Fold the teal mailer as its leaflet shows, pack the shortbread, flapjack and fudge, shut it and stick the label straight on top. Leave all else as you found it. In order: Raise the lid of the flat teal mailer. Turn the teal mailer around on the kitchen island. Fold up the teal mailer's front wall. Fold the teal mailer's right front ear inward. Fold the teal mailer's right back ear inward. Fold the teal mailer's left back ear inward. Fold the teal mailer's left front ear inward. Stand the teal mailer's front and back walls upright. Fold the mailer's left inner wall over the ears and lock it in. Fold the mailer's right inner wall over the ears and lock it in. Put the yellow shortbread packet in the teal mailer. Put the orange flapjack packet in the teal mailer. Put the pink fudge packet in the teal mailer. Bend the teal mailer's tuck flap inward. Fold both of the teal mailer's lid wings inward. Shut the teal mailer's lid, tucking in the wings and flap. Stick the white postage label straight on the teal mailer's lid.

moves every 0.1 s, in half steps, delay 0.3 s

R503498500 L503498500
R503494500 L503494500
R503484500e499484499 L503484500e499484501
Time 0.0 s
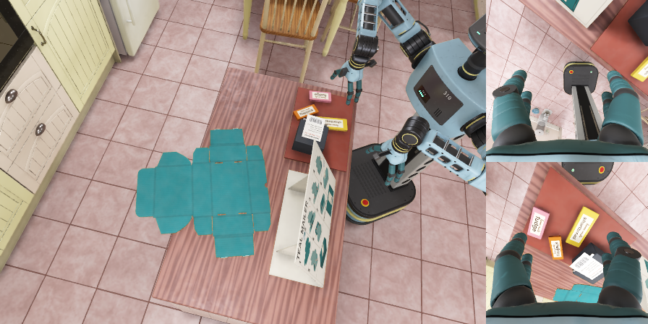C563 R616763471500600500536500407112t519434631i519566631m481566631r481434631e639708544 L637761385500600500464500593112t519566631i519434631m481434631r481566631e704718348

R501466501e499468499 L501466501e497468500
R501448501e499452499 L501448501e499452501
R503436503e500446497 L501436501e497444503
R503438500e500446497 L503436500e497444503
R503442500e500446497 L503442500e499448501
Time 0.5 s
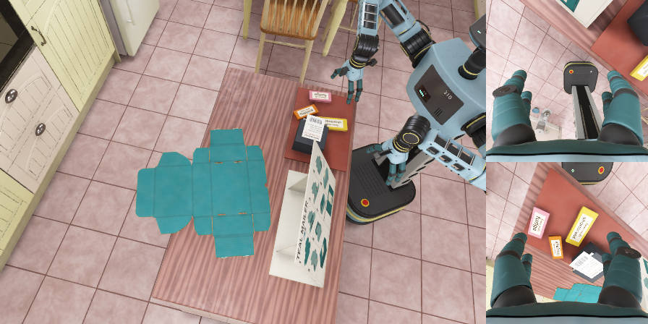C563 R616761471500600500536500407112t519434631i519566631m481566631r481434631e639706544 L637758385500600500464500593112t519566631i519434631m481434631r481566631e704715348

R503448500e499448499 L503448500e497450500
R501446501e499448499 L501448501e497448500
R501446501e499448499 L501448501e497446500
R501446501e499446499 L503446503e499446501
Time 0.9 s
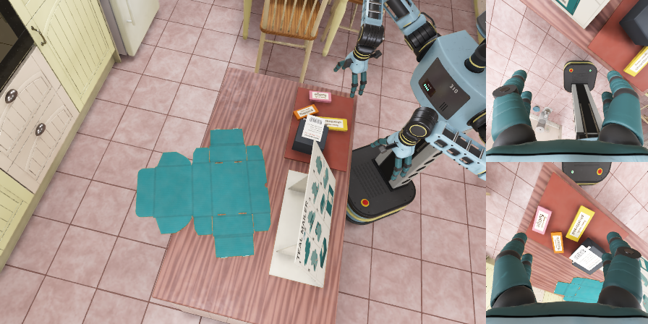C563 R616751471500600500536500407112t519434631i519566631m481566631r481434631e639697544 L638748385500600500464500593112t519566631i519434631m481434631r481566631e704706349

R503452500e499448499 L504450502e499448499
R503462500e496452498 L503460500e499454499
R503478500
hold
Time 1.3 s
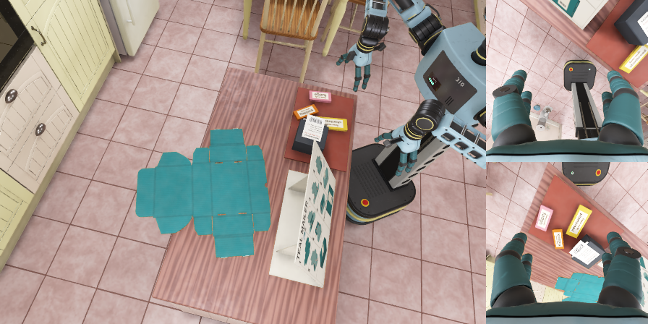C563 R616742471500600500536500407112t519434631i519566631m481566631r481434631e639688544 L637739385500600500464500593112t519566631i519434631m481434631r481566631e704697349

hold
R501498501
hold
hold
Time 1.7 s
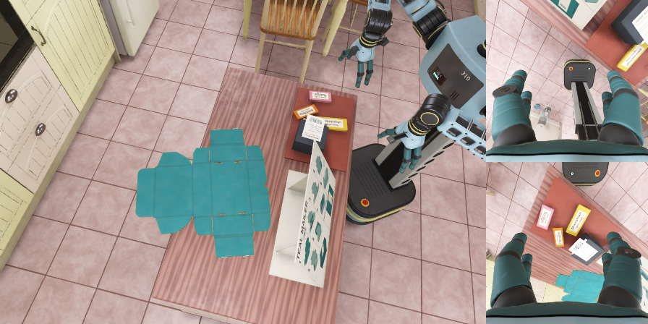C563 R616737471500600500536500407112t519434631i519566631m481566631r481434631e639682544 L638735385500600500464500593112t519566631i519434631m481434631r481566631e704691348

B499499502
B494497510
B488493521
B481489532
B476485542
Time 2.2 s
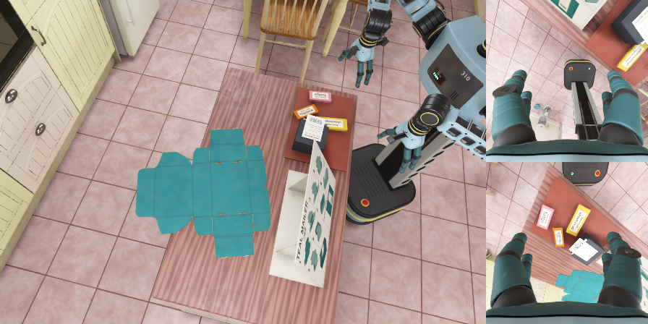C563 R616737471500600500536500407112t519434631i519566631m481566631r481434631e639682544 L638735385500600500464500593112t519566631i519434631m481434631r481566631e704691348

B470481552
B465478562
B461475569
B458473575
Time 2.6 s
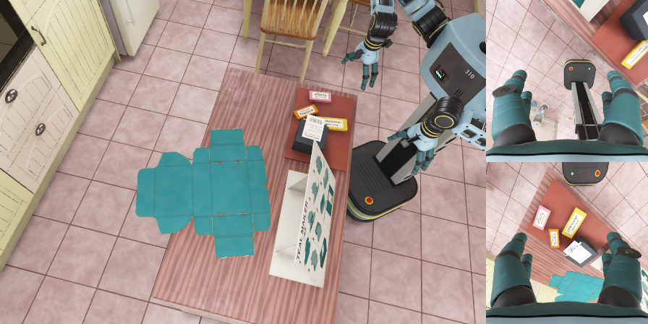C563 R621737468500600500543500410112t519434631i519566631m481566631r481434631e638682543 L649735384500600500457500590112t519566631i519434631m481434631r481566631e719691353

B455470579
B454469583
B453469585
B453469585
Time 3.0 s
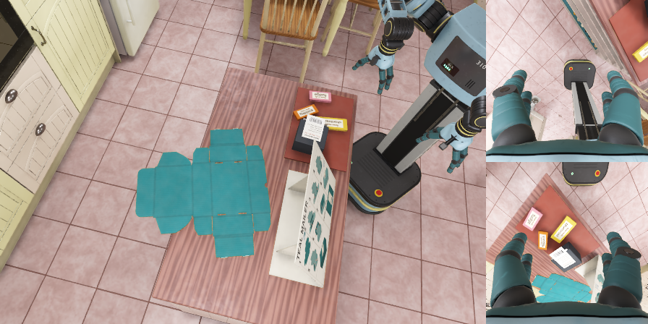C563 R633737463500600500560500420112t519434631i519566631m481566631r481434631e635682540 L677735386500600500440500580112t519566631i519434631m481434631r481566631e751691368

B453469583
B455470580
B458472575
B462475569
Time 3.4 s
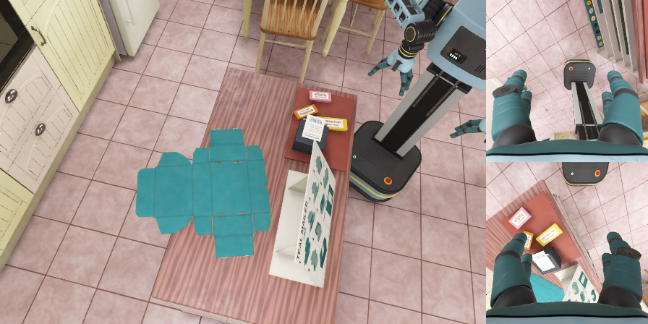C563 R649737460500600500577500436112t519434631i519566631m481566631r481434631e633682535 L710735395500600500423500564112t519566631i519434631m481434631r481566631e786691396

B466478562
B470481553
L500500500 B475485543
B481489533
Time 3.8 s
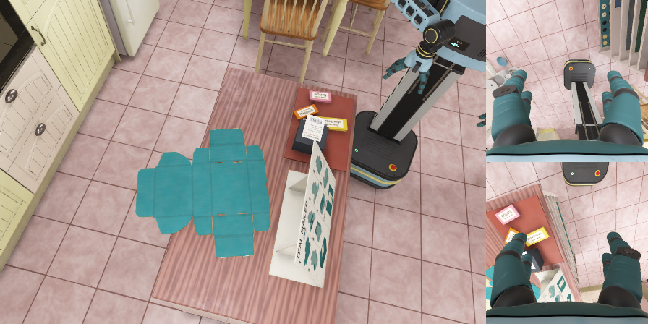C563 R664737461500600500589500454112t519434631i519566631m481566631r481434631e632682530 L737734411500600500411500546112t519566631i519434631m481434631r481566631e811691428

B487493522
B494496511
B498498503
B500495501
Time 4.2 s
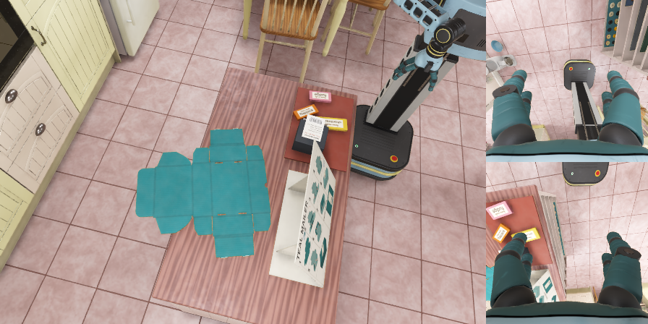C563 R673737463500600500594500466112t519434631i519566631m481566631r481434631e632682527 L751734423500600500406500534112t519566631i519434631m481434631r481566631e822691449

B498491502
B497485503
B496481504
B496476506
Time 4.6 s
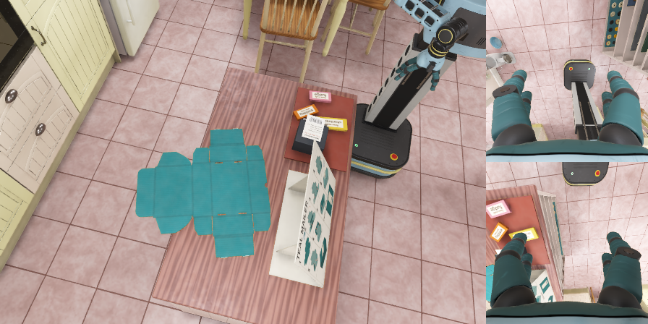C563 R674737462500600500595500468112t519434631i519566631m481566631r481434631e631682527 L753735424500600500405500532112t519566631i519434631m481434631r481566631e823691452

B495472507
B494468508
B493464509
B492460510
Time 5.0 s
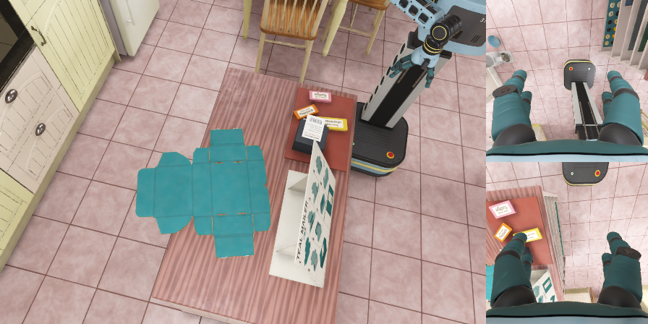C563 R668737466500600500595500469112t519434631i519566631m481566631r481434631e625682529 L748734429500600500405500531112t519566631i519434631m481434631r481566631e818691457

B491456511
B491452512
B491449513
B490446513
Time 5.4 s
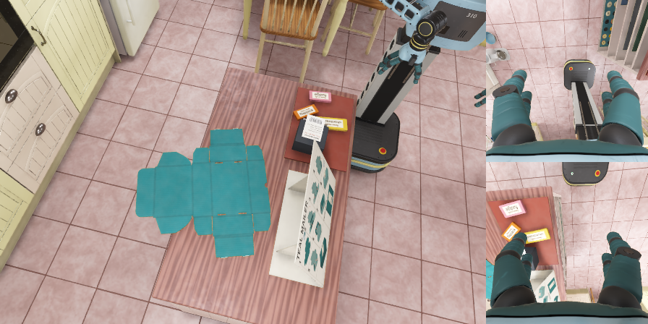C563 R658737471500600500596500472112t519434631i519566631m481566631r481434631e613682533 L739735435500600500404500528112t519566631i519434631m481434631r481566631e808691466

B489443514
B489439515
B489437516
B488435516
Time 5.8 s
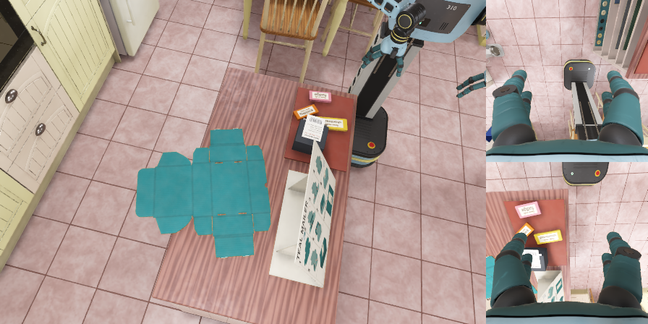C563 R642737478500600500597500475112t519434631i519566631m481566631r481434631e595682539 L724735445500600500403500525112t519566631i519434631m481434631r481566631e792691478

B488433516
B488430517
B487429518
B487428518
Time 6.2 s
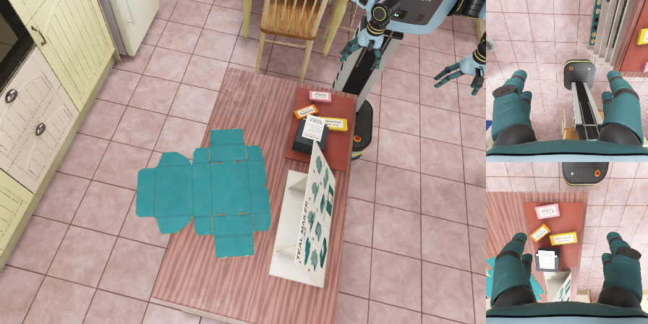C563 R622737486500600500598500479112t519434631i519566631m481566631r481434631e573682544 L706734457500600500402500521112t519566631i519434631m481434631r481566631e772691493

B487427518
B487426518
B486425519
B486425519
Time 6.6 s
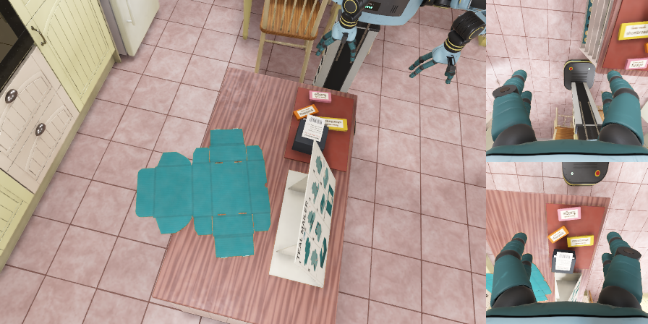C563 R599737493500600500599500484112t519434631i519566631m481566631r481434631e547682549 L684735469500600500401500516112t519566631i519434631m481434631r481566631e749691508

B487425519
B487426518
B487426518
B487427518
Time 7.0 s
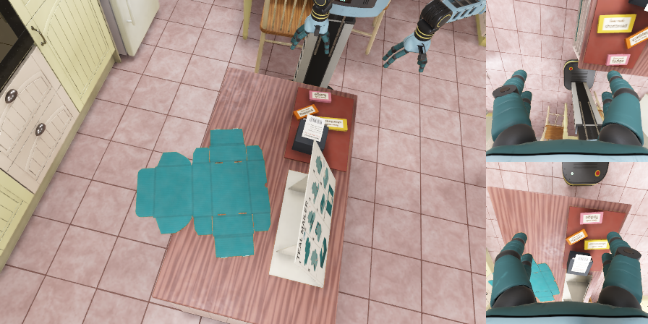C563 R575737500500600500599500490112t519434631i519566631m481566631r481434631e520682554 L661735480500600500401500511112t519566631i519434631m481434631r481566631e724691523

B487428518
B487430517
B487432517
B488434516
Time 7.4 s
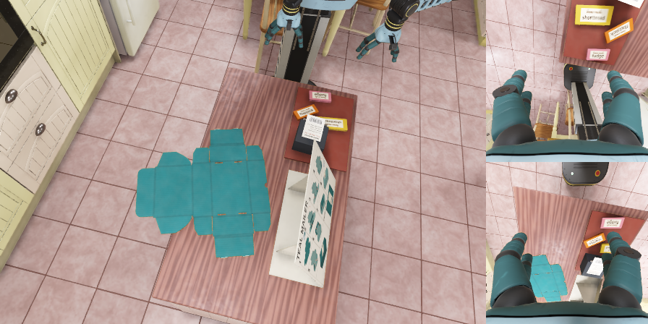C563 R551737506500600500600500495112t519434631i519566631m481566631r481434631e493682556 L638735490500600500400500505112t519566631i519434631m481434631r481566631e698691536

B489436516
B489439515
B489442515
B489445514
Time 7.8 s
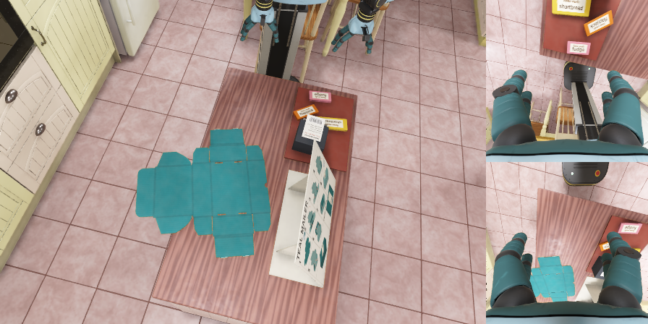C563 R528737510500600500600500500112t519434631i519566631m481566631r481434631e468682557 L615734499500600500400500501112t519566631i519434631m481434631r481566631e673691547

B490448513
B491451512
B492454511
B493458510
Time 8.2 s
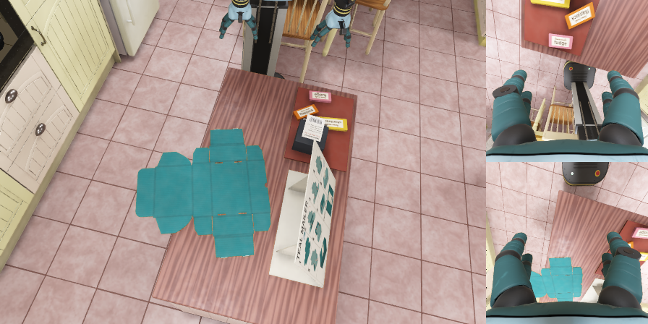C563 R508737512500600500600500504112t519434631i519566631m481566631r481434631e446682557 L596735505500600500400500496112t519566631i519434631m481434631r481566631e652691556

B493463509
B494467508
B494471507
B495475506
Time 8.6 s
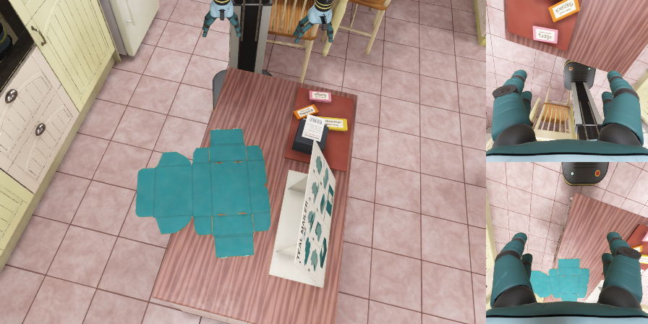C563 R492737514500600500600500507112t519434631i519566631m481566631r481434631e429682557 L580734509500600500400500493112t519566631i519434631m481434631r481566631e635691562

B496479505
B497484504
B498489503
B499493502
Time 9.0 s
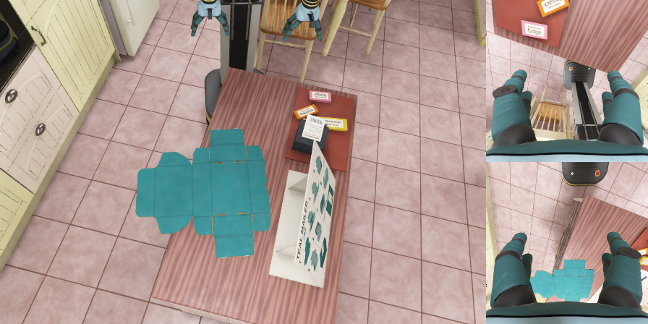C563 R482737515500600500600500509112t519434631i519566631m481566631r481434631e417682556 L570734512500600500400500491112t519566631i519434631m481434631r481566631e623691566

B499496502
B499494507
B499488516
B500478528
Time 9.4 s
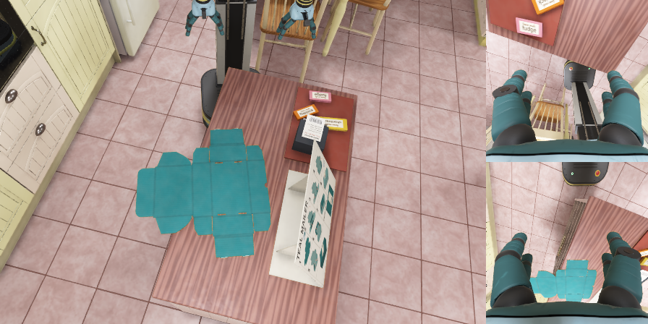C563 R477737515500600500600500510112t519434631i519566631m481566631r481434631e413682556 L565734513500600500400500490112t519566631i519434631m481434631r481566631e619691567

B499469539
B499461549
B499454557
B500448565
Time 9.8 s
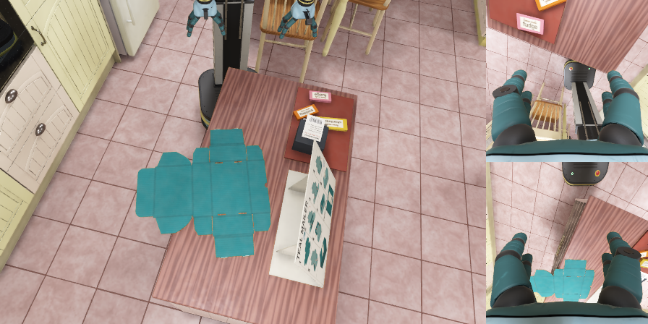C563 R479737514500600500599500514112t519434631i519566631m481566631r481434631e411682552 L567735515500600500401500486112t519566631i519434631m481434631r481566631e616691571

B500443572
B500439578
B501436581
B501434584
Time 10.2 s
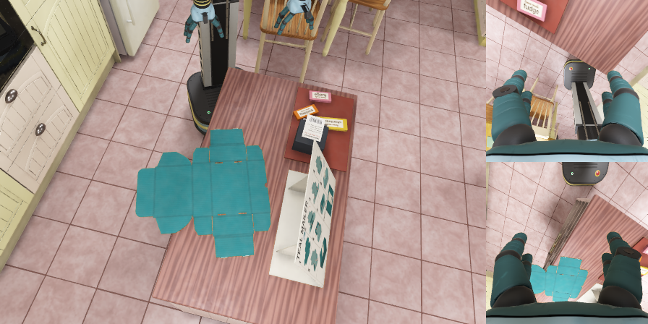C563 R477737508500600500596500529112t519434631i519566631m481566631r481434631e405682535 L564734523500600500404500471112t519566631i519434631m481434631r481566631e605691586

B501432585
B501432585
B501434583
B501437580
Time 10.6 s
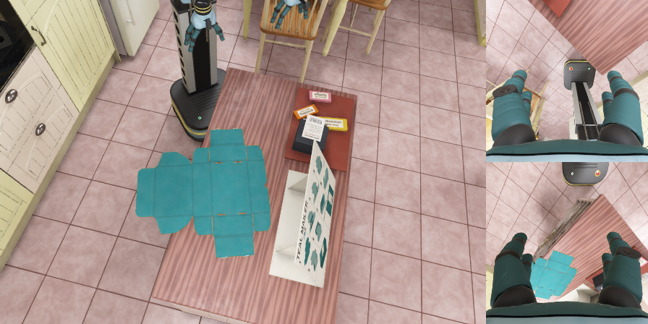C563 R478737499500600500586500550112t519434631i519566631m481566631r481434631e402682509 L559734534500600500413500450112t519566631i519434631m481434631r481566631e585691605

B500441576
B500446569
B500451562
B499458553
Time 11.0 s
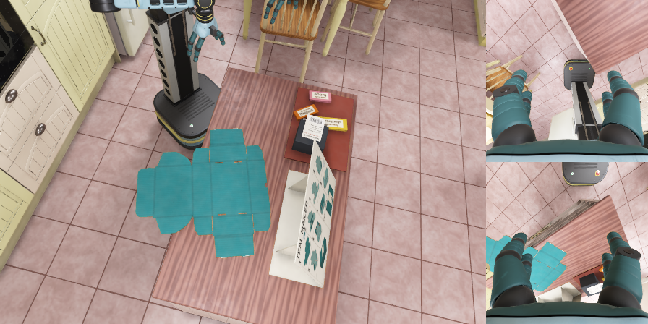C563 R480737490500600500572500569112t519434631i519566631m481566631r481434631e405682483 L551734543500600500428500431112t519566631i519434631m481434631r481566631e560691618

B499465544
B499473534
B499481524
B499491512
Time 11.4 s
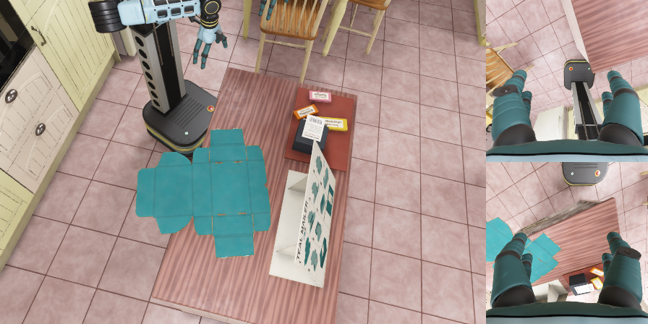C563 R484737484500600500558500581112t519434631i519566631m481566631r481434631e411682463 L544734549500600500441500419112t519566631i519434631m481434631r481566631e539691625

B500496504
B501495500
B503489501
B504482501
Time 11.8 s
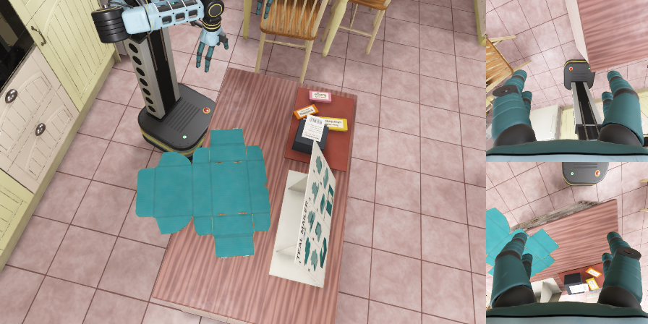C563 R486737482500600500552500585112t519434631i519566631m481566631r481434631e415682456 L541734551500600500448500415112t519566631i519434631m481434631r481566631e530691626

B505475502
B506469503
B507464504
B508459504
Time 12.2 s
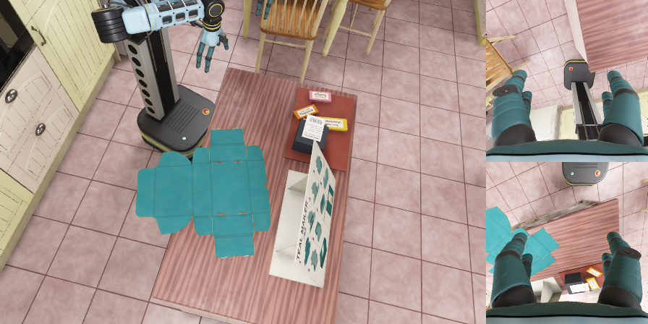C563 R486737480500600500552500585112t519434631i519566631m481566631r481434631e414682452 L541735549500600500448500415112t519566631i519434631m481434631r481566631e529691623

B509454504
B510449505
B511445505
B512441506
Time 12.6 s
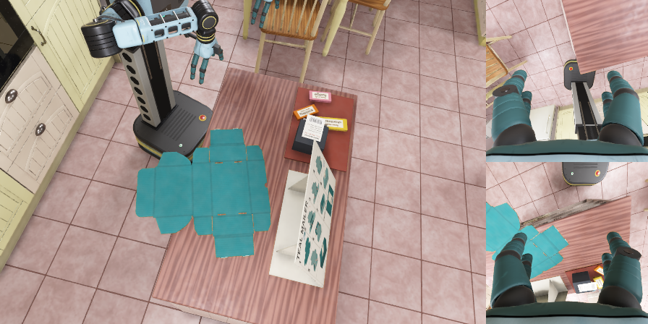C563 R481737466500600500551500586112t519434631i519566631m481566631r481434631e410682438 L536735536500600500449500414112t519566631i519434631m481434631r481566631e523691610

B512437506
B513434506
B513432506
B514430507
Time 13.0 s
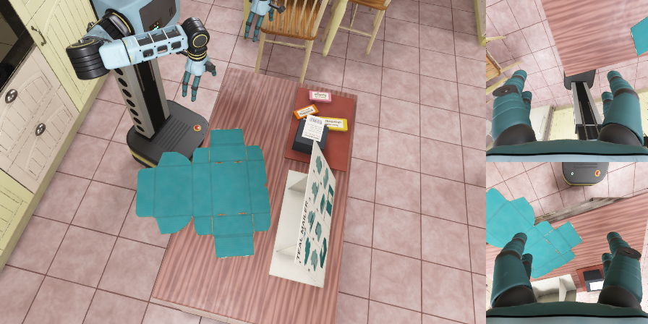C563 R475737446500600500550500587112t519434631i519566631m481566631r481434631e404682417 L528735516500600500450500413112t519566631i519434631m481434631r481566631e515691591

B514429507
B515428507
B515427506
B515427507
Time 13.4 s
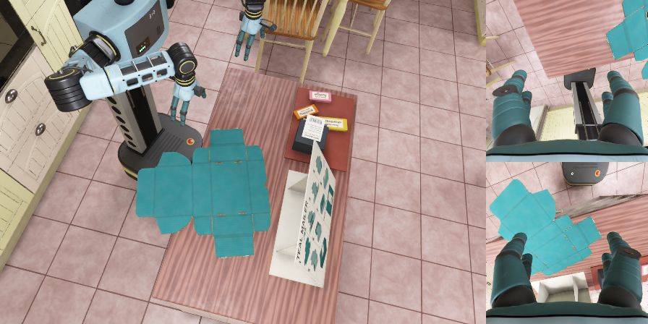C563 R468737420500600500548500587112t519434631i519566631m481566631r481434631e397682390 L520735492500600500451500413112t519566631i519434631m481434631r481566631e505691566

B514428507
B514429507
B514431506
B513433506
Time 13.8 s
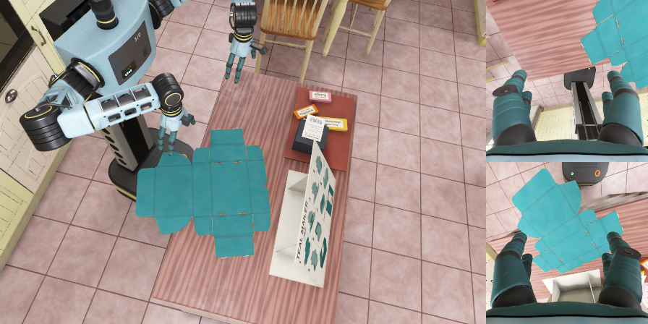C563 R460737393500600500547500588112t519434631i519566631m481566631r481434631e390682361 L511735465500600500453500412112t519566631i519434631m481434631r481566631e495691539

B513436506
B512439506
B512443505
B510447505
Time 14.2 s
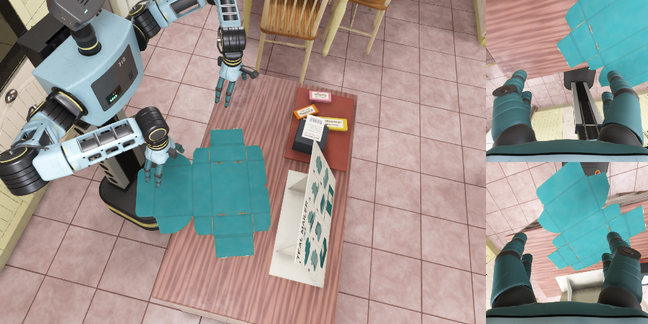C563 R453737366500600500545500589112t519434631i519566631m481566631r481434631e384682334 L503734439500600500455500411112t519566631i519434631m481434631r481566631e485691513

B510451505
B509456505
B508461504
B506467503
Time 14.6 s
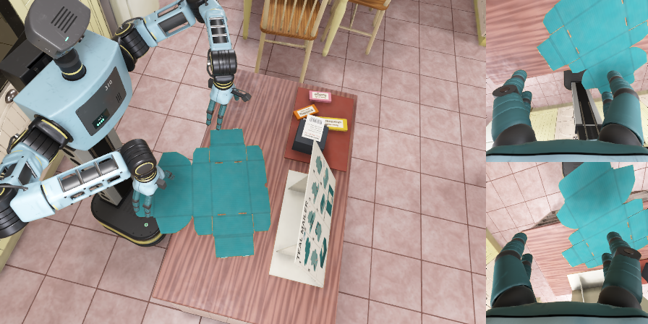C563 R448737343500600500544500590112t519434631i519566631m481566631r481434631e380682310 L496734417500600500456500410112t519566631i519434631m481434631r481566631e478691491

B505472502
B504478502
B503485501
B502491501
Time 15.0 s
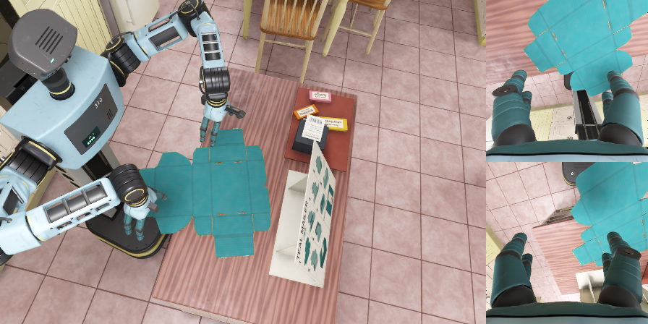C563 R445737328500600500543500590112t519434631i519566631m481566631r481434631e377682294 L492734403500600500457500410112t519566631i519434631m481434631r481566631e473691476

hold
hold
hold
hold
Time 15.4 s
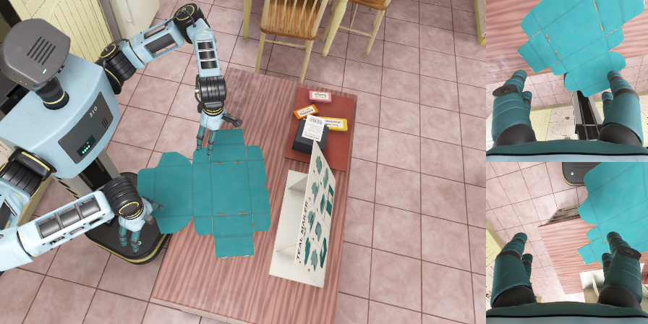C563 R443737321500600500542500591112t519434631i519566631m481566631r481434631e375682287 L490734396500600500458500409112t519566631i519434631m481434631r481566631e471691470

hold
hold
B502500502
B510497510
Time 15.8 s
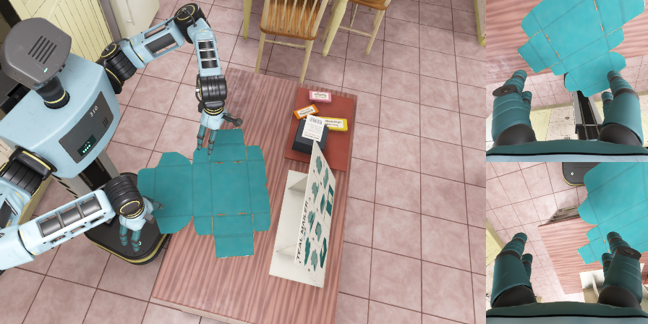C563 R444737322500600500542500591112t519434631i519566631m481566631r481434631e375682287 L491735397500600500458500409112t519566631i519434631m481434631r481566631e471691470

B523494523
B534491534
B540490539
B538491537
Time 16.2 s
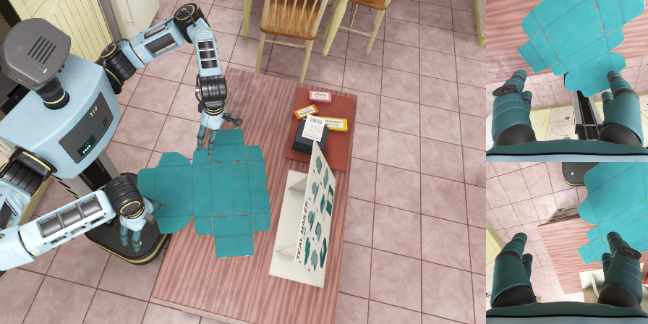C563 R445737322500600500541500591112t519434631i519566631m481566631r481434631e378682286 L491734397500600500458500409112t519566631i519434631m481434631r481566631e471691470

B528493528
B514497514
hold
hold
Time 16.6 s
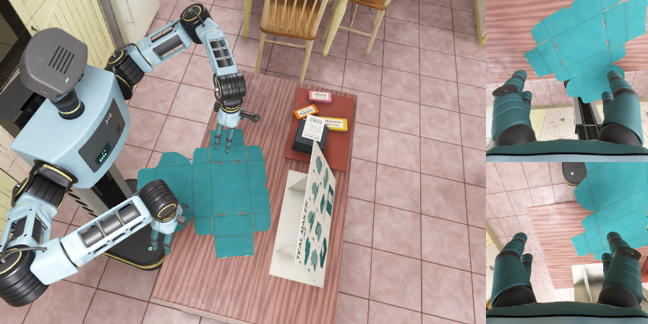C563 R467737320500600500532500595112t519434631i519566631m481566631r481434631e402682278 L505735399500600500468500405112t519566631i519434631m481434631r481566631e476691470

hold
hold
hold
hold
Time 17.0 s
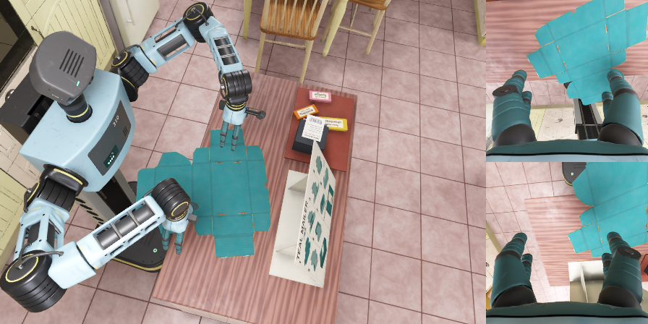C563 R469736321500600500530500595112t519434631i519566631m481566631r481434631e407682277 L506734402500600500470500405112t519566631i519434631m481434631r481566631e477691472

hold
hold
hold
hold
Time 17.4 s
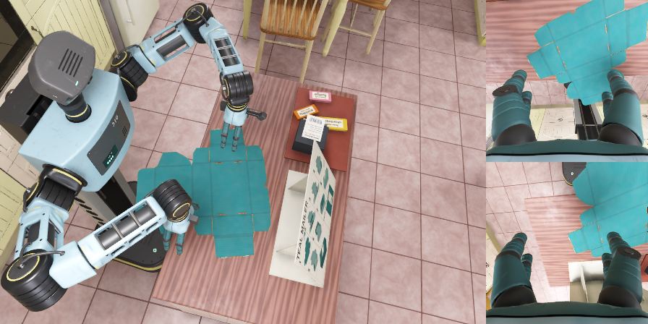C563 R471737320500600500530500595112t519434631i519566631m481566631r481434631e407682277 L508735401500600500470500405112t519566631i519434631m481434631r481566631e477691471

hold
hold
R496502501t500511500i500490500m500490500r500510500 L498516507494482508500t500489500i500511500m500511500r500489500
R493504501t500512500i500488500m500488500r500512500 L497532511488464517500t500488500i500512500m500512500r500488500
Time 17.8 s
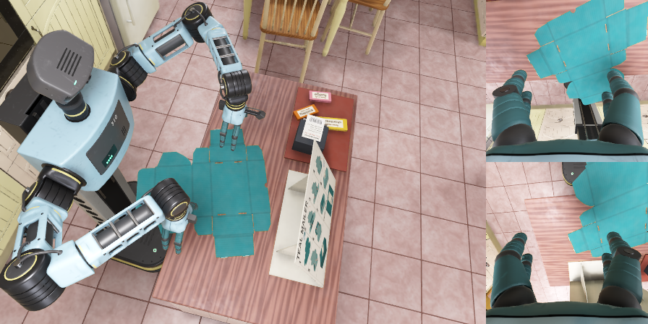C563 R470737321500600500530500595112t519434631i519566631m481566631r481434631e407682277 L507734401500600500470500405112t519566631i519434631m481434631r481566631e477691471

R493504501t500511500i500489500m500489500r500511500 L499546514482450525500t500489500i500511500m500511500r500489500
Rt500510499i500490499m500490499r500510499 L504550516481446526500t500489500i500511500m500511500r500489500
Rt500511500i500489500m500489500r500511500 L504552516481444526500t500489500i500511500m500511500r500489500
Rt500511500i500489500m500489500r500511500 L501552516481444526500t500489500i500511500m500511500r500489500
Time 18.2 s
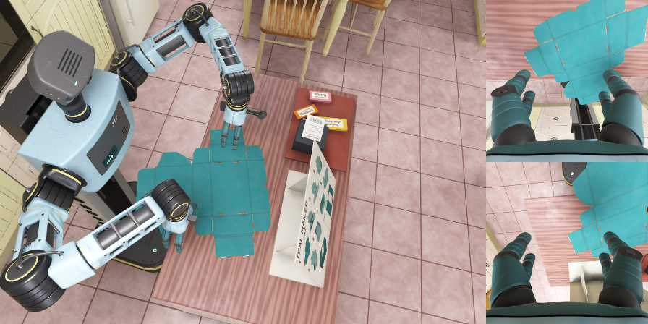C563 R470737321500600500530500595100t519443632i519559632m481559632r481441632e407682277 L507737402496600497478497402100t519557632i519442632m481442632r481558632e477693472

Rt500512500i500489500m500489500r500511500 L498550515481444526500t500489500i500511500m500511500r500489500
Rt500511500i500489500m500489500r500511500 L499550517481446526500t500489500i500511500m500511500r500489500
Rt500512500i500489500m500489500r500511500 L499550517481446526500t500489500i500511500m500511500r500489500
Rt500511500i500489500m500489500r500511500 L499552517481446526500t500488500i500511500m500511500r500489500
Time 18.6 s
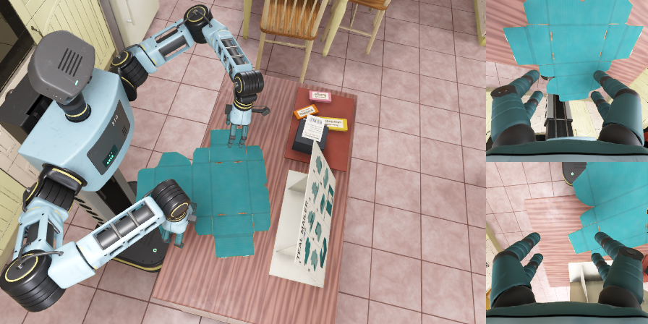C563 R470738321500600500530500595074t519456631i519546631m481546631r481454631e407682277 L507746404484597483512485402074t519544631i519454632m481454632r481546631e476700479

Rt500505500i500489500m500489500r500511500 L499552514481444526500t500495500i500511500m500511500r500489500e474530540
Rt500504500i500495500m500495500r500505500 L499552514481444526500t500495500i500505500m500505500r500495500
L498550515482446528500t500498499i500502499m500502499r500498499
Rt500507498i500493498m500493498r500507498 L498550515482446528500t500493498i500507498m500507498r500493498
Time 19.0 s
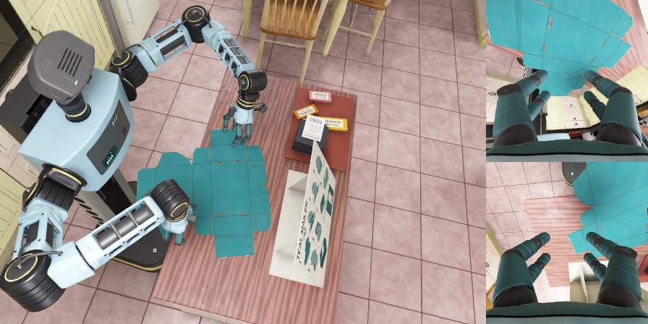C563 R470738321500600500530500595048t519470631i519534631m481534631r481466631e407682277 L507754406478591466545478413049t519531632i519466632m481466632r481534632e473706486

Rt500501499i500498499m500498499r500502499 L498552515481446526500t500499500i500502500m500502500r500497500
Rt500499500i500498500m500498500r500502500 L498552515481444526500
L498552515481444526500
L498552515481444526500
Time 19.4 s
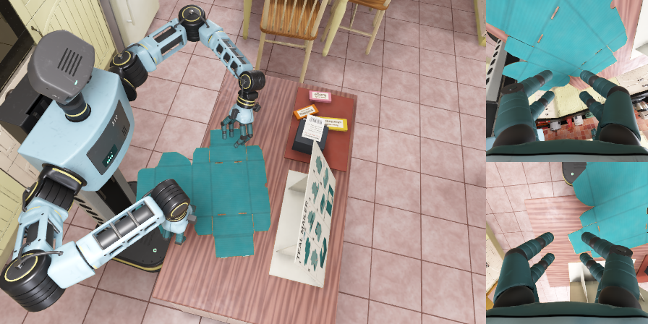C563 R470738321500600500530500595037t519475631i519528631m481528631r481472631e407682277 L507763408477583449573479435037t519525631i519473631m481473631r481528631e468711493

L500552511481446526500
L501556507482448525500
L507564493486456521500
L514572479489468515500
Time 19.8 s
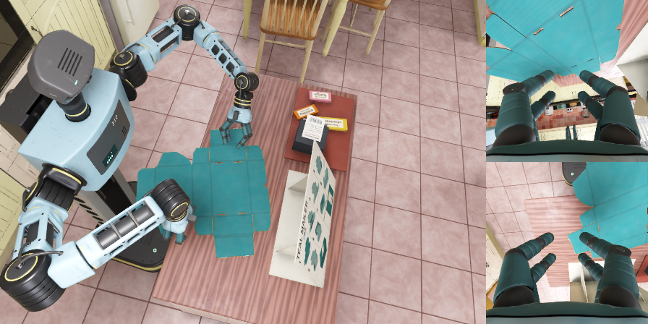C563 R470738321500600500530500595036t519474631i519526631m481526631r481474631e407682277 L508772410485573433592487464036t519526631i519473631m481473631r481526631e461717499

L524582461494482508500
L529584452
L521562461e550514457
L509532478
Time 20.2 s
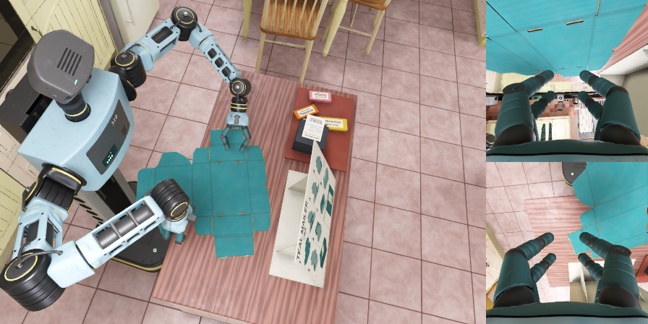C563 R470738321500600500530500595036t519474631i519526631m481526631r481474631e407682277 L509782410495565424600497491036t519526631i519473631m481473631r481526631e459720500

L502508493
hold
hold
hold
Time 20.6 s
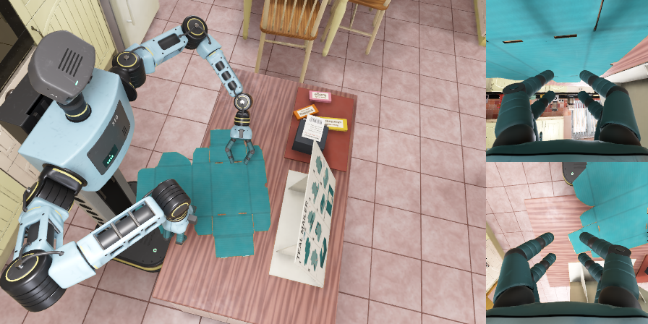C563 R470738321500600500530500595036t519474631i519526631m481526631r481474631e407682277 L513793403496564423600499494036t519526631i519473631m481473631r481526631e467723494

hold
hold
R496500498
hold
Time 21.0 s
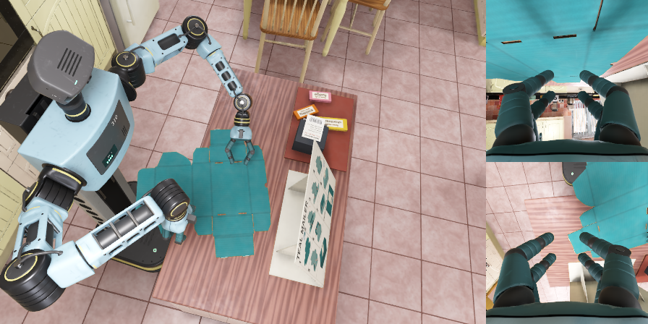C563 R470738321500600500530500595036t519474631i519526631m481526631r481474631e407682277 L513793403496564423600499494036t519526631i519473631m481473631r481526631e467723494

hold
L497498500
hold
hold
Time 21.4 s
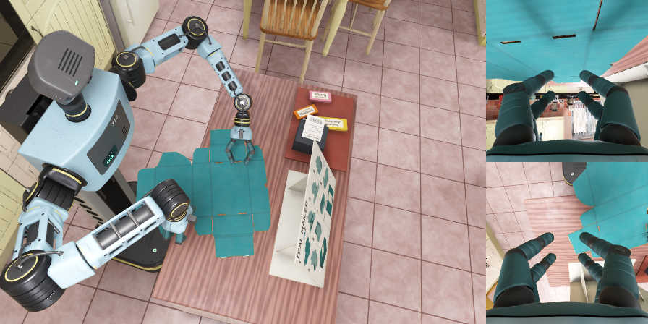C563 R470738321500600500530500595036t519474631i519526631m481526631r481474631e407683277 L514793403496564423600499494036t519526631i519473631m481473631r481526631e467723493

R486514499495478486500
R475532499491454473500
R463544499489436461500
R465546497488430457500
R486540494488430457500
R513534488486430458500
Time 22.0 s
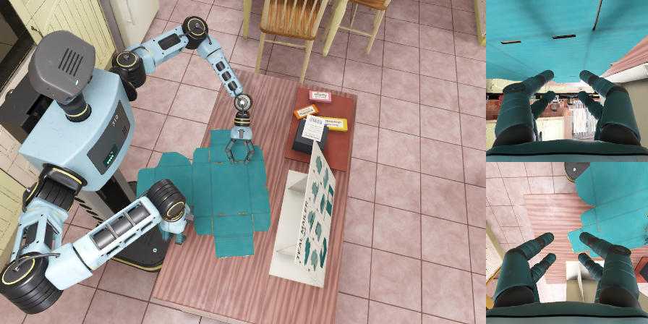C563 R469740321506600498520501598036t519474631i519526631m481526631r481474631e404684275 L514793403496564423600499494036t519526631i519473631m481473631r481526631e467723494

R541528476486430458500e454554474
R552530465486432458500
R550542454488432457500
R536556445488432457500
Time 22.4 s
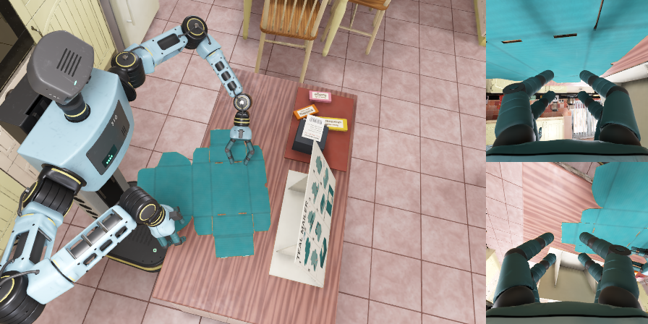C563 R466747319531595499480508598036t519474631i519526631m481526631r481474631e394693268 L513793403496564423600498494036t519526631i519473631m481473631r481526631e467723494

R511576438486430456500
R486590437486430456500
R455598449486430456500e366602523
R429598465488432457500e362578543
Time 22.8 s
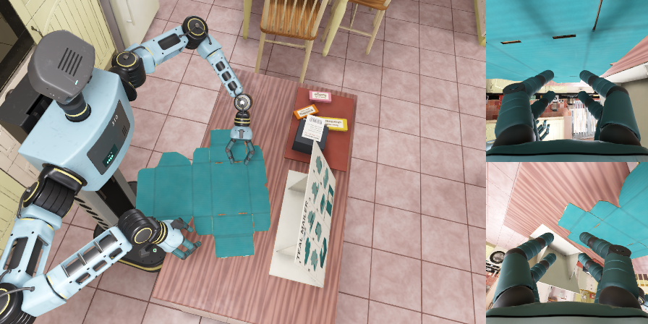C563 R476753313552585510447523581036t519474631i519526631m481526631r481474631e384705264 L514793403496564423600499494036t519526631i519473631m481473631r481526631e467722493

R411588487485432457500e371544551
R401572507485432457500e386526556
R403552530483432455500e410512553
R408536544486430456500e430508545
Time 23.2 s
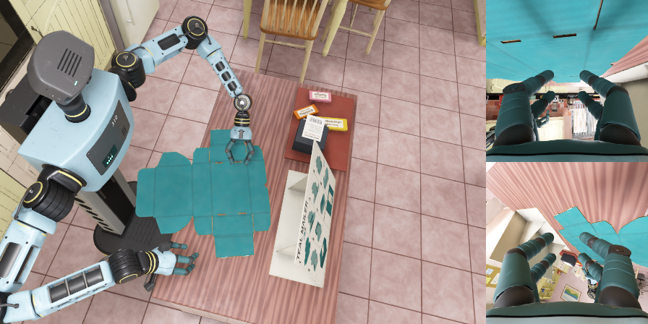C563 R471769305564571529427544552036t519474631i519526631m481526631r481474631e363723266 L513793403496564423600499494036t519526631i519473631m481473631r481526631e467722494

R414522557486430456500e453502535
R421514562488428457500e472496520
R434516553486428456500e497490500
R448524535488426457500e529488476
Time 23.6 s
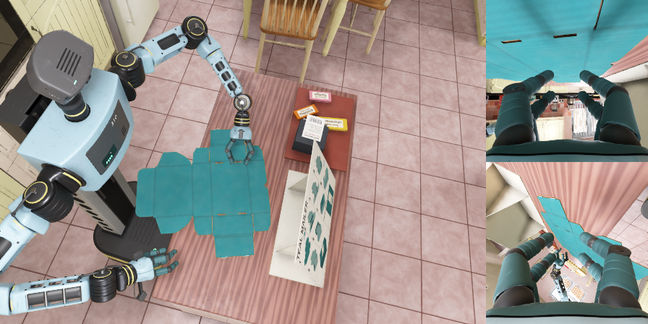C563 R455779308565558549427566519036t519474631i519526631m481526631r481474631e346726275 L513793403496564423600499494036t519526631i519473631m481473631r481526631e468722493

R461536517488426457500e556486457
R469544504488426457500e580482445
R474552505486428458500e597482443
R477560510487434460500e605484446
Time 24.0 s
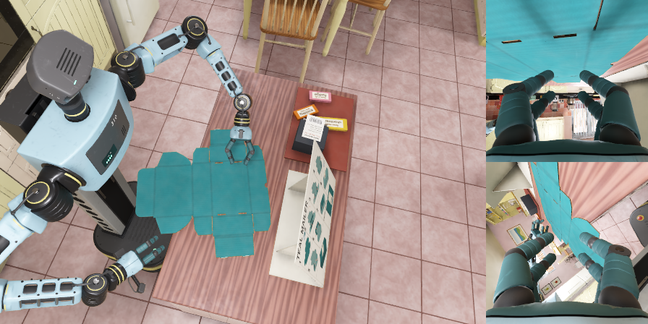C563 R443782317555548569445583486036t519474631i519526631m481526631r481474631e343725277 L513793403496564423600499494036t519526631i519473631m481473631r481526631e468722493

R486572526490454471500e604496456
R493580537
R496564534
hold
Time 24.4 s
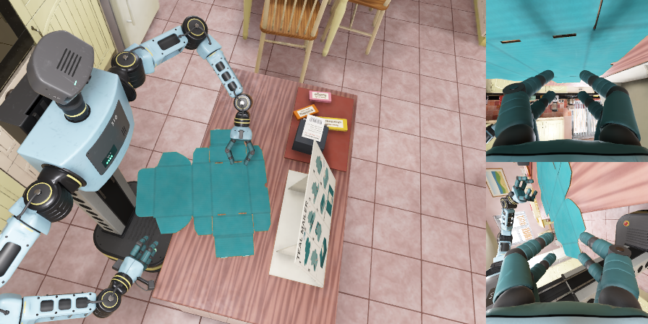C563 R438790319533542584477590464036t519474631i519526631m481526631r481474631e357723268 L513793403496564423600499494036t519526631i519473631m481473631r481526631e468722493

hold
hold
hold
hold
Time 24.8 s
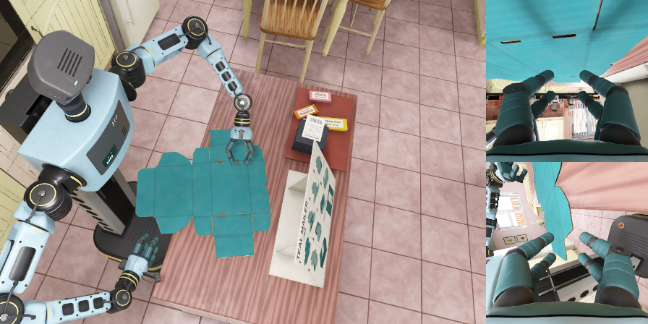C563 R437801324527542587487591460036t519474631i519526631m481526631r481474631e370723264 L514793403496564423600499494036t519526631i519473631m481473631r481526631e467722493

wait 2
R500498503
hold
R500498503
hold
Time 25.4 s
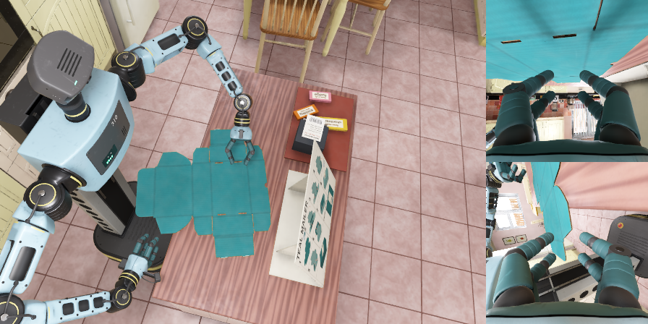C563 R437802324527543586487591460036t519474631i519526631m481526631r481474631e370723264 L513793403496564423600499494036t519526631i519473631m481473631r481526631e467722493

R499498501
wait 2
R502522514 L499520496
R507542529e545520496 L499540490
R514548547e557528494 L500554489
R519538562 L502552490
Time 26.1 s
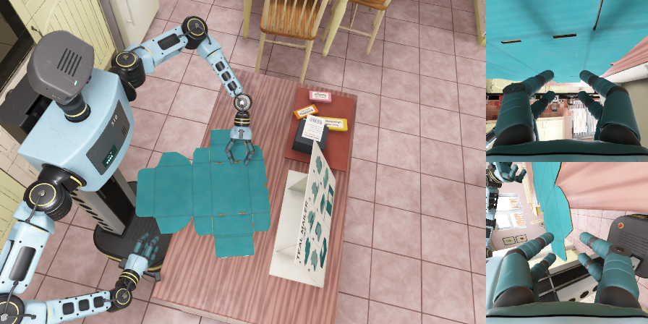C563 R437801324527543586487591460036t519474631i519526631m481526631r481474631e370723264 L513793403496564423600499494036t519526631i519473631m481473631r481526631e467722493

R522522577 L502544493
R523510584 L499534496
R525500586 L497520497
R527492579500500500500
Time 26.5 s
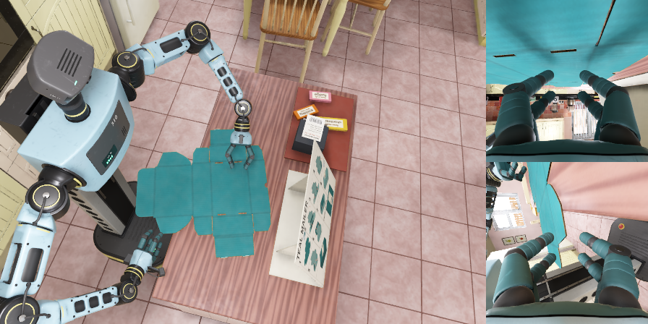C563 R440808330527542587487591460036t519474631i519526631m481526631r481474631e378727263 L514801401496564423600499494036t519526631i519473631m481473631r481526631e470726490

R526482563501502504500
R524472543504502510500 L500518500i500499501
R520462525504504516500
R519454512505504520500
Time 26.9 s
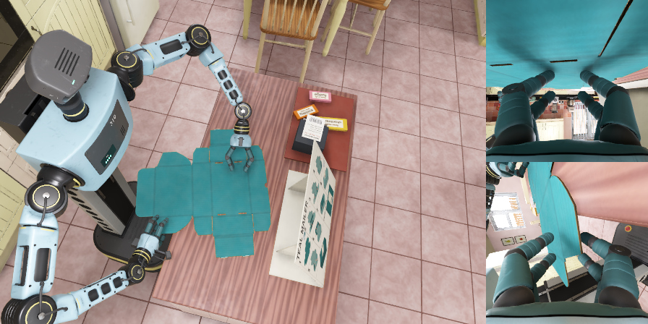C563 R443809344527542587487591460036t519474631i519526631m481526631r481474631e387732264 L514803401496564423600499494036t518526631i519475630m481473631r481526631e471727489

R527446505506506527500
R537440504510508534500 Li500499502
R547436503511510541500e521476499
R554436502514510547500e528480501
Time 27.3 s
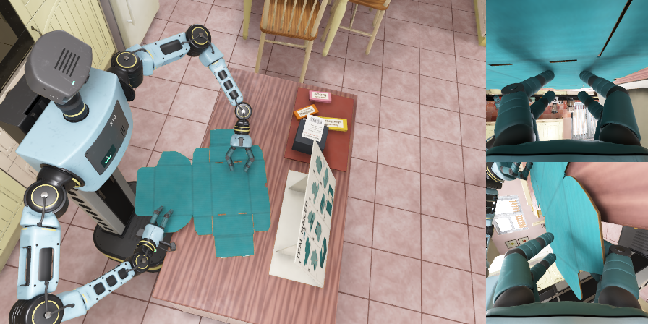C563 R447804350526543587480590462037t519474631i519527631m481526631r481474631e390730264 L514803401496564423600499494036t518526631i519474630m481473631r481526631e471727489

R561438501511512550500 L499518499500500497500
R568442503511512553500 Lt501500500
R575448502509512554500
R578454502510512556500i500497499m500498499 Li500499503
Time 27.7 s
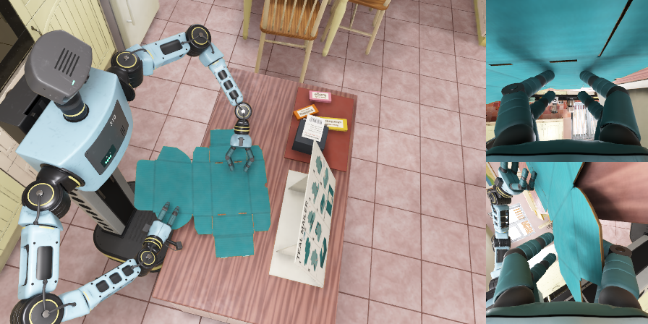C563 R453793350521543588458585469037t519474631i519527631m481527631r481474631e393726263 L514803401496564423600499494036t518526631i519474630m481473631r481526631e471727489

R583460502509514557500 L500518500
R586468502508514558500m500497499 Li500498503
R588476504506514560500
R588484504505514561500e590476545
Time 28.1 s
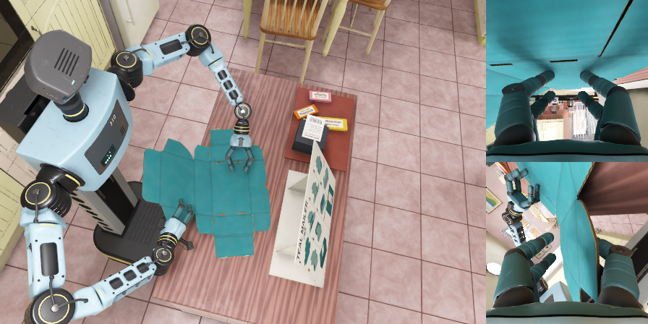C563 R463784350513543589432570477037t519474631i519527631m481527631r481474631e403721265 L514803401496564423600499494036t518526631i519475630m481473631r481526631e471727489

R588492504503516562500i500497500e590482550 Li500497502
R588502504502516564500
R585510503500516562500
R582518503499516561500m500497500 L499518499i500497502
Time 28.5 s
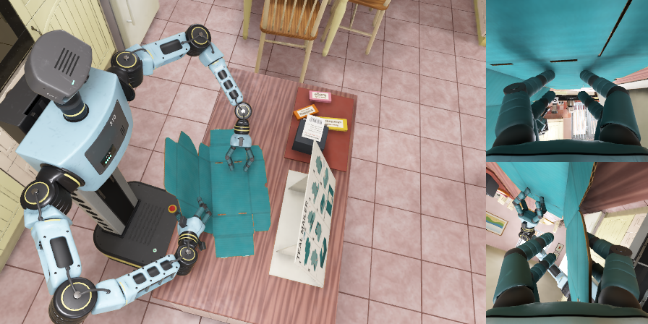C563 R477779351505542590411543485037t519474631i519527631m481527631r481474631e417717270 L514803401496564424600500494035t519526631i519475631m481473631r481526631e471727489

R576526503497518562500e567536564
R572532501497520562500i500497499
R565536503496522561500
R561536501495526559500
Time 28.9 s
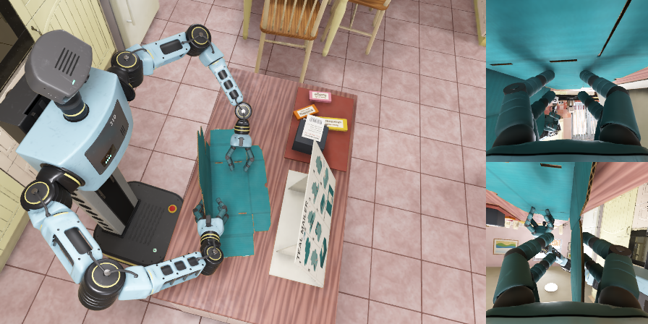C563 R491780351497542591400507493036t519474631i519526631m481527631r481474631e431717280 L514803401496564423600500494035t519526631i519475631m481473631r481526631e471727489

R555538501493528558500e536550562 Li500496502
R548536499495528556500
R534530499495522545500 Lt500501500
R520520498496516528500
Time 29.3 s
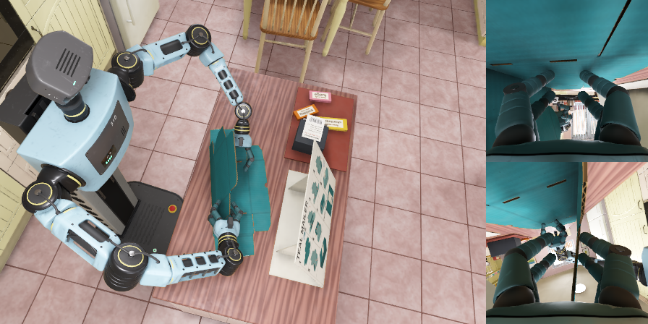C563 R502785352492542590404471505035t519474631i519525631m481526631r481474631e441724292 L514803401496564423600500494035t519526631i519475631m481473631r481526631e471727489

R500502500500500497500i500499500
R480486499501488469500m500499500
R465474500505478449500
R453464500504474442500i500500501
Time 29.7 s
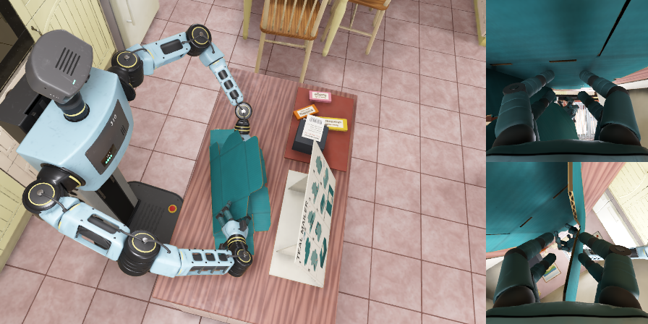C563 R508790352492542590418446518035t519474631i519525631m481526631r481474631e445732301 L514803401496564423600500494035t519526631i519474631m481473631r481526631e471727489

R448462499504474439500
R442462499504474439500
R436464499503478438500 Li500496501
R432468500504480436500i500500499e436472434
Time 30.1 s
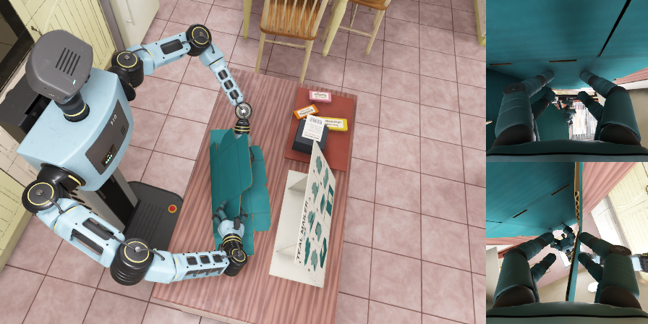C563 R503787352493542590407465509035t519474631i519525631m481525631r481474631e441727293 L514803401496564423600500494036t519526631i519474631m481473631r481526631e471727489

R428474499503482435500
R425482498501484436500i500501500
R427490497500484441500m500500499
R429496497498486445500m500501500 Lt500502500
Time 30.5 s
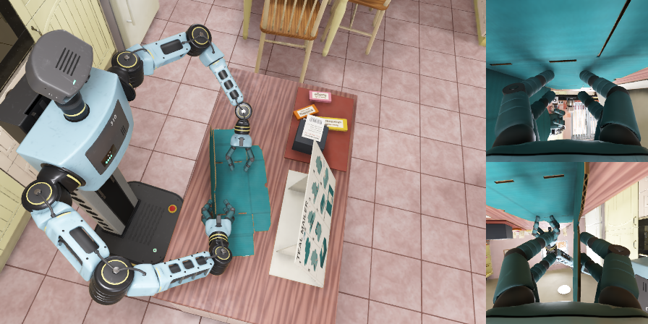C563 R493781352497543590400500496035t519474631i519525631m481525631r481474631e431721281 L514803401496564423600500494036t519526631i519474631m481473631r481526631e471727489

R438502495498488450500
R445504491497490459500 L497516497503500497500t500502501
R457506477499490466500 L495504491517496498500i500496503
R468508462498492474500 L492490486534492499500
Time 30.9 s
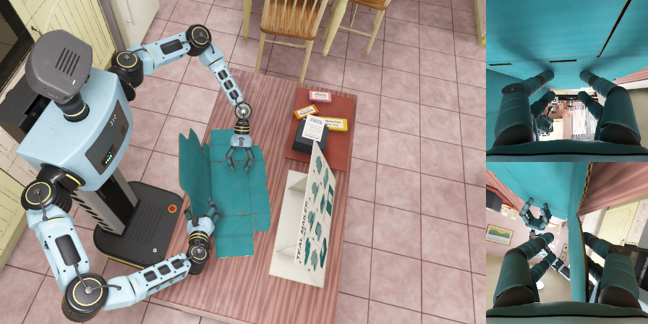C563 R481779351504543590407535488036t519474631i519526631m481526631r481474631e418720271 L514803401496564423600499494036t519526631i519474631m481473631r481526631e471727489

R478508438498496480500e469506490 L491476481545486499500e528426471
R485506419498502486500e448498485 L489464480550484501500t501500500e528424463
R489500399498510489500 L488456481551484499500t500499500i500501499e527432459
R492498394499516490500 L488456484550484501500i500503498e527446453
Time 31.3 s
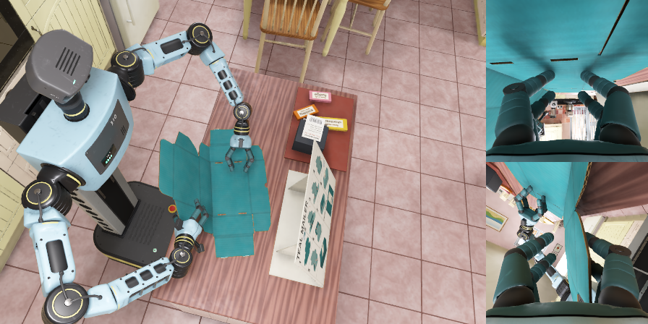C563 R473780348509542590418554483037t519474631i519526631m481526631r481474631e408722267 L513803400497570429600500496037t518527631i519475631m481473631r481526631e473724488

R496498419 L493468490537488499500e521468461
Le512484478
hold
L501500501
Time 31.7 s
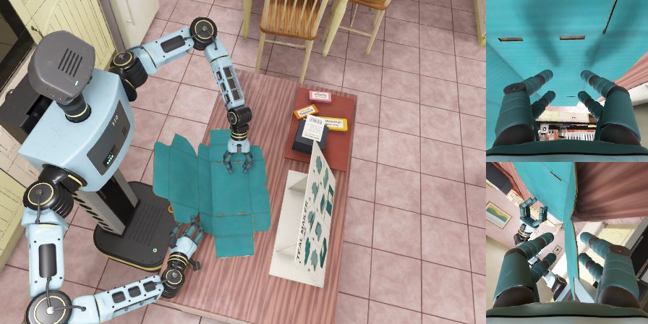C563 R472780332516542589422561485037t519474631i519526631m481526631r481474631e398721264 L512798397502588452600501505039t519527632i519472632m481473631r481526631e477712482

hold
hold
R497500500
hold
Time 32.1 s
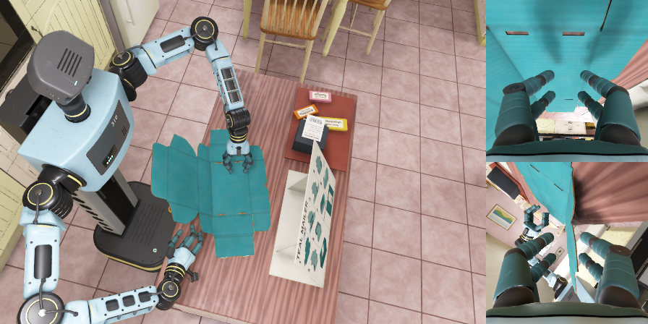C563 R472781327519542589422561488037t519474631i519526631m481526631r481474631e395721263 L512796397503591460600500508037t518527632i519474631m481473631r481526631e479710479

R497502500 L497500503
hold
hold
hold
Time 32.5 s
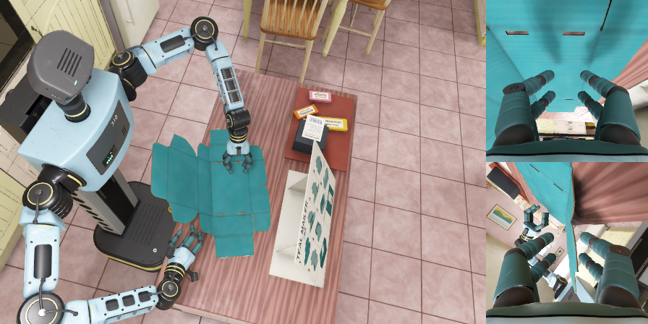C563 R472781327519542589422561488037t519474631i519526631m481526631r481474631e395721263 L512796396503591460600500508037t518527632i519474631m481473631r481526631e479710479

R468506477494506511500 L498500486504524496500t500505500i500495500m500495500r500506500e511516485
R438514454489510524500 L497500470510548491500t500517500i500483500m500483500r500518500e521516464
R414520433484512533500 L496502457515568486500t500528500i500471500m500472500r500529500
R407522428484512536500 L495500453516574485500t500529500i500467500m500467500r500533500
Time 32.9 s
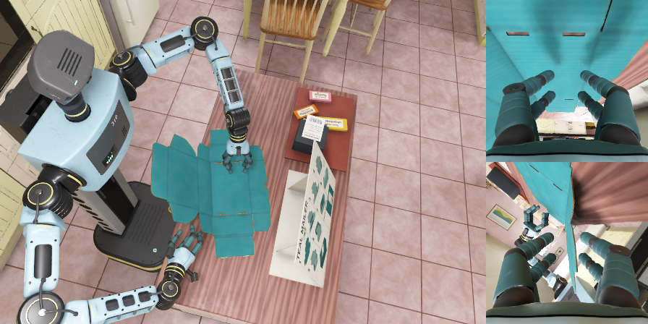C563 R472781327519542589422561488037t519474631i519526631m481526631r481474631e395721263 L512796397503591460600500508037t518527632i519474631m481473631r481526631e478710479

R407522428484510536500 L496500455516574485500t500520499m500476499r500524499
R405524430484510536500 L495502456516574485500t500511499
R407524431483510538500 L498500456516574485500t500505499
R405524430483512538500 L496502457518574484500
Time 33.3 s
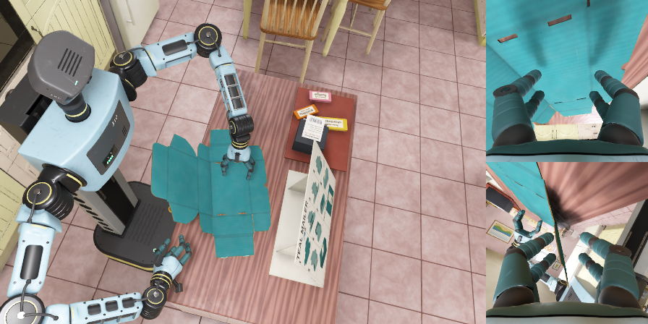C563 R460784317518551584413548489036t519474631i519526631m481526631r481474631e383720262 L512796391497594466597495476087t518553632i519450632m481449633r481551633e482712472

R405522430483512538500 L496500455518574484500
R407522428484512539500 L495500456516574485500
R407522428484510539500 L495500456516574485500
R412522434483510538500 L496502457516574485500
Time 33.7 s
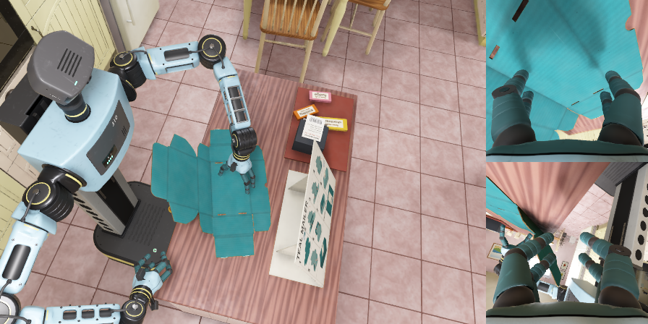C563 R445788305511561578404528492036t519474631i519526631m481526631r481474631e369721264 L511796383492597478577492436111t518564631i519436631m481436631r481564631e487712460

R435516454488506528500 L496502457516574485500
L496500457516574485500
L495500456510574488500e496498433
L496502457506576492500
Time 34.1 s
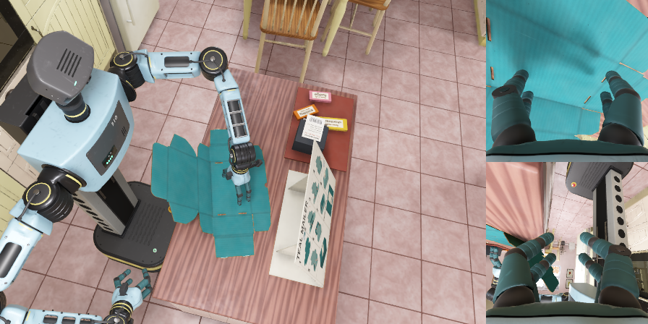C563 R430792293503570572400507498036t519474631i519526631m481526631r481474631e360722267 L511797376494599491542494409112t518564631i519436631m481436631r481564631e488713447

L496502457502576496500
L496500457499576499500
L496500457497576500500
L496500457499576501500
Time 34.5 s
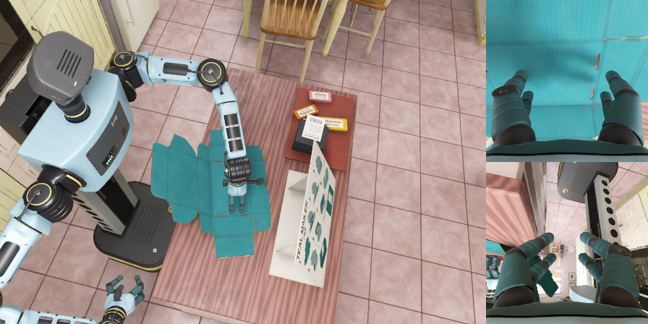C563 R425793289499572570400500499036t519474631i519526631m481526631r481474631e358722268 L510797368499600500499500400112t518564631i519436631m481436631r481564631e488713436

L496502457500578500500
L495502456499578499500
L496502457499578499500
L495500459499578499500
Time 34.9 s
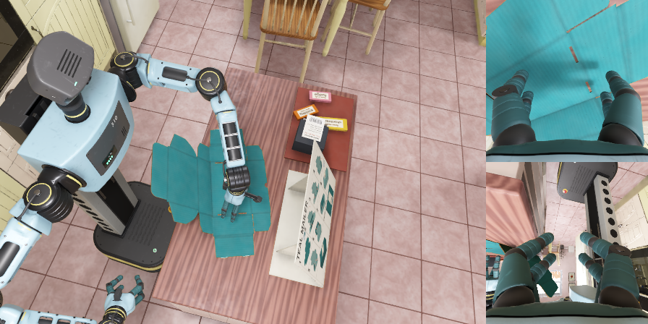C563 R425793289499572569400500499036t519474631i519526631m481526631r481474631e358722268 L510797361500600500456500410112t518564631i519436631m481436631r481564631e487716429

L495500459499578499500
L496502457499578499500
L496502457500576500500
L496504460500572500500
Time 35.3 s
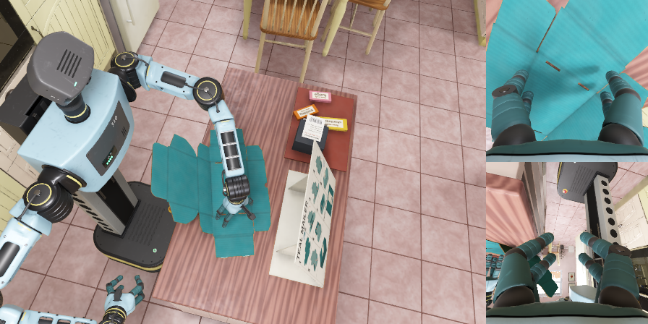C563 R425793289499572569400500499036t519474631i519526631m481526631r481474631e358722268 L510798353500600501421500439112t518564631i519436631m481436631r481564631e485719422

L497520473500552500500
L496538487
L499546499
L499542501
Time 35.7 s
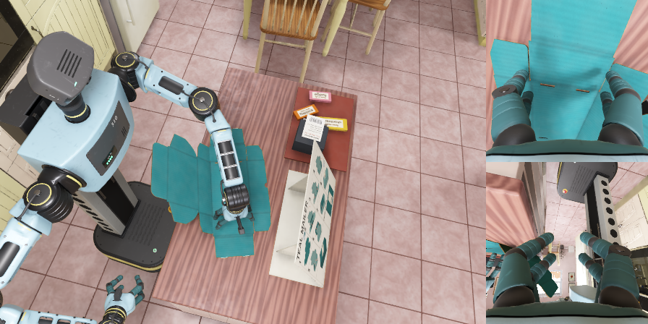C563 R425793289499572569400500499036t519474631i519526631m481526631r481474631e358722268 L509798346500600501402500479112t518564631i519436631m481436631r481564631e482722414

L500532503
L497526503
hold
L497512503
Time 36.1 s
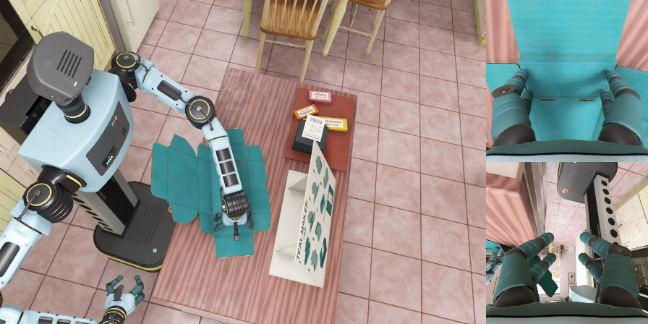C563 R425793289499572569400500499036t519474631i519526631m481526631r481474631e358722268 L509805344500600501400500492112t518564631i519436631m481436631r481564631e479727410

hold
hold
hold
hold
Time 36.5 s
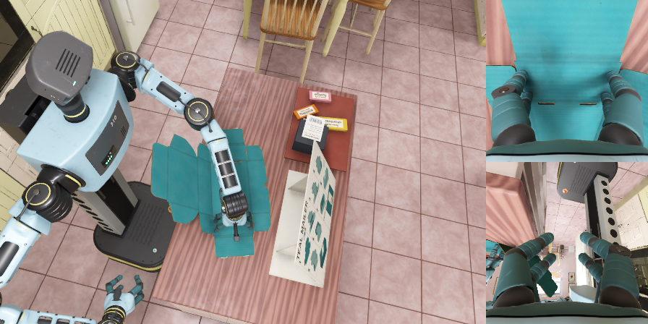C563 R425793289499572569400500499036t519474631i519526631m481526631r481474631e358722268 L509807344500600500400500492112t518564631i519436631m481436631r481564631e479728410

hold
R501498501
R503498503
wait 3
L507510510500480500500
L515510516500458500500t501499501i500501500
L523510525500440500500
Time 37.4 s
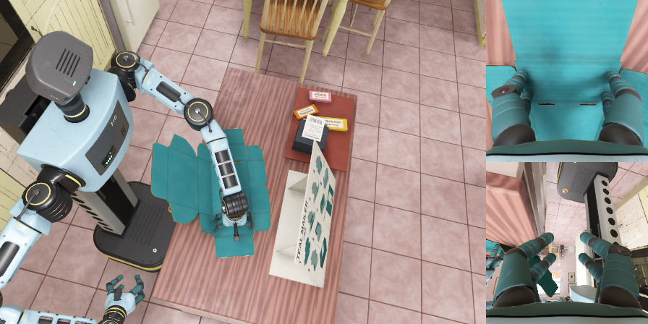C563 R425793290499572569400500499036t519474631i519526631m481526631r481474631e359722268 L509807343500600500400500492112t518564631i519436631m481436631r481564631e479728410

L526510531500434500500m500501501r500498501
L527510541500432500500t500496501
L524510546500430500500t500495501
L520510555500430500500m500502501r500496502
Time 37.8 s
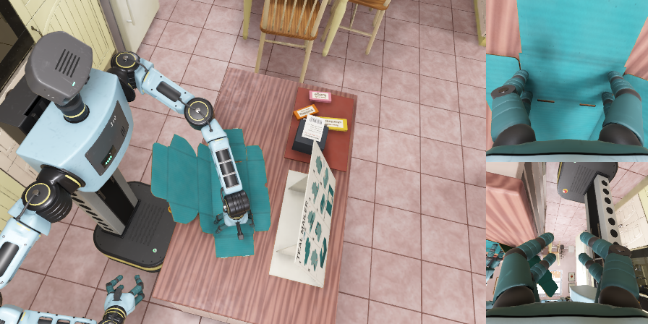C563 R425793289499572570400500499036t519474631i519526631m481526631r481474631e358722268 L510807345500600500403500475112t519567630i519437631m481435631r481566630e479728411

R500498503 L519510559501430501500t500495502e518486543
L516510564501432501500t500495502i500499500r500495502
L514510569501432501500i500498499m500503500
L511510574500432500500r500494502
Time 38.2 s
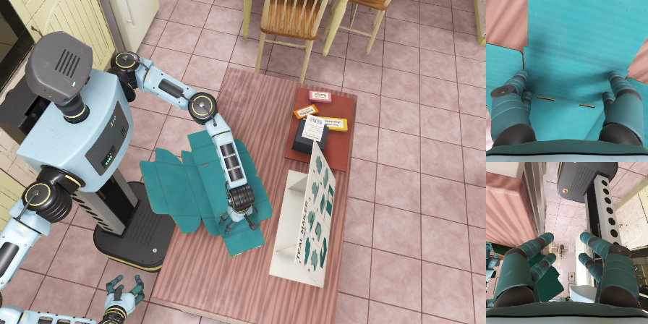C563 R425793289499572570400500499036t519474631i519526631m481526631r481474631e358722268 L514807351501600500419501441112t519566630i519437631m481435631r481566630e482727416

L508510577500432500500t500495502
L504510581501432501500r500493502
L502510582501432501500i500497500r500492502
L498510583501432501500
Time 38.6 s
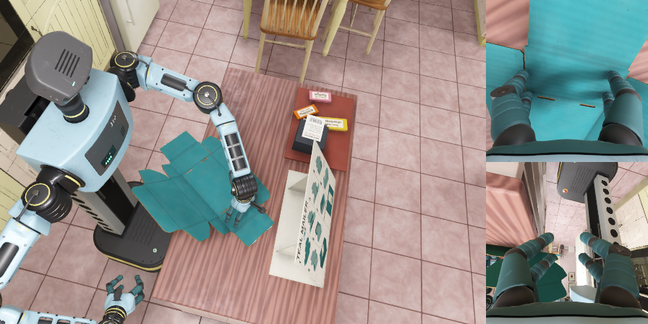C563 R425793289499572570400500499036t519474631i519526631m481526631r481474631e359721268 L517807360501600500447500415112t519565631i519437631m481436631r481567630e486723425

L495510583501432501500r500492502
L490510580501432501500t500495501m500503502
L488510579501432501500
L483510576500432503500t500496501
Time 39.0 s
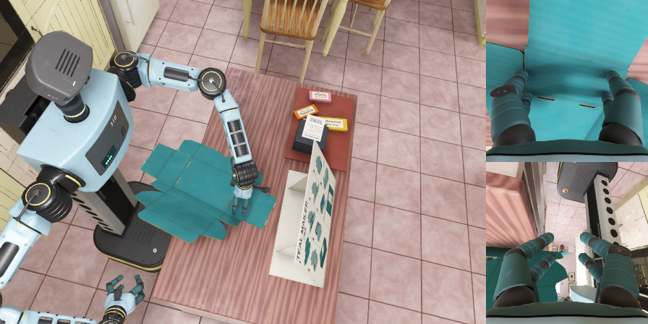C563 R425793289499572570400500499036t519474631i519526631m481526631r481474631e359721268 L518807372501600500482500402112t519564631i519436631m481436630r481565631e488720437

L481510574500432503500t500497501r500495502e496486555
L476512571500432503500t500498501e495486551
L473512568500432503500i500499499
L468512562501432501500t500499500r500497501
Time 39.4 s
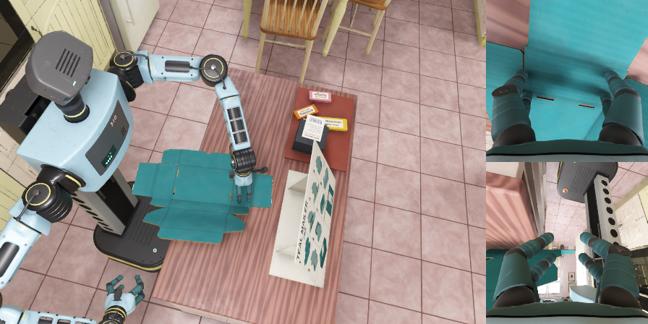C563 R425793289499572570400500499036t519474631i519526631m481526631r481474631e359721268 L516807384501600500520500402111t518562631i519436631m481435631r481563631e489717448

L464512558500432500500r500497501
L463512551500432500500t501499500i500498499r500497501
L460512545500432500500m500499499r500497501e488512549
L455514536500432500500i500500501m500497499r500498501
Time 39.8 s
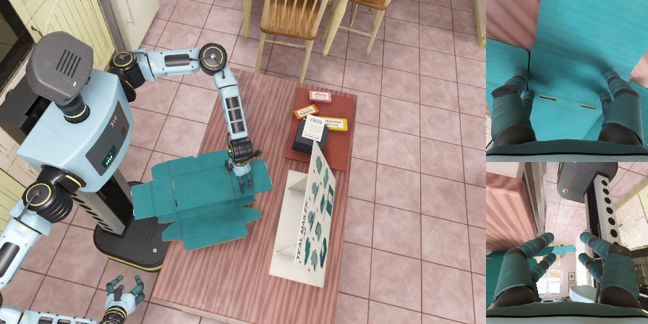C563 R425793289499572570400500499036t519474631i519526631m481526631r481474631e358722268 L513807394500600500555500416110t518563631i519436631m481438632r481563631e487714457

L454512529499432499500t500499501i500501501m500496499
L451512523500432500500t500499501
L453512516500436500500m500497500
L464512511500454500500
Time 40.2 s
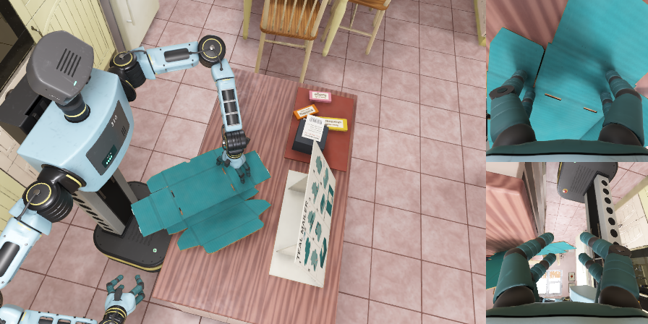C563 R426793289499572570400500499036t519474631i519526631m481526631r481474631e358721268 L507807401500600500582500443112t519564631i519435631m481439632r481564631e486714464

L477506508500474500500t500497501m500498499
L487486507i500499499m500498499
L490466504
L494462503t500497501i500498499
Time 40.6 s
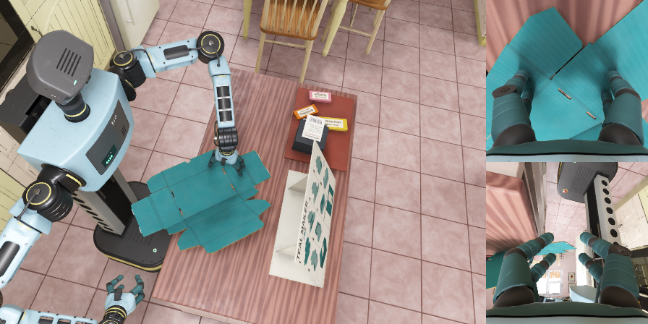C563 R426793290499572570400500499036t519474631i519526631m481526631r481474631e359721268 L501807404500600500597500474112t519565631i519437632m481436632r481565631e484714468

Lt500501500i500499500m500501500r500501500
Lr500502499
Lr500503499
hold
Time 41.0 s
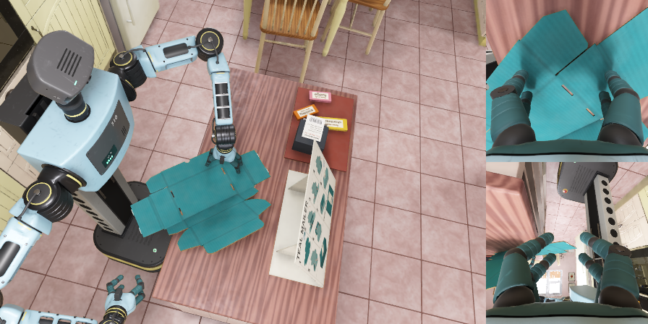C563 R426793290499572570400500499036t519474631i519526631m481526631r481474631e358721268 L499803404500600500598500478110t519562632i519436631m481435631r481561632e483713470

hold
hold
hold
L501500504
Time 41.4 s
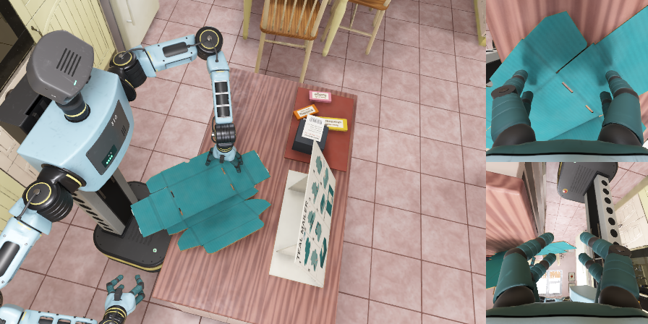C563 R426793290499572570400500499036t519474631i519526631m481526631r481474631e358721268 L499802404500600500598500478112t519564632i519435631m481436631r481564631e483712471

hold
hold
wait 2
L510500493500524500500
L523502484500548500500
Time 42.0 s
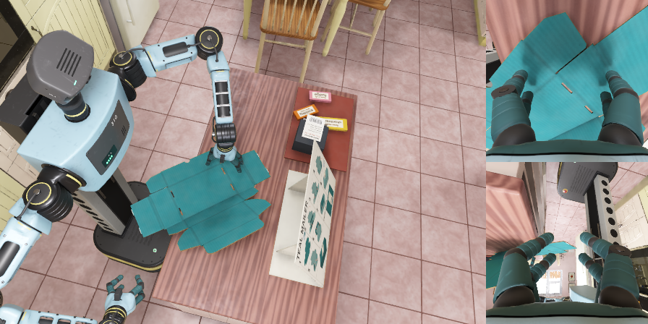C563 R426793290499572569400500499036t519474631i519526631m481526631r481474631e358721268 L499802404500600500598500478112t519564632i519435631m481436631r481564631e483712471

L536504477500568500500e513502467
L538506476500574500500e513502464
L539506475499576499500
L538506476499576499500
L535508479499574499500
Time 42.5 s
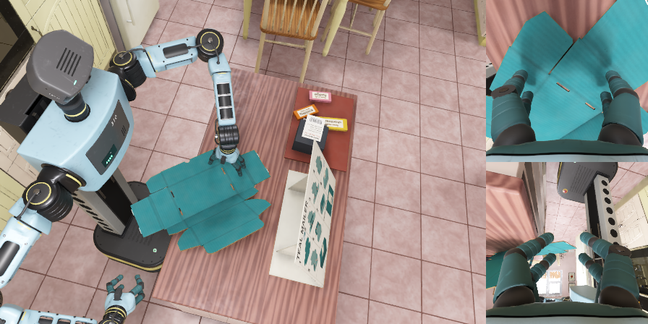C563 R426793290499572569400500499036t519474631i519526631m481526631r481474631e358721268 L503802402499600500591501458112t519564632i519435631m481436631r481564631e484713468

L529510481499568499500
L520514487499548499500
L514518492
L506522497
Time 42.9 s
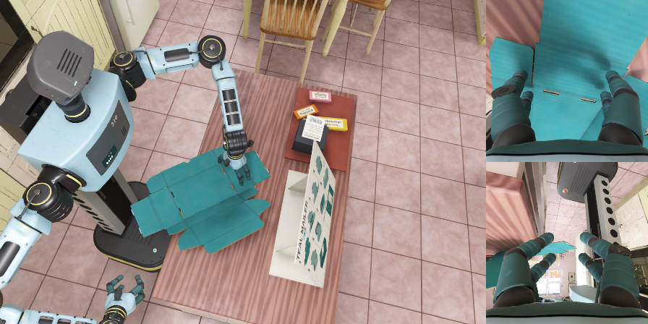C563 R426793290499572569400500499036t519474631i519526631m481526631r481474631e358722268 L509803398500600500564501423112t519564632i519435631m481436631r481564631e486714462

L501524501
L500516503500500500500
Li500501500
Lt500500499
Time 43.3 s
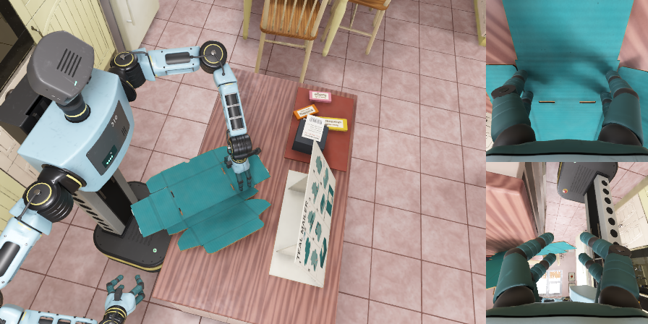C563 R426793289499572569400500499036t519474631i519526631m481526631r481474631e358722268 L512806396500600500547500412112t519564632i519435631m481436631r481564631e487716459

hold
Li500502501
L498512504m500501501
L495512510500488500500
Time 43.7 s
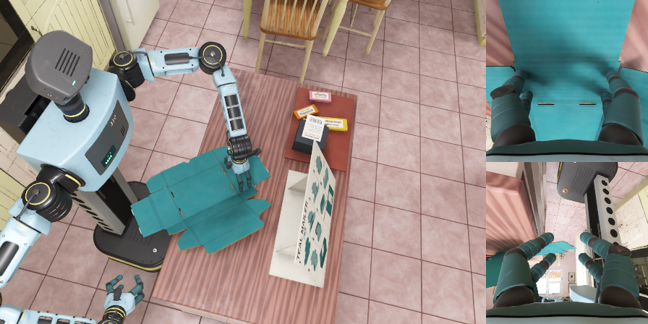C563 R425793290499572570400500499036t519474631i519526631m481526631r481474631e359722268 L513807395500600500547500411112t519564631i519435631m481436631r481564631e487717459

L489512524500470500500i500503501
L483512535500454500500t500499501r500499500
L473512541500442500500t500499501
L467512541500438500500e490492534
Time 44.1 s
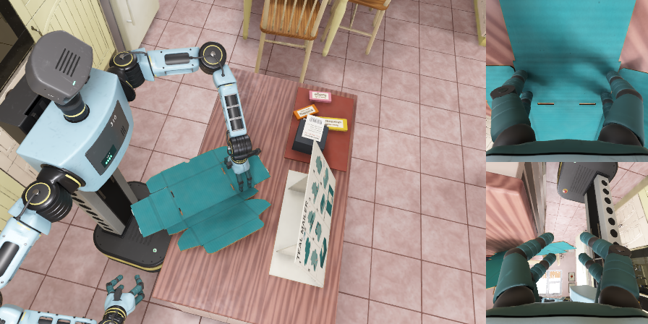C563 R425793289499572570400500499036t519474631i519526631m481526631r481474631e359722268 L513807396500600500549500413112t519565630i519435631m481435631r481565631e487717459

L464512538500438500500t500498501i500498500r500497501
L462512530499438501500r500496501
L461512522499438501500i500497499
L458512517497436500500t500497501i500496499
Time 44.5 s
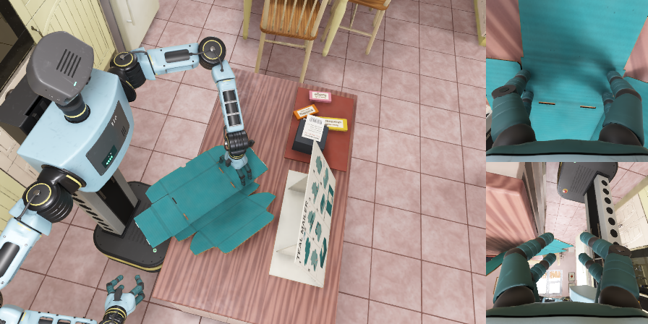C563 R425793289499572570400500499036t519474631i519526631m481526631r481474631e358722268 L509807401500600501572500431110t518565631i519439632m481436631r481566630e486716463

L457512512499436499500i500496499r500496502
L461512508499448499500i500495499r500496502
L474512505500466500500r500496502
L484500504t501498501i500495498
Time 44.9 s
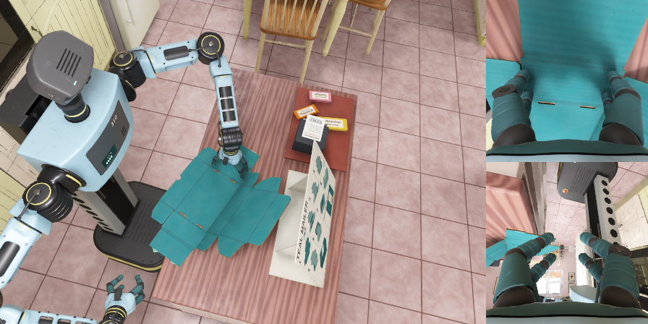C563 R426793290499572570400500499036t519474631i519526631m481526631r481474631e358722268 L504807404500600500591500460110t518565631i519438632m481436631r481565630e484715468

L491476502t501498501
L494464503i500495498r500496501
L497466503r500498501
L497482503t500501499i500501500r500501499
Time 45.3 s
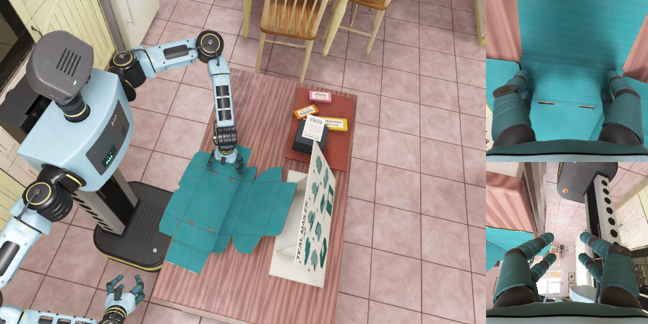C563 R426793290499572570400500499036t519474631i519526631m481526631r481474631e358722268 L500807405500600501597500476110t518564631i519437632m481435631r481564631e484715469

Lt500502499i500502501r500503499
hold
hold
Li500501500
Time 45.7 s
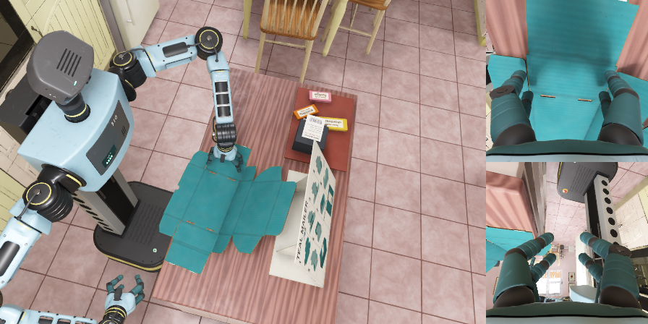C563 R425793290499572569400500499036t519474631i519526631m481526631r481474631e358722268 L500802405500600501597500478112t519563632i519434630m481436631r481562632e483713471

B499501499
B495508495
B488520489
B482530483
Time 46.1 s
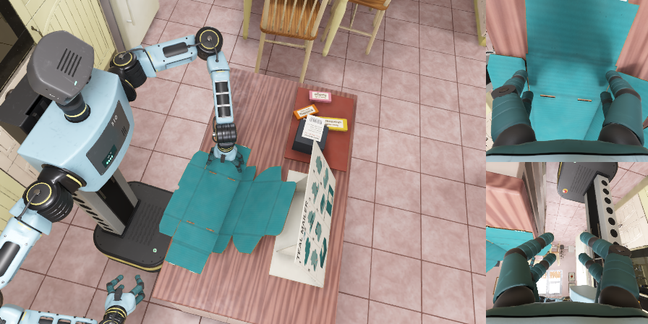C563 R426793290499572570400500499036t519474631i519526631m481526631r481474631e358722268 L500802405500600501597500478112t519564631i519436631m481436631r481564631e483713471

B481531482
B486522488
hold
hold
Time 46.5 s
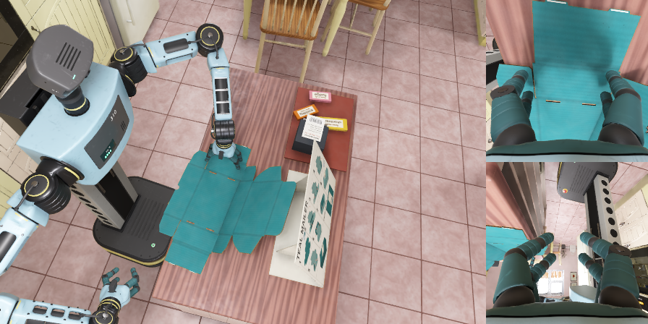C563 R420793298501572570400500502036t519474631i519526631m481526631r481474631e353722276 L498802410500600501597500474112t519564631i519436631m481436631r481564631e483713476

hold
L500500494500500500500
hold
hold
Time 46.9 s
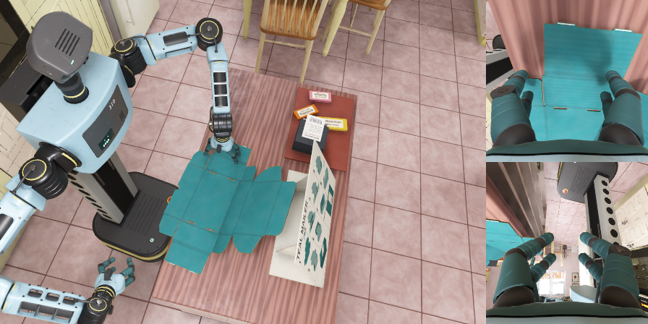C563 R417793302502572569400500504036t519474631i519526631m481526631r481474631e349722283 L497802413500600500596500473112t519564631i519436631m481436631r481564631e483713480

hold
hold
hold
R506510524492492480500 L498500480500480500500t500489500i500511500m500510500r500490500
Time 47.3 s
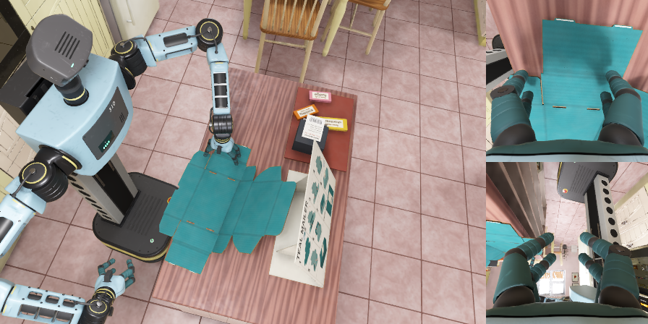C563 R417793302502572569400500503036t519474631i519526631m481526631r481474631e349722283 L497802414500600500596500473112t519564631i519436631m481436631r481564631e483713480

R511518553485486460500 L497500462500458500500t500488500i500512500m500511500r500488500
R517524574478480444500 L498500448500442500500t500489500i500512500m500510500r500489500
R519526580477478440500 L500500441500436500500t500489500i500511500m500510500r500490500
R523526587477478440500 L500500438499436499500t500494500i500510500m500510500r500490500
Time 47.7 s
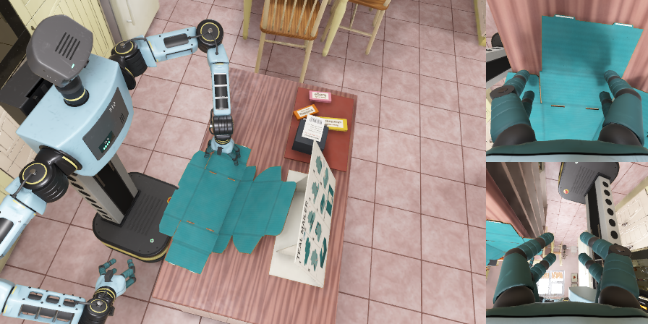C563 R418794303504573568400505501036t519474631i519526631m481526631r481474631e349722283 L497802411500600500598500478101t519558631i519441631m481441632r481559632e483713480

R529524596478480441500 L500500438499436499500t500496500i500505500m500509500r500496500
R534524608480482445500e504490496 L498500439499438499500t500496500i500504500m500503500r500496500
R536526616481482450500e532488479 L500500441500438500500m500503500r500497500
R539524625481482450500e559494467 L500500441500436500500t500494500i500510500m500508500r500490500
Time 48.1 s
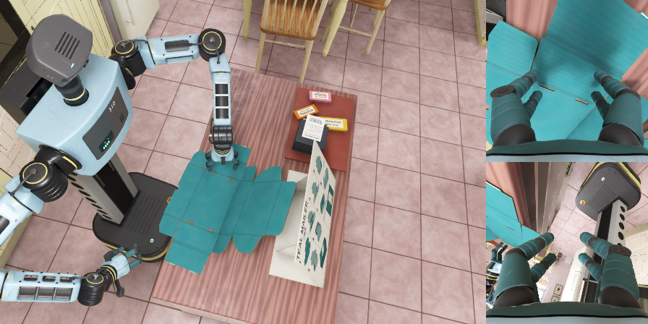C563 R422799316522577560408537486036t519474631i519526631m481526631r481474631e342722287 L497802401500600500599500515077t519547631i519454631m481453632r481547632e486714471

R536518625484484453500e572504463 L500500441499436499500t500499500i500501500m500502500r500498500
R524508594489488464500 L498500439499436499500t500493499i500511499m500509499r500490499
R512500557 L498500439499436499500t500502500i500497500m500498500r500502500
L498500439497436500500m500497500
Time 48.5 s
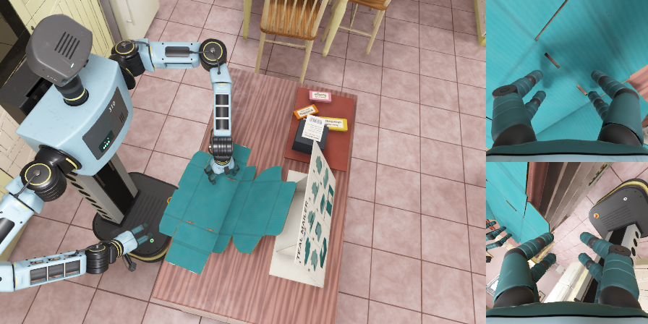C563 R429804335538575554424559471036t519474631i519526631m481526631r481474631e346720285 L497803391500600501587500550066t519542631i519459631m481459632r481541632e488716461

R498498507 L498500439499436499500m500495500r500505500e495508442
L500500441499438499500e493506439
L499502443500440500500
L499508460500458500500
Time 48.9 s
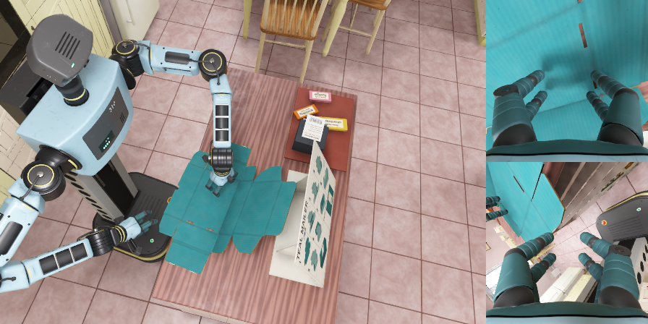C563 R431804344544572553433566466036t519474631i519526631m481526631r481474631e353721281 L497803380500600501563500578067t519542631i519459631m481459632r481541632e488717451

L498516480
L497522497
L500524503
L498526504497500500500
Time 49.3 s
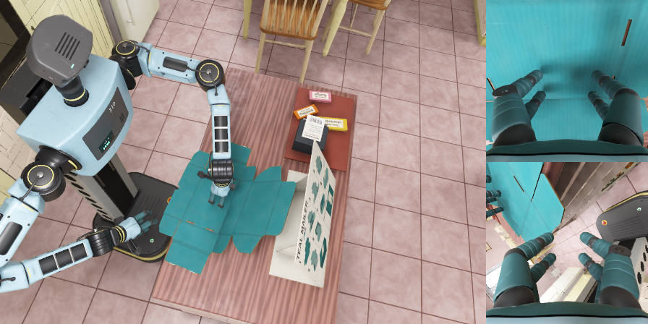C563 R431804344544572553433566466036t519474631i519526631m481526631r481474631e353721282 L497804371499600501535499594070t519543631i519457631m481457632r481543631e486719441

L500526503
hold
L500526503i500499500
Lt500499500m500499500
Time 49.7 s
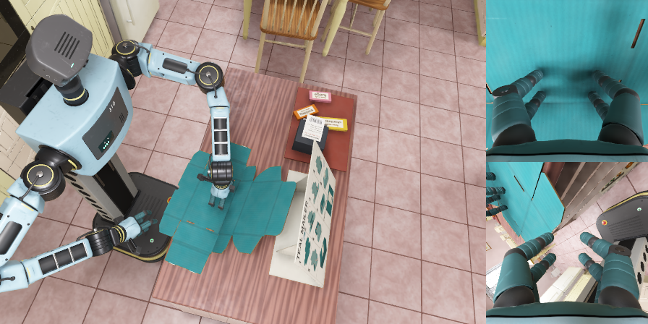C563 R431804344545572553433566466036t519474631i519526631m481526631r481474631e353721282 L497806371500600500534500594070t519543631i519457631m481457631r481543631e486720440

hold
Li500498500
Lm500498500
Lt499498501
Li500498501r500499501
R506500500 Li500497501m500498501
hold
Lt499498501m500498501
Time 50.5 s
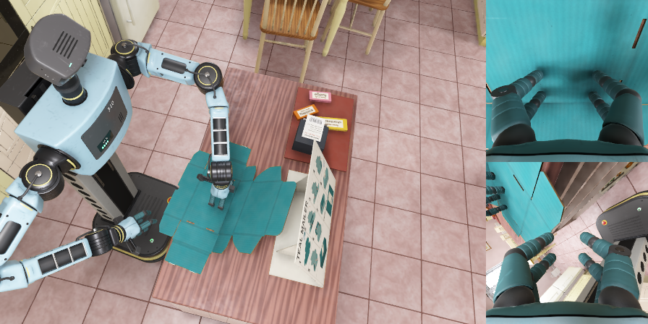C563 R431804344545572553433566466036t519474631i519526631m481526631r481474631e353721281 L497807371500600500534500594070t519544631i519458630m481458631r481543631e486721440

Lt500497501
Li500497501
Lm500498501
hold
R517514509500504500500
R537538526500510500500
R555554550501514501500e606552476 L500526503t499497500i500497500
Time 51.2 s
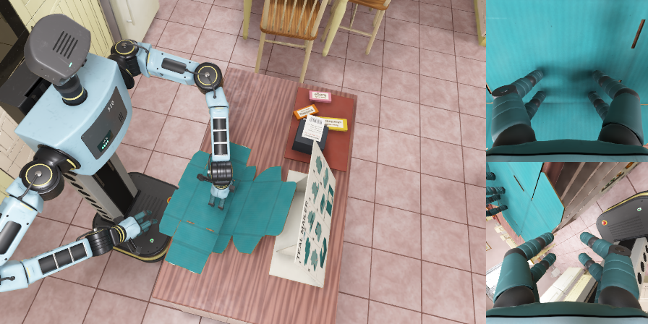C563 R431804344545572553433566466036t519474631i519526631m481526631r481474631e353722281 L497806371500600500534500594070t519543631i519458631m481457631r481543631e486721440

R559548576501516501500e607578489 Lm500498500
R554530591501518499500e573600509 Li500496500
R547516592501522499500t500502500e530620530
R542512581500520500500e498630545
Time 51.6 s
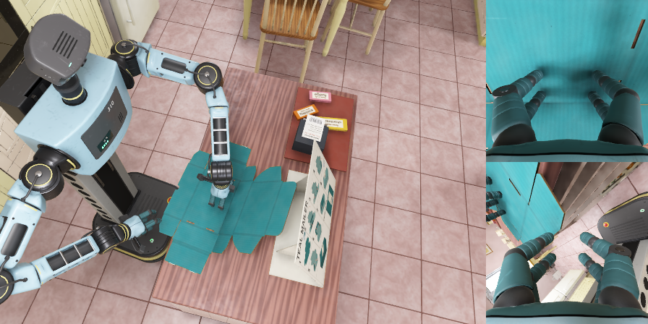C563 R435809347546572551432566468036t519474631i519526631m481526631r481474631e363725279 L497806371500600500534500594070t519543631i519457631m481457631r481543631e486721440

R537506555500516503500t500506501e490602542 Lm500497500
R533498530e495564530 Lt500497500
R532490508503504506500t500507501
R533486497504504507500t500505500
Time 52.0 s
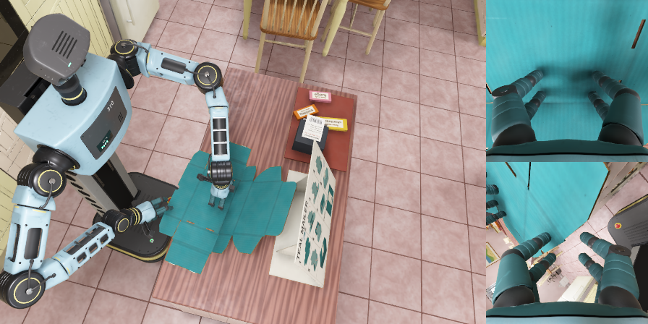C563 R443812362553571547430568476040t519470631i519526631m481526631r481474631e371742281 L497806371500600500534500594070t518543631i519458631m481457631r481543631e486721440

R532478490509506510500t500503500 Li500496501
R529472487514510515500 Lt500498501
R527464486519514521500t500498500
R526458484525516524500t500497500
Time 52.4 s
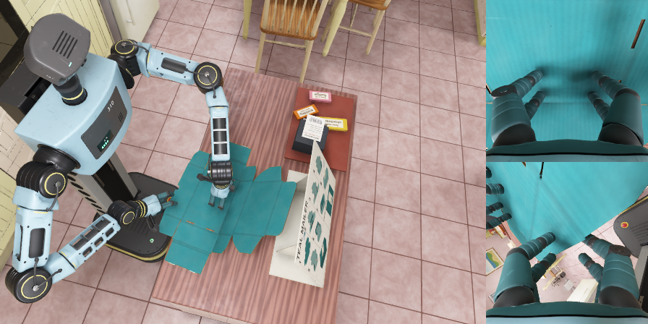C563 R448810365554571545428567480034t519476631i519526631m481526631r481474631e371750285 L497806371500600500534500594070t518542631i519457631m481457631r481542631e486721440

R525450485527518527500 L499526501500500500500t500499501
R525446483528520531500i500496499 Lm500499500r500501500
R529446481530522535500i500493499
R533452477530522538500i500492499 Lt500499500
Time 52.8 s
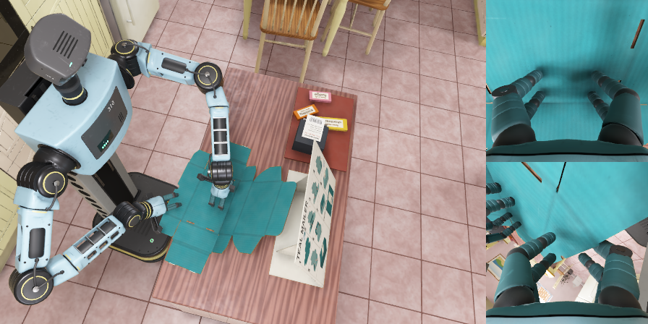C563 R452805363550572548421560492038t519476631i519530632m481526631r481474631e374747283 L497806371500600500534500594070t518542631i519457631m481456631r481542631e486721440

R541460476529524541500i500491498
R546466476529524541500i500491498
R551474475527524541500 Lm500500501
R553480475524522541500i500491498 Lr500501501
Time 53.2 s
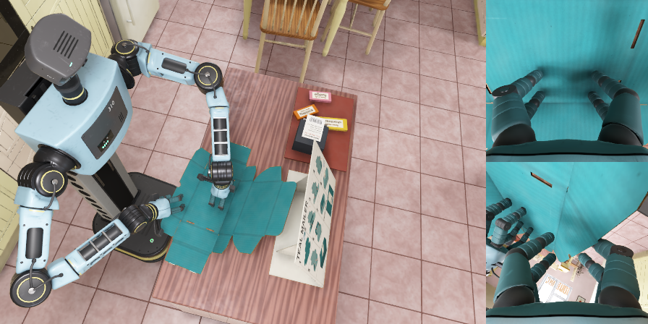C563 R456796361543572555411544512039t519474631i519530632m481526631r481474631e376743281 L497806371500600500534500594069t518543631i519457631m481456631r481543631e486721439

R556488473520522536500
R556496473516520532500i500490498 Lt501499501
R556504473513520529500i500489497
R555510474512518527500 Li500495500
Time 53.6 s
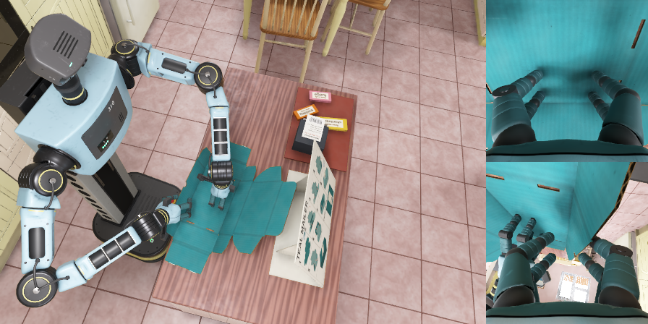C563 R463792357534572561406519530038t519474631i519529632m481526631r481474631e382744282 L497806371500600500534500594070t518543631i519458631m481457631r481543631e486721440

R552516477512518527500i500488497
R546520479510518526500
R532518484506514519500
R516512491i500489497 Lm500499500
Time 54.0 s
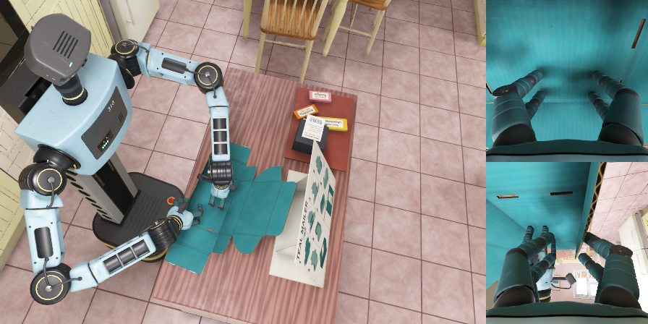C563 R472792353528572564409498541038t519474631i519528631m481526631r481474631e389747284 L497806371500600500534500594069t519543631i519458631m481457631r481543631e486721440

R491502502496496493500
R473492512489486480500 Li500494500m500500499
R455488519486480470500 Lt501498500
R448490523483478467500
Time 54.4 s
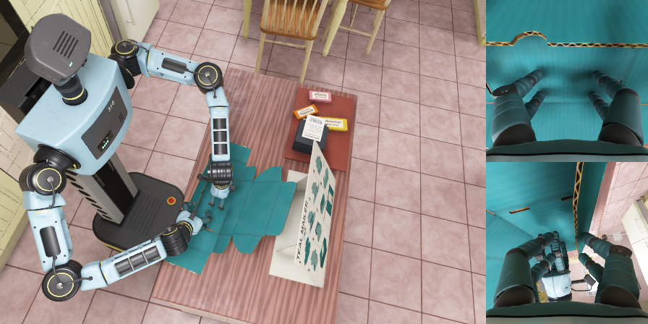C563 R477794350524571566414485548036t519474631i519527631m481526631r481474631e394749286 L497806371500600500534500594070t519543631i519458631m481457631r481543631e486721440

R444498525484478468500i500495499
R444504525484480471500i500497500 Lt500499500
R448512521488482475500i500500501
R454516515490486477500i500501501
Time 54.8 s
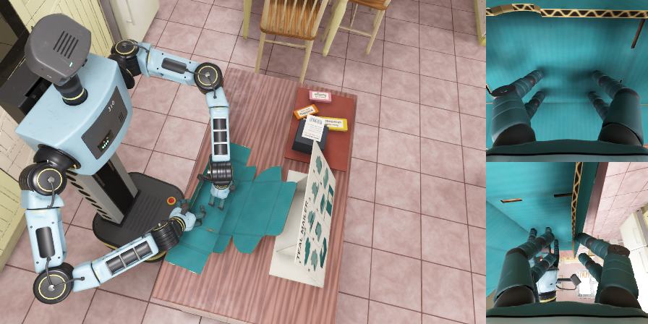C563 R471792353529572563409500541030t519474631i519521629m481526631r481474631e388747284 L497806371500600500534500594069t519543631i519457631m481457631r481543631e486721439

R460522501493492474500i500502501
R467524487494500470500i500503501
R470526473496504466500i500505501
R473524471499506466500i500505501
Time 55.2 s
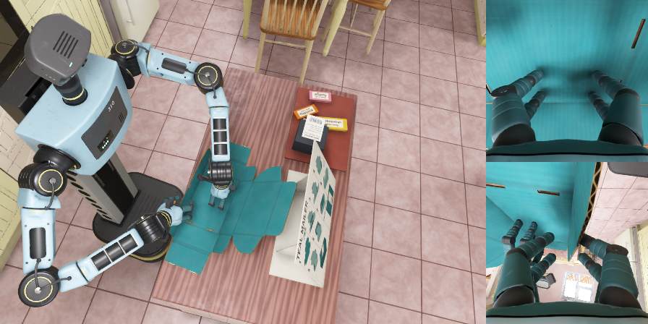C563 R462793356534572561407518531029t519474631i519520630m481526631r481474631e381744282 L497806371500600500534500594069t519543631i519457631m481457630r481543631e486721439

R481516477498504474500 Li500494501
hold
Li500493501
R503502500
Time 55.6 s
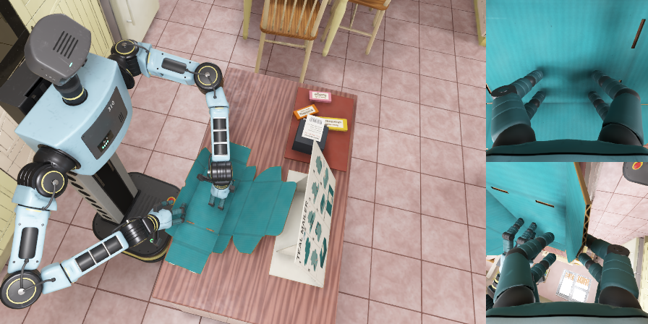C563 R457797353547566559412536531033t519474631i519524631m481526631r481474631e371739280 L497807371500600500534500594069t519543631i519457631m481457630r481543631e486721439

Lt499499501m500500501
hold
Lr500500501
Lr500499500
R503502500 Lr500499500
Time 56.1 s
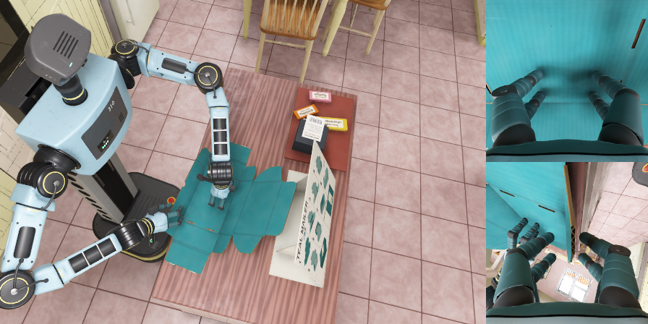C563 R456798352552563558414541531035t519474631i519525631m481526631r481474631e368737280 L497806371500600500534500594069t519543631i519458631m481457631r481543631e486721440

Lt499500500i500492501
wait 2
R497508476489500521500 L500526503i500492500
R493514452477498540500 Lm500501500
R491518432467498555500
R496518428464498558500 Lr500500501
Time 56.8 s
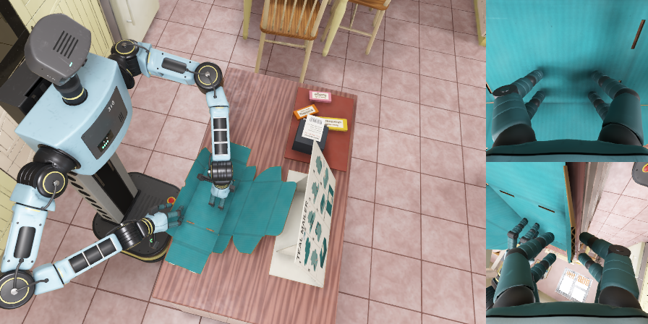C563 R456798352551563558414541531035t519474631i519525631m481526631r481474631e368737280 L497806371500600500534500594069t519543631i519457632m481457631r481543631e486721440

R504512431464498555500e561518501
R517504438468498548500
R535494449477502534500
R551488461484504521500
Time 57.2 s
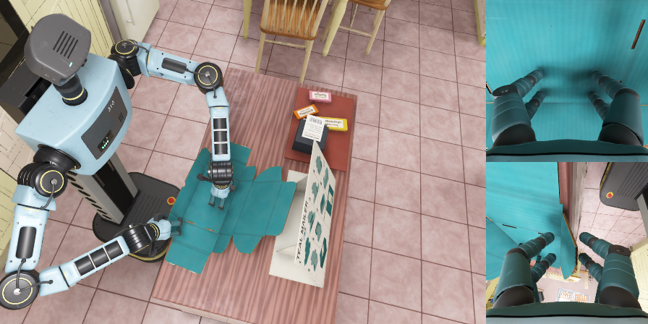C563 R454801341529584545405520525035t519474631i519526631m481526631r481474631e372737280 L497806371500600500534500594069t518543631i519457631m481457631r481543631e486721440

R565488473487506512500
R573490485484508509500m500499500
R575494502484510509500 Lm500502500
R571498518481512509500m500496499 Lt500501501i500491500
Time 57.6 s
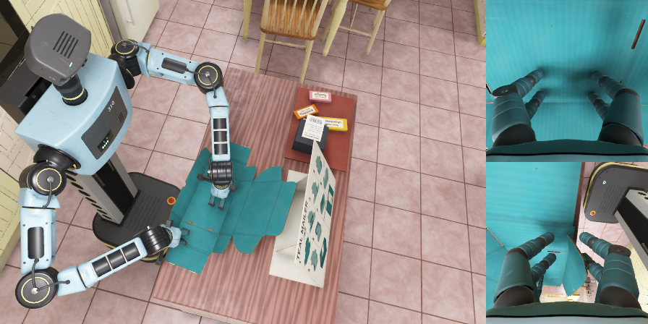C563 R459800332513593534403504525035t519474631i519526631m481528631r481474631e383741280 L497806371500600500534500594069t518543631i519457631m481457631r481543631e486721440

R559502538481512509500
R546502553483512508500m500495499
R526502566487508507500 Lt500501500
R508504571491506502500m500496500
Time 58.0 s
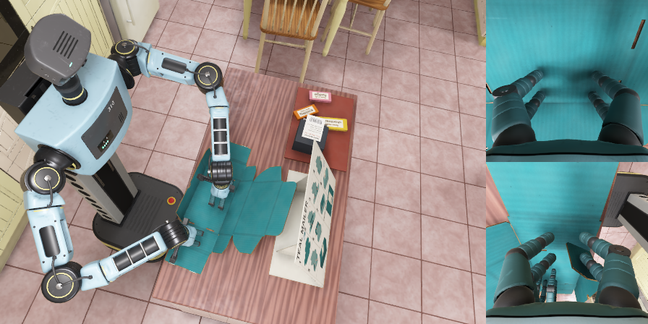C563 R471799332509597524404501530035t519474631i519526631m481528631r481474631e396745284 L497806371500600500534500594069t518543631i519457631m481457631r481543631e486721440

R491508570m500497500
R481512561499502501500
R477516549 Li500491499
R479512536m500501500
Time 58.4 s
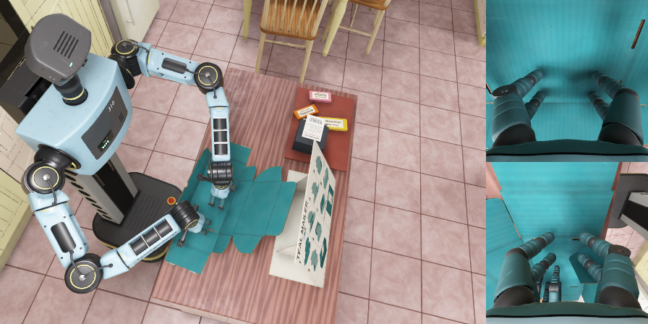C563 R474800343506598517406500534035t519474631i519526631m481524631r481474631e407748290 L497806371500600500534500594069t518543631i519457631m481457631r481543631e486721440

R488498522500500500500m500502500
R498476510m500503500 Lm500501500
R512446495m500504501 Li500501500r500499500
R521422481503500500500 Lt500499500i500502501m500501501
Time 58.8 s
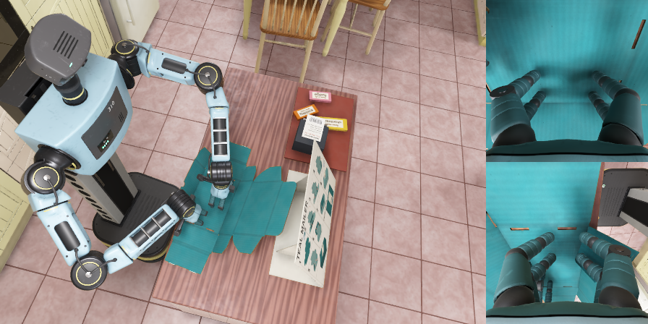C563 R471802350506598516406500535035t519474631i519526631m481522631r481474631e409750293 L497807371500600500534500594075t518543631i519452631m481458631r481544631e486721439

R521412458506500497500m500503501 Lt500495500i500509501m500506501r500493500
R515418434510500496500 Lt500491500i500515501m500511501r500487500
R507438407514500495500m500501500 Lt500492500i500514501r500489500
R500460388521500494500 Lt500494501i500511501m500509501r500491501
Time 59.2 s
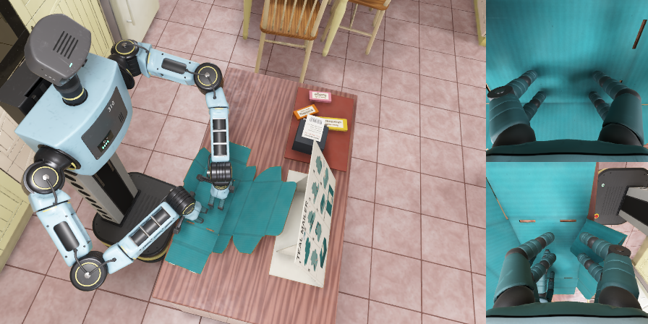C563 R472793349507598517406500535035t519474631i519526631m481525631r481474631e410748292 L497807370501600500534499594078t518544631i519449631m481458630r481544631e486721439

R508486381526508495500 Lt500496501i500507501m500506501r500493501
R519506388530520500500 Lt500497500i500505500m500504500r500495500
R541526403531536507500 Lt500498500i500504500m500503500r500496500
R558542419532550514500 Li500503500m500502500r500497500
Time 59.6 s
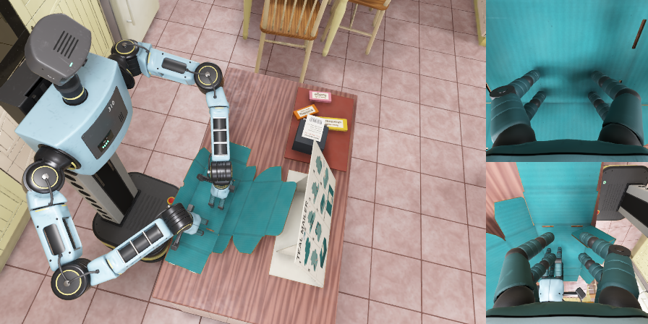C563 R473782334510596526406500535035t519474631i519526631m481526631r481474631e403742286 L497807371500600500534500594073t518542631i519453631m481458631r481543631e486721440

R572554434533558518500 Lt500498501i500502501m500501501
R574564445533560518500 Lt500499501
R570568460529552517500 Lr500498501
R559568475522542512500 Lm500500501
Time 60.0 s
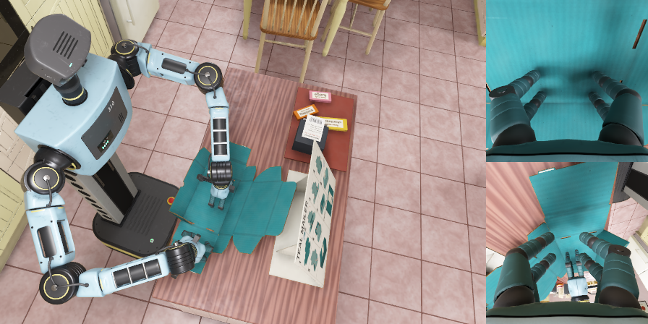C563 R480786318513590541416488552035t519474631i519526631m481526631r481474631e397742284 L497807371500600500534500594073t518543630i519454630m481458630r481543630e486721440

R545562499512528508500 Li500501500
R535552520504516504500
R525536542
R516516553
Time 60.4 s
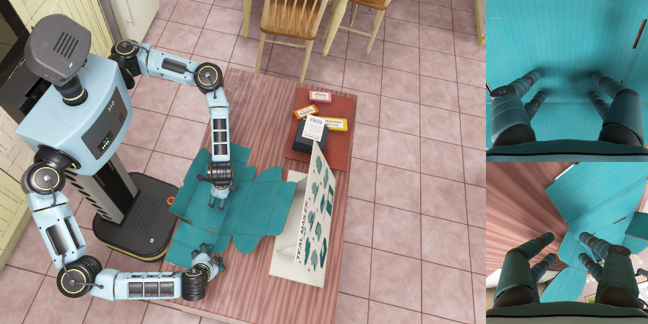C563 R491797311518583552435470570035t519474631i519526631m481526631r481474631e405746288 L497807370500600500534500594073t518543631i519454631m481459631r481544631e486721440

R498496554494496500500
R477482546489490497500
R459472538482482495500
R446472533478474493500
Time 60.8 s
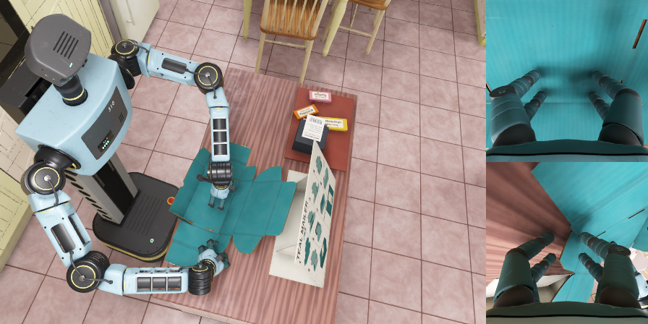C563 R495802318519583552439469573035t519474631i519526631m481526631r481474631e408749292 L497807371500600500534500594073t518543631i519454631m481458631r481544631e486721440

R443476536472466493500
R446484542466458493500
R461490552461452496500
R478498559459448497500r500503499
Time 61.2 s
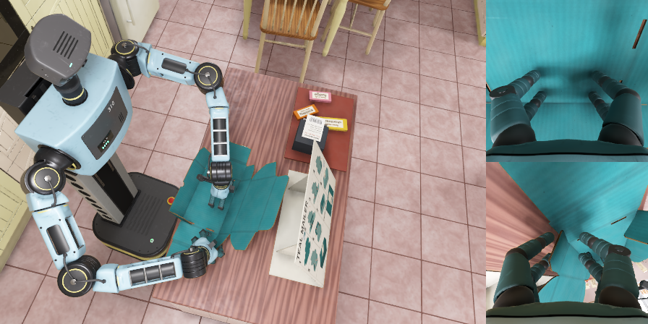C563 R488798324517588545431479569035t519474631i519526631m481526631r481472632e404748289 L497807371500600500534500594073t518543631i519454631m481458631r481544631e486721439

R500504562463452499500
R519508562470458500500
R536514557479470501500r500503500
R548518549486480502500r500503500
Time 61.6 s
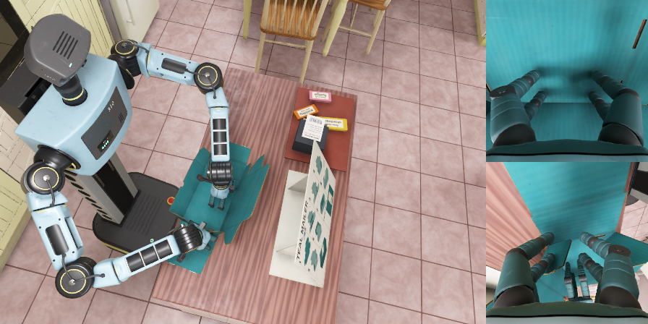C563 R481796331510596528414495550035t519474631i519526631m481526631r481472631e404746288 L497807370500600500534500594073t518543631i519454631m481458631r481544631e486721439

R551524537
R548526529
R538520517r500499500
R525506512
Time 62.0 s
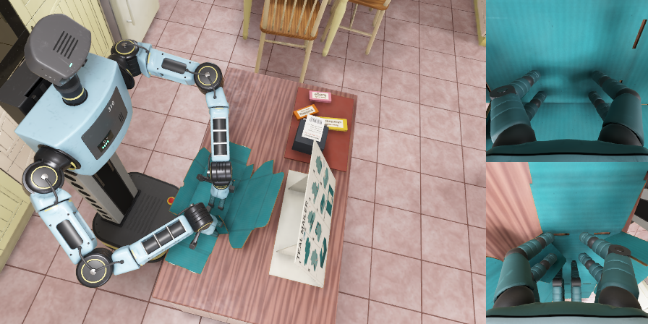C563 R486799340506598517406500535035t519474631i519526631m481526631r481476631e414747294 L497807371500600500534500594073t518543631i519454631m481458631r481543631e486721439

R508476509r500498500
R493446510r500497501
R480412511
R474398510r500497501
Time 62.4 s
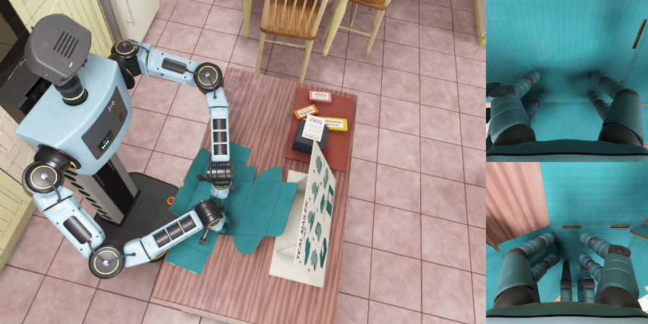C563 R492801343505599516406499534035t519474631i519526631m481526631r481477631e421747300 L497807371500600500534500594073t518543631i519454631m481458631r481543631e486721439

R480418508500500500500r500497500
Rr500499500
hold
R501498501
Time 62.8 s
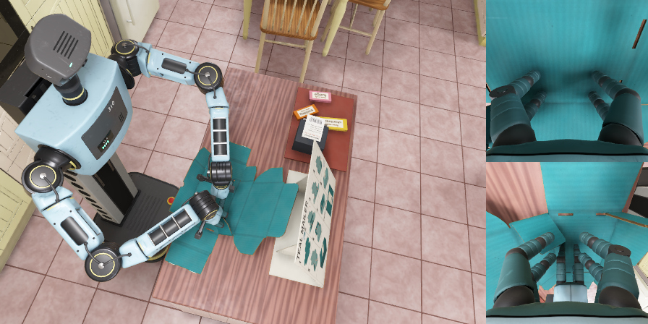C563 R489787345506598516406500535035t519474631i519526631m481526631r481474631e421744298 L497807371501600500534500594073t518543631i519454631m481458631r481543631e486721439

Rr500501500
hold
hold
hold
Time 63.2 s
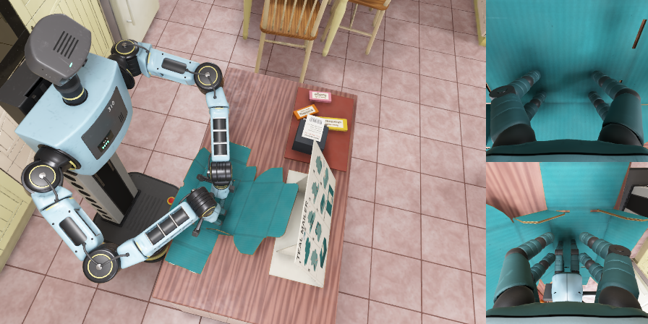C563 R488784345506598516406500535035t519474631i519526631m481526631r481473631e421742297 L497807371500600500534500594073t518543631i519454631m481458631r481543631e486721439

R495526527490500504500 L501498537499502501500
R488552552480500508500 L504472570496506501500
R482574569473500509500 L514452601483524499500
R480576567473500509500 L525436613470544497500t500501500i500503500m500499500r500501500
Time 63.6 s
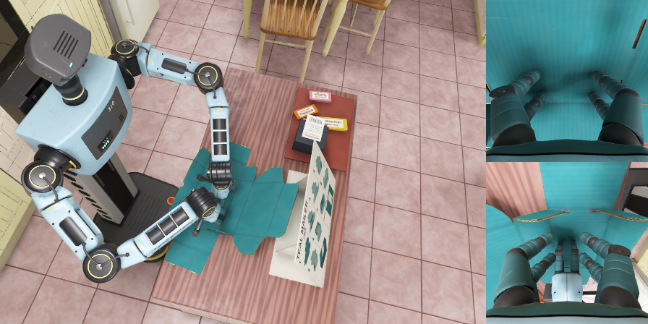C563 R488784345506598516406500535035t519474631i519526631m481526631r481474631e421742297 L497807371501600500534500594073t518543631i519454631m481458631r481543631e486721439

R481574550 L533438619461560496500t500501500m500499500
R486572529 L543444615455566495500
R494564511 L554454608455568495500r500501500
R497554503500500500500 L564464599455566495500
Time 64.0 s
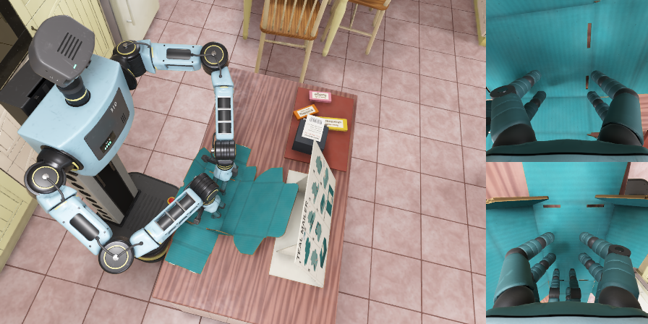C563 R486796355501600502406500535035t519474631i519526631m481526631r481474631e426745303 L501799386501599490548509588071t518542631i519456631m481457631r481542631e488715457

R499542499 L576484580459562497500
R497532500 L591502557461558496500
R497528500t500499500m500499500 L605520534463554496500
R499528499 L613532516466550493500
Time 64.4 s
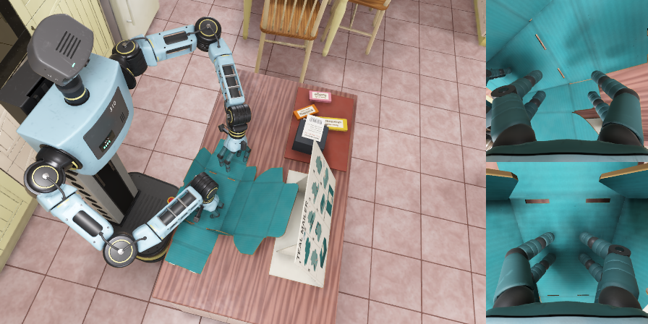C563 R485806357500600500406500535035t519474631i519526631m481527631r481474631e426749307 L510792403494593465577527558070t518543631i519457631m481457631r481542631e481717486

L583530505476536495500
Ri500502501
hold
L503500497
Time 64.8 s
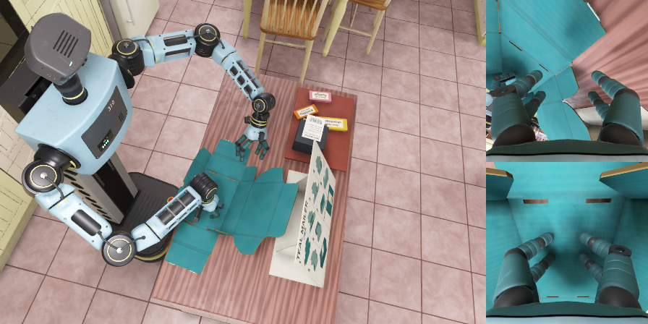C563 R484806357501600500406501535035t519474631i519525630m481526631r481473631e426749307 L526794409482584449590534525070t518543631i519457631m481457631r481543631e480724486

Rm500499501
hold
hold
hold
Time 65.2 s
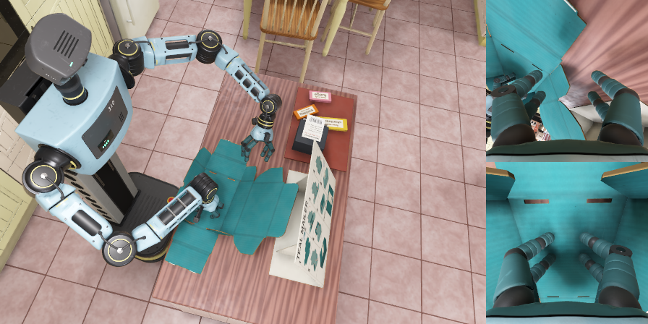C563 R484806357500600500406500535035t519474631i519526630m481527630r481474631e427749307 L529795409480583447592534519070t518543631i519457631m481457631r481543631e482727482

Ri500501502
Rm500498502r500500501 L502502496
Rt500499501 L503502494
Ri500502502
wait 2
L502516493499498501500t500496500i500505501m500504500r500496500
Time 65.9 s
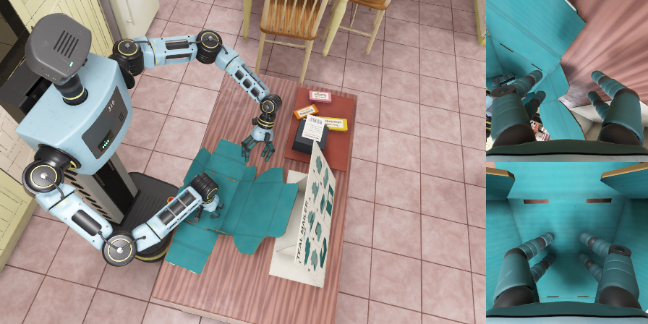C563 R484806357500600500406500535035t519474631i519525631m481526631r481474631e427749308 L529796409481583448592534519070t518543631i519457631m481457631r481543631e482728481

Rt499499501 L501530486500498503500t500488500i500513501m500512500r500489500
Ri500503501 L499544482500496503500i500512500r500489500
L499544482501496504500t500488500i500512500m500512500r500488500
L501532486t500497499i500505499m500505499r500495499
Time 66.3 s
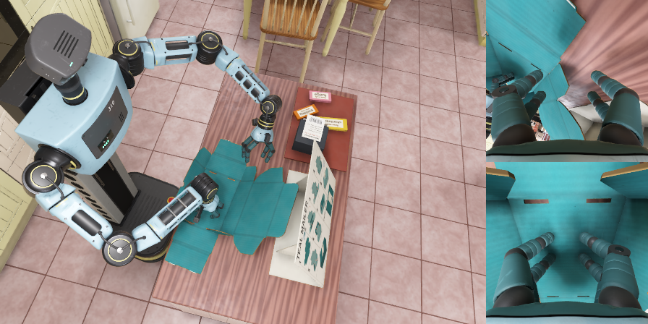C563 R484806357500600500406500535035t519474631i519525631m481526631r481474631e427749308 L530797408481583447592534520065t518541631i519459631m481459631r481541631e482728481

L502518493t500488497i500518496m500518496r500481496
Lt500497500i500505499m500505499r500495499
Ri500504501 Lt500488498i500518495m500518495r500482495
Lt500504502i500495502m500496502r500505502
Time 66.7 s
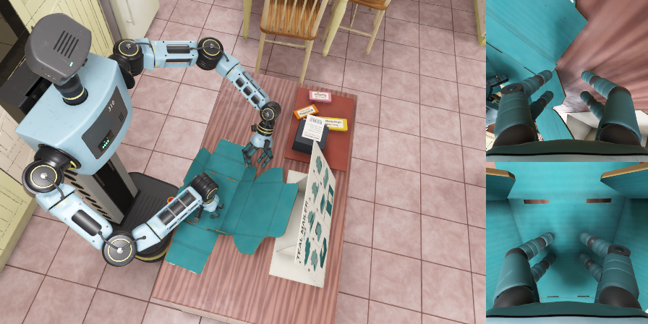C563 R484806357500600500406500535035t519474631i519525631m481526631r481474631e427749308 L529803406480582447591536522040t518528630i519471631m481471631r481529631e483731477

Rm500498500 Lr500506502
L495500488
Rt500498500 L484498468i500495501m500495501
L472492455500502497500t500505501
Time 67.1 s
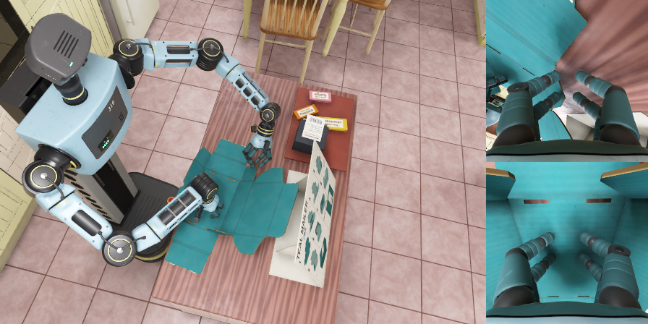C563 R484806357500600500406500535035t519474631i519525631m481526631r481474631e427749307 L529803405480582447591536522023t518521630i519481630m481481629r481519630e483732477

L461486457503506494500t500505501e503478506
L453476475505512490500
Ri500504501 L446470495509520486500t500499500
L440470506512528481500
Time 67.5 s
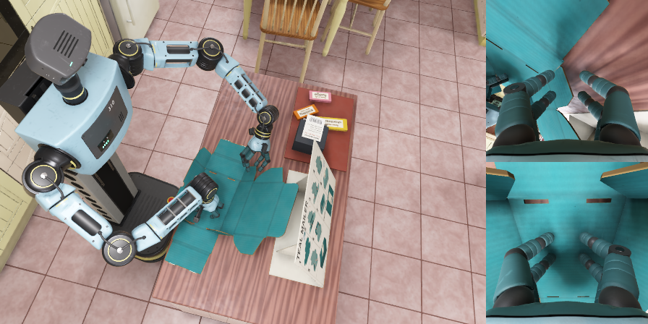C563 R484806357500600500406500535035t519474631i519525631m481526631r481474631e427749307 L526802401481583447591535521036t518526631i519474631m481474631r481526631e483731476

Rt499498501 L434474512517538474500
Ri500505502 L435482506521546470500
L436488496525552468500r500497500
Rm500497501 L444496478528556469500r500496499
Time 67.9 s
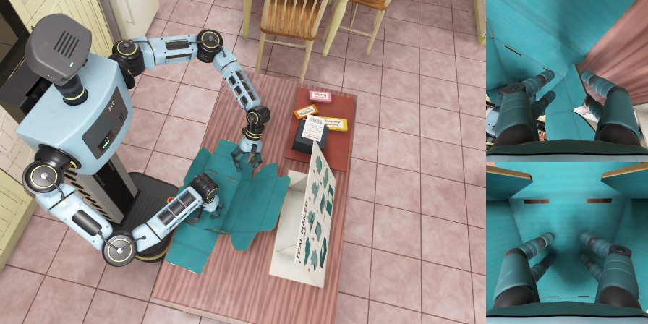C563 R485806357500600500406500535035t519474631i519526631m481527631r481474631e427749307 L517798400483587454596525512037t518527632i519474631m481474631r481528632e483725481

Rt500498501 L455504460528556471500
L471510445525548477500r500495499
Rt500498501 L487516433518536484500
L501520431512522489500
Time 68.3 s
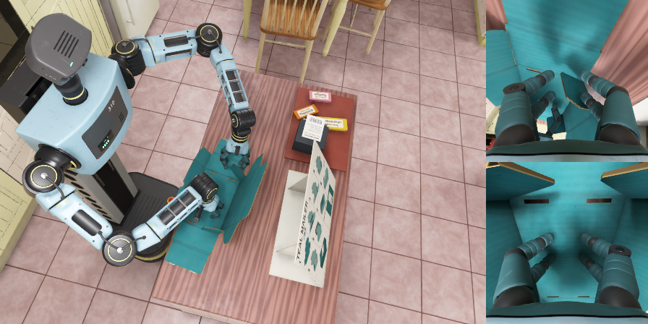C563 R484806357500600500406500535035t518474631i519526631m481526631r481474631e427749307 L507796399489595471599507485036t518526631i519474631m481474631r481528631e483720482

L514526435
L518526448
L519524461500502500500
L511508476r500501500e503504470
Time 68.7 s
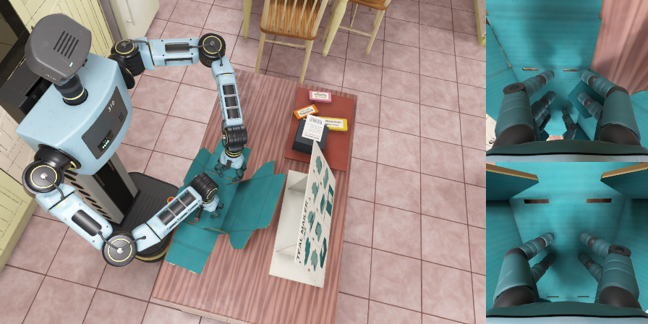C563 R484806357500600500406500534035t518474631i519525631m481526631r481474631e427749308 L505798389494598483594500466036t518526631i519474631m481474631r481524631e487718468

L505488487r500502501e500488492
L494458500r500503501
Ri500506502 L485428514
L482414536496500501500r500503500
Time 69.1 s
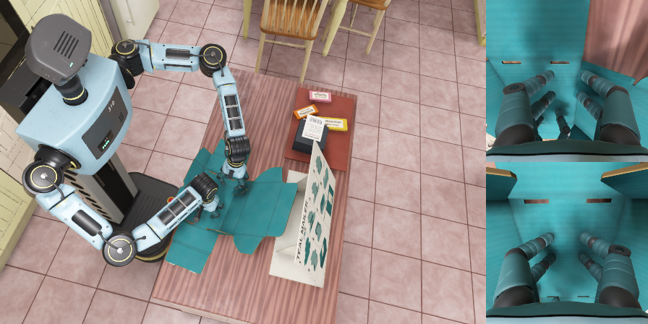C563 R484806357500600500406500534035t518474631i519526631m481526631r481474631e427749308 L507801383494599484594500465036t518526631i519474631m481474631r481523630e488721460

L483416562491500505500
Rt501497501 L488434590486500508500
Ri500506501m500496500 L493456613481500509500
L489482624478504509500
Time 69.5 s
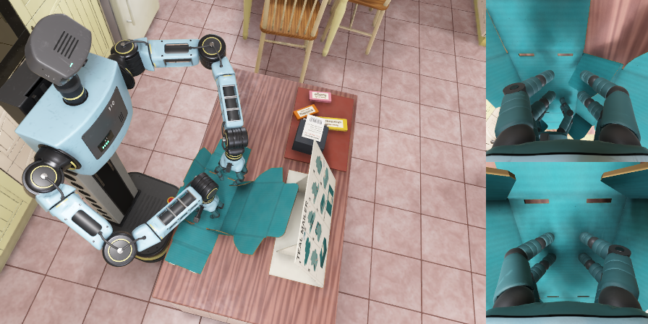C563 R484806357500600500406500534035t518474631i519526631m481526631r481474631e427749308 L505790386494598483594499465036t518526631i519474631m481474631r481526631e487715464

L478506624479512506500r500499500
L459528614477522502500
L441548601479532495500
Ri500507502 L432564582482538492500
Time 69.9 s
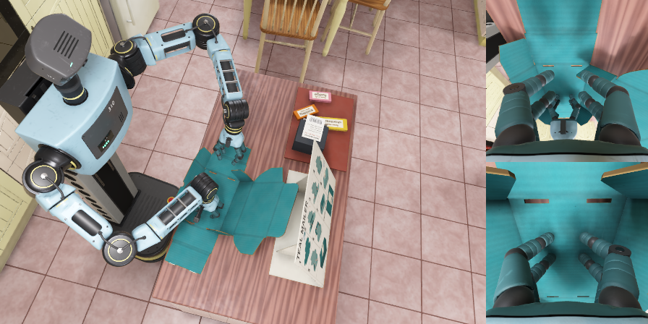C563 R484806357500600500406500534035t519474631i519526631m481526631r481474631e427749308 L503782404490595472593499464036t518526631i519474631m481474631r481527631e481714485

L431574564485538492500
L439574537489530494500
L451568512492520497500
L465554486496510498500e509508492
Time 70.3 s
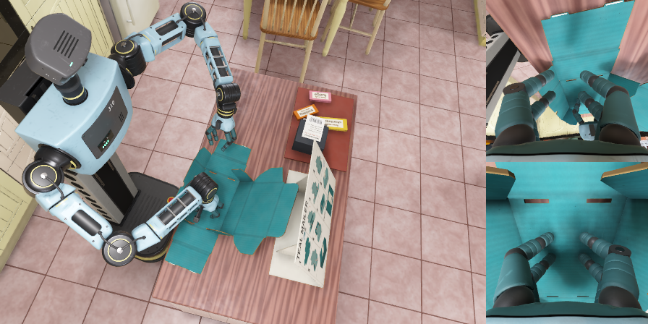C563 R484806357501600500406500534035t519474631i519525631m481526631r481474631e427749307 L493790420487592462585491449036t518526631i519474631m481474631r481526631e468719505

L477536464
Ri500508502 L492516453
L508498449503496500500
Rm500497501 L529486454508492500500
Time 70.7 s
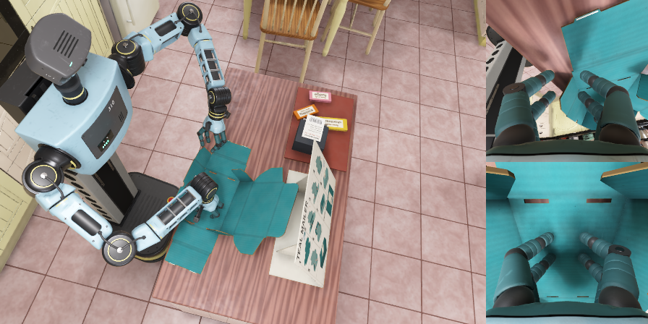C563 R484806357500600500406500534035t519474631i519525631m481526631r481474631e427749307 L484801422485590459578486440036t518526631i519474631m481474631r481526631e463722509

L547478459511490500500
L558478460515486502500
Rr500501500 L563484456520480501500
Ri500509501 L556490448524474500500
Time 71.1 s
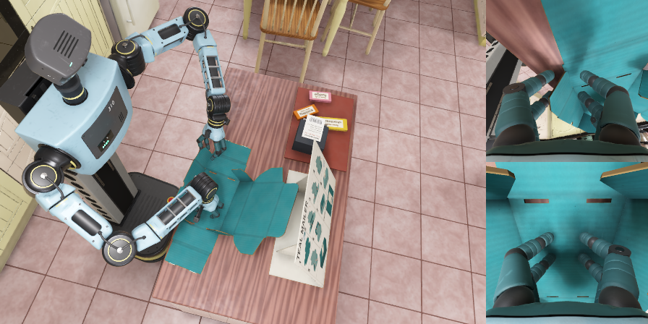C563 R484806357500600500406500534035t519474631i519525631m481526631r481474631e427749307 L486801415486591461580487441036t518526631i519474631m481473631r481526631e469722503

L541498438527470500500m500503499
Rt500498500 L520502433526470498500m500504499e548484407
L496504430524472497500
L474508437519478497500m500504499
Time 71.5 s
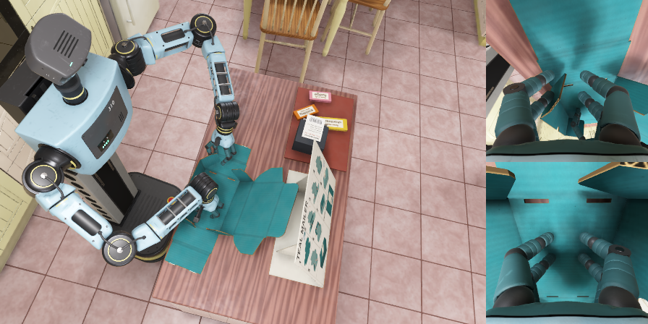C563 R484806357500600500406500534036t519474631i519526631m481526631r481474631e427749307 L495798408489595471586495450036t518526631i519474631m481471632r481526631e477720493

Ri500507502 L458512446511486498500m500504500
Rt500498501 L449514457506492500500
L449518468
Ri500506502 L456516478
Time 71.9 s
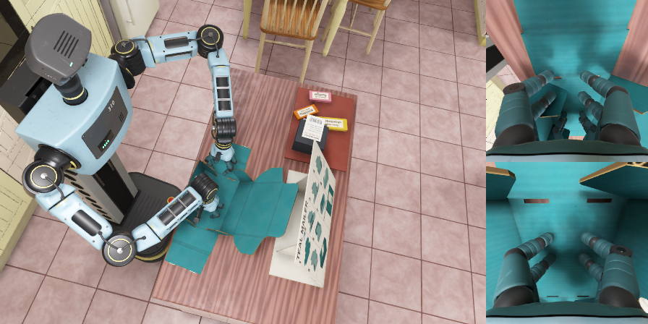C563 R484806357500600501406500534037t519474631i519527631m481526631r481474631e427749307 L495799397493598482593499463036t518526631i519474631m481475631r481526631e484718478

L465512486500500500500m500499500
L482492492m500498500
L496466493m500497500
L503438492m500496501
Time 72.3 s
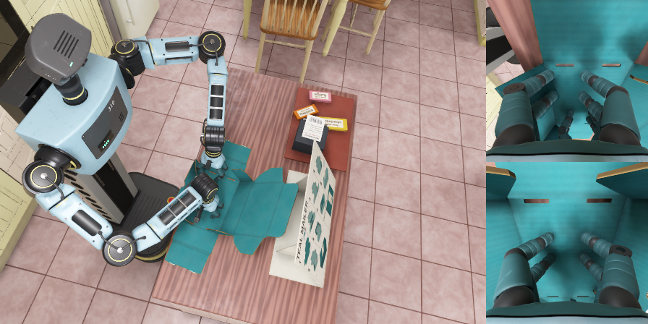C563 R484806357500600500406500534037t519474631i519527631m481526631r481474631e427749308 L486801392494598484594500465036t518526631i519474631m481477631r481526631e486719471

Ri500505501 L502420490502500496500
L481422491506500486500m500497501e499450490
Ri500505502r500501501 L449438492512500472500e501442466
L410464496519498458500m500498500
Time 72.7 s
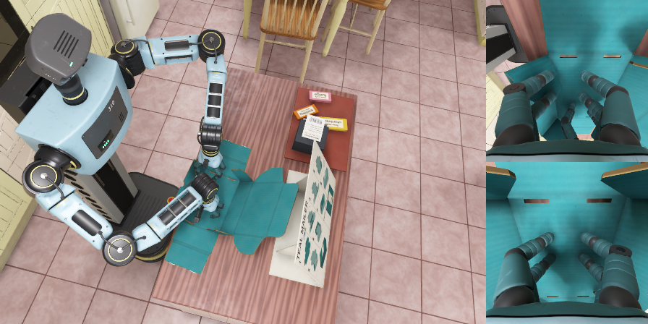C563 R484806357500600500406500534037t519474631i519527631m481526631r481474631e427749308 L485795391494599484594500465036t518526631i519474631m481475631r481526631e486717471

Ri500504502 L380486499522498447500m500500499
L390498501520498451500m500501500
Rt500498501m500497500 L429502500m500501500
Rm500497500
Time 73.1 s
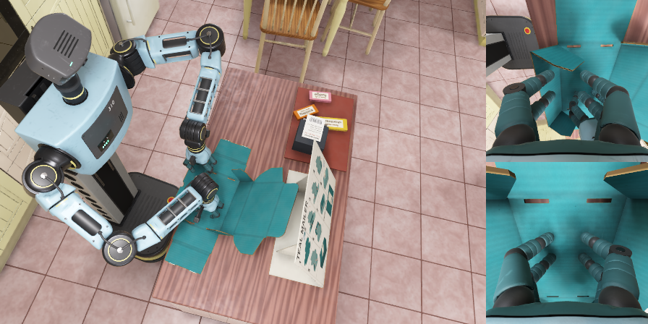C563 R484806357500600500406500534037t519474631i519527631m481526631r481474631e427749308 L476785390511599491593486465036t518526631i519474631m481473631r481526631e486708467

hold
Ri500504501 L503502500500500500500
Rr500501500
hold
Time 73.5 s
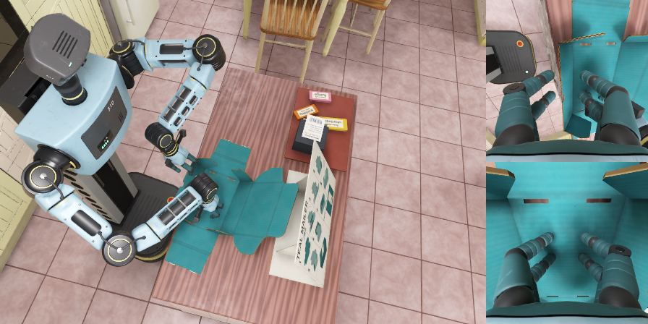C563 R484806357500600500406500534037t519474631i519527631m481526631r481474631e427749308 L464785390529596498589472464036t518526631i519474631m481474631r481526631e486704451

L501504499t500505500i500494500m500495500r500506500
Ri500503501m500497500 L504512499500500500500t500514500i500486500m500486500r500514500
L507522496500500497500
L510530496
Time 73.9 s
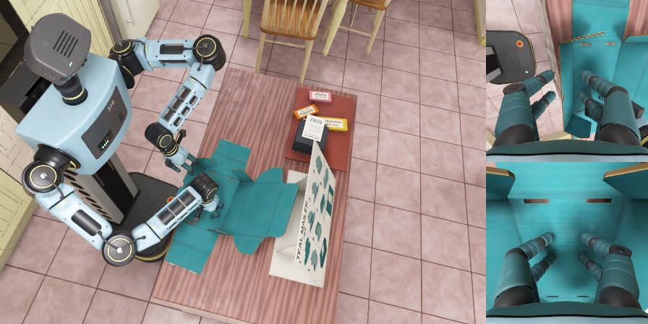C563 R484806357500600500406500534037t519474631i519527631m481526631r481474631e427749308 L464785390530596498589472464036t518526631i519474631m481474631r481526631e486704451

L512534495500500494500
L512536495
L513536493500500494500e501512483
L524536491e500512489
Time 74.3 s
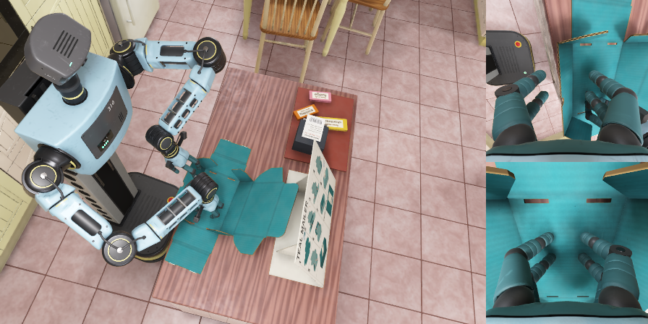C563 R484806357500600500406500534037t519474631i519527631m481526631r481474631e427749308 L465788390531595498589471464062t518540632i519461631m481461631r481539631e486705450

Ri500502502 L534534487e500512492
L540526485498500504500
Rm500498500r500502500 L542516486500500511500
L540506487502498528500
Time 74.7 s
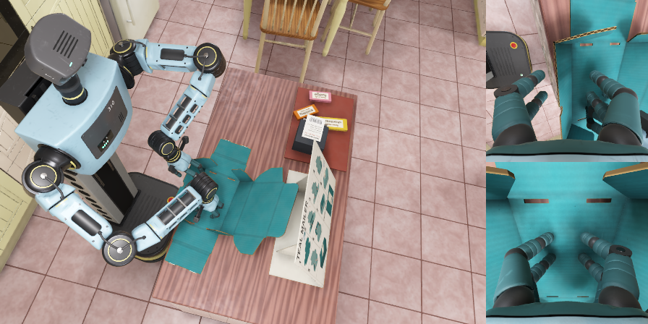C563 R484806357500600500406500534037t519474631i519527631m481526631r481474631e427749308 L468794389533594499588468464063t518540631i519461631m481460631r481539631e486708447

Rt500499500i500502501 L540500490502498544500
L539500489501498557500
L537504490500498559500
L533512489498500545500
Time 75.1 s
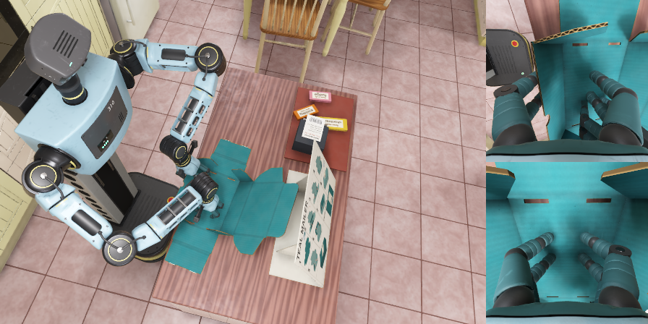C563 R484806357500600500406500534037t519474631i519527631m481526631r481474631e427749308 L474797386525597499591477464064t518540631i519460631m481460631r481539631e487710449

L527520491
Ri500501501 L520532492
L514542495
Ri500501502 L509544498
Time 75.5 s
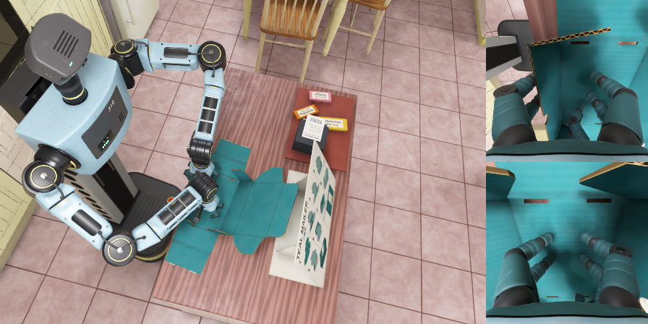C563 R484806357500600500406500534037t519474631i519527631m481526631r481474631e427749308 L479798385494600500594505465064t518540631i519460631m481460631r481539631e488714455

Rt500499501 L504542499
Ri500500502 L503536500
L501534499i500502500
L501528499
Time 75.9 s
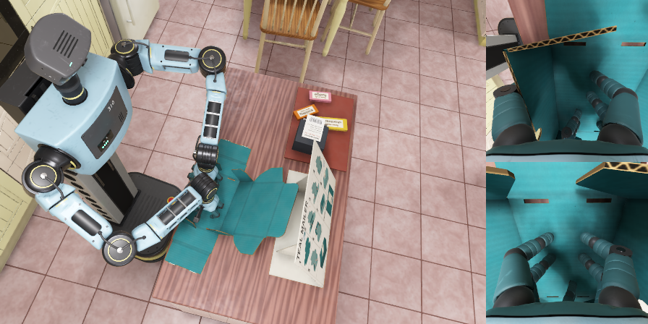C563 R484806357500600500406500534037t519474631i519527631m481526631r481474631e427749308 L481804384492600499593507465065t518540631i519459631m481460631r481539631e488719454

L503528500500500503500t500501500
Rr500503500 L503526500i500502500m500501500
Rt500501500m500500501
Rr500504500 Li500502500r500501500
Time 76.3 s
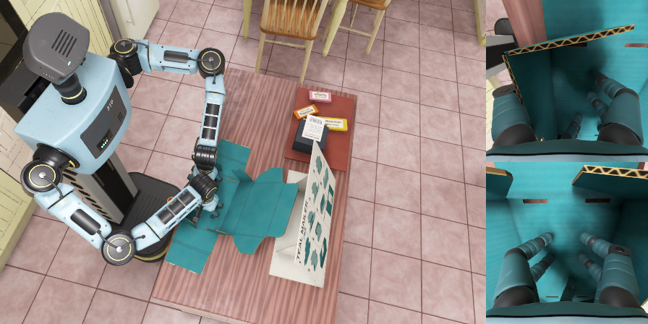C563 R484806358501600500406501534037t518473631i519525631m481525631r481473631e427749308 L481806384495600499594504465064t519540631i519459631m481459631r481539631e488720454

Rt500502500 Li500502500
R500506492t500492500i500513501m500511501r500494500 L503522500501500510500t500502502
R497466481t500490500i500515501m500513501r500493500 L503520500502500514500i500502500
R493424471t500489500i500517501m500515501r500491500 L503520500503500519500
R494390467t500496500i500508500m500509500r500494500 L501518501506500521500t500504502
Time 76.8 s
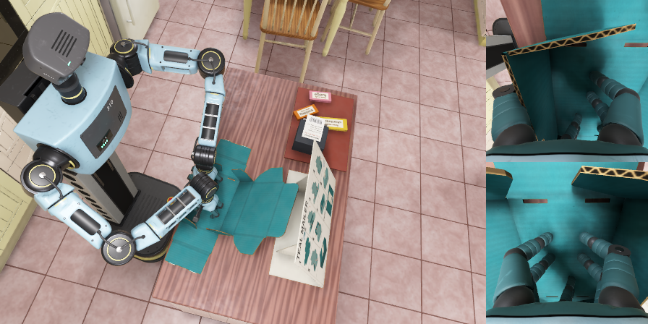C563 R484806358500600500406501534037t518472631i519525631m481525631r481473631e427749308 L481806384496600499594503465063t519539630i519460631m481460631r481539631e488720453

R499390463508500500500t500501500i500499499m500501499r500498500 L499520501505500520500
R506408456523498501500i500496499m500498499 L497520503t499507502
R516430447541496500500i500496499 Lt499507502i500501501
R524450440555494501500 Lt499508502
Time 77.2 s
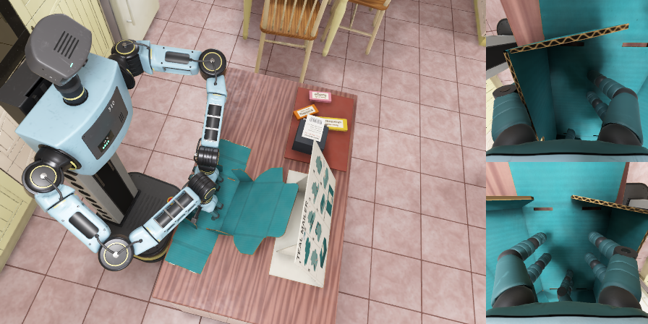C563 R483797354500600500406500535061t518462631i519540632m481537632r481465631e426746304 L482806384492600501593508465060t519536630i519461631m481460631r481540631e488720453

R528464436564494501500m500499500 Li500500501
R531472433567494498500 Lt499509501
R534480433568494497500 Lt499510501
R535486432568496497500
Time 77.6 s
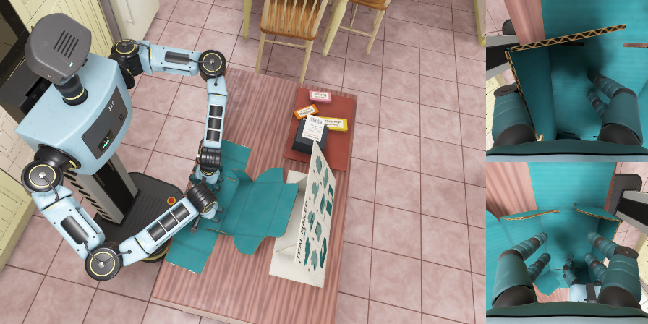C563 R485783346500598519406494532055t518464632i519536631m481536631r481465631e421742297 L482805384489599502593511466060t519537631i519461631m481460631r481540631e488720452

R534500436561496498500 Lt499510501i500500499
R531516442551496499500 Lt499511501
R526536457534498499500
R521550478 Lt499512501
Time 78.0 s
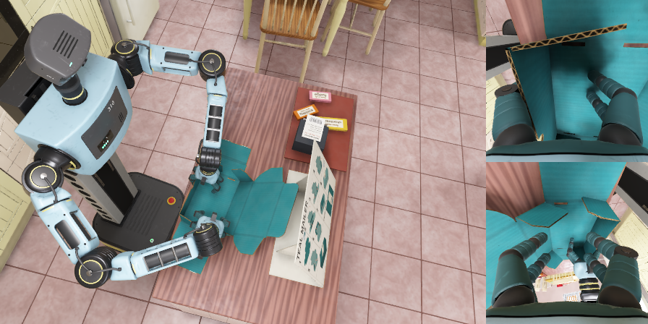C563 R490779336499583555404483524055t518465632i519535631m481535631r481465631e416743294 L482805384489599502593511466061t519538631i519460632m481460631r481540631e488720452

R516558499506500500500
R514560515 Lt499513501
R508554523 Li500499500
R502546523 Lt499513500
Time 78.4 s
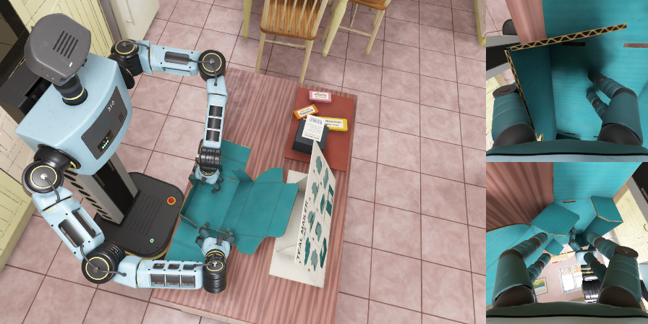C563 R494782328498567574404478517055t518465632i519535631m481535631r481465631e420745298 L482805384489599502593511466061t519538631i519460631m481460631r481540631e488720452

R494534520499498501500 L500524503t499513500
R485522516503496506500 Lt499514500
R477512513505490512500 Li500500501
R470502512508486520500
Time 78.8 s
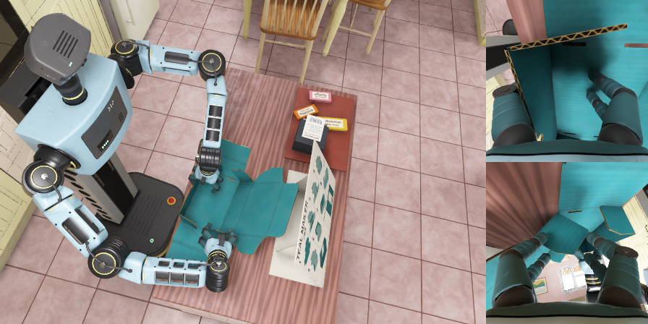C563 R495791331498567574404478517055t518465632i519535631m481535631r481465631e422748301 L481805384489599502593511466062t519538631i519460631m481460631r481540631e488720452

R466498513509482522500
R460496515508484520500 Lt499514500
R455502519506488516500t500501499 Li500501500m500499500
R452508522504496510500i500498500m500498500r500501500
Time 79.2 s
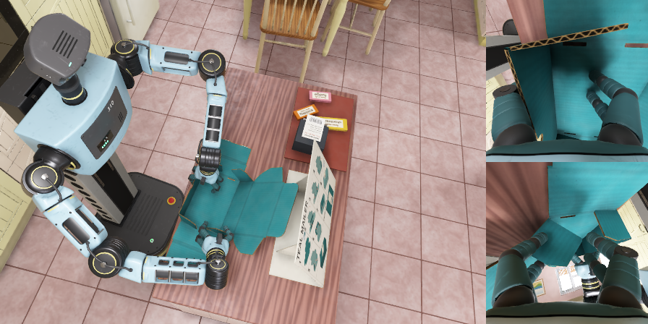C563 R491794334491565575405473512055t519464632i519535631m481535631r481465631e422749302 L481805384489599502593511466064t519539631i519459631m481460631r481540631e488720453

R457514524500508503500t499506499i500493499m500493499r500506499 Lt498515500
R462518521495522491500t499509499i500487498m500488498r500510498
R469520520489534480500t499509499 Li500501500m500501500
R478520518484542471500t499505501i500496500m500496500r500503500
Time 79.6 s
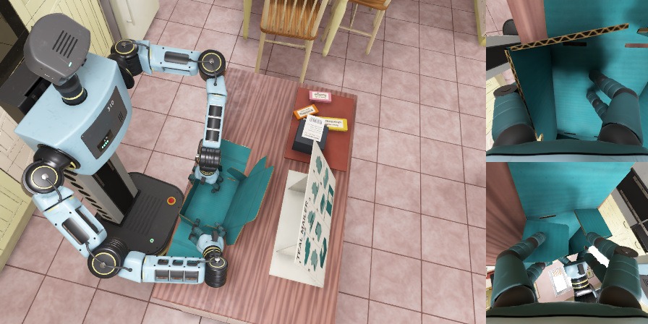C563 R484792336481562576407465505057t520462631i519535631m481535631r481467631e420750301 L481805384489599502593511466064t519539631i519459631m481460631r481540631e488720452

R484518515486538470500t499501501i500503501m500502501r500497501 Lt499515500
R491514511490528474500t499498501i500506501m500505501r500494501
R495514507495514483500i500506501m500506501r500494501 Li500501499
R501514504498506489500t500498500
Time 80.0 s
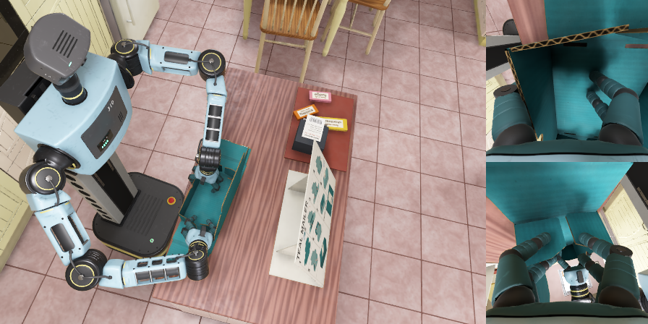C563 R479795340500568574405476522038t519470630i519524630m481525630r481476630e404754292 L481805384489599502593511466064t518540631i519460631m481460631r481540631e488720452

R503514503498502491500t500498500i500504500m500504500r500497500
R504516502497500494500i500503500 Li500501500
R503516500497500494500m500502500
R503518500497500494500t500498500i500502500m500502500r500498500
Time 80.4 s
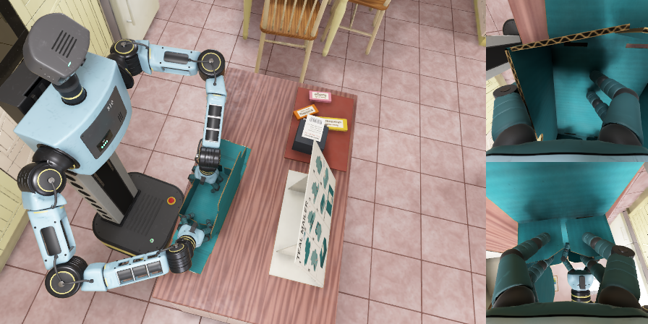C563 R477796341518570569407491534045t518469631i519530631m481530631r481470631e394754289 L481805384489599502593511466064t518540631i519460631m481460631r481540631e488720452

R503518500497500494500 Lt500514500
R503520500497500494500 Li500499500
R503520500497500494500r500498501
hold
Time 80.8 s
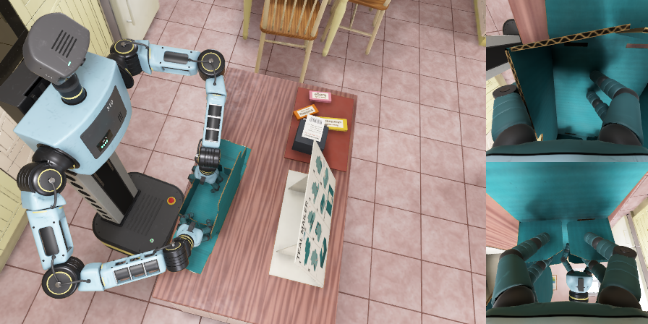C563 R477797341522571567406496534049t519468631i519532631m481532631r481468630e392754288 L481805384489599502593511466064t518540631i519461631m481460631r481540631e488720452

hold
hold
L500494503t499518499i500496500m500496500r500504500
L497464506
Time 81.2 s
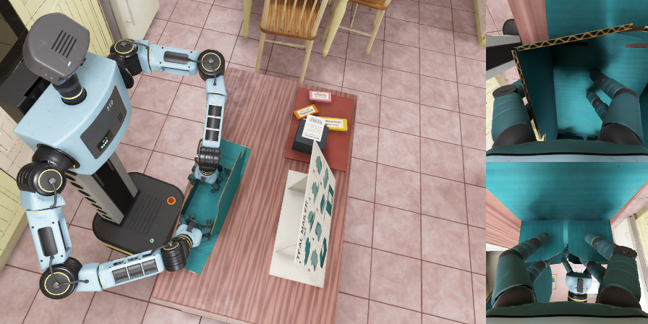C563 R477797341525570567406500535049t519467631i519533631m481527629r481468631e390754288 L481805384489599502593511466064t519540631i519460631m481460631r481540631e488720452

L497430506t499517498
R499518501 L497404508t500496500e500450530
L505402517500494506500t501488501e499450537
L514414527498484507500t501487501e495456548
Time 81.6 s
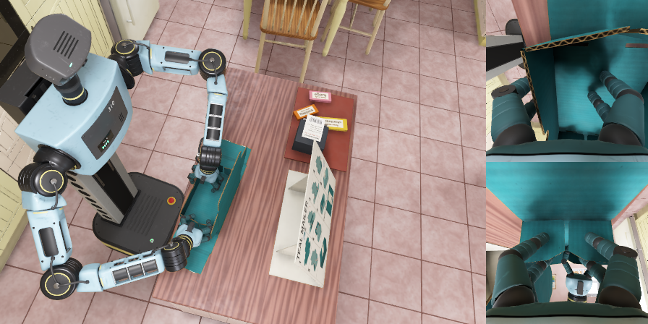C563 R478797341525570567406501534051t519467630i519534631m481528630r481471630e390754288 L481803384487599502593513466083t518556631i519458631m481457631r481543631e488720453

L529440546498466513500
L539460562495452515500
L548478576494442520500
R497520503 L553490581494438520500
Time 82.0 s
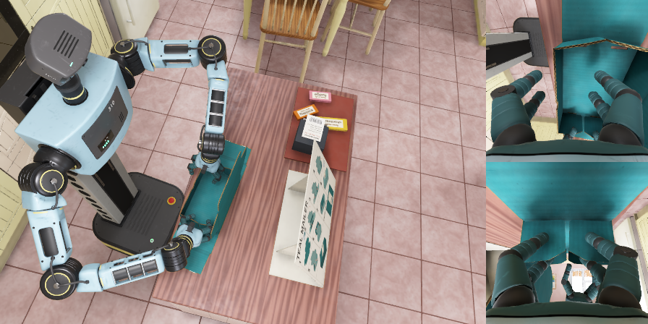C563 R478797341525570567406501535051t519467631i519534631m481528630r481471630e390753288 L482787387484599500594515470073t519546631i519457631m481456631r481544631e488712459

L555496586494438520500
L555496586494438520500
L555498586494438520500
L555498586494438520500
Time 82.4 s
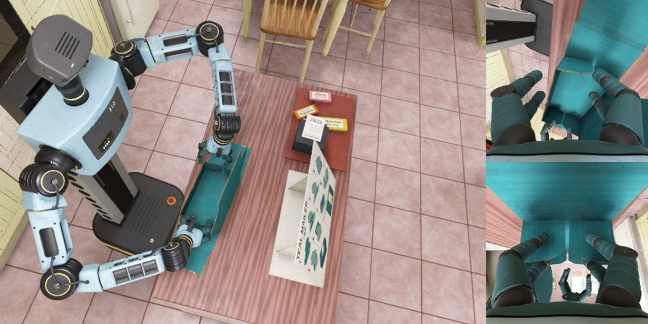C563 R478797341525570566406501535051t519467631i519534631m481528630r481471630e390754288 L489783400475596489597525501072t519544631i519457631m481456631r481544631e485712475

L553504584496438520500
L552510586496438520500
R497520500503500500500 L552520586495438518500e460512556
R496520498507500499500 L552526586495438518500e460512551
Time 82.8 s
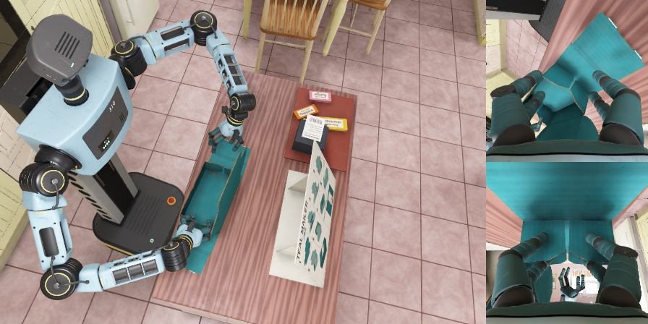C563 R478797341525570566406501535051t519466631i519534631m481528630r481471630e390754288 L499782414471592475587537534072t519544631i519457631m481456631r481544631e478714490

R494520497510500499500 L549532585495438518500e463512542
R496520496511500498500 L549536585495438518500e466514537
R496520496511500498500 L549538585495438518500
R496520496511500498500 L546536580494442517500
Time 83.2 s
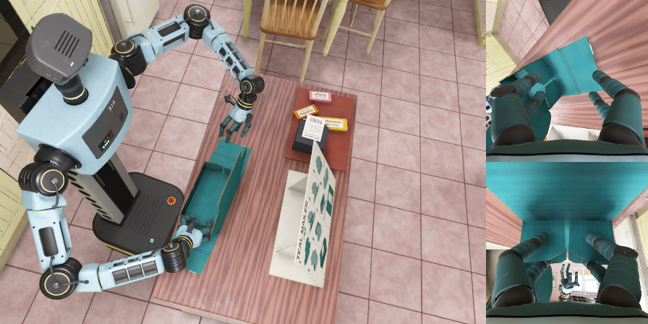C563 R478797341526569568406501535051t519466630i519534631m481528630r481471630e389754288 L507785428472588461564547560072t519544631i519457631m481456631r481544631e471717501

R496520496511500498500 L533526557495458513500
R496520496511500498500
L505504509
R496520498
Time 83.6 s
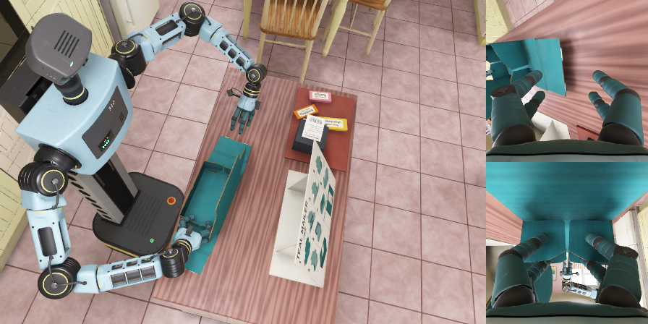C563 R478797340527563572406501535051t519466630i519534631m481528630r481471630e388755288 L515791442478583449534555576072t519544631i519457631m481456631r481544631e466719506

L500500497501500499500
hold
hold
hold
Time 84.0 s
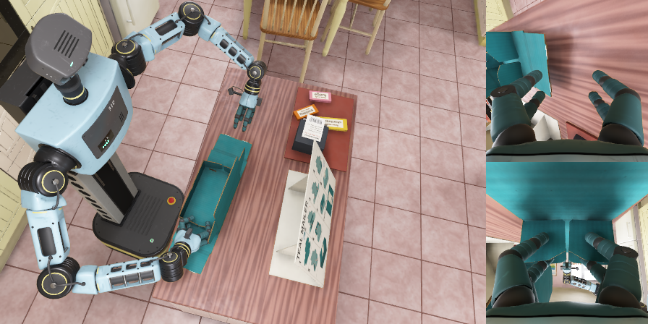C563 R478797339528560575406501535051t519466630i519534631m481528630r481471630e387755288 L517792445480583447529556578072t519544631i519457631m481456631r481544631e465720507

hold
hold
hold
L499498496
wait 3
R497520500503500500500 L499510496t500494500i500507500m500506500r500494500
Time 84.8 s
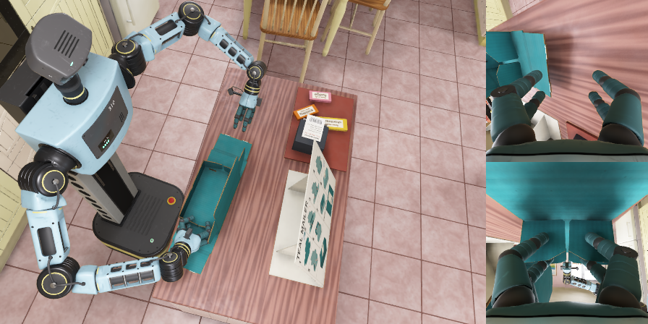C563 R477797339528560575406501535051t519466630i519534631m481528630r481471630e387755288 L517792445480583448529556578072t519544631i519457631m481456631r481544631e465720507

R497520500506500500500 L498520491t500488500i500513500m500512500r500488500
L495528488503500500500t500488500m500512500r500488500
R497520500506500500500 L493530487t500497500i500505500m500504500r500495500
L495530488t500488498i500519497m500518497r500481497
L495530488501500499500t500496499i500506499m500506499r500494499
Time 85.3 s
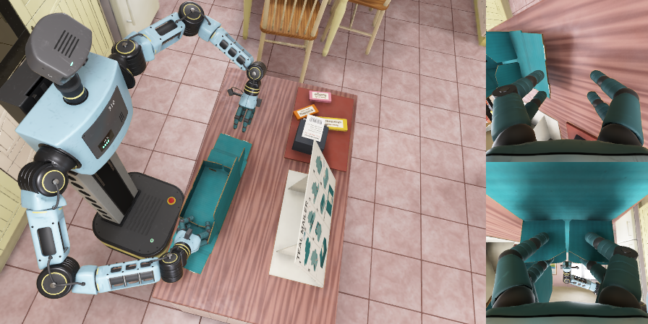C563 R477797339528559576406501535051t519467630i519534631m481528630r481471630e387756289 L517793444480583448529556578061t519539631i519462631m481461631r481539631e465720507

L496530487503500497500t500486497i500519495m500520495r500481495
L495528486t500503501i500493501m500495501r500506501
L494522481i500492502r500507502
L491514476
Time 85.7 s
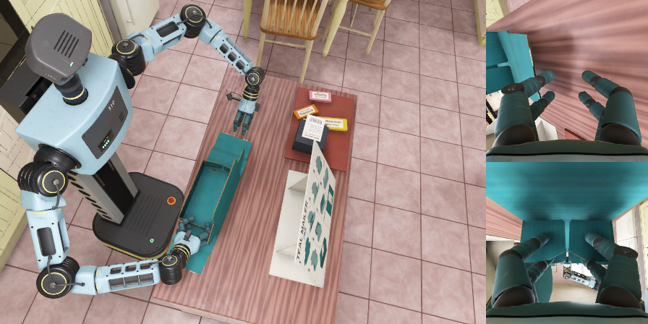C563 R477797339529557577406501535051t519467630i519534631m481528630r481471630e386756289 L516798442480584449529555578035t519527630i519476630m481475630r481525630e466721506

L488506470
L489502467
L490498468
L488494470
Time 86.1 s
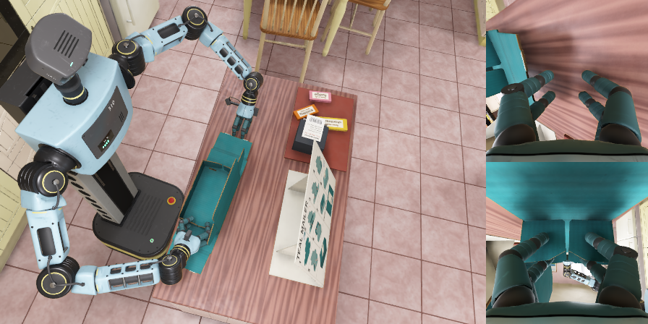C563 R477797339529557577406501535051t519467630i519534631m481528630r481471630e386756289 L515802440481584450530554579041t519529631i519472631m481472631r481528631e467722505

R500518508494500505500 L489490467503500500500i500495501m500495501
R501518513488500505500 L489488467507500499500i500492502m500492502
R501520513486500508500 L490486468510500496500i500491501m500491501
R502520514484500509500 L493488474510500496500i500492501m500492501
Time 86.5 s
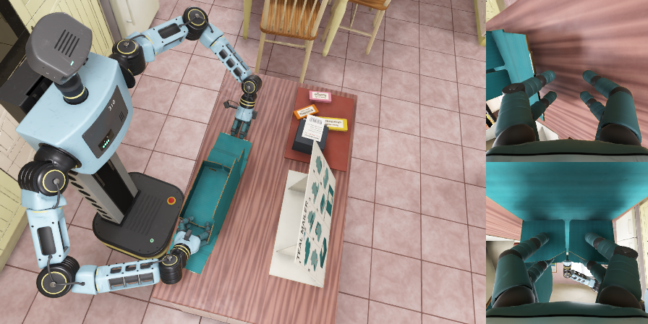C563 R477797339529557577406501535051t519467630i519534630m481528630r481471630e386756289 L513802436482584449529554579037t519530631i519477630m481477630r481530631e468722504

R503520519483500508500 L492486477509500498500i500493501m500493501
R503520519483500508500 L494486479509500498500
R501522513487500507500 L492484477509500498500i500497500
R500522506 L493484474510500496500m500498500
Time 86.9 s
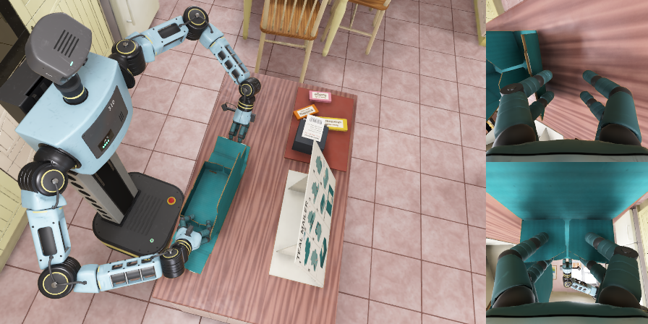C563 R478797341527564572406501535051t519466630i519534630m481528630r481470631e388755288 L511800431483586452530551581044t519530631i519470631m481470631r481530631e469721503

L490482471510500496500
Rt500499501i500501501m500506502r500496501 L490480468510500496500i500500499m500499500e513484488
Rm500507502 L487476466m500500499e510484488
Rt500499500i500501500m500507502r500495501 L487476463500500500500i500501500e509488489
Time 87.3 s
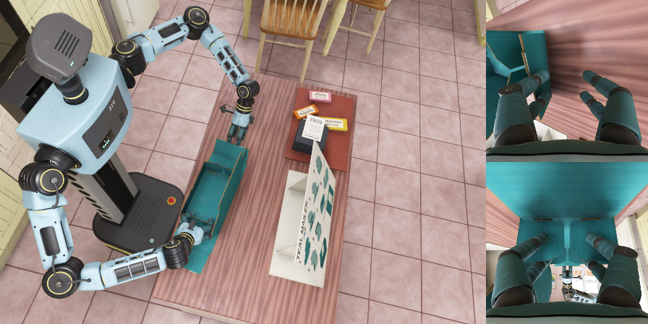C563 R479797343525570567406500535052t519466631i519534631m481530630r481468631e391754288 L510797428484589456531546583047t519530631i519467632m481467632r481530631e470720502

Rm500508502 L485474460493500504500m500501499e505494490
Rr500495501 L485472457487500507500i500501500e505496493
Rm500507502 L484470453480500508500
Rm500507502r500495501 L482472448476500509500
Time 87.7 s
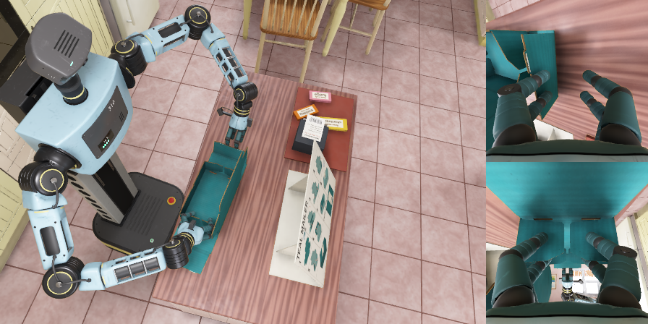C563 R479797343525570567406500535053t519465631i519535631m481532630r481467631e391754288 L508794423485591460531542585046t519530631i519468631m481468631r481530631e471718500

Rm500508501 L480474445471500510500m500499501
Rm500508501 L480478445470500512500i500498501
Rm500508501 L486484461477500508500i500500501m500500501
Rm500508501r500494500 L492492477m500501500
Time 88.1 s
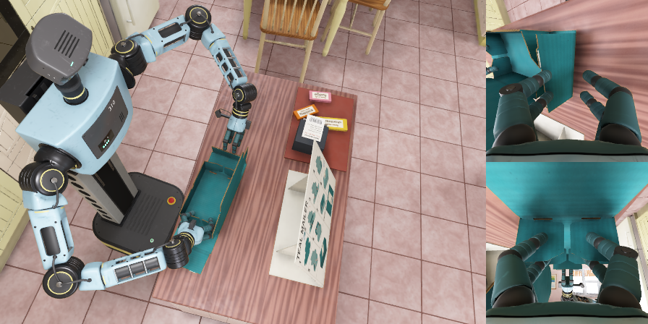C563 R479797343525570567406500535054t519465631i519535631m481534631r481466631e391754288 L506789416482586451530552580044t519530631i519470631m481470630r481530631e472717500

Rt500499501m500508501r500493501 L498498491494500503500i500501500
Rm500508501
Ri500501501 Lt500499500
Rm500508500
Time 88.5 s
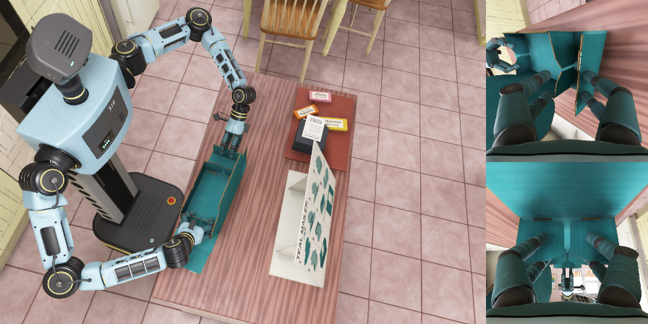C563 R479797343525570567406500535054t519465631i519535631m481534631r481466631e391754288 L503786409478577440527563573045t519531631i519469631m481469631r481531631e472719500

L501502499r500499499
Rr500494500 L505518512
L512534527
L513550532t499499500r500499500
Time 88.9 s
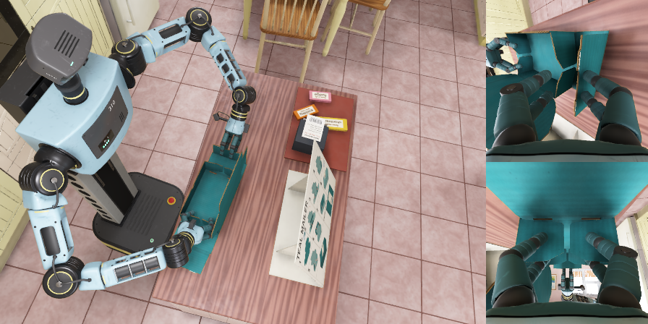C563 R479797343525571566406500535054t519465632i519535631m481535632r481465631e391754288 L503786409478576439526564572044t519530631i519470631m481470631r481531631e472719500

Rr500493500 L512558527
Rt499499499 L505556512
Ri500502500 L500550497
Rm500508500r500492501 L495538486
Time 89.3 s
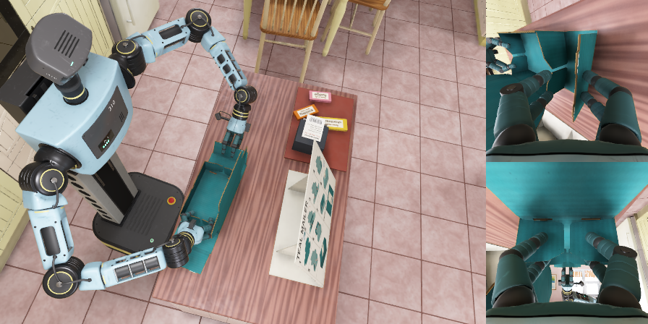C563 R479797343525571566406500535053t519465632i519534631m481535631r481466631e391754288 L505791413477576439526565572044t518530631i519470631m481470631r481530631e472721500

L491526478t501500500r500501500
L492510477
Rr500492501 L491498476
L494486479496500501500
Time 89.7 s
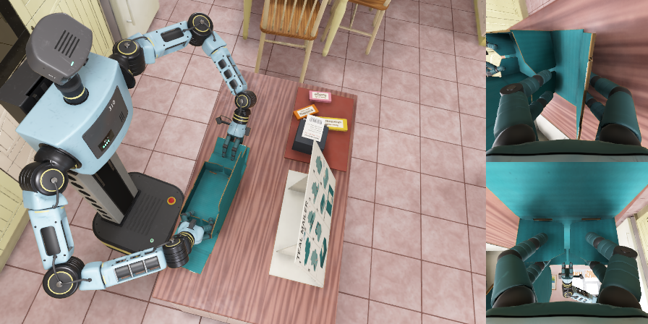C563 R479797343525571566406500535053t518465631i519535631m481535631r481466631e391754288 L505799413477576439526565572043t518530631i519470631m481470631r481530631e473724499

R496520498t500500501 L492476480494500503500r500499501
L494468481490500504500
Ri500502501m500507500 L492462480486500505500r500497501
L492458477484500506500t500496499i500505499m500504499r500495499
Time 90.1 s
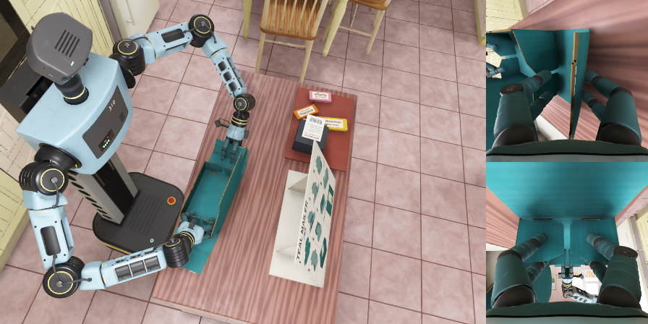C563 R479797343525571566406500535054t518465631i519535631m481535631r481465631e391754288 L504799411477576439526565571045t519531631i519470631m481470631r481532631e474724497

L491456476481502506500t500493499i500510498m500509499r500490498
Ri500502500m500505500 L490460471480502508500
Rm500503500r500497500 L488462470480500508500i500507499m500507499r500491499
Rt500501500i500501500m500501500r500499500 L488470470480500508500i500503499m500503499r500493499
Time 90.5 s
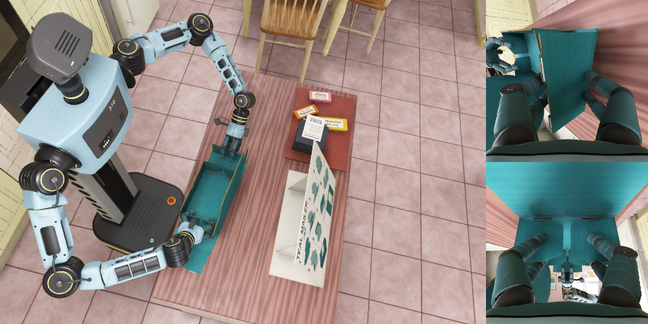C563 R479797343525571566406500535055t518464631i519535631m481538631r481462631e391754288 L503793408476571434524571566043t519531631i519472631m481471631r481532631e473724499

Rm500499501r500501501 L493476474484500506500t500498500i500499501m500499500r500496500
Rm500501501r500499501 L498488489494500503500t500501500r500499500
Rm500502501r500499501 L503498503506500497500i500497501m500497501r500501501
L510506526520500492500t500502500m500497500r500502500
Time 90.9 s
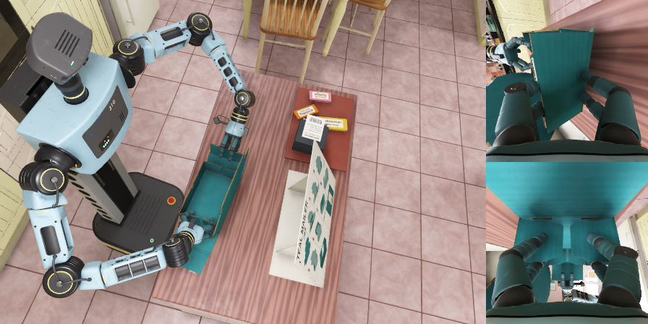C563 R479797343525571566406500535053t519465631i519535631m481537631r481462631e391754288 L502786404473562427522578558032t519526630i519478630m481478630r481526630e472724499

Rt500499500 L515508543533500489500i500498500
Rr500496500 L523502560539500486500t500499500i500501500m500500501r500499500
Rt500498500 L528496572540500485500i500501500m500500501e491466514
Rr500495500 L531490581536500486500t500501500i500496500m500497500r500500501
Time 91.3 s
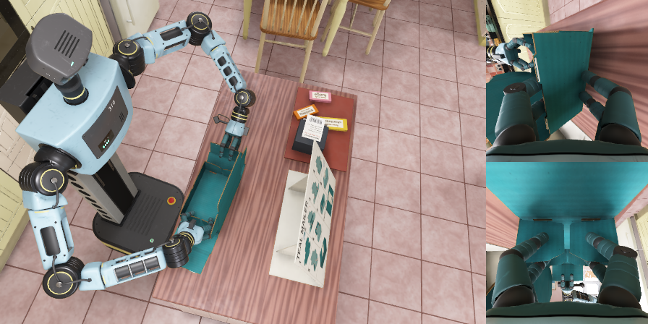C563 R479797343525571566406500535052t519466631i519534631m481534631r481466631e391754288 L502786406474566430523575562036t519528630i519476631m481475630r481528631e472724500

Rt500497500m500505501 L532490585534500487500r500501500
Ri500503501m500506501 L533498589529500490500t500503500i500494500m500496500r500503500
Ri500504501 L533504586523500492500t500502501r500502500
Rt500497500 L524506562
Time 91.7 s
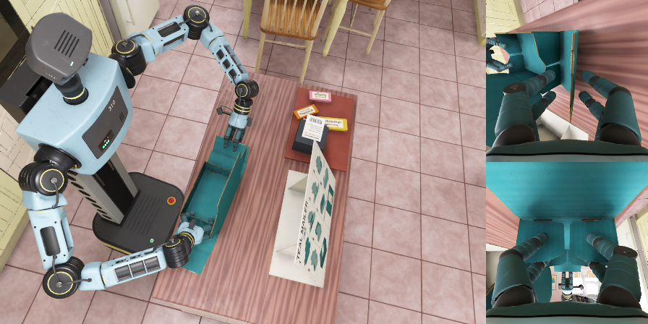C563 R479797343525571566406500535052t519466631i519534631m481534631r481466631e391754288 L507786418480581445528558576037t519528630i519474631m481474631r481528631e470719502

L513504532
Rm500507500
Ri500505500 L500500500m500499500
Rr500495500
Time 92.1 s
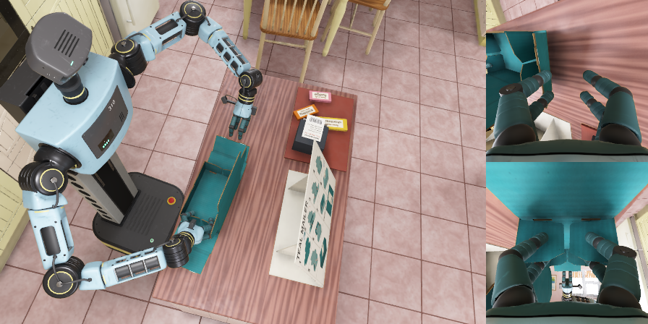C563 R479797343524571566406500535052t519466631i519534631m481534631r481465631e391754288 L512787432483588455530548582044t519530631i519470631m481471631r481530631e467718505

Rt499497500
Ri500505500 L499502496
L496518487
Rm500507501r500495501 L492540477
Ri500506500 L489550467501502499500
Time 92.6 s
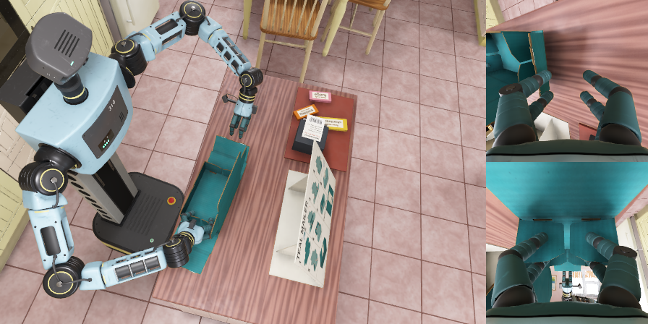C563 R479797343524571566406500535053t519465631i519534631m481534631r481465631e391754288 L512787433483588456530547583044t519530631i519470631m481470631r481530631e467718506

L487546463
L485532460500500500500
L485518460499500501500
Rt500497501 L485506460496500501500
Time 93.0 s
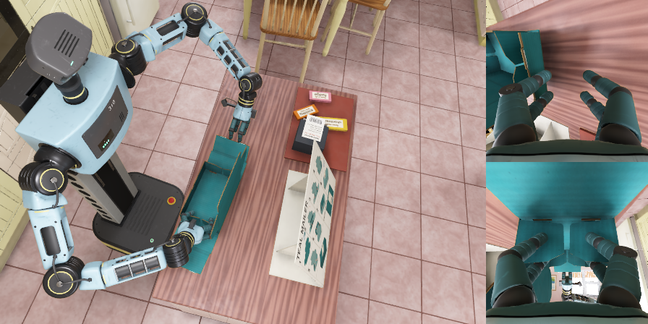C563 R479797343525571566406500535053t519465631i519534631m481536631r481464631e391754288 L512792430483588456531547583044t519530631i519470631m481470631r481530631e468719504

Rm500504500r500497501 L485496460494500503500
L485488457491500502500e510492491
Ri500506501m500503500r500498500 L483480455490500504500e506492492
L483476455486500505500
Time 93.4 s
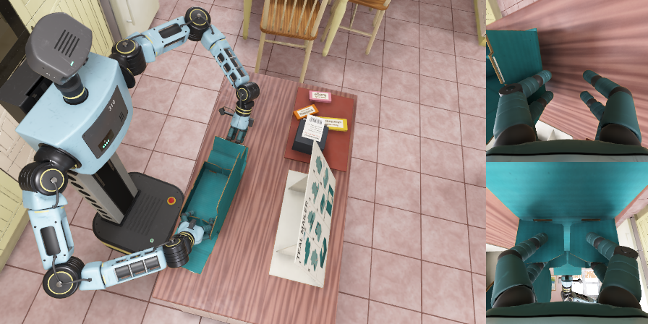C563 R479797343525571566406500535053t518465631i519535631m481537632r481464631e391754288 L509796424483588455531548582044t519530631i519470631m481470631r481530631e471720501

L482472454484500506500
R497518500m500503500r500498500 L479474451480500508500m500499501
Rm500502500 L481474450480500508500
L486482461484500506500i500499501
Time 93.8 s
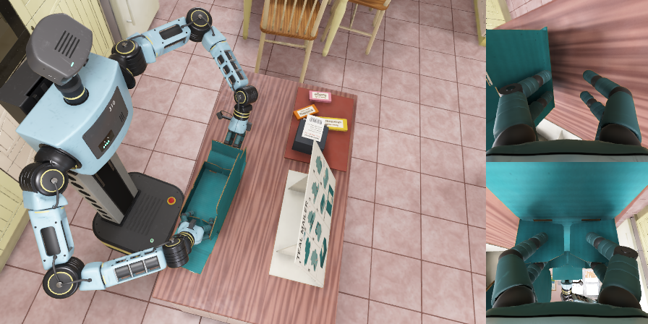C563 R479797343525571566406500535054t519465631i519535631m481537631r481464631e391754288 L507793417481585450530553579044t519530631i519470631m481470631r481530631e472719499

Rt500496500r500499500 L492490477490500504500
Rm500501500 L496498490
Lm500497501
Lm500497500
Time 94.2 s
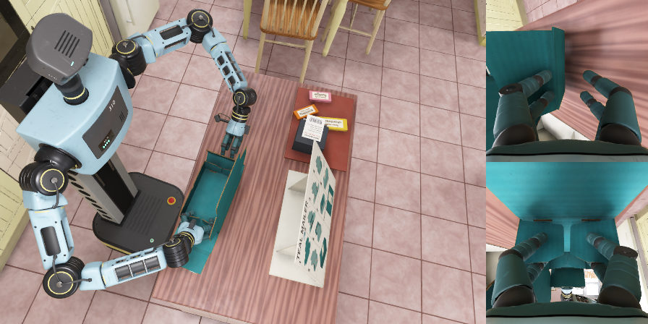C563 R479797343525571566406500535054t519465631i519535631m481537631r481464631e391754288 L504789409478578441527563573044t519530631i519470631m481472631r481530631e473720499

Rt499497500m500501500
L495500488499500501500m500496500
R497518500m500500501r500499501 L488500473493500504500
R497520500t499498500 L483500458490500504500
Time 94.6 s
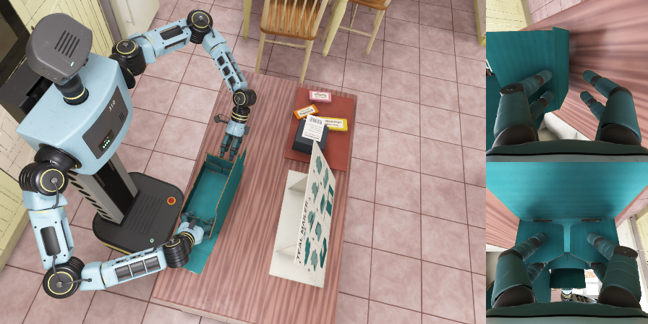C563 R479797343525571566406500535055t519464631i519535631m481536631r481464631e391754288 L503788408477576440527565572044t519530631i519470631m481471631r481530631e473721499

Ri500505500 L479502451490500504500i500499500
Rr500500501 L479504448
L479508451500500500500
Rm500499501 L482512454504500499500
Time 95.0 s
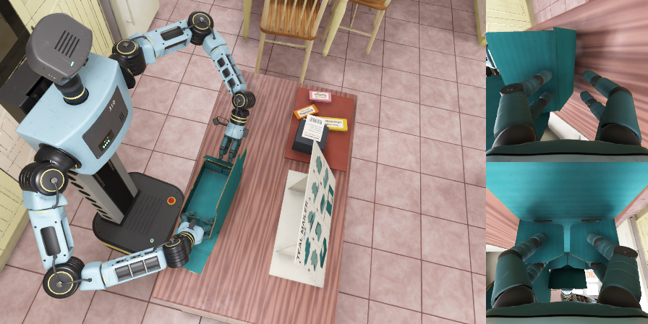C563 R479797343524571566406500535055t519464631i519535631m481536631r481464631e391754288 L502788404476574437526568569044t519530631i519470631m481470631r481530631e474721498

L485516460506500497500i500498500m500499500
L487520466506500497500m500501500
Rr500501500 L488524470506500497500i500498500m500502500
Rt499499501 L491526476506500497500
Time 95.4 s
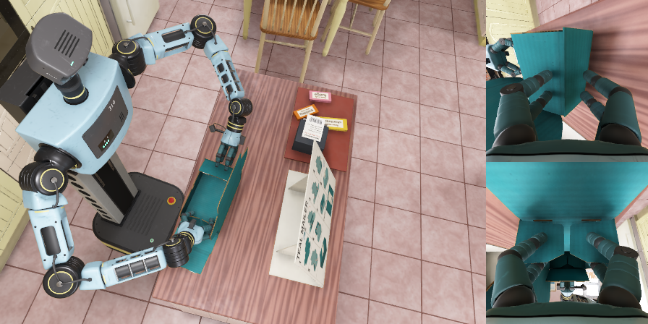C563 R479798343525572565406500535055t519464631i519535631m481536631r481464631e391754288 L499789397476573436525568568044t519530631i519471631m481468631r481530631e476722494

Rm500498500 L494526481506500497500m500502500
Ri500505501r500501500 L496524487506500497500
Rr500502500
L498510491504500499500t500499500i500500501
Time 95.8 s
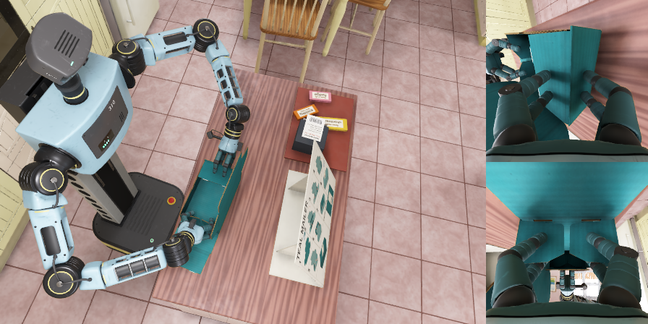C563 R479797343524572565406501535054t519465631i519535631m481536632r481464631e391754288 L497793393477575438526566570045t519530631i519469631m481469631r481530631e479723490

Rt498499500 L498510491
Rm500498499 Li500501501
hold
Rr500503500 Lt499504500i500496501m500496501r500505500
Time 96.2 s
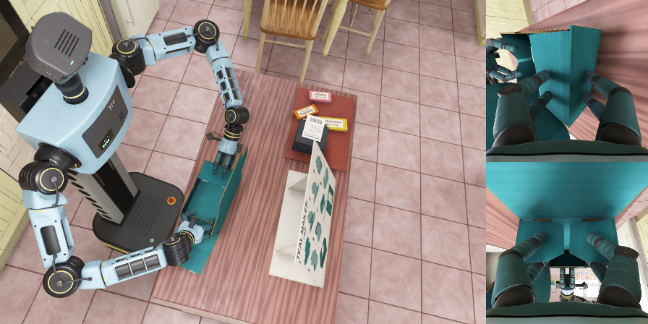C563 R479797343524572564406501535054t519464631i519535631m481536632r481464631e392754288 L497794392478576439527565571046t519530631i519468631m481469631r481530631e479723489

R497518497t498500500 L496508487511500498500t499511499i500490500m500490500r500512499
R496514496 L495508483520500495500t500512499i500488500m500488500r500513499
Rr500503500 L495506480524500491500t500507500i500490500m500490500r500507500
R496514496r500503500 L495508483524500491500t500501500m500493500r500502500
L496510487526500490500i500497500r500499501e517468457
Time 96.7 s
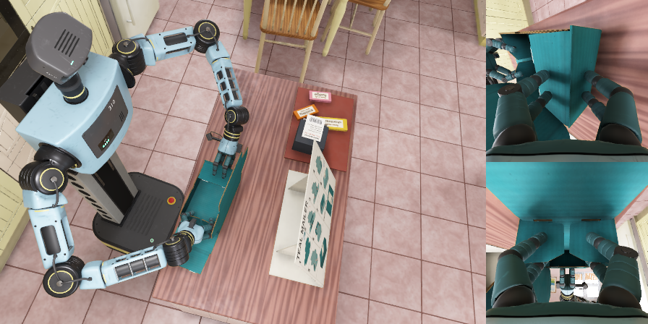C563 R479797343524573564406501535054t519464631i519535631m481535631r481464631e392754288 L497794392478577440527564572053t518534631i519465631m481466631r481534631e480722488

Rt497499500 L495514488529500490500t500499500i500500499m500499500e519466450
Ri500505501 L495520488530500488500i500501500m500501501e519464441
Rm500498501 L495522486533500489500i500503500m500503501r500499500e518468437
L498516491524500491500i500504501m500504501
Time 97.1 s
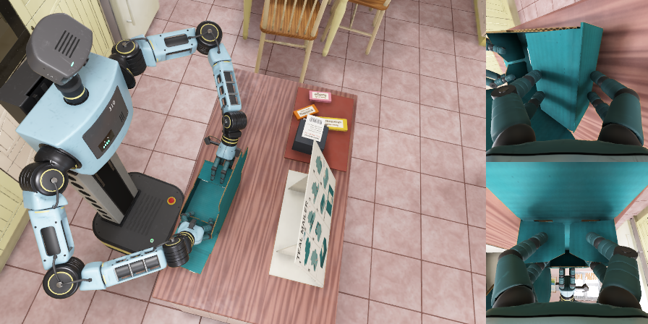C563 R479797343524572564406500535054t519465631i519535631m481535631r481466631e391754288 L496795390481584450529554579070t518541631i519455631m481455630r481541631e482718483

Rt498499501r500501500 Lt500496500i500505500m500505500r500495499
L500504497506500497500t500493500i500509500m500509500r500490499
Rm500497500 L500504500
hold
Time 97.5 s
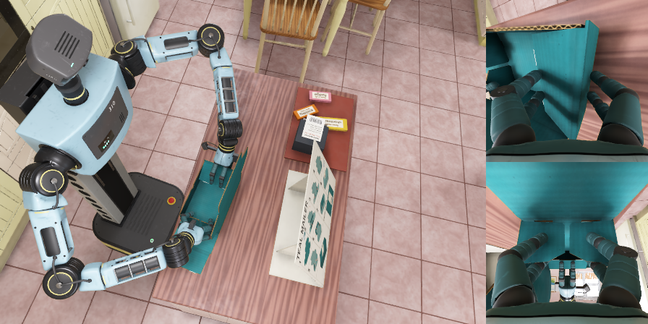C563 R479797342524572565406500535054t518465631i519535631m481536631r481466631e391754288 L496798388486592464532538587068t518541631i519456631m481456631r481541631e485713474

Rm500496500 Li500505500
Lt500498500i500502500m500502500r500496500
Lt500499500i500500501m500501500r500498500
L500502497501500499500t500496500i500504500m500504500r500494500
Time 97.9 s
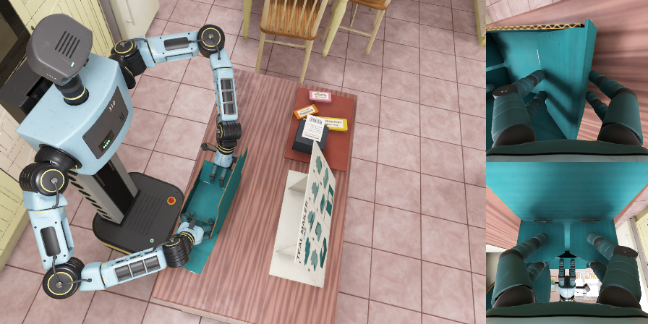C563 R479797342524572565406500535054t518465631i519535631m481536631r481465631e391754288 L496799389487593467532536588061t518537631i519461631m481460631r481537631e486712472

Rt499499500 L503504500504500499500
Rm500495500 L503508503507500496500
Rm500495499r500501500 L504508504509500498500
Rt499499500 L504508504510500496500
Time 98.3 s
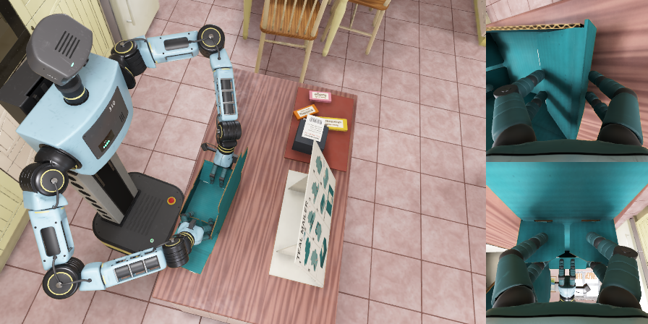C563 R479797342524572565406500535054t518465631i519535631m481536631r481465631e391754288 L496799389487594467532535588061t518537631i519460631m481460631r481537631e486712472

L504508504510500496500t500499500i500504500m500505500r500497500
L504508507510500496500
L504508507510500496500t500494499i500510499m500510499r500493499
L504508507510500496500i500510499m500510499r500493499
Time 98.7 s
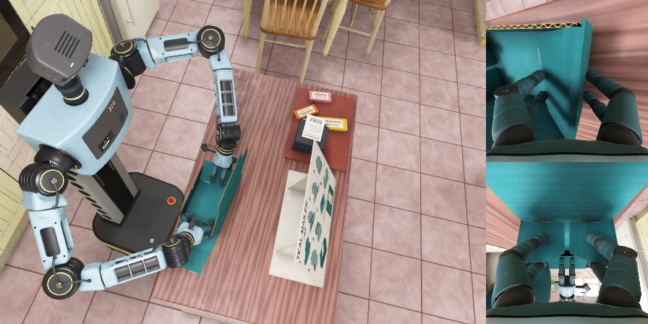C563 R478797342524572565406500535054t518465631i519535631m481535631r481465631e391754288 L496800390489595471533531589057t518534631i519461631m481461631r481534631e486712471

L503508506510500496500t500494499i500510499m500510499r500493499
Ri500505500 Lt500494500i500509499m500509499r500493499
Lt500494499i500510498m500510498r500493499
Rm500497500 Lt500493499i500511498m500511498r500491499
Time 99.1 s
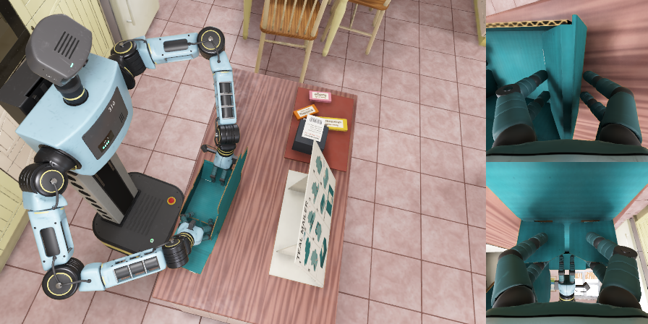C563 R478797342524572565406500535054t518465631i519535631m481535631r481465631e391754288 L497801391491597477534525591047t518529630i519467631m481467631r481528630e486711468

R500500500500500500500 Lt500493499i500512498m500512498r500490498
Lt500492499i500511498m500511498r500489498
Rt500499500 Lt500491499i500511498m500510498r500487497
Lt500491498i500510498m500510498r500486496
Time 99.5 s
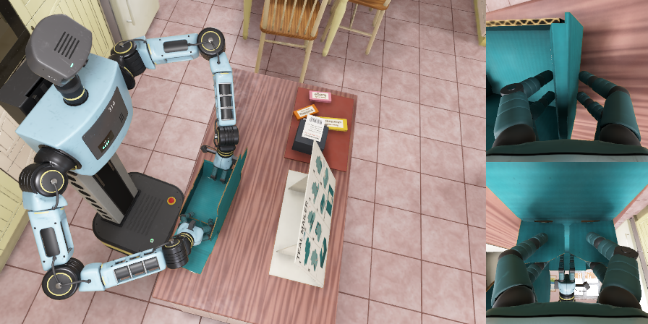C563 R478797342524572565406500535054t518465631i519535631m481535631r481465631e391754288 L497801391492598480534522592032t518523629i519474630m481475630r481522630e486710467

Ri500503500 Lt500490497i500510497m500510497r500485495
Lt500490497i500510497m500511497r500485495
R497506506503500500500 L494498500t500490497i500510496m500510496r500484494
R494514508506500500500m500496500 L494498503501500499500i500511496m500511496r500484494
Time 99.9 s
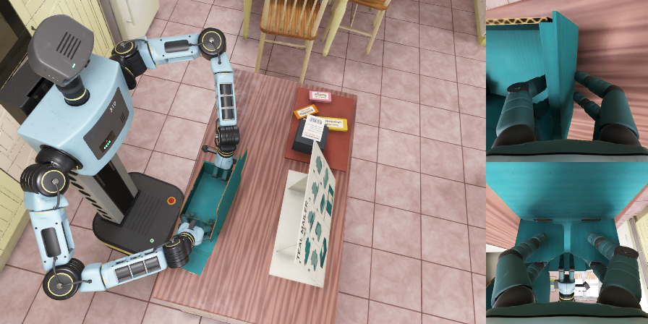C563 R479797342524572565406500535056t518465631i519537631m481535631r481464631e391754288 L498802392492598480534521592016t518516629i519484629m481484629r481516629e486710467

R493516510507500499500i500502501m500496501 L494500505507502496500t500491497i500512496m500511496r500483493
Rt500501500i500501501r500503500 L496502504512502495500t500491497i500511496m500511496r500484493
Rr500505500 L496504504516500494500t500489496i500514494m500513494r500481491
L498504504519500494500i500515493m500514493r500480490
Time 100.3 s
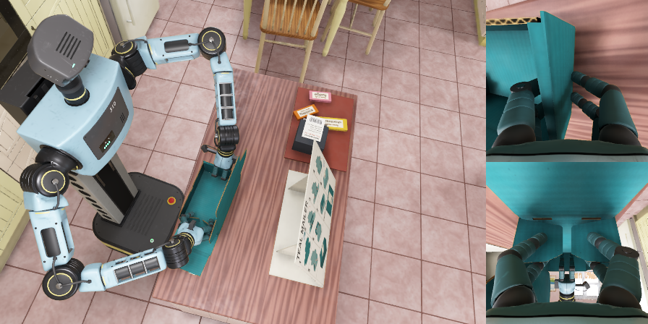C563 R479797342524572566406500535056t518464631i519537631m481535631r481463631e391754288 L497802392492598480534521592007t518512628i519488628m481488628r481511628e486710468

Rr500506500 L500504506517500492500t500489495i500517492m500516493r500480489
L501504507516500494500t500488494i500518491m500517492r500479488
Rt500501501m500498500r500507500 L502504509512500495500i500519491m500518491r500478488
L502502511512500495500t500487494i500520490m500519491r500477487
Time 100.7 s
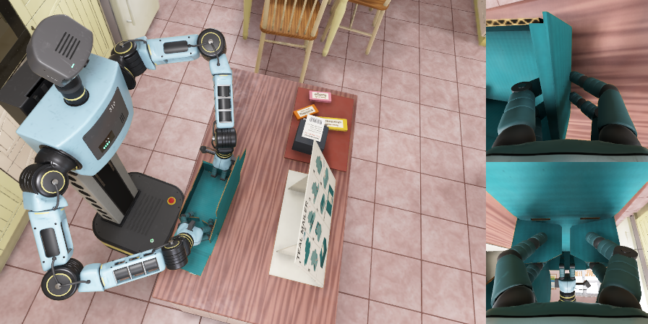C563 R478797342525570567406500535054t519464631i519535631m481534632r481462631e390754288 L497802393496599488535513593005t518509628i519489628m481489628r481510628e487708464

Rt499501501i500504501r500507500 L502502511510500496500t500487493i500521489m500520490r500476486
Rt499501500m500499499r500507500 Lt500486493i500523488m500522489r500476485
Rm500500499r500507500 L504502510t500486492i500524487m500523487r500475484
Rr500507500 Li500525486m500524487r500474483
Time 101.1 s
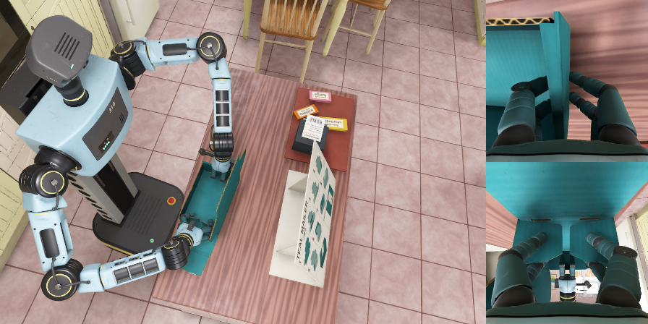C563 R478797342525571566406500535053t519465631i519534631m481533632r481463631e390754288 L497803393499600496535504594004t518508628i519489628m481489628r481509628e487707460

Rr500507500 Lt500485491i500526485m500525486r500473482
Lt500484491i500527484m500526485r500472481
Rm500501500 L504504510i500528484m500527484r500471480
L504508510t500483490i500529483m500528483r500471479
Rt499500500i500504500
Rm500501500r500507499 L504506510i500529482
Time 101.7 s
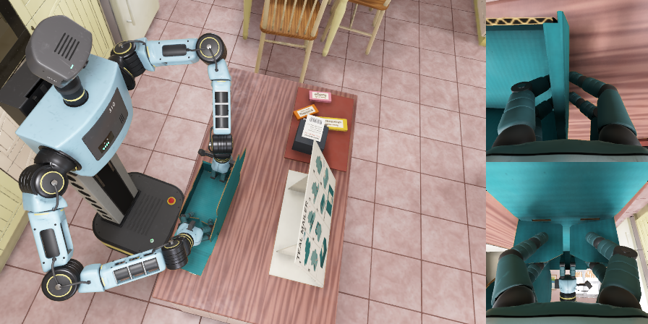C563 R478797342524571566406500535053t519466631i519535631m481534631r481464631e391754288 L497803393500600499535501594003t518508628i519488628m481489628r481508628e487707458

Rt498499500
Ri500504501m500502500
hold
Rr500507500
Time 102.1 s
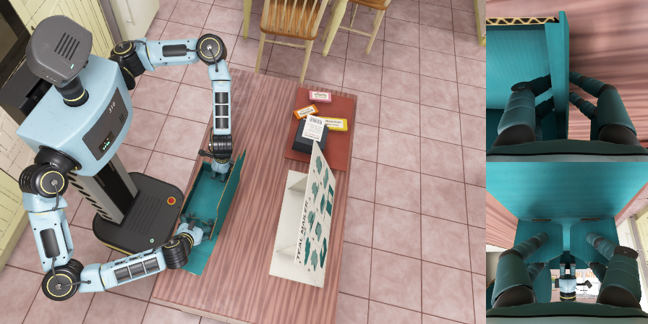C563 R478797342525571566406500535053t519466631i519535631m481534631r481465631e391754288 L497804393500600498535502594003t518508628i519488628m481489628r481508628e487707458

hold
hold
Rt498498501m500502500 Li500529483r500470478
hold
Rm500503500 L504502510
R495512507504500499500t498498500
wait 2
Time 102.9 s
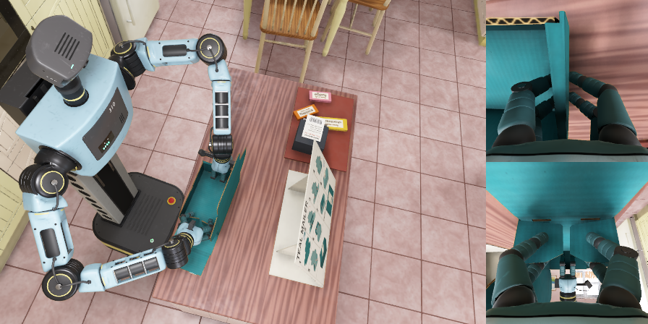C563 R478797342525571566406500535053t519466631i519535631m481534631r481465631e391754288 L497804393500600498535502594003t518508628i519489628m481489628r481508628e487707458

Rt498497500 L502504509496502501500
Ri500505502 L504504507490502504500t500488493i500522489m500521489r500477484
L503506506484500506500t500492496i500515493m500514494r500482489
Rm500504500 L501506504483500508500t500495498i500511496m500509497r500486492
Ri500505501m500503500r500508499 Lt500497499i500508498m500506498r500489494
Lt500499500i500506499m500504499r500492496
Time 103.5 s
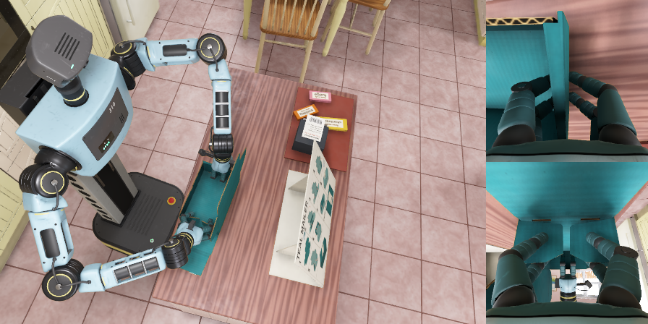C563 R478797342524572565406500535053t519466631i519535631m481534631r481465631e391754288 L497804393499600496535504594003t518508628i519488628m481489628r481508628e487708460

Rm500502500 L501502501497500500500i500505498m500503499r500493496
Lt501500500i500504499m500502500r500495497
Rm500501500
Lt500501500i500503499m500501500r500496498
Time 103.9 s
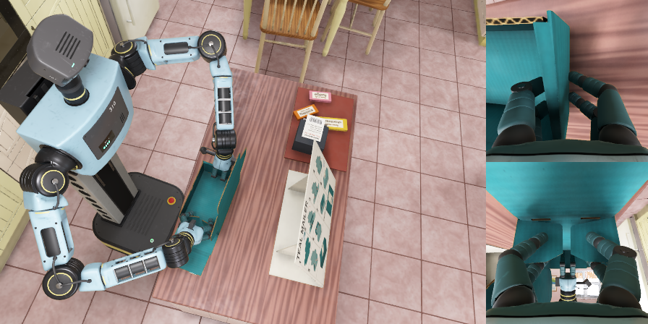C563 R478797343524572565406499535054t519465631i519535632m481536631r481465631e391754288 L497804394495599489535512593006t518509629i519487629m481487629r481509628e487709464

Rt497497501i500504500 Li500503499r500497498
hold
Rm500501500 Lt500501500m500503499r500499500
Rm500500499 Li500503499
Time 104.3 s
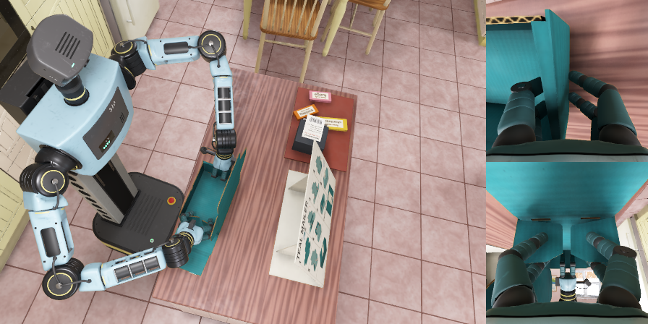C563 R478797343524572565406499535054t519465631i519535632m481536631r481465631e391754288 L497804394496599488534513593007t519510629i519486629m481486630r481509628e487710464

Rm500500499 L499502501m500502499
Rt498496500m500501500 L499502501497502500500r500499500
Rm500501501 L499504501496500501500i500502499
Rr500507500 L499504501496500501500
Lr500499500
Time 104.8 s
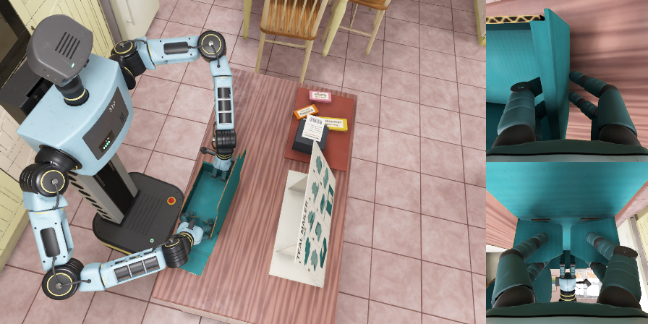C563 R478797342525572565406500535054t519465631i519535631m481535630r481465631e391754288 L497804394496599488534513593008t519511629i519486629m481487629r481510628e487710464

Ri500505500
R500500500500500500500 L500500500
Rm500500499
hold
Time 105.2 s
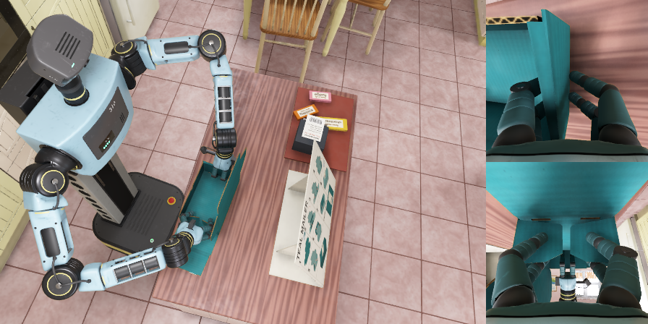C563 R478797343525572565406500535054t519465631i519535631m481536631r481465631e391754288 L497805394495599486534515593009t519511629i519486629m481487629r481510629e487710465

Lt500499500i500504499m500503499r500497499
Rt498496500m500499500
Rr500505499
R497504503 Lt500499500
R496510504506500497500i500503500m500498500r500504499 L500502503
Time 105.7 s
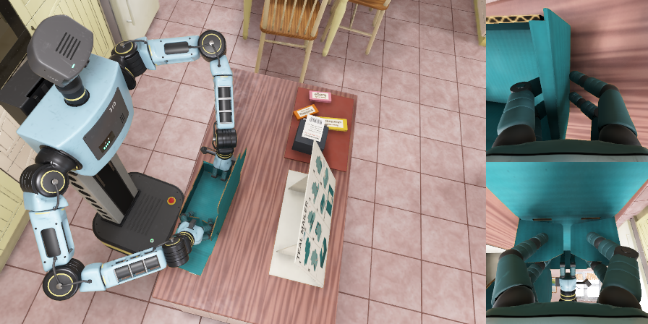C563 R479797342524573564406500535054t518465631i519536631m481536631r481467631e391754288 L497805394495599486534515593008t519511629i519486629m481487629r481510629e487710465

R494514505507498496500t499496499 L500504506499500501500
R494516505t499496500
Rr500504499
R496514504i500504501
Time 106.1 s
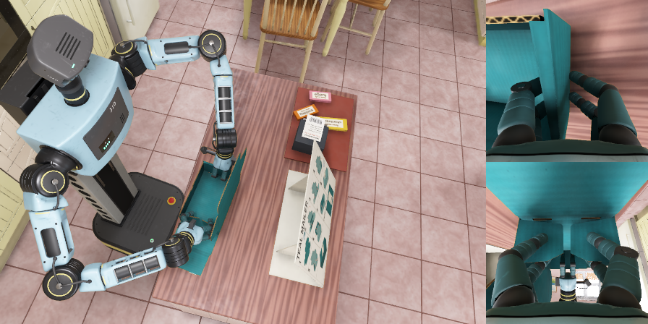C563 R478797342524572565406500535055t518465631i519536631m481536631r481466631e391754288 L497805394495599486534515593007t519510629i519487629m481487629r481510629e487710465

Rt499498501r500505500 L500502503
Rt500498501m500499501
hold
Ri500505502m500500501
hold
Rt500499501
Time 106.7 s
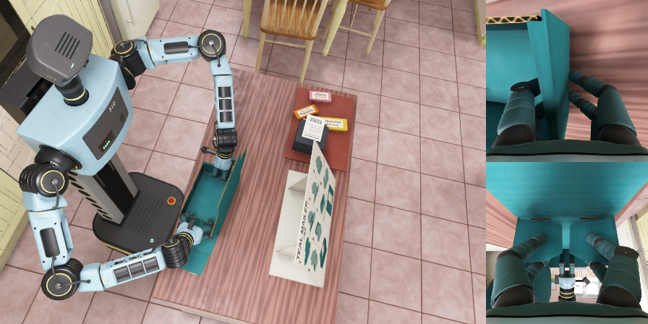C563 R478797343525571566406501535055t518464631i519535631m481534631r481465631e390754288 L498805394495599485534516593008t519510629i519486629m481486629r481509629e487711466

hold
Rt500498501i500507501m500501500r500504500
R496508501t499484499i500521499m500515499r500490500
R494498500t499476499i500529498m500523498r500482500
R491482490t499473498i500532497m500525498r500480500
R488464475t499476497i500530495m500521497r500482499
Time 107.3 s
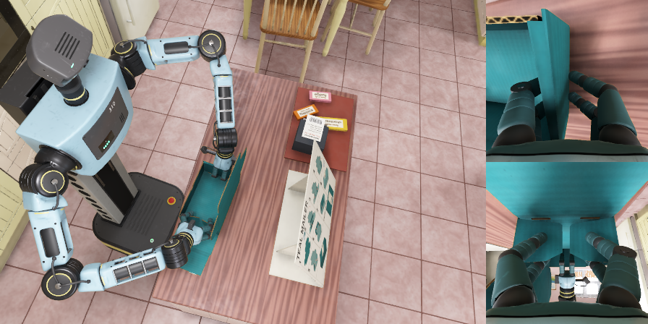C563 R478797342525571566406500535054t519464631i519535631m481535632r481465631e390754288 L498805394495599485534516593008t519510629i519486629m481486629r481509629e487711466

R487452474t499483496i500529494m500512497r500486498 Lm500504499
R489442483501500499500t500497499i500507498m500502500r500496499
R497444514494500503500t500510503i500485503m500488503r500509501 Li500503499m500503499
R511450550481500506500t501510502i500489503m500491502r500505500
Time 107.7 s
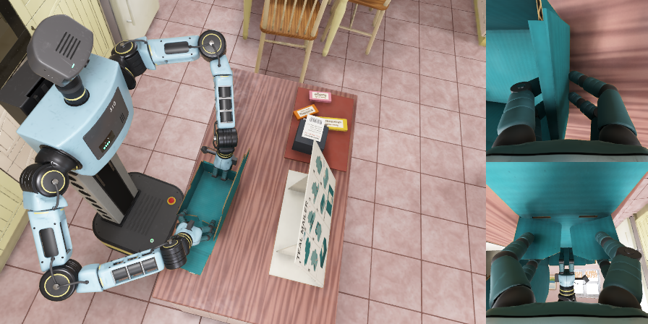C563 R477795341525571566406500535100t518440630i519556631m481558630r481447632e389753287 L498805394495599485534516593007t519510629i519486629m481486629r481509629e487711466

R523464587476498509500t500508501i500491502
R537474610476498509500t500501500m500499500r500501500
R543484621483500508500t500505501i500491501m500493501r500507501
R549490624t500501500i500499500m500501500r500501500
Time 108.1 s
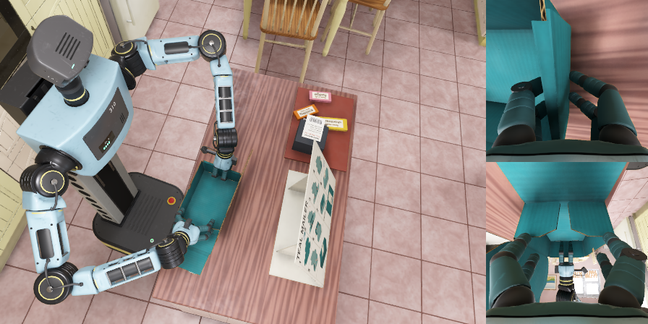C563 R476786341524573564406500535098t518442631i519557631m481555631r481447632e390749285 L498805394495599485534516593007t519510629i519487629m481487629r481510629e487711466

R549498618t500505501i500496501m500495501r500505501
R547504609499500499500t500500499i500501499m500502499r500496499
R541508598
R533512586
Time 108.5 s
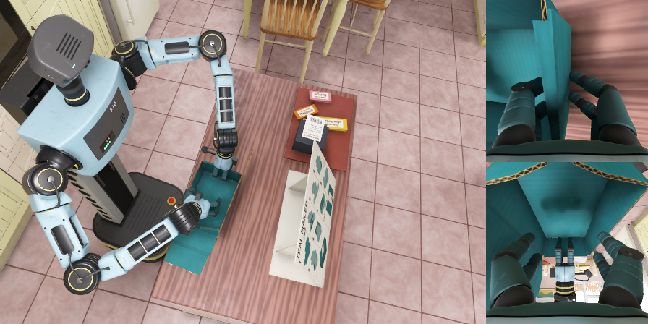C563 R483783360520581555406499534088t518447631i519552632m481551632r481451632e407752292 L498805394495599485534516593007t519510629i519487629m481487629r481510629e487711466

R527516576t500499500i500501500
R524518567m500501500r500499500
R518516552
hold
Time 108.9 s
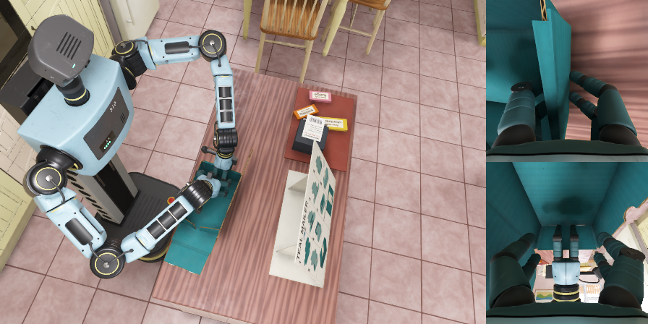C563 R491784377519582555406499534089t518447631i519552631m481552631r481448631e420754303 L498805394495599485534516593007t519510629i519487629m481487629r481510629e487710466

R502504511
hold
Li500502500
Lr500497499
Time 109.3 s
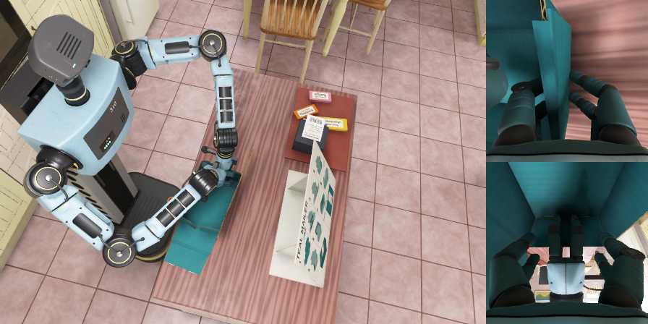C563 R495787387519581555406500534090t518447631i519553631m481553631r481447631e425755310 L498805394495599485534516593007t519510629i519487629m481487629r481510629e487710466

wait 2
R494498500
R493498498
hold
R496498498
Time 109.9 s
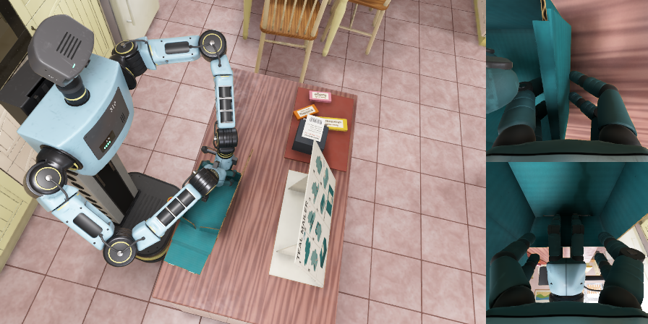C563 R495787387520581555406500534090t518447631i519553631m481553631r481447631e425755310 L498805394494599485534516593007t519510629i519487630m481487629r481510629e487711466

hold
R497498500
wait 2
R501506504 Li500503499
R508512509
R509518510
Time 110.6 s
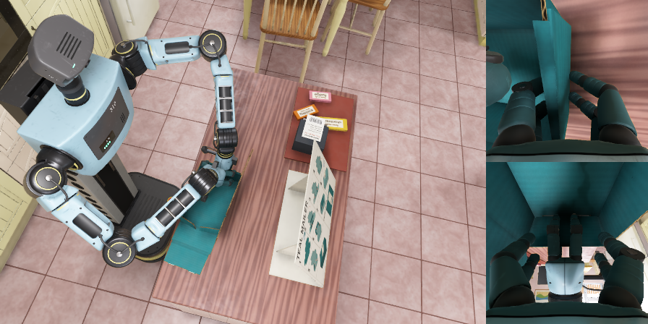C563 R494786387520581555406500534090t518447631i519553631m481553631r481447631e424755309 L498805394494599485534516593007t519510629i519487630m481487629r481510629e487711466

R508518509 Lm500502500
R503518503
R500516500
R497514497
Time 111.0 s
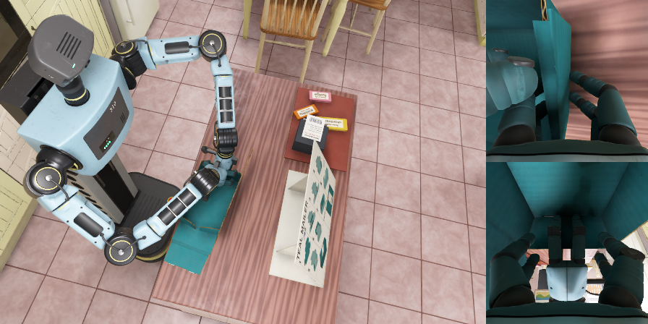C563 R496789388520581555406500534090t518447631i519553631m481553631r481447631e425755311 L498805394494599485534516593007t519510629i519487630m481487629r481510629e487711466

R496514496
R495518494500502500500 Lm500502499
R493522493
R495524491
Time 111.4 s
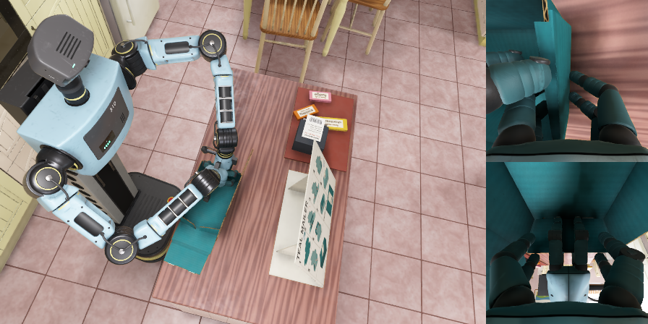C563 R496790389520581555406500534090t518447631i519553631m481554631r481447631e425756312 L498806394495599485534516593007t519510629i519487630m481487630r481510629e487711466

R495518494m500498501 Li500502499
Rr500501501
R497500500
R497490503r500502501
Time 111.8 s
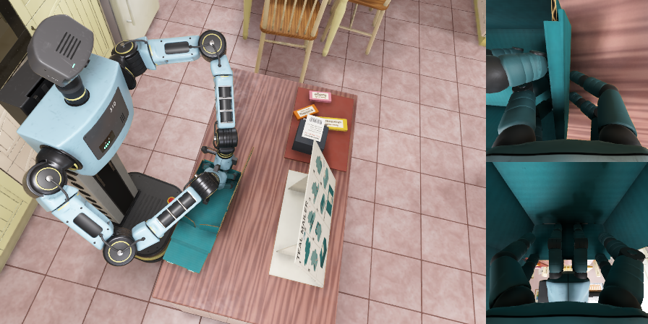C563 R496794387520581555406500535090t518447631i519553631m481554631r481446631e424757311 L498806394494599485534516593007t519510629i519487630m481487630r481510629e487711466

R500480506 Lt500498499
R501468510m500499500r500502500
R502462511 Lr500496498
R501470507
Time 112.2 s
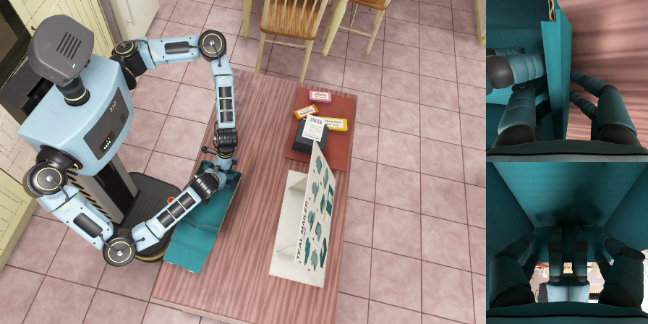C563 R495794387521581555406500535090t518447631i519553631m481553631r481446631e423757311 L498805394495599485534516593007t519511629i519487630m481487630r481510629e487711466

Rr500499500
Rm500501500 Lr500497499
R497498500 Lt500499500m500503499
hold
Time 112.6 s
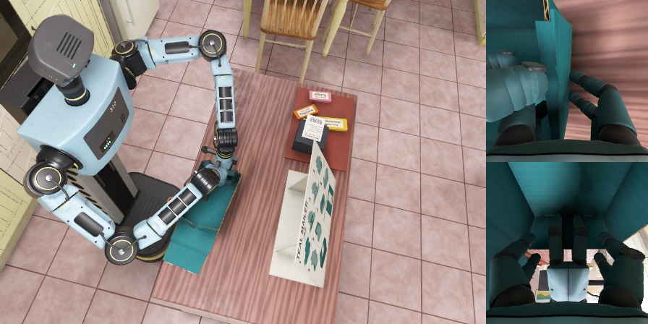C563 R496788389521581555406500535090t518447631i519553631m481552631r481448631e425755311 L498805394494599485534516593007t519510629i519487630m481487630r481509629e487711466

hold
R497506500500502500500
R497514500
R497518500
R499518499500502500500
R497514497
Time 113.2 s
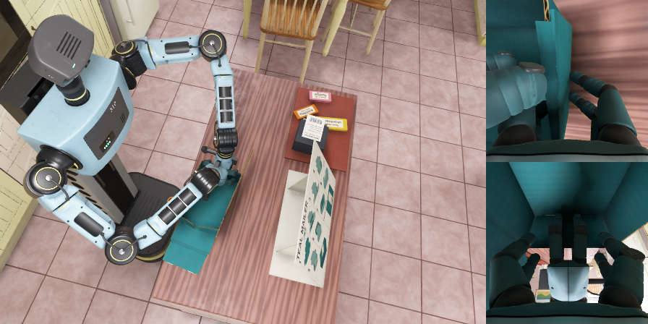C563 R496788389521581555406500535090t518447631i519553631m481553631r481447632e425755311 L498805394494599485534516593007t519510629i519487630m481487630r481510629e487711466

R496514496
R496518493
R495522491r500500499
R493524490
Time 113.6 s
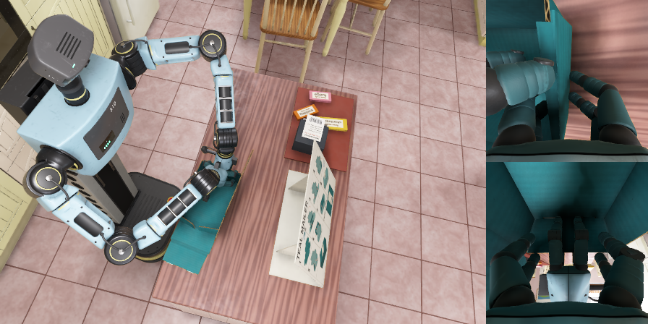C563 R496790389522581555407500536090t518447631i519553631m481554631r481447631e425756311 L498806394495599485534516593007t519510629i519487630m481487630r481510629e487711466

R493528487m500499500
R493530487 L499498499
R494534484 Lm500504498r500498499
R492536483r500500501 Li500504498
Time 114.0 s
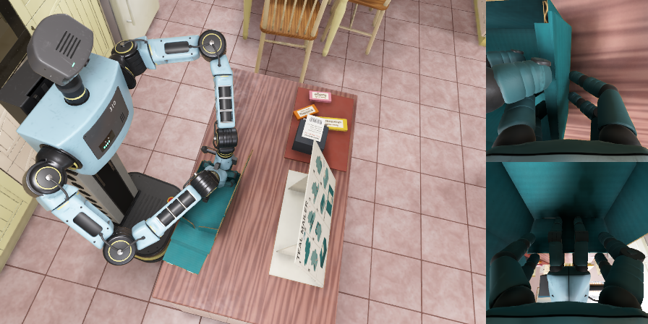C563 R496791388522580556407500536090t518447631i519553631m481553631r481447630e424757311 L498806394495599485534516593008t519510629i519486630m481486630r481509629e487711466

R492536483
R492534483 Lr500499500
R494530484r500501501
R495518488m500500501
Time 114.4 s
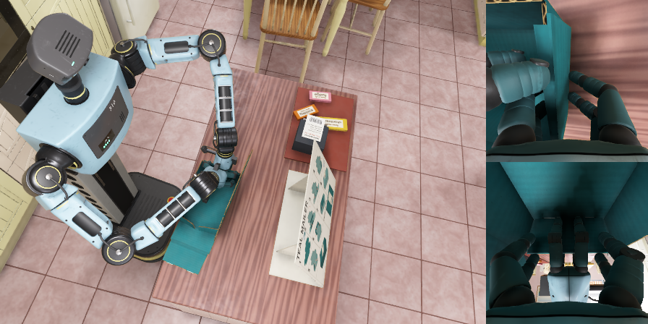C563 R496791388522579558407500536090t518447631i519553631m481553630r481446630e423757311 L498806395495599485534516593008t519510629i519486630m481486630r481509629e487711465

R498506491r500501501 Li500504499
R504470510 Lm500503499r500498499
R502456517 Li500502500
R498464515 Lr500497499
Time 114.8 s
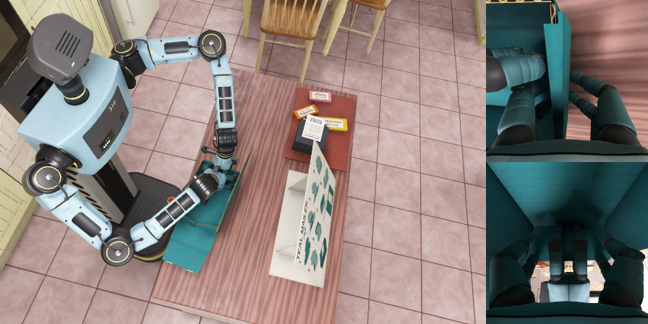C563 R495794386521580556407499537090t518447631i519553631m481553631r481446631e423758310 L498806394494599485534516593007t519510629i519487629m481487629r481509629e487711465

hold
hold
hold
hold
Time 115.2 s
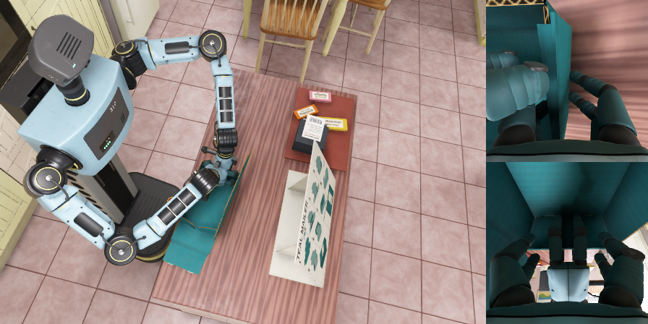C563 R496788389521581555407500537090t518447631i519553631m481553631r481447631e425756311 L498805394495599485534516593007t519510629i519487630m481486630r481509629e487711466

hold
R482488465t500513500i500488500m500489500r500511500 Lt500493497i500512495m500512496r500488495
R466476428 Lt500484492i500524487m500524487r500476486
R453470396t500512500i500489500m500489500r500511500 Lt500479488i500532479m500532480r500469479
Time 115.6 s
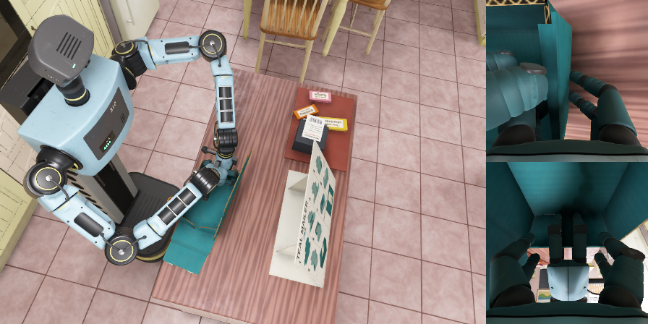C563 R496788388521581555407500536090t518447631i519553631m481553631r481447631e425755311 L498806394494599485534516593007t519510629i519487630m481486630r481509629e487711466

R449472386t500512500i500489500m500489500r500511500
R448478385t500511500i500489500m500489500r500511500 L496498498503500497500t500481489m500532479r500471479
R448484385t500505500i500490500m500489500r500511500 L497498500506500497500
R451488385t500504500i500495500m500495500r500505500 L497498500507500496500
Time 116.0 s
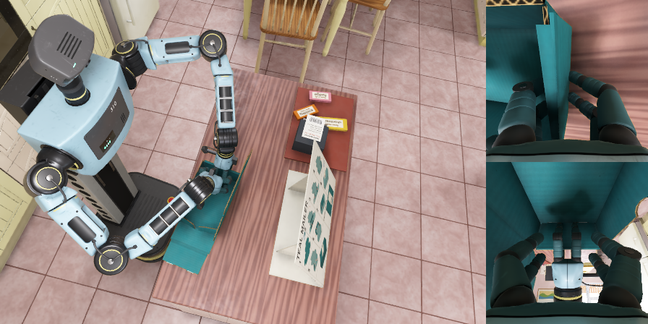C563 R491785377522581554407500537066t518460631i519542631m481542631r481458631e420754304 L498806394494599485534516593003t519508628i519488629m481488629r481507628e487711466

R451490385t500501500i500499500m500499500r500501500 L500498500509500498500
R454492385t500507499i500492498m500493498r500507498 L500500500509500498500
R455492389503504506500t500501500i500499500m500499500r500501500 L500500500509500498500
R457492398511518517500t500504500i500492499m500492499r500508499 L497498500507500496500
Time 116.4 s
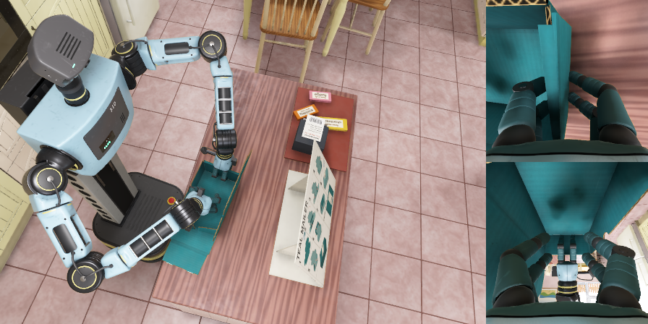C563 R483782358522581555407500537047t518469631i519532631m481532632r481468632e407751292 L498805394496599488534512593003t519508628i519489629m481488629r481507628e487710464

R461492405520536531500t500498500i500501500m500501500r500499500 L499498501509500495500
R463494412528548539500t500498500r500499500 L497498500509500495500
R464494416531552545500 L497500500509500498500
R466494419531554545500 L497498500509500498500
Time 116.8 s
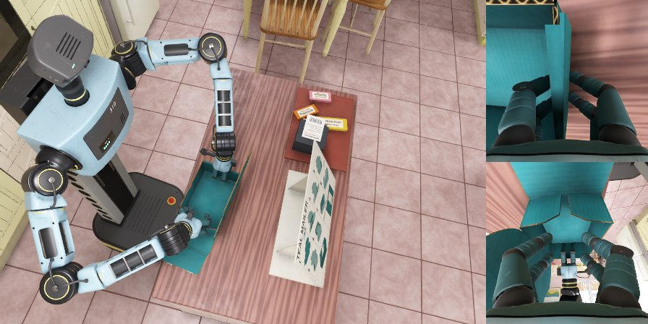C563 R476781339521580556409494542039t518472631i519527631m481528631r481472631e394746284 L498805394497600493535508594003t519508628i519489629m481488629r481507628e487709462

R466494419531554545500 L499498501
R468496421531554545500 L500500503496500501500m500530481
R466500419531554545500 L501500507484500506500
R466510422531554545500 L501500510476500509500
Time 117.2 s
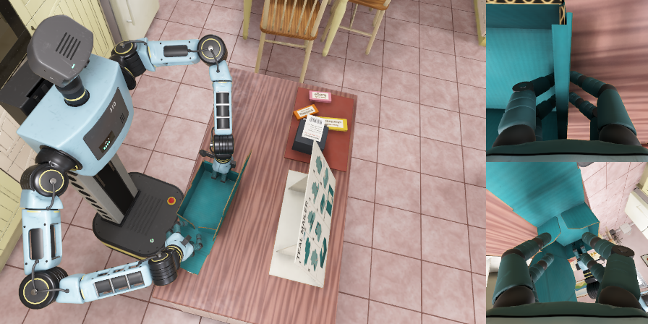C563 R470780325519575564431464563043t518470631i519529631m481530631r481471631e384742281 L498805394499600498535502594003t519508628i519489629m481489629r481507628e487709459

R466522422531554545500 L502500511471500510500
R466534422531554545500 L502500511470500512500
R465542421531554545500 L502500511470500512500
R465546421531554545500 L502500511468500513500
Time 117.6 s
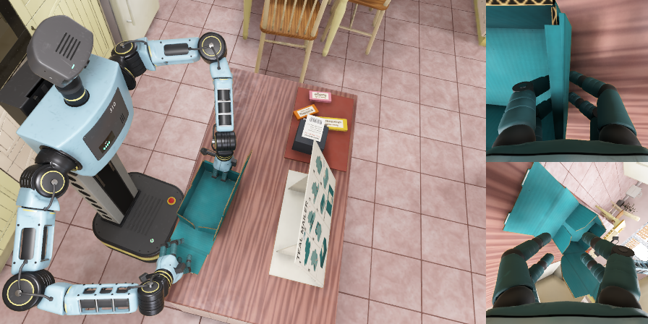C563 R465780311522568570466438570043t518470631i519529631m481530631r481470631e377738279 L498805394496599489535511593003t519508628i519489629m481488629r481507628e487710463

R468546427528550542500 L502502511468500513500
R477534448520536531500 L501502510468500513500
L501502510471500510500
R495504494 L501500507480500508500
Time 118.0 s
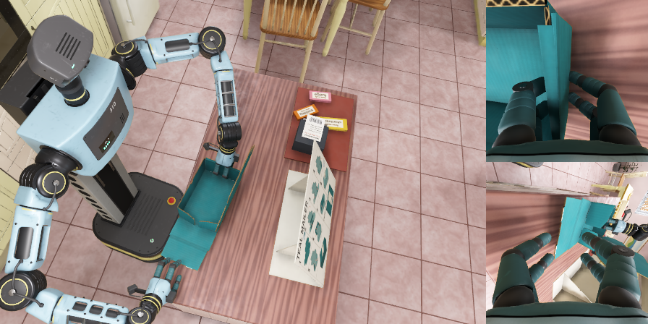C563 R460787297528561574506421562043t518470631i519529631m481530631r481470631e373736279 L498806395489596472533530590003t519508628i519489629m481488629r481507628e486714473

hold
hold
hold
hold
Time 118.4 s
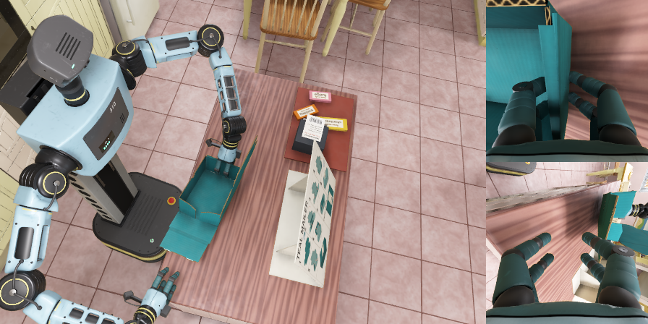C563 R458790292531559575521419554043t518470631i519529631m481530631r481470631e372737279 L499806396484590459531544584003t519508628i519489629m481488629r481507628e483719481

hold
L498498504
R500498506 L497498506
L498498507
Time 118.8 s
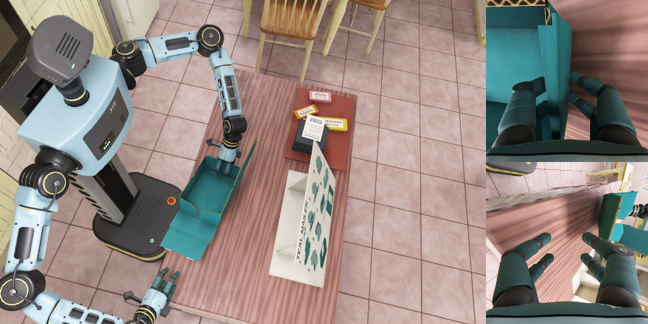C563 R458790292531559575521419555043t518470631i519529631m481530631r481470631e372737279 L499806396484589458531545584003t519508628i519489629m481488629r481507628e483719482

L497498506
R498498504
hold
R497498503
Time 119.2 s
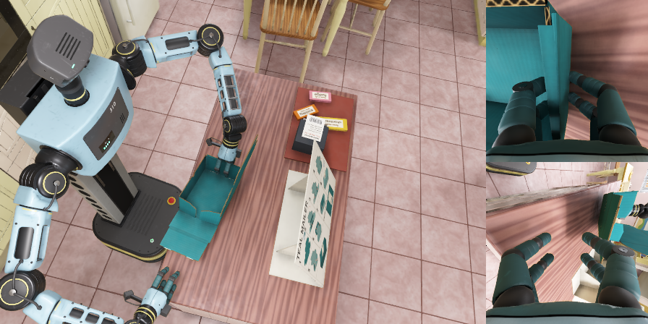C563 R458790292531559575521419555043t518470631i519529631m481530631r481470631e372737279 L499806397484589458531545584003t519508628i519489629m481488629r481507628e483719482

hold
R498500507501500499500 Lt500482489m500531480r500470478
R500510524506502497500
R504516543510502496500
R508520553513502496500
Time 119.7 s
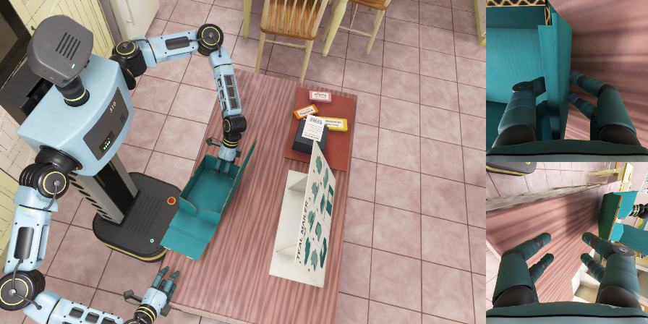C563 R458790293531559575521419555043t518470631i519529631m481530631r481470631e372737279 L498806397484589458531545584003t519508628i519489629m481488629r481507628e483719482

R509514554510500496500
R512510551507500496500
R514504547506500497500
R515502546
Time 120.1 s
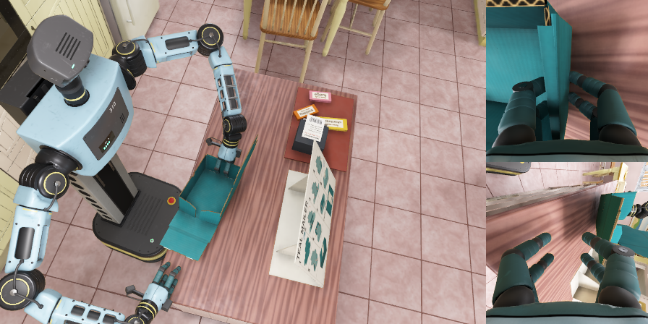C563 R459792298532555577520416551043t518470631i519529631m481530631r481470631e372738280 L498806397484589458531545584003t519508628i519489629m481488629r481507628e483719482

R513500540504500499500 L499498501501500499500
R509502530 L496496498510500496500
L496496496520500492500
R501504510 L495494491527500488500
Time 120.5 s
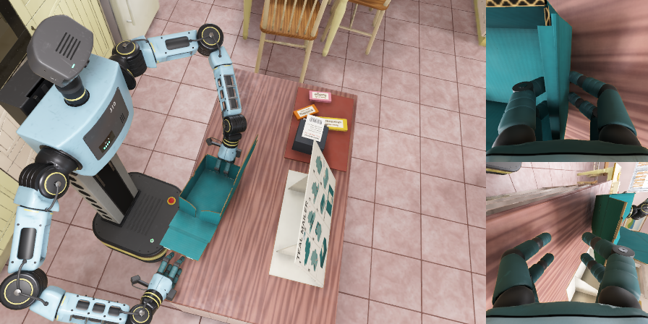C563 R461794306533551579519414547043t518470631i519529631m481530631r481470631e372740280 L498806397484589458531545584003t519508628i519489629m481488629r481507628e483719482

L496496493532500487500
R500504506 L496496493532500487500
R500502506 L495498494532500487500
R500500506496500501500 L496498493530500486500e510468431
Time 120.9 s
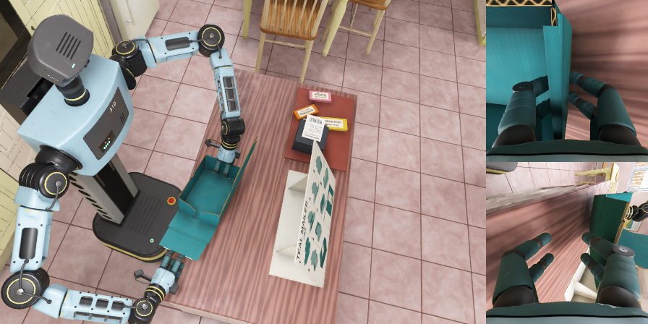C563 R462794310533550580519413546043t518470631i519529631m481530631r481470631e373741281 L498805396487593467532536588003t519508628i519489629m481488629r481507628e484716478

R500498506493500501500 L495500494530500486500i500529482m500530481r500470477
R500498506491500502500 L496500493532500487500
R501498507491500502500m500500501 L495502494533500486500
R500498508493500504500 L495502491533500486500
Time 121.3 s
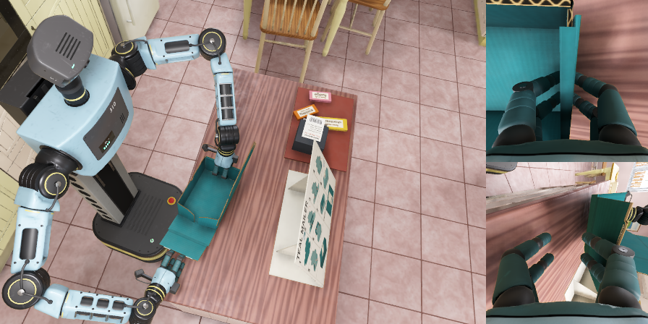C563 R463795310533550580519413546043t518470631i519529631m481530631r481470631e373742281 L498805395494599484534517592003t519509628i519490628m481489629r481508629e486711468

R501494510491500502500m500501501 L495502494529500487500t500480489i500527483m500528483r500468476
R502490514486500505500 L496502496522500491500
R506484521481500506500i500501500 L497502500514500495500
R509482527478500509500m500500499 Lt500479488i500526485r500467475
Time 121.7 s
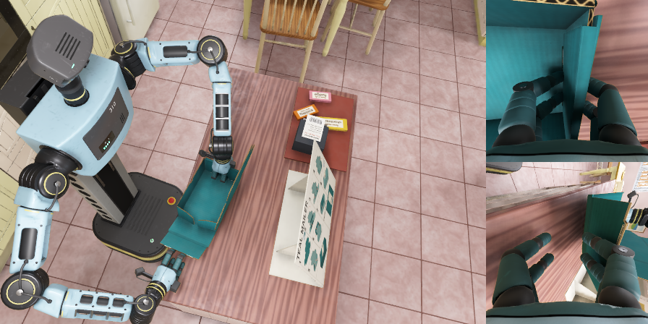C563 R463795311532554578520416550043t518470631i519529631m481530631r481470631e373741281 L498806394501600502535497594003t519510629i519491628m481490628r481509629e487708456

R512480530478500509500i500502501
R513478534478500509500 Lm500526485
R514478539478500509500 L497500503500500500500
R515478543480500508500 L498500504496500501500
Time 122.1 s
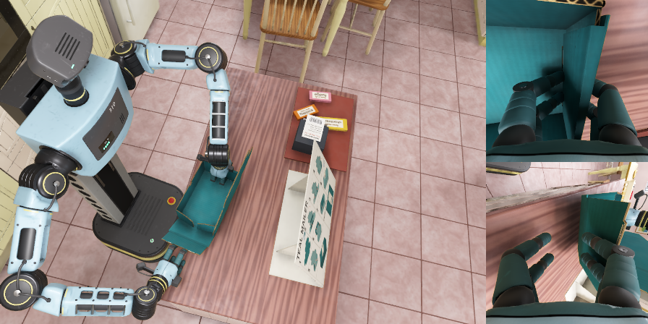C563 R464793313530562572523422558043t518470631i519529631m481530632r481470631e373739280 L497806393505599512535487593003t519510629i519491627m481490628r481509629e487707449

R516478547484500506500 L498500504493500504500
R519478553487500504500 L500500506490500504500t500478487i500525485r500467474
R519480553490500504500 L498500504490500504500
R513488537
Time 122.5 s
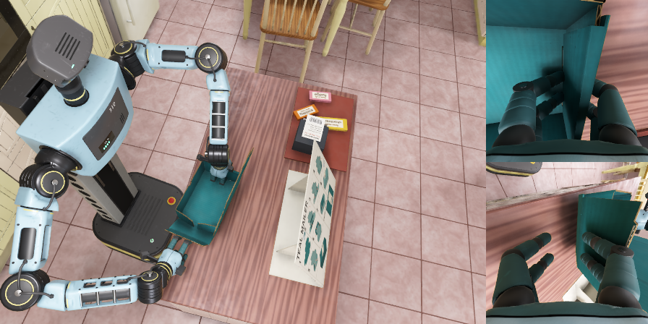C563 R466790319527572564527430567043t518470631i519529631m481529631r481470631e376738279 L497806394505599512535487593003t519510629i519491627m481490628r481509629e487707450

R506492519m500502501
Ri500503500m500501501
hold
Li500524486m500526486r500466473
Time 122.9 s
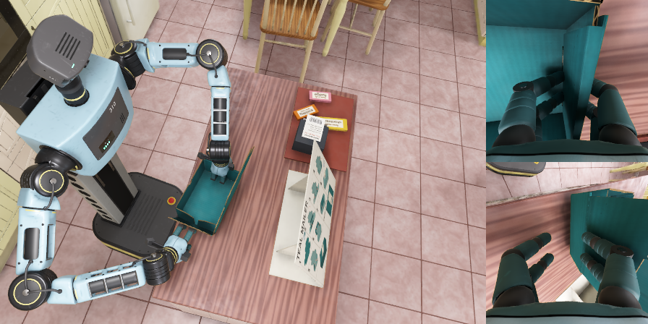C563 R469787326525577559528436571043t518470631i519529631m481529631r481470631e380739280 L497806394503600506535493593003t519510629i519491627m481490628r481509629e487708453

hold
R501498507501500499500 L499500501504500499500
R504498513504502499500m500501500 L499500499510500496500
R506496521506502497500 L497500497516500494500
R507496526507502496500 L496502496517500492500
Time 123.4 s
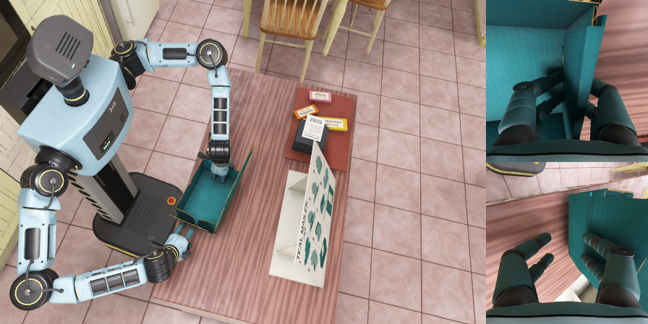C563 R469787327525577559528436571044t518470631i519530631m481530631r481470631e380739280 L497806394503600506535493594003t519510629i519491628m481490628r481509629e487708453

R510498529509502495500 L497502497514500495500
R510500532510502496500 L497500500
R513502534 L499500501504500499500
R513504537501500499500i500503500
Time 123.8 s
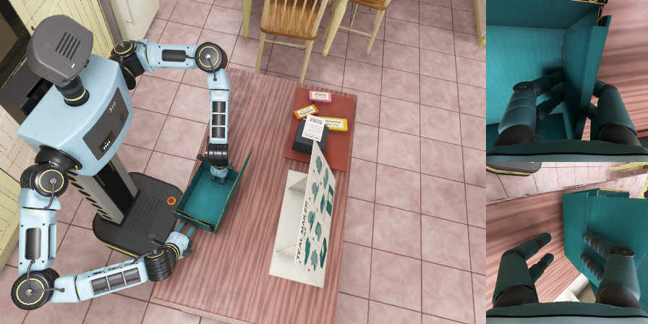C563 R470787329527575561528433569044t518470631i519530631m481530631r481470631e381740280 L497806394506599513534486593003t519510629i519491628m481490628r481509629e487707449

R513508537497500500500 Li500524487r500466472
R513512537494500503500
R513518534494500503500m500499500
R511522533494500503500
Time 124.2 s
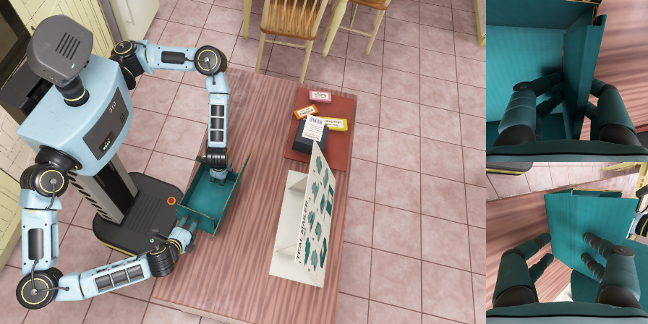C563 R473787334528572564528430566044t518470631i519530631m481530631r481470631e383742281 L497806393507598517534482592003t519510629i519491628m481490628r481509629e486707446

R510524529496500501500 L498500504494500503500
R508526523494500503500m500501500 L500500506486500505500
R505526517494500503500i500499500 L501500507480500508500
R502526511491500502500m500502500 L501498510478500509500
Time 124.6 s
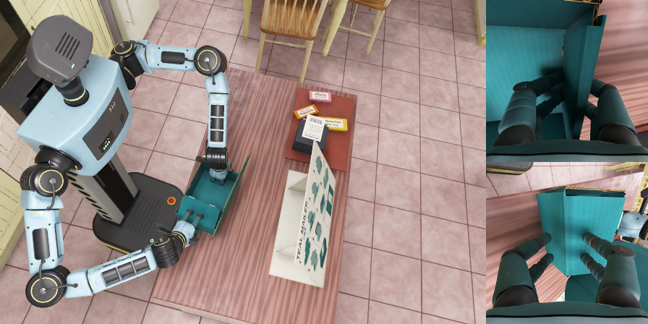C563 R475789340527573562528432568044t518470631i519530631m481529631r481470631e387745282 L497806393507598517534482592003t519510629i519491628m481490628r481509629e486707446

R501520510i500498500m500502500 L501498507483500508500
Rm500502500
Ri500498500 L500498503
Lt500479487i500526485r500467472
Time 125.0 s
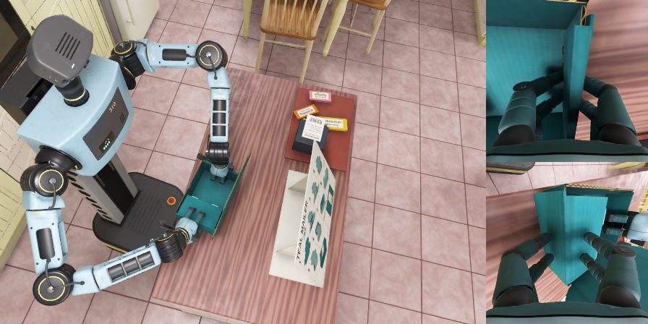C563 R476794342527575560529434570045t518470631i519532631m481529631r481470631e389747284 L497806394504600507535492593003t519509629i519490628m481489629r481508628e487708453

R497502500m500500501
Ri500498500
R499502501499500501500t500491500i500507500m500509500r500491500
R500500506493500504500t500490500i500510500m500512500r500490500
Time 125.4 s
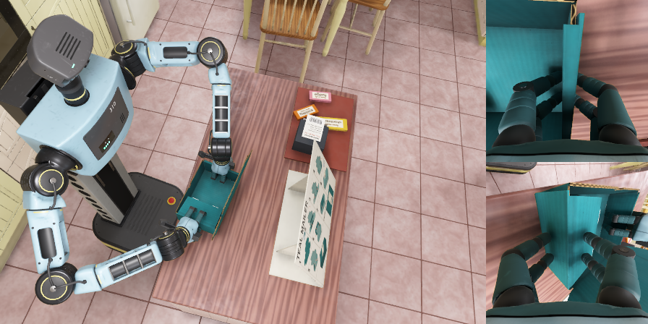C563 R476795343526576559529435570045t518470631i519531631m481531631r481470631e390748284 L497806394502600503535497594003t519509628i519490629m481489629r481508628e487708456

R501500510488500505500i500511500m500512500r500491500
R504498513484500506500i500509500m500505500
R505500514484500506500m500500499
R504502513484500506500m500498500
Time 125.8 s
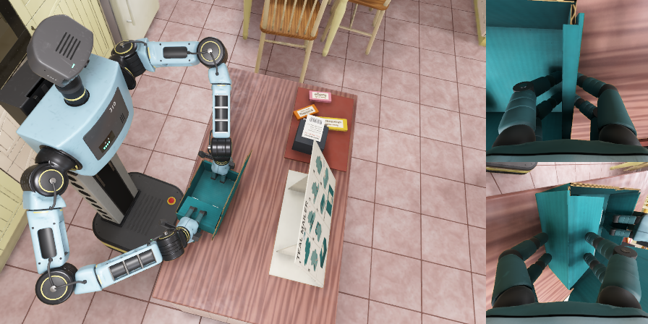C563 R476795343526577559530436571056t518463631i519536631m481537631r481465631e390748284 L497806394502600503535497594003t518509628i519490629m481489629r481508628e487708456

R504504513481500506500m500498500
R502508511478500509500i500498500m500498500
R504510510474500510500i500496500
R502516509473500512500
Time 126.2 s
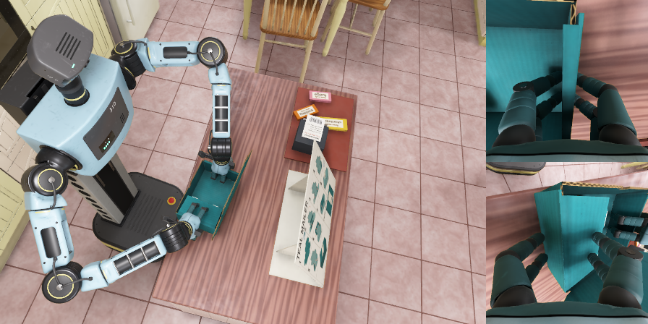C563 R477795345523583552532444576068t518460631i519544631m481541631r481460631e394748285 L497806394502600503535497594003t518509628i519490629m481489629r481508628e487708456

R502514509474500510500
R500512506480500508500m500499501
hold
Ri500498500
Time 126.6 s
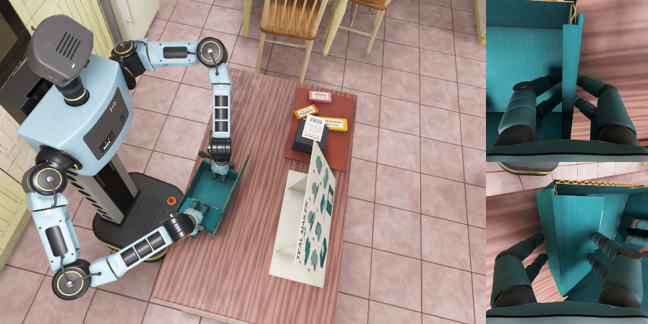C563 R477797346518590540534456583065t518460631i519542631m481540631r481460631e400748287 L497806394502600503535497594003t518509628i519490629m481489629r481508628e487708456

R499500501
hold
Rt500503500r500503500
R497502500499500501500t500505500i500499500m500501500r500505500
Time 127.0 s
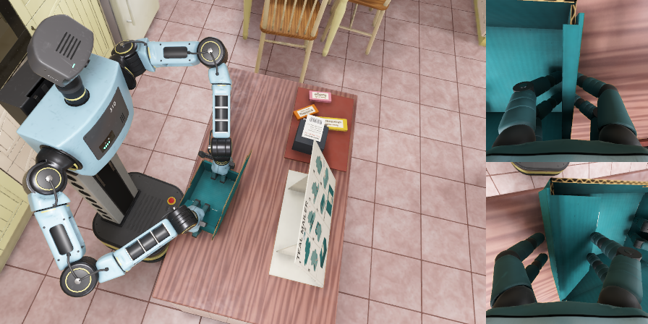C563 R478799346515593532536464586064t518460631i519541631m481540631r481460631e404748289 L497806394502600503535497594003t518509628i519490629m481489629r481508628e487708456

R496504498494500503500t500505500r500505500
R494506497493500504500t500505500i500500501r500505500
R493508495490500504500t500505500r500505500
R493508495490500504500t500505500i500499500r500505500
R495508494490500504500t500505500i500500499r500505500
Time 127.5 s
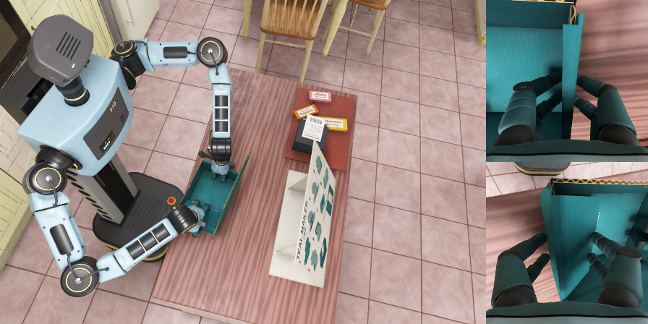C563 R477799346515594531536466587060t518465631i519541631m481541631r481464631e404748289 L497806394502600503535497594003t518509628i519490629m481489629r481508628e487708456

R495508494490498504500t500505500i500500499r500505500
R495506494488498505500t500505500i500500501m500500499r500505500
R495506494488500505500t500505500i500499500m500500499r500505500
R495506494486500505500t500505500m500499500r500505500
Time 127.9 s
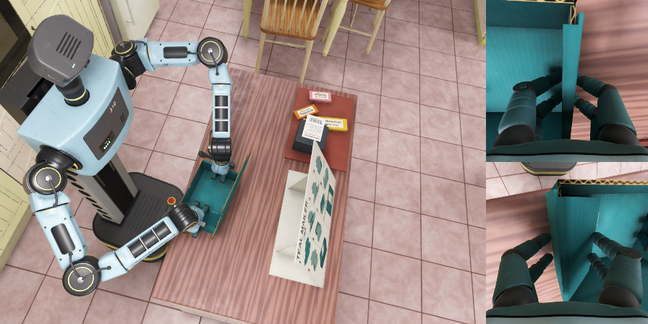C563 R477800345512596526537471588055t518471631i519542631m481542631r481470631e405748289 L497806394502600503535497594003t518508628i519490629m481489629r481507628e487708456

R496508496484500506500t500505500i500499500m500499500r500505500
R496506496483500508500t500505500r500505500
R496506496483500508500t500505500r500505500
R496506496480500508500t500505500r500505500
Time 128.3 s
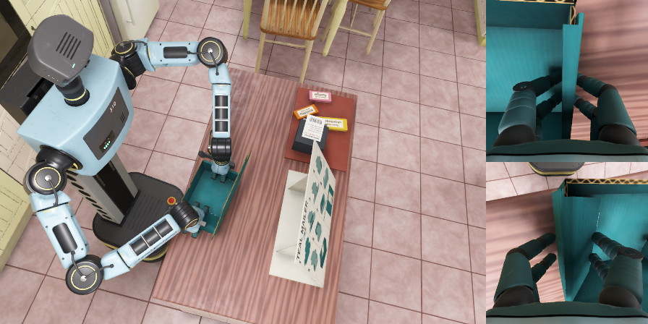C563 R476801343510598519537478590050t518477631i519543631m481543631r481475631e407748290 L497806394502600503535497594003t518508628i519490629m481489629r481507628e487708456

R496506496481500506500t500505500r500505500
R496504496484500506500t500505500r500505500
R496502496488500505500t500505500r500505500
R496502496488500505500t500505500r500505500
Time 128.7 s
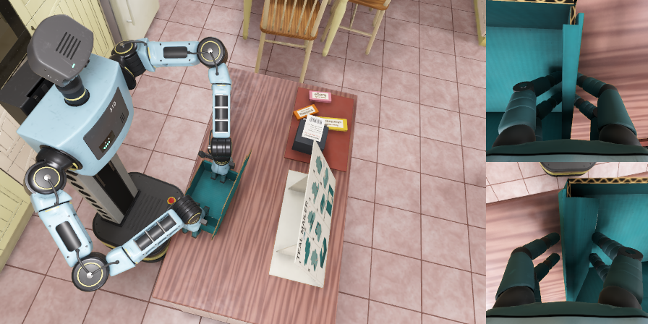C563 R476802342505599509538489592044t518483631i519543631m481543630r481481631e410747292 L497806394502600503535497594003t518508628i519490629m481489629r481507628e487708456

R497502497490500504500t500505500r500505500
R497502497t500505500i500499500r500505500
R497500500496500501500t500505500r500505500
R497500500t501500500r500505500
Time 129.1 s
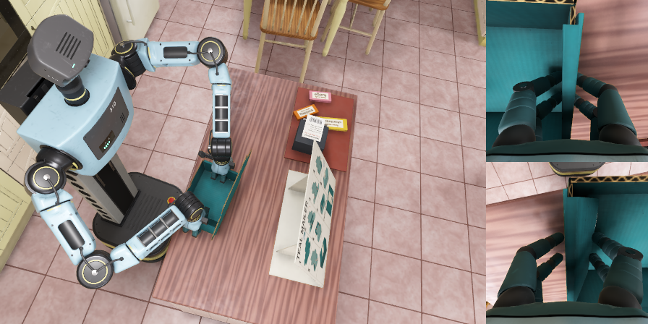C563 R475803341502600502538497592038t518489631i519543631m481543630r481486631e413747293 L497806394502600503535497594003t518508628i519490629m481489629r481507628e487708456

Rt500499500r500505500
Rt500503499i500496500m500496500r500502499
R499502501t500513494i500479498m500478498r500517491
R499506501t500522488i500462492m500462492r500529480
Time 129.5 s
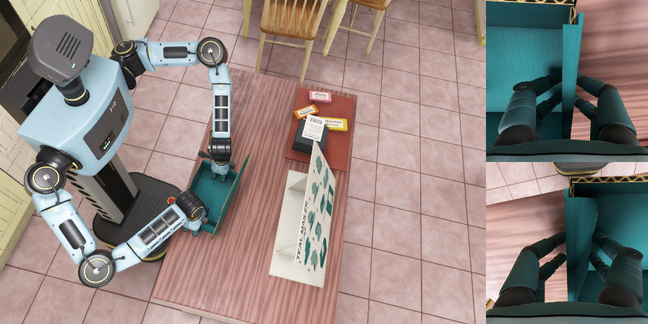C563 R475803341501600500538500592035t519492631i519543631m481543630r481492631e414747294 L497806394502600503535497594003t518508628i519490629m481489629r481507628e487708456

R499506501t500525484i500457487m500457487r500534473
Rt500522485i500465488m500465488r500531475
Ri500468489m500468489
Rt500518488i500475491m500475491r500527479
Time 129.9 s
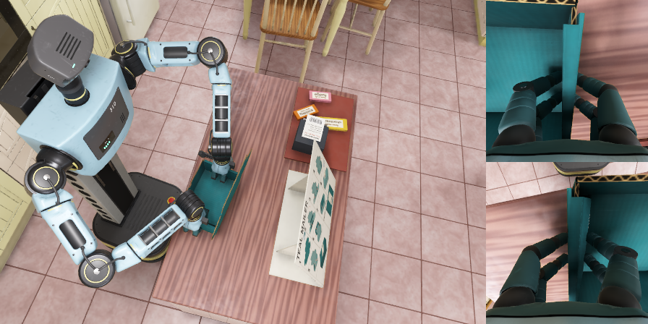C563 R475804341501600499538500592020t519497629i519532630m481533630r481497629e414747294 L498806394502600503535497594003t518509628i519490629m481489629r481508628e487708456

Ri500480493r500523482
hold
R501498507503500497500t500511493i500485495m500484495r500518487
R500500506510500496500t500507497i500494499m500492499r500512493
R499502501517500492500t500504499i500499500m500498500r500507497
R497502500523498490500t500502500i500503501m500502501r500504499
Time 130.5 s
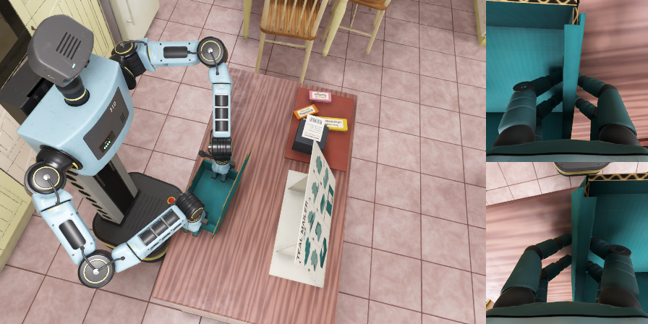C563 R475804340501600499539500592003t519502626i519521629m481522628r481502626e414747294 L498806395502600503535496594003t518509628i519490629m481489629r481508628e487708456

R497504500523498490500t500500501i500505501m500504501r500501500
R497504500t500499501i500506501m500505501r500499501
Rt500504500i500500499m500499499r500504500
R500502503503500497500t500506499i500498499m500498499
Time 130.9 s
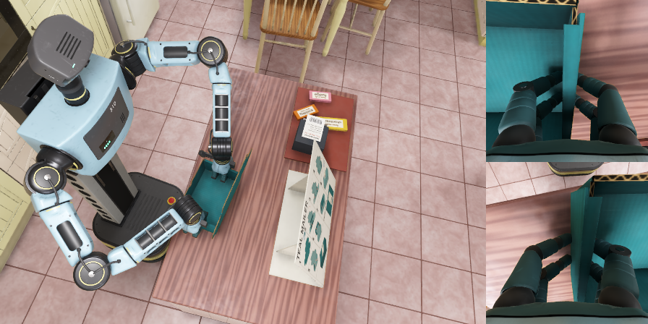C563 R475804340504600507538492592006t519501628i519523630m481523630r481502627e410747292 L498806395502600503535497594003t518509628i519490629m481489629r481508628e487708456

Rt500505499
Rt500504500m500498500r500504500
Ri500499500r500503500
Rt500503499r500502500
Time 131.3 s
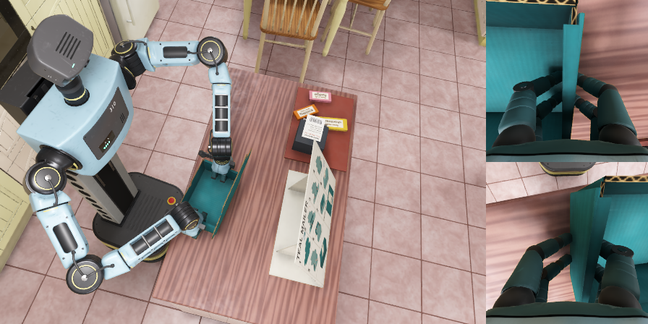C563 R475805340507599513538485591008t519502629i519526630m481526630r481502628e407748290 L498806395502600503535497594003t518509628i519490629m481489629r481508628e487708456

Rm500499500
Rt500502499
Ri500500501
R497502500
R495504494
R495506491503500500500
R495508491504500499500i500498499m500496499r500504499
R495508494i500497499m500495499r500503499
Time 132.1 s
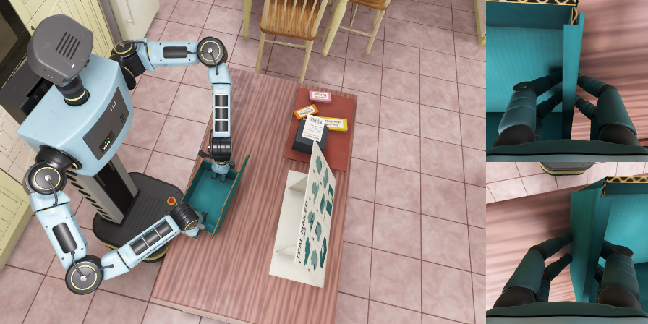C563 R474805340508599514537485591008t519502630i519526630m481526630r481502630e407748290 L498806395502600503535497594003t518509628i519490629m481489629r481508628e487708456

R496510496504500499500
R497510497504500499500r500501500
R497508497
hold
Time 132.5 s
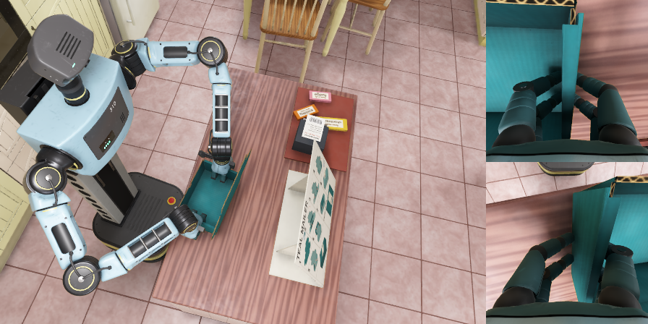C563 R474805339508598515537483591007t519504629i519527630m481527630r481504629e405748289 L497806394502600503535497594003t518509628i519490629m481489629r481508628e487708456

Lr500467471
Ri500496499
Rt500499500
hold
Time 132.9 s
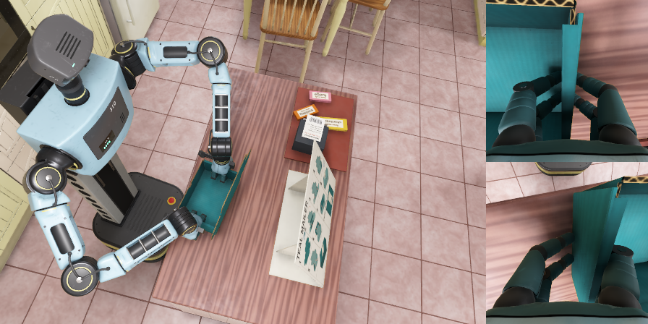C563 R474806338509598517537480591008t519503629i519527630m481527630r481504629e404748289 L497806394501600503535497594003t518509628i519490629m481489629r481507628e487708456

hold
R498500504491502502500i500498500m500496499 L499498501500502500500t500486492i500518491m500518491r500476483
R501496513484500506500i500499500m500499500r500501500 L499494501499502501500t500497498i500504498m500504498r500494497
R502492520477500510500t500499500i500502500m500502500r500498500 L499492501497504503500t500502500i500499500m500498500r500502500
R505490523477500510500t500497500i500504500m500504500r500496500 L497492503496504501500t500504500i500497500m500497500r500503500
R505488526478500509500t500492500i500508500m500508500r500491500 L497492503496504501500t500507500i500493500m500493500r500507500
R505484520484500506500t500475500i500515501m500515501r500471500 L496488501t500513501i500485501m500487501r500514501
R501462513490498504500t500473499i500511501m500511501r500468498 L497464500t500515502i500488502m500490502r500515502
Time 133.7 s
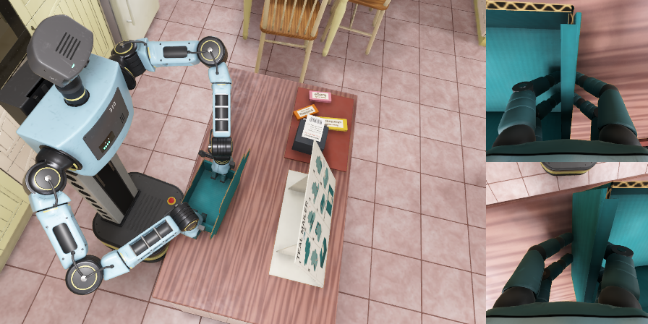C563 R474806339506599511538488592009t519502630i519527630m481527630r481503630e407748290 L498805394501600502536498593006t518510629i519488629m481488629r481510629e487708457

R498438504t500479500i500504501m500504501r500478499 L497436503t500509502m500493502r500511502
R496418501t500493501i500497500m500496500r500493500 L497414503t500503501r500504501
R497410500t500500501i500493500m500492500r500501501 L497408508500502500500
R493414498500498500500i500491500m500491500r500503501 L495414518500504500500t500499500m500499500
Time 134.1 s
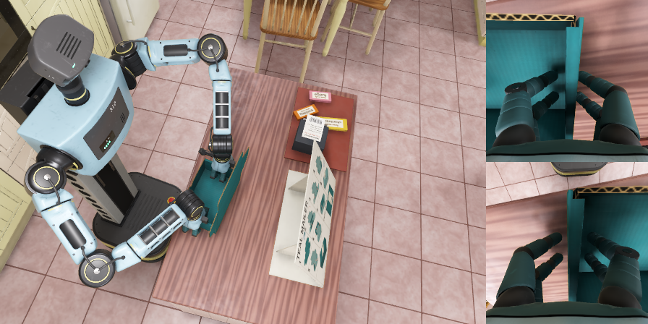C563 R475803342502600500538499592042t519480630i519538631m481538631r481480631e414748294 L497803395500600500537500593030t518523630i519477630m481478630r481522630e487707458

R489422494501492499500i500490500m500490500 L494426535500506500500m500499500
R476438486502472493500 L492446562501514501500e479472566
R464454479503450489500i500495500 L489464589501520501500e474482587
R454468471505434485500 L486478611501526501500e467506609
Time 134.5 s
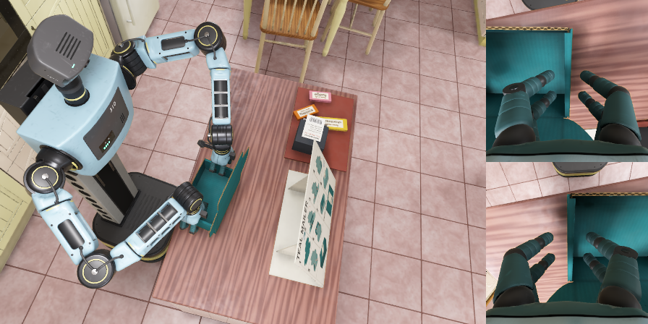C563 R475789342502600500537499593044t519473631i519534631m481533631r481473631e416743293 L497788396501600500538500592036t518526631i519475631m481475631r481526631e485700464

R449476468508426485500 L484486624500528500500e457528630
R448480467508426485500 L482490631501530501500e446554637
R446482465506426483500 L483492632503530500500e434564632
R446482465506426483500 L483494632503530500500e420568623
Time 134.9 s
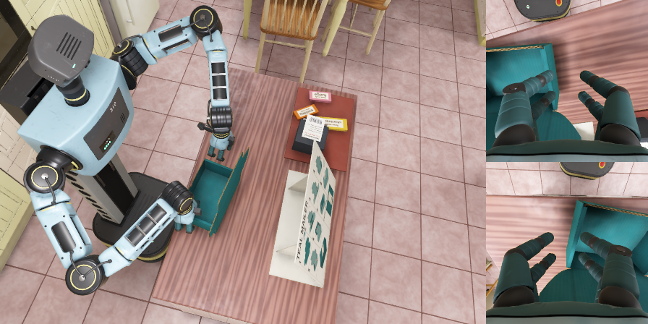C563 R470780339507600503515496599037t519474631i519527631m481526631r481474631e410739288 L496781408500600499547500588036t518526631i519474631m481474631r481526631e480696478

R448482464506424483500 L486494632503528500500e406568614
R448482464506424483500 L483494632503528500500e396564599
R448482464506426483500 L485492634503528500500
R448482464506426483500 L483492632503530500500
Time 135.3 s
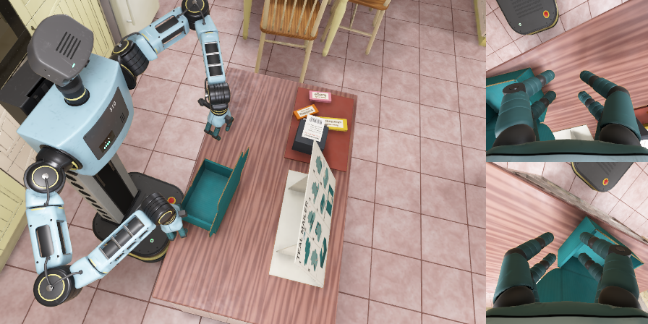C563 R462777333514598512471493596036t519474631i519526631m481526631r481474631e394735280 L493779430500600499562501579036t518526631i519474631m481474631r481526631e469706501

R448482464506426483500 L483494632503530500500
R448482464508424485500 L483494632503530500500
R450482467506428486500 L484494627503528500500
R464488476505450490500 L488496590
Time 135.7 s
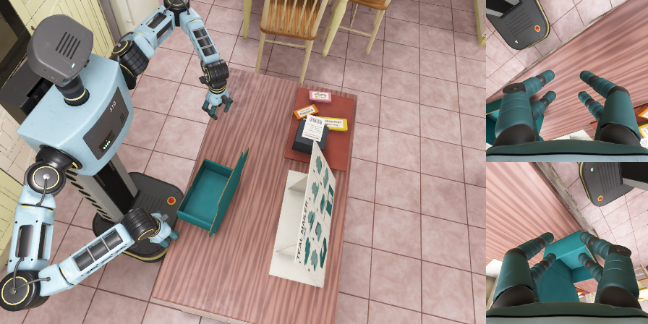C563 R453774328517596522433495574036t519474631i519526631m481526631r481474631e378728277 L491778452501600499574501568036t518526631i519474631m481474631r481526631e450718517

R481492488502474493500 L492498551504510502500
R495498494
hold
hold
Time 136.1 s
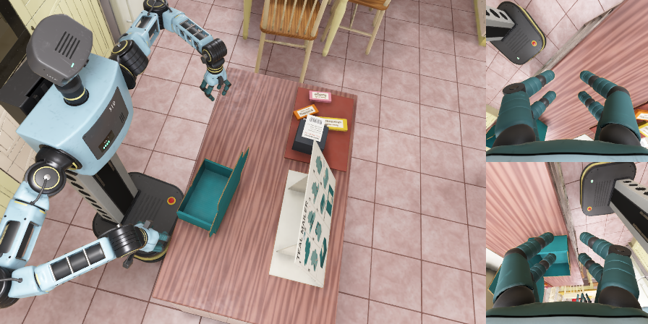C563 R445771322514594532409499541036t519474631i519526631m481526631r481474631e366721278 L488776472501600498584501555036t518526631i519474631m481474631r481526631e431729523

hold
hold
hold
R496500498
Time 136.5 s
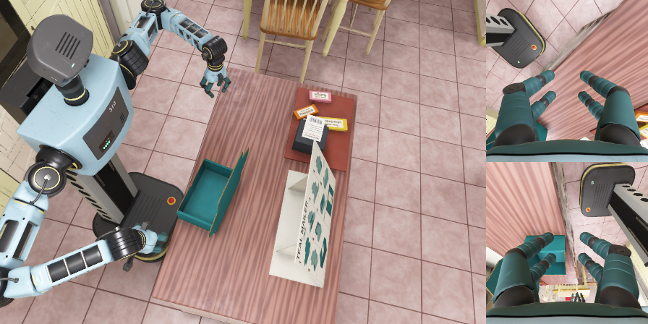C563 R445771322514593533408500538036t519474631i519526631m481526631r481474631e365720278 L489777474500600500584500554036t518526631i519474631m481474631r481526631e430729523

hold
hold
hold
hold
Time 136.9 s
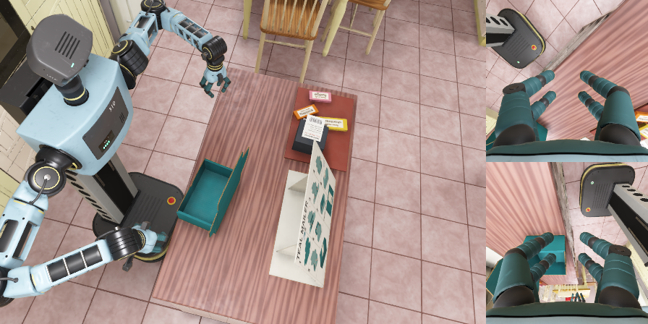C563 R444771322514593533408500538036t519474631i519526631m481526631r481474631e365720278 L488776474500600500584500554036t518526631i519474631m481474631r481526631e430729523

B498503494
B495510482
B492518468
B490525456
B487530445
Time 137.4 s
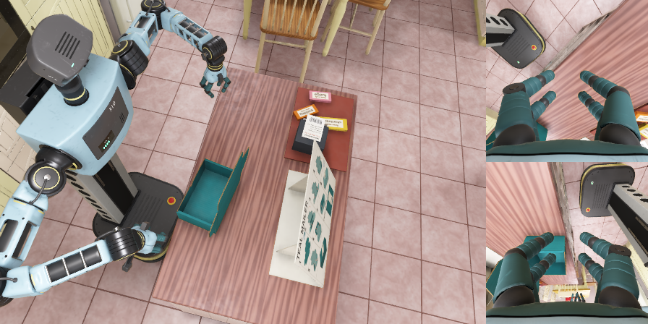C563 R444771321514593533408500539036t519474631i519526631m481526631r481474631e364720278 L489776474500600500585500553036t518526631i519474631m481474631r481526631e430729523

B485536435
B483540427
B482543422
B481545419
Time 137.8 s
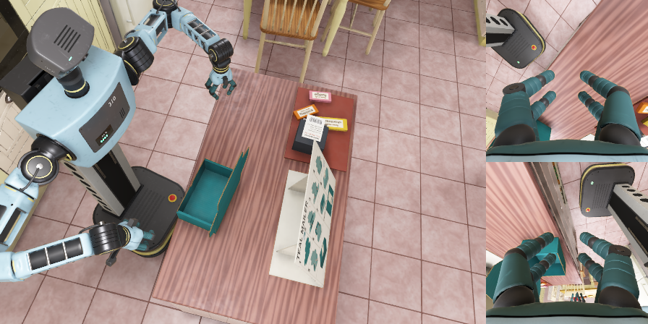C563 R433771325518593531413500549036t519474631i519526631m481526631r481474631e349720291 L495776471500600500590500543036t518526631i519474631m481474631r481526631e443729527

B482546419
B482545420
B483542424
B484539430
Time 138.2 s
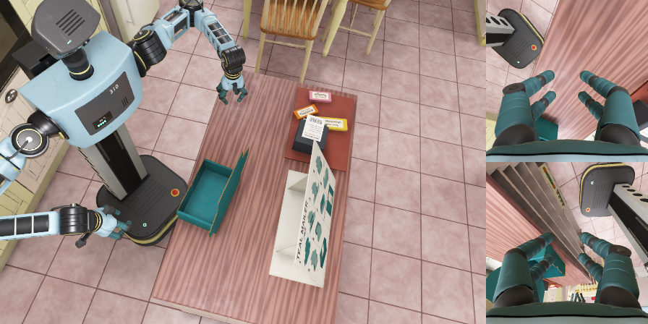C563 R414771334524593526425500567036t519474631i519526631m481526631r481474631e324720320 L506776464500600500597500523036t518526631i519474631m481474631r481526631e467729530

B486534439
B488528449
B490522460
B493515472
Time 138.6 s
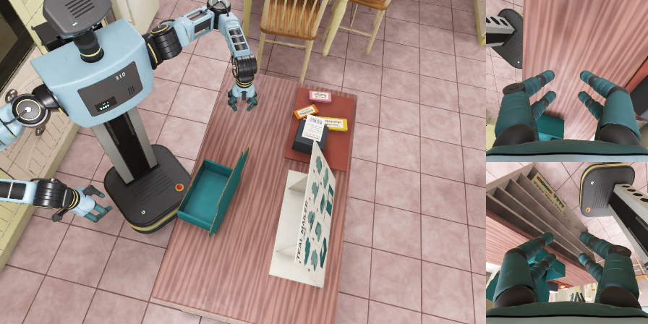C563 R398771349529594520442500581036t519474631i519526631m481526631r481474631e307720353 L516777455500600500600500501036t518526631i519474631m481474631r481526631e492729527

B496507486
B497504492
B494506487
B488513473
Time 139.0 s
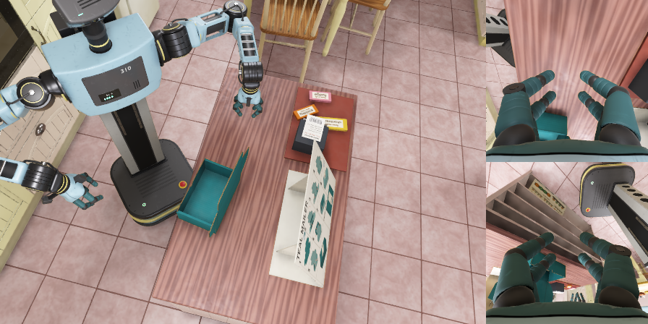C563 R391771358531594517452500588036t519474631i519526631m481526631r481474631e301720373 L521777449500600500599500489036t518526631i519474631m481474631r481526631e506729523

R501496507500498500500 B481519459
B476526447
R501496510 B472531437
B469535429
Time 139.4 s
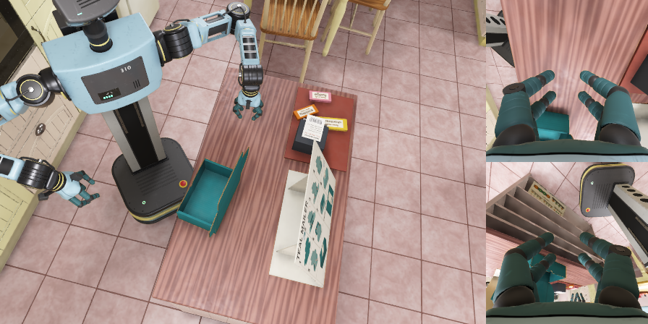C563 R387771360532593516456500590036t519474631i519526631m481526631r481474631e298720381 L521776446500600501599500485036t518526631i519474631m481474631r481526631e509729522

B466538423
B465539420
B465540419
B466539421
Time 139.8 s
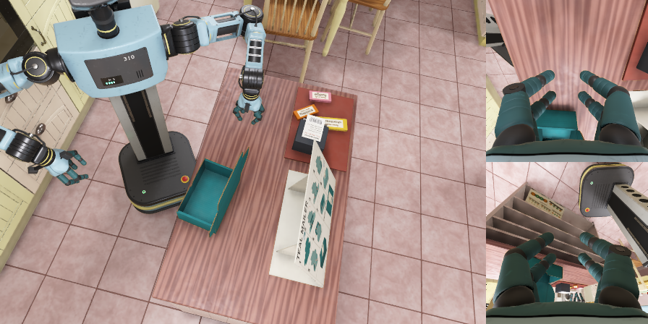C563 R375771380534593510471500596036t519474631i519526631m481526631r481474631e291720414 L521776442500600500595500468036t518526631i519474631m481474631r481526631e522729518

B467537425
B470533432
B474529441
B479524451
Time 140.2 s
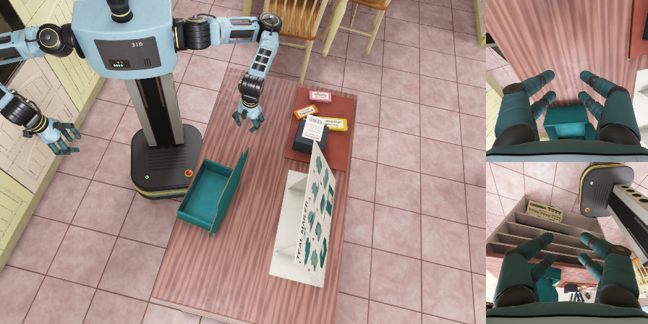C563 R364771407536593502493500600036t519474631i519526631m481526631r481474631e290720459 L521776434500600500585500448036t518526631i519474631m481474631r481526631e539729507

B484518463
B489511476
B495504490
hold
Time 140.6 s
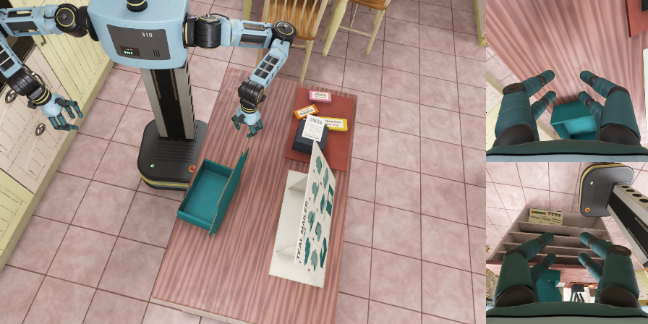C563 R360771429535593496511500599036t519474631i519526631m481526631r481474631e296720493 L520776428500600500575500434036t518526631i519474631m481474631r481526631e550729497

hold
hold
hold
hold
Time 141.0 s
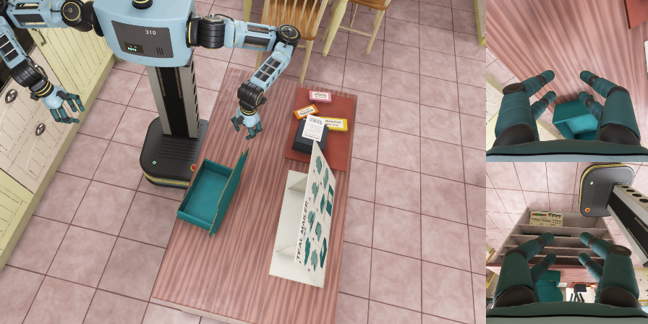C563 R360771434535593495515500599036t519474631i519526631m481526631r481474631e299720501 L519777427500600500572500430036t518526631i519474631m481474631r481526631e552729495

hold
hold
hold
L540500514500510500500t500506500i500493500m500494500r500506500
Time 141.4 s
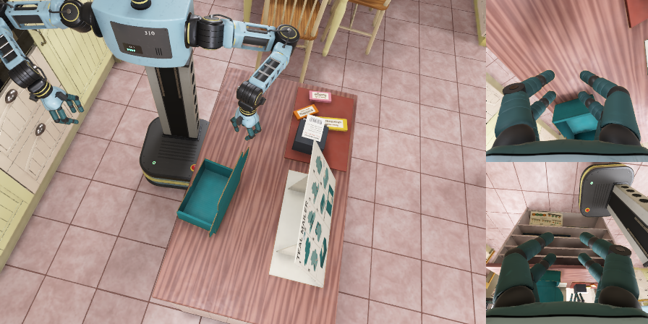C563 R359771434535593495515500599036t519474631i519526631m481526631r481474631e299720501 L519777427500600500572500431036t518526631i519474631m481474631r481526631e552729495

L584500529500522500500t500518500i500481500m500482500r500518500
L617500542500530500500t500519500i500481500m500481500r500519500e481532580
L627500546500534500500e480520576
L627500543499534499500i500493500e482506563
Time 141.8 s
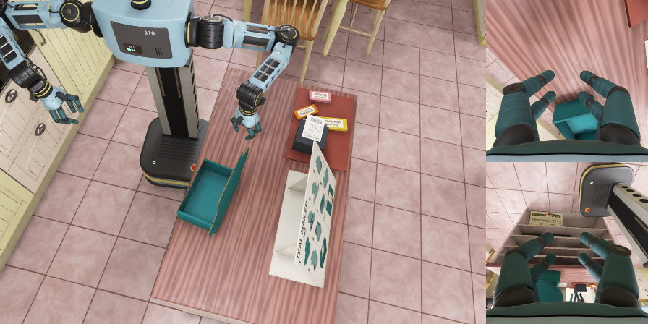C563 R359771434535593495515500599036t519474631i519526631m481526631r481474631e299720501 L519777427500600500571500430038t518527631i519473631m481473631r481527631e552729496

L627500543500534497500
L626498542500534497500m500498500
L627498543500534497500
L627498543500534497500e492498521
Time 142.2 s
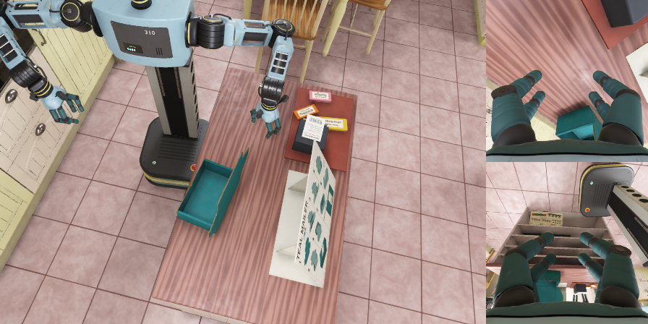C563 R360771434535593495515500599036t519474631i519526631m481526631r481474631e299720501 L540777433499600500557501418074t518545631i519455631m481456631r481545631e549733508

L628500545500532497500e495498513
L627500543500532497500e500496503
L627498543500534497500e503492497
L627498543500534497500e508490488
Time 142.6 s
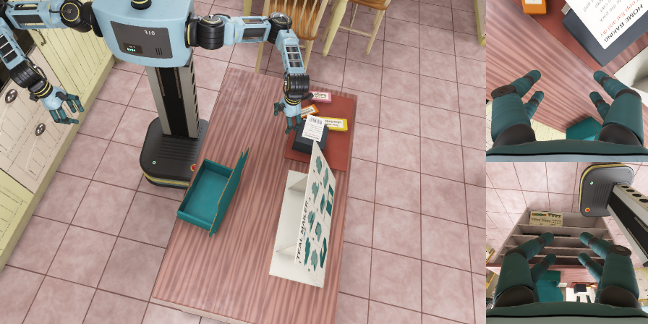C563 R359771434535593495515500599036t519474631i519526631m481526631r481474631e299720501 L561777440499600500540500408075t518546631i519454631m481454631r481546631e547732515

L627498543500534497500e511486479
L626500542500534497500e516486467
L627498541500534497500
L627498541500534497500
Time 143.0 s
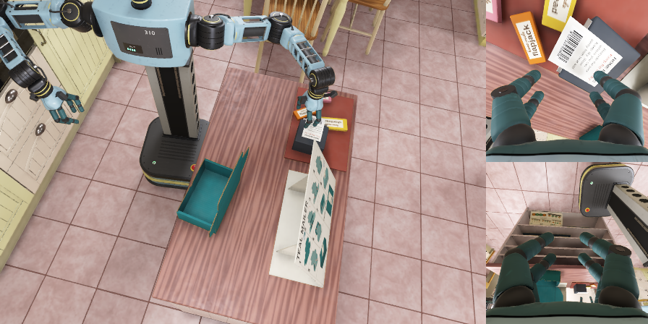C563 R360771434535593495515500599036t519474631i519526631m481526631r481474631e299720501 L582777447499600500522500402075t518546631i519454631m481454631r481546631e547731515

L620498539500532497500
L584498529500522497500
hold
hold
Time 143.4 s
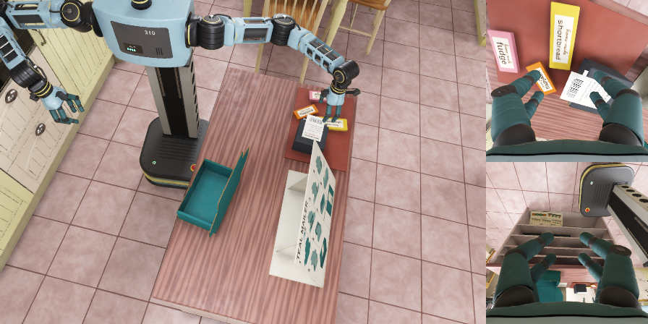C563 R360771434535593495515500599036t519474631i519526631m481526631r481474631e299720501 L604777454499600500502500400075t518546631i519454631m481454631r481546631e550728508

L501496501
hold
hold
hold
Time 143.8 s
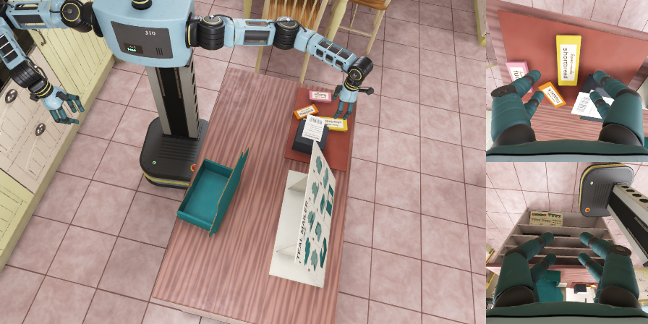C563 R360771434535593495515500599036t519474631i519526631m481526631r481474631e299720501 L614777458499600500493500400075t518546631i519454631m481454631r481546631e552725501

hold
hold
hold
L496498501
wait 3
L500532500500502500500
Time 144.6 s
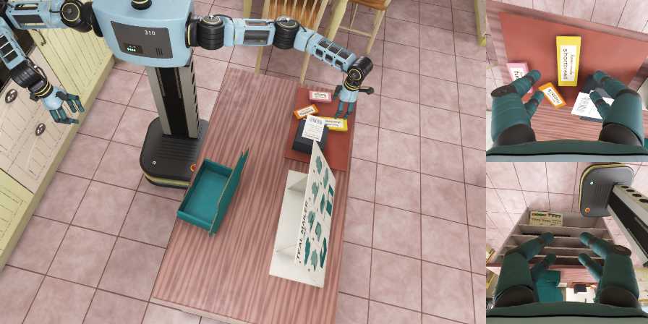C563 R360771434535593495515500599036t519474631i519526631m481526631r481474631e299720501 L614777458500600500493500400075t518546631i519454631m481454631r481546631e552725501

L500564497e499516493
L502588496e498520489
L500588494499502499500e501524486
L500580497
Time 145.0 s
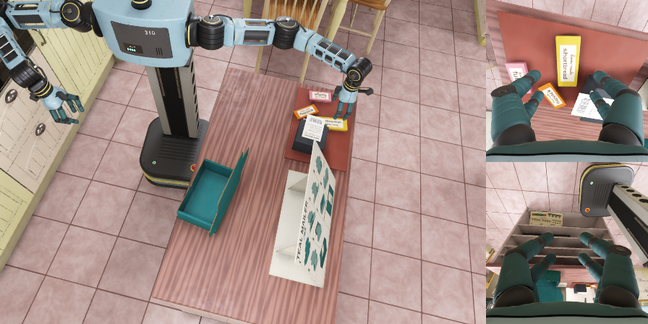C563 R360771434535593495515500599036t519474631i519526631m481526631r481474631e299720501 L614779457500600500492500400075t518546631i519454631m481454631r481546631e552725502

L500570500
L500546503
hold
hold
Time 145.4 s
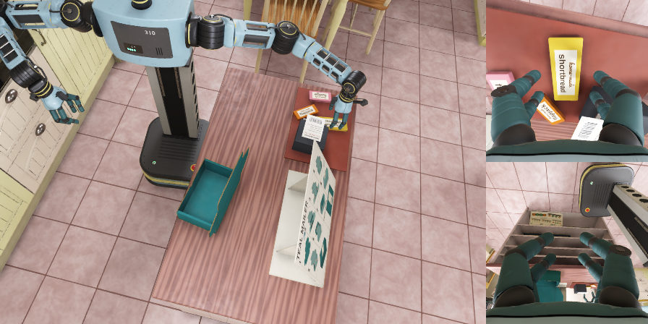C563 R360771434535593495515500599036t519474631i519526631m481526631r481474631e299720501 L615794456500600500491500400075t518546631i519454631m481454631r481546631e552729499

hold
L499498501
hold
L499506501t500495500i500504500m500504500r500495500
L497520500
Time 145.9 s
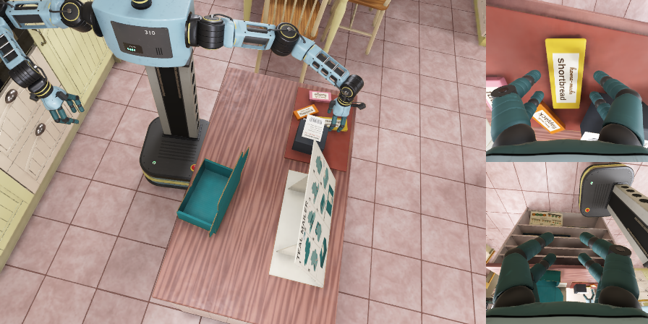C563 R360771434535593495515500599036t519474631i519526631m481526631r481474631e299720501 L615799456500600500491500400076t518546631i519454631m481454631r481546631e552730498

L499530501t500495500i500504500m500504500r500495500
L499532501t500495500i500505500m500504500r500495500
L500524503t500495500m500505500r500495500
Lt500495500i500505500r500495500
Lt500495500i500505500m500505500r500495500
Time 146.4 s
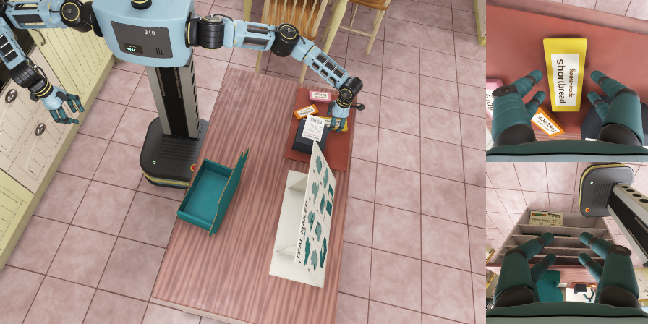C563 R360771434535593495515500599036t519474631i519526631m481526631r481474631e299720501 L615802456500600500491500400068t518541631i519457631m481457631r481542631e552730497

Lt500495500i500505500m500505500r500495500
Lt500495500i500505500m500505500r500495500
Lt500499500i500501500m500501500r500499500
Lt500497499i500506499m500506499r500495499
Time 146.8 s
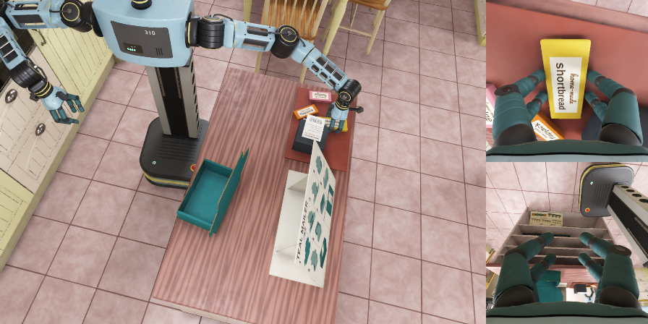C563 R360771434535593495515500599036t519474631i519526631m481526631r481474631e299720501 L615805456500600500491500400057t518535631i519462631m481462631r481536631e552731496

Lt500494499i500510499m500510499r500491499
Lm500509499
Lr500492499
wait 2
L500478508
L503456519
L507432531
L506418538e499488537
L500404538e497486541
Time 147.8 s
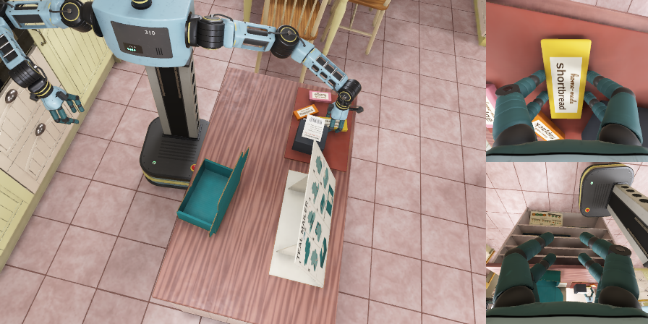C563 R360771434535593495515500599036t519474631i519526631m481526631r481474631e299720501 L615804456500600500491500400054t518533631i519464631m481464631r481534631e552731496

L490396534e494488544
L472398523500506500500
L450410514500514500500
L419432501501526501500
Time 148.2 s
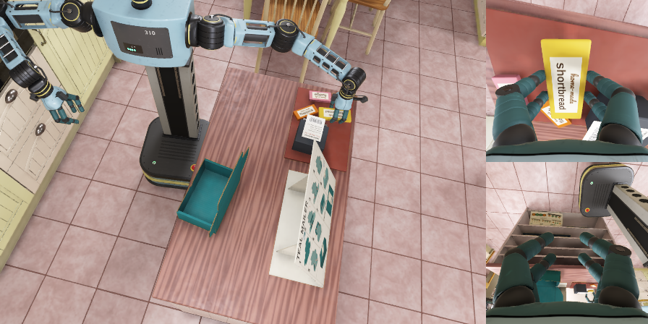C563 R360771434535593495515500599036t519474631i519526631m481526631r481474631e299720501 L616792462500600500491500400054t518533631i519464631m481464631r481534631e551728502

L393454490501532501500
L374474478e472510564
L365490469500504503500e474518551
L363498460500480503500e479504542
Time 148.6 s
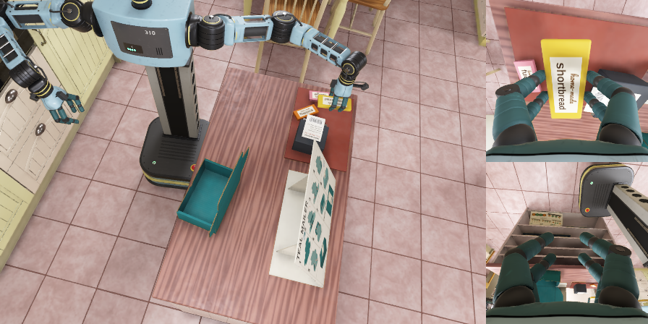C563 R360771434535594495515500599036t519474631i519526631m481526631r481474631e299720501 L609777464501600500485500401054t518533631i519464631m481464631r481534631e549726512

L363504455500460503500e485494531
L362506451500450503500e491494519
L362508451498444504500e495504507
L362508448498444504500e503508492
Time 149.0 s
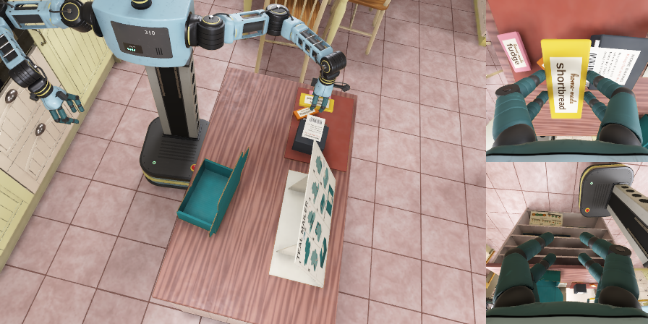C563 R360771434535594495515500599036t519474631i519526631m481526631r481474631e299720501 L588774460501600500479500402054t518533631i519464631m481464631r481534631e544728522

L362508448498444504500e508508485
L362508448500444503500e515504472
L363508449500444503500e520502460
L363508449500444503500e525500447
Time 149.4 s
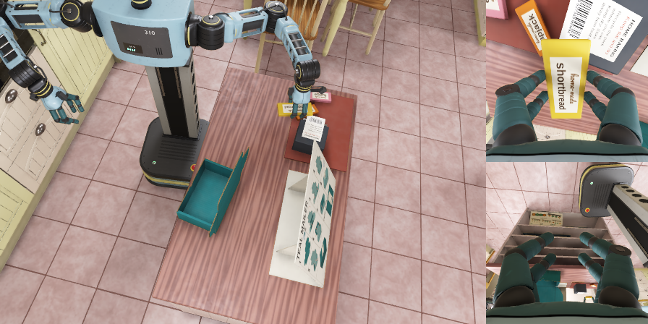C563 R360771434535593495515500599036t519474631i519526631m481526631r481474631e299720501 L566775451501600500509500400054t518533631i519464631m481464631r481534631e543727524

L365508448497444503500e527498435
L365508448497444503500e529492419
L369508447499442501500e531486404
L376506445500438503500
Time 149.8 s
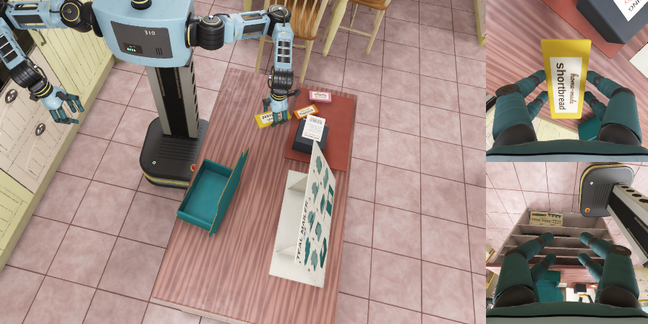C563 R360771434535593495515500599036t519474631i519526631m481526631r481474631e299720501 L544776442501600501540500408054t518533631i519464631m481464631r481534631e546728518

L385504440500434503500
L397502432498430504500
L408500424500430503500
L420498410499448501500
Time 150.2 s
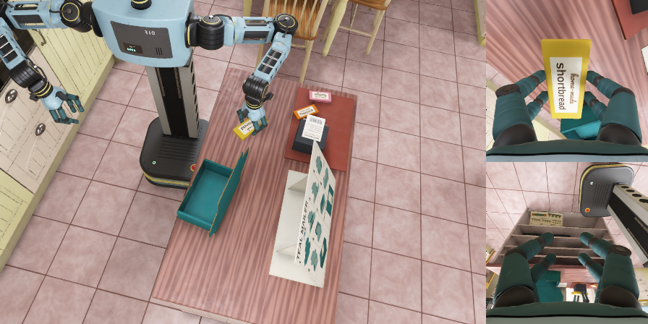C563 R359771434535593495515500599036t519474631i519526631m481526631r481474631e299720501 L522778433501600500568499427054t518533631i519464631m481464631r481534631e552726503

L429498397499468501500
L435498383
L439498374e449462368
L441498372e439464374
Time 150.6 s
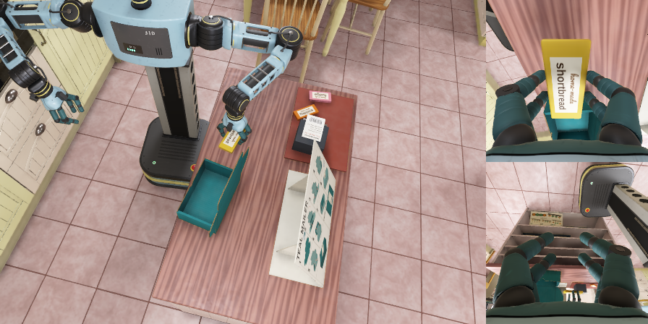C563 R359771434535593495515500599036t519474631i519526631m481526631r481474631e299720501 L507778420501600501590500457054t518533631i519464631m481464631r481534631e553720480

L444500369e428472381
L447504372e422482392
L450512378
L456528391
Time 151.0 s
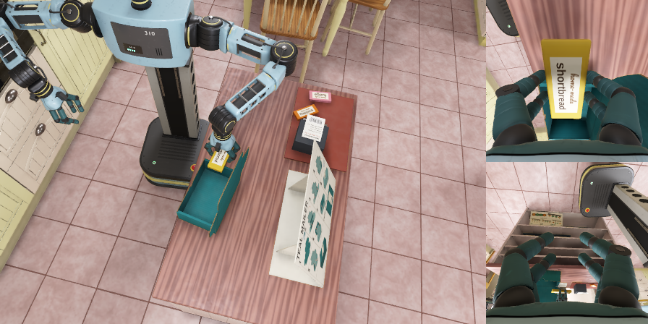C563 R359771434535593495515500599036t519474631i519526631m481526631r481474631e299720501 L496778400500600501593500462054t518533631i519464631m481464631r481534631e545714457

L464538408
L475532441
hold
L496504493
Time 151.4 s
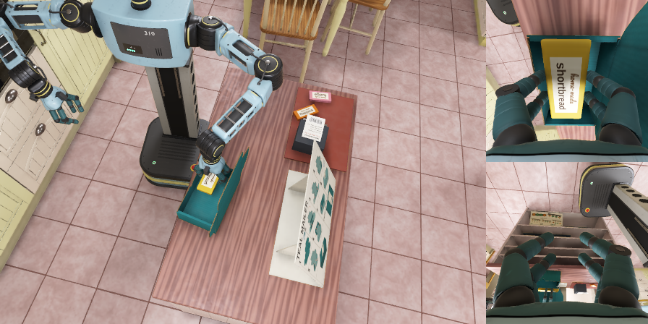C563 R359771434535593495515500599036t519474631i519526631m481526631r481474631e299720501 L488780379500600501593500462054t518533631i519464631m481464631r481534631e532712440

hold
hold
hold
L500498500
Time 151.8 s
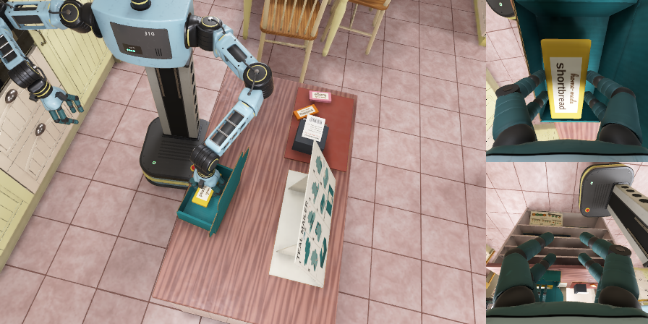C563 R359771434535593495515500599036t519474631i519526631m481526631r481474631e299720501 L485785371500600501593500462054t518533631i519464631m481464631r481534631e526714435

L501502501
L501522501
L503548503
L501568501
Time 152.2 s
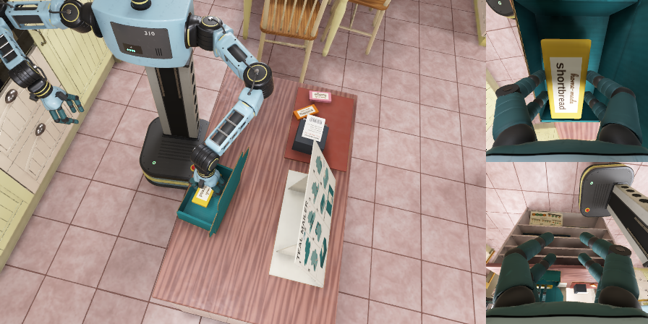C563 R359771434535593495515500599036t519474631i519526631m481526631r481474631e299720501 L485785371500600500593500462054t518533631i519464631m481464631r481534631e525714435

L500574503
L500568503
L501562504
L501552504
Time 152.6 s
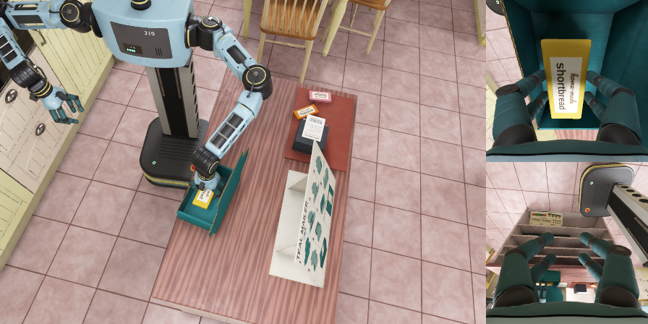C563 R359771434535593495515500599036t519474631i519526631m481526631r481474631e299720501 L485791371500600500593500462054t518533631i519464631m481464631r481534631e525717434

L503544503
L501526501
hold
hold
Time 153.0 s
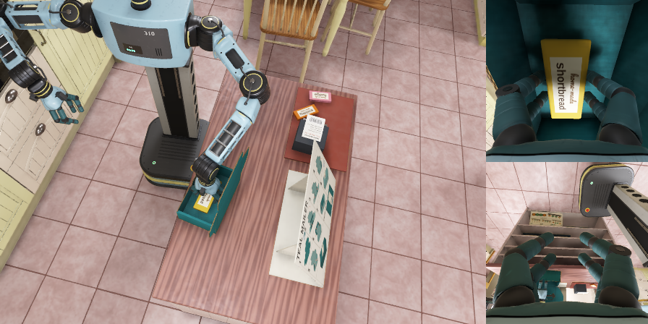C563 R359771434535593495515500599036t519474631i519526631m481526631r481474631e299720501 L485803371500600500593500462054t518533631i519464631m481464631r481534631e523721433

L500498503
hold
hold
hold
hold
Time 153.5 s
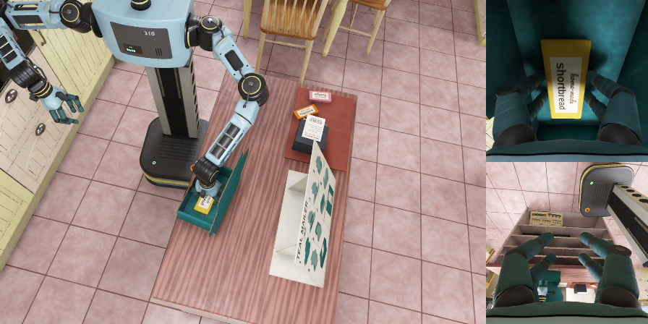C563 R359771434535593495515500599036t519474631i519526631m481526631r481474631e299720501 L485806371500600500593500462054t518533631i519464631m481464631r481534631e522723432

L503498503
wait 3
Lt500496499i500507499m500506499r500494499
Lt500499500i500502500m500502500r500498500
Lt500501500i500499500m500499500r500501500
Lt500503500i500497500m500497500r500503500
Lt500505500i500495500m500495500r500505500
Lt500508500i500493500m500493500r500507500
Lt500506500i500497500m500497500
Lt500503500
hold
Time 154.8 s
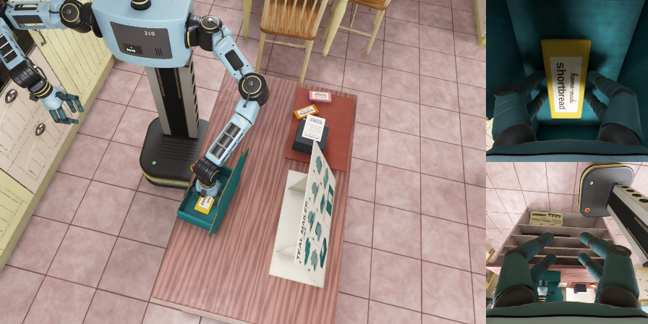C563 R359771434535593495515500599036t519474631i519526631m481526631r481474631e299720501 L485806371500600500593500462060t518537631i519461631m481461631r481536631e523723433

hold
L500494503
L500468503
L501436501
L501410501
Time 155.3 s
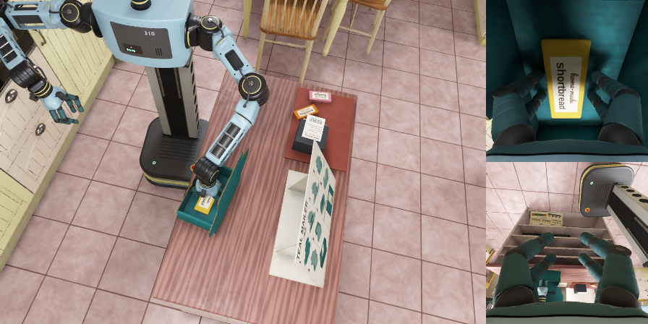C563 R359771434535593495515500599036t519474631i519526631m481526631r481474631e299720501 L485806371500600500593500462068t518542631i519458631m481458631r481542631e523723433

L500402503
L500400503e507460505
L500406503e505460506
L501434501
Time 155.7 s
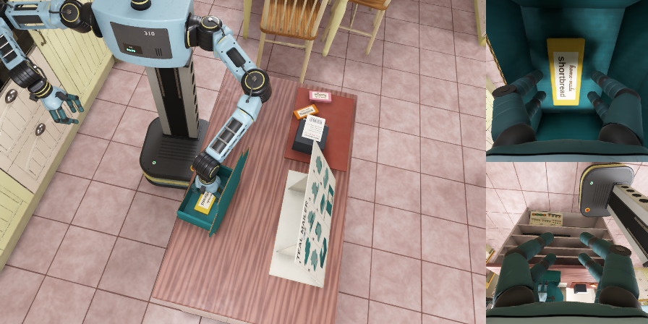C563 R359771434535593495515500599036t519474631i519526631m481526631r481474631e299720501 L485796371500600500593500462068t518542631i519458631m481458631r481542631e524720434

L500466503
hold
hold
L501498501
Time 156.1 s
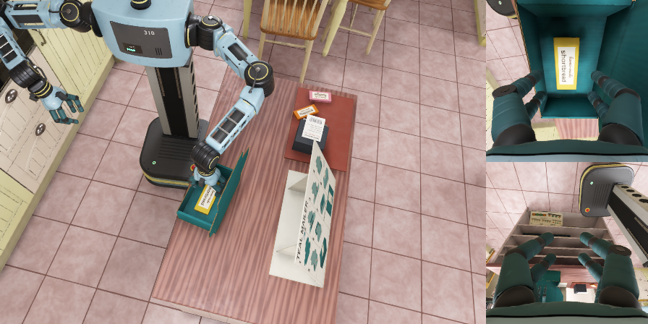C563 R359771434535593495515500599036t519474631i519526631m481526631r481474631e299720501 L485782371500600500593500462068t518542631i519458631m481458631r481542631e526713435

hold
L510494523494500503500t500497500i500503500m500503500r500496500
L526488563484500506500t500494500i500509500m500509500r500491500
L541482604481500509500t500498500i500503500m500503500r500497500
L549482627487500507500r500501500
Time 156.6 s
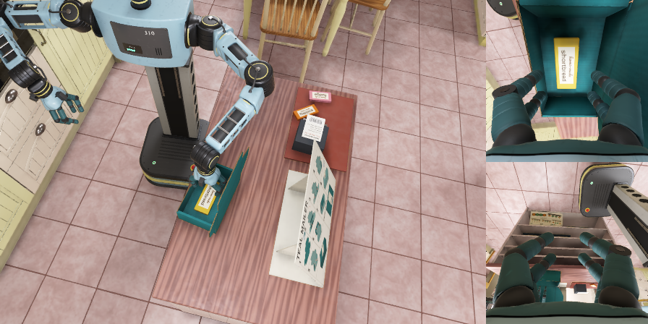C563 R359771434535593495515500599036t519474631i519526631m481526631r481474631e299720501 L485781371500600500593500462068t518542631i519458631m481458631r481542631e526713435

L551486632497500503500i500498500m500498500r500503500
L550494631506500497500m500498500
L552498627512500495500
L553500625514500495500
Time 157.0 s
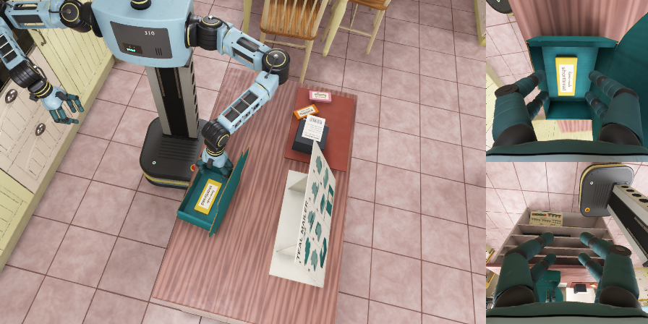C563 R360771434535593495515500599036t519474631i519526631m481526631r481474631e299720502 L492778387497599490593500462061t518539631i519462631m481462631r481538631e540713449

L559500623514506495500
L569500619513516496500
L580500611509528498500e517536634
L592500603506540497500e507544646
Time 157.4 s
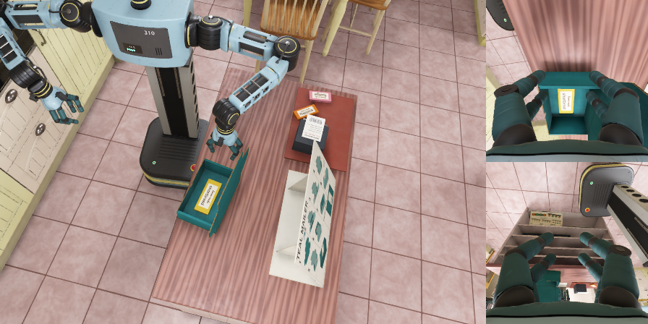C563 R359771434535593495515500599036t519474631i519526631m481526631r481474631e299720501 L500778408499600495593499463062t518539631i519461631m481461631r481539631e549717467

L600500593503542500500
L607500586501538501500
L611500582500530503500
L616500581497526503500e455528626
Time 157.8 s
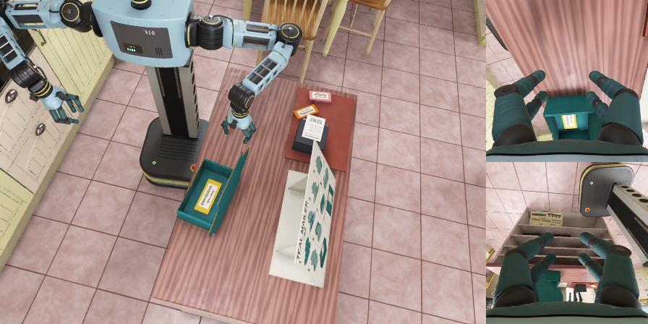C563 R359771434535593495515500599036t519474631i519526631m481526631r481474631e299720501 L514778426500600498585500448062t518539631i519461631m481461631r481539631e553722490

L616500581497526503500e452520613
L616500581497526503500e449520598
L617500583499526501500e453510579
L617500580497524503500e458502566
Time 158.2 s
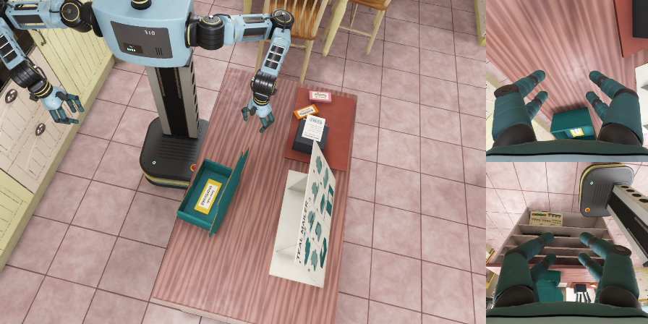C563 R359771434535593495515500599036t519474631i519526631m481526631r481474631e299720501 L532778440497600498574501433062t518539631i519461631m481461631r481539631e548728513

L617500580497524503500e468476551
L617500580497524503500
L617498580497526503500
L617498580497526503500
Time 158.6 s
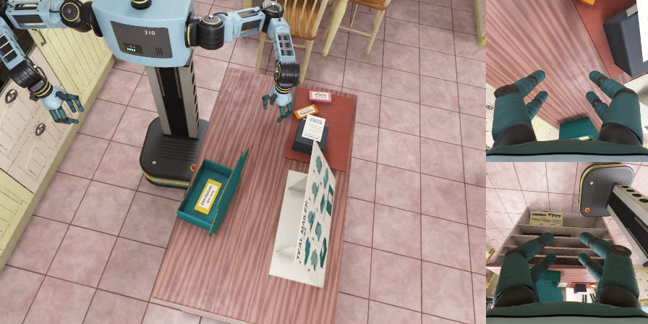C563 R359771434535593495515500599036t519474631i519526631m481526631r481474631e299720501 L551778453494600496564501423062t518539631i519461631m481461631r481539631e540731528

L617498580497526503500e497490506
L619498578497524503500e503494497
L596498566499520501500e509500489
L559500541e507500490
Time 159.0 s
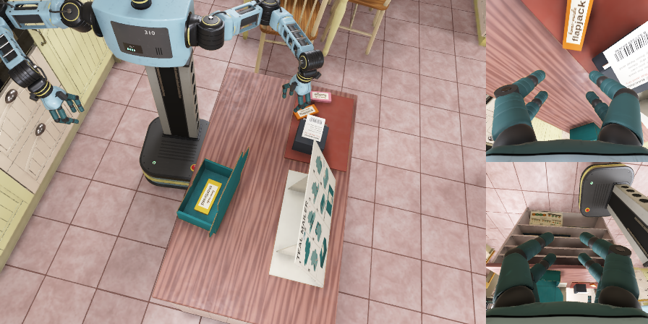C563 R359771434535593495515500599036t519474631i519526631m481526631r481474631e299720501 L570778466490599495552501414062t518539631i519461631m481461631r481539631e537727534

L525500518500506497500e503496497
Le501498499
hold
hold
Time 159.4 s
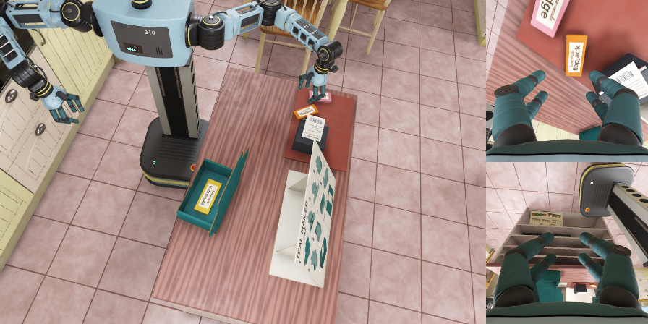C563 R360771434535593495515500599036t519474631i519526631m481526631r481474631e299720501 L585778475488599495543500410062t518539631i519461631m481461631r481539631e538726533

L500500500500500500500
hold
L503504500
L510528493500502500500
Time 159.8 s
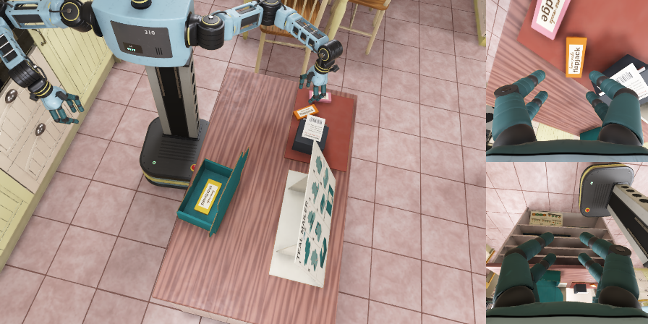C563 R359771434535593495515500599036t519474631i519526631m481526631r481474631e299720501 L585778476489599495542500409062t518539631i519461631m481461631r481539631e538726533

L519556485
L522578482500502500500
L520582484
L515578489499502499500e509524481
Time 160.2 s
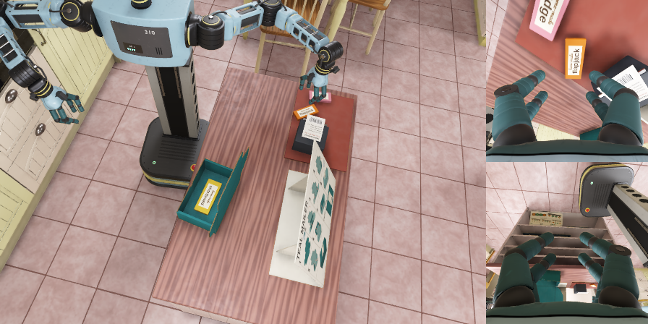C563 R359771434535593495515500599036t519474631i519526631m481526631r481474631e299720501 L586780475489599495542500409062t518539631i519461631m481461631r481539631e538726532

L507568493e506528483
L503546497e500522492
L500522500e500508497
hold
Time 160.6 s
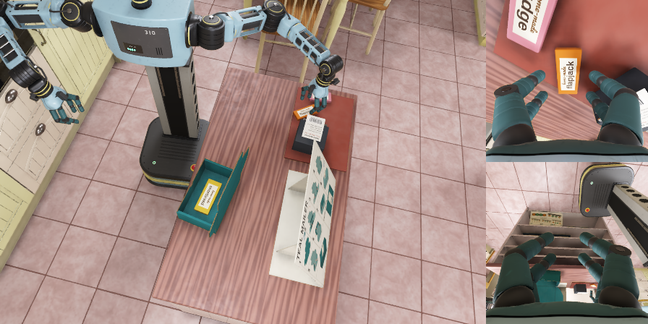C563 R360771434535593495515500599036t519474631i519526631m481526631r481474631e299720501 L590794472488599495541500409062t518539631i519461631m481461631r481539631e541729528

hold
hold
hold
hold
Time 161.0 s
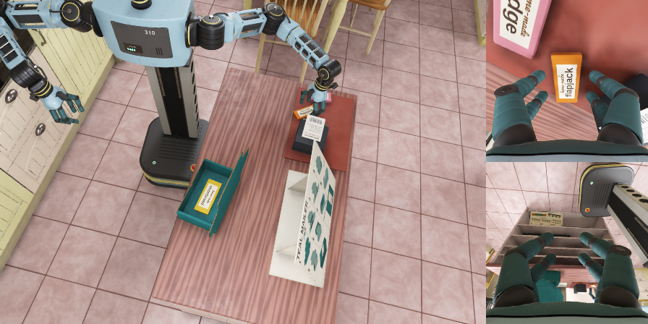C563 R360771434535593495515500599036t519474631i519526631m481526631r481474631e299720501 L590799472489599495540500409062t518539631i519461631m481461631r481539631e541731526

hold
L497500500
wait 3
L499512501t500495500i500505500m500505500r500495500
L499526501
L500534500t500495500m500505500r500495500
L500530500t500495500i500505500m500505500r500495500
L500520500t500495500i500505500m500505500r500495500
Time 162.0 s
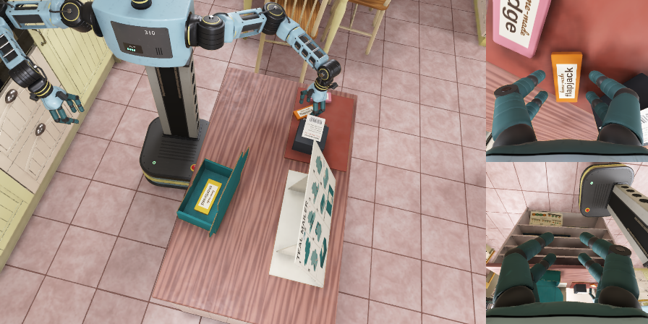C563 R360771434535593495515500599036t519474631i519526631m481526631r481474631e299720501 L590799472489599495540500409061t518538631i519462631m481461631r481539631e541731527

L499508501t500495500i500505500m500505500r500495500
Lt500495500i500505500m500505500r500495500
Lt500495500i500505500m500505500r500495500
Lt500501500i500505500m500501500r500499500
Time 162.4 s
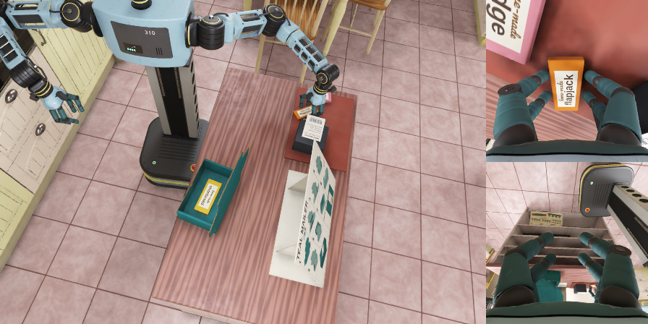C563 R360771434535593495515500599036t519474631i519526631m481526631r481474631e299720501 L590804472489599495540500409049t518532631i519467631m481467631r481533631e541733526

Lt500498500i500505499m500505499r500496499
Lt500495499i500510498m500510498r500491498
hold
L499490501i500508499
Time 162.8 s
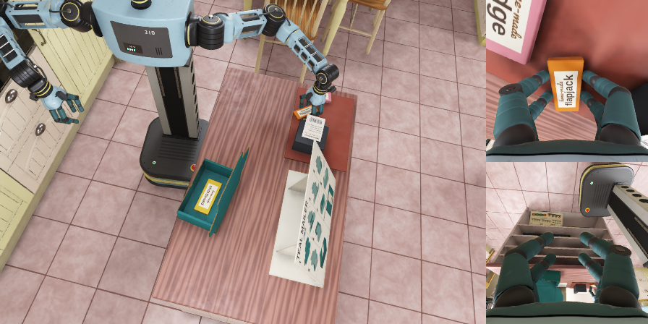C563 R359771434535593495515500599036t519474631i519526631m481526631r481474631e299720501 L590804472489599495540500409044t518528631i519468631m481470632r481529631e541732526

L498470507m500508498e495494510
L493444510e492486518
L483422508e488480525
L468410497500498500500e488476525
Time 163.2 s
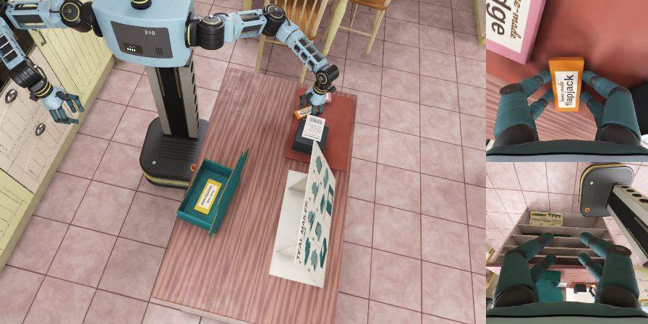C563 R360771434535593495515500599036t519474631i519526631m481526631r481474631e299720501 L590804472489599495540500409041t518528631i519471631m481472631r481528631e541732526

L450408484500492500500e486480524
L433414466501486501500e488484519
L417426451501480501500e492488512
L402442438501478501500e498492504
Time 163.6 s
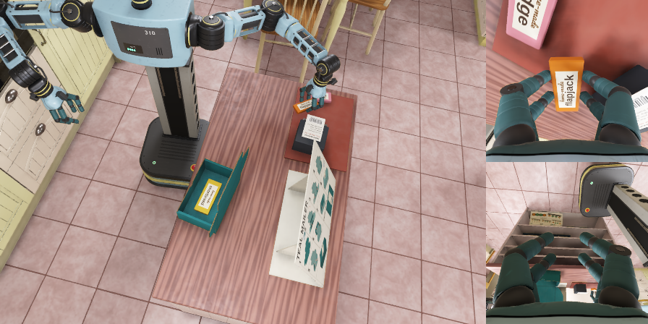C563 R360771434535593495515500599036t519474631i519526631m481526631r481474631e299720501 L587791472489599495541499409041t518528631i519471631m481472631r481528631e540730529

L391458429501476499500e503496497
L383474426503474497500e509498489
L379486424503474497500e515500481
L376494424503474497500e524496467
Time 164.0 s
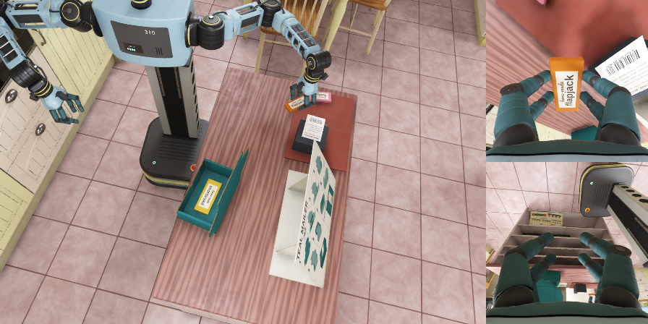C563 R360771434535593495515500599036t519474631i519526631m481526631r481474631e299720501 L573779464490599494551500414040t518528631i519471631m481472631r481528631e538727532

L373500424503474497500e532498452
L373502424504474496500e541492435
L371502425504474496500e544494418
L371504425506474497500
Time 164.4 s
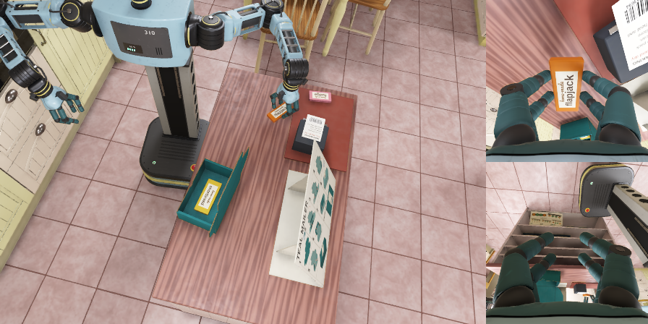C563 R359771434535593495515500599036t519474631i519526631m481526631r481474631e299720501 L553777451494600495563500422040t518528631i519471631m481472631r481528631e540727530

L373502424504474496500
L376502421504472496500
L377502420503466497500
L383502415501460499500
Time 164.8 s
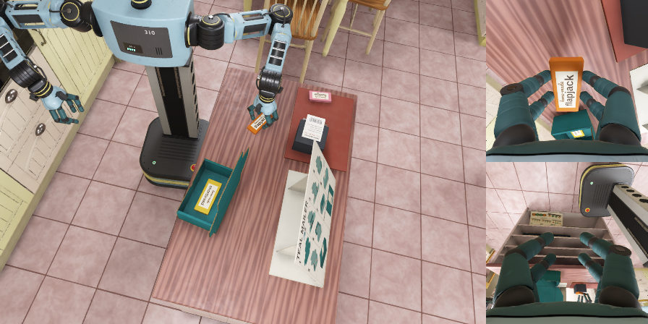C563 R359771434535593495515500599036t519474631i519526631m481526631r481474631e299720501 L532777439498600498574500433040t518528631i519471631m481472631r481528631e547725517

L390500408499454501500
L404500398496460504500
L415498388491474505500
L427498380487488507500
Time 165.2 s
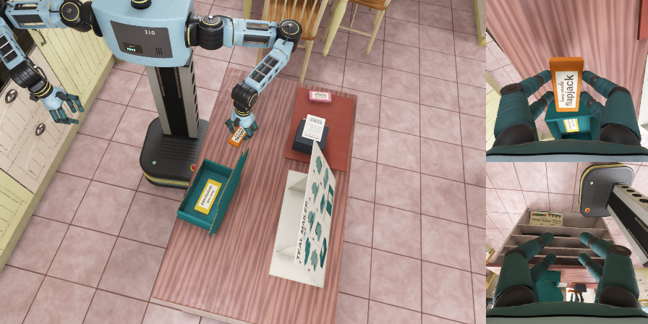C563 R359771434535593495515500599036t519474631i519526631m481526631r481474631e299720501 L513778425501600500586499449040t518528631i519471631m481472631r481528631e553721492

L437498373486496505500
L443500370484498506500e449482395
L444504372486500505500e443488397
L448512379488500505500e441488410
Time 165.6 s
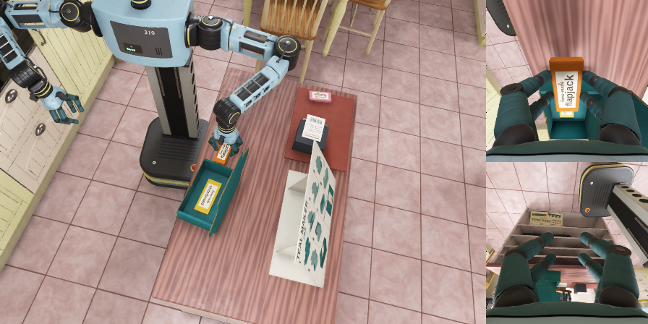C563 R359771434535593495515500599036t519474631i519526631m481526631r481474631e299720501 L499778406499600497593500462040t518528631i519471631m481472631r481528631e550717468

L452526392
L461544414494500503500
L473564441
L484578465
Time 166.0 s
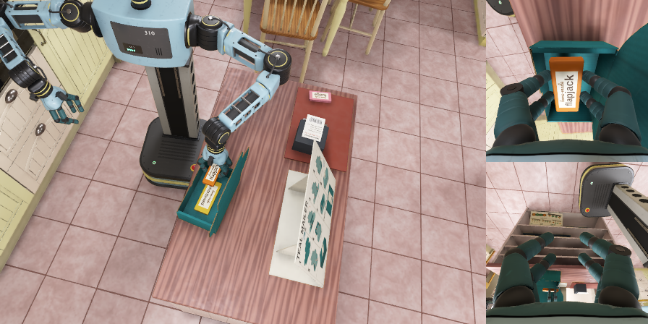C563 R359771434535593495515500599036t519474631i519526631m481526631r481474631e299720501 L490780384496600491593500462040t518528631i519471631m481472631r481528631e541715451

L494584484
L499578493
L500568500
L501550501
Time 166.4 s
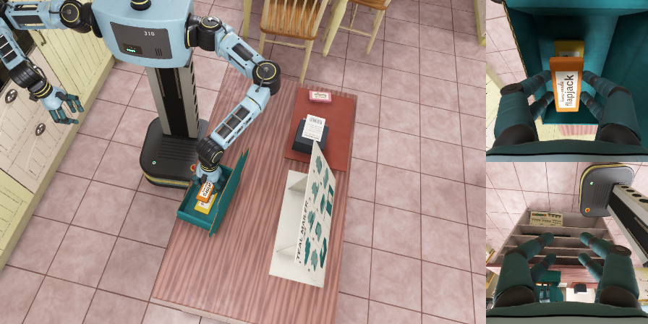C563 R359771434535593495515500599036t519474631i519526631m481526631r481474631e299720501 L485790374495599490593501463040t518528631i519471631m481472631r481528631e533717441

hold
hold
L500500503
hold
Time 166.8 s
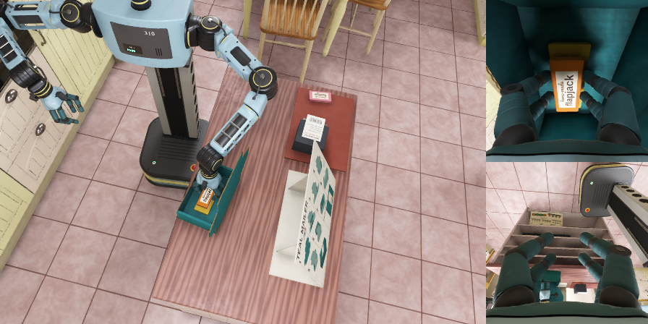C563 R359771434535593495515500599036t519474631i519526631m481526631r481474631e299720501 L485802374495599489593500463040t518528631i519471631m481472631r481528631e530722439

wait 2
Lt500496499i500505499m500505499r500494499
Lt500499500i500502500m500502500r500498500
Lt500501500i500499500m500499500r500501500
Lt500503500i500497500m500497500r500503500
Lt500505500i500495500m500495500r500505500
Lt500509500i500492500m500492500r500508500
Li500495500m500494500r500506500
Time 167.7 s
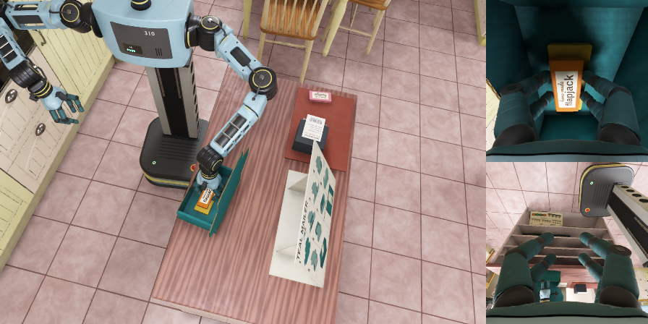C563 R359771434535593495515500599036t519474631i519526631m481526631r481474631e299720501 L485802374495599489593500462042t518528631i519470631m481471631r481529631e530722438

Lt500504500
Li500498500m500499500r500501500
hold
L500492503i500498500
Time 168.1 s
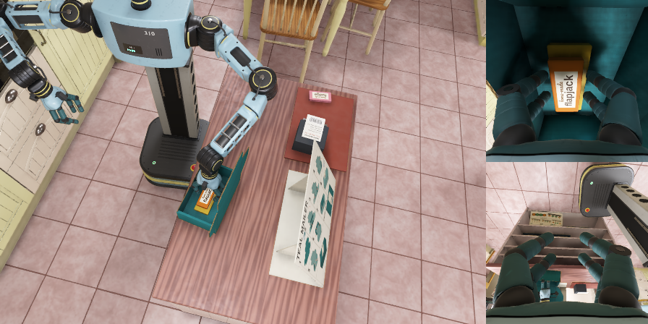C563 R359771434535593495515500599036t519474631i519526631m481526631r481474631e299720501 L485802374495599489593500463055t518536631i519465631m481465631r481536631e530722439

L500458503
L499418501
L500386500
L501384501i500501500
L501414501i500501500
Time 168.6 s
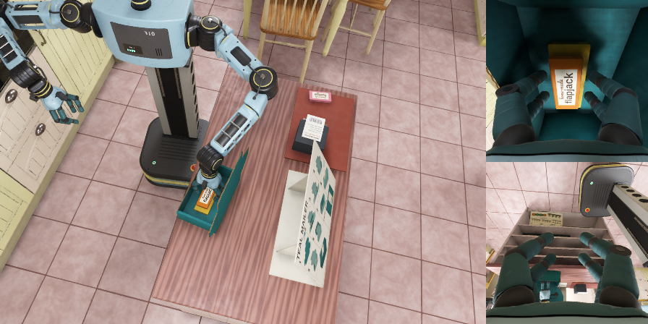C563 R359771434535593495515500599036t519474631i519526631m481526631r481474631e299720501 L485799374495599489593500462058t518537631i519463631m481464631r481536631e531722439

hold
hold
hold
hold
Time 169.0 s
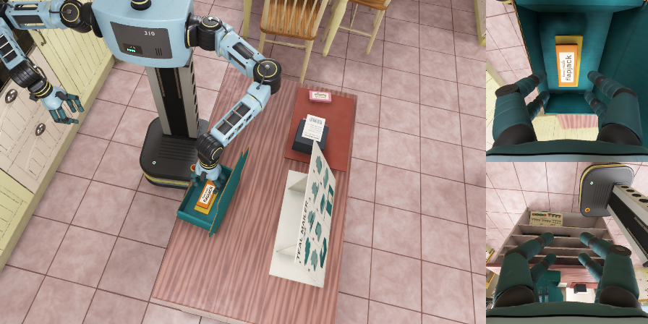C563 R359771434535593495515500599036t519474631i519526631m481526631r481474631e299720501 L485782374495599489593500463058t518537631i519463631m481464631r481536631e533716441

hold
hold
hold
L503498503
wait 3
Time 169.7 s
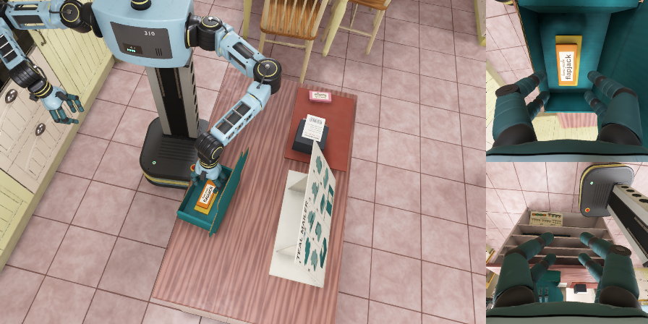C563 R359771434535593495515500599036t519474631i519526631m481526631r481474631e299720501 L485781374495599489593500463058t518537631i519463631m481464631r481536631e533716441

L518490543512500495500t500504500i500496500m500495500r500505500e511488512
L535482585523500490500
L550480620522500491500i500496500r500504500
L554484632
L557492638506500497500
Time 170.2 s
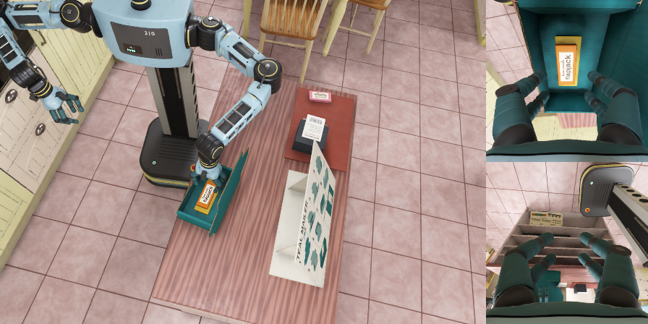C563 R359771434535593495515500599036t519474631i519526631m481526631r481474631e299720501 L486781375496599490593500463059t518538631i519463631m481463631r481537631e533716441

L557496638
L557500633
L559500626503504500500
L563500610503522500500
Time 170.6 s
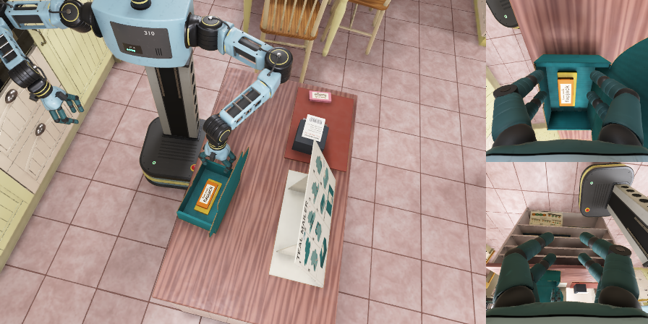C563 R359771434535593495515500599036t519474631i519526631m481526631r481474631e299720501 L494778395500600498593500463065t518541631i519460631m481459631r481541631e544715455

L571500598503546500500
L580500584503562500500e508526623
L590500574501566499500e499528626
L602498569501556499500
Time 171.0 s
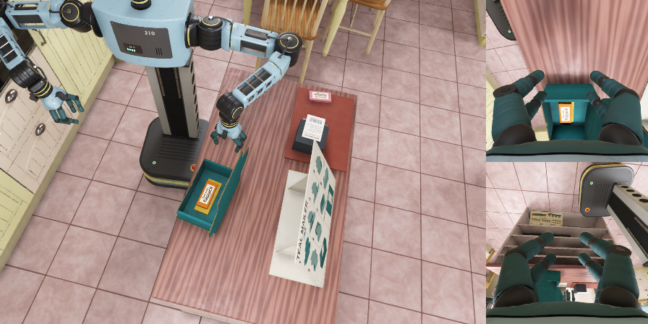C563 R359771434535593495515500599036t519474631i519526631m481526631r481474631e299720501 L504778416500600499592500460065t518541631i519459631m481459631r481541631e552719477

L612498568501546499500
L622498570501538499500
L627500570501536499500e466516602
L630498568500534497500
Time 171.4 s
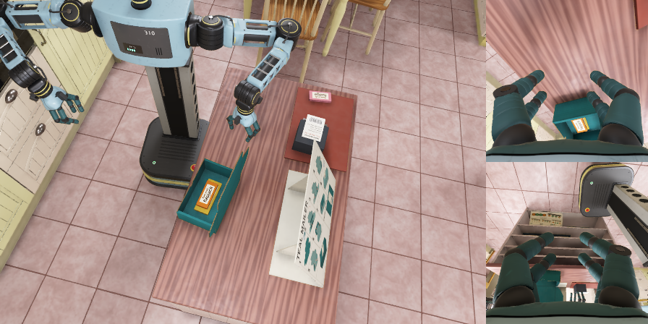C563 R359771434535593495515500599036t519474631i519526631m481526631r481474631e299720501 L518778429499600499572500431065t518541631i519459631m481459631r481541631e553723498

L630500568500534497500
L630500568500534497500e469502561
L632498569500536497500e473502550
L630498570501536499500e479498539
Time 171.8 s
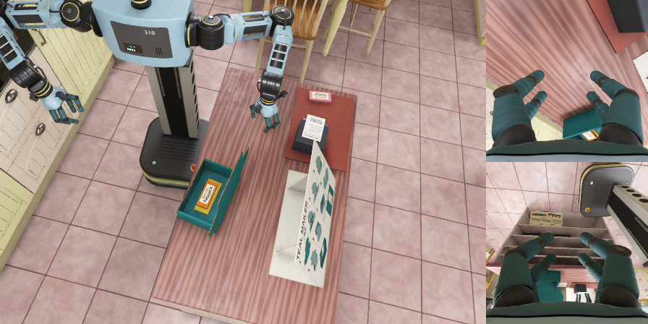C563 R359771434535593495515500599036t519474631i519526631m481526631r481474631e299720501 L539778440499600500556500417065t518541631i519459631m481459631r481541631e547726516

L627498573501534499500e483494529
L621500579500534497500e483496526
L615500587500532497500e482496528
L608504596500532497500e483498523
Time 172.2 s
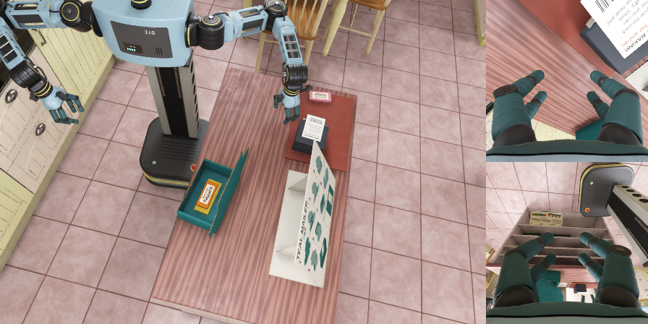C563 R359771434535593495515500599036t519474631i519526631m481526631r481474631e299720501 L561778451499600500538500407065t518541631i519459631m481459631r481541631e543726526

L602504605500530497500e485494522
L598504609500530497500e485492522
L595506611500530497500e489494515
L592506614500530497500e493498510
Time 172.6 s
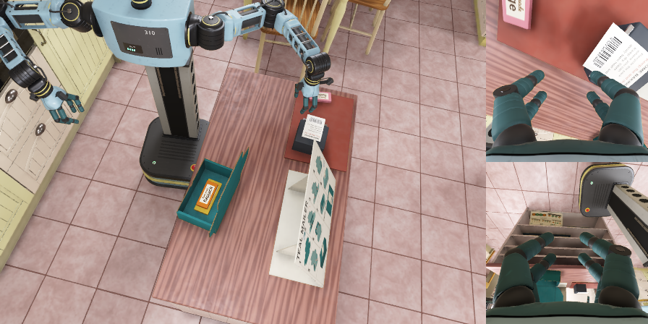C563 R360771434535593495515500599036t519474631i519526631m481526631r481474631e299720501 L580778465499600500520500402065t518541631i519459631m481459631r481541631e540725530

L586506608500528497500
L562504579501520499500
hold
L511498515
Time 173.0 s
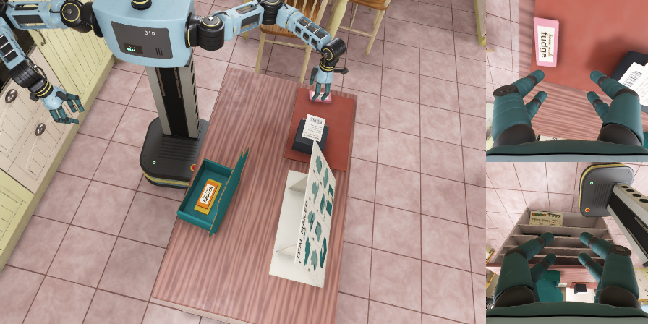C563 R360771434535593495515500599036t519474631i519526631m481526631r481474631e299720501 L596779483499600499502499400065t518541631i519459631m481459631r481541631e538725532

hold
L500498500500502497500
hold
hold
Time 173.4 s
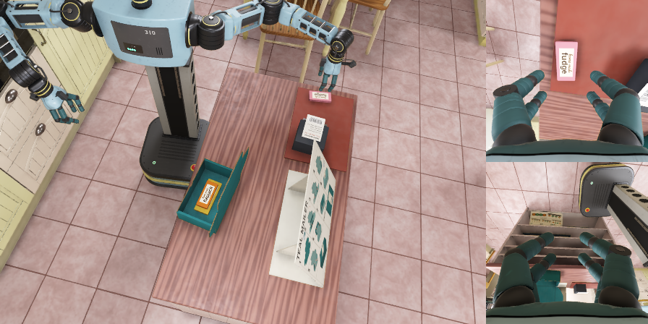C563 R360771434535593495515500599036t519474631i519526631m481526631r481474631e299720501 L604780493499600500493500400065t518541631i519459631m481459631r481541631e539724532

hold
hold
hold
L497498500
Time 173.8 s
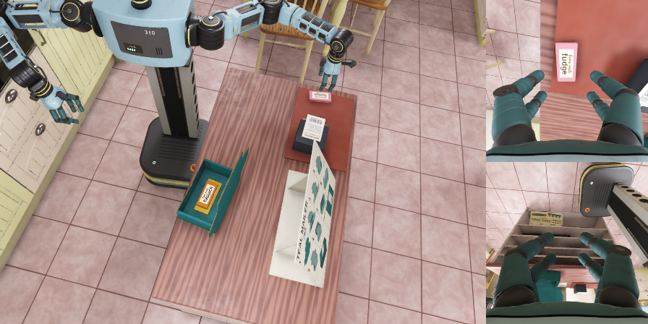C563 R360771434535593495515500599036t519474631i519526631m481526631r481474631e299720501 L604780493500600500493500400065t518541631i519459631m481459631r481541631e538724532

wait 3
L500528500
L500556500
L500576500
L499578499e499534493
L499572499
L499562501
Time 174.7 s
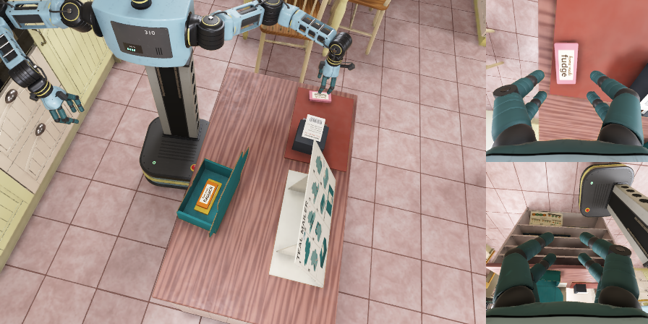C563 R359771434535593495515500599036t519474631i519526631m481526631r481474631e299720501 L604785493500600500493500400065t518541631i519459631m481459631r481541631e539725532

L499540501
L499520501
hold
hold
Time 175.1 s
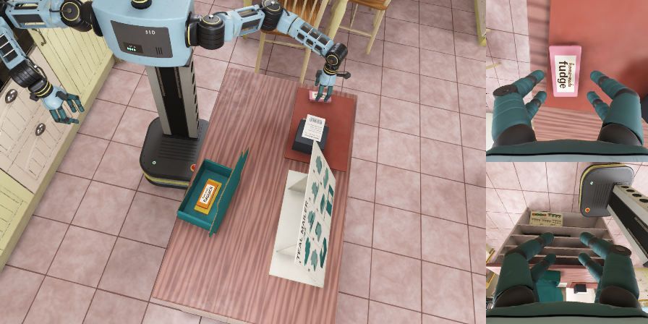C563 R360771434535593495515500599036t519474631i519526631m481526631r481474631e299720501 L604797492500600500493500400065t518541631i519459631m481459631r481541631e539730530

hold
L499512501t500494500i500505500m500505500r500495500
L499526501
L499534501m500505500r500495500
L500530500t500495500i500505500m500505500r500495500
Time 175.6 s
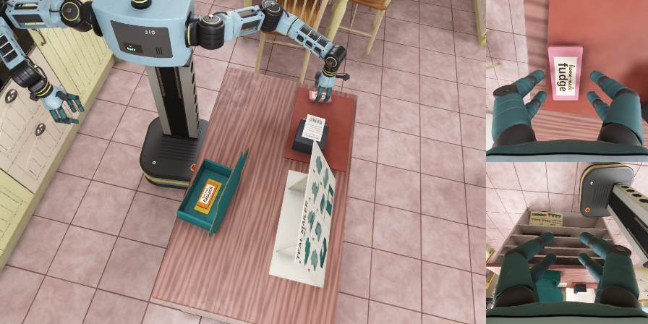C563 R360771434535593495515500599036t519474631i519526631m481526631r481474631e299720501 L604799492500600500493500400065t518541631i519459631m481459631r481541631e539731530

L500518500t500495500i500505500m500505500r500495500
Lt500495500i500505500m500505500r500495500
Lt500495500i500505500m500505500r500495500
Lt500501500i500500499m500501500r500495500
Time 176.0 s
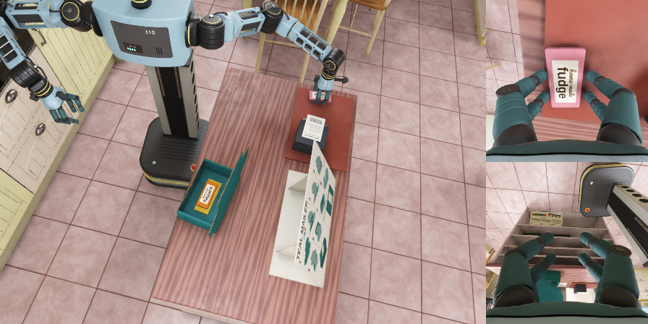C563 R360771434535593495515500599036t519474631i519526631m481526631r481474631e299720501 L604804493500600500493500400053t518534631i519465631m481465631r481535631e539732529

L499500501t500499500i500502500m500502500r500498500
Lt500496499i500508499m500508499r500494499
Lt500494499i500510498m500510498r500492498
Lr500491498
L497486497i500508499m500508499
L495462494i500507499m500507499
L488434484e495482513
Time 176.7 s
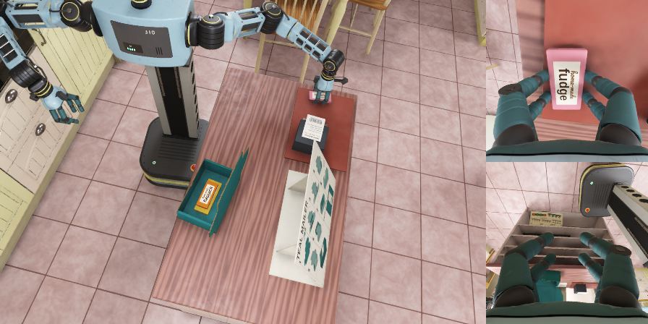C563 R360771434535593495515500599036t519474631i519526631m481526631r481474631e299720501 L604805493500600500493500400046t518530631i519469631m481469631r481530631e539733529

L481412474
L471402459500498500500
L458404446500494500500
L443418433500484500500e500478506
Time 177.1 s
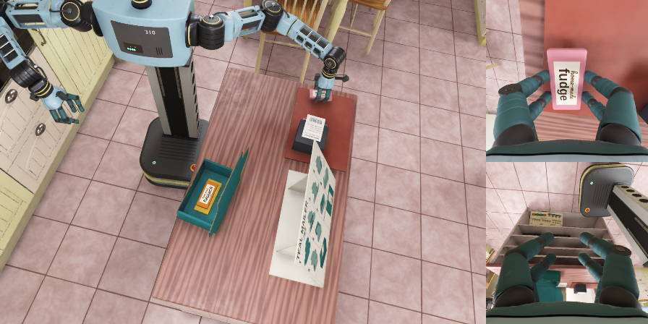C563 R360771434535593495515500599036t519474631i519526631m481526631r481474631e299720501 L603798491500600500493500400045t518530631i519469631m481469631r481530631e539731530

L427436421501468501500e500488503
L412454413500456503500e501498499
L400466407500450503500e506502492
L393476408499450501500e509504486
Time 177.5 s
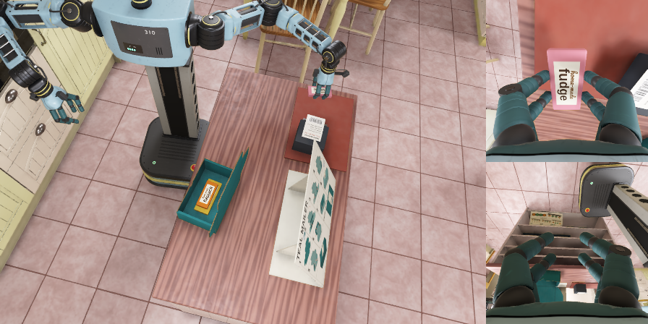C563 R360771434535593495515500599036t519474631i519526631m481526631r481474631e299720501 L596783482501600500498500400045t518530631i519469631m481469631r481530631e538726532

L388486411499456501500e511506485
L383492417499462501500e511508485
L377496423499468501500e514508479
L374498428500470503500e518504472
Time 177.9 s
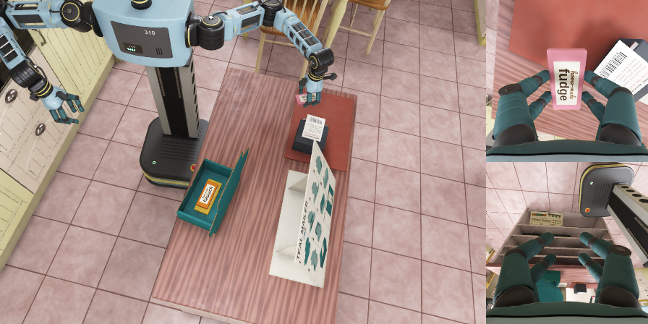C563 R360771434535593495515500599036t519474631i519526631m481526631r481474631e299720501 L580777466501600500525500403045t518530631i519469631m481469631r481530631e539726531

L371502428500470503500e524500464
L371504431500470503500e529500452
L371502428499470501500e534500439
L371502431499472501500e536498424
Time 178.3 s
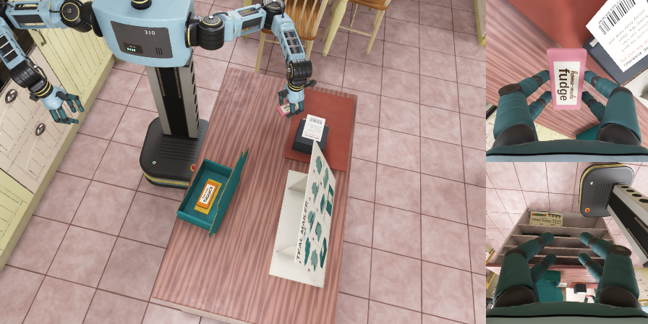C563 R360771434535593495515500599036t519474631i519526631m481526631r481474631e299720501 L560777453501600500544500410045t518530631i519469631m481469631r481530631e541726528

L373502430499472501500e538494408
L373502430500472503500e538490397
L375502430500470503500e534486384
L380500431499464501500
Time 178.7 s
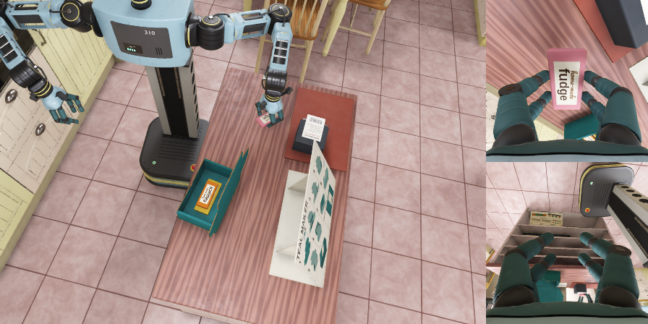C563 R360771434535593495515500599036t519474631i519526631m481526631r481474631e299720501 L539777441501600500558500419045t518530631i519469631m481469631r481530631e546726519

L389500433499452501500
L401500431499442501500
L412500426499434501500
L421498415499444501500
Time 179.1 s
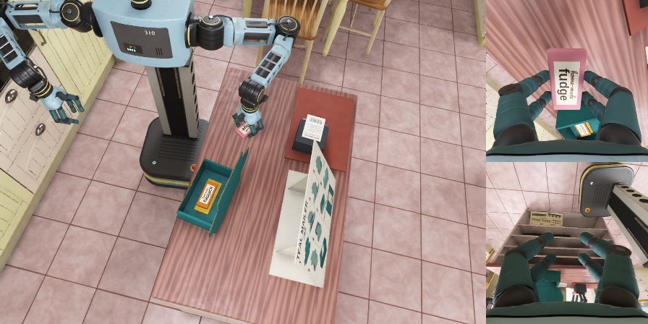C563 R360771434535593495515500599036t519474631i519526631m481526631r481474631e299720501 L518778429501600501572500431045t518530631i519469631m481469631r481530631e552724500

L430498401497464503500
L435498386
L441498374e446474370
L442498369499498501500e433474371
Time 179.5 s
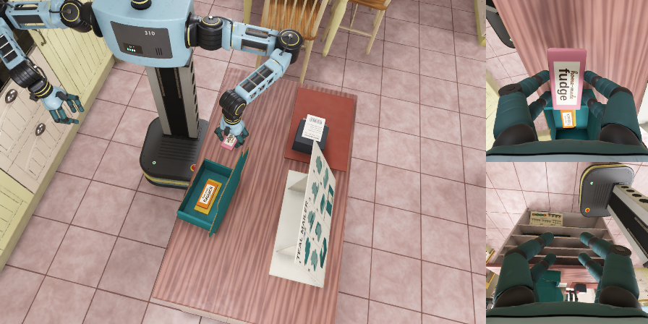C563 R359771434535593495515500599036t519474631i519526631m481526631r481474631e299720501 L504778416501600501591500459045t518530631i519469631m481469631r481530631e552719478

L443500367e423478378
L446504370e415488388
L447512378e413494403
L455530395
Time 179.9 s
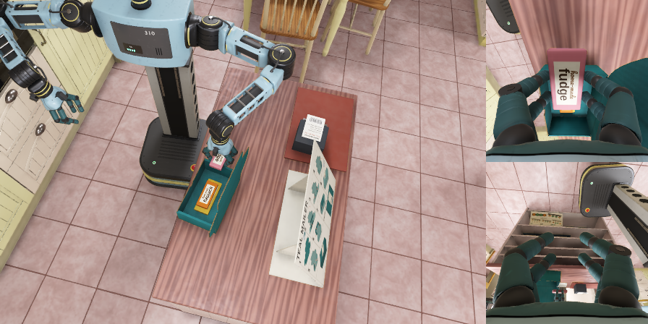C563 R359771434535593495515500599036t519474631i519526631m481526631r481474631e299720501 L494778395500600501593500463045t518530631i519469631m481469631r481530631e544715456

L466548419
L478566447
L490576471
L496576487
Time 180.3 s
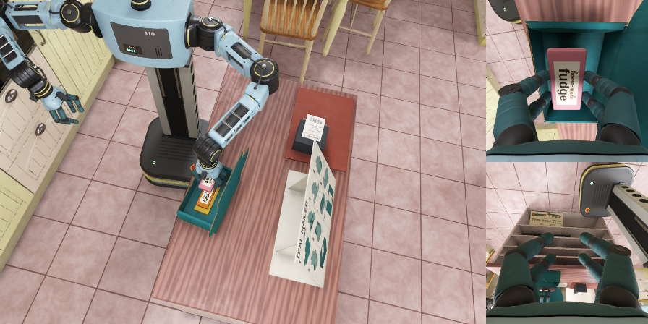C563 R359771434535593495515500599036t519474631i519526631m481526631r481474631e299720501 L486781376500600501593501463045t518530631i519469631m481469631r481530631e531714439

L500566497
L500548500
L501526501
L501510501
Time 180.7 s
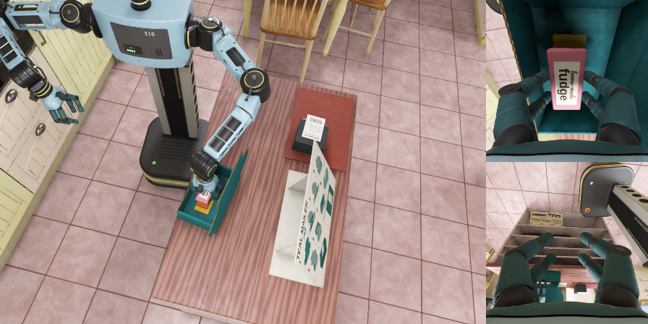C563 R359771434535593495515500599036t519474631i519526631m481526631r481474631e299720501 L483794370500600501593501463045t518530631i519469631m481469631r481530631e524718433

hold
hold
hold
hold
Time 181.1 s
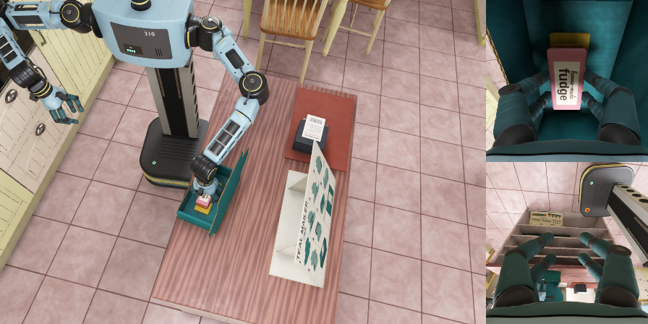C563 R359771434535593495515500599036t519474631i519526631m481526631r481474631e299720501 L484799370500600500593500463045t518530631i519469631m481469631r481530631e523721432

hold
L503498503
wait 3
Lt500497499i500505499m500505499r500495499
Lt500499500i500502500m500502500r500498500
Lt500501500i500499500m500499500r500501500
Lt500503500i500497500m500497500r500503500
Lt500505500i500495500m500495500r500505500
Lt500508500i500492500m500492500r500508500
Li500494500m500494500
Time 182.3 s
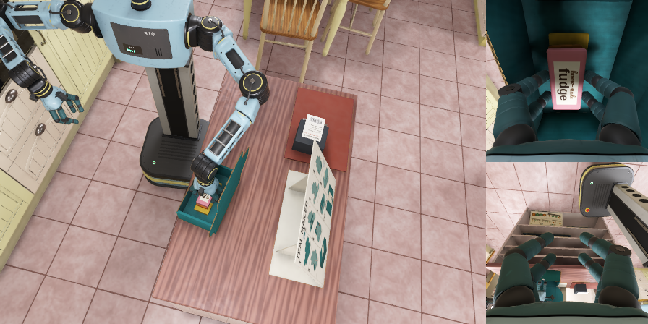C563 R359771434535593495515500599036t519474631i519526631m481526631r481474631e299720501 L484799370500600500593500463047t518531631i519468631m481468631r481531631e523721433

Li500497500m500497500r500504500
Lt500501500
hold
L500492503
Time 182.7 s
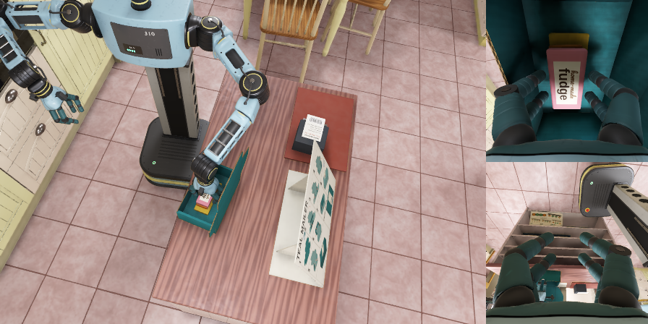C563 R359771434535593495515500599036t519474631i519526631m481526631r481474631e299720501 L484799370500600500593500463061t518539631i519461631m481461631r481538631e523721433

L501464504
L501434507
L504414516
L506410527
L514420550
L520434572
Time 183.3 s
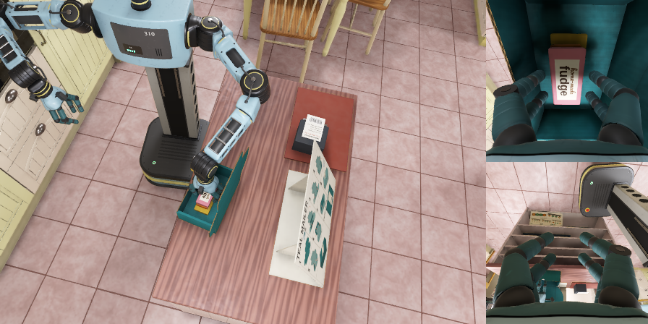C563 R359771434535593495515500599036t519474631i519526631m481526631r481474631e299720501 L484794370500600500593500463062t518539631i519461631m481461631r481539631e524719433

L526448590
L533458603e564486569
L535466609
L539472613
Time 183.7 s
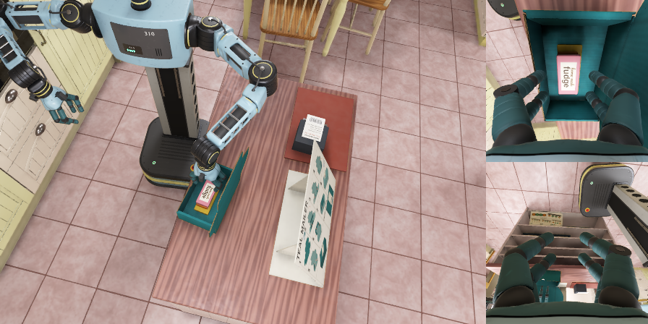C563 R359771434535593495515500599036t519474631i519526631m481526631r481474631e299720501 L485780377500600499593500463062t518539631i519461631m481461631r481539631e531714439

L539476613
L542476614
L542476614
L540478608
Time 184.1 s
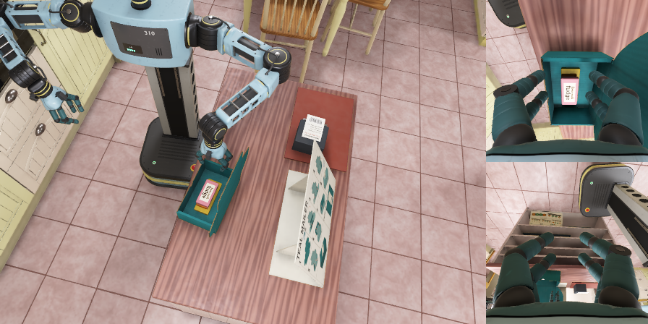C563 R359771434535593495515500599036t519474631i519526631m481526631r481474631e299720501 L491774394500600499593500463062t518539631i519461631m481461631r481539631e542713452

L528486578
hold
L505498514
hold
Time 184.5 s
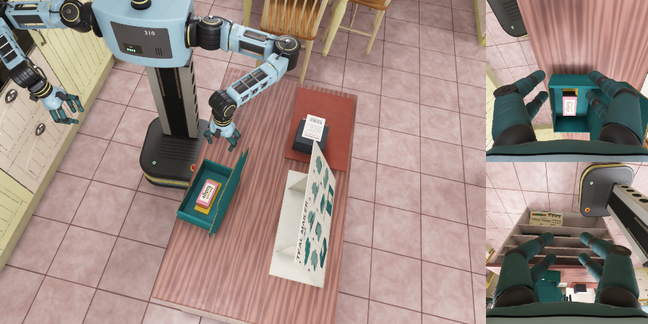C563 R359771434535593495515500599036t519474631i519526631m481526631r481474631e299720501 L498770413500600499593500463062t518539631i519461631m481461631r481539631e550716469

hold
hold
hold
hold
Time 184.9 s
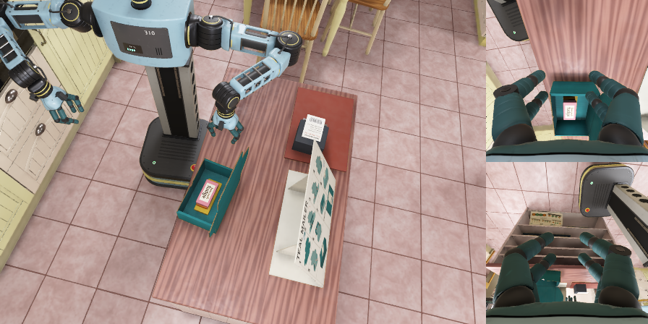C563 R359771434535593495515500599036t519474631i519526631m481526631r481474631e299720501 L499769418500600500593500463062t518539631i519461631m481461631r481539631e551717474

B501498504
B504494511
B507489520
B510484528
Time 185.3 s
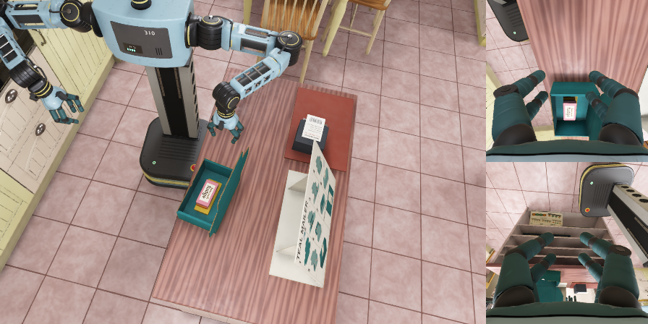C563 R359771434535593495515500599036t519474631i519526631m481526631r481474631e299720501 L500769418500600500593500463062t518539631i519461631m481461631r481539631e552717474

B513480536
B516476544
B519472552
B521468559
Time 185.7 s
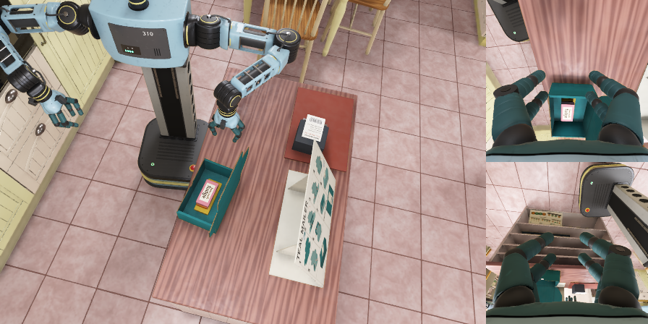C563 R360771429535594496510500600036t519474631i519526631m481526631r481474631e295720493 L501769420500600500595500468062t518539631i519461631m481461631r481539631e549717478

B524465564
B526462570
B528460575
B529458579
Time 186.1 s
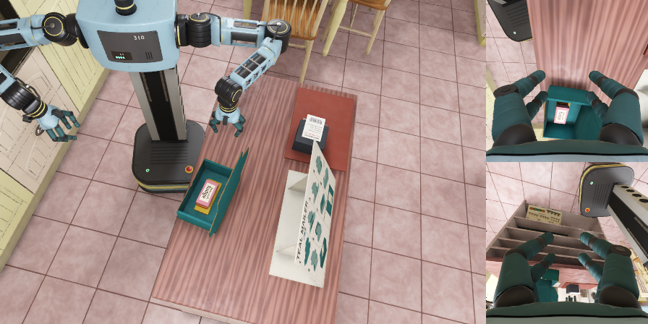C563 R361771414535593502496500600036t519474631i519526631m481526631r481474631e288720468 L501769424500600500598500481062t518539631i519461631m481461631r481539631e541717489

B531456582
B532455586
B533454588
B534453589
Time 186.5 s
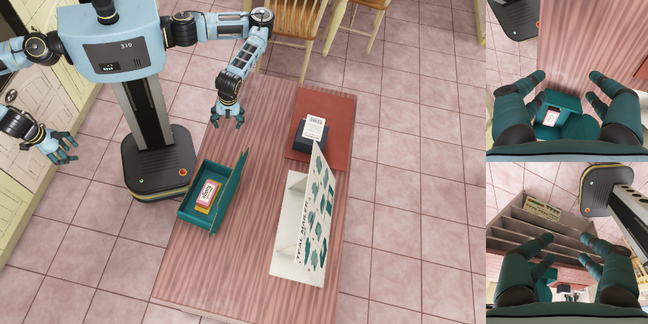C563 R366771392534593509475500597036t519474631i519526631m481526631r481474631e284720430 L501769432500600500600500502062t518539631i519461631m481461631r481539631e527717504

B534453588
B534453588
B533454586
B532455585
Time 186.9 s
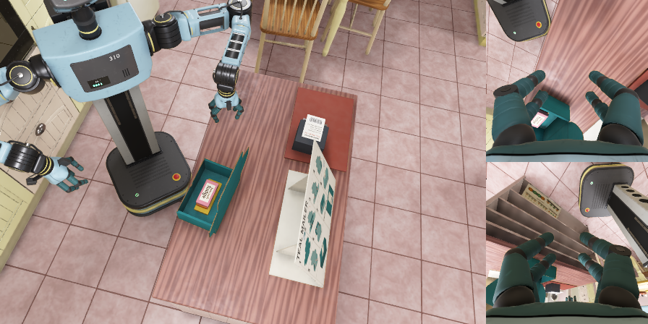C563 R378771368531593517452500588036t519474631i519526631m481526631r481474631e289720385 L499769440500600500596500527062t518539631i519461631m481461631r481539631e507717516

B530457581
B529459578
B527461573
B525464568
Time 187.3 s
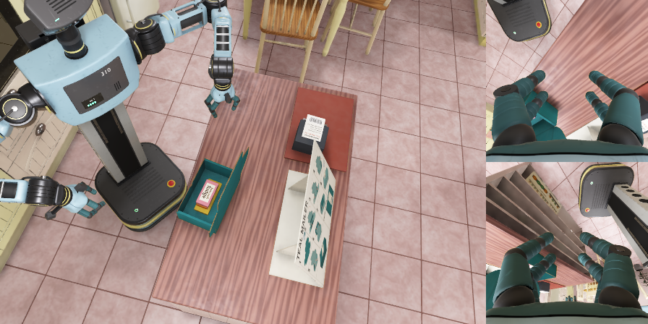C563 R395771348526593524432500573036t519474631i519526631m481526631r481474631e305720343 L495769447500600500587500549062t518539631i519461631m481461631r481539631e484717523

B522467561
B520470555
B518474548
B515478541
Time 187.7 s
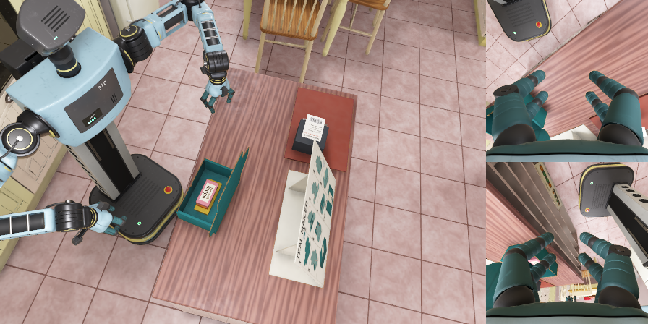C563 R414771335520593529418500557036t519474631i519526631m481526631r481474631e327720311 L491769453500600500575500567062t518539631i519461631m481461631r481539631e464717525

B511482533
B508486525
B506491516
B503496507
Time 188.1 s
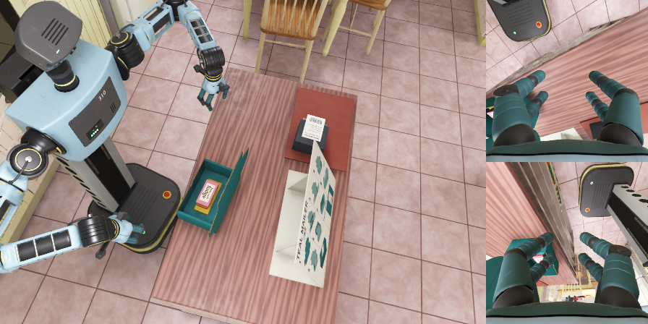C563 R428771328516593532411500545036t519474631i519526631m481526631r481474631e345720292 L487769456500600500564500576062t518539631i519461631m481461631r481539631e450717524

hold
hold
hold
hold
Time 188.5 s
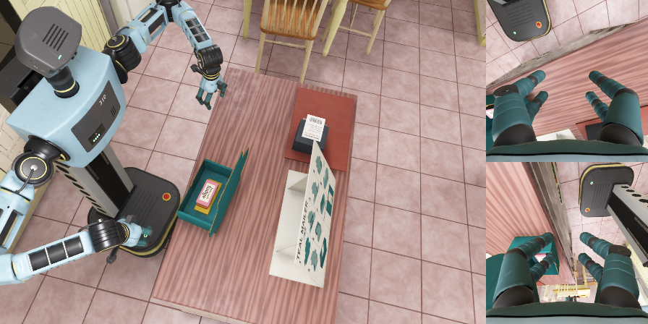C563 R433771326514593533409500541036t519474631i519526631m481526631r481474631e352720286 L486769457500600500560500580062t518539631i519461631m481461631r481539631e445717523

hold
R521490494504500499500t500505500i500495500m500495500r500505500 L512486478485514495500t500490500i500510500m500510500r500490500
R546480488510498496500 L529472457471528492500t500488500i500512500m500512500r500488500
R566472483512498495500t500502500i500498500m500498500r500501500 L541462441457538488500t500488500i500512500m500512500r500488500
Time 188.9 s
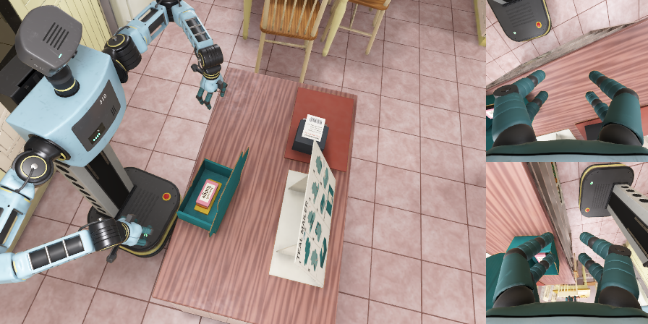C563 R433771327514593533409500541036t519474631i519526631m481526631r481474631e352720286 L486769458500600500560500580062t518539631i519461631m481461631r481539631e446717523

R571472483513496493500t500506498i500490497m500490497r500510497 L544460435454542488500t500489500i500511500m500511500r500489500
R571472483513498493500t500501500i500499500m500499500r500501500 L545458434452542487500t500493499i500511498m500511498r500489498
R571470483513498493500t500505499i500491498m500491498r500509498 L544458435451542485500t500497500i500504500m500504500r500496500
R570470482513498493500t500499501i500503501m500503501r500497501 L544458435450542487500t500494498i500510497m500510497r500490497
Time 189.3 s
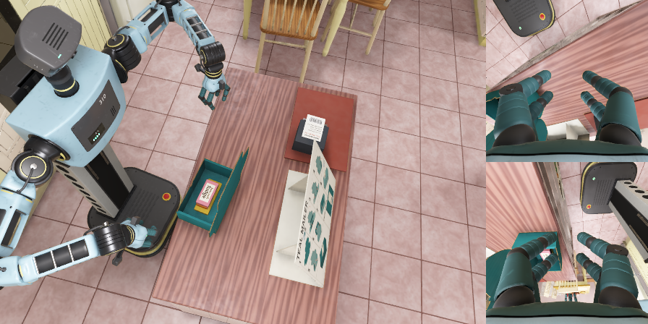C563 R439768325515592537408499540028t519478631i519522631m481522631r481478631e357723285 L490766452502599487570508571041t518528631i519471631m481471631r481529631e446717522

R570470482513498493500r500497501 L545458434450542487500t500485495i500521492m500521492r500479492
R570470482513498493500 L548458434451542485500t500498500i500504499m500504499r500496499
R571472483513498493500 L547460433451542485500t500505503i500493503m500493503r500507503
R571472483513498493500t500499500 L545462434452542487500
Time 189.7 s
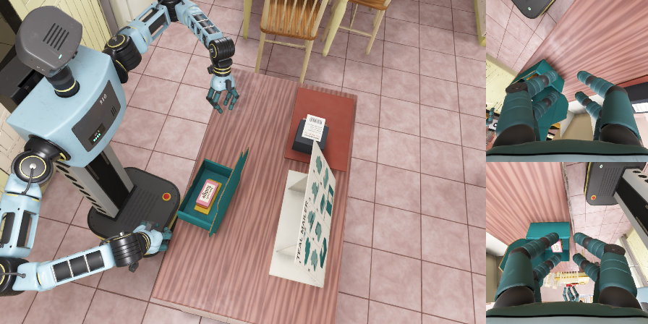C563 R452763322517588544408499538019t519481630i519517630m481517630r481483630e368728285 L497759440503591460586519548025t518521630i519480630m481480630r481520630e448716521

R570472484512498492500 L545462434451542488500
R569472483512498492500 L547460433450542487500t500501500
R567474484512498492500 L547460433450542487500
R566478488513498493500 L545460431451540485500e562502435
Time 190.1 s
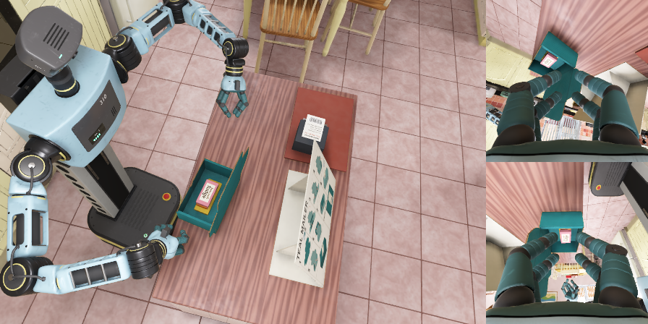C563 R464759319519584551407499537025t519479631i519521631m481521631r481479631e379731286 L506752428496577436596522520021t518520631i519482630m481483630r481517630e454715517

R561482493513498493500 L545462431452540487500
R555492498512498495500 L541466429452540487500
R546502506509498495500 L533472426454540488500
R540512514 L516486420464530490500
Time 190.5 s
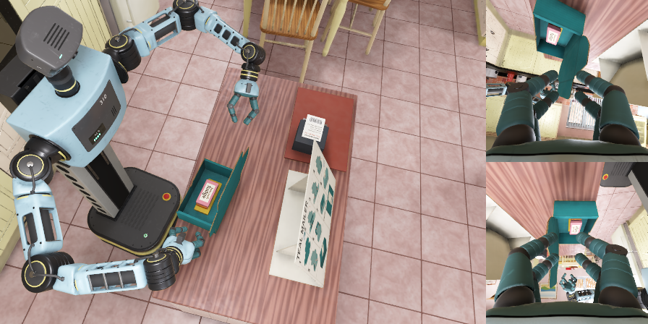C563 R476754317521579558406499535026t519479631i519521631m481521631r481479631e391732289 L514745417482557420598516490025t518521631i519479631m481479631r481521631e463715509

R535516520503500497500 L500500421478516493500
R521514516 L491506443
L490504471
R498502504
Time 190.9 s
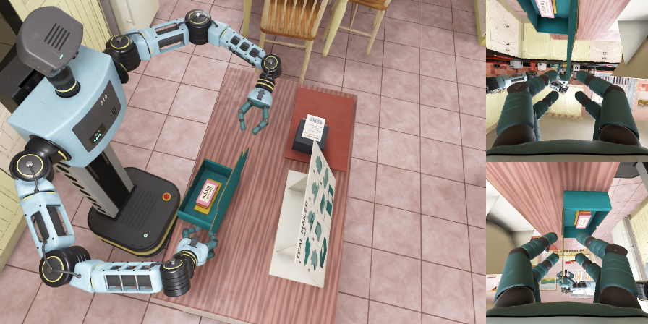C563 R485754317522575563406500533026t519479631i519521631m481521631r481479631e399732293 L520740404466538414594504465025t518521631i519479631m481479631r481521631e474718494

L496498501500500500500
hold
hold
hold
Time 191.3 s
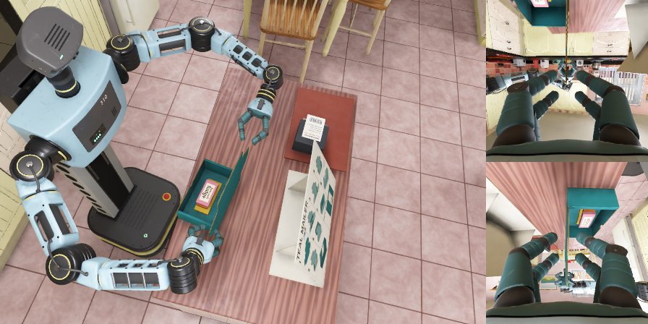C563 R488756319522574563406500533026t519479631i519521631m481521631r481479631e402733294 L519741397465534413593501463025t518521631i519479631m481479631r481521631e476720490

hold
hold
L496498501
hold
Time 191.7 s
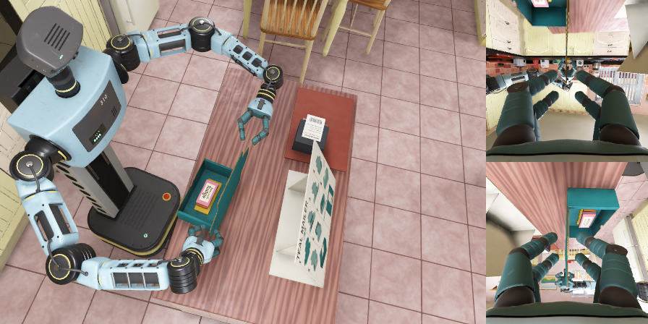C563 R488756319522574563406500534026t519479631i519521631m481521631r481479631e402733294 L519741397464534413593501462025t518521631i519479631m481479631r481521631e476720489

hold
R502512511500502500500 L491504484499500499500
R506526521501502501500 L481510468499500496500
R510540532 L475516452
R511544536 L474520445
R511546539 L474522442499498499500
R510542537 L475520447
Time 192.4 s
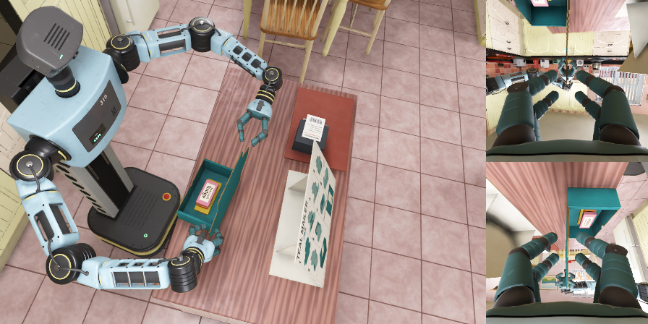C563 R489758321523574563406500534026t519479631i519521631m481521631r481479631e402734295 L518741395465534413593500462025t518521631i519479631m481479631r481521631e476720489

R506530527 L482514462
L488506481
L495502494500500500500
hold
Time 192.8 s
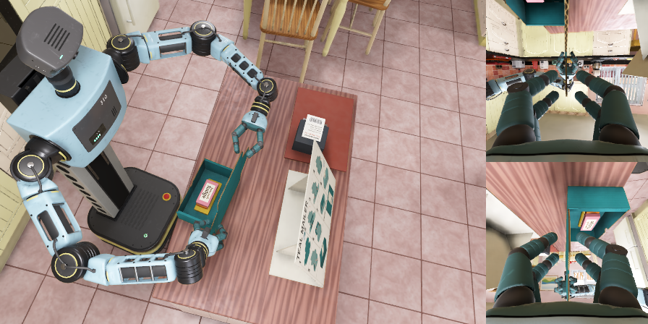C563 R491765327522574563406499534026t519479631i519521631m481521631r481479631e403737296 L514745385465534413593499463025t518521631i519479631m481479631r481521631e477722486

hold
L499498501
Rt500504500i500496500m500496500r500505500 Lt500495500i500505500m500505500r500495500
hold
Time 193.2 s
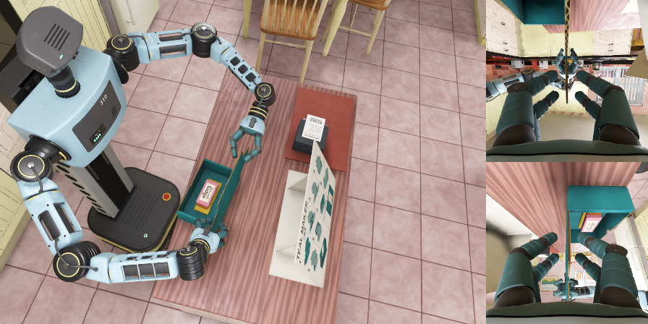C563 R492767328522574563406499534026t519479631i519521631m481521631r481479631e403738297 L513746383465534413593499463025t518521631i519479631m481479631r481521631e477722485

Rt500504500i500495500m500496500 Lt500495500i500506500m500506500r500494500
Rt500504500i500496500m500496500r500505500 Lt500495500i500506500m500506500r500494500
Rt500504500i500496500m500496500r500504500 Lt500495500i500505500m500506500r500495500
Rt500504500i500496500m500496500r500505500 Lt500495500i500505500m500506500r500494500
R499500501t500504500i500496500m500496500r500505500 Lt500495500i500506500m500506500r500494500
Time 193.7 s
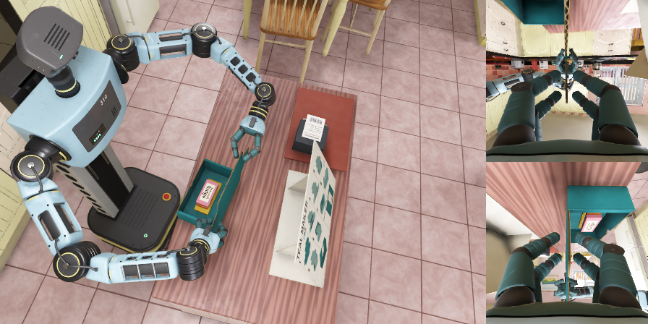C563 R492767328522574563406499534018t519483631i519517631m481517631r481484631e403738297 L513746383465534413593499463015t518515631i519484631m481484631r481516631e477722485

Rt500504500i500496500m500496500r500505500 Lt500495500i500505500m500506500r500494500
Rt500504500i500496500m500496500r500505500 Lt500495500i500506500m500506500r500494500
Rt500504500i500498500m500496500r500505500 Lt500498499i500504498m500503498r500496498
Rt500505500i500501500m500495500r500505500 Lt500495497i500509495m500509495r500490495
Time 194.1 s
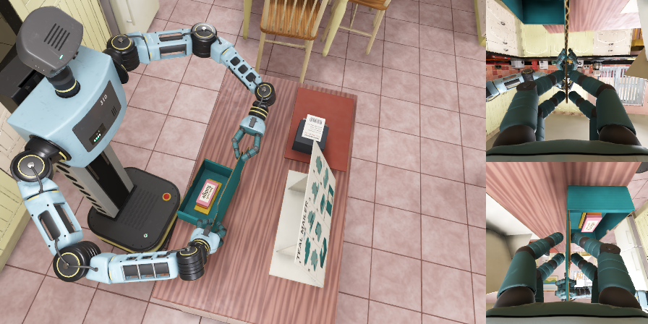C563 R492767328522574563406499534008t519488631i519512631m481513631r481489631e403738297 L513746383465534413593499463003t518509631i519490631m481491631r481509631e477722485

Rt500505500m500501500 Lt500491495i500515492m500515492r500485492
Rt500501499i500496498m500496498r500504498 Lt500491495i500516491m500516491r500483491
Rt500504497i500489496m500489495r500509495 Li500515492
Rt500507496i500483493m500482492r500514492 Lm500515492r500484492
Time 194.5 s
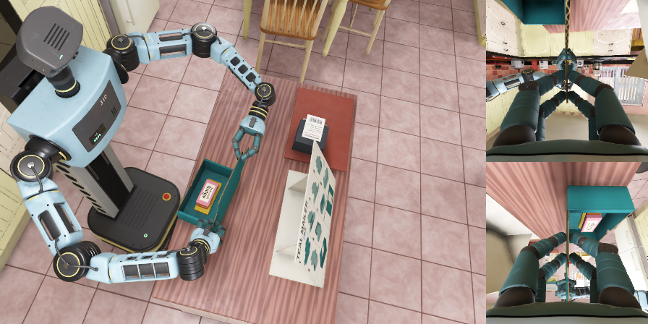C563 R492767328522574563406499534002t519493631i519511631m481510632r481493631e403738297 L513746383465534413593499463000t518507631i519492631m481493631r481508631e477722485

Rt500508496m500483492r500515492
hold
Ri500487494m500485493
L493500504495500486500
L484502506486500464500e490498528
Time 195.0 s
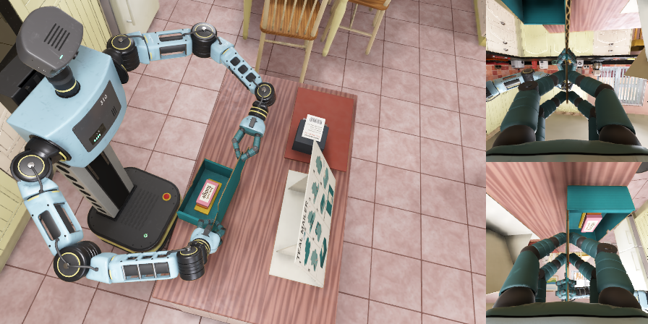C563 R492767329522574563406499534000t519494630i519508630m481508631r481494631e403738297 L513746383465534413593499463000t518507630i519493631m481493631r481507631e477722485

L477504510478500444500e478508550
L471506513473500432500e474512557
L471510513472500428500
L474514510470500427500
L477518510470500427500t500493497m500512494r500482491
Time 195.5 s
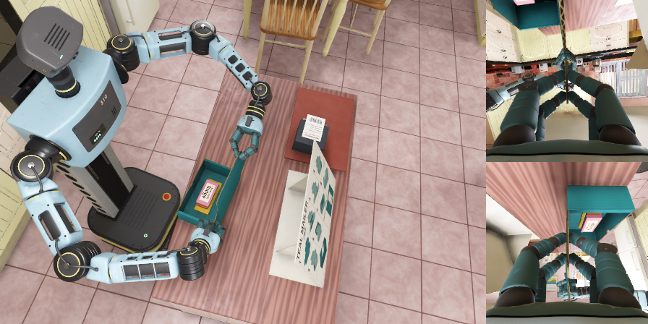C563 R492767329522574563406499534000t519494630i519508630m481509631r481495631e403738297 L512746383471533410592483464000t518506630i519492631m481494630r481508631e476722489

L478522509472500425500
R499498499 L481524509472500425500
L483528508472500425500
L486530508470500427500
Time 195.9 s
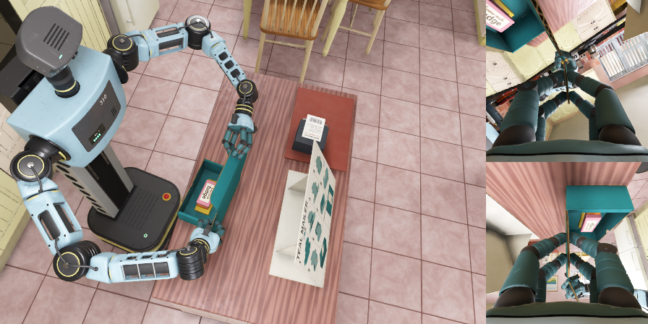C563 R492767329522574563406499534000t519494630i519508630m481509631r481495631e403738297 L507747385484527405576442470000t518506630i519492631m481495630r481509631e471726498

L488532505470500427500
L491532505470500427500
L494532503470500427500
L499532501470500427500
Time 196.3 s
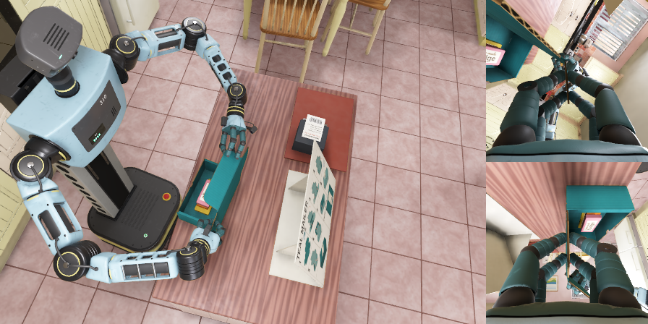C563 R492767329522574563406499534000t519494630i519508630m481508631r481495631e404738297 L505751386493516402544412483000t518506630i519492630m481495630r481509631e466734503

L501534501470498427500
L503534500470498427500e477572469
L504532499470498427500
L504526499477498440500
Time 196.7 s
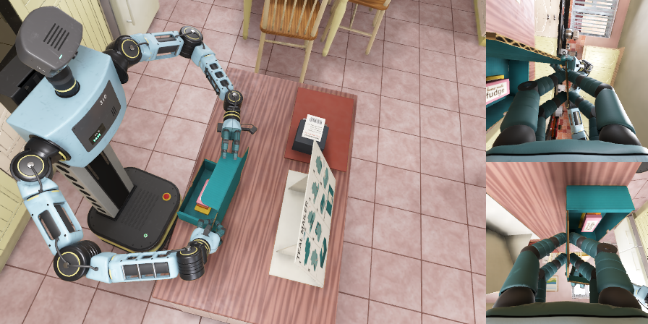C563 R492767329522574563406499535000t519494630i519508630m481508631r481494631e404738297 L504755386496501400504400499000t518507630i519493630m481495630r481509631e461745503

L504518499485498463500
hold
hold
hold
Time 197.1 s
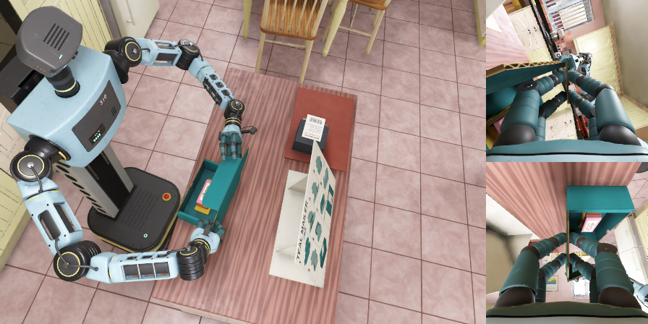C563 R492767329522574563406499535000t519494630i519508630m481508631r481494631e404738297 L504759386494487401464408515000t518507630i519493630m481495630r481509631e458756498

L499504501500500500500
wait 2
L497492503510500526500t500494497i500510495m500509495r500486493
L494482503522500550500t500498499i500504499m500503499r500495498
L494474503530500571500t500501500i500499500m500499500r500501500
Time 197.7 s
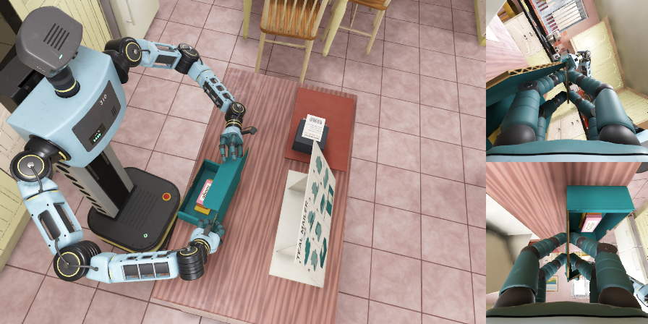C563 R492767329522574563406499534000t519494630i519508630m481508631r481494631e404738297 L504760386493484402457411518000t518507630i519493630m481495630r481508631e457758496

L496470504532500576500t500503500i500497500m500497500r500504500
L497468506531500578500t500505500i500495500m500495500r500505500
L500468511531500575500t500512500i500487500m500487500r500512499
L502470523527500568500t500512500r500512499
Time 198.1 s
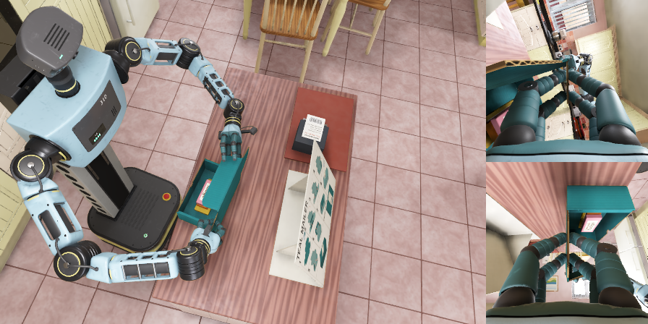C563 R492767329522574563406499535000t519494630i519508630m481508631r481494631e404738297 L504758386496492400478403509000t518508630i519492631m481493631r481509631e459753500

L504470537523500558500t500507500m500491500r500510498
L509474549519500547500r500503499
L512476554520498542500r500499500
L519484550529494544500r500497501
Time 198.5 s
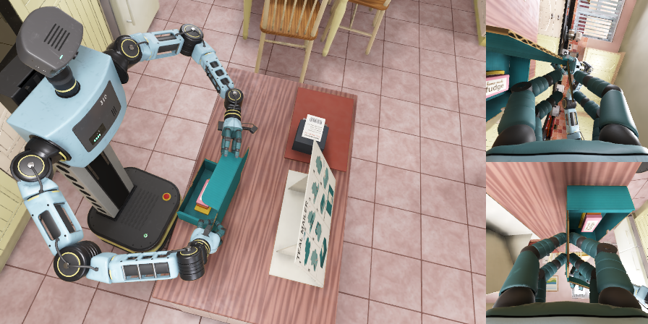C563 R492767328522574563406499534000t519494630i519508630m481508631r481494631e403738297 L504754388496508400521403492020t518519631i519483631m481484631r481520631e462740505

L524492543542488548500i500500501
L530498535553484555500
L536502530557482556500e526452478
L539504527559480558500e535452467
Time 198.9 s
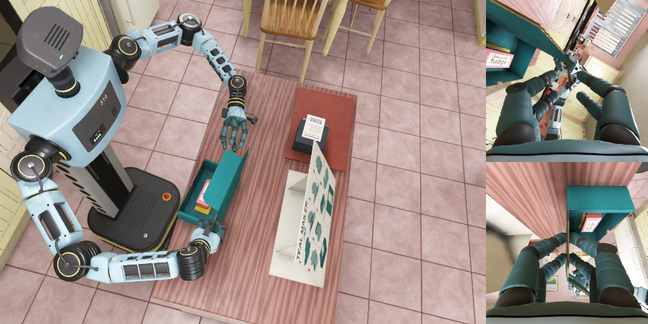C563 R492767328522574563406499534000t519494630i519508630m481508631r481494631e403738297 L506750396494518402546414481026t518521631i519479631m481480631r481523631e461732509

Re503496500 L537506526559480558500e542458454
L537508526559480558500
L537506523559482558500
L533510516554482553500
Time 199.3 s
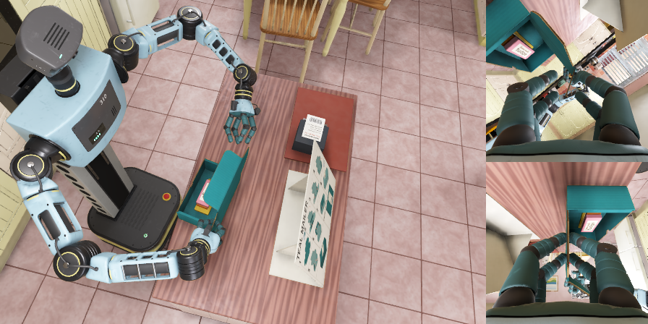C563 R492767329522574563406499534000t519494630i519508630m481508631r481494631e403738297 L512751402492545411573442464026t518521631i519479631m481479631r481521631e464723507

L528514507549484547500
L519524491533490532500
L508532476
L496542466
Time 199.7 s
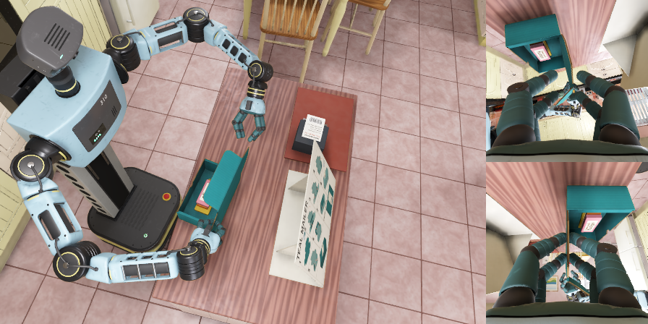C563 R492767328522574563406499534000t519494630i519508630m481508631r481494631e403738297 L519753406481568429590482460026t518521631i519479631m481479631r481521631e472718497

L487546460
L483548458
L480548458
Rt500506497r500516491 L484534471
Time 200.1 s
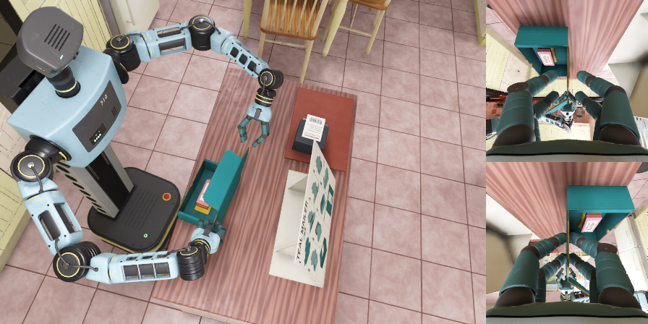C563 R492767328522574563406499534000t519494630i519508630m481508631r481494631e403738297 L521758404474574438593501463026t518521631i519479631m481479631r481521631e477717488

hold
hold
hold
L497498500
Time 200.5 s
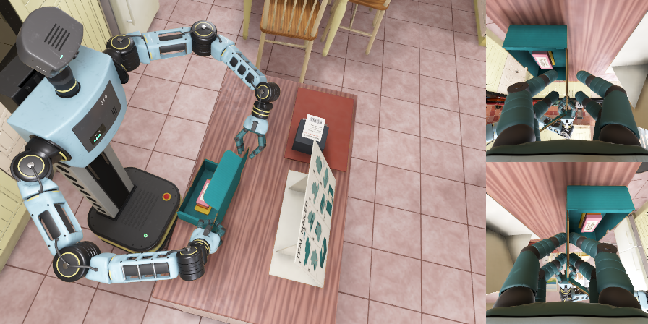C563 R492767328522574563406499534000t519494630i519508630m481508631r481494631e403738297 L519766397474574438593501463026t518521631i519479631m481479631r481521631e478720485

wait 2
Rt500508496i500485492m500484491r500517490 Lt500496500i500506499m500504500r500495500
Ri500484492m500482491r500518490
Li500506500r500495500
Rr500519489 Lt500496500i500505500m500504500r500495500
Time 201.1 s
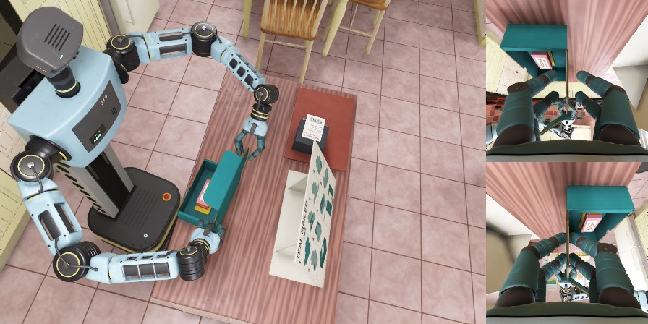C563 R492767328522574563406499534000t519494630i519508630m481508631r481495631e403738297 L519767396474574438593501463026t518521631i519479631m481479631r481521631e478721484

Li500504500m500504500r500495500
Lt500496500i500505500m500504500r500495500
Lt500496500i500505500m500504500r500495500
Lt500496500i500505500m500504500r500495500
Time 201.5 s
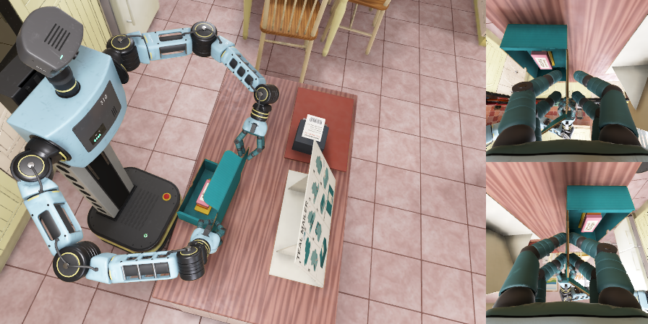C563 R492767328522574563406499534000t519494630i519508630m481508631r481495630e403738297 L519767396474574438593501463014t518516631i519486631m481484631r481515631e478721484

Lt500496500i500505500m500504500r500495500
Lt500496500i500505500m500504500r500495500
Lt500496500i500501500m500504500r500498500
Lt500496500i500500499m500504500r500500499
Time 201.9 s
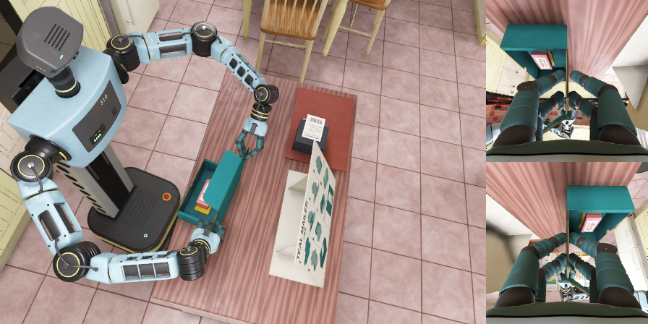C563 R492767328522574563406499534000t519494630i519508630m481508631r481495630e403738297 L519767396474574438593501463004t518511631i519491631m481489631r481509631e478721484

Lt500499500i500503499m500501500r500497499
Lt500496497i500512495m500508496r500489495
Lt500492495i500519491m500515492r500482491
Lt500489494i500521489m500518490r500479489
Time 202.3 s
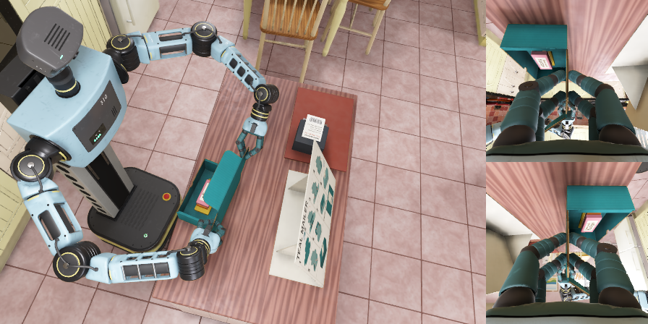C563 R492767328522574563406499534000t519494630i519508630m481508631r481495630e403738297 L519767397474574438593501463001t518508631i519491632m481491631r481508631e478721484

hold
hold
Lr500481490
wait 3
R496498501500504500500 L496498501501496499500
R490498504499522499500 L490498504501478499500
R483498508499542499500 L480498505500458497500
R475498512499558499500 L473498506500442497500
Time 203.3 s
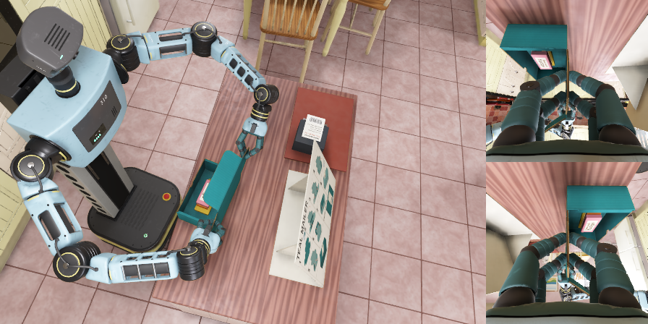C563 R492767328522574563406499534000t519494630i519508630m481508631r481495630e403738297 L519767396474574438593501463000t518508630i519494631m481493630r481507631e478721484

R472498517499564499500 L467498506499436499500
R474498519499566499500 L469500502499436499500e471472551
R478498520501566499500 L469500499499436501500
R481498526508564503500 L469498496497438508500i500517490
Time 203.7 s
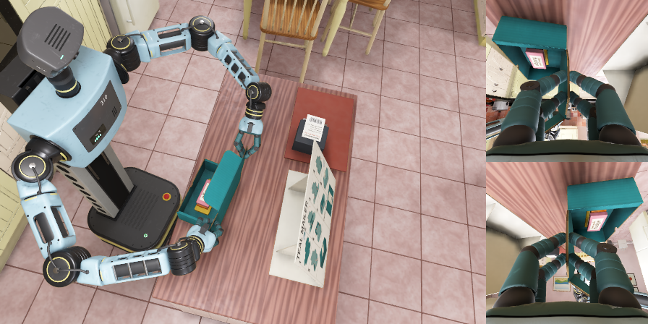C563 R490767329534575557414500552000t519494630i519508630m481508631r481495630e395738293 L517767397487575435598500481000t518508630i519494631m481493630r481506631e475719492

R483498529517562506500 L468498492494438517500
R486498532522560509500 L469498487489440521500
R489500532527560508500 L472500485486440524500
R493500534528558504500 L472500482483442523500
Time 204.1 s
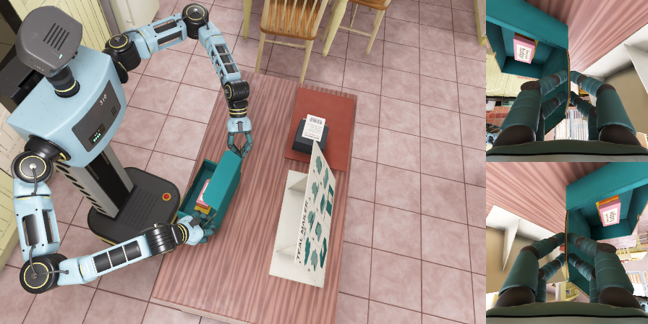C563 R487767331554574540440500580000t519493630i519507630m481508631r481495630e384737289 L513767397512574434598500518000t518509630i519495631m481493630r481506631e470715500

R496500534530558503500 L475500479479442522500
R499500534530558500500 L478502476478442520500
R503500533528556495500 L480502475477444516500
R506500530526550493500 L484502477477450513500
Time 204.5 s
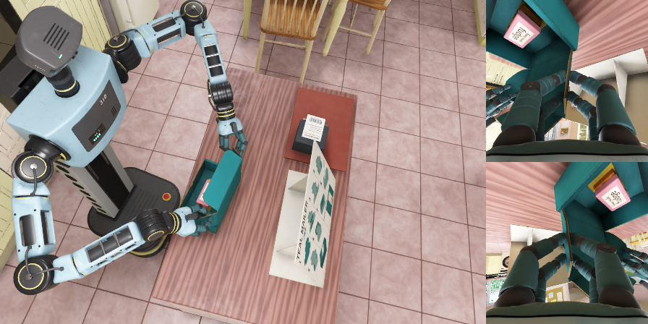C563 R485767336563572529472486595000t519494630i519507630m481508631r481494631e381737288 L508767395526572436585514550000t518508630i519495631m481493630r481506631e469713502

R506500527522542491500e511524509 L488500478480458508500e512544483
R508502523517536492500t500508497m500481490e516530515 L490500477480464505500i500519490m500519490e506586483
R508502523516534491500 L491500476481466503500e494638479
R509500522515536489500 L491500478480466502500e477674469
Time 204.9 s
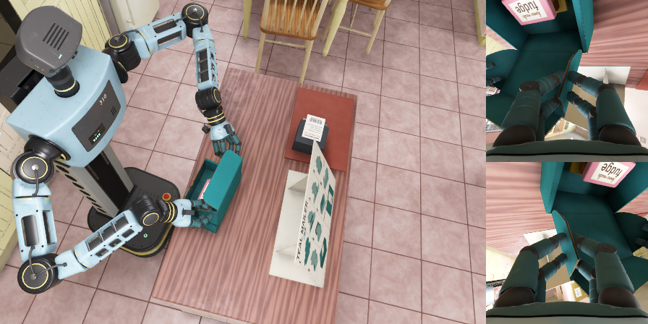C563 R485767340572567518503470595000t519494629i519508631m481508631r481494630e382741290 L505767392539568438563530572000t518507629i519494631m481492631r481506631e470716500

R510500523516536488500e521556535 L494500481480464502500e462682456
R508500520513530488500e518558535 L496502487483468502500t500491497i500521489m500519489e458650454
Re512542527 L499504493487478501500e467592468
R504500510506506495500
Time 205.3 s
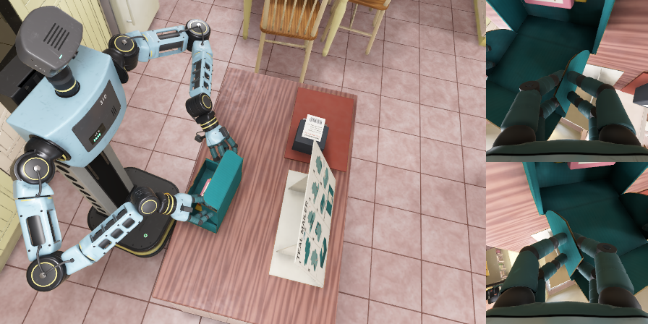C563 R487767343578563508522461589000t519494629i519509631m481509631r481494630e384746292 L504767388550562440546539580000t518507629i519493632m481492631r481507631e470734497

Rm500479488r500518491
hold
Li500521488m500521488r500482491
R500500503501494499500t500507498i500487494m500484492r500513494 L499502499501506501500t500492497i500516492m500516492r500486494
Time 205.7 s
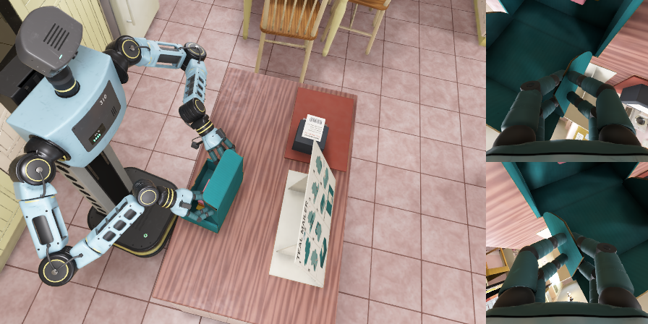C563 R487767345581559499533456584000t518493630i519508631m481510632r481495630e387753296 L504767387559558445533545583000t518508630i519493632m481491631r481507630e465752492

R496500493491476502500t500502499i500496498m500494497r500504498e483496494 L504502507511524498500t500497499i500506497m500506497r500495498e492496515
R492500483480454508500t500499500i500501500m500501500r500499500e473478479 L509502519523546492500t500501500i500499500m500499500r500501500e494478532
R490500474470438512500t500496500i500503500m500503500r500497500 L516502529532564487500t500504500i500497500m500497500r500503500
R488500470466430513500t500494501i500505500m500506500r500496500 L519500532533570483500t500506500i500496499m500495500r500505500
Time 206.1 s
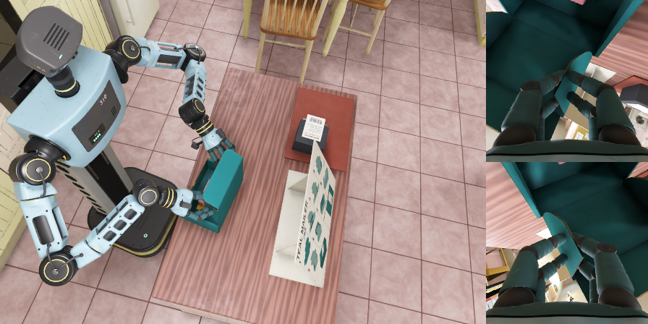C563 R488768345581559500532456584000t518493630i519509631m481510632r481494630e387753297 L504767387559559445534544583000t518508630i519493632m481491631r481507630e464753492

R490498466464428508500t500487500i500512499m500511499r500487500 L521500535532572481500t500514501i500485499m500488500r500513500
R490498466466430507500t500489501i500510500r500486501 L520500533529570481500t500511501i500488499m500490500r500514500
R481498468473440503500m500506500 L511498536522562485500
R470498470482452501500t500498501i500502500m500502500r500496500 L500498541515548489500t500501500i500498499r500503500
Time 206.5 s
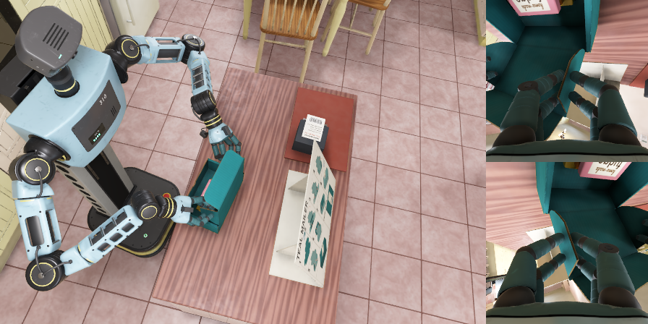C563 R486768341574565516503473596009t518488630i519513631m481514632r481489630e382748292 L506767391543565438564527572008t518513630i519489632m481487632r481511631e464747498

R456498476493468501500 L487498548506532495500
R451498477500478500500r500501500 L478498550500522500500
R456500476504474496500 L484500547493526501500
R470502470506464489500 L498502542487538498500
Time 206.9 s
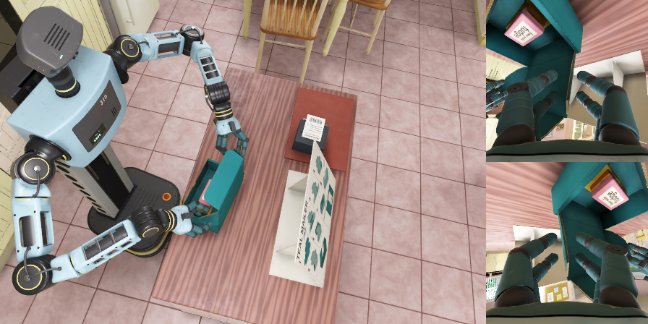C563 R483768336565570529471487595026t518479631i519521631m481521631r481478631e378741289 L508768397527570434586513549027t518522631i519479631m481479632r481523631e464740503

R489506464506448480500 L518504535481554491500
R505504458507438472500 L533504527477564483500
R515504454507430469500 L544504522472570482500
R520502454507428466500 L546502517471572480500
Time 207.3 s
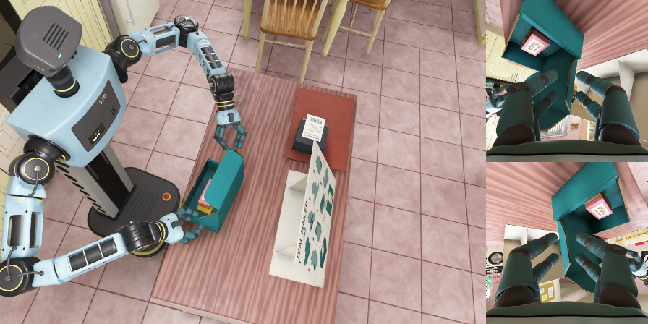C563 R476768332561567542454487588026t518479631i519521631m481521631r481479631e370737287 L506768405515567428594514532026t518521631i519479631m481478632r481521631e459736510

R523500460508428465500 L545502513471574480500
R527500467507430466500 L541500506471572480500
R530500483505448473500 L533500491478554485500
R537500499502470485500 L526500476488532490500
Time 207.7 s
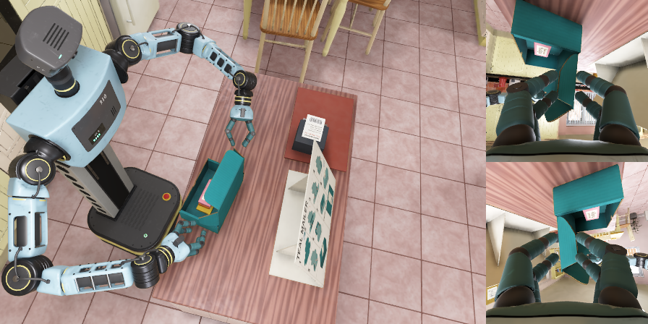C563 R478769324550555567423494563026t518479631i519521631m481521631r481479631e373741288 L513768409489555417599506491026t518521631i519479631m481478632r481521631e460741506

R540500514 L519500461
R539498521 L513498458
R528496518499500499500 L507496466
L504498483500500500500
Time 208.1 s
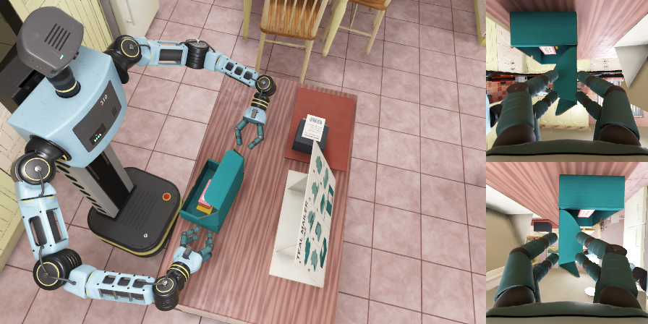C563 R484769322536547581408504538026t518479631i519521631m481521631r481479631e388746293 L519768407468547417593496462026t518521631i519479631m481478632r481521631e468746492

R504498502
hold
hold
R495500513501500501500 L488498492501498501500
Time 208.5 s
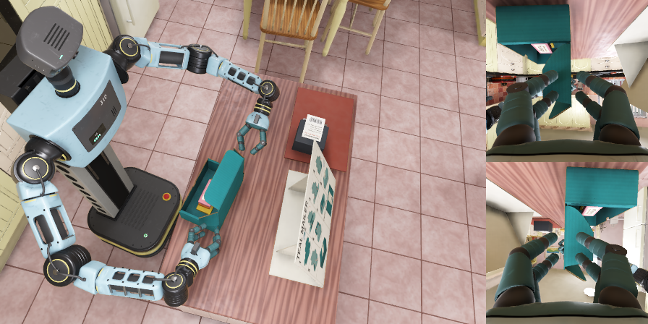C563 R489768324536547581408505538026t518479631i519521631m481521631r481479631e394747296 L520768402468547418592495462026t518521631i519479631m481478632r481521631e471746486

R493500525501500504500 L478500485501498504500
R490500536 L468500480
R489498538 L465500483
R487498539 L464498484m500501499
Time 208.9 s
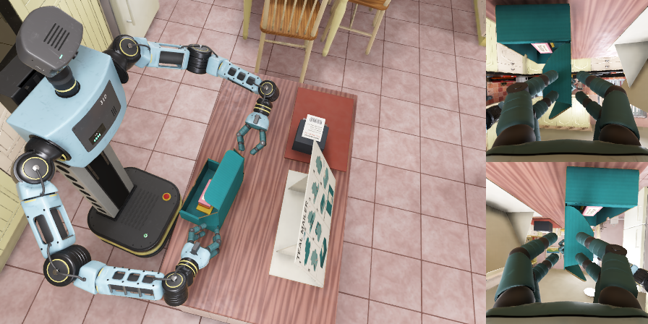C563 R489769325535547581408504538026t518479631i519521631m481521631r481479631e394747296 L520768401468547418592496462026t518521631i519479631m481478632r481521631e471746486

R487498536 L464498484
R489500535 L468498483
R493500531 L474498483
R496500528 L479500484
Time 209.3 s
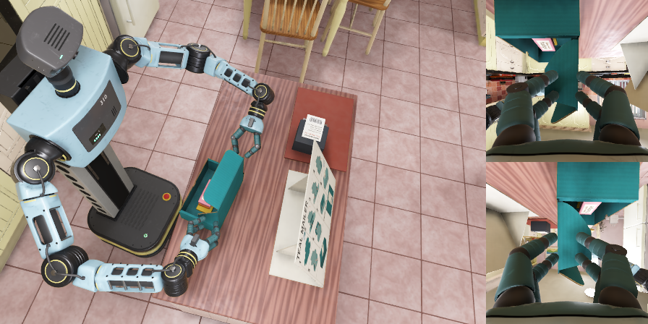C563 R487769331535547581408503538026t518479631i519521631m481521631r481479631e392748295 L514769398468547418593497463026t518521631i519479631m481480631r481521631e470747488

R499498523 L484500485m500498501
R499498517 L488498490m500498501
Rm500501500
Lr500503502
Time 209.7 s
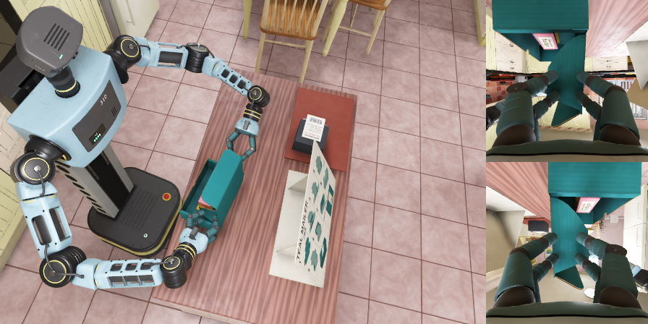C563 R486769335535547581408503538026t518479631i519521631m481521631r481480630e390748295 L511768395468547418593497463026t518521631i519479631m481480630r481520630e468748489

Rr500497502 Lr500504503
Rr500496503 L493500493
Rr500495503 Lr500506504
Rr500494504
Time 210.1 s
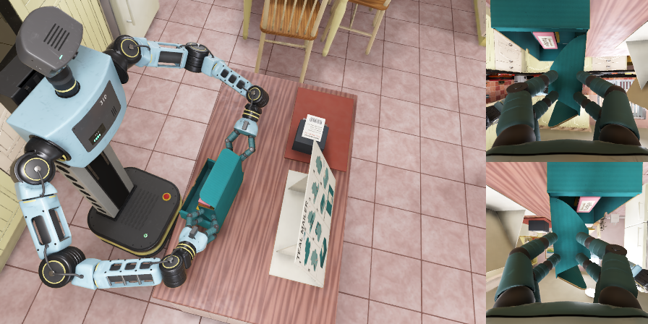C563 R486769336536547581408503539026t518479631i519521631m481522631r481482629e390749295 L510768395469546417593497463026t518521631i519479631m481479631r481518629e468748489

Rm500499500 Lr500507504
Rr500494503 Lr500508504
Rr500496502
hold
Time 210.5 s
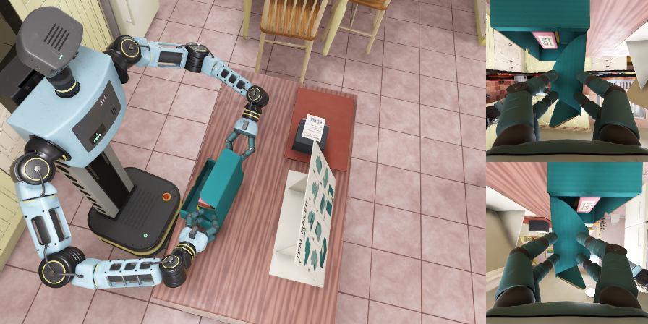C563 R486769336536547581408503539026t518479631i519521631m481522631r481480631e390749295 L510768395469546417593497463026t518521631i519479631m481479631r481518630e468748489

Rr500499501 Lr500505501
hold
Rr500501500
L500500506504510504500r500504500
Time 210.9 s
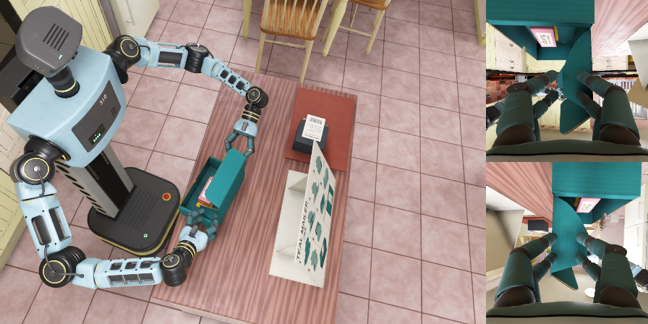C563 R486768337535547581408503539026t518479631i519521631m481521631r481476633e390749295 L509768394468546417593497463026t518521631i519479631m481479631r481522633e468748489

Rr500502499 L501498516508524512500
Rm500501500 L503498524508530514500r500504500
Rr500502499 L506496527508528514500r500503500
R499500501501504504500r500502499 L507496526505524512500
R493500498503508506500 L509496522504520510500r500502499
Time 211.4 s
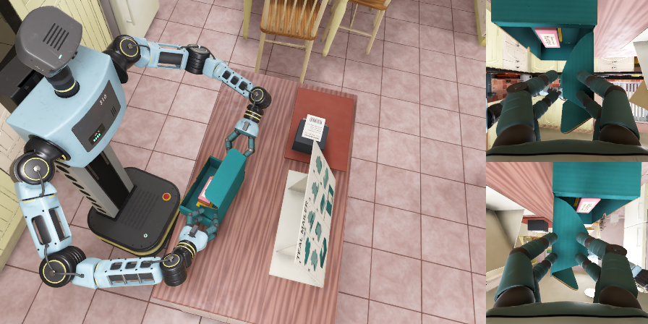C563 R486768337535547581408503538026t518479631i519521631m481521631r481477632e390749295 L509768395461547421590502456026t518521631i519479631m481479631r481523632e470748487

R491500490503510506500 L509496519504516507500r500501499
R491500478 L508496514r500500499
R494500473m500499500 L505496512501506501500r500499500
R495500472 L507498510r500497500
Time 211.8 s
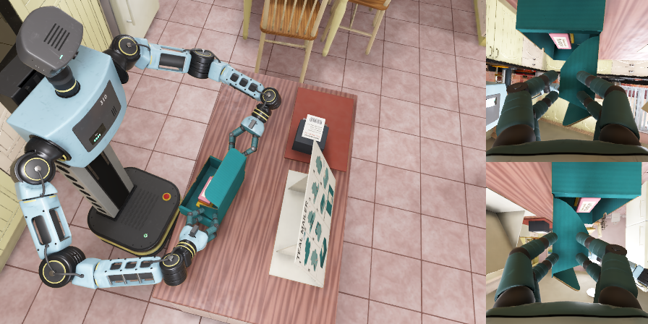C563 R486769337536547581409501541026t518479631i519521631m481522631r481479631e390749295 L511768400447546429583509444026t518521631i519479631m481479631r481524632e474745479

R500498473 L509500513499498499500
R502498476 L516500518500494497500
R507496478 L525500518497486494500
R509494481 L535500514496480490500r500499500
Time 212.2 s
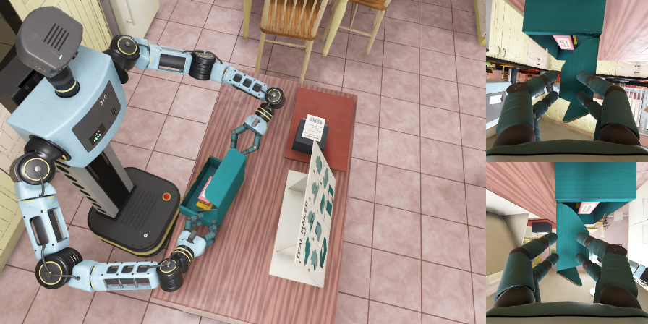C563 R485769332537547580410499543026t518479631i519521631m481521631r481479631e388748294 L512768401444546431581510442026t518521631i519479631m481479631r481523631e475743476

R509494486 L538500503495476488500
L534500490493476487500
L522500488496480490500
hold
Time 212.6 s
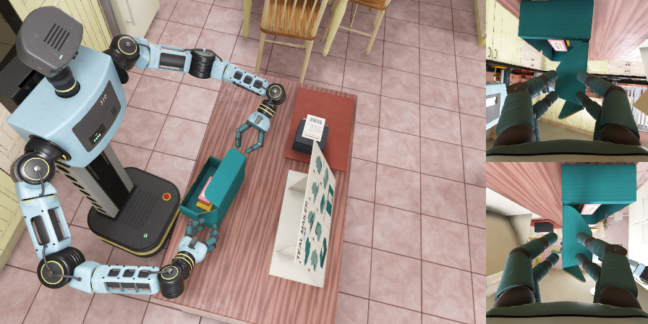C563 R487768328537547580410499543026t518479631i519521631m481521631r481479631e390747294 L517768404451546426585507448026t518521631i519479631m481479631r481521631e475743478

L501498499
hold
hold
R499500501
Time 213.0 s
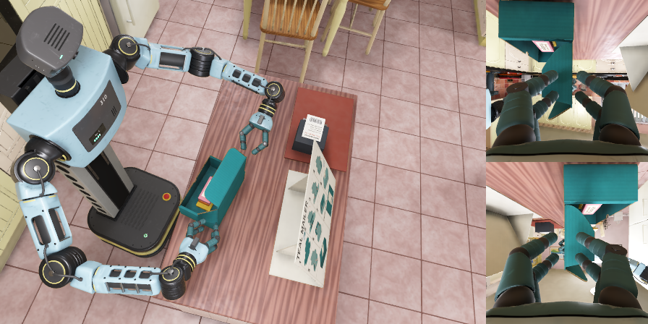C563 R487768328537547580410499543026t518479631i519521631m481521631r481479631e391747295 L522768402462547421590501457026t518521631i519479631m481479631r481521631e474744480

hold
hold
R499500501
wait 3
R497498511501500501500 L489498494
R493498522 L479498486
R490498531 L472498482
R492498532 L471498480500500503500
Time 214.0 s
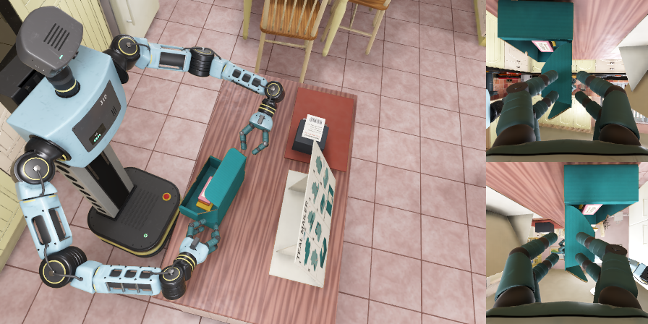C563 R488769328537547580410500543026t518479631i519521631m481521631r481479631e391747295 L522768402462547420591501457026t518521631i519479631m481479631r481521631e474744480

R494498532 L471500480
R497498530 L474500481
R502498528 L478498482500500500500
R502498526m500501500 L481498482
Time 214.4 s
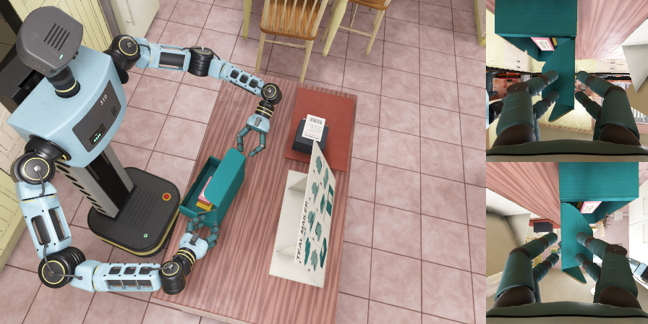C563 R487768332537547580410499543026t518479631i519521631m481521631r481479631e390748295 L518768399462547420591501458026t518521631i519479631m481479631r481521631e473745482

R502498523 L485498484
R502498520 L486500485
L491500490
R500498508500500500500m500500501
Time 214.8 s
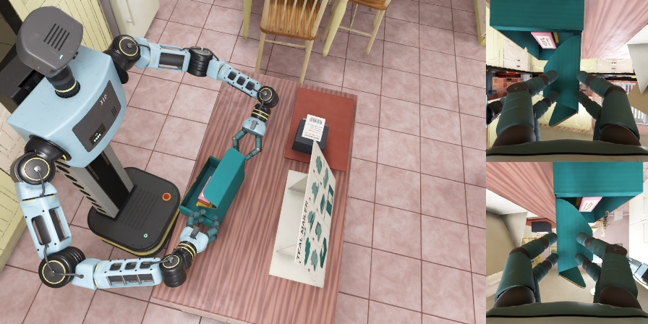C563 R487768336537547580410499543026t518479631i519521631m481520631r481479631e390748295 L515768396462547421590502458026t518521631i519479631m481479631r481521631e472746482

Lm500501500
Lr500501501
Rm500498500
Rm500498499 Lr500501501
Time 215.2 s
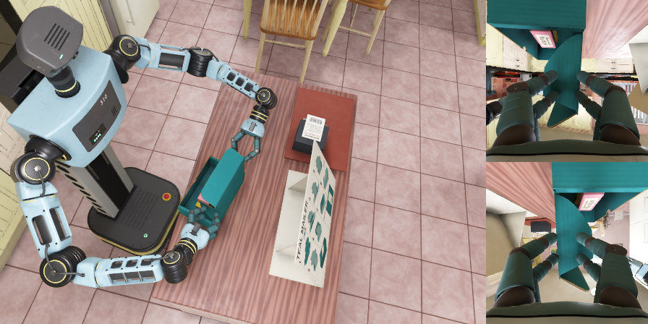C563 R488768338537547580410498543026t518479631i519521631m481523631r481479630e390749295 L514768394462547420591502458026t518521631i519479631m481478631r481520630e472747482

Rm500498499
R494500503497500497500m500497499 L492500500497502494500
R487504507493500487500 L484504504492502486500
R478508512487500477500r500501500 L476510509488500475500
R474512513484500471500 L471514510487500471500
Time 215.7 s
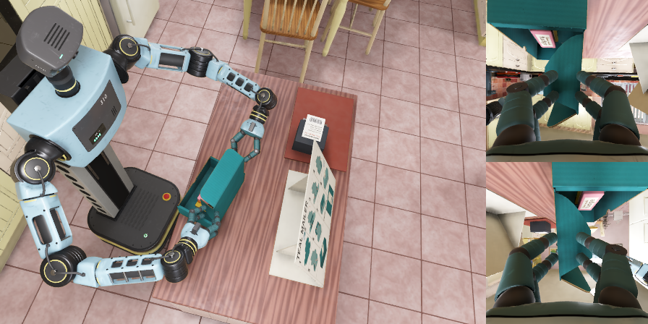C563 R488768339537547580410498543026t518479631i519521631m481522631r481478631e390749295 L514768394462547420591502458026t518521631i519479631m481479631r481521631e472747482

R473514514484500468500m500497500r500502500 L470516512486500470500
R473514514484500468500 L471516510484502468500m500499499
R474516513484500468500 L471518510483502467500m500499499
R474518513483500470500r500503500 L473520509483502467500m500499500
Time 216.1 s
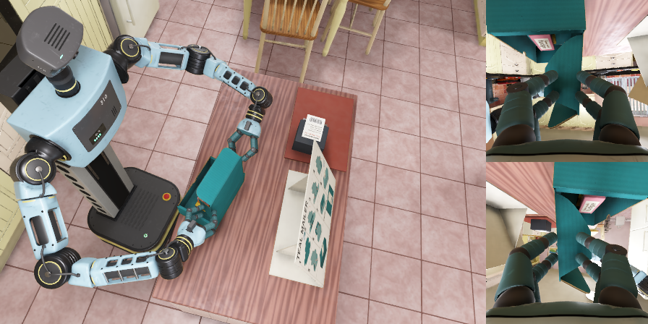C563 R485769340542547578410510542026t518479631i519521631m481521631r481478631e386749294 L511769395467546418590490458026t518521631i519479631m481480631r481521631e469748488

R474520513484500468500m500499500 L473520509484500468500
R475520512483500467500r500504500 L474522510484500468500m500498501r500499500
R477520510483500467500r500505499 L476524509484500468500
R477522510483500467500m500501500 L477524508483502467500r500498500
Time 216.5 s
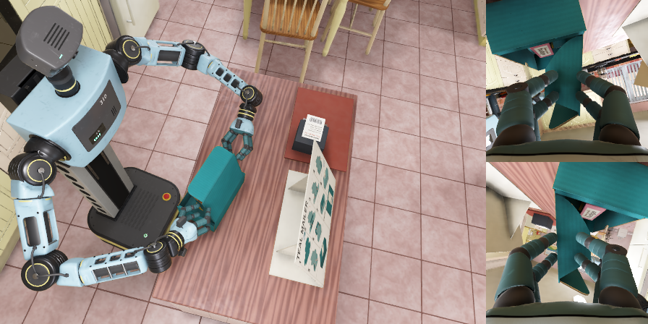C563 R481772342550546573414530540026t518479631i519521631m481520631r481477632e377750293 L508772397475544414586469460026t518521631i519479631m481480630r481522631e463751495

R477524510483500470500 L477526508483502467500
R480524511484500468500r500506499 L479526506483500467500m500499501
R481526509484500468500r500506498 L480528505483500467500
R481526509483500467500 L481528506484500465500
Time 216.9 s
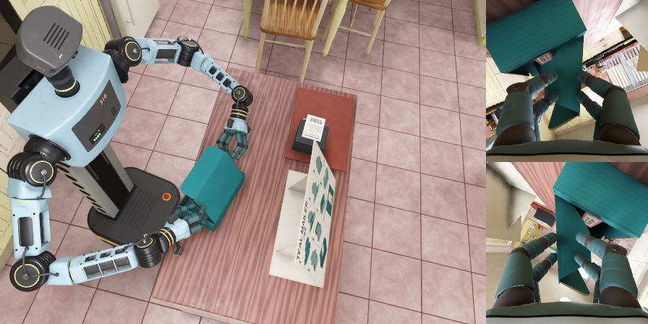C563 R478775344559542569422550536026t518479631i519521631m481520631r481477632e370751292 L504776399483539409579451464026t518521631i519479631m481479631r481522631e457753501

R484524506486500473500 L484524504487500471500
R487516504489500483500 L489516502m500501500r500499500
hold
R497502500
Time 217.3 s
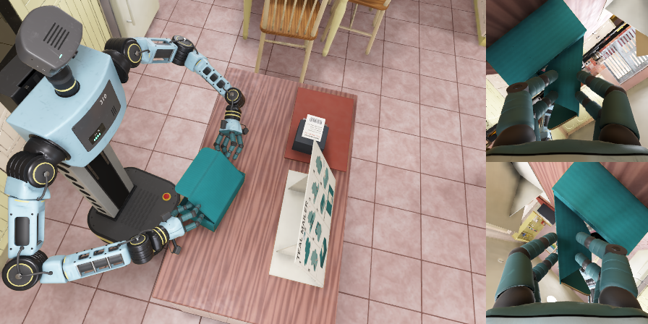C563 R475779346566537565433567531026t518479631i519521631m481521631r481479631e364752293 L501780401490532406568433470026t518521631i519479631m481478632r481521631e451756505

L497500497500500497500
hold
Rr500506498 Lm500502499
L497498500t500505500i500494500m500496499r500505499
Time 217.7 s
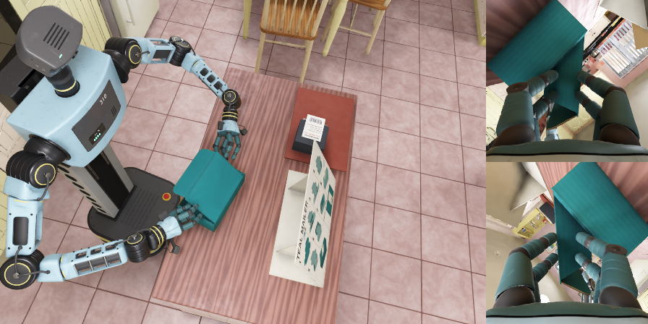C563 R474781346569534564438574527026t518479631i519521631m481521631r481478631e361753294 L501782401492530405563427472026t518521631i519479631m481478632r481521631e449758505

L502494509t500517500i500483500m500482499r500520499
L508488520t500518500i500481500m500476499r500526499
L512482530504498502500m500476498r500517500
L509476533511496500500m500483498r500506500
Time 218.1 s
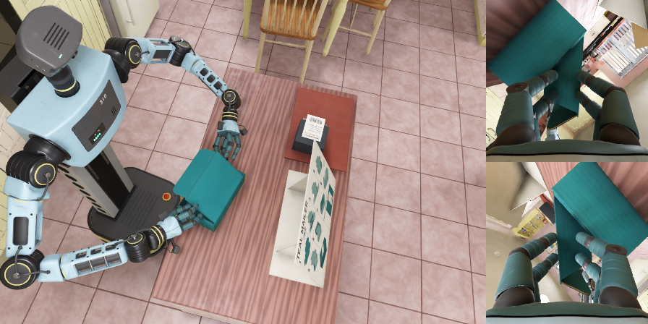C563 R474781346569535564438573527026t518479631i519521631m481521631r481479631e362753294 L501782401493529405562426472028t518522631i519478631m481479631r481521631e449758505

L500466530528488501500m500497500
L490458525544482500500m500505501
L484450521555476501500
Rr500505499 L479446519559474502500m500505501
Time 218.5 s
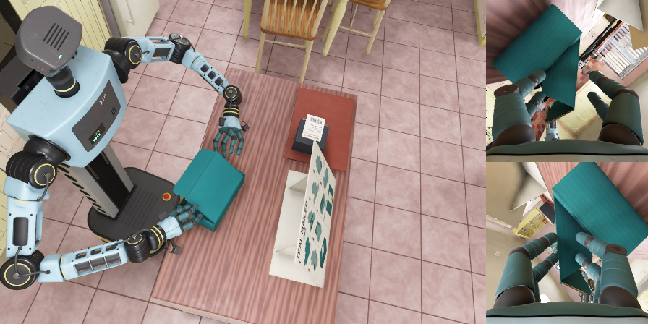C563 R474781346569535564438573527026t518479631i519521631m481522631r481479631e362753294 L502780405493532405563427471063t518540631i519461631m481454630r481542631e449755508

L478444518559472502500
L480444516561470504500
L481446518562470503500
L482446516562470503500
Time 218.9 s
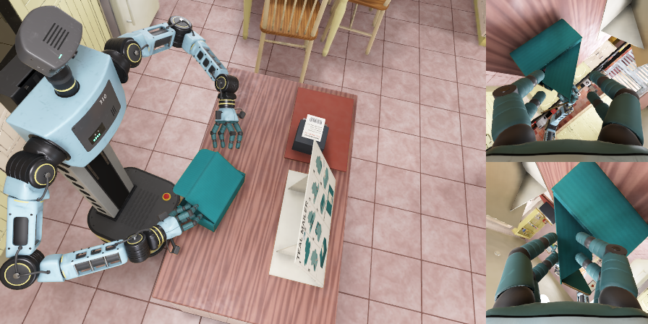C563 R474781346569535564438573527026t518479631i519521631m481522631r481479631e362753294 L500773409503557418567438460064t518540631i519460631m481458631r481541631e452739515

L482444516562470503500
Rm500498500 L481446515559472502500
L485460511545478502500
hold
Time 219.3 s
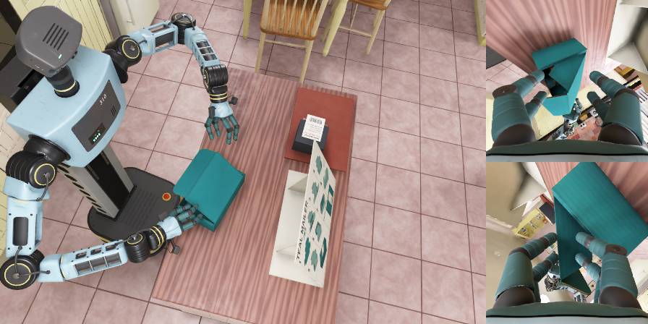C563 R474781346569535564438573527026t518479631i519521631m481522631r481479631e362753294 L497764412514582444575455452064t518540631i519460631m481459631r481541631e458735511

hold
L496498501
Rm500498499
Rr500506499
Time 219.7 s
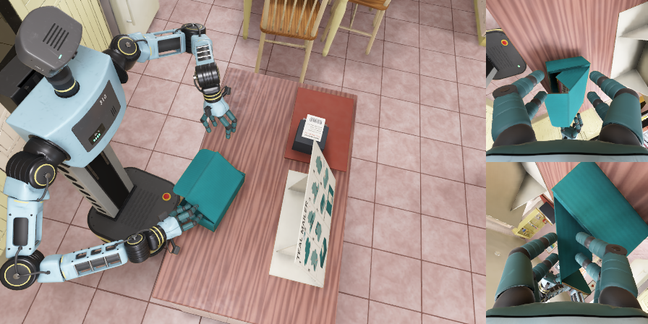C563 R474781346569534564438573527026t518479631i519521631m481521631r481479631e362753294 L496757415520594471582468453064t518540631i519460631m481459631r481541631e468735500

L491504484506500503500
L475510449515498511500
L461516414523496517500e557498382
L451520390529494520500e561474362
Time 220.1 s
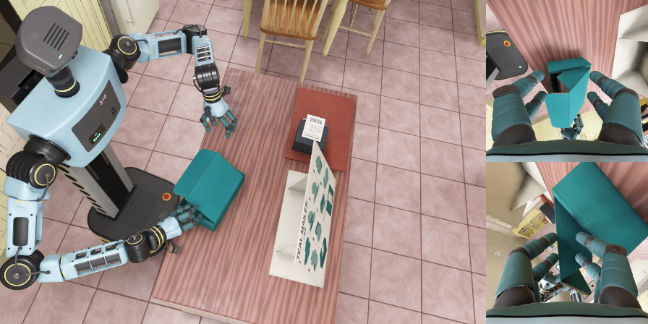C563 R474781346569535564438573527026t518479631i519521631m481521631r481479631e362753294 L495757415519594472583469453064t518540631i519460631m481459631r481541631e468735499

L448522387532492520500e552446359
L446522392532492520500e538436361
Rr500505498 L449522400526494517500e523434375
Rm500499500 L454522412e510454396
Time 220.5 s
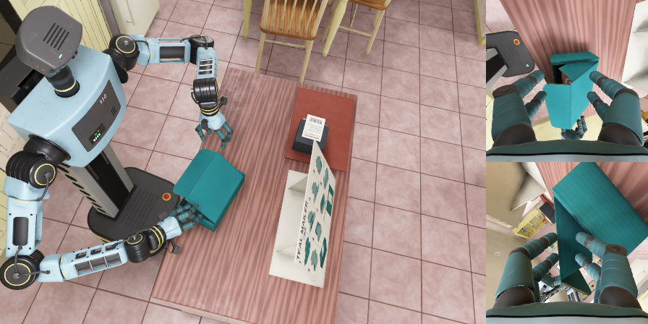C563 R474781346569535564438573527026t518479631i519521631m481521631r481479631e362753294 L490760404512598483585481452064t518540631i519460631m481459631r481541631e476735483

L462524426e502474425
L468526445e497502446
L475530461e496510463
L484532477
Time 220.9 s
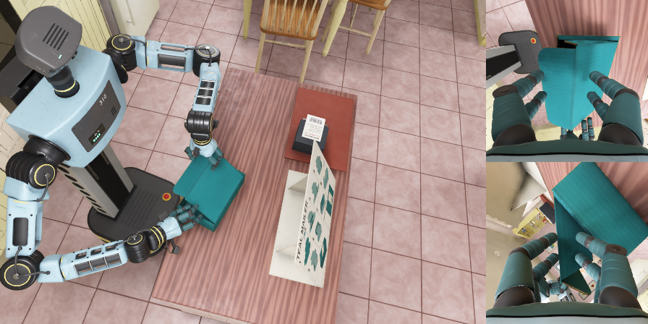C563 R474781346569534564438573527026t518479631i519521631m481521631r481479631e362753294 L482764386502600500588498453064t518540631i519460631m481459631r481541631e481725462

R496498496m500499501 L492530488
R494492481
R493488466499500499500
R496486455493496498500r500503499
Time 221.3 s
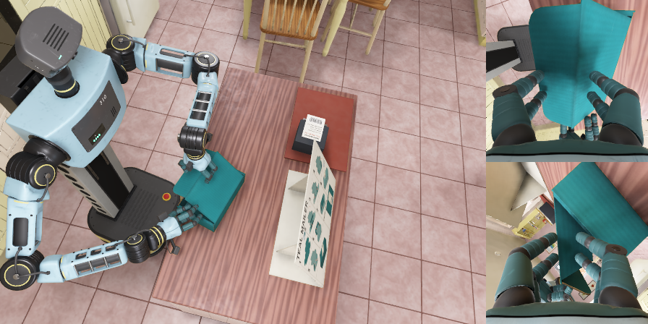C563 R474781346569534564438573527026t518479631i519521631m481521631r481479631e362753294 L477769378502600500588498453064t518540631i519460631m481459631r481541631e481725454

R506490448480486499500r500497501 L497500503
R521494443459472500500m500500499r500496501
R534500439442460499500m500501499 Lt501501501
R542502439431454499500 L500500503
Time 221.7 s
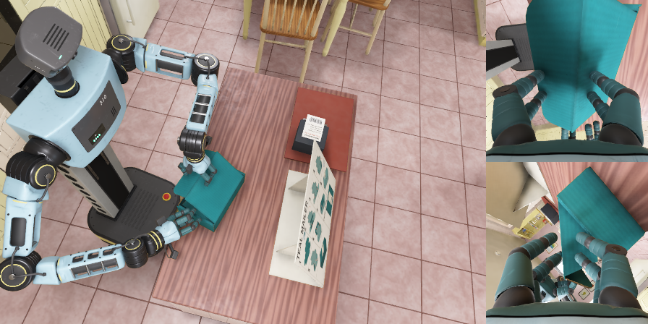C563 R473780341569535564438574527026t518479631i519521631m481520632r481484630e360752293 L477771377502600499588498453064t518540631i519460631m481459631r481541631e480726453

R552506447429454500500m500501500r500498501
R562510464431456499500
R576518487435458500500 Lt500499500
R589524513438460500500
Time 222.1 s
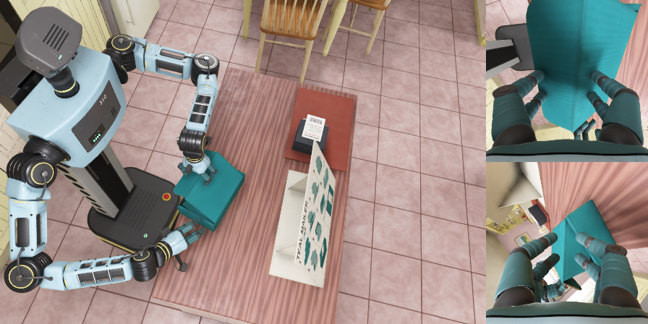C563 R477780331556552564437577493026t518479631i519521631m481521631r481480630e370750292 L477771377502600499588498453066t519541631i519459631m481459631r481541631e480726454

R595530535441462500500
R596532553445464499500 Lm500501500
R587532564452470498500 Lt499499500
R572530575465480497500
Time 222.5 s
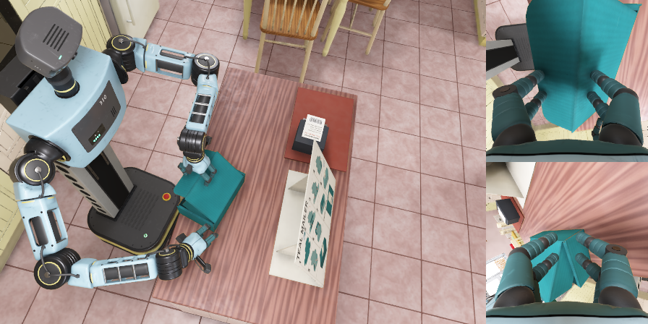C563 R489783326541574553445566450026t518479631i519521631m481521631r481479631e390749295 L477771377502600499588498453066t519541631i519459631m481459631r481541631e480726454

R556530582478488496500
R545528587485492498500
R537528588487492498500
R535528591489492500500 Lt500499499
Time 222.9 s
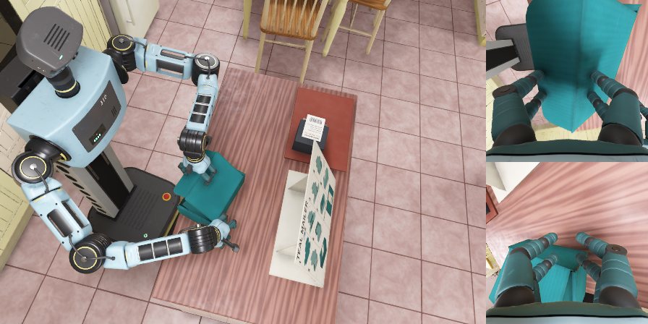C563 R504789335533587537457548424026t518479631i519521631m481521631r481479631e410746305 L477771377502600499588498453065t518541631i519459631m481459631r481541631e480726454

R528524578490494498500
R516514550
hold
Lt501499500
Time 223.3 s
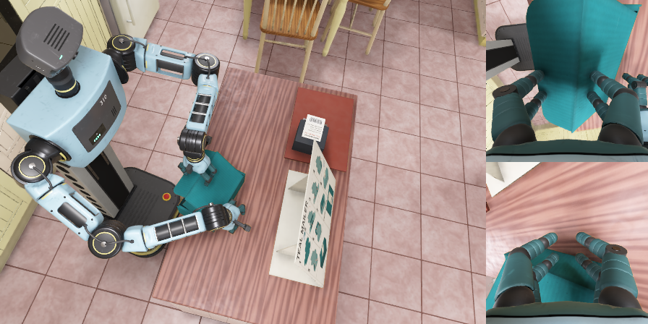C563 R511794349531590531461542418026t518479631i519521631m481521631r481479631e419746315 L477771377502600499588498453065t518541631i519459631m481459631r481541631e480726454

hold
hold
R499498501
Lt500500501
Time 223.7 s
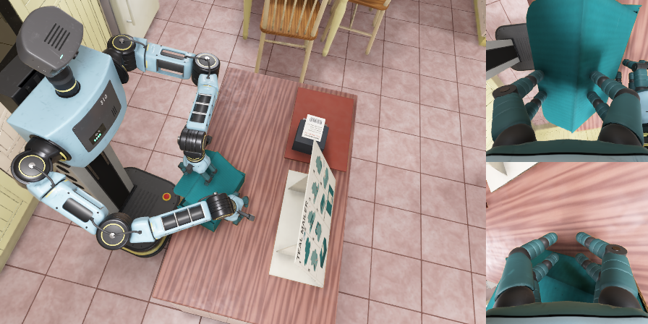C563 R514796355531590529463540416026t518479631i519521631m481521631r481479631e422746320 L477771377502600499588498453065t518540630i519459631m481459631r481541631e480726454

L499500501
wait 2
R493498501t500495500i500505500m500505500r500496500 L504504496493502490500
R490498501500502500500t500488500i500512500m500512500r500488500 L510508491488504478500
R486500502 L516512485488504478500
R484500501i500508500 L519514485492502486500
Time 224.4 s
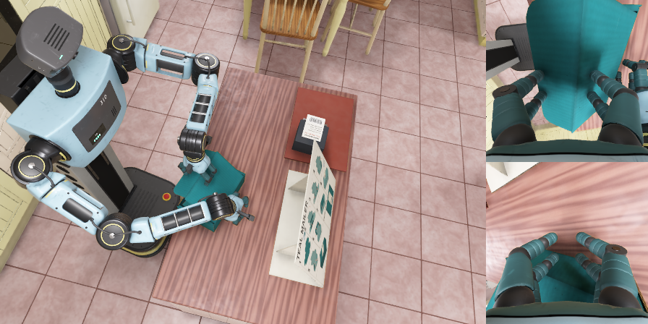C563 R514796355531590529463540416026t518479631i519521631m481521631r481479631e422746320 L477771377502600499588498453065t519541631i519459631m481459631r481541631e480726454

R484500501500502500500 L522516485499500496500
R487498501 L522518485501500501500i500502500
R492498500 L522518485503500506500m500502500
L519520488m500503501
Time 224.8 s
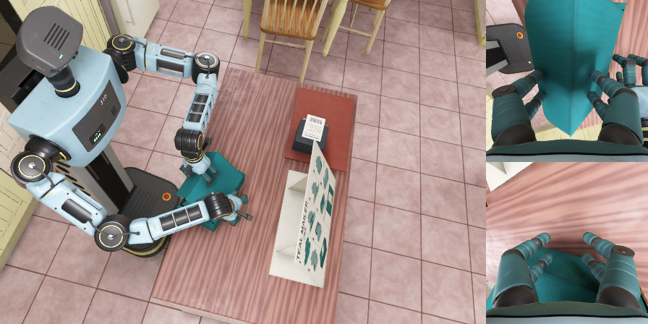C563 R512796355532590529462540417047t518468631i519531631m481532631r481468631e421746318 L480773376512599494587487452066t519540631i519458631m481459631r481541631e481726455

L516520491499500499500
L510522493495500491500i500503501
R497500500 L503524497491498484500i500503501m500503500
L497526503487498477500i500504501m500504500
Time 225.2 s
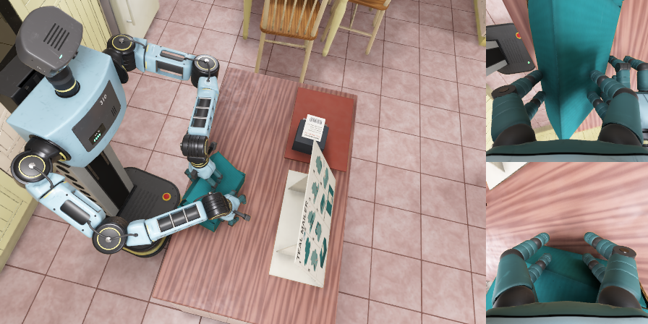C563 R511796355532590529462540417049t518467631i519532631m481533631r481467631e420747317 L484776373509599495587489451066t519540631i519458631m481458631r481541631e480727452

L490526507485500475500
L486524508485500475500
L486522508488500478500i500503500
L486520508491500484500
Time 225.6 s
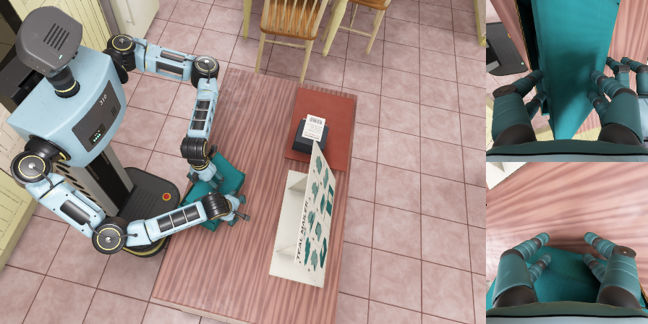C563 R510796355532590529462540417049t518467631i519532631m481533631r481467631e419747317 L485780372516598491586482453066t519540631i519459631m481459631r481541631e480729454

R499498501 L487516507497500494500t499499499r500498500
L488514508501500504500
L488510508505500509500t500495500i500506499m500507499r500491500
L487510507505500512500t500492500i500508499m500508499r500488500
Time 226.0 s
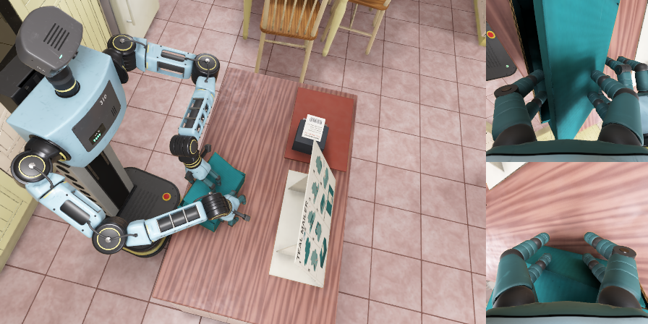C563 R511796355532590529462540417049t518467631i519532631m481533631r481467631e419747317 L483783373529594484583467454066t519542631i519460632m481460631r481542631e480730457

L488508505505500509500
Lt500493500
L493502504i500505500
Lt500495500i500503500m500503500r500491500
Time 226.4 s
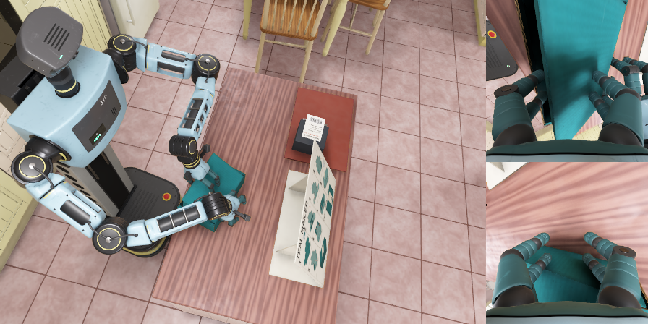C563 R511796355532590529462540417049t518467631i519532631m481533631r481467631e419747317 L482785374527595485583469454065t518543631i519462631m481462631r481543631e480731458

Lt500496500i500501500m500501500r500493500
Lt500497500i499500500m499500500r500495500
L497502503504500504500t500498500r500497500
R500498500 L499500499507498510500t500499500r500499500
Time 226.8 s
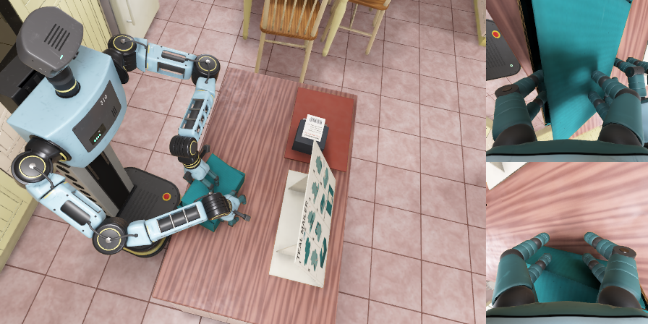C563 R511796355532590529462540417049t518467631i519532631m481533631r481467631e419747317 L482785374525596486584471454064t518542631i519463631m481463631r481543631e480731458

R501498499 L499502499509496516500t500502500i500499500m500499500r500502500
R506500497 L497506500511496520500t500504500i500497500m500497500r500504500
R506500497 L496510501513498523500t500509500i500489500m500488500r500509500
R507500496 L496514501513500523500t500509501i500488500m500488500r500509501
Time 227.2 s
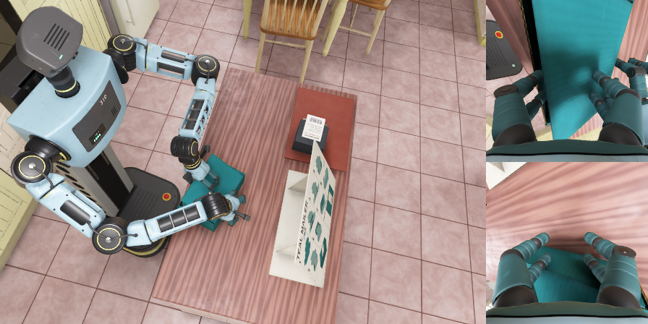C563 R511796355532590529462540417049t518467631i519532631m481533631r481467631e419747317 L481785374523597488585474454067t519544630i519460631m481461631r481544631e480731457

R507500496 L499514501513500523500t500508501m500490500r500508501
L499514501512500525500i500497500m500497500r500505501
R504498499 L501512501512500525500t500498501m500501500r500499501
R504498499 L504512499513500523500t500491501i500513501m500513501r500486502
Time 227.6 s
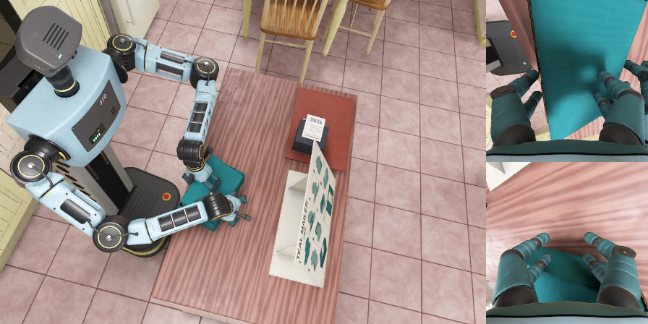C563 R512796354532590529462540417049t518467631i519532631m481533631r481467631e420746318 L481786374512599494588487454088t519554631i519450631m481449631r481553631e480732454

R506500497 L506514497511500520500t500480500i500529499m500530499r500469499
R504500496 L504514499t500470498i500543493m500543493r500454493
R503500497 Lt500477498i500533494m500533494r500462494
L497506503t500494499i500507499m500507499r500488498
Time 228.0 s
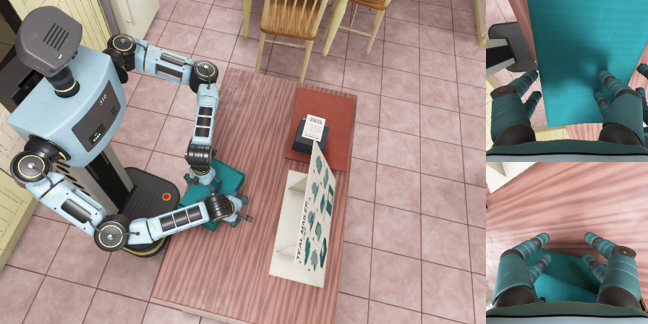C563 R513796354532590529462540417049t518467631i519532631m481533631r481467631e421746318 L481787374500600500588500453082t518551632i519453632m481453632r481551632e479732451

L496504501503500503500t500513501i500474503m500474503r500524503
Lt500527500i500463503m500463503r500536503
Lt500530499
Lt500526497r500523499
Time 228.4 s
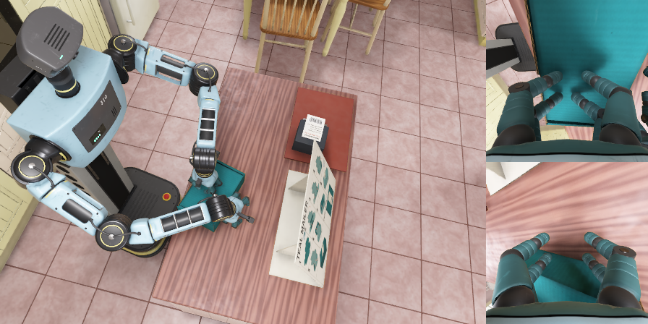C563 R514796353532590529462540417049t518467631i519532631m481533631r481467631e421746319 L482788374496600502588505453029t519529630i519484629m481484628r481516628e479733449

Lr500518499
Lt500497501m500498500r500519499
Lt500490502i500499500r500519498
R501498499 Lt500490502r500517498
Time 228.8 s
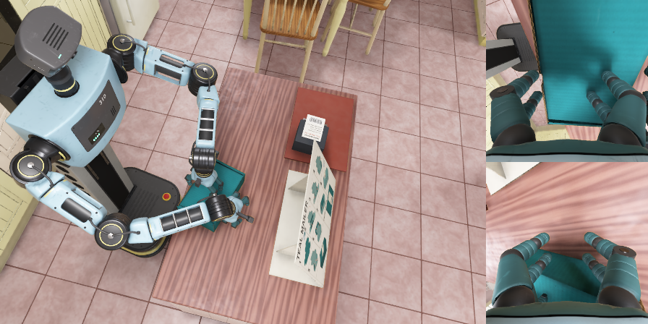C563 R513796354532590529462540417049t518467631i519532631m481533631r481467631e422746319 L482788374496600502588505453093t518560629i519451631m481451631r481541631e478733449

Lr500514498
hold
Lt500497501r500495501
Lr500490501
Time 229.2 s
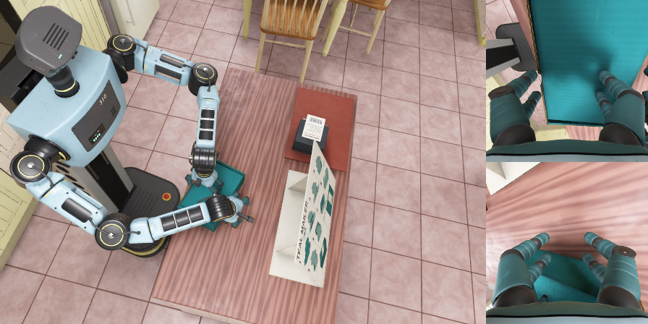C563 R514796353532590529462540417049t518467631i519532631m481533631r481467631e422746319 L482788374496600502588505453087t518553630i519449631m481450631r481557630e478733449

Lr500490501
Rt500506500i500494500m500494500r500506500 L498502504t500492501i500507500m500506500r500493501
R497500500t500512500i500488500m500488500r500512500 L504480513t500487500i500513500m500513500r500486501
R496496498t500512500i500488500m500488500r500512500 L515458525500498506500i500513500r500486501
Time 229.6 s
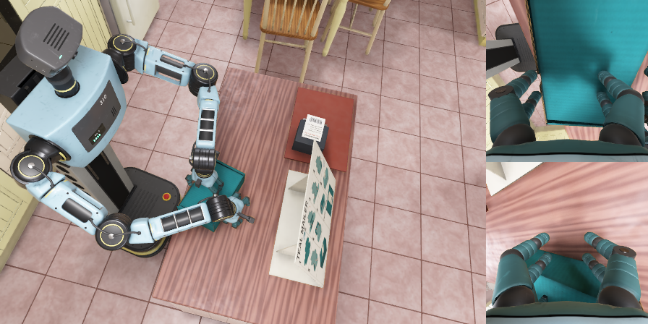C563 R514796353532590529462540417049t518467631i519532631m481533631r481467631e422746319 L482788374496600503588504453087t518552631i519449631m481450631r481556630e478733449

R491474484t500513500i500488500m500488500r500513500 L531444537496486504500t500488500i500512500m500512500r500487500
R484448468t500504499i500495499m500495499r500506499 L549448547491472505500t500488500i500512500m500512500r500488500
R478430458t500512496i500482494m500482494r500519494 L568464557484450509500t500488500i500512500m500512500r500488500
R471428459500502500500t500503499i500495499m500496499r500505499 L588478566478434512500t500488500i500512500m500512500r500488500
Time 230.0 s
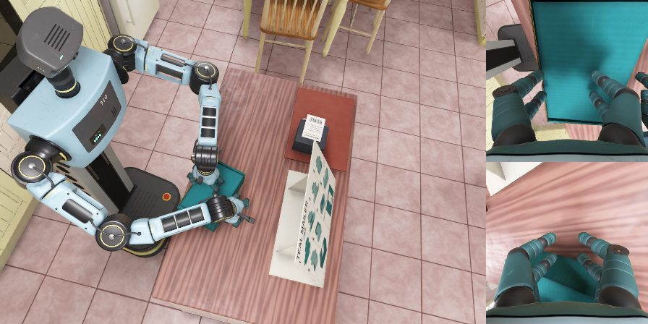C563 R514796353532590529462540417028t518478631i519522631m481522631r481477631e422746319 L484784376495600502589506454064t518540631i519461631m481460631r481543631e479732450

R460434474501514504500t500511496i500484494m500484494r500516493 L600486573474422513500t500489500i500511500m500511500r500488500
R448440491501526510500t500496502i500504502m500505502r500496502 L606488579470418512500t500495500i500505500m500505500r500489500
R433448510502542514500t500503499i500494498m500494498r500507498 L604486583468418510500t500496500i500504500m500505500r500494500
R423454525501552518500t500494503i500508504m500507504r500492504 L603484588468418510500t500499500i500501500m500501500r500499500
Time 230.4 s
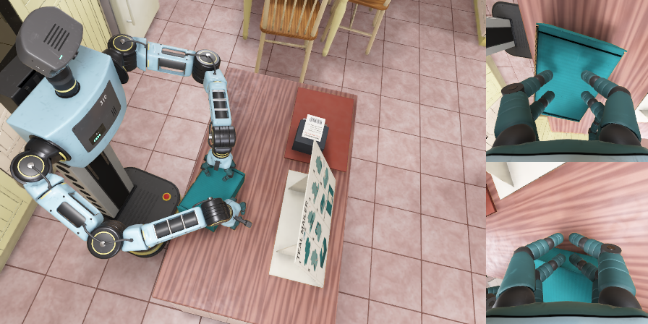C563 R510785346532590528461540417007t518488629i519511629m481511628r481490629e419743313 L496779385491599491598507481036t518526631i519474631m481474631r481530631e480730462

R414460536502560520500t500497502 L598480592466420510500t500490497i500515495m500515495r500486495
R409462543502562523500 L598478595464420508500t500499500i500501500m500501500r500498500
R410466547502564523500e497504500 L594478599461422508500t500493498i500510497m500511497r500488497
R413470553502564523500 L592476603461422508500t500504502i500495502m500495502r500504502
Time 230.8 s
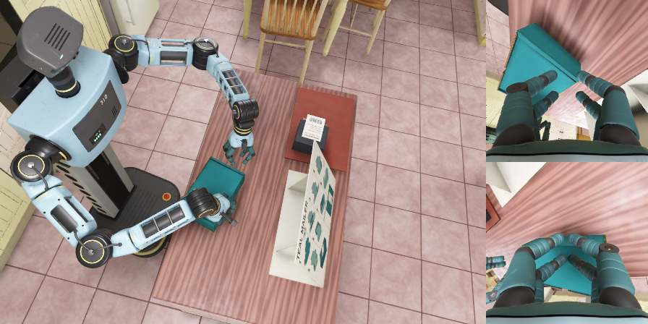C563 R500777348532592521440537429006t518487630i519510629m481510629r481491629e414741306 L514776398494595469595515526026t518521631i519479631m481479631r481522631e478732479

R422478563502562523500i500501500m500501500 L586476608461422508500t500503501
R429486574503560521500 L582474612461422508500
R437492582503558521500e538492536 L576476618460424507500
R441496590502558520500e544476536 L570478620459426505500
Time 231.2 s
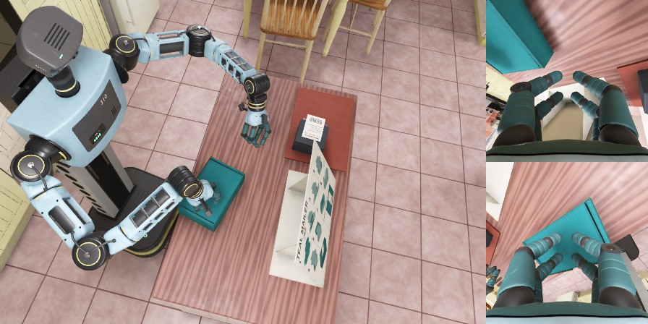C563 R485771355526596512414529457013t518485631i519514631m481514631r481486631e412741305 L530772415508586449574530561016t518517630i519485630m481485630r481515630e472732494

R444500593501558521500e549464539 L563482624459426505500m500499500
R442500594501558521500e551456540 L557484627459426505500
R444500593503558521500e549454544 L550488631459428505500
R444500590502558520500e546452547 L541492633457430507500
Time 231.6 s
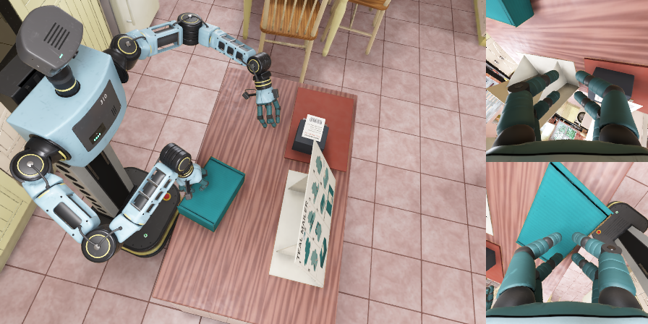C563 R475770369518598505402519489014t518485631i519515631m481515631r481485631e417740309 L544768434530573438540549577023t518520631i519481631m481481631r481519631e463731507

R444500590502558520500e542452548 L534498637457432504500
R446502586503554519500e538452550 L527502638457432504500
R462500562502538514500e525468536 L518510638457432504500
R479500533e513482520 L509516636457434507500
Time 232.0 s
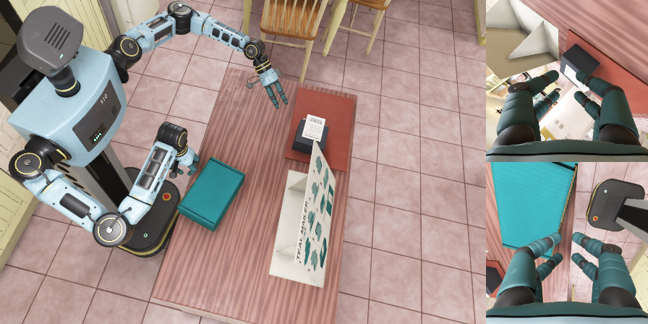C563 R465770384508600501403507522014t518485631i519515631m481515631r481485631e425733316 L553767457553559439506569572023t518520631i519481631m481480631r481519631e454727517

L500524633459436505500
R497500500501502501500 L495528633459438505500
L490532634460438504500
L489532633460438504500
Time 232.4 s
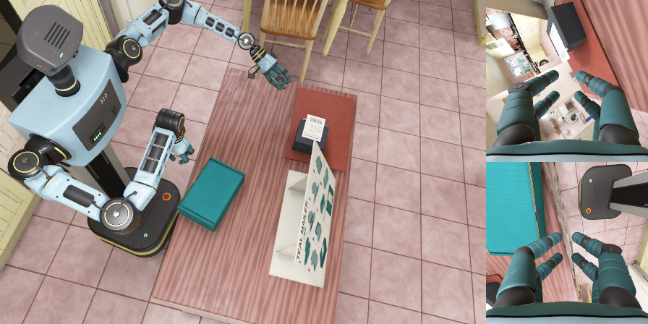C563 R459770394501600501409501542014t518485631i519515631m481515631r481485631e430727323 L557768480573547450479584549023t518520631i519481631m481480631r481520631e445721523

L489526600470452506500
hold
L495506515
hold
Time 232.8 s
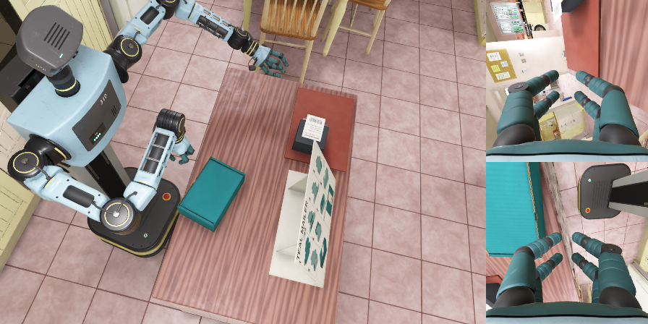C563 R459770394500600501410500543014t518485631i519515631m481515631r481485631e430726323 L556773503586539469465592518023t518520631i519481631m481480631r481520631e440717525

L497498497
R496498498
hold
hold
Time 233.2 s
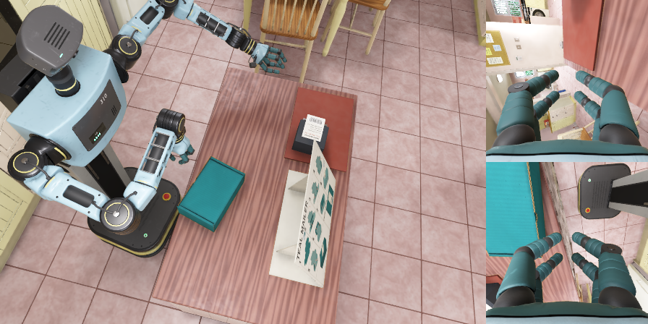C563 R460770394500600501410500543014t518485631i519515631m481515631r481485631e430726323 L556775508588540474462592511023t518520631i519481631m481480631r481520631e439718526

L496496496
L495496494
hold
hold
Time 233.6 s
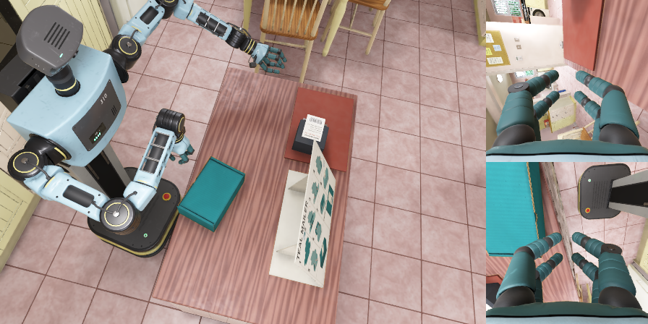C563 R459770394500600501410500543014t518485631i519515631m481515631r481485631e430726323 L556775508588540474462592511023t518520631i519481631m481480631r481520631e439718526

hold
hold
B504495499
B512486497
B522473495
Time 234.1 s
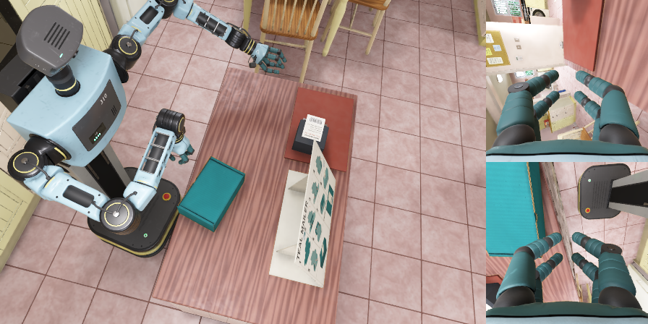C563 R459770394500600501410500543014t518485631i519515631m481515631r481485631e430726323 L555775507588540474462592511023t518520631i519481631m481480631r481520631e439718526

B530463492
L501496486501498499500 B536455491
B539452490
B538454491
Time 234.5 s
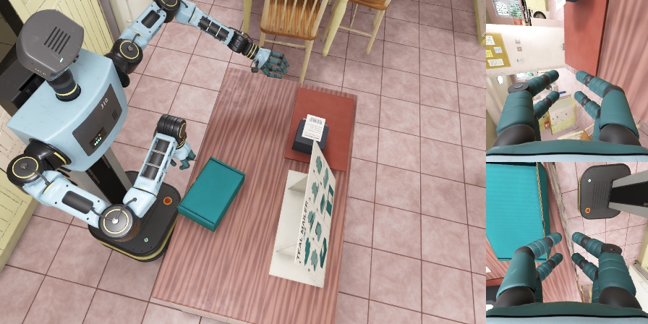C563 R461770386501600501410500543014t518485631i519515631m481515631r481485631e431726316 L559775498588539472462592511023t518520631i519481631m481480631r481520631e441718519

B533460491
B526468493
B517479496
hold
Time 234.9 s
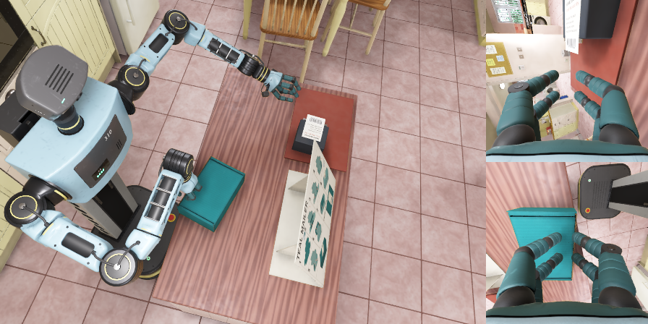C563 R468770358500600502411499546014t518485631i519515631m481515631r481485631e436726292 L569774467587539471463592513023t518520631i519481631m481480631r481520631e451718494

hold
hold
hold
hold
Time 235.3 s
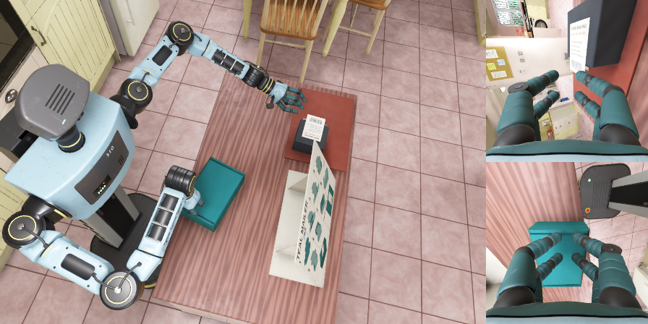C563 R470770348500600502412500547014t518485631i519515631m481515631r481485631e438726280 L572774456587539470463592513023t518520631i519481631m481480631r481520631e455718482

hold
hold
hold
hold
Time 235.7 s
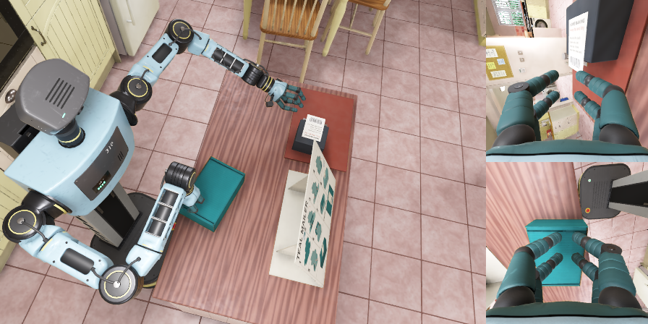C563 R470770349500600501412500547014t518485631i519515631m481515631r481485631e438726280 L572775458587539470463592513023t518520631i519481631m481480631r481520631e455718482

hold
hold
hold
L497502500
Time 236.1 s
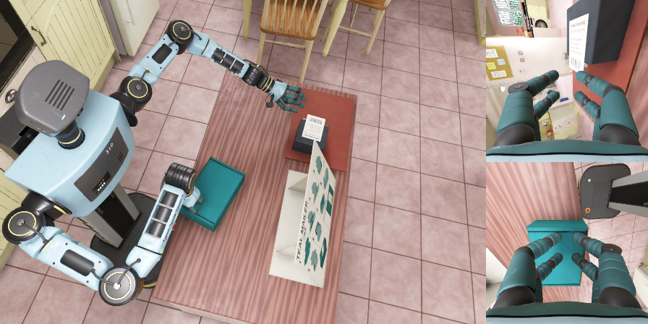C563 R470770349500600501412500547014t518485631i519515631m481515631r481485631e438726280 L572775458587539470463592513023t518520631i519481631m481480631r481520631e456718482

L505524509
L515550519500502500500
L523566522
L529566520500502500500
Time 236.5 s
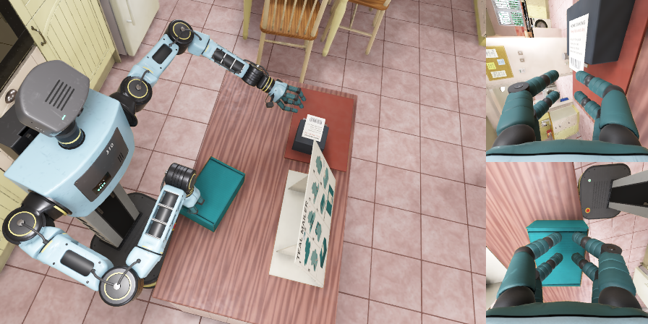C563 R470770349500600501412500547014t518485631i519515631m481515631r481485631e438726280 L572775458587539470463592513023t518520631i519481631m481480631r481520631e456718482

L534552510
L537534499
L540516490
L542506486
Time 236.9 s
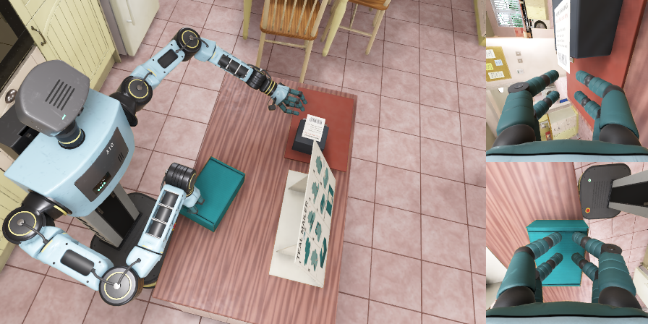C563 R470770349500600501412500547014t518485631i519515631m481515631r481485631e438726280 L576785461587539469463592513023t518520631i519481631m481480631r481520631e462723479

L540500485
L537498487
L526498490
hold
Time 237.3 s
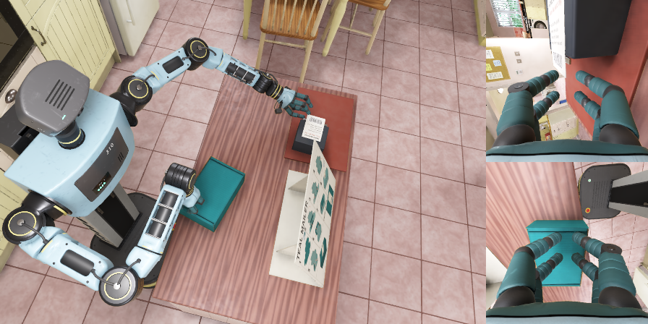C563 R470770349501600501412500547014t518485631i519515631m481515631r481485631e438726280 L583789460586539468463592513023t518520631i519481631m481480631r481520631e469728473

hold
hold
hold
hold
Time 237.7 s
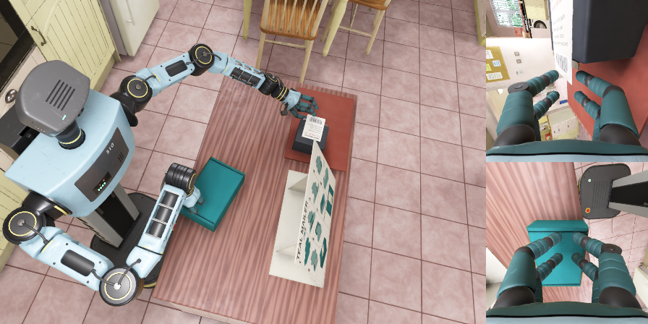C563 R470770349500600501412500547014t518485631i519515631m481515631r481485631e438726280 L588789459587539469463592513023t518520631i519481631m481480631r481520631e473730469

L496498498t500495500i500505500m500505500r500495500
L494498497
Lt500495500i500505500m500505500r500494500
L494496497t500495500i500505500m500505500r500494500
Lt500495500i500505500m500505500r500494500
Lt500495500i500505500m500505500r500494500
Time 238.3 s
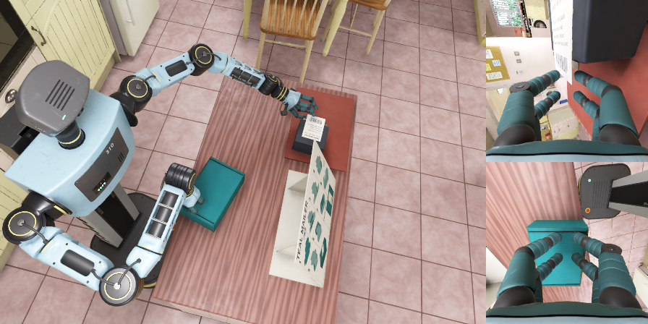C563 R470770349500600501412500547014t518485631i519515631m481515631r481485631e438726280 L588789459587539469463592513017t518516631i519483631m481483631r481517631e473730469

Lt500495500i500505500m500505500r500494500
Lt500495500i500505500m500505500r500494500
Lt500495500i500505500m500505500
Lt500498500i500501500m500503500r500499500
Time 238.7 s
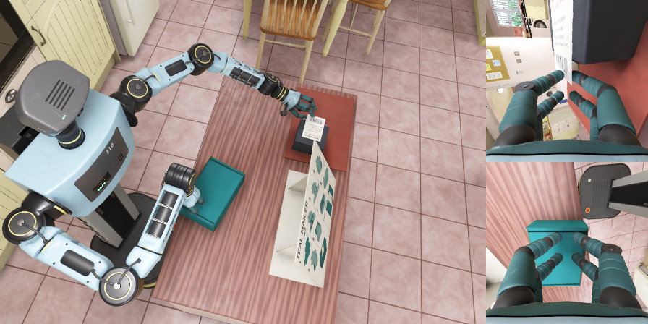C563 R470770349500600501412500547014t518485631i519515631m481515631r481485631e438726280 L588789459587539469463592513006t518511631i519489631m481488631r481510631e473730469

L497488497t500491495i500515492m500514493r500485492
L496478496t500482489i500529481m500527482r500472481
L495468494t500476483i500537471m500535472r500464470
L493464493t500478485i500535472m500534473r500465471
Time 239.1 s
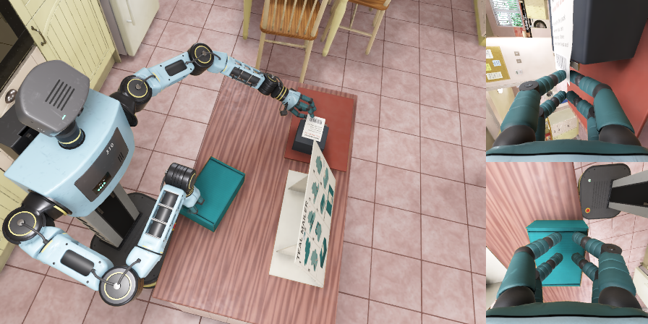C563 R470770349500600501412500547014t518485631i519515631m481515631r481485631e438726280 L588789459587539469463592513000t518506632i519492632m481492632r481506632e473730469

L492460494i500536472r500465472
L491456490
L489450485
L488446475
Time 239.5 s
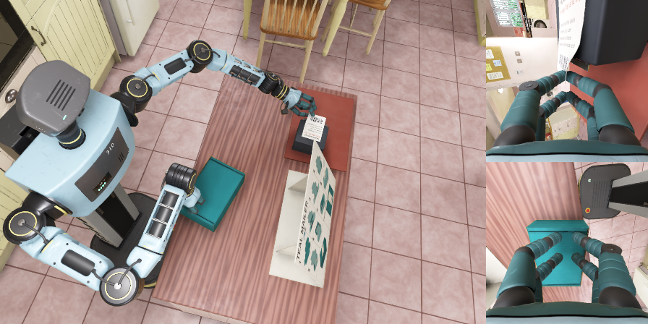C563 R470770349500600501412500547014t518485631i519515631m481515631r481485631e438726280 L588785458587539469463592513000t518503629i519494630m481495630r481504630e471728471

L487440466500506500500
L485436454500510500500
L481432444500514500500
L478434441500514500500
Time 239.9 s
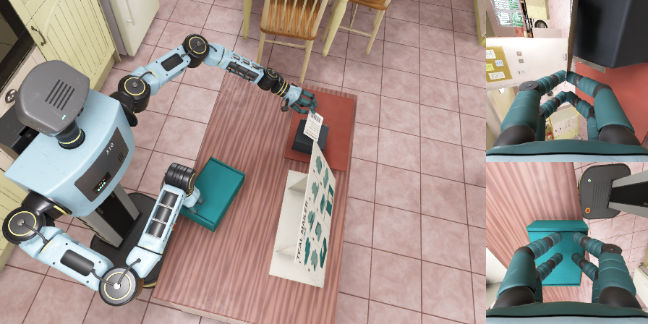C563 R470770349500600501412500547014t518485631i519515631m481515631r481485631e438726280 L587778456587539469463592513000t518503629i519494630m481495630r481504630e469724474

L481452455
L488472475500506500500
hold
hold
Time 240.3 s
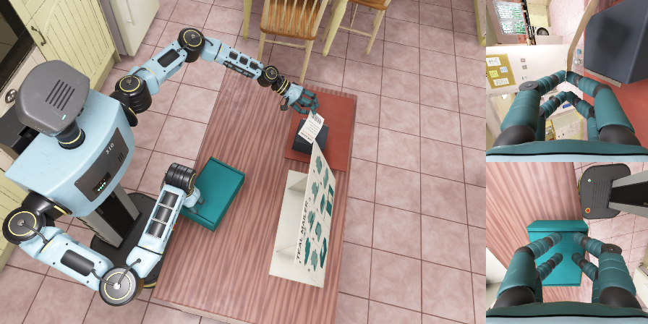C563 R470770349500600501412500547014t518485631i519515631m481515631r481485631e438726280 L584767447585539464464592516000t518503629i519494630m481495630r481504630e465720476

hold
hold
hold
hold
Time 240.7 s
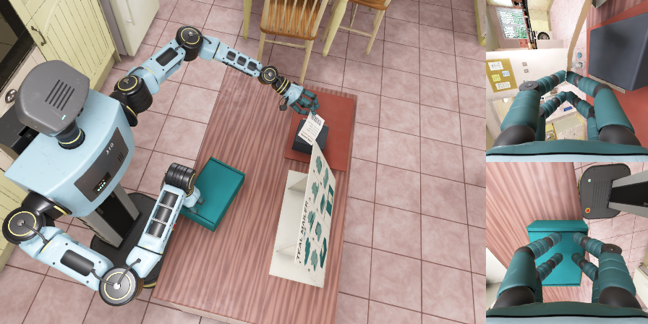C563 R470770349500600501412500547014t518485631i519515631m481515631r481485631e438726280 L583764444584539462464592516000t518503629i519494630m481495630r481504630e464720477

L494494497
Lt501479487
hold
hold
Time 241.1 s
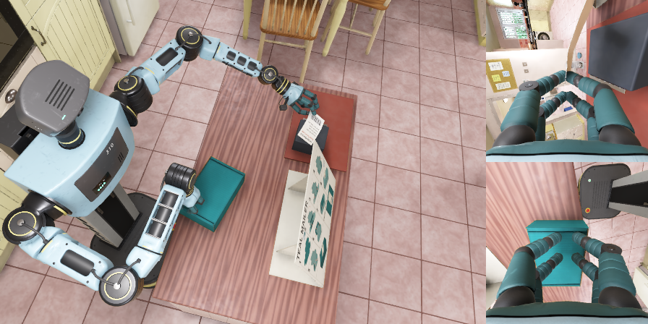C563 R470770349500600501412500547014t518485631i519515631m481515631r481485631e438726280 L583764444584539462464592516000t518503629i519494630m481495630r481504630e464720477

hold
L470494479500520500500
L441494459500542500500
L417492443501558499500
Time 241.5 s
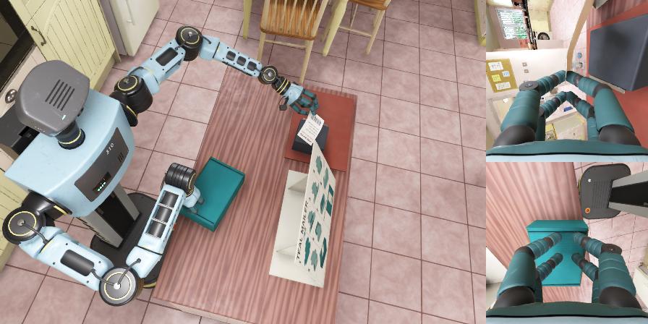C563 R470770349500600501412500547014t518485631i519515631m481515631r481485631e438726280 L583764444583539461464592517000t518503629i519494630m481495630r481504630e464720477

L411488436501564499500
L409490434501564499500
L409494431500564500500
L407498425500562500500i500536471
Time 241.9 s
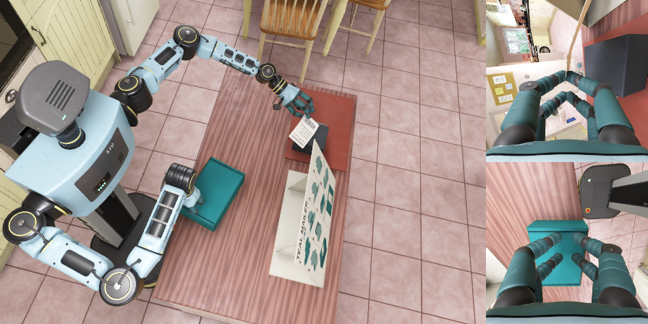C563 R470770349500600501412500547014t518485631i519515631m481515631r481485631e438726280 L576764439575540448467592523000t518503629i519494630m481495630r481504630e461720479

L404502423500560500500
L400504421501560501500
L399504419501560501500
L400502418501560501500
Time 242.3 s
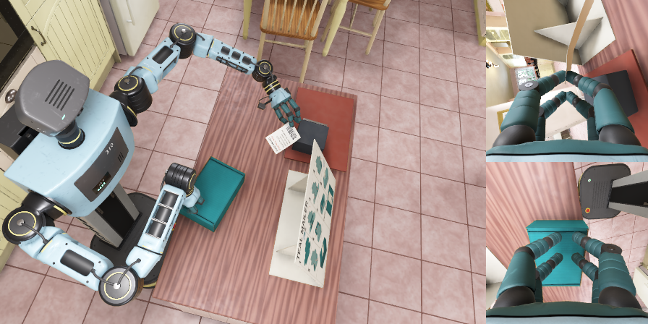C563 R470770349500600501412500547014t518485631i519515631m481515631r481485631e438726280 L561763427553540425478592533000t518503629i519494630m481495630r481504630e459720480

L400504415501558501500
L402506414501558501500
L403508413500558500500
L409510407500560500500
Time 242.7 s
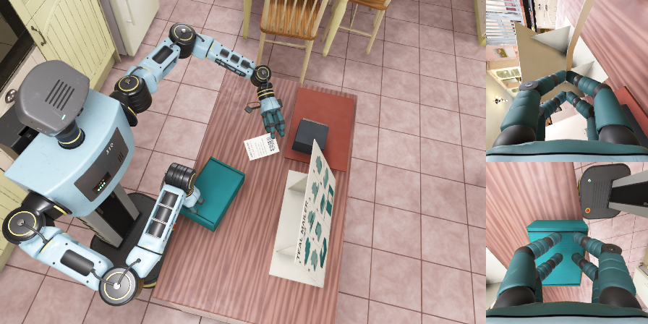C563 R470770349500600501412500547014t518485631i519515631m481515631r481485631e438726280 L544764414525541412490591539000t518503629i519494630m481495630r481504630e459720480

Re503500500 L415512402501558501500e561488460
L424516396503558500500
L431518395503556500500
L436522398503554500500
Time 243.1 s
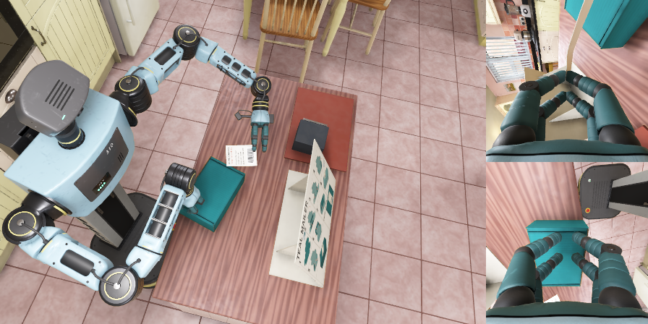C563 R470770349500600501412500547014t518485631i519515631m481515631r481485631e438726280 L528766399495541409503591541000t518503629i519494630m481495630r481504630e463720478

L443526403500548500500
L450530416500534500500
L458530430
L471522456t500480487i500537470
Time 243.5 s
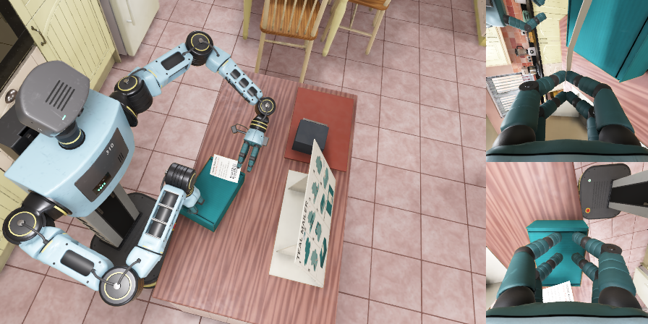C563 R470770349500600501412500547014t518485631i519515631m481515631r481485631e438726280 L516769382466542416516591539000t518503629i519494630m481495630r481504630e475718468

hold
hold
hold
hold
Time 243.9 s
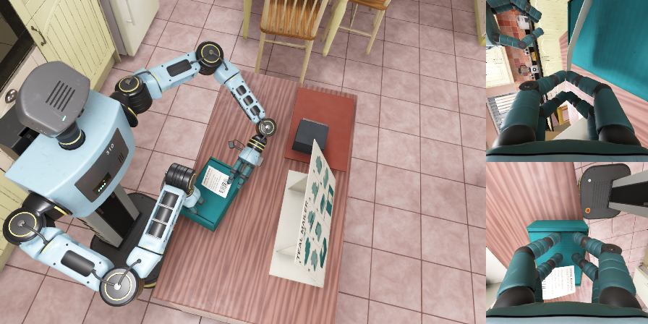C563 R470770349500600501412500547014t518485631i519515631m481515631r481485631e438726280 L508774369454542422522591536000t518504629i519494630m481495630r481504630e483718460

hold
hold
L497500500
L499502501
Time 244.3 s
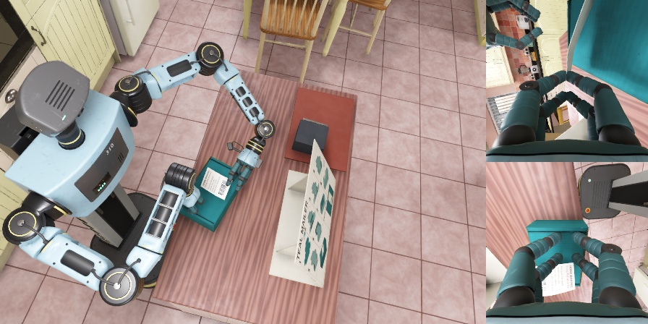C563 R470770349500600501412500547014t518485631i519515631m481515631r481485631e438726280 L508774369454542422522591536000t518504629i519494630m481495630r481504630e483719460

hold
hold
hold
L490512495500502500500
L483524491
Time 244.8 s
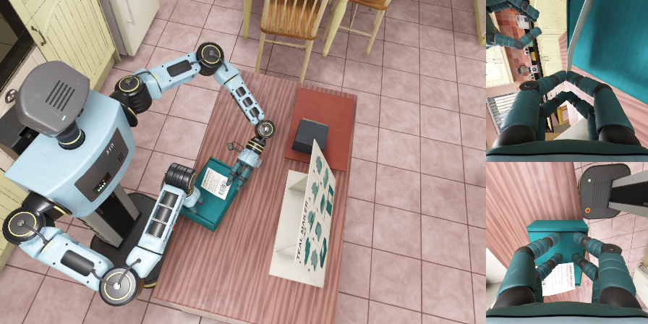C563 R470770349500600501412500547014t518485631i519515631m481515631r481485631e438726280 L508775369454542422521591536000t518504629i519494630m481495630r481504630e483719460

L483536491
L486538494
L493538498
L497534500
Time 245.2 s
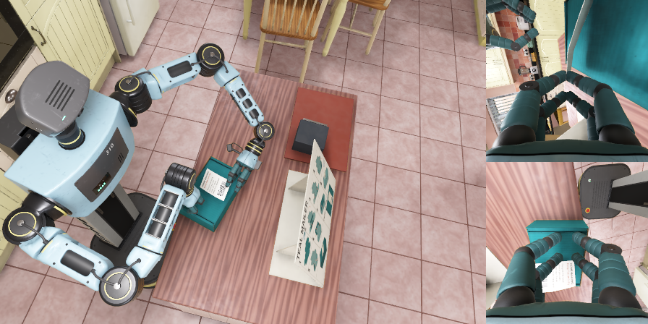C563 R470770349500600501412500547014t518485631i519515631m481515631r481485631e438726280 L507777368453542422522591536000t518504629i519494630m481495630r481504630e483719459

L499522501
hold
hold
hold
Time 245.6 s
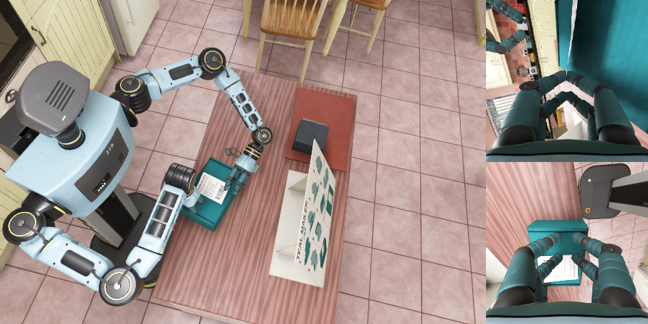C563 R470770349500600501412500547014t518485631i519515631m481515631r481485631e438726280 L506784368453542422521591536000t518504629i519494630m481495630r481504630e484722457

R514506533 L497500500
R533514568 L497502500500498500500
R547520595
R551524603501502499500 L497500503500498500500t500480488i500537469
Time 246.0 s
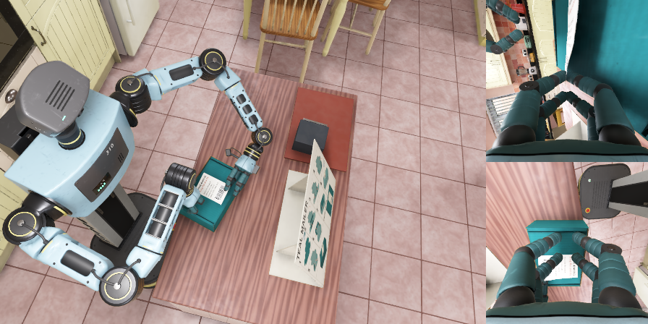C563 R470770349500600501412500547014t518485631i519515631m481515631r481485631e438726280 L506785368453542422522591536000t518504629i519494630m481495630r481504630e484722457

R546526594 L496500501
R539532581
R529538558
R517542536
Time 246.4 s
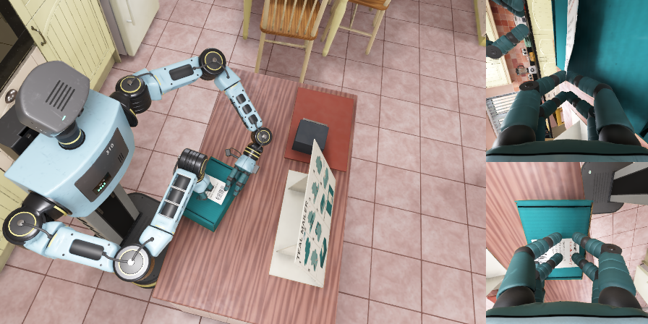C563 R478774364500600501412499547014t518485631i519515631m481515631r481485631e443726293 L506785368454542422521591536000t518504629i519494630m481495630r481504630e484723457

R508542517
R501536507
R499532501
R497528500 L497502497
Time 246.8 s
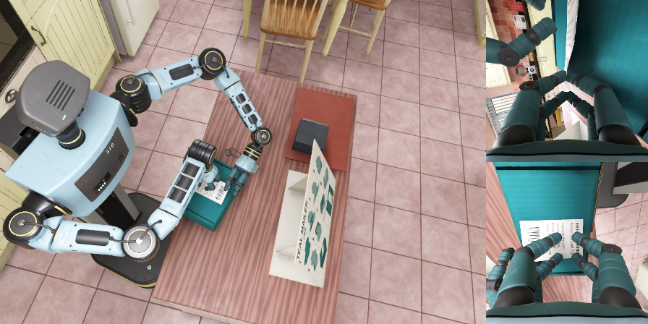C563 R483780374500600501412499547014t518485631i519515631m481515631r481485631e445728306 L506785368454542422521591536000t518504629i519494630m481495630r481504630e484722457

R496526498 L497504497
R497526497 L496506498
R497524497
R499524499
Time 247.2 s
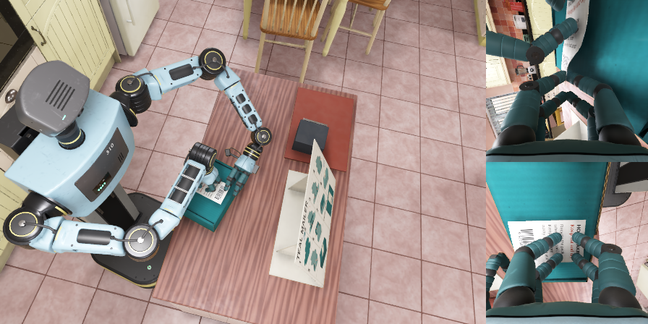C563 R483786375500600502412500547014t518485631i519515631m481515631r481485631e445730307 L506785368454542422521591536000t518504629i519494630m481495630r481504630e484722457

R499520499
Rt500496501r500497501
Rr500496501 L499506499
Rt500494502
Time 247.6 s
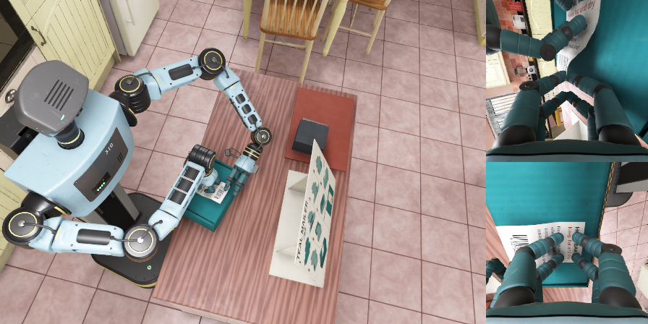C563 R483789375501600502412500547010t518488630i519515631m481515631r481488630e445732307 L506785368454543422522590537000t518504629i519494630m481495630r481504630e484722457

Rr500495502
Rt500493503i500501501
Rr500495502 L496504496504500496500t500490495i500521487m500519489r500480488
Rt500492503r500494502 L495500494516500491500t500501500i500501500m500501500r500501500
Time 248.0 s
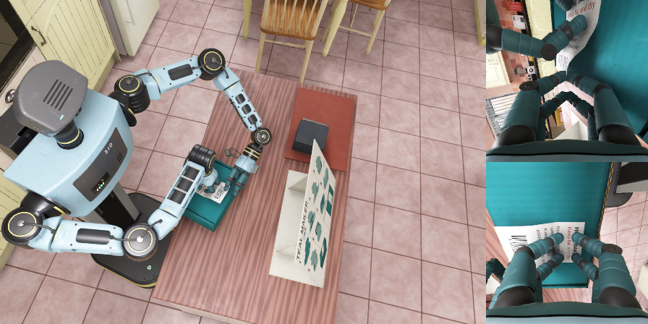C563 R483789375501600501412500548010t518488630i519514630m481515631r481487630e445732307 L506785368454543422522590537000t518504629i519494630m481495630r481504630e485722457

Ri500502501 L493496490528500483500t500502500i500498500m500498500r500502500
Rt500491503m500501500r500493502 L492490486535500479500t500504500i500496500m500496500r500504500
L493488487531498480500t500508501i500492500m500494500r500507500
Rt500490503 Lt500510501i500492500m500494500r500507500
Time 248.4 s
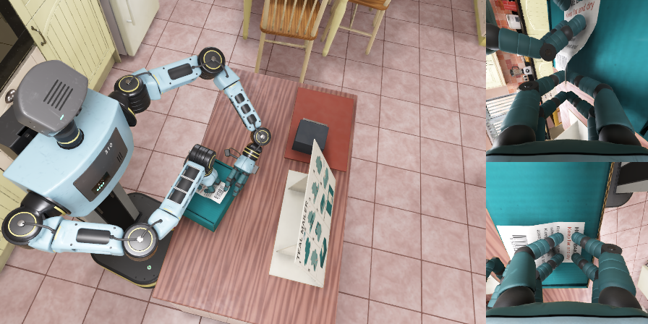C563 R483789375501600501412500548010t518488630i519514631m481515631r481487630e445732307 L506786368455549425524587542000t518505630i519493631m481493631r481506631e484722457

Rt501489504r500492503 L503496494t501509501i500495500m500495500r500506500
Ri500503502 L514498495t501507501
Rt501489504r500492503 L524498494
Rt500489504r500492503 L531496493
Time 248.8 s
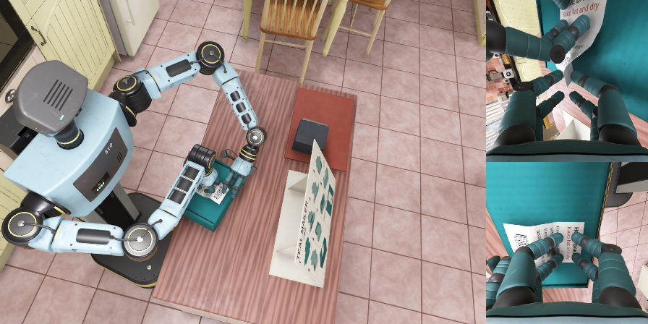C563 R483789375501600501412500548010t518487630i519514631m481515631r481487630e445732307 L505784367462564433532577555012t518514630i519486631m481488631r481512631e484716457

Rt500489504 L538492497
Rt500490503i500503501 L547490503t499498499
R500518497501500501500i500500499r500498500 L550486516t499497499
Rt500497501i500499499r500501500 L557476532t499496499
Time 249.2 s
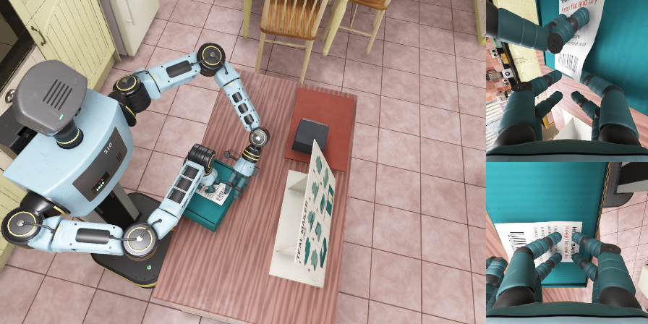C563 R483788375501600501412501548016t519483632i519515632m481516631r481483632e445732307 L508784366461564433532577555019t520520632i519485631m481486631r481515631e485716455

Rt501503499i500495498m500499499r500505498 L560468553t498497499
Rt501515496i500489496m500492497r500514495 L559460573
Rt501518496m500491497r500514495 L553456593t498498498
Rt501514497i500492497m500492497r500511496 L542452605501502499500
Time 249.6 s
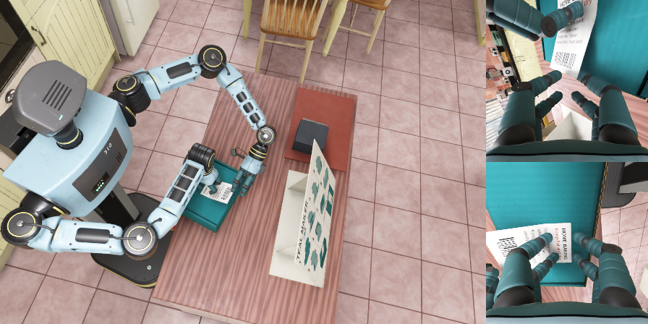C563 R484788375503600500412503547030t517470634i519516632m481516631r481479633e445731308 L514782369461563433531577555016t520517632i519485631m481486631r481515631e486716454

Rt501511498i500495498m500494498r500507498 L530452609t500499500
Ri500496498m500495498r500505498 L522450610
Rt500506499i500496498m500494498r500505498 L518458590
Rt500497503i500511504m500508503r500491503 L512474557
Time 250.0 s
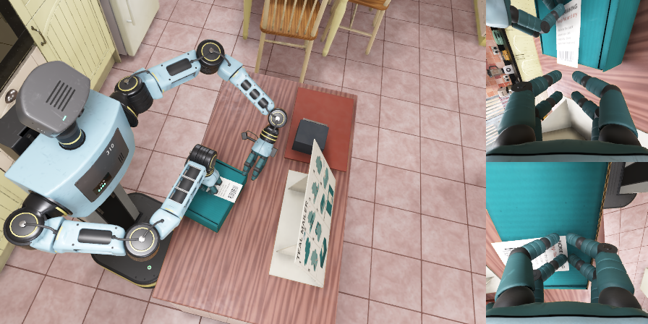C563 R485789374502600500412502547006t518484629i519506628m481508628r481493628e445731308 L524776383462564433532577555014t518515630i519485631m481486631r481515631e484715458

Rt500496504
R494510500t500495504
Rr500494502
Rt501494503i500503501r500495502
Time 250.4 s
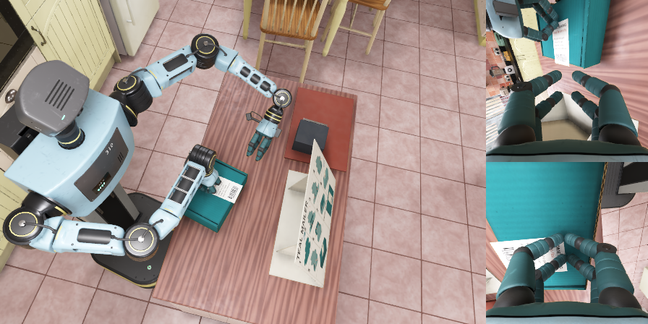C563 R484789374502600500412501547003t518488629i519507629m481509629r481491629e445732307 L526770397462564433532577555014t518515631i519485631m481486631r481515631e480715464

Rt501494503r500495501
Ri500502500r500495501
Rt501494503r500495501 L499500499
Rr500496502
Rt501493503i500499500
Ri500499500
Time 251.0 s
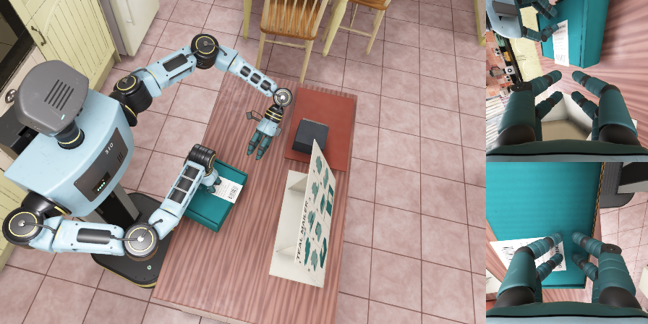C563 R483789375502600500412501547012t519487631i519515631m481515631r481485631e445732307 L527769398461564434532577555014t518515631i519485631m481486631r481515631e480715463

hold
Rt500493503r500498501
hold
Rt500492503 L502504493t500503500i500498500m500497500r500502500
L511520468494504503500
Rr500499501 L521538437490508507500t500502500r500502500
Rt500492503 L525552415487510509500
Rt500492502 L521556407486510508500
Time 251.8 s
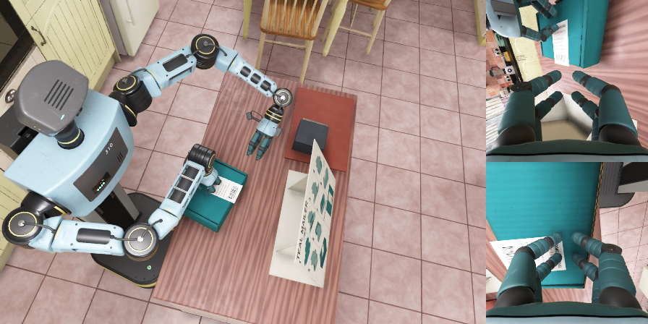C563 R483789375502600501412501547012t519486631i519515631m481515631r481484631e445732307 L527770397461564434532577555016t518516631i519484631m481484631r481515631e480715463

L505556411487508507500
Rt500491502 L488554416488506505500
Rt500490503r500499501 L473552421491504505500
L468550427493502504500
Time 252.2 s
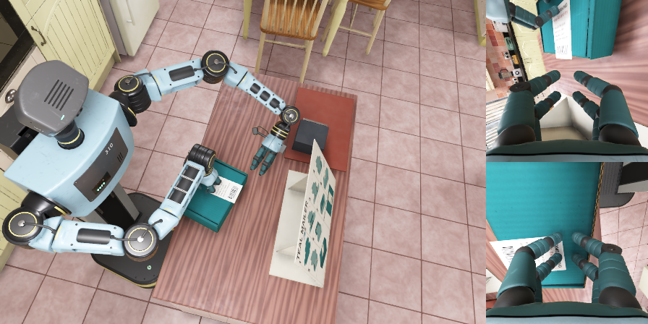C563 R483789375502600501412501548012t519486631i519515631m481515631r481484631e445732307 L530778384454557432531582547018t518517631i519483631m481483631r481517631e488719451

L465544432493502504500
Rt500490503 L463536439
Rr500500501 L464524452497502503500
L466514466e499500499
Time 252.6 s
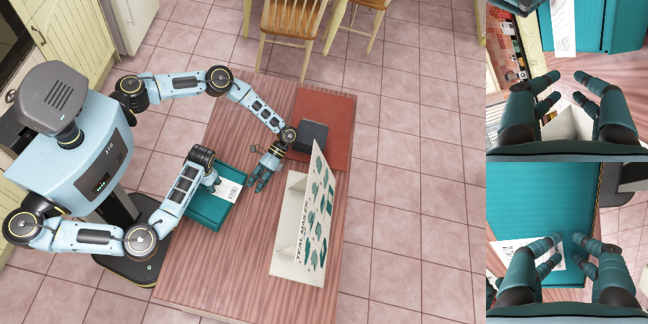C563 R483789375502600501412501548013t519486631i519515631m481515631r481484631e445732307 L526787371450552430530586542018t518517631i519483631m481483631r481517631e492725441

Rt500489503r500501500 L470508482500500500500e498492507
L473502495
L482502501
hold
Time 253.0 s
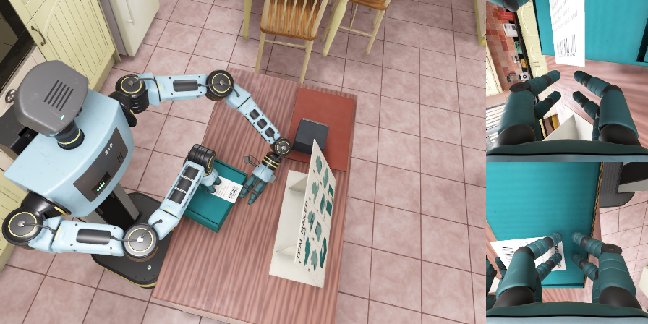C563 R483789375502600501412501548013t519486631i519515631m481515631r481484631e445732307 L520791363449550430529587540018t518517631i519483631m481483631r481517631e492728439

Rr500502500
hold
Rt501489503
Rr500503500
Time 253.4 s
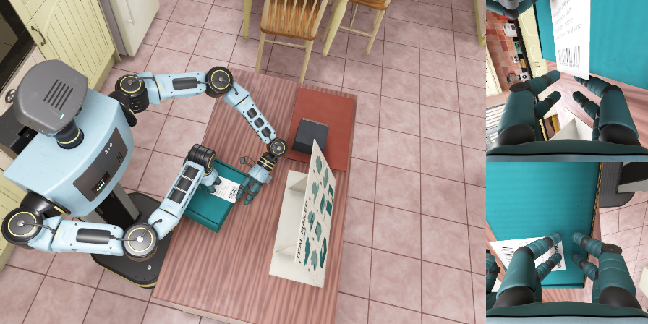C563 R483789375502600501412501548013t519486631i519515631m481515631r481484631e445731307 L518791363449550430529587540018t518517631i519483631m481483631r481517631e492726441

L496498496
Rt500488503 L489496491
L485494487
Rr500503500 L485494487
L488492490
L492488494
L496484498
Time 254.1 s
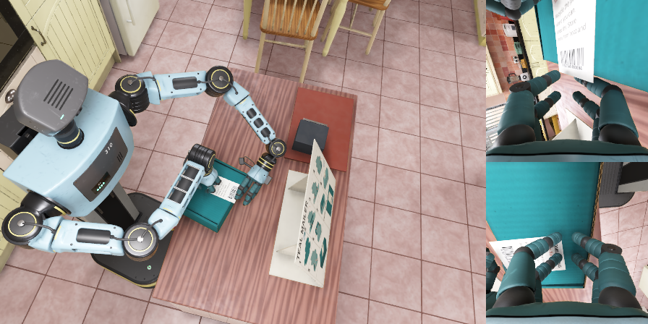C563 R483789375502600501412501548013t519485631i519515631m481515631r481484631e445731307 L516790362449550430529587540018t518517631i519483631m481483631r481517631e491726442

L500482500
L500482503
L501482504
Rt500488503 L498484507
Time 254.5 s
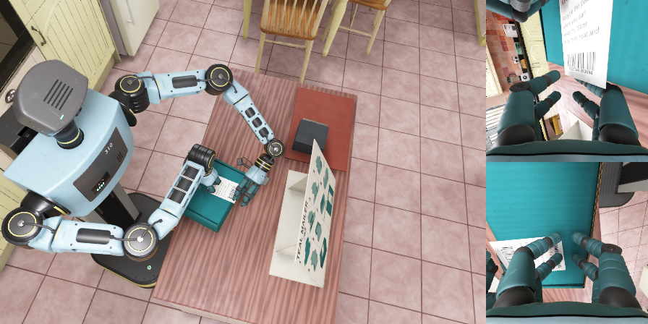C563 R483789375502600501412501548013t519485631i519515631m481515631r481485631e445731307 L515789361449550430530587540019t518518631i519483631m481483631r481517631e491725443

L497488511t501497499
Rt500487503 L495490515t501496499
L495492518
Rr500501499 L496494517
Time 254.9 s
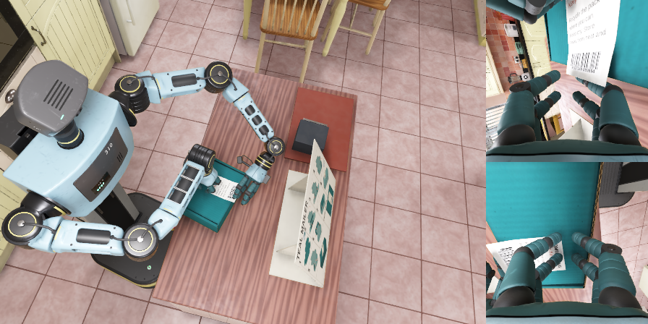C563 R483789375502600501412501548013t519485631i519515631m481515631r481485631e445731307 L515786362450550430529587540020t518519632i519483631m481483631r481517631e491723444

Lt501498499
hold
Rt501488504r500499500
hold
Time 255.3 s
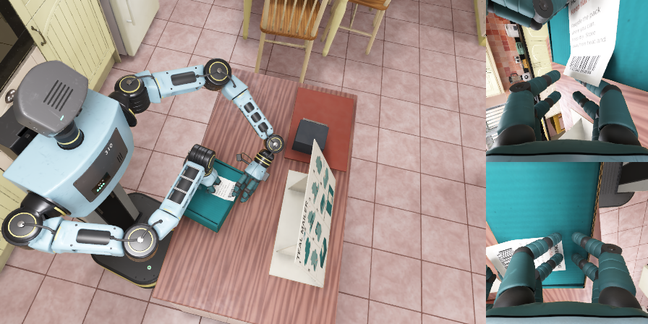C563 R483789374502600501412501548014t518485631i519515631m481515631r481486631e445731307 L514785363450550429529587540017t518516631i519483631m481483631r481517631e490723447

hold
R500514497509500498500t502488504 Li500504500m500504500r500495500
R500514497514500495500 L500502506t500500501
R499512496520500492500 L500502506t500500501i500504500
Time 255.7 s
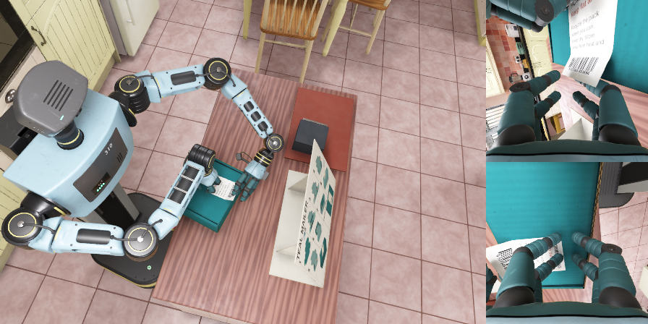C563 R483789375502600501412501548014t518485631i519515631m481515631r481486630e445731308 L514784364450550429529587540017t519516631i519483631m481483631r481517631e490722447

R500512494522500491500 L500502506t500501500i500504500m500504500r500495500
R500512494522500491500t500488504 L500502506t500500499i500504500m500504500r500495500
R499512496522500491500 Li500504500m500504500r500495500
R500514497 Li500504500m500504500r500495500
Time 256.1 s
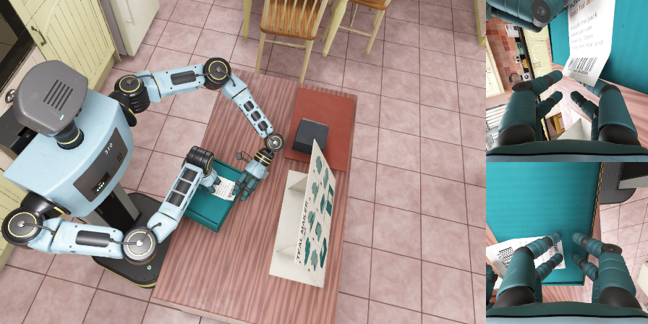C563 R483788375504600506412501548014t519485631i519515631m481515631r481486630e444732304 L514785364450550429529587540013t518516632i519486631m481486631r481513631e490722447

L501502504i500504500m500504500r500495500
R501516499506500500500t499489503 Li500504500m500504500r500497500
Li500504500m500504500
Lt500497499i500503499m500504499r500496498
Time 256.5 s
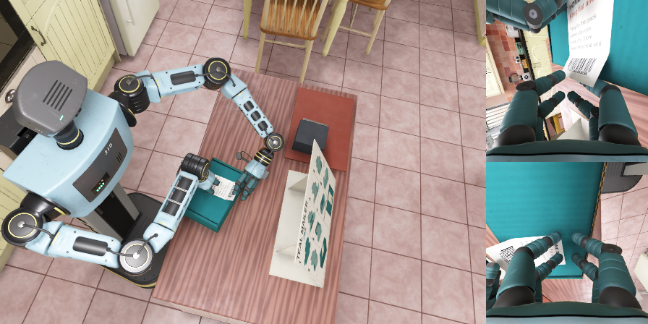C563 R483788374510598516412501548014t520484631i519515631m481515631r481486630e443734298 L514785365450550429529587540009t518516631i519491631m481490631r481507631e490723447

Rt499488503 Lt500489496i500514492m500515492r500483491
Lt500480491i500525483m500527482r500471481
R501516501 Lt501474485i500531475m500535472r500464471
Li500528478m500534474
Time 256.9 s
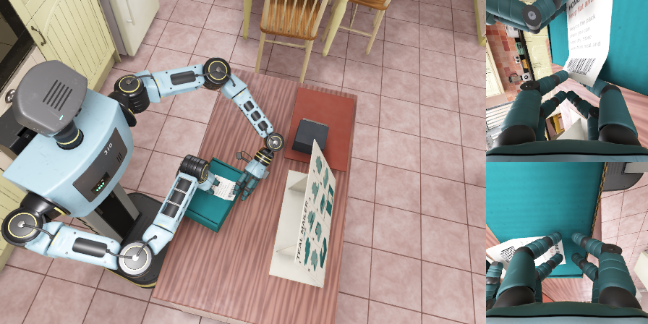C563 R483788374511598517412501548014t519485631i519515631m481515631r481486630e443734297 L514785365450550429529587540005t518516631i519495631m481492631r481506631e490723447

Li500529477m500535473
Lt501477487i500528478
Rt498488504 Lt500478488r500465472
L500498503i500527479
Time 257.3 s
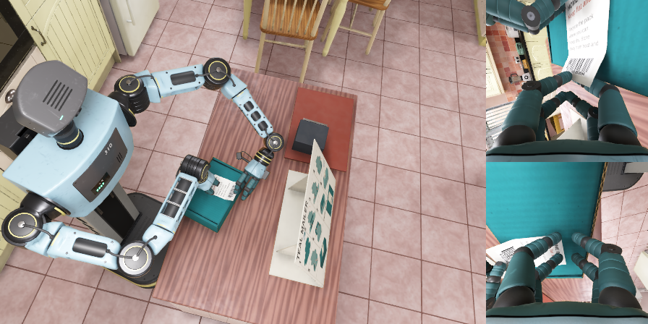C563 R483788374510598517412501548014t519485631i519515631m481515631r481486630e443734297 L514785365450550429530587540000t518512629i519500628m481494630r481504630e490723447

L500496503
L498494504
L498492504
Rt499489503 L498490504
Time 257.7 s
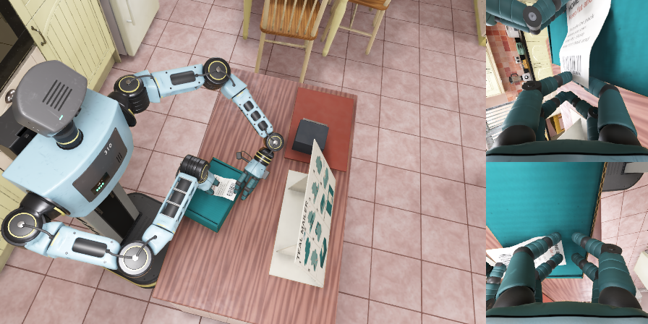C563 R483788374510598517412501548014t518484631i519515631m481515631r481486630e443734297 L514785365449550429529587540000t518511629i519500627m481494630r481504630e490723447

L498490504
L498490504
L498488504
Rt500489503 L498490504
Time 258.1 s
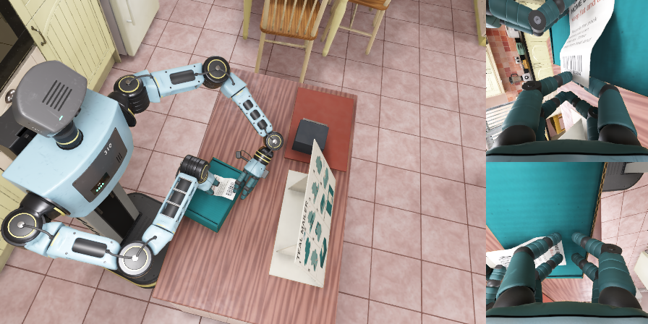C563 R483788374510598517412501548014t518485631i519515631m481515631r481486630e443734297 L513783365449550430530587540000t518511629i519500627m481494630r481504630e489722448

hold
hold
hold
Rt499490503 L503494503
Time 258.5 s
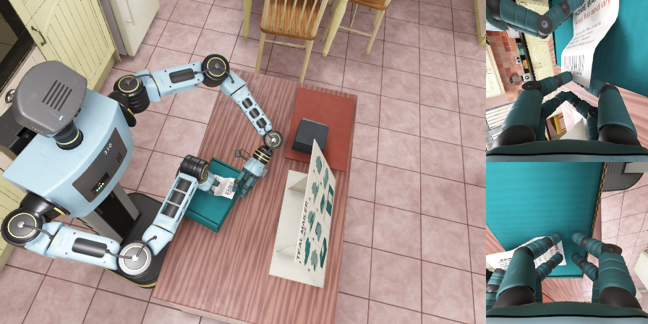C563 R483788374510598517412501548014t518484631i519515631m481515631r481486630e443734297 L513782365449550430530587540000t518511629i519500627m481494630r481504630e489721449

L501490504
L500486506
L498486504
L500486506
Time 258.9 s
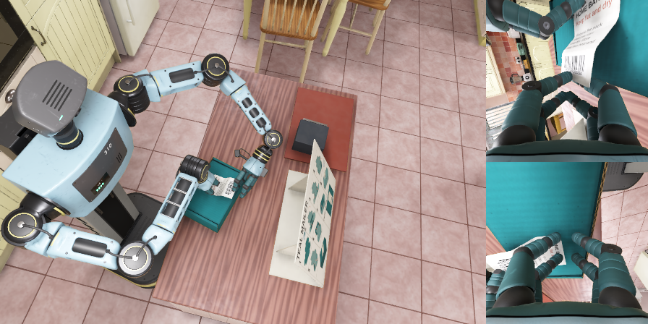C563 R483788374510598517412501548014t519484631i519515631m481515631r481486630e443734297 L512781365449550429529587540000t518511629i519500627m481494630r481504630e489721450

L501486504
Rt500491503 L501484504
L501484504
Lt501481489i500524483m500532477r500467475
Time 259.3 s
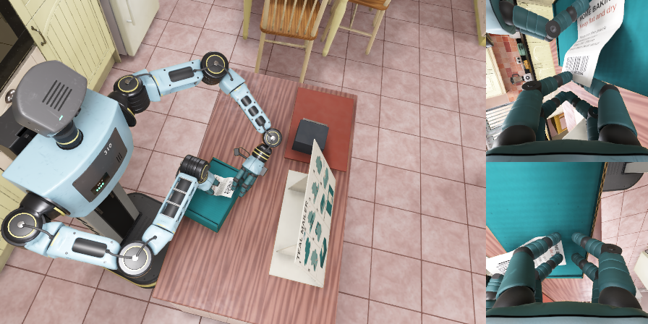C563 R483788374511598517412501548014t518484631i519515631m481515631r481486630e443734297 L512779366449550430530587540000t518511629i519500627m481494630r481504630e488720451

Rt499491504
Lt501478488i500527480m500534474r500465472
Lt501478487
Rt500491503
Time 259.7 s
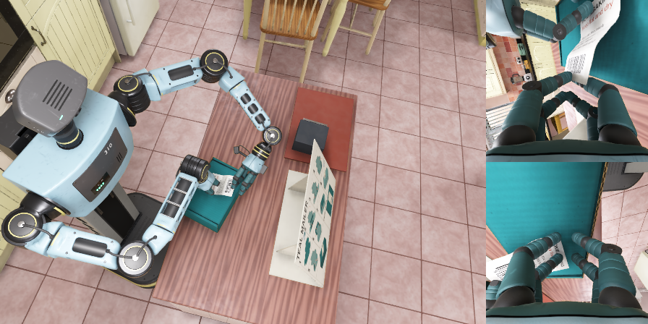C563 R483788374511598517412501548014t519484631i519515631m481515631r481486630e443734297 L511777366450550430530587540000t518511629i519501627m481494630r481504630e487719452

L501498501
R501512504
R500504503
R500494500
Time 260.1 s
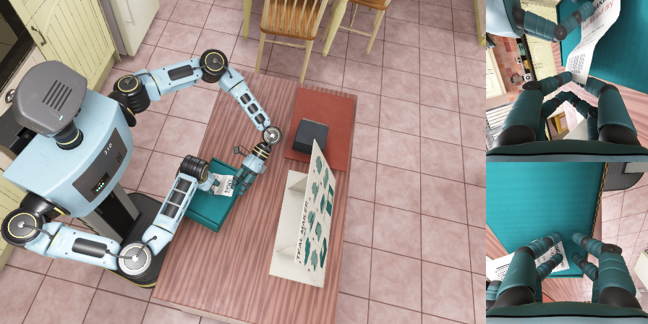C563 R483787374511598517412501548013t518485632i519515631m481515631r481486630e443734297 L511777366450550430530587540000t518511629i519501628m481494630r481504630e487719452

R499482496
R493470487
R485458475t500502499
R478452461499500501500t500507497 L492492497
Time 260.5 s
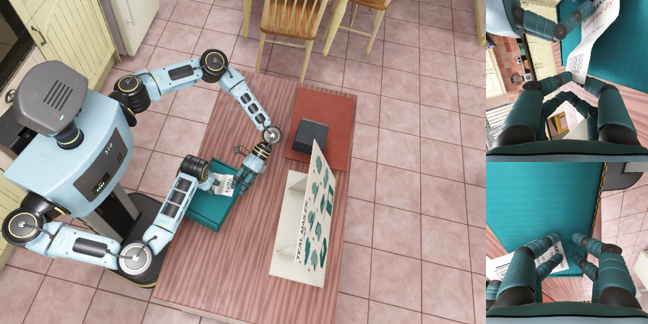C563 R483787374510598517412501548016t518482633i519515631m481515631r481486630e443734297 L512777366450550430530587540000t518511629i519501628m481494630r481504630e487719452

R474450448491498505500t500508497 L489486494
R470452432481498512500 L486482491
R468452418471498516500 L482484487
R472462425471498516500 L475490482
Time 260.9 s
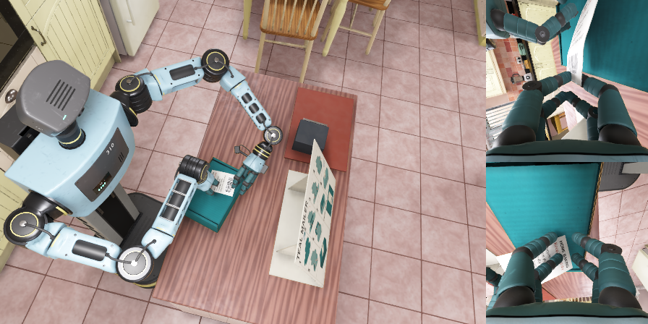C563 R482781371510598518412500548019t518480633i519515631m481515631r481486630e442732293 L512777367449550430529587540000t519510629i519500628m481494630r481504630e487719453

R479474451 L470494479
R490488477 L472496482
L482498489
hold
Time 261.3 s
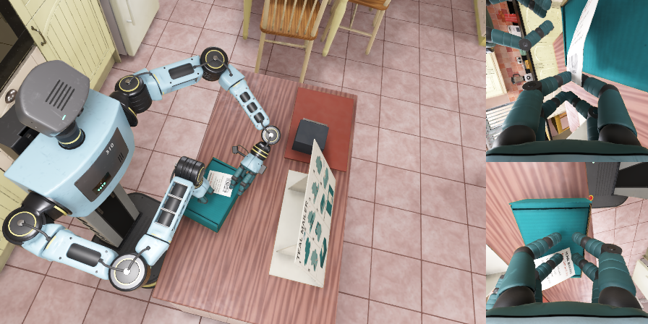C563 R477774359503600506412500547014t518485631i519515631m481515631r481486630e441726287 L510774365449550430529587540000t519510629i519500628m481494630r481504630e487718453

hold
hold
hold
L496498498
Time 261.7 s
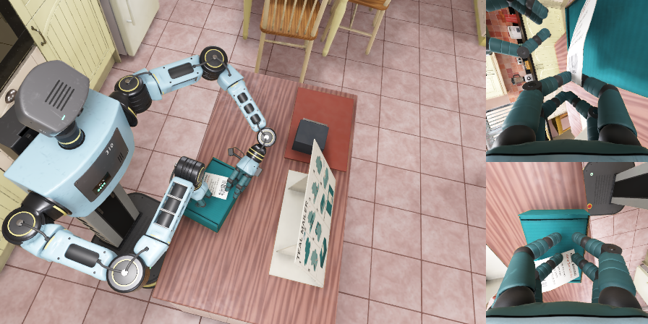C563 R476772356501600502412500547014t518485631i519515631m481515631r481486630e441725287 L506774362449550430529587540000t519510629i519500628m481494630r481504630e486718454

R494500500
L494498500
hold
R496498498
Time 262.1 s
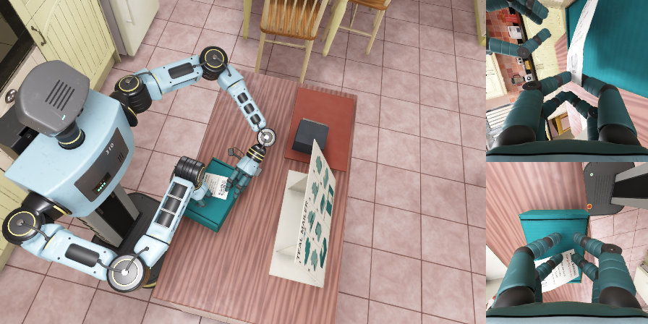C563 R476772356501600502412500547014t518485631i519515631m481515631r481486630e441725287 L506774362449550430529587540000t519510629i519500628m481494630r481504630e486718454

hold
hold
L496502498496504504500i501527480
L496504498491508508500i501527480
L496506498488512511500i501527480
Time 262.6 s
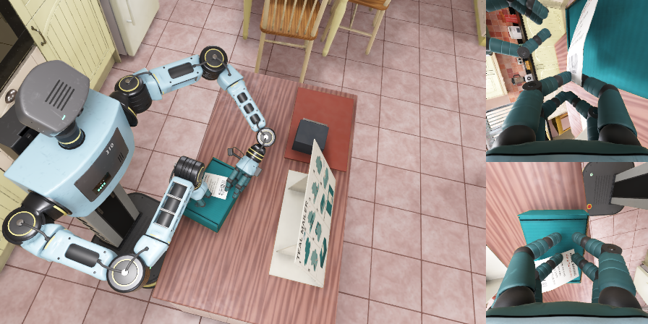C563 R476772356501600502412500547014t518485631i519515631m481515631r481486630e441725287 L506774363449550430529587540000t519510629i519500628m481494630r481504630e486718454

L496506498487512512500i501527480
L494506497485512511500i501527480
L493506498485510511500i501527480
L493504498485510511500i502527480
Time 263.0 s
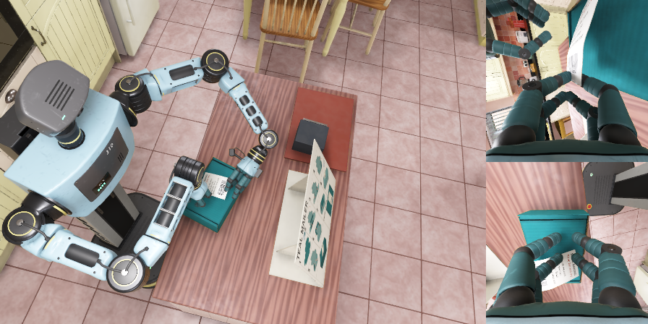C563 R476772356501600502412500547014t518485631i519515631m481515631r481486630e441725287 L506775362444544430527590535000t519510629i519500628m481494630r481504630e487719452

L493504498487512512500i502527480
L493506498487512512500i502527480
L493506498488512511500i502527480
Li502527480
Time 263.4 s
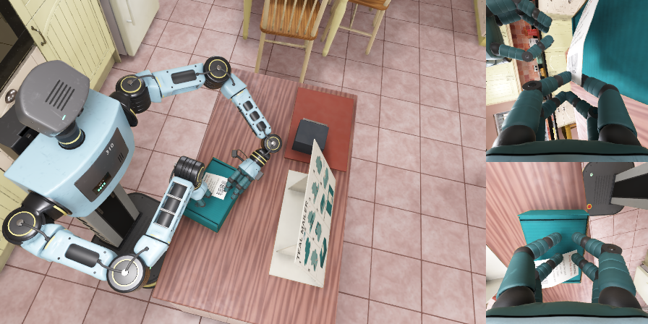C563 R476772356501600502412500547014t518485631i519515631m481515631r481486630e441725287 L505775362437534430523594525000t519510629i519500628m481494630r481504630e489723449

L496500498494504503500i502527480
Li502527480
Li502527480
Li502527480
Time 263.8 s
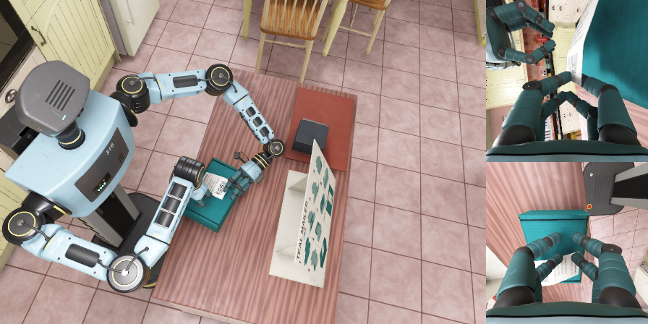C563 R476772356501600502412500547014t518485631i519515631m481515631r481486630e441725287 L505776362431526433519597518000t519510629i519500628m481494630r481504630e490727444

Li502527480
R502502511 L497502497i502527480
R513508534 L497506497i502527480
R522514556 Li502527480
R527516570 L497504500501500501500i502527480
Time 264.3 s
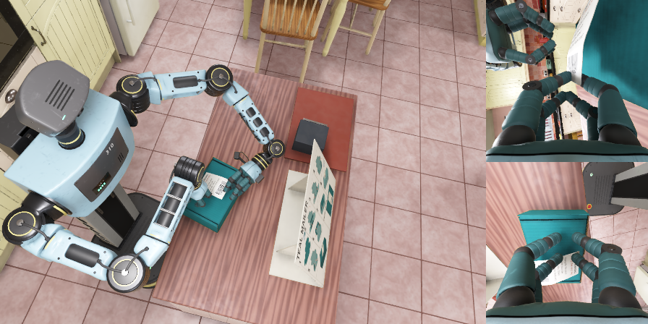C563 R476772356501600502412500547014t518485631i519515631m481515631r481486630e441725287 L504776362431525432519597517000t519510629i519500628m481494630r481504630e491727444

R527518570 L497504500i502527480
R524520567 L496506498i502527480
R519524553 L496508498i502527480e505498487
R513532537e504518545 L497510497i502527480e505500487
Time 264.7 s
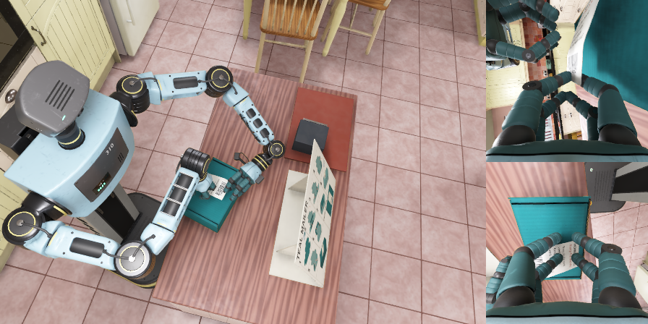C563 R480775365500600501412500547014t518485631i519515631m481515631r481486630e444725295 L505777362431525433518597517000t519510629i519500628m481494630r481504630e491727443

R505536520 L499510499i502527480
R500538508 L499510499i503527480
R499534501 L497508500502500496500i503527480
R497530500 L496508498506500492500i503527480
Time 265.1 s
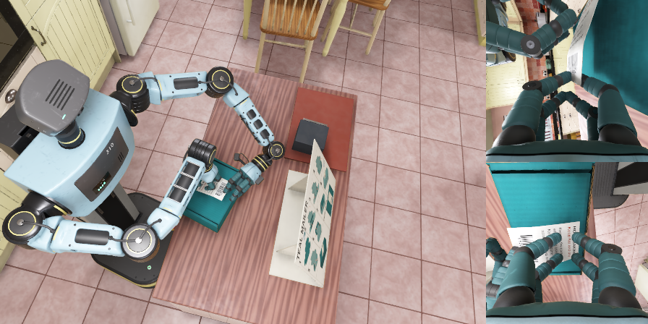C563 R483779374500600501412500547014t518485631i519515631m481515631r481486630e445726306 L505779362431525433518597518000t519510629i519500628m481494630r481504630e491727442

R499526499 L496508498510500488500i503527480
R497524500 L494508500513500485500i503527480
R496524498 L494508500513500485500i503527480
R496524498 L494506500513500488500i503527480
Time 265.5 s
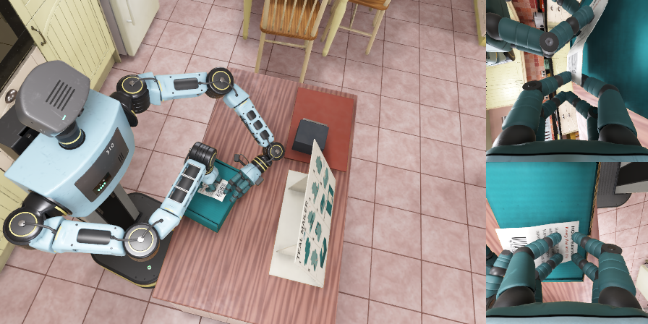C563 R484785375501600502412500547014t518485631i519515631m481515631r481486630e445729307 L505781362431528433520596519000t519510629i519500628m481494630r481504630e491728442

R497520497 L496504498510500491500i503527480
Rr500499501 Li503526480
Li503526480
Rr500498502 Lt499478487i503526480
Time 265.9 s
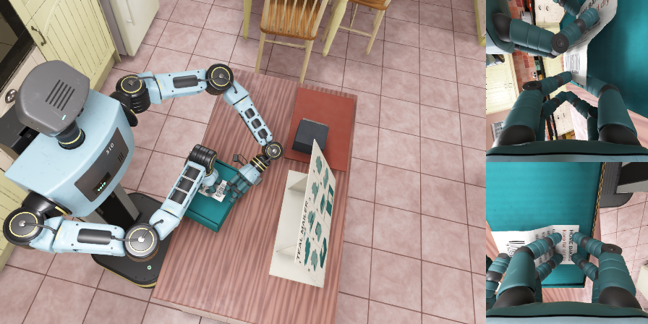C563 R484789375501600502412500547013t518486631i519515631m481515631r481486630e445731307 L504782362434538436528592526000t519510629i519501628m481494630r481504630e491725443

Li503526480
Rt501498501r500497502 Li503526480
Lt500483491i502520486m500528482r500472480
L496498498t500494497i501507496m500510495r500489495
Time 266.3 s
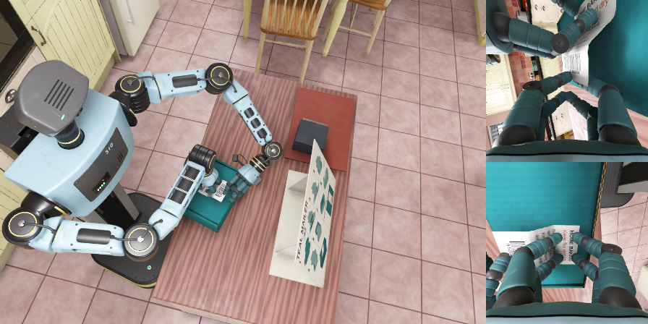C563 R484789375502600501411501547012t518486630i519515631m481515631r481486630e445731307 L504783362434540436529592528000t518511629i519501627m481494630r481504630e491724443

Rt500497502 L496498498501500499500t500501500i500499500m500499500r500501500
Ri500501500r500496501 Lt500503500i500496500m500497500r500503500
Lt500504500i500495501m500496500r500504500
Rr500496501 L497498497501500499500
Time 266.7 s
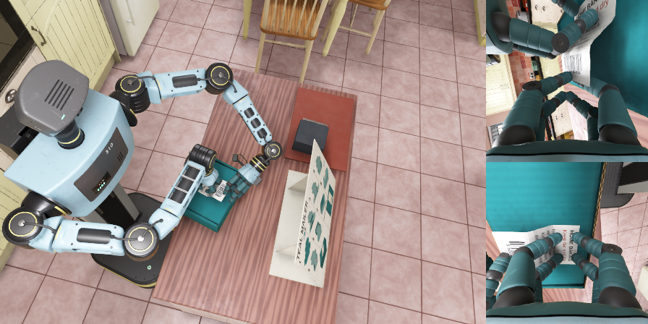C563 R484789375501600501411501546012t519486630i519515631m481515631r481486631e445731307 L504783362434540436529592528000t518512629i519501627m481493630r481504631e491724443

Rr500496502 L499498499
Rt501496502 L499498499503500497500i500499500
Rr500495502 L499498499
hold
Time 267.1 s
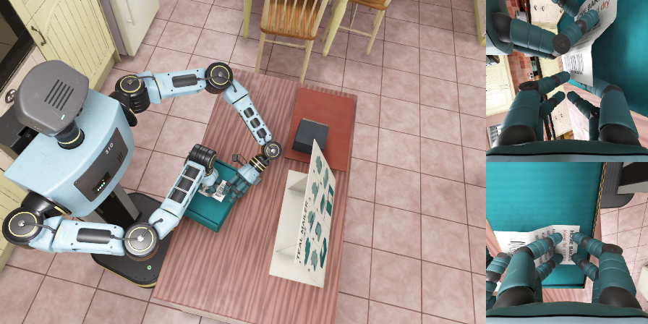C563 R484789375502600501411501546013t518486630i519515631m481515631r481486631e445731308 L504783362434541437530591528003t518516629i519496628m481489631r481508631e491724443

Rt500496503 L499496499501500499500
Rr500495502 Lt501500500
Rt500495503 L497498500501500499500
hold
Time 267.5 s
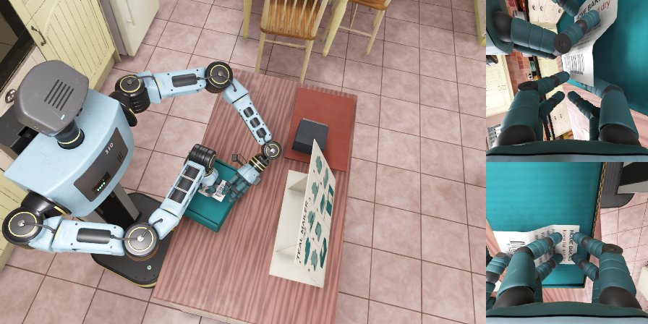C563 R484789375502600501411501546013t519486631i519515631m481515631r481486631e445731307 L504782362435543437531590529004t518516629i519496628m481489631r481508631e491723444

hold
Rr500496501 L500498500
hold
Lt499500500
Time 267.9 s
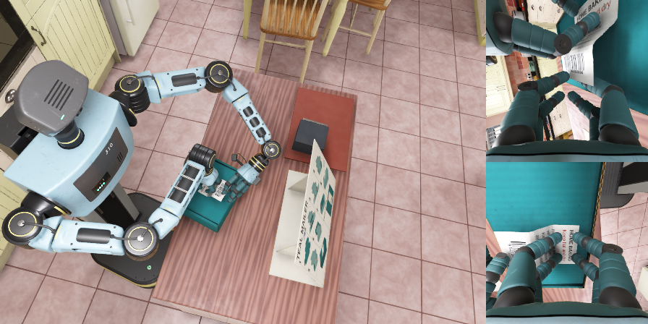C563 R483788375502600501411501546013t519486631i519515631m481515631r481484632e445731308 L503782362435543437531590530004t519516629i519496628m481489631r481508631e491723444

hold
Rt501494501 L499500499
Rr500497500 Lt500499500
L500500497
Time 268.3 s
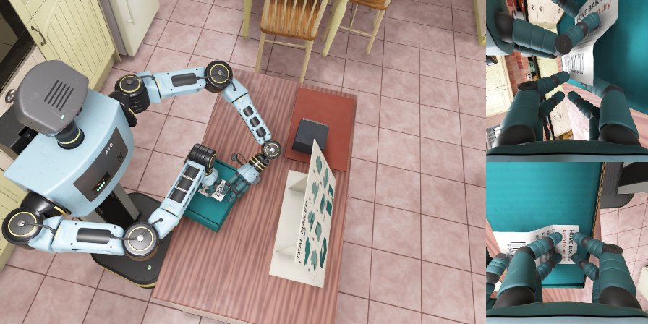C563 R483788375502600501411501546013t518486631i519515631m481515631r481484632e445731308 L504782362435543437531590530004t518516629i519496628m481489631r481508631e491723444

hold
Rr500498501 L500500497
R497512497
Rt500494503i500499500 L499500499
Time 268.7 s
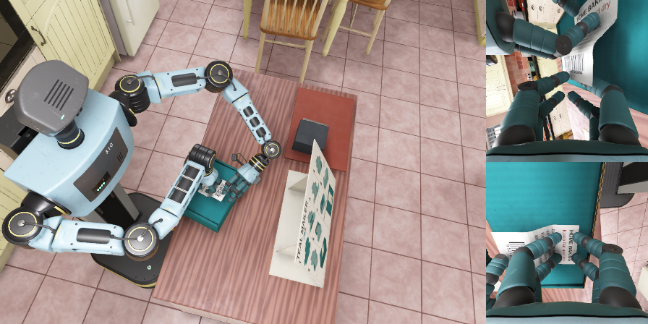C563 R483789375502600501411501546014t519485630i519515631m481515631r481484631e445731307 L504782362435543437531590530003t518515629i519496628m481489631r481508631e491723444

Lt500501500
Rr500499501
Rr500499501 L501500499
Rr500500501 L506500497
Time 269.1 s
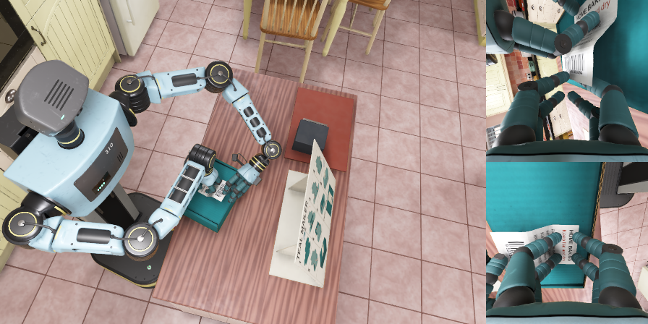C563 R483789375502600501411501547014t519485631i519515631m481515631r481484631e445731307 L504782362435543438531590530003t518515629i519496628m481489631r481508631e491723444

L511500498
L514500495
Rr500500501 L516500496
L516500496
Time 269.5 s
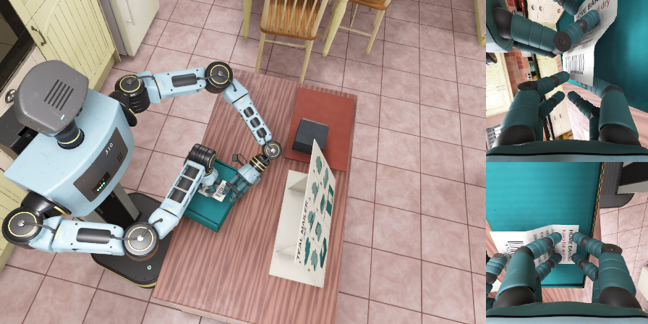C563 R483789375502600501411501547013t519485631i519515631m481515631r481484631e445731308 L504782362435543437531590530004t518516629i519496628m481489631r481508631e491723443

L514498495t500499500i500494501m500497500r500507500
Rr500501500 L514500495t500498501i500491502m500496500
L512500495t500499501i500491502
Lt500500501i500493502m500497500r500503500
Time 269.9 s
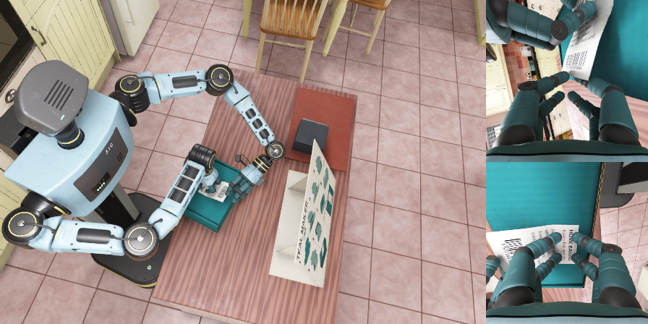C563 R483788375502600501412501547013t519485631i519515631m481515631r481484632e445731307 L507782361435543437531590530004t518516629i519496628m481489631r481509631e492724441

hold
Li500497501r500501500
Rt500493503 Lt500501500
Rr500501500
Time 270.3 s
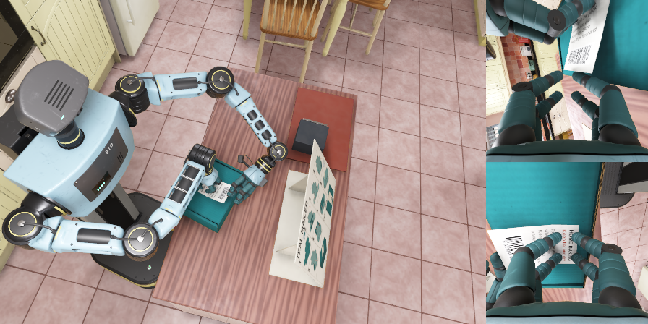C563 R483788375502600501412501547013t519485631i519515631m481515631r481484631e445731307 L509782361435543438531590530013t518515630i519486630m481485631r481515631e492724439

L500498500
L508496500
L518494502
R500504497 L528490507
R500494497t500493502 L532486517
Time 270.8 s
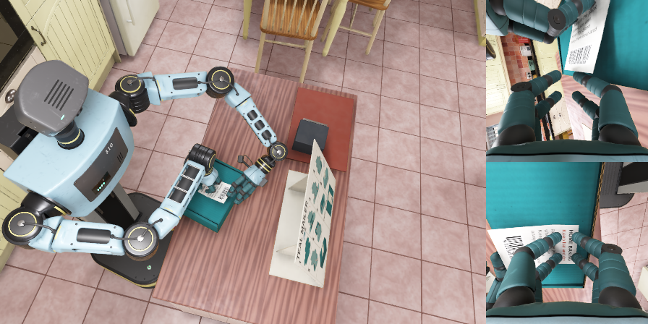C563 R483788375502600501412501547013t519485631i519515631m481515631r481485631e445731308 L509782361435543437531590530016t518516631i519484631m481484631r481516631e492724439

R502484496 L531478531
R507474493 L529472546
R516470488t500501499 L520462563
R529474481t500505498 L511454580
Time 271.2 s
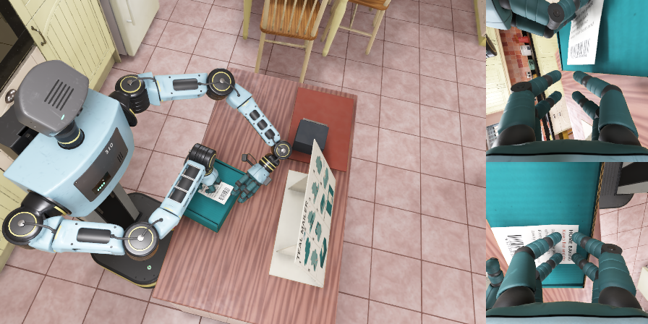C563 R483788375501600501412501547014t519484632i519515631m481515631r481485631e445731308 L513781362435543438531590530016t518516631i519484631m481484631r481516631e493724437

R538486476t500506498 L502446591
R542500475 L497444598
R533516480 L497442600500500500500
R522526485e500506508 L496446596e472476553
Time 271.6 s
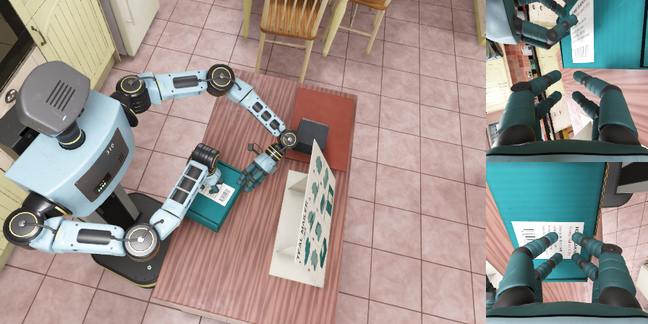C563 R486784373501600502412500547017t519481632i519515631m481515631r481485631e445729307 L518775372435543437531590530016t518516631i519484631m481484631r481516631e492722442

R509528492e498514507 L494460568
R502524496 L494478535
R497520497
R497516497 L497498500
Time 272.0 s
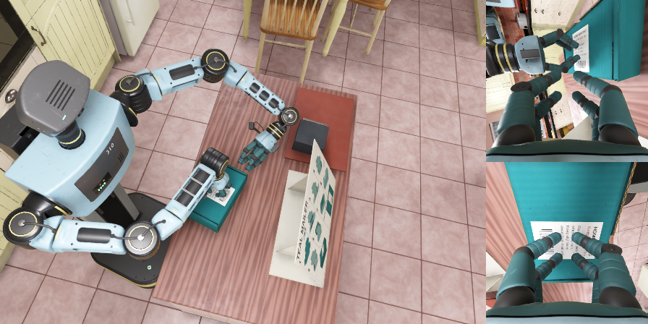C563 R493786370500600502411499547014t519485631i519515631m481515631r481485631e445729308 L518766388436544437531590530016t518516631i519484631m481484631r481516631e487718453

R497516497
Rr500499500
R496506498i500501500r500498500
R496496498t500498501
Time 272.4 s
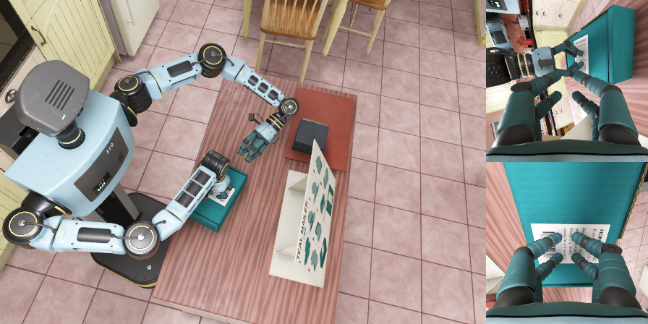C563 R494788369501600501411501547013t519486630i519515631m481515631r481486631e445730308 L518763393436544437531590530016t518516631i519484631m481484631r481516631e485717455

R500486497t500498502
R503478494
R510478491
R516488488t500501499
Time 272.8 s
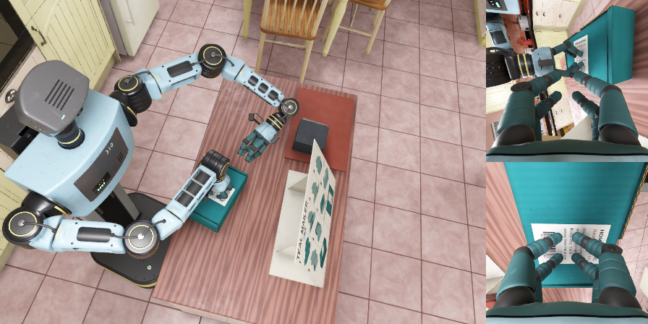C563 R494788369501600501411501546013t519486630i519515631m481515631r481486631e445730309 L518764393435543437531590530016t518516631i519484631m481484631r481516631e485717455

R518502487t500501499
R513514491
R507520493
R500520497
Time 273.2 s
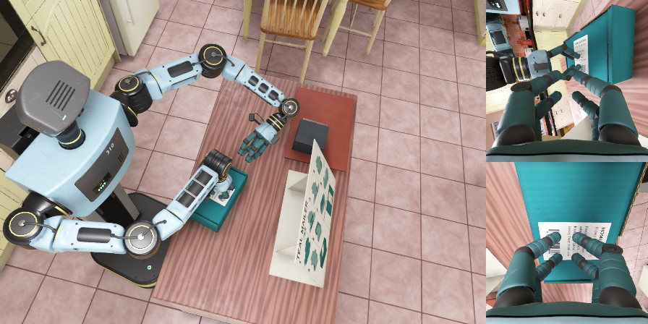C563 R495785368501600502412500547015t519484632i519515631m481515631r481485631e445729308 L518764393435543437531590530016t518516631i519484631m481484631r481516631e485717456

R499518499
R494516500
R496518501
hold
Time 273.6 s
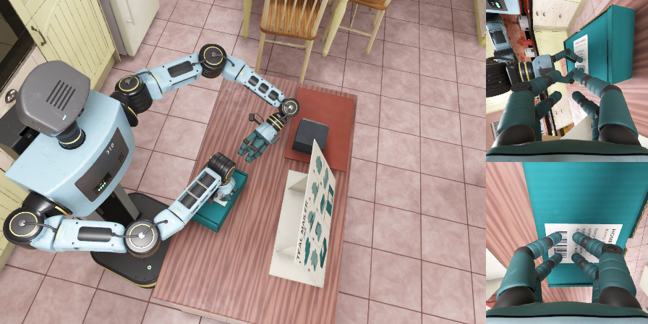C563 R498788367501600502412500547014t519486631i519515631m481515631r481485631e445729309 L518764393435543437531590530016t518516631i519484631m481484631r481516631e485717455

Rr500500501
Rt500498502i500500501
hold
Rr500500501
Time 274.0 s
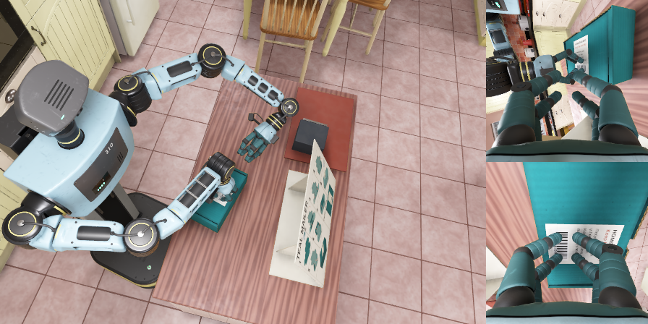C563 R498788367502600501411501547013t519486630i519515631m481515631r481485630e445729310 L518763393435544437531590530016t518516631i519484631m481484631r481516631e486717455

Ri500499501
hold
hold
Rt500497502
Rr500501501
L500498500
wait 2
R497506500t500488501i500509499m500508500r500492500
R496492498t500486501i500511499r500490500
R493478495t500485501i500512499r500489500
R488466490t500488501i500504500r500493500
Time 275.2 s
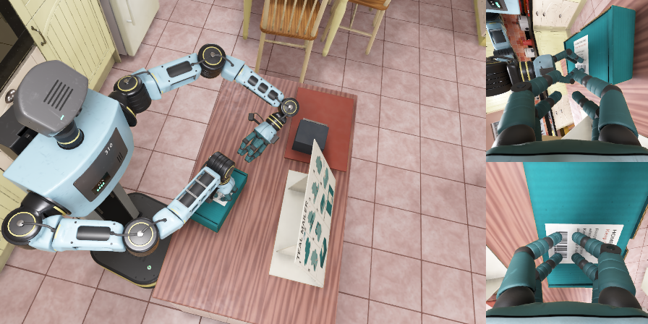C563 R498788367502600500412501547013t519486631i519515632m481515631r481485631e445729310 L518763393435544437531590530016t518516631i519484631m481484631r481516631e486717455

R471456478t500500499i500499500r500499500
R453454464t500505499r500502499
R438452451t500506499r500502500
R427452439t500504500r500502500
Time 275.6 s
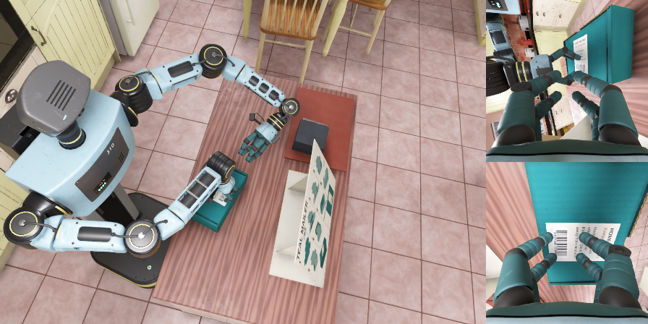C563 R498786367501600501412500547038t519471632i519525631m481522631r481475631e445728308 L518764393435543437531590530016t518516631i519484631m481484631r481516631e485717455

R422454433
R418454432
R415452431
R419454436
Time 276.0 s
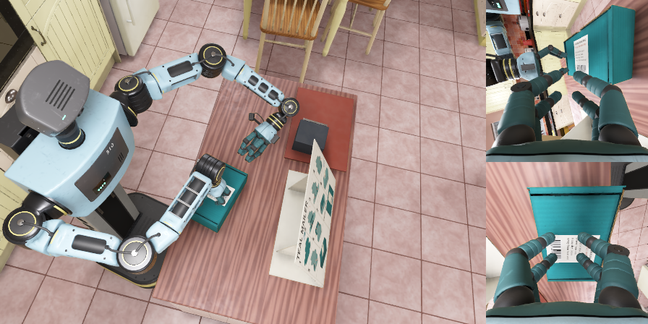C563 R489778360502600502412501547031t519476631i519523631m481523631r481476631e444726296 L518763393435543437531590530016t518516631i519484631m481484631r481516631e485717456

R442468452
R467484473
hold
hold
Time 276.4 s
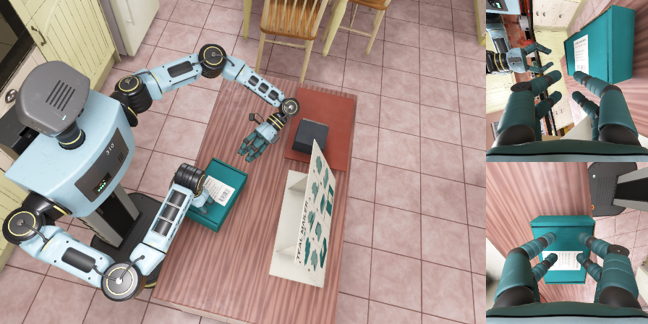C563 R476770348502600502412501547030t519477631i519523631m481523631r481477631e438724280 L518763393435543437531590530016t518516631i519484631m481484631r481516631e485717456

hold
hold
hold
hold
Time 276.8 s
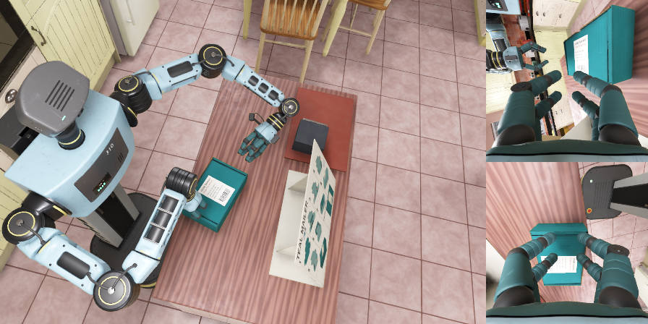C563 R472768345501600502412500547030t519477631i519523631m481523631r481477631e436723277 L518763393435543437531590530016t518516631i519484631m481484631r481516631e485717455

hold
hold
hold
hold
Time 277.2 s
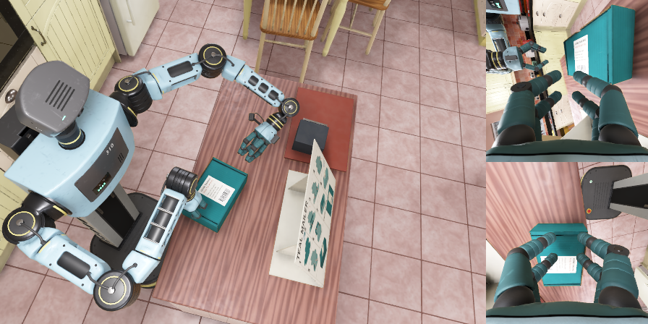C563 R472768345501600502412500547030t519477631i519523631m481523631r481477631e436723277 L518763393435543437531590530016t518516631i519484631m481484631r481516631e485717456

hold
hold
hold
hold
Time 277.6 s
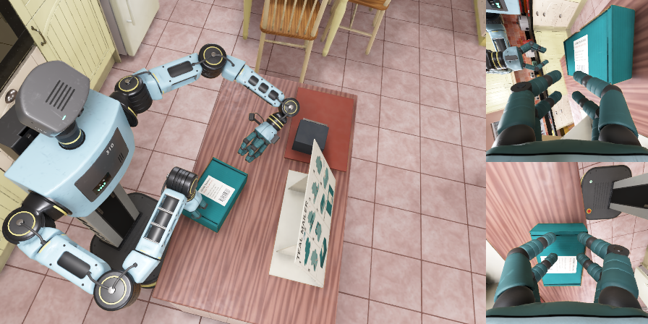C563 R472768345501600502412500547030t519477631i519523631m481523631r481477631e436723277 L518763393435543437531590530016t518516631i519484631m481484631r481516631e485717456

done
